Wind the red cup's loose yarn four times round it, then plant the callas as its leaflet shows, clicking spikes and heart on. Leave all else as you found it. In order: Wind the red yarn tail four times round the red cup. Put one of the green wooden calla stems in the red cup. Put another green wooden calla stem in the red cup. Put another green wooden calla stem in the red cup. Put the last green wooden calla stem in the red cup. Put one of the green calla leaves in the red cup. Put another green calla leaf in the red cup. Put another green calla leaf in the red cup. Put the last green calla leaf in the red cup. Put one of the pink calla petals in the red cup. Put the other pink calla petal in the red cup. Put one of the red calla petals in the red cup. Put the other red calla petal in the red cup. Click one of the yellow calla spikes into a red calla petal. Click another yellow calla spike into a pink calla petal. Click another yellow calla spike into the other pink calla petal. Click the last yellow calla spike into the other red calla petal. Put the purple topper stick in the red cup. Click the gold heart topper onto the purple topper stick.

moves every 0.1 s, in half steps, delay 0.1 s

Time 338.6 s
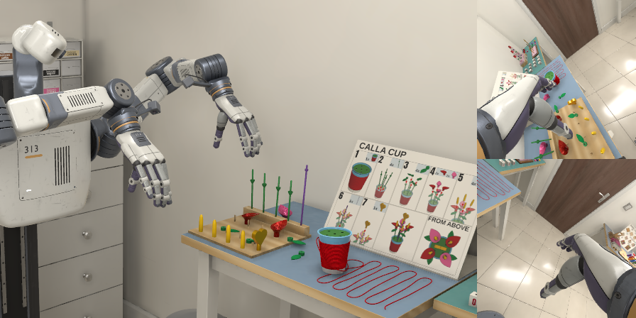C514 R458614612500600500574500433096t515488623i521606624m504606625r487607622l472604602e389570562 L501605692500600500426500567096t515512623i521394624m504394625r487393622l472396602e446572781

hold
R500498500 L500498500
R500492500e500492500 L500492500e500492500
R500484500e500484500 L500484500e500482500
R500476500e500476500 L500476500e500474500
R500470500e500470500 L500470500e500468500
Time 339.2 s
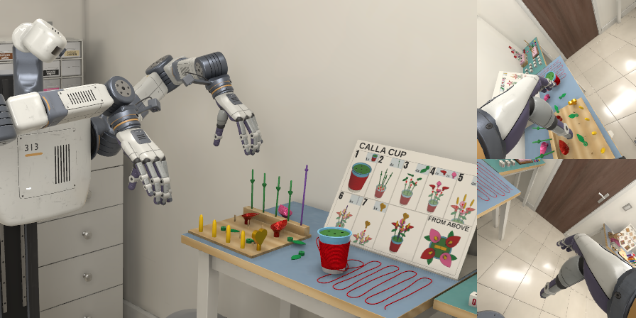C514 R458612612500600500574500433096t515488623i521606624m504606625r487607622l472604602e389568562 L501603692500600500426500567096t515512623i521394624m504394625r487393622l472396602e446570781

R500462500e500462500 L500464500e500464500
R500456500e500458500 L500456500e502460499
R500450500e498454501 L500448500e502458499
R500452500e498456501 L500452500e502458499
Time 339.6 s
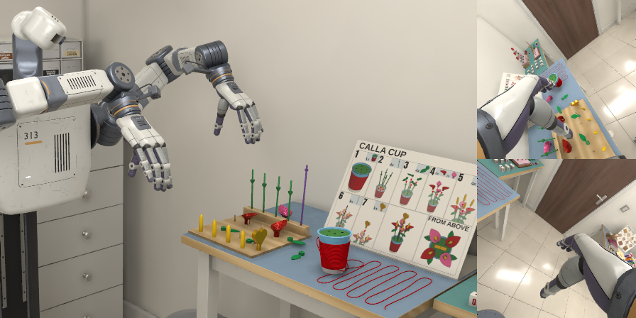C514 R458604612500600500574500433096t515488623i521606624m504606625r487607622l472604602e389560562 L501595692500600500426500567096t515512623i521394624m504394625r487393622l472396602e446563781

R500456500e500458500 L500456500e500458500
R500458500e500458500 L500458500e500458500
R500460500e500460500 L500460500e500460500
R500462500e500462500 L500464500e500460500
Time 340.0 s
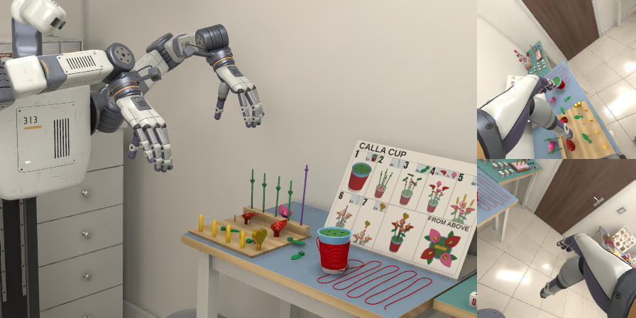C514 R458594612500600500574500433096t515488623i521606624m504606625r487607622l472604602e388551562 L501585692500600500426500567096t515512623i521394624m504394625r487393622l472396602e447553781

R500460500e500460500 L500462500e500460500
R500462500e500460500 L500462500e500460500
R500460500e500458500 L500458500e500460500
R500460500e500460500 L500460500e500460500
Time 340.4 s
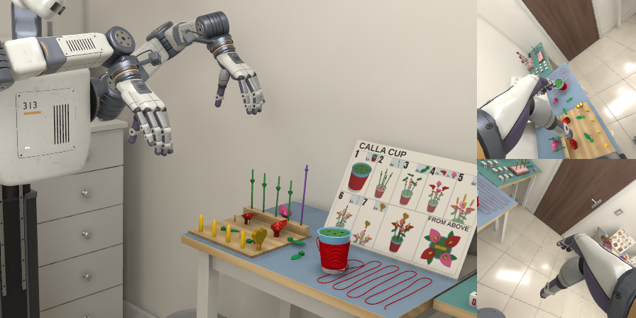C514 R458585612500600500574500433096t515488623i521606624m504606625r487607622l472604602e388542562 L501576692500600500426500567096t515512623i521394624m504394625r487393622l472396602e447545781

R500460500e500460500 L500460500e500460500
R500460500e500460500 L500460500e500460500
R500458500e500458500 L500458500e500460500
R500460500e500460500 L500460500e500460500
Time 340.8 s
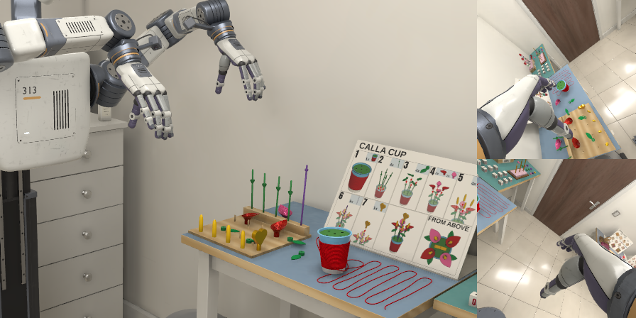C514 R458576612500600500574500433096t515488623i521606624m504606625r487607622l472604602e388533562 L501568692500600500426500567096t515512623i521394624m504394625r487393622l472396602e447536781

R498462501e500462500 L500462500e500462500
R500462500e500462500 L500462500e500460500
R500462500e500462500 L500462500e500460500
R500460500e500460500 L500460500e500460500
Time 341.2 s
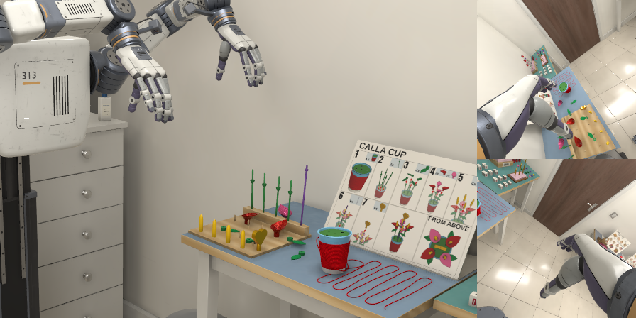C514 R458568612500600500574500433096t515488623i521606624m504606625r487607622l472604602e388524562 L501559692500600500426500567096t515512623i521394624m504394625r487393622l472396602e447527781

R500460500e500460500 L500460500e500460500
R500460500e500460500 L500460500e500460500
R500460500e500460500 L500460500e500460500
R500462500e500460500 L500462500e500460500
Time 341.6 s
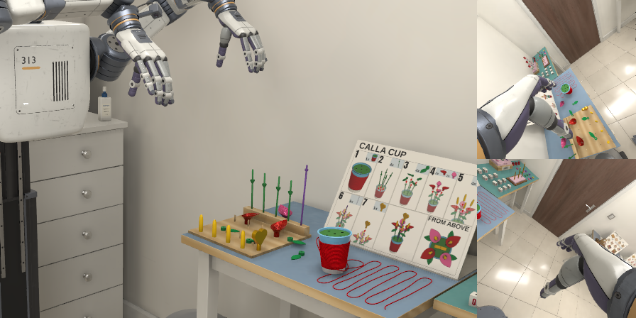C514 R458559612500600500574500433096t515488623i521606624m504606625r487607622l472604602e388516562 L501550692500600500426500567096t515512623i521394624m504394625r487393622l472396602e447518781

R500464500e500462500 L500464500e500460500
R500460500e500460500 L500460500e500460500
R500458500e500460500 L500458500e500460500
R500458500e500460500 L500458500e500460500
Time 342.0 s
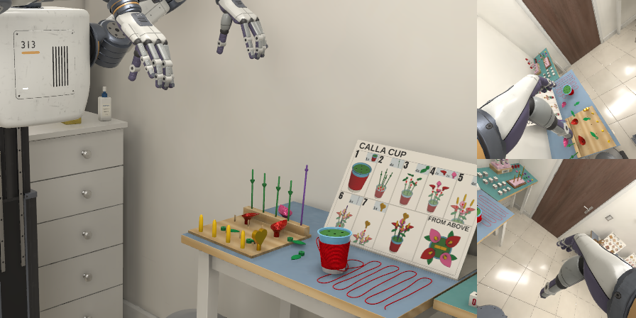C514 R458551612500600500574500433096t515488623i521606624m504606625r487607622l472604602e388507562 L501542692500600500426500567096t515512623i521394624m504394625r487393622l472396602e447510781

R500460500e500460500 L500460500e500462500
R500462500e500462500 L500462500e500462500
R500464500e500462500 L500464500e500462500
R500466500e502464499 L500468500e498462501
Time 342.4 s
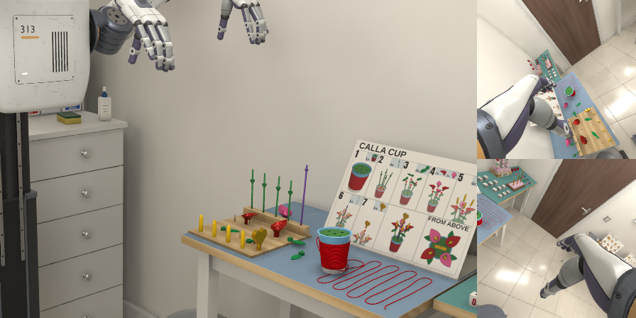C514 R458542612500600500574500433096t515488623i521606624m504606625r487607622l472604602e388498562 L501533692500600500426500567096t515512623i521394624m504394625r487393622l472396602e447501781

R500472500e502466499 L500472500e498462501
R500478500e502472499 L500478500e498470501
R500486500e502482499 L500484500e500482500
hold
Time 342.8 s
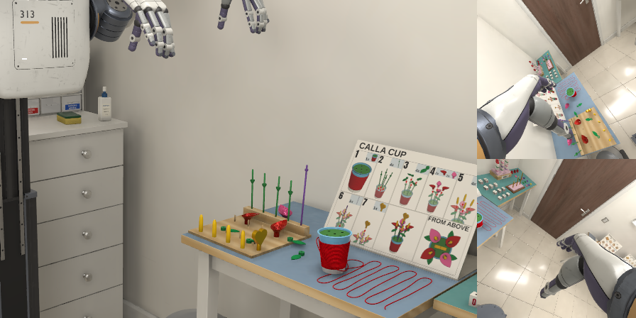C514 R458535612500600500574500433096t515488623i521606624m504606625r487607622l472604602e389491562 L501527692500600500426500567096t515512623i521394624m504394625r487393622l472396602e446493781

hold
hold
hold
hold
L500500500
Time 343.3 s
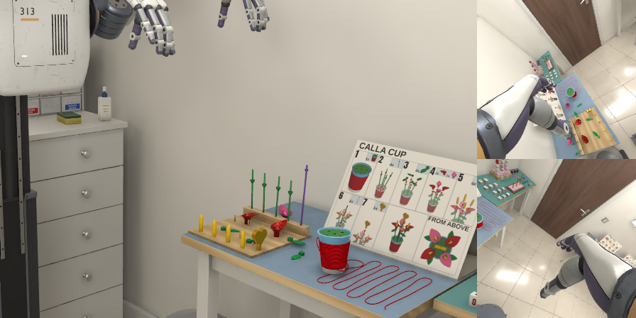C514 R458535612500600500574500433096t515488623i521606624m504606625r487607622l472604602e389490562 L501526692500600500426500567096t515512623i521394624m504394625r487393622l472396602e446493781

L500506500499498503500
L502518499500494507500e512510500
L506532499497490511500e523526500
L508546498498486515500e532536499
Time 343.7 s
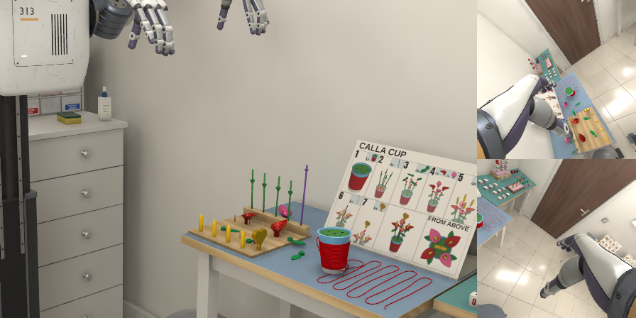C514 R458535612500600500574500433096t515488623i521606624m504606625r487607622l472604602e389490562 L501528692497600499424498565096t515512623i521394624m504394625r487393622l472396602e447493781

L508560493499482522500e540542497
L505572488498480524500e547552493
L502582480501478525500e556558485
L495590473504476526500e562558475
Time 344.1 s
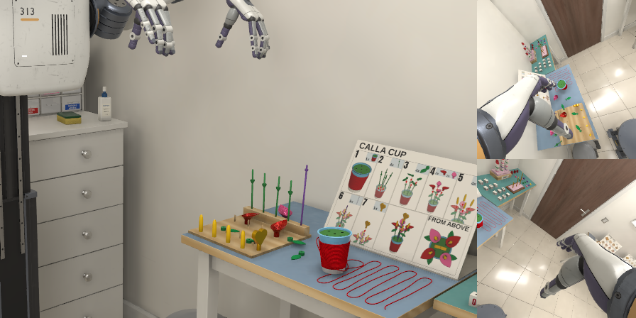C514 R458535612500600500574500433096t515488623i521606624m504606625r487607622l472604602e389490562 L502542690480598496417486554096t515512623i521394624m504394625r487393622l472396602e456503781

L490598464506474526500e567564467
L482600455510474524500e572568457
L476602447513474522500e576568448
L470598441515474517500e573566436
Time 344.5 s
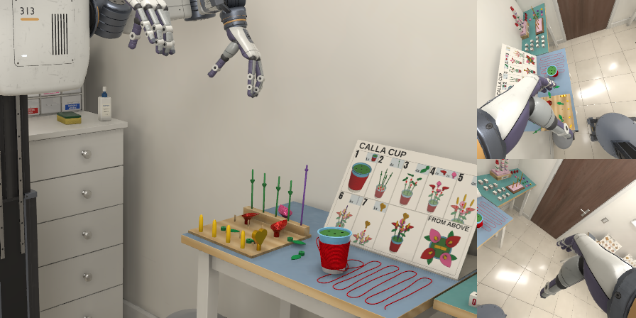C514 R458535612500600500574500433096t515488623i521606624m504606625r487607622l472604602e389490562 L499564681462593496413466536096t515512623i521394624m504394625r487393622l472396602e470517774

L465594437518476510500e573564424
L461586437518478503500e567552414
L458576437519480496500e562544405
L458566441517482490500e555534400
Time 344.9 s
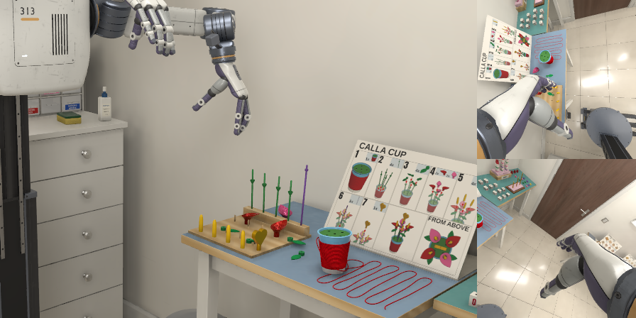C514 R458535612500600500574500433096t515488623i521606624m504606625r487607622l472604602e389490562 L491584668457590500411457515096t515512623i521394624m504394625r487393622l472396602e486530758

L457560444516482484500e549528399
L462550448512484477500e541522397
L469538451506488475500e532514404
L474530457503490473500e524506407
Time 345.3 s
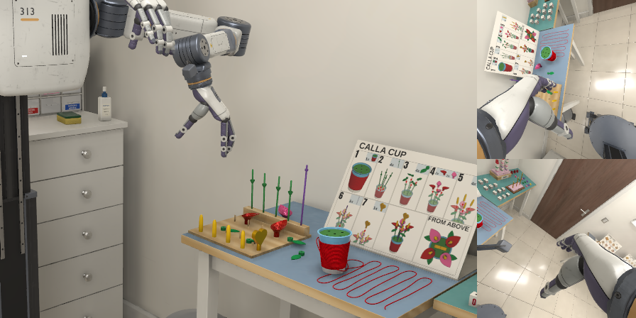C514 R458535612500600500574500433096t515488623i521606624m504606625r487607622l472604602e389490562 L483596656469595505405469500096t515512623i521394624m504394625r487393622l472396602e497536736

L476522463500492472500e518500413
L481514467498494473500e514494422
L485508471496496477500e508496435
R500500500 L489506478495498480500e502498445
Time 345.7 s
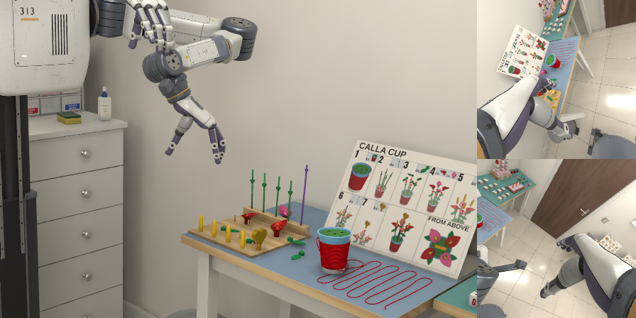C514 R458535612500600500574500433096t515488623i521606624m504606625r487607622l472604602e389490562 L479600648489599504401489495096t515512623i521394624m504394625r487393622l472396602e501537717

L491504485495498484500e502494457
L493502488496498489500e503492470
hold
L501500497499500498500
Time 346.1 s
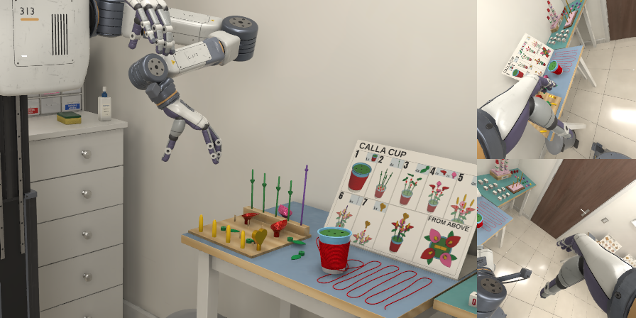C514 R458535612500600500574500433096t515488623i521606624m504606625r487607622l472604602e389490562 L478601644500600500400500493096t515512623i521394624m504394625r487393622l472396602e502536707

hold
L500500500
hold
B500501500
B500510500
B500524500
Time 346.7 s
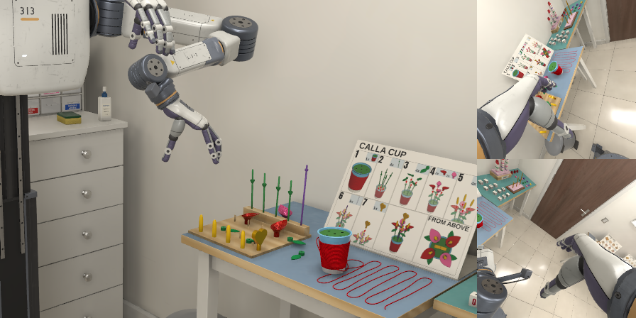C514 R458535612500600500574500433096t515488623i521606624m504606625r487607622l472604602e389490562 L478601644500600500400500493096t515512623i521394624m504394625r487393622l472396602e502536707

B501536500
B501539500
B500531500
B500515500
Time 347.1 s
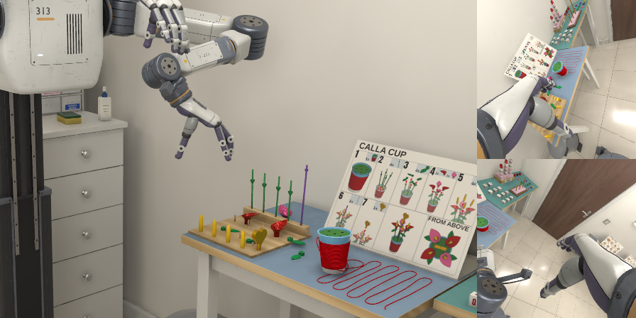C514 R467535621500600500574500433096t515488623i521606624m504606625r487607622l472604602e398490572 L487601654500600500400500493096t515512623i521394624m504394625r487393622l472396602e511536716

B500502503
B500497508
B500498515
B500499522
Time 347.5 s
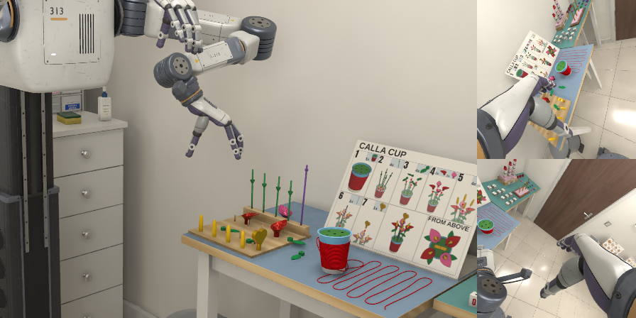C514 R470535625500600500575500434096t515488623i521606624m504606625r487607622l472604602e402490575 L490601658500600500400500492096t515512623i521394624m504394625r487393622l472396602e513536721

B500500528
B500501534
B500501539
B500500545
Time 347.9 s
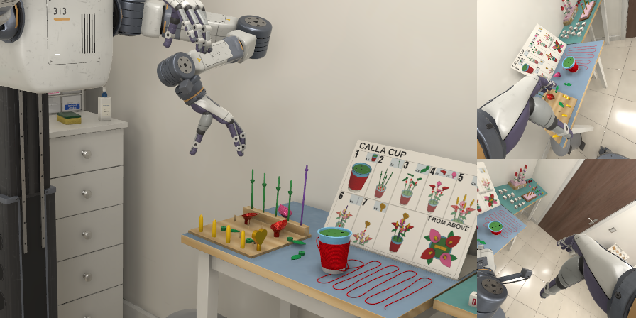C514 R476535634500600500580500440096t515488623i521606624m504606625r487607622l472604602e411490577 L493601668500600500401500484096t515512623i521394624m504394625r487393622l472396602e510536732

B500500551
B500500556
B500500561
B500500565
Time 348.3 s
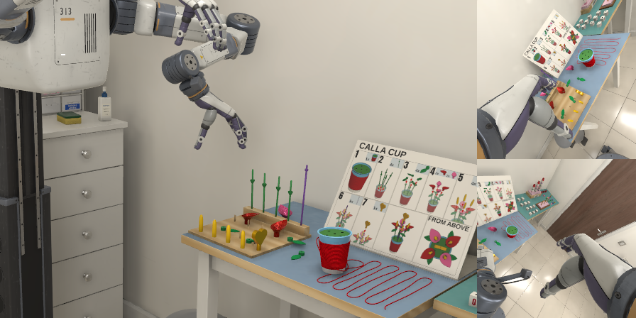C514 R482534648500600500588500453096t515488623i521606624m504606625r487607622l472604602e428490584 L494601684500600500405500469096t515512623i521394624m504394625r487393622l472396602e502536751

B500500568
B500500573
B500500574
B500500578
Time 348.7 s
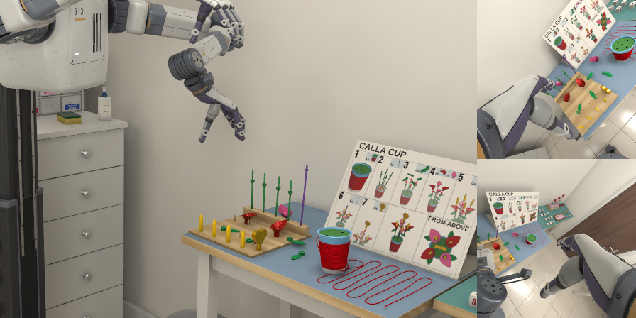C514 R490535672500600500596500472096t515488623i521606624m504606625r487607622l472604602e449490596 L493601709500600500413500450096t515512623i521394624m504394625r487393622l472396602e487536776

B500500581
B500500582
B500500583
B500500584
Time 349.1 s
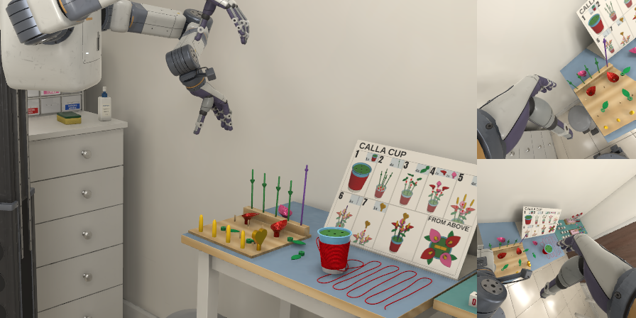C514 R491535699500600500600500497096t515488623i521606624m504606625r487607622l472604602e470490616 L485601737500600500428500431096t515512623i521394624m504394625r487393622l472396602e463536800

B500500584
B500500583
B500500583
B500500581
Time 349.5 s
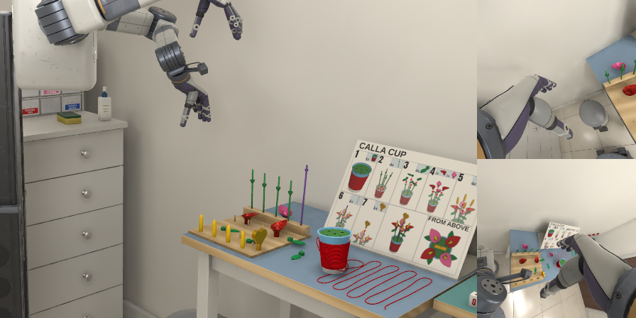C514 R485535728500600500597500522096t515488623i521606624m504606625r487607622l472604602e486490643 L469601763500600500448500414096t515512623i521394624m504394625r487393622l472396602e432536818

B500500580
B500500577
B500500574
B500500572
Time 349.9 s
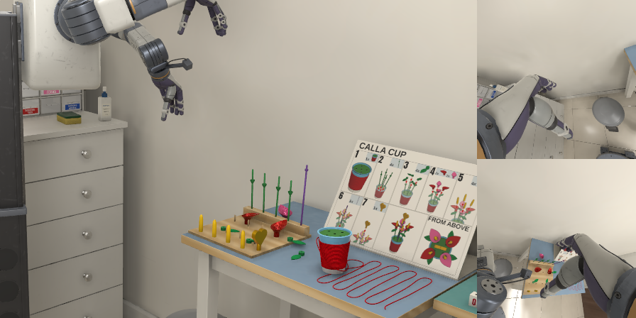C514 R473535753500600500589500545096t515488623i521606624m504606625r487607622l472604602e494490670 L449601783500600500471500404096t515512623i521394624m504394625r487393622l472396602e399536827

B500500567
B500500564
B500500560
B500500554
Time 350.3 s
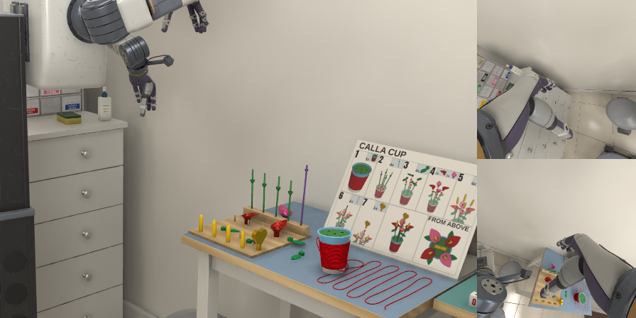C514 R457535771500600500578500563096t515488623i521606624m504606625r487607622l472604602e496490695 L428601796500600500491500400096t515512623i521394624m504394625r487393622l472396602e370536828

B500500549
B500500544
B500500538
B500500532
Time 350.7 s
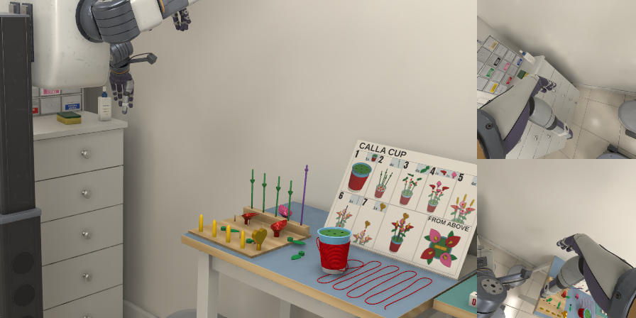C514 R444535782500600500567500574096t515488623i521606624m504606625r487607622l472604602e494490713 L411601802500600500507500400096t515512623i521394624m504394625r487393622l472396602e349536825

B500500526
B500500520
B500500514
B500500507
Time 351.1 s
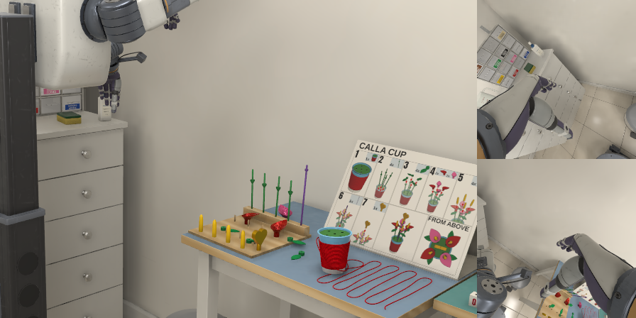C514 R436535787500600500560500580096t515488623i521606624m504606625r487607622l472604602e492490723 L402601804500600500515500401096t515512623i521394624m504394625r487393622l472396602e338536823

hold
hold
hold
Rr500499500
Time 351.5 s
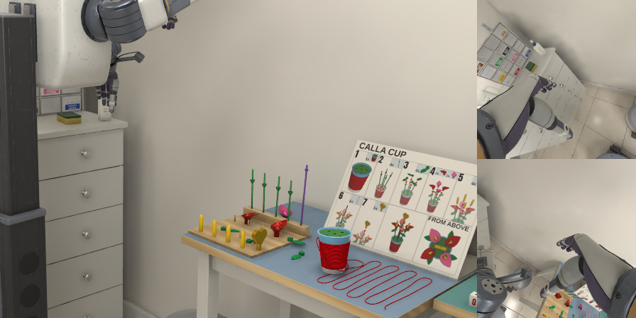C514 R435535788500600500559500580096t515488623i521606624m504606625r487607622l472604602e491490724 L401601805500600500516500401096t515512623i521394624m504394625r487393622l472396602e336536822

Ri501500500m501500500r500480501l501492504
Ri502500500m502500500r501448487l503463506
Ri502500500r502438457l507439486
Rr502459447l506447460
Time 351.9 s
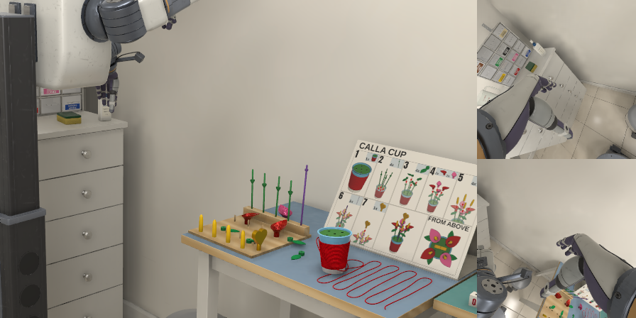C514 R435535788500600500559500580096t515488623i522605624m505606625r488582621l473591608e491490724 L401601805500600500516500401096t515512623i521394624m504394625r487393622l472396602e336536822

Rr502486461l505474456
Rr501498487l501496474
Rr500500498l500500491
Rr500500498
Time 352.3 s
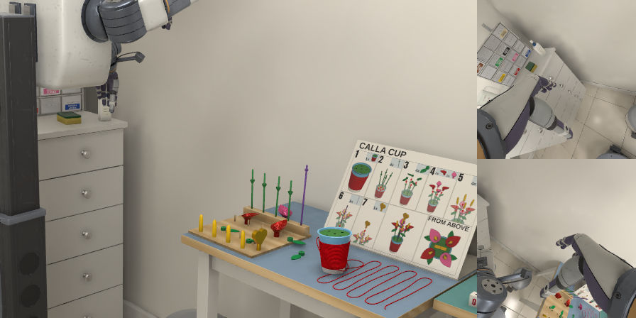C514 R435535788500600500560500580096t515488623i523606624m506606625r490540569l479539565e491490724 L401601805500600500516500401096t515512623i521394624m504394625r487393622l472396602e336536822

R497502499r500501497l500500498
R496504498499500505500r500500498l500500498
R493510497497500511500r500500499
R488514495495500519500l500500498
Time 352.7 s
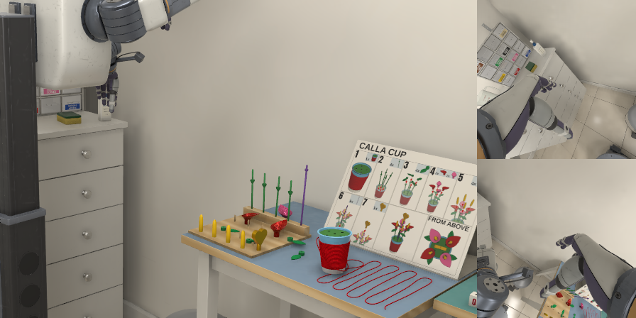C514 R434535788497600499559502580096t515488623i523606624m506606625r490540567l479538561e491491724 L401601805500600500516500401096t515512623i521394624m504394625r487393622l472396602e336536822

R483518491494500525500
R480522491492500530500e521528492
R474522488492502537500e523534491
R470520485491504543500e526544489
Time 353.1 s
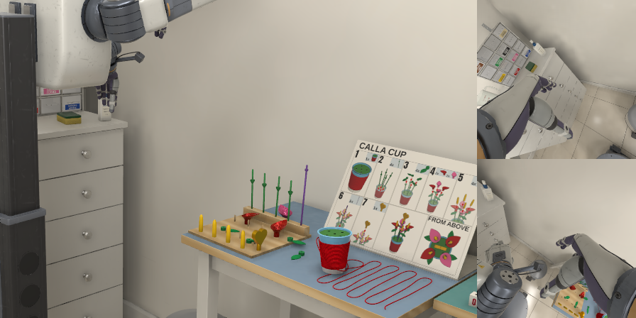C514 R429539786478597494558518580096t515488623i523606624m506606625r490540566l478539560e495496723 L401601805500600500516500401096t515512623i521394624m504394625r487393622l472396602e336535822

R466518483487504549500e527550486
R464514482486506555500e529556483
R463506480486508559500e530562480
R464498479484510563500e530566475
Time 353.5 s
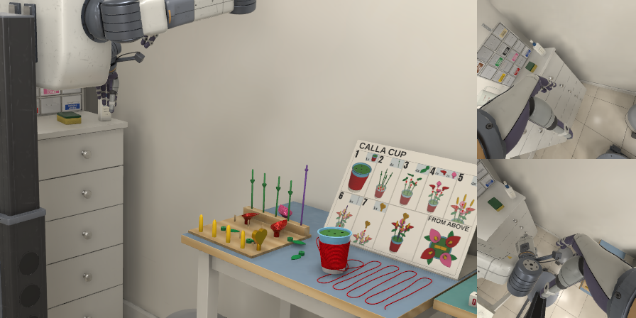C514 R420542781443581487549546574096t515488623i523606624m506606625r490540566l478539560e501507720 L401601805500600500516500401096t515512623i521394624m504394625r487393622l472396602e336536822

R470488481483514569500e530574468
R475478482478520573500e530580461
R486468488476522577500e526576457
R498462492475524580500e523578449
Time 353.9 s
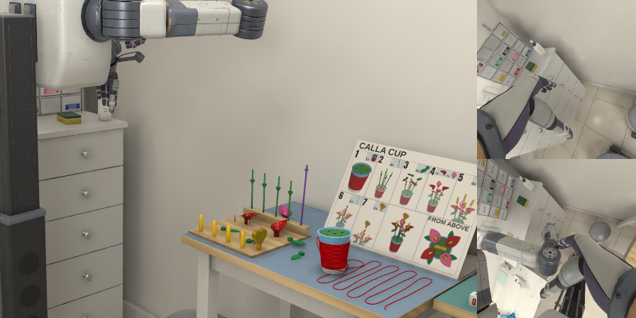C514 R413537777409539488525576560096t515488623i523606624m506606625r490540566l478539560e507522714 L401601805500600500516500401096t515512623i521394624m504394625r487393622l472396602e336535822

R515454498472530582500e519582442
R535452505468532584500e515576435
R556454511467536585500
R577460517465540586500
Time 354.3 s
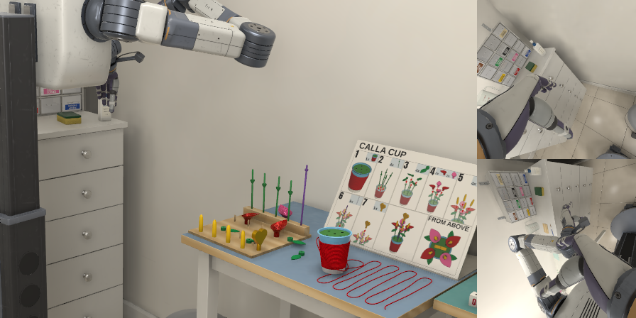C514 R417525779403477509482590540096t515488623i523606624m506606625r490540566l478539560e512539701 L401601805500600500516500401096t515512623i521394624m504394625r487393622l472396602e336535822

R598470521461542588500
R618486523459542587500
R636506522456544587500e494552404
R651528515453548586500e490538401
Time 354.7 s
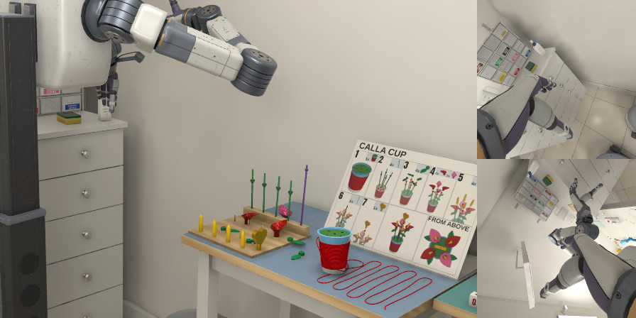C514 R442517785444434550438573527096t515488623i523606624m506606625r490540566l478539560e513554683 L401601805500600500516500401096t515512623i521394624m504394625r487393622l472396602e336536822

R659552506452550584500e486530399
R662578495452552584500e482522399
R660600480450552581500
R652620463447554580500
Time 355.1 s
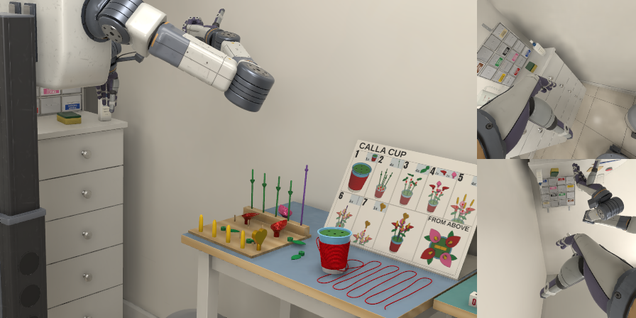C514 R480531787511445583414536535096t515488623i523606624m506606625r490540566l478539560e510560661 L401601805500600500516500401096t515512623i521394624m504394625r487393622l472396602e336535822

R643638443445558579500
R637654421443562580500e481478416
R635664399443568580500e481474425
R636660380442576574500e485472439
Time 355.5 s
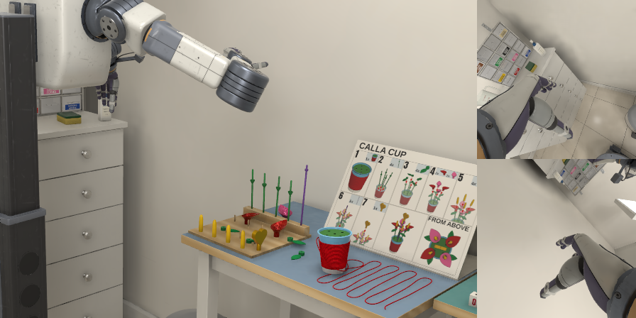C514 R513565773565505576424506564096t515488623i523606624m506606625r490540566l478539560e506557641 L401601805500600500516500401096t515512623i521394624m504394625r487393622l472396602e336535822

R640636368445578560500e486478457
R650606360451576550500e487488470
R650572360458570539500e489500481
R639546362466560532500e488510488
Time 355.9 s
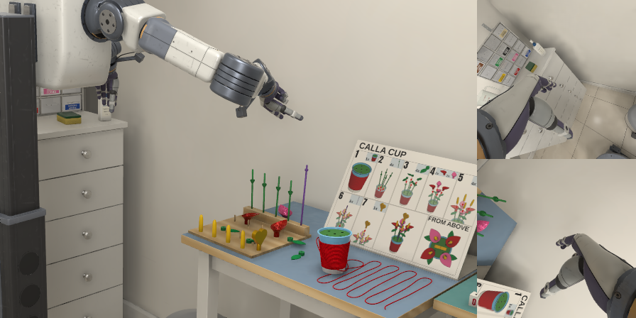C514 R545594742579558521467512593096t515488623i523606624m506606625r490540566l478539560e503552630 L401601805500600500516500401096t515512623i521394624m504394625r487393622l472396602e336535822

R619532364472550531500e488516491
R593522370478540529500e488516491
R573518376484534533500e488514491
R552514381490528534500e488512491
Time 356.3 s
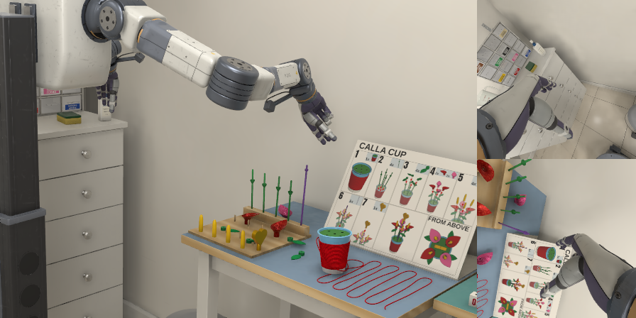C514 R568601711563575482495527596096t515488623i523606624m506606625r490540566l478539560e501554627 L401601805500600500516500401096t515512623i521394624m504394625r487393622l472396602e336536822

R535512386495522535500e488514491
R520510397501518537500e488512491
R509508409506514534500e490508492
R502502417509510532500e489506490
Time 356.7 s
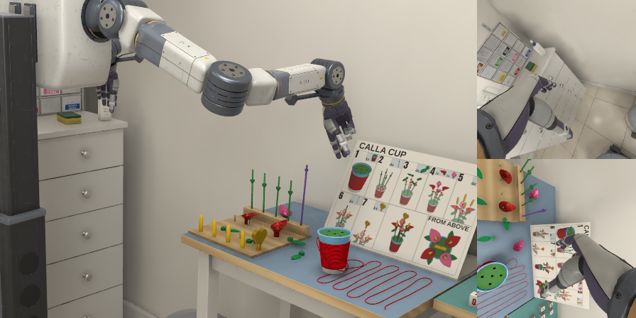C514 R574604687537589472502529596096t515488623i523606624m506606625r490540566l478539560e498557625 L401601805500600500516500401096t515512623i521394624m504394625r487393622l472396602e336536822

R495500424513508530500
R490496436515506526500
R490494443516504523500
R489492451516502519500
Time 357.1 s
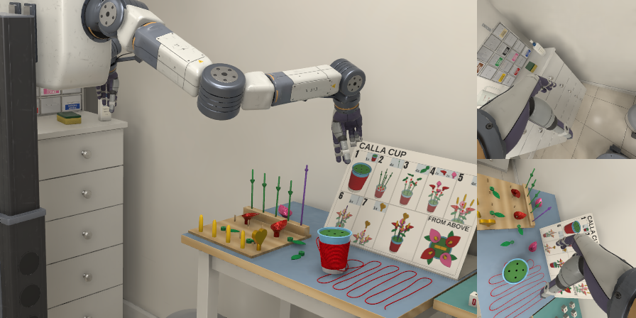C514 R572604672515597481502519598096t515488623i523606624m506606625r490540566l478539560e495558622 L401601805500600500516500401096t515512623i521394624m504394625r487393622l472396602e336536822

R489492458516502516500
R489492465515502514500e493498492
R492492470513500511500e493496492
R493492476511500507500e496498493
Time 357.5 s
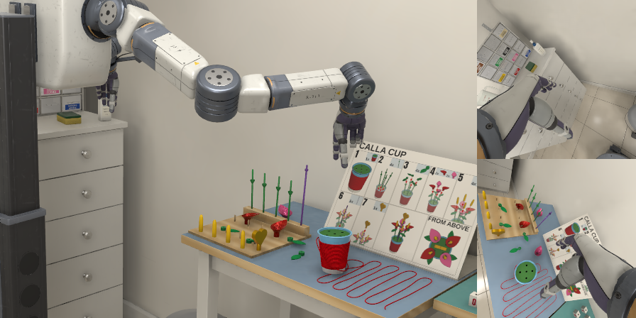C514 R569602664504600493502507600096t515488623i523606624m506606625r490540566l478539560e493559621 L401601805500600500516500401096t515512623i521394624m504394625r487393622l472396602e336535822

R494494482510500506500e495500496
R496494489507500503500
R498496492
R499500498501500502500
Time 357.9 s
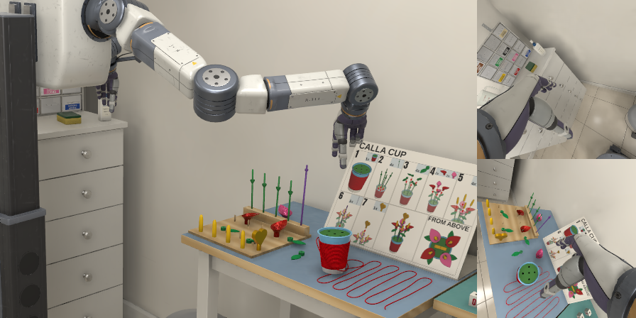C514 R568601660500600500502500600096t515488623i523606624m506606625r490540566l478539560e492559620 L401601805500600500516500401096t515512623i521394624m504394625r487393622l472396602e336535822

hold
hold
hold
R500520500
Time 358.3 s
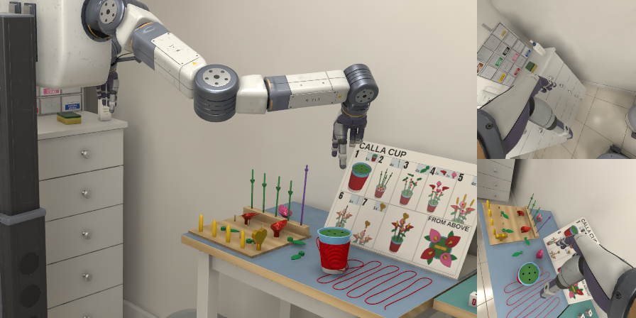C514 R568601660500600500502500600096t515488623i523606624m506606625r490540566l478539560e492559620 L401601805500600500516500401096t515512623i521394624m504394625r487393622l472396602e336535822

R500540500
R500564500
R500578500
R500590500
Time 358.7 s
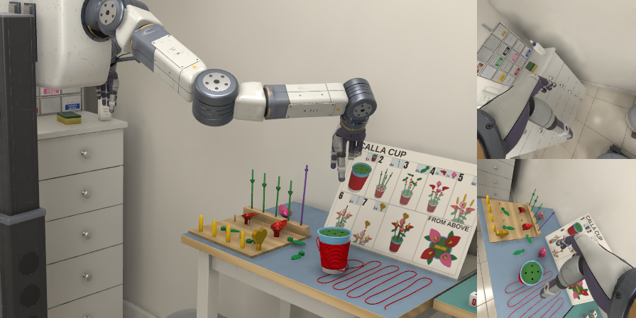C514 R567611660500600500502500600096t515488623i523606624m506606625r490540566l478539560e492561621 L401601805500600500516500401096t515512623i521394624m504394625r487393622l472396602e336535822

R500592500499500498500
R500588500
R500584500
R500568500
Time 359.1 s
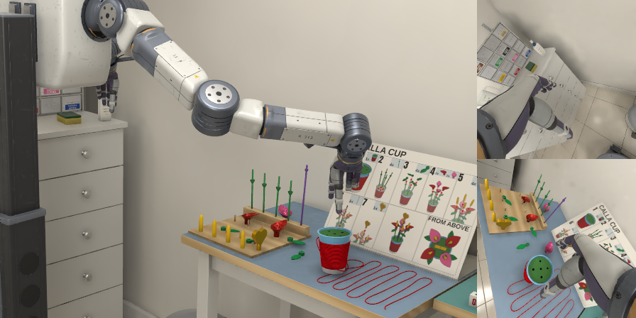C514 R567631660500600500501500600096t515488623i523606624m506606625r490540566l478539560e492568627 L401601805500600500516500401096t515512623i521394624m504394625r487393622l472396602e336535822

R500548500
R500526500
R500508500
hold
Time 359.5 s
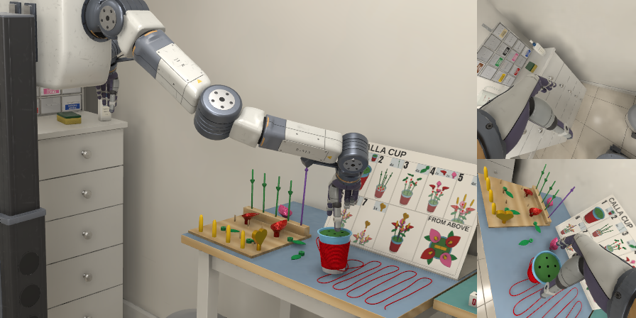C514 R568640660500600500501500600096t515488623i523606624m506606625r490540566l478539560e493571633 L401601805500600500516500401096t515512623i521394624m504394625r487393622l472396602e336535822

hold
R501514502496508493500
R502530503494514490500t500501500i500499500
R498536501496512493500m500499500
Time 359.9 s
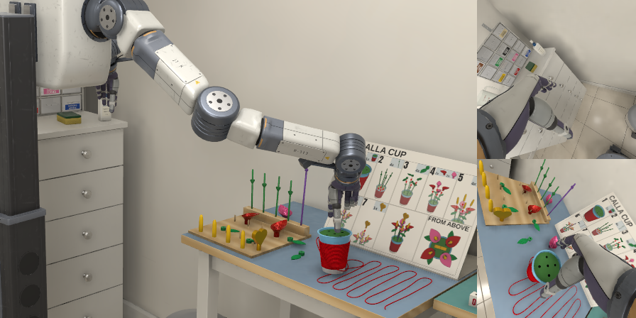C514 R568642660503600498505502600096t515488623i523605624m506606625r490540566l478539560e492572632 L401601805500600500516500401096t515512623i521394624m504394625r487393622l472396602e336535822

R500534500i500497501
R500534500t500502501i501498501m500497500
R501530502t500502501
R500516500
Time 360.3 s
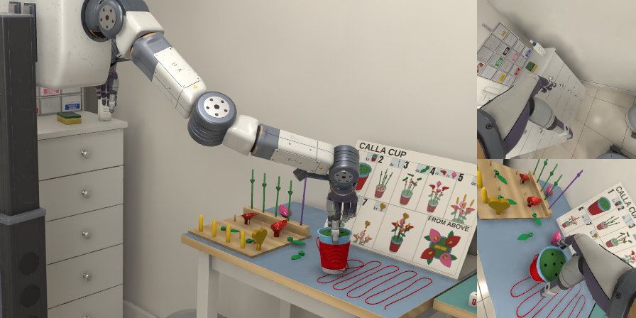C514 R568650660505600497509503600096t515489623i524603625m506604625r490540566l478539560e490576633 L401601805500600500516500401096t515512623i521394624m504394625r487393622l472396602e336535822

hold
hold
Rt500505500i500496500m500495500
hold
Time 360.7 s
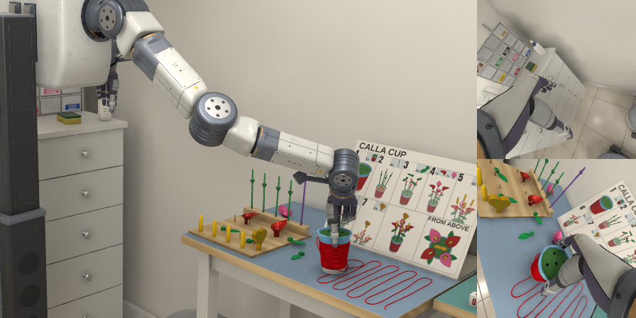C514 R568651660505600497509503600096t515491624i524602625m506603625r490540566l478539560e490576635 L401601805500600500516500401096t515512623i521394624m504394625r487393622l472396602e336535822

Rt500505500i500496500m500495500
Rt500505500i500496500m500495500
Rt500506500i500496500m500495500
Rt500506500i500496500m500495500
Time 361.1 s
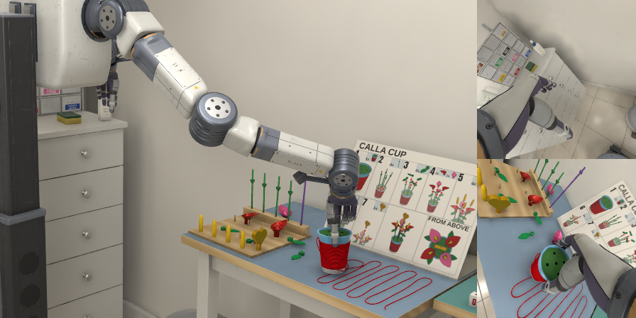C514 R568651660505600497509503600083t515498624i524596626m506596625r490540566l478539560e490576635 L401601805500600500516500401096t515512623i521394624m504394625r487393622l472396602e336535822

Rt499500500i500501500m501495500
Rm501495500
Rt500498500m500495500
Rt500506501i499498500m499500500r500500499
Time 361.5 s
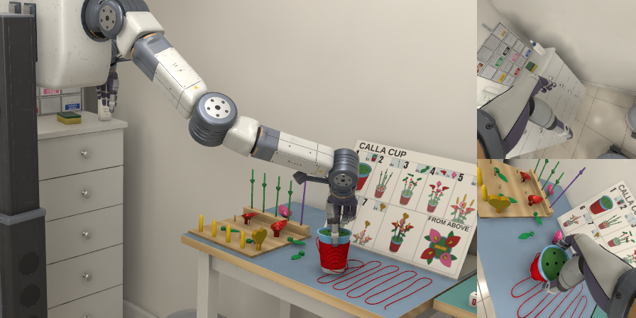C514 R568651660505600497509503600080t515499624i524596626m507591625r490540566l478539560e490576635 L401601805500600500516500401096t515512623i521394624m504394625r487393622l472396602e336535822

Rt501512501i499496501m500499500r500501498l500501498
Rt501516501i500494501m500496500r500500497l501500497
Rt500512501i500493501m500494500r500500497l501501497
R492494498501500502500t500510500m500493500r500500497l501501497
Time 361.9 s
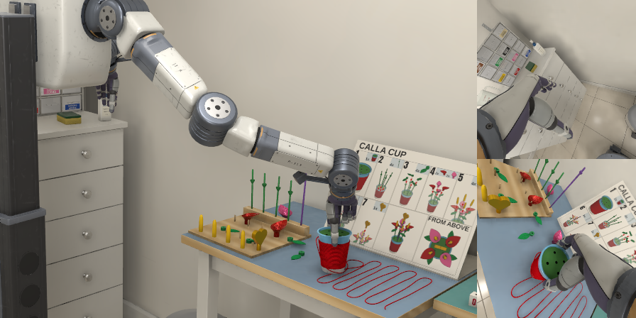C514 R568651660505600497509503600076t516503625i524596626m506592625r490540564l479539558e490576635 L401601805500600500516500401096t515512623i521394624m504394625r487393622l472396602e336535822

R485488498502500503500r500500497
R479490496503500505500r500500497l500500498
R474494495503500505500r500500497l500500498
R474498495503500505500e481500476
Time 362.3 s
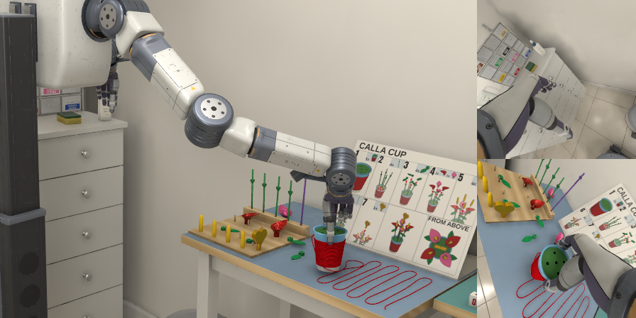C514 R564649660502600498509502600075t515503624i524595626m506591626r490540560l479540555e488576632 L401601805500600500516500401096t515512623i521394624m504394625r487393622l472396602e336535822

R474502495m500494499r500501497l500501498e482502478
R477508497e482504485
R482512497503502501500e483508491
R492508498503518501500r499501499l500501499e477510485
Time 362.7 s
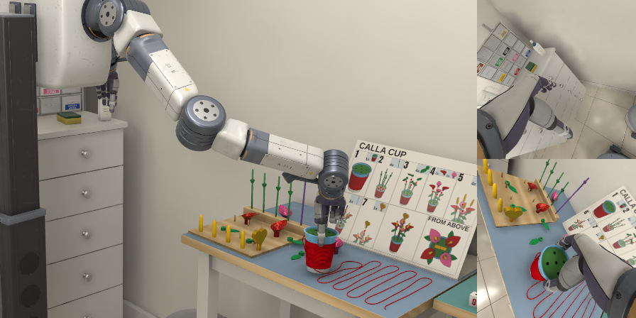C514 R559651659500600499509501600075t515503624i524595626m506591625r490541557l478541552e484577627 L401601805500600500516500401096t515512623i521394624m504394625r487393622l472396602e336535822

R497502499500538500500
R497502499498560501500
R499504498498578501500t499511501r500501499l500500499
R499504498500586500500
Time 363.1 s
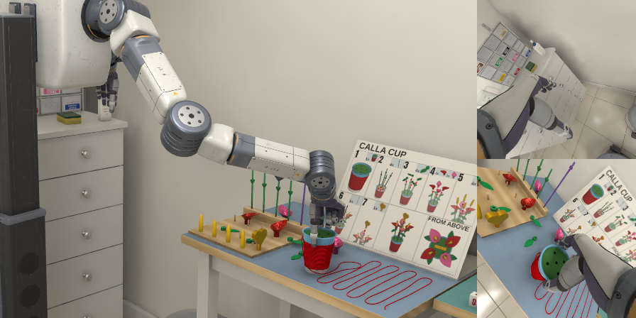C514 R558651659500600499542501591075t515503624i524594626m506591625r490542557l478542552e476580622 L401601805500600500516500401096t515512623i521394624m504394625r487393622l472396602e336536822

R499504498500586500500e437528491
R500504500500584500500
R501502502500584500500e446556539
R500502500498586501500
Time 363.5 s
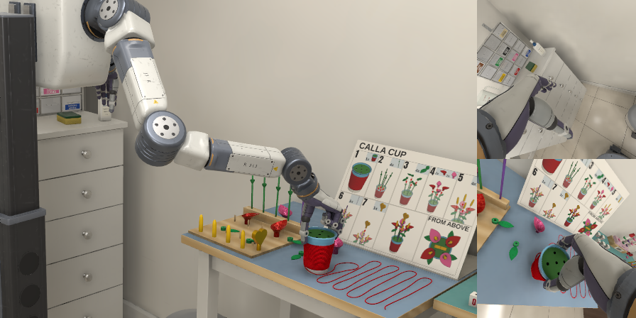C514 R558651659500600500588500548075t514503625i524594626m506591625r490542556l478542551e463585619 L401601805500600500516500401096t515512623i521394624m504394625r487393622l472396602e336535822

R500502500498588501500
R500504500498588501500t501511500r500501500
R501504502499590503500
R501504502499590503500
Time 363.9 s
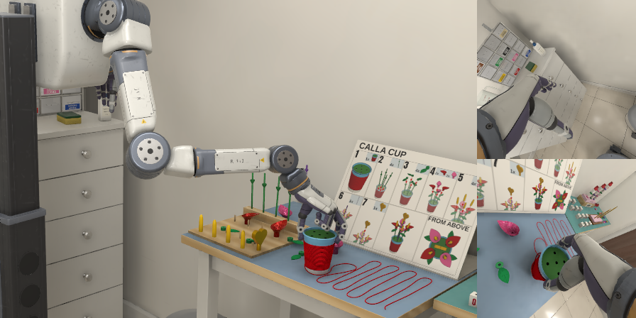C514 R558651658501600500599499485075t515503624i524594626m506591625r490543556l478542551e454599637 L401601805500600500516500401096t515512623i521394624m504394625r487393622l472396602e336535822

R499504503499590503500
R498504501499588503500
R498504504499586503500
R498502504499558503500
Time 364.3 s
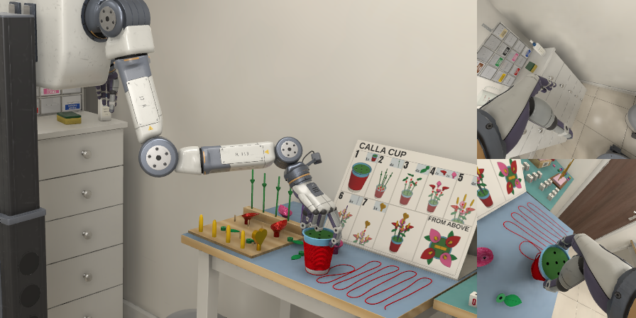C514 R558651658501600500569500427075t515503624i524594626m506591625r490543556l478542551e457605660 L401601805500600500516500401096t515512623i521394624m504394625r487393622l472396602e336535822

R500502504499524503500
hold
hold
R498502501501536502500
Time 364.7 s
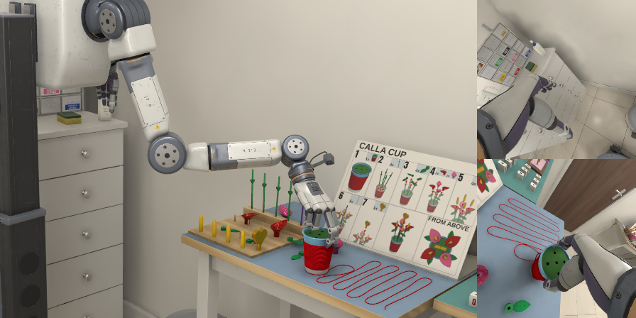C514 R558651659500600500554499416075t515503624i524594626m506591625r490543556l478542551e461605669 L401601805500600500516500401096t515512623i521394624m504394625r487393622l472396602e336535822

R500504500501574502500e558478554
R502504503501588502500
R502504503501590502500t501510501i498494501m501494500
R499504503501588502500
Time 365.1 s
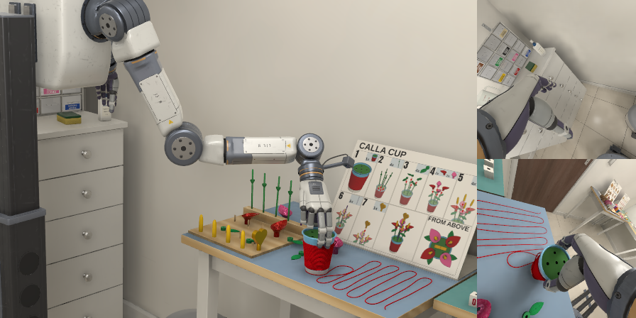C514 R558651658500600500506500400075t515503624i524595626m506591625r490543556l478542551e471601678 L401601805500600500516500401096t515512623i521394624m504394625r487393622l472396602e336536822

R498502501501586502500
R497502502501570502500
R499504503503550501500t501508500i499496500m500496500
R499504503503528501500t500503500i500498500m500499500
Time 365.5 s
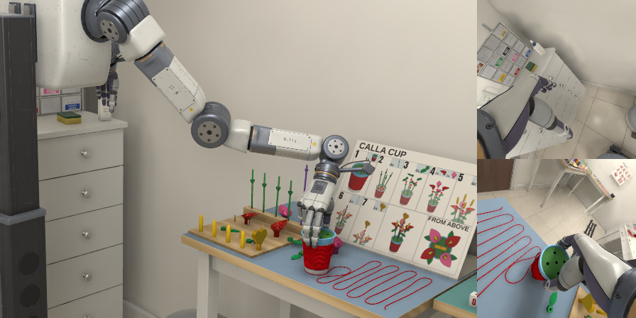C514 R558651658500600499451499413075t515503625i524595626m507591625r490543556l478542551e487589684 L401601805500600500516500401096t515512623i521394624m504394625r487393622l472396602e336536822

Rt500499500i500501500m500501500
Rt500496500i500503500m500503500
Rt500495500i499502501m500505500
Rt500490499i499505500m500511500r500498503l501499504
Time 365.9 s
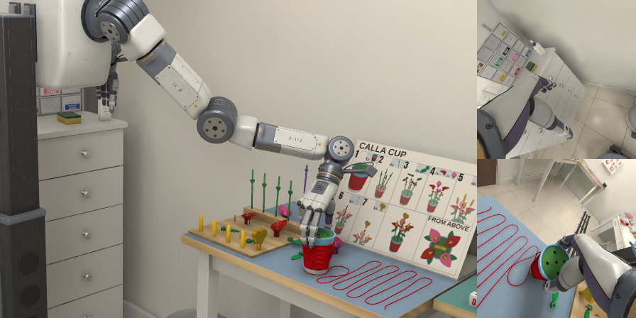C514 R558651659499600500444500417081t516500624i524598625m507594625r490543556l478542551e491586684 L401601805500600500516500401096t515512623i521394624m504394625r487393622l472396602e336536822

Rt500492500i499505500m500508500r500499503l500499503
Rt500496500i500505498m500504500r500498506l501498506
Ri500503499r500500504l500499503
Ri500502499r500500504l500500503
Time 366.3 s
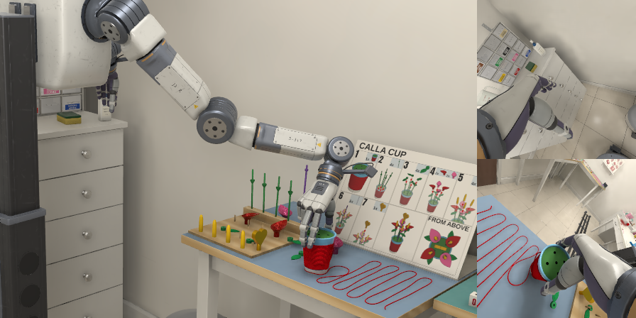C514 R558651659500600500444500417096t515491624i523603625m507602625r490541561l478540556e491586684 L401601805500600500516500401096t515512623i521394624m504394625r487393622l472396602e336536822

R503498501t500496499i500504498m500504500r500500502l500500502
R503486501500498500500i500503499r500500502
R502472499500492500500i501504499r500500502
R499464498500470500500i501503499l501500501
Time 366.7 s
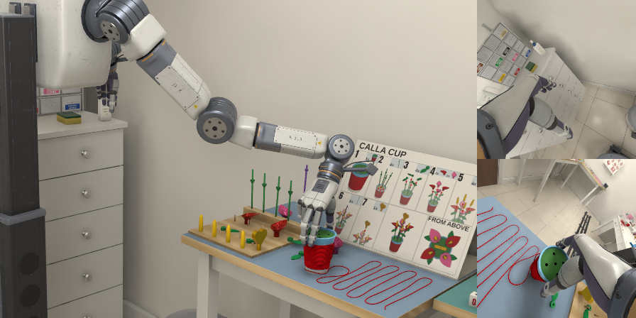C514 R558649659500600501445500416096t515488623i523604625m507606625r490541564l478539558e491586684 L401601805500600500516500401096t515512623i521394624m504394625r487393622l472396602e336536822

R498466501500442500500r500499501
R498480501499414498500r500499501l501500501
R499494498499392498500i500499500
R499500498500386500500e404556429
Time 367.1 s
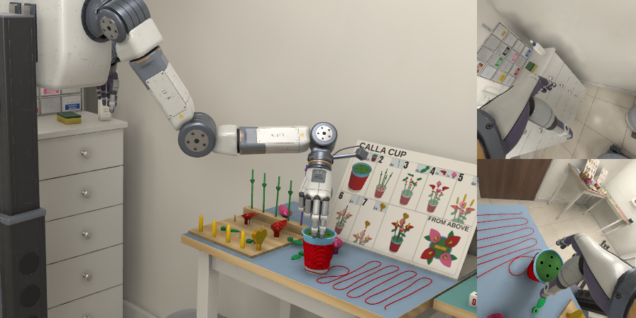C514 R558644659500600500493500400096t515488623i524606624m507606625r490541566l479539559e479595683 L401601805500600500516500401096t515512623i521394624m504394625r487393622l472396602e336536822

R500500500500384500500
R502500499500382500500
R499500498502382499500e435510383
R502500499502382499500
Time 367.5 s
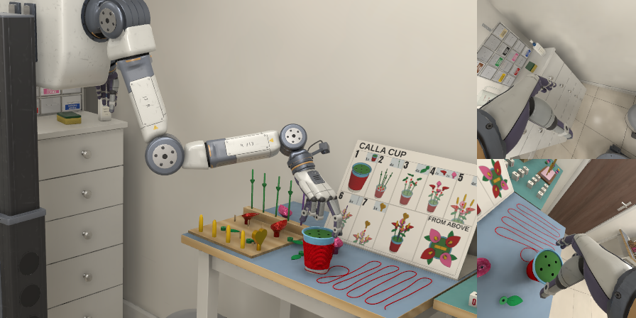C514 R558644659499600499572500431096t515488623i524605624m507606625r490540566l479539559e460605665 L401601805500600500516500401096t515512623i521394624m504394625r487393622l472396602e336535822

R502500499502386499500
R501500497502388499500
R502498496502392499500
R503498498503398501500
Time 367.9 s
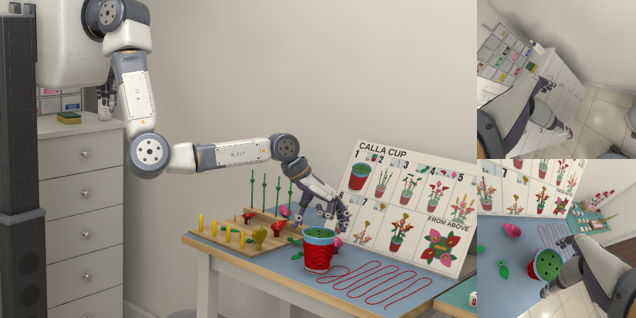C514 R557644659499600498600501510096t515488623i524605624m507606625r490540566l479539559e454600637 L401601805500600500516500401096t515512623i521394624m504394625r487393622l472396602e336535822

R503498498503404501500
R503498498504408500500e556438453
R505498497503408501500
R505498497502406499500
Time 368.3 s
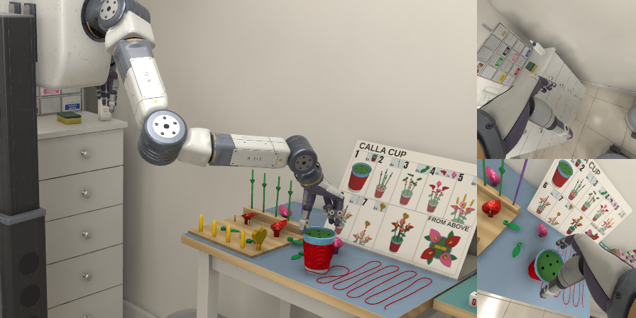C514 R557644659500600499568501574096t515488623i524606624m507606625r490540566l479539559e464584619 L401601805500600500516500401096t515512623i521394624m504394625r487393622l472396602e336535822

R505498497502398499500
R503500501501392502500
R503498501500400500500
R503496498500418500500
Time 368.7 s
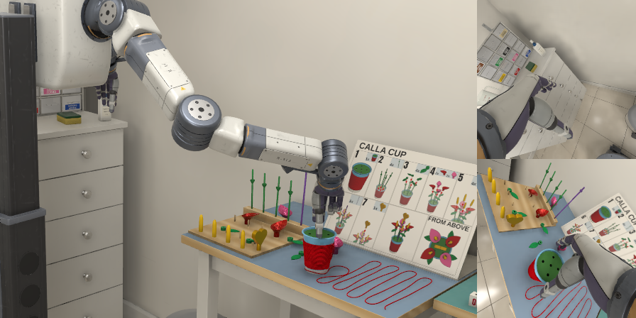C514 R558644659500600499498501600096t515488623i524606624m507606625r490540566l479539559e482576624 L401601805500600500516500401096t515512623i521394624m504394625r487393622l472396602e336535822

R501496497500450500500
hold
hold
hold
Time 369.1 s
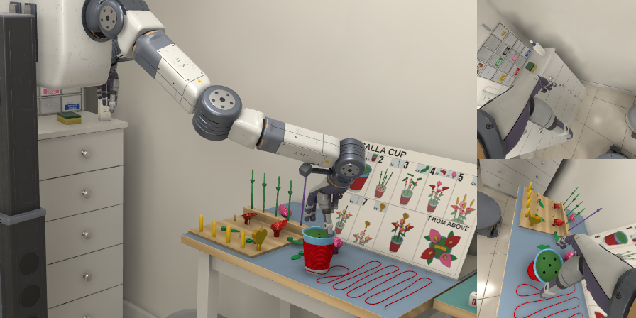C514 R558644659501600500468500595096t515488623i524606624m507606625r490540566l479539559e493572632 L401601805500600500516500401096t515512623i521394624m504394625r487393622l472396602e336535822

R501518502t500501500i500499500m500499500
R502534503i500497501
R501536502t500505502i500495502m500496501r500500499
R501528502t499506501i500492501m500495500r500499500
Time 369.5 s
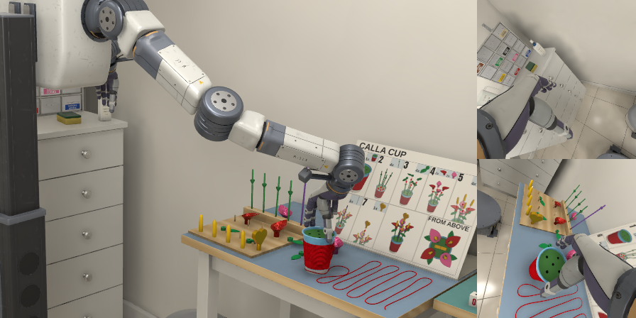C514 R558648659501600500468500595096t515489623i524604625m507605625r490540566l479539559e494573635 L401601805500600500516500401096t515512623i521394624m504394625r487393622l472396602e336535822

R500516500t500507501m500495500r500500501
Rt500505500m500495500r500500501
Rt500505500i500496500m500495500
Rt500505500i500495500m500495500
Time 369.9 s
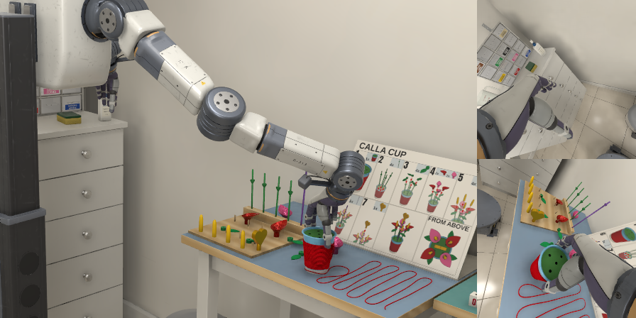C514 R558651659501600500468500595086t515497624i524596625m507599625r490540566l479539559e495573638 L401601805500600500516500401096t515512623i521394624m504394625r487393622l472396602e336535822

R500500500t500505500i500495500m500495500
Rt500499500i500501500m500495500
Rt500499500m500495500
Rm500495500
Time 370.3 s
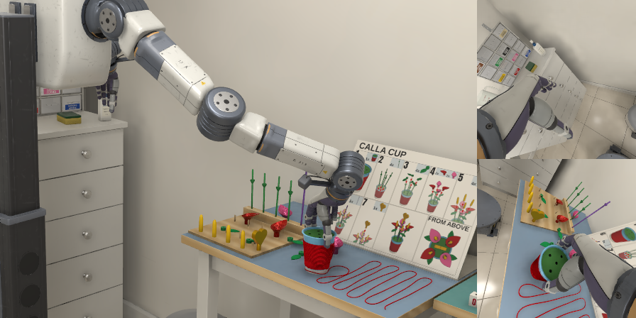C514 R558651659501600500468500595080t515498624i524594625m506592625r490540566l479539559e495573638 L401601805500600500516500401096t515512623i521394624m504394625r487393622l472396602e336535822

Rm500495500
Rm500499500
Rt500507501i500498500m500499500r500500499
Rt500512502i499496501m500497500r500500497l500500498
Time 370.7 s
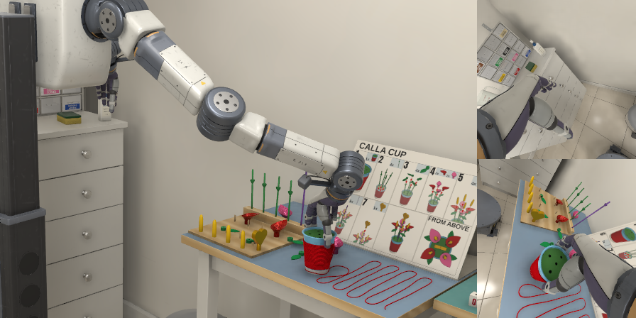C514 R558651659501600500468500595080t515497624i524595625m506590625r490540566l479539559e495573638 L401601805500600500516500401096t515512623i521394624m504394625r487393622l472396602e336535822

Rt500515501i499494500m500495499
R500502500500502500500t500512501i500495501m500493500r500500497l501500497
R500502500500518500500t500510500m500493499r500500497
R500504500500538500500i500495501r500500497l501500498
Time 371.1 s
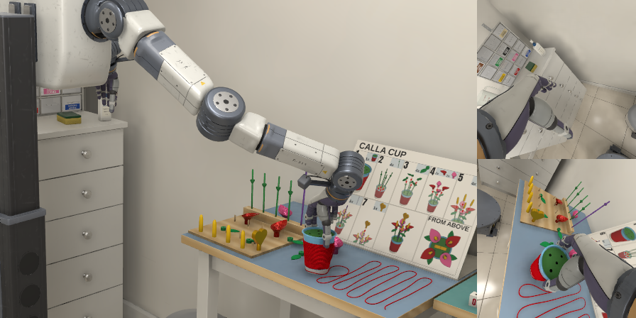C514 R558651659501600500470500595075t515502625i524593626m506590625r490540563l479539557e495573638 L401601805500600500516500401096t515512623i521394624m504394625r487393622l472396602e336535822

R500504500500562500500r500500497l500500498
R499504498500582500500
R500502496500590500500r500500497l500500498
R500502496500590500500
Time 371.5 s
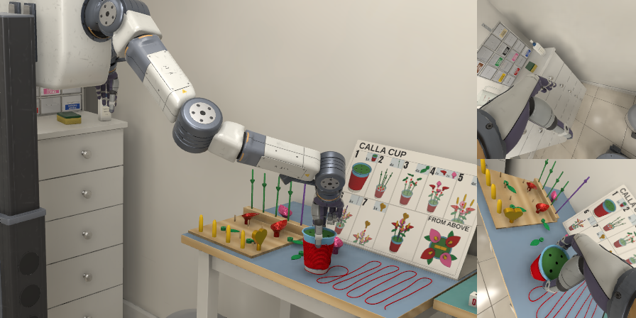C514 R558651659500600499520500598075t515502624i524593626m507590625r490540560l479540554e482578627 L401601805500600500516500401096t515512623i521394624m504394625r487393622l472396602e336535822

R501504497500590500500r500501498l500501498
R500504500500588500500e437522479
R500504500500584500500
R500502500500582500500r499501499l500501499e449542521
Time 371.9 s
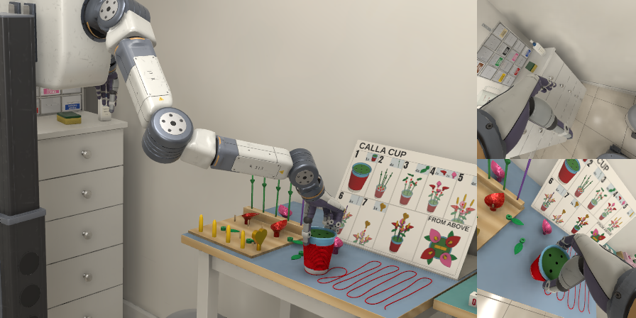C514 R558651659500600500576500565075t515501624i524593626m507590625r491541558l479540552e467583619 L401601805500600500516500401096t515512623i521394624m504394625r487393622l472396602e336535822

R502502499498584501500
R502502499498586501500
R501502502498590501500m500494500r500501499l500501499
R499504503498592501500
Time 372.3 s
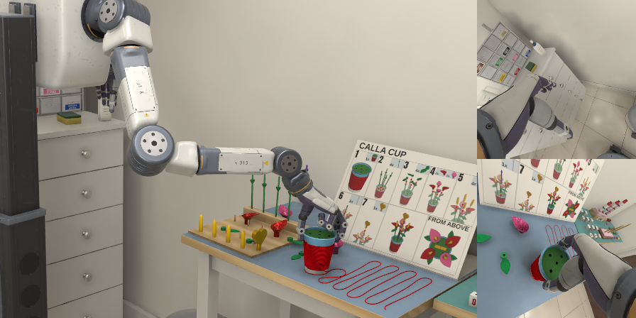C514 R558651658500600500600500508075t515501624i524593626m506590625r490541557l478541552e456594628 L401601805500600500516500401096t515512623i521394624m504394625r487393622l472396602e336536822

R499504503498592501500
R499504503499592503500
R499504503499590503500
R499504503499588503500
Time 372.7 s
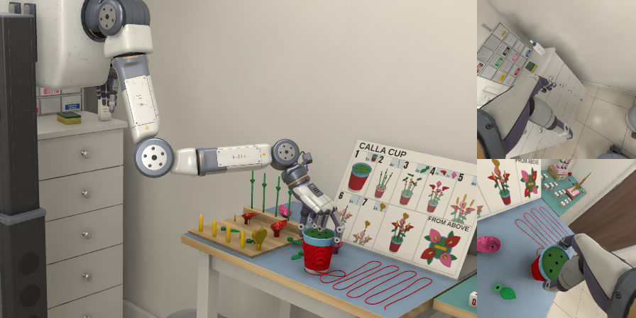C514 R558651658501600500582500443075t515502624i524593626m507590625r490542556l478542551e455605653 L401601805500600500516500401096t515512623i521394624m504394625r487393622l472396602e336535822

R499504503499590503500
R499504503499592503500
R498504504500590504500
R499504503502588503500
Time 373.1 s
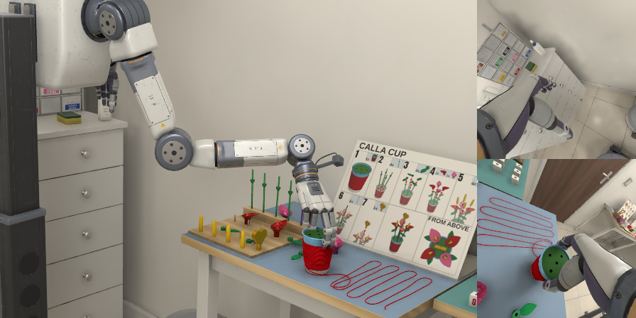C514 R558651658501600500528499404075t515502624i524593626m507590625r490542556l478542551e465603673 L401601805500600500516500401096t515512623i521394624m504394625r487393622l472396602e336536822

R500504504501590502500
R500504504501590502500
R499504505502576503500
R500502504504558502500t501508501i499496500r500501500
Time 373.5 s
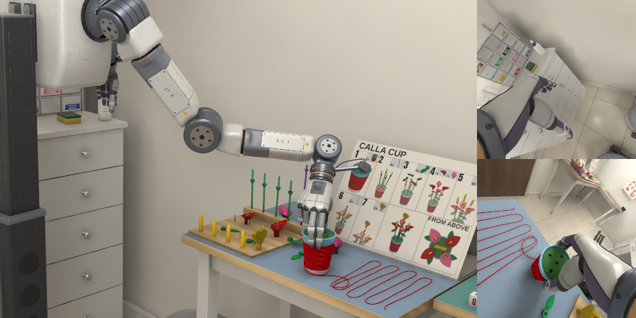C514 R558651658500600499463499407075t515502624i524593626m507590625r490542556l478542551e483593684 L401601805500600500516500401096t515512623i521394624m504394625r487393622l472396602e336536822

R499502503503536501500t500504500i499498500m500497500
Rt500499500i500501500m500501500r500499500
Rt500498500i500503500m500503500r500499500
Rt500496500i500504500m500505500
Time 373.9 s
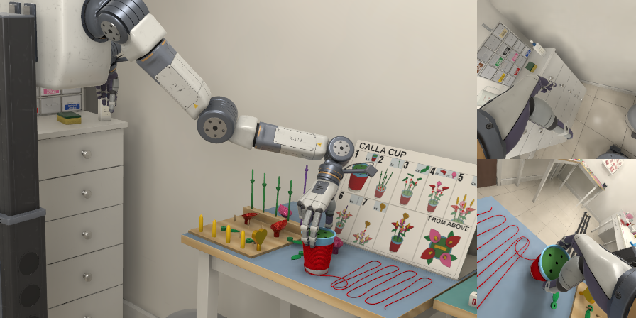C514 R558651658500600500444500417077t515500624i524594626m507591625r490542556l478542551e491585684 L401601805500600500516500401096t515512623i521394624m504394625r487393622l472396602e336536822

Rt500492500i500509499m500512500r500499502l500499501
Rt500492499i500509499m500510500r500499506l501498505
Rt500495500i500504500m500506500r500499505l500498503
Ri499499501l501498505
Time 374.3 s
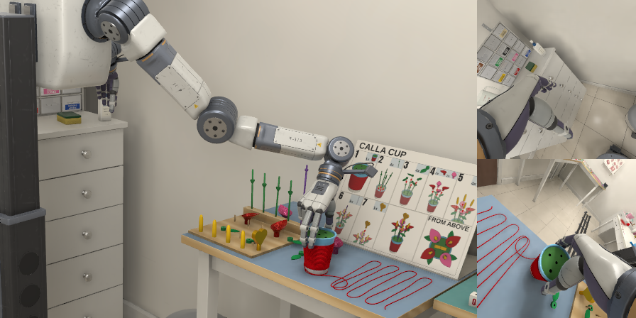C514 R558652659500600500444500417096t515492624i524604625m507602625r490540560l478540554e491586684 L401601805500600500516500401096t515512623i521394624m504394625r487393622l472396602e336536822

R500490500t500497499i499502499m500504500r500500502l500499504
R500474500500498500500r500500502
R502466499500478500500r500500502l500500502
R500464500500448500500r500500502l501500502
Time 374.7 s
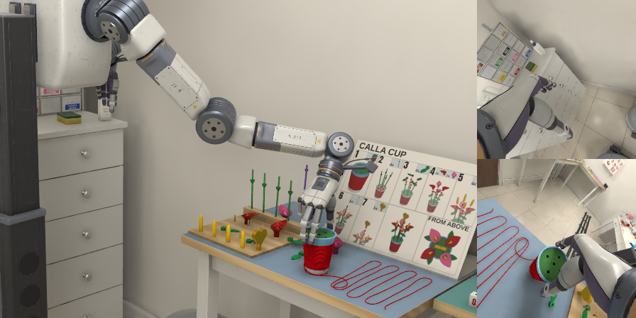C514 R558648658500600500446500416096t515489623i523602625m507606625r490540563l478539558e490586685 L401601805500600500516500401096t515512623i521394624m504394625r487393622l472396602e336535822

R500474500500420500500r500500502
R500490500500398500500r500500502e407566457
R499500498500386500500e402562433
R499502498500382500500
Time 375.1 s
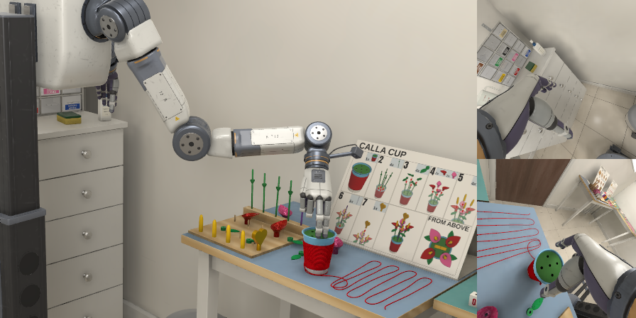C514 R558644659499600500508500400096t515488623i523602625m507606625r490540565l479539560e476598681 L401601805500600500516500401096t515512623i521394624m504394625r487393622l472396602e336536822

R500500500502384499500
R500500500502384499500e430516386
R500500500501382497500
R502500499501382497500
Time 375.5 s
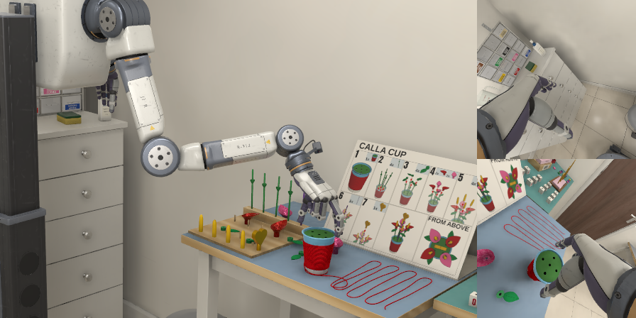C514 R558644659499600499582501443096t515488623i523602625m507606625r490540566l479539560e458605661 L401601805500600500516500401096t515512623i521394624m504394625r487393622l472396602e336536822

R502498496502386499500
R502498496503390501500
R503500498503396501500
R503498498504404500500
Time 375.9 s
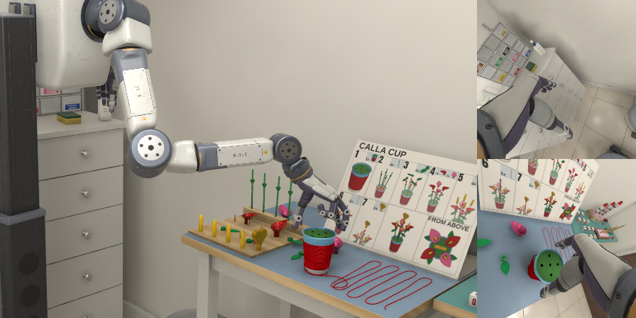C514 R557644659499600498597501524096t515488623i523602625m507606625r490540566l479539560e455597632 L401601805500600500516500401096t515512623i521394624m504394625r487393622l472396602e336536822

R503498498504408500500e554434442
R505498497502408499500
R505498497502408499500
R503498498503402501500
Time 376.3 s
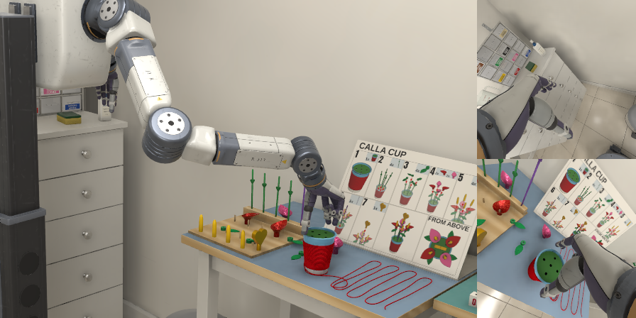C514 R558644659500600499558501581096t515488623i523602625m507606625r490540566l479539560e466583618 L401601805500600500516500401096t515512623i521394624m504394625r487393622l472396602e336536822

R504498500500392500500
R504498500500394500500
R503498498500412500500
R502496499500440500500
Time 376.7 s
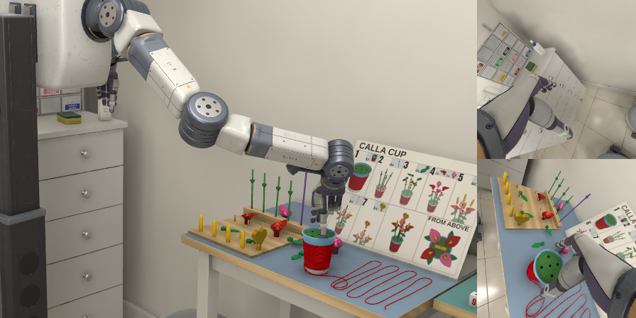C514 R558644659500600500486500599096t515488623i523602625m507606625r490540566l479539560e486575626 L401601805500600500516500401096t515512623i521394624m504394625r487393622l472396602e336536822

R501496497500474500500
hold
hold
hold
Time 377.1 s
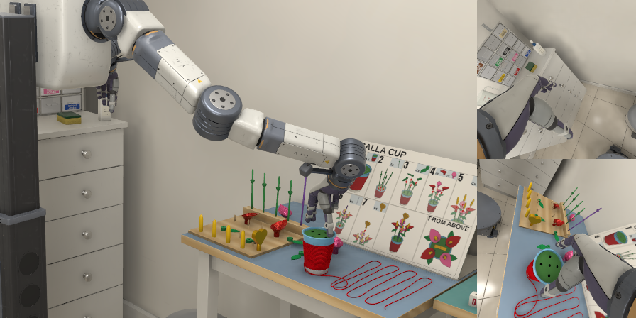C514 R558644659501600500468500595096t515488623i523602625m507606625r490540566l479539560e493572632 L401601805500600500516500401096t515512623i521394624m504394625r487393622l472396602e336536822

hold
R501500502
hold
hold
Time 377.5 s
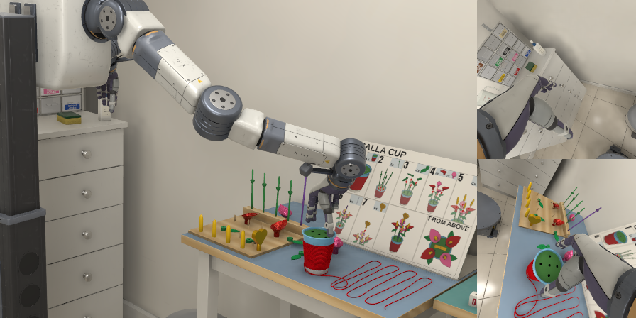C514 R558644659501600500468500595096t515488623i523602625m507606625r490540566l479539560e493572632 L401601805500600500516500401096t515512623i521394624m504394625r487393622l472396602e336536822

hold
hold
hold
hold
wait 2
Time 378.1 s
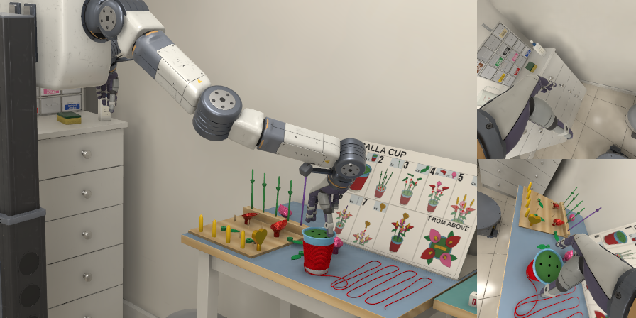C514 R558644659501600500468500595096t515488623i523602625m507606625r490540566l479539560e493572632 L401601805500600500516500401096t515512623i521394624m504394625r487393622l472396602e336536822

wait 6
R500518500t500501500i501502499m500499500
R500534500t500503501i501500500m500497500
R498536501
R500528500t500510501i500499499m500494500
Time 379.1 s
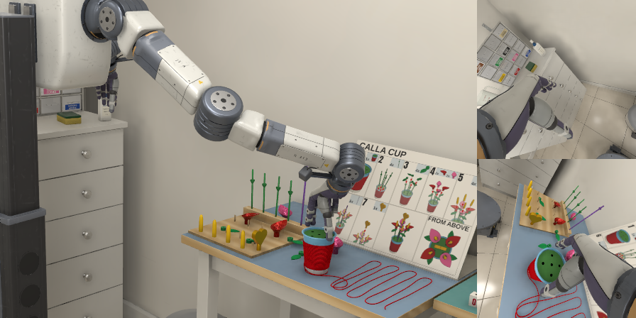C514 R558647659501600500468500595096t515489623i524601626m507605625r490540566l479539560e494573635 L401601805500600500516500401096t515512623i521394624m504394625r487393622l472396602e336536822

R500516500t500509501i500499499m500494500
R500506500i500504499m500494501
Rt500501500m500494500
Rm500495500
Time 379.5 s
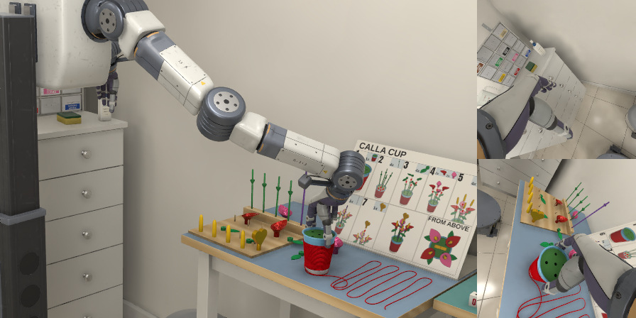C514 R558651659501600500468500595088t515496624i524599626m507598625r490540566l479539560e495573638 L401601805500600500516500401096t515512623i521394624m504394625r487393622l472396602e336536822

Rm500495500
Rm500495500
Rm500495500
Rm500495500
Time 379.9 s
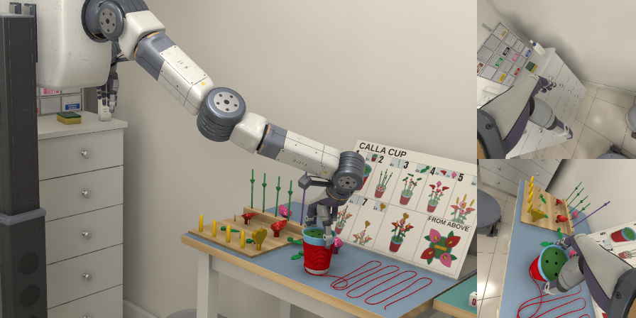C514 R558651659501600500468500595086t516496624i524604625m507592625r490540566l479539560e495574638 L401601805500600500516500401096t515512623i521394624m504394625r487393622l472396602e336536822

Rm500495500
Rt500506501i500499500m500499500
Rt500511502i500497501m500498500r500500499l500500499
Rt500515501i500496501m500496499r500500497l500500497
Rt500514501i500497501m500494499
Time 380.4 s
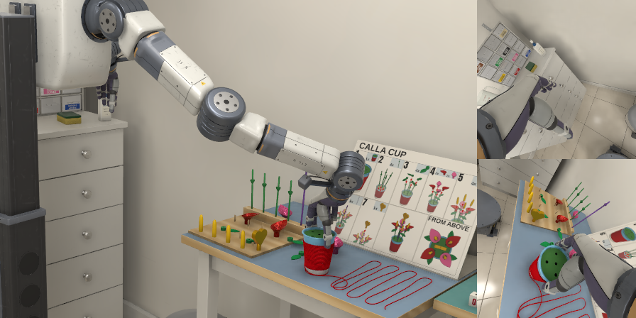C514 R558651659501600500468500595082t516498624i524601626m506589625r490540566l479539560e495573638 L401601805500600500516500401096t515512623i521394624m504394625r487393622l472396602e336536822

R500502500500502500500t500511501m500492499r500500497l501500497
R500502500500518500500i499495501m500491499r500500497l501501497
R500504500500538500500
R500504500500562500500i500496501r500500497l500500498
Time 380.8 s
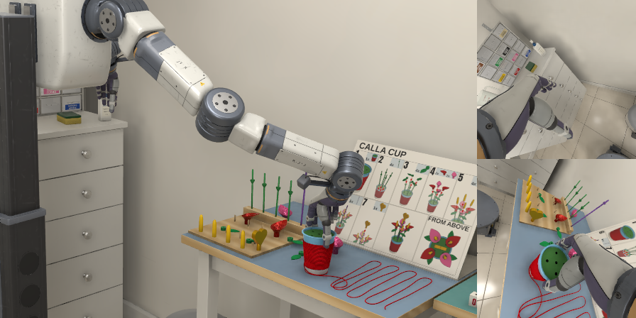C514 R558651659501600500474500596079t516501625i524600626m507589625r490540562l479539556e493574636 L401601805500600500516500401096t515512623i521394624m504394625r487393622l472396602e336536822

R499504498500582500500t499511501i500498501r500500497l500500498
R500502496500590500500
R501502497500592500500r499501498l500501498
R502504499500590500500
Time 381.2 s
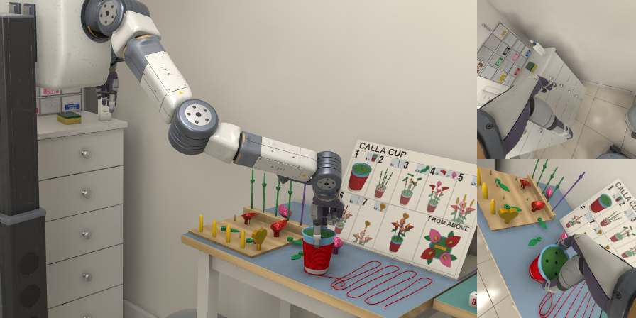C514 R558651659500600500527500596079t515501625i524601626m507589625r491540558l479540553e478580624 L400601805500600500516500401096t515512623i521394624m504394625r487393622l472396602e336536822

R500504500500588500500e435520480
R498504501498584501500t501511501r500501499l500501499
R498504501500582500500e448544522
R500504500500586500500
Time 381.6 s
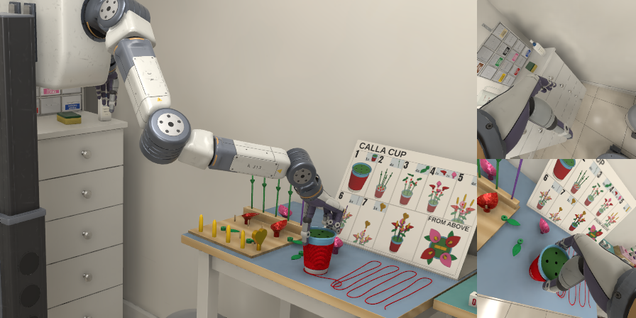C514 R558651659500600500580501560079t515501625i524601626m507589625r490541557l478541552e464584619 L401601805500600500516500401096t515512623i521394624m504394625r487393622l472396602e336535822

R502502499498588501500r500502499
R502504499498590501500
R501504502498592501500
R498504501498590501500
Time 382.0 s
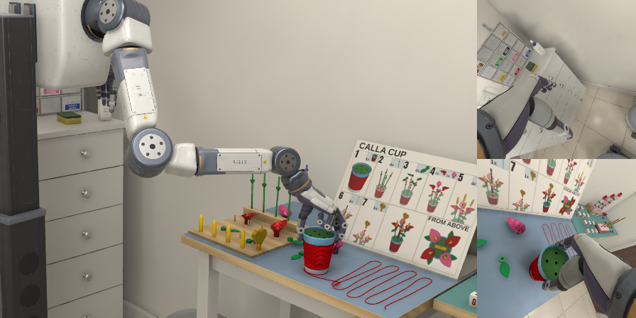C514 R558651658500600501600500499079t515500625i524601626m507589625r490543556l478542551e455598634 L401601805500600500516500401096t515512623i521394624m504394625r487393622l472396602e336536822

R498504501499590503500
R498504501498590504500
R499504503498592504500
R499504503499590503500
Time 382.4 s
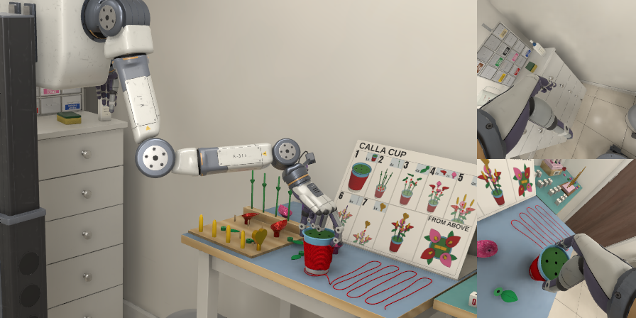C514 R558651658501600500577500436079t515500625i524601626m507589625r490543556l478542551e456605658 L401601805500600500516500401096t515512623i521394624m504394625r487393622l472396602e336536822

R498504504499590503500
R498504504500590504500
R499504503502592503500
R500504504501590502500
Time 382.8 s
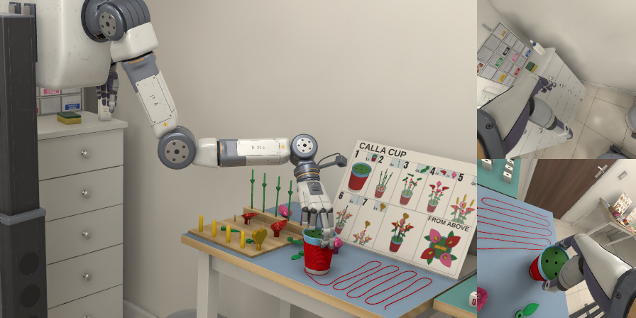C514 R558651658501600500520500402079t515500625i524601626m507589625r490543556l478542551e469601677 L401601805500600500516500401096t515512623i521394624m504394625r487393622l472396602e336536822

R499504505501590502500
R499504505502578503500
R499504505502558503500t500510500m500494500
R498502504504534502500t500504500i500498500m500497500
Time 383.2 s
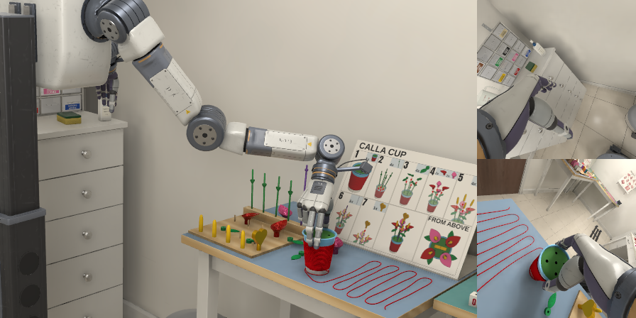C514 R558651658501600499458500409079t515500625i524601626m507589625r490543556l478542551e487590684 L401601805500600500516500401096t515512623i521394624m504394625r487393622l472396602e336536822

Rt500499500i500501500m500501500
R500502504503502501500t500497501i500502500m500503500
Rt500496501m500505500
Rt500495500i500502499m500513500r500499502l500499502
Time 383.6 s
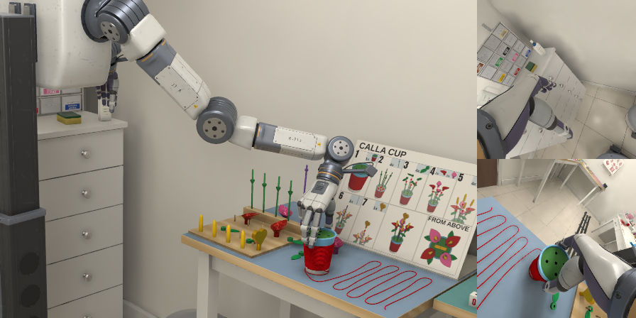C514 R558651658500600500444500417083t515497624i524602626m507590625r490543556l478542551e491586684 L401601805500600500516500401096t515512623i521394624m504394625r487393622l472396602e336536822

Rt500495499i500503499m500514500r500498506l500499503
Rm500509500r500499504l501497504
Rt500497499r500497504l501499505
R500490500t500496499i499501500m500502500r500498504
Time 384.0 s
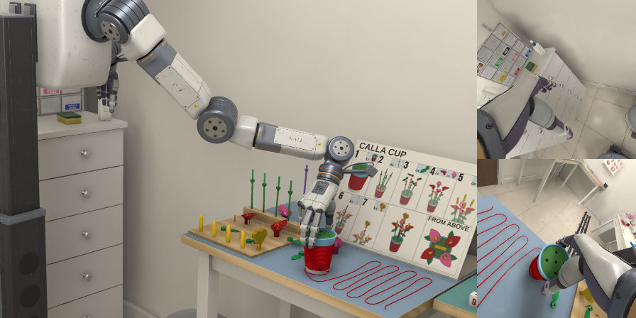C514 R558651659500600500444500417096t515492624i524605625m507604625r490541560l478540554e491586684 L401601805500600500516500401096t515512623i521394624m504394625r487393622l472396602e336536822

R500476500500498500500l500500503
R500466500500478500500
R500464500500450500500r500500502l500500502
R499474498500420500500e422560479
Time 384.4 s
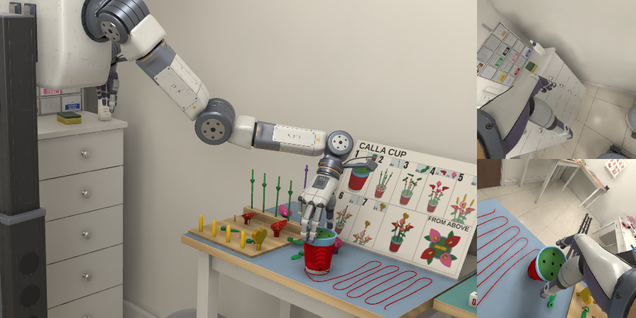C514 R558647659500600500450500413096t515488623i523606624m507606625r490539564l479539558e488588685 L401601805500600500516500401096t515512623i521394624m504394625r487393622l472396602e336536822

R499490498500398500500r500501501e406566456
R500500500500386500500r500501501e402562437
R500500500500384500500
R500500500502382499500
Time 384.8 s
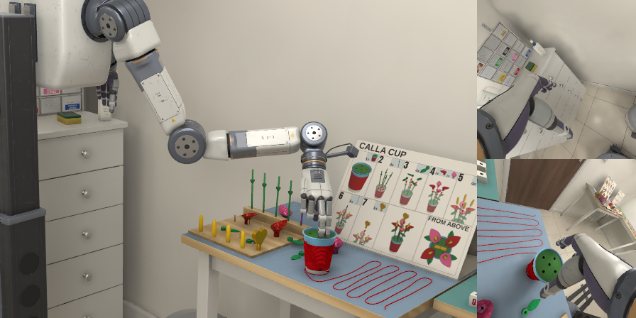C514 R558644659499600500519500402096t515488623i523606624m507606625r490540566l478539560e470601677 L401601805500600500516500401096t515512623i521394624m504394625r487393622l472396602e336536822

R502500499502382499500e428514387
R501500497501384497500
R501500497502384499500
R501500497502386499500
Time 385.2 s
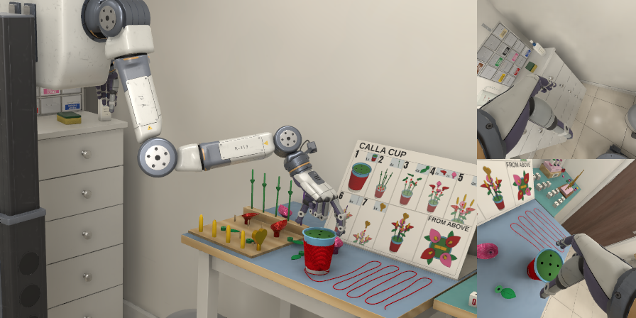C514 R558644659499600499588500453096t515488623i523606624m507606625r490540566l479539560e455605654 L401601805500600500516500401096t515512623i521394624m504394625r487393622l472396602e336535822

R503498498503392498500
R503498498503398498500
R503498498503404501500
R504498495503406501500
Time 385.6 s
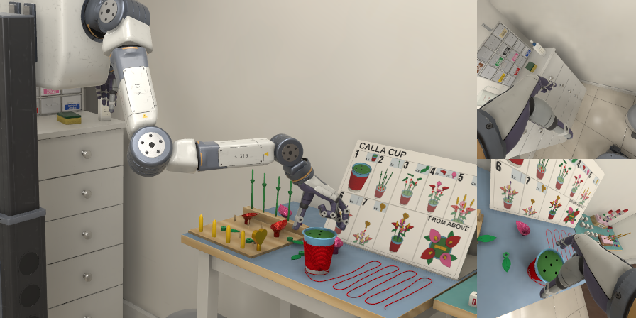C514 R557644659500600499594501533096t515488623i523606624m507606625r490540566l479539560e457593626 L401601805500600500516500401096t515512623i521394624m504394625r487393622l472396602e336536822

R505498497502408499500e563450477
R505498497502408499500
R504498500503402501500
R504498500501392502500
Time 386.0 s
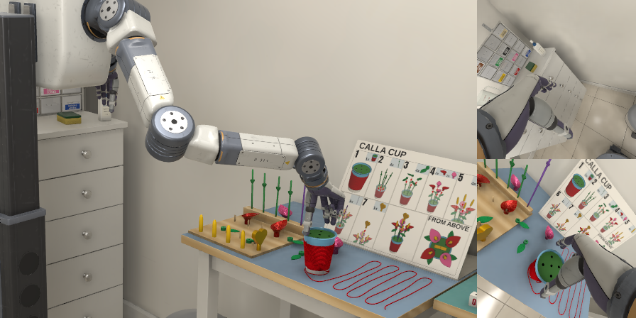C514 R557644659500600499551501586096t515488623i523606624m507606625r490540566l479539560e470581619 L401601805500600500516500401096t515512623i521394624m504394625r487393622l472396602e336535822

R504498500500396500500
R503496498500412500500
R501496497500440500500
R501496497500474500500
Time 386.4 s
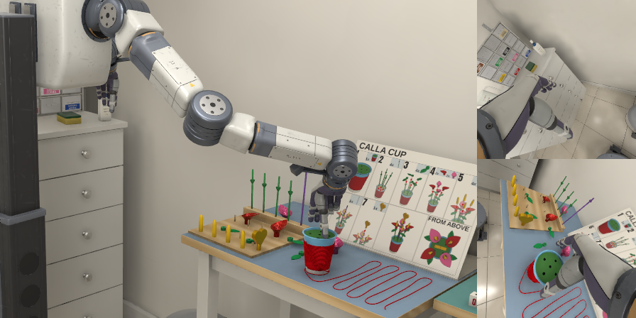C514 R558644659500600500479500598096t515488623i523606624m507606625r490540566l479539560e490573630 L401601805500600500516500401096t515512623i521394624m504394625r487393622l472396602e336535822

hold
R501500497500500500500
R502500499
hold
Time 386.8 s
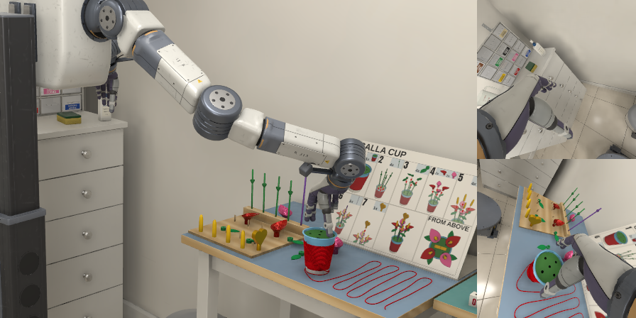C514 R558644659500600500468500595096t515488623i523606624m507606625r490540566l479539560e493572633 L401601805500600500516500401096t515512623i521394624m504394625r487393622l472396602e336535822

hold
hold
R500500500
hold
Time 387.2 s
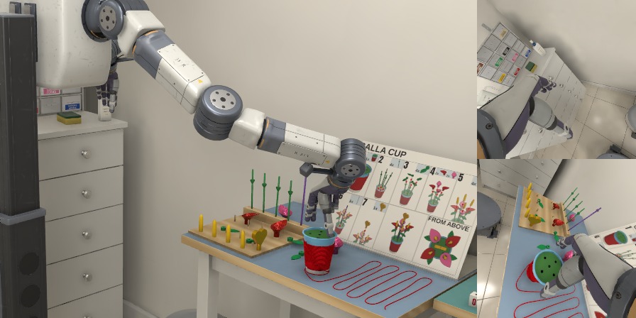C514 R558644659500600500468500595096t515488623i523606624m507606625r490540566l479539560e493572633 L401601805500600500516500401096t515512623i521394624m504394625r487393622l472396602e336535822

hold
hold
R500518500t500503501i500498501m500498501
R502534499t500508502i500496501m500495501r500500498l500500498
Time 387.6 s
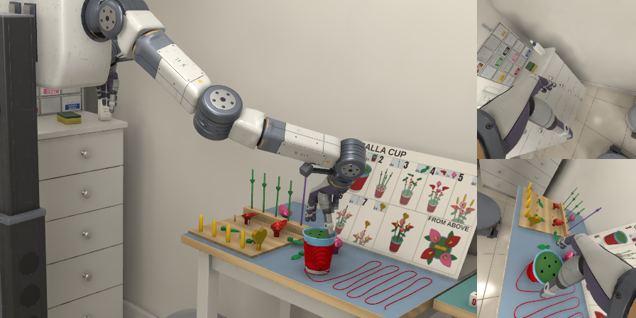C514 R558644659500600500468500595096t515488623i523606624m507606625r490540566l479539560e493572633 L401601805500600500516500401096t515512623i521394624m504394625r487393622l472396602e336535822

R502536499t500502500i500499500m500498500r499500500l501500500
R500528500t500507502i500496501m500495500r500500499l500500499
R500516500t500505500i500494500r500500501l500500501
Rm500496500
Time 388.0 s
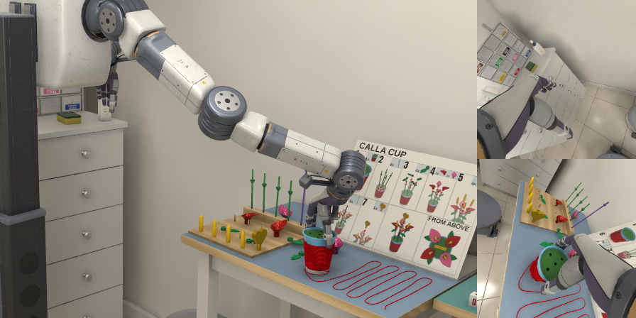C514 R558651658500600500468500595092t515494625i523601625m507601626r490540565l479539559e495573638 L401601805500600500516500401096t515512623i521394624m504394625r487393622l472396602e336535822

R500500500t500498500m500496500
Ri500496500m500496500
Ri500495500m500496500
Rt500499500i500495500m500496500
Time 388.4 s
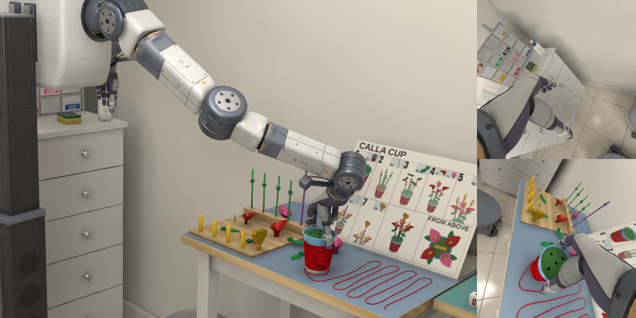C514 R558651658500600500468500595087t515493625i523595625m507596626r490540566l478539560e496573639 L401601805500600500516500401096t515512623i521394624m504394625r487393622l472396602e336535822

Ri500501500m500495500
Rm500495500
Rm500495500
Ri500499500m500500499
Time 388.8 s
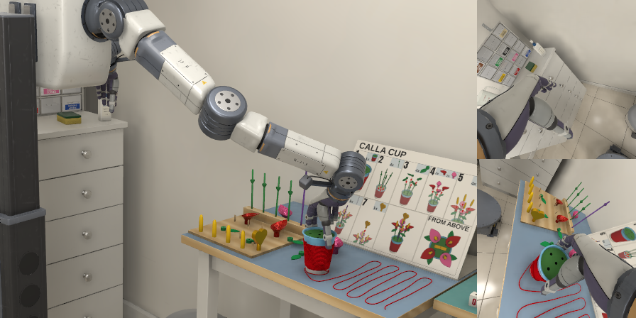C514 R558651659500600500468500595085t515492624i523595625m507591626r490540566l478539560e496573639 L401601805500600500516500401096t515512623i521394624m504394625r487393622l472396602e336535822

Rt500504501i500497500m500499499r500500499l501500499
R500500500500502500500t500508502i500495501m500498500r500500497l501500498
R500502500500518500500t500508502m500497500l501500497
R500504500500540500500t500509501i500495500m500495500r500500497
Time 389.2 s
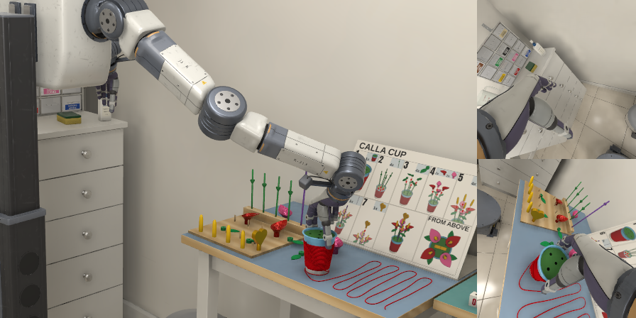C514 R558651658500600500470500595082t515494625i523593626m507590625r490540564l479539558e495573639 L401601805500600500516500401096t515512623i521394624m504394625r487393622l472396602e336535822

R498504501500564500500t500510502i500494500r500500497l500500498
R498504501500582500500t501510502m500494500r500500497l500500498
R499502498500590500500i499495501r500500497l500500498
R499502498500592500500r500500497l501501498
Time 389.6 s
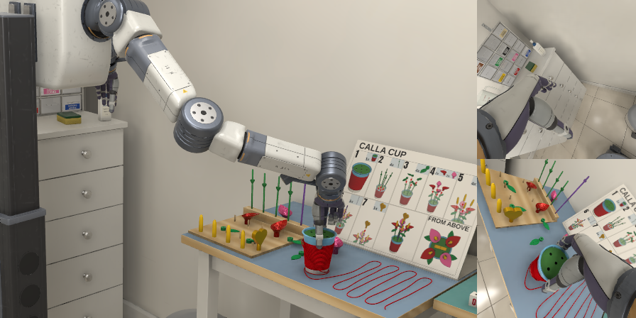C514 R558651659500600499520501598080t515496625i524591625m507589625r490540561l479540555e483578628 L401601805500600500516500401096t515512623i521394624m504394625r487393622l472396602e336535822

R499504498500590500500
R498504501500588500500r500501498l500501498e426538493
R498504501500588500500e431554520
R498504501500590500500
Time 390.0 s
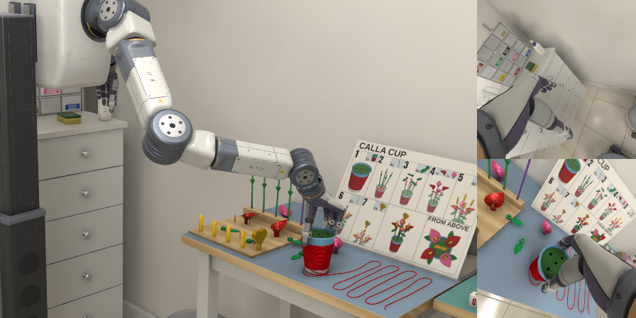C514 R558651659500600500576501565080t515496625i523592626m507589625r491541558l479541553e467584621 L401601805500600500516500401096t515512623i521394624m504394625r487393622l472396602e336535822

R500504500500588500500r499501498l500501498e447562564
R501504502500590500500
R501504502498592501500
R498504501498594501500r500502499
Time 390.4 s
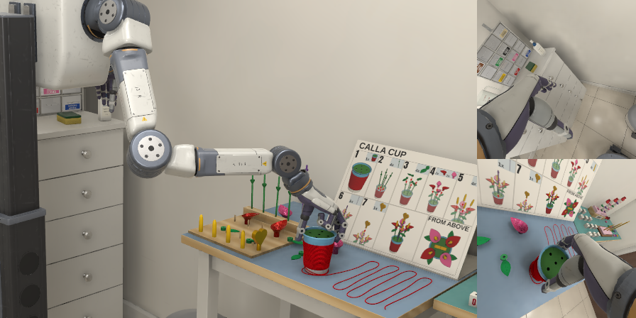C514 R558651659500600501600500504080t515495625i523592626m507589625r490541556l478542551e455597633 L401601805500600500516500401096t515512623i521394624m504394625r487393622l472396602e336535822

R498504501498592501500
R499504503498592501500
R501504502498592504500
R499504503499594503500
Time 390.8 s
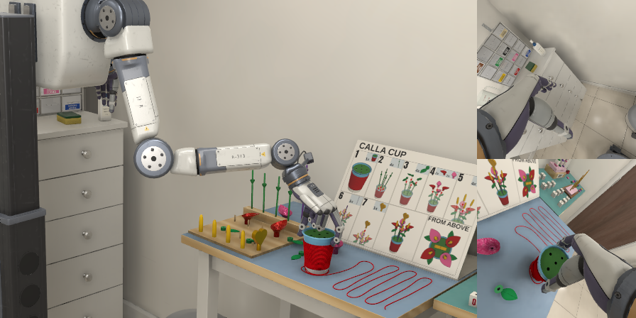C514 R558651659500600501580500440080t515495625i523592626m507589625r490543556l478542551e455606658 L401601805500600500516500401096t515512623i521394624m504394625r487393622l472396602e336536822

R499504503498592501500e558482582
R499504503499590503500
R498504501499592503500
R499504503499594503500
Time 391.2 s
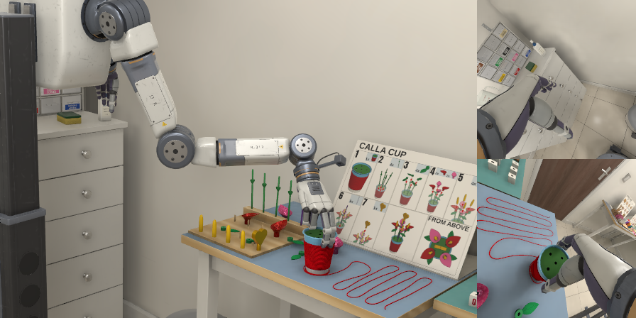C514 R558651658501600501523500403080t515495625i523592626m507589625r490543556l478542551e466602677 L401601805500600500516500401096t515512623i521394624m504394625r487393622l472396602e336535822

R499504503499592503500
R499504503501590502500
R499504503501574502500
R499504503501558502500t501508501
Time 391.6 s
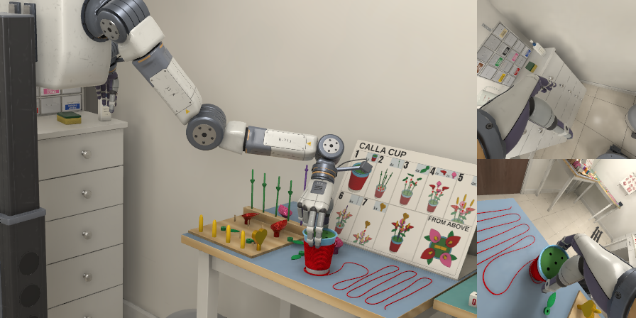C514 R558651658501600500458500409080t515495625i523592626m507589625r490543556l478542551e484591686 L401601805500600500516500401096t515512623i521394624m504394625r487393622l472396602e336535822

R498504504501534502500t501503501i500498500m500498500
Rt500499500i500501500m500501500
Rt500497499i500503500m500503500
Rt500498499i500505500m500505500
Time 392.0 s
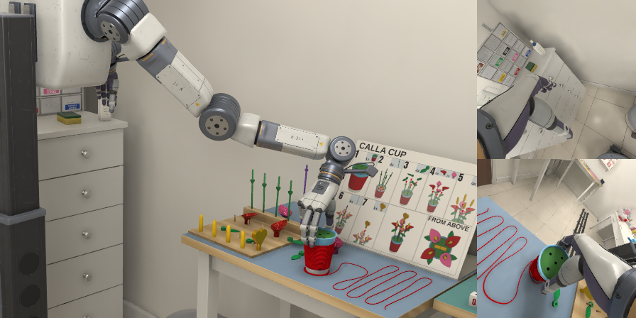C514 R558651659500600500440500420083t515493625i524593625m507590625r490543556l478542551e493584685 L401601805500600500516500401096t515512623i521394624m504394625r487393622l472396602e336535822

hold
hold
Rt500502501
Rt500504501
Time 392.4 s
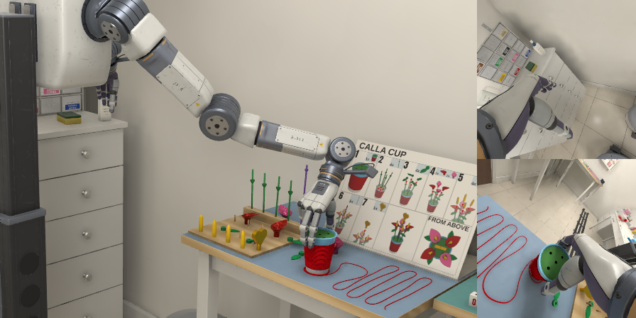C514 R558652659500600500440500420089t515492624i524597625m507594625r490543556l478542551e493584685 L401601805500600500516500401096t515512623i521394624m504394625r487393622l472396602e336535822

Ri500501500m500501500
Rt500502500i500503500m500505500r500499502l500499501
Rt499500500
hold
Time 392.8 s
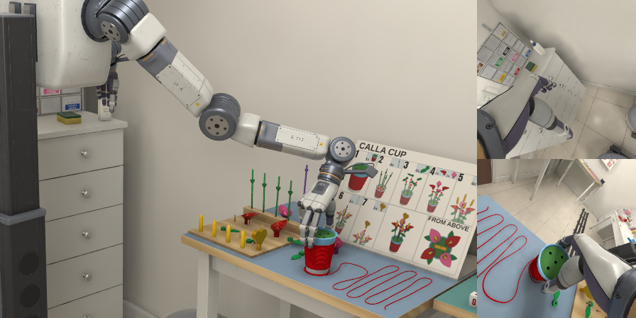C514 R558652659500600500441500420088t515495625i524600625m507597625r490542557l478541551e493584685 L401601805500600500516500401096t515512623i521394624m504394625r487393622l472396602e336535822

Rl500500501
R500498500t500499500i500502500m500503500
R500488500t500495499i500505499m500507500r500500502l501499504
R500474500500496500500t501493498r500497504
R501466497500476500500t500495499r500498506l500500503
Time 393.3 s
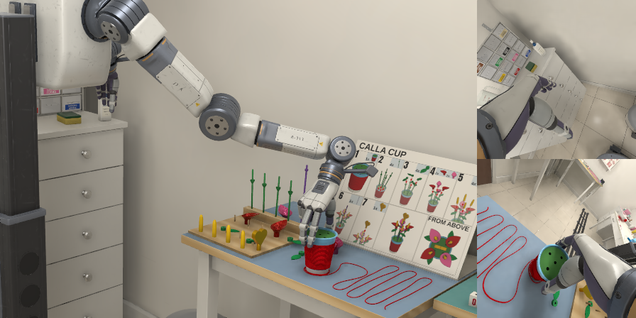C514 R558650659500600500440500420096t515492624i524603625m507602625r490542558l478541553e493584685 L401601805500600500516500401096t515512623i521394624m504394625r487393622l472396602e336535822

R500464500500452500500l500500503
R498476501500426500500r500501503l500500502
R500492500500404500500r500500502
R500500500500396500500r500500502l500500501
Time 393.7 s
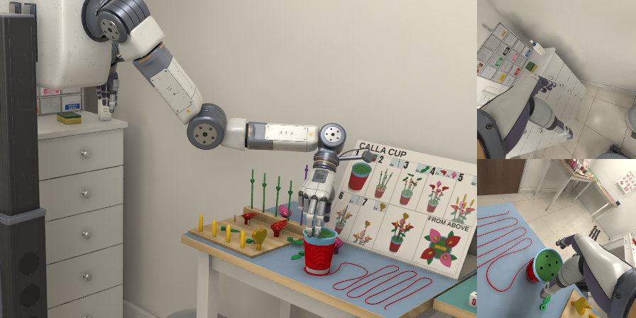C514 R558644659500600500471500404096t515487623i524605624m507606625r490540564l478540558e482592686 L401601805500600500516500401096t515512623i521394624m504394625r487393622l472396602e336535822

R499502498500394500500e409554437
R499502498500394500500
R500500500500394500500
R500500500502392499500l501499501e439514394
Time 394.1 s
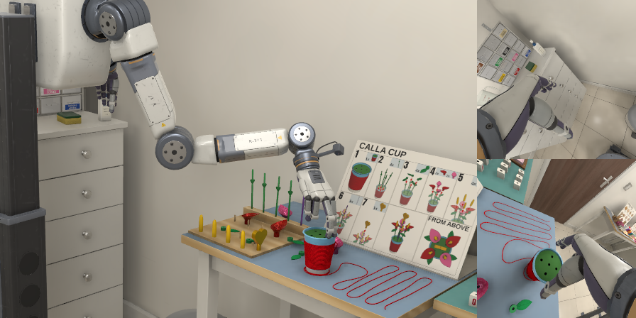C514 R558644659499600500548500412096t515487623i524605624m507606625r490540566l478540558e463604674 L401601805500600500516500401096t515512623i521394624m504394625r487393622l472396602e336536822

R502500499502392499500
R501500497502394499500
R501500497502396499500
R503500498502394499500
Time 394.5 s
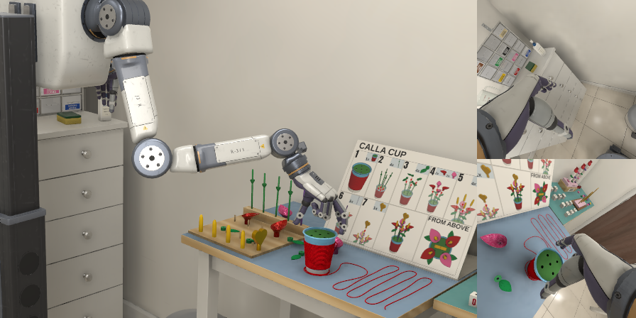C514 R558644659499600499596501474096t515487623i524605624m507606625r490540566l479539559e454604650 L401601805500600500516500401096t515512623i521394624m504394625r487393622l472396602e336535822

R503498498503394501500
R502498496503394501500
R502498496504398500500e560432436
R505500497503400501500
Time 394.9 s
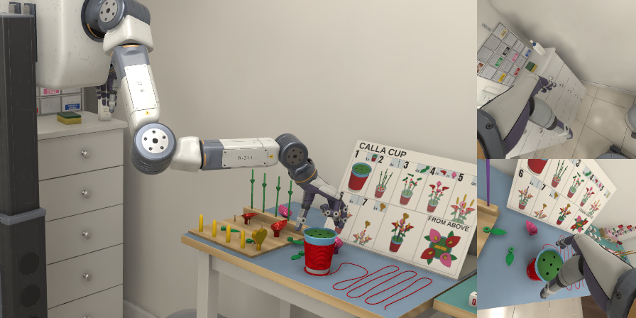C514 R558644659500600498586501552096t515487623i524605624m507606625r490540566l479539559e460590624 L401601805500600500516500401096t515512623i521394624m504394625r487393622l472396602e336535822

R504498500503400501500
R504496500503398501500
R503498498502396499500
R503498498502404499500
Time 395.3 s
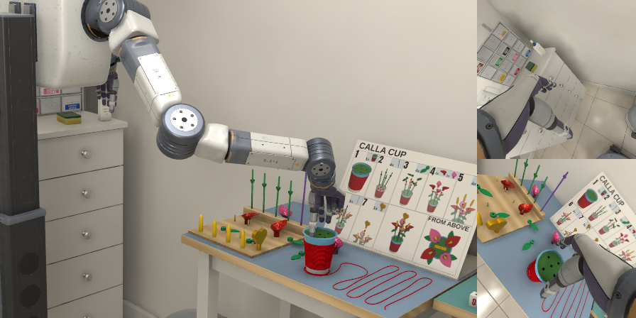C514 R558644659500600499527501596096t515487623i524605624m507606625r490540566l479539559e476580623 L401601805500600500516500401096t515512623i521394624m504394625r487393622l472396602e336535822

R503498498500422500500
R502496499500450500500
R501496497500478500500
hold
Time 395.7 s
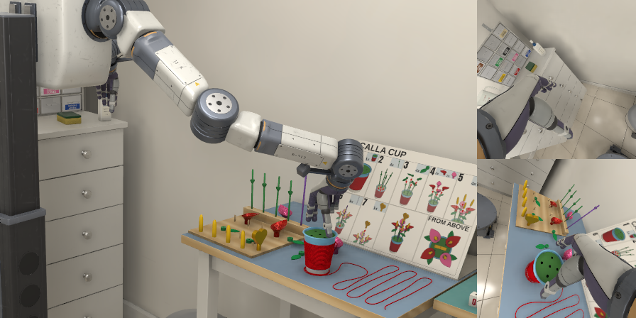C514 R558644659501600500470500595096t515487623i524605624m507606625r490540566l479539559e492573633 L401601805500600500516500401096t515512623i521394624m504394625r487393622l472396602e336535822

hold
R500504500t500502501i500499500m500499500
R503518501
R504532502t500503501i500498500
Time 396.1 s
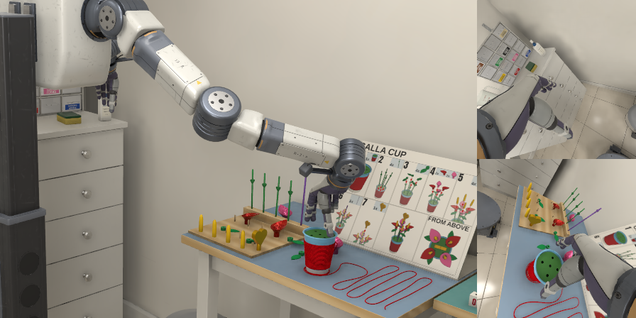C514 R558644659501600500468500595096t515488623i524605625m507606625r490540566l479539559e493573634 L401601804500600500516500401096t515512623i521394624m504394625r487393622l472396602e336535822

R504534502m500498500
R503530501t500505501i500492501m500494500
R500516500t500506500
Ri500494500m500494500
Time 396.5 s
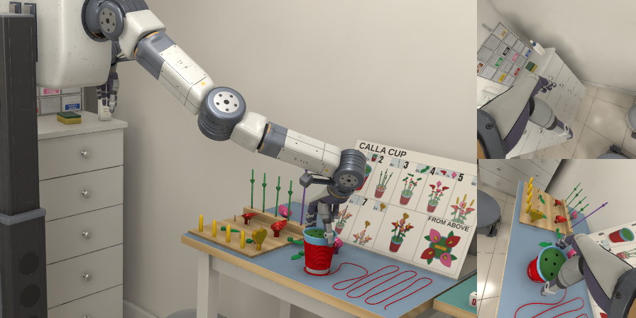C514 R559651659501600500468500595095t515492624i524601625m507603625r490540566l479539559e495573639 L401601805500600500516500401096t515512623i521394624m504394625r487393622l472396602e336535822

Rt500499500i500495500m500494500
Ri500495500m500494500
R500500500i500495500m500494500
Ri500495500m500495500
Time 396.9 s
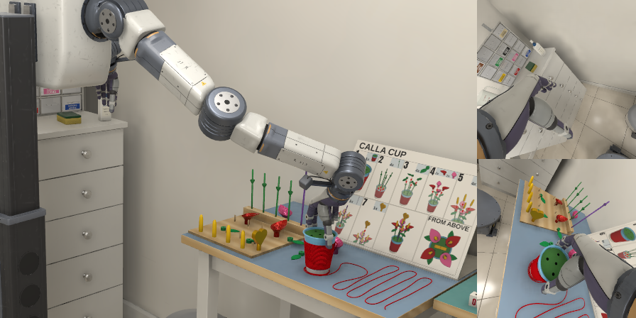C514 R559651659501600500468500595085t515493624i524593625m507595625r490540566l479539559e495573640 L401601805500600500516500401096t515512623i521394624m504394625r487393622l472396602e336535822

Ri500501500m500495500
Ri500501500m500495500
Rm500495500
Rt500502500i500498500m500499500
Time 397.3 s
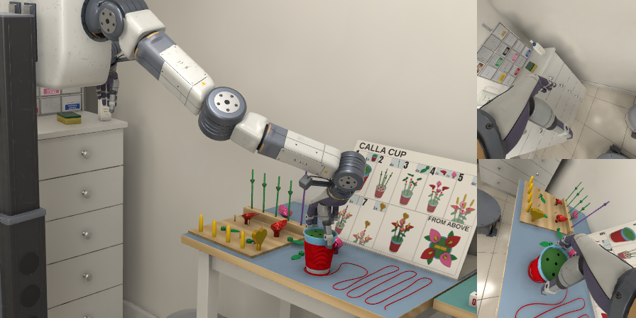C514 R559651659501600500468500595082t515493624i524592625m507589625r490540566l479539559e495574640 L401601805500600500516500401096t515512623i521394624m504394625r487393622l472396602e336535822

Rt500507501i500496500m500498500r500500499l500500499
Rt500512503i500494501m500496500r500500497l500500497
Rt500512502m500495499l501500497
R500500500498502501500i499494500m500493499r500500497
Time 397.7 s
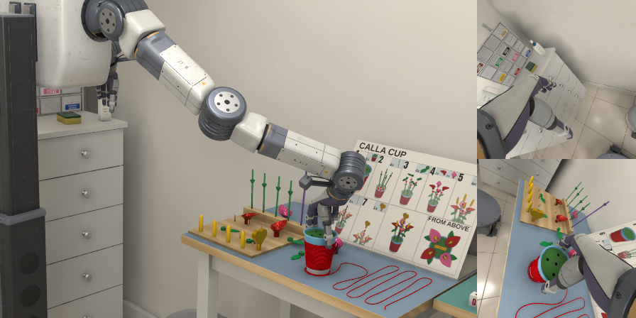C514 R559651659501600500468500595079t515495625i524589626m507588625r490540564l479539557e495573640 L401601805500600500516500401096t515512623i521394624m504394625r487393622l472396602e336535822

R500504500498518501500t500512501r500500497l501501498
R498504501500540500500t500510501i499493500l500500498
R497504499500564500500r500500497l500500498
R498504497500582500500r500500497l500500498
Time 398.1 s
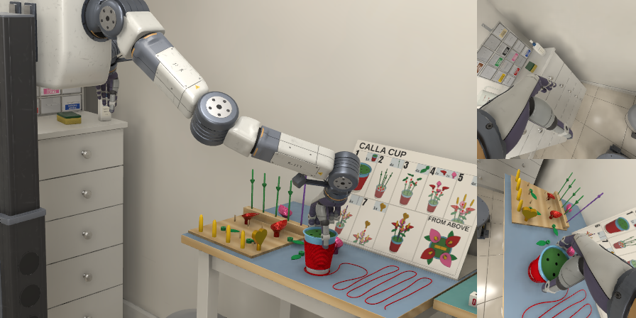C514 R558651659500600500488500599076t515497625i524589625m507588625r490540561l479540555e491576635 L401601805500600500516500401096t515512623i521394624m504394625r487393622l472396602e336535822

R500504496500590500500
R501502497500592500500r500501498l500501498
R499502498500592500500
R497504499500590500500e430530484
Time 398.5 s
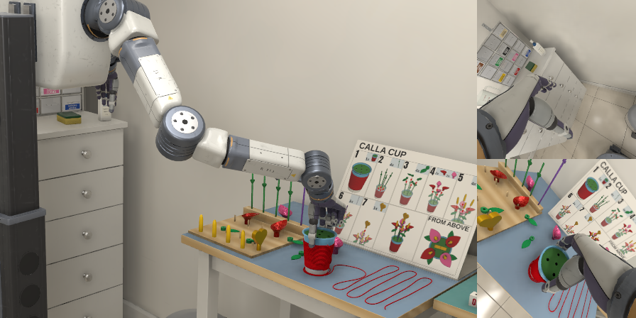C514 R558651659500600500551500586076t515497625i524588625m507588625r491540558l479540552e473583624 L401601805500600500516500401096t515512623i521394624m504394625r487393622l472396602e336535822

R499504498500588500500r499501499l500501499
R500502500498586501500e445550533
R500502500498588501500
R501504502497592499500r500501499
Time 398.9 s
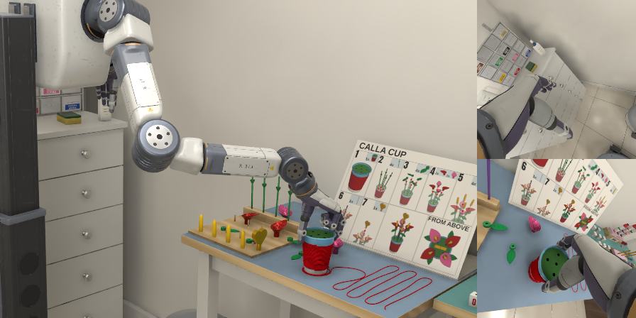C514 R558651659500600500593500537076t515497625i524588625m507588625r490541557l478541551e460590624 L401601805500600500516500401096t515512623i521394624m504394625r487393622l472396602e336536822

R501504502497592499500
R498502501498592501500
R498504501499592503500
R500504500499594503500
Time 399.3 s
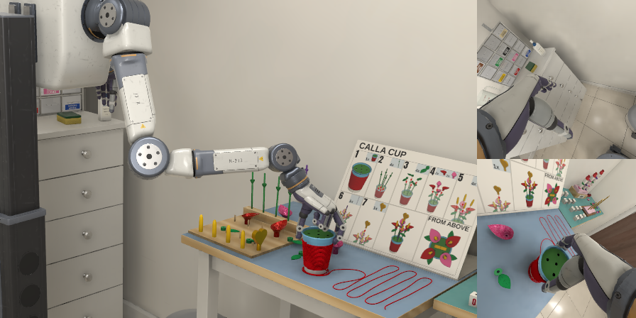C514 R558651659500600500595500470076t515497625i524588625m507587625r490542556l478541551e453603645 L401601805500600500516500401096t515512623i521394624m504394625r487393622l472396602e336536822

R500504500499592503500
R499504503499592503500
R499504503499592503500
R498504504499592503500
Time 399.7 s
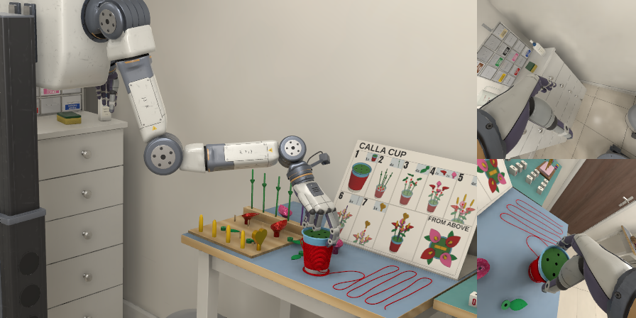C514 R558651658501600501554500416076t515497625i524588625m507588625r490542556l478541551e459605669 L401601805500600500516500401096t515512623i521394624m504394625r487393622l472396602e336536822

R499504503499592503500
R499504503500592504500
R499504503502590503500
R499504503501590502500
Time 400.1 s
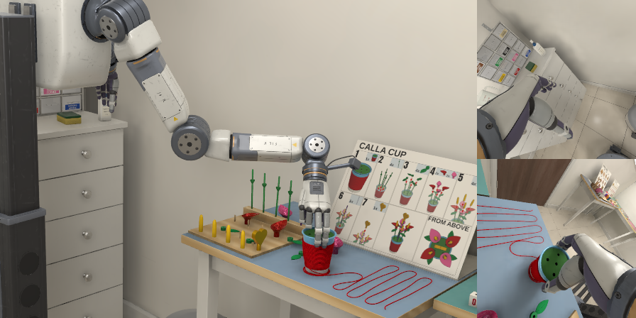C514 R558651658500600500489500401076t515497625i524588625m507587625r490542556l478541551e475598683 L401601805500600500516500401096t515512623i521394624m504394625r487393622l472396602e336536822

R499504505501576502500
R499504505502558503500t500508501i499495500m500495500r500501499
R498502504504534502500t500503500i500498500m500498500
R499502503503512501500t500499500i500501500m500501500r500499500
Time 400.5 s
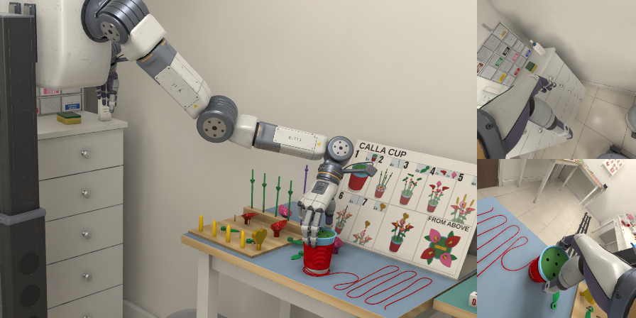C514 R558651658500600499442499418076t515497625i524588625m507588625r490542556l478541551e491585686 L401601805500600500516500401096t515512623i521394624m504394625r487393622l472396602e336536822

Rt500497500i500503500m500503500r500499500
Rt500496500i500505500m500505500
Rt500494499i499510501m500514501r500499502l500500502
Rt500494498r500499506l500499503
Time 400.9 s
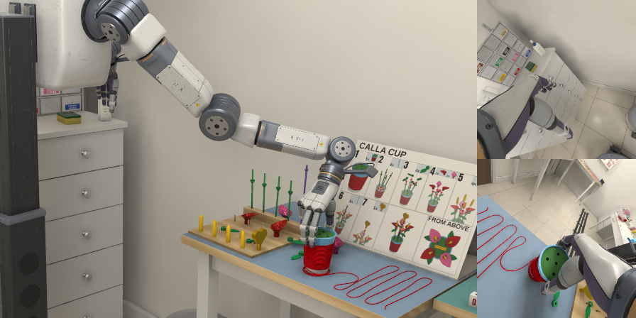C514 R558651659500600500440500420086t515492624i524593625m507592625r490542556l478541551e493584685 L401601805500600500516500401096t515512623i521394624m504394625r487393622l472396602e336536822

Ri500506499m500507500r500500505l501498506
Rt500498500i500505499m500505500r500500503
R500488500i500506498r500500502l500500503
R500474500500496500500r500500502l500500502
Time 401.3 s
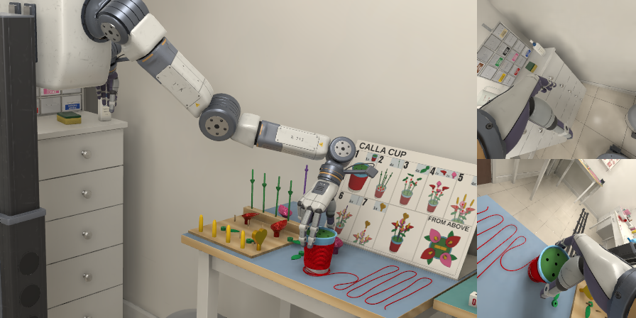C514 R558651659500600500441500420096t515487623i524603625m507604626r490541562l479539557e493584685 L401601805500600500516500401096t515512623i521394624m504394625r487393622l472396602e336536822

R502466499500476500500i500502499r500500502l500500502
R500464500500452500500m499501500r500500502
R500476500500426500500r500500502
R500492500500404500500r500500502e411566471
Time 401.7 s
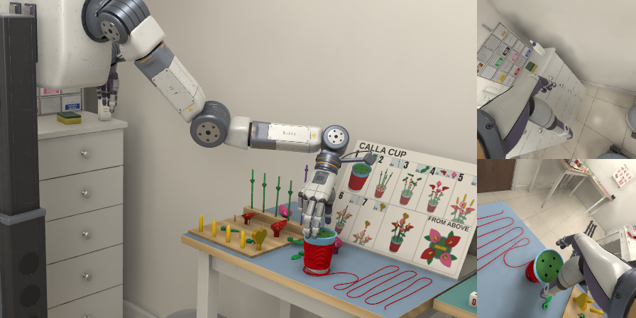C514 R558644659500600501463500407096t515487623i524606624m506606626r490541564l478539559e487589687 L401601805500600500516500401096t515512623i521394624m504394625r487393622l472396602e336536822

R500500500500396500500e406564451
R500500500500394500500
R500500500501394497500
R499500498501392497500e424528408
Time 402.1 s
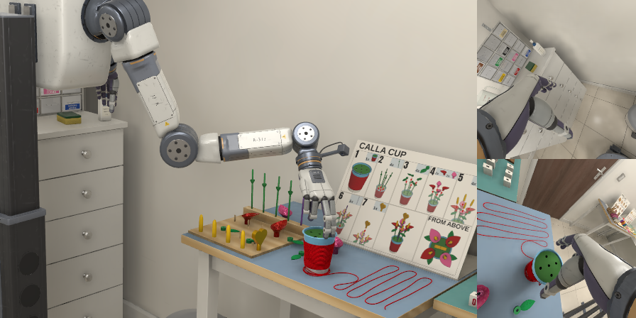C514 R558644659499600500539500408096t515487623i524606624m506606626r490541566l479539559e468602678 L401601805500600500516500401096t515512623i521394624m504394625r487393622l472396602e336536822

R499500498500394500500
R501500497500394500500
R502500499502392499500
R502500499503394498500
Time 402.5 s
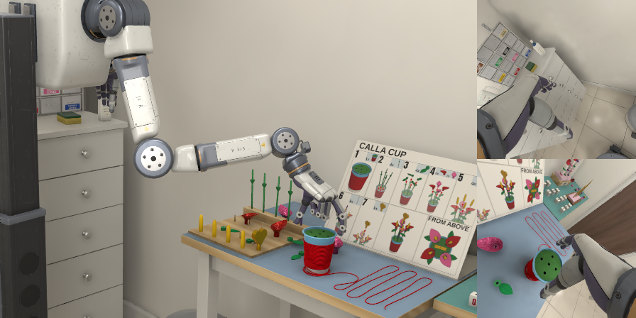C514 R558644659499600499593500464096t515487623i524606624m506606626r490541566l479539559e455605657 L401601805500600500516500401096t515512623i521394624m504394625r487393622l472396602e336536822

R503500498502394499500
R502500496503394501500
R502498496503396501500
R502498496503398501500e562432435
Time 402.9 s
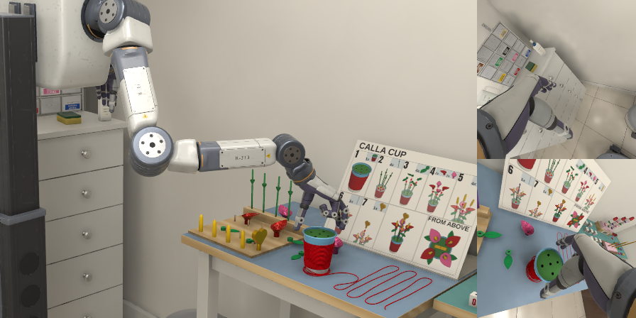C514 R557644659499600498591501542096t515487623i524606624m506606626r490541566l479539559e456595630 L401601805500600500516500401096t515512623i521394624m504394625r487393622l472396602e336536822

R503498498503398501500
R506498499503398501500
R506498499503398501500
R504498500503396501500
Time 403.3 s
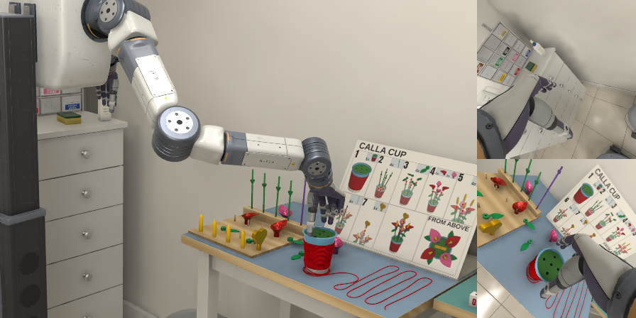C514 R558644659500600499536501593096t515487623i524606624m506606626r490541566l479539559e471582621 L401601805500600500516500401096t515512623i521394624m504394625r487393622l472396602e336536822

R503496498502406499500
R503496498500422500500
R501498497500450500500
R501496497500480500500
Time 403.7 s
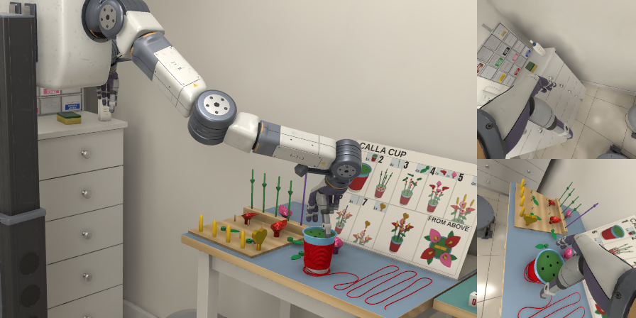C514 R558644659501600500472500596096t515487623i524606624m506606626r490541566l479539559e490574631 L401601805500600500516500401096t515512623i521394624m504394625r487393622l472396602e336536822

R499498498
hold
Rt500502501i500498501m500499500
R501512502
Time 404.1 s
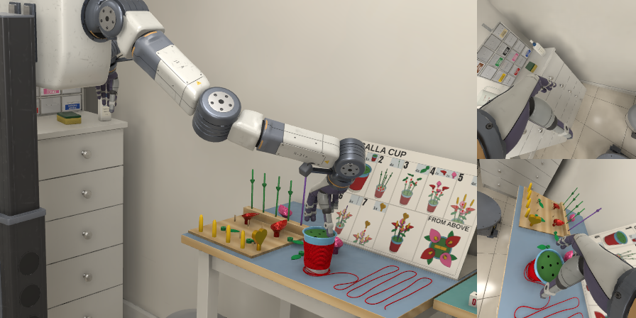C514 R558644659501600500468500595096t515487623i524606624m506606626r490541566l479539559e493573633 L401601805500600500516500401096t515512623i521394624m504394625r487393622l472396602e336536822

R503528505t500501500i500497501
R503536505t500502501m500497500
R501532502t500503501i500498501m501500500
R500522500t500508501i500494500m500496500
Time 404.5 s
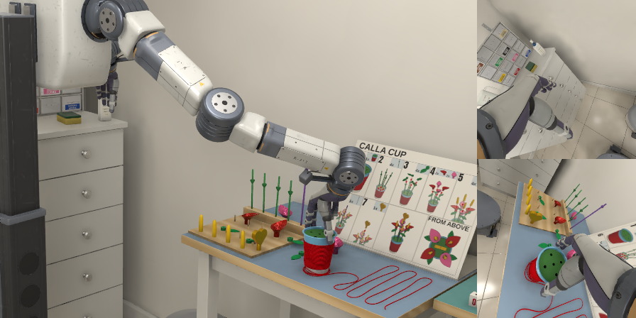C514 R558649659501600500468500595096t515490624i524603625m506604626r490541566l479539559e494574637 L401601805500600500516500401096t515512623i521394624m504394625r487393622l472396602e336536822

Rm500496500
Ri500496500
Rt500497500i500495500m500496500
Ri500495500m500496500
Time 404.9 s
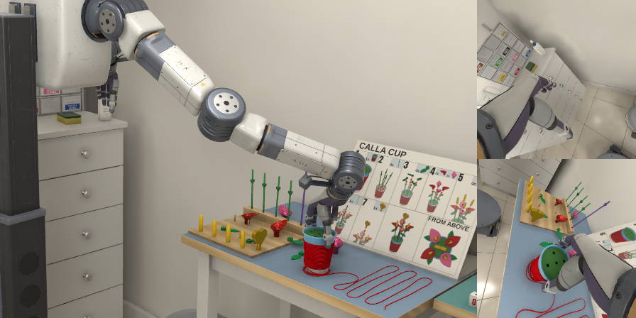C514 R558651659501600500468500595087t515497624i524597625m506600626r490541566l479539559e495574639 L401601805500600500516500401096t515512623i521394624m504394625r487393622l472396602e336536822

Rm500496500
Ri500495500m500496500
Ri500501500m500495500
Rt500499500i500501500m500495500
Rm500495500
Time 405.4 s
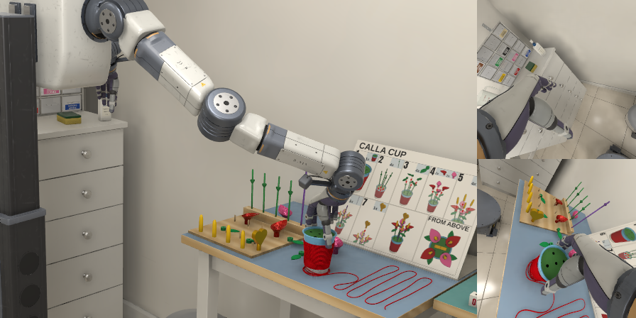C514 R558651660501600500468500595086t515492624i524592625m506594626r490541566l479539559e495574639 L401601805500600500516500401096t515512623i521394624m504394625r487393622l472396602e336536822

Rm500495500
Rm500495500
Rm500495500
Rt500504501i500498500m500499499
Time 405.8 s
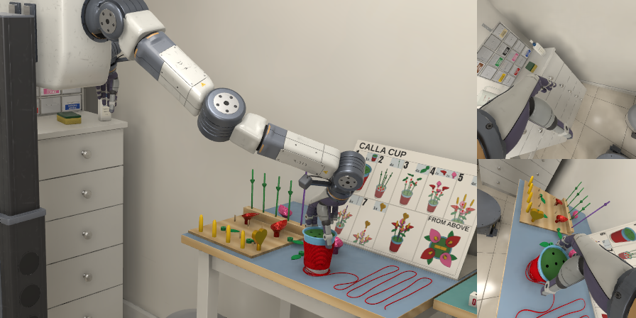C514 R558651660501600500468500595085t515491624i524593625m506589626r490541566l479539559e495574639 L401601805500600500516500401096t515512623i521394624m504394625r487393622l472396602e336536822

Rt500509502i500495500m500497499r500500498l500500499
Rt500510502r500500497l500500497
R500502500500512500500t500510502i500495501m500495500
R500502500500530500500t500511502i500495501m500494500r500500497l501501498
R497504499500554500500t500511502i499494501r500500497l501501498
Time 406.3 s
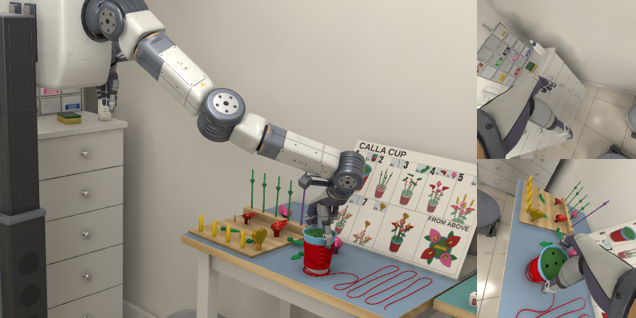C514 R558651659501600500471500596079t515495625i524590625m506589625r490541563l478540557e494574638 L401601805500600500516500401096t515512623i521394624m504394625r487393622l472396602e336536822

R499504498500576500500i499494500l501501498
R500504496500588500500r500500497l500500498
R500504496500592500500l500500498
R500504496500592500500r500501497l500500498
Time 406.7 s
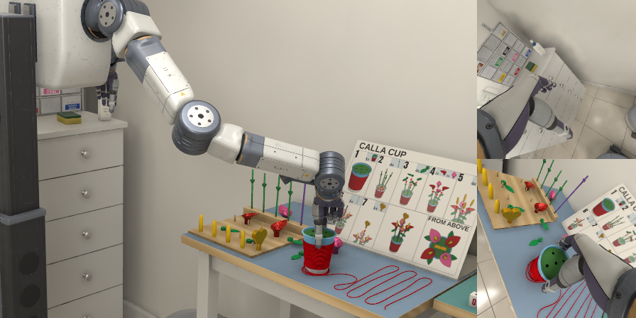C514 R558651659500600500521500598078t515496625i524590625m506589625r490541560l479541554e479581627 L400601805500600500516500401096t515512623i521394624m504394625r487393622l472396602e336536822

R498504497500592500500e425528479
R499504498498592501500l500501498
R499504498500590500500r499501498e439544522
R500504500500588500500
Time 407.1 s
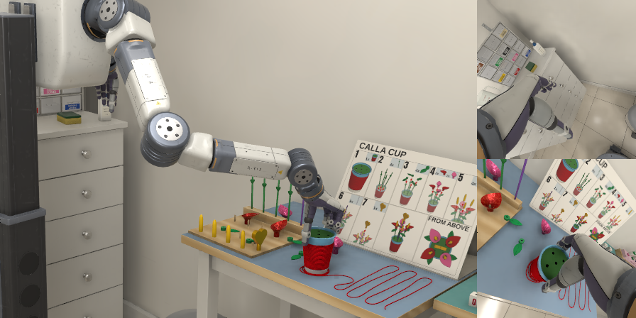C514 R558651659499600500578501562078t515496625i524590625m506589625r491541557l479541552e464587622 L401601805500600500516500401096t515512623i521394624m504394625r487393622l472396602e336535822

R500504500500590500500
R500504500498592501500
R500504500498592501500
R499504503498592501500
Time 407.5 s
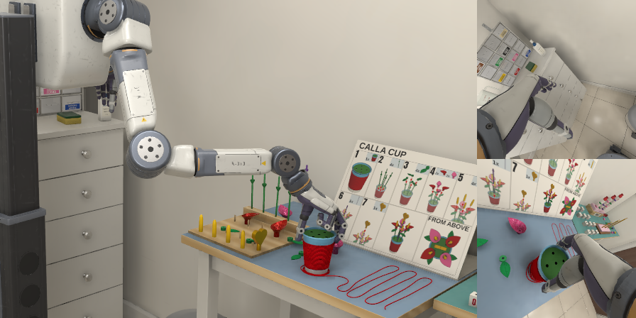C514 R558651659500600501600500500078t514496625i524590625m506589625r490542556l478542551e454600637 L401601805500600500516500401096t515512623i521394624m504394625r487393622l472396602e336535822

R499504503498592501500
R500504500499592503500
R498504501499594503500
R498504501499594503500
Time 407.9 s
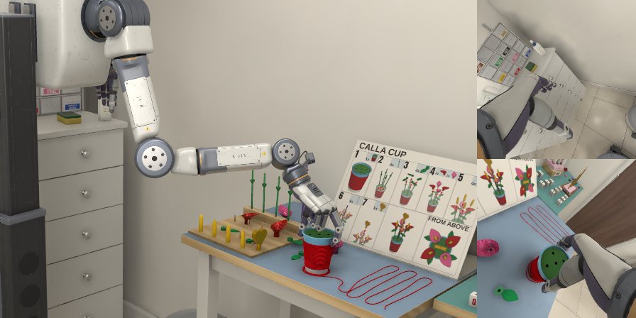C514 R558651659500600501578500437078t514496625i524590625m506589625r490542556l478542551e456606662 L401601805500600500516500401096t515512623i521394624m504394625r487393622l472396602e336535822

R499504503499592503500
R499504503499592503500
R499504503499592503500
R499504503499592503500
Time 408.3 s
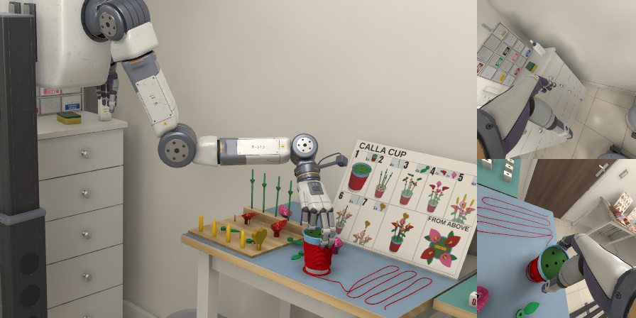C514 R558651658501600500520500402078t514496625i524590625m506589625r490542556l478542551e469601680 L401601805500600500516500401096t515512623i521394624m504394625r487393622l472396602e336535822

R499504503501592502500
R499504503501580502500
R499504503501564502500
R499504503501540502500t501509501i499496501m500495500r500501500
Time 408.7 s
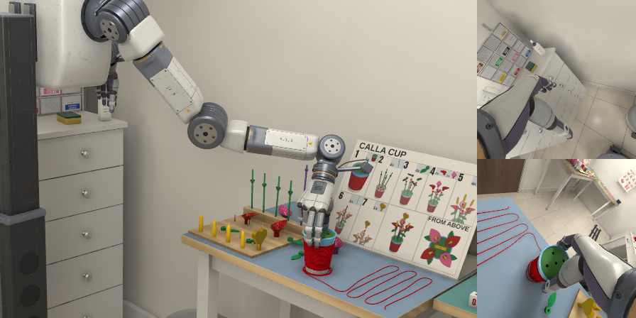C514 R558651658500600500456500410078t514496625i524590625m506589625r490542556l478542551e487588686 L401601805500600500516500401096t515512623i521394624m504394625r487393622l472396602e336535822

R499504503501518502500t501504501i500502502m500502501r500499504l500499501
Rt501498500i500508501m500510501r500498508l501498506
Rt500495499i500509500m500513500l501498505
Rt500496499i499507499r500500503l500499503
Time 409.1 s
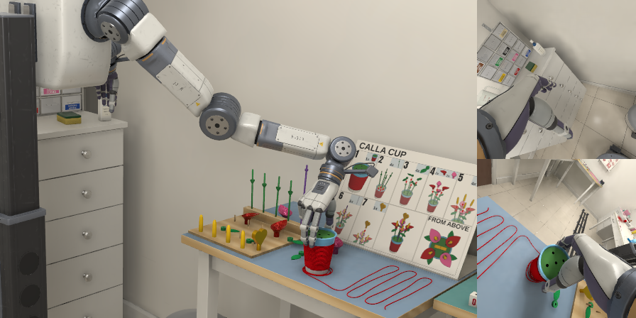C514 R558651659500600500441499419084t515495625i524596626m506592626r490541560l478540553e493583685 L401601805500600500516500401096t515512623i521394624m504394625r487393622l472396602e336535822

Ri499504499r500500502l500500502
R500492500t500494498i499506498m500506500r500500502
R500476500t500496499
R500466500500484500500i500503499r500500502l500500502
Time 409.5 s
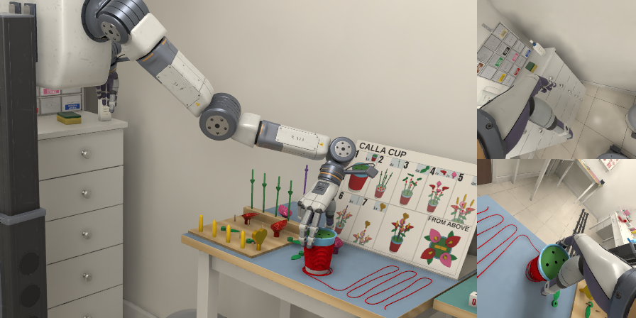C514 R558651659499600500441500419096t515490624i523605625m506603626r490540564l478539557e493584685 L401601805500600500516500401096t515512623i521394624m504394625r487393622l472396602e336535822

R500464500500460500500i500499501r500500501
R498472501500434500500
R500488500502412499500e415566478
R500498500500398500500
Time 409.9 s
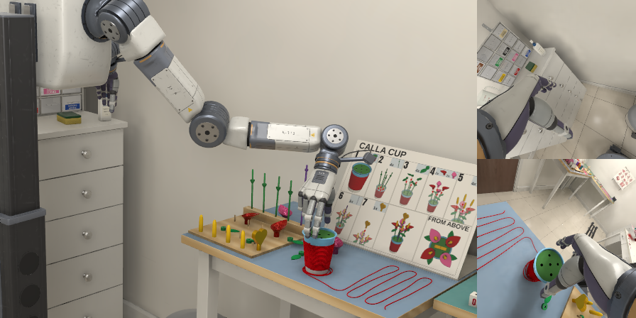C514 R558644659499600500465500406096t515488623i523606624m506607626r490540566l478539559e484591687 L401601805500600500516500401096t515512623i521394624m504394625r487393622l472396602e336535822

R499500498500396500500
R499500498500394500500
R500500500501394497500
R500500500501404497500e438520411
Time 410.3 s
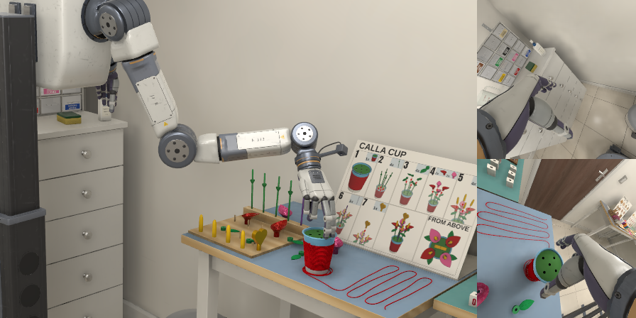C514 R558644659499600500541500409096t515488623i523606624m506607626r490540566l478539559e465603676 L401601805500600500516500401096t515512623i521394624m504394625r487393622l472396602e336535822

R502500499500422500500
R502500496500446500500
R502500499502476499500
hold
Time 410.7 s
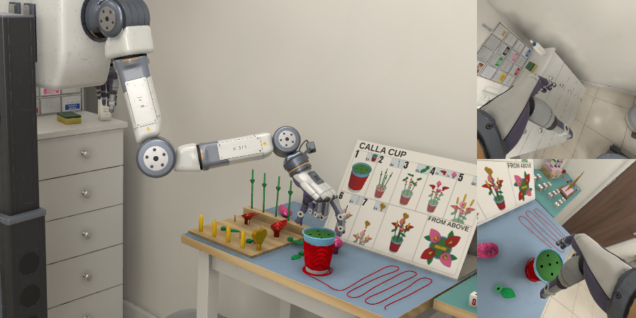C514 R558644659499600499585500447096t515488623i523606624m506607626r490540566l478539559e455606660 L401601804500600500516500401096t515512623i521394624m504394625r487393622l472396602e336535822

hold
hold
R502518499t500502501i501499501m500498500
R504536500t500501500i500497501m500499499
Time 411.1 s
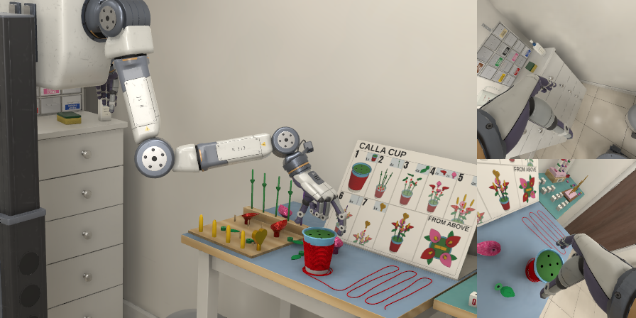C514 R558644659500600500586500449096t515488623i523606624m506607626r490540566l478539559e455606659 L401601805500600500516500401096t515512623i521394624m504394625r487393622l472396602e336536822

R503538501t500505501i500494502m500497500r500500499l501500500
R501528502t500507501i500497501m500496500r500499500
R500516500t500508501i500499499m500495500r500500501
Rt500506500i500504499m500495500r500500501
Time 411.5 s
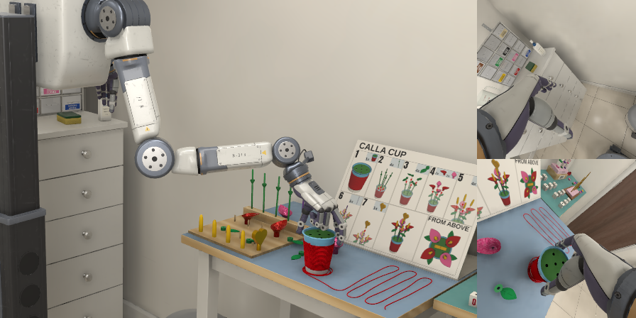C514 R559650659500600500586500449094t515493624i523600626m506604625r490540566l479539559e455606660 L401601805500600500516500401096t515512623i521394624m504394625r487393622l472396602e336535822

Rt500501500m500495500
Rt500499500m500495500
Rm500495500
Rm500495500
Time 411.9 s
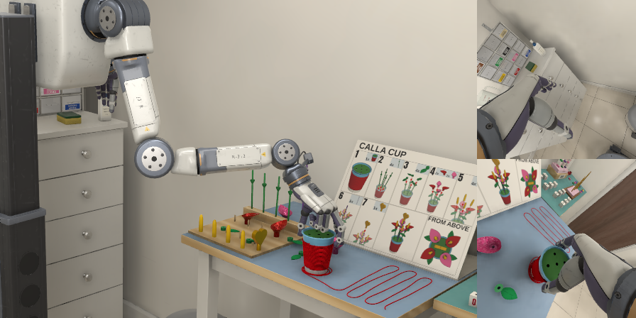C514 R558651659500600500586500449089t515495624i523603625m506597625r490540566l479539559e455606660 L401601805500600500516500401096t515512623i521394624m504394625r487393622l472396602e336536822

Rm500495500
Rm501495500
Rm501495500
Rm500495500
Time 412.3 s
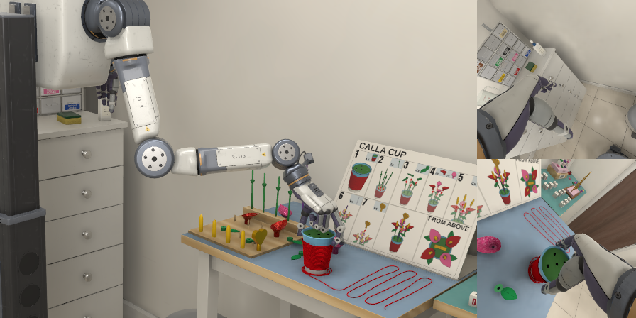C514 R558651659500600500586500449088t515494624i523603625m506591625r490540566l479539559e455606660 L401601805500600500516500401096t515512623i521394624m504394625r487393622l472396602e336536822

Rt500505501i500499500m500499500r500500499
Rt500510502i500497501m500498500r500500498l500500499
Rt500515502i500496501m500496500r500500497l500500497
R500500500500502500500m500494500r500500497
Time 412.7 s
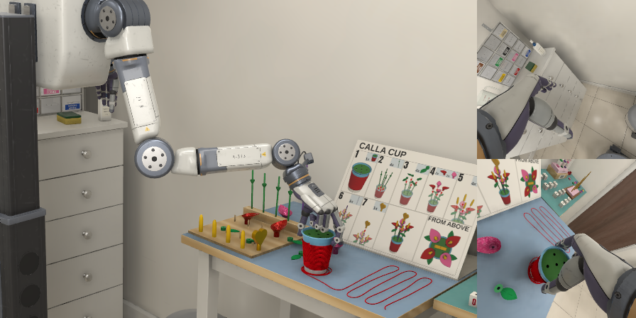C514 R558651659500600500586500449084t515496624i523600626m506589625r490540566l479539559e455606660 L401601805500600500516500401096t515512623i521394624m504394625r487393622l472396602e336535822

R500502500500516500500i500497501m500493499r500500497l501500497
R500504500500534500500t500509501i500497501m500492499r500500497
R500504500500554500500t500508501i500496501r500500497l501501498
R498504501501570502500r500500497l500500498
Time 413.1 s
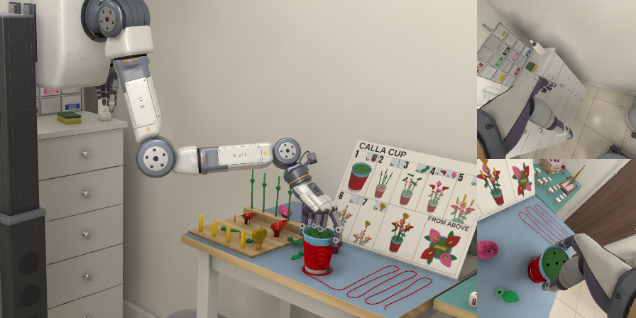C514 R559651659500600500579500438080t515500625i523601626m506590625r490540562l479539555e456606664 L401601805500600500516500401096t515512623i521394624m504394625r487393622l472396602e336535822

R498504501501576502500e549484564
R498504501499576503500r500501497l500500498
R497504499499578503500
R497504499501578502500
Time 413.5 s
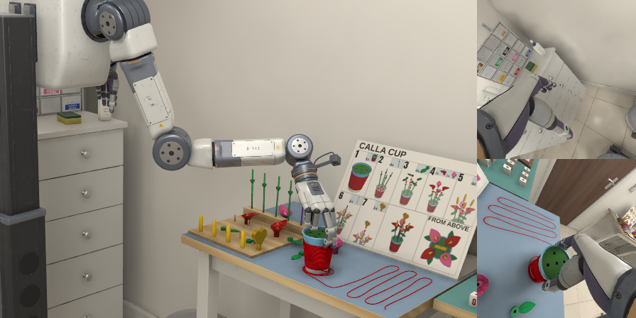C514 R558651659500600500536500407080t515500625i524599626m507590625r490540559l479540553e465603678 L401601805500600500516500401096t515512623i521394624m504394625r487393622l472396602e336536822

R498504501501578502500i499498501r500501499l500501499
R498504501501576502500
R499504503501562502500
R499504503501544502500t500507501m500495500r500501499
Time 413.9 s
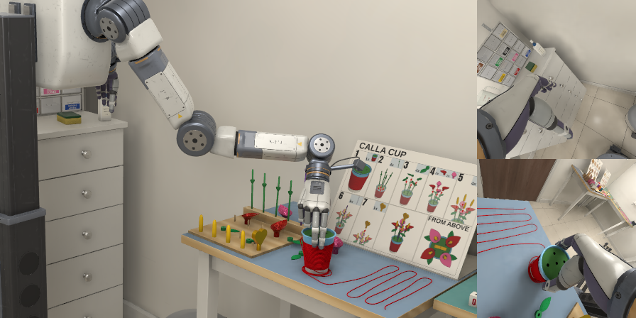C514 R558651659500600500479500402081t515499625i523601626m507589625r490541557l478541552e480594686 L401601805500600500516500401096t515512623i521394624m504394625r487393622l472396602e336536822

R500504500503524501500t500502500i500499500m500498500r499500500
Rt500499500i500501500m500501500r500499500
Rt500498500i500502499m500504500
Rt500498500m500505500
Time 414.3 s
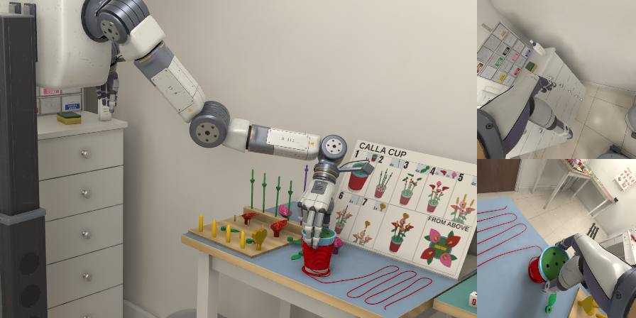C514 R558651659500600500459500409083t515497624i524600626m507590625r490541557l478541552e486589687 L401601805500600500516500401096t515512623i521394624m504394625r487393622l472396602e336536822

hold
R500502500500500500500t500500501
Ri500502499
Ri500503499
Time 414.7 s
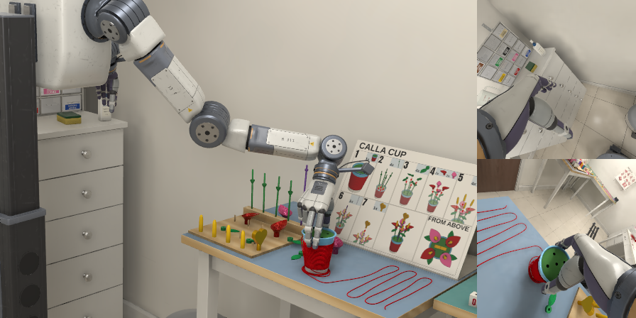C514 R558651659500600500459500409089t515493624i523600626m507594625r490541557l478541551e486589687 L401601805500600500516500401096t515512623i521394624m504394625r487393622l472396602e336536822

hold
R500500500t501499500i500504499m500509500r500500502l500499502
R500488500t501497499i500505498m500512500l500499504
R500472500500498500500t501496499i500506498r500500505l500499503
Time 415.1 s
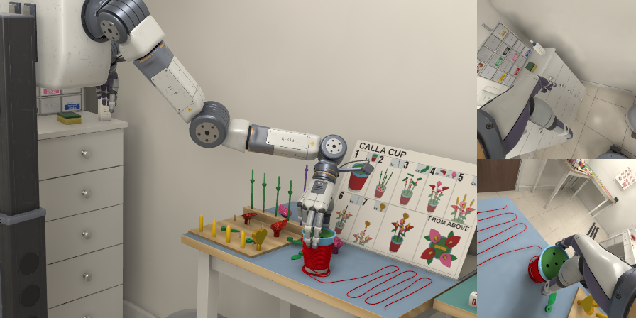C514 R558651659500600500459500409094t515492624i523602625m507599625r490541558l478540553e486589687 L401601805500600500516500401096t515512623i521394624m504394625r487393622l472396602e336536822

R500460500t500496499i500503499l501499505
R500458500
R500462500t499499500r500500502l501500504
R502472499r500500502l500500502
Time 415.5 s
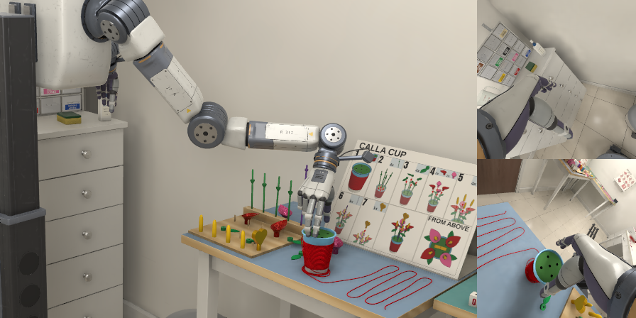C514 R558643659500600500460500408096t516488623i523606624m507606625r490541562l479539558e485590688 L401601805500600500516500401096t515512623i521394624m504394625r487393622l472396602e336536822

R500486500
Rr500500502
R500500500
Rr500500502
R500498500t500507501i500495501m500494500
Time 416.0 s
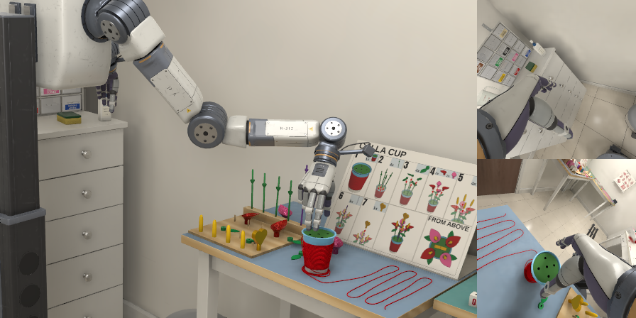C514 R558640659500600500460500408096t515488623i523606624m507606625r491540565l479539559e485590688 L401601805500600500516500401096t515512623i521394624m504394625r487393622l472396602e336536822

R499486505500492500500t500514501i500488501m500488500
R497474514500480500500t500514501i500487501m500488500
R491464528500464500500t500510501i500489500m500488500
R489458544500452500500t500506501i500489500m500488500
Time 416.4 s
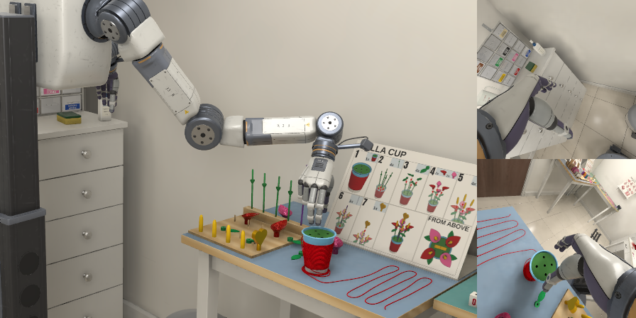C514 R558636661500600500470500405078t515500624i523593626m507594625r491540566l479539559e483591689 L401601805500600500516500401096t515512623i521394624m504394625r487393622l472396602e336536822

R484456559498444501500t500503499i500489500m500488500
R481458567498438501500t500501498i500489500m500488500
R480460572501436502500t500506499i500489500m500488500
R480462577501436502500t500509499i500488500m500488500e451524496
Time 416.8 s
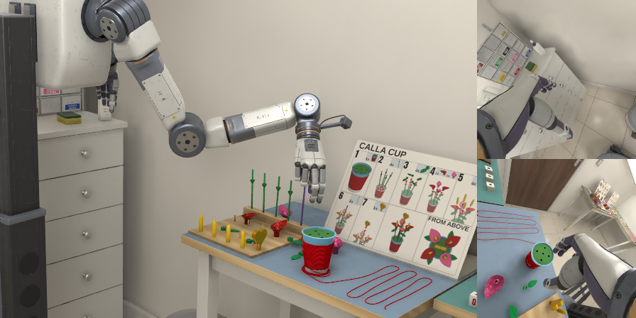C514 R554626674499600499514500401058t515506625i523579626m507579625r491540566l479539559e471598691 L401601805500600500516500401096t515512623i521394624m504394625r487393622l472396602e336536822

R480466577501436502500t500510500i500489500m500489500e457520491
R479470578501436502500t500511500i500494500m500495500
R478472580501436502500t500511500i500496500m500497500
R478476580501436502500t500511500
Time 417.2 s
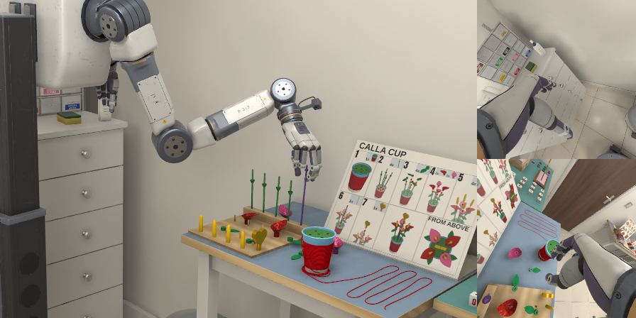C514 R549619691498600499558500419034t515518625i523568626m507568625r491540566l479539559e462602691 L401601805500600500516500401096t515512623i521394624m504394625r487393622l472396602e336535822

R480478579501436502500t500502499i500497499m500497499r500500499
R480482579501436502500t500503500i500500499m500499500r499500500
R479488578503436501500t500503500i500499500m500498500e495508468
R480492579503434501500t500508499i500498500m500497500r500500498l500500498e518506436
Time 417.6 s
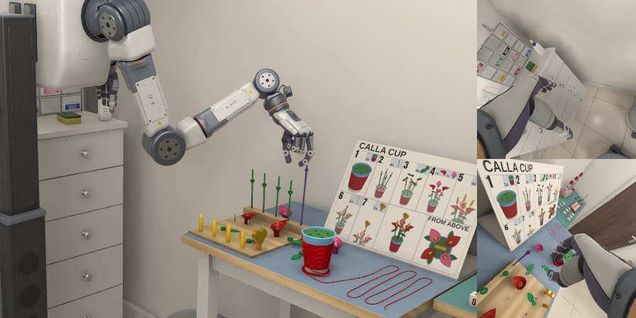C514 R544615709498600498590501456026t515525624i523565625m507566625r490540566l479539559e457604689 L401601805500600500516500401096t515512623i521394624m504394625r487393622l472396602e336536822

R482498576503436501500t500501500i500501500m499500500r501500500l501500500e536500420
R481506574504436502500t500499500m500502500r500500501l500500501e536494432
R481516570502436503500r500500501l500500501e521494457
R481526567502438503500e510496473
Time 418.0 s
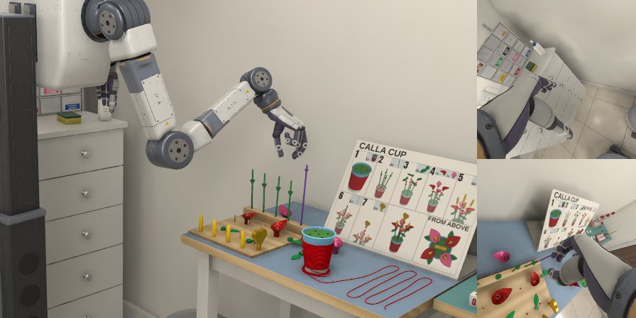C514 R539615725498600498600502503023t515528624i523566625m506566625r490540566l479539560e462604675 L401601804500600500516500401096t515512623i521394624m504394625r487393622l472396602e336536822

R484542556503444501500e504500475
R489554544503450501500
R495554524503468501500
R501548509503484501500
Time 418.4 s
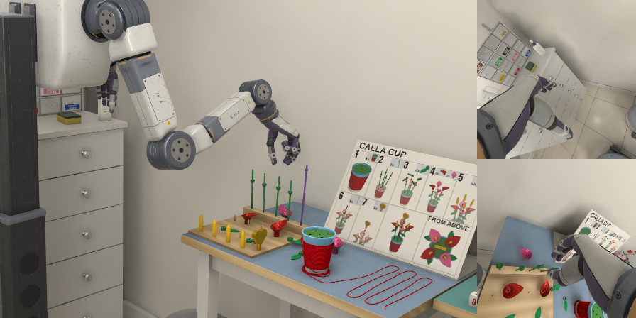C514 R536624737497600497590504543024t515527624i523566625m507566625r490540566l479539560e464604670 L401601805500600500516500401096t515512623i521394624m504394625r487393622l472396602e336536822

R501530502
hold
R500502500500500500500
hold
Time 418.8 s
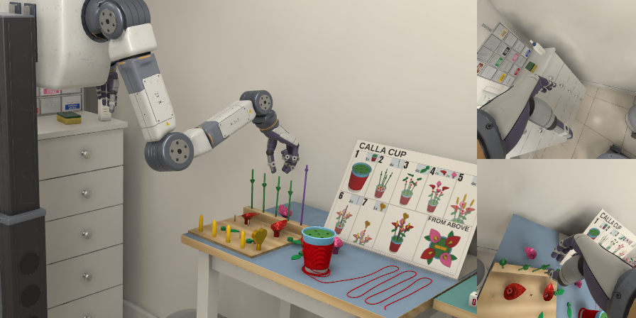C514 R536629737497600498589503546024t515527624i523566625m507566625r490540566l479539560e462604668 L401601805500600500516500401096t515512623i521394624m504394625r487393622l472396602e336536822

R502502499
R500518500
R500534500
R498542501
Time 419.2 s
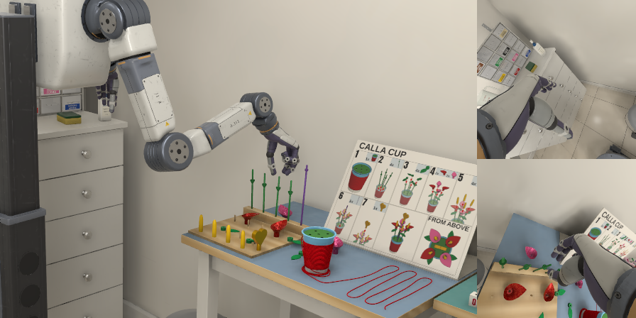C514 R536632737497600498588504546024t515527624i523566625m507566625r490540566l479539560e462604668 L401601805500600500516500401096t515512623i521394624m504394625r487393622l472396602e336536822

R498542501t500503500i500497500m500497500
R500538500t500504500i500499500m500499500r500500499l500500499
R500534500t500502500i500498500m500498500r499500500l501500500
R500520500t500503500r500500499
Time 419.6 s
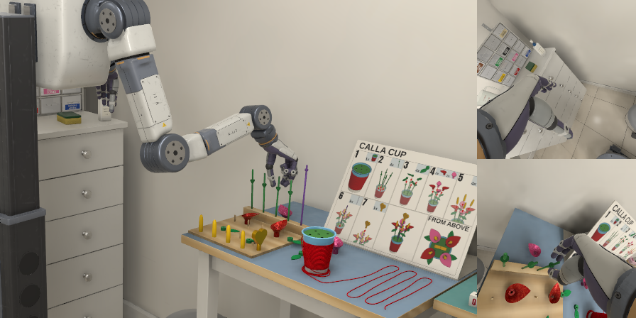C514 R536641737497600498588504546020t515530624i523565625m507565625r490540565l478539559e460605667 L401601805500600500516500401096t515512623i521394624m504394625r487393622l472396602e336536822

Rt499500500r500500501l500500501
Rt500503500m500499500r500500499l500500499
Rt500504500i500497500m500496500r500500501l500500501
Ri500496500m500495500l501500500
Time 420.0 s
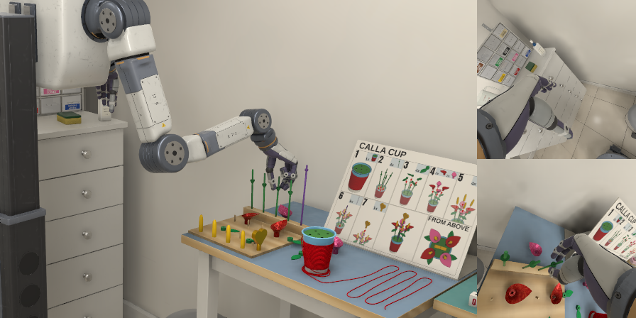C514 R536642738497600498589503546017t515532624i523564625m507563625r490540565l479539559e459605667 L401601805500600500516500401096t515512623i521394624m504394625r487393622l472396602e336536822

Rt500504500m500495500
Rt500504500i500496500m500495500
Rt500504500i500496500m500495500
Rt500499500i500496500m500501500
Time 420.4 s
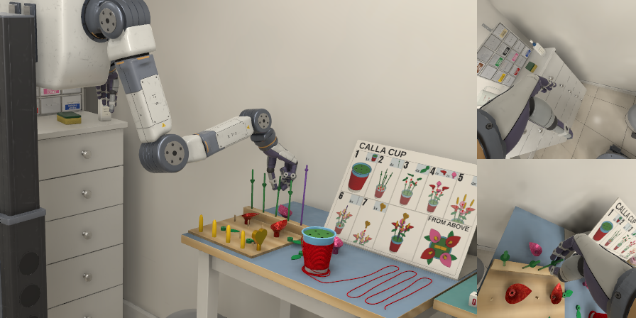C514 R536642737497600498589503546008t515535625i524559625m507558626r490540566l479539560e459605667 L401601805500600500516500401096t515512623i521394624m504394625r487393622l472396602e336536822

Rt500502499i500501500m500498499
Rt500505498i500500499r500500498l500500499
Rm500497499r500500497l500500498
hold
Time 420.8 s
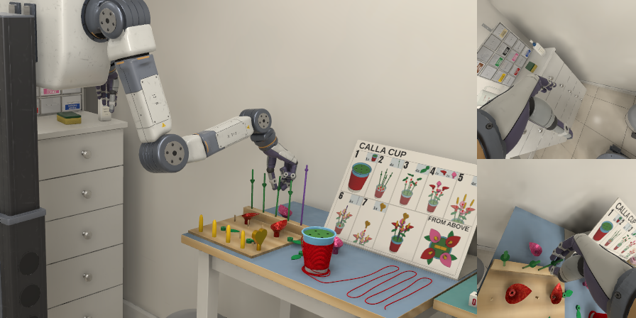C514 R536642738497600498589503546008t515536624i524559625m507558626r490540565l479539559e459605667 L401601805500600500516500401096t515512623i521394624m504394625r487393622l472396602e336536822

Rt500504499r500500497l500500498
Rr500501498l500501498
hold
R500498500
R500484500
R499468498
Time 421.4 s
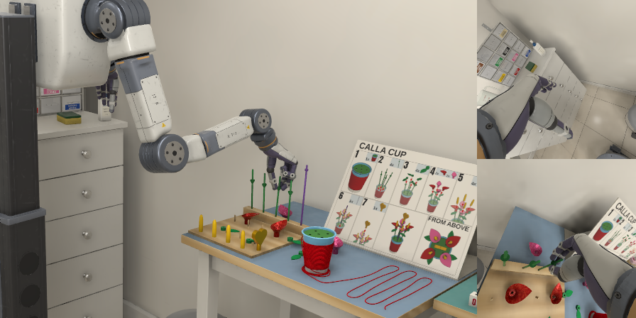C514 R536642738497600498589503546008t516536624i524559625m507558626r490541562l479540556e459605667 L401601805500600500516500401096t515512623i521394624m504394625r487393622l472396602e336536822

R492462495
R481464488
R468468466
R460472440503500501500
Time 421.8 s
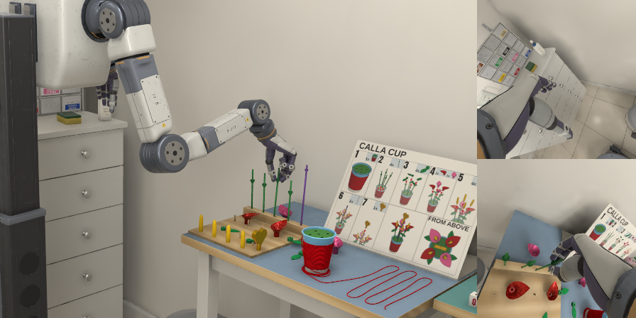C514 R534635736497600498589503546008t516536624i524559625m507558626r490541562l479540556e459605666 L401601805500600500516500401096t515512623i521394624m504394625r487393622l472396602e336536822

R468474414504500500500
R479470398505500501500
R493470395505500501500
R505472395504500500500
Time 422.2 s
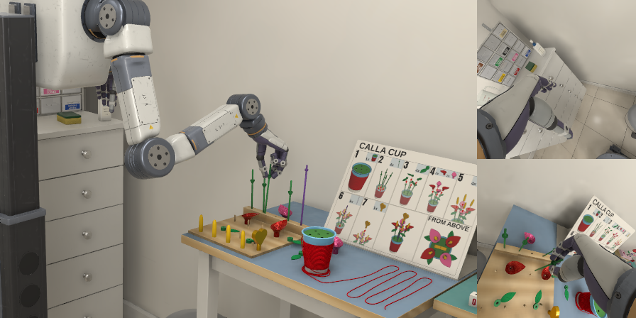C514 R527628719497600501589502546008t516536624i524559625m507558626r490541562l479540556e452605651 L401601805500600500516500401096t515512623i521394624m504394625r487393622l472396602e336536822

R511472393504500500500
R517472395504500502500
R521474394504500502500
R526474394504500500500
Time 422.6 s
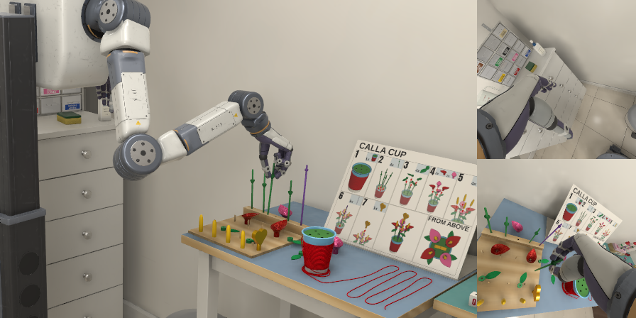C514 R529622696497600505589500546008t516536624i524559625m507558626r490541562l479540556e448600634 L401601805500600500516500401096t515512623i521394624m504394625r487393622l472396602e336536822

R530476394504500500500
R535476395504500500500
R539478398504500500500
R544478402504500500500
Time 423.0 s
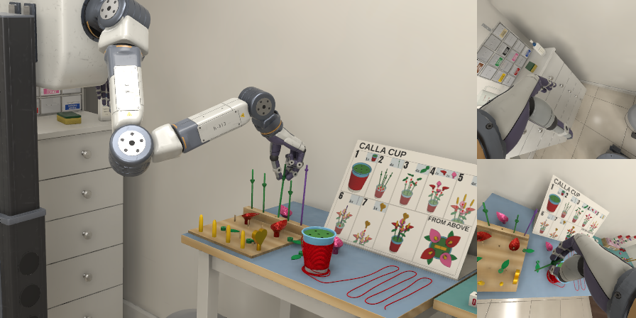C514 R536617673497600508588499547008t516536624i524559625m507558626r490541562l479540556e446593622 L401601805500600500516500401096t515512623i521394624m504394625r487393622l472396602e336536822

R550480403503502501500
R556482406503502501500
R568488418505500501500
R574492433
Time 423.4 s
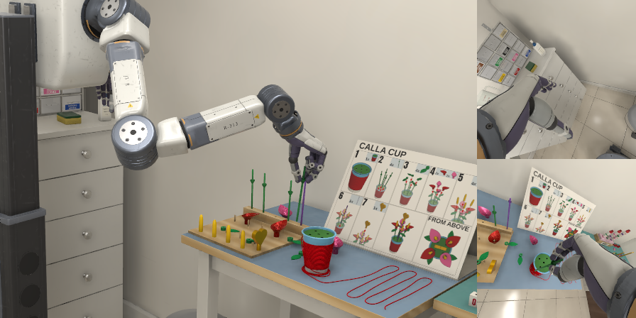C514 R547612652497599512589498546008t516536624i524559625m507558626r490541562l479540556e451586615 L401601805500600500516500401096t515512623i521394624m504394625r487393622l472396602e336536822

R569498459502500499500
R556502485502500499500
R531504498
R510500501
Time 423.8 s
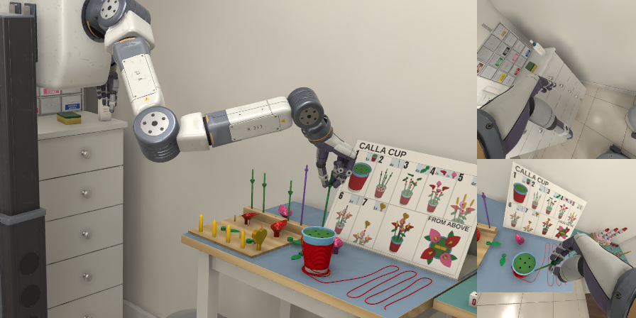C514 R561611643496599515589497546008t516536624i524559625m507558626r490541562l479540556e464581615 L401601805500600500516500401096t515512623i521394624m504394625r487393622l472396602e336536822

hold
hold
R495512512
R494522525
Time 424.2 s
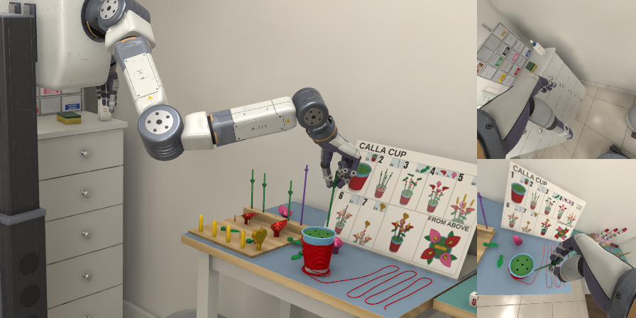C514 R563611643496599515589496546008t516536624i524559625m507558626r490541562l479540556e465581616 L401601805500600500516500401096t515512623i521394624m504394625r487393622l472396602e336536822

R495526526
R494526522
R497526514
R497524507
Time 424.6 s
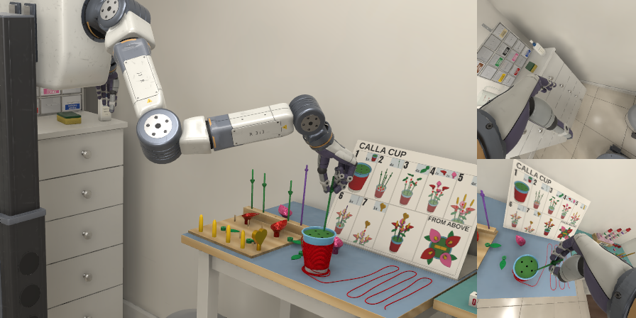C514 R561616648496599514589496546008t516536624i524559625m507558626r490541562l479540556e463584618 L401601805500600500516500401096t515512623i521394624m504394625r487393622l472396602e336536822

R499522503
R499518503
R499514503
R499512503
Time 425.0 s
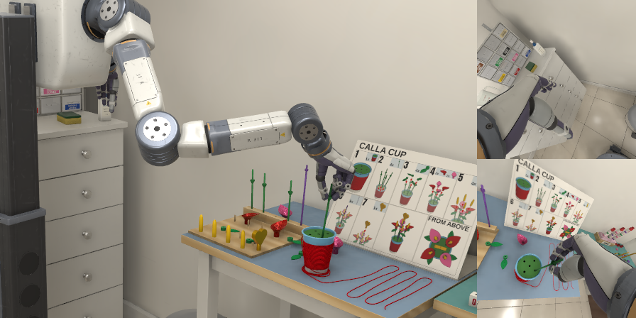C514 R561621649496599515589496546008t516536624i524559625m507558626r490541562l479540556e462585619 L401601805500600500516500401096t515512623i521394624m504394625r487393622l472396602e336536822

hold
R500502500
hold
hold
R497514502501500497500
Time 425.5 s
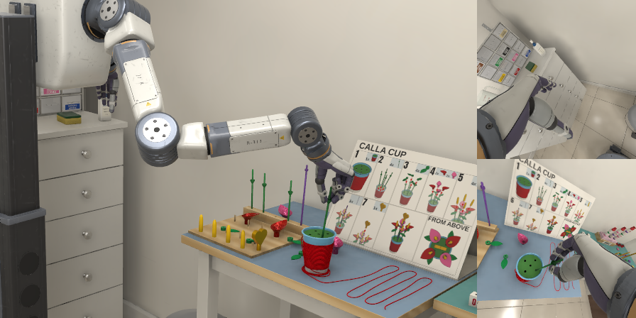C514 R561623649496599515589496546008t516536624i524559625m507558626r490541562l479540556e462586619 L401601805500600500516500401096t515512623i521394624m504394625r487393622l472396602e336536822

R495526503502502496500
R493530504502502496500i499498500m499496498
R495526503500500496500t500502500i500499500m500497499
R497518502t500501500m500499500
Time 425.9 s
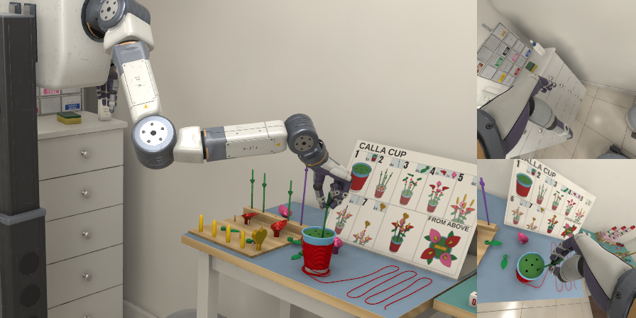C514 R560627650499599516589494546007t516536624i524559625m507558625r490541562l479540556e460588621 L401601805500600500516500401096t515512623i521394624m504394625r487393622l472396602e336536822

Rt500499500i500501500m500502501
Rt500497500i500504500m500504500
Rt500495500i500506500m500506500
Rt500493500i500507500m500508500r500500502l500500502
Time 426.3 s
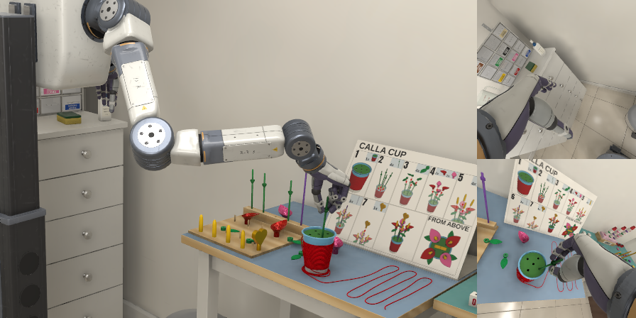C514 R560629650500599515589493546010t515534625i524560625m506559626r490541562l479540556e459589621 L401601805500600500516500401096t515512623i521394624m504394625r487393622l472396602e336536822

Ri500503500m500506500
hold
Ri500500501r500500502l500500501
hold
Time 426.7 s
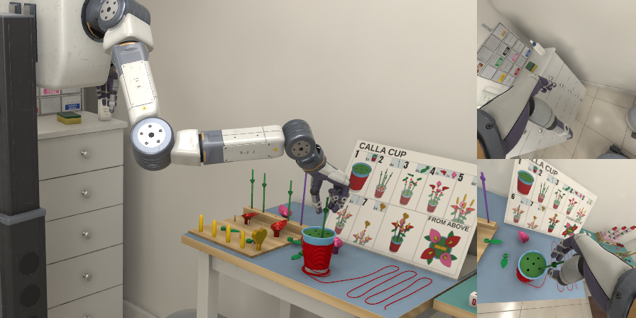C514 R560629650500599515589493546024t515528624i524566625m507567626r490541564l478540558e459589621 L401601805500600500516500401096t515512623i521394624m504394625r487393622l472396602e336536822

Rm500499500l500500501
Rr500499501
Rl500499501
hold
Rl501499501
R499498498
R501482497
R501466495
R500456493
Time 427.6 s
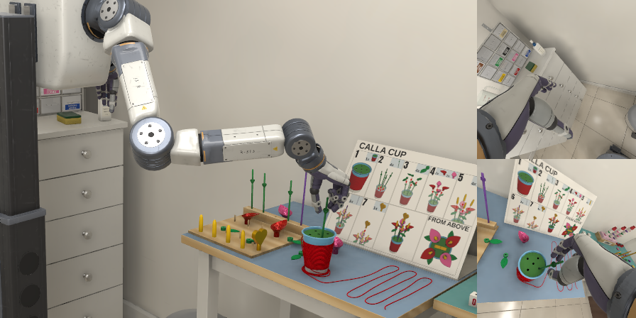C514 R560628650500599515589493546024t515527624i524566626m507566626r490540566l479539560e459588621 L401601805500600500516500401096t515512623i521394624m504394625r487393622l472396602e336536822

R500452496
R499452503499492498500
R497454518499482498500
R491462547498468497500
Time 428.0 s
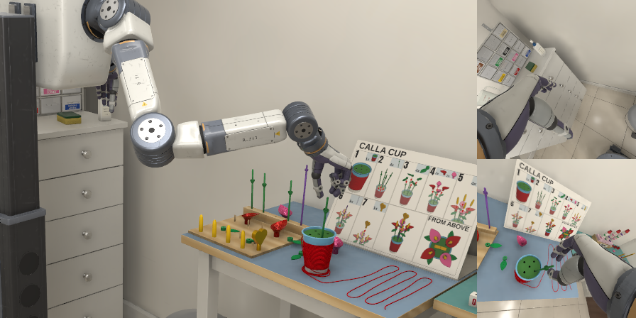C514 R560618649500599515587493548024t515527624i524566626m507566626r490540566l479539560e460585618 L401601805500600500516500401096t515512623i521394624m504394625r487393622l472396602e336536822

R485470576496456493500
R482480595496452493500
R479486606497450495500
R478494611497448495500
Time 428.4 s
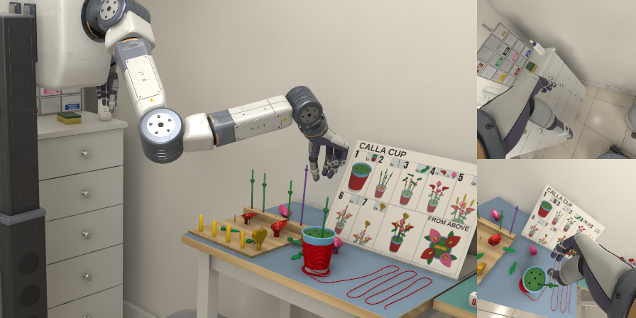C514 R557611663500599512570491571024t515527624i524566626m507566626r490540566l479539560e465583618 L401601805500600500516500401096t515512623i521394624m504394625r487393622l472396602e336536822

R479500610497450495500
R479506610495452496500
R479510610495452496500e552496541
R479514610498452497500
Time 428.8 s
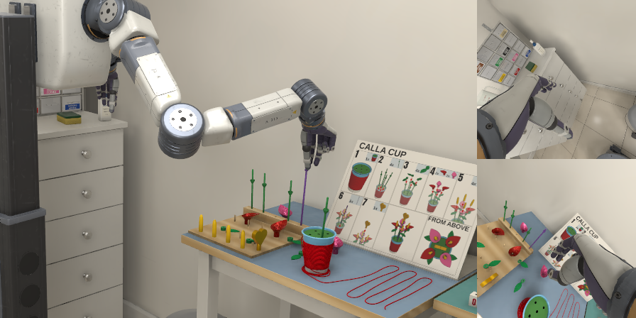C514 R552611688500600509537492592024t515527624i524566626m507566626r490540566l479539560e475580622 L401601805500600500516500401096t515512623i521394624m504394625r487393622l472396602e336536822

R481520609498452497500
R480526603496454498500
R482532595497456499500
R484544586499456498500
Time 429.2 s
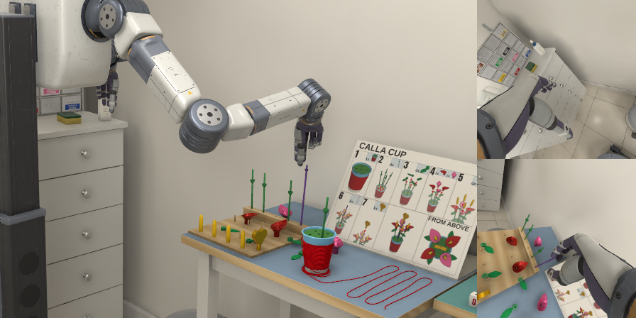C514 R547615711500600505502495600024t515527624i524566626m507566626r490540566l479539560e487580634 L401601805500600500516500401096t515512623i521394624m504394625r487393622l472396602e336536822

R487554575499460498500
R490552550499472498500
R495546526499482498500
R498528508500492500500
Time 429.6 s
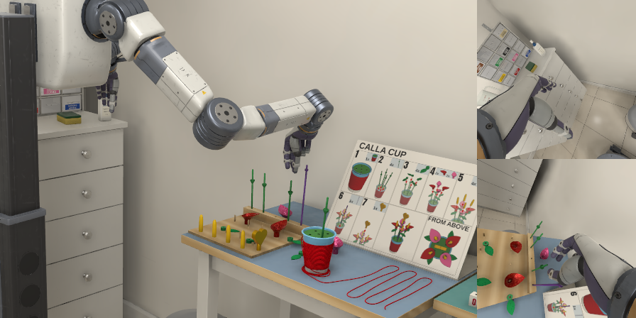C514 R544626726499600503473497596024t515527624i524566626m507566626r490540566l479539560e493581650 L401601805500600500516500401096t515512623i521394624m504394625r487393622l472396602e336536822

R498510501
hold
hold
R500518500
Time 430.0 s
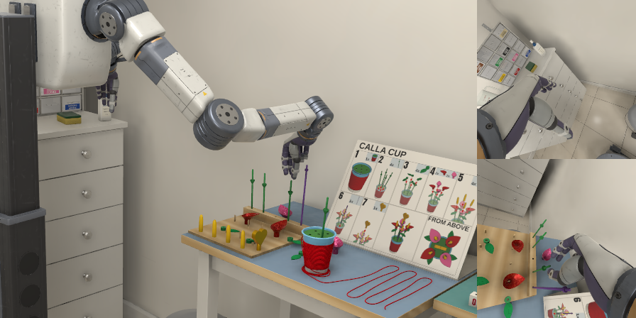C514 R543629727499600503470497595024t515527624i524566626m507566626r490540566l479539560e493582652 L401601805500600500516500401096t515512623i521394624m504394625r487393622l472396602e336536822

R501534502499500498500
R501544502
R500542500t500501500i500497500m500499500
R500540500t500504499i500496499m500498499r500501499l500501498
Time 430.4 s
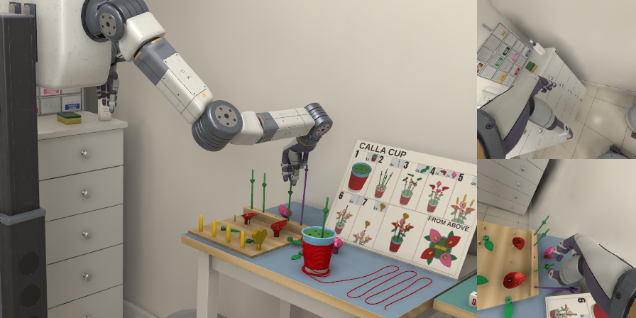C514 R544635728500600503470497595024t515527624i524566626m507566626r490540566l479539560e492584654 L401601805500600500516500401096t515512623i521394624m504394625r487393622l472396602e336536822

R500534500t500501500i500498499m500499500r499500500l500500499
R500518500t500501500m500499500
R500504500i500501500r500500501l500500501
R500500500
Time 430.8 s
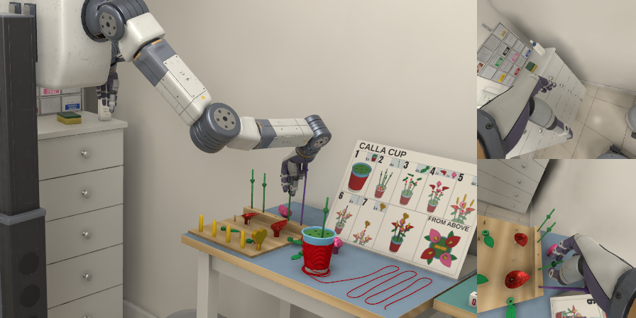C514 R544642728500600503470497595020t515529624i524563625m507565625r490540566l479539559e491585656 L401601805500600500516500401096t515512623i521394624m504394625r487393622l472396602e336536822

Rt500505500i500496500m500495500
hold
Rt500505500i500495500m500495500
Rt500504500i500495500m500495500
Rt500504500i500495500m500495500
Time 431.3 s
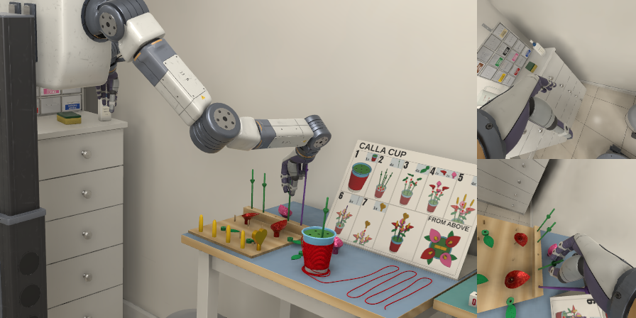C514 R544642728500600503470497595011t515534624i524559625m507560625r490540566l479539560e491585655 L401601805500600500516500401096t515512623i521394624m504394625r487393622l472396602e336536822

Rt499500500i500495500m500497500
Rt500504498i499499499m500498498r500500499l500500499
Rt500505498r500500497l500500498
Rm500499499l500500497
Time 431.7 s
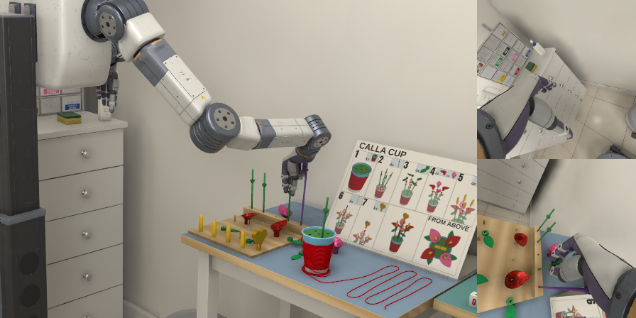C514 R544642728500600503470497595008t515534625i524556626m507557626r490540566l479539560e491585655 L401601805500600500516500401096t515512623i521394624m504394625r487393622l472396602e336536822

Rt500504499r500500497
hold
hold
R500482500
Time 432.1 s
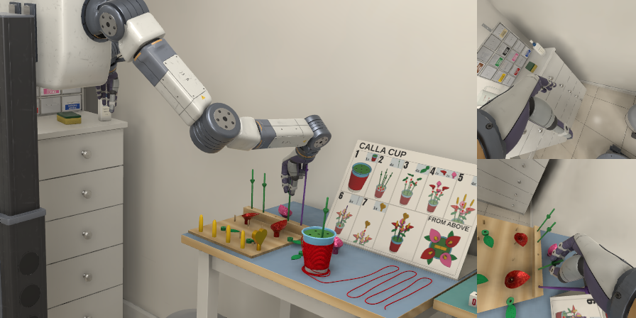C514 R544642728500600503470497595008t515535624i524558625m507558625r490540563l478539557e491585655 L401601805500600500516500401096t515512623i521394624m504394625r487393622l472396602e336536822

R499464498
R493458492
R481460483499502503500
R471456464499508503500
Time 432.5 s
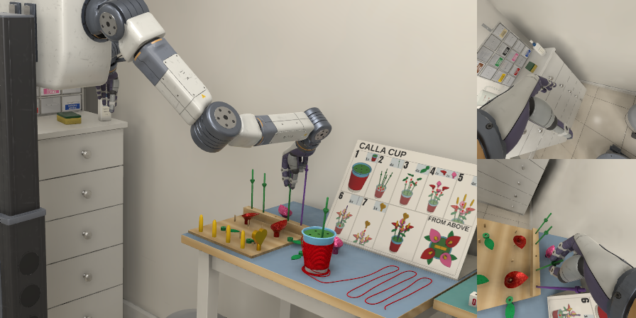C514 R543636727500600503470497595008t515535624i524558625m507558625r490540562l478539557e491584653 L401601805500600500516500401096t515512623i521394624m504394625r487393622l472396602e336535822

R465456442499514503500
R475456419499520505500
R491456406497524507500e466482420
R507458398497526507500
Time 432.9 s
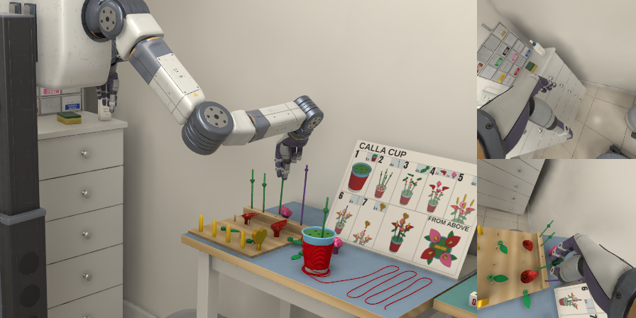C514 R537627715498600502479498598008t515535624i524558625m507558625r490540562l478539557e487582637 L401601805500600500516500401096t515512623i521394624m504394625r487393622l472396602e336536822

R520462397495526508500
R531466403495526508500
R538470403494526506500
R548474404494526506500
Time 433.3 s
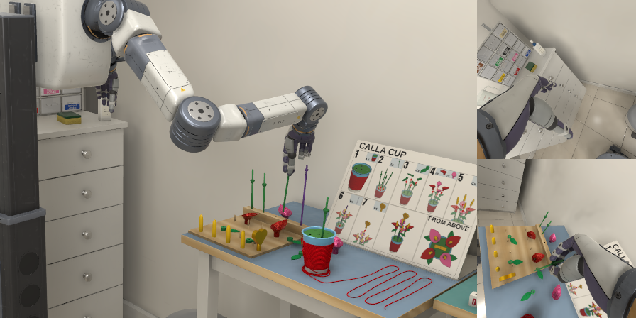C514 R541618693493600500499500600008t515535624i524558625m507558625r490540562l478539557e481577623 L401601805500600500516500401096t515512623i521394624m504394625r487393622l472396602e336536822

R554476407494526506500
R565478413494526506500
R573482419493526504500
R583488437493526504500
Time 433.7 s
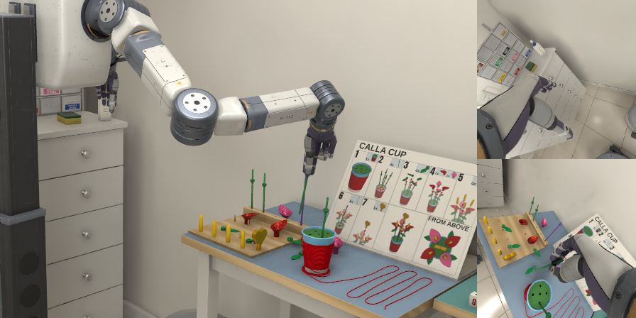C514 R552613673489599498519504598008t515535624i524558625m507558625r490540562l478539557e482571619 L401601805500600500516500401096t515512623i521394624m504394625r487393622l472396602e336536822

R587494455493524504500
R578500482495518503500
R560506499496510500500
R534504506497504499500
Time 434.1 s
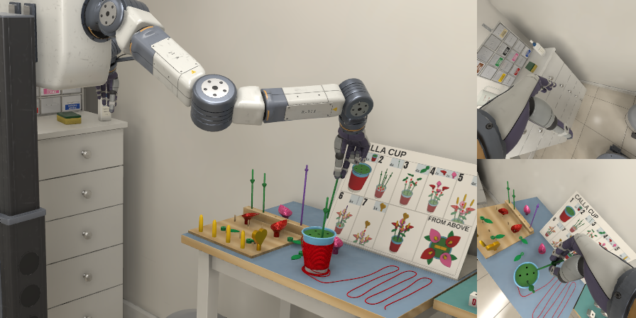C514 R570611663485599497536508593008t515535624i524558625m507558625r490540562l478539557e492564624 L401601805500600500516500401096t515512623i521394624m504394625r487393622l472396602e336536822

hold
R500500500
hold
R497502499
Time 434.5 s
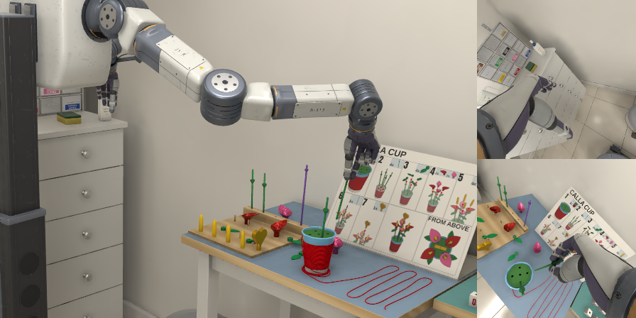C514 R574611663485599496537509592008t515535624i524558625m507558625r490540562l478539557e496562627 L401601805500600500516500401096t515512623i521394624m504394625r487393622l472396602e336536822

R489510497
R481520495
R480526493
R483526494
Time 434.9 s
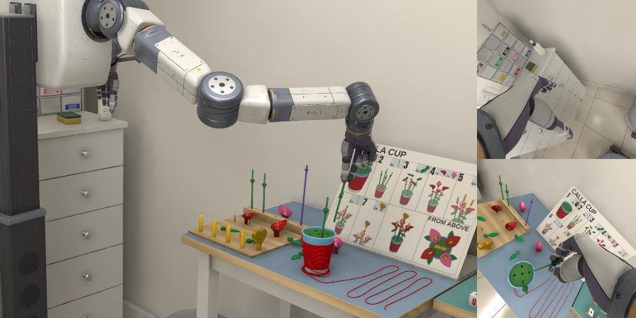C514 R572614663485599496537509592008t515535624i524558625m507558625r490540562l478539557e494564625 L401601805500600500516500401096t515512623i521394624m504394625r487393622l472396602e336536822

R488524495
R495524499
R498520501
R498516501
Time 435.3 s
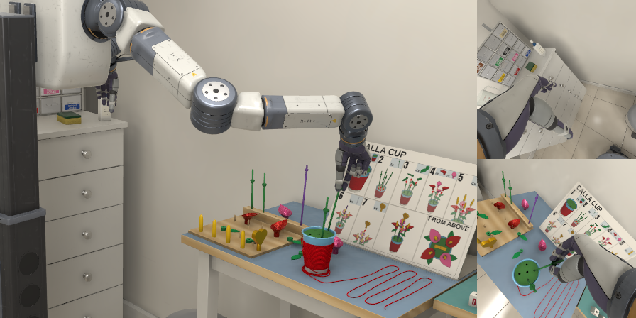C514 R569619662485599496537509592008t515535624i524558625m507558625r490540562l478539557e491567624 L401601805500600500516500401096t515512623i521394624m504394625r487393622l472396602e336536822

R497514499
R497512499
hold
R500502500
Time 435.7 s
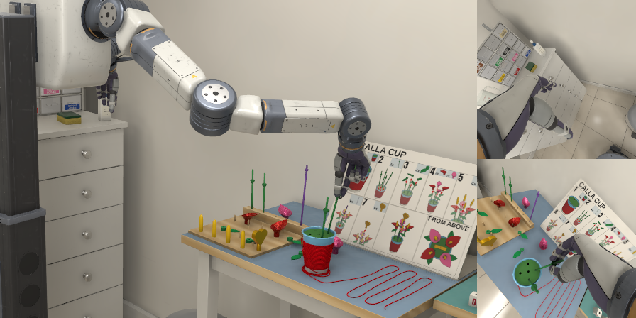C514 R569622662485599496537509592008t515535624i524558625m507558625r490540562l478539557e491568625 L401601805500600500516500401096t515512623i521394624m504394625r487393622l472396602e336536822

hold
hold
R495512499501500497500
R492526498
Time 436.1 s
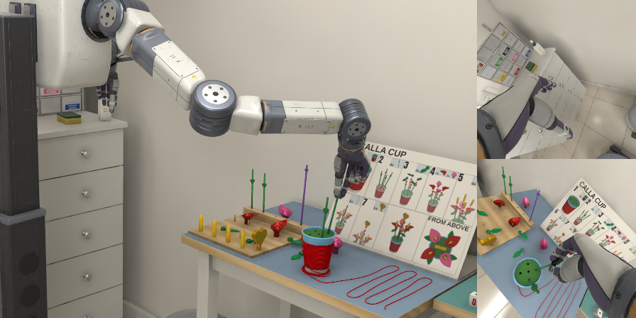C514 R569623662485599496537509592008t515535624i524558625m507558625r490540562l478539557e491568625 L401601805500600500516500401096t515512623i521394624m504394625r487393622l472396602e336536822

R491530496501500495500
R491526496t501502500i500499500r500501499l500500499
R493516497t500501500m500499500r500500499l500500499
Rt500499500i500501500m500501500r500499500l500500501
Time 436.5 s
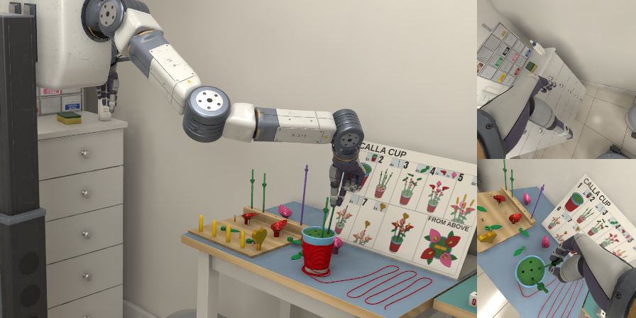C514 R567629661488599497538507592008t516535624i524558625m507558625r490541562l478539556e487571624 L401601805500600500516500401096t515512623i521394624m504394625r487393622l472396602e336536822

R501502502t500497500i500503500m500504500r500500501l500500501
Rt500495500i500506500m500506500r500500501
Rt500493500i500508500m500508500r500500502l500500501
Rt500496500i500506500r500500502l501500502
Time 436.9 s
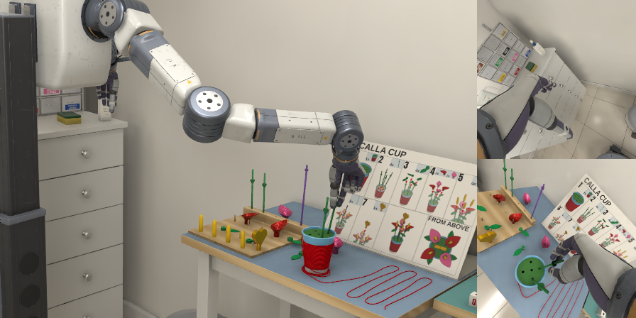C514 R567629661488599497538507592016t515531624i524562625m507562626r490540563l478539557e487572625 L401601805500600500516500401096t515512623i521394624m504394625r487393622l472396602e336536822

Rt500498500i500503500r500500502
Rr500500502
Rl500500501
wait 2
R503482501
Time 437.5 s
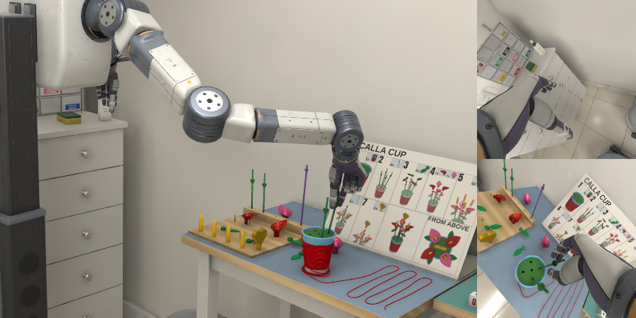C514 R567629661488599497538507592024t515528624i524566625m507567626r490540566l479539559e487572625 L401601805500600500516500401096t515512623i521394624m504394625r487393622l472396602e336536822

R505464501
R505454501
R505454504e506478487
R497462518502496499500
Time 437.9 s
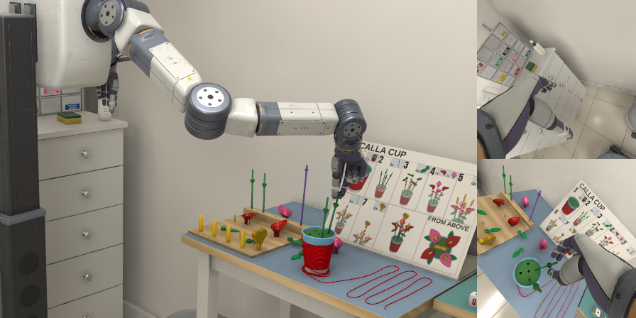C514 R568621661488599497538507592024t515528624i524566625m507567626r490540566l479539559e488569623 L401601805500600500516500401096t515512623i521394624m504394625r487393622l472396602e336536822

R486472536502494496500
R470488562502492496500
R456498587502488496500
R450504597502488496500
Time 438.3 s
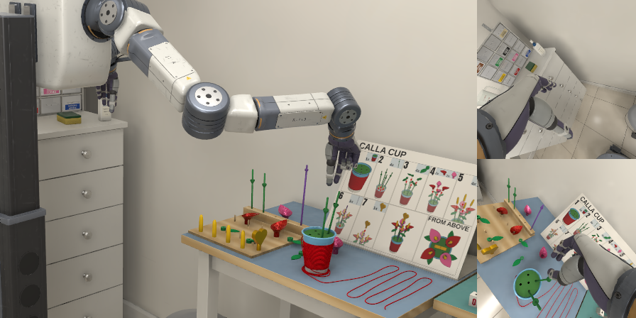C514 R563617672491600498533505594024t515528624i524566625m507567626r490540566l479539559e487569622 L401601805500600500516500401096t515512623i521394624m504394625r487393622l472396602e336536822

R450508600502490496500
R450510600502490496500
R449512598502488496500
R449512598504488495500
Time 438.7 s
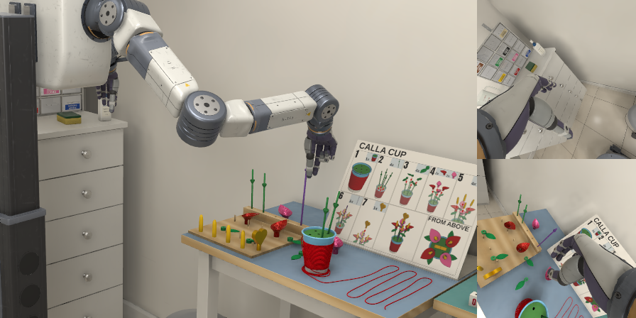C514 R552618693494600498525503597024t515528624i524566625m507567626r490540566l479539559e485574624 L401601805500600500516500401096t515512623i521394624m504394625r487393622l472396602e336536822

R449514598504490495500
R449514595502490496500
R449516595502490496500
R449518598502490496500
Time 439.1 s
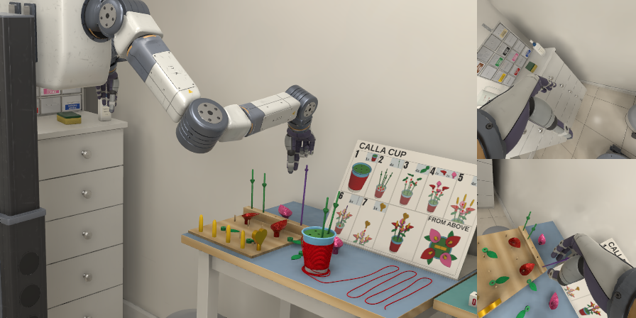C514 R541622714498600499517501599024t515528624i524566625m507567626r490540566l479539559e485579631 L401601805500600500516500401096t515512623i521394624m504394625r487393622l472396602e336536822

R450518597502490496500
R451520594502488496500
R454522588502488496500
R462522569502490496500
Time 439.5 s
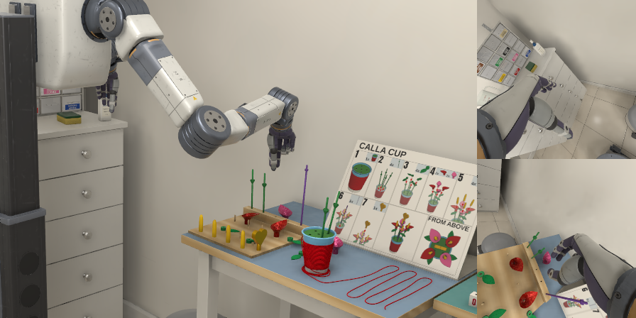C514 R530626735500600500508500600024t515528624i524566625m507567626r490540566l479539559e486585642 L401601805500600500516500401096t515512623i521394624m504394625r487393622l472396602e336536822

R471520550502494496500
R485514525
R497504507502498499500
hold
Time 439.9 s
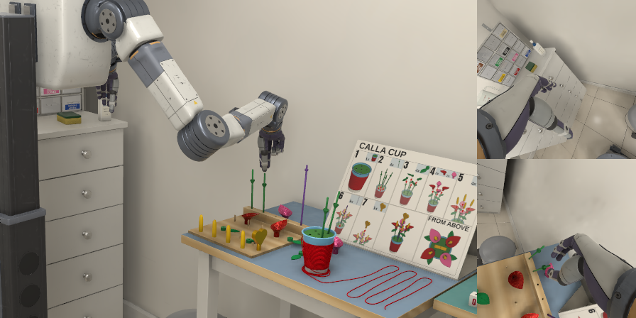C514 R525629744503600501505498600024t515528624i524566625m507567626r490540566l479539559e485589649 L401601805500600500516500401096t515512623i521394624m504394625r487393622l472396602e336536822

hold
hold
hold
R499518503
R499536503
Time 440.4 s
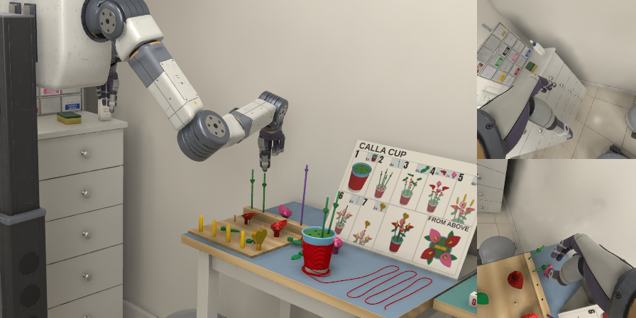C514 R525629744503600502504498600024t515528624i524566625m507567626r490540566l479539559e485589649 L401601805500600500516500401096t515512623i521394624m504394625r487393622l472396602e336536822

R501544502
R502544499t500501500m500499500
R500540500t500504499i500498500m499497499r500500499l500500499
R498532501t500502500i500497500m500497500r499500500l501500500
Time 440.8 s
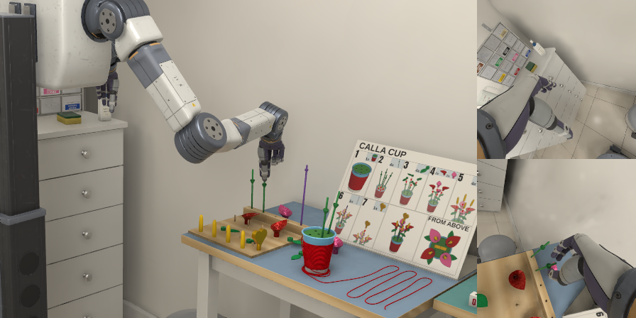C514 R525638744503600502504498600024t515528624i524566625m507567626r490540566l479539559e483591650 L401601805500600500516500401096t515512623i521394624m504394625r487393622l472396602e336536822

R500518500t500503499i500499499m500498499r500500499l500500499
Rt500499500i500501500m500501500r500500501l500500501
Rt500502500i500499500m500499500r500500499l500500499
R500500500t500502501i500497501m500496501r500500501l500500501
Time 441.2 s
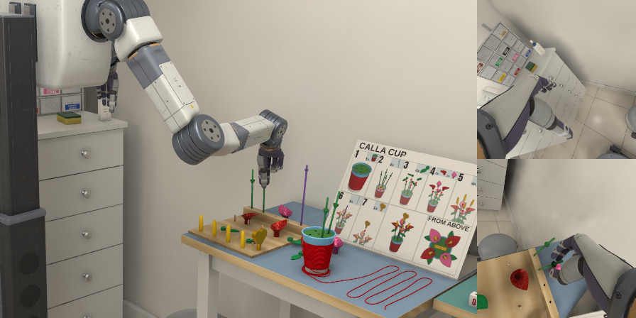C514 R525642744503600502504498600019t515530624i524565625m506565625r490540566l478539559e482592651 L401601805500600500516500401096t515512623i521394624m504394625r487393622l472396602e336536822

Rt500503500i500496500
Rt499504500i500495500m500495500
Rt499505500i500495500m500494500
Ri500495500m500494500
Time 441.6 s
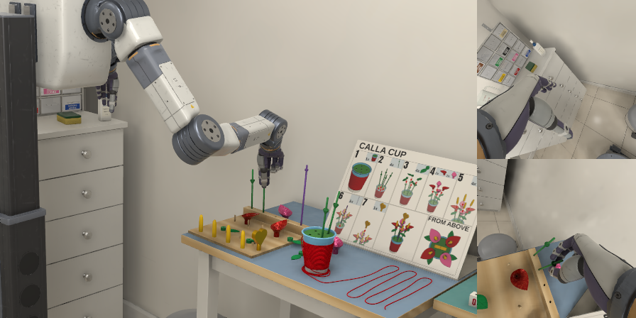C514 R525642744503600502504498600011t515534624i524560625m506559626r490540566l478539560e482592651 L401601805500600500516500401096t515512623i521394624m504394625r487393622l472396602e336536822

Rt500499500i500495500m500494500
Rt501503499i499498500m500498499r500500499l501500499
Rt501505498i499499499r500501498l501500498
Rr500500497l501500497
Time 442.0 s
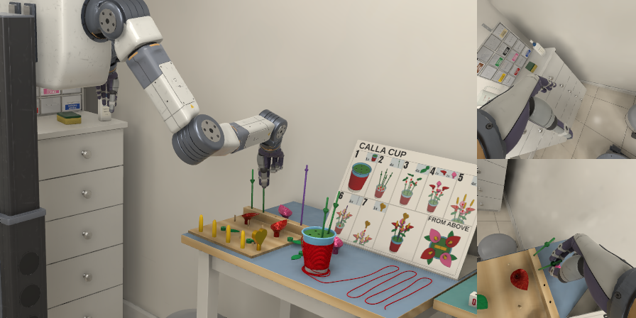C514 R525642744503600502504498600007t515534625i524557626m507555626r490540566l479539559e482592651 L401601805500600500516500401096t515512623i521394624m504394625r487393622l472396602e336536822

Rr500500497
Rt500504499r500501498
hold
hold
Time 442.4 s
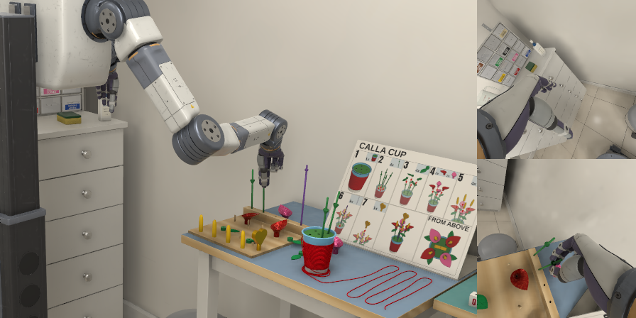C514 R525642744503600502504498600007t515535624i524558625m507556626r490541563l479539557e482592651 L401601805500600500516500401096t515512623i521394624m504394625r487393622l472396602e336536822

R500482500r500500499l500501499
R499466498
R502458492
R506456483497500499500
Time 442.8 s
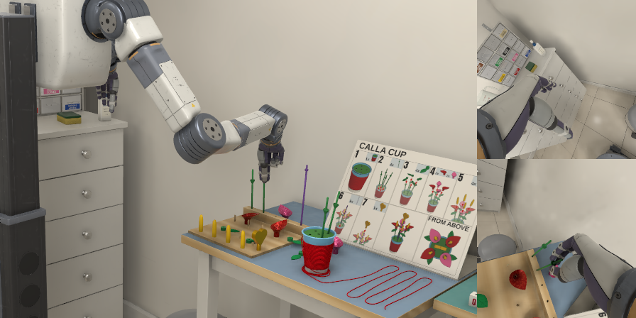C514 R525638744503600502504498600007t515535624i524558625m507556626r490541562l479540556e482591650 L401601805500600500516500401096t515512623i521394624m504394625r487393622l472396602e336536822

R518454457496500500500e512480470
R529458432494500501500
R537460413493500500500
R540462407493500500500
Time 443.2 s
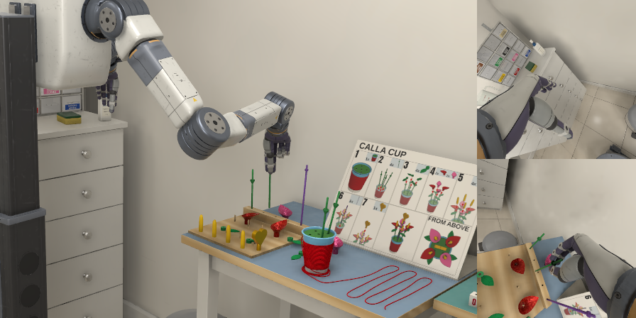C514 R530628733503600499504501600007t515535624i524558625m507556626r490541562l479540556e485586643 L401601805500600500516500401096t515512623i521394624m504394625r487393622l472396602e336536822

R540464407494500501500
R538464408494500501500
R542466406493500500500
R542470406493500500500
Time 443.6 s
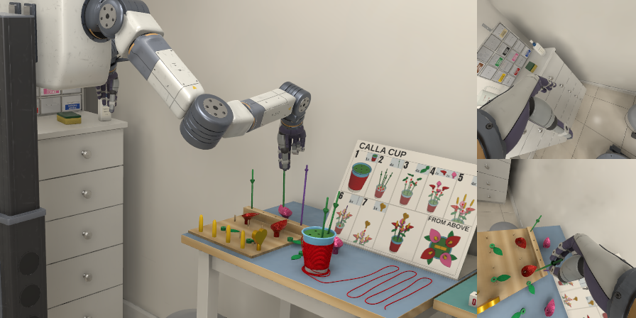C514 R539620712503600494504506600007t515535624i524558625m507556626r490541562l479540556e487577630 L401601805500600500516500401096t515512623i521394624m504394625r487393622l472396602e336536822

R542470403493500500500
R540472407493500500500
R540474407493500500500
R539478412493500500500
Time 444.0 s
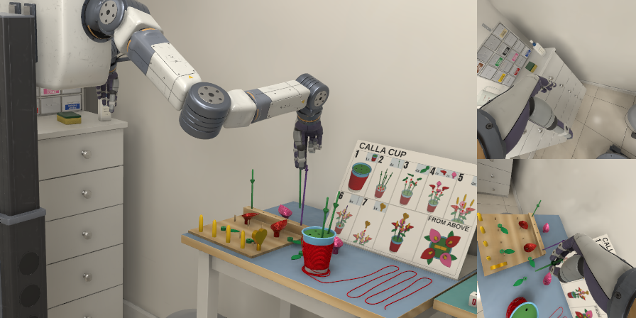C514 R548614691504599489504510599007t515535624i524558625m507556626r490541562l479540556e487569621 L401601805500600500516500401096t515512623i521394624m504394625r487393622l472396602e336536822

R532488428493500500500
R522500447493500500500
R513502471
hold
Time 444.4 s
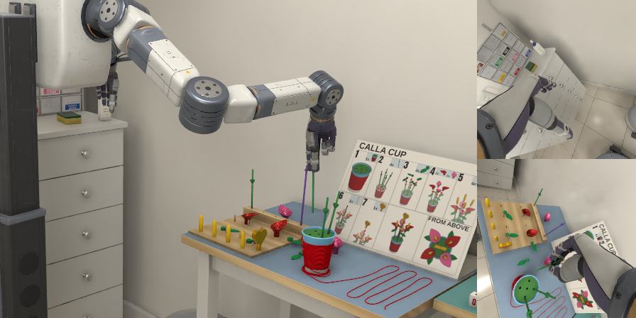C514 R554612677504599485504515599007t515535624i524558625m507556626r490541562l479540556e486565618 L401601805500600500516500401096t515512623i521394624m504394625r487393622l472396602e336536822

hold
hold
hold
R502510487
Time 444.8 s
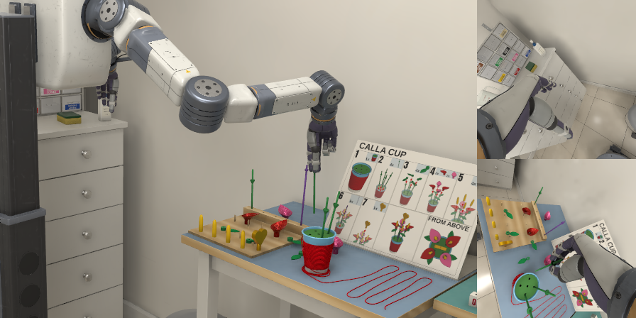C514 R554611677504599485504515599007t515535624i524558625m507556626r490541562l479540556e486565617 L401601805500600500516500401096t515512623i521394624m504394625r487393622l472396602e336536822

R504520475
R503526470
R504526475
R502526485
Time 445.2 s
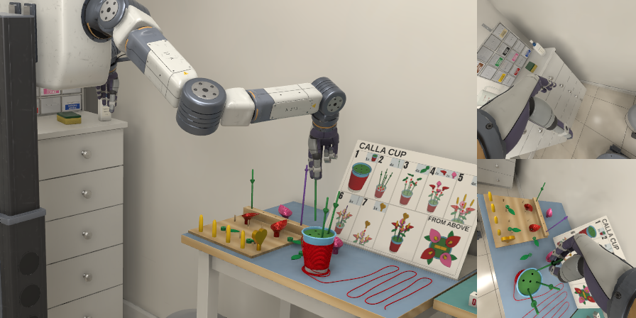C514 R555616672504599485504515599007t515535624i524558625m507556626r490541562l479540556e485566617 L401601805500600500516500401096t515512623i521394624m504394625r487393622l472396602e336536822

R502524492
R501520497
R501518497
R501516497
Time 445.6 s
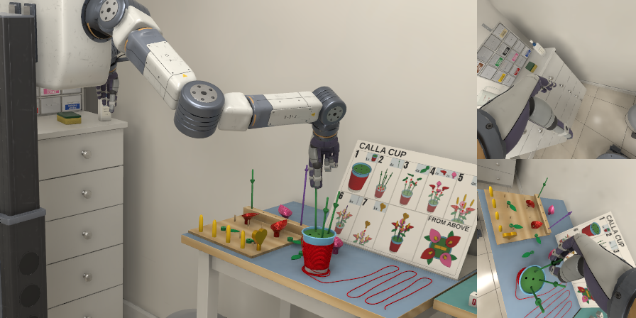C514 R555621670504599485504515599007t515535624i524558625m507556626r490541562l479540556e484568617 L401601805500600500516500401096t515512623i521394624m504394625r487393622l472396602e336536822

R501512497
R499508498
hold
hold
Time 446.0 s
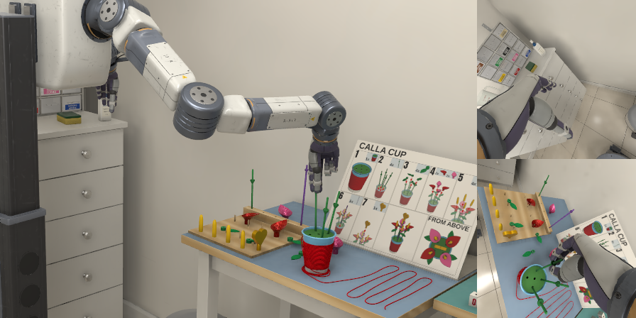C514 R555623670504599485504515599007t515535624i524558625m507556626r490541562l479540556e483568618 L401601805500600500516500401096t515512623i521394624m504394625r487393622l472396602e336536822

hold
R502512496
R503526493503500501500
R502530492504500502500
R502526492t499502500i500499500
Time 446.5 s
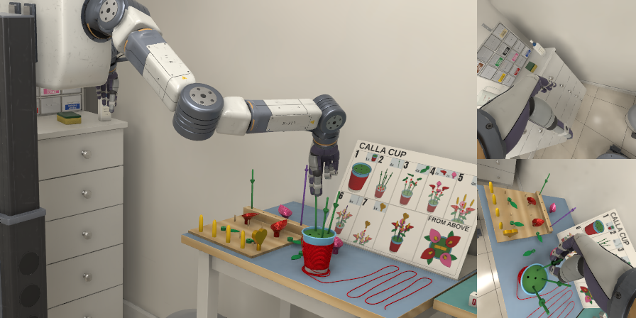C514 R556626669504599486504514599007t515535624i524558625m507556626r490541562l479540556e483569618 L401601805500600500516500401096t515512623i521394624m504394625r487393622l472396602e336536822

R502516496t500501500m500499500
Rt500499500i500501500m500501500
Rt500497500i500504500m500504500
Rt500495500i500506500m500506500
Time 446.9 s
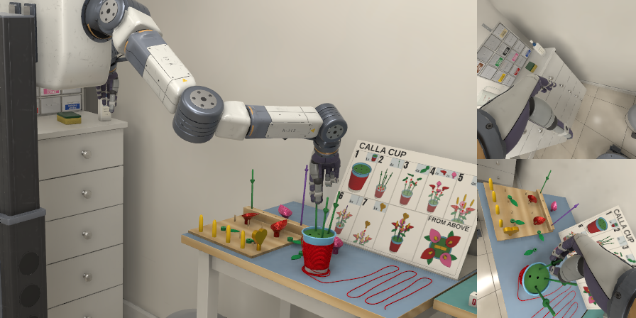C514 R556629668503599487504513599008t515534625i524558626m507557626r490541562l479540556e483571619 L401601805500600500516500401096t515512623i521394624m504394625r487393622l472396602e336536822

Rt500493500i500507500m500510500r500500502l500500502
Rt501495500m500507500
Rr500499503
Rr500500502l500500501
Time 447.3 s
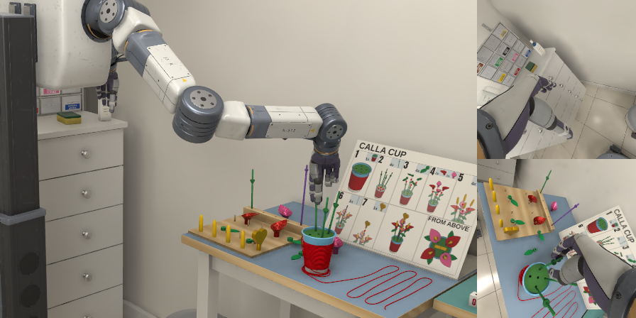C514 R556629668503599486504513599023t515528625i524566626m507566626r491541563l479540557e483571619 L401601805500600500516500401096t515512623i521394624m504394625r487393622l472396602e336536822

Rl500499501
Rr500500501
Rl500499501
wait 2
R499482503
R499464505
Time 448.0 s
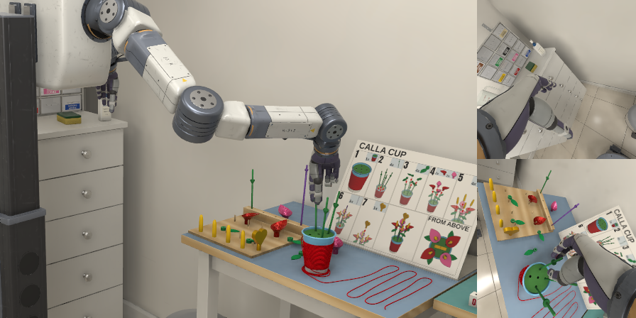C514 R556629668503599486504513599025t515527624i524567626m507567626r491540565l478539559e483571619 L401601805500600500516500401096t515512623i521394624m504394625r487393622l472396602e336536822

R499454505
R497454511
R491460524503500501500
R482470541
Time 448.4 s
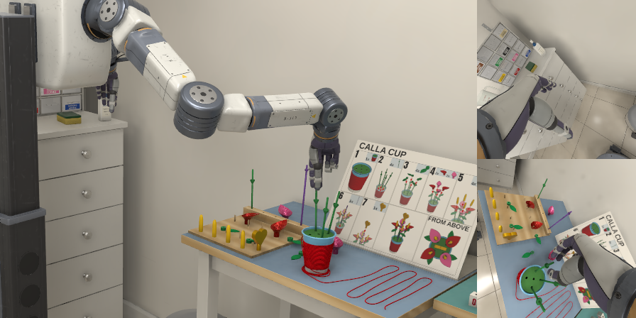C514 R555619670503599487504513599025t515527624i524567626m507567626r491540565l478539559e484568618 L401601805500600500516500401096t515512623i521394624m504394625r487393622l472396602e336536822

R470482567503500501500
R461492588504500500500
R456498598
R454500599503500501500
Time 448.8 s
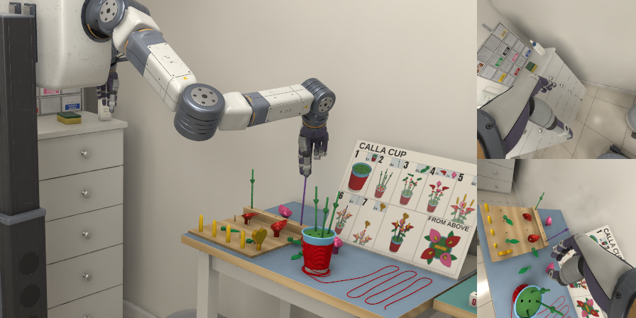C514 R548616686503599489504511599025t515527624i524567626m507567626r491540565l478539559e484569619 L401601805500600500516500401096t515512623i521394624m504394625r487393622l472396602e336536822

R454504602504500500500
R454506602504500500500
R454508602505500501500
R454508602505500501500
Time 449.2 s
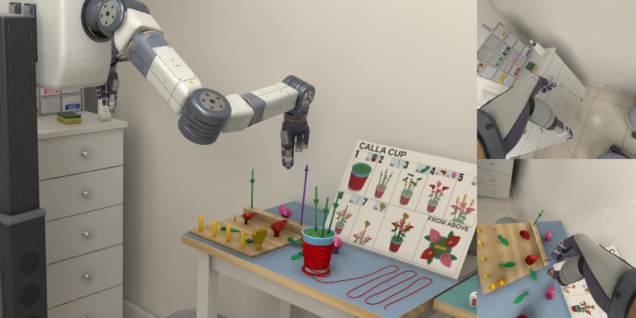C514 R538617708503600491504509600025t515527624i524567626m507567626r491540565l478539559e486573625 L401601805500600500516500401096t515512623i521394624m504394625r487393622l472396602e336536822

R453510600504500500500
R453512600504500500500
R454518599504500500500
R456520598504500500500e493544571
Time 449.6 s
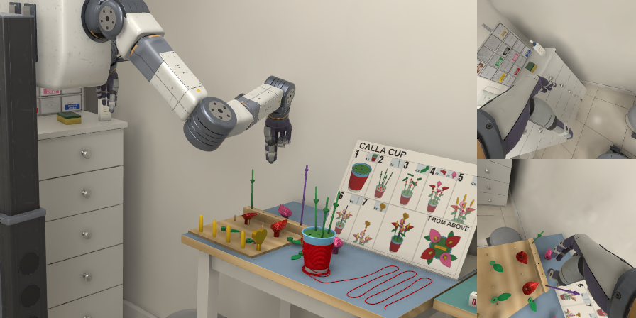C514 R527619730503600494504506600025t515527624i524567626m507567626r491540565l478539559e489579636 L401601805500600500516500401096t515512623i521394624m504394625r487393622l472396602e336536822

R457524595504500500500
R458530590504500500500
R466536569504500500500
R481536542
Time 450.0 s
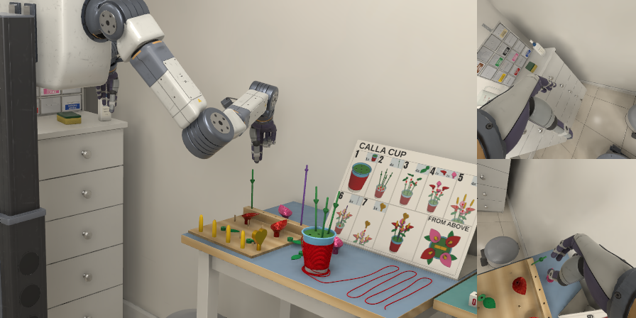C514 R518625750503600497504503600025t515527624i524567626m507567626r491540565l478539559e487588652 L401601805500600500516500401096t515512623i521394624m504394625r487393622l472396602e336536822

R491524520
hold
hold
hold
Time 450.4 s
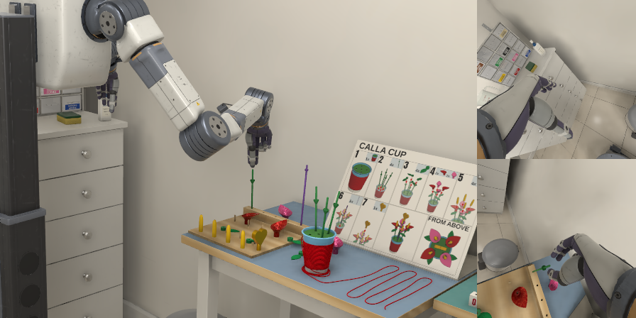C514 R516629754503600498504502600025t515527624i524567626m507567626r491540565l478539559e485591657 L401601805500600500516500401096t515512623i521394624m504394625r487393622l472396602e336536822

hold
hold
R502518499
R503536498
R502544499
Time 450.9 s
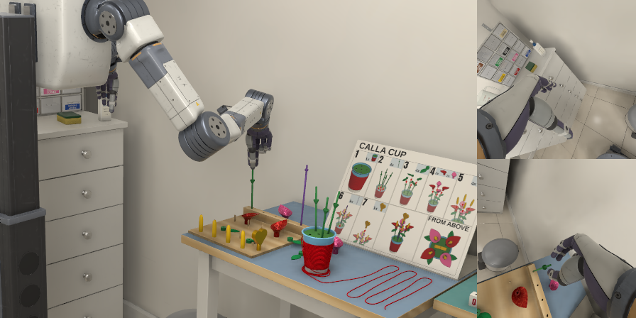C514 R516632754503600498504502600025t515527624i524567626m507567626r491540565l478539559e485591657 L401601805500600500516500401096t515512623i521394624m504394625r487393622l472396602e336536822

R500542500t500501500i500499500m500498500
R500540500t500504499i500497499m500497499r499500499l500500499
R499534498t500501500i500499500m500498500r499500501l500500501
R499520498t500504499i500498499m500498499r500500499l501500500
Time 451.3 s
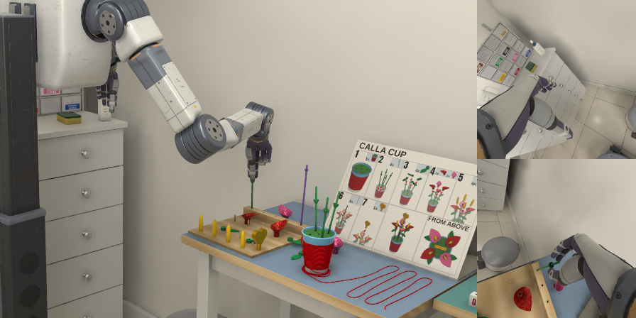C514 R517641754503600498504502600021t515529624i524565625m507565625r490540565l478539559e483593657 L401601805500600500516500401096t515512623i521394624m504394625r487393622l472396602e336536822

Ri500499500r500500498l501501498
Rt500499500i500501500r500500501l501500500
Rt500501500i500499500m500498500r500500501l500501500
R500498500498500501500t500502501i500496501m500496501r500500502l500500502
Ri500496500
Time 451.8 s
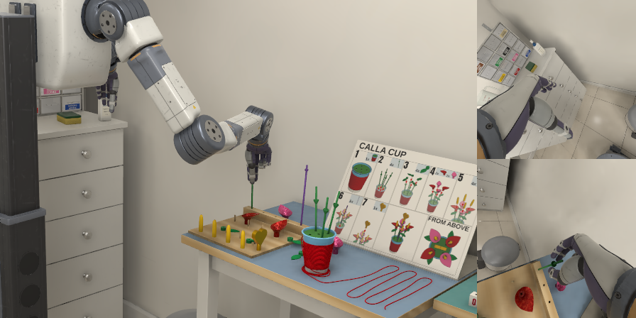C514 R516643754503600498504502600019t515530624i524565625m507563625r490540566l479539559e482593657 L401601805500600500516500401096t515512623i521394624m504394625r487393622l472396602e336536822

Rt500503500i500495500m500495500
Rt499505500i500494500m500494500
Ri500495500m500494500
Rt500499500i500494500m500499500
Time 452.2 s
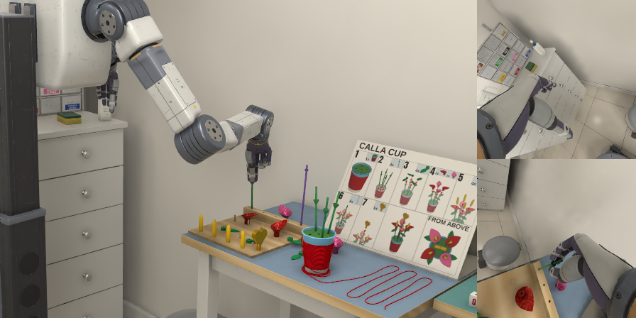C514 R516642754503600497504503600009t515534624i524559626m507558626r490540566l479539560e482593657 L401601805500600500516500401096t515512623i521394624m504394625r487393622l472396602e336536822

Rt500504499i499498499m499498499
Rt501506498m499497498r500500498l500500498
Rt501507498i499499499r500500497
Rm500497499l500500497
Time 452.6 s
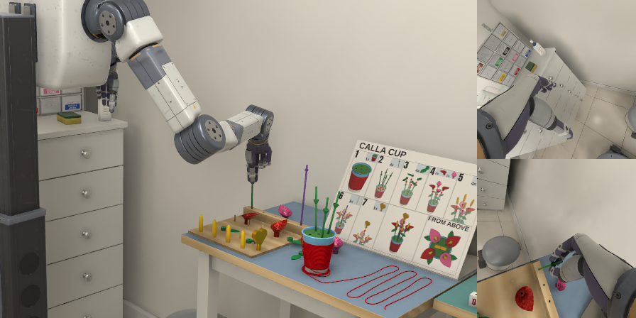C514 R516642754503600497504503600007t515534625i524556626m506556626r490540566l479539559e482593657 L401601805500600500516500401096t515512623i521394624m504394625r487393622l472396602e336536822

Rt500505499i500497499r500500497
hold
R500498500
R501484502
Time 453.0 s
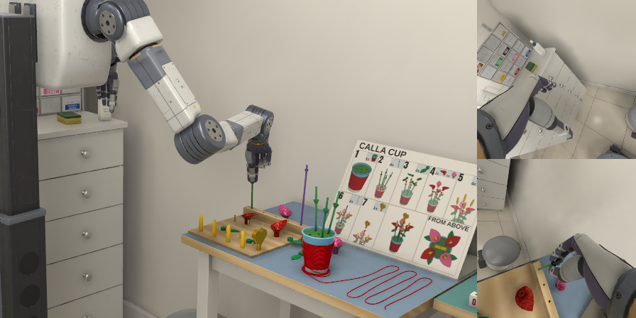C514 R516642754503600497504503600007t515534625i524556625m506556626r490540562l478539557e482593657 L401601805500600500516500401096t515512623i521394624m504394625r487393622l472396602e336536822

R500468500
R500458493
R502456480502500499500
R510460450501500497500
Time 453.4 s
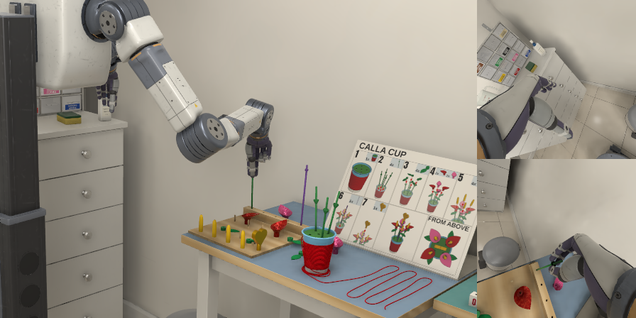C514 R516636754503600497504503600007t515534625i524556625m506556626r490540562l478539556e484592656 L401601805500600500516500401096t515512623i521394624m504394625r487393622l472396602e336536822

R515464419502500496500e499476424
R516468402502500496500e493468409
R518468397502500496500e492458405
R520470397501500497500e490452408
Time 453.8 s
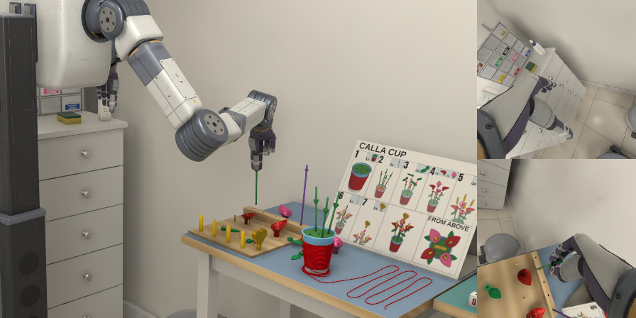C514 R519628738506600499504501600007t515534625i524556625m506556626r490540562l478539556e484586641 L401601805500600500516500401096t515512623i521394624m504394625r487393622l472396602e336536822

R519474398501500497500e481452413
R519474398501500497500e473454419
R519474395501500497500e465460425
R519476395501500497500e457468435
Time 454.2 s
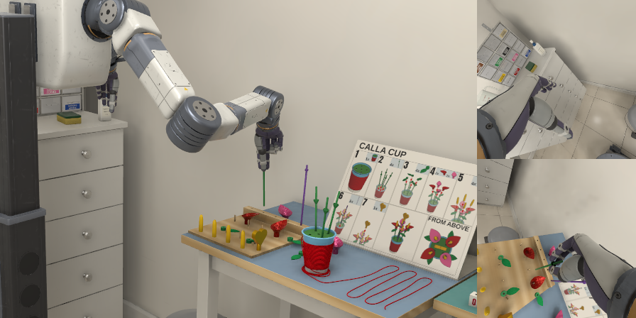C514 R524622716508600500504500600007t515534625i524556625m506556626r490540562l478539556e480576622 L401601805500600500516500401096t515512623i521394624m504394625r487393622l472396602e336535822

R519476395501500497500e451476445
R519478395501500497500
R520478393500500496500
R520480393500500496500
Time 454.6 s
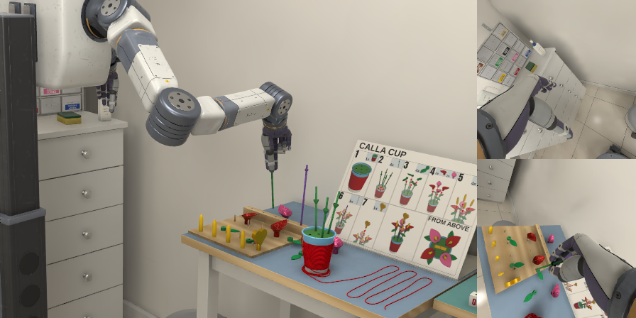C514 R528616693511599502504498600007t515534625i524556625m506556626r490540562l478539556e469570609 L401601805500600500516500401096t515512623i521394624m504394625r487393622l472396602e336535822

R520480393501500497500
R519484395501500497500
R518488401501500497500
R515494419501500497500t499505499r500501499l501501499
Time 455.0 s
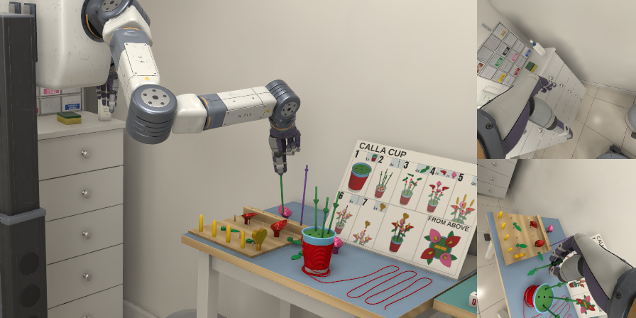C514 R533612670514599503504497600007t515534625i524556625m506556626r490540562l478539556e459569603 L401601805500600500516500401096t515512623i521394624m504394625r487393622l472396602e336535822

R512500442501500497500
R506504471
hold
hold
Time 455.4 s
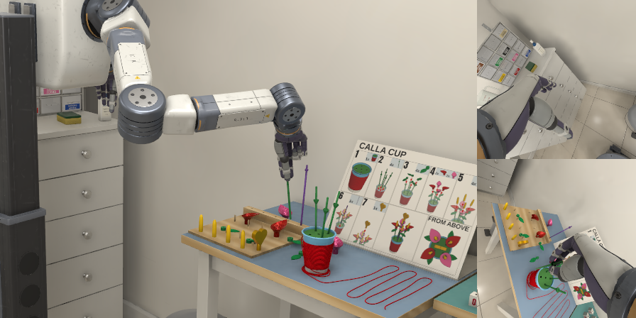C514 R535612656515599504504495600007t515534625i524556625m506556626r490541561l479540556e455568601 L401601805500600500516500401096t515512623i521394624m504394625r487393622l472396602e336535822

hold
R518504499
R533508497
R539512495
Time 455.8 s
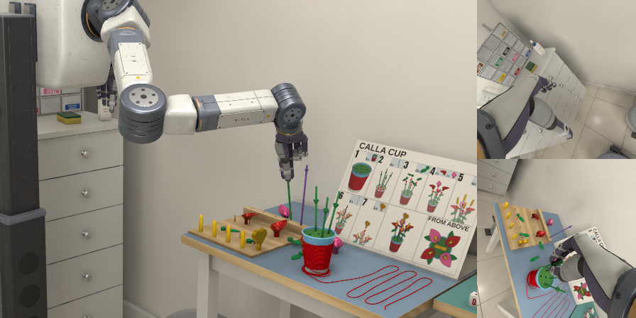C514 R537612656515599504504496600007t515534625i524556625m506556626r490541561l479540555e457568602 L401601805500600500516500401096t515512623i521394624m504394625r487393622l472396602e336535822

R537514496
R534516498
R527518498499500498500
R518520499
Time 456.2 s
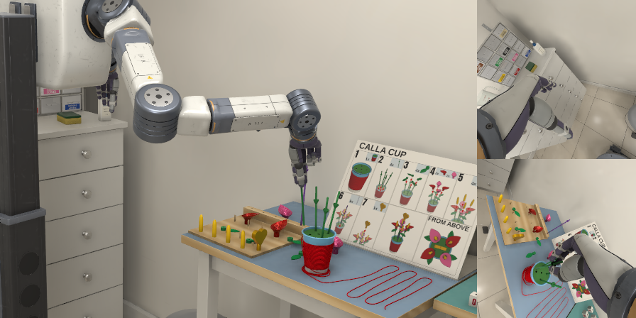C514 R545615656515599504504496600007t515534625i524556625m506556626r490541561l479540555e463568604 L401601805500600500516500401096t515512623i521394624m504394625r487393622l472396602e336535822

R512522500
R507520500
R503518501
R503516501
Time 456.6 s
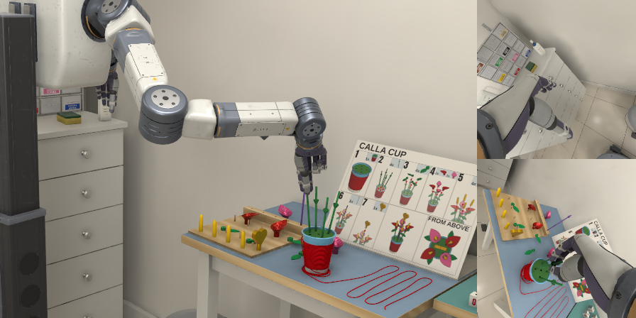C514 R548620655516599503504496600007t515534625i524556625m506556626r490541561l479540555e466569606 L401601805500600500516500401096t515512623i521394624m504394625r487393622l472396602e336535822

R503514501
hold
R500502500
hold
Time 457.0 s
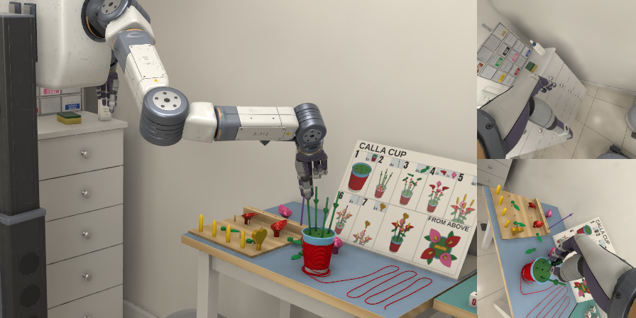C514 R548622656516599503504496600007t515534625i524556625m506556626r490541561l479540555e466570607 L401601805500600500516500401096t515512623i521394624m504394625r487393622l472396602e336535822

hold
R500512504497500499500
R501526509495500499500
R501530509493502497500
R502526508493502497500t500504499i500499500e503500501
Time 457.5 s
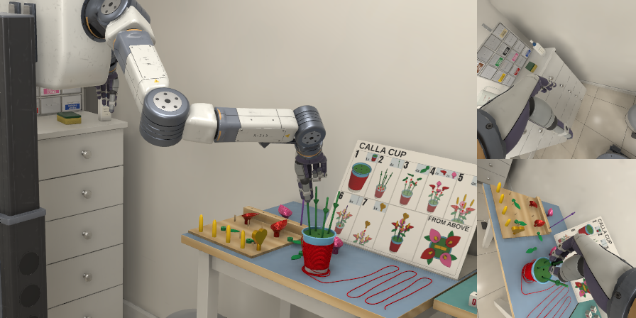C514 R548625656516599501504498600007t515534625i524556625m506556626r490541561l479540555e466571608 L401601805500600500516500401096t515512623i521394624m504394625r487393622l472396602e336535822

R501516506t500501500m500499500
Rt500499500i500501500m500501500
Rt500497500i500503500m500503500
Rt500495500i500506500m500505500
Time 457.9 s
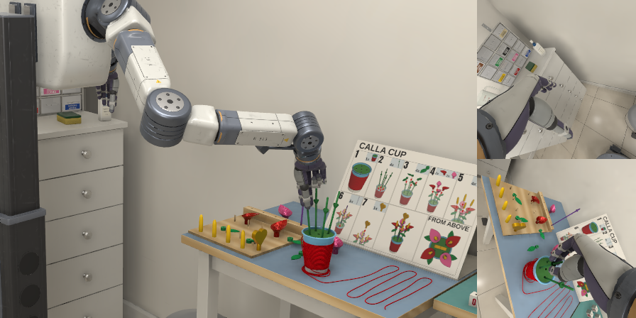C514 R549629657517598498505501600008t515533625i524556626m506557626r490541561l479540555e467571608 L401601805500600500516500401096t515512623i521394624m504394625r487393622l472396602e336536822

Rt500492499i500510500m500511499r500500502l500500502
Rt500495499i500507500m500508499r500499503
hold
Rr500500502l500500502
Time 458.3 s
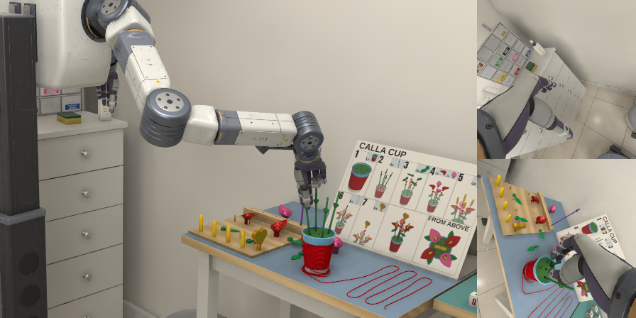C514 R549629657518598498505501600024t515527624i524565625m506566625r490541563l479540557e467571608 L401601805500600500516500401096t515512623i521394624m504394625r487393622l472396602e336536822

Rt500501500r500500502
Rl500499501
Rm500499500
Rl500499501
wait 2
R497488499
R496474498
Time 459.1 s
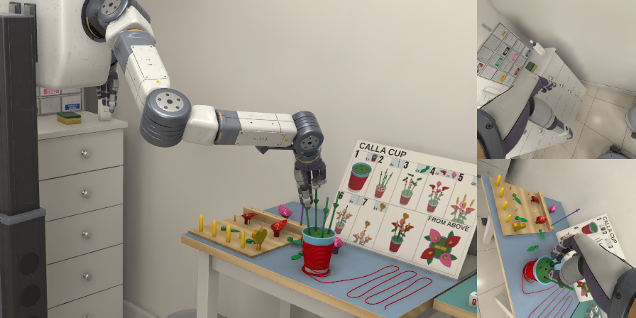C514 R549629657518598498505501600024t515527624i524566626m506566625r490540566l478539560e467571608 L401601805500600500516500401096t515512623i521394624m504394625r487393622l472396602e336536822

R495466499
R495462499
R495464499
R495468499
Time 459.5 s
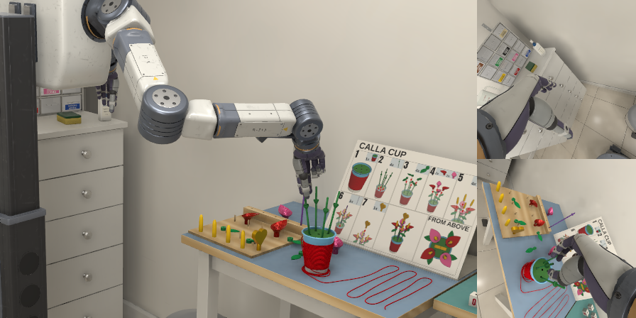C514 R547621657518598498505501600024t515527624i524566626m506566625r490540566l478539560e466569606 L401601805500600500516500401096t515512623i521394624m504394625r487393622l472396602e336536822

R497480499
hold
R500500500
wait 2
Rt500496501i499506501m500497498
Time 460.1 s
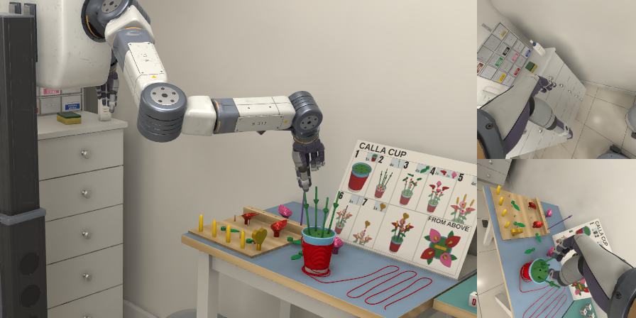C514 R547617657518598498505501600024t515527624i524566626m506566625r490540566l478539560e465568605 L401601805500600500516500401096t515512623i521394624m504394625r487393622l472396602e336536822

Rt500484502i497519502m499485486
Rt500471501i496529501m499477467
Rt501468498i494529498m500484461
Rt500475497i494521496m501494467
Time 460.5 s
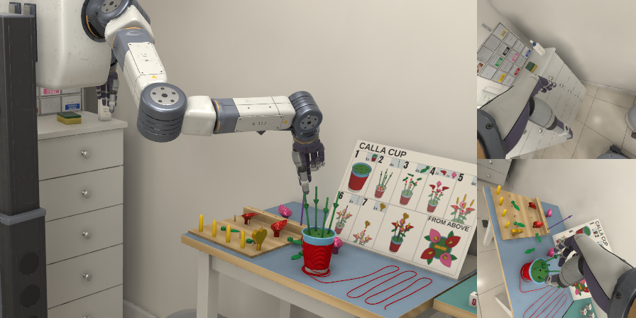C514 R547618657518598498505501600047t515506626i521590628m505546601r490540566l478539560e465568605 L401601805500600500516500401096t515512623i521394624m504394625r487393622l472396602e336536822

Rt500487497i495511497
Rm500499492
Rm500500497
Rm500500498
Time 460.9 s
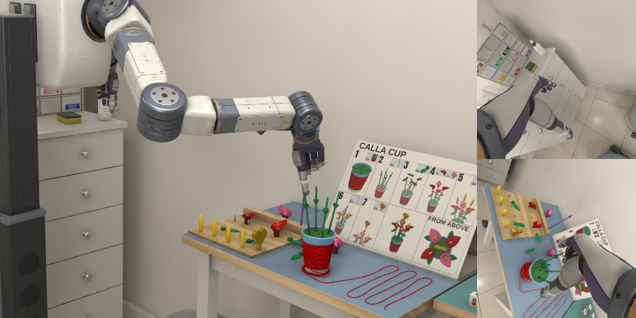C514 R547618657518598498505501600070t515488623i515604624m506543576r490540566l478539560e465568605 L401601805500600500516500401096t515512623i521394624m504394625r487393622l472396602e336536822

hold
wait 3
R498490508501508502500t500515502i500491501
R495484519504520502500t500517499i500488501
R493496539505534504500t500516496i500489500
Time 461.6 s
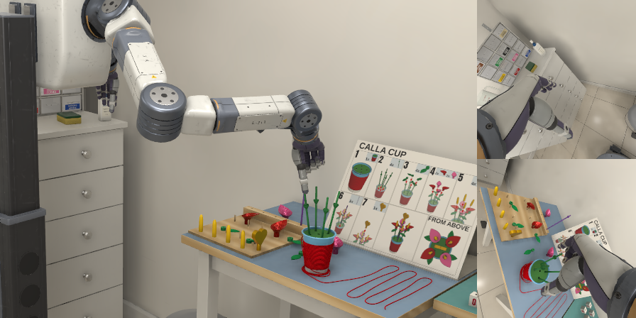C514 R547616658517599498509500600060t515496624i515598626m506544574r490540566l478539560e465568605 L401601805500600500516500401096t515512623i521394624m504394625r487393622l472396602e336536822

R493514558508546505500t500511489
R496534575509554507500t501511485i500492489
R497552581507558508500t502511487i501488482
R498562583507558508500t502513492i501490484
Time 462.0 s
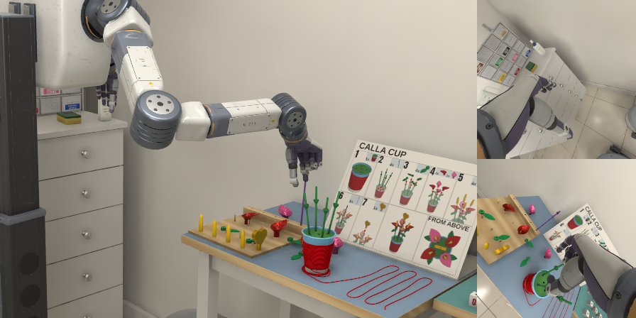C514 R545621671511599498543497590035t516514611i515584620m506544574r490540566l478539560e462572607 L401601805500600500516500401096t515512623i521394624m504394625r487393622l472396602e336536822

R498568583509556507500t501510497i501491492
R498572578506552506500t500505499i501490498
R499576573503550505500t499500500i501495500
R499580566503548505500t500499500i501495500
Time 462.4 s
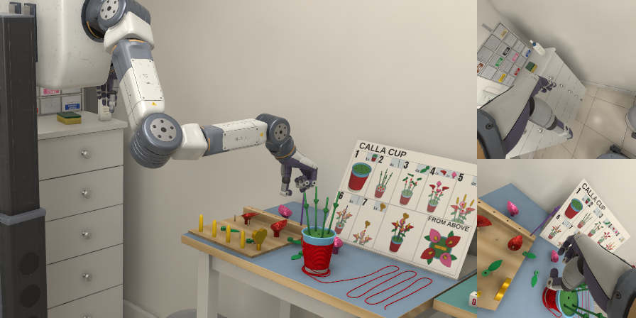C514 R544636689505600499576497565018t517524606i517571608m506544574r490540566l478539560e460586619 L401601805500600500516500401096t515512623i521394624m504394625r487393622l472396602e336536822

R500586563503546505500
R500586551500542504500t501503500
R500584539500536504500t500501500i500498499l500500499
R500570523499524503500t500501500i500498499m500500498r500500498l501500498
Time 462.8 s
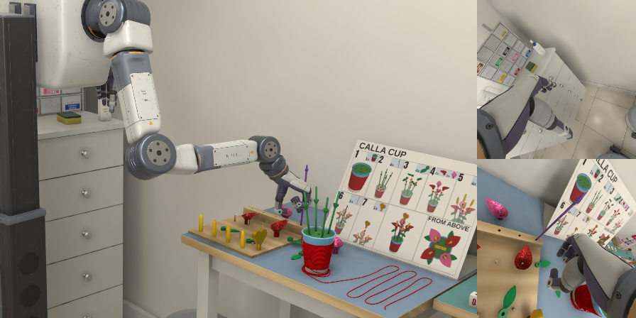C514 R544654701501600500593499537016t517525606i517568608m506544574r490540566l478539560e455601642 L401601805500600500516500401096t515512623i521394624m504394625r487393622l472396602e336536822

R497554511498514501500m501500500r499500500l501500500
R498530501t500501500m500500499r500500499l500500499
R499510498500502500500i500501501m500500501r500500501l500500501
hold
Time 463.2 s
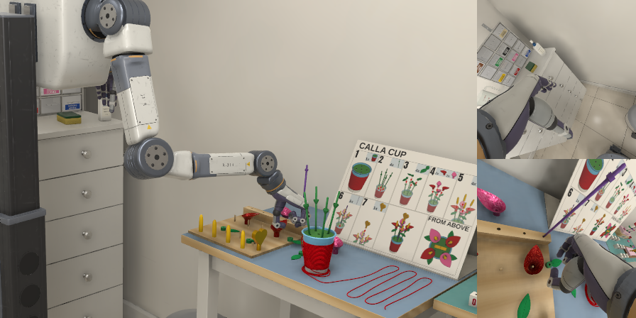C514 R544664704500600499596501528014t517526606i517566607m506544573r490540565l479539559e452605652 L401601805500600500516500401096t515512623i521394624m504394625r487393622l472396602e336536822

hold
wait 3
R501500497
hold
hold
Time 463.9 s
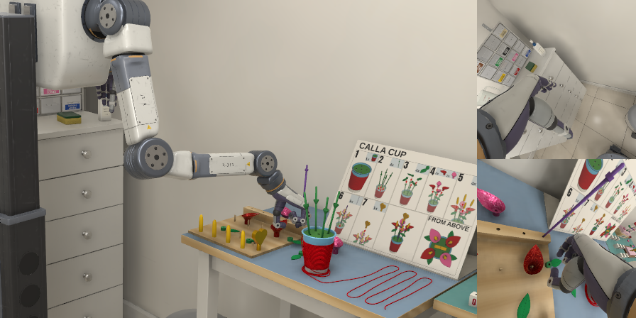C514 R544664704500600499596500528014t517526606i517567608m506544574r490540566l479539559e452605652 L401601805500600500516500401096t515512623i521394624m504394625r487393622l472396602e336536822

hold
R501514502
R501528502
R501534502
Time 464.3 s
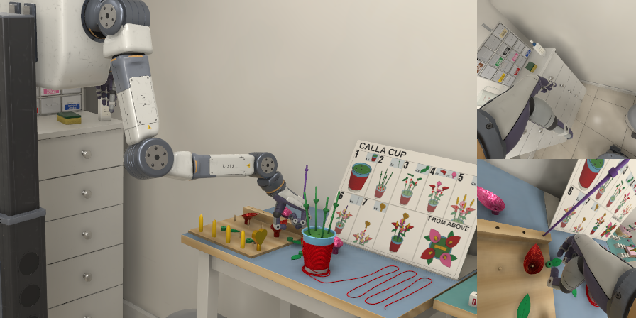C514 R544666704500600499596501528014t517526606i517567608m506544574r490540566l479539559e452605652 L401601805500600500516500401096t515512623i521394624m504394625r487393622l472396602e336536822

R501534502
R500530500
R500526500
R500514500
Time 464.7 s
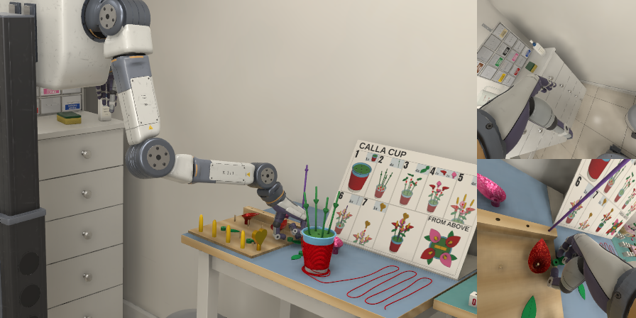C514 R544673704500600499596501528014t517526606i517567608m506544574r490540566l479539559e453605654 L401601805500600500516500401096t515512623i521394624m504394625r487393622l472396602e336536822

hold
R497504499
Rt500505500i500495500
hold
hold
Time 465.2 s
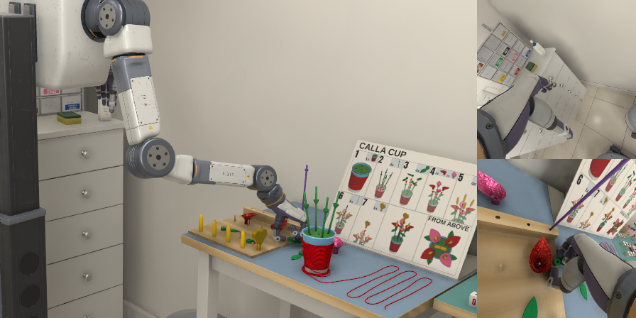C514 R544674704500600500596500528013t517527606i518566607m506544574r490540566l479539559e453605654 L401601805500600500516500401096t515512623i521394624m504394625r487393622l472396602e336536822

Ri500496501
Rt500502500i500496501
Ri500496501
Rt501503500i501495500
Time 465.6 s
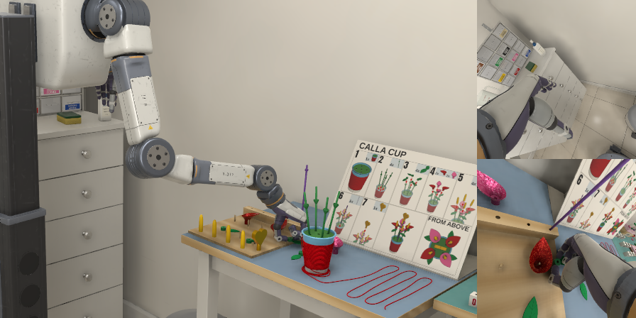C514 R544674704500600500596500528006t517531606i518561608m506544574r490540566l479539559e453605654 L401601805500600500516500401096t515512623i521394624m504394625r487393622l472396602e336536822

Rt500500499i500499499
Rt501502498i501497498m500500497r500501498l500500498
Rr500500497l501500497
Rt500504499m500500497
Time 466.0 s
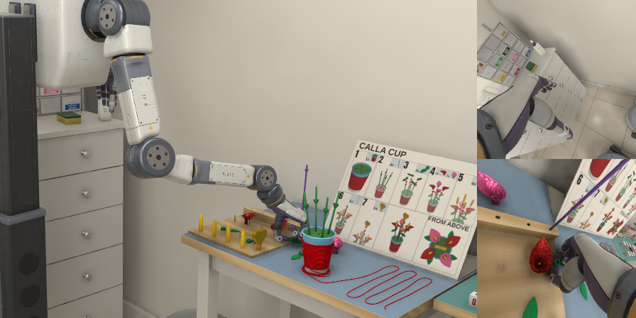C514 R544674704500600500596500528005t517532606i518559607m506544573r490540565l479539559e453605654 L401601805500600500516500401096t515512623i521394624m504394625r487393622l472396602e336536822

Rm500500497r500500497l501501497
Ri500496499m500500497r500500497
Rm500500497l500500498
Rm500500497r500500497l500500498
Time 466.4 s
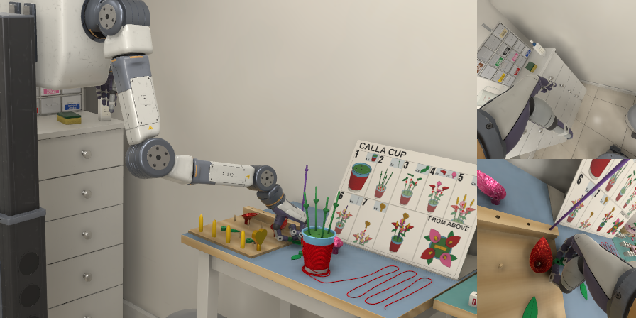C514 R544674704500600499596500528003t517533606i519559607m506544569r490540561l479540555e453605654 L401601805500600500516500401096t515512623i521394624m504394625r487393622l472396602e336536822

R500494500
R500478500m500501497r500501498
R505458497501496502500t500503499l500501499
R511446491499488503500
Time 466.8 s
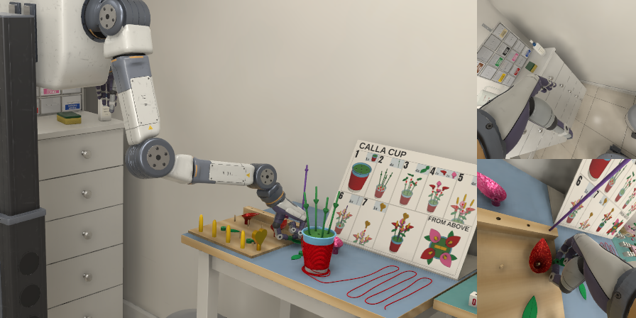C514 R544672704500600499596500528003t517533606i518559607m506544566r491540559l479540553e453605654 L401601805500600500516500401096t515512623i521394624m504394625r487393622l472396602e336536822

R522436482500476504500i501496499r499501499l500501499
R536426471500462504500
R546420461500454507500
R553418457501452509500e585432436
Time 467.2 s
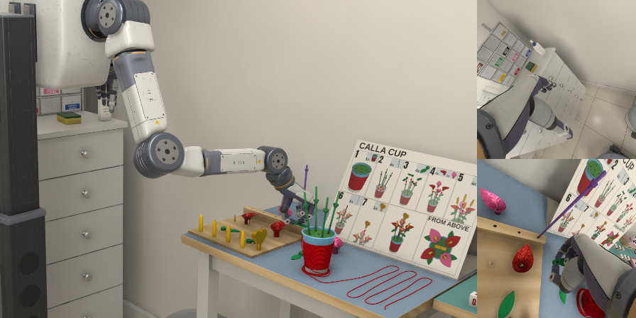C514 R549658700497600499590503544003t517534606i519558608m506545564r490541558l478541552e461600643 L401601805500600500516500401096t515512623i521394624m504394625r487393622l472396602e336536822

R556418453502450508500
R556418450502450508500
R556420446503448510500
R555422444505446509500
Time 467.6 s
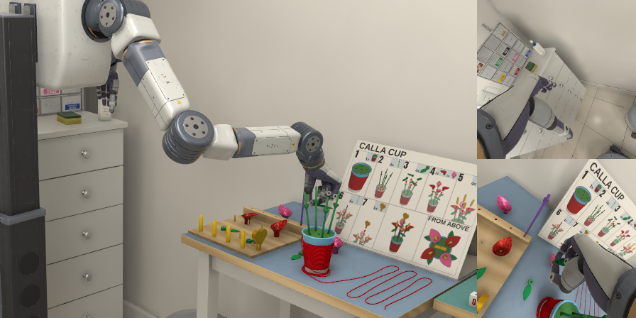C514 R560641690492600497567508574003t517534606i519558608m506545564r490542557l478541552e479584631 L401601805500600500516500401096t515512623i521394624m504394625r487393622l472396602e336536822

R552428443505446509500
R550430440506442510500
R539440440506444510500
R520462444505450509500
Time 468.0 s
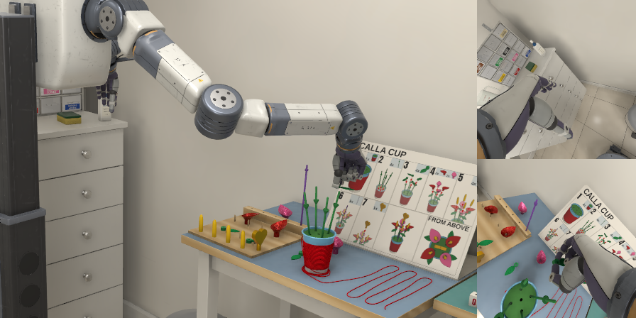C514 R572624677486599496531508595003t517534606i519558608m506545564r490542557l478541552e496569634 L401601805500600500516500401096t515512623i521394624m504394625r487393622l472396602e336536822

R504478449504456507500
R488496460503468505500
R477510474502480503500
R482512485501490502500
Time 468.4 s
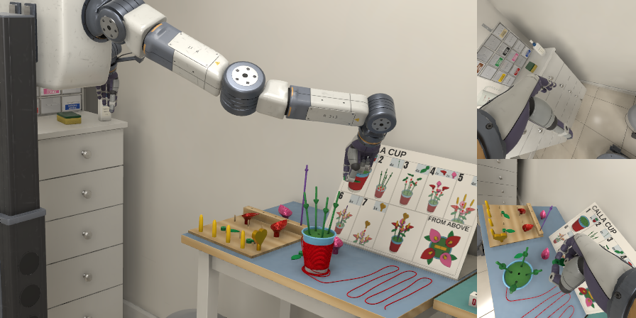C514 R573618667483598495499504600003t517534606i519558608m506545564r490542557l478541552e506559643 L401601805500600500516500401096t515512623i521394624m504394625r487393622l472396602e336536822

R494504494
hold
hold
hold
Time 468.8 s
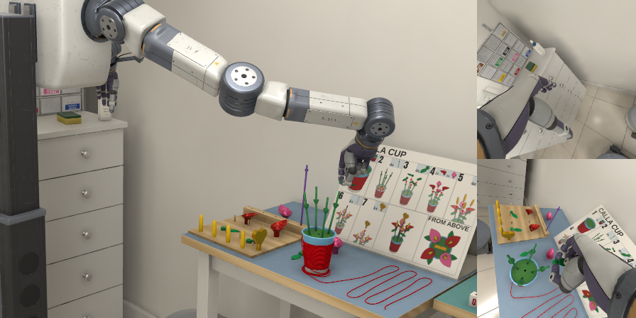C514 R571620664482598495494504600003t517534606i519558608m506545564r490542557l478541552e506559642 L401601804500600500516500401096t515512623i521394624m504394625r487393622l472396602e336536822

hold
hold
R498500501
hold
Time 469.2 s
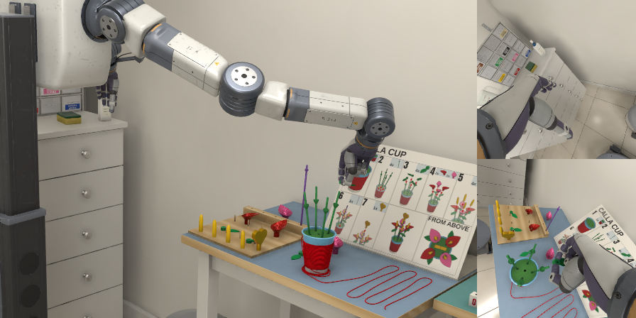C514 R571620665482598495495504600003t517534606i519558608m506545564r490542557l478541552e506559642 L401601805500600500516500401096t515512623i521394624m504394625r487393622l472396602e336536822

R501502502
hold
R500500500
R500502496504494502500
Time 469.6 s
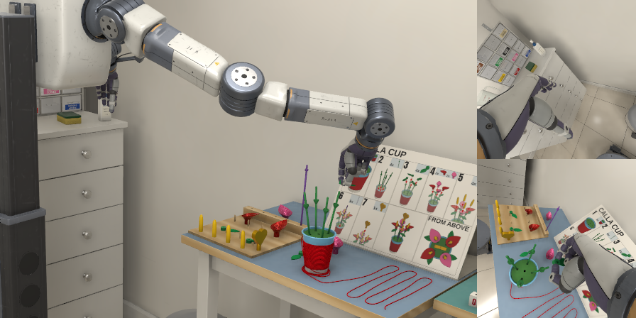C514 R571620665482598495495504600003t517534606i519558608m506545564r490542557l478541552e506559642 L401601805500600500516500401096t515512623i521394624m504394625r487393622l472396602e336536822

R498504489511486503500
R497508490511486503500
R494510494508490502500e531458552
R495506499e522466538
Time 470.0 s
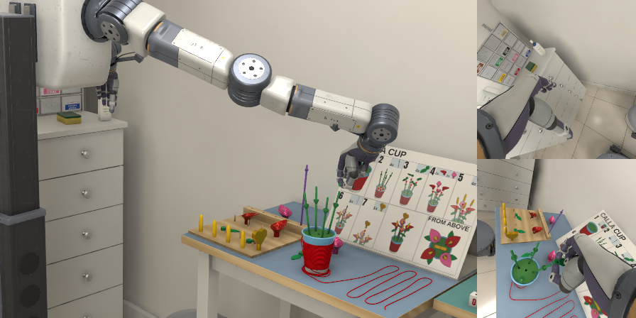C514 R571621663480598500487497599003t517534606i519558608m506545564r490542557l478541552e510555649 L401601805500600500516500401096t515512623i521394624m504394625r487393622l472396602e336536822

Ri501495498r500501500e509484515
hold
hold
hold
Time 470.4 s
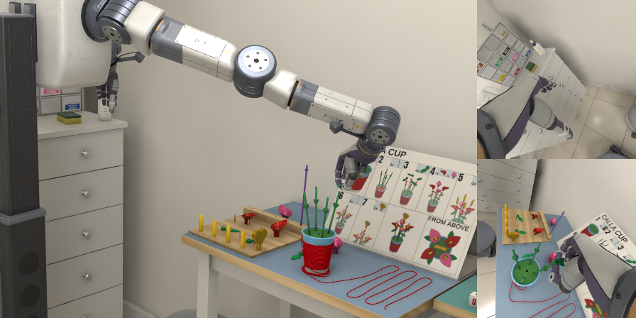C514 R570622663480598501485496599003t517533606i519558608m506545564r490542558l478541552e513550654 L401601805500600500516500401096t515512623i521394624m504394625r487393622l472396602e336535822

hold
hold
Re506488510 L500502500
L500504500
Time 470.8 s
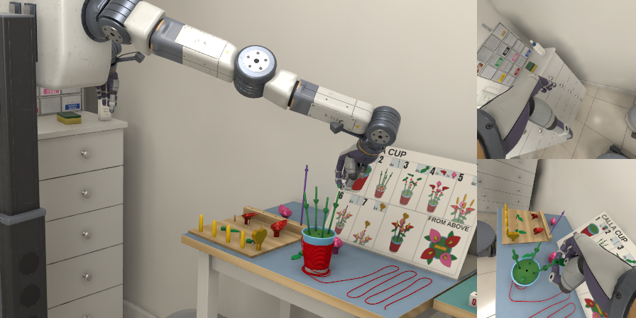C514 R570622663480598501485496599003t517533606i519558608m506545564r490542558l478541552e513550654 L401601805500600500516500401096t515512623i521394624m504394625r487393622l472396602e336535822

Re506494506 L500506500e500506500
R502502499e504500502 L500506500e498508501
Re503504501 L500506500
hold
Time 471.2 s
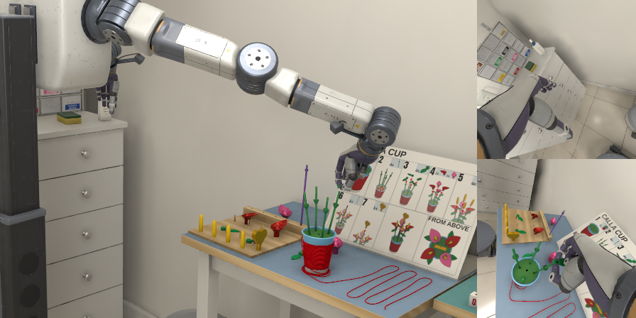C514 R570622663480598501486496599003t517533606i519558608m506545564r490542558l478541552e514549656 L401603805500600500516500401096t515512623i521394624m504394625r487393622l472396602e336537822

hold
hold
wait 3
Re497512490
Re490522483
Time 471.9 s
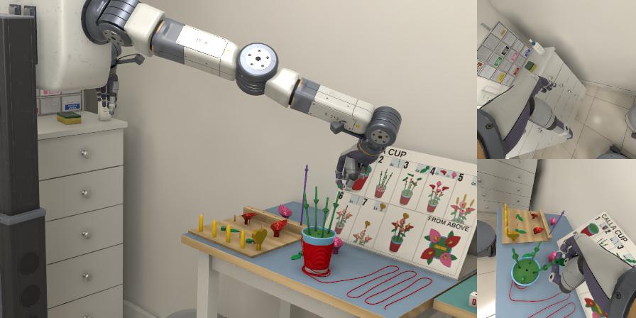C514 R570622663480598501485496599003t517533606i519558608m506545564r490542558l478541552e514549656 L401603805500600500516500401096t515512623i521394624m504394625r487393622l472396602e336537822

Rt501503499i500496497e489526478
Re492522482
R500498500500502500500
R502494499497510499500
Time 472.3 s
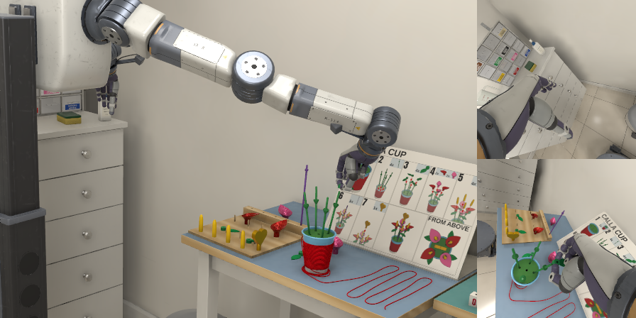C514 R570622663480598501485496599003t518533606i519558608m506545564r490542558l478541552e512554652 L401603805500600500516500401096t515512623i521394624m504394625r487393622l472396602e336537822

R501490497497518499500
R498488497497520499500e469524439
R501488497500520500500
R500494500500512500500
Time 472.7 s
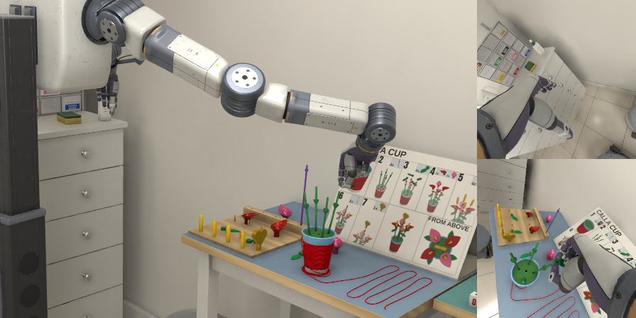C514 R570620663481598501496499600003t518533606i518558607m506545564r490542558l478541552e506560641 L401603805500600500516500401096t515512623i521394624m504394625r487393622l472396602e336537822

hold
hold
hold
hold
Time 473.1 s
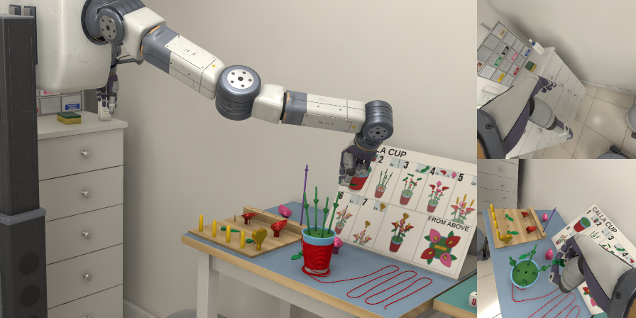C514 R570619663481598502501499600003t518533606i518558607m506545564r490542558l478541552e504561638 L401603805500600500516500401096t515512623i521394624m504394625r487393622l472396602e336537822

R499498498 L499504498
Re497508490 L500512500e500512500
R500498500e496516486 L500520500e500522500
Re496522486 L500526500e500528500
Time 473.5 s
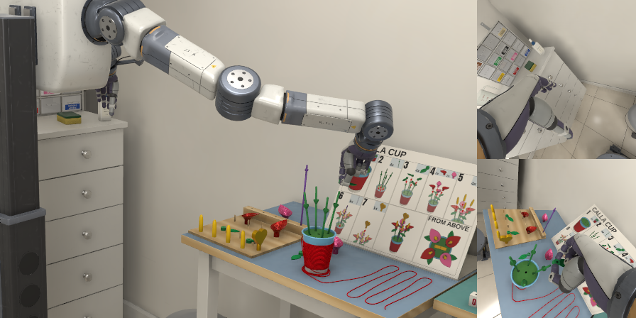C514 R570619663481598502501498600003t518533606i518558607m506545564r490542558l478541552e504561637 L401604805500600500516500401096t515512623i521394624m504394625r487393622l472396602e336538822

Re496522486 L501530502e500530500
Re498526485 L500536500e500536500
Re499526487 L500538500e500538500
Re498526489 L500538500e500538500
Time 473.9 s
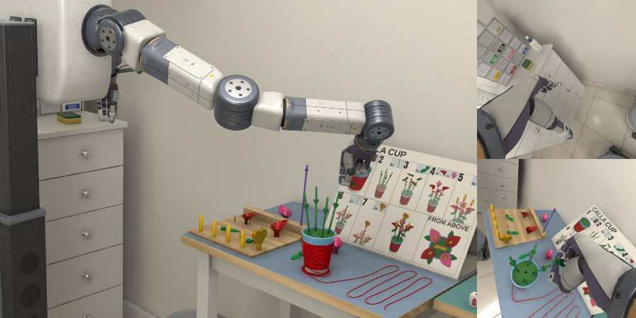C514 R570619663481598502501499600003t518533606i518558607m506545564r490542558l478541552e503567634 L401611805500600500516500401096t515512623i521394624m504394625r487393622l472396602e336545822

Re498524489 L500536500e500536500
Re499522491 L500532500e500532500
Re500518493 L500526500e500526500
R502502499 L500520500e502520499
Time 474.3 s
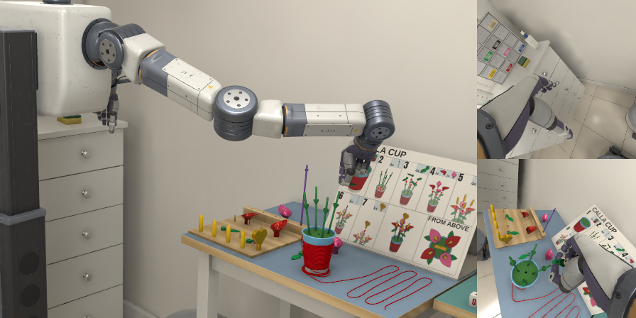C514 R570619663481598502501499600003t518533606i518558607m506545564r490542558l478541552e503572632 L401619805500600500516500401096t515512623i521394624m504394625r487393622l472396602e336553822

L500512500e500510500
L500504500e502504499
hold
hold
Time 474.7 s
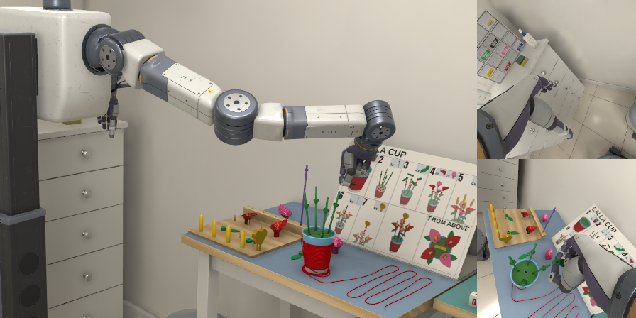C514 R571619663481598502501499600003t518533606i518558607m506545564r490542558l478541552e503573631 L401621805500600500516500401096t515512623i521394624m504394625r487393622l472396602e336556822

hold
R498504501501486502500
R498508501504472502500
R499512503504468502500
R497516502503472501500
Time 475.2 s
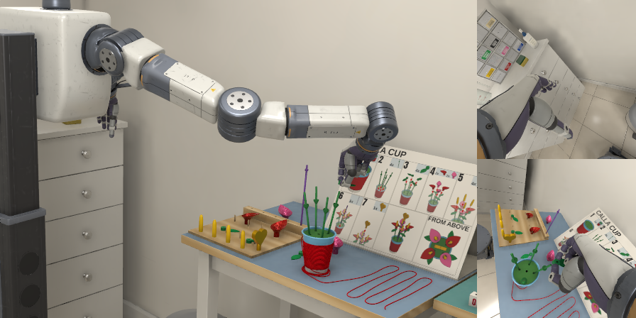C514 R570620662480598501491497600003t518533606i518558607m506545564r490542558l478541552e506572636 L401621805500600500516500401096t515512623i521394624m504394625r487393622l472396602e336556822

R496516500503482501500t499504499
R495518499
R495518499
R497518499
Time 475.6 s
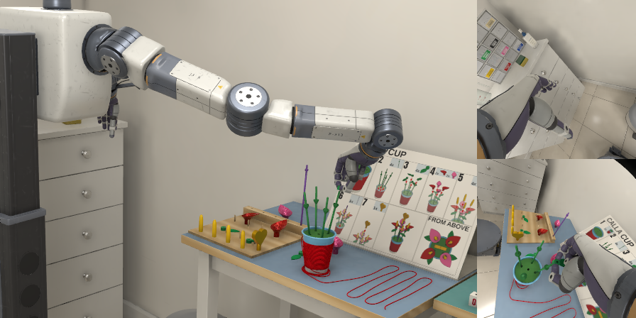C514 R569623663479598500477495597003t518533607i518558607m506545564r490542558l478541552e510571643 L401621805500600500516500401096t515512623i521394624m504394625r487393622l472396602e336556822

R497516499
R497514499
R500508500
hold
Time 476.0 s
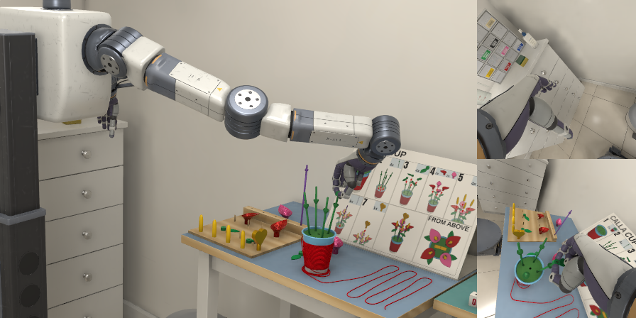C514 R569627663479598500477495597003t517533607i518558608m506545564r490542558l478541552e509573642 L401621805500600500516500401096t515512623i521394624m504394625r487393622l472396602e336556822

R500500500
hold
hold
R497510499
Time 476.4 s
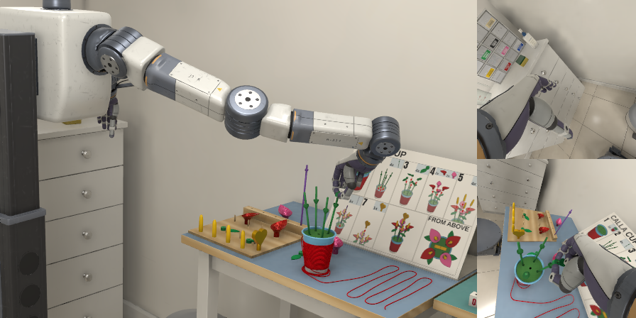C514 R569627663479598500478495597003t517533607i518558607m506545564r490542558l478541552e509573643 L401621805500600500516500401096t515512623i521394624m504394625r487393622l472396602e336556822

R496520498
R496522500
R496518500t500503499i501497499
R497512499t500501500i500499500
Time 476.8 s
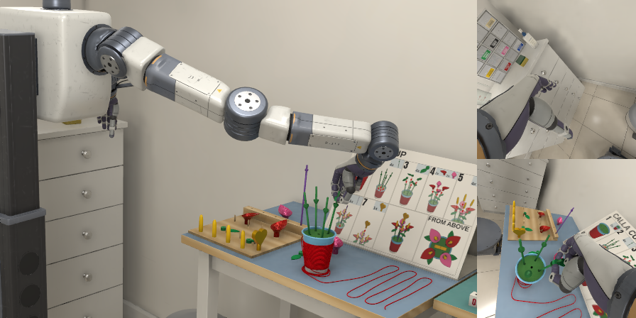C514 R568630662479598500478495597003t517533607i518558607m506545564r490542558l478541552e509574643 L401621805500600500516500401096t515512623i521394624m504394625r487393622l472396602e336556822

Rt500499500i500501500
Rt500496501i499503499
R500502500t500494501i499505499
Rt500492501i499509500m500499504r500498503l500499503
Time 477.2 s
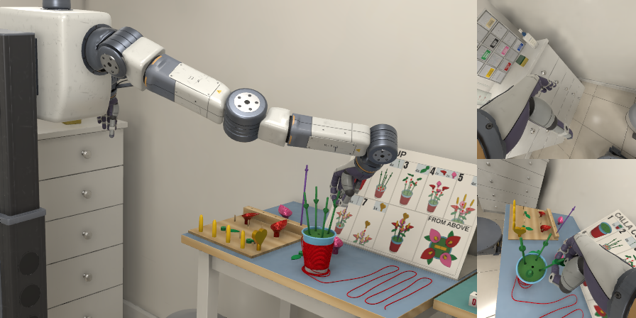C514 R568632662479598500478495597005t517532607i518559608m506545564r490542558l478541552e509574643 L401621805500600500516500401096t515512623i521394624m504394625r487393622l472396602e336556822

Rt500496500m500500506r500498504
Rt500499499i500504501m500500506r500497504
Ri500501500m500500506r500498503l500500502
Rm500499504r500500502
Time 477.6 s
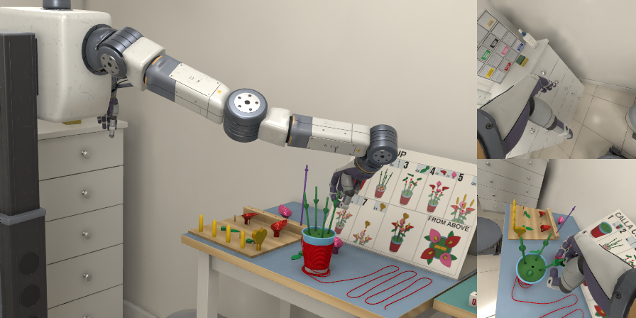C514 R568632662479598500478495597016t517525607i517568608m506544570r490540561l478540555e509574643 L401621805500600500516500401096t515512623i521394624m504394625r487393622l472396602e336556822

Rr500500502l500500502
Rm500500501r500500502
Rr500500502l500500502
R500498500
R503484501r500501501l501500501
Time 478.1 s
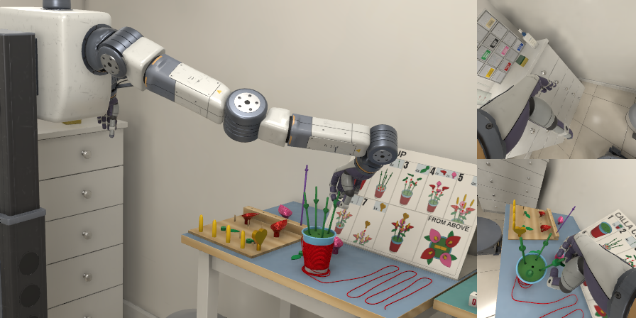C514 R568632662479598500478495597015t517526607i517568608m506544574r490539565l478540558e509574643 L401621805500600500516500401096t515512623i521394624m504394625r487393622l472396602e336556822

R508466502r500501501l501499502
R508456502l501499501
R507452503
R503442510
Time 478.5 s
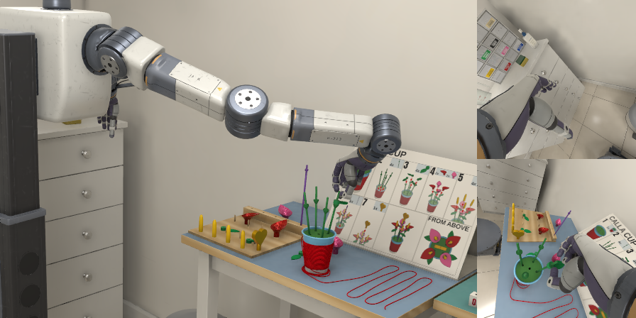C514 R569625663479598500478495597015t517526607i517568608m506544574r490540566l479539559e509572643 L401621805500600500516500401096t515512623i521394624m504394625r487393622l472396602e336556822

R495434519
R476452530
R460472538
R449484544500500500500
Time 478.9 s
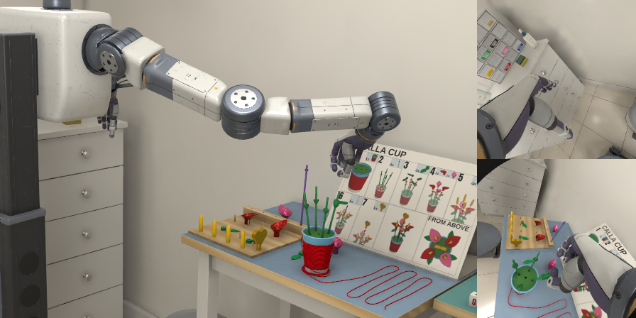C514 R566613668479598499477496597015t517526607i517568608m506544574r490540566l479539559e507571637 L401621805500600500516500401096t515512623i521394624m504394625r487393622l472396602e336556822

R438500553
R425516561503496501500e457544467
R419528564504482500500e464544482
R419534564508464498500e476538498
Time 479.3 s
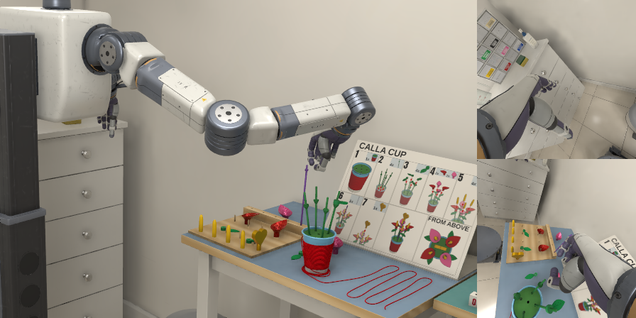C514 R552614680480598499474496597015t517526607i517568608m506544574r490540566l479539559e499579628 L401621805500600500516500401096t515512623i521394624m504394625r487393622l472396602e336556822

R423538562511452496500e489518502
R422544560513444495500e497512507
R421550559513438495500e501518518
R427550557512436493500e509510523
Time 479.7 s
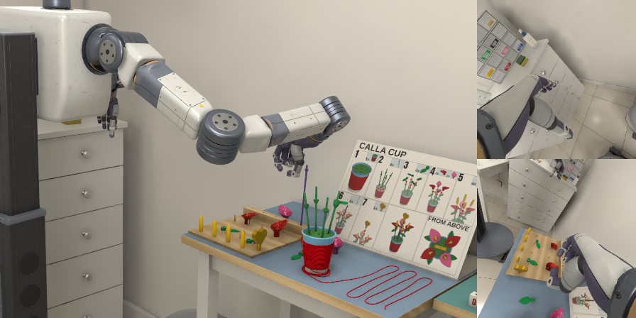C514 R534623693484599499441491580015t517526607i517568608m506544574r490540566l479539559e495584628 L401622805500600500516500401096t515512623i521394624m504394625r487393622l472396602e336556822

R430550555512434493500e513510530
R433550551510436494500e514512536
R435550548509436495500e515514540
R439552546508436493500e515514545
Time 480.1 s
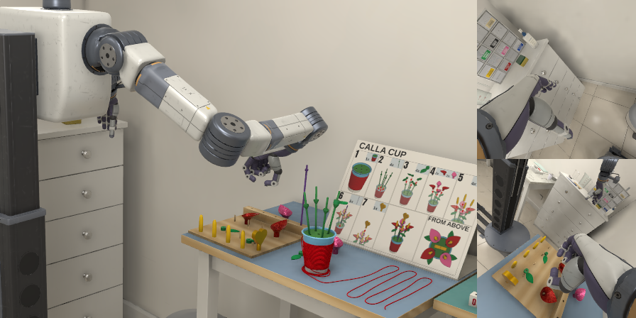C514 R519634704489599500410490542015t517526607i517568608m506544574r490540566l479539559e498587634 L401621805500600500516500401096t515512623i521394624m504394625r487393622l472396602e336556822

R440554545508434493500e513514550
R445554540507436491500e514510552
R446558539507436491500e509518555
R448562538505436492500e509518558
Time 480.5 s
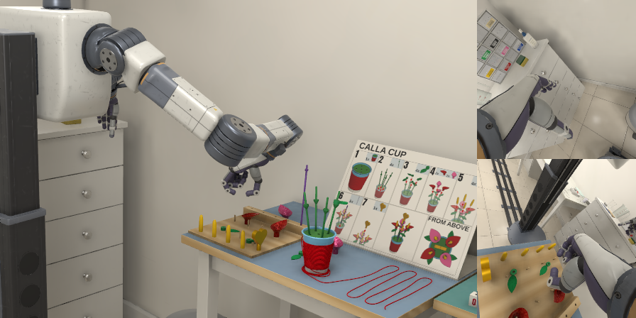C514 R507646713494600501400494493015t517526607i517568608m506544574r490540566l479539559e501590645 L401621805500600500516500401096t515512623i521394624m504394625r487393622l472396602e336556822

R454562532503440493500e504520558
R464560526502446492500
R475552517501460495500
R485544509501476497500
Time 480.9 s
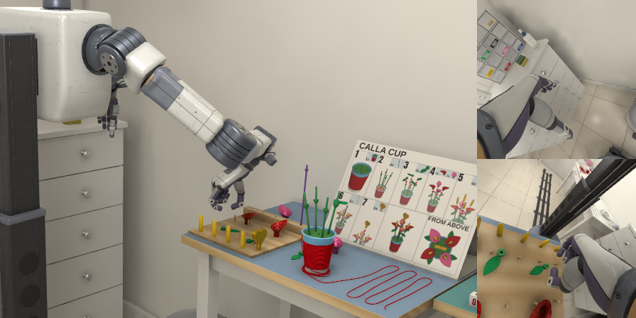C514 R498659720499600502412500452015t517526607i517568608m506544574r490540566l479539559e501595657 L401621805500600500516500401096t515512623i521394624m504394625r487393622l472396602e336556822

R494526501499490498500
R499510498
R500502500500500500500
hold
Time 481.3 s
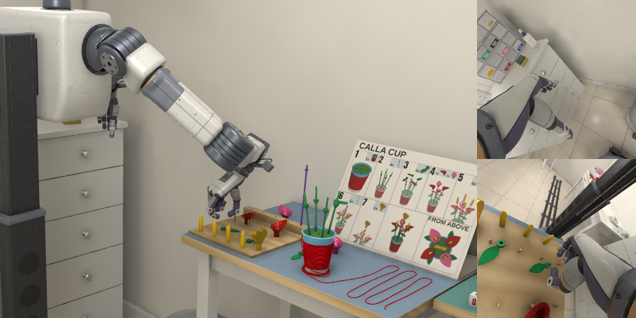C514 R496664720500600502416501445015t517526607i517568608m506544574r490540566l479539559e500597661 L401621805500600500516500401096t515512623i521394624m504394625r487393622l472396602e336556822

hold
R500510500499500498500
R500524500496500498500
R498534501
R499534503
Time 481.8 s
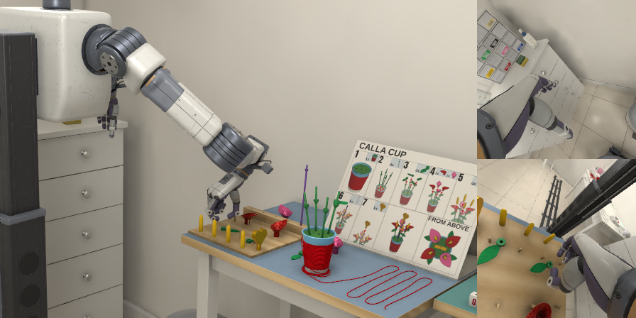C514 R496667720501600500416501445015t517526607i517568608m506544574r490540566l479539559e499598662 L401621805500600500516500401096t515512623i521394624m504394625r487393622l472396602e336556822

R500532500
R502526499
R500514500
hold
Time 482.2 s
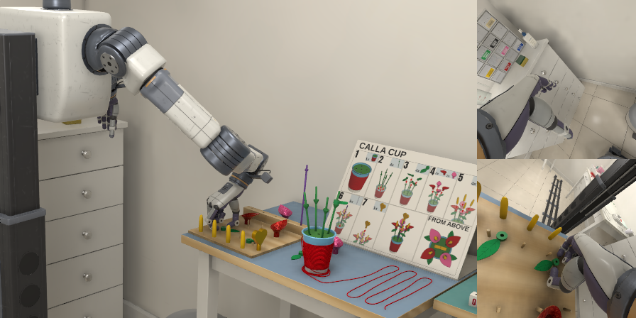C514 R496674720501600500416500446015t517526607i517568608m506544574r490540566l479539559e497601664 L401621805500600500516500401096t515512623i521394624m504394625r487393622l472396602e336556822

R500504500t500505500i500496501
hold
Ri500496501
Ri500496501
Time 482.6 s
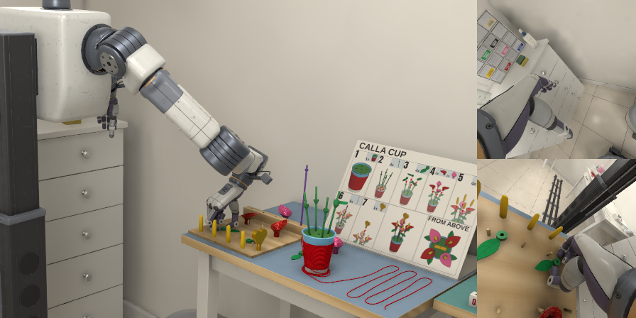C514 R496674720501600500416501445010t517529606i518565607m506544574r490540566l479539559e497601664 L401621805500600500516500401096t515512623i521394624m504394625r487393622l472396602e336556822

Rt500501500i500496501
Rt500502500i500496501
Rt500503500i500495501
Rt500503500
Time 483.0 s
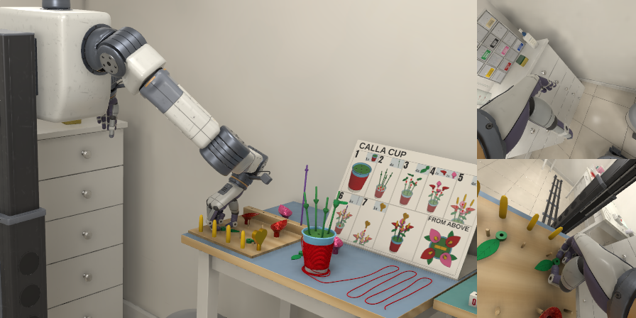C514 R496674720501600500416500445006t517532607i518561608m506544574r490540566l479539559e497601664 L401621805500600500516500401096t515512623i521394624m504394625r487393622l472396602e336556822

Rt500499500i500499500
Rt500501498i500498498m500500499r500500498l500500499
Rt501502498i501497498m500500497r500500497l500500497
Rt501504498
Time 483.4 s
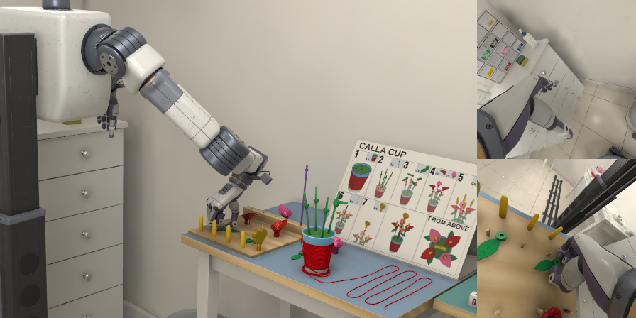C514 R496674720501600500416500446004t517532606i518560607m506544573r490540565l479539559e497601664 L401621805500600500516500401096t515512623i521394624m504394625r487393622l472396602e336556822

Rm500500497r500500497l501501497
Ri500497500m500500497r500500497
Rm500500497l501501498
R500500500m500500497r500500497l500500498
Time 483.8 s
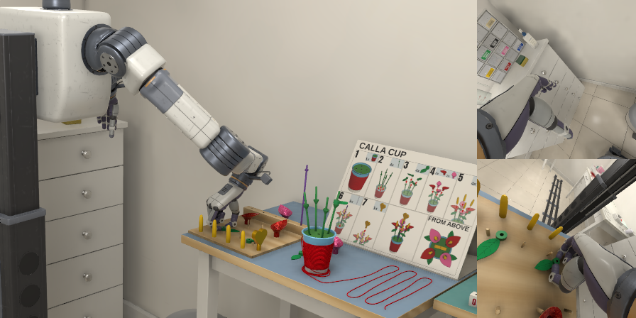C514 R496674720501600500416500446003t518534605i518559606m507544569r490540561l479540555e497601664 L401621805500600500516500401096t515512623i521394624m504394625r487393622l472396602e336556822

R501486502
R501470502500502500500i501497499m500500497r500501498l500501498
R506464499499516498500t500502500i501497499
R509466495499532498500t500501500i500498499m500500499r500502500l500501500
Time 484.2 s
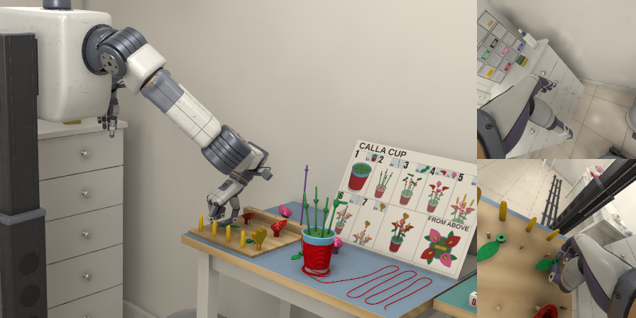C514 R496670721501600500415501447003t518534606i519559607m507544566r490540559l479541553e498600663 L401621805500600500516500401096t515512623i521394624m504394625r487393622l472396602e336556822

R517464493497548499500m500500501l500499501
R524458490497560499500m500500502r500500501l500499502
R531456486497566499500m500500502
R533454485498568497500
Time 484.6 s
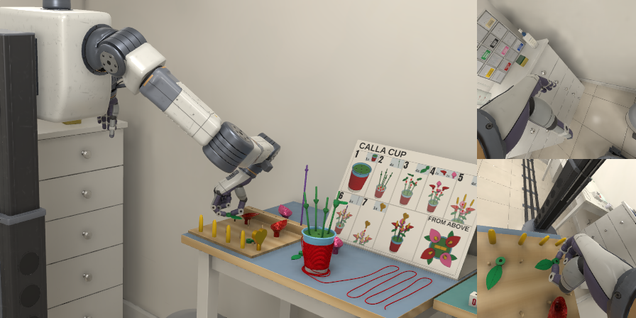C514 R501661719502600497402501483003t518533606i518559607m507544567r490541559l478540554e499597656 L401621805500600500516500401096t515512623i521394624m504394625r487393622l472396602e336556822

R535452484498568497500
R535452481498566497500
R537454480498564497500
R539454479498566497500
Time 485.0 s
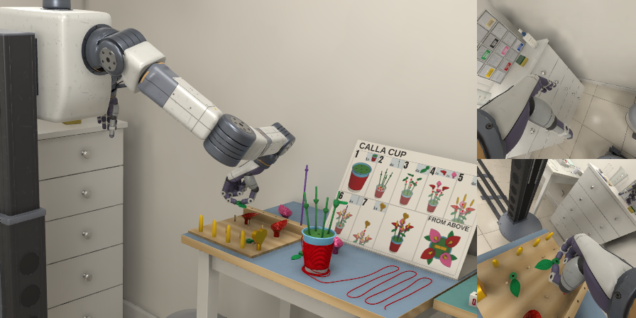C514 R508651715503600494406504533003t518533606i518559607m507544567r490541560l478540554e500589643 L401621805500600500516500401096t515512623i521394624m504394625r487393622l472396602e336556822

R538454478497566495500
R540454474497568495500
R540456474499566494500
R541456471499564494500e507388449
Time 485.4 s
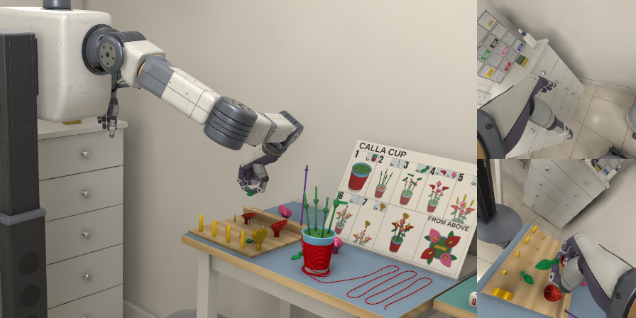C514 R517641710502600491434508575003t518533606i518559607m507544567r490541560l478540554e501576629 L401621805500600500516500401096t515512623i521394624m504394625r487393622l472396602e336556822

R532464479499552494500e516372472
R520476490500536496500e527356507
R519482489500530496500e524362525
R526482485500530496500e512390523
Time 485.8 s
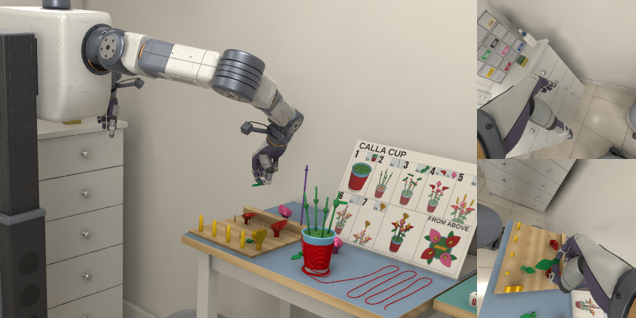C514 R523634706503599489464511593003t518533606i518559607m507544567r490541560l478540554e504549623 L401621804500600500516500401096t515512623i521394624m504394625r487393622l472396602e336556822

R527476479500538496500e499408514
R535468470499554494500e492394521
R545460462498562489500e487386529
R544464457498564489500e484394540
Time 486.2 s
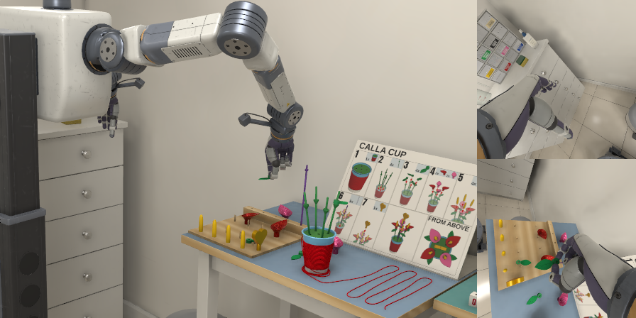C514 R530628700503599487498513599003t518533606i518559607m507544567r490541560l478540554e505525628 L401621805500600500516500401096t515512623i521394624m504394625r487393622l472396602e336555822

R546464456498566489500
R548470451498566489500t500502499i501497499
R550474447498566489500
R549478438497564488500t500503499i501496499m500500499r499501499l500500499
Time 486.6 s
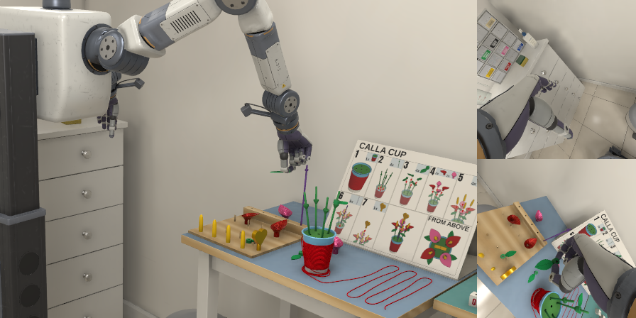C514 R541621690504599484547512588003t518533606i519559607m507544567r490541560l478540554e501503640 L401622805500600500516500401096t515512623i521394624m504394625r487393622l472396602e336556822

R550486431497560488500t500502499i500498499
R547496426498554489500i500498499r500501500e503484552
R538504431498540492500i500497499e505502520
R530510440499522494500t500503499e506510499
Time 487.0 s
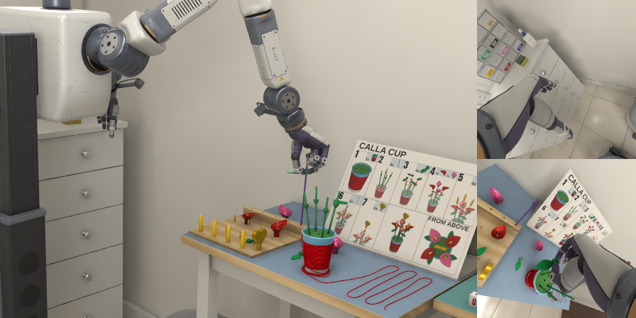C514 R551618675504598481580508560003t518534606i518559607m507544567r490542559l478540554e501494656 L401622805500600500516500401096t515512623i521394624m504394625r487393622l472396602e336556822

R518510459499510498500r500500499
R506506483t500502500r500499500
Rm500500501l501500501
Rr500500501
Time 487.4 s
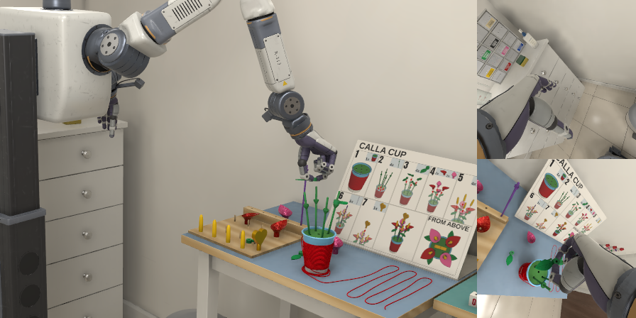C514 R554620668504598481584507553003t517533606i518558608m507544566r490542559l478540554e502496655 L401621804500600500516500401096t515512623i521394624m504394625r487393622l472396602e336556822

Ri500498499
hold
R502502499
R508508505504496500500
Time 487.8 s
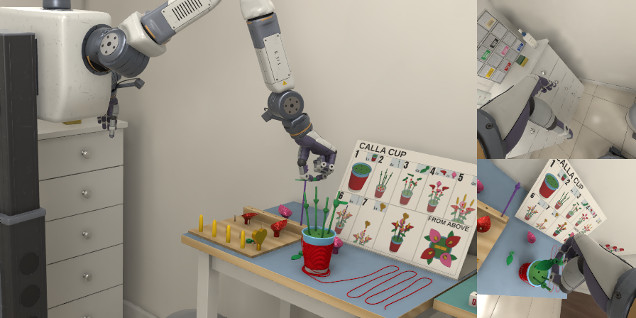C514 R554620668504598480584507554003t517533607i518558608m507544567r490542560l479540554e502496655 L401621805500600500516500401096t515512623i521394624m504394625r487393622l472396602e336556822

R513514511507494500500
R511518507
R506518499502498499500
R501516497
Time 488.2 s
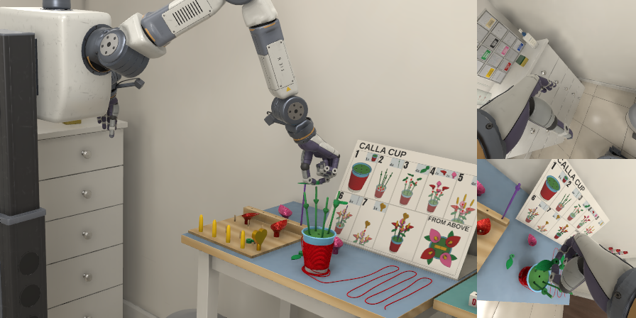C514 R556623669504599484583506556003t517533607i518559608m507544567r490542560l479540554e503499651 L401621805500600500516500401096t515512623i521394624m504394625r487393622l472396602e336556822

R501514497
R501512497
R501512497
R499508498
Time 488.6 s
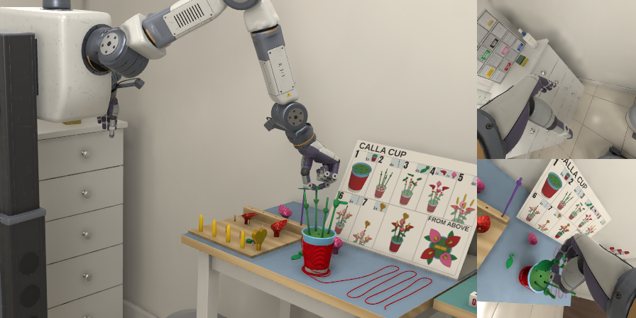C514 R557626669505599484582505557003t517533607i518558608m507544567r490542560l479540554e504502650 L401621805500600500516500401096t515512623i521394624m504394625r487393622l472396602e336556822

hold
hold
R500500500
R500502500
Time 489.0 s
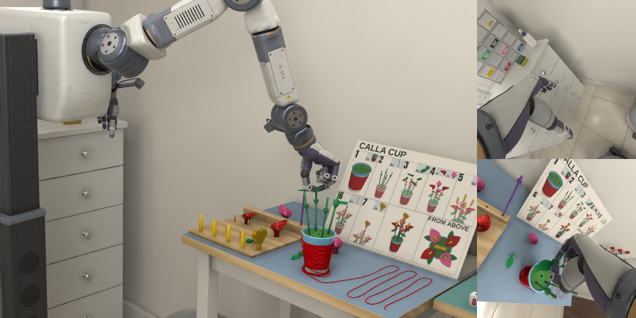C514 R556626668505599484582505556003t517533607i518558608m507544567r490542560l479540554e505503650 L401621805500600500516500401096t515512623i521394624m504394625r487393622l472396602e336556822

R501510497
R502518496
R502522496
R501520497t500502499
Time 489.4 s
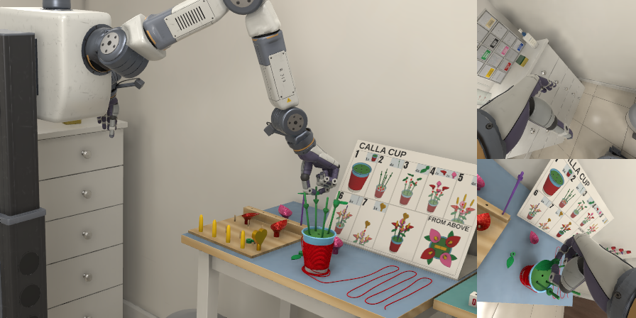C514 R557629668505599484582505557003t517533607i518558608m507544567r490542560l479540554e506504650 L401621805500600500516500401096t515512623i521394624m504394625r487393622l472396602e336556822

R499510498t500501500i500499500
Rt500499500i500501500
R500500500t500496501i500503500
Rt500494501i499505499
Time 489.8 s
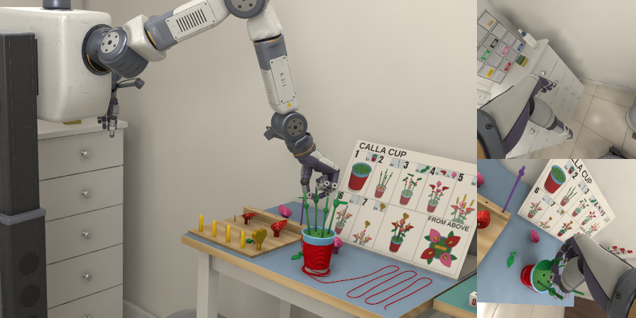C514 R557631668505599484582505556004t517532607i518560608m507544567r490542560l479540554e507507650 L401621805500600500516500401096t515512623i521394624m504394625r487393622l472396602e336556822

Rt500492501i499508500m500500503r500500502l500500502
Rt500496500i499506500m500500505r500498503l500500503
Rt500499498m500500505r500499504
Rm500500504r500499503
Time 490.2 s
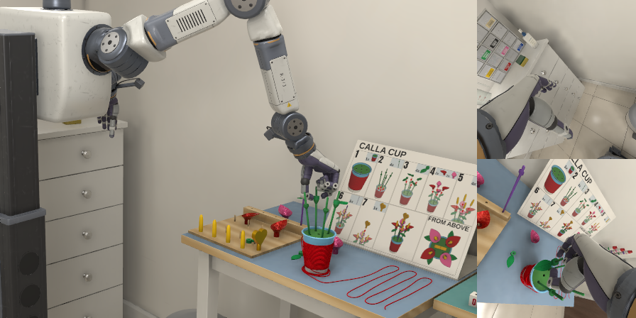C514 R557631668505599484582505556015t517525608i517567608m507544571r490541562l479540557e507507650 L401621805500600500516500401096t515512623i521394624m504394625r487393622l472396602e336556822

Rt500501499l500500501
Rr500500502
Rl500499501
hold
R500498500
R499486503l501500501
R499472505
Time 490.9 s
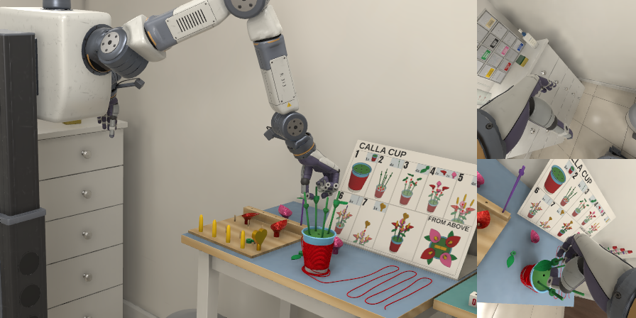C514 R557631668505599484582505557014t517526606i517568608m507544574r490540566l478539559e507507650 L401621805500600500516500401096t515512623i521394624m504394625r487393622l472396602e336556822

R498462508
R498456508
R499448505
R501440502
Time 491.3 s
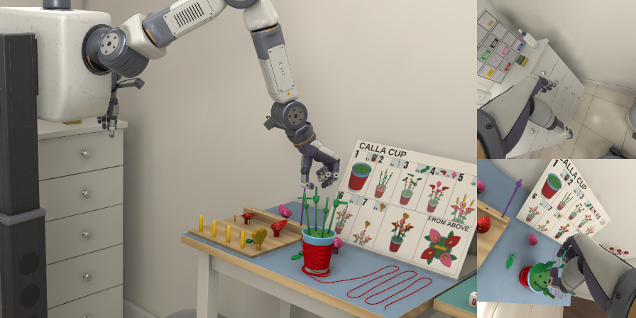C514 R556624669505599484582505556014t517526606i517568608m507544574r490540566l479539559e504500651 L401621805500600500516500401096t515512623i521394624m504394625r487393622l472396602e336556822

R500430500
R500420500
R498428501
R497446499
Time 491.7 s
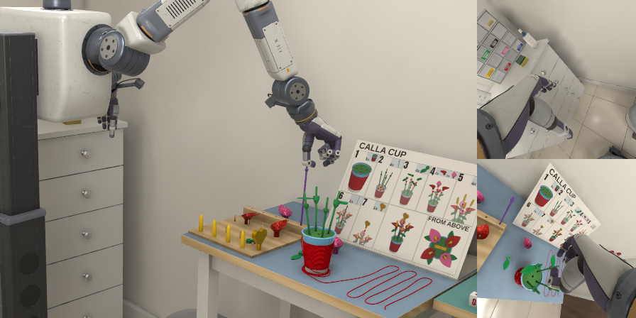C514 R557608669505599484582505556014t517526606i517568608m507544574r490540566l479539559e495490648 L401621805500600500516500401096t515512623i521394624m504394625r487393622l472396602e336556822

R502472499
hold
hold
hold
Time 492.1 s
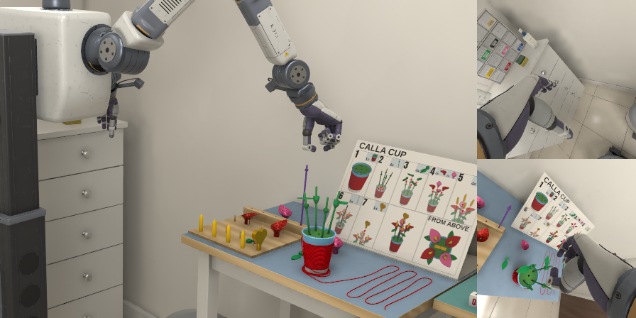C514 R556601669505599484582505556014t517526606i517568608m507544574r490540566l479539559e490486645 L401621805500600500516500401096t515512623i521394624m504394625r487393622l472396602e336556822

R498500501
R495502508503500501500
R490508522507498503500
R482518541510496506500
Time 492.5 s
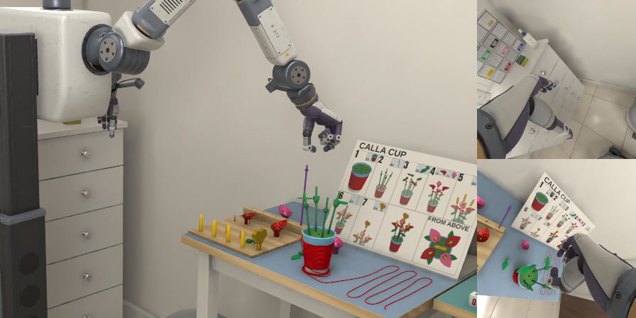C514 R556601670505599484582505556014t517526606i517568608m507544574r490540566l479539559e490486645 L401621805500600500516500401096t515512623i521394624m504394625r487393622l472396602e336556822

R470528562513492511500
R455536580515486514500
R441540593517482518500
R428538606519478521500
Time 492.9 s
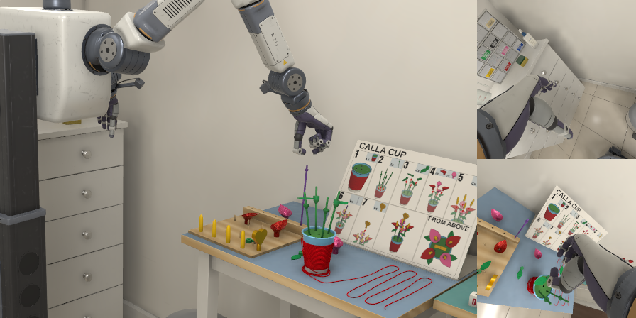C514 R549607683498600494578506562014t517526606i517568608m507544574r490540566l479539559e494491644 L401621805500600500516500401096t515512623i521394624m504394625r487393622l472396602e336556822

R415530616522474522500
R403520623525470522500
R393508622528466523500
R386494617527460521500
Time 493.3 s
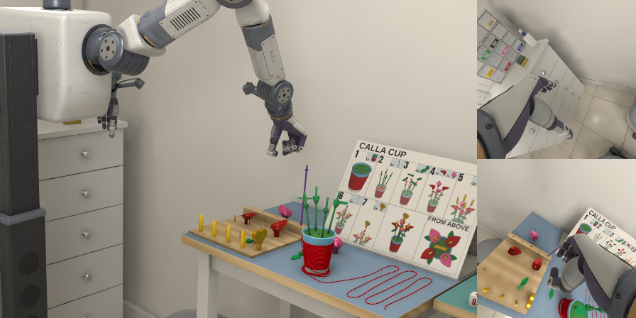C514 R530614708482598507564506577014t517526606i517568608m507544574r490540566l479539559e500501641 L401621805500600500516500401096t515512623i521394624m504394625r487393622l472396602e336556822

R390476605528458516500e524588462
R397466589526456512500e520598460
R415468560519454505500e513608455
R435470532514452496500e505614457
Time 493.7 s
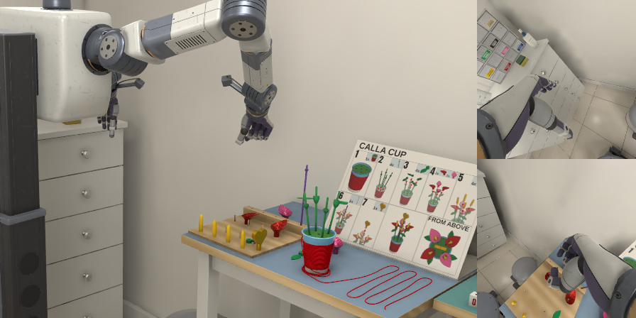C514 R506609731465592517537497593014t517526606i517568608m507544574r490540566l479539559e506519634 L401621805500600500516500401096t515512623i521394624m504394625r487393622l472396602e336556822

R459470513513456490500e495616456
R478470499511462484500e486618462
R495474487509468480500e479612464
R511476475506476478500e471604471
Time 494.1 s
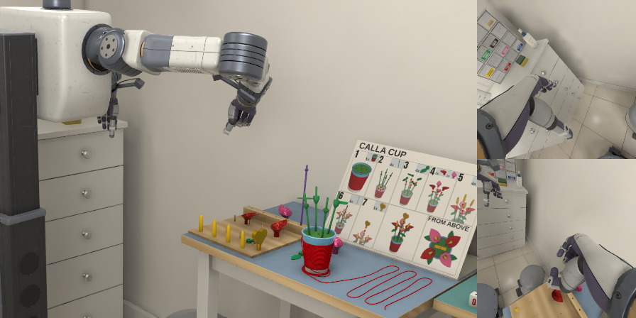C514 R496603735467593514504487599014t517526606i517568608m507544574r490540566l479539559e505543625 L401621805500600500516500401096t515512623i521394624m504394625r487393622l472396602e336556822

R525484460503482477500
R536486451500488477500
R541492443496496477500e456578477
R543496435494500478500e454574481
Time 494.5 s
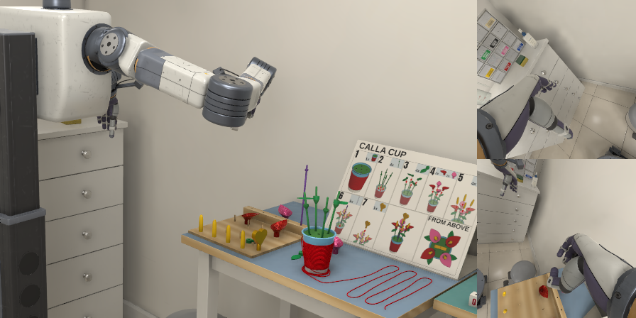C514 R501599727482597513487484598014t517526606i517568608m507544574r490540566l479539559e498564618 L401622805500600500516500401096t515512623i521394624m504394625r487393622l472396602e336556822

R541502432492504482500e453566484
R537506429491506485500e452556486
R532506432491508489500e456546489
R525508436489508493500e464534491
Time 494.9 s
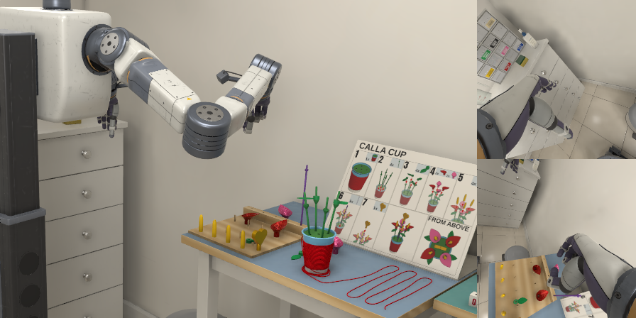C514 R511599712496600509488491599014t517526606i517568608m507544574r490540566l479539559e487580614 L401621805500600500516500401096t515512623i521394624m504394625r487393622l472396602e336556822

R517508446490508494500e471528494
R512508458492506495500e475524496
R508506470493504497500e483516499
R506502483
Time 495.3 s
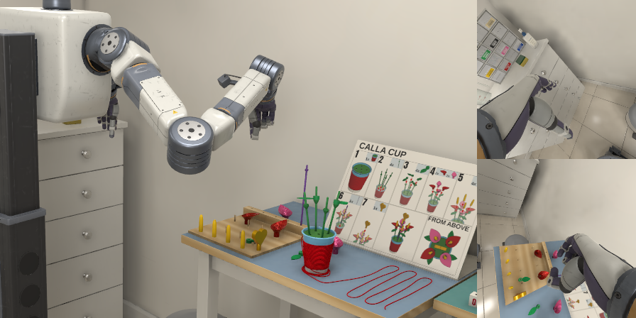C514 R515601700501600503493497600014t517526606i517568608m507544574r490540566l479539559e479587613 L401621805500600500516500401096t515512623i521394624m504394625r487393622l472396602e336556822

R503500493497502499500
R500500500
hold
hold
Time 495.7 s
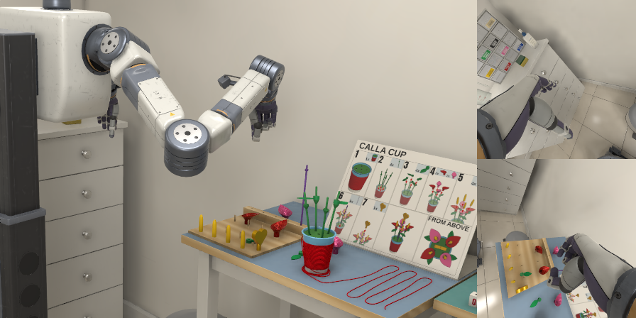C514 R516601697502600501495499600014t517526606i517568608m507544574r490540566l479539559e478588612 L401621805500600500516500401096t515512623i521394624m504394625r487393622l472396602e336556822

R500520500
R500544500
R500570500
R500586500
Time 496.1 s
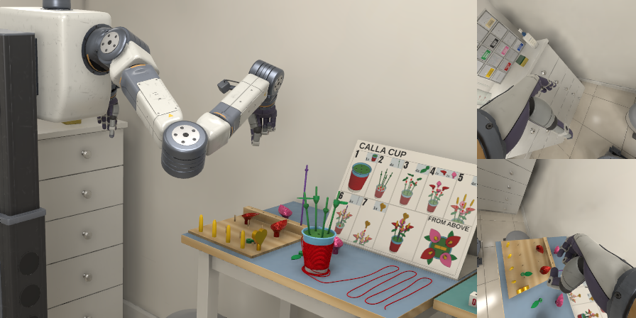C514 R516606697502600501495500600014t517526606i517568608m507544574r490540566l479539559e476589612 L401621805500600500516500401096t515512623i521394624m504394625r487393622l472396602e336556822

R500596500
R500598500
R500600500
R500598500
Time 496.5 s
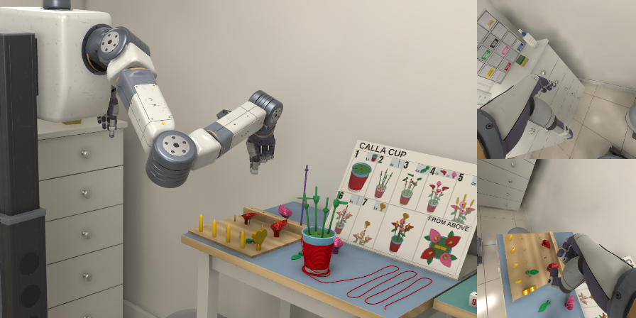C514 R516626697502600501495500600014t517526606i517568608m507544574r490540566l479539559e469595612 L401621805500600500516500401096t515512623i521394624m504394625r487393622l472396602e336556822

R500598500
R500598500
R500592500500498500500
R500584500
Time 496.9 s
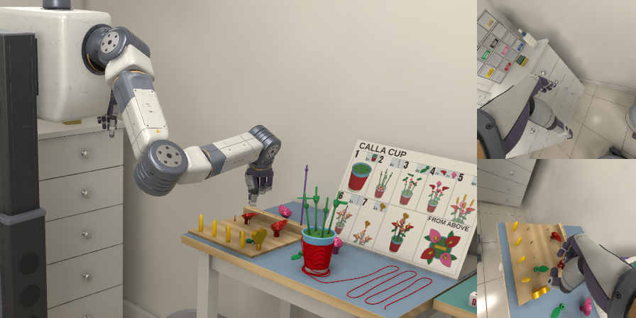C514 R516648697502600501495499600014t517526606i517568608m507544574r490540566l479539559e463601615 L401621805500600500516500401096t515512623i521394624m504394625r487393622l472396602e336556822

R500568500
R498548501
R500526500
R500508500
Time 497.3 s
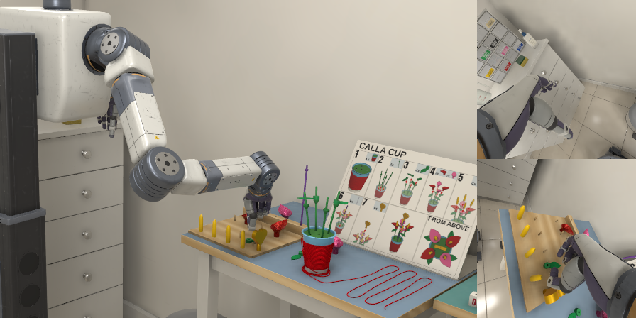C514 R516663697501600501494500600014t517526606i517568608m507544574r490540566l479539559e461605618 L401621805500600500516500401096t515512623i521394624m504394625r487393622l472396602e336556822

hold
hold
R500512500499500503500
R501526502
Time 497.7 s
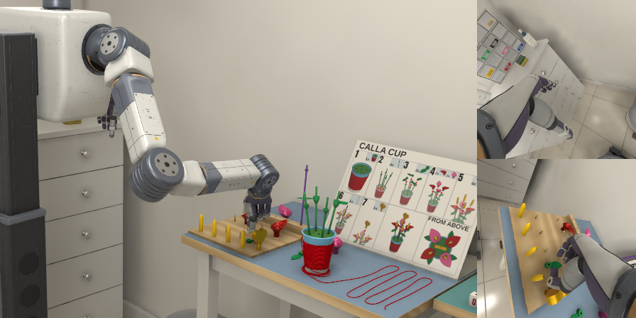C514 R516664697502600501494499600014t517526606i517568608m507544574r490540566l479539559e461605618 L401621805500600500516500401096t515512623i521394624m504394625r487393622l472396602e336556822

R501534502499500503500
R500534500
R500530500
R500524500
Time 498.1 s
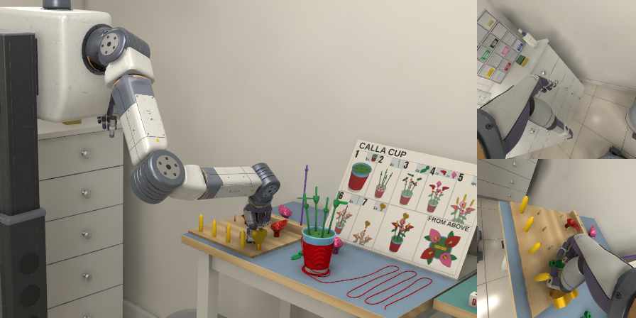C514 R516671698499600500494500600014t517526606i517568608m507544574r490540566l479539559e461607620 L401621805500600500516500401096t515512623i521394624m504394625r487393622l472396602e336556822

R500516500
hold
hold
Rt500505500i500496501
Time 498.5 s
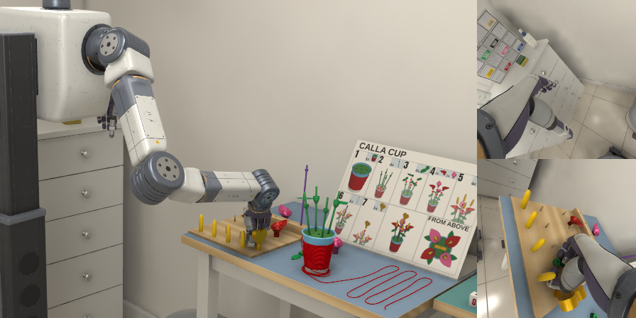C514 R516674698500600500494500600014t517526606i517567607m507544574r490540566l479539559e461608622 L401621805500600500516500401096t515512623i521394624m504394625r487393622l472396602e336556822

hold
Ri500495500
Rt500502500i501495500
Ri501495500
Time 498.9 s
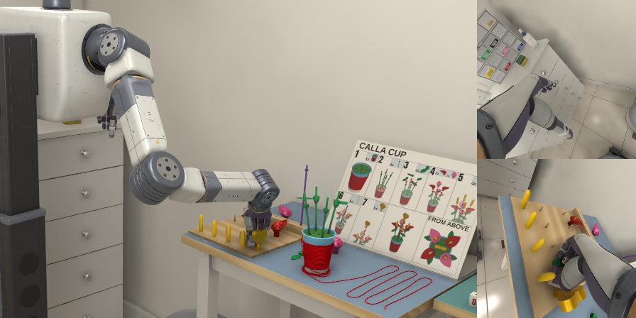C514 R516674698500600500494500600007t518531606i518563607m507544574r490540566l479539559e461608622 L401622805500600500516500401096t515512623i521394624m504394625r487393622l472396602e336556822

Rt500502500i500496500
Rt500503500i500496500
Rt500500499i500499500
Rt500502499i500498499m500500498r500500498l500500498
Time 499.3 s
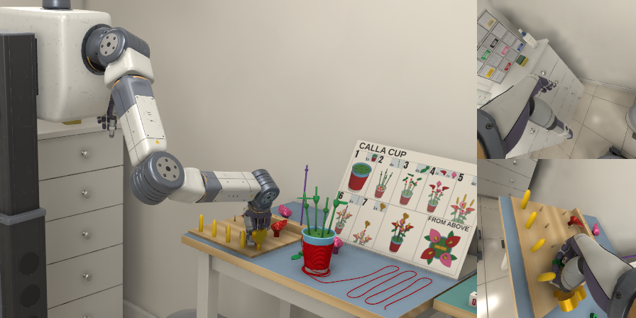C514 R516674698500600500494500600004t517532607i518559608m507544574r490540566l479539559e461608622 L401621805500600500516500401096t515512623i521394624m504394625r487393622l472396602e336556822

Rt501502498i501497498m500500497r500500497
Rt501504499i501496499m500500497l500500497
Rt500503499m500500497r500500497
Rm500500497r500500497l500500498
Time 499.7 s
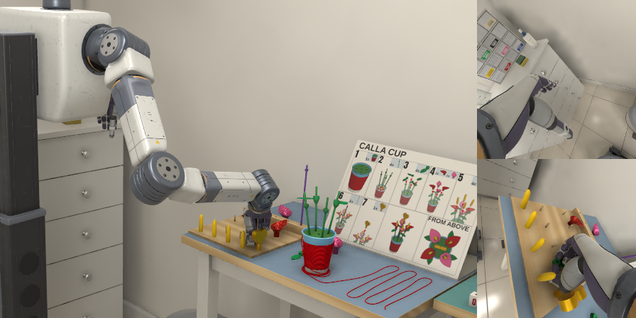C514 R516674698500600500494500600003t518533606i519559607m507544571r490540563l479540557e461608622 L401621805500600500516500401096t515512623i521394624m504394625r487393622l472396602e336556822

Rt500503499i500496499m500500497l500500498
Rm500500497r500500497l500501498
R499500498
R500484500m500500497r499501498l500501498
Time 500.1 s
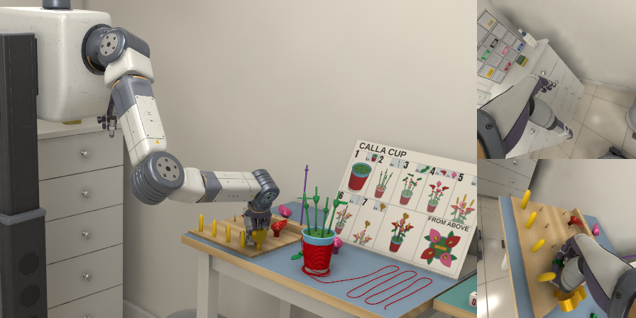C514 R516674698500600500494500600003t518533606i518558608m507544567r491540560l479540554e461608622 L401621805500600500516500401096t515512623i521394624m504394625r487393622l472396602e336556822

R502466499500502500500
R502452499500506500500
R501442495500512500500i501496498m500501499r500501499
R507432489501526497500
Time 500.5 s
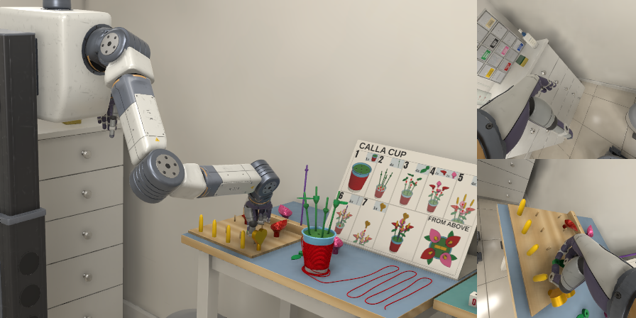C514 R516666697500600500497500600002t518534606i518558608m507544565r490541558l478541553e461606619 L401621805500600500516500401096t515512623i521394624m504394625r487393622l472396602e336556822

R512426481501542497500
R519424473501556497500e452502482
R522426466502562496500e445510493
R524434462502566496500e445516502
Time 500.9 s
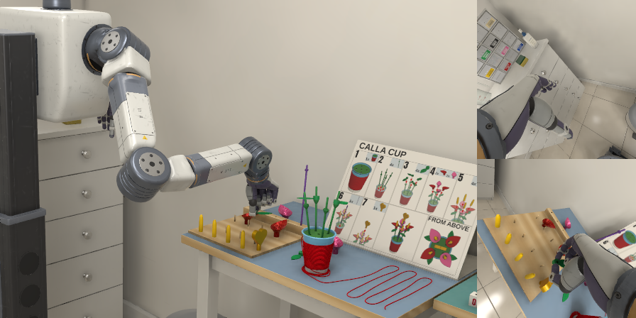C514 R519650692502600501531499595003t518534606i519558608m507545564r490542558l478541553e455604614 L401621805500600500516500401096t515512623i521394624m504394625r487393622l472396602e336556822

R528440460502566496500e453522511
R528448458505566497500
R528454458505566497500
R528458458505568497500 L500500500
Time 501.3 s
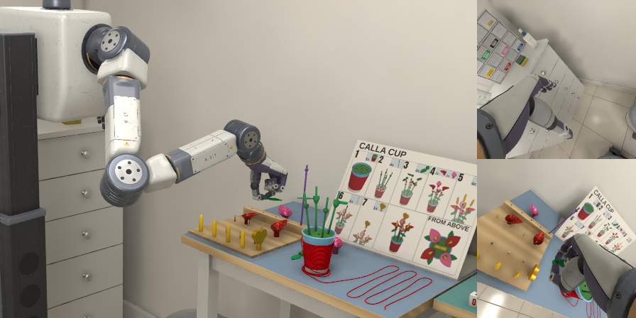C514 R525637684506600502573494568003t518534606i519558608m507545564r490542558l478541553e444609616 L401621805500600500516500401096t515512623i521394624m504394625r487393622l472396602e336556822

R528460458505568497500
R528464458505566497500
R528468458505566497500
R530472457508566498500
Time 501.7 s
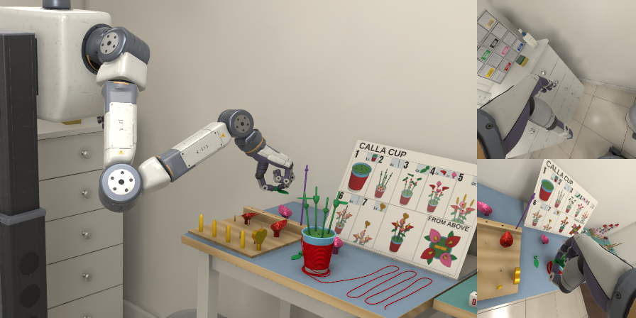C514 R532628674509600503597490524003t518534606i519558608m507545564r490542558l478541553e440616625 L401621805500600500516500401096t515512623i521394624m504394625r487393622l472396602e336556822

R531474458508566498500
R529476459508566498500
R528478460508566498500
R529482462509566499500
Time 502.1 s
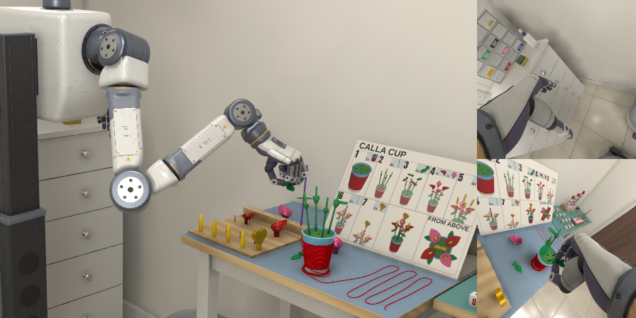C514 R538622664513599504596488473003t518534606i519558608m507545564r490542558l478541553e444622637 L401622805500600500516500401096t515512623i521394624m504394625r487393622l472396602e336556822

R527484463509566499500
R526488466511564498500
R524494470511560498500e548500546
R518500480507550500500e538498533
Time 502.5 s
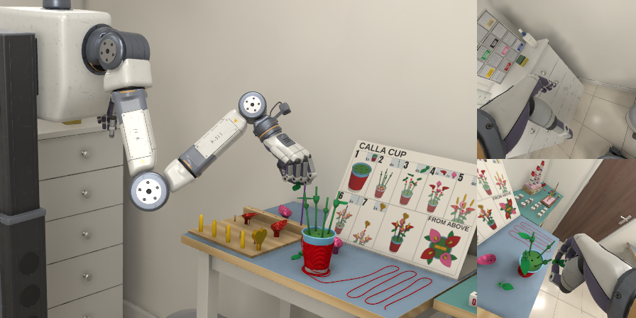C514 R544619656517598506571491430003t518534606i519558608m507545564r490542558l478541553e454624649 L401622805500600500516500401096t515512623i521394624m504394625r487393622l472396602e336556822

R512504488504536500500
R504504495503518501500
hold
R500500500500500500500
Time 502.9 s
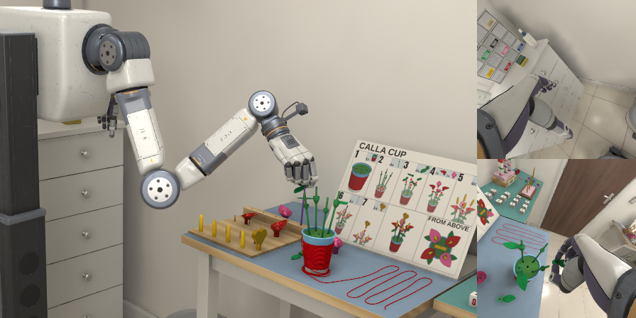C514 R546620654518598505554494416003t518534606i519558608m507545564r490542558l478541553e459624655 L401622805500600500516500401096t515512623i521394624m504394625r487393622l472396602e336556822

hold
R501502502499500498500
R502510508496496493500
R503516512492494491500
R502520511493496492500
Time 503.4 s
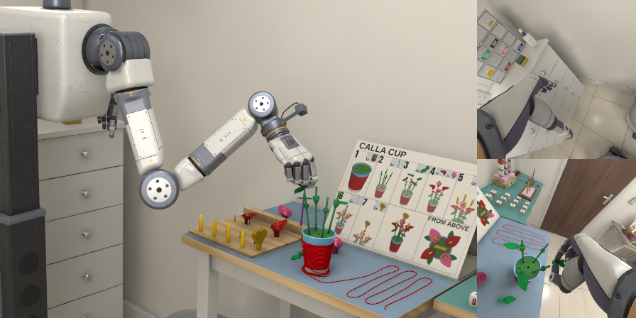C514 R546620654521598504555492417003t518534606i519558608m507545564r490542558l478541553e458624655 L401622805500600500516500401096t515512623i521394624m504394625r487393622l472396602e336556822

R502520503
R503518501
R504516500
R503516501
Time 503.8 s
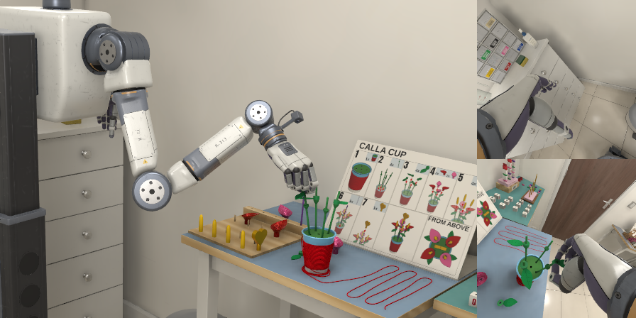C514 R547624656524597501556488418003t518534606i519558608m507545564r490542558l478541553e454625655 L401622805500600500516500401096t515512623i521394624m504394625r487393622l472396602e336556822

R501514502
hold
R500502500
hold
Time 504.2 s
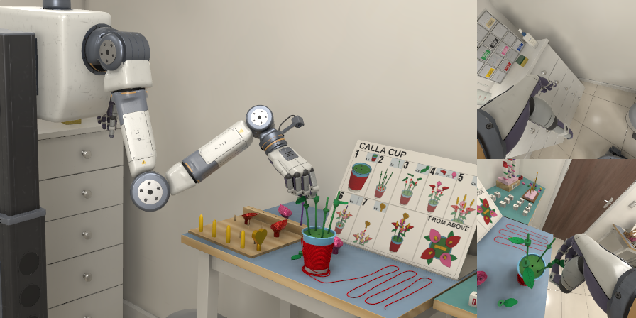C514 R547627656524597501556488418003t518534606i519558608m507545564r490542558l478541553e453626655 L401622805500600500516500401096t515512623i521394624m504394625r487393622l472396602e336556822

hold
R503510501
R503518501
R503522501
R504520502t500501500
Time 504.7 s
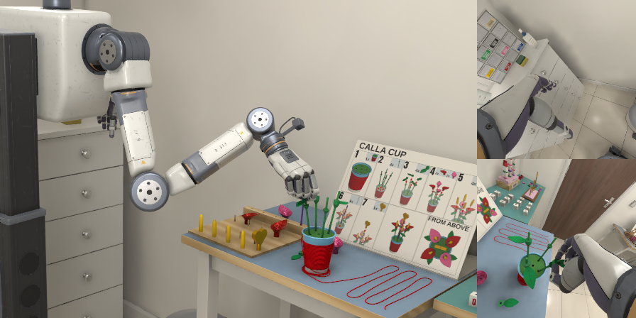C514 R548629656524597501556488418003t518534606i519558608m507545564r490542558l478541553e452626655 L401622805500600500516500401096t515512623i521394624m504394625r487393622l472396602e336556822

R503512501i500499499
Rt500499500i500501500
Rt500497500i500503500
Rt500495500i500505500
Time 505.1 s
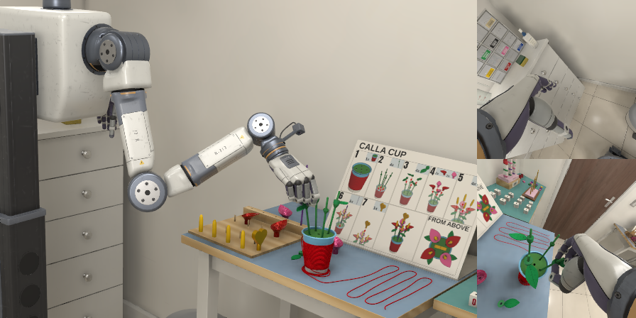C514 R548632656524597501556488418003t518533606i518559608m507545564r490542558l478541553e451626656 L401622805500600500516500401096t515512623i521394624m504394625r487393622l472396602e336556822

Rt500492501i499510500m500499504r500500502l500499502
Rt500495500i499507500m500500506l501498503
Rt499498500m500500506r500499506l501499505
Rm499500506
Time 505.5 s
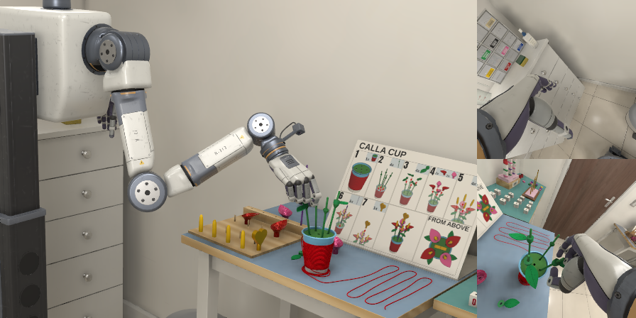C514 R548632656524597501556488418015t518526607i518567608m507544568r490542559l478540554e451626656 L401622805500600500516500401096t515512623i521394624m504394625r487393622l472396602e336556822

Rr500499505l500500503
Rr500500502l500500502
Rm500500501r500500502
hold
R500498500
R497484499
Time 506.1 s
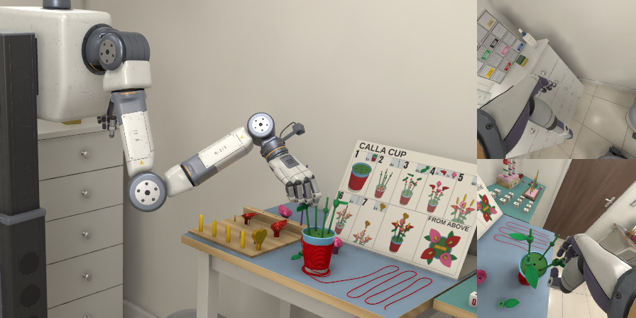C514 R548632656524597501556488418015t517526607i518568608m506544574r490541566l479539559e451626656 L401622805500600500516500401096t515512623i521394624m504394625r487393622l472396602e336556822

R495468499e512496493
R495460499e518496492
R491458501e520496498
R487460522e520498509
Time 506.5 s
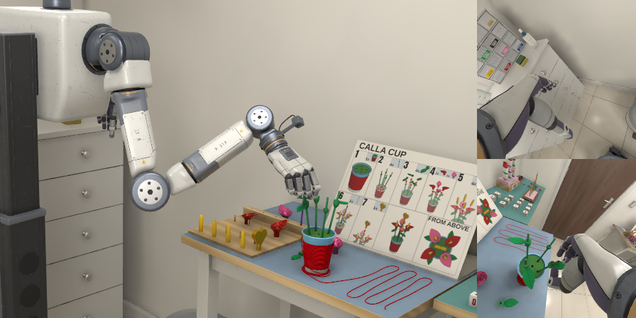C514 R547626656524597501556488418015t517526607i518568608m506544574r490541566l479539559e453626655 L401622805500600500516500401096t515512623i521394624m504394625r487393622l472396602e336556822

R485466546e517498520
R485488572e511502535
R487512592501502502500e505506548
R491530598503508505500e506504561
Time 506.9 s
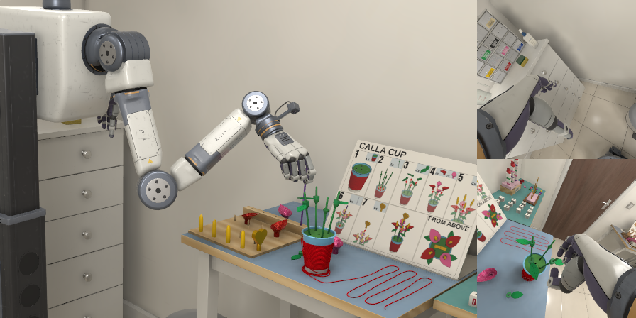C514 R544620665524597501556488418015t517526607i518568608m506544574r490541566l479539559e457626659 L401621805500600500516500401096t515512623i521394624m504394625r487393622l472396602e336556822

R494542596503514510500e510500571
R499554589503520512500e512498574
R503566580504524514500e512494574
R508578565503526517500e513490569
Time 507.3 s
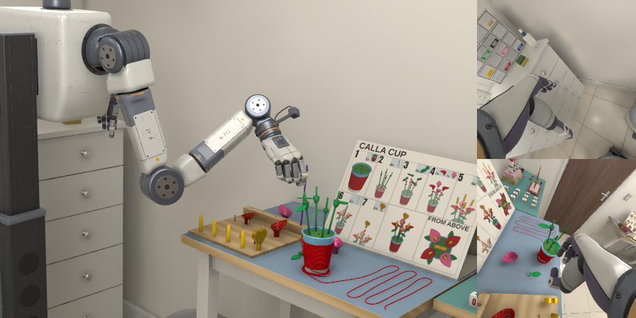C514 R542628685518598501548492413015t517526607i518568608m506544574r490541566l479539559e458626673 L401622805500600500516500401096t515512623i521394624m504394625r487393622l472396602e336556822

R514588543503526517500e513488557
R517594513502526515500e515490537
R521594488501522513500
R522586466501516509500
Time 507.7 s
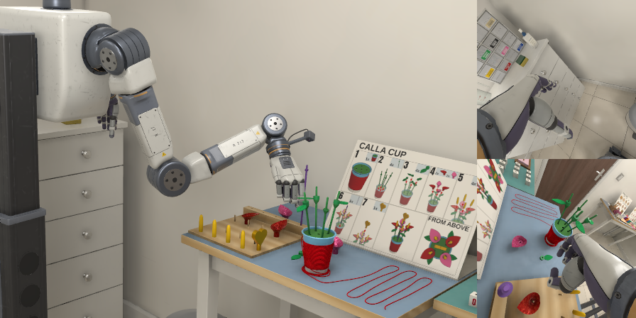C514 R545647695506600500530498405015t517526607i518568608m506544574r490541566l479539559e461624686 L401622805500600500516500401096t515512623i521394624m504394625r487393622l472396602e336556822

R522574454501510506500
R519556454502506503500
R513540462
R506522478
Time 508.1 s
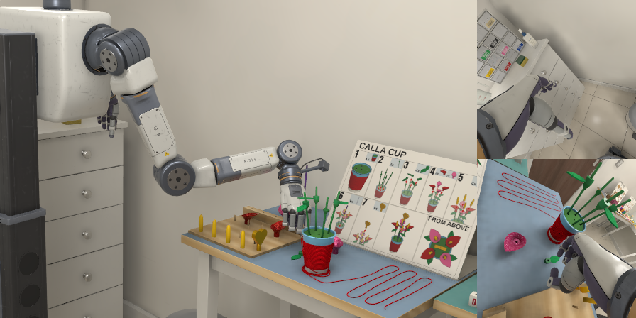C514 R549663687501600500521500402015t517526607i518568608m506544574r490541566l479539559e464623684 L401621805500600500516500401096t515512623i521394624m504394625r487393622l472396602e336556822

hold
hold
hold
R501512502498500501500
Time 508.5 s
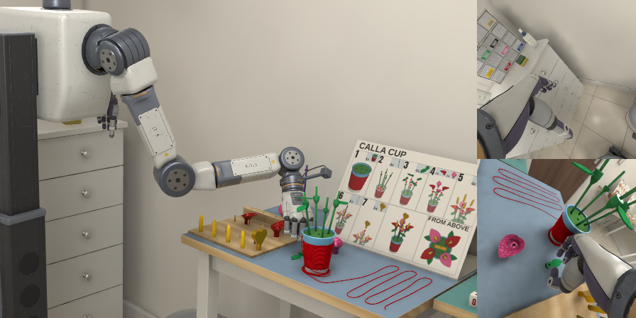C514 R550666684501600501521500402015t517526607i518568608m506544574r490541566l479539559e464623683 L401622805500600500516500401096t515512623i521394624m504394625r487393622l472396602e336556822

R501526502
R501532502
R498534501
R498530501
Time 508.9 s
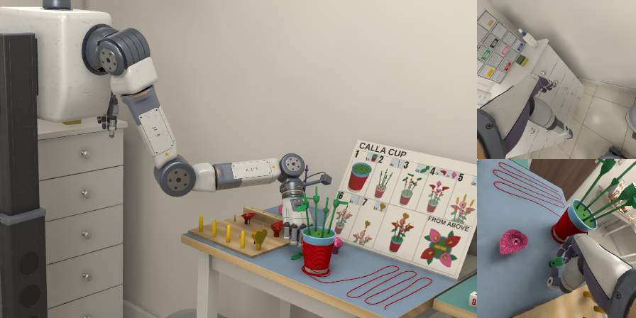C514 R550672684500600500521500402015t517526607i518568608m506544574r490541566l479539559e465623683 L401622805500600500516500401096t515512623i521394624m504394625r487393622l472396602e336556822

R500524500
R500512500
R500504500
Rt501505500i500495501
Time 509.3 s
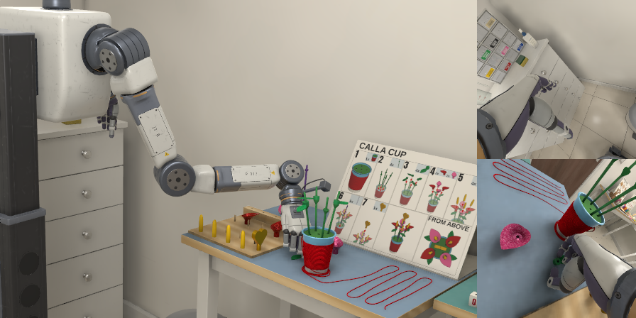C514 R550675684500600500521500402015t517526606i518568607m506544574r490541566l479539559e465623683 L401621805500600500516500401096t515512623i521394624m504394625r487393622l472396602e336556822

hold
hold
Rt500502500i501495500
Ri501495500
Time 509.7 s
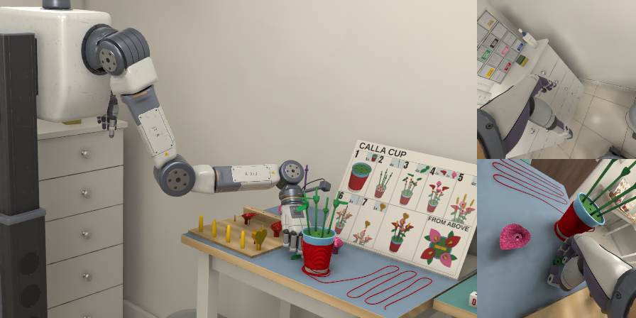C514 R550675684501600500521500402008t518531607i518563608m506544574r490541566l479539559e465623683 L401621805500600500516500401096t515512623i521394624m504394625r487393622l472396602e336556822

Rt500502500i501495500
Ri500495500
Rt500500499i500499499r500500499
Rt500502498i500498498m500500497r500500497l500500498
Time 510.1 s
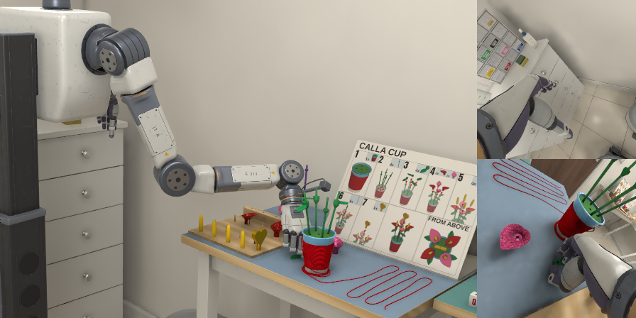C514 R550675684501600500521500402005t518532607i518559608m506544574r490541566l479539559e465623683 L401622805500600500516500401096t515512623i521394624m504394625r487393622l472396602e336556822

hold
R500502500t500504498i500496499m500500497r500500497l501500497
Rt500503499m500500497r500500497
Rm500500497l501501498
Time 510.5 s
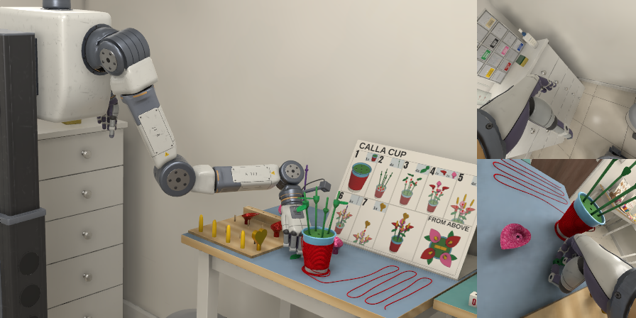C514 R550676684500600500521500402003t518533605i518559607m506544570r490541563l479539557e465623683 L401622805500600500516500401096t515512623i521394624m504394625r487393622l472396602e336556822

Rm500500497r500500497l500500498
Rm500500497l500500498
R500500500
R500484500m500501498r500501498l500501498
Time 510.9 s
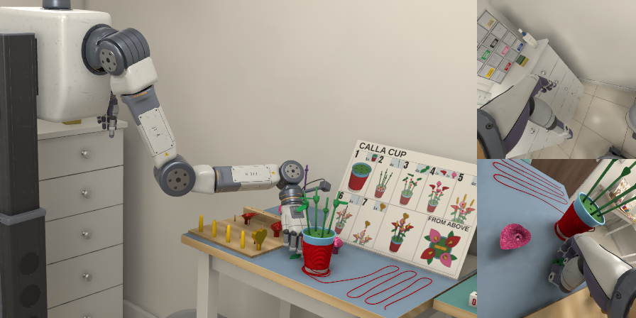C514 R550676684500600500521500402003t518534606i518559607m506544566r490540560l479540554e465623683 L401622805500600500516500401096t515512623i521394624m504394625r487393622l472396602e336556822

R499466503
R495450512500498500500
R492438526500496500500m500500499r499501499l500501499
R490422534501488502500e498500504
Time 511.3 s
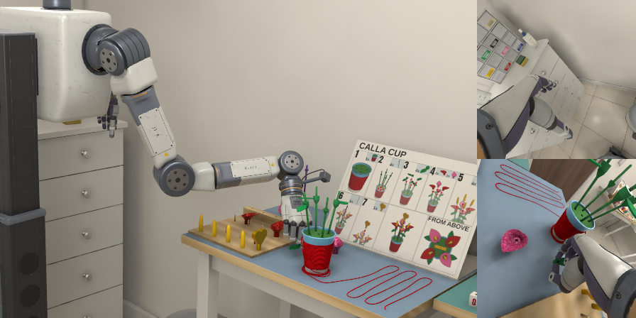C514 R549667686500600500522500402003t518534606i518559608m506545565r490541558l478541552e464623684 L401621805500600500516500401096t515512623i521394624m504394625r487393622l472396602e336556822

R489414537503478501500
R489406532504466500500
R491400524505454501500
R495400512507444500500
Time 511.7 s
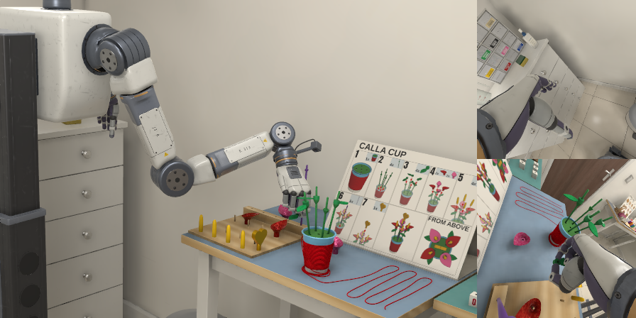C514 R547648693500600503541502409003t518534606i518559608m506545564r490542557l478541552e463623684 L401622805500600500516500401096t515512623i521394624m504394625r487393622l472396602e336556822

R500410500508438498500e510502450
R505422488508434498500e512500437
R508434479508434498500e511496436
R511446468509434495500e508496435
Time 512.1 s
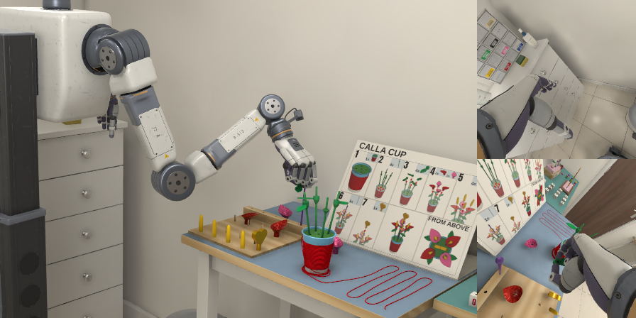C514 R547629693499600508578506438003t518534606i518559608m506545564r490542557l478541552e465624674 L401621805500600500516500401096t515512623i521394624m504394625r487393622l472396602e336556822

R514456461510434494500e506494431
R516462453510434494500
R518466445509434492500t500501500i501496498
R521474437509434492500
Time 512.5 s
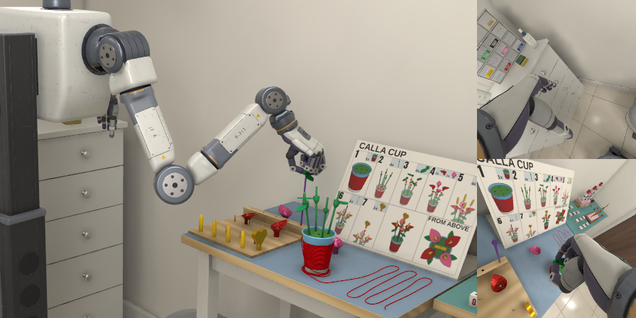C514 R550619684498599513599505483003t518534606i518559608m506545564r490542557l478541552e467622659 L401621805500600500516500401096t515512623i521394624m504394625r487393622l472396602e336556822

R524480427511436491500
R529486415508446490500
R529492408507460491500
R532502404504476495500
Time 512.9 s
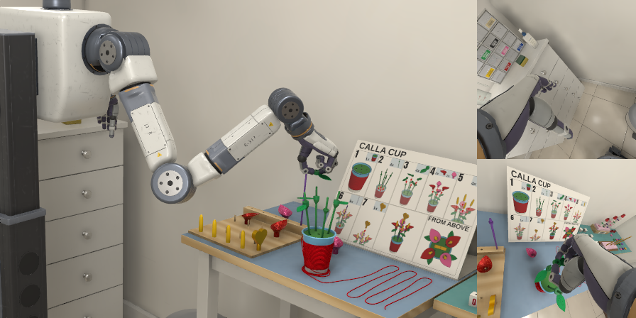C514 R556615667497598518596498527003t518533606i519559607m506545564r490542557l478541552e469617644 L401621805500600500516500401096t515512623i521394624m504394625r487393622l472396602e336556822

R531512407
R525520425
R518524445
R509514472
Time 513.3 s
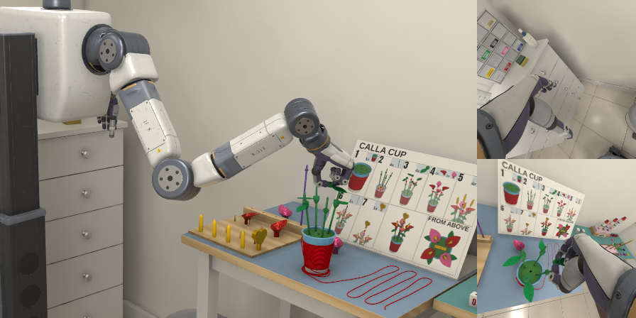C514 R562618649497598520594496533003t518533606i519559607m506545564r490542557l478541552e471612636 L401621805500600500516500401096t515512623i521394624m504394625r487393622l472396602e336556822

R502506492
hold
hold
R492506502502492496500
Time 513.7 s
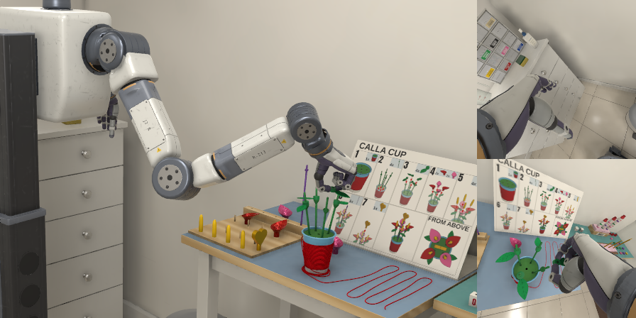C514 R563620647497598519594496533003t518533606i519559607m506545564r490542557l478541552e471612635 L401622805500600500516500401096t515512623i521394624m504394625r487393622l472396602e336556822

R484514505505484492500
R487520505503486493500
R496520505
R499520505
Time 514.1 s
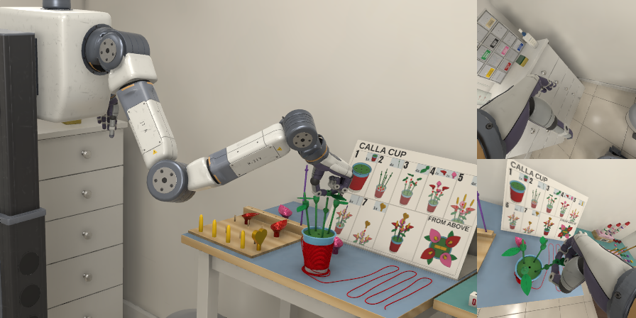C514 R561623648499598521591492541003t518533606i519559607m506545564r490542557l478541552e469614635 L401621805500600500516500401096t515512623i521394624m504394625r487393622l472396602e336556822

R500518504
R499516503
R499514503
hold
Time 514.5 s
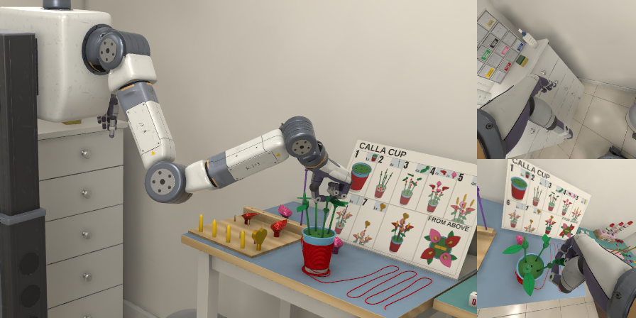C514 R561626649499598521591492541003t518533606i519559607m506545564r490542557l478541552e467615636 L401622805500600500516500401096t515512623i521394624m504394625r487393622l472396602e336556822

R500504500
hold
R500500500
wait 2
R501508502
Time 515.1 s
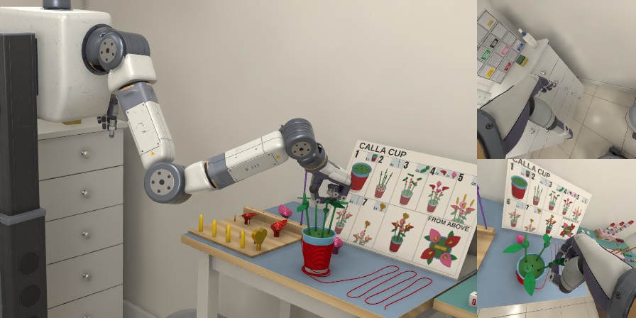C514 R561627649499598521591492541003t518533606i519559607m506545564r490542557l478541552e467615637 L401622805500600500516500401096t515512623i521394624m504394625r487393622l472396602e336556822

R499518503
R498522504
R499520503t499501499i500497498
R499512503t499500500i500499500
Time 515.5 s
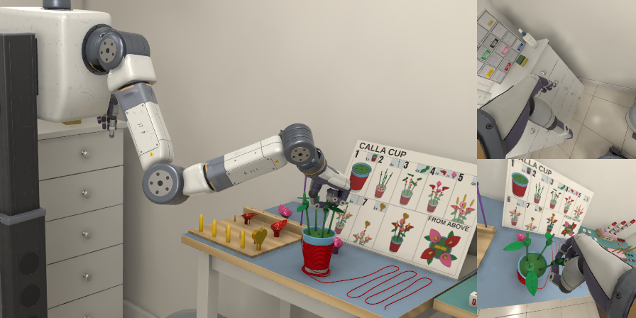C514 R560631649499598521591492541003t518533606i519559607m506545564r490542557l478541552e466616637 L401622805500600500516500401096t515512623i521394624m504394625r487393622l472396602e336556822

R501504502502500499500t500499500i500501500
Rt500496501i500503500
R500500500t501494501i500505499
Rt500492501i499508500m500499504r500499504l500500502
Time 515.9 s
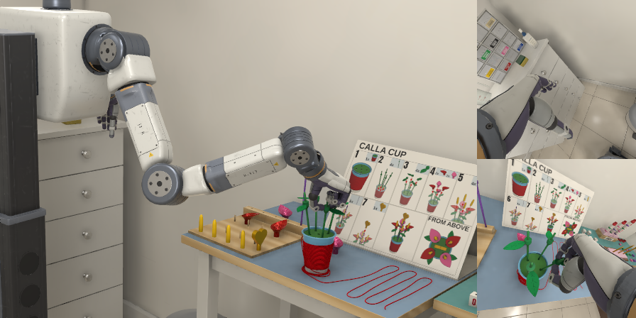C514 R561632650499598522591491541007t518531607i518561608m506545564r490542557l478541552e465616638 L401622805500600500516500401096t515512623i521394624m504394625r487393622l472396602e336556822

Rt499496499i499506500m500500506l501498505
Rt499499499m500500506l500499504
Rm500500506r500500502l500500503
Rm500499504r500500502l500500502
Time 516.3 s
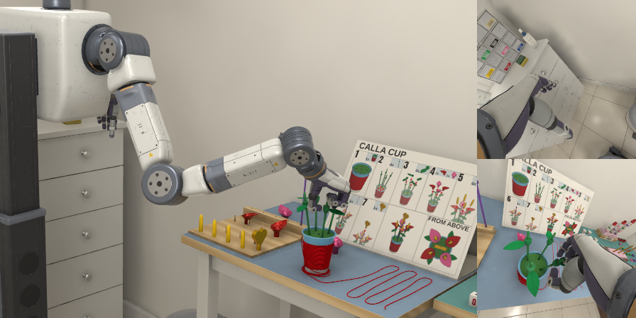C514 R560632650499598522591491541015t517526606i517568607m506544570r490541561l478540556e465616638 L401622805500600500516500401096t515512623i521394624m504394625r487393622l472396602e336556822

hold
Rm500500501r500500502
Rr500500502l501500501
R500498500
R501484497r500500502
R500466493l500499501
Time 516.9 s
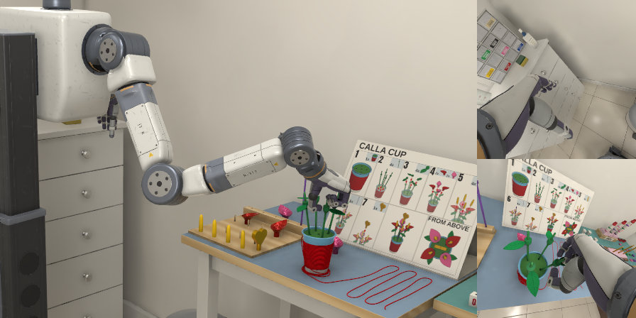C514 R560632650499598522591491541015t517526606i517568607m506544574r490541565l479540558e465616638 L401622805500600500516500401096t515512623i521394624m504394625r487393622l472396602e336556822

R501456490r500499501
R502458492e518490494
R501474495
R500492500
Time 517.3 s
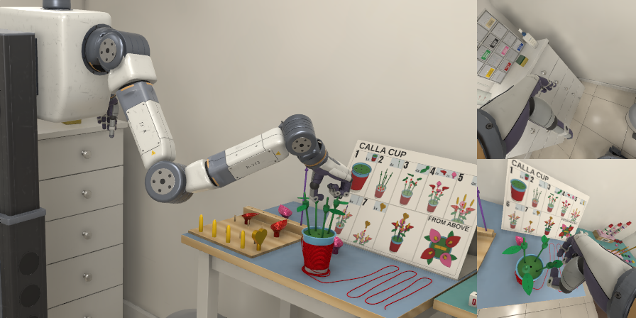C514 R561624648499598522591491541015t517526606i517568607m506544574r490540566l478539559e468614636 L401622805500600500516500401096t515512623i521394624m504394625r487393622l472396602e336556822

hold
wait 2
Rt500498504i499504506m500500504
Rt501488513i500515515m499502521
Rt501477518i502528517m499523542
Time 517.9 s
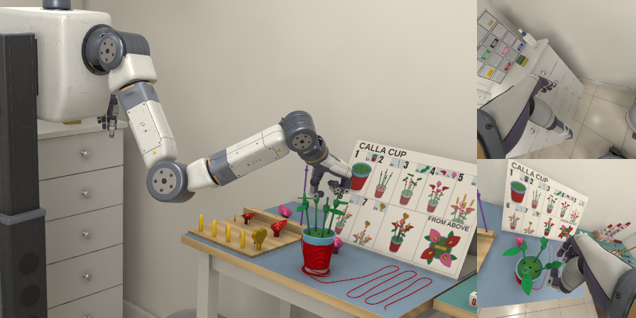C514 R561623648499598522591491541016t517526607i517569609m506544575r490540566l478539559e468614636 L401621805500600500516500401096t515512623i521394624m504394625r487393622l472396602e336556822

Rt500469512i504530509m500555544
Rt498475504i506521501m501553528
Rt497486499i505508499m501537509
Rt498493498i503503499m501517500
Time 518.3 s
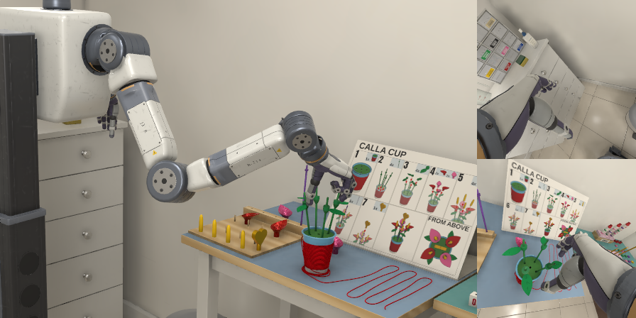C514 R561623648499598522591491541086t517495624i520603625m506589625r490540566l478539559e468614636 L401622805500600500516500401096t515512623i521394624m504394625r487393622l472396602e336556822

Rt499497499
hold
hold
hold
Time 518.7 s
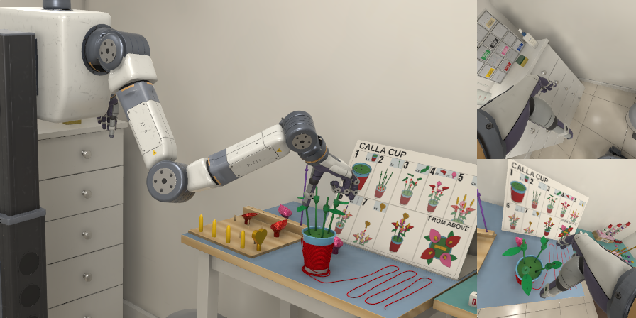C514 R561623648499598522591491541096t515487623i523605624m506606625r490540566l478539559e468614636 L401622805500600500516500401096t515512623i521394624m504394625r487393622l472396602e336556822

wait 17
R504476502t500511502i500492502m500494500
R510456513t500517501i500483501m500488500
R519456544t500516501m500488500
R528472579t500511500i500488500m500488500
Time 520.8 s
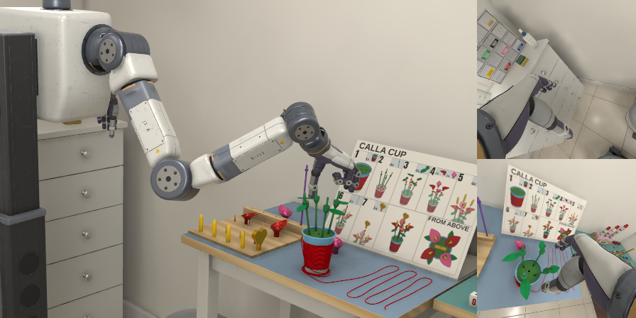C514 R562617650500598522591491541080t515500624i523593625m506597625r490540566l478539559e471613635 L401621805500600500516500401096t515512623i521394624m504394625r487393622l472396602e336556822

R535496598499508503500t500506500m500488500
R534518601498518504500t500506500i500494500m500488500
R531534596499528505500t500505500i500495500m500495500
R527544589501534506500t500505500i500496500m500496500
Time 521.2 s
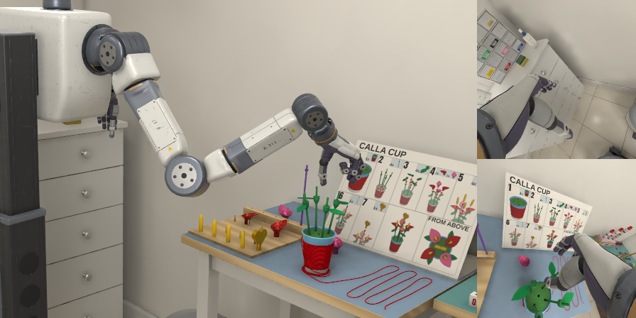C514 R569617671499598521594494533059t515510624i523583625m506583625r490540566l478539559e477612642 L401622805500600500516500401096t515512623i521394624m504394625r487393622l472396602e336556822

R524558583500538507500e499522573
R522570580498542508500
R519586570498544508500t500503500i500497500m500498500r500500499
R511596554497542507500t499500500i501500500m500499500r501500500
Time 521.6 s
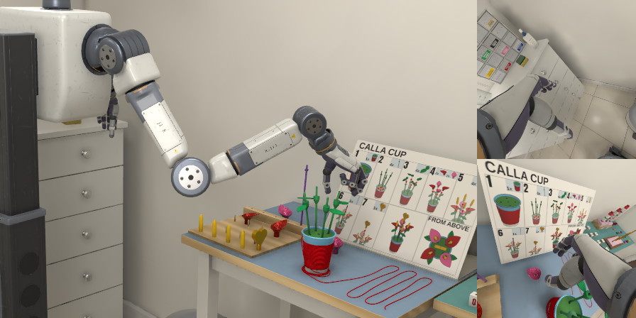C514 R574631689499598521600500503052t515513624i523581625m506580625r490540566l478539559e477616657 L401621805500600500516500401096t515512623i521394624m504394625r487393622l472396602e336556822

R501598530499536505500t500499500m500501500
R495596508500528504500t500499500i500501500m500501500
R492580491499518503500
R491558485r499500500
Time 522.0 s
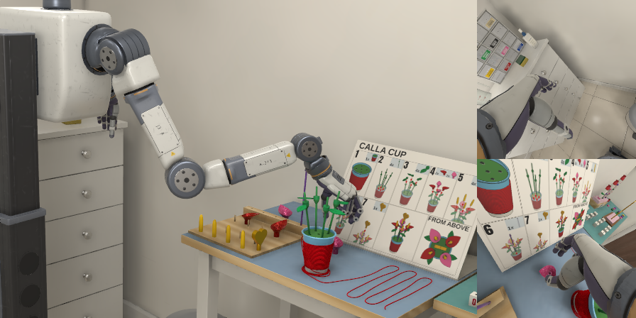C514 R574651694500598520598505479052t515513624i524580625m506581625r491540566l478539559e473620668 L401622805500600500516500401096t515512623i521394624m504394625r487393622l472396602e336556822

R494530490500502500500
R498510497500502500500
hold
hold
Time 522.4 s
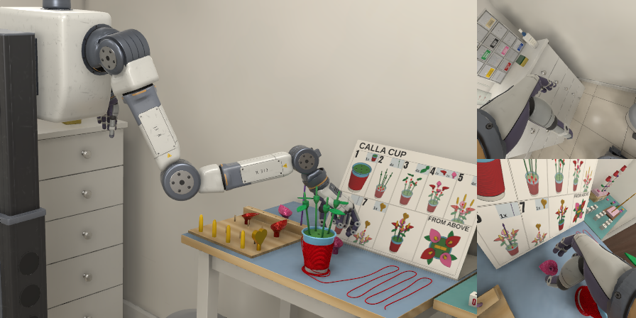C514 R573657692500598520597505476052t515513624i524580625m506581625r490540566l478539559e470622668 L401622805500600500516500401096t515512623i521394624m504394625r487393622l472396602e336556822

R500516500
R502534499503500501500t500501500
R502540499t500505500i500498500m500498500r500501499l501500499
R502534499t500501500i500499500m500499500r500501500l501500500
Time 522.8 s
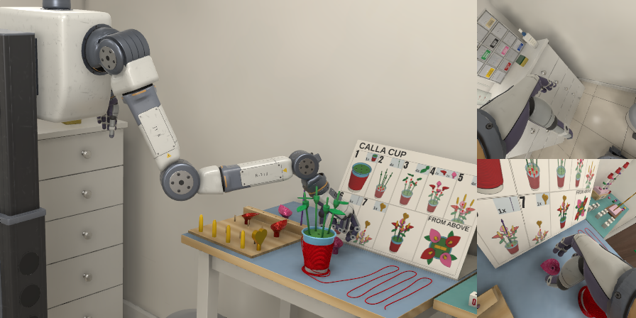C514 R574662692500598521597505477052t515514624i524580625m506581625r490540566l478539559e470622669 L401622805500600500516500401096t515512623i521394624m504394625r487393622l472396602e336556822

R499520498t500504500i500498500m500498500r500500499l500500499
Rt500499500r500500501l500500501
hold
Rt500504500i500495500m500495500
hold
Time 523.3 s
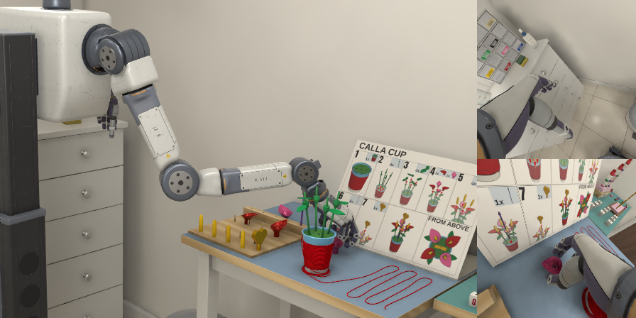C514 R574665692500598521597505477047t515516624i523578625m506578625r490540566l479539560e469622669 L401622805500600500516500401096t515512623i521394624m504394625r487393622l472396602e336556822

Ri500495500m500495500
Rt500499500i500495500m500499500
Ri500495500
Ri500495500
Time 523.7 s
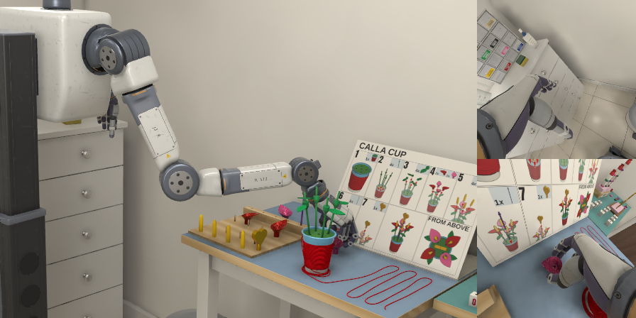C514 R574665692500598521597505476039t515519625i523572625m506574625r490540566l479539560e469622669 L401622805500600500516500401096t515512623i521394624m504394625r487393622l472396602e336556822

Ri500495500
Rt500502500i500499500m500499500
Rt500507499i500499499m500498499r500500498l500500498
Rr500500497
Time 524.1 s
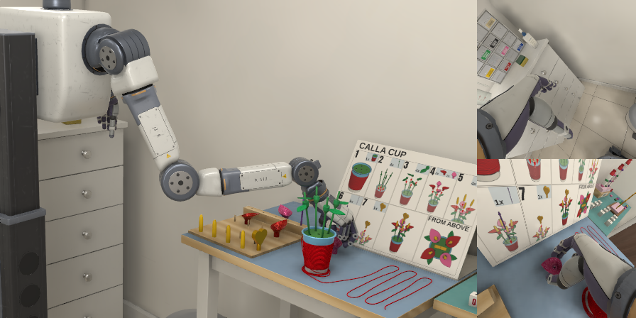C514 R574665692500598521597505477039t515517625i524568626m506574625r490540566l479539560e469622669 L401622805500600500516500401096t515512623i521394624m504394625r487393622l472396602e336556822

Ri500498499m500498499l501500497
Ri500497500m500497500r500500497
Rt501504500l501501498
Rr500501498l500501498
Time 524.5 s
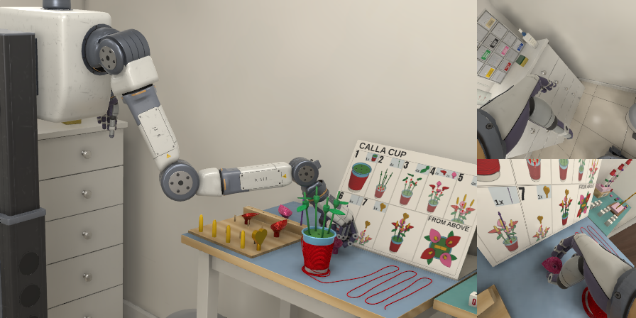C514 R574665692500598521597505477037t515520624i524569625m506573625r490540563l479539557e469622669 L401622805500600500516500401096t515512623i521394624m504394625r487393622l472396602e336556822

hold
R500498500
R500482500
R501466502
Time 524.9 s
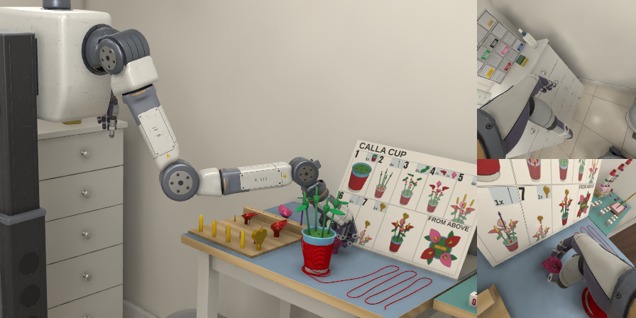C514 R574665692500598521597505477036t516519625i524568626m506573625r490541561l479540555e469622669 L401622805500600500516500401096t515512623i521394624m504394625r487393622l472396602e336556822

R507454512
R514448524499496498500
R519430533498484497500
R518414534497472495500
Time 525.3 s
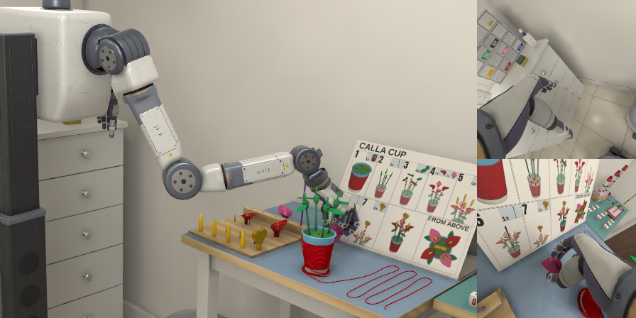C514 R575656694500598521597505478036t516520625i524568626m506572625r490541561l479540555e471621670 L401621805500600500516500401096t515512623i521394624m504394625r487393622l472396602e336556822

R506402518496458493500
R491398496495446491500
R474404469494438490500
R463414452496436489500
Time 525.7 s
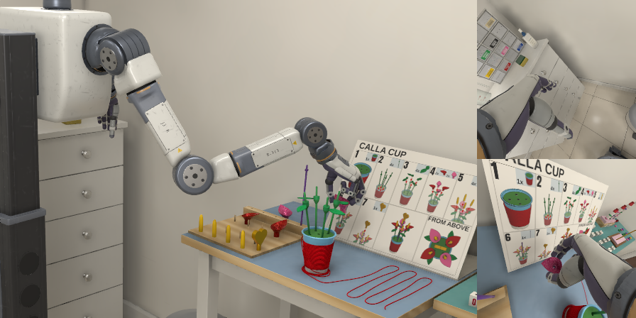C514 R576636698500599517600499507036t516520625i524568626m506572625r490541561l479540555e478617664 L401622805500600500516500401096t515512623i521394624m504394625r487393622l472396602e336556822

R453424440494434490500
R448434431493434492500
R444442426494434494500
R444450422494436494500
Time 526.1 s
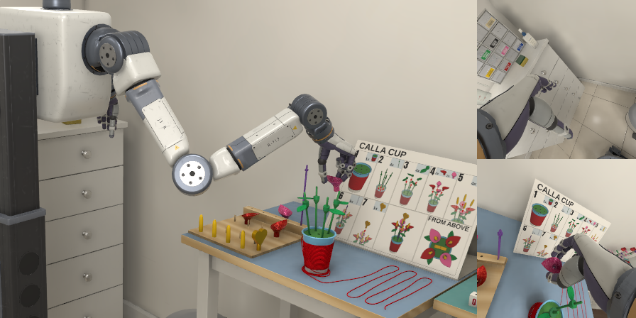C514 R567619686500599512584493553035t516520625i524568626m506572625r490541561l479540555e479612646 L401622805500600500516500401096t515512623i521394624m504394625r487393622l472396602e336556822

R443458420494438494500
R443464420495438496500
R448474428495442499500e494464439
R455482436495446499500e491454431
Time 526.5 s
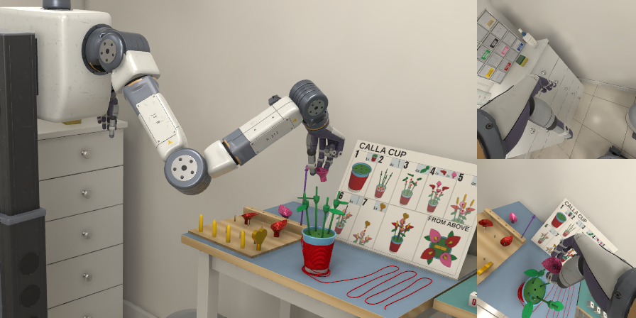C514 R555609669501600507550493586035t516520625i524568626m506572625r490541561l479540555e478606632 L401622805500600500516500401096t515512623i521394624m504394625r487393622l472396602e336556822

R467494452496458500500e491456438
R479502468497470499500e491464454
R491504485498484501500e496480477
Re500490493
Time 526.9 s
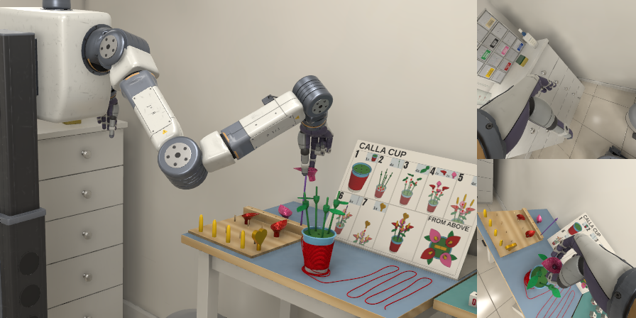C514 R547607658501600504520496598035t516520625i524568626m506572625r490541561l479540555e476598619 L401621805500600500516500401096t515512623i521394624m504394625r487393622l472396602e336556822

hold
R500500500500500500500
hold
R497502499498500501500
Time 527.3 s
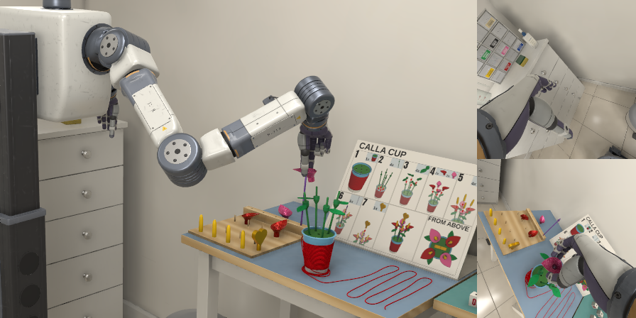C514 R547607658500600504518496598035t516520625i524568626m506572625r490541561l479540555e476596618 L401622805500600500516500401096t515512623i521394624m504394625r487393622l472396602e336556822

R489508497490502499500e489492481
R482516497483502499500e481482467
R481522495480502498500e480486475
R485524495485500498500e486496488
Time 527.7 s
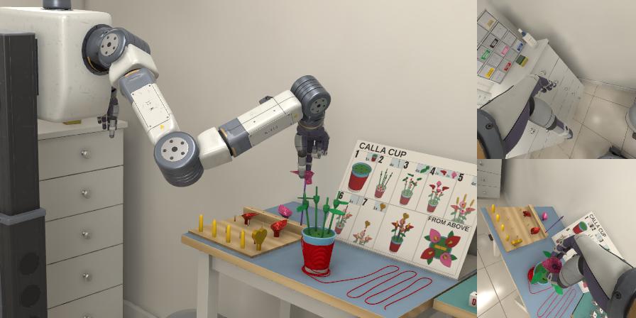C514 R545609657500600497518503598035t516520625i524568626m506572625r490541561l479540555e473595614 L401622805500600500516500401096t515512623i521394624m504394625r487393622l472396602e336556822

R495522499493500500500t499504499i499498499r500500499
R500518500
R503516501
R503516501
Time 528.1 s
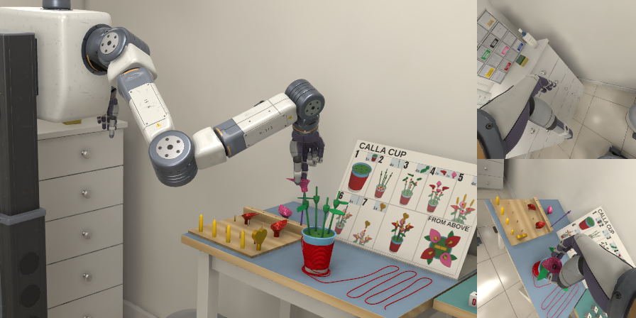C514 R543614656501599490519510598035t515520624i524568625m506572625r490541561l479540555e471594613 L401622805500600500516500401096t515512623i521394624m504394625r487393622l472396602e336556822

R503514501499500498500
R503514501
R503514501
R503514501
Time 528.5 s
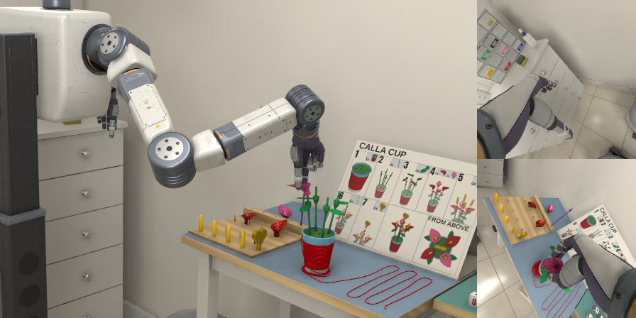C514 R544617656502599489519510598035t515520624i523568625m506572625r490541561l479540555e470595613 L401621805500600500516500401096t515512623i521394624m504394625r487393622l472396602e336556822

R503508501
hold
Rt501502500i500498500m500499500
R500500500t500503501i501498501m500496501r500499506l500499505
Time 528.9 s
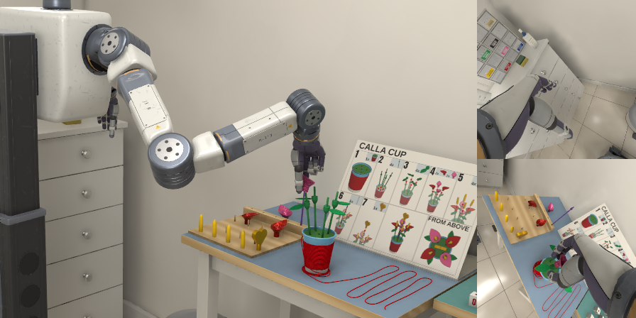C514 R544619656502599489519510598030t515523624i523566625m506571625r490541561l479540555e470596614 L401622805500600500516500401096t515512623i521394624m504394625r487393622l472396602e336556822

Ri501498501
Rt500503500i500497500m500495500
Rt500505500i500495500m500494500
Rt500505500i500495500m500494500
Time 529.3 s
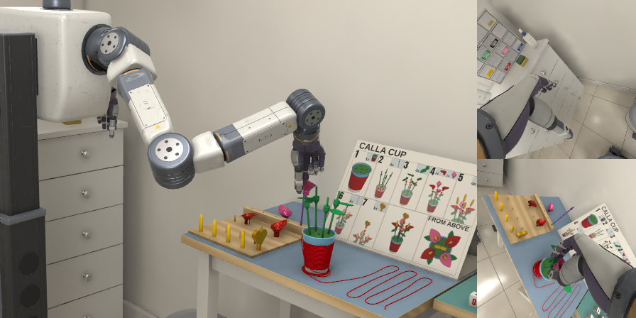C514 R544619656502599489519510598024t515526624i524564625m506567626r490540566l478539560e470596614 L401622805500600500516500401096t515512623i521394624m504394625r487393622l472396602e336556822

Rt500504500i500495500m500494500
Rt500504500i500495500m500494499
Rt500505500i500495500m500494500
Ri500495500m500495500
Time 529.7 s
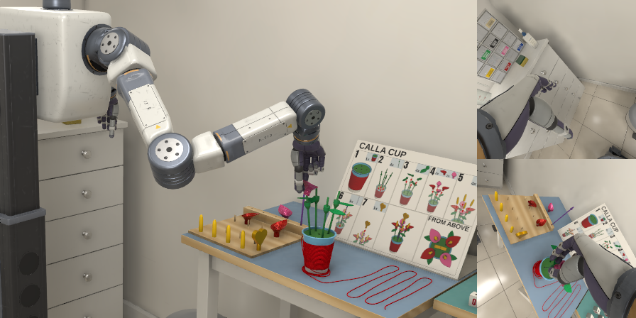C514 R544619656502599489519510598012t515531624i524558625m506559626r490540566l478539560e470596614 L401622805500600500516500401096t515512623i521394624m504394625r487393622l472396602e336556822

Rt500505500i500494500m500495500
Rt500505500m500495500
Rt500505500
Rt500505500
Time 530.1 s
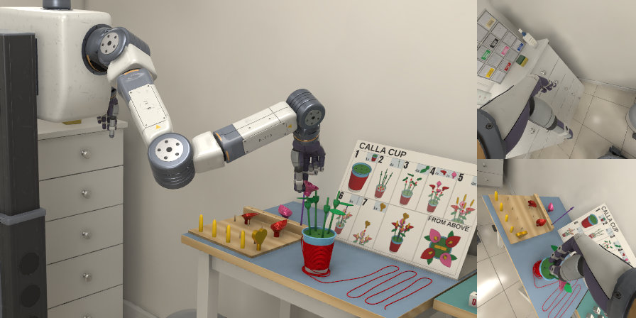C514 R544619656502599489519510598000t515537625i524552626m506553626r490540566l478539560e470596614 L401622805500600500516500401096t515512623i521394624m504394625r487393622l472396602e336556822

Rt500502499i499499499m500498499
Rt500505498i499498499m500497498r500501498l501500498
Rr500500497l501500497
Rr500500497
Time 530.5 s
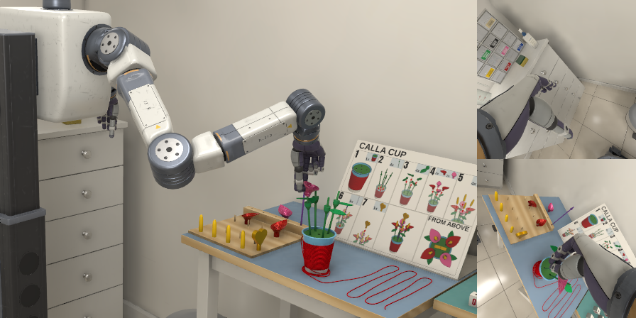C514 R544619656502599489519510598000t515540624i524550625m506550625r490540566l479539559e470596614 L401622805500600500516500401096t515512623i521394624m504394625r487393622l472396602e336556822

Rr500500497l500500498
Rl500501498
R498500501r500501498
hold
R498498501
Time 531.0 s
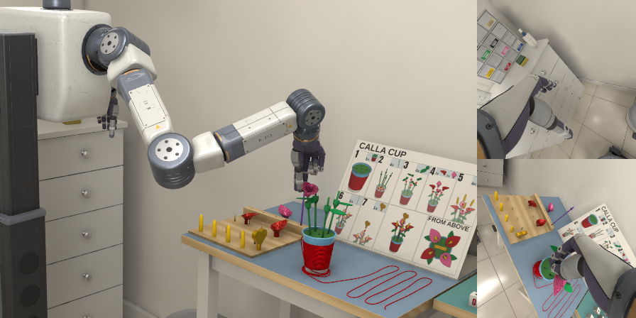C514 R544619656502599489519510598000t515541624i524550625m507550625r490540562l479540556e470596614 L401622805500600500516500401096t515512623i521394624m504394625r487393622l472396602e336556822

R497498502
hold
R496500500
R496498500
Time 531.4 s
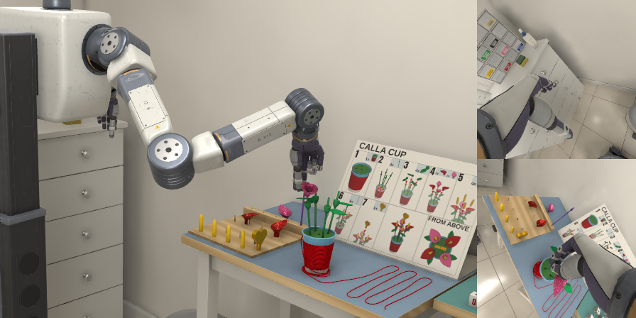C514 R543618657502599489519510598000t515541624i524550625m507550625r490541561l479540555e470596614 L401622805500600500516500401096t515512623i521394624m504394625r487393622l472396602e336556822

hold
R498500501
hold
hold
R493486504
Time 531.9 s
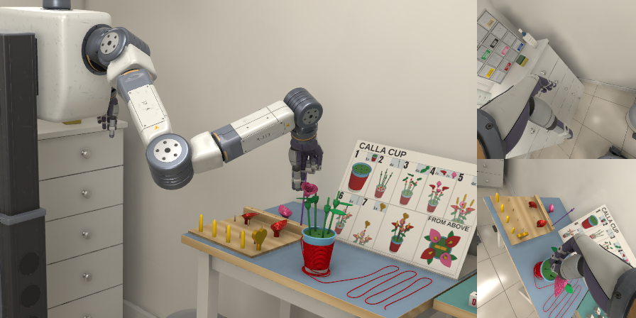C514 R543618657502599489519510598000t515541624i524550625m507550625r490541561l479540555e469596613 L401622805500600500516500401096t515512623i521394624m504394625r487393622l472396602e336556822

R487472505501506502500t500497501i501505501m500505501
R493470500505522501500t500483501i503518501m501516501r500500502l500500502
R503476493511542503500t500476501i501528501m501527501r500498503l500500503
R512482488512556505500t500476500i500521500m499521500
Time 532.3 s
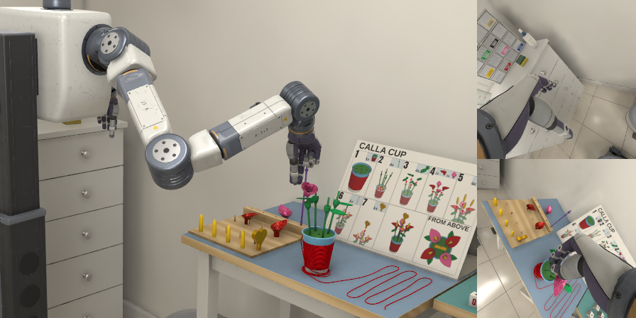C514 R541614657500600491526509596004t515537625i525556626m507556626r490541562l479540556e469597613 L401622805500600500516500401096t515512623i521394624m504394625r487393622l472396602e336556822

R514484485513562506500i498515499m499516499r500500502
R516484484511564507500l500499501
R516486484511564510500r500501501
R518490483512564512500r500500501
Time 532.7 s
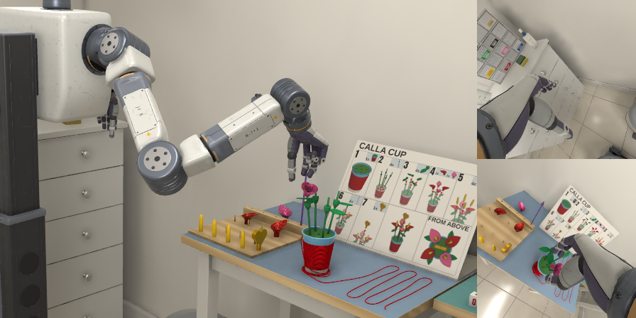C514 R544610655494600501565503576051t515514625i524580626m506580625r490540565l479540558e465601615 L401621805500600500516500401096t515512623i521394624m504394625r487393622l472396602e336556822

R515494482510564513500l500500501
R515494482509566515500
R516496484507564517500
R516500484505562520500
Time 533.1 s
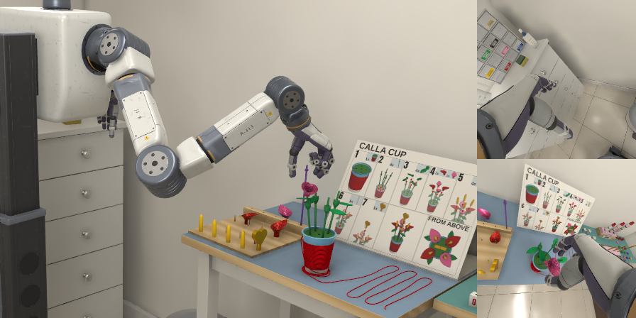C514 R547608651488598514593506537054t515513625i524581626m506581625r491540566l478539560e464603617 L401622805500600500516500401096t515512623i521394624m504394625r487393622l472396602e336556822

R514504485505558520500
R512508488503546517500
R508512493501534513500
R502508496500518507500
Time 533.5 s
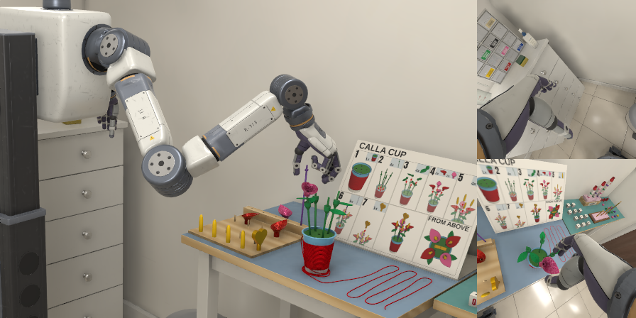C514 R550609649482595524598519496054t515513625i524581626m506581625r491540566l478539560e468603619 L401622805500600500516500401096t515512623i521394624m504394625r487393622l472396602e336556822

hold
R498500501500500500500
hold
R501502502
R501510502499502498500
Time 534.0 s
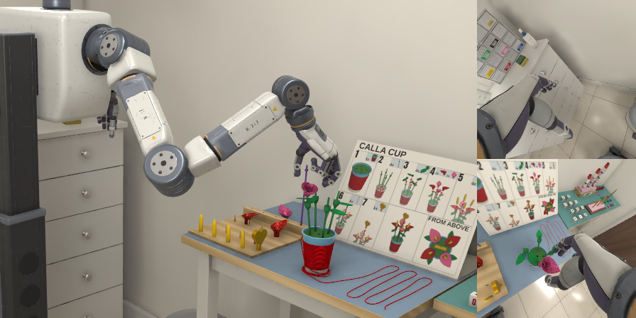C514 R550610648481595526597523488054t515513625i524581626m506581625r491540566l478539560e468603620 L401622805500600500516500401096t515512623i521394624m504394625r487393622l472396602e336556822

R502518503499504498500
R499522505
R497522507500502500500
R497520507t500505500i500498500m500498500r500500499l501500499
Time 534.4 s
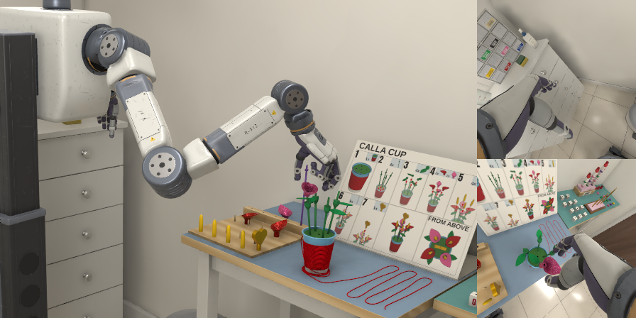C514 R550613649482595525597522486054t515513625i524581626m506581625r491540566l478539560e467604620 L401622805500600500516500401096t515512623i521394624m504394625r487393622l472396602e336556822

R497516507t500502500i500497500r499500500l501500500
R498510504t500504500r500500499l500500499
Rt500499500m500499500r500500501l500500501
hold
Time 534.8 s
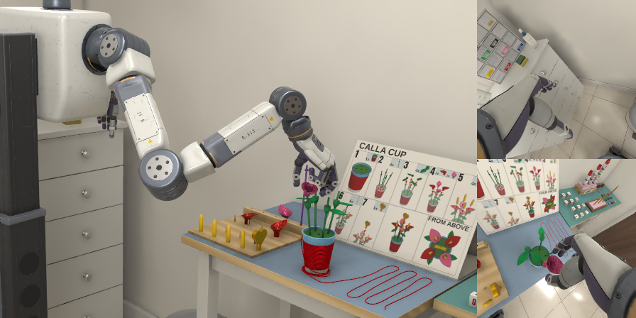C514 R549616650482595525597522486049t515515625i524579626m506580625r490540565l479539559e465606621 L401622805500600500516500401096t515512623i521394624m504394625r487393622l472396602e336556822

Rt500505500i500494500m500495500
Rt500505500
Rt500505500i500494500m500495500
Rt500505500i500494500m500495500l500500499
Ri500494500
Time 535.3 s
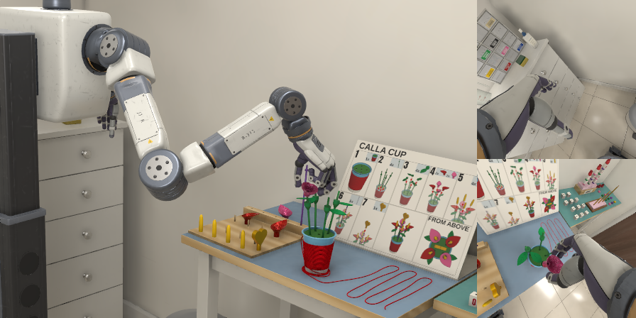C514 R549617650482595525597522486039t515519625i524573626m506574625r490540566l479539560e465606621 L401622805500600500516500401096t515512623i521394624m504394625r487393622l472396602e336556822

Rt500501499i500498499m500500501
Rt500506499i499497499m500499500r500501499l500500499
Ri499498499m500499499r500500497l500500498
Ri500497500m500498499l500500497
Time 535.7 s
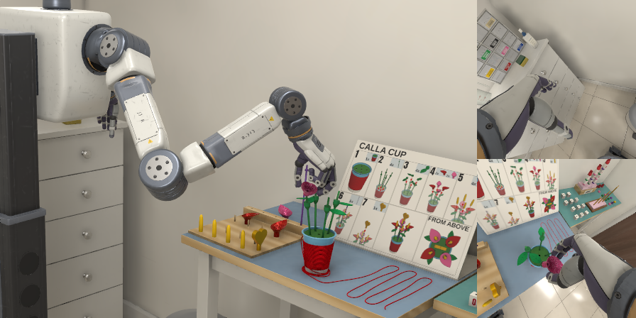C514 R549617650482595525597522486037t515520624i524571625m506573626r490540566l479539559e465606621 L401622805500600500516500401096t515512623i521394624m504394625r487393622l472396602e336556822

Rt501505499r500500497
Rl501501498
Rr500501498
hold
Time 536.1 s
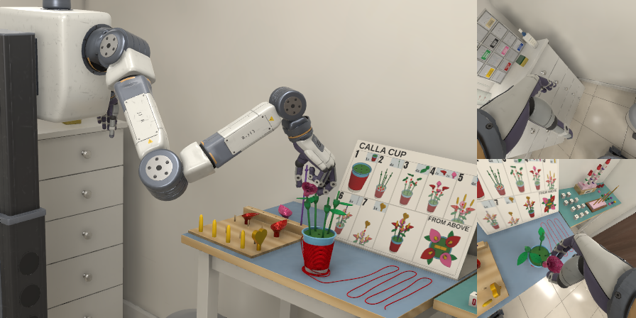C514 R549616650482595525597522486035t515521624i524571626m506572625r490540562l479540556e465606621 L401622805500600500516500401096t515512623i521394624m504394625r487393622l472396602e336556822

R500498500
R501488497
R501474495499498498500
R508468493495490491500
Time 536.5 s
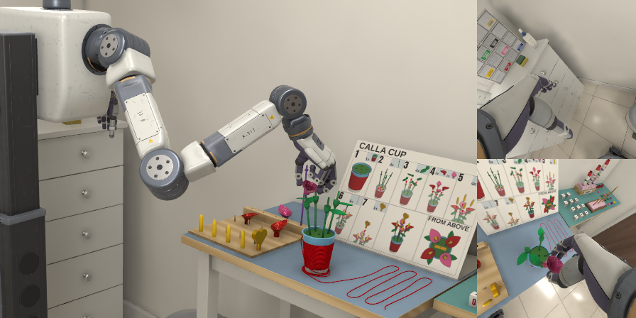C514 R550615650483595525597521486035t515522624i524571626m506572625r490541561l479540555e465606621 L401622805500600500516500401096t515512623i521394624m504394625r487393622l472396602e336556822

R515470494490482483500
R524474490483472475500
R532480488478466471500
R534490487477464474500
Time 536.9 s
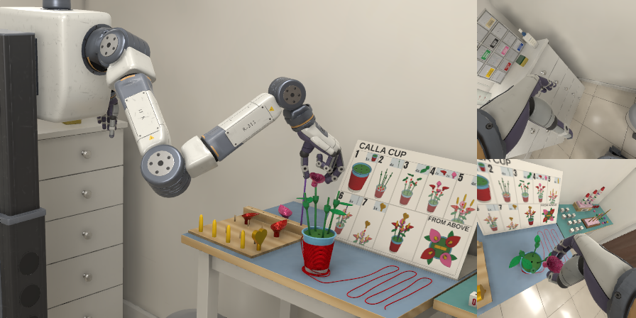C514 R554609648493599514600507501035t515522624i524571626m506572625r490541561l479540555e467603619 L401622805500600500516500401096t515512623i521394624m504394625r487393622l472396602e336556822

R531500489479466476500
R521508492482474481500
R511516496488484488500
R506512499494492494500i499496499
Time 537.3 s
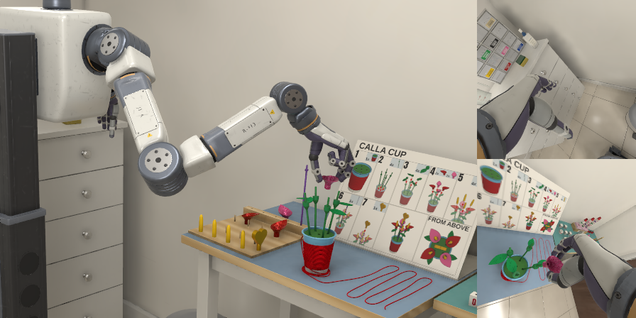C514 R560609645508600499597493523035t515522624i524571626m506572625r490541561l479540555e465601616 L401622805500600500516500401096t515512623i521394624m504394625r487393622l472396602e336556822

hold
R500500500
hold
R500502500
R503510501501496502500
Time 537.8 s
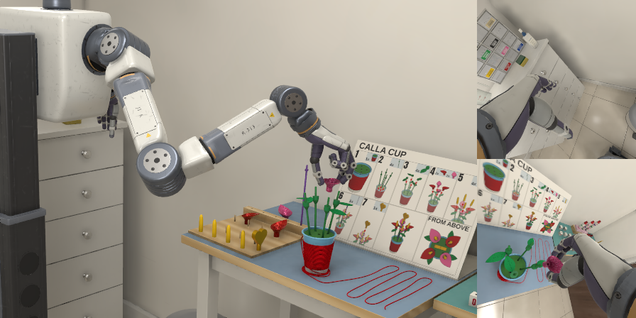C514 R561610645509600498596492526034t515522624i524570626m506572625r490541561l479540555e464602616 L401622805500600500516500401096t515512623i521394624m504394625r487393622l472396602e336556822

R503520501504492502500
R503520501504494502500
R501518502
R500516504
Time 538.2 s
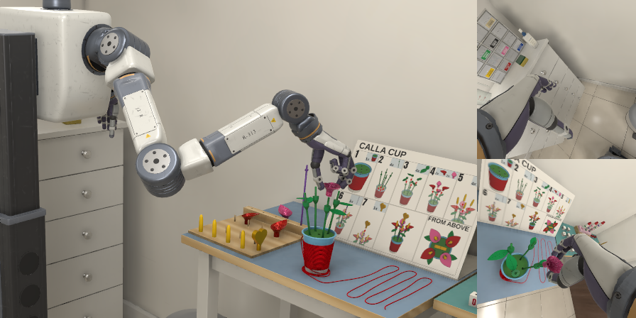C514 R561613645508600500595493529034t515522624i524570626m506572625r490541561l479540555e464602616 L401622805500600500516500401096t515512623i521394624m504394625r487393622l472396602e336556822

R499514505
R499514503
R499514503
R499514503
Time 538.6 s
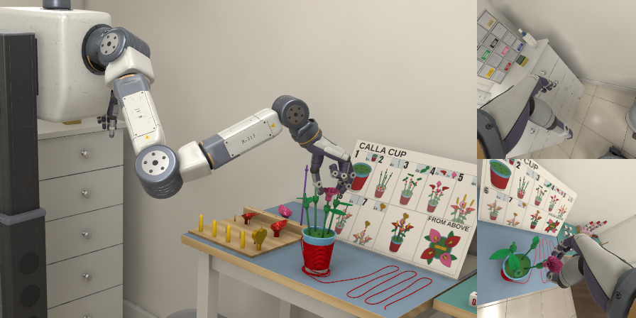C514 R561617646508600500595493529034t515522624i524570626m506572625r490541561l479540555e463603617 L401622805500600500516500401096t515512623i521394624m504394625r487393622l472396602e336556822

R499512503
R498508501
hold
R500500500
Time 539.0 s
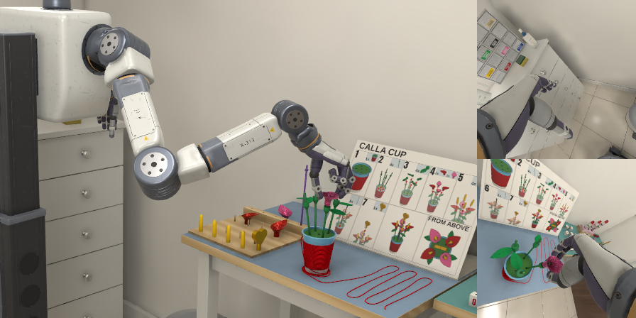C514 R561619646508600500595493529034t515522624i524570626m506572625r490541561l479540555e462604617 L401622805500600500516500401096t515512623i521394624m504394625r487393622l472396602e336556822

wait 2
R500502500
Rt501503500i500498500
R500502500t500501500i500499500m500499500
Rt500499500i500501500m500501500
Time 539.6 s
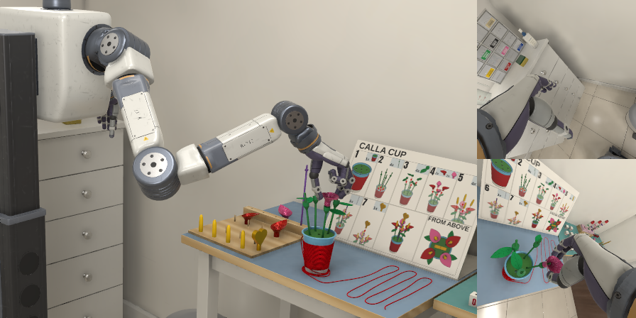C514 R561620646508600500595493529034t515522624i524570626m506572625r490541561l479540555e462604617 L401622805500600500516500401096t515512623i521394624m504394625r487393622l472396602e336556822

Rt500497500i500503500m500504500
Rt500495500i500505500m500506500
Rt500492500i500510500m500507500r500500502l500500502
Rt500495500i500507500l500499503
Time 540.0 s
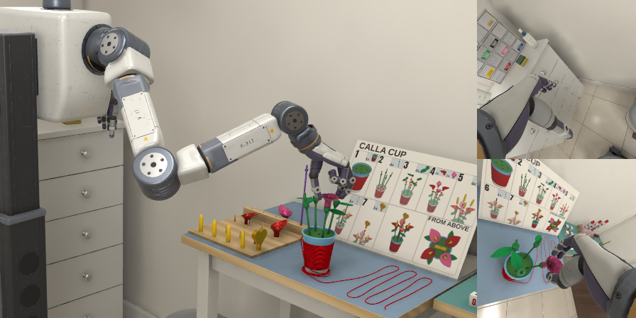C514 R561620646508600500595493529041t515519624i524573626m506575625r490541561l479540555e462604617 L401622805500600500516500401096t515512623i521394624m504394625r487393622l472396602e336556822

Rt500497500r500499503
Rr500500502l500499502
Rr499500502
Rl500500501
Rr500500501
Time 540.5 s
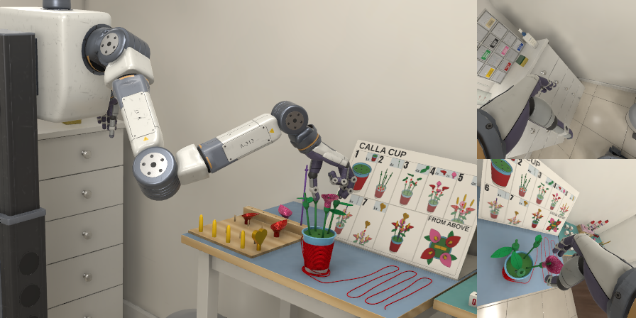C514 R561620646508600500595493529052t515513624i524580626m506580625r490540565l479539559e462604617 L401622805500600500516500401096t515512623i521394624m504394625r487393622l472396602e336556822

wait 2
R501486497
R501470495
R499460498497504499500
R494462506491510496500
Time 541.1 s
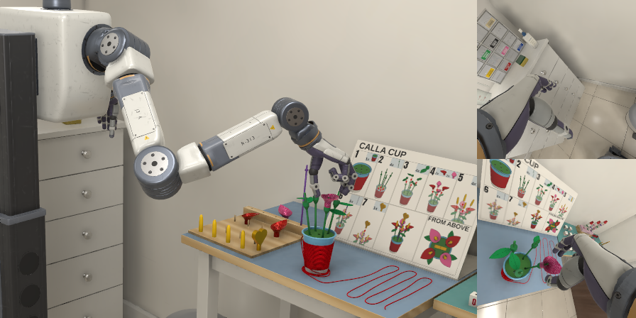C514 R561616646508600500595492529052t515513624i524580626m506580625r490540566l479539559e463603617 L401622805500600500516500401096t515512623i521394624m504394625r487393622l472396602e336556822

R485466523480520491500
R478474541473530486500
R474486550472536480500
R476496549472536477500e512504512
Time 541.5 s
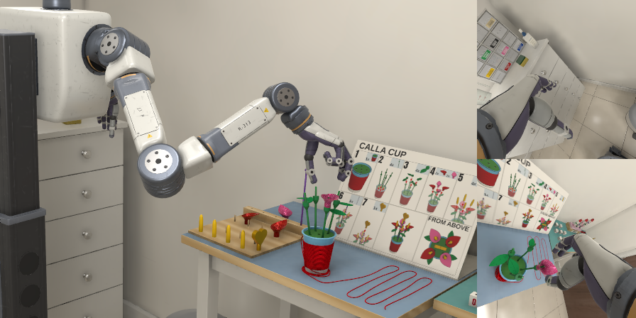C514 R558609650513598486598489516052t515513624i524580626m506580625r490540566l479539559e464602617 L401621805500600500516500401096t515512623i521394624m504394625r487393622l472396602e336556822

R480508537477528481500
R488516523485520486500
R494514510493510492500
hold
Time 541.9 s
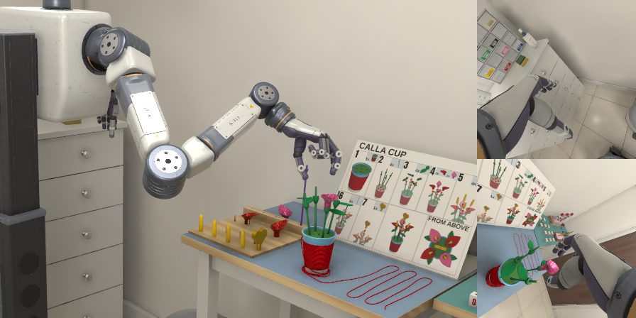C514 R555610657522591466597475498052t515513624i524580626m506580625r490540566l479539559e466604619 L401622805500600500516500401096t515512623i521394624m504394625r487393622l472396602e336556822

R500500500500500500500
hold
R502500499i500501500
Rt516506501i500510499m500505501r500500501
Rt542529493i501527496m500521502r499500517l500499506
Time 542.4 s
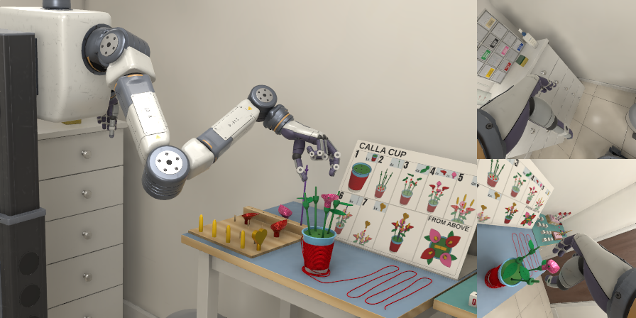C514 R554611658523591465597474497052t515513624i524580626m506580625r490540566l479539559e466604620 L401622805500600500516500401096t515512623i521394624m504394625r487393622l472396602e336556822

Rt553552477i502546484m499543497r496526548l496507530
Rt536567461i502550474m498559482r493578546l487541544
Rt503564455i501532480m498545480r493598515l479576523
Rt485542470i500512490m499523485r496576484l484574495
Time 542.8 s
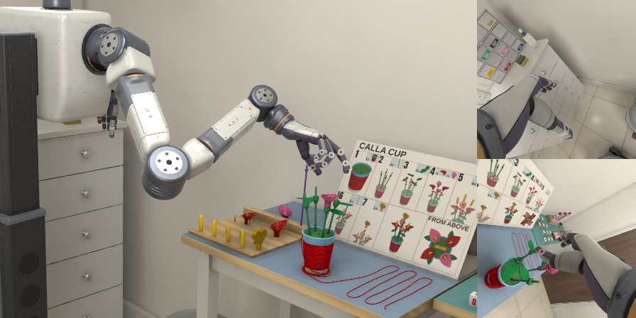C514 R554611657523591465597474497050t572561604i526626612m506624623r487567616l475547592e466604620 L401622805500600500516500401096t515512623i521394624m504394625r487393622l472396602e336556822

Rt491516488i500505494m500510491r500525487l496543482
Rt497501501i497493507m499498502r500504497l501509493
Rt498486510i491465523m499463518r501475514l501495504
Rt487473513i491430528m500413507r504432511l505463516
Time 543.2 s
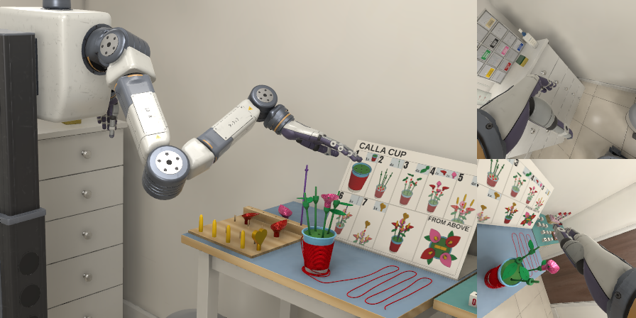C514 R555611657523591465597474497030t562599577i525640601m505649607r483637605l460619589e466604620 L401622805500600500516500401096t515512623i521394624m504394625r487393622l472396602e336556822

Rt475461507i495424516m502406469r507409476l514430498
Rt466460496i500443501m502438452r506432450l516431468
Rt476471492i501474497r504472456l507459459
Rt486485495i500493498r501496481l504489474
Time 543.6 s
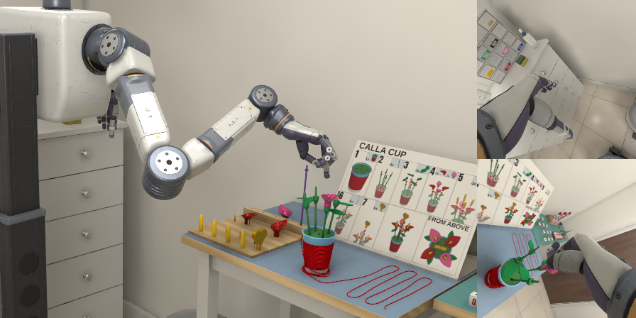C514 R554611657523591465597474497000t536562587i517559627m505547590r489544589l472548590e466604620 L401622805500600500516500401096t515512623i521394624m504394625r487393622l472396602e336556822

Rt494494495i500498499m500499494r500499493l503499493
R500504500499500498500t497498498i500496499r500500496l501500495
R495520499504500491500l501501496
R492536498508502482500t499500499
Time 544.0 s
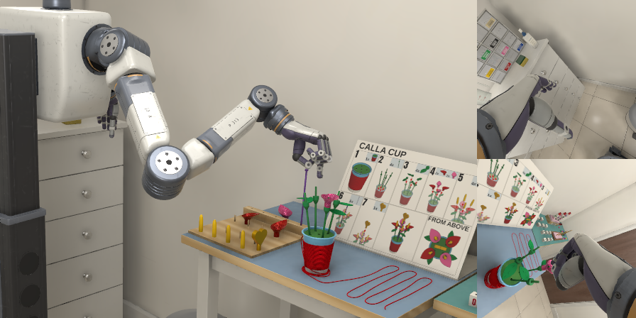C514 R555611657523591465596474497000t522545582i517549625m506543575r490540567l477538563e466604620 L401622805500600500516500401096t515512623i521394624m504394625r487393622l472396602e336556822

R489544497509502476500
R489546497507500477500
R492546498505498485500e450514497
R497540499e473504497
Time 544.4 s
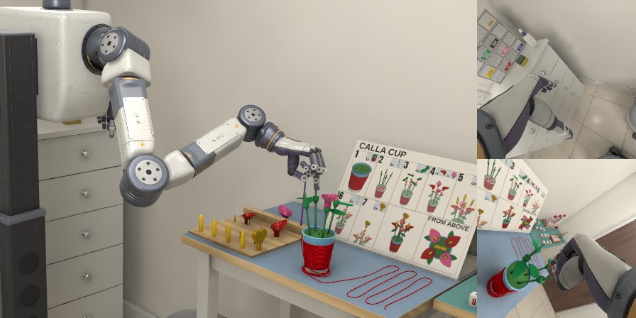C514 R553619657537588470591460494000t522545581i517548625m506543574r490540567l477539560e452610620 L401621805500600500516500401096t515512623i521394624m504394625r487393622l472396602e336556822

R501536502500496500500
R500530504500496500500
R495518512500494500500
R492506521500494500500
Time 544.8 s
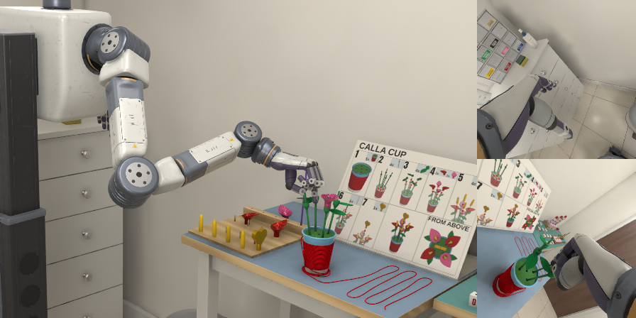C514 R553627657539587472591458496000t522545581i517548625m506543574r490540567l477539560e448611620 L401622805500600500516500401096t515512623i521394624m504394625r487393622l472396602e336556822

R485500523500494500500
R482500520500492500500
R479504515500492500500
R476504510500494500500
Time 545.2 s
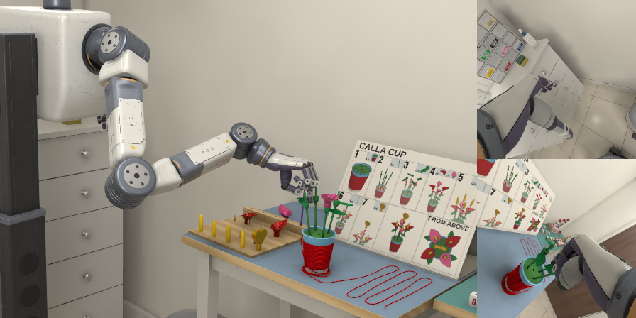C514 R550628662541587474591458501000t522545581i517548625m506543574r490540567l477539560e446611620 L401622805500600500516500401096t515512623i521394624m504394625r487393622l472396602e336556822

R474504504500494500500
R474504499500494500500
R474506495500492500500
R478506490500492500500e474482476
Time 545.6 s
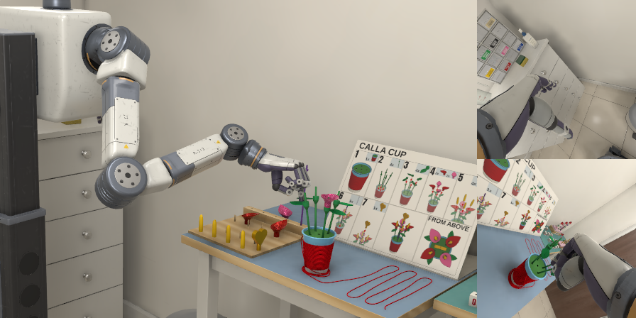C514 R544629663542587476590458505000t522545581i517548625m506543574r490540567l477539560e441611618 L401622805500600500516500401096t515512623i521394624m504394625r487393622l472396602e336556822

R479506484501494502500e474480476
R482504481501494502500e472480477
R484504477500494500500e472480477
R488504477500494500500e477478477
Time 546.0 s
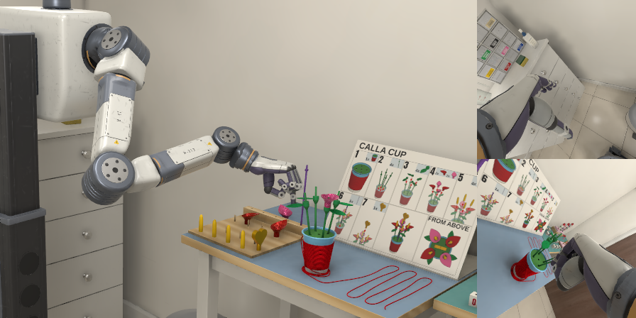C514 R540630660543588478590458510000t522545581i517548625m506543574r490540567l477539560e435607613 L401621805500600500516500401096t515512623i521394624m504394625r487393622l472396602e336556822

R494502474500494500500e480476477
R498502473500494500500e484476477
R503502473500494500500e489476478
R506500478e493480481
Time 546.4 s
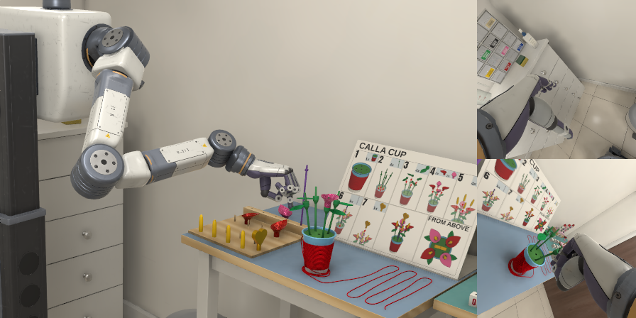C514 R538631655544588480590458514000t522545581i517548625m506543574r490540567l477539560e430602608 L401622805500600500516500401096t515512623i521394624m504394625r487393622l472396602e336556822

R503500486500498500500e497488490
hold
hold
hold
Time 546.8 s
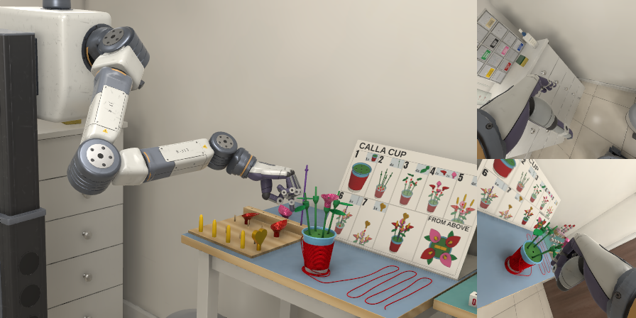C514 R539631651544588481590458516000t522545581i517548625m506543574r490540567l477539560e430599606 L401621805500600500516500401096t515512623i521394624m504394625r487393622l472396602e336556822

R498484504
R495464508
R501448506500502504500
R513442506502508511500
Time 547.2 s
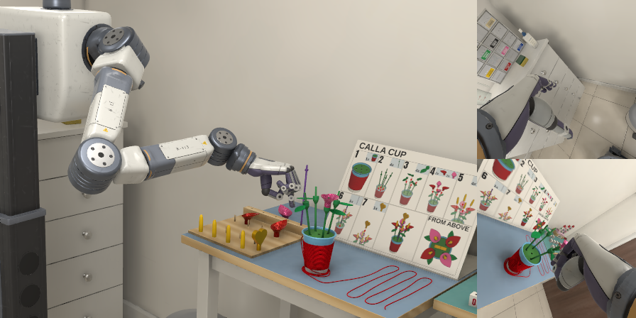C514 R538627652544588481589458516000t522545581i517548625m506543574r490540567l477539560e430598605 L401622805500600500516500401096t515512623i521394624m504394625r487393622l472396602e336556822

R540442509503516524500e615476490
R568450513502524538500e666470506
R591470516500532547500e693460532
R602490519496536549500
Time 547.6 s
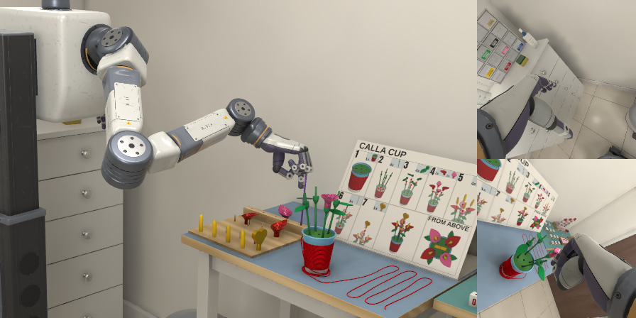C514 R546616654526594479596474505000t522545581i517548625m506543574r490540567l477539560e453593604 L400621804500600500516500401096t515512623i521394624m504394625r487393622l472396602e336556822

R597506519494534548500
R590514519492530545500e647406564
R567516511490524534500e610402551
R543514502492518521500
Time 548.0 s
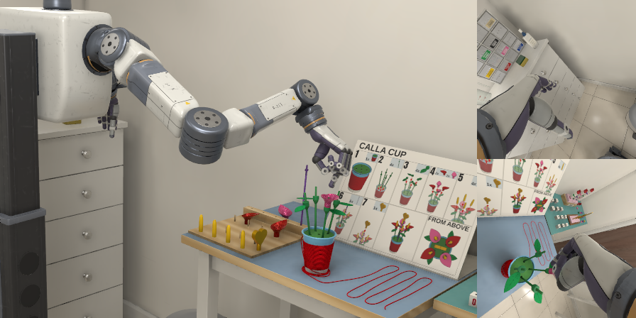C514 R565617658485595473598510480000t522545581i517548625m506543574r490540567l477539560e490578617 L401621805500600500516500401096t515512623i521394624m504394625r487393622l472396602e336556822

R529516502495512515500
R525516504497510514500e536472537
R524518502495510512500e530488538
R520522502496508509500e519512535
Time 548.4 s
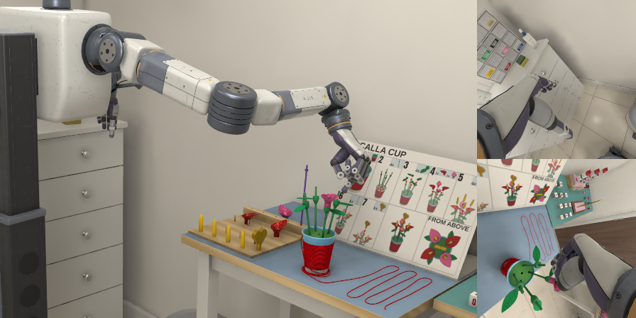C514 R572620659468590471592522468000t522545581i517548625m506543574r490540567l477539560e502566625 L401621805500600500516500401096t515512623i521394624m504394625r487393622l472396602e336556822

R512532505497504507500e511526531
R507534503498502504500
R501534502
R501526506
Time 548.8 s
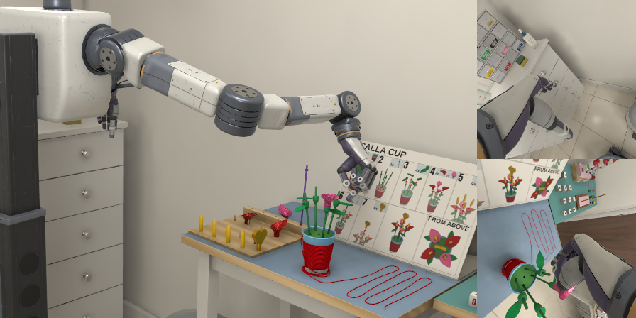C514 R575625659462587470589527464000t522545581i517548625m506543574r490540567l477539560e505570632 L401622805500600500516500401096t515512623i521394624m504394625r487393622l472396602e336556822

R503518512
R505510520
R504506526
R500502528
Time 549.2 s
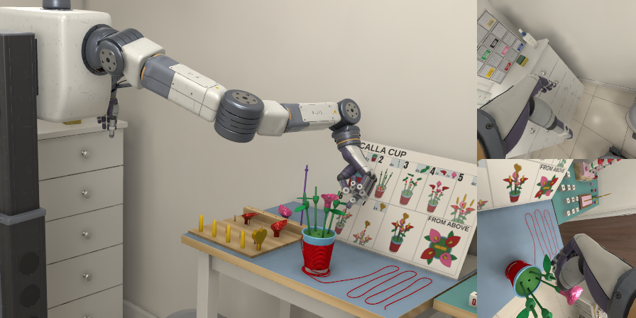C514 R575630661462587470589526464000t522545581i517548625m506543574r490540567l477539560e505574635 L401621805500600500516500401096t515512623i521394624m504394625r487393622l472396602e336556822

R495500526
R491498524
R490500518
R494500510
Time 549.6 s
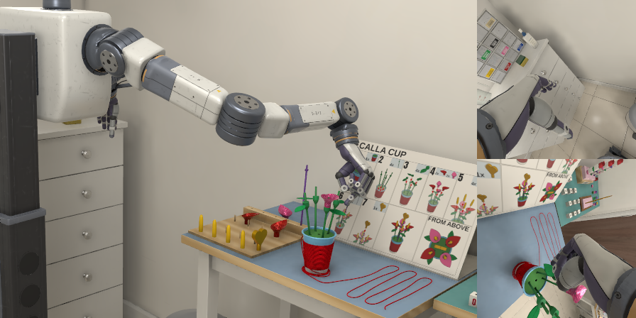C514 R575630667462587470589526464000t522545581i517548625m506543574r490540567l477539560e506576638 L401622805500600500516500401096t515512623i521394624m504394625r487393622l472396602e336556822

hold
R500500500
hold
R500496500
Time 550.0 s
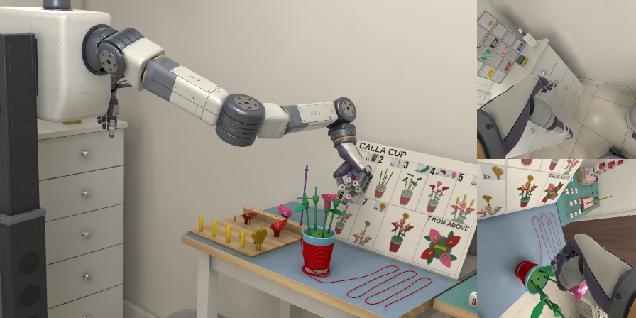C514 R574630668462587470589526464000t522545581i517548625m506543574r490540567l477539560e506576639 L401622805500600500516500401096t515512623i521394624m504394625r487393622l472396602e336556822

R502480499
R503466498
R505460497
R503464498
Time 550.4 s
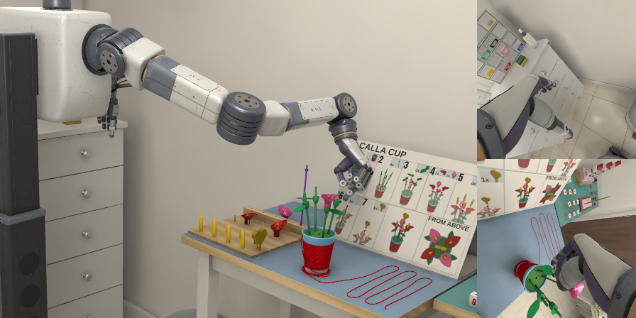C514 R574626668462587470589526464000t522545581i517548625m506543574r490540567l477539560e506575638 L401622805500600500516500401096t515512623i521394624m504394625r487393622l472396602e336556822

R502478499
hold
hold
hold
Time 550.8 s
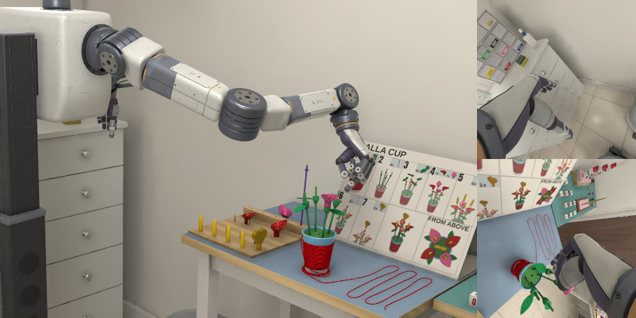C514 R575621668462587470589526464000t522545581i517548625m506543574r490540567l477539560e507573638 L401622805500600500516500401096t515512623i521394624m504394625r487393622l472396602e336556822

Rt499500503i500504501m500500501
Rt498496522i498521504m500502516
Rt496475540i500539503m499518537l501500500
Rt495452538i503549499m500550547
Rt496449520i506533498m501558533
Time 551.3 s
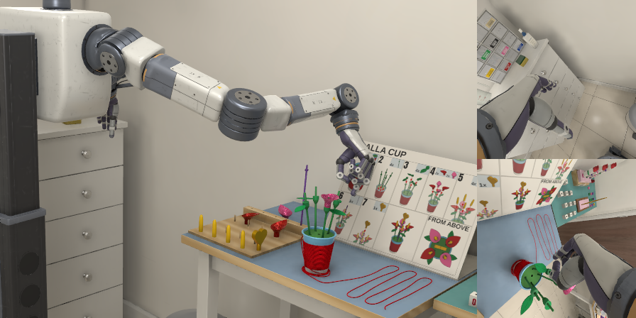C514 R575621668462587470589526464015t518533613i516575629m505551603r490540567l478539560e507573638 L401622805500600500516500401096t515512623i521394624m504394625r487393622l472396602e336556822

Rt498467504i504519497m501538513
Rt499486498i504512497m501521501
Rt500495499i503507498m500508499
hold
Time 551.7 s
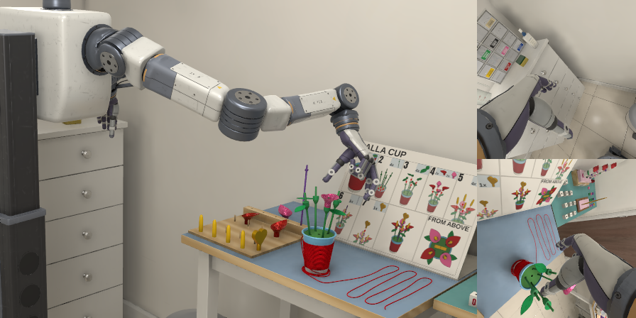C514 R575621668462587470589526464096t515489623i522603625m506603626r490540567l478539560e507573638 L401622805500600500516500401096t515512623i521394624m504394625r487393622l472396602e336556822

Rt500501500i501498500m500499499
R494492510504496500500t500513501i500488501m500488500
R489480525511492498500t500516501i500487501m500488500
R480470549518488494500t500514500i500488500m500488500
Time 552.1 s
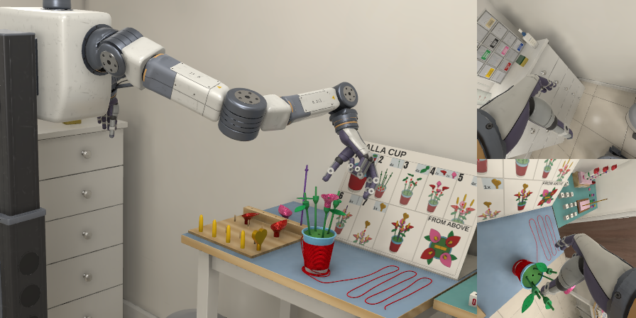C514 R574620670463588471590527466086t515496624i524597626m506599625r490540567l478539560e507573638 L401622805500600500516500401096t515512623i521394624m504394625r487393622l472396602e336556822

R470468571522484494500t500512500i500489500m500488500
R463470587522482494500i500489500m500488500
R462474597524480493500i500500499m500499500
R460480601525480492500t500507500i500500499m501500500r500501498l501501498
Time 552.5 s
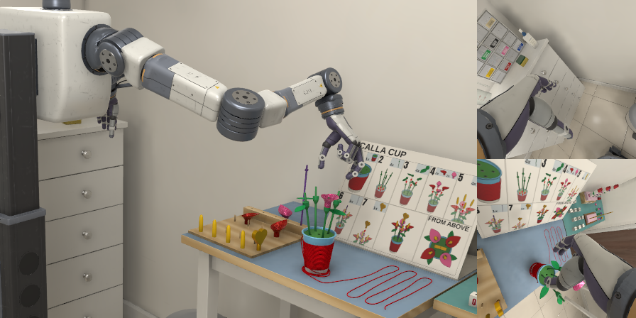C514 R567613686470594481595526482058t515510624i524583626m506584625r490540567l478539560e506573636 L401621805500600500516500401096t515512623i521394624m504394625r487393622l472396602e336556822

R461488600524482493500t499500500i500499500m500499500r500500499l501501500
R460494601524480493500t500502500i500495501m500495500r500500499l501500499e500524523
R460500601523480491500t500499500i500498500m500499500r500500501l500500501
R460510601522480489500t500502500i500499500m500499500
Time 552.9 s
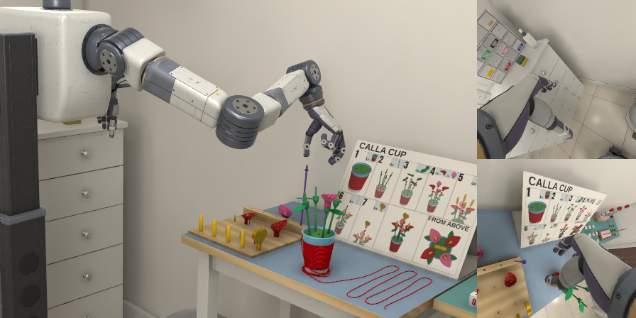C514 R559611709478597494598522501054t515513624i524582626m506583625r490540565l479539559e506578640 L401621805500600500516500401096t515512623i521394624m504394625r487393622l472396602e336556822

R461520600522480489500t500501500i500499500m500499500
R461534595520482490500t500503500i500498500m500498500
R465544590519482489500t500499500i500499500m500498500
R467560582519482489500t500499500
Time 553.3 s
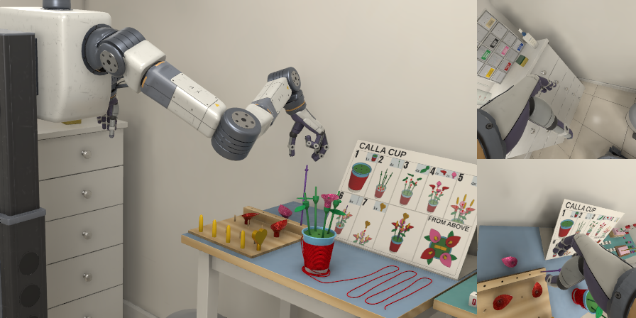C514 R550617731486599507598513518051t515515624i524580625m506582625r490540566l479539560e504586647 L401622805500600500516500401096t515512623i521394624m504394625r487393622l472396602e336556822

R469574574517484490500
R475586559514486489500
R479594547513488490500
R485600534509490492500
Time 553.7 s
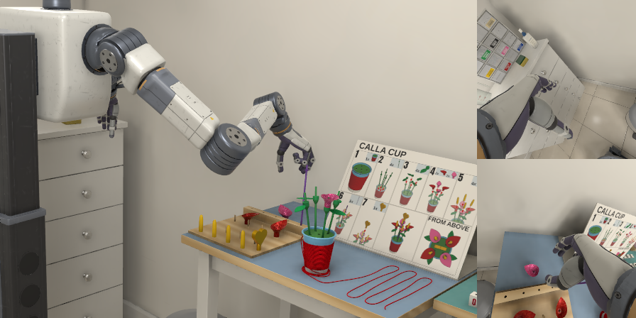C514 R544633746492598517595502531052t515514624i524580625m506581625r490540566l479539560e498597652 L401622805500600500516500401096t515512623i521394624m504394625r487393622l472396602e336556822

R490604522508492493500
R495592512
R498572504e482518506
R500544500502500499500
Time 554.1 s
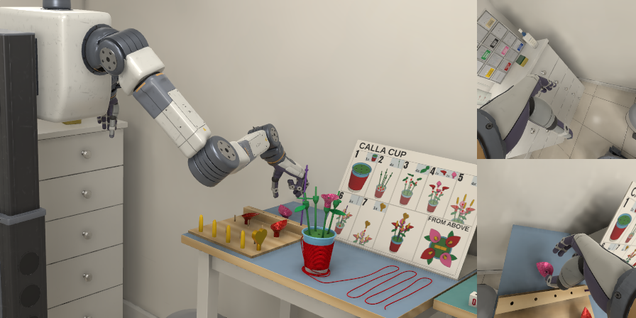C514 R543654751495598521594498535052t515514624i524580625m506581625r490540566l479539560e491605654 L401622805500600500516500401096t515512623i521394624m504394625r487393622l472396602e336556822

hold
R500502500
hold
R500500500
R500512500500498500500
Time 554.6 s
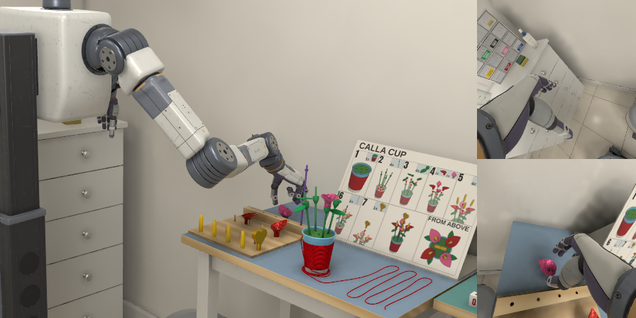C514 R542657751495597522594497535052t515514624i524580625m506581625r490540566l479539560e490606654 L401622805500600500516500401096t515512623i521394624m504394625r487393622l472396602e336556822

R501528502t500502500i500498500m500498500
R501538502500498500500t500504500r500500499l500500499
R500536500t500501500i500499500r499500500l500499500
R500524500m500499500l501500500
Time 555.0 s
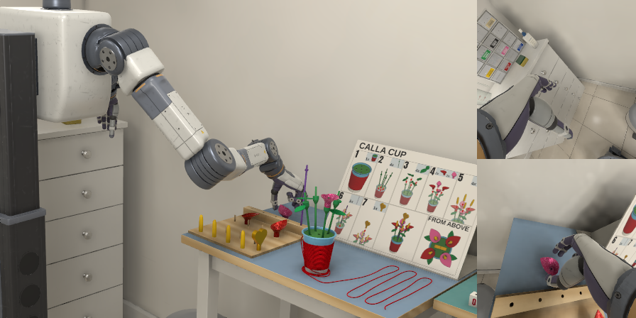C514 R543663751495597522593497536049t515515624i524579625m506579625r490540566l479539559e489608656 L401622805500600500516500401096t515512623i521394624m504394625r487393622l472396602e336556822

Rt500499500
hold
Rt500502500i500498500m500498500
Rt500505500i500495500m500495500
Rm500495500
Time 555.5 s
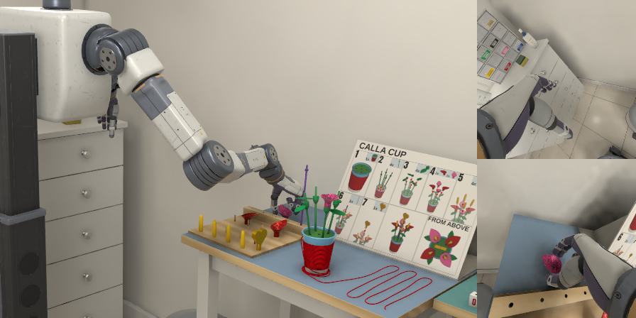C514 R543666751495597522593497537048t515515624i524578625m506578625r490540566l479539560e488609656 L401622805500600500516500401096t515512623i521394624m504394625r487393622l472396602e336556822

Rt500505500i500495500m500495500
Rt500504500i500495500m500495500
Rt500499500i500495500m500499500
Rt500501500i500499500m500499500
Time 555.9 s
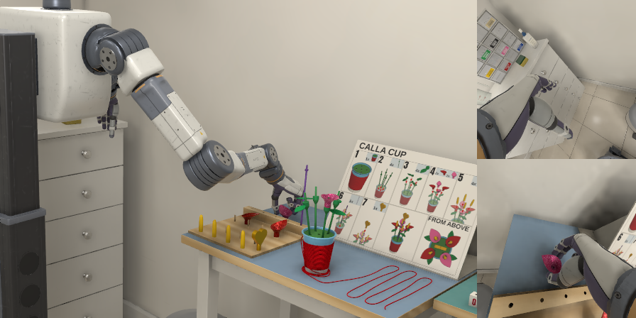C514 R543666751495597522593497537038t515520625i524572625m506573626r490540566l479539560e488608656 L401622805500600500516500401096t515512623i521394624m504394625r487393622l472396602e336556822

Rt500506499m500498499r500500498l500500499
Rr500500497l500500498
Ri500498499m500497499l500500497
Rr500500497
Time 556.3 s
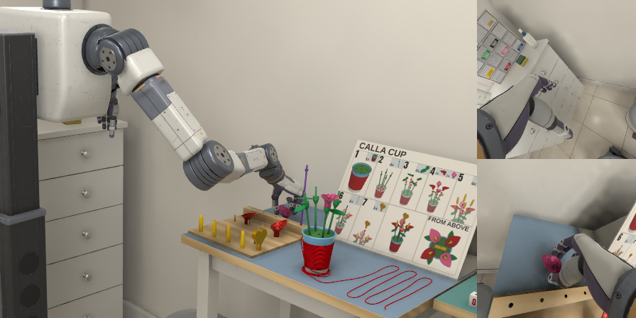C514 R543666751495597522593497537037t515521624i524572626m506572625r490540565l479539558e488608656 L401622805500600500516500401096t515512623i521394624m504394625r487393622l472396602e336556822

Rl500501498
Rr500501498
hold
R500488500
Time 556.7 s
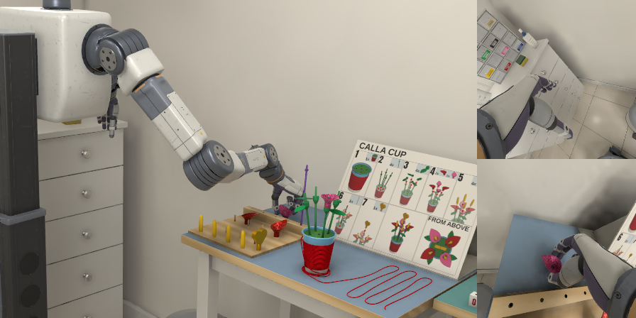C514 R543666751495597522593497537035t515521624i524571625m506572625r490541561l478540556e488608656 L401622805500600500516500401096t515512623i521394624m504394625r487393622l472396602e336556822

R499470498
R491458493
R480452486
R469444467497500499500
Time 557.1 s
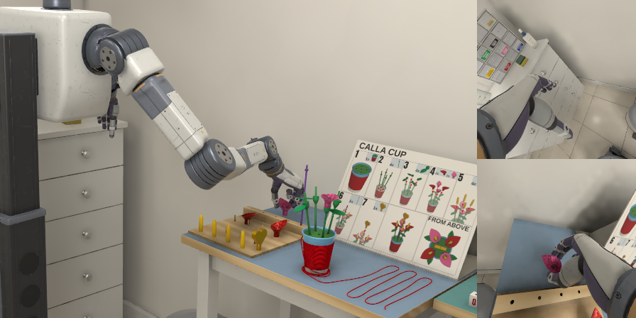C514 R541659750495597522593497536035t515521624i524571625m506571625r490541561l478540556e489607654 L401622805500600500516500401096t515512623i521394624m504394625r487393622l472396602e336556822

R462434448495502499500
R466430432495502499500e512454426
R475432422496502500500
R485436416496502500500
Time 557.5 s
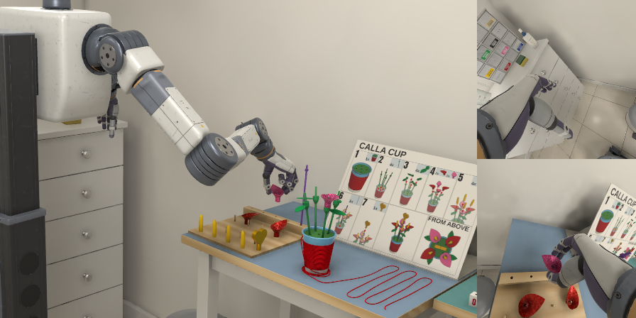C514 R534644738497598519593496535035t515521624i524571625m506571625r490541561l478540556e490601641 L401622805500600500516500401096t515512623i521394624m504394625r487393622l472396602e336556822

R491438415493502500500
R498440410493502500500
R501442408493502500500e495412421
R506444408493502500500e466454432
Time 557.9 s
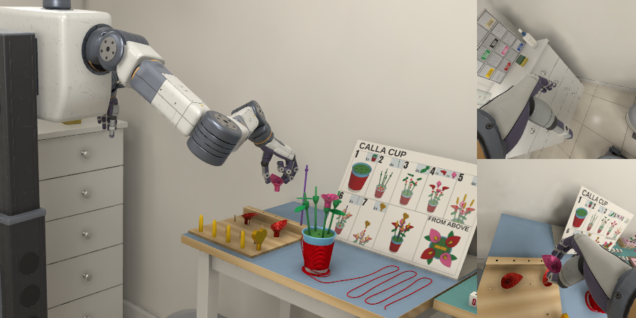C514 R533631719498599515594497534035t515521624i524571625m506571625r490541561l478540556e492584624 L401622805500600500516500401096t515512623i521394624m504394625r487393622l472396602e336556822

R511446405492504498500e445486439
R517450404492504498500
R523450402492504498500
R532454404493504500500
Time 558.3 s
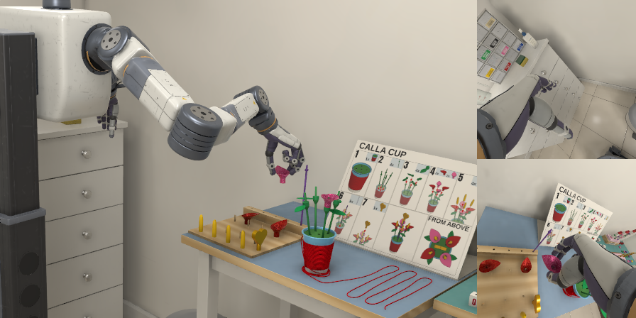C514 R536619698499600510595497532035t515521624i524571625m506571625r490541561l478540556e482578610 L401621805500600500516500401096t515512623i521394624m504394625r487393622l472396602e336556822

R538458408492502498500
R548464413492502498500
R559472423492504498500
R563484446e511486498
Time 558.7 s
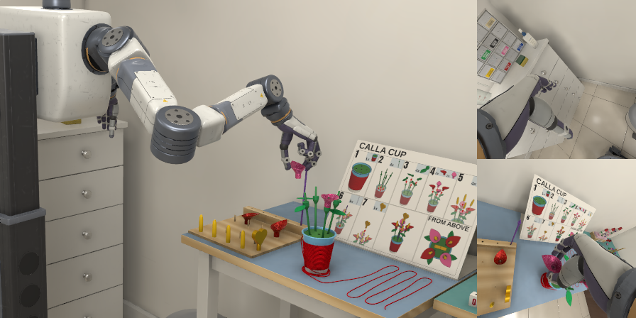C514 R545611679501600504595498530035t515521624i524571625m506571625r490541561l478540556e473579604 L401622805500600500516500401096t515512623i521394624m504394625r487393622l472396602e336556822

R560496471496502498500t501504499r500500499l501500499e524480505
R539500491
R515500498
R503500501
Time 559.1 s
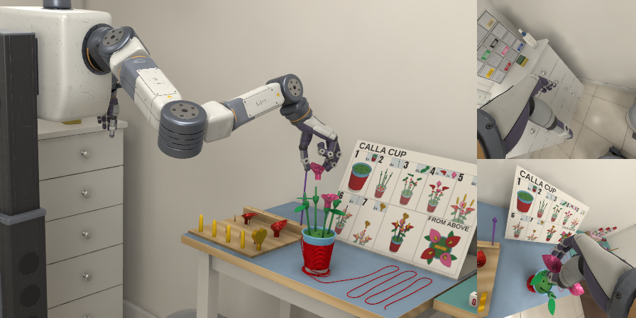C514 R556610673502600502596498529035t516521624i524571625m506571625r490541561l479540555e476576604 L401622805500600500516500401096t515512623i521394624m504394625r487393622l472396602e336556822

R498500501
hold
hold
R495512503502500496500
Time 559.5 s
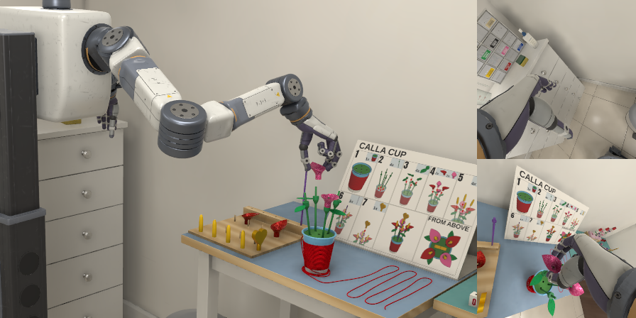C514 R556610673502600502596498529035t516522624i524571625m506571625r490541560l479540555e476576604 L401622805500600500516500401096t515512623i521394624m504394625r487393622l472396602e336556822

R489522504503498493500
R491522501502498496500
R498518497502500499500
R501516497
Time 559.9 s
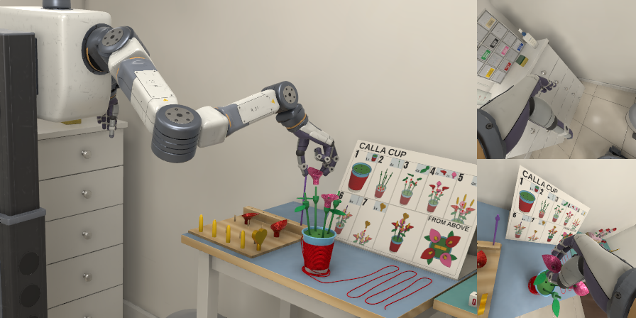C514 R554614673505600504595494530035t516522624i524571625m506571625r490541560l479540555e473578604 L401622805500600500516500401096t515512623i521394624m504394625r487393622l472396602e336556822

R501516497
R501516497
R501514497
R501514497
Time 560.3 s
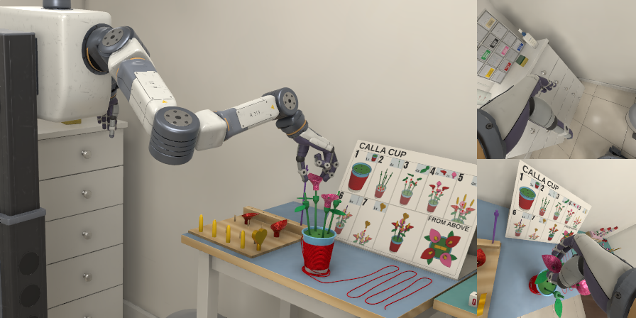C514 R554617673505600504595494529035t516522624i524571625m506571625r490541560l479540555e472579603 L401622805500600500516500401096t515512623i521394624m504394625r487393622l472396602e336556822

R501514497
hold
hold
hold
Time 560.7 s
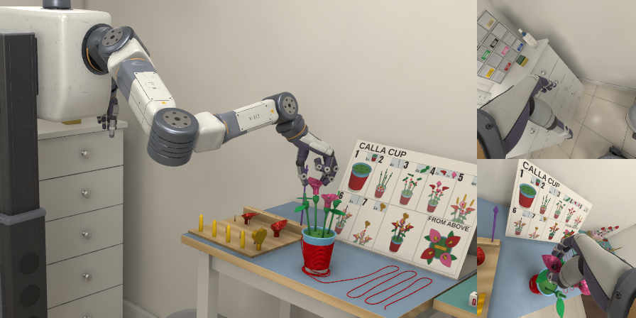C514 R555619672505600504595494529035t516522624i524571625m506571625r490541560l479540555e471580603 L401622805500600500516500401096t515512623i521394624m504394625r487393622l472396602e336556822

R500502500
Rt500503500
R500502500t500501500i500499500m500499500
R500502500t500499500i500501500m500501500
Rt500497500i500504500m500504500
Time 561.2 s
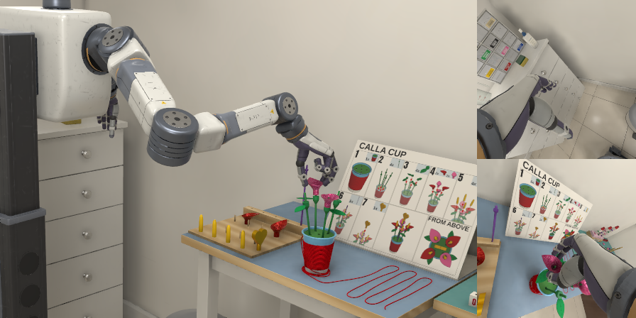C514 R554620672505600504595494529035t516521624i524571625m506571625r490541560l479540555e471580603 L401622805500600500516500401096t515512623i521394624m504394625r487393622l472396602e336556822

Rt500495500i500506500m500506500
Rt500493500i500507500m500508500r500500502l500500502
Rt500495500l500499503
Rm500503500l500498503
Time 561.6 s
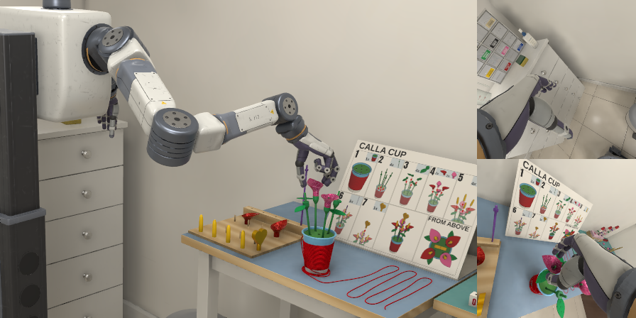C514 R554620672505600504595494529046t515516624i524577625m506577625r490541561l479540555e471580603 L401622805500600500516500401096t515512623i521394624m504394625r487393622l472396602e336556822

Rr500500502l500499503
Ri500501500r500500502
Rr500500502
Rr500500502
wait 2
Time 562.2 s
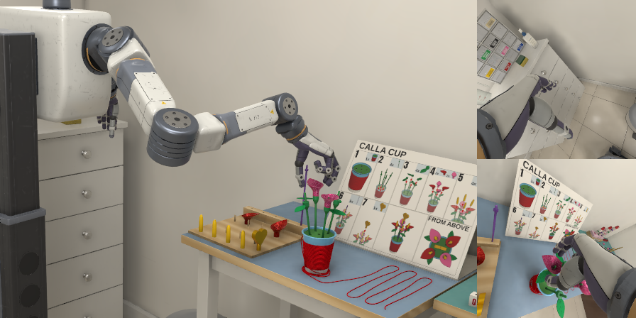C514 R554620672505600504595494529052t515513624i524580625m506580625r490541565l478539559e471580603 L401622805500600500516500401096t515512623i521394624m504394625r487393622l472396602e336556822

R499484503
R498468508
R493468516499494498500
R487478524498488497500
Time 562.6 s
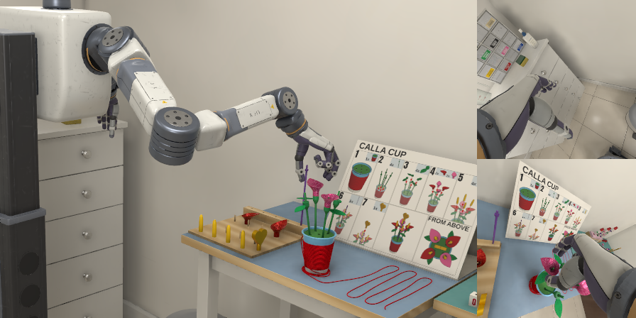C514 R554615674505600504595494530052t515513624i524580625m506580625r490541566l478539559e472580604 L401621805500600500516500401096t515512623i521394624m504394625r487393622l472396602e336556822

R472500542496480498500e511486498
R461520563493472497500
R453534574492468495500
R450540581494468494500
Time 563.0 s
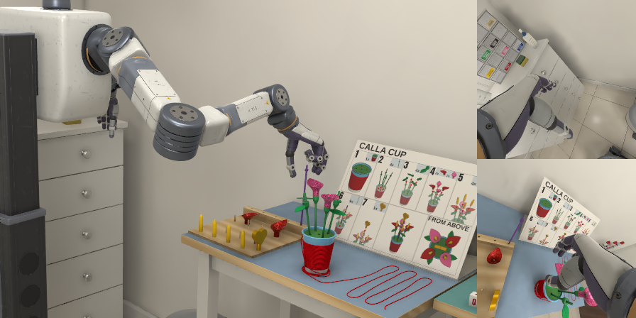C514 R547617684507600501588493546052t515513624i524580625m506580625r490541566l478539559e475577604 L401621805500600500516500401096t515512623i521394624m504394625r487393622l472396602e336556822

R450544583495470496500e536486518
R450546583493470497500
R448548582493470497500
R448550582493472497500
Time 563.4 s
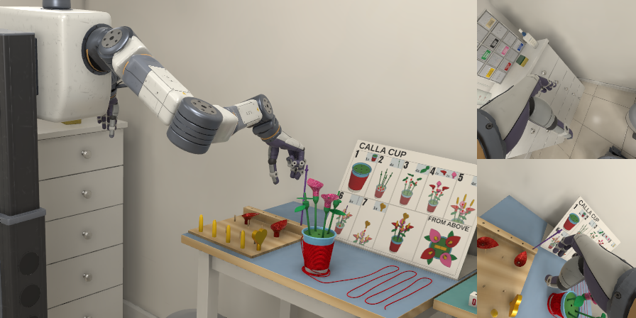C514 R536627702511599498575493566052t515513624i524580625m506580625r490541566l478539559e482574608 L401621805500600500516500401096t515512623i521394624m504394625r487393622l472396602e336556822

R450550581495472499500
R453552577493472500500
R453558574492472498500
R453560574492472498500
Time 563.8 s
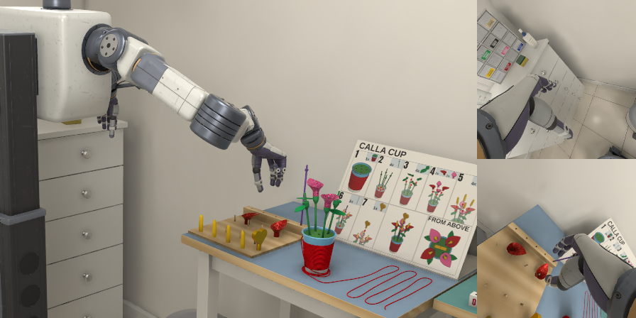C514 R526638719514599494560496580052t515513624i524580625m506580625r490541566l478539559e494574619 L401622805500600500516500401096t515512623i521394624m504394625r487393622l472396602e336556822

R452562572493470500500
R460560561493472500500
R472556542495478499500
R482544525497486499500
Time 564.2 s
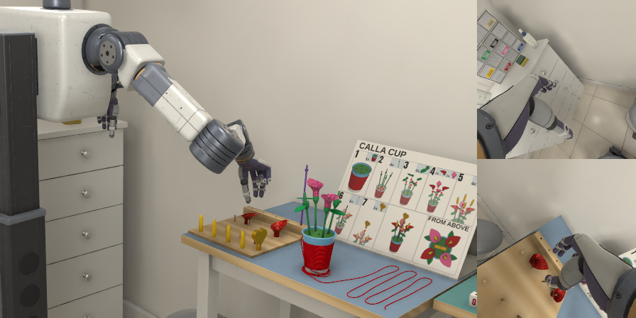C514 R517651733516598492541501591052t515513624i524580625m506580625r490541566l478539559e493591632 L401622805500600500516500401096t515512623i521394624m504394625r487393622l472396602e336556822

R492524510
hold
R500500500
hold
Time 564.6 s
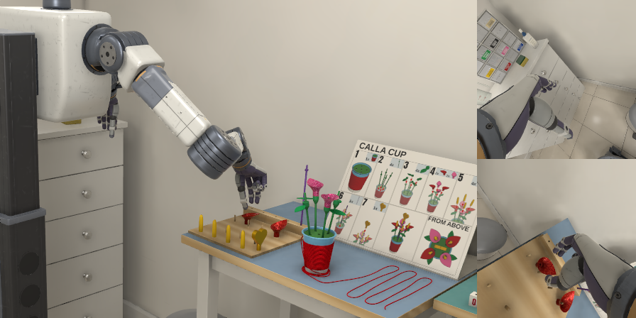C514 R515655735517598491538502593052t515513624i524580625m506580625r490541566l478539559e492595635 L401621805500600500516500401096t515512623i521394624m504394625r487393622l472396602e336556822

R500504500
R500518500499498498500
R500532500496498498500t500501500
R500536500t500505500i500498500m500498500r500500499l501500499
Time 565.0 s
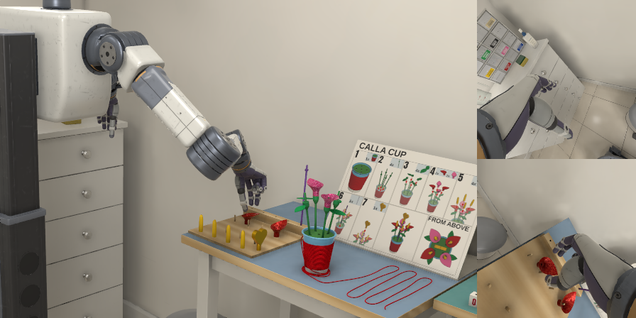C514 R515658735518598491537502593052t515513624i524580625m506580625r490541566l478539559e492596635 L401622805500600500516500401096t515512623i521394624m504394625r487393622l472396602e336556822

R500532500t500501500i500500501m500499500r500499500l501500500
R500520500t500504500i500498500m500498500r500500499l501500499
Rt500499500i500499500m500499500r500500501l500500501
hold
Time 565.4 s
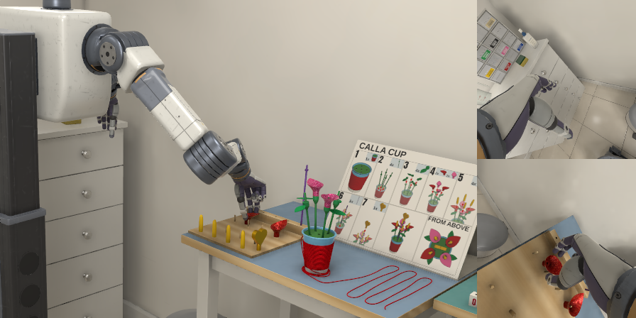C514 R515664735518598490537503593047t516517624i524579625m506579625r490540565l479539559e490599636 L401622805500600500516500401096t515512623i521394624m504394625r487393622l472396602e336556822

Rt499504500i500495500m500495500
hold
Ri500495500m500495500
Rt500504500i500496500m500495500
Rt500499500i500501500m500495500
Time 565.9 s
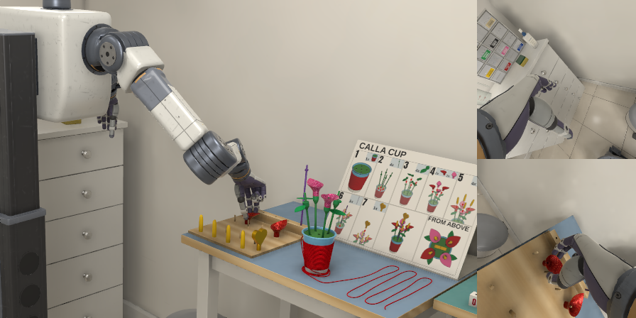C514 R515664735518598490537503593039t515520624i524574625m506574625r490540566l479539560e490599637 L401622805500600500516500401096t515512623i521394624m504394625r487393622l472396602e336556822

Ri500501500m500498500
Rt501504500i499498500r500500499l500500499
Rt501506500r500500497l501500498
Rt501506499l501500497
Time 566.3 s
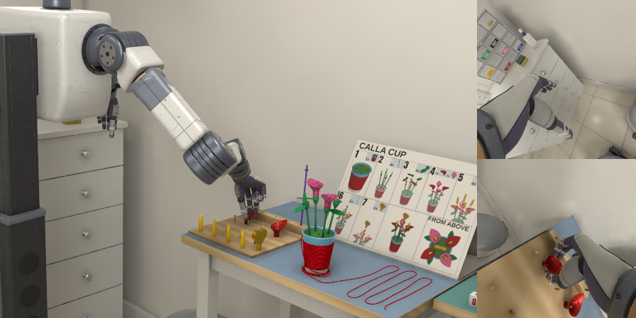C514 R515664735518598490537503593038t515519624i524573625m506571626r490541566l478539559e490599636 L401622805500600500516500401096t515512623i521394624m504394625r487393622l472396602e336556822

Rt500505499i500497499m500498499r500500497
Rm500497499r500500497l500501498
Rr500501498
Ri500497500l500501499
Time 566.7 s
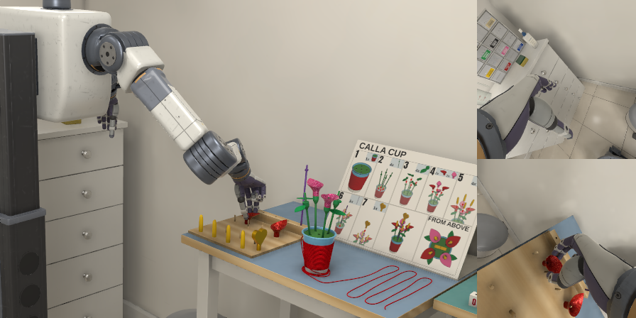C514 R515664735518598490537503593036t515521624i524572625m506571625r490540562l479540556e490599636 L401622805500600500516500401096t515512623i521394624m504394625r487393622l472396602e336556822

R500498500
R500484500
R502468499500502500500
R501462495502508499500
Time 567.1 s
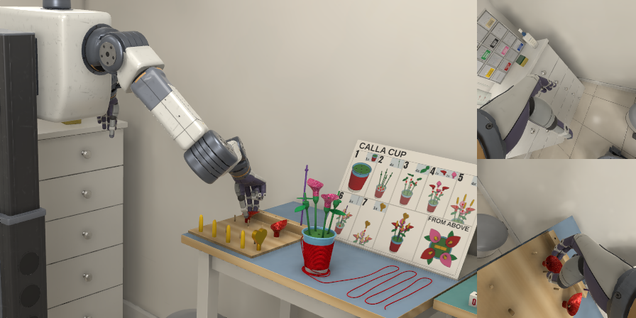C514 R515661735518598490537503593035t515521624i524572625m506571625r490541561l479540556e490598636 L401622805500600500516500401096t515512623i521394624m504394625r487393622l472396602e336556822

R503462486504518500500
R509462469506532499500
R515460451509546499500
R521454434512556500500
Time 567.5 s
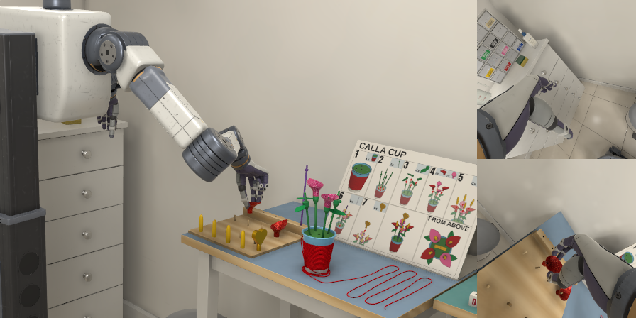C514 R517653730517598491553499585035t515521624i524572625m506571625r490541561l479540556e489596633 L401622805500600500516500401096t515512623i521394624m504394625r487393622l472396602e336556822

R525448425511560498500
R528446418509562499500
R531446414509564499500
R531448412507564500500
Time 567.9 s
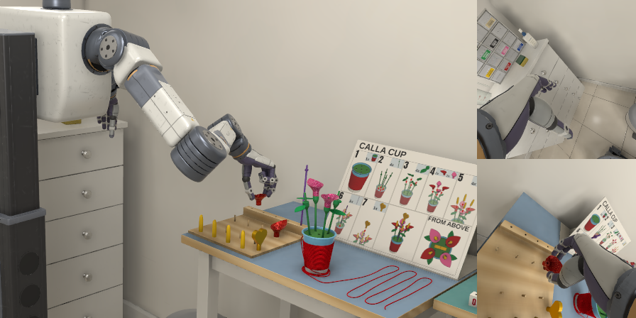C514 R522641714513599493585492552035t515521624i524571625m506571625r490541561l479540556e484593623 L401622805500600500516500401096t515512623i521394624m504394625r487393622l472396602e336556822

R530448410508562502500
R530448410507562500500
R530450410505562501500
R531450412505562501500
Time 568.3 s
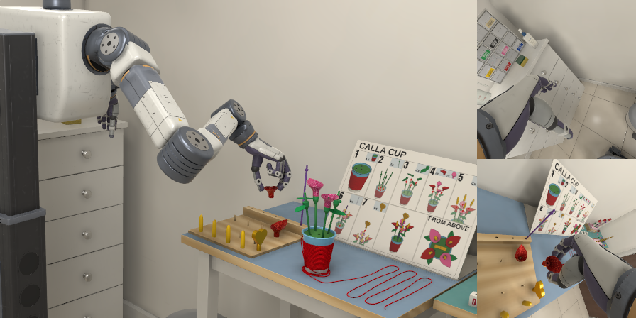C514 R529630695510599494599491507035t515521624i524571625m506570625r490541561l479540556e477593616 L401622805500600500516500401096t515512623i521394624m504394625r487393622l472396602e336556822

R531452412505564501500e489512502
R531454414504562502500e497510507
R530456417504560502500e503510512
R529458420504562502500e511508514
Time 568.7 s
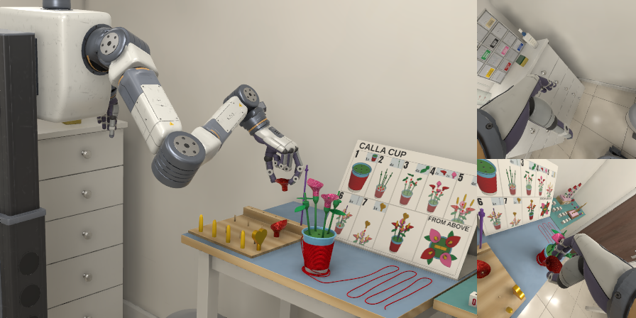C514 R536619676506600495592493462035t515521624i524571625m506570625r490541561l479540556e473595615 L401621805500600500516500401096t515512623i521394624m504394625r487393622l472396602e336556822

R527462421503562505500e532464491
R525468429503556505500e551394453
R523474440502552503500e553366448
R517484458501544502500e541394471
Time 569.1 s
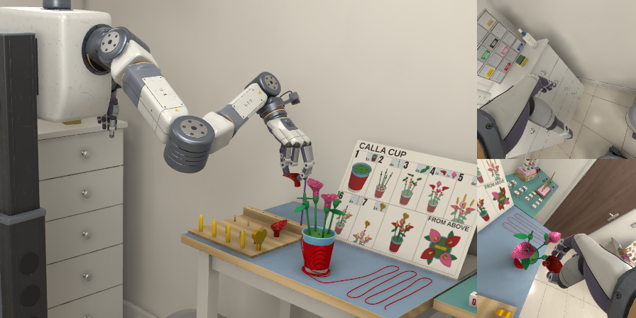C514 R541611660502600497567496426035t515521624i524571625m506570625r490541561l479540556e479586612 L401622805500600500516500401096t515512623i521394624m504394625r487393622l472396602e336556822

R510494473500534500500e526432489
R505500488500518500500e513470499
Re505490501
hold
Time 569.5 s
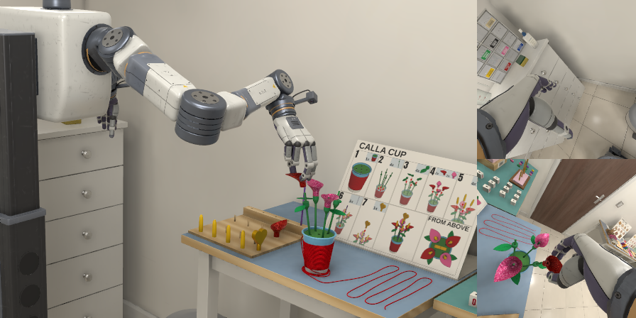C514 R543610655501600497550497414035t515521624i524571625m506570625r490541561l479540556e485570608 L401622805500600500516500401096t515512623i521394624m504394625r487393622l472396602e336556822

R500500500500500500500
R500500500
R501504497501498497500
R502508496502496496500
R502512496502496496500
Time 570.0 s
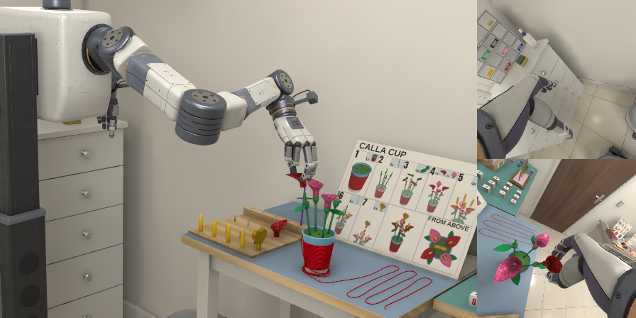C514 R543610654502600497551497414035t515521624i524571625m506570625r490541561l479540556e485570608 L401622805500600500516500401096t515512623i521394624m504394625r487393622l472396602e336556822

R503512498
R502508499
hold
hold
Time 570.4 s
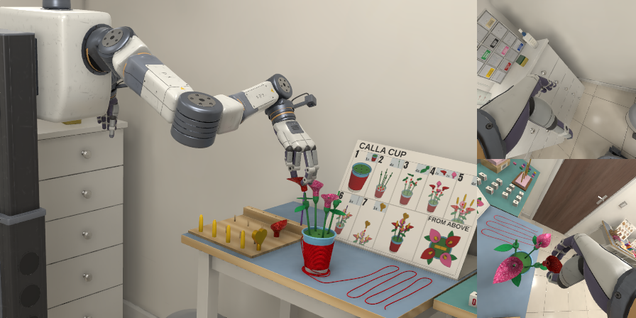C514 R544613654503600498552497415035t515521624i524571625m506570625r490541561l479540556e483571607 L401621805500600500516500401096t515512623i521394624m504394625r487393622l472396602e336556822

hold
R500506500
R503514501
R504516502
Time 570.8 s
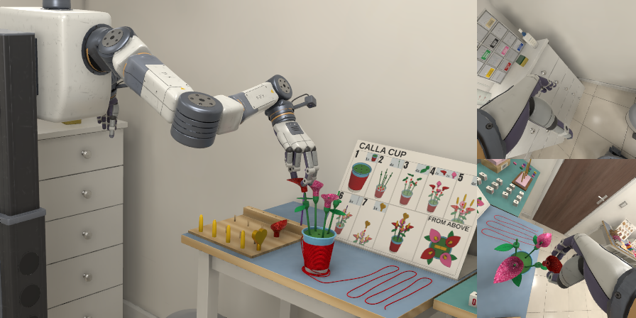C514 R544614654503600498552497415035t515521624i524571625m506570625r490541561l479540556e483571607 L401622805500600500516500401096t515512623i521394624m504394625r487393622l472396602e336556822

R504514502
R503514501
R503514501
R503512501
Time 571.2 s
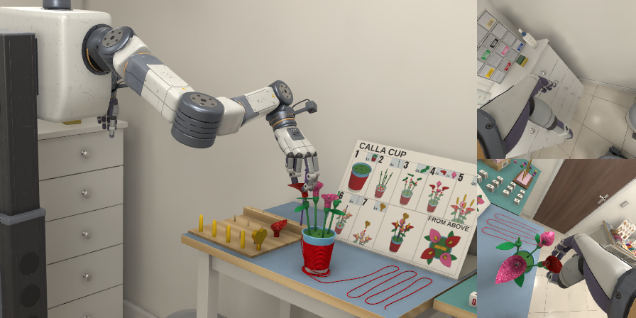C514 R545617654503600498552497415035t515521624i524571625m506570625r490541561l479540556e484571607 L401622805500600500516500401096t515512623i521394624m504394625r487393622l472396602e336556822

R503512501
hold
R500502500
hold
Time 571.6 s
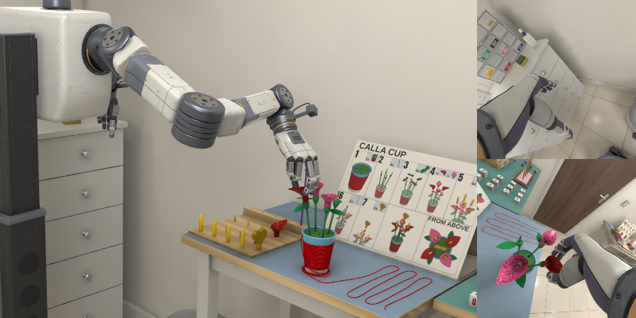C514 R545619654503600498552497415035t515521624i524571625m506570625r490541561l479540556e484571608 L401622805500600500516500401096t515512623i521394624m504394625r487393622l472396602e336556822

hold
R500502500
R501504502t499503500i500499500m500499500
Rt500501500
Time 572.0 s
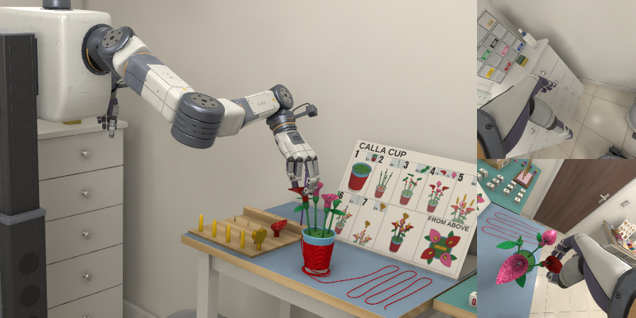C514 R545619654503600498552497415035t515521624i524571625m506570625r490541561l479540556e484572608 L401622805500600500516500401096t515512623i521394624m504394625r487393622l472396602e336556822

Rt500499500i500501500m500501500
Rt501497500i500503500m500503500
Rt500495500i500506500m500506500
Rt500493500i500507500m500508500r500500502l500500502
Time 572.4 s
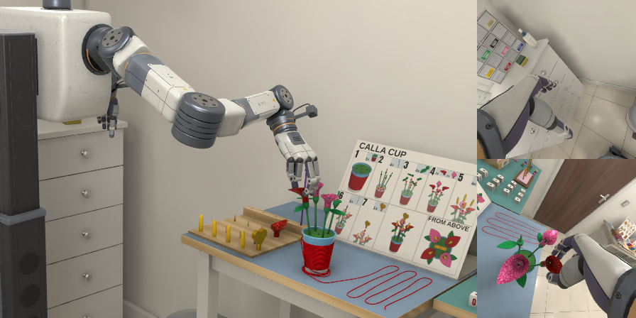C514 R545619655503600498552497415039t515519624i524574625m506573625r490541561l479540556e484572608 L401622805500600500516500401096t515512623i521394624m504394625r487393622l472396602e336556822

Rt500495500
Ri500503500m500504500r500500502
Rr500500502l500500502
hold
Rr500500502
Rr500499501l500499501
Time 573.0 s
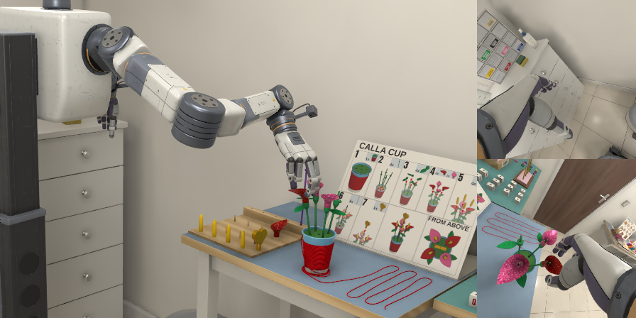C514 R545619655503600498552497415052t515513624i524580625m506580625r490541565l478540559e484572608 L401622805500600500516500401096t515512623i521394624m504394625r487393622l472396602e336556822

Rr500499501
hold
Rl501500500
R499498498
R496486498e498494497
R493470497e497494495
R486460497500498500500e491500493
R477458497502496499500e483508491
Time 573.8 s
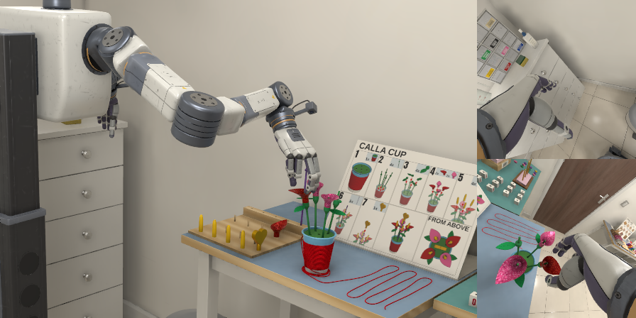C514 R544616654504600499552497415052t515513624i524580625m506580625r490540566l479539559e484571607 L401622805500600500516500401096t515512623i521394624m504394625r487393622l472396602e336556822

R465466516504486495500e477512488
R454482536507474491500e474510488
R460510561507466491500
R474536578508466490500
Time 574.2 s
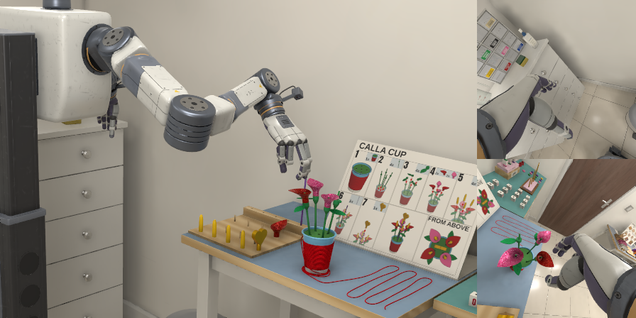C514 R537609658507600502561497421052t515513624i524580625m506580625r490540566l479539559e479573605 L401622805500600500516500401096t515512623i521394624m504394625r487393622l472396602e336556822

R487554584508468490500
R493562583507472491500e539478519
R497564581506476490500
R499562577505478492500
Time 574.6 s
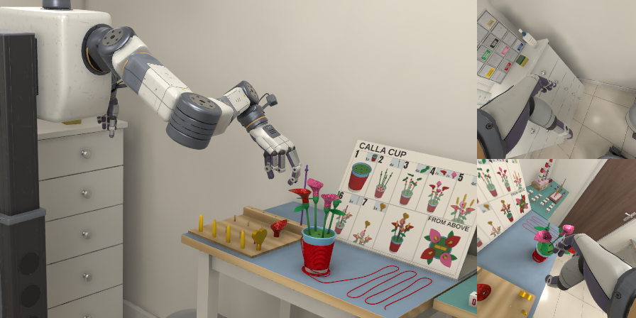C514 R533619675513599509578496437052t515513624i524580625m506580625r490540566l479539559e484571607 L401621805500600500516500401096t515512623i521394624m504394625r487393622l472396602e336556822

R501554564504484495500e571452553
R504544549502490496500e550480545
R504540542502492496500e511542531
R504548549e488596530
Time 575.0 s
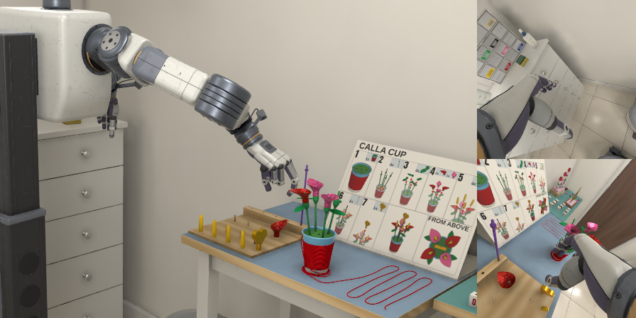C514 R534631689516598513585493447052t515513624i524580625m506580625r490540566l479539559e497563617 L401622805500600500516500401096t515512623i521394624m504394625r487393622l472396602e336556822

R503560561502496499500
R504566570
R505570571
R505562560
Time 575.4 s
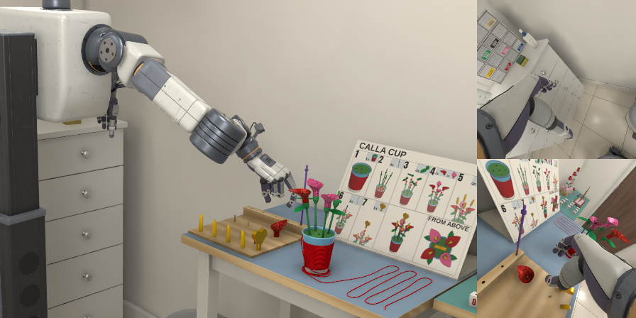C514 R534644702517598514586493450052t515513624i524580625m506580625r490540566l479539559e493586626 L401621804500600500516500401096t515512623i521394624m504394625r487393622l472396602e336556822

R505552544
R503534524
R500514507
hold
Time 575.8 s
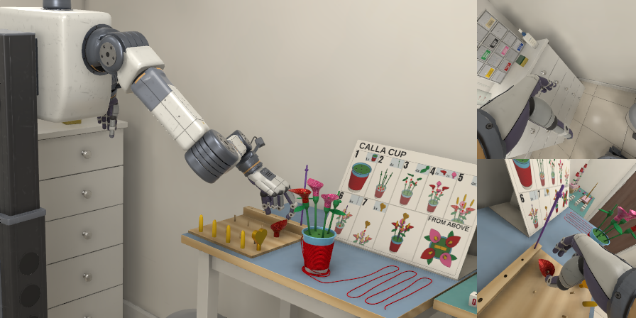C514 R535655712517598514586492450052t515513624i524580625m506580625r490540566l479539559e490598637 L401622805500600500516500401096t515512623i521394624m504394625r487393622l472396602e336556822

hold
R500500500
R500506500500502500500
R501516502499506498500
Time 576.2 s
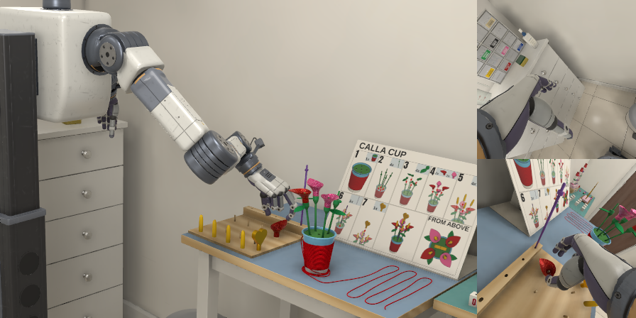C514 R535655712517597515586493450052t515513624i524580625m506580625r490540566l479539559e490599637 L401622805500600500516500401096t515512623i521394624m504394625r487393622l472396602e336556822

R501526502
R500530500
R500528500500502500500t500503500i500498500m500498500
R500524500t501505500r500500498l500500498e499504505
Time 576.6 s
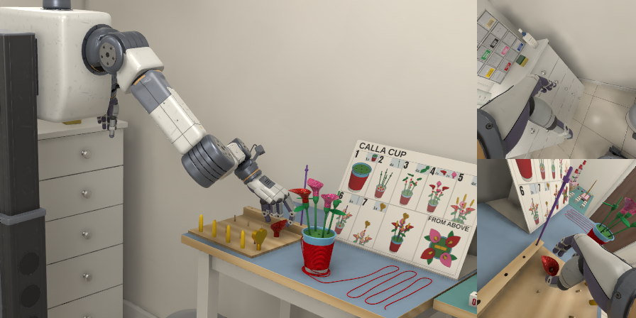C514 R536661712518597514585492448052t515513624i524580625m506580625r490540566l479539559e488601639 L401622805500600500516500401096t515512623i521394624m504394625r487393622l472396602e336556822

R500518500t500503500r499500500l500499500
Rt500499500r500500501l500500501
Rt500499500l500500501
Rt500504500i500495500m500495500
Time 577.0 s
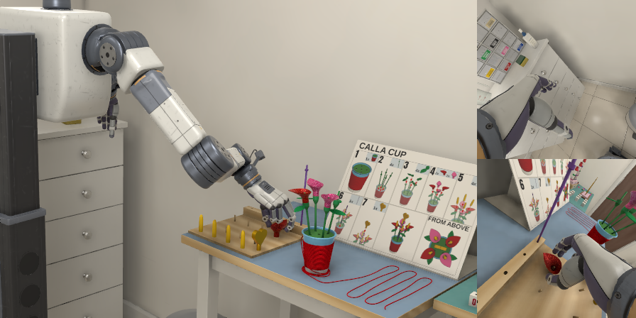C514 R536664712518597514584492447048t515516624i524578626m506579625r490540566l479539560e488602640 L401622805500600500516500401096t515512623i521394624m504394625r487393622l472396602e336556822

hold
Rt500505500i500495500m500495500
Rt500504500i500494500m500495500
Rt500499500i500499500m500495500
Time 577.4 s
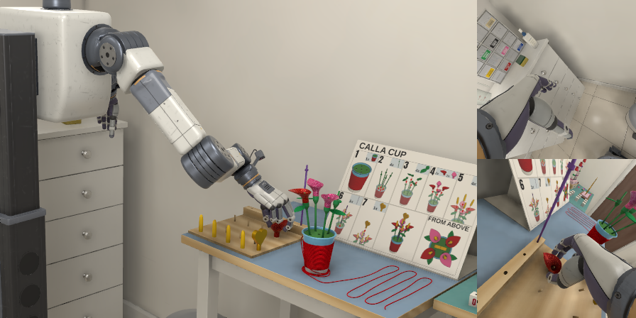C514 R536664712518597514584492447039t515520624i524574626m506573625r490540566l479539560e488602640 L401622805500600500516500401096t515512623i521394624m504394625r487393622l472396602e336556822

Rt500500499i500499500m500499500
Rt500506499i499498499m500499499r500500499l500500499
Rm500500499r500500497l500500498
Rl501500497
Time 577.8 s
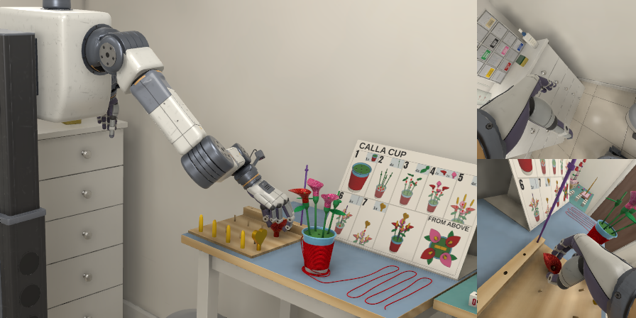C514 R536664712518597513584492447037t515520624i524572625m506572625r490540566l478539559e488602640 L401622805500600500516500401096t515512623i521394624m504394625r487393622l472396602e336556822

Rt501504500i500497500r500500497
Rm500498500r500501498l501501498
Rr500501498
hold
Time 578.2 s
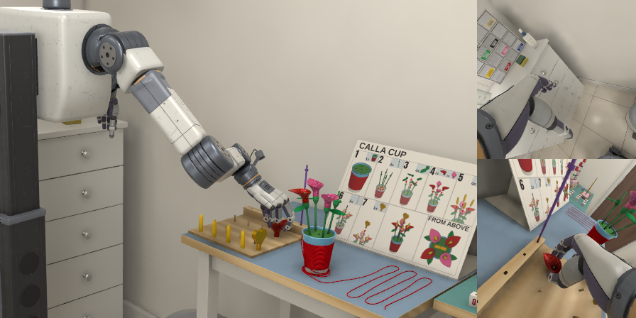C514 R536664712518597513584492447036t515521624i524572626m506572625r490541562l479540556e488602640 L401622805500600500516500401096t515512623i521394624m504394625r487393622l472396602e336556822

R500498500
R500484500
R500468500
R498454497
R498446492t500505499i500497499m500498499l500500499
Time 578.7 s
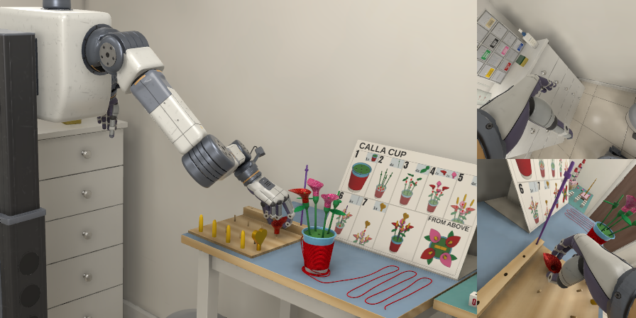C514 R536660712518597514584492447036t515521624i524572626m506571625r490541561l479540556e489601639 L401622805500600500516500401096t515512623i521394624m504394625r487393622l472396602e336556822

R502432485
R510418473e526450469
R521410464e530434461
R531412458
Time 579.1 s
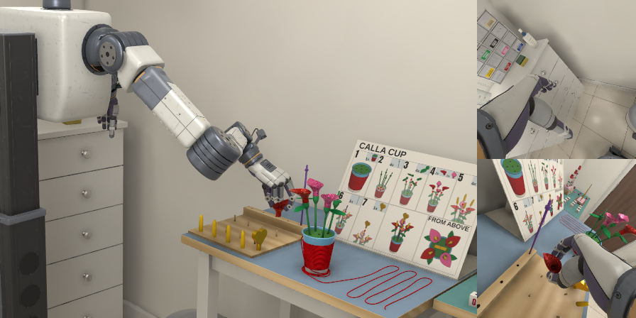C514 R536645709518597514584492447035t515521624i524571625m506571625r490541561l479540555e493594634 L401622805500600500516500401096t515512623i521394624m504394625r487393622l472396602e336556822

R541416452
R547422449
R553428448499504503500
R556432446498508504500
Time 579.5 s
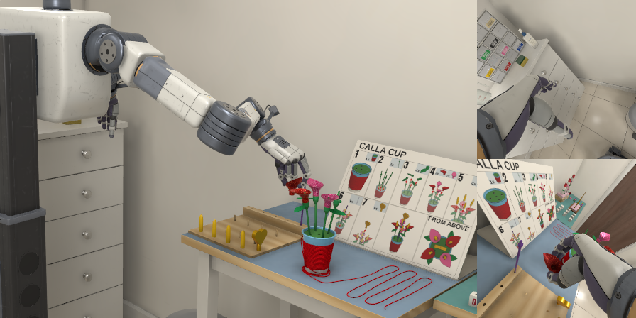C514 R545627699518597514584492447035t515521624i524571625m506571625r490541561l479540555e498576624 L401622805500600500516500401096t515512623i521394624m504394625r487393622l472396602e336556822

R557436447497514507500
R557442447497518507500
R560448441497520507500e500486496
R563452437496524509500e507476500
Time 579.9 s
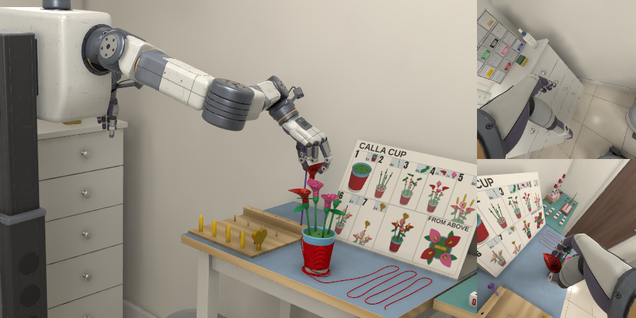C514 R557613687515598511579494440035t515521624i524571625m506571625r490541561l479540555e499564620 L401622805500600500516500401096t515512623i521394624m504394625r487393622l472396602e336556822

R562458433494530510500e517462509
R560468429493534511500
R549488429491536512500
R527512435490536511500e522426517
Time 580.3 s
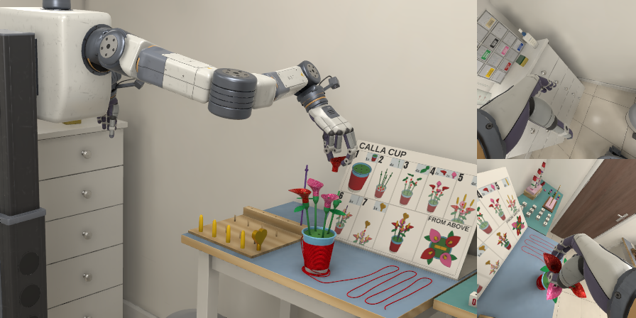C514 R570604673509600505565498424035t515521624i524571625m506571625r490541561l479540555e502557621 L401621805500600500516500401096t515512623i521394624m504394625r487393622l472396602e336556822

R504528456492526507500e510456508
R486532476495512503500e499504498
R485524490498504501500
R493508497
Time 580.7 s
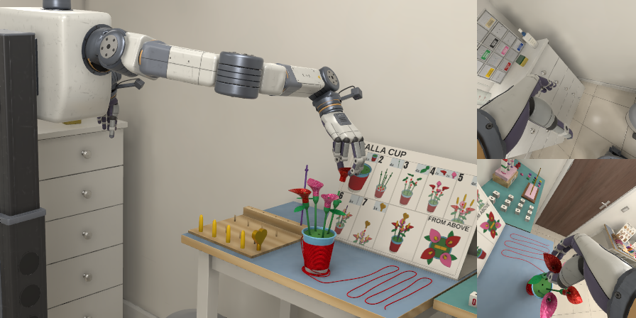C514 R572609662503600498550497413035t515521624i524571625m506571625r490541561l479540555e504550623 L401622805500600500516500401096t515512623i521394624m504394625r487393622l472396602e336556822

hold
hold
R502506508492504495500e522414529
R504512514485508490500e538366564
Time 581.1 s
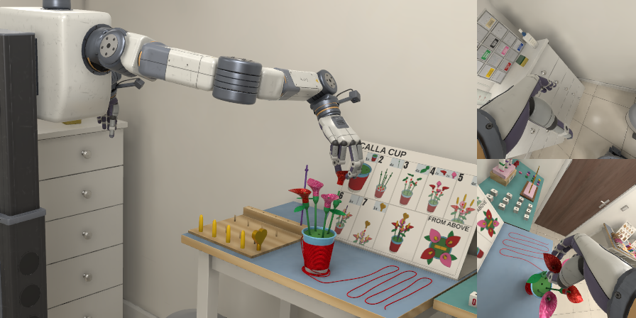C514 R571610662503600498549497413035t515521624i524571625m506571625r490541561l479540555e503552622 L401621805500600500516500401096t515512623i521394624m504394625r487393622l472396602e336556822

R500516512486508492500
R496522509
R498518501
R498516497
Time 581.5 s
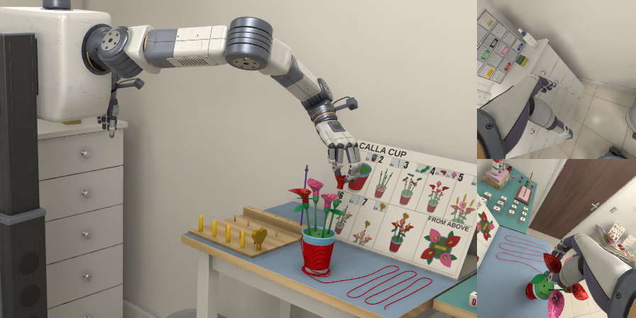C514 R572613664508599489545487412034t515521624i524571625m506571625r490541561l479540555e509533633 L401622805500600500516500401096t515512623i521394624m504394625r487393622l472396602e336556822

R497516495
R497516499
R497514502
R497514502
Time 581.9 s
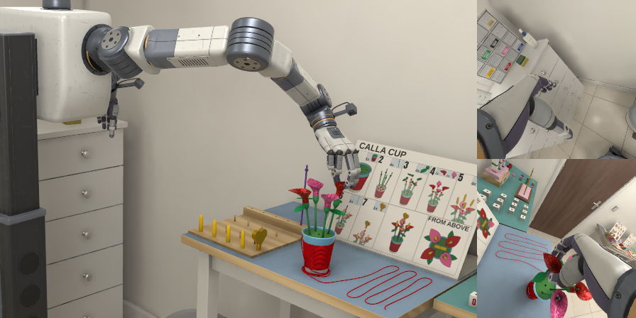C514 R571617663508599490545488411034t515521624i524571625m506571625r490541561l479540555e510533634 L401621804500600500516500401096t515512623i521394624m504394625r487393622l472396602e336556822

R499510498
hold
hold
hold
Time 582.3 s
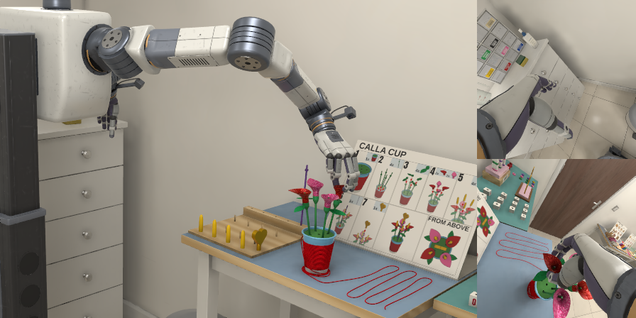C514 R571619663507599490545488412034t515521624i524571625m506571625r490541561l479540555e510533635 L401621805500600500516500401096t515512623i521394624m504394625r487393622l472396602e336556822

R498502501
R498504501t501503500i500498500m500499500
R500504500t500501500i500499500
Rt500499500i500501500m500501500
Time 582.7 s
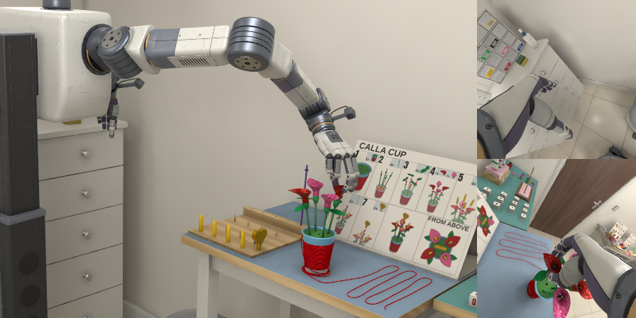C514 R570619663507599490545488412035t515521624i524571625m506571625r490541561l479540555e510533635 L401622805500600500516500401096t515512623i521394624m504394625r487393622l472396602e336556822

Rt500497500i500503500m500503500
Rt500495500i500505500m500506500
Rt500493500i500507500m500508500r500500502l500500502
Rt500495500i500506500r500499503
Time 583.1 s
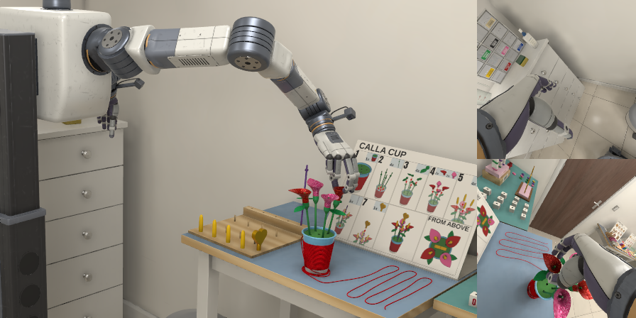C514 R571620663507599490545488412041t515518624i524574625m506574625r490541561l479540555e510533635 L401622805500600500516500401096t515512623i521394624m504394625r487393622l472396602e336556822

hold
Rr500500502l500500502
Rr500500502
hold
Rl500499501
hold
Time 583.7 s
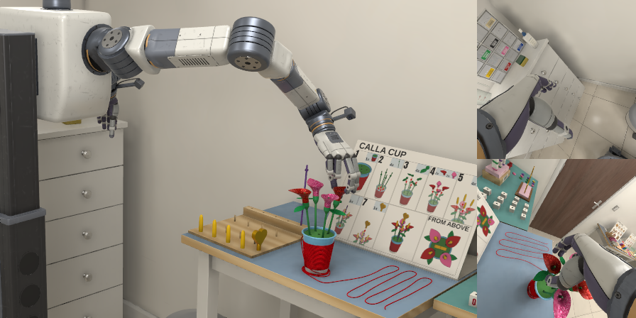C514 R571620663507599490545488412052t515513624i524580625m506580625r491540566l479540559e510533635 L401622805500600500516500401096t515512623i521394624m504394625r487393622l472396602e336556822

hold
R503484501l500500501
R505468501t500506500i500494500m500495500
R500456504t500512500i500488500m500488500
R490452511t500512500i500488500
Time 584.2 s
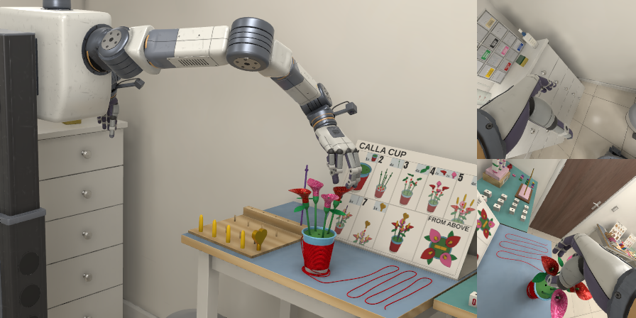C514 R571615664507599490545488412046t515516624i524577625m506577625r491540566l478539560e510533634 L401622805500600500516500401096t515512623i521394624m504394625r487393622l472396602e336556822

R463458524t500511500m500490500
R435470539t500503500i500495500m500496500
R417490545499492503500t500503500m500497500
R412508548500482504500i499498500e494514485
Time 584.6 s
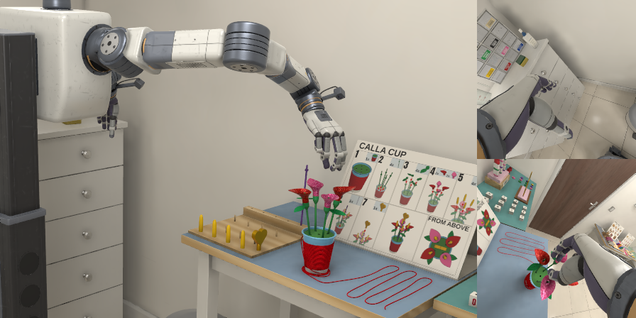C514 R561607670508599490546488412024t515527624i524566625m506566625r491540566l478539560e508535630 L401621805500600500516500401096t515512623i521394624m504394625r487393622l472396602e336556822

R410520549502470503500t501504499i499498500m500498500r499500498l501500498e497490499
R410528549501462506500t500502500m500499500r499500500l501500500e501460509
R413534545502458508500t500504499i500498499m500498499r500500499l500500498e503468512
R413540545502456508500t500499500i500501500m500500501r500500501l500500501e505492509
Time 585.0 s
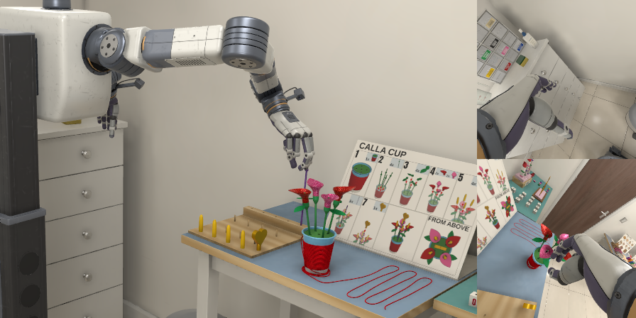C514 R542612680506600492566490425019t515530624i523564625m506564625r490540565l479539559e507532629 L401621805500600500516500401096t515512623i521394624m504394625r487393622l472396602e336556822

R414542544502456508500r500500501e509504511
R418544542504456507500m500501501
R421548542504456507500
R421550542504458507500
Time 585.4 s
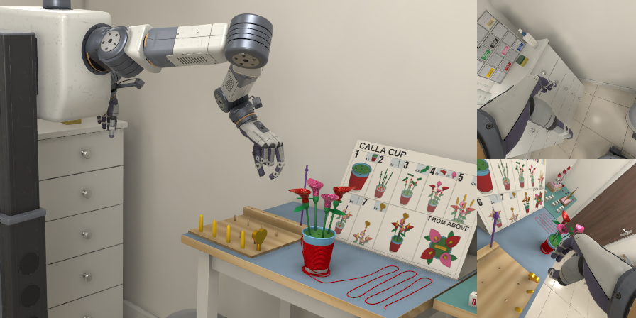C514 R523621689504600496587495451020t515529624i523564625m506564626r490540566l479539560e509532633 L401622805500600500516500401096t515512623i521394624m504394625r487393622l472396602e336556822

R422554541505464504500
R424556540505468504500
R443546529502480503500
R461534521501490502500e517494599
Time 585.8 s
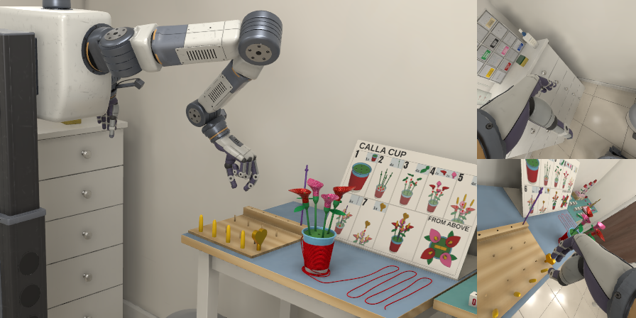C514 R506633698501600499597499475020t515529624i523565625m506564626r490540566l479539560e515531651 L401622805500600500516500401096t515512623i521394624m504394625r487393622l472396602e336556822

R468528517501496502500e507464640
R477520512501498502500e492454644
R490508506e490472578
hold
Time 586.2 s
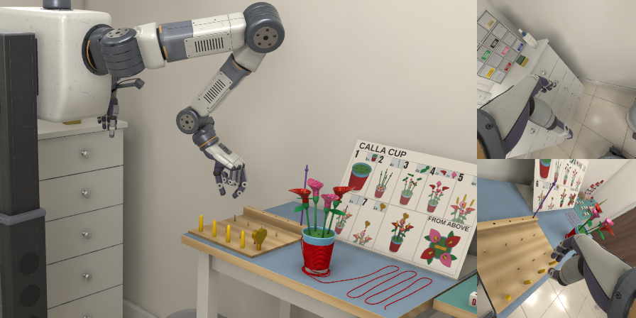C514 R500638701501600500598499479021t515529624i523565625m506564626r490540566l479539560e517526678 L401622805500600500516500401096t515512623i521394624m504394625r487393622l472396602e336556822

hold
hold
hold
hold
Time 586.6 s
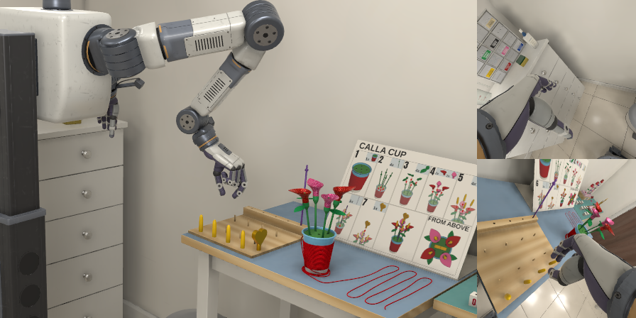C514 R500638701500600500598500478021t515529624i523565625m506564626r490540566l479539560e516525681 L401621804500600500516500401096t515512623i521394624m504394625r487393622l472396602e336556822

R501500502
R501500497498498501500
R501500495498498504500e502502480
R501500497499496505500e505506465
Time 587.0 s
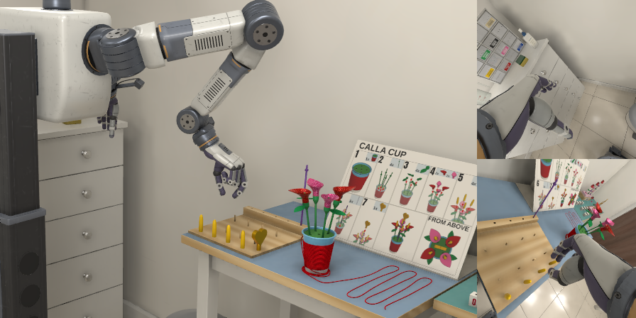C514 R500638701500600499598500479021t515529624i523565625m506564626r490540566l479539560e516525680 L401622805500600500516500401096t515512623i521394624m504394625r487393622l472396602e336556822

R502500496499494505500e503508459
R502500496497494507500e503508454
R502500496495492508500e502512445
R501500495496490509500e500514437
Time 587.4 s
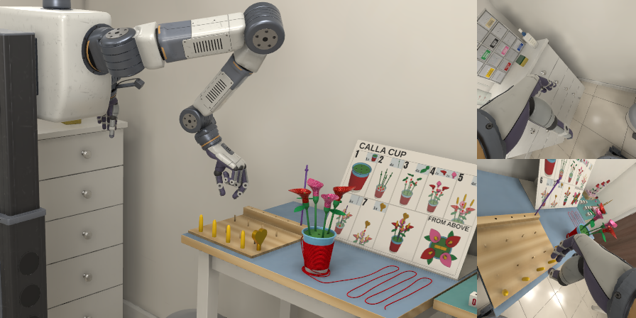C514 R500638700495600497598505483021t515529624i523565625m506564626r490540566l479539560e517526672 L401622805500600500516500401096t515512623i521394624m504394625r487393622l472396602e336556822

R500500493499488510500e497516428
R501500495499486510500e494522422
R501500495499486510500e489528416
R503498493500484512500e480534412
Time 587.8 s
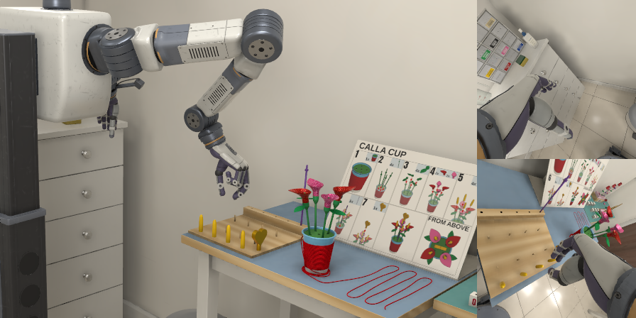C514 R500638699488599494599512492021t515529624i523565625m506564626r490540566l479539560e516530657 L401622805500600500516500401096t515512623i521394624m504394625r487393622l472396602e336556822

R502498496502482511500e475540408
R502500496502480511500e470546411
R501500495502478508500e464550412
R501498495504478507500
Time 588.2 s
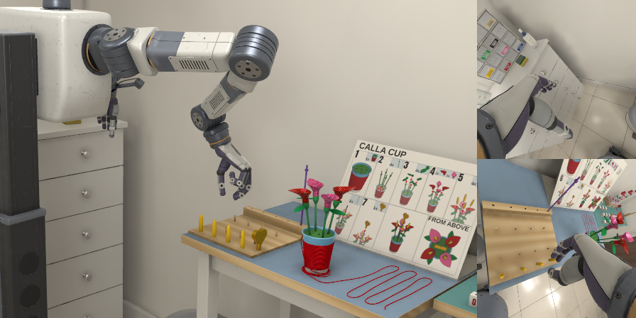C514 R501638698481598492598520506021t515529624i523565625m506564626r490540566l479539560e512538637 L401621805500600500516500401096t515512623i521394624m504394625r487393622l472396602e336556822

R502498496504476507500e447562415
R502500496506476506500
R502502496507476503500
R502502496507474500500e431572439
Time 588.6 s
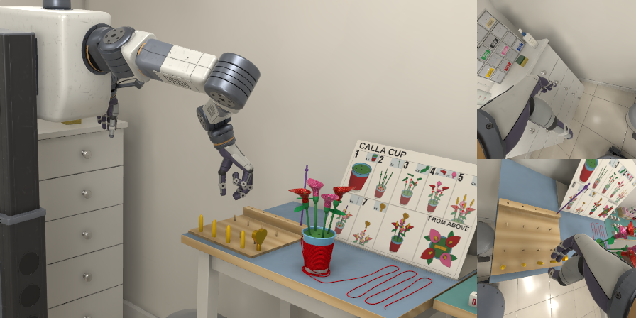C514 R501637697477597492594524524021t515529624i523565625m506564626r490540566l479539560e501552619 L401622805500600500516500401096t515512623i521394624m504394625r487393622l472396602e336556822

R502502496506474499500e424578443
R502502496508474498500e420580455
R501504497509476495500e419576465
R501506497508478493500e416578476
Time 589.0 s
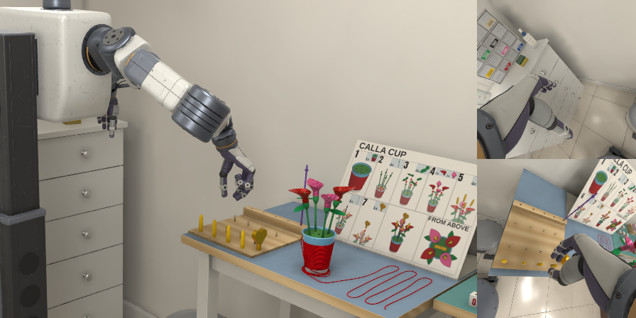C514 R502638696479598493588521543021t515529624i523565625m506564626r490540566l479539560e485568607 L401622805500600500516500401096t515512623i521394624m504394625r487393622l472396602e336556822

R501506497508478493500e416576487
R499506498505478492500e419572492
R499508498504480491500e422568502
R498508501506482490500e423562508
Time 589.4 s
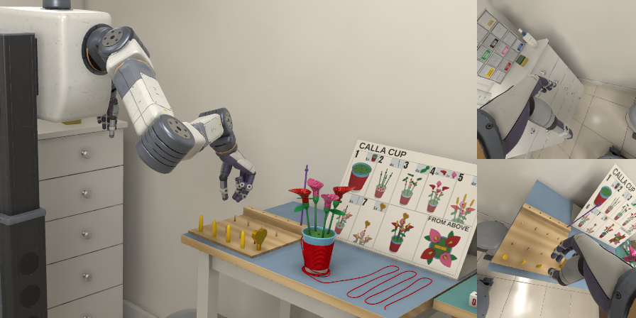C514 R502639696486599495581514557021t515529624i523565625m506564626r490540566l479539560e468584604 L401622805500600500516500401096t515512623i521394624m504394625r487393622l472396602e336556822

R497508499506484490500e428554512
R497508499504484491500e433552516
R497508502502486492500e441546521
R497508502502488492500e446538523
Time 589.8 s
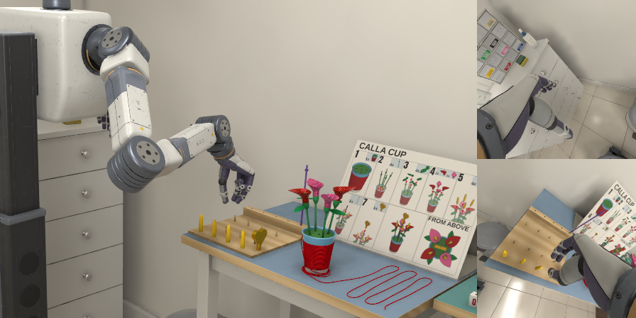C514 R502641696493600497574507567021t515529624i523565625m506564626r490540566l479539560e452597606 L401622805500600500516500401096t515512623i521394624m504394625r487393622l472396602e336556822

R497506502503490493500e451532520
R497506502501492495500e458528520
R498506501501494495500e466522518
R498506501501494495500e473516514
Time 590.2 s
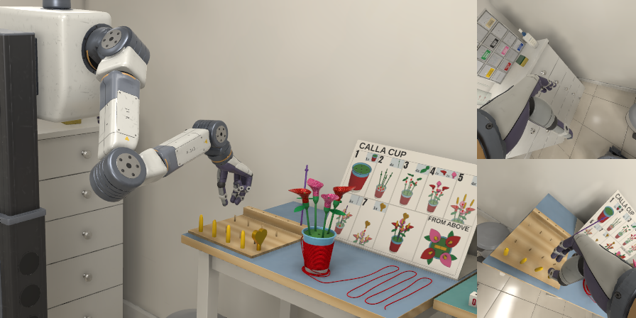C514 R501642696498600499569502572021t515529624i523565625m506564626r490540566l479539560e441604611 L401621805500600500516500401096t515512623i521394624m504394625r487393622l472396602e336556822

hold
R498500501e490506506
Re491506505
hold
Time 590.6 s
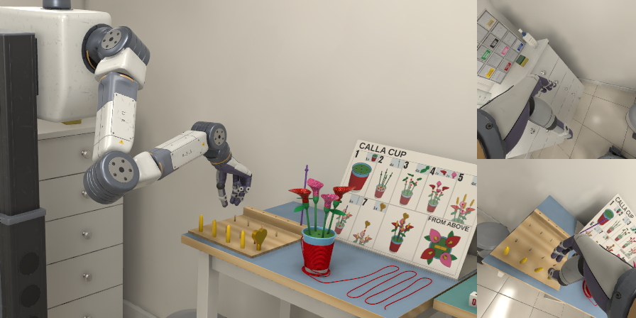C514 R501643697500600499568501574021t515529624i523565625m506564626r490540566l479539560e437606613 L401621805500600500516500401096t515512623i521394624m504394625r487393622l472396602e336556822

R500500500
hold
R500502500
R500514500500498500500
R499528498502498499500
R499538498
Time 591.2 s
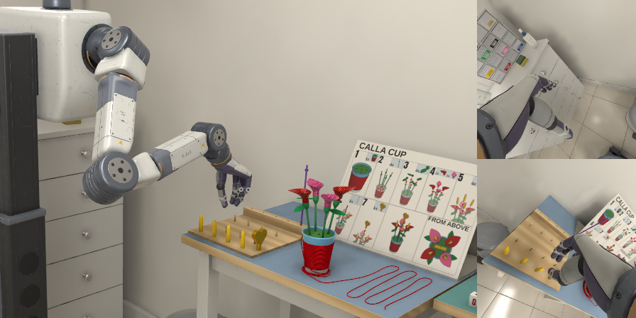C514 R501644697500600499567501574021t515529624i523565625m506564626r490540566l479539560e437607613 L401622805500600500516500401096t515512623i521394624m504394625r487393622l472396602e336556822

R499540498
R500540500
R500540500
R500540500
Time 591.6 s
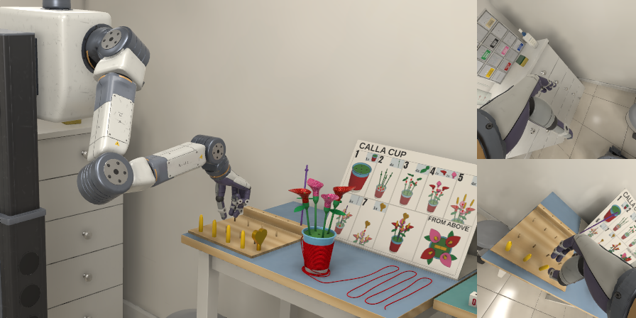C514 R501653696500600500567500574021t515529624i523565625m506564626r490540566l479539560e434608614 L401621805500600500516500401096t515512623i521394624m504394625r487393622l472396602e336556822

R500540500t500502500i500498500m500498499
R500536500t500503500m500497499
R500532500t500501501m500498500
R500520500t500502500i500499500m500499500
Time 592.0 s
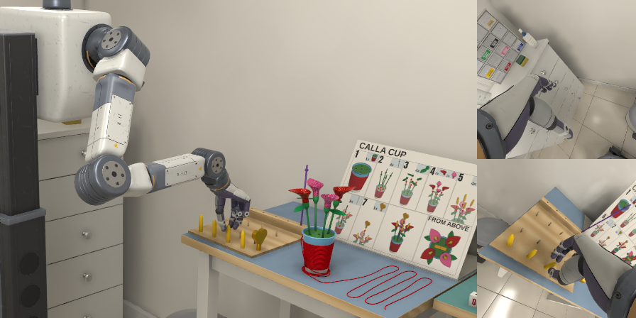C514 R501661696500600500567500574018t515530624i523563625m506563625r490540566l479539560e432609615 L401622805500600500516500401096t515512623i521394624m504394625r487393622l472396602e336556822

Rt500501500
R500500500
Rt500503500i500497500m500497500
Rt500504500i500495500m500495500
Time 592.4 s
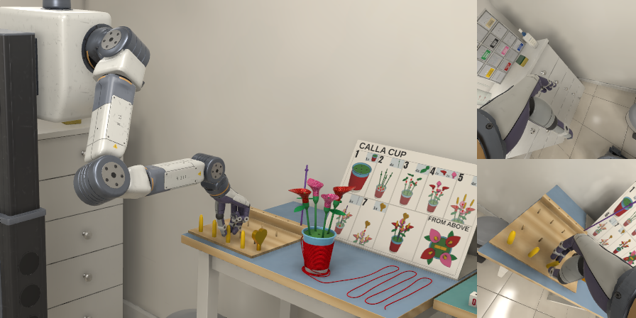C514 R501664696500600500567500574015t515532624i523562625m506562625r490540566l479539560e432609616 L401622805500600500516500401096t515512623i521394624m504394625r487393622l472396602e336556822

Rt500504500
Rt500504500i500495500m500495500
Rt500504500i500495500m500495500
Rt500499500i500495500m500497500
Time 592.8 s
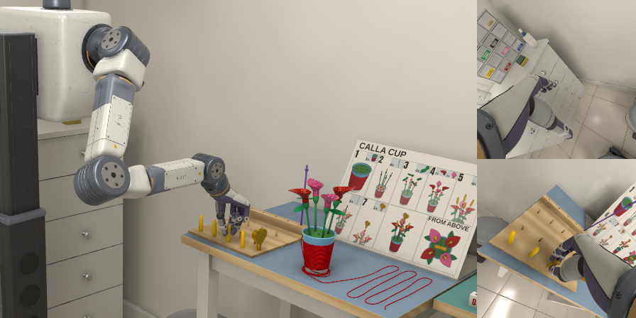C514 R501664696500600500567500574006t515536625i523557626m506557626r490540566l479539560e432609616 L401622805500600500516500401096t515512623i521394624m504394625r487393622l472396602e336556822

Rt500502499i500499499m500499499
Rt500508498i500498499m500498499r500500499l500500499
Rt501511497m500497498r500500497l501500497
Rt500508498
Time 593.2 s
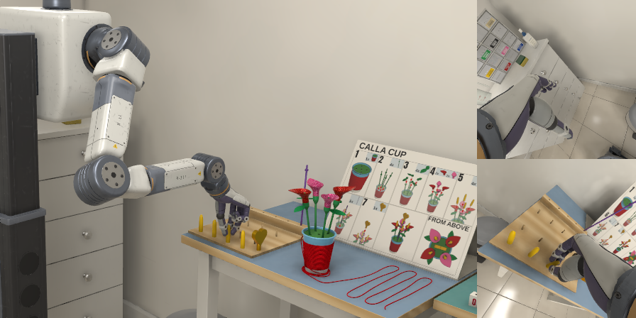C514 R501664696500600500567500574004t515536624i524555626m507556626r490540565l478539559e432609616 L401622805500600500516500401096t515512623i521394624m504394625r487393622l472396602e336556822

Rt500506498i499497499r500500497l501500497
Rr500500497l500500498
Rl500500498
Rr500501497l500501498
R500486500t501507498
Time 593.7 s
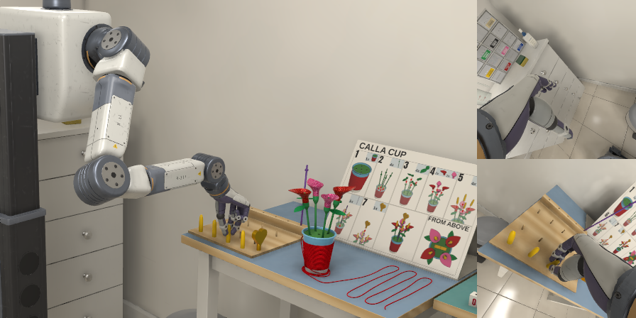C514 R501664696500600500567500574004t515537624i524555626m507556625r490540561l479539555e432609616 L401622805500600500516500401096t515512623i521394624m504394625r487393622l472396602e336556822

R502468499i499496499l500501498
R513450495r500501498
R530436487499500503500
R545426478t500506499i499497499r500501499
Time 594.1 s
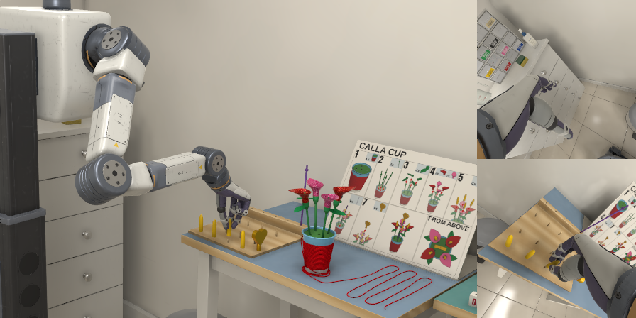C514 R502657696501600500567500574004t516537624i524555626m507556625r490541559l478541553e434608614 L401622805500600500516500401096t515512623i521394624m504394625r487393622l472396602e336556822

R556420474500500504500m499497499
R563418469500500504500t501506498
R565422468499500505500
R567424467
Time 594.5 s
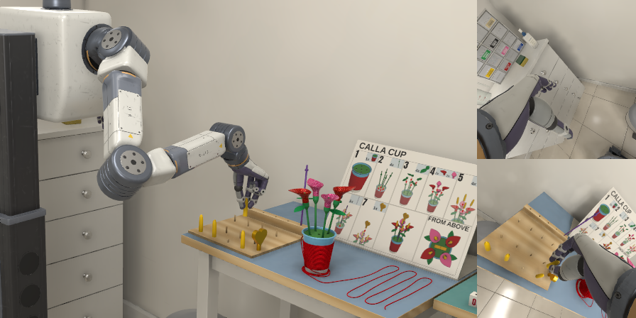C514 R513640690498600500567502574004t515537625i523555626m506556625r490542558l478541553e447601609 L401622805500600500516500401096t515512623i521394624m504394625r487393622l472396602e336556822

R569426468499500503500e561472497
R573428466500500504500
R575430465500500504500
R576432464498500504500
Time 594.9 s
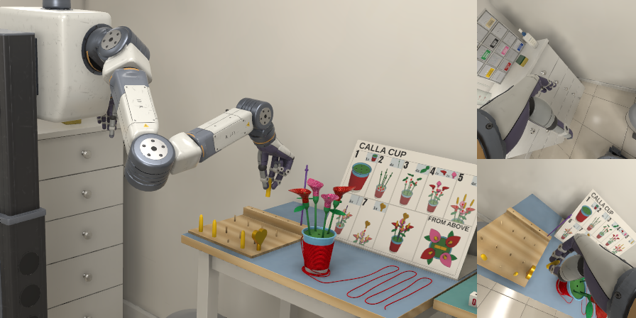C514 R528624683494600500567504574004t516537624i523555626m506555625r490542558l478541553e461595608 L401622805500600500516500401096t515512623i521394624m504394625r487393622l472396602e336556822

R576436464498500504500
R578438463499500503500
R578442463500500504500t500507498i500496498
R583450463499500505500t500508498m500496498
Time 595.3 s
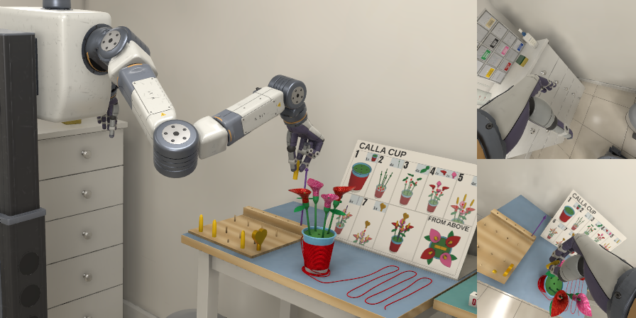C514 R545610676491600499566507574004t516537624i523555626m506555625r490542558l478541553e474587609 L401622805500600500516500401096t515512623i521394624m504394625r487393622l472396602e336556822

R588458460498502504500t501509497i499496498r500501499l500501499
R585484459498502504500
R581512461499500505500l500501499
R556536474r499501499
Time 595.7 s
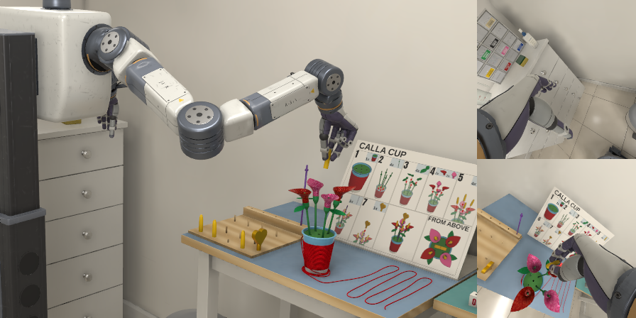C514 R563601667487599498567510574003t515537624i524555625m506555625r490542557l478541552e487577613 L401622805500600500516500401096t515512623i521394624m504394625r487393622l472396602e336556822

R527546486e507494503
R507536496
Rt500505499i499497499m500497499
R498502501r500499501l501499500
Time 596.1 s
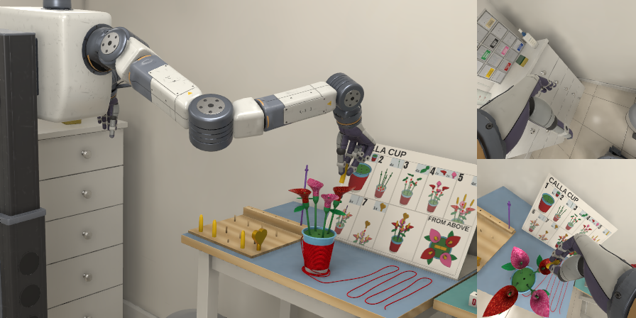C514 R571609663485599498566511574003t516537624i524555625m506555625r490543556l478542552e490574614 L401622805500600500516500401096t515512623i521394624m504394625r487393622l472396602e336556822

Rl501499501
R500502500
R500510500498500501500
R497520499496500500500
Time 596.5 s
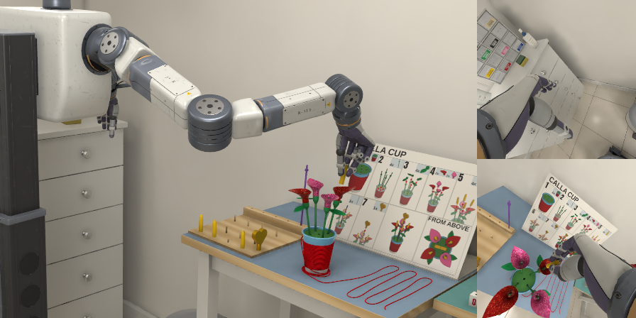C514 R571610663486599498566511574004t515537624i523555625m506555625r490542557l478541552e490574614 L401622805500600500516500401096t515512623i521394624m504394625r487393622l472396602e336556822

R496522500496500500500
R496518500
R497516499
R496514498
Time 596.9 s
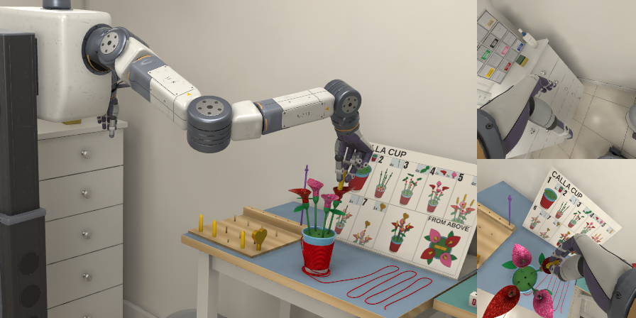C514 R570614663485599495566513574004t515537624i523555625m506555625r490542557l478541552e489575614 L401622805500600500516500401096t515512623i521394624m504394625r487393622l472396602e336556822

R499510498
hold
hold
hold
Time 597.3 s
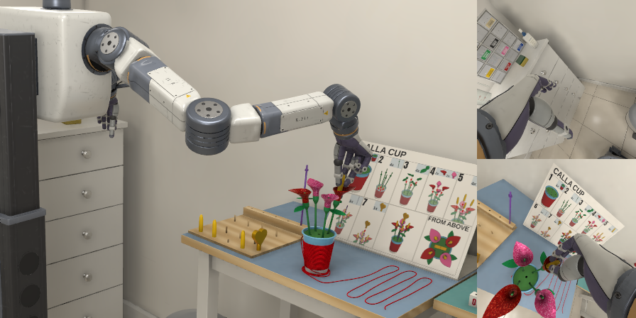C514 R570616663485599495566513574004t515537624i523555625m506555625r490542557l478541552e489576614 L401621805500600500516500401096t515512623i521394624m504394625r487393622l472396602e336556822

hold
R497504499t500507498r500500501
R497510499t500508497m500496498
R497514499i500496499r500501499
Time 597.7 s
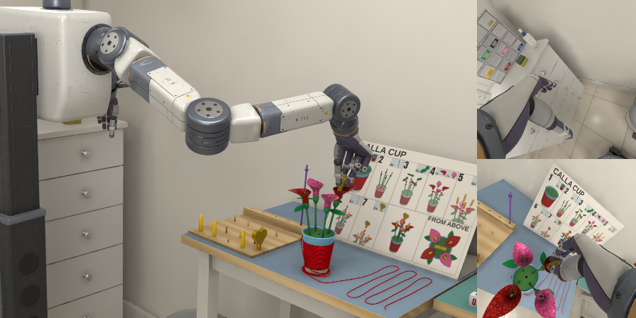C514 R570616663485599495566513574003t515537624i523555625m506555625r490542558l478541552e489576614 L401622805500600500516500401096t515512623i521394624m504394625r487393622l472396602e336556822

R497514499l500500499
R496518498t501508497l500501499
R496520498t501510497i499496498m500495498r500500499
R498520497t501511497i498495498
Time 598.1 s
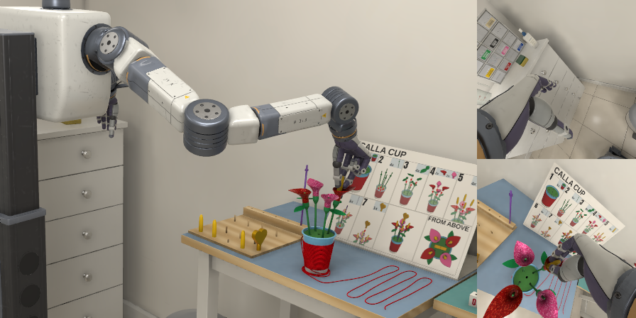C514 R569617663486599496566512574002t515537624i524554625m506555625r490543557l478541552e488577614 L400622805500600500516500401096t515512623i521394624m504394625r487393622l472396602e336556822

Rl500500499
R501508497
R501498497
R502490499
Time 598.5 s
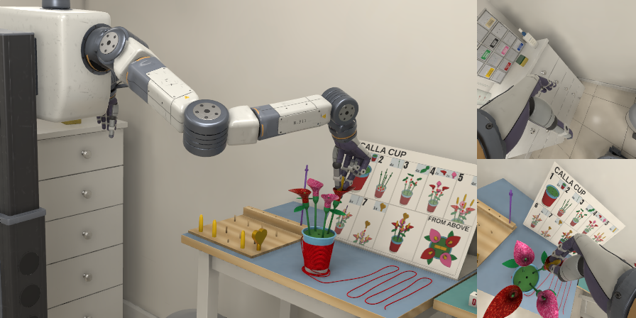C514 R570618663486599496566513574002t516538624i524555625m507555625r490543556l478542551e488577614 L400622805500600500516500401096t515512623i521394624m504394625r487393622l472396602e336556822

R503484501
hold
R501494502
hold
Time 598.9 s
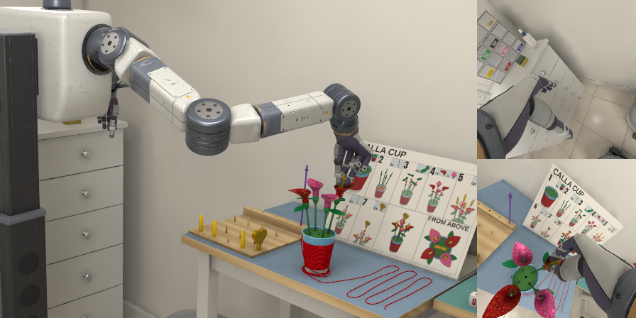C514 R570615663485599495566513574003t516538624i524555625m507556625r490543556l478542551e489576614 L401621805500600500516500401096t515512623i521394624m504394625r487393622l472396602e336556822

hold
hold
hold
hold
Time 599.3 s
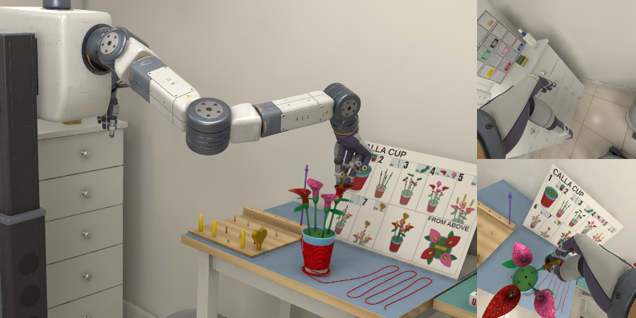C514 R570615663485599495566513574003t516538624i524555625m507556625r490543556l478542551e489576614 L401621805500600500516500401096t515512623i521394624m504394625r487393622l472396602e336556822

hold
hold
hold
hold
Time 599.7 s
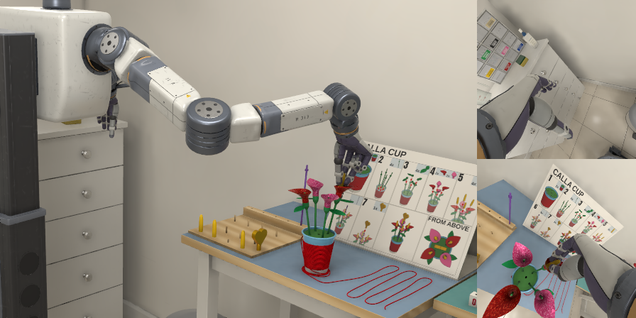C514 R570615663485599495566513574003t516538624i524555625m507556625r490543556l478542551e489576614 L401622805500600500516500401096t515512623i521394624m504394625r487393622l472396602e336556822

hold
hold
hold
hold
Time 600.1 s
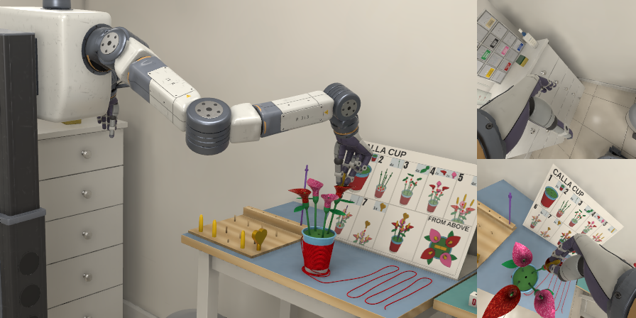C514 R570615663485599495566513574003t516538624i524555625m507556625r490543556l478542551e489576614 L401622805500600500516500401096t515512623i521394624m504394625r487393622l472396602e336556822

hold
R500500500502490499500
R500500500504476500500
R502502499507462503500
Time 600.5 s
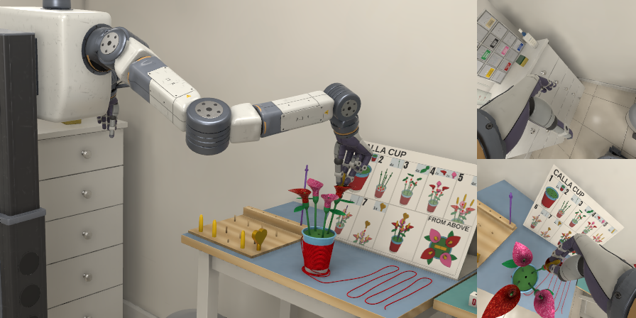C514 R570615663486599495564513576003t516538624i524555625m507556625r490543556l478542551e489576614 L401622805500600500516500401096t515512623i521394624m504394625r487393622l472396602e336556822

R502504499509452504500
R502502499512444505500
R500502500512442505500
R501502502509446504500t500510497m499494497r500501499e544460535
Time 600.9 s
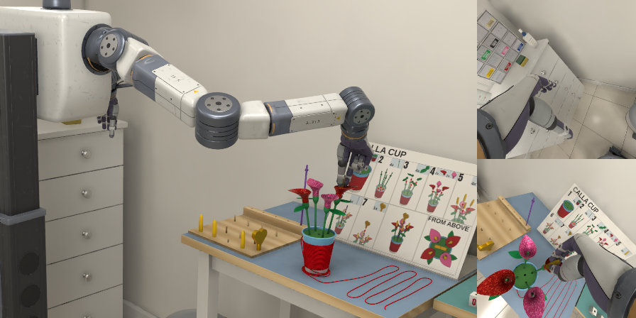C514 R570616663484599497534508594003t516538624i524555625m507556625r490543556l478542551e495572619 L401621805500600500516500401096t515512623i521394624m504394625r487393622l472396602e336556822

R503502501508454502500
R502500499508460502500
R500500500507468503500
R500500500504478502500
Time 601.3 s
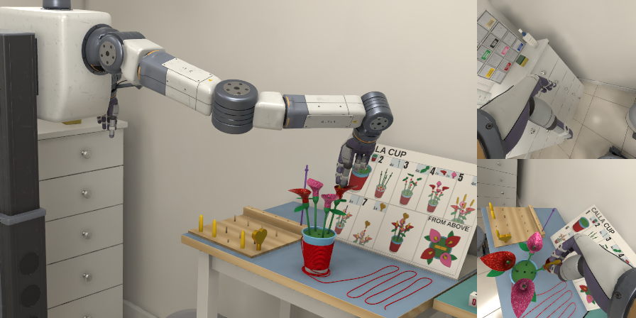C514 R570616663483599498499502600002t516538624i523555625m506555625r490543556l478542551e503566627 L401622805500600500516500401096t515512623i521394624m504394625r487393622l472396602e336556822

hold
hold
hold
R500506500
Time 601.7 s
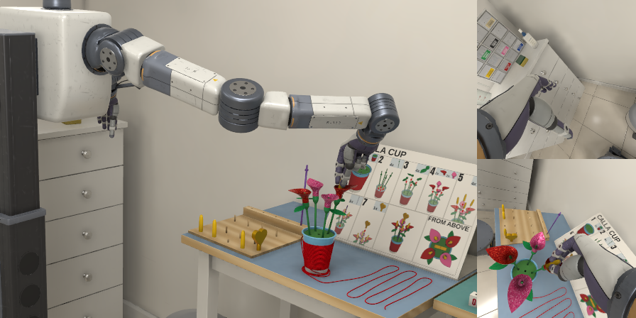C514 R570616663482598498489500599002t516538624i523555625m506555625r490543556l478542551e506567631 L401622805500600500516500401096t515512623i521394624m504394625r487393622l472396602e336556822

R500510500t500507498i499495498m500496498
Rt500502499i500498499m500498499
Rt500499500i500501500m500501500
Rt500497500i500504500m500503500
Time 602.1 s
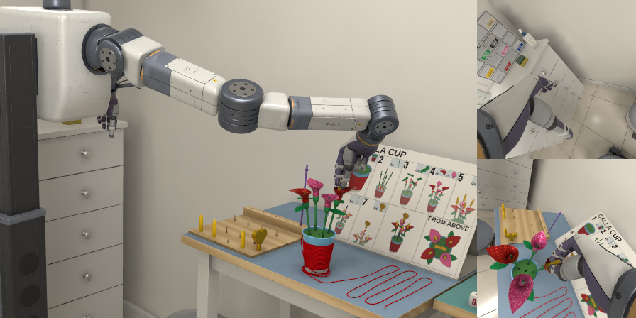C514 R570617663482598498489500599003t516537624i524555625m506555625r490543556l478542551e506567632 L401622805500600500516500401096t515512623i521394624m504394625r487393622l472396602e336556822

Rt500495500i500505500m500505500
R500502500t500492500i500509500m500509500r500498504l501499504
Rt500494500i500506500m500507500r500499503l500499503
Rt500497500m500504500r500498507l501498505
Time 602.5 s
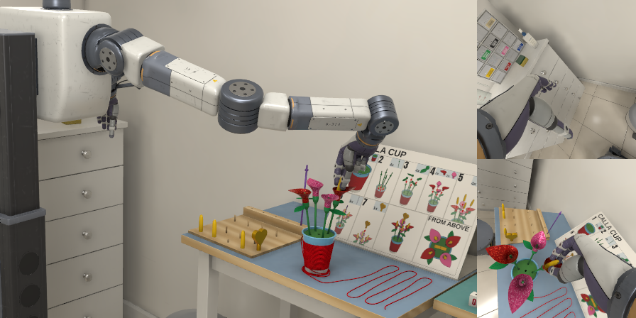C514 R570617663482598498489500599014t516532624i524561625m506561625r490543556l478541551e506567632 L401622805500600500516500401096t515512623i521394624m504394625r487393622l472396602e336556822

Rr500499504l500499502
Rr500500504
Rr500500502l500500502
Rr500500502
Rr500500502
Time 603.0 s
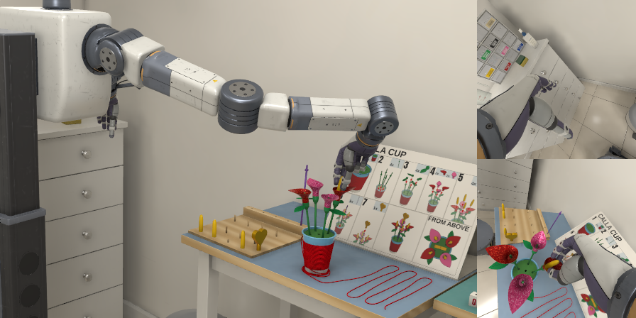C514 R570617663482598498489500599021t516529624i524565625m506565625r490541564l478540556e506567631 L401622805500600500516500401096t515512623i521394624m504394625r487393622l472396602e336556822

R500496500r500500502l501500502
R503484501r500499501
R505468501r500499501
R505458504l500500501
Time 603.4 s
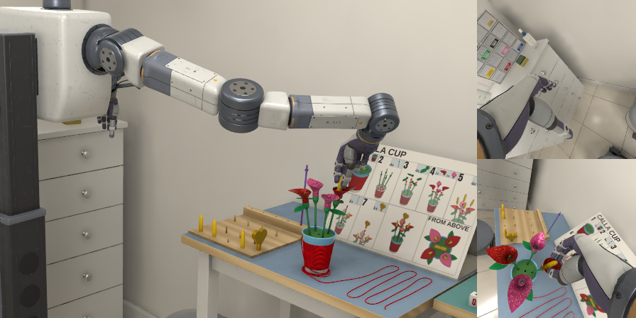C514 R571615663482598498489500599021t516529624i524565625m506565625r490541566l479539559e506567632 L401622805500600500516500401096t515512623i521394624m504394625r487393622l472396602e336556822

R500460507499502498500
R487476513501504497500
R475492517501506497500
R469500518499506498500e473520467
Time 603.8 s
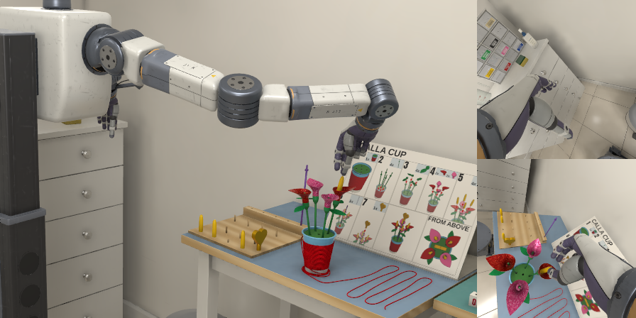C514 R569608665484599498491500600021t516529624i524565625m506565625r490540566l479539559e505564628 L401622805500600500516500401096t515512623i521394624m504394625r487393622l472396602e336556822

R469500518499506498500e472536477
R456508528501508497500e461552474
R432518543500510496500
R417524545500512496500
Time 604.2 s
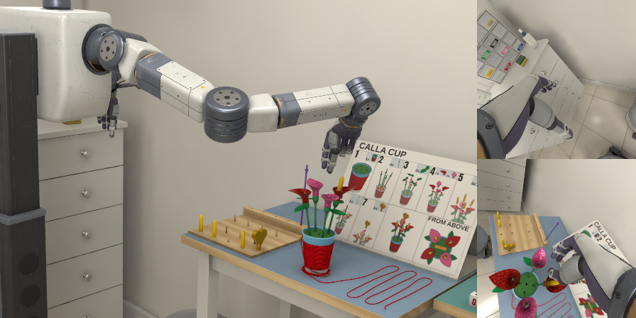C514 R561610671486599498497501600021t516529624i524565625m506565625r490540566l479539559e498570622 L401622805500600500516500401096t515512623i521394624m504394625r487393622l472396602e336556822

R417526545500514496500
R420530545500512496500
R419534548500510496500
R416536550501512497500
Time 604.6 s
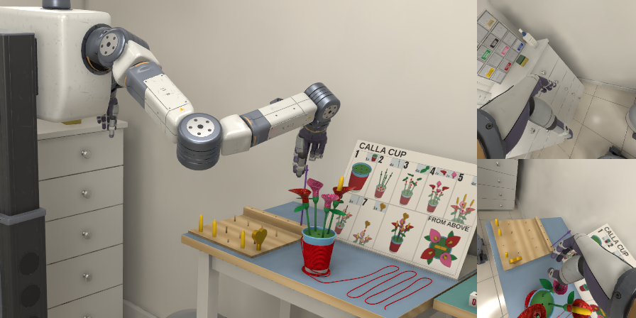C514 R543616680490599498506502600021t516529624i524565625m506565625r490540566l479539559e484585616 L401621805500600500516500401096t515512623i521394624m504394625r487393622l472396602e336556822

R411538550501512497500
R413540549500510496500e443534487
R415540548500510496500e446528490
R416542547501512497500e444530496
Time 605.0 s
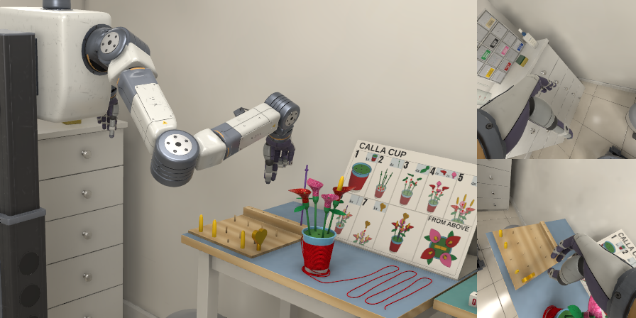C514 R524624691493600499515502599021t516529624i524565625m506565625r490540566l479539559e472594613 L401622805500600500516500401096t515512623i521394624m504394625r487393622l472396602e336556822

R416546547502512496500
R416548547501512495500
R418546546500512496500
R418548546501510497500
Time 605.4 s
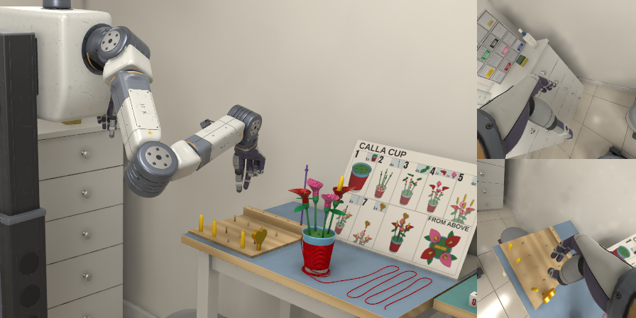C514 R506634701496600500524501597021t516529624i524565625m506565625r490540566l479539559e459601612 L401622805500600500516500401096t515512623i521394624m504394625r487393622l472396602e336556822

R420552545501510497500
R422554544500512496500
R425556542501512495500e417542533
R442552535501510495500
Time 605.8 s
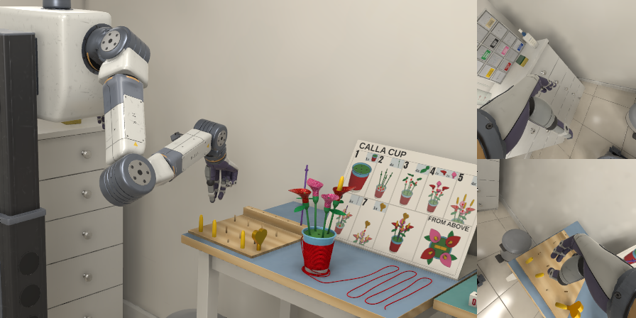C514 R488646711499600500533500595021t516529624i524565625m506565625r490540566l479539559e446608616 L401622805500600500516500401096t515512623i521394624m504394625r487393622l472396602e336556822

R461548521501508497500
R480534510
R493516504500502500500
R500504500
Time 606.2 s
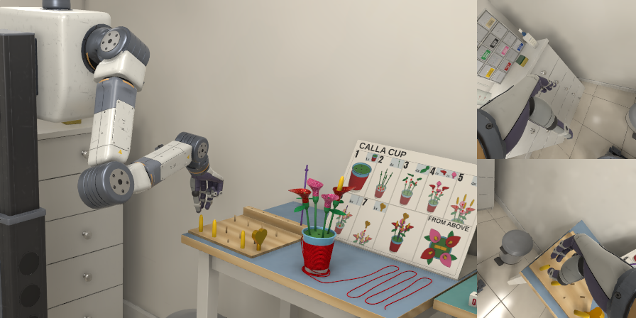C514 R481654715501600501537499593021t516529624i524565625m506565625r490540566l479539559e433614621 L401621805500600500516500401096t515512623i521394624m504394625r487393622l472396602e336556822

hold
hold
hold
hold
R502500496
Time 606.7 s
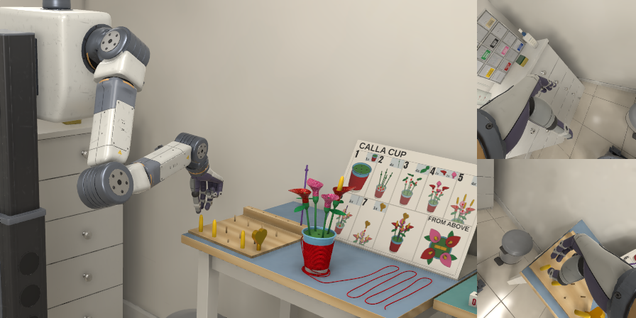C514 R481654715501600501537499593021t516529624i524565625m506565625r490540566l479539559e432614621 L401622805500600500516500401096t515512623i521394624m504394625r487393622l472396602e336556822

hold
hold
R498502501
R499512503
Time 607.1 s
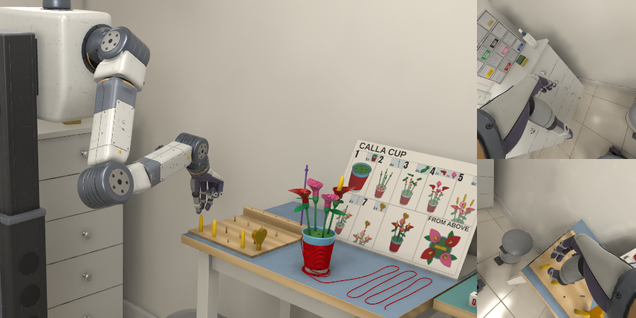C514 R481654715501600501537499593021t516529624i524565625m506565625r490540566l479539559e433613621 L401622805500600500516500401096t515512623i521394624m504394625r487393622l472396602e336556822

R498524504
R499530503
R500532500
R500530500t500504499i500498499m500498499r500500499l500500499
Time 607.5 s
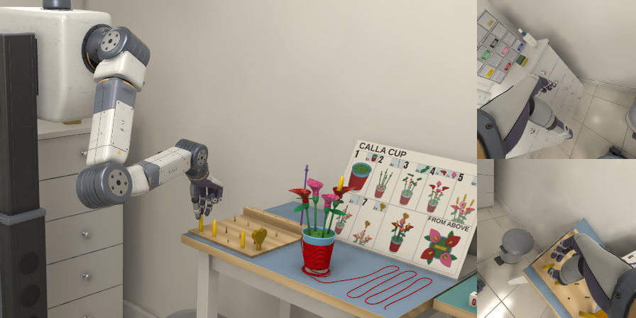C514 R481659715501600501537499593021t516529624i524565625m506565625r490540566l479539559e432614622 L401622805500600500516500401096t515512623i521394624m504394625r487393622l472396602e336556822

R499522498t499502500i500498500m500498500r499500500l500499500
R500512500t500503499m500499500r500500499
Rt500506499i499498500m500498500r500500497l501500498
Rt500498500i500501500m500501500r501500500l501500500
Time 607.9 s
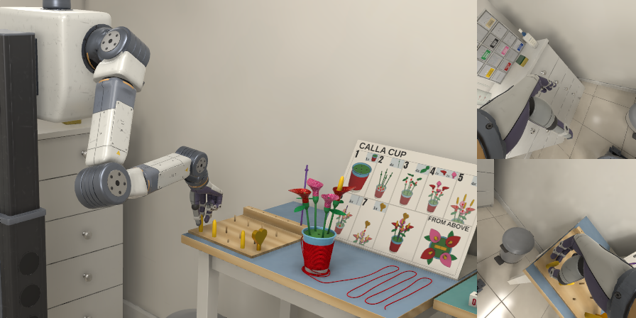C514 R481664715501600501537499593016t515532624i524563625m506563625r490540566l478539559e431614622 L401622805500600500516500401096t515512623i521394624m504394625r487393622l472396602e336556822

Rt500501500i500499500m500499500
Rt500501501i501497500m500497500r500500502
Rt500502501m500496501
Rt500502500i500496500m500496500
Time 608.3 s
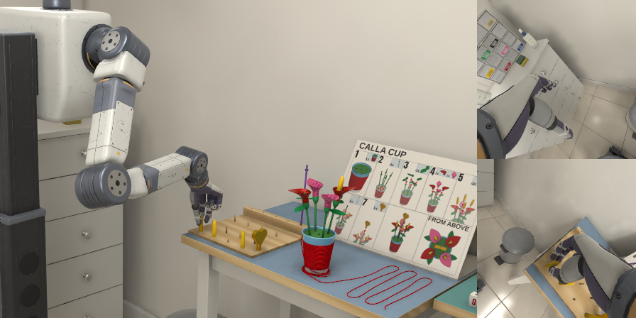C514 R481663715501600501537499593012t515534624i524561625m506561625r490540566l479539559e431614622 L401622805500600500516500401096t515512623i521394624m504394625r487393622l472396602e336556822

Rt500504500i500496500m500496500
Ri500496500m500495500
Rt500503500i500495500m500495500
Rt500499500i500495500m501500500
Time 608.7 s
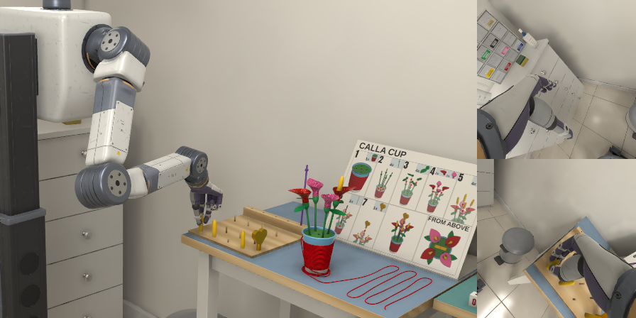C514 R481663715501600501537499593005t515536624i524556625m506556626r490540566l479539559e431614622 L401622805500600500516500401096t515512623i521394624m504394625r487393622l472396602e336556822

Ri499495500
Rt500505499i499500500m500497499
Rt501511497i499499499m499495498r500500497l500501498
Rt501508498i500500499m499496499l500500497
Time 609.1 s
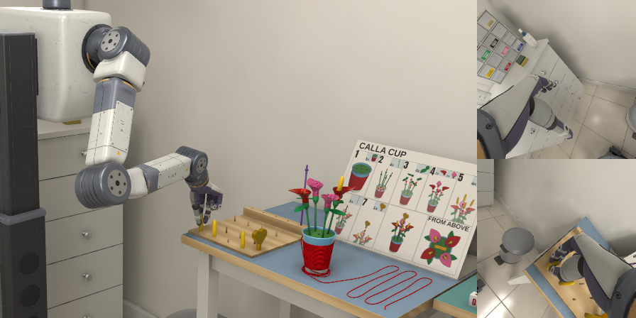C514 R481663715501600501537499593004t515535625i524554626m507556625r490540566l479539559e431614622 L401622805500600500516500401096t515512623i521394624m504394625r487393622l472396602e336556822

Ri499498499r500500497
Rt500506498r500500497l500500498
Ri499497499m500496498r500500497l500501498
hold
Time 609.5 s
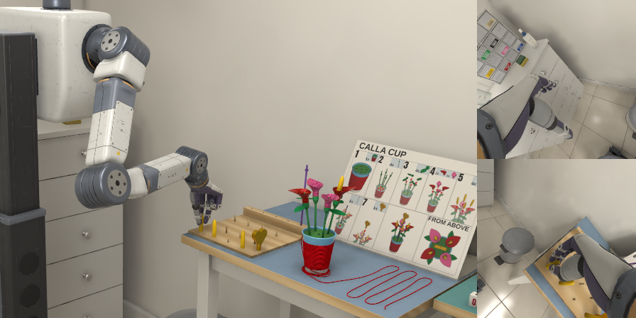C514 R481663715501600501537499593003t515537624i523555626m506556626r490540562l479539556e431614622 L401622805500600500516500401096t515512623i521394624m504394625r487393622l472396602e336556822

Rr500501498l500501498
R500498500t500507498
R500484500r500501498l500501498
R503466498
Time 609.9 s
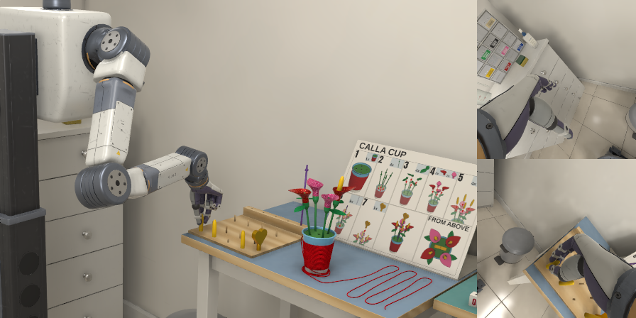C514 R481663715501600501537499593003t515537624i524554625m506555625r490541559l478540554e431614622 L401622805500600500516500401096t515512623i521394624m504394625r487393622l472396602e336556822

R517448490r499501498
R534436480t500508498
R550430470l500500499e548482479
R560428464m500496498r500501499e554478477
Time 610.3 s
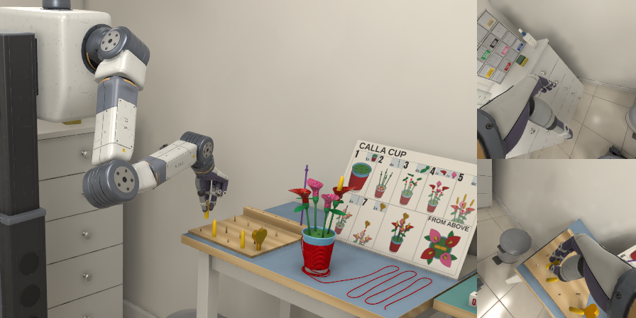C514 R486651712501600501537499593003t515537624i524554625m506556625r490542558l478541552e436612619 L401622805500600500516500401096t515512623i521394624m504394625r487393622l472396602e336556822

R567428460m500495498e560472476
R571430458e560468476
R572434457497502499500t499508497i499496498e556468481
R571438458497506499500r500501499l500501499
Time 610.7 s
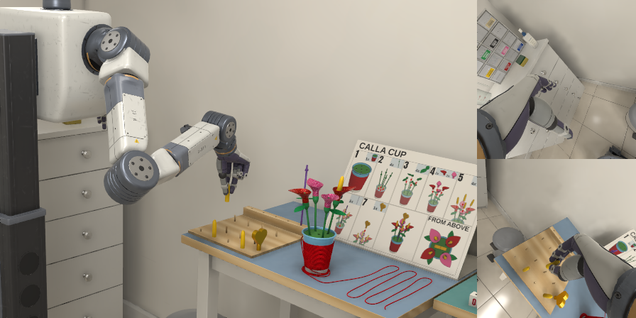C514 R501635704501600501537499593003t515537624i524554625m506556626r490542557l478541552e448606614 L401621805500600500516500401096t515512623i521394624m504394625r487393622l472396602e336556822

R572438457496508498500
R574438456496510498500i500497499
R575442458493512497500
R577444457493512497500
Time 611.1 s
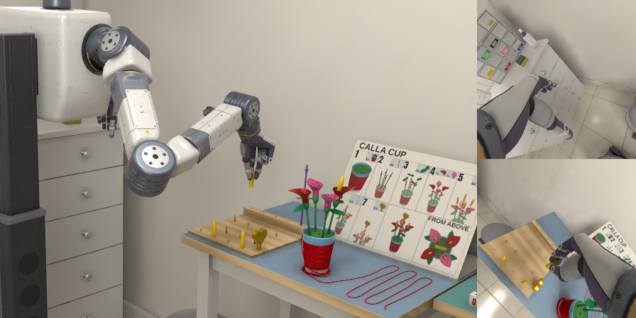C514 R517622694502600498544501590003t515537624i524554625m506556626r490543556l478542551e459600612 L401622805500600500516500401096t515512623i521394624m504394625r487393622l472396602e336556822

R578446456495514496500
R579448453494514494500
R579454453492516495500
R583460451491518493500
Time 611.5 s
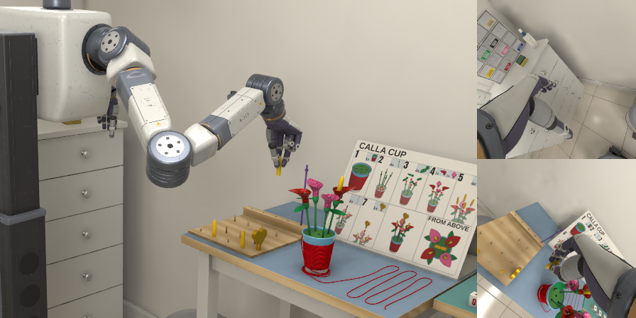C514 R534610684505600493553503585003t515537624i524554625m506556626r490543556l478542551e469594611 L401622805500600500516500401096t515512623i521394624m504394625r487393622l472396602e336556822

R581474452491520493500
R576488455491520493500
R556510469493516492500
R532530483496510493500
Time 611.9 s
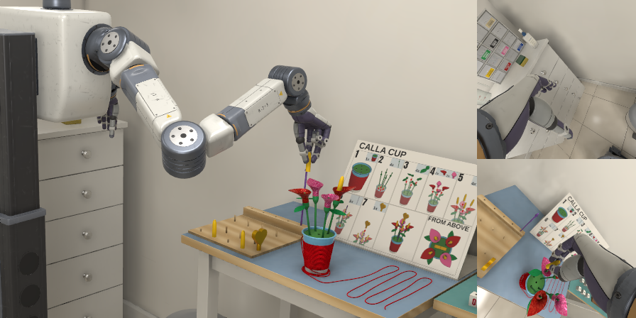C514 R551605674508599487564505576003t515537624i524554625m506556626r490543556l478542551e476589612 L401622805500600500516500401096t515512623i521394624m504394625r487393622l472396602e336556822

R512526493
hold
hold
hold
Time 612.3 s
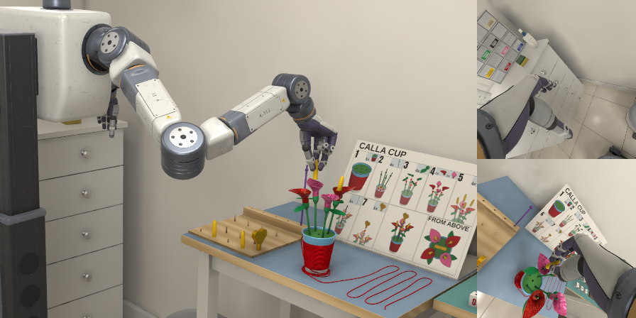C514 R554610673509598485567505574003t515537624i524554625m506556626r490543556l478542551e476590613 L401621805500600500516500401096t515512623i521394624m504394625r487393622l472396602e336556822

hold
hold
R498500501
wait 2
Rt501508498m499494497
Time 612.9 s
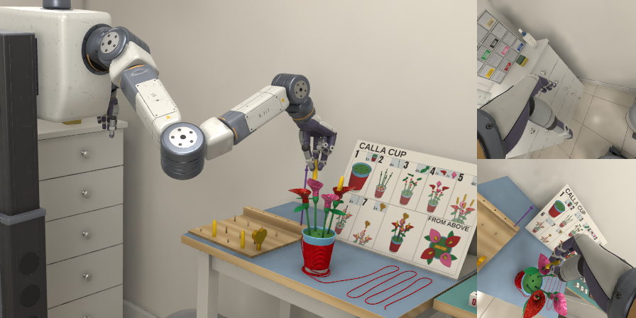C514 R554610673509598485567505574003t515537624i524554625m506556626r490543556l478542551e476590612 L401622805500600500516500401096t515512623i521394624m504394625r487393622l472396602e336556822

hold
hold
R502510499496500498500
R502518496494500494500
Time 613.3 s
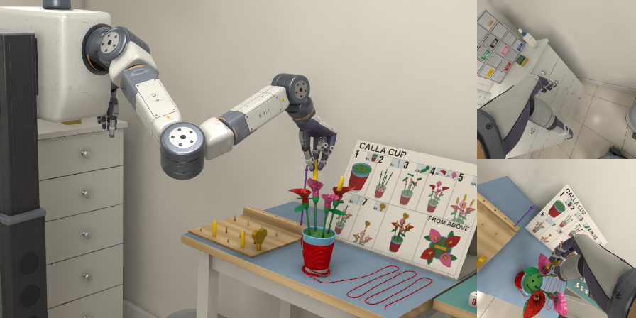C514 R554610673510598485567505574002t516537624i524554625m506555625r490543556l478542551e476590612 L401622805500600500516500401096t515512623i521394624m504394625r487393622l472396602e336556822

R501520495
R501518495
R502516496
R501514497
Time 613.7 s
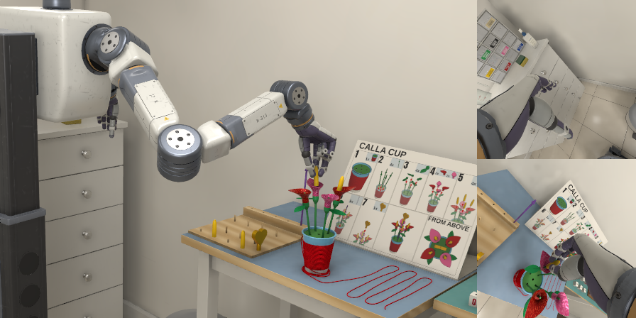C514 R554614672512598483567505574002t516537624i524554625m506555625r490543556l478542551e474591612 L401622805500600500516500401096t515512623i521394624m504394625r487393622l472396602e336556822

Rt499508497
R500502500
hold
hold
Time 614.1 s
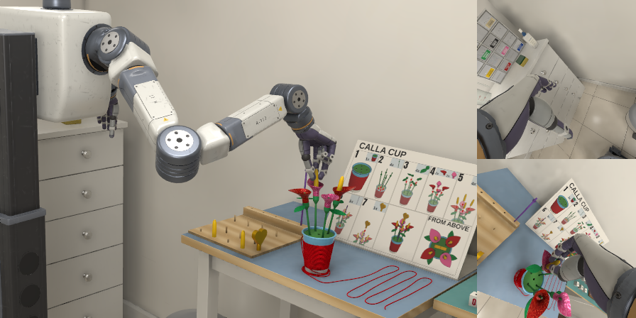C514 R554615672512598483567505574002t515537624i524554625m506555625r490543556l478542551e473591612 L401622805500600500516500401096t515512623i521394624m504394625r487393622l472396602e336556822

R500506500t499510497i499497499m500493497
R501510497
R501512497i499496499
R501514497
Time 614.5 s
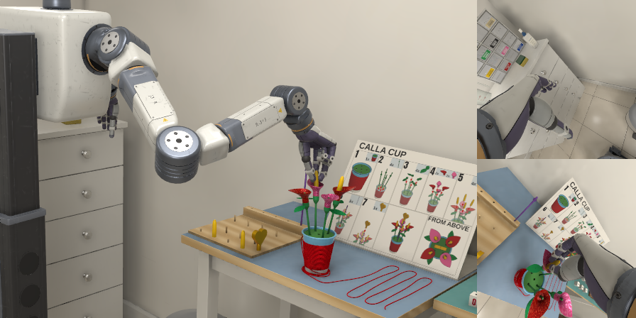C514 R554617671512598483567505574002t515538624i524554625m506555625r490543556l478542551e473592612 L401622805500600500516500401096t515512623i521394624m504394625r487393622l472396602e336556822

R501516497
R500518496
R500518496
hold
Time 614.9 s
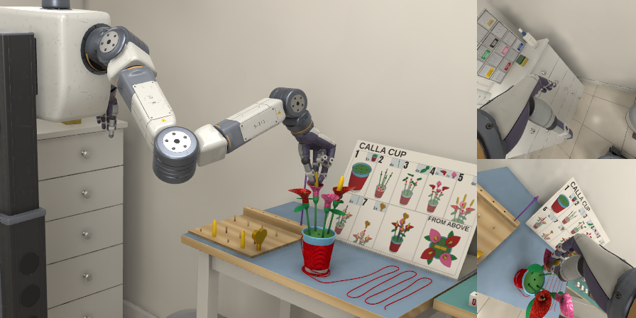C514 R554617672513598483567504574001t515538624i524553625m506555625r490543556l478542551e472592612 L400622805500600500516500401096t515512623i521394624m504394625r487393622l472396602e336556822

R501506497
R502496499
R501490502
R499484503
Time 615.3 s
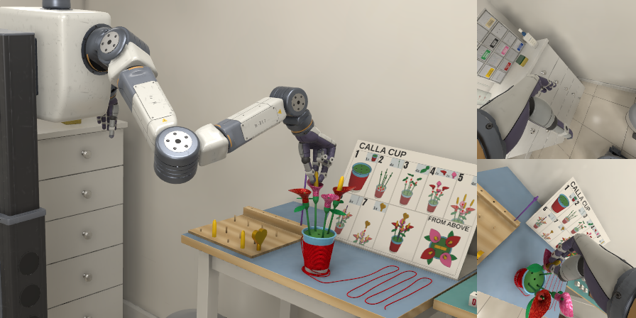C514 R554617671512598483567505574001t515538624i524553625m506555625r490543556l478542551e473592612 L401622805500600500516500401096t515512623i521394624m504394625r487393622l472396602e336556822

R499486503
hold
hold
hold
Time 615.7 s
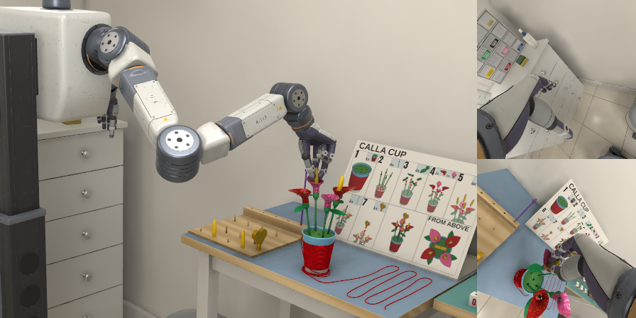C514 R554615672512598483567505574001t515538624i524553625m506555625r490543556l478542551e474591612 L401621805500600500516500401096t515512623i521394624m504394625r487393622l472396602e336556822

hold
hold
hold
R499506498
R501512497t499508497i499498499m500494497
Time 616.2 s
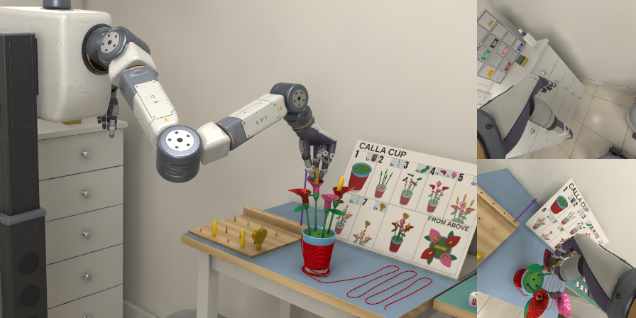C514 R554615672512598483567505574001t515538624i524553625m506555625r490543556l478542551e474591612 L401621805500600500516500401096t515512623i521394624m504394625r487393622l472396602e336556822

R501512497t500503499i500499500m500498499
Rt500499500i500501500m500501500
Rt500497500i500503500m500503500
Rt500495500i500505500m500505500
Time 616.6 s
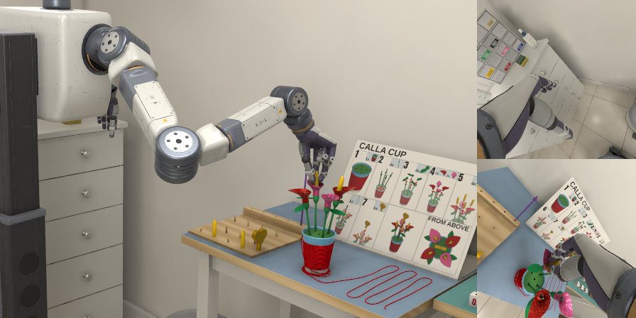C514 R554617671512598483567505574003t515537624i524553625m506556626r490543556l478542551e473592612 L401621805500600500516500401096t515512623i521394624m504394625r487393622l472396602e336556822

Rt500491500i500512500m500509500r500498503l501498503
Rt500494500i500509500m500507500r500499503l500499503
Rt500497500m500503500r500498506l501498505
Ri500501500r500499504l500499503
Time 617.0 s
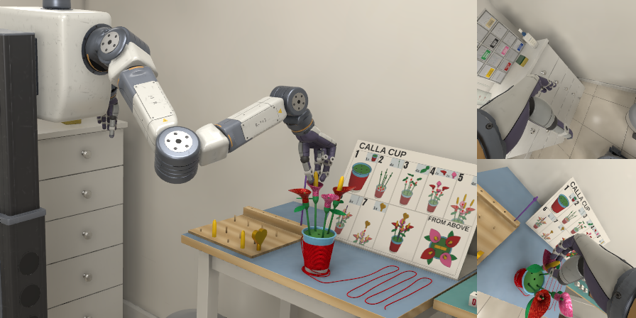C514 R554617671512598483567505574020t515529624i524563625m506564625r490542558l478541553e473592612 L401622805500600500516500401096t515512623i521394624m504394625r487393622l472396602e336556822

Rl500500502
Rr500500502l500500502
Rr500500502
Rr500500502
R500498500r500500502l501500502
R499484503
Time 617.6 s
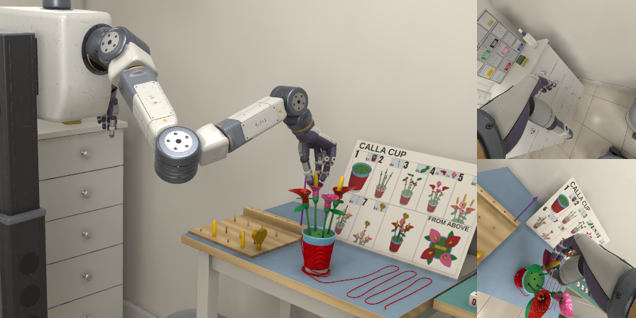C514 R554617671512598483567505574021t515529624i524565625m506564625r490541564l478540557e473592612 L401622805500600500516500401096t515512623i521394624m504394625r487393622l472396602e336556822

R497468507
R494458510r500499501l500499501
R488458514
R462482527504500502500
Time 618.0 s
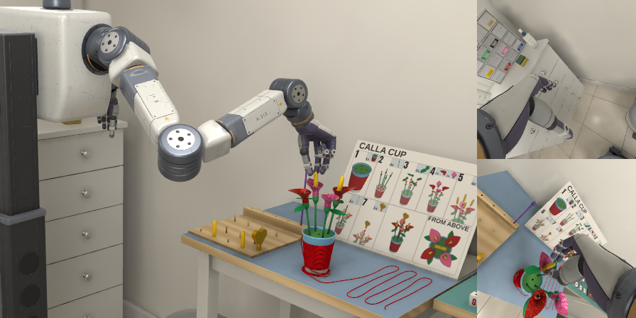C514 R554611673512598483567505574021t515529624i524565625m506564625r490541566l479539559e475590612 L401622805500600500516500401096t515512623i521394624m504394625r487393622l472396602e336556822

R436508538508500505500
R422532541508500505500
R419546544505500504500e455528494
R419554544506500506500
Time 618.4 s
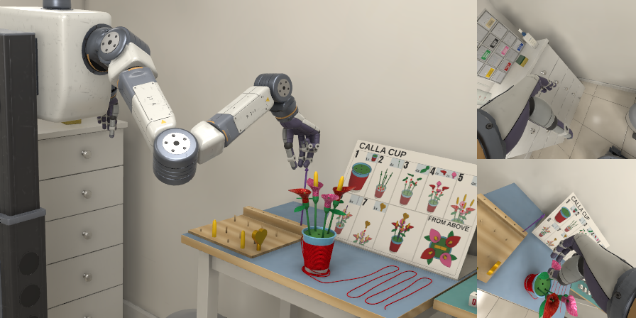C514 R542611680510599487567503574021t515529624i524565625m506564625r490540566l478539560e471594612 L401622805500600500516500401096t515512623i521394624m504394625r487393622l472396602e336556822

R422554541508500505500
R421558540508500505500
R423560539507500503500
R423562539505500504500
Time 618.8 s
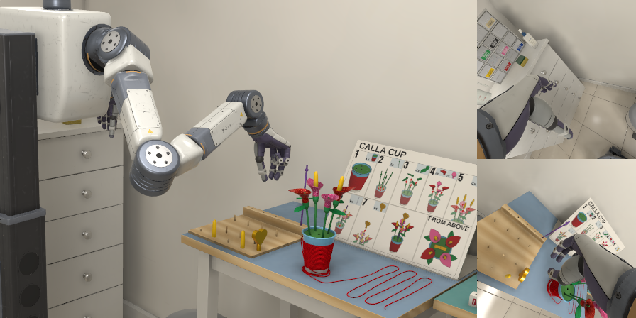C514 R524623689507599491567502574021t515529624i524565625m506564625r490540566l478539560e459601612 L401622805500600500516500401096t515512623i521394624m504394625r487393622l472396602e336556822

R425562538505500504500
R426564539508500505500
R426566537508500505500
R430566535505500504500
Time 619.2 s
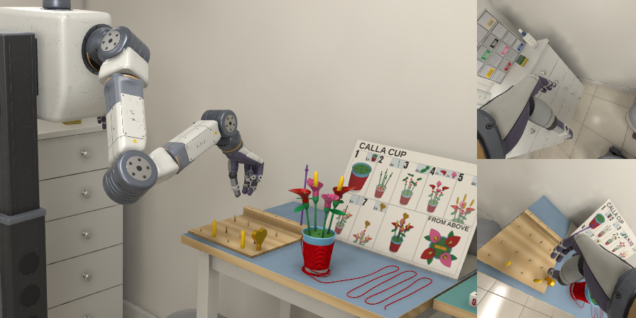C514 R507637698504600495567501574021t515529624i524565625m506564625r490540566l478539560e445607615 L401621805500600500516500401096t515512623i521394624m504394625r487393622l472396602e336556822

R433564533505500504500
R448556526507500503500
R466544518
R483524507
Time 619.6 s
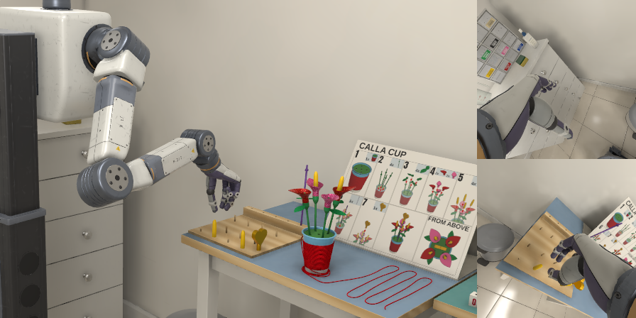C514 R493651705501600500567500574021t515529624i524565625m506564625r490540566l478539560e432611618 L401622805500600500516500401096t515512623i521394624m504394625r487393622l472396602e336556822

R495508503501500502500
hold
hold
hold
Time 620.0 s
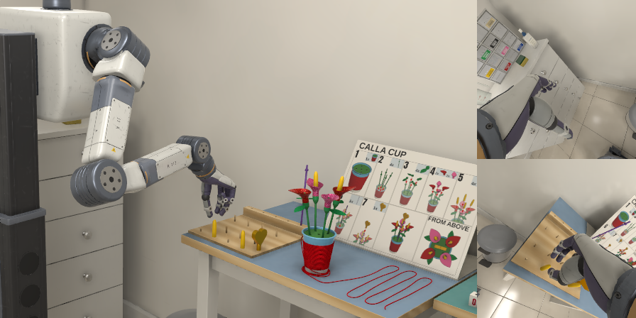C514 R491654706500600500567500574021t515529624i524565625m506564625r490540566l478539560e429612619 L401622805500600500516500401096t515512623i521394624m504394625r487393622l472396602e336556822

hold
R499512498
R499526498
R499534498
R500534500499500498500
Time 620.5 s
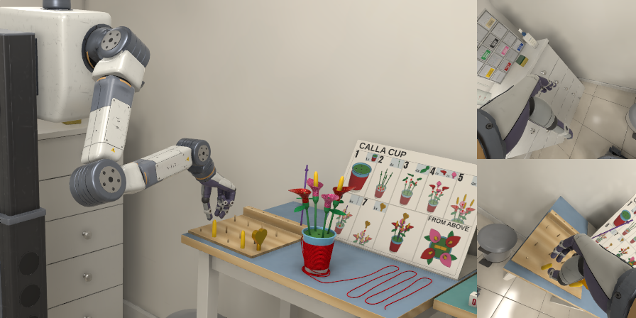C514 R491657706500600500567500574021t515529624i524565625m506564625r490540566l478539560e428612619 L401622805500600500516500401096t515512623i521394624m504394625r487393622l472396602e336556822

R500528500t500504499i499498500m500497499r500500499l501501499
R500522500t500503500i500498500m500498500r500501500l501500500
R500514500t500503499m500498499r500500499
Rt500500501i500499500m501500500r500500501
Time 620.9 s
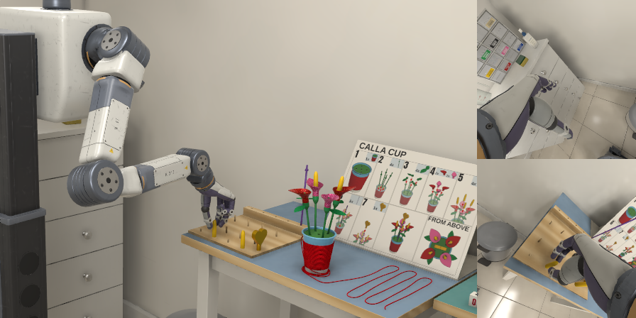C514 R491663706501600500567499574016t515531624i524563625m506562625r490540566l479539559e427612620 L401622805500600500516500401096t515512623i521394624m504394625r487393622l472396602e336556822

Rt500502500i499499500m500498500r500500499l500500499
Rt500502501i500496501m500497501r500500501l500501500
Rt500504500i500496500m500496500
Rt500504500i500495500m500495500
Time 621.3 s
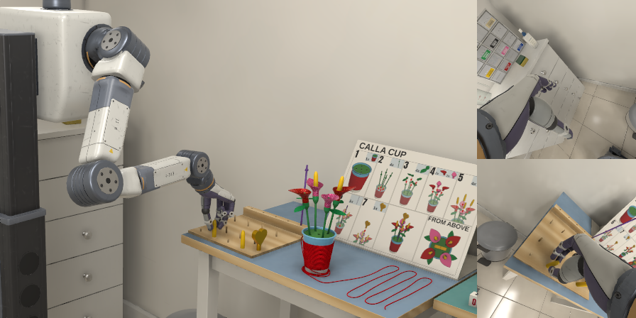C514 R491664706501600500567499574012t515533624i524561626m506560625r490540566l479539559e427612620 L401622805500600500516500401096t515512623i521394624m504394625r487393622l472396602e336556822

Rt500505500i500493500m500495500
Rm500495500l500499500
Rt499499500i500493500m500499500r500500499
Rt500505498i499498498m500498498
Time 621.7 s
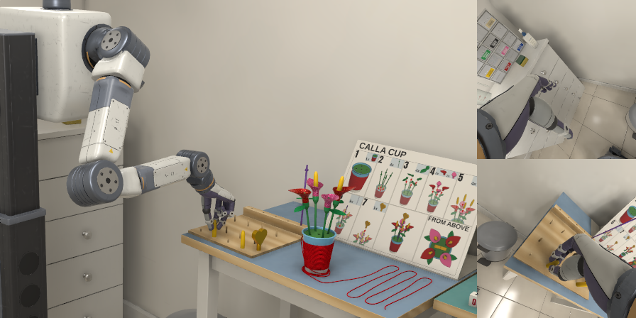C514 R491663706501600500567499574004t515536625i524555626m506555626r490540567l479539560e427612620 L401622805500600500516500401096t515512623i521394624m504394625r487393622l472396602e336556822

Rt501510497i499497498m500497498r500500497l500500498
Ri499499499r500500497l501500497
Rt501507498i499498499m500498499r500500497
Rr500500497l501501497
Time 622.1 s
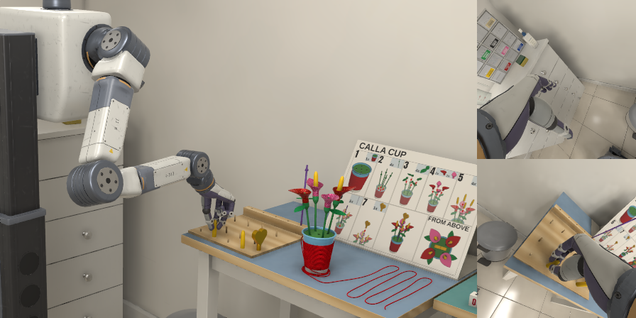C514 R491664706501600500567499574003t515537624i524555626m506556625r490540564l479539557e427612620 L401622805500600500516500401096t515512623i521394624m504394625r487393622l472396602e336556822

Ri499496498m500496498r500500497
Rr500500497l500500498
R500496500r500501498l500501498
R500484500t501507498r500501498
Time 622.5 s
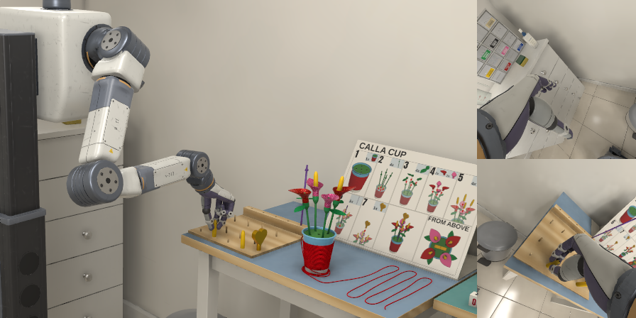C514 R491664706501600500567500574003t515537624i524555625m507556625r490540560l479539555e427612620 L401622805500600500516500401096t515512623i521394624m504394625r487393622l472396602e336556822

R505468497
R519454484503504501500r499501498l500501499
R535442470505506501500
R548436455505508501500
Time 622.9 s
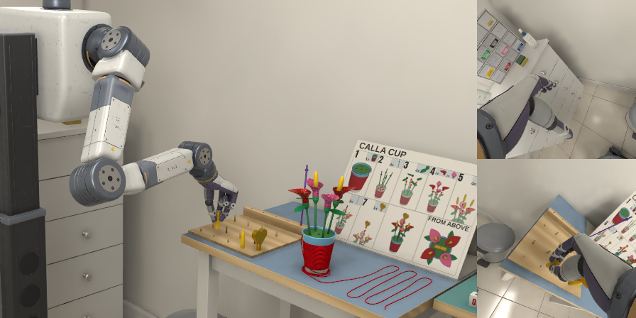C514 R494656703501600501568499573003t515537624i524555625m507556625r490541558l479541553e429611618 L401622805500600500516500401096t515512623i521394624m504394625r487393622l472396602e336556822

R556430450504510500500t501508498r500501499l500500499
R557430447504510500500
R560430448506508499500t501508497r500501499
R561434445505508501500r500501499l500500499
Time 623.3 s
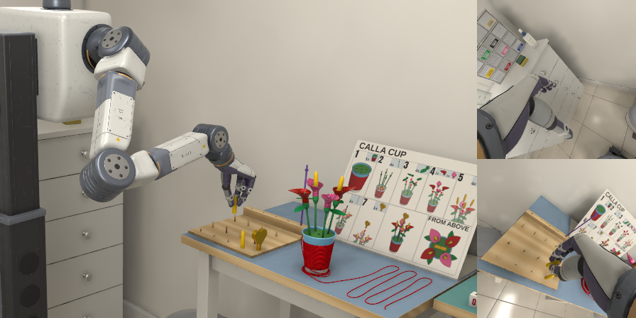C514 R506640693501600505573496568003t515537624i524555625m507556625r490542557l478541552e436604611 L401622805500600500516500401096t515512623i521394624m504394625r487393622l472396602e336556822

R562434444505508501500
R564436443504508500500i499495499
R562438444504508500500
R564438443505508501500
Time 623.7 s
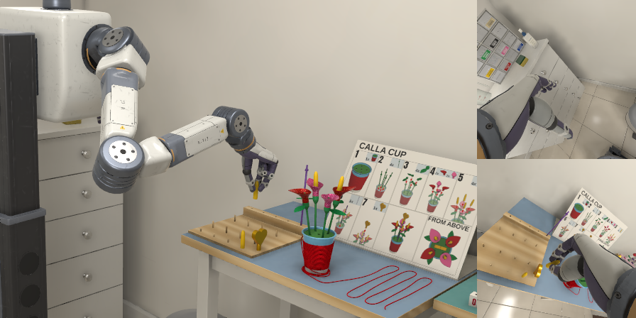C514 R519626681501600510577493563003t516537624i524555626m507556625r490543556l478541551e443597604 L401622805500600500516500401096t515512623i521394624m504394625r487393622l472396602e336556822

R566438442505508501500
R566442442504510500500
R566446442504510500500
R568448441505508501500
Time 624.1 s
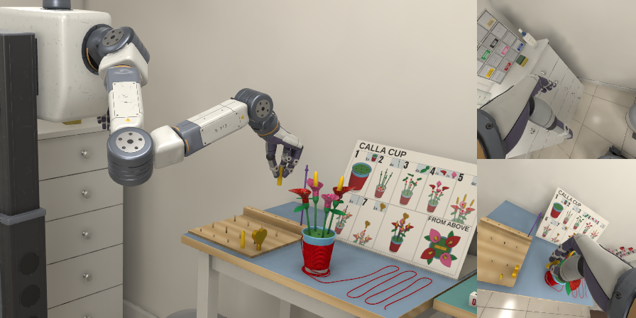C514 R534613669501599514581491558003t516537624i524555626m507556625r490543556l478541551e450591602 L401622805500600500516500401096t515512623i521394624m504394625r487393622l472396602e336556822

R570450438505508501500
R573456436505510501500
R573468436505512501500
R572492437505512501500
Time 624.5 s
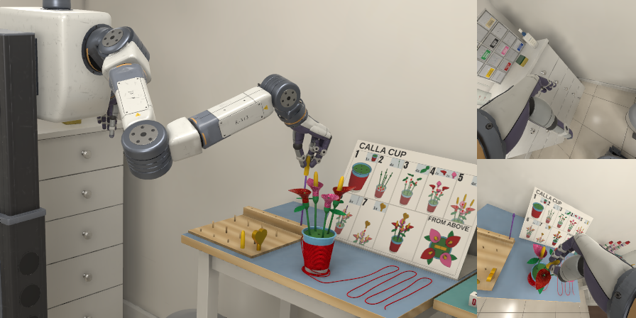C514 R549603655500598518585490552003t516537624i524555626m507556625r490543556l478541551e458587602 L401622805500600500516500401096t515512623i521394624m504394625r487393622l472396602e336556822

R562518444505510501500
R541536464503508501500
R520544483502504499500
R504530495
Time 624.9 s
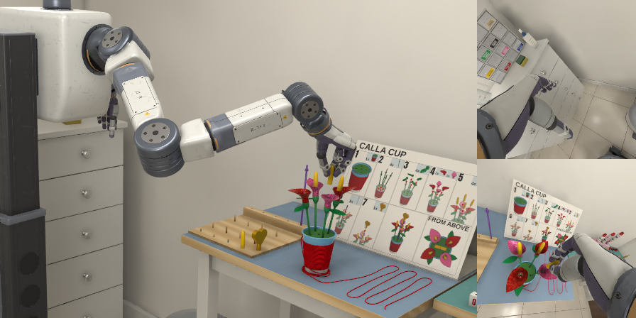C514 R561607645500598522588490546003t516537624i524555626m507556625r490543556l478541551e465586603 L401621805500600500516500401096t515512623i521394624m504394625r487393622l472396602e336556822

R499510498500502500500
hold
hold
R499514503
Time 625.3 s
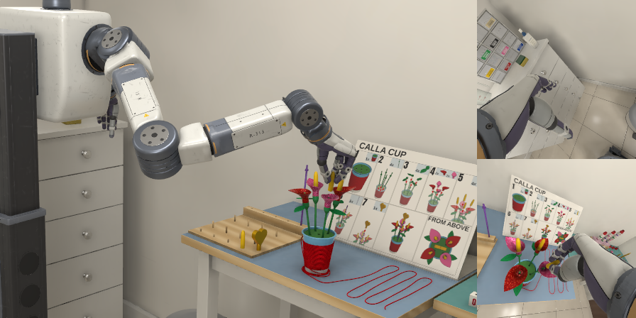C514 R561609645500597522589489545003t516537624i524555626m507556625r490543556l478541551e464588604 L401622805500600500516500401096t515512623i521394624m504394625r487393622l472396602e336556822

R499524505499498503500t502508498m499496498
R499524505
R500518504
R499514503t501507498i499496498m500497499
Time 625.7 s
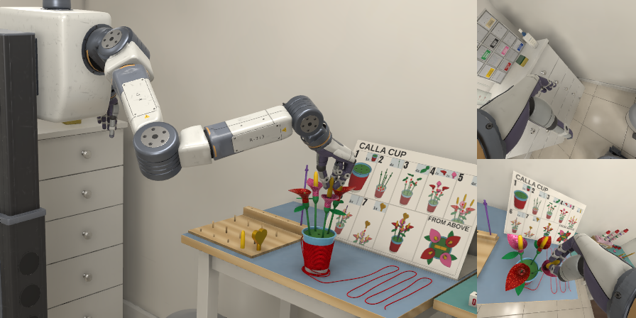C514 R561614646499598522588491546003t516537624i524555626m506555625r490543556l478541551e464588605 L401622805500600500516500401096t515512623i521394624m504394625r487393622l472396602e336556822

R499512503t501505498l501500501
R498508501r500500501
hold
R500500500i499497499r500499501l500500501
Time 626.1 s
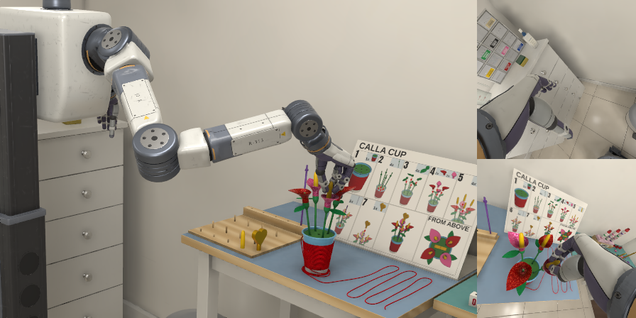C514 R561616646499598522588491546003t516537624i524555625m506555625r490543557l478541552e463589605 L401622805500600500516500401096t515512623i521394624m504394625r487393622l472396602e336556822

hold
Rt501507498i499496499
R501506502t501508498
R499510503r500501499l501500499
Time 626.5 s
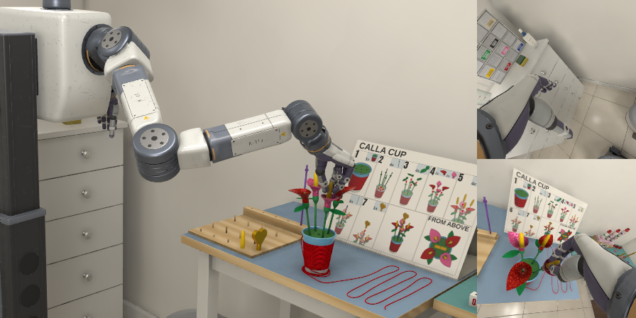C514 R561616646499598522588491546003t516537624i524555626m506555625r490542558l478541553e463589605 L401622805500600500516500401096t515512623i521394624m504394625r487393622l472396602e336556822

R499514503i499495498
R499514503
R498518501t500508498m500497499l500500499
R498520501t500509497i498495498m500496499r499500499
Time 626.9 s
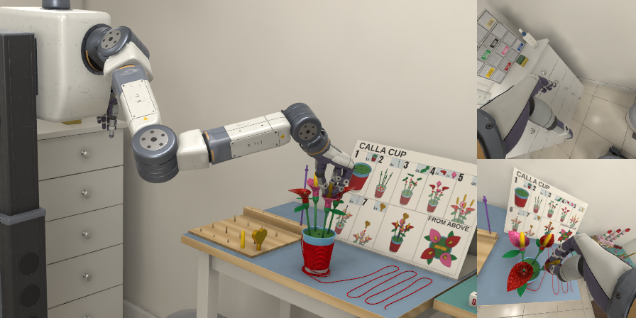C514 R561617647500598522588490546002t516538624i524554625m506555625r490543557l479541552e463590605 L400621805500600500516500401096t515512623i521394624m504394625r487393622l472396602e336556822

R501520502t500510497i498494498
R501514502m500495498
R499506498i499495498
R500496496
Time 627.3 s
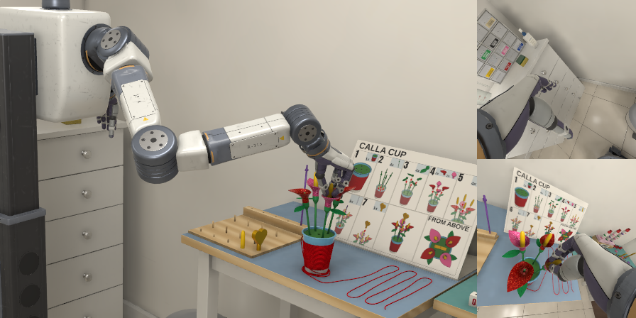C514 R561618647500597522588490546001t516538624i524554625m506555625r489543556l478541551e463591606 L400622805500600500516500401096t515512623i521394624m504394625r487393622l472396602e336556822

R501490497
R501484497
R501486497
hold
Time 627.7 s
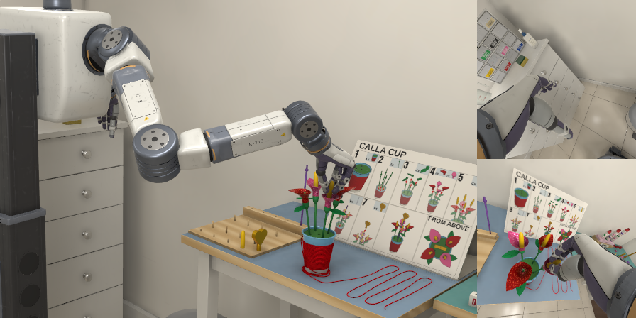C514 R561616646499598522588490546002t516538624i524554625m506555625r489543556l478541551e463590605 L401622805500600500516500401096t515512623i521394624m504394625r487393622l472396602e336556822

hold
hold
hold
hold
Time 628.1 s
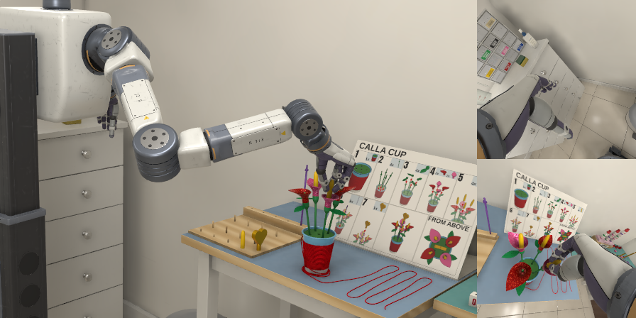C514 R561615646499598522588491546002t516538624i524554625m506555625r489543556l478541551e463589605 L401621805500600500516500401096t515512623i521394624m504394625r487393622l472396602e336556822

R500500500496502500500t500513496i498494498m499493497
R499502503490502499500i498493498e500488493
R500506504t500513495
R499512503i498492497l500501500
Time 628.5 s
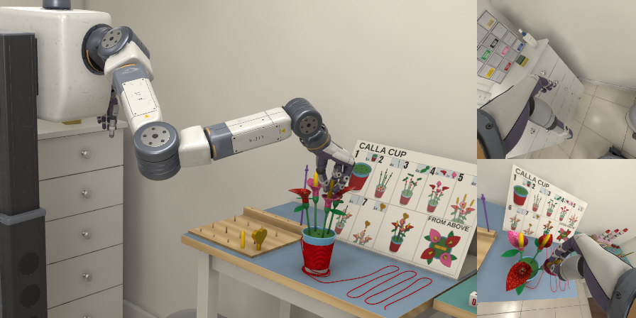C514 R561616647500598518589492545001t516539624i524554626m505555625r489543556l478541551e464588604 L401621805500600500516500401096t515512623i521394624m504394625r487393622l472396602e336556822

R501514502
R499514503
R499514503
R498518501
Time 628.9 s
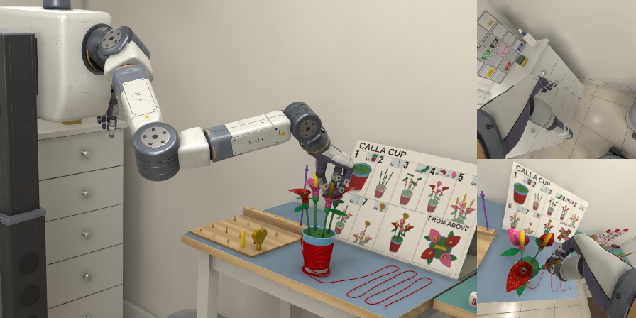C514 R561618647500598518589492545001t516539624i524554625m505555625r489543556l478542551e463589605 L401621805500600500516500401096t515512623i521394624m504394625r487393622l472396602e336556822

R498522501
R499526503
hold
hold
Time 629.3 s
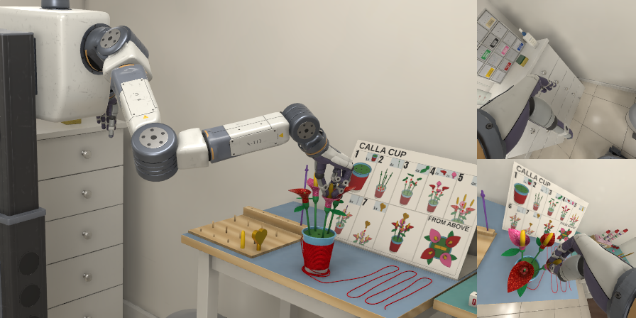C514 R561618648501598518589491545000t516539623i524553625m505554625r489543556l478542551e463589605 L400622805500600500516500401096t515512623i521394624m504394625r487393622l472396602e336556822

R499514498
R500504496
R501494495
R502488496
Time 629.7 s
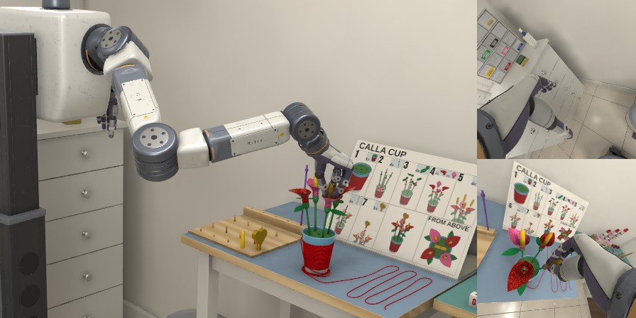C514 R561618647500598518589492545000t516539624i524554625m505555625r489543556l478542551e463589605 L400622805500600500516500401096t515512623i521394624m504394625r487393622l472396602e336556822

hold
R499494498
hold
hold
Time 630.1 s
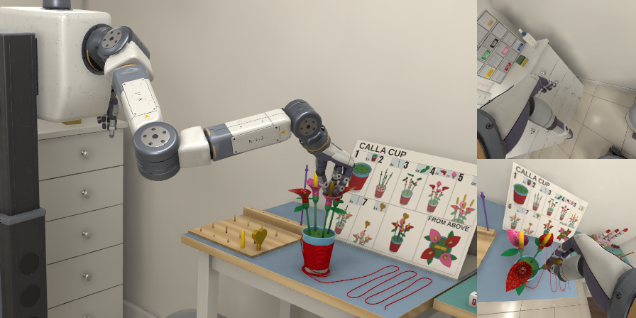C514 R561616647500598518589492545000t516539624i524554625m505555625r489543556l478542551e463589604 L401621805500600500516500401096t515512623i521394624m504394625r487393622l472396602e336556822

R500500500
hold
hold
R499506503
R499512503t500510497i499495498m500495497
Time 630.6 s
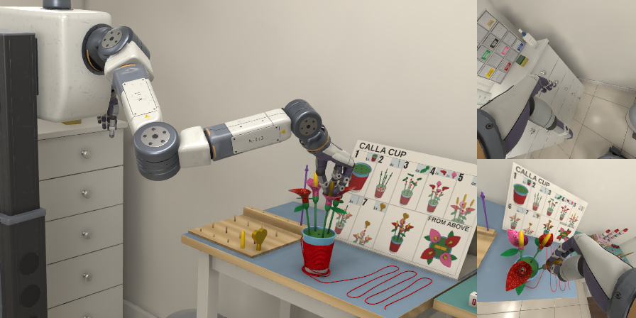C514 R561616647500598518589492545000t516539624i524554625m505555625r489543556l478542551e463588604 L401621805500600500516500401096t515512623i521394624m504394625r487393622l472396602e336556822

R499510503t500503499i499498499m500498499
Rt500499500i500501500m500501500
Rt500497500i500503500m500503500
R500502500t500495500i500505500m500505500
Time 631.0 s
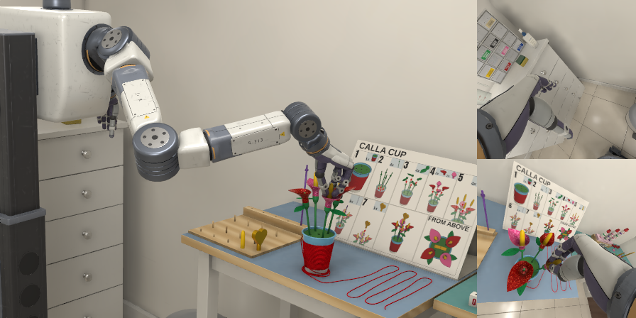C514 R561618647500598518589492545002t516538624i524555625m505555625r489543556l478542551e463589605 L401621805500600500516500401096t515512623i521394624m504394625r487393622l472396602e336556822

Rt499491500i501510500m500509500r500500502l501498502
Rt499494500i500510499m501509500r501498506l500499503
Ri499506500m501505501r500499504l500499504
Rt499498501i499501500m501503501l500499503
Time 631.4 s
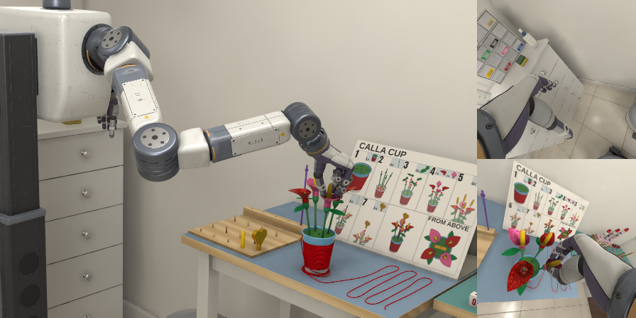C514 R561618647500598518589492545017t515531624i525564625m505563624r490542559l478541553e463589605 L401622805500600500516500401096t515512623i521394624m504394625r487393622l472396602e336556822

Rt500499501i499501501r500499505l501498506
Rt500504500i500498500m500499500r500499504l501499504
Rt501507498i499497499m500497499r501500500l501500500
Rt501504499i500497499r500500497
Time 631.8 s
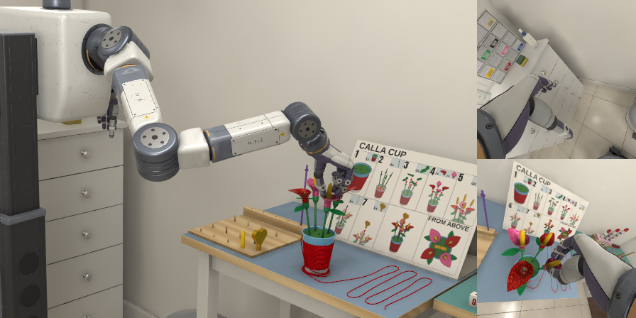C514 R561618647500598518589492545019t515532624i524566626m506565625r490540564l478539559e463589605 L401622805500600500516500401096t515512623i521394624m504394625r487393622l472396602e336556822

R500498500t500495501i500500501m500501500r500500502l500500501
R501484497i501501501m500502501r500500502l500500502
R501466495r500500502
R499456494r500500501l501500501
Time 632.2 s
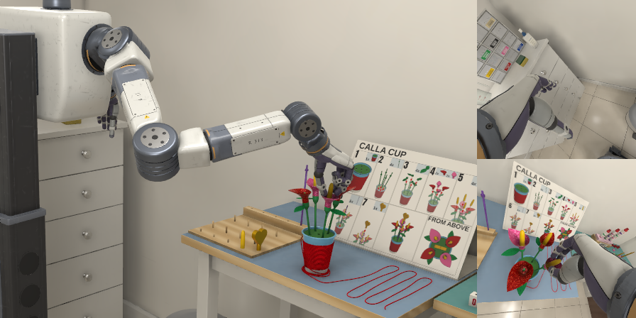C514 R561617647500598518589492545018t515531624i524564626m506564625r490540565l478539559e463589605 L401622805500600500516500401096t515512623i521394624m504394625r487393622l472396602e336556822

R493454500497498499500
R470466520495492499500
R446484542495486499500r500500501e474498488
R427504557495484499500
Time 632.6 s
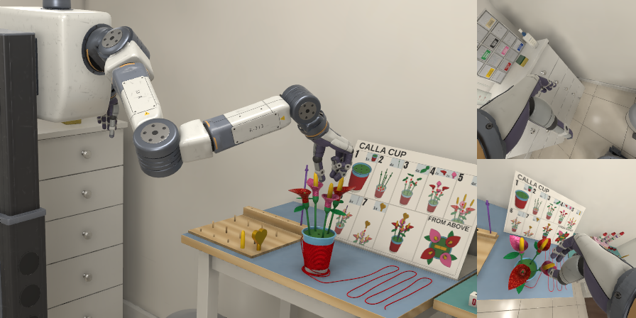C514 R558608648500599516588492548020t515529624i524564626m506564625r490541566l479539559e463586603 L401621805500600500516500401096t515512623i521394624m504394625r487393622l472396602e336556822

R420520566495484499500
R421532568493486497500
R423540567495486499500
R425548565495486499500
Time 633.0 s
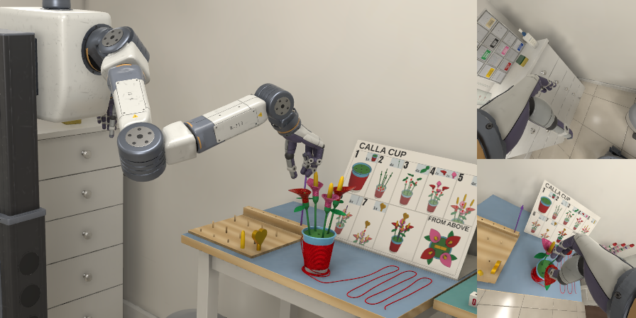C514 R541612661501599511581493558020t515529624i524564626m506564625r490540566l479539560e455589602 L401621805500600500516500401096t515512623i521394624m504394625r487393622l472396602e336556822

R427554562495486499500
R431560560496486500500
R434568558496486500500
R441574554496488500500e475518508
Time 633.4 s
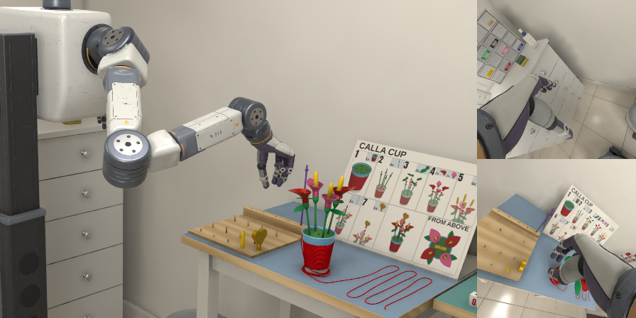C514 R525623674501600506575495566020t515529624i524564626m506564625r490540566l479539560e447593602 L401621805500600500516500401096t515512623i521394624m504394625r487393622l472396602e336556822

R449582547496490500500
R457590537496490500500
R468590528497490499500
R478578518497494499500
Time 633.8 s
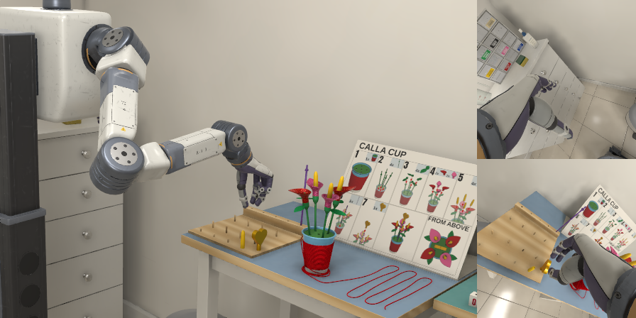C514 R514641684500600503569498572020t515529624i524564626m506564625r490540566l479539560e441598605 L401622805500600500516500401096t515512623i521394624m504394625r487393622l472396602e336556822

R491560508
R497532502
hold
hold
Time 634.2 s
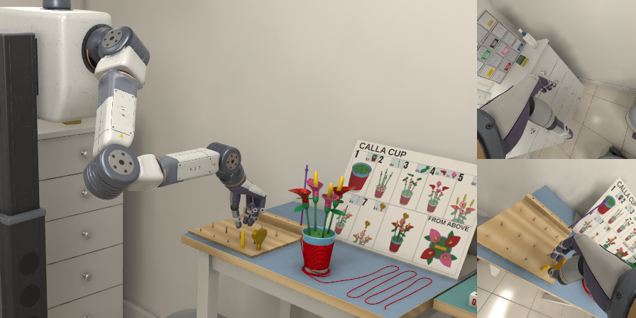C514 R511654687501600501567499574020t515529624i524564626m506564625r490540566l479539560e438602608 L401622805500600500516500401096t515512623i521394624m504394625r487393622l472396602e336556822

hold
R500500500
R500502500
R501514502
R503526501499500498500
R502530499
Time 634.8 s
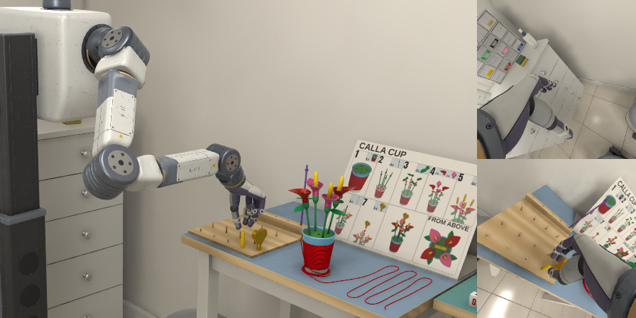C514 R511655687501600501567498574020t515529624i524564626m506564625r490540566l479539560e438602609 L401622805500600500516500401096t515512623i521394624m504394625r487393622l472396602e336556822

R500532500t500501500i500499500
R500528500t500506499i499497499m500498499r500500499l500500499
R500522500t500501500i500499500m500499500r500499500l500499500
R498514501t500504499i499497499m500498499r500500499l500500499
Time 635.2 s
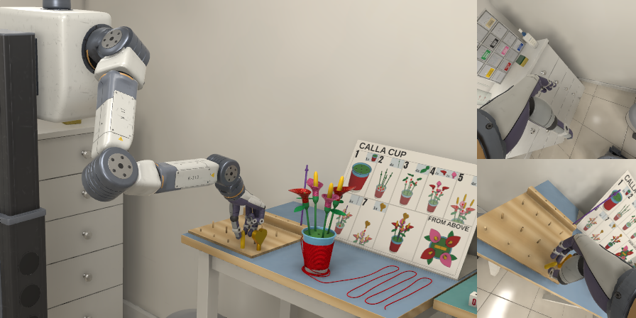C514 R511662687501600501567498574018t515531624i524563625m506564625r490540566l479539559e437604610 L401622805500600500516500401096t515512623i521394624m504394625r487393622l472396602e336556822

Rt500499500i500500501m500499500r500500501l500500501
hold
Rt500503501i500496501m500496501
Ri500493499
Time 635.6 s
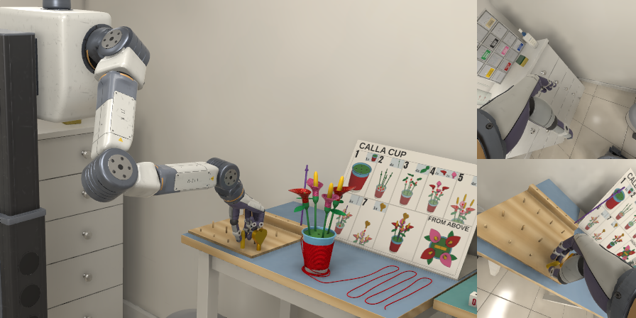C514 R511664687501600501567498574015t515532624i524562626m506562625r490540566l479539560e437605611 L401622805500600500516500401096t515512623i521394624m504394625r487393622l472396602e336556822

Rt500504500i500492499m500495500
Rt500506500i500493500m500495500
Ri500495500m500495500
Rt500502499i500498499m500499499
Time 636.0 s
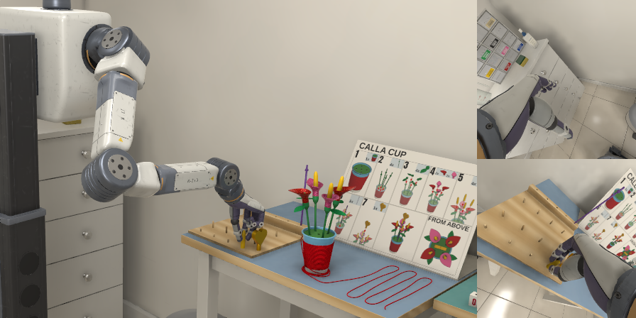C514 R511664687501600501567498574005t515536625i524555626m506557626r490540567l479539560e437605611 L401622805500600500516500401096t515512623i521394624m504394625r487393622l472396602e336556822

Rt500506497i499498498m500498498r500500499l500500499
Rt501510496i499497498m500496497r500500497l501500497
Rm500496498
Rr500500497l501500497
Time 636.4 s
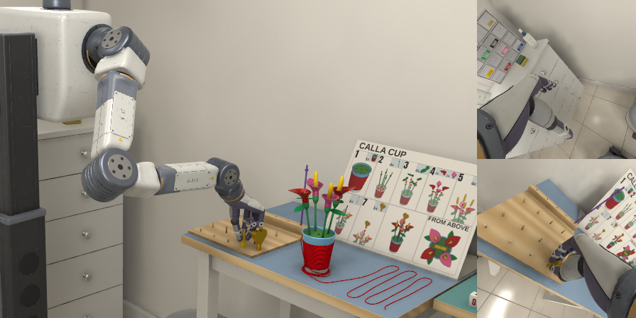C514 R511664687501600501567498574003t515537624i524554625m506557625r490540565l479539559e437605611 L401622805500600500516500401096t515512623i521394624m504394625r487393622l472396602e336556822

Ri499496499r500500497l501500497
Rr500500497
hold
R502496499r500500497l500500498
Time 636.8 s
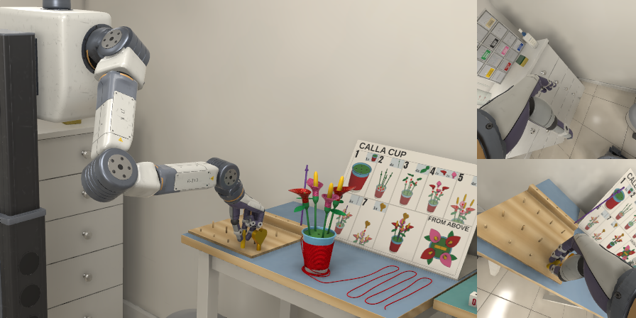C514 R511664687501600501567498574003t515538624i524553625m506557625r490540561l480539555e437605611 L401622805500600500516500401096t515512623i521394624m504394625r487393622l472396602e336556822

R502482499
R500464500
R502444496r499501498l500501498
R507426491
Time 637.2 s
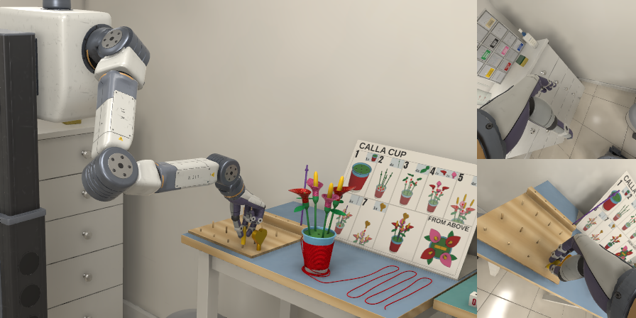C514 R511660687501600501567498574002t515538624i524553626m506557625r491540559l479539553e437604610 L401622805500600500516500401096t515512623i521394624m504394625r487393622l472396602e336556822

R514412485
R523406477r500501499l500501499
R531408470
R539410463
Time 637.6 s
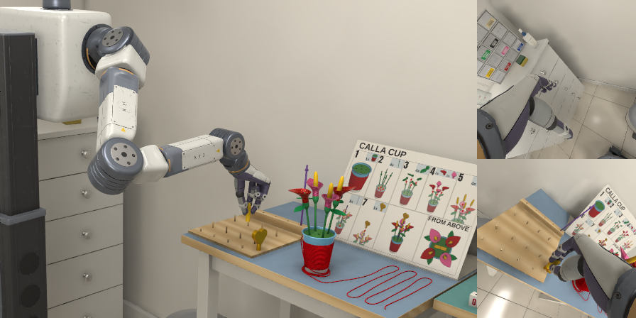C514 R514641683502600501567498574002t515538624i524553626m506557625r490541557l479540552e442597604 L401622805500600500516500401096t515512623i521394624m504394625r487393622l472396602e336556822

R544414457501506497500r500501499l500501499
R549420453501516495500
R551426449505528492500
R553432445506536490500
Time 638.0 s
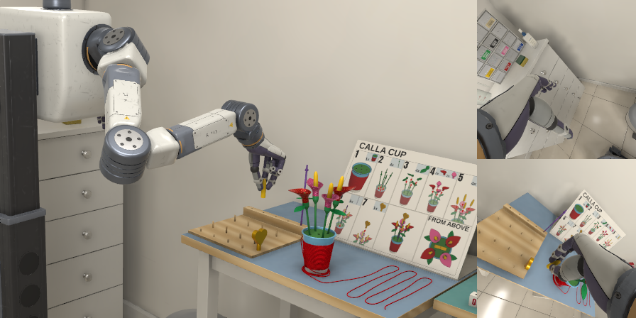C514 R523622675504600502571496570002t515538624i524553626m506557625r490542556l478542551e447590600 L401622805500600500516500401096t515512623i521394624m504394625r487393622l472396602e336556822

R556442441508546486500
R558450440510552485500
R553466445511552484500
R546484452512550486500
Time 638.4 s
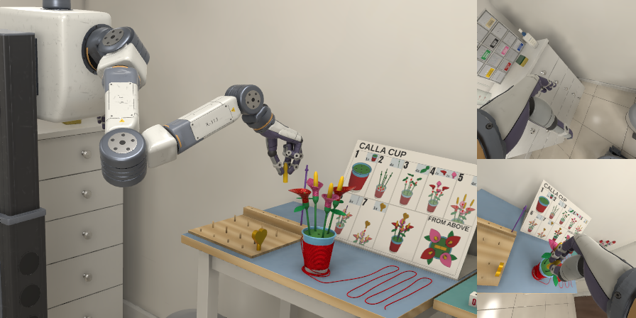C514 R536609662514599505589485543002t515538624i524553626m506557625r490542556l478542550e446593602 L401622805500600500516500401096t515512623i521394624m504394625r487393622l472396602e336556822

R530506468510538489500
R518520483507526491500
R508516493
R502506499501504497500
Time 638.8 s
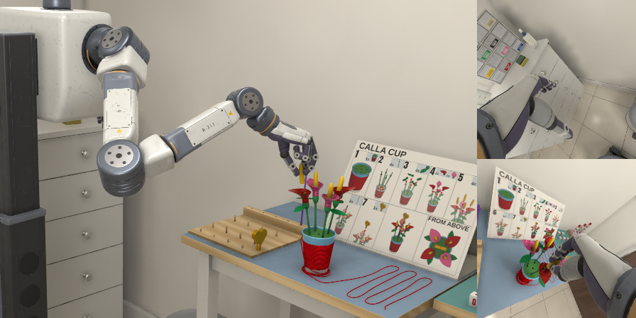C514 R544609655524597508596475514002t515538624i524553626m506557625r490542556l478542550e444600607 L401622805500600500516500401096t515512623i521394624m504394625r487393622l472396602e336556822

hold
R500500500
hold
hold
R501512502499500503500
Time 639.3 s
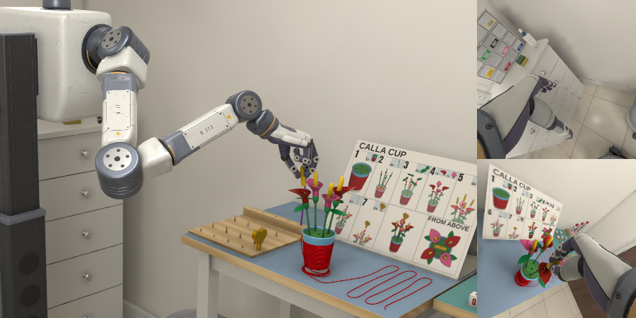C514 R544610655525596508596474513002t515538624i524553626m506557625r490542556l478542550e443601608 L401622805500600500516500401096t515512623i521394624m504394625r487393622l472396602e336556822

R505522504
R507522503498500501500
R504518502
R503514501
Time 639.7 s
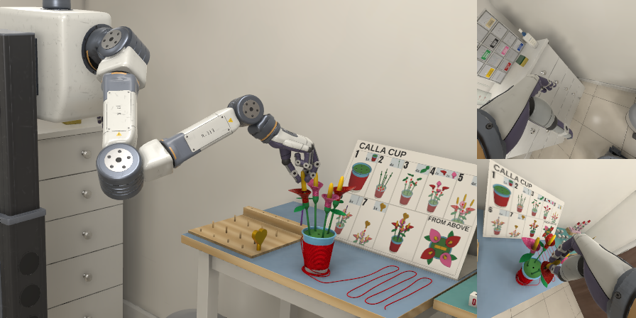C514 R545613655524597507596475513002t515538624i524553626m506557625r490542556l478542550e443602609 L401622805500600500516500401096t515512623i521394624m504394625r487393622l472396602e336556822

R502512499
hold
hold
R501500502
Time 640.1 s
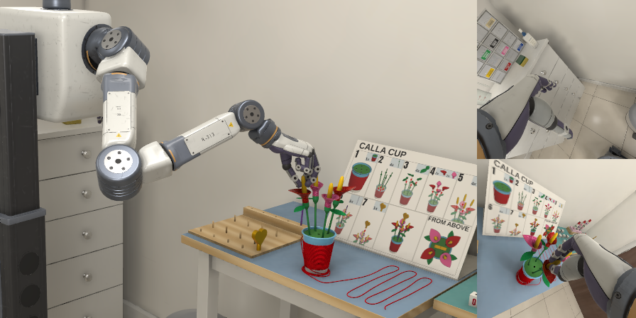C514 R545616655524597507596475513002t515538624i524553626m506557625r490542556l478542550e443602609 L401622805500600500516500401096t515512623i521394624m504394625r487393622l472396602e336556822

hold
R500502500t502509497i499495498m499495498r500501500
R500506500t502513496i498493497m499493497l500500501
R502510499
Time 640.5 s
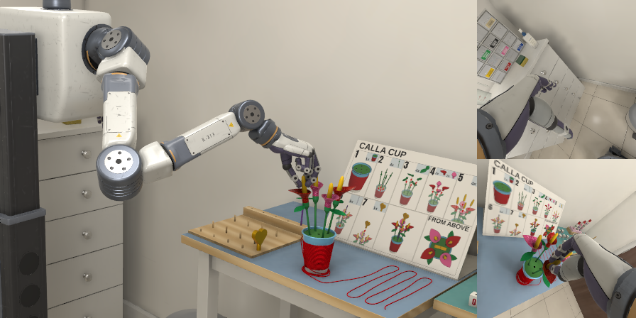C514 R545616655524597507596475513002t515538624i524553625m506557625r490542556l478542550e443603609 L401622805500600500516500401096t515512623i521394624m504394625r487393622l472396602e336556822

R503512501
R504514502t501510496i499495498m500494497
R503516501t501509497i499496499m500495498l501500500
R503520501t501510497m500494498
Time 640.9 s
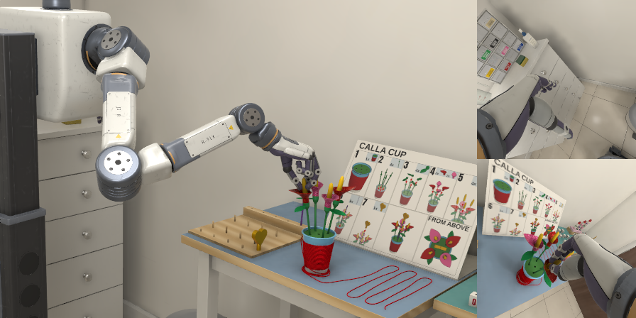C514 R546617656525597507596475513000t516539624i524552625m505556625r490543556l478542551e442603610 L400621805500600500516500401096t515512623i521394624m504394625r487393622l472396602e336556822

R504520500t501511496i498495498
Rt501512496m500493497
R502506499
R499496498t500511496
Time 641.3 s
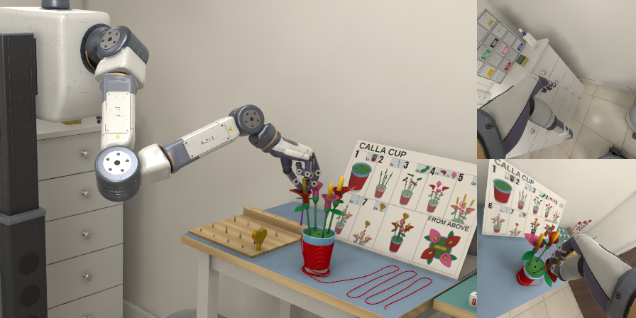C514 R546618656525597507596474513000t516539624i523552625m505556625r490543556l478542551e442604610 L400622805500600500516500401096t515512623i521394624m504394625r487393622l472396602e336556822

R499488498i499494498
R496482498
hold
R497494499
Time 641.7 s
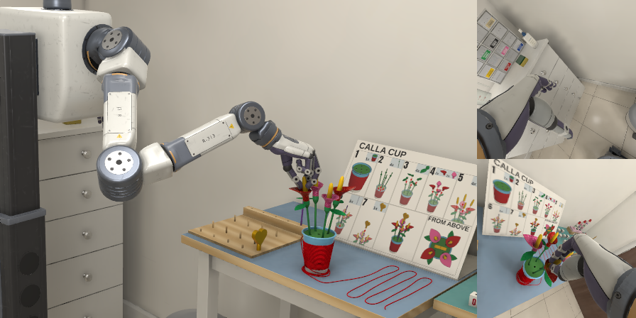C514 R545616655524597507596475513000t516539624i524552625m505557625r490543556l478542551e443603609 L401622805500600500516500401096t515512623i521394624m504394625r487393622l472396602e336556822

hold
hold
hold
hold
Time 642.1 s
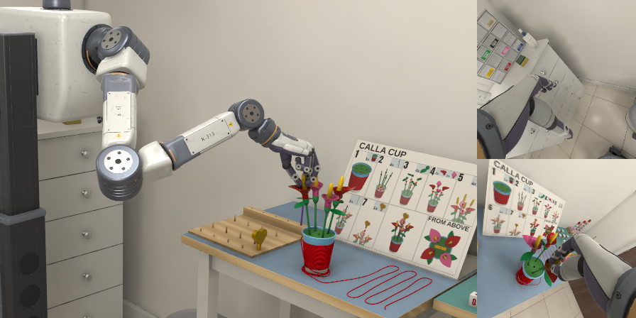C514 R545615655524597507596475513000t516539624i524552625m505557625r490543556l478542551e443603609 L401621805500600500516500401096t515512623i521394624m504394625r487393622l472396602e336556822

hold
R501508502
R503514501t499508497i499496498m500494497
R503510501t500503499i500499499m500498499
Rt500499500i500501500m500501500
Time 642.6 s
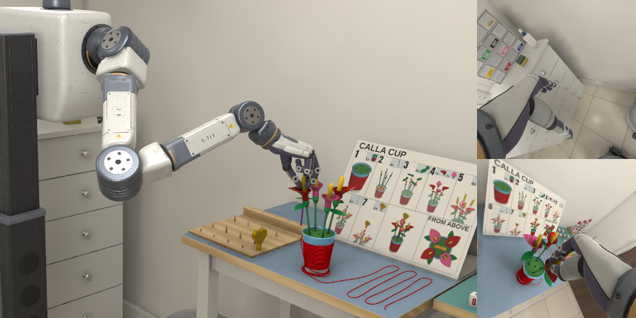C514 R545617655524597506596475513000t516539624i524552625m505557625r490543556l478542551e442603610 L401622805500600500516500401096t515512623i521394624m504394625r487393622l472396602e336556822

Rt500497500i500503500m500503500
R500500500t500495500i500505500m500505500
Rt500491500i500513500m500508500r500499502l501498502
Rt500494500i500513500m501508500r500498506l501497503
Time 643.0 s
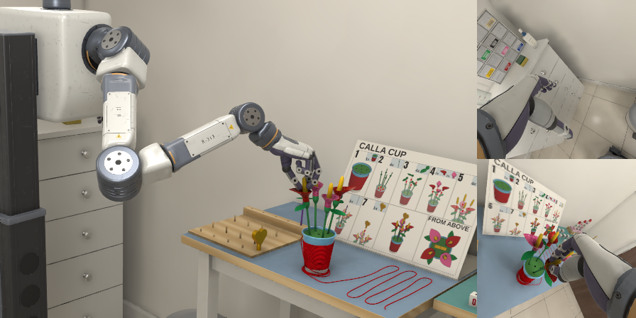C514 R545617655524597506596475513006t516536624i524555625m505560625r490543556l478542551e442603610 L401622805500600500516500401096t515512623i521394624m504394625r487393622l472396602e336556822

Ri499510500r500499504l500498506
Ri499501500m501500500r500499503
Rm500497500r500500502
Ri500497500l500500502
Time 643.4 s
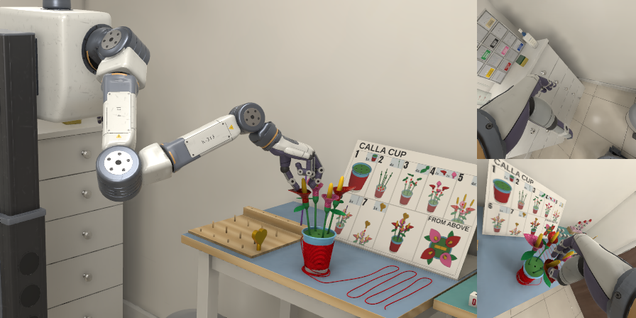C514 R546617655524597507596475513022t516530624i523567625m506567625r490541561l479539557e442603610 L401622805500600500516500401096t515512623i521394624m504394625r487393622l472396602e336556822

Rr500500502
Rr500500502l500500502
R500496500l501500501
R497482499r500500502
R493468500t499499500i500501500r500499502
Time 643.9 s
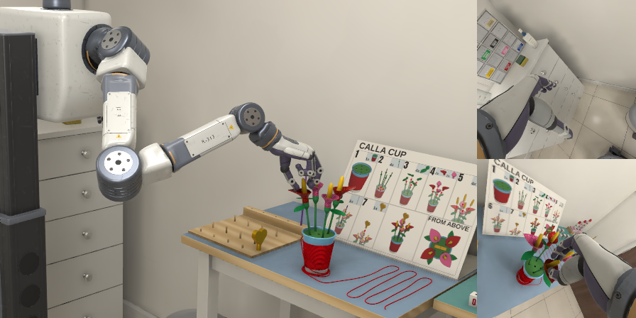C514 R545617655524597507596475513019t516530624i523564625m506564625r490541564l478539559e442603610 L401622805500600500516500401096t515512623i521394624m504394625r487393622l472396602e336556822

R491460505501500502500t500503500i500499500m500498500r500499501
R497460518500500504500t500498500i500501500m500501500r500500501
R506468553498500508500t500504500i500498500m500498500r500500499
R513480585497500511500t500498500i500501500m500501500r499500500
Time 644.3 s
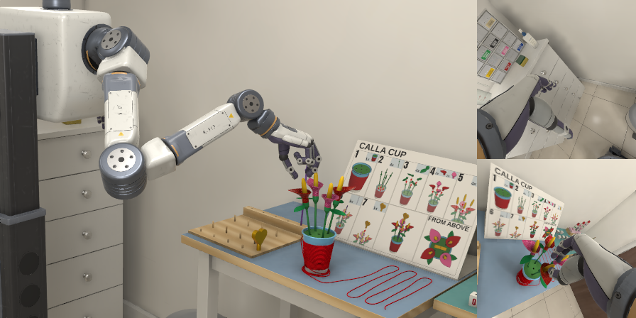C514 R544609657523597507596476513018t515531624i523564625m506563625r490540566l479539559e446601609 L401621805500600500516500401096t515512623i521394624m504394625r487393622l472396602e336556822

R518488605498500513500t500504500i500499500m500498500e608480522
R521494611498498513500t500498500m500501500r500500501e611472527
R520498612498498513500e610468537
R519502610500500512500e606464546
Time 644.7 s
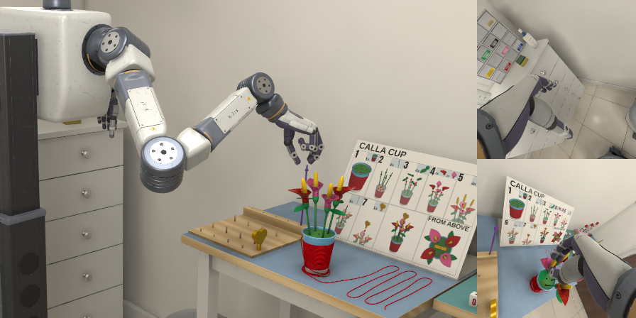C514 R547606678514599505598485514017t515532624i523564625m506563625r490540566l479539559e468597613 L401622805500600500516500401096t515512623i521394624m504394625r487393622l472396602e336556822

R519506610500500512500
R519512610498500513500
R521520606498500513500
R519528598500498512500
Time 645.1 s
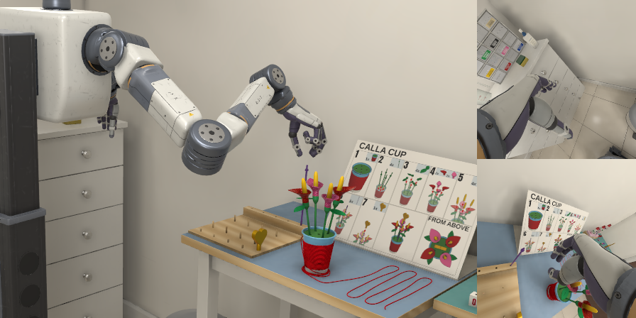C514 R551607702505600504599495513019t515529624i523563625m506564625r490540566l479539559e491588625 L401621805500600500516500401096t515512623i521394624m504394625r487393622l472396602e336556822

R513536576501498509500
R505538548500498507500
R502524522
hold
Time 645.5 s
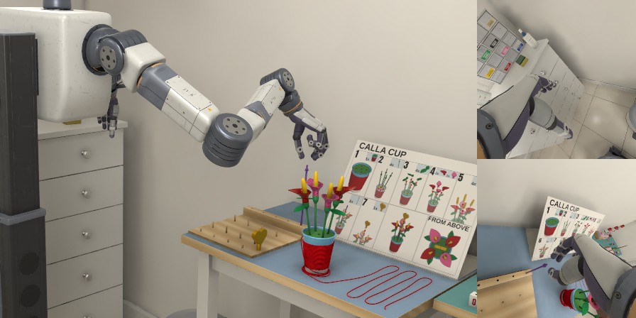C514 R554614718498600502599502514019t515529624i523563625m506564625r490540566l479539559e499589639 L401622805500600500516500401096t515512623i521394624m504394625r487393622l472396602e336556822

R498502501
hold
hold
hold
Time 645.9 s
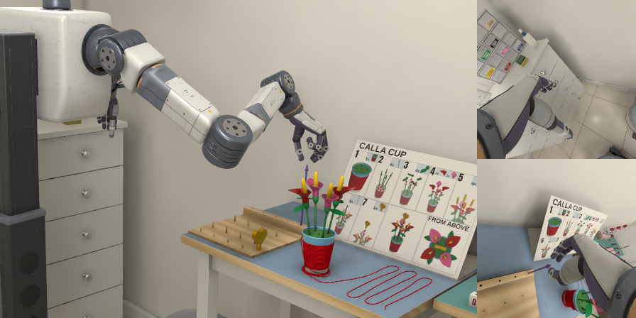C514 R554615719498600503599502514019t515529624i523563625m506564625r490540566l479539559e499590640 L401621805500600500516500401096t515512623i521394624m504394625r487393622l472396602e336556822

R500518500
R500534500501500502500t500503500i500498500m500498500
R500538500i500499500m500499500r500500499
R500532500i500499500m500498500r499500500
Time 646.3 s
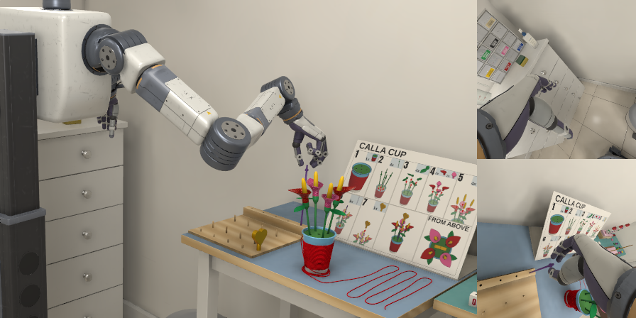C514 R554620719497600503599503514017t515531624i523563625m506563625r490540566l479539559e498591640 L401622805500600500516500401096t515512623i521394624m504394625r487393622l472396602e336556822

R500520500t500502500r500500499
Rt500498500i500501500m500501500r500500501
Rt500502500i500499500m500499500r500500499l500500499
Rt500503500i500496500m500496500r500500501l500500501
hold
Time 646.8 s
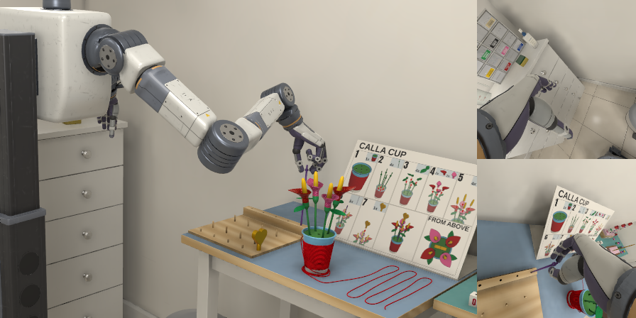C514 R554624719497600503599503514016t515532624i523563625m506563625r490540566l479539559e497593639 L401622805500600500516500401096t515512623i521394624m504394625r487393622l472396602e336556822

R500500500t500503500i500496500m500496500l500500501
Rt499503500i500496500m500496500
Ri500496500m500496500r500500499
Rt500503500i500496500m500495500
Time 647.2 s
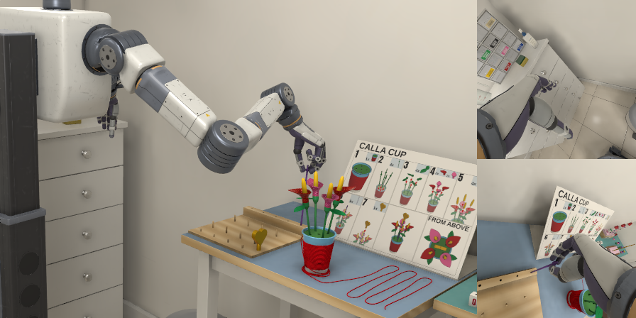C514 R554624719497600503599503514006t515536624i523557625m506557625r490540567l479539560e497593639 L401622805500600500516500401096t515512623i521394624m504394625r487393622l472396602e336556822

Rt500499500i500495500m501500500
Ri500497500m500501500
Rt500504499i500499499m500498499r500500499l500500499
Ri500501499r500501498l500500498
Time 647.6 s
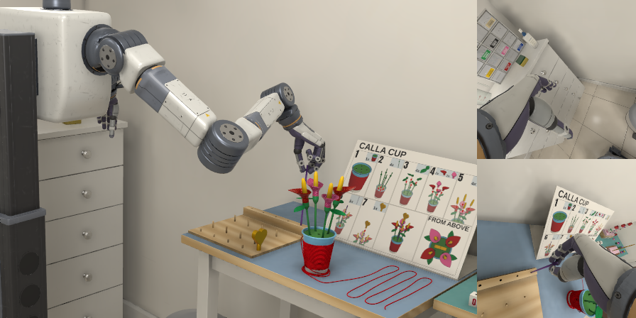C514 R554624719497600503599503514004t515535624i524553626m507556625r490540566l479539560e497593639 L401622805500600500516500401096t515512623i521394624m504394625r487393622l472396602e336556822

Rr500500497l501500497
Ri499500500r500500497
Ri499499500r500500498l500501498
Ri499498500
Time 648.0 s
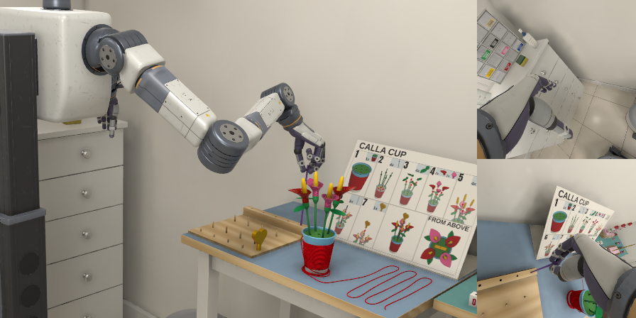C514 R554624719497600503599503514003t515537624i524555625m507555625r490540563l479539557e497593639 L401622805500600500516500401096t515512623i521394624m504394625r487393622l472396602e336556822

hold
R500498500
R500484500
R502466499
R502456496
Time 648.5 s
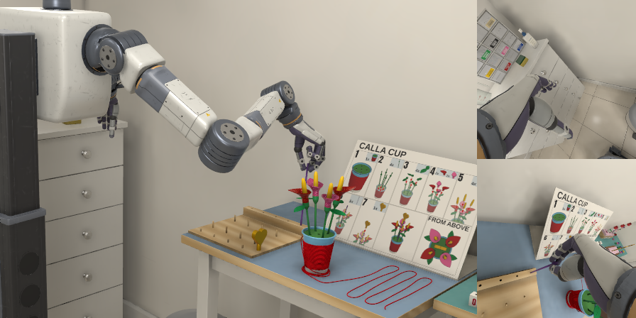C514 R554621719497600503599503514003t515537624i523554626m507555625r490541562l478540556e497592640 L401622805500600500516500401096t515512623i521394624m504394625r487393622l472396602e336556822

R502450492500498500500
R506436478500492500500
R508426463499486498500
R510420450499482498500
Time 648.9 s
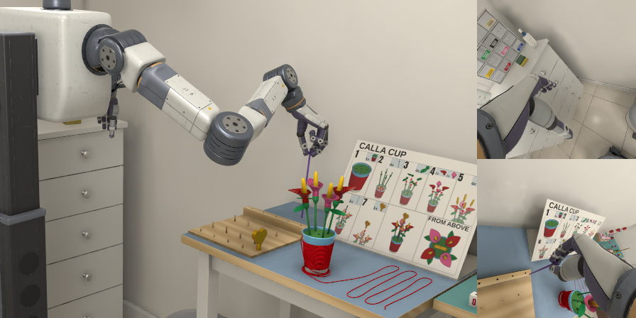C514 R555609716497600503598502518003t515537624i523554626m507555625r490541562l478540556e500587638 L401622805500600500516500401096t515512623i521394624m504394625r487393622l472396602e336556822

R513416439500482500500
R512416435500482500500
R514418434499482498500
R513422432499480498500
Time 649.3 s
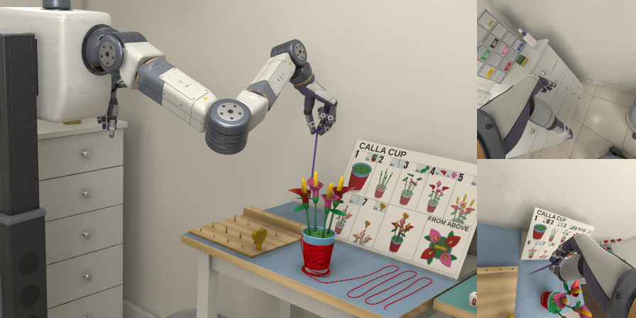C514 R557591702498600502595501531003t515537624i523554626m507555625r490541562l478540556e499578628 L401621805500600500516500401096t515512623i521394624m504394625r487393622l472396602e336556822

R514424426499480498500
R513428425499480498500
R512432423499480498500
R513436416499478498500
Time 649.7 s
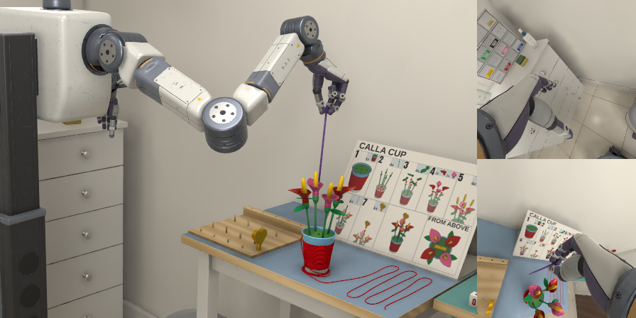C514 R560574686499600502589500546003t515537624i523554626m507555625r490541562l478540556e498577625 L401622805500600500516500401096t515512623i521394624m504394625r487393622l472396602e336556822

R511444412497474499500
R508466407497470499500
R502494406499470498500
R495538429499474498500e471528482
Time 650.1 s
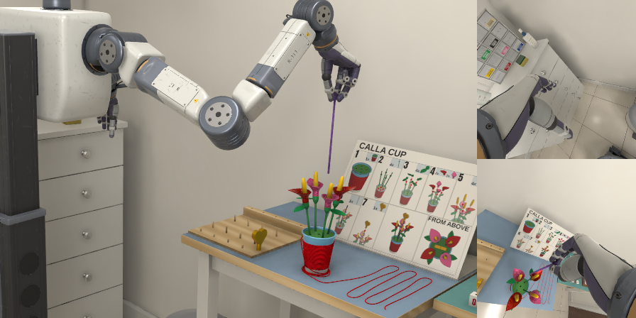C514 R563564667500600501578500563003t515537624i523554626m507555625r490541562l478540556e498576624 L401622805500600500516500401096t515512623i521394624m504394625r487393622l472396602e336556822

R488574456497478499500e457544479
R483592480497484499500e455556492
R482594497497490499500
R485580506
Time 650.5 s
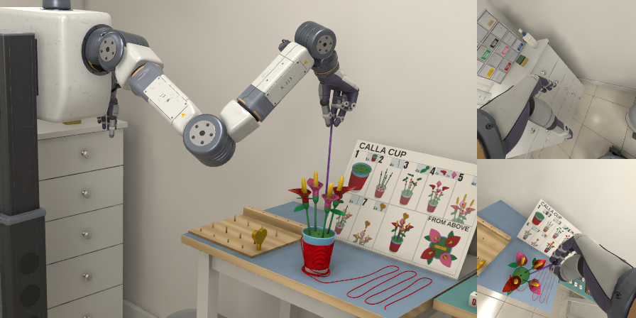C514 R560580658500600500568500574003t515537624i523554626m507555625r490541562l478540556e490585621 L401621805500600500516500401096t515512623i521394624m504394625r487393622l472396602e336556822

R489560509500498500500
R494530506
hold
hold
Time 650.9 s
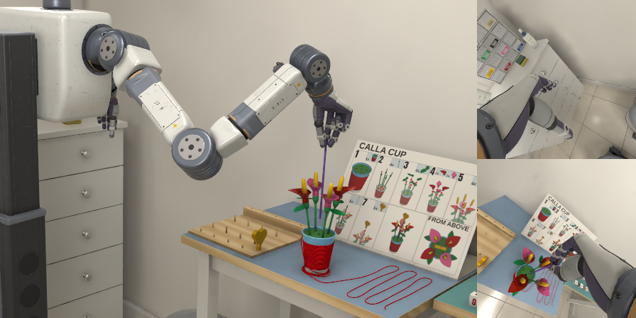C514 R558591659500600500567500575003t515537624i523554626m507555625r490541562l478540556e483594622 L401622805500600500516500401096t515512623i521394624m504394625r487393622l472396602e336556822

R499514503
R499528505
R499534505
R501530502
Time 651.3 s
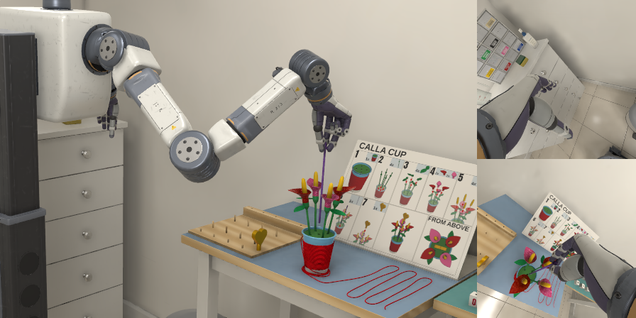C514 R558595660500600500567500575003t515537624i523554626m507555625r490541562l478540556e482595622 L401622805500600500516500401096t515512623i521394624m504394625r487393622l472396602e336556822

R500526500
R500524500
R500520500
R500516500
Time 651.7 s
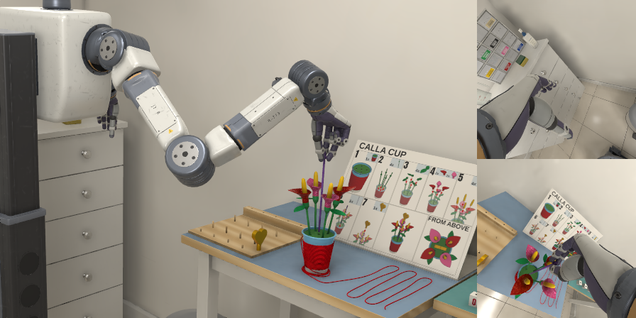C514 R558600660500600500567500575003t515537624i523554626m507555625r490541562l478540556e480598623 L401622805500600500516500401096t515512623i521394624m504394625r487393622l472396602e336556822

R500514500
R500512500
hold
hold
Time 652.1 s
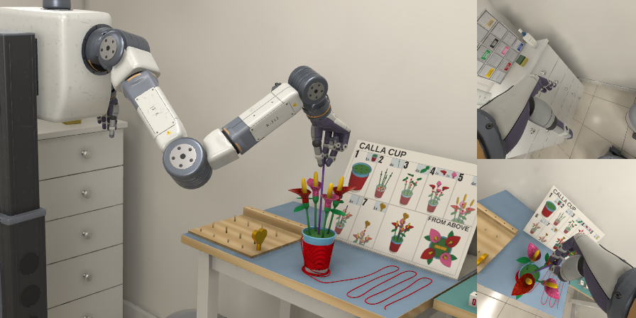C514 R558603660500600500567500575003t515537624i523554626m507555625r490541562l478540556e478599623 L401622805500600500516500401096t515512623i521394624m504394625r487393622l472396602e336556822

hold
hold
hold
R501514497502502499500
R501526495503502501500
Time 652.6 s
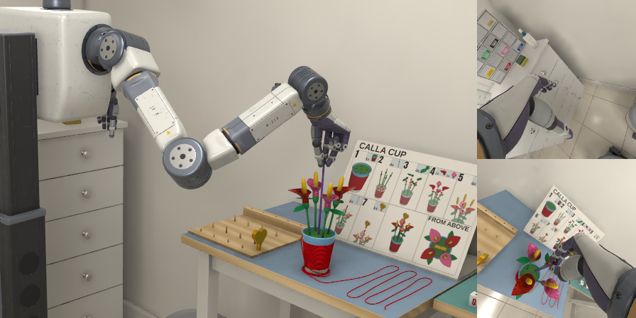C514 R558603660500600500567500575003t515537624i523554626m507555625r490541562l478540556e478599623 L401622805500600500516500401096t515512623i521394624m504394625r487393622l472396602e336556822

R499530494503500501500
R499528494503500501500t499502499i500499499m500498499
R500518496t500501500i500499500m500499500
Rt500499500i500501500m500501500
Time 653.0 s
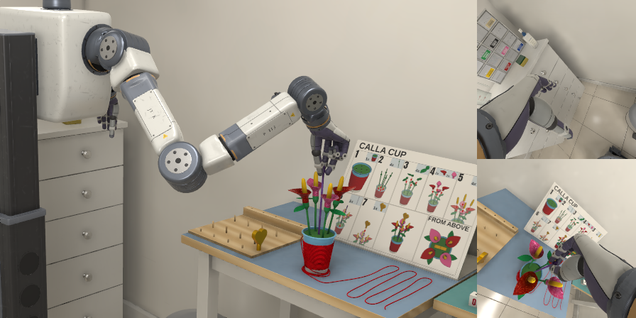C514 R558609659500600502567498574003t515537624i523554625m507555625r490541562l478540556e475602624 L401622805500600500516500401096t515512623i521394624m504394625r487393622l472396602e336556822

Rt500497500i500504500m500504500
Rt500495500i500506500m500506500
Rt500493500i500509500m500509500r500500502l500500501
Rt500496500m500506500l500499502
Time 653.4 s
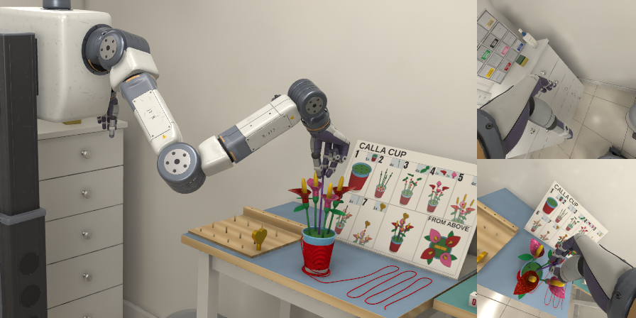C514 R558610659500600502567498574009t515534624i523558625m507559626r490541562l478540556e475602624 L401622805500600500516500401096t515512623i521394624m504394625r487393622l472396602e336556822

Ri500504500m500503500r500500502l501499503
Ri500501500r500500502
Rr500500502
hold
hold
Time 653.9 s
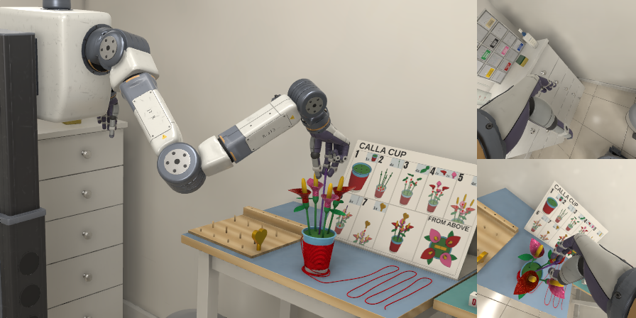C514 R558610659500600502567498574019t515530624i523564625m507564626r490540565l479539559e475602624 L401622805500600500516500401096t515512623i521394624m504394625r487393622l472396602e336556822

R500484500
R500466500t500497500i500502500m500502500
R498456501502504499500
R495456503500510500500
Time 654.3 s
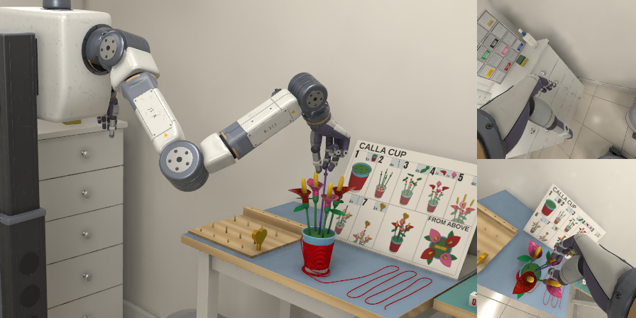C514 R558605659500600502568498574022t515529624i523565625m507565626r490540566l479539559e476601624 L401622805500600500516500401096t515512623i521394624m504394625r487393622l472396602e336556822

R484466512498526501500
R471484522498546501500
R457514530498556501500
R449538535498562501500
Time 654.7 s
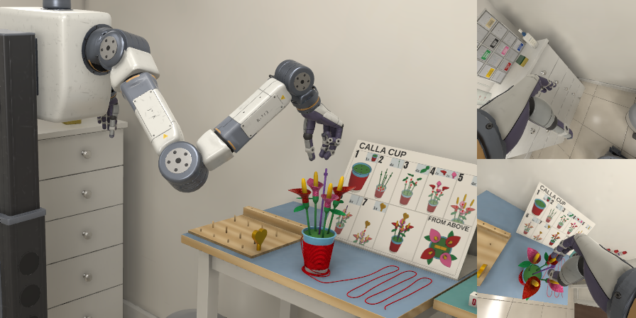C514 R553600662500600501584499554024t515527624i523566625m507566626r490540566l479539559e476602624 L401622805500600500516500401096t515512623i521394624m504394625r487393622l472396602e336556822

R448556538498562501500
R447568541498562501500
R447576541498560501500
R446580539500560500500
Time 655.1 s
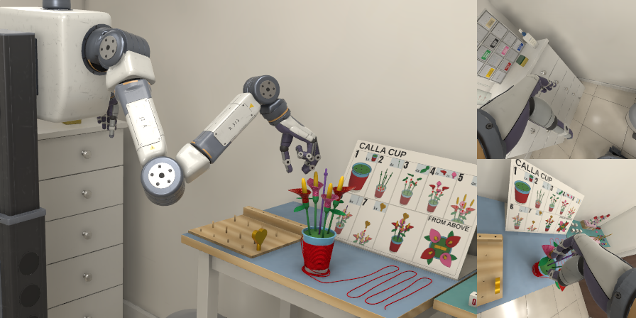C514 R541613670500600500599500511024t515527624i523566625m507566626r490540566l479539559e464612628 L401621805500600500516500401096t515512623i521394624m504394625r487393622l472396602e336556822

R450582537500560500500
R451584536498558501500
R453588535498556501500
R457588533497554499500
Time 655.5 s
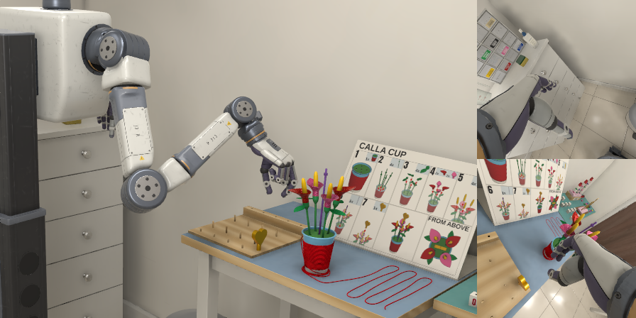C514 R530631678500600500595500467024t515527624i523566625m507566626r490540566l479539559e451621639 L401621805500600500516500401096t515512623i521394624m504394625r487393622l472396602e336556822

R464582529497548499500e457524556
R469576523497542499500e464516549
R480560514500532500500e473510537
R491544508500520500500
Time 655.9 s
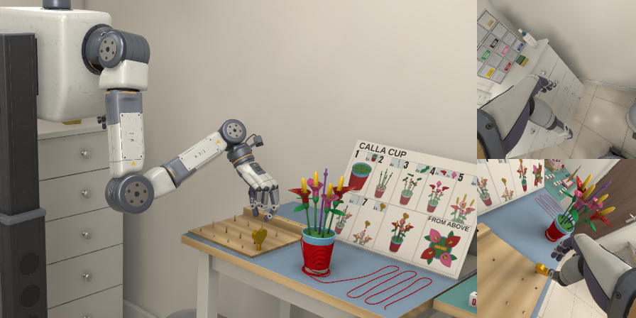C514 R522648684500600498578498437024t515527624i523566625m507566626r490540566l479539559e441627651 L401621805500600500516500401096t515512623i521394624m504394625r487393622l472396602e336556822

R497524502500510500500
R498508501
hold
hold
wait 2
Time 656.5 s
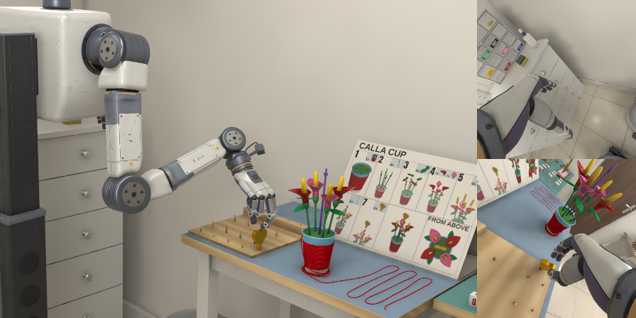C514 R522652685500600498574499432024t515527624i523566625m507566626r490540566l479539559e438628655 L401622805500600500516500401096t515512623i521394624m504394625r487393622l472396602e336556822

R501500497
hold
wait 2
R502514499501502502500
R502528499501504502500e505498488
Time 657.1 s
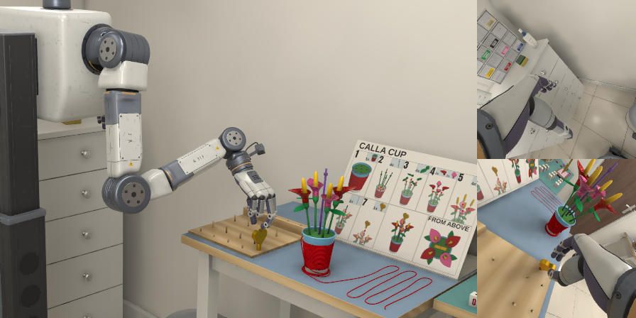C514 R522652685500600498574499432024t515527624i523566625m507566626r490540566l479539559e438628654 L401622805500600500516500401096t515512623i521394624m504394625r487393622l472396602e336556822

R502534499503502501500e511494472
R502534499t501502500i500499500m500499500e515492466
R500530500t501505499i500498499m500497499r500500499e512492474
R498526501t500504500i500497500m500497500r500500501e509494483
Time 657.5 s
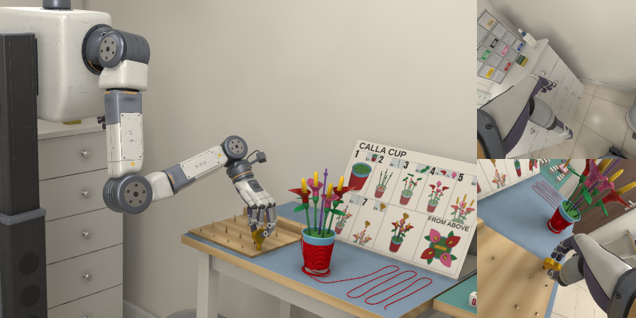C514 R522659684500600500573500431024t515527624i523566625m507566626r490540566l479539559e440627650 L401622805500600500516500401096t515512623i521394624m504394625r487393622l472396602e336556822

R498514501t500503499m500498499r499500500e504496491
R500504500t500506499i500497500m500497499r500500497l500500498
R500500500t501500500i500499500m500499500r499500500l500500501
Rt500503499i500498499m500498499r500500499l500500499
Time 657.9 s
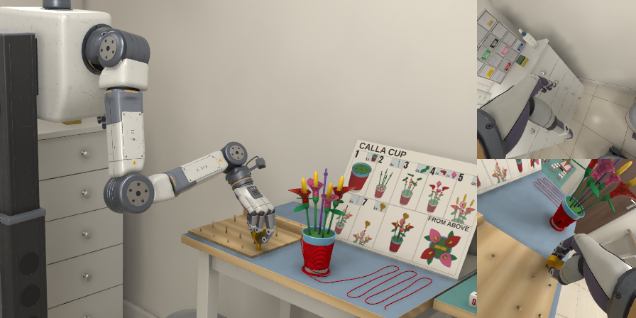C514 R522663684500600500573500431015t515532623i523563625m507563625r490540565l479539559e441626647 L401621805500600500516500401096t515512623i521394624m504394625r487393622l472396602e336556822

R500500500t500501501i500496500m500496501r500500502l500500501
hold
Rm500497501
Rt500498500i500498500m499500500
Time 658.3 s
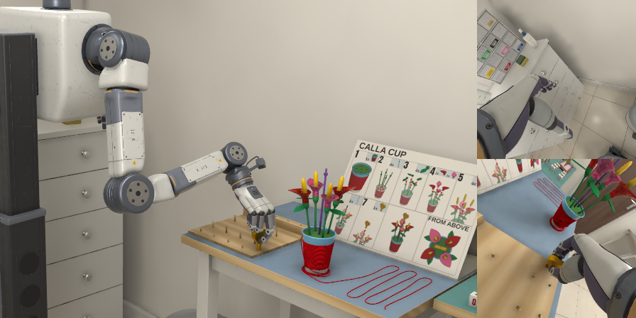C514 R522663684500600500573500431010t515534624i524560625m507559625r490540566l479539559e441626647 L401622805500600500516500401096t515512623i521394624m504394625r487393622l472396602e336556822

Rt500504499m500498499
Rt501509497i500497499m500496498r500500497l501500498
hold
Ri499497499m499495498r500500497l501500497
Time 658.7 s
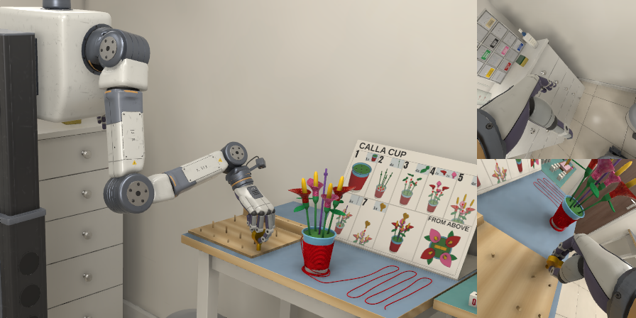C514 R522663684500600500573500431009t515534624i524558625m507558625r490540565l479539559e441626647 L401622805500600500516500401096t515512623i521394624m504394625r487393622l472396602e336556822

Rt500507498r500500497l501500497
hold
Ri499496498r500500497l500500498
Rr500500497l500500498
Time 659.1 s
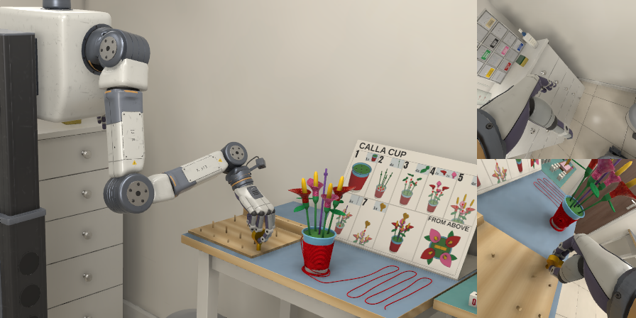C514 R522663684500600500573500431008t516535624i523559625m506558625r490540561l479539555e441626647 L401622805500600500516500401096t515512623i521394624m504394625r487393622l472396602e336556822

R500496500
R500482500i500496499r500501497l500501498
R502464499500498500500
R509448495500484500500
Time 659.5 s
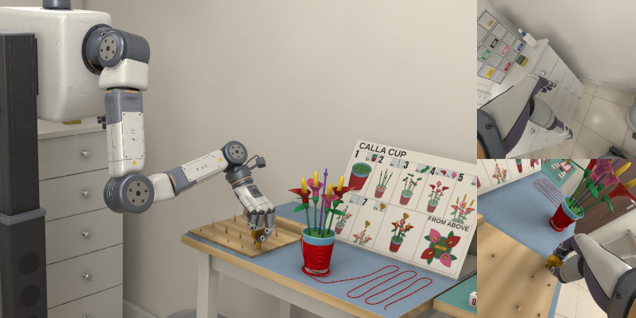C514 R522661684500600500573500431008t515535624i523559625m506558625r490540558l479539553e441626647 L401622805500600500516500401096t515512623i521394624m504394625r487393622l472396602e336556822

R517434490500468500500m500496499r500501499l500501499
R527420479501458502500e537474441
R536408474501450502500e547464430
R540404474501444502500m500496498r499501499l500501499
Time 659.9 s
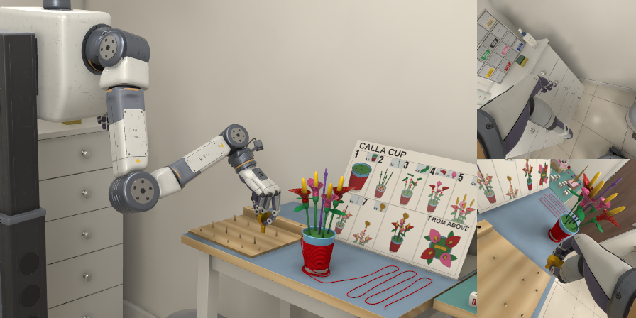C514 R525647682499600500585501448008t515535624i524558625m506558626r490541557l478541552e447623639 L401622805500600500516500401096t515512623i521394624m504394625r487393622l472396602e336556822

R542404473501444502500
R543408470501446502500
R544408469503444501500
R548408467503440501500
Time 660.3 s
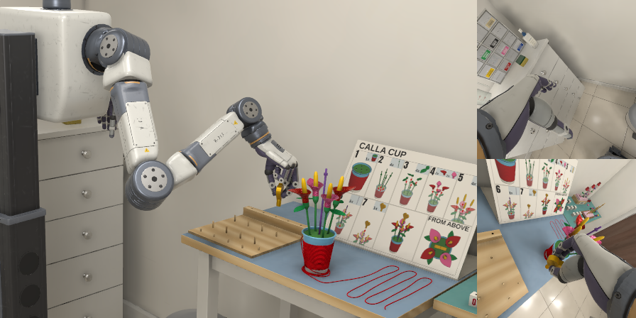C514 R534626676498600500599502486008t515535624i524558625m506558625r490542556l478542551e457613626 L401622805500600500516500401096t515512623i521394624m504394625r487393622l472396602e336556822

R548410467503440501500
R550410466503438501500
R551412465503436501500
R552418467502432499500
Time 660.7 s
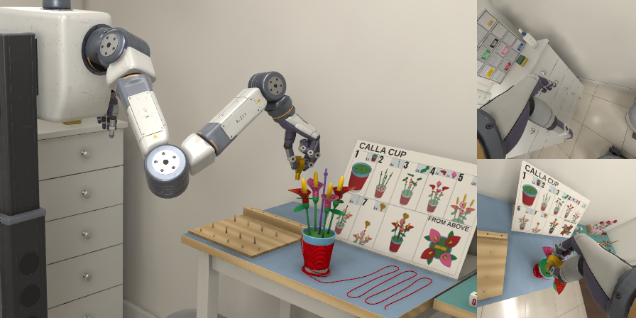C514 R545606669497600500595503532008t515535624i524558625m506558625r490542556l478542551e469602618 L401621805500600500516500401096t515512623i521394624m504394625r487393622l472396602e336556822

R551430468502432499500
R546450468504434500500
R541472471504438500500
R528502481502454499500
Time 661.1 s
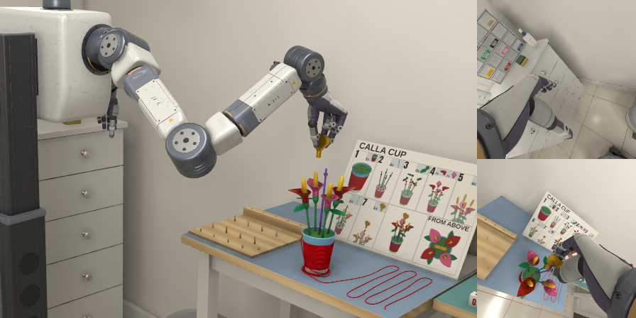C514 R556591662497600501568502573008t515535624i524558625m506558625r490542556l478542551e482589616 L401622805500600500516500401096t515512623i521394624m504394625r487393622l472396602e336556822

R513524490500472500500
R505520497500488500500
R502508499
hold
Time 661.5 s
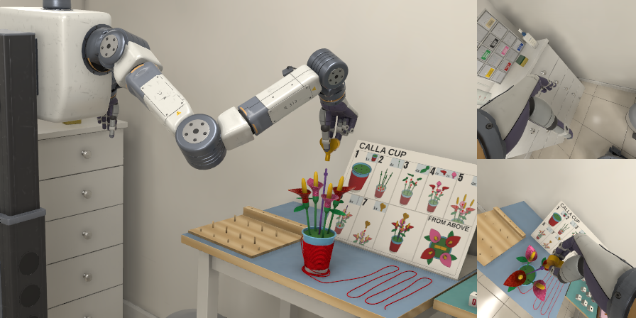C514 R560593659496600501548501588008t515535624i524558625m506558625r490542556l478542551e485585617 L401622805500600500516500401096t515512623i521394624m504394625r487393622l472396602e336556822

hold
R498512504497496499500
R497522507496494498500
R498522504
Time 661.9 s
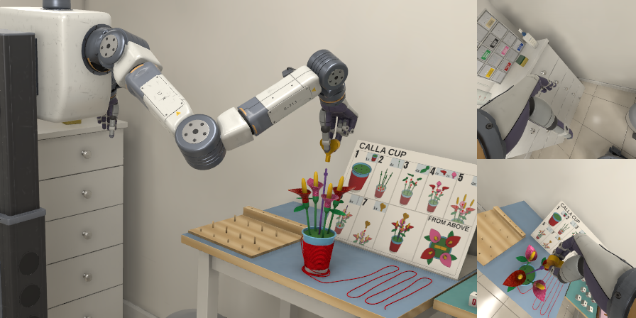C514 R560594659497600501547501588008t515535624i524558625m506558625r490542556l478542551e485586617 L401622805500600500516500401096t515512623i521394624m504394625r487393622l472396602e336556822

R498518501499498498500
R498516501
R500514500
R500508500
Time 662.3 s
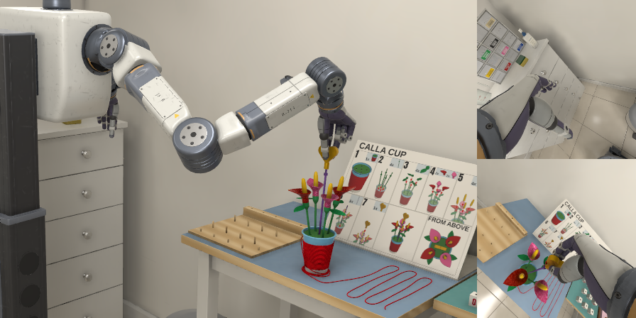C514 R560599660498600499545501589008t515535624i524558625m506558625r490542556l478542551e484588617 L401622805500600500516500401096t515512623i521394624m504394625r487393622l472396602e336556822

hold
hold
R500506500t501510497i499495498m500495497l501500501
R500512500t502519493i498491497m500490495r500500501
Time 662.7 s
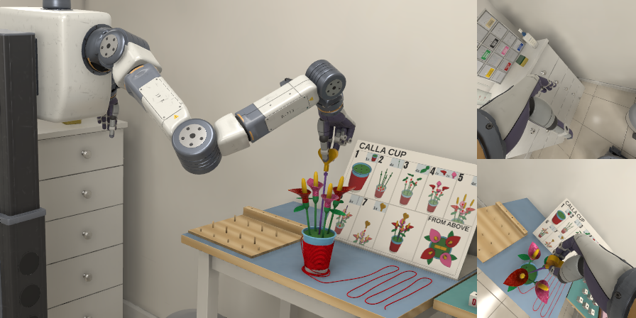C514 R560600660498600499545501589008t515535624i524558625m506558625r490542556l478542551e483588617 L401622805500600500516500401096t515512623i521394624m504394625r487393622l472396602e336556822

R500514500t503528488i497486495m499486493
R500514500t503528487r500501500
R499518498i498486494
R499522498l500500499
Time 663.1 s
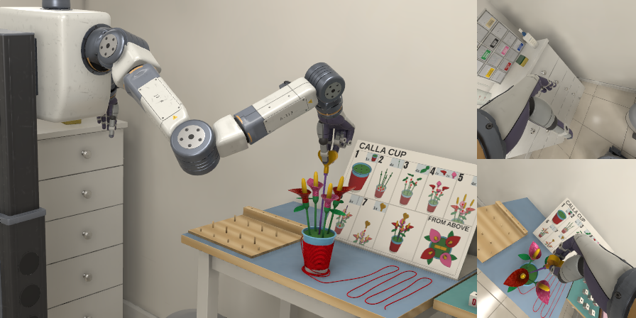C514 R559601660499600500545501589006t515536623i523558625m506557625r490543557l478542552e483589617 L400621805500600500516500401096t515512623i521394624m504394625r487393622l472396602e336556822

R501522497t503527488
R501518497
R503510498
R503500498
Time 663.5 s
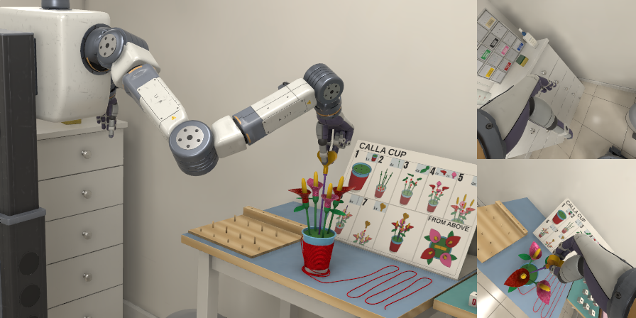C514 R559602660499600500545501589006t515536623i524557625m506557625r490543556l478542551e482589617 L400622805500600500516500401096t515512623i521394624m504394625r487393622l472396602e336556822

R503492498
R502484499
hold
R498492501
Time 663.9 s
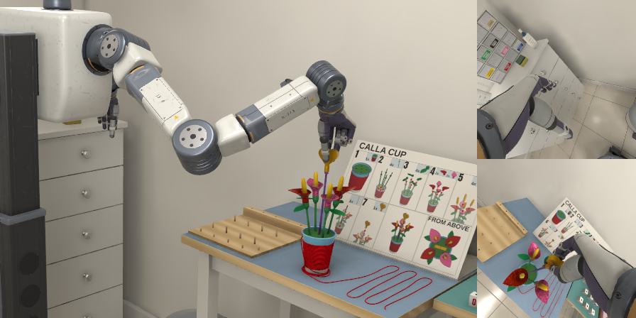C514 R560600659498600499546501589006t515536623i524557625m506557625r490543556l478542551e483588617 L401622805500600500516500401096t515512623i521394624m504394625r487393622l472396602e336556822

hold
hold
hold
hold
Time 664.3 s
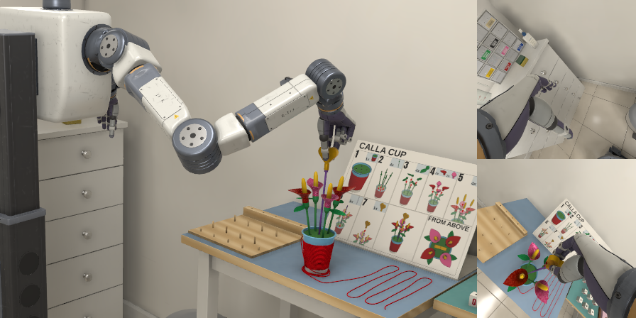C514 R560599660498600499545501589006t515536623i524557625m506557625r490543556l478542551e484588617 L401621805500600500516500401096t515512623i521394624m504394625r487393622l472396602e336556822

hold
R498508501
R500514500t502521492i498490496m500490495
R499512498t501507498i499496499m500496499
Rt500499500i500501500m500501500
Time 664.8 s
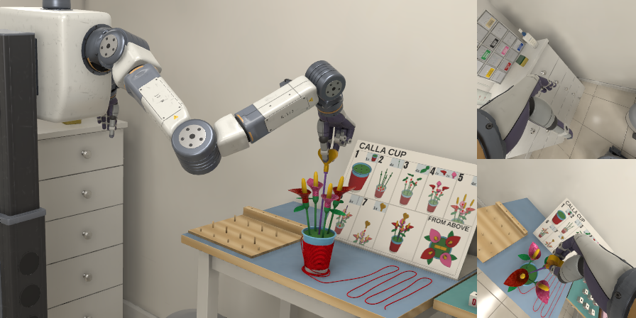C514 R560601660498600499545501589006t515536623i524557625m506557625r490543556l478542551e483589617 L401622805500600500516500401096t515512623i521394624m504394625r487393622l472396602e336556822

R500502500t500497500i500503500m499503500
Rt500496500i500505500m499505500
Rt500493500i500508500m500508500r500499502l500498504
Ri500506500r500498506l500499503
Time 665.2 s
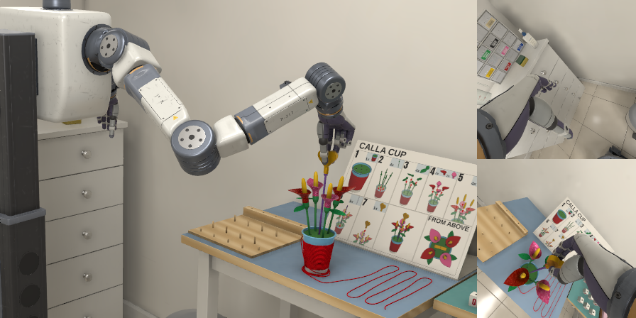C514 R560601659498600499545501589013t515533624i523561625m506560625r490543556l478542551e483589617 L401622805500600500516500401096t515512623i521394624m504394625r487393622l472396602e336556822

Rt500497500r500499505l501498506
Rm500501500l501500503
Rr500500502l500500503
Rr500500502l500500502
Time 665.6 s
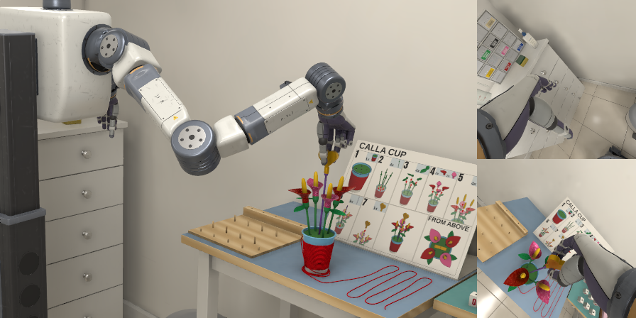C514 R560601659498600499545501589024t515527624i524566625m506567625r490541562l479540556e483589617 L401622805500600500516500401096t515512623i521394624m504394625r487393622l472396602e336556822

Rr500500502
Rr500500502
R500496500t500492500i500507500m500507500l501500501
R500482500t500480500i500519500m500519500e506486494
R501466502t500470500i500530500m500528500r500499501
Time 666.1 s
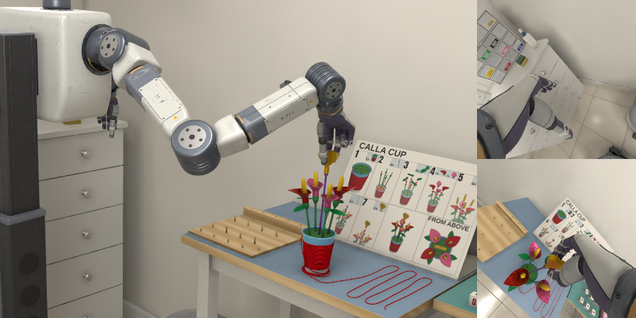C514 R560601660498600499546501589032t515524624i524570625m506571625r490541565l479540559e483589617 L401622805500600500516500401096t515512623i521394624m504394625r487393622l472396602e336556822

R501456502t500470499i500532499m500530500l500499501
R497452502t500480499i500521499m500522500r500499501
R477454512t500489499
R452458521500502500500
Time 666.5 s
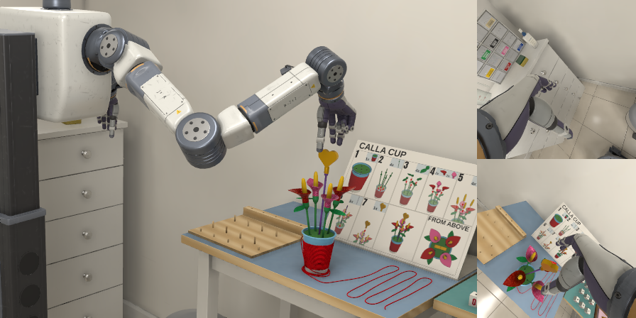C514 R559591660498600499545501589096t515491623i524606624m506604626r490540566l479539560e486584617 L401622805500600500516500401096t515512623i521394624m504394625r487393622l472396602e336556822

R432468531500508500500
R424476536500512500500
R420486538500514500500
R420490538502514499500e465516484
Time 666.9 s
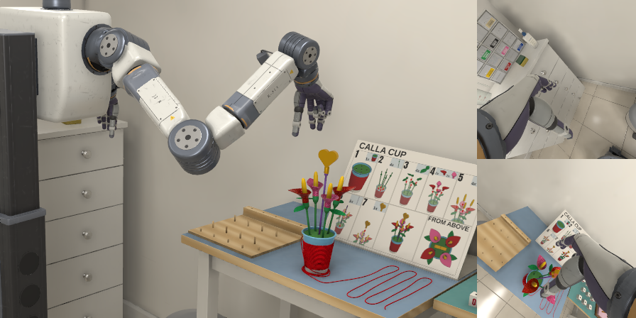C514 R544584667499600499551501586096t515488623i524604625m506606626r490540566l478539560e482588616 L401622805500600500516500401096t515512623i521394624m504394625r487393622l472396602e336556822

R419494539502514499500e461506474
R422498537500514500500e467508484
R435504532500514500500e475516496
R452508524502512499500e478516499
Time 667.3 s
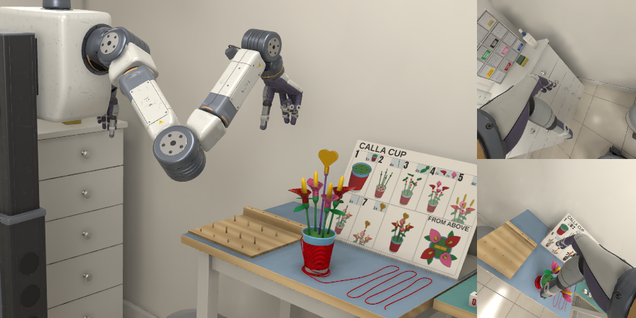C514 R527583675500600499560500580096t515488623i524604625m506606626r490540566l478539560e474591613 L401621805500600500516500401096t515512623i521394624m504394625r487393622l472396602e336556822

R473508514501508502500
hold
hold
hold
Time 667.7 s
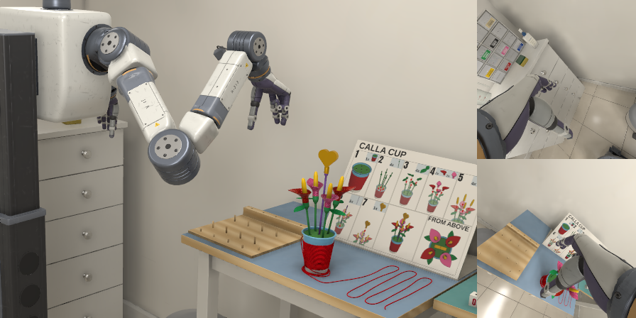C514 R522585677500600500565500576096t515488623i524604625m506606626r490540566l478539560e472593612 L401622805500600500516500401096t515512623i521394624m504394625r487393622l472396602e336556822

hold
hold
hold
hold
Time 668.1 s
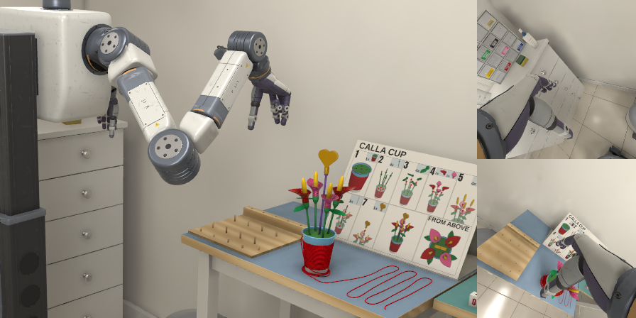C514 R522585677500600500564500577096t515488623i524604625m506606626r490540566l478539560e472593612 L401622805500600500516500401096t515512623i521394624m504394625r487393622l472396602e336556822

hold
hold
hold
hold
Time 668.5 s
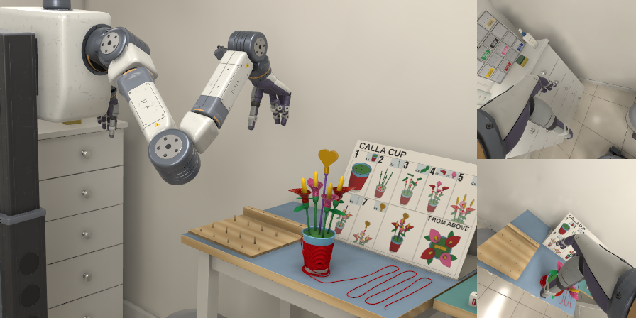C514 R522585677500600500564500577096t515488623i524604625m506606626r490540566l478539560e472593612 L401622805500600500516500401096t515512623i521394624m504394625r487393622l472396602e336556822

done
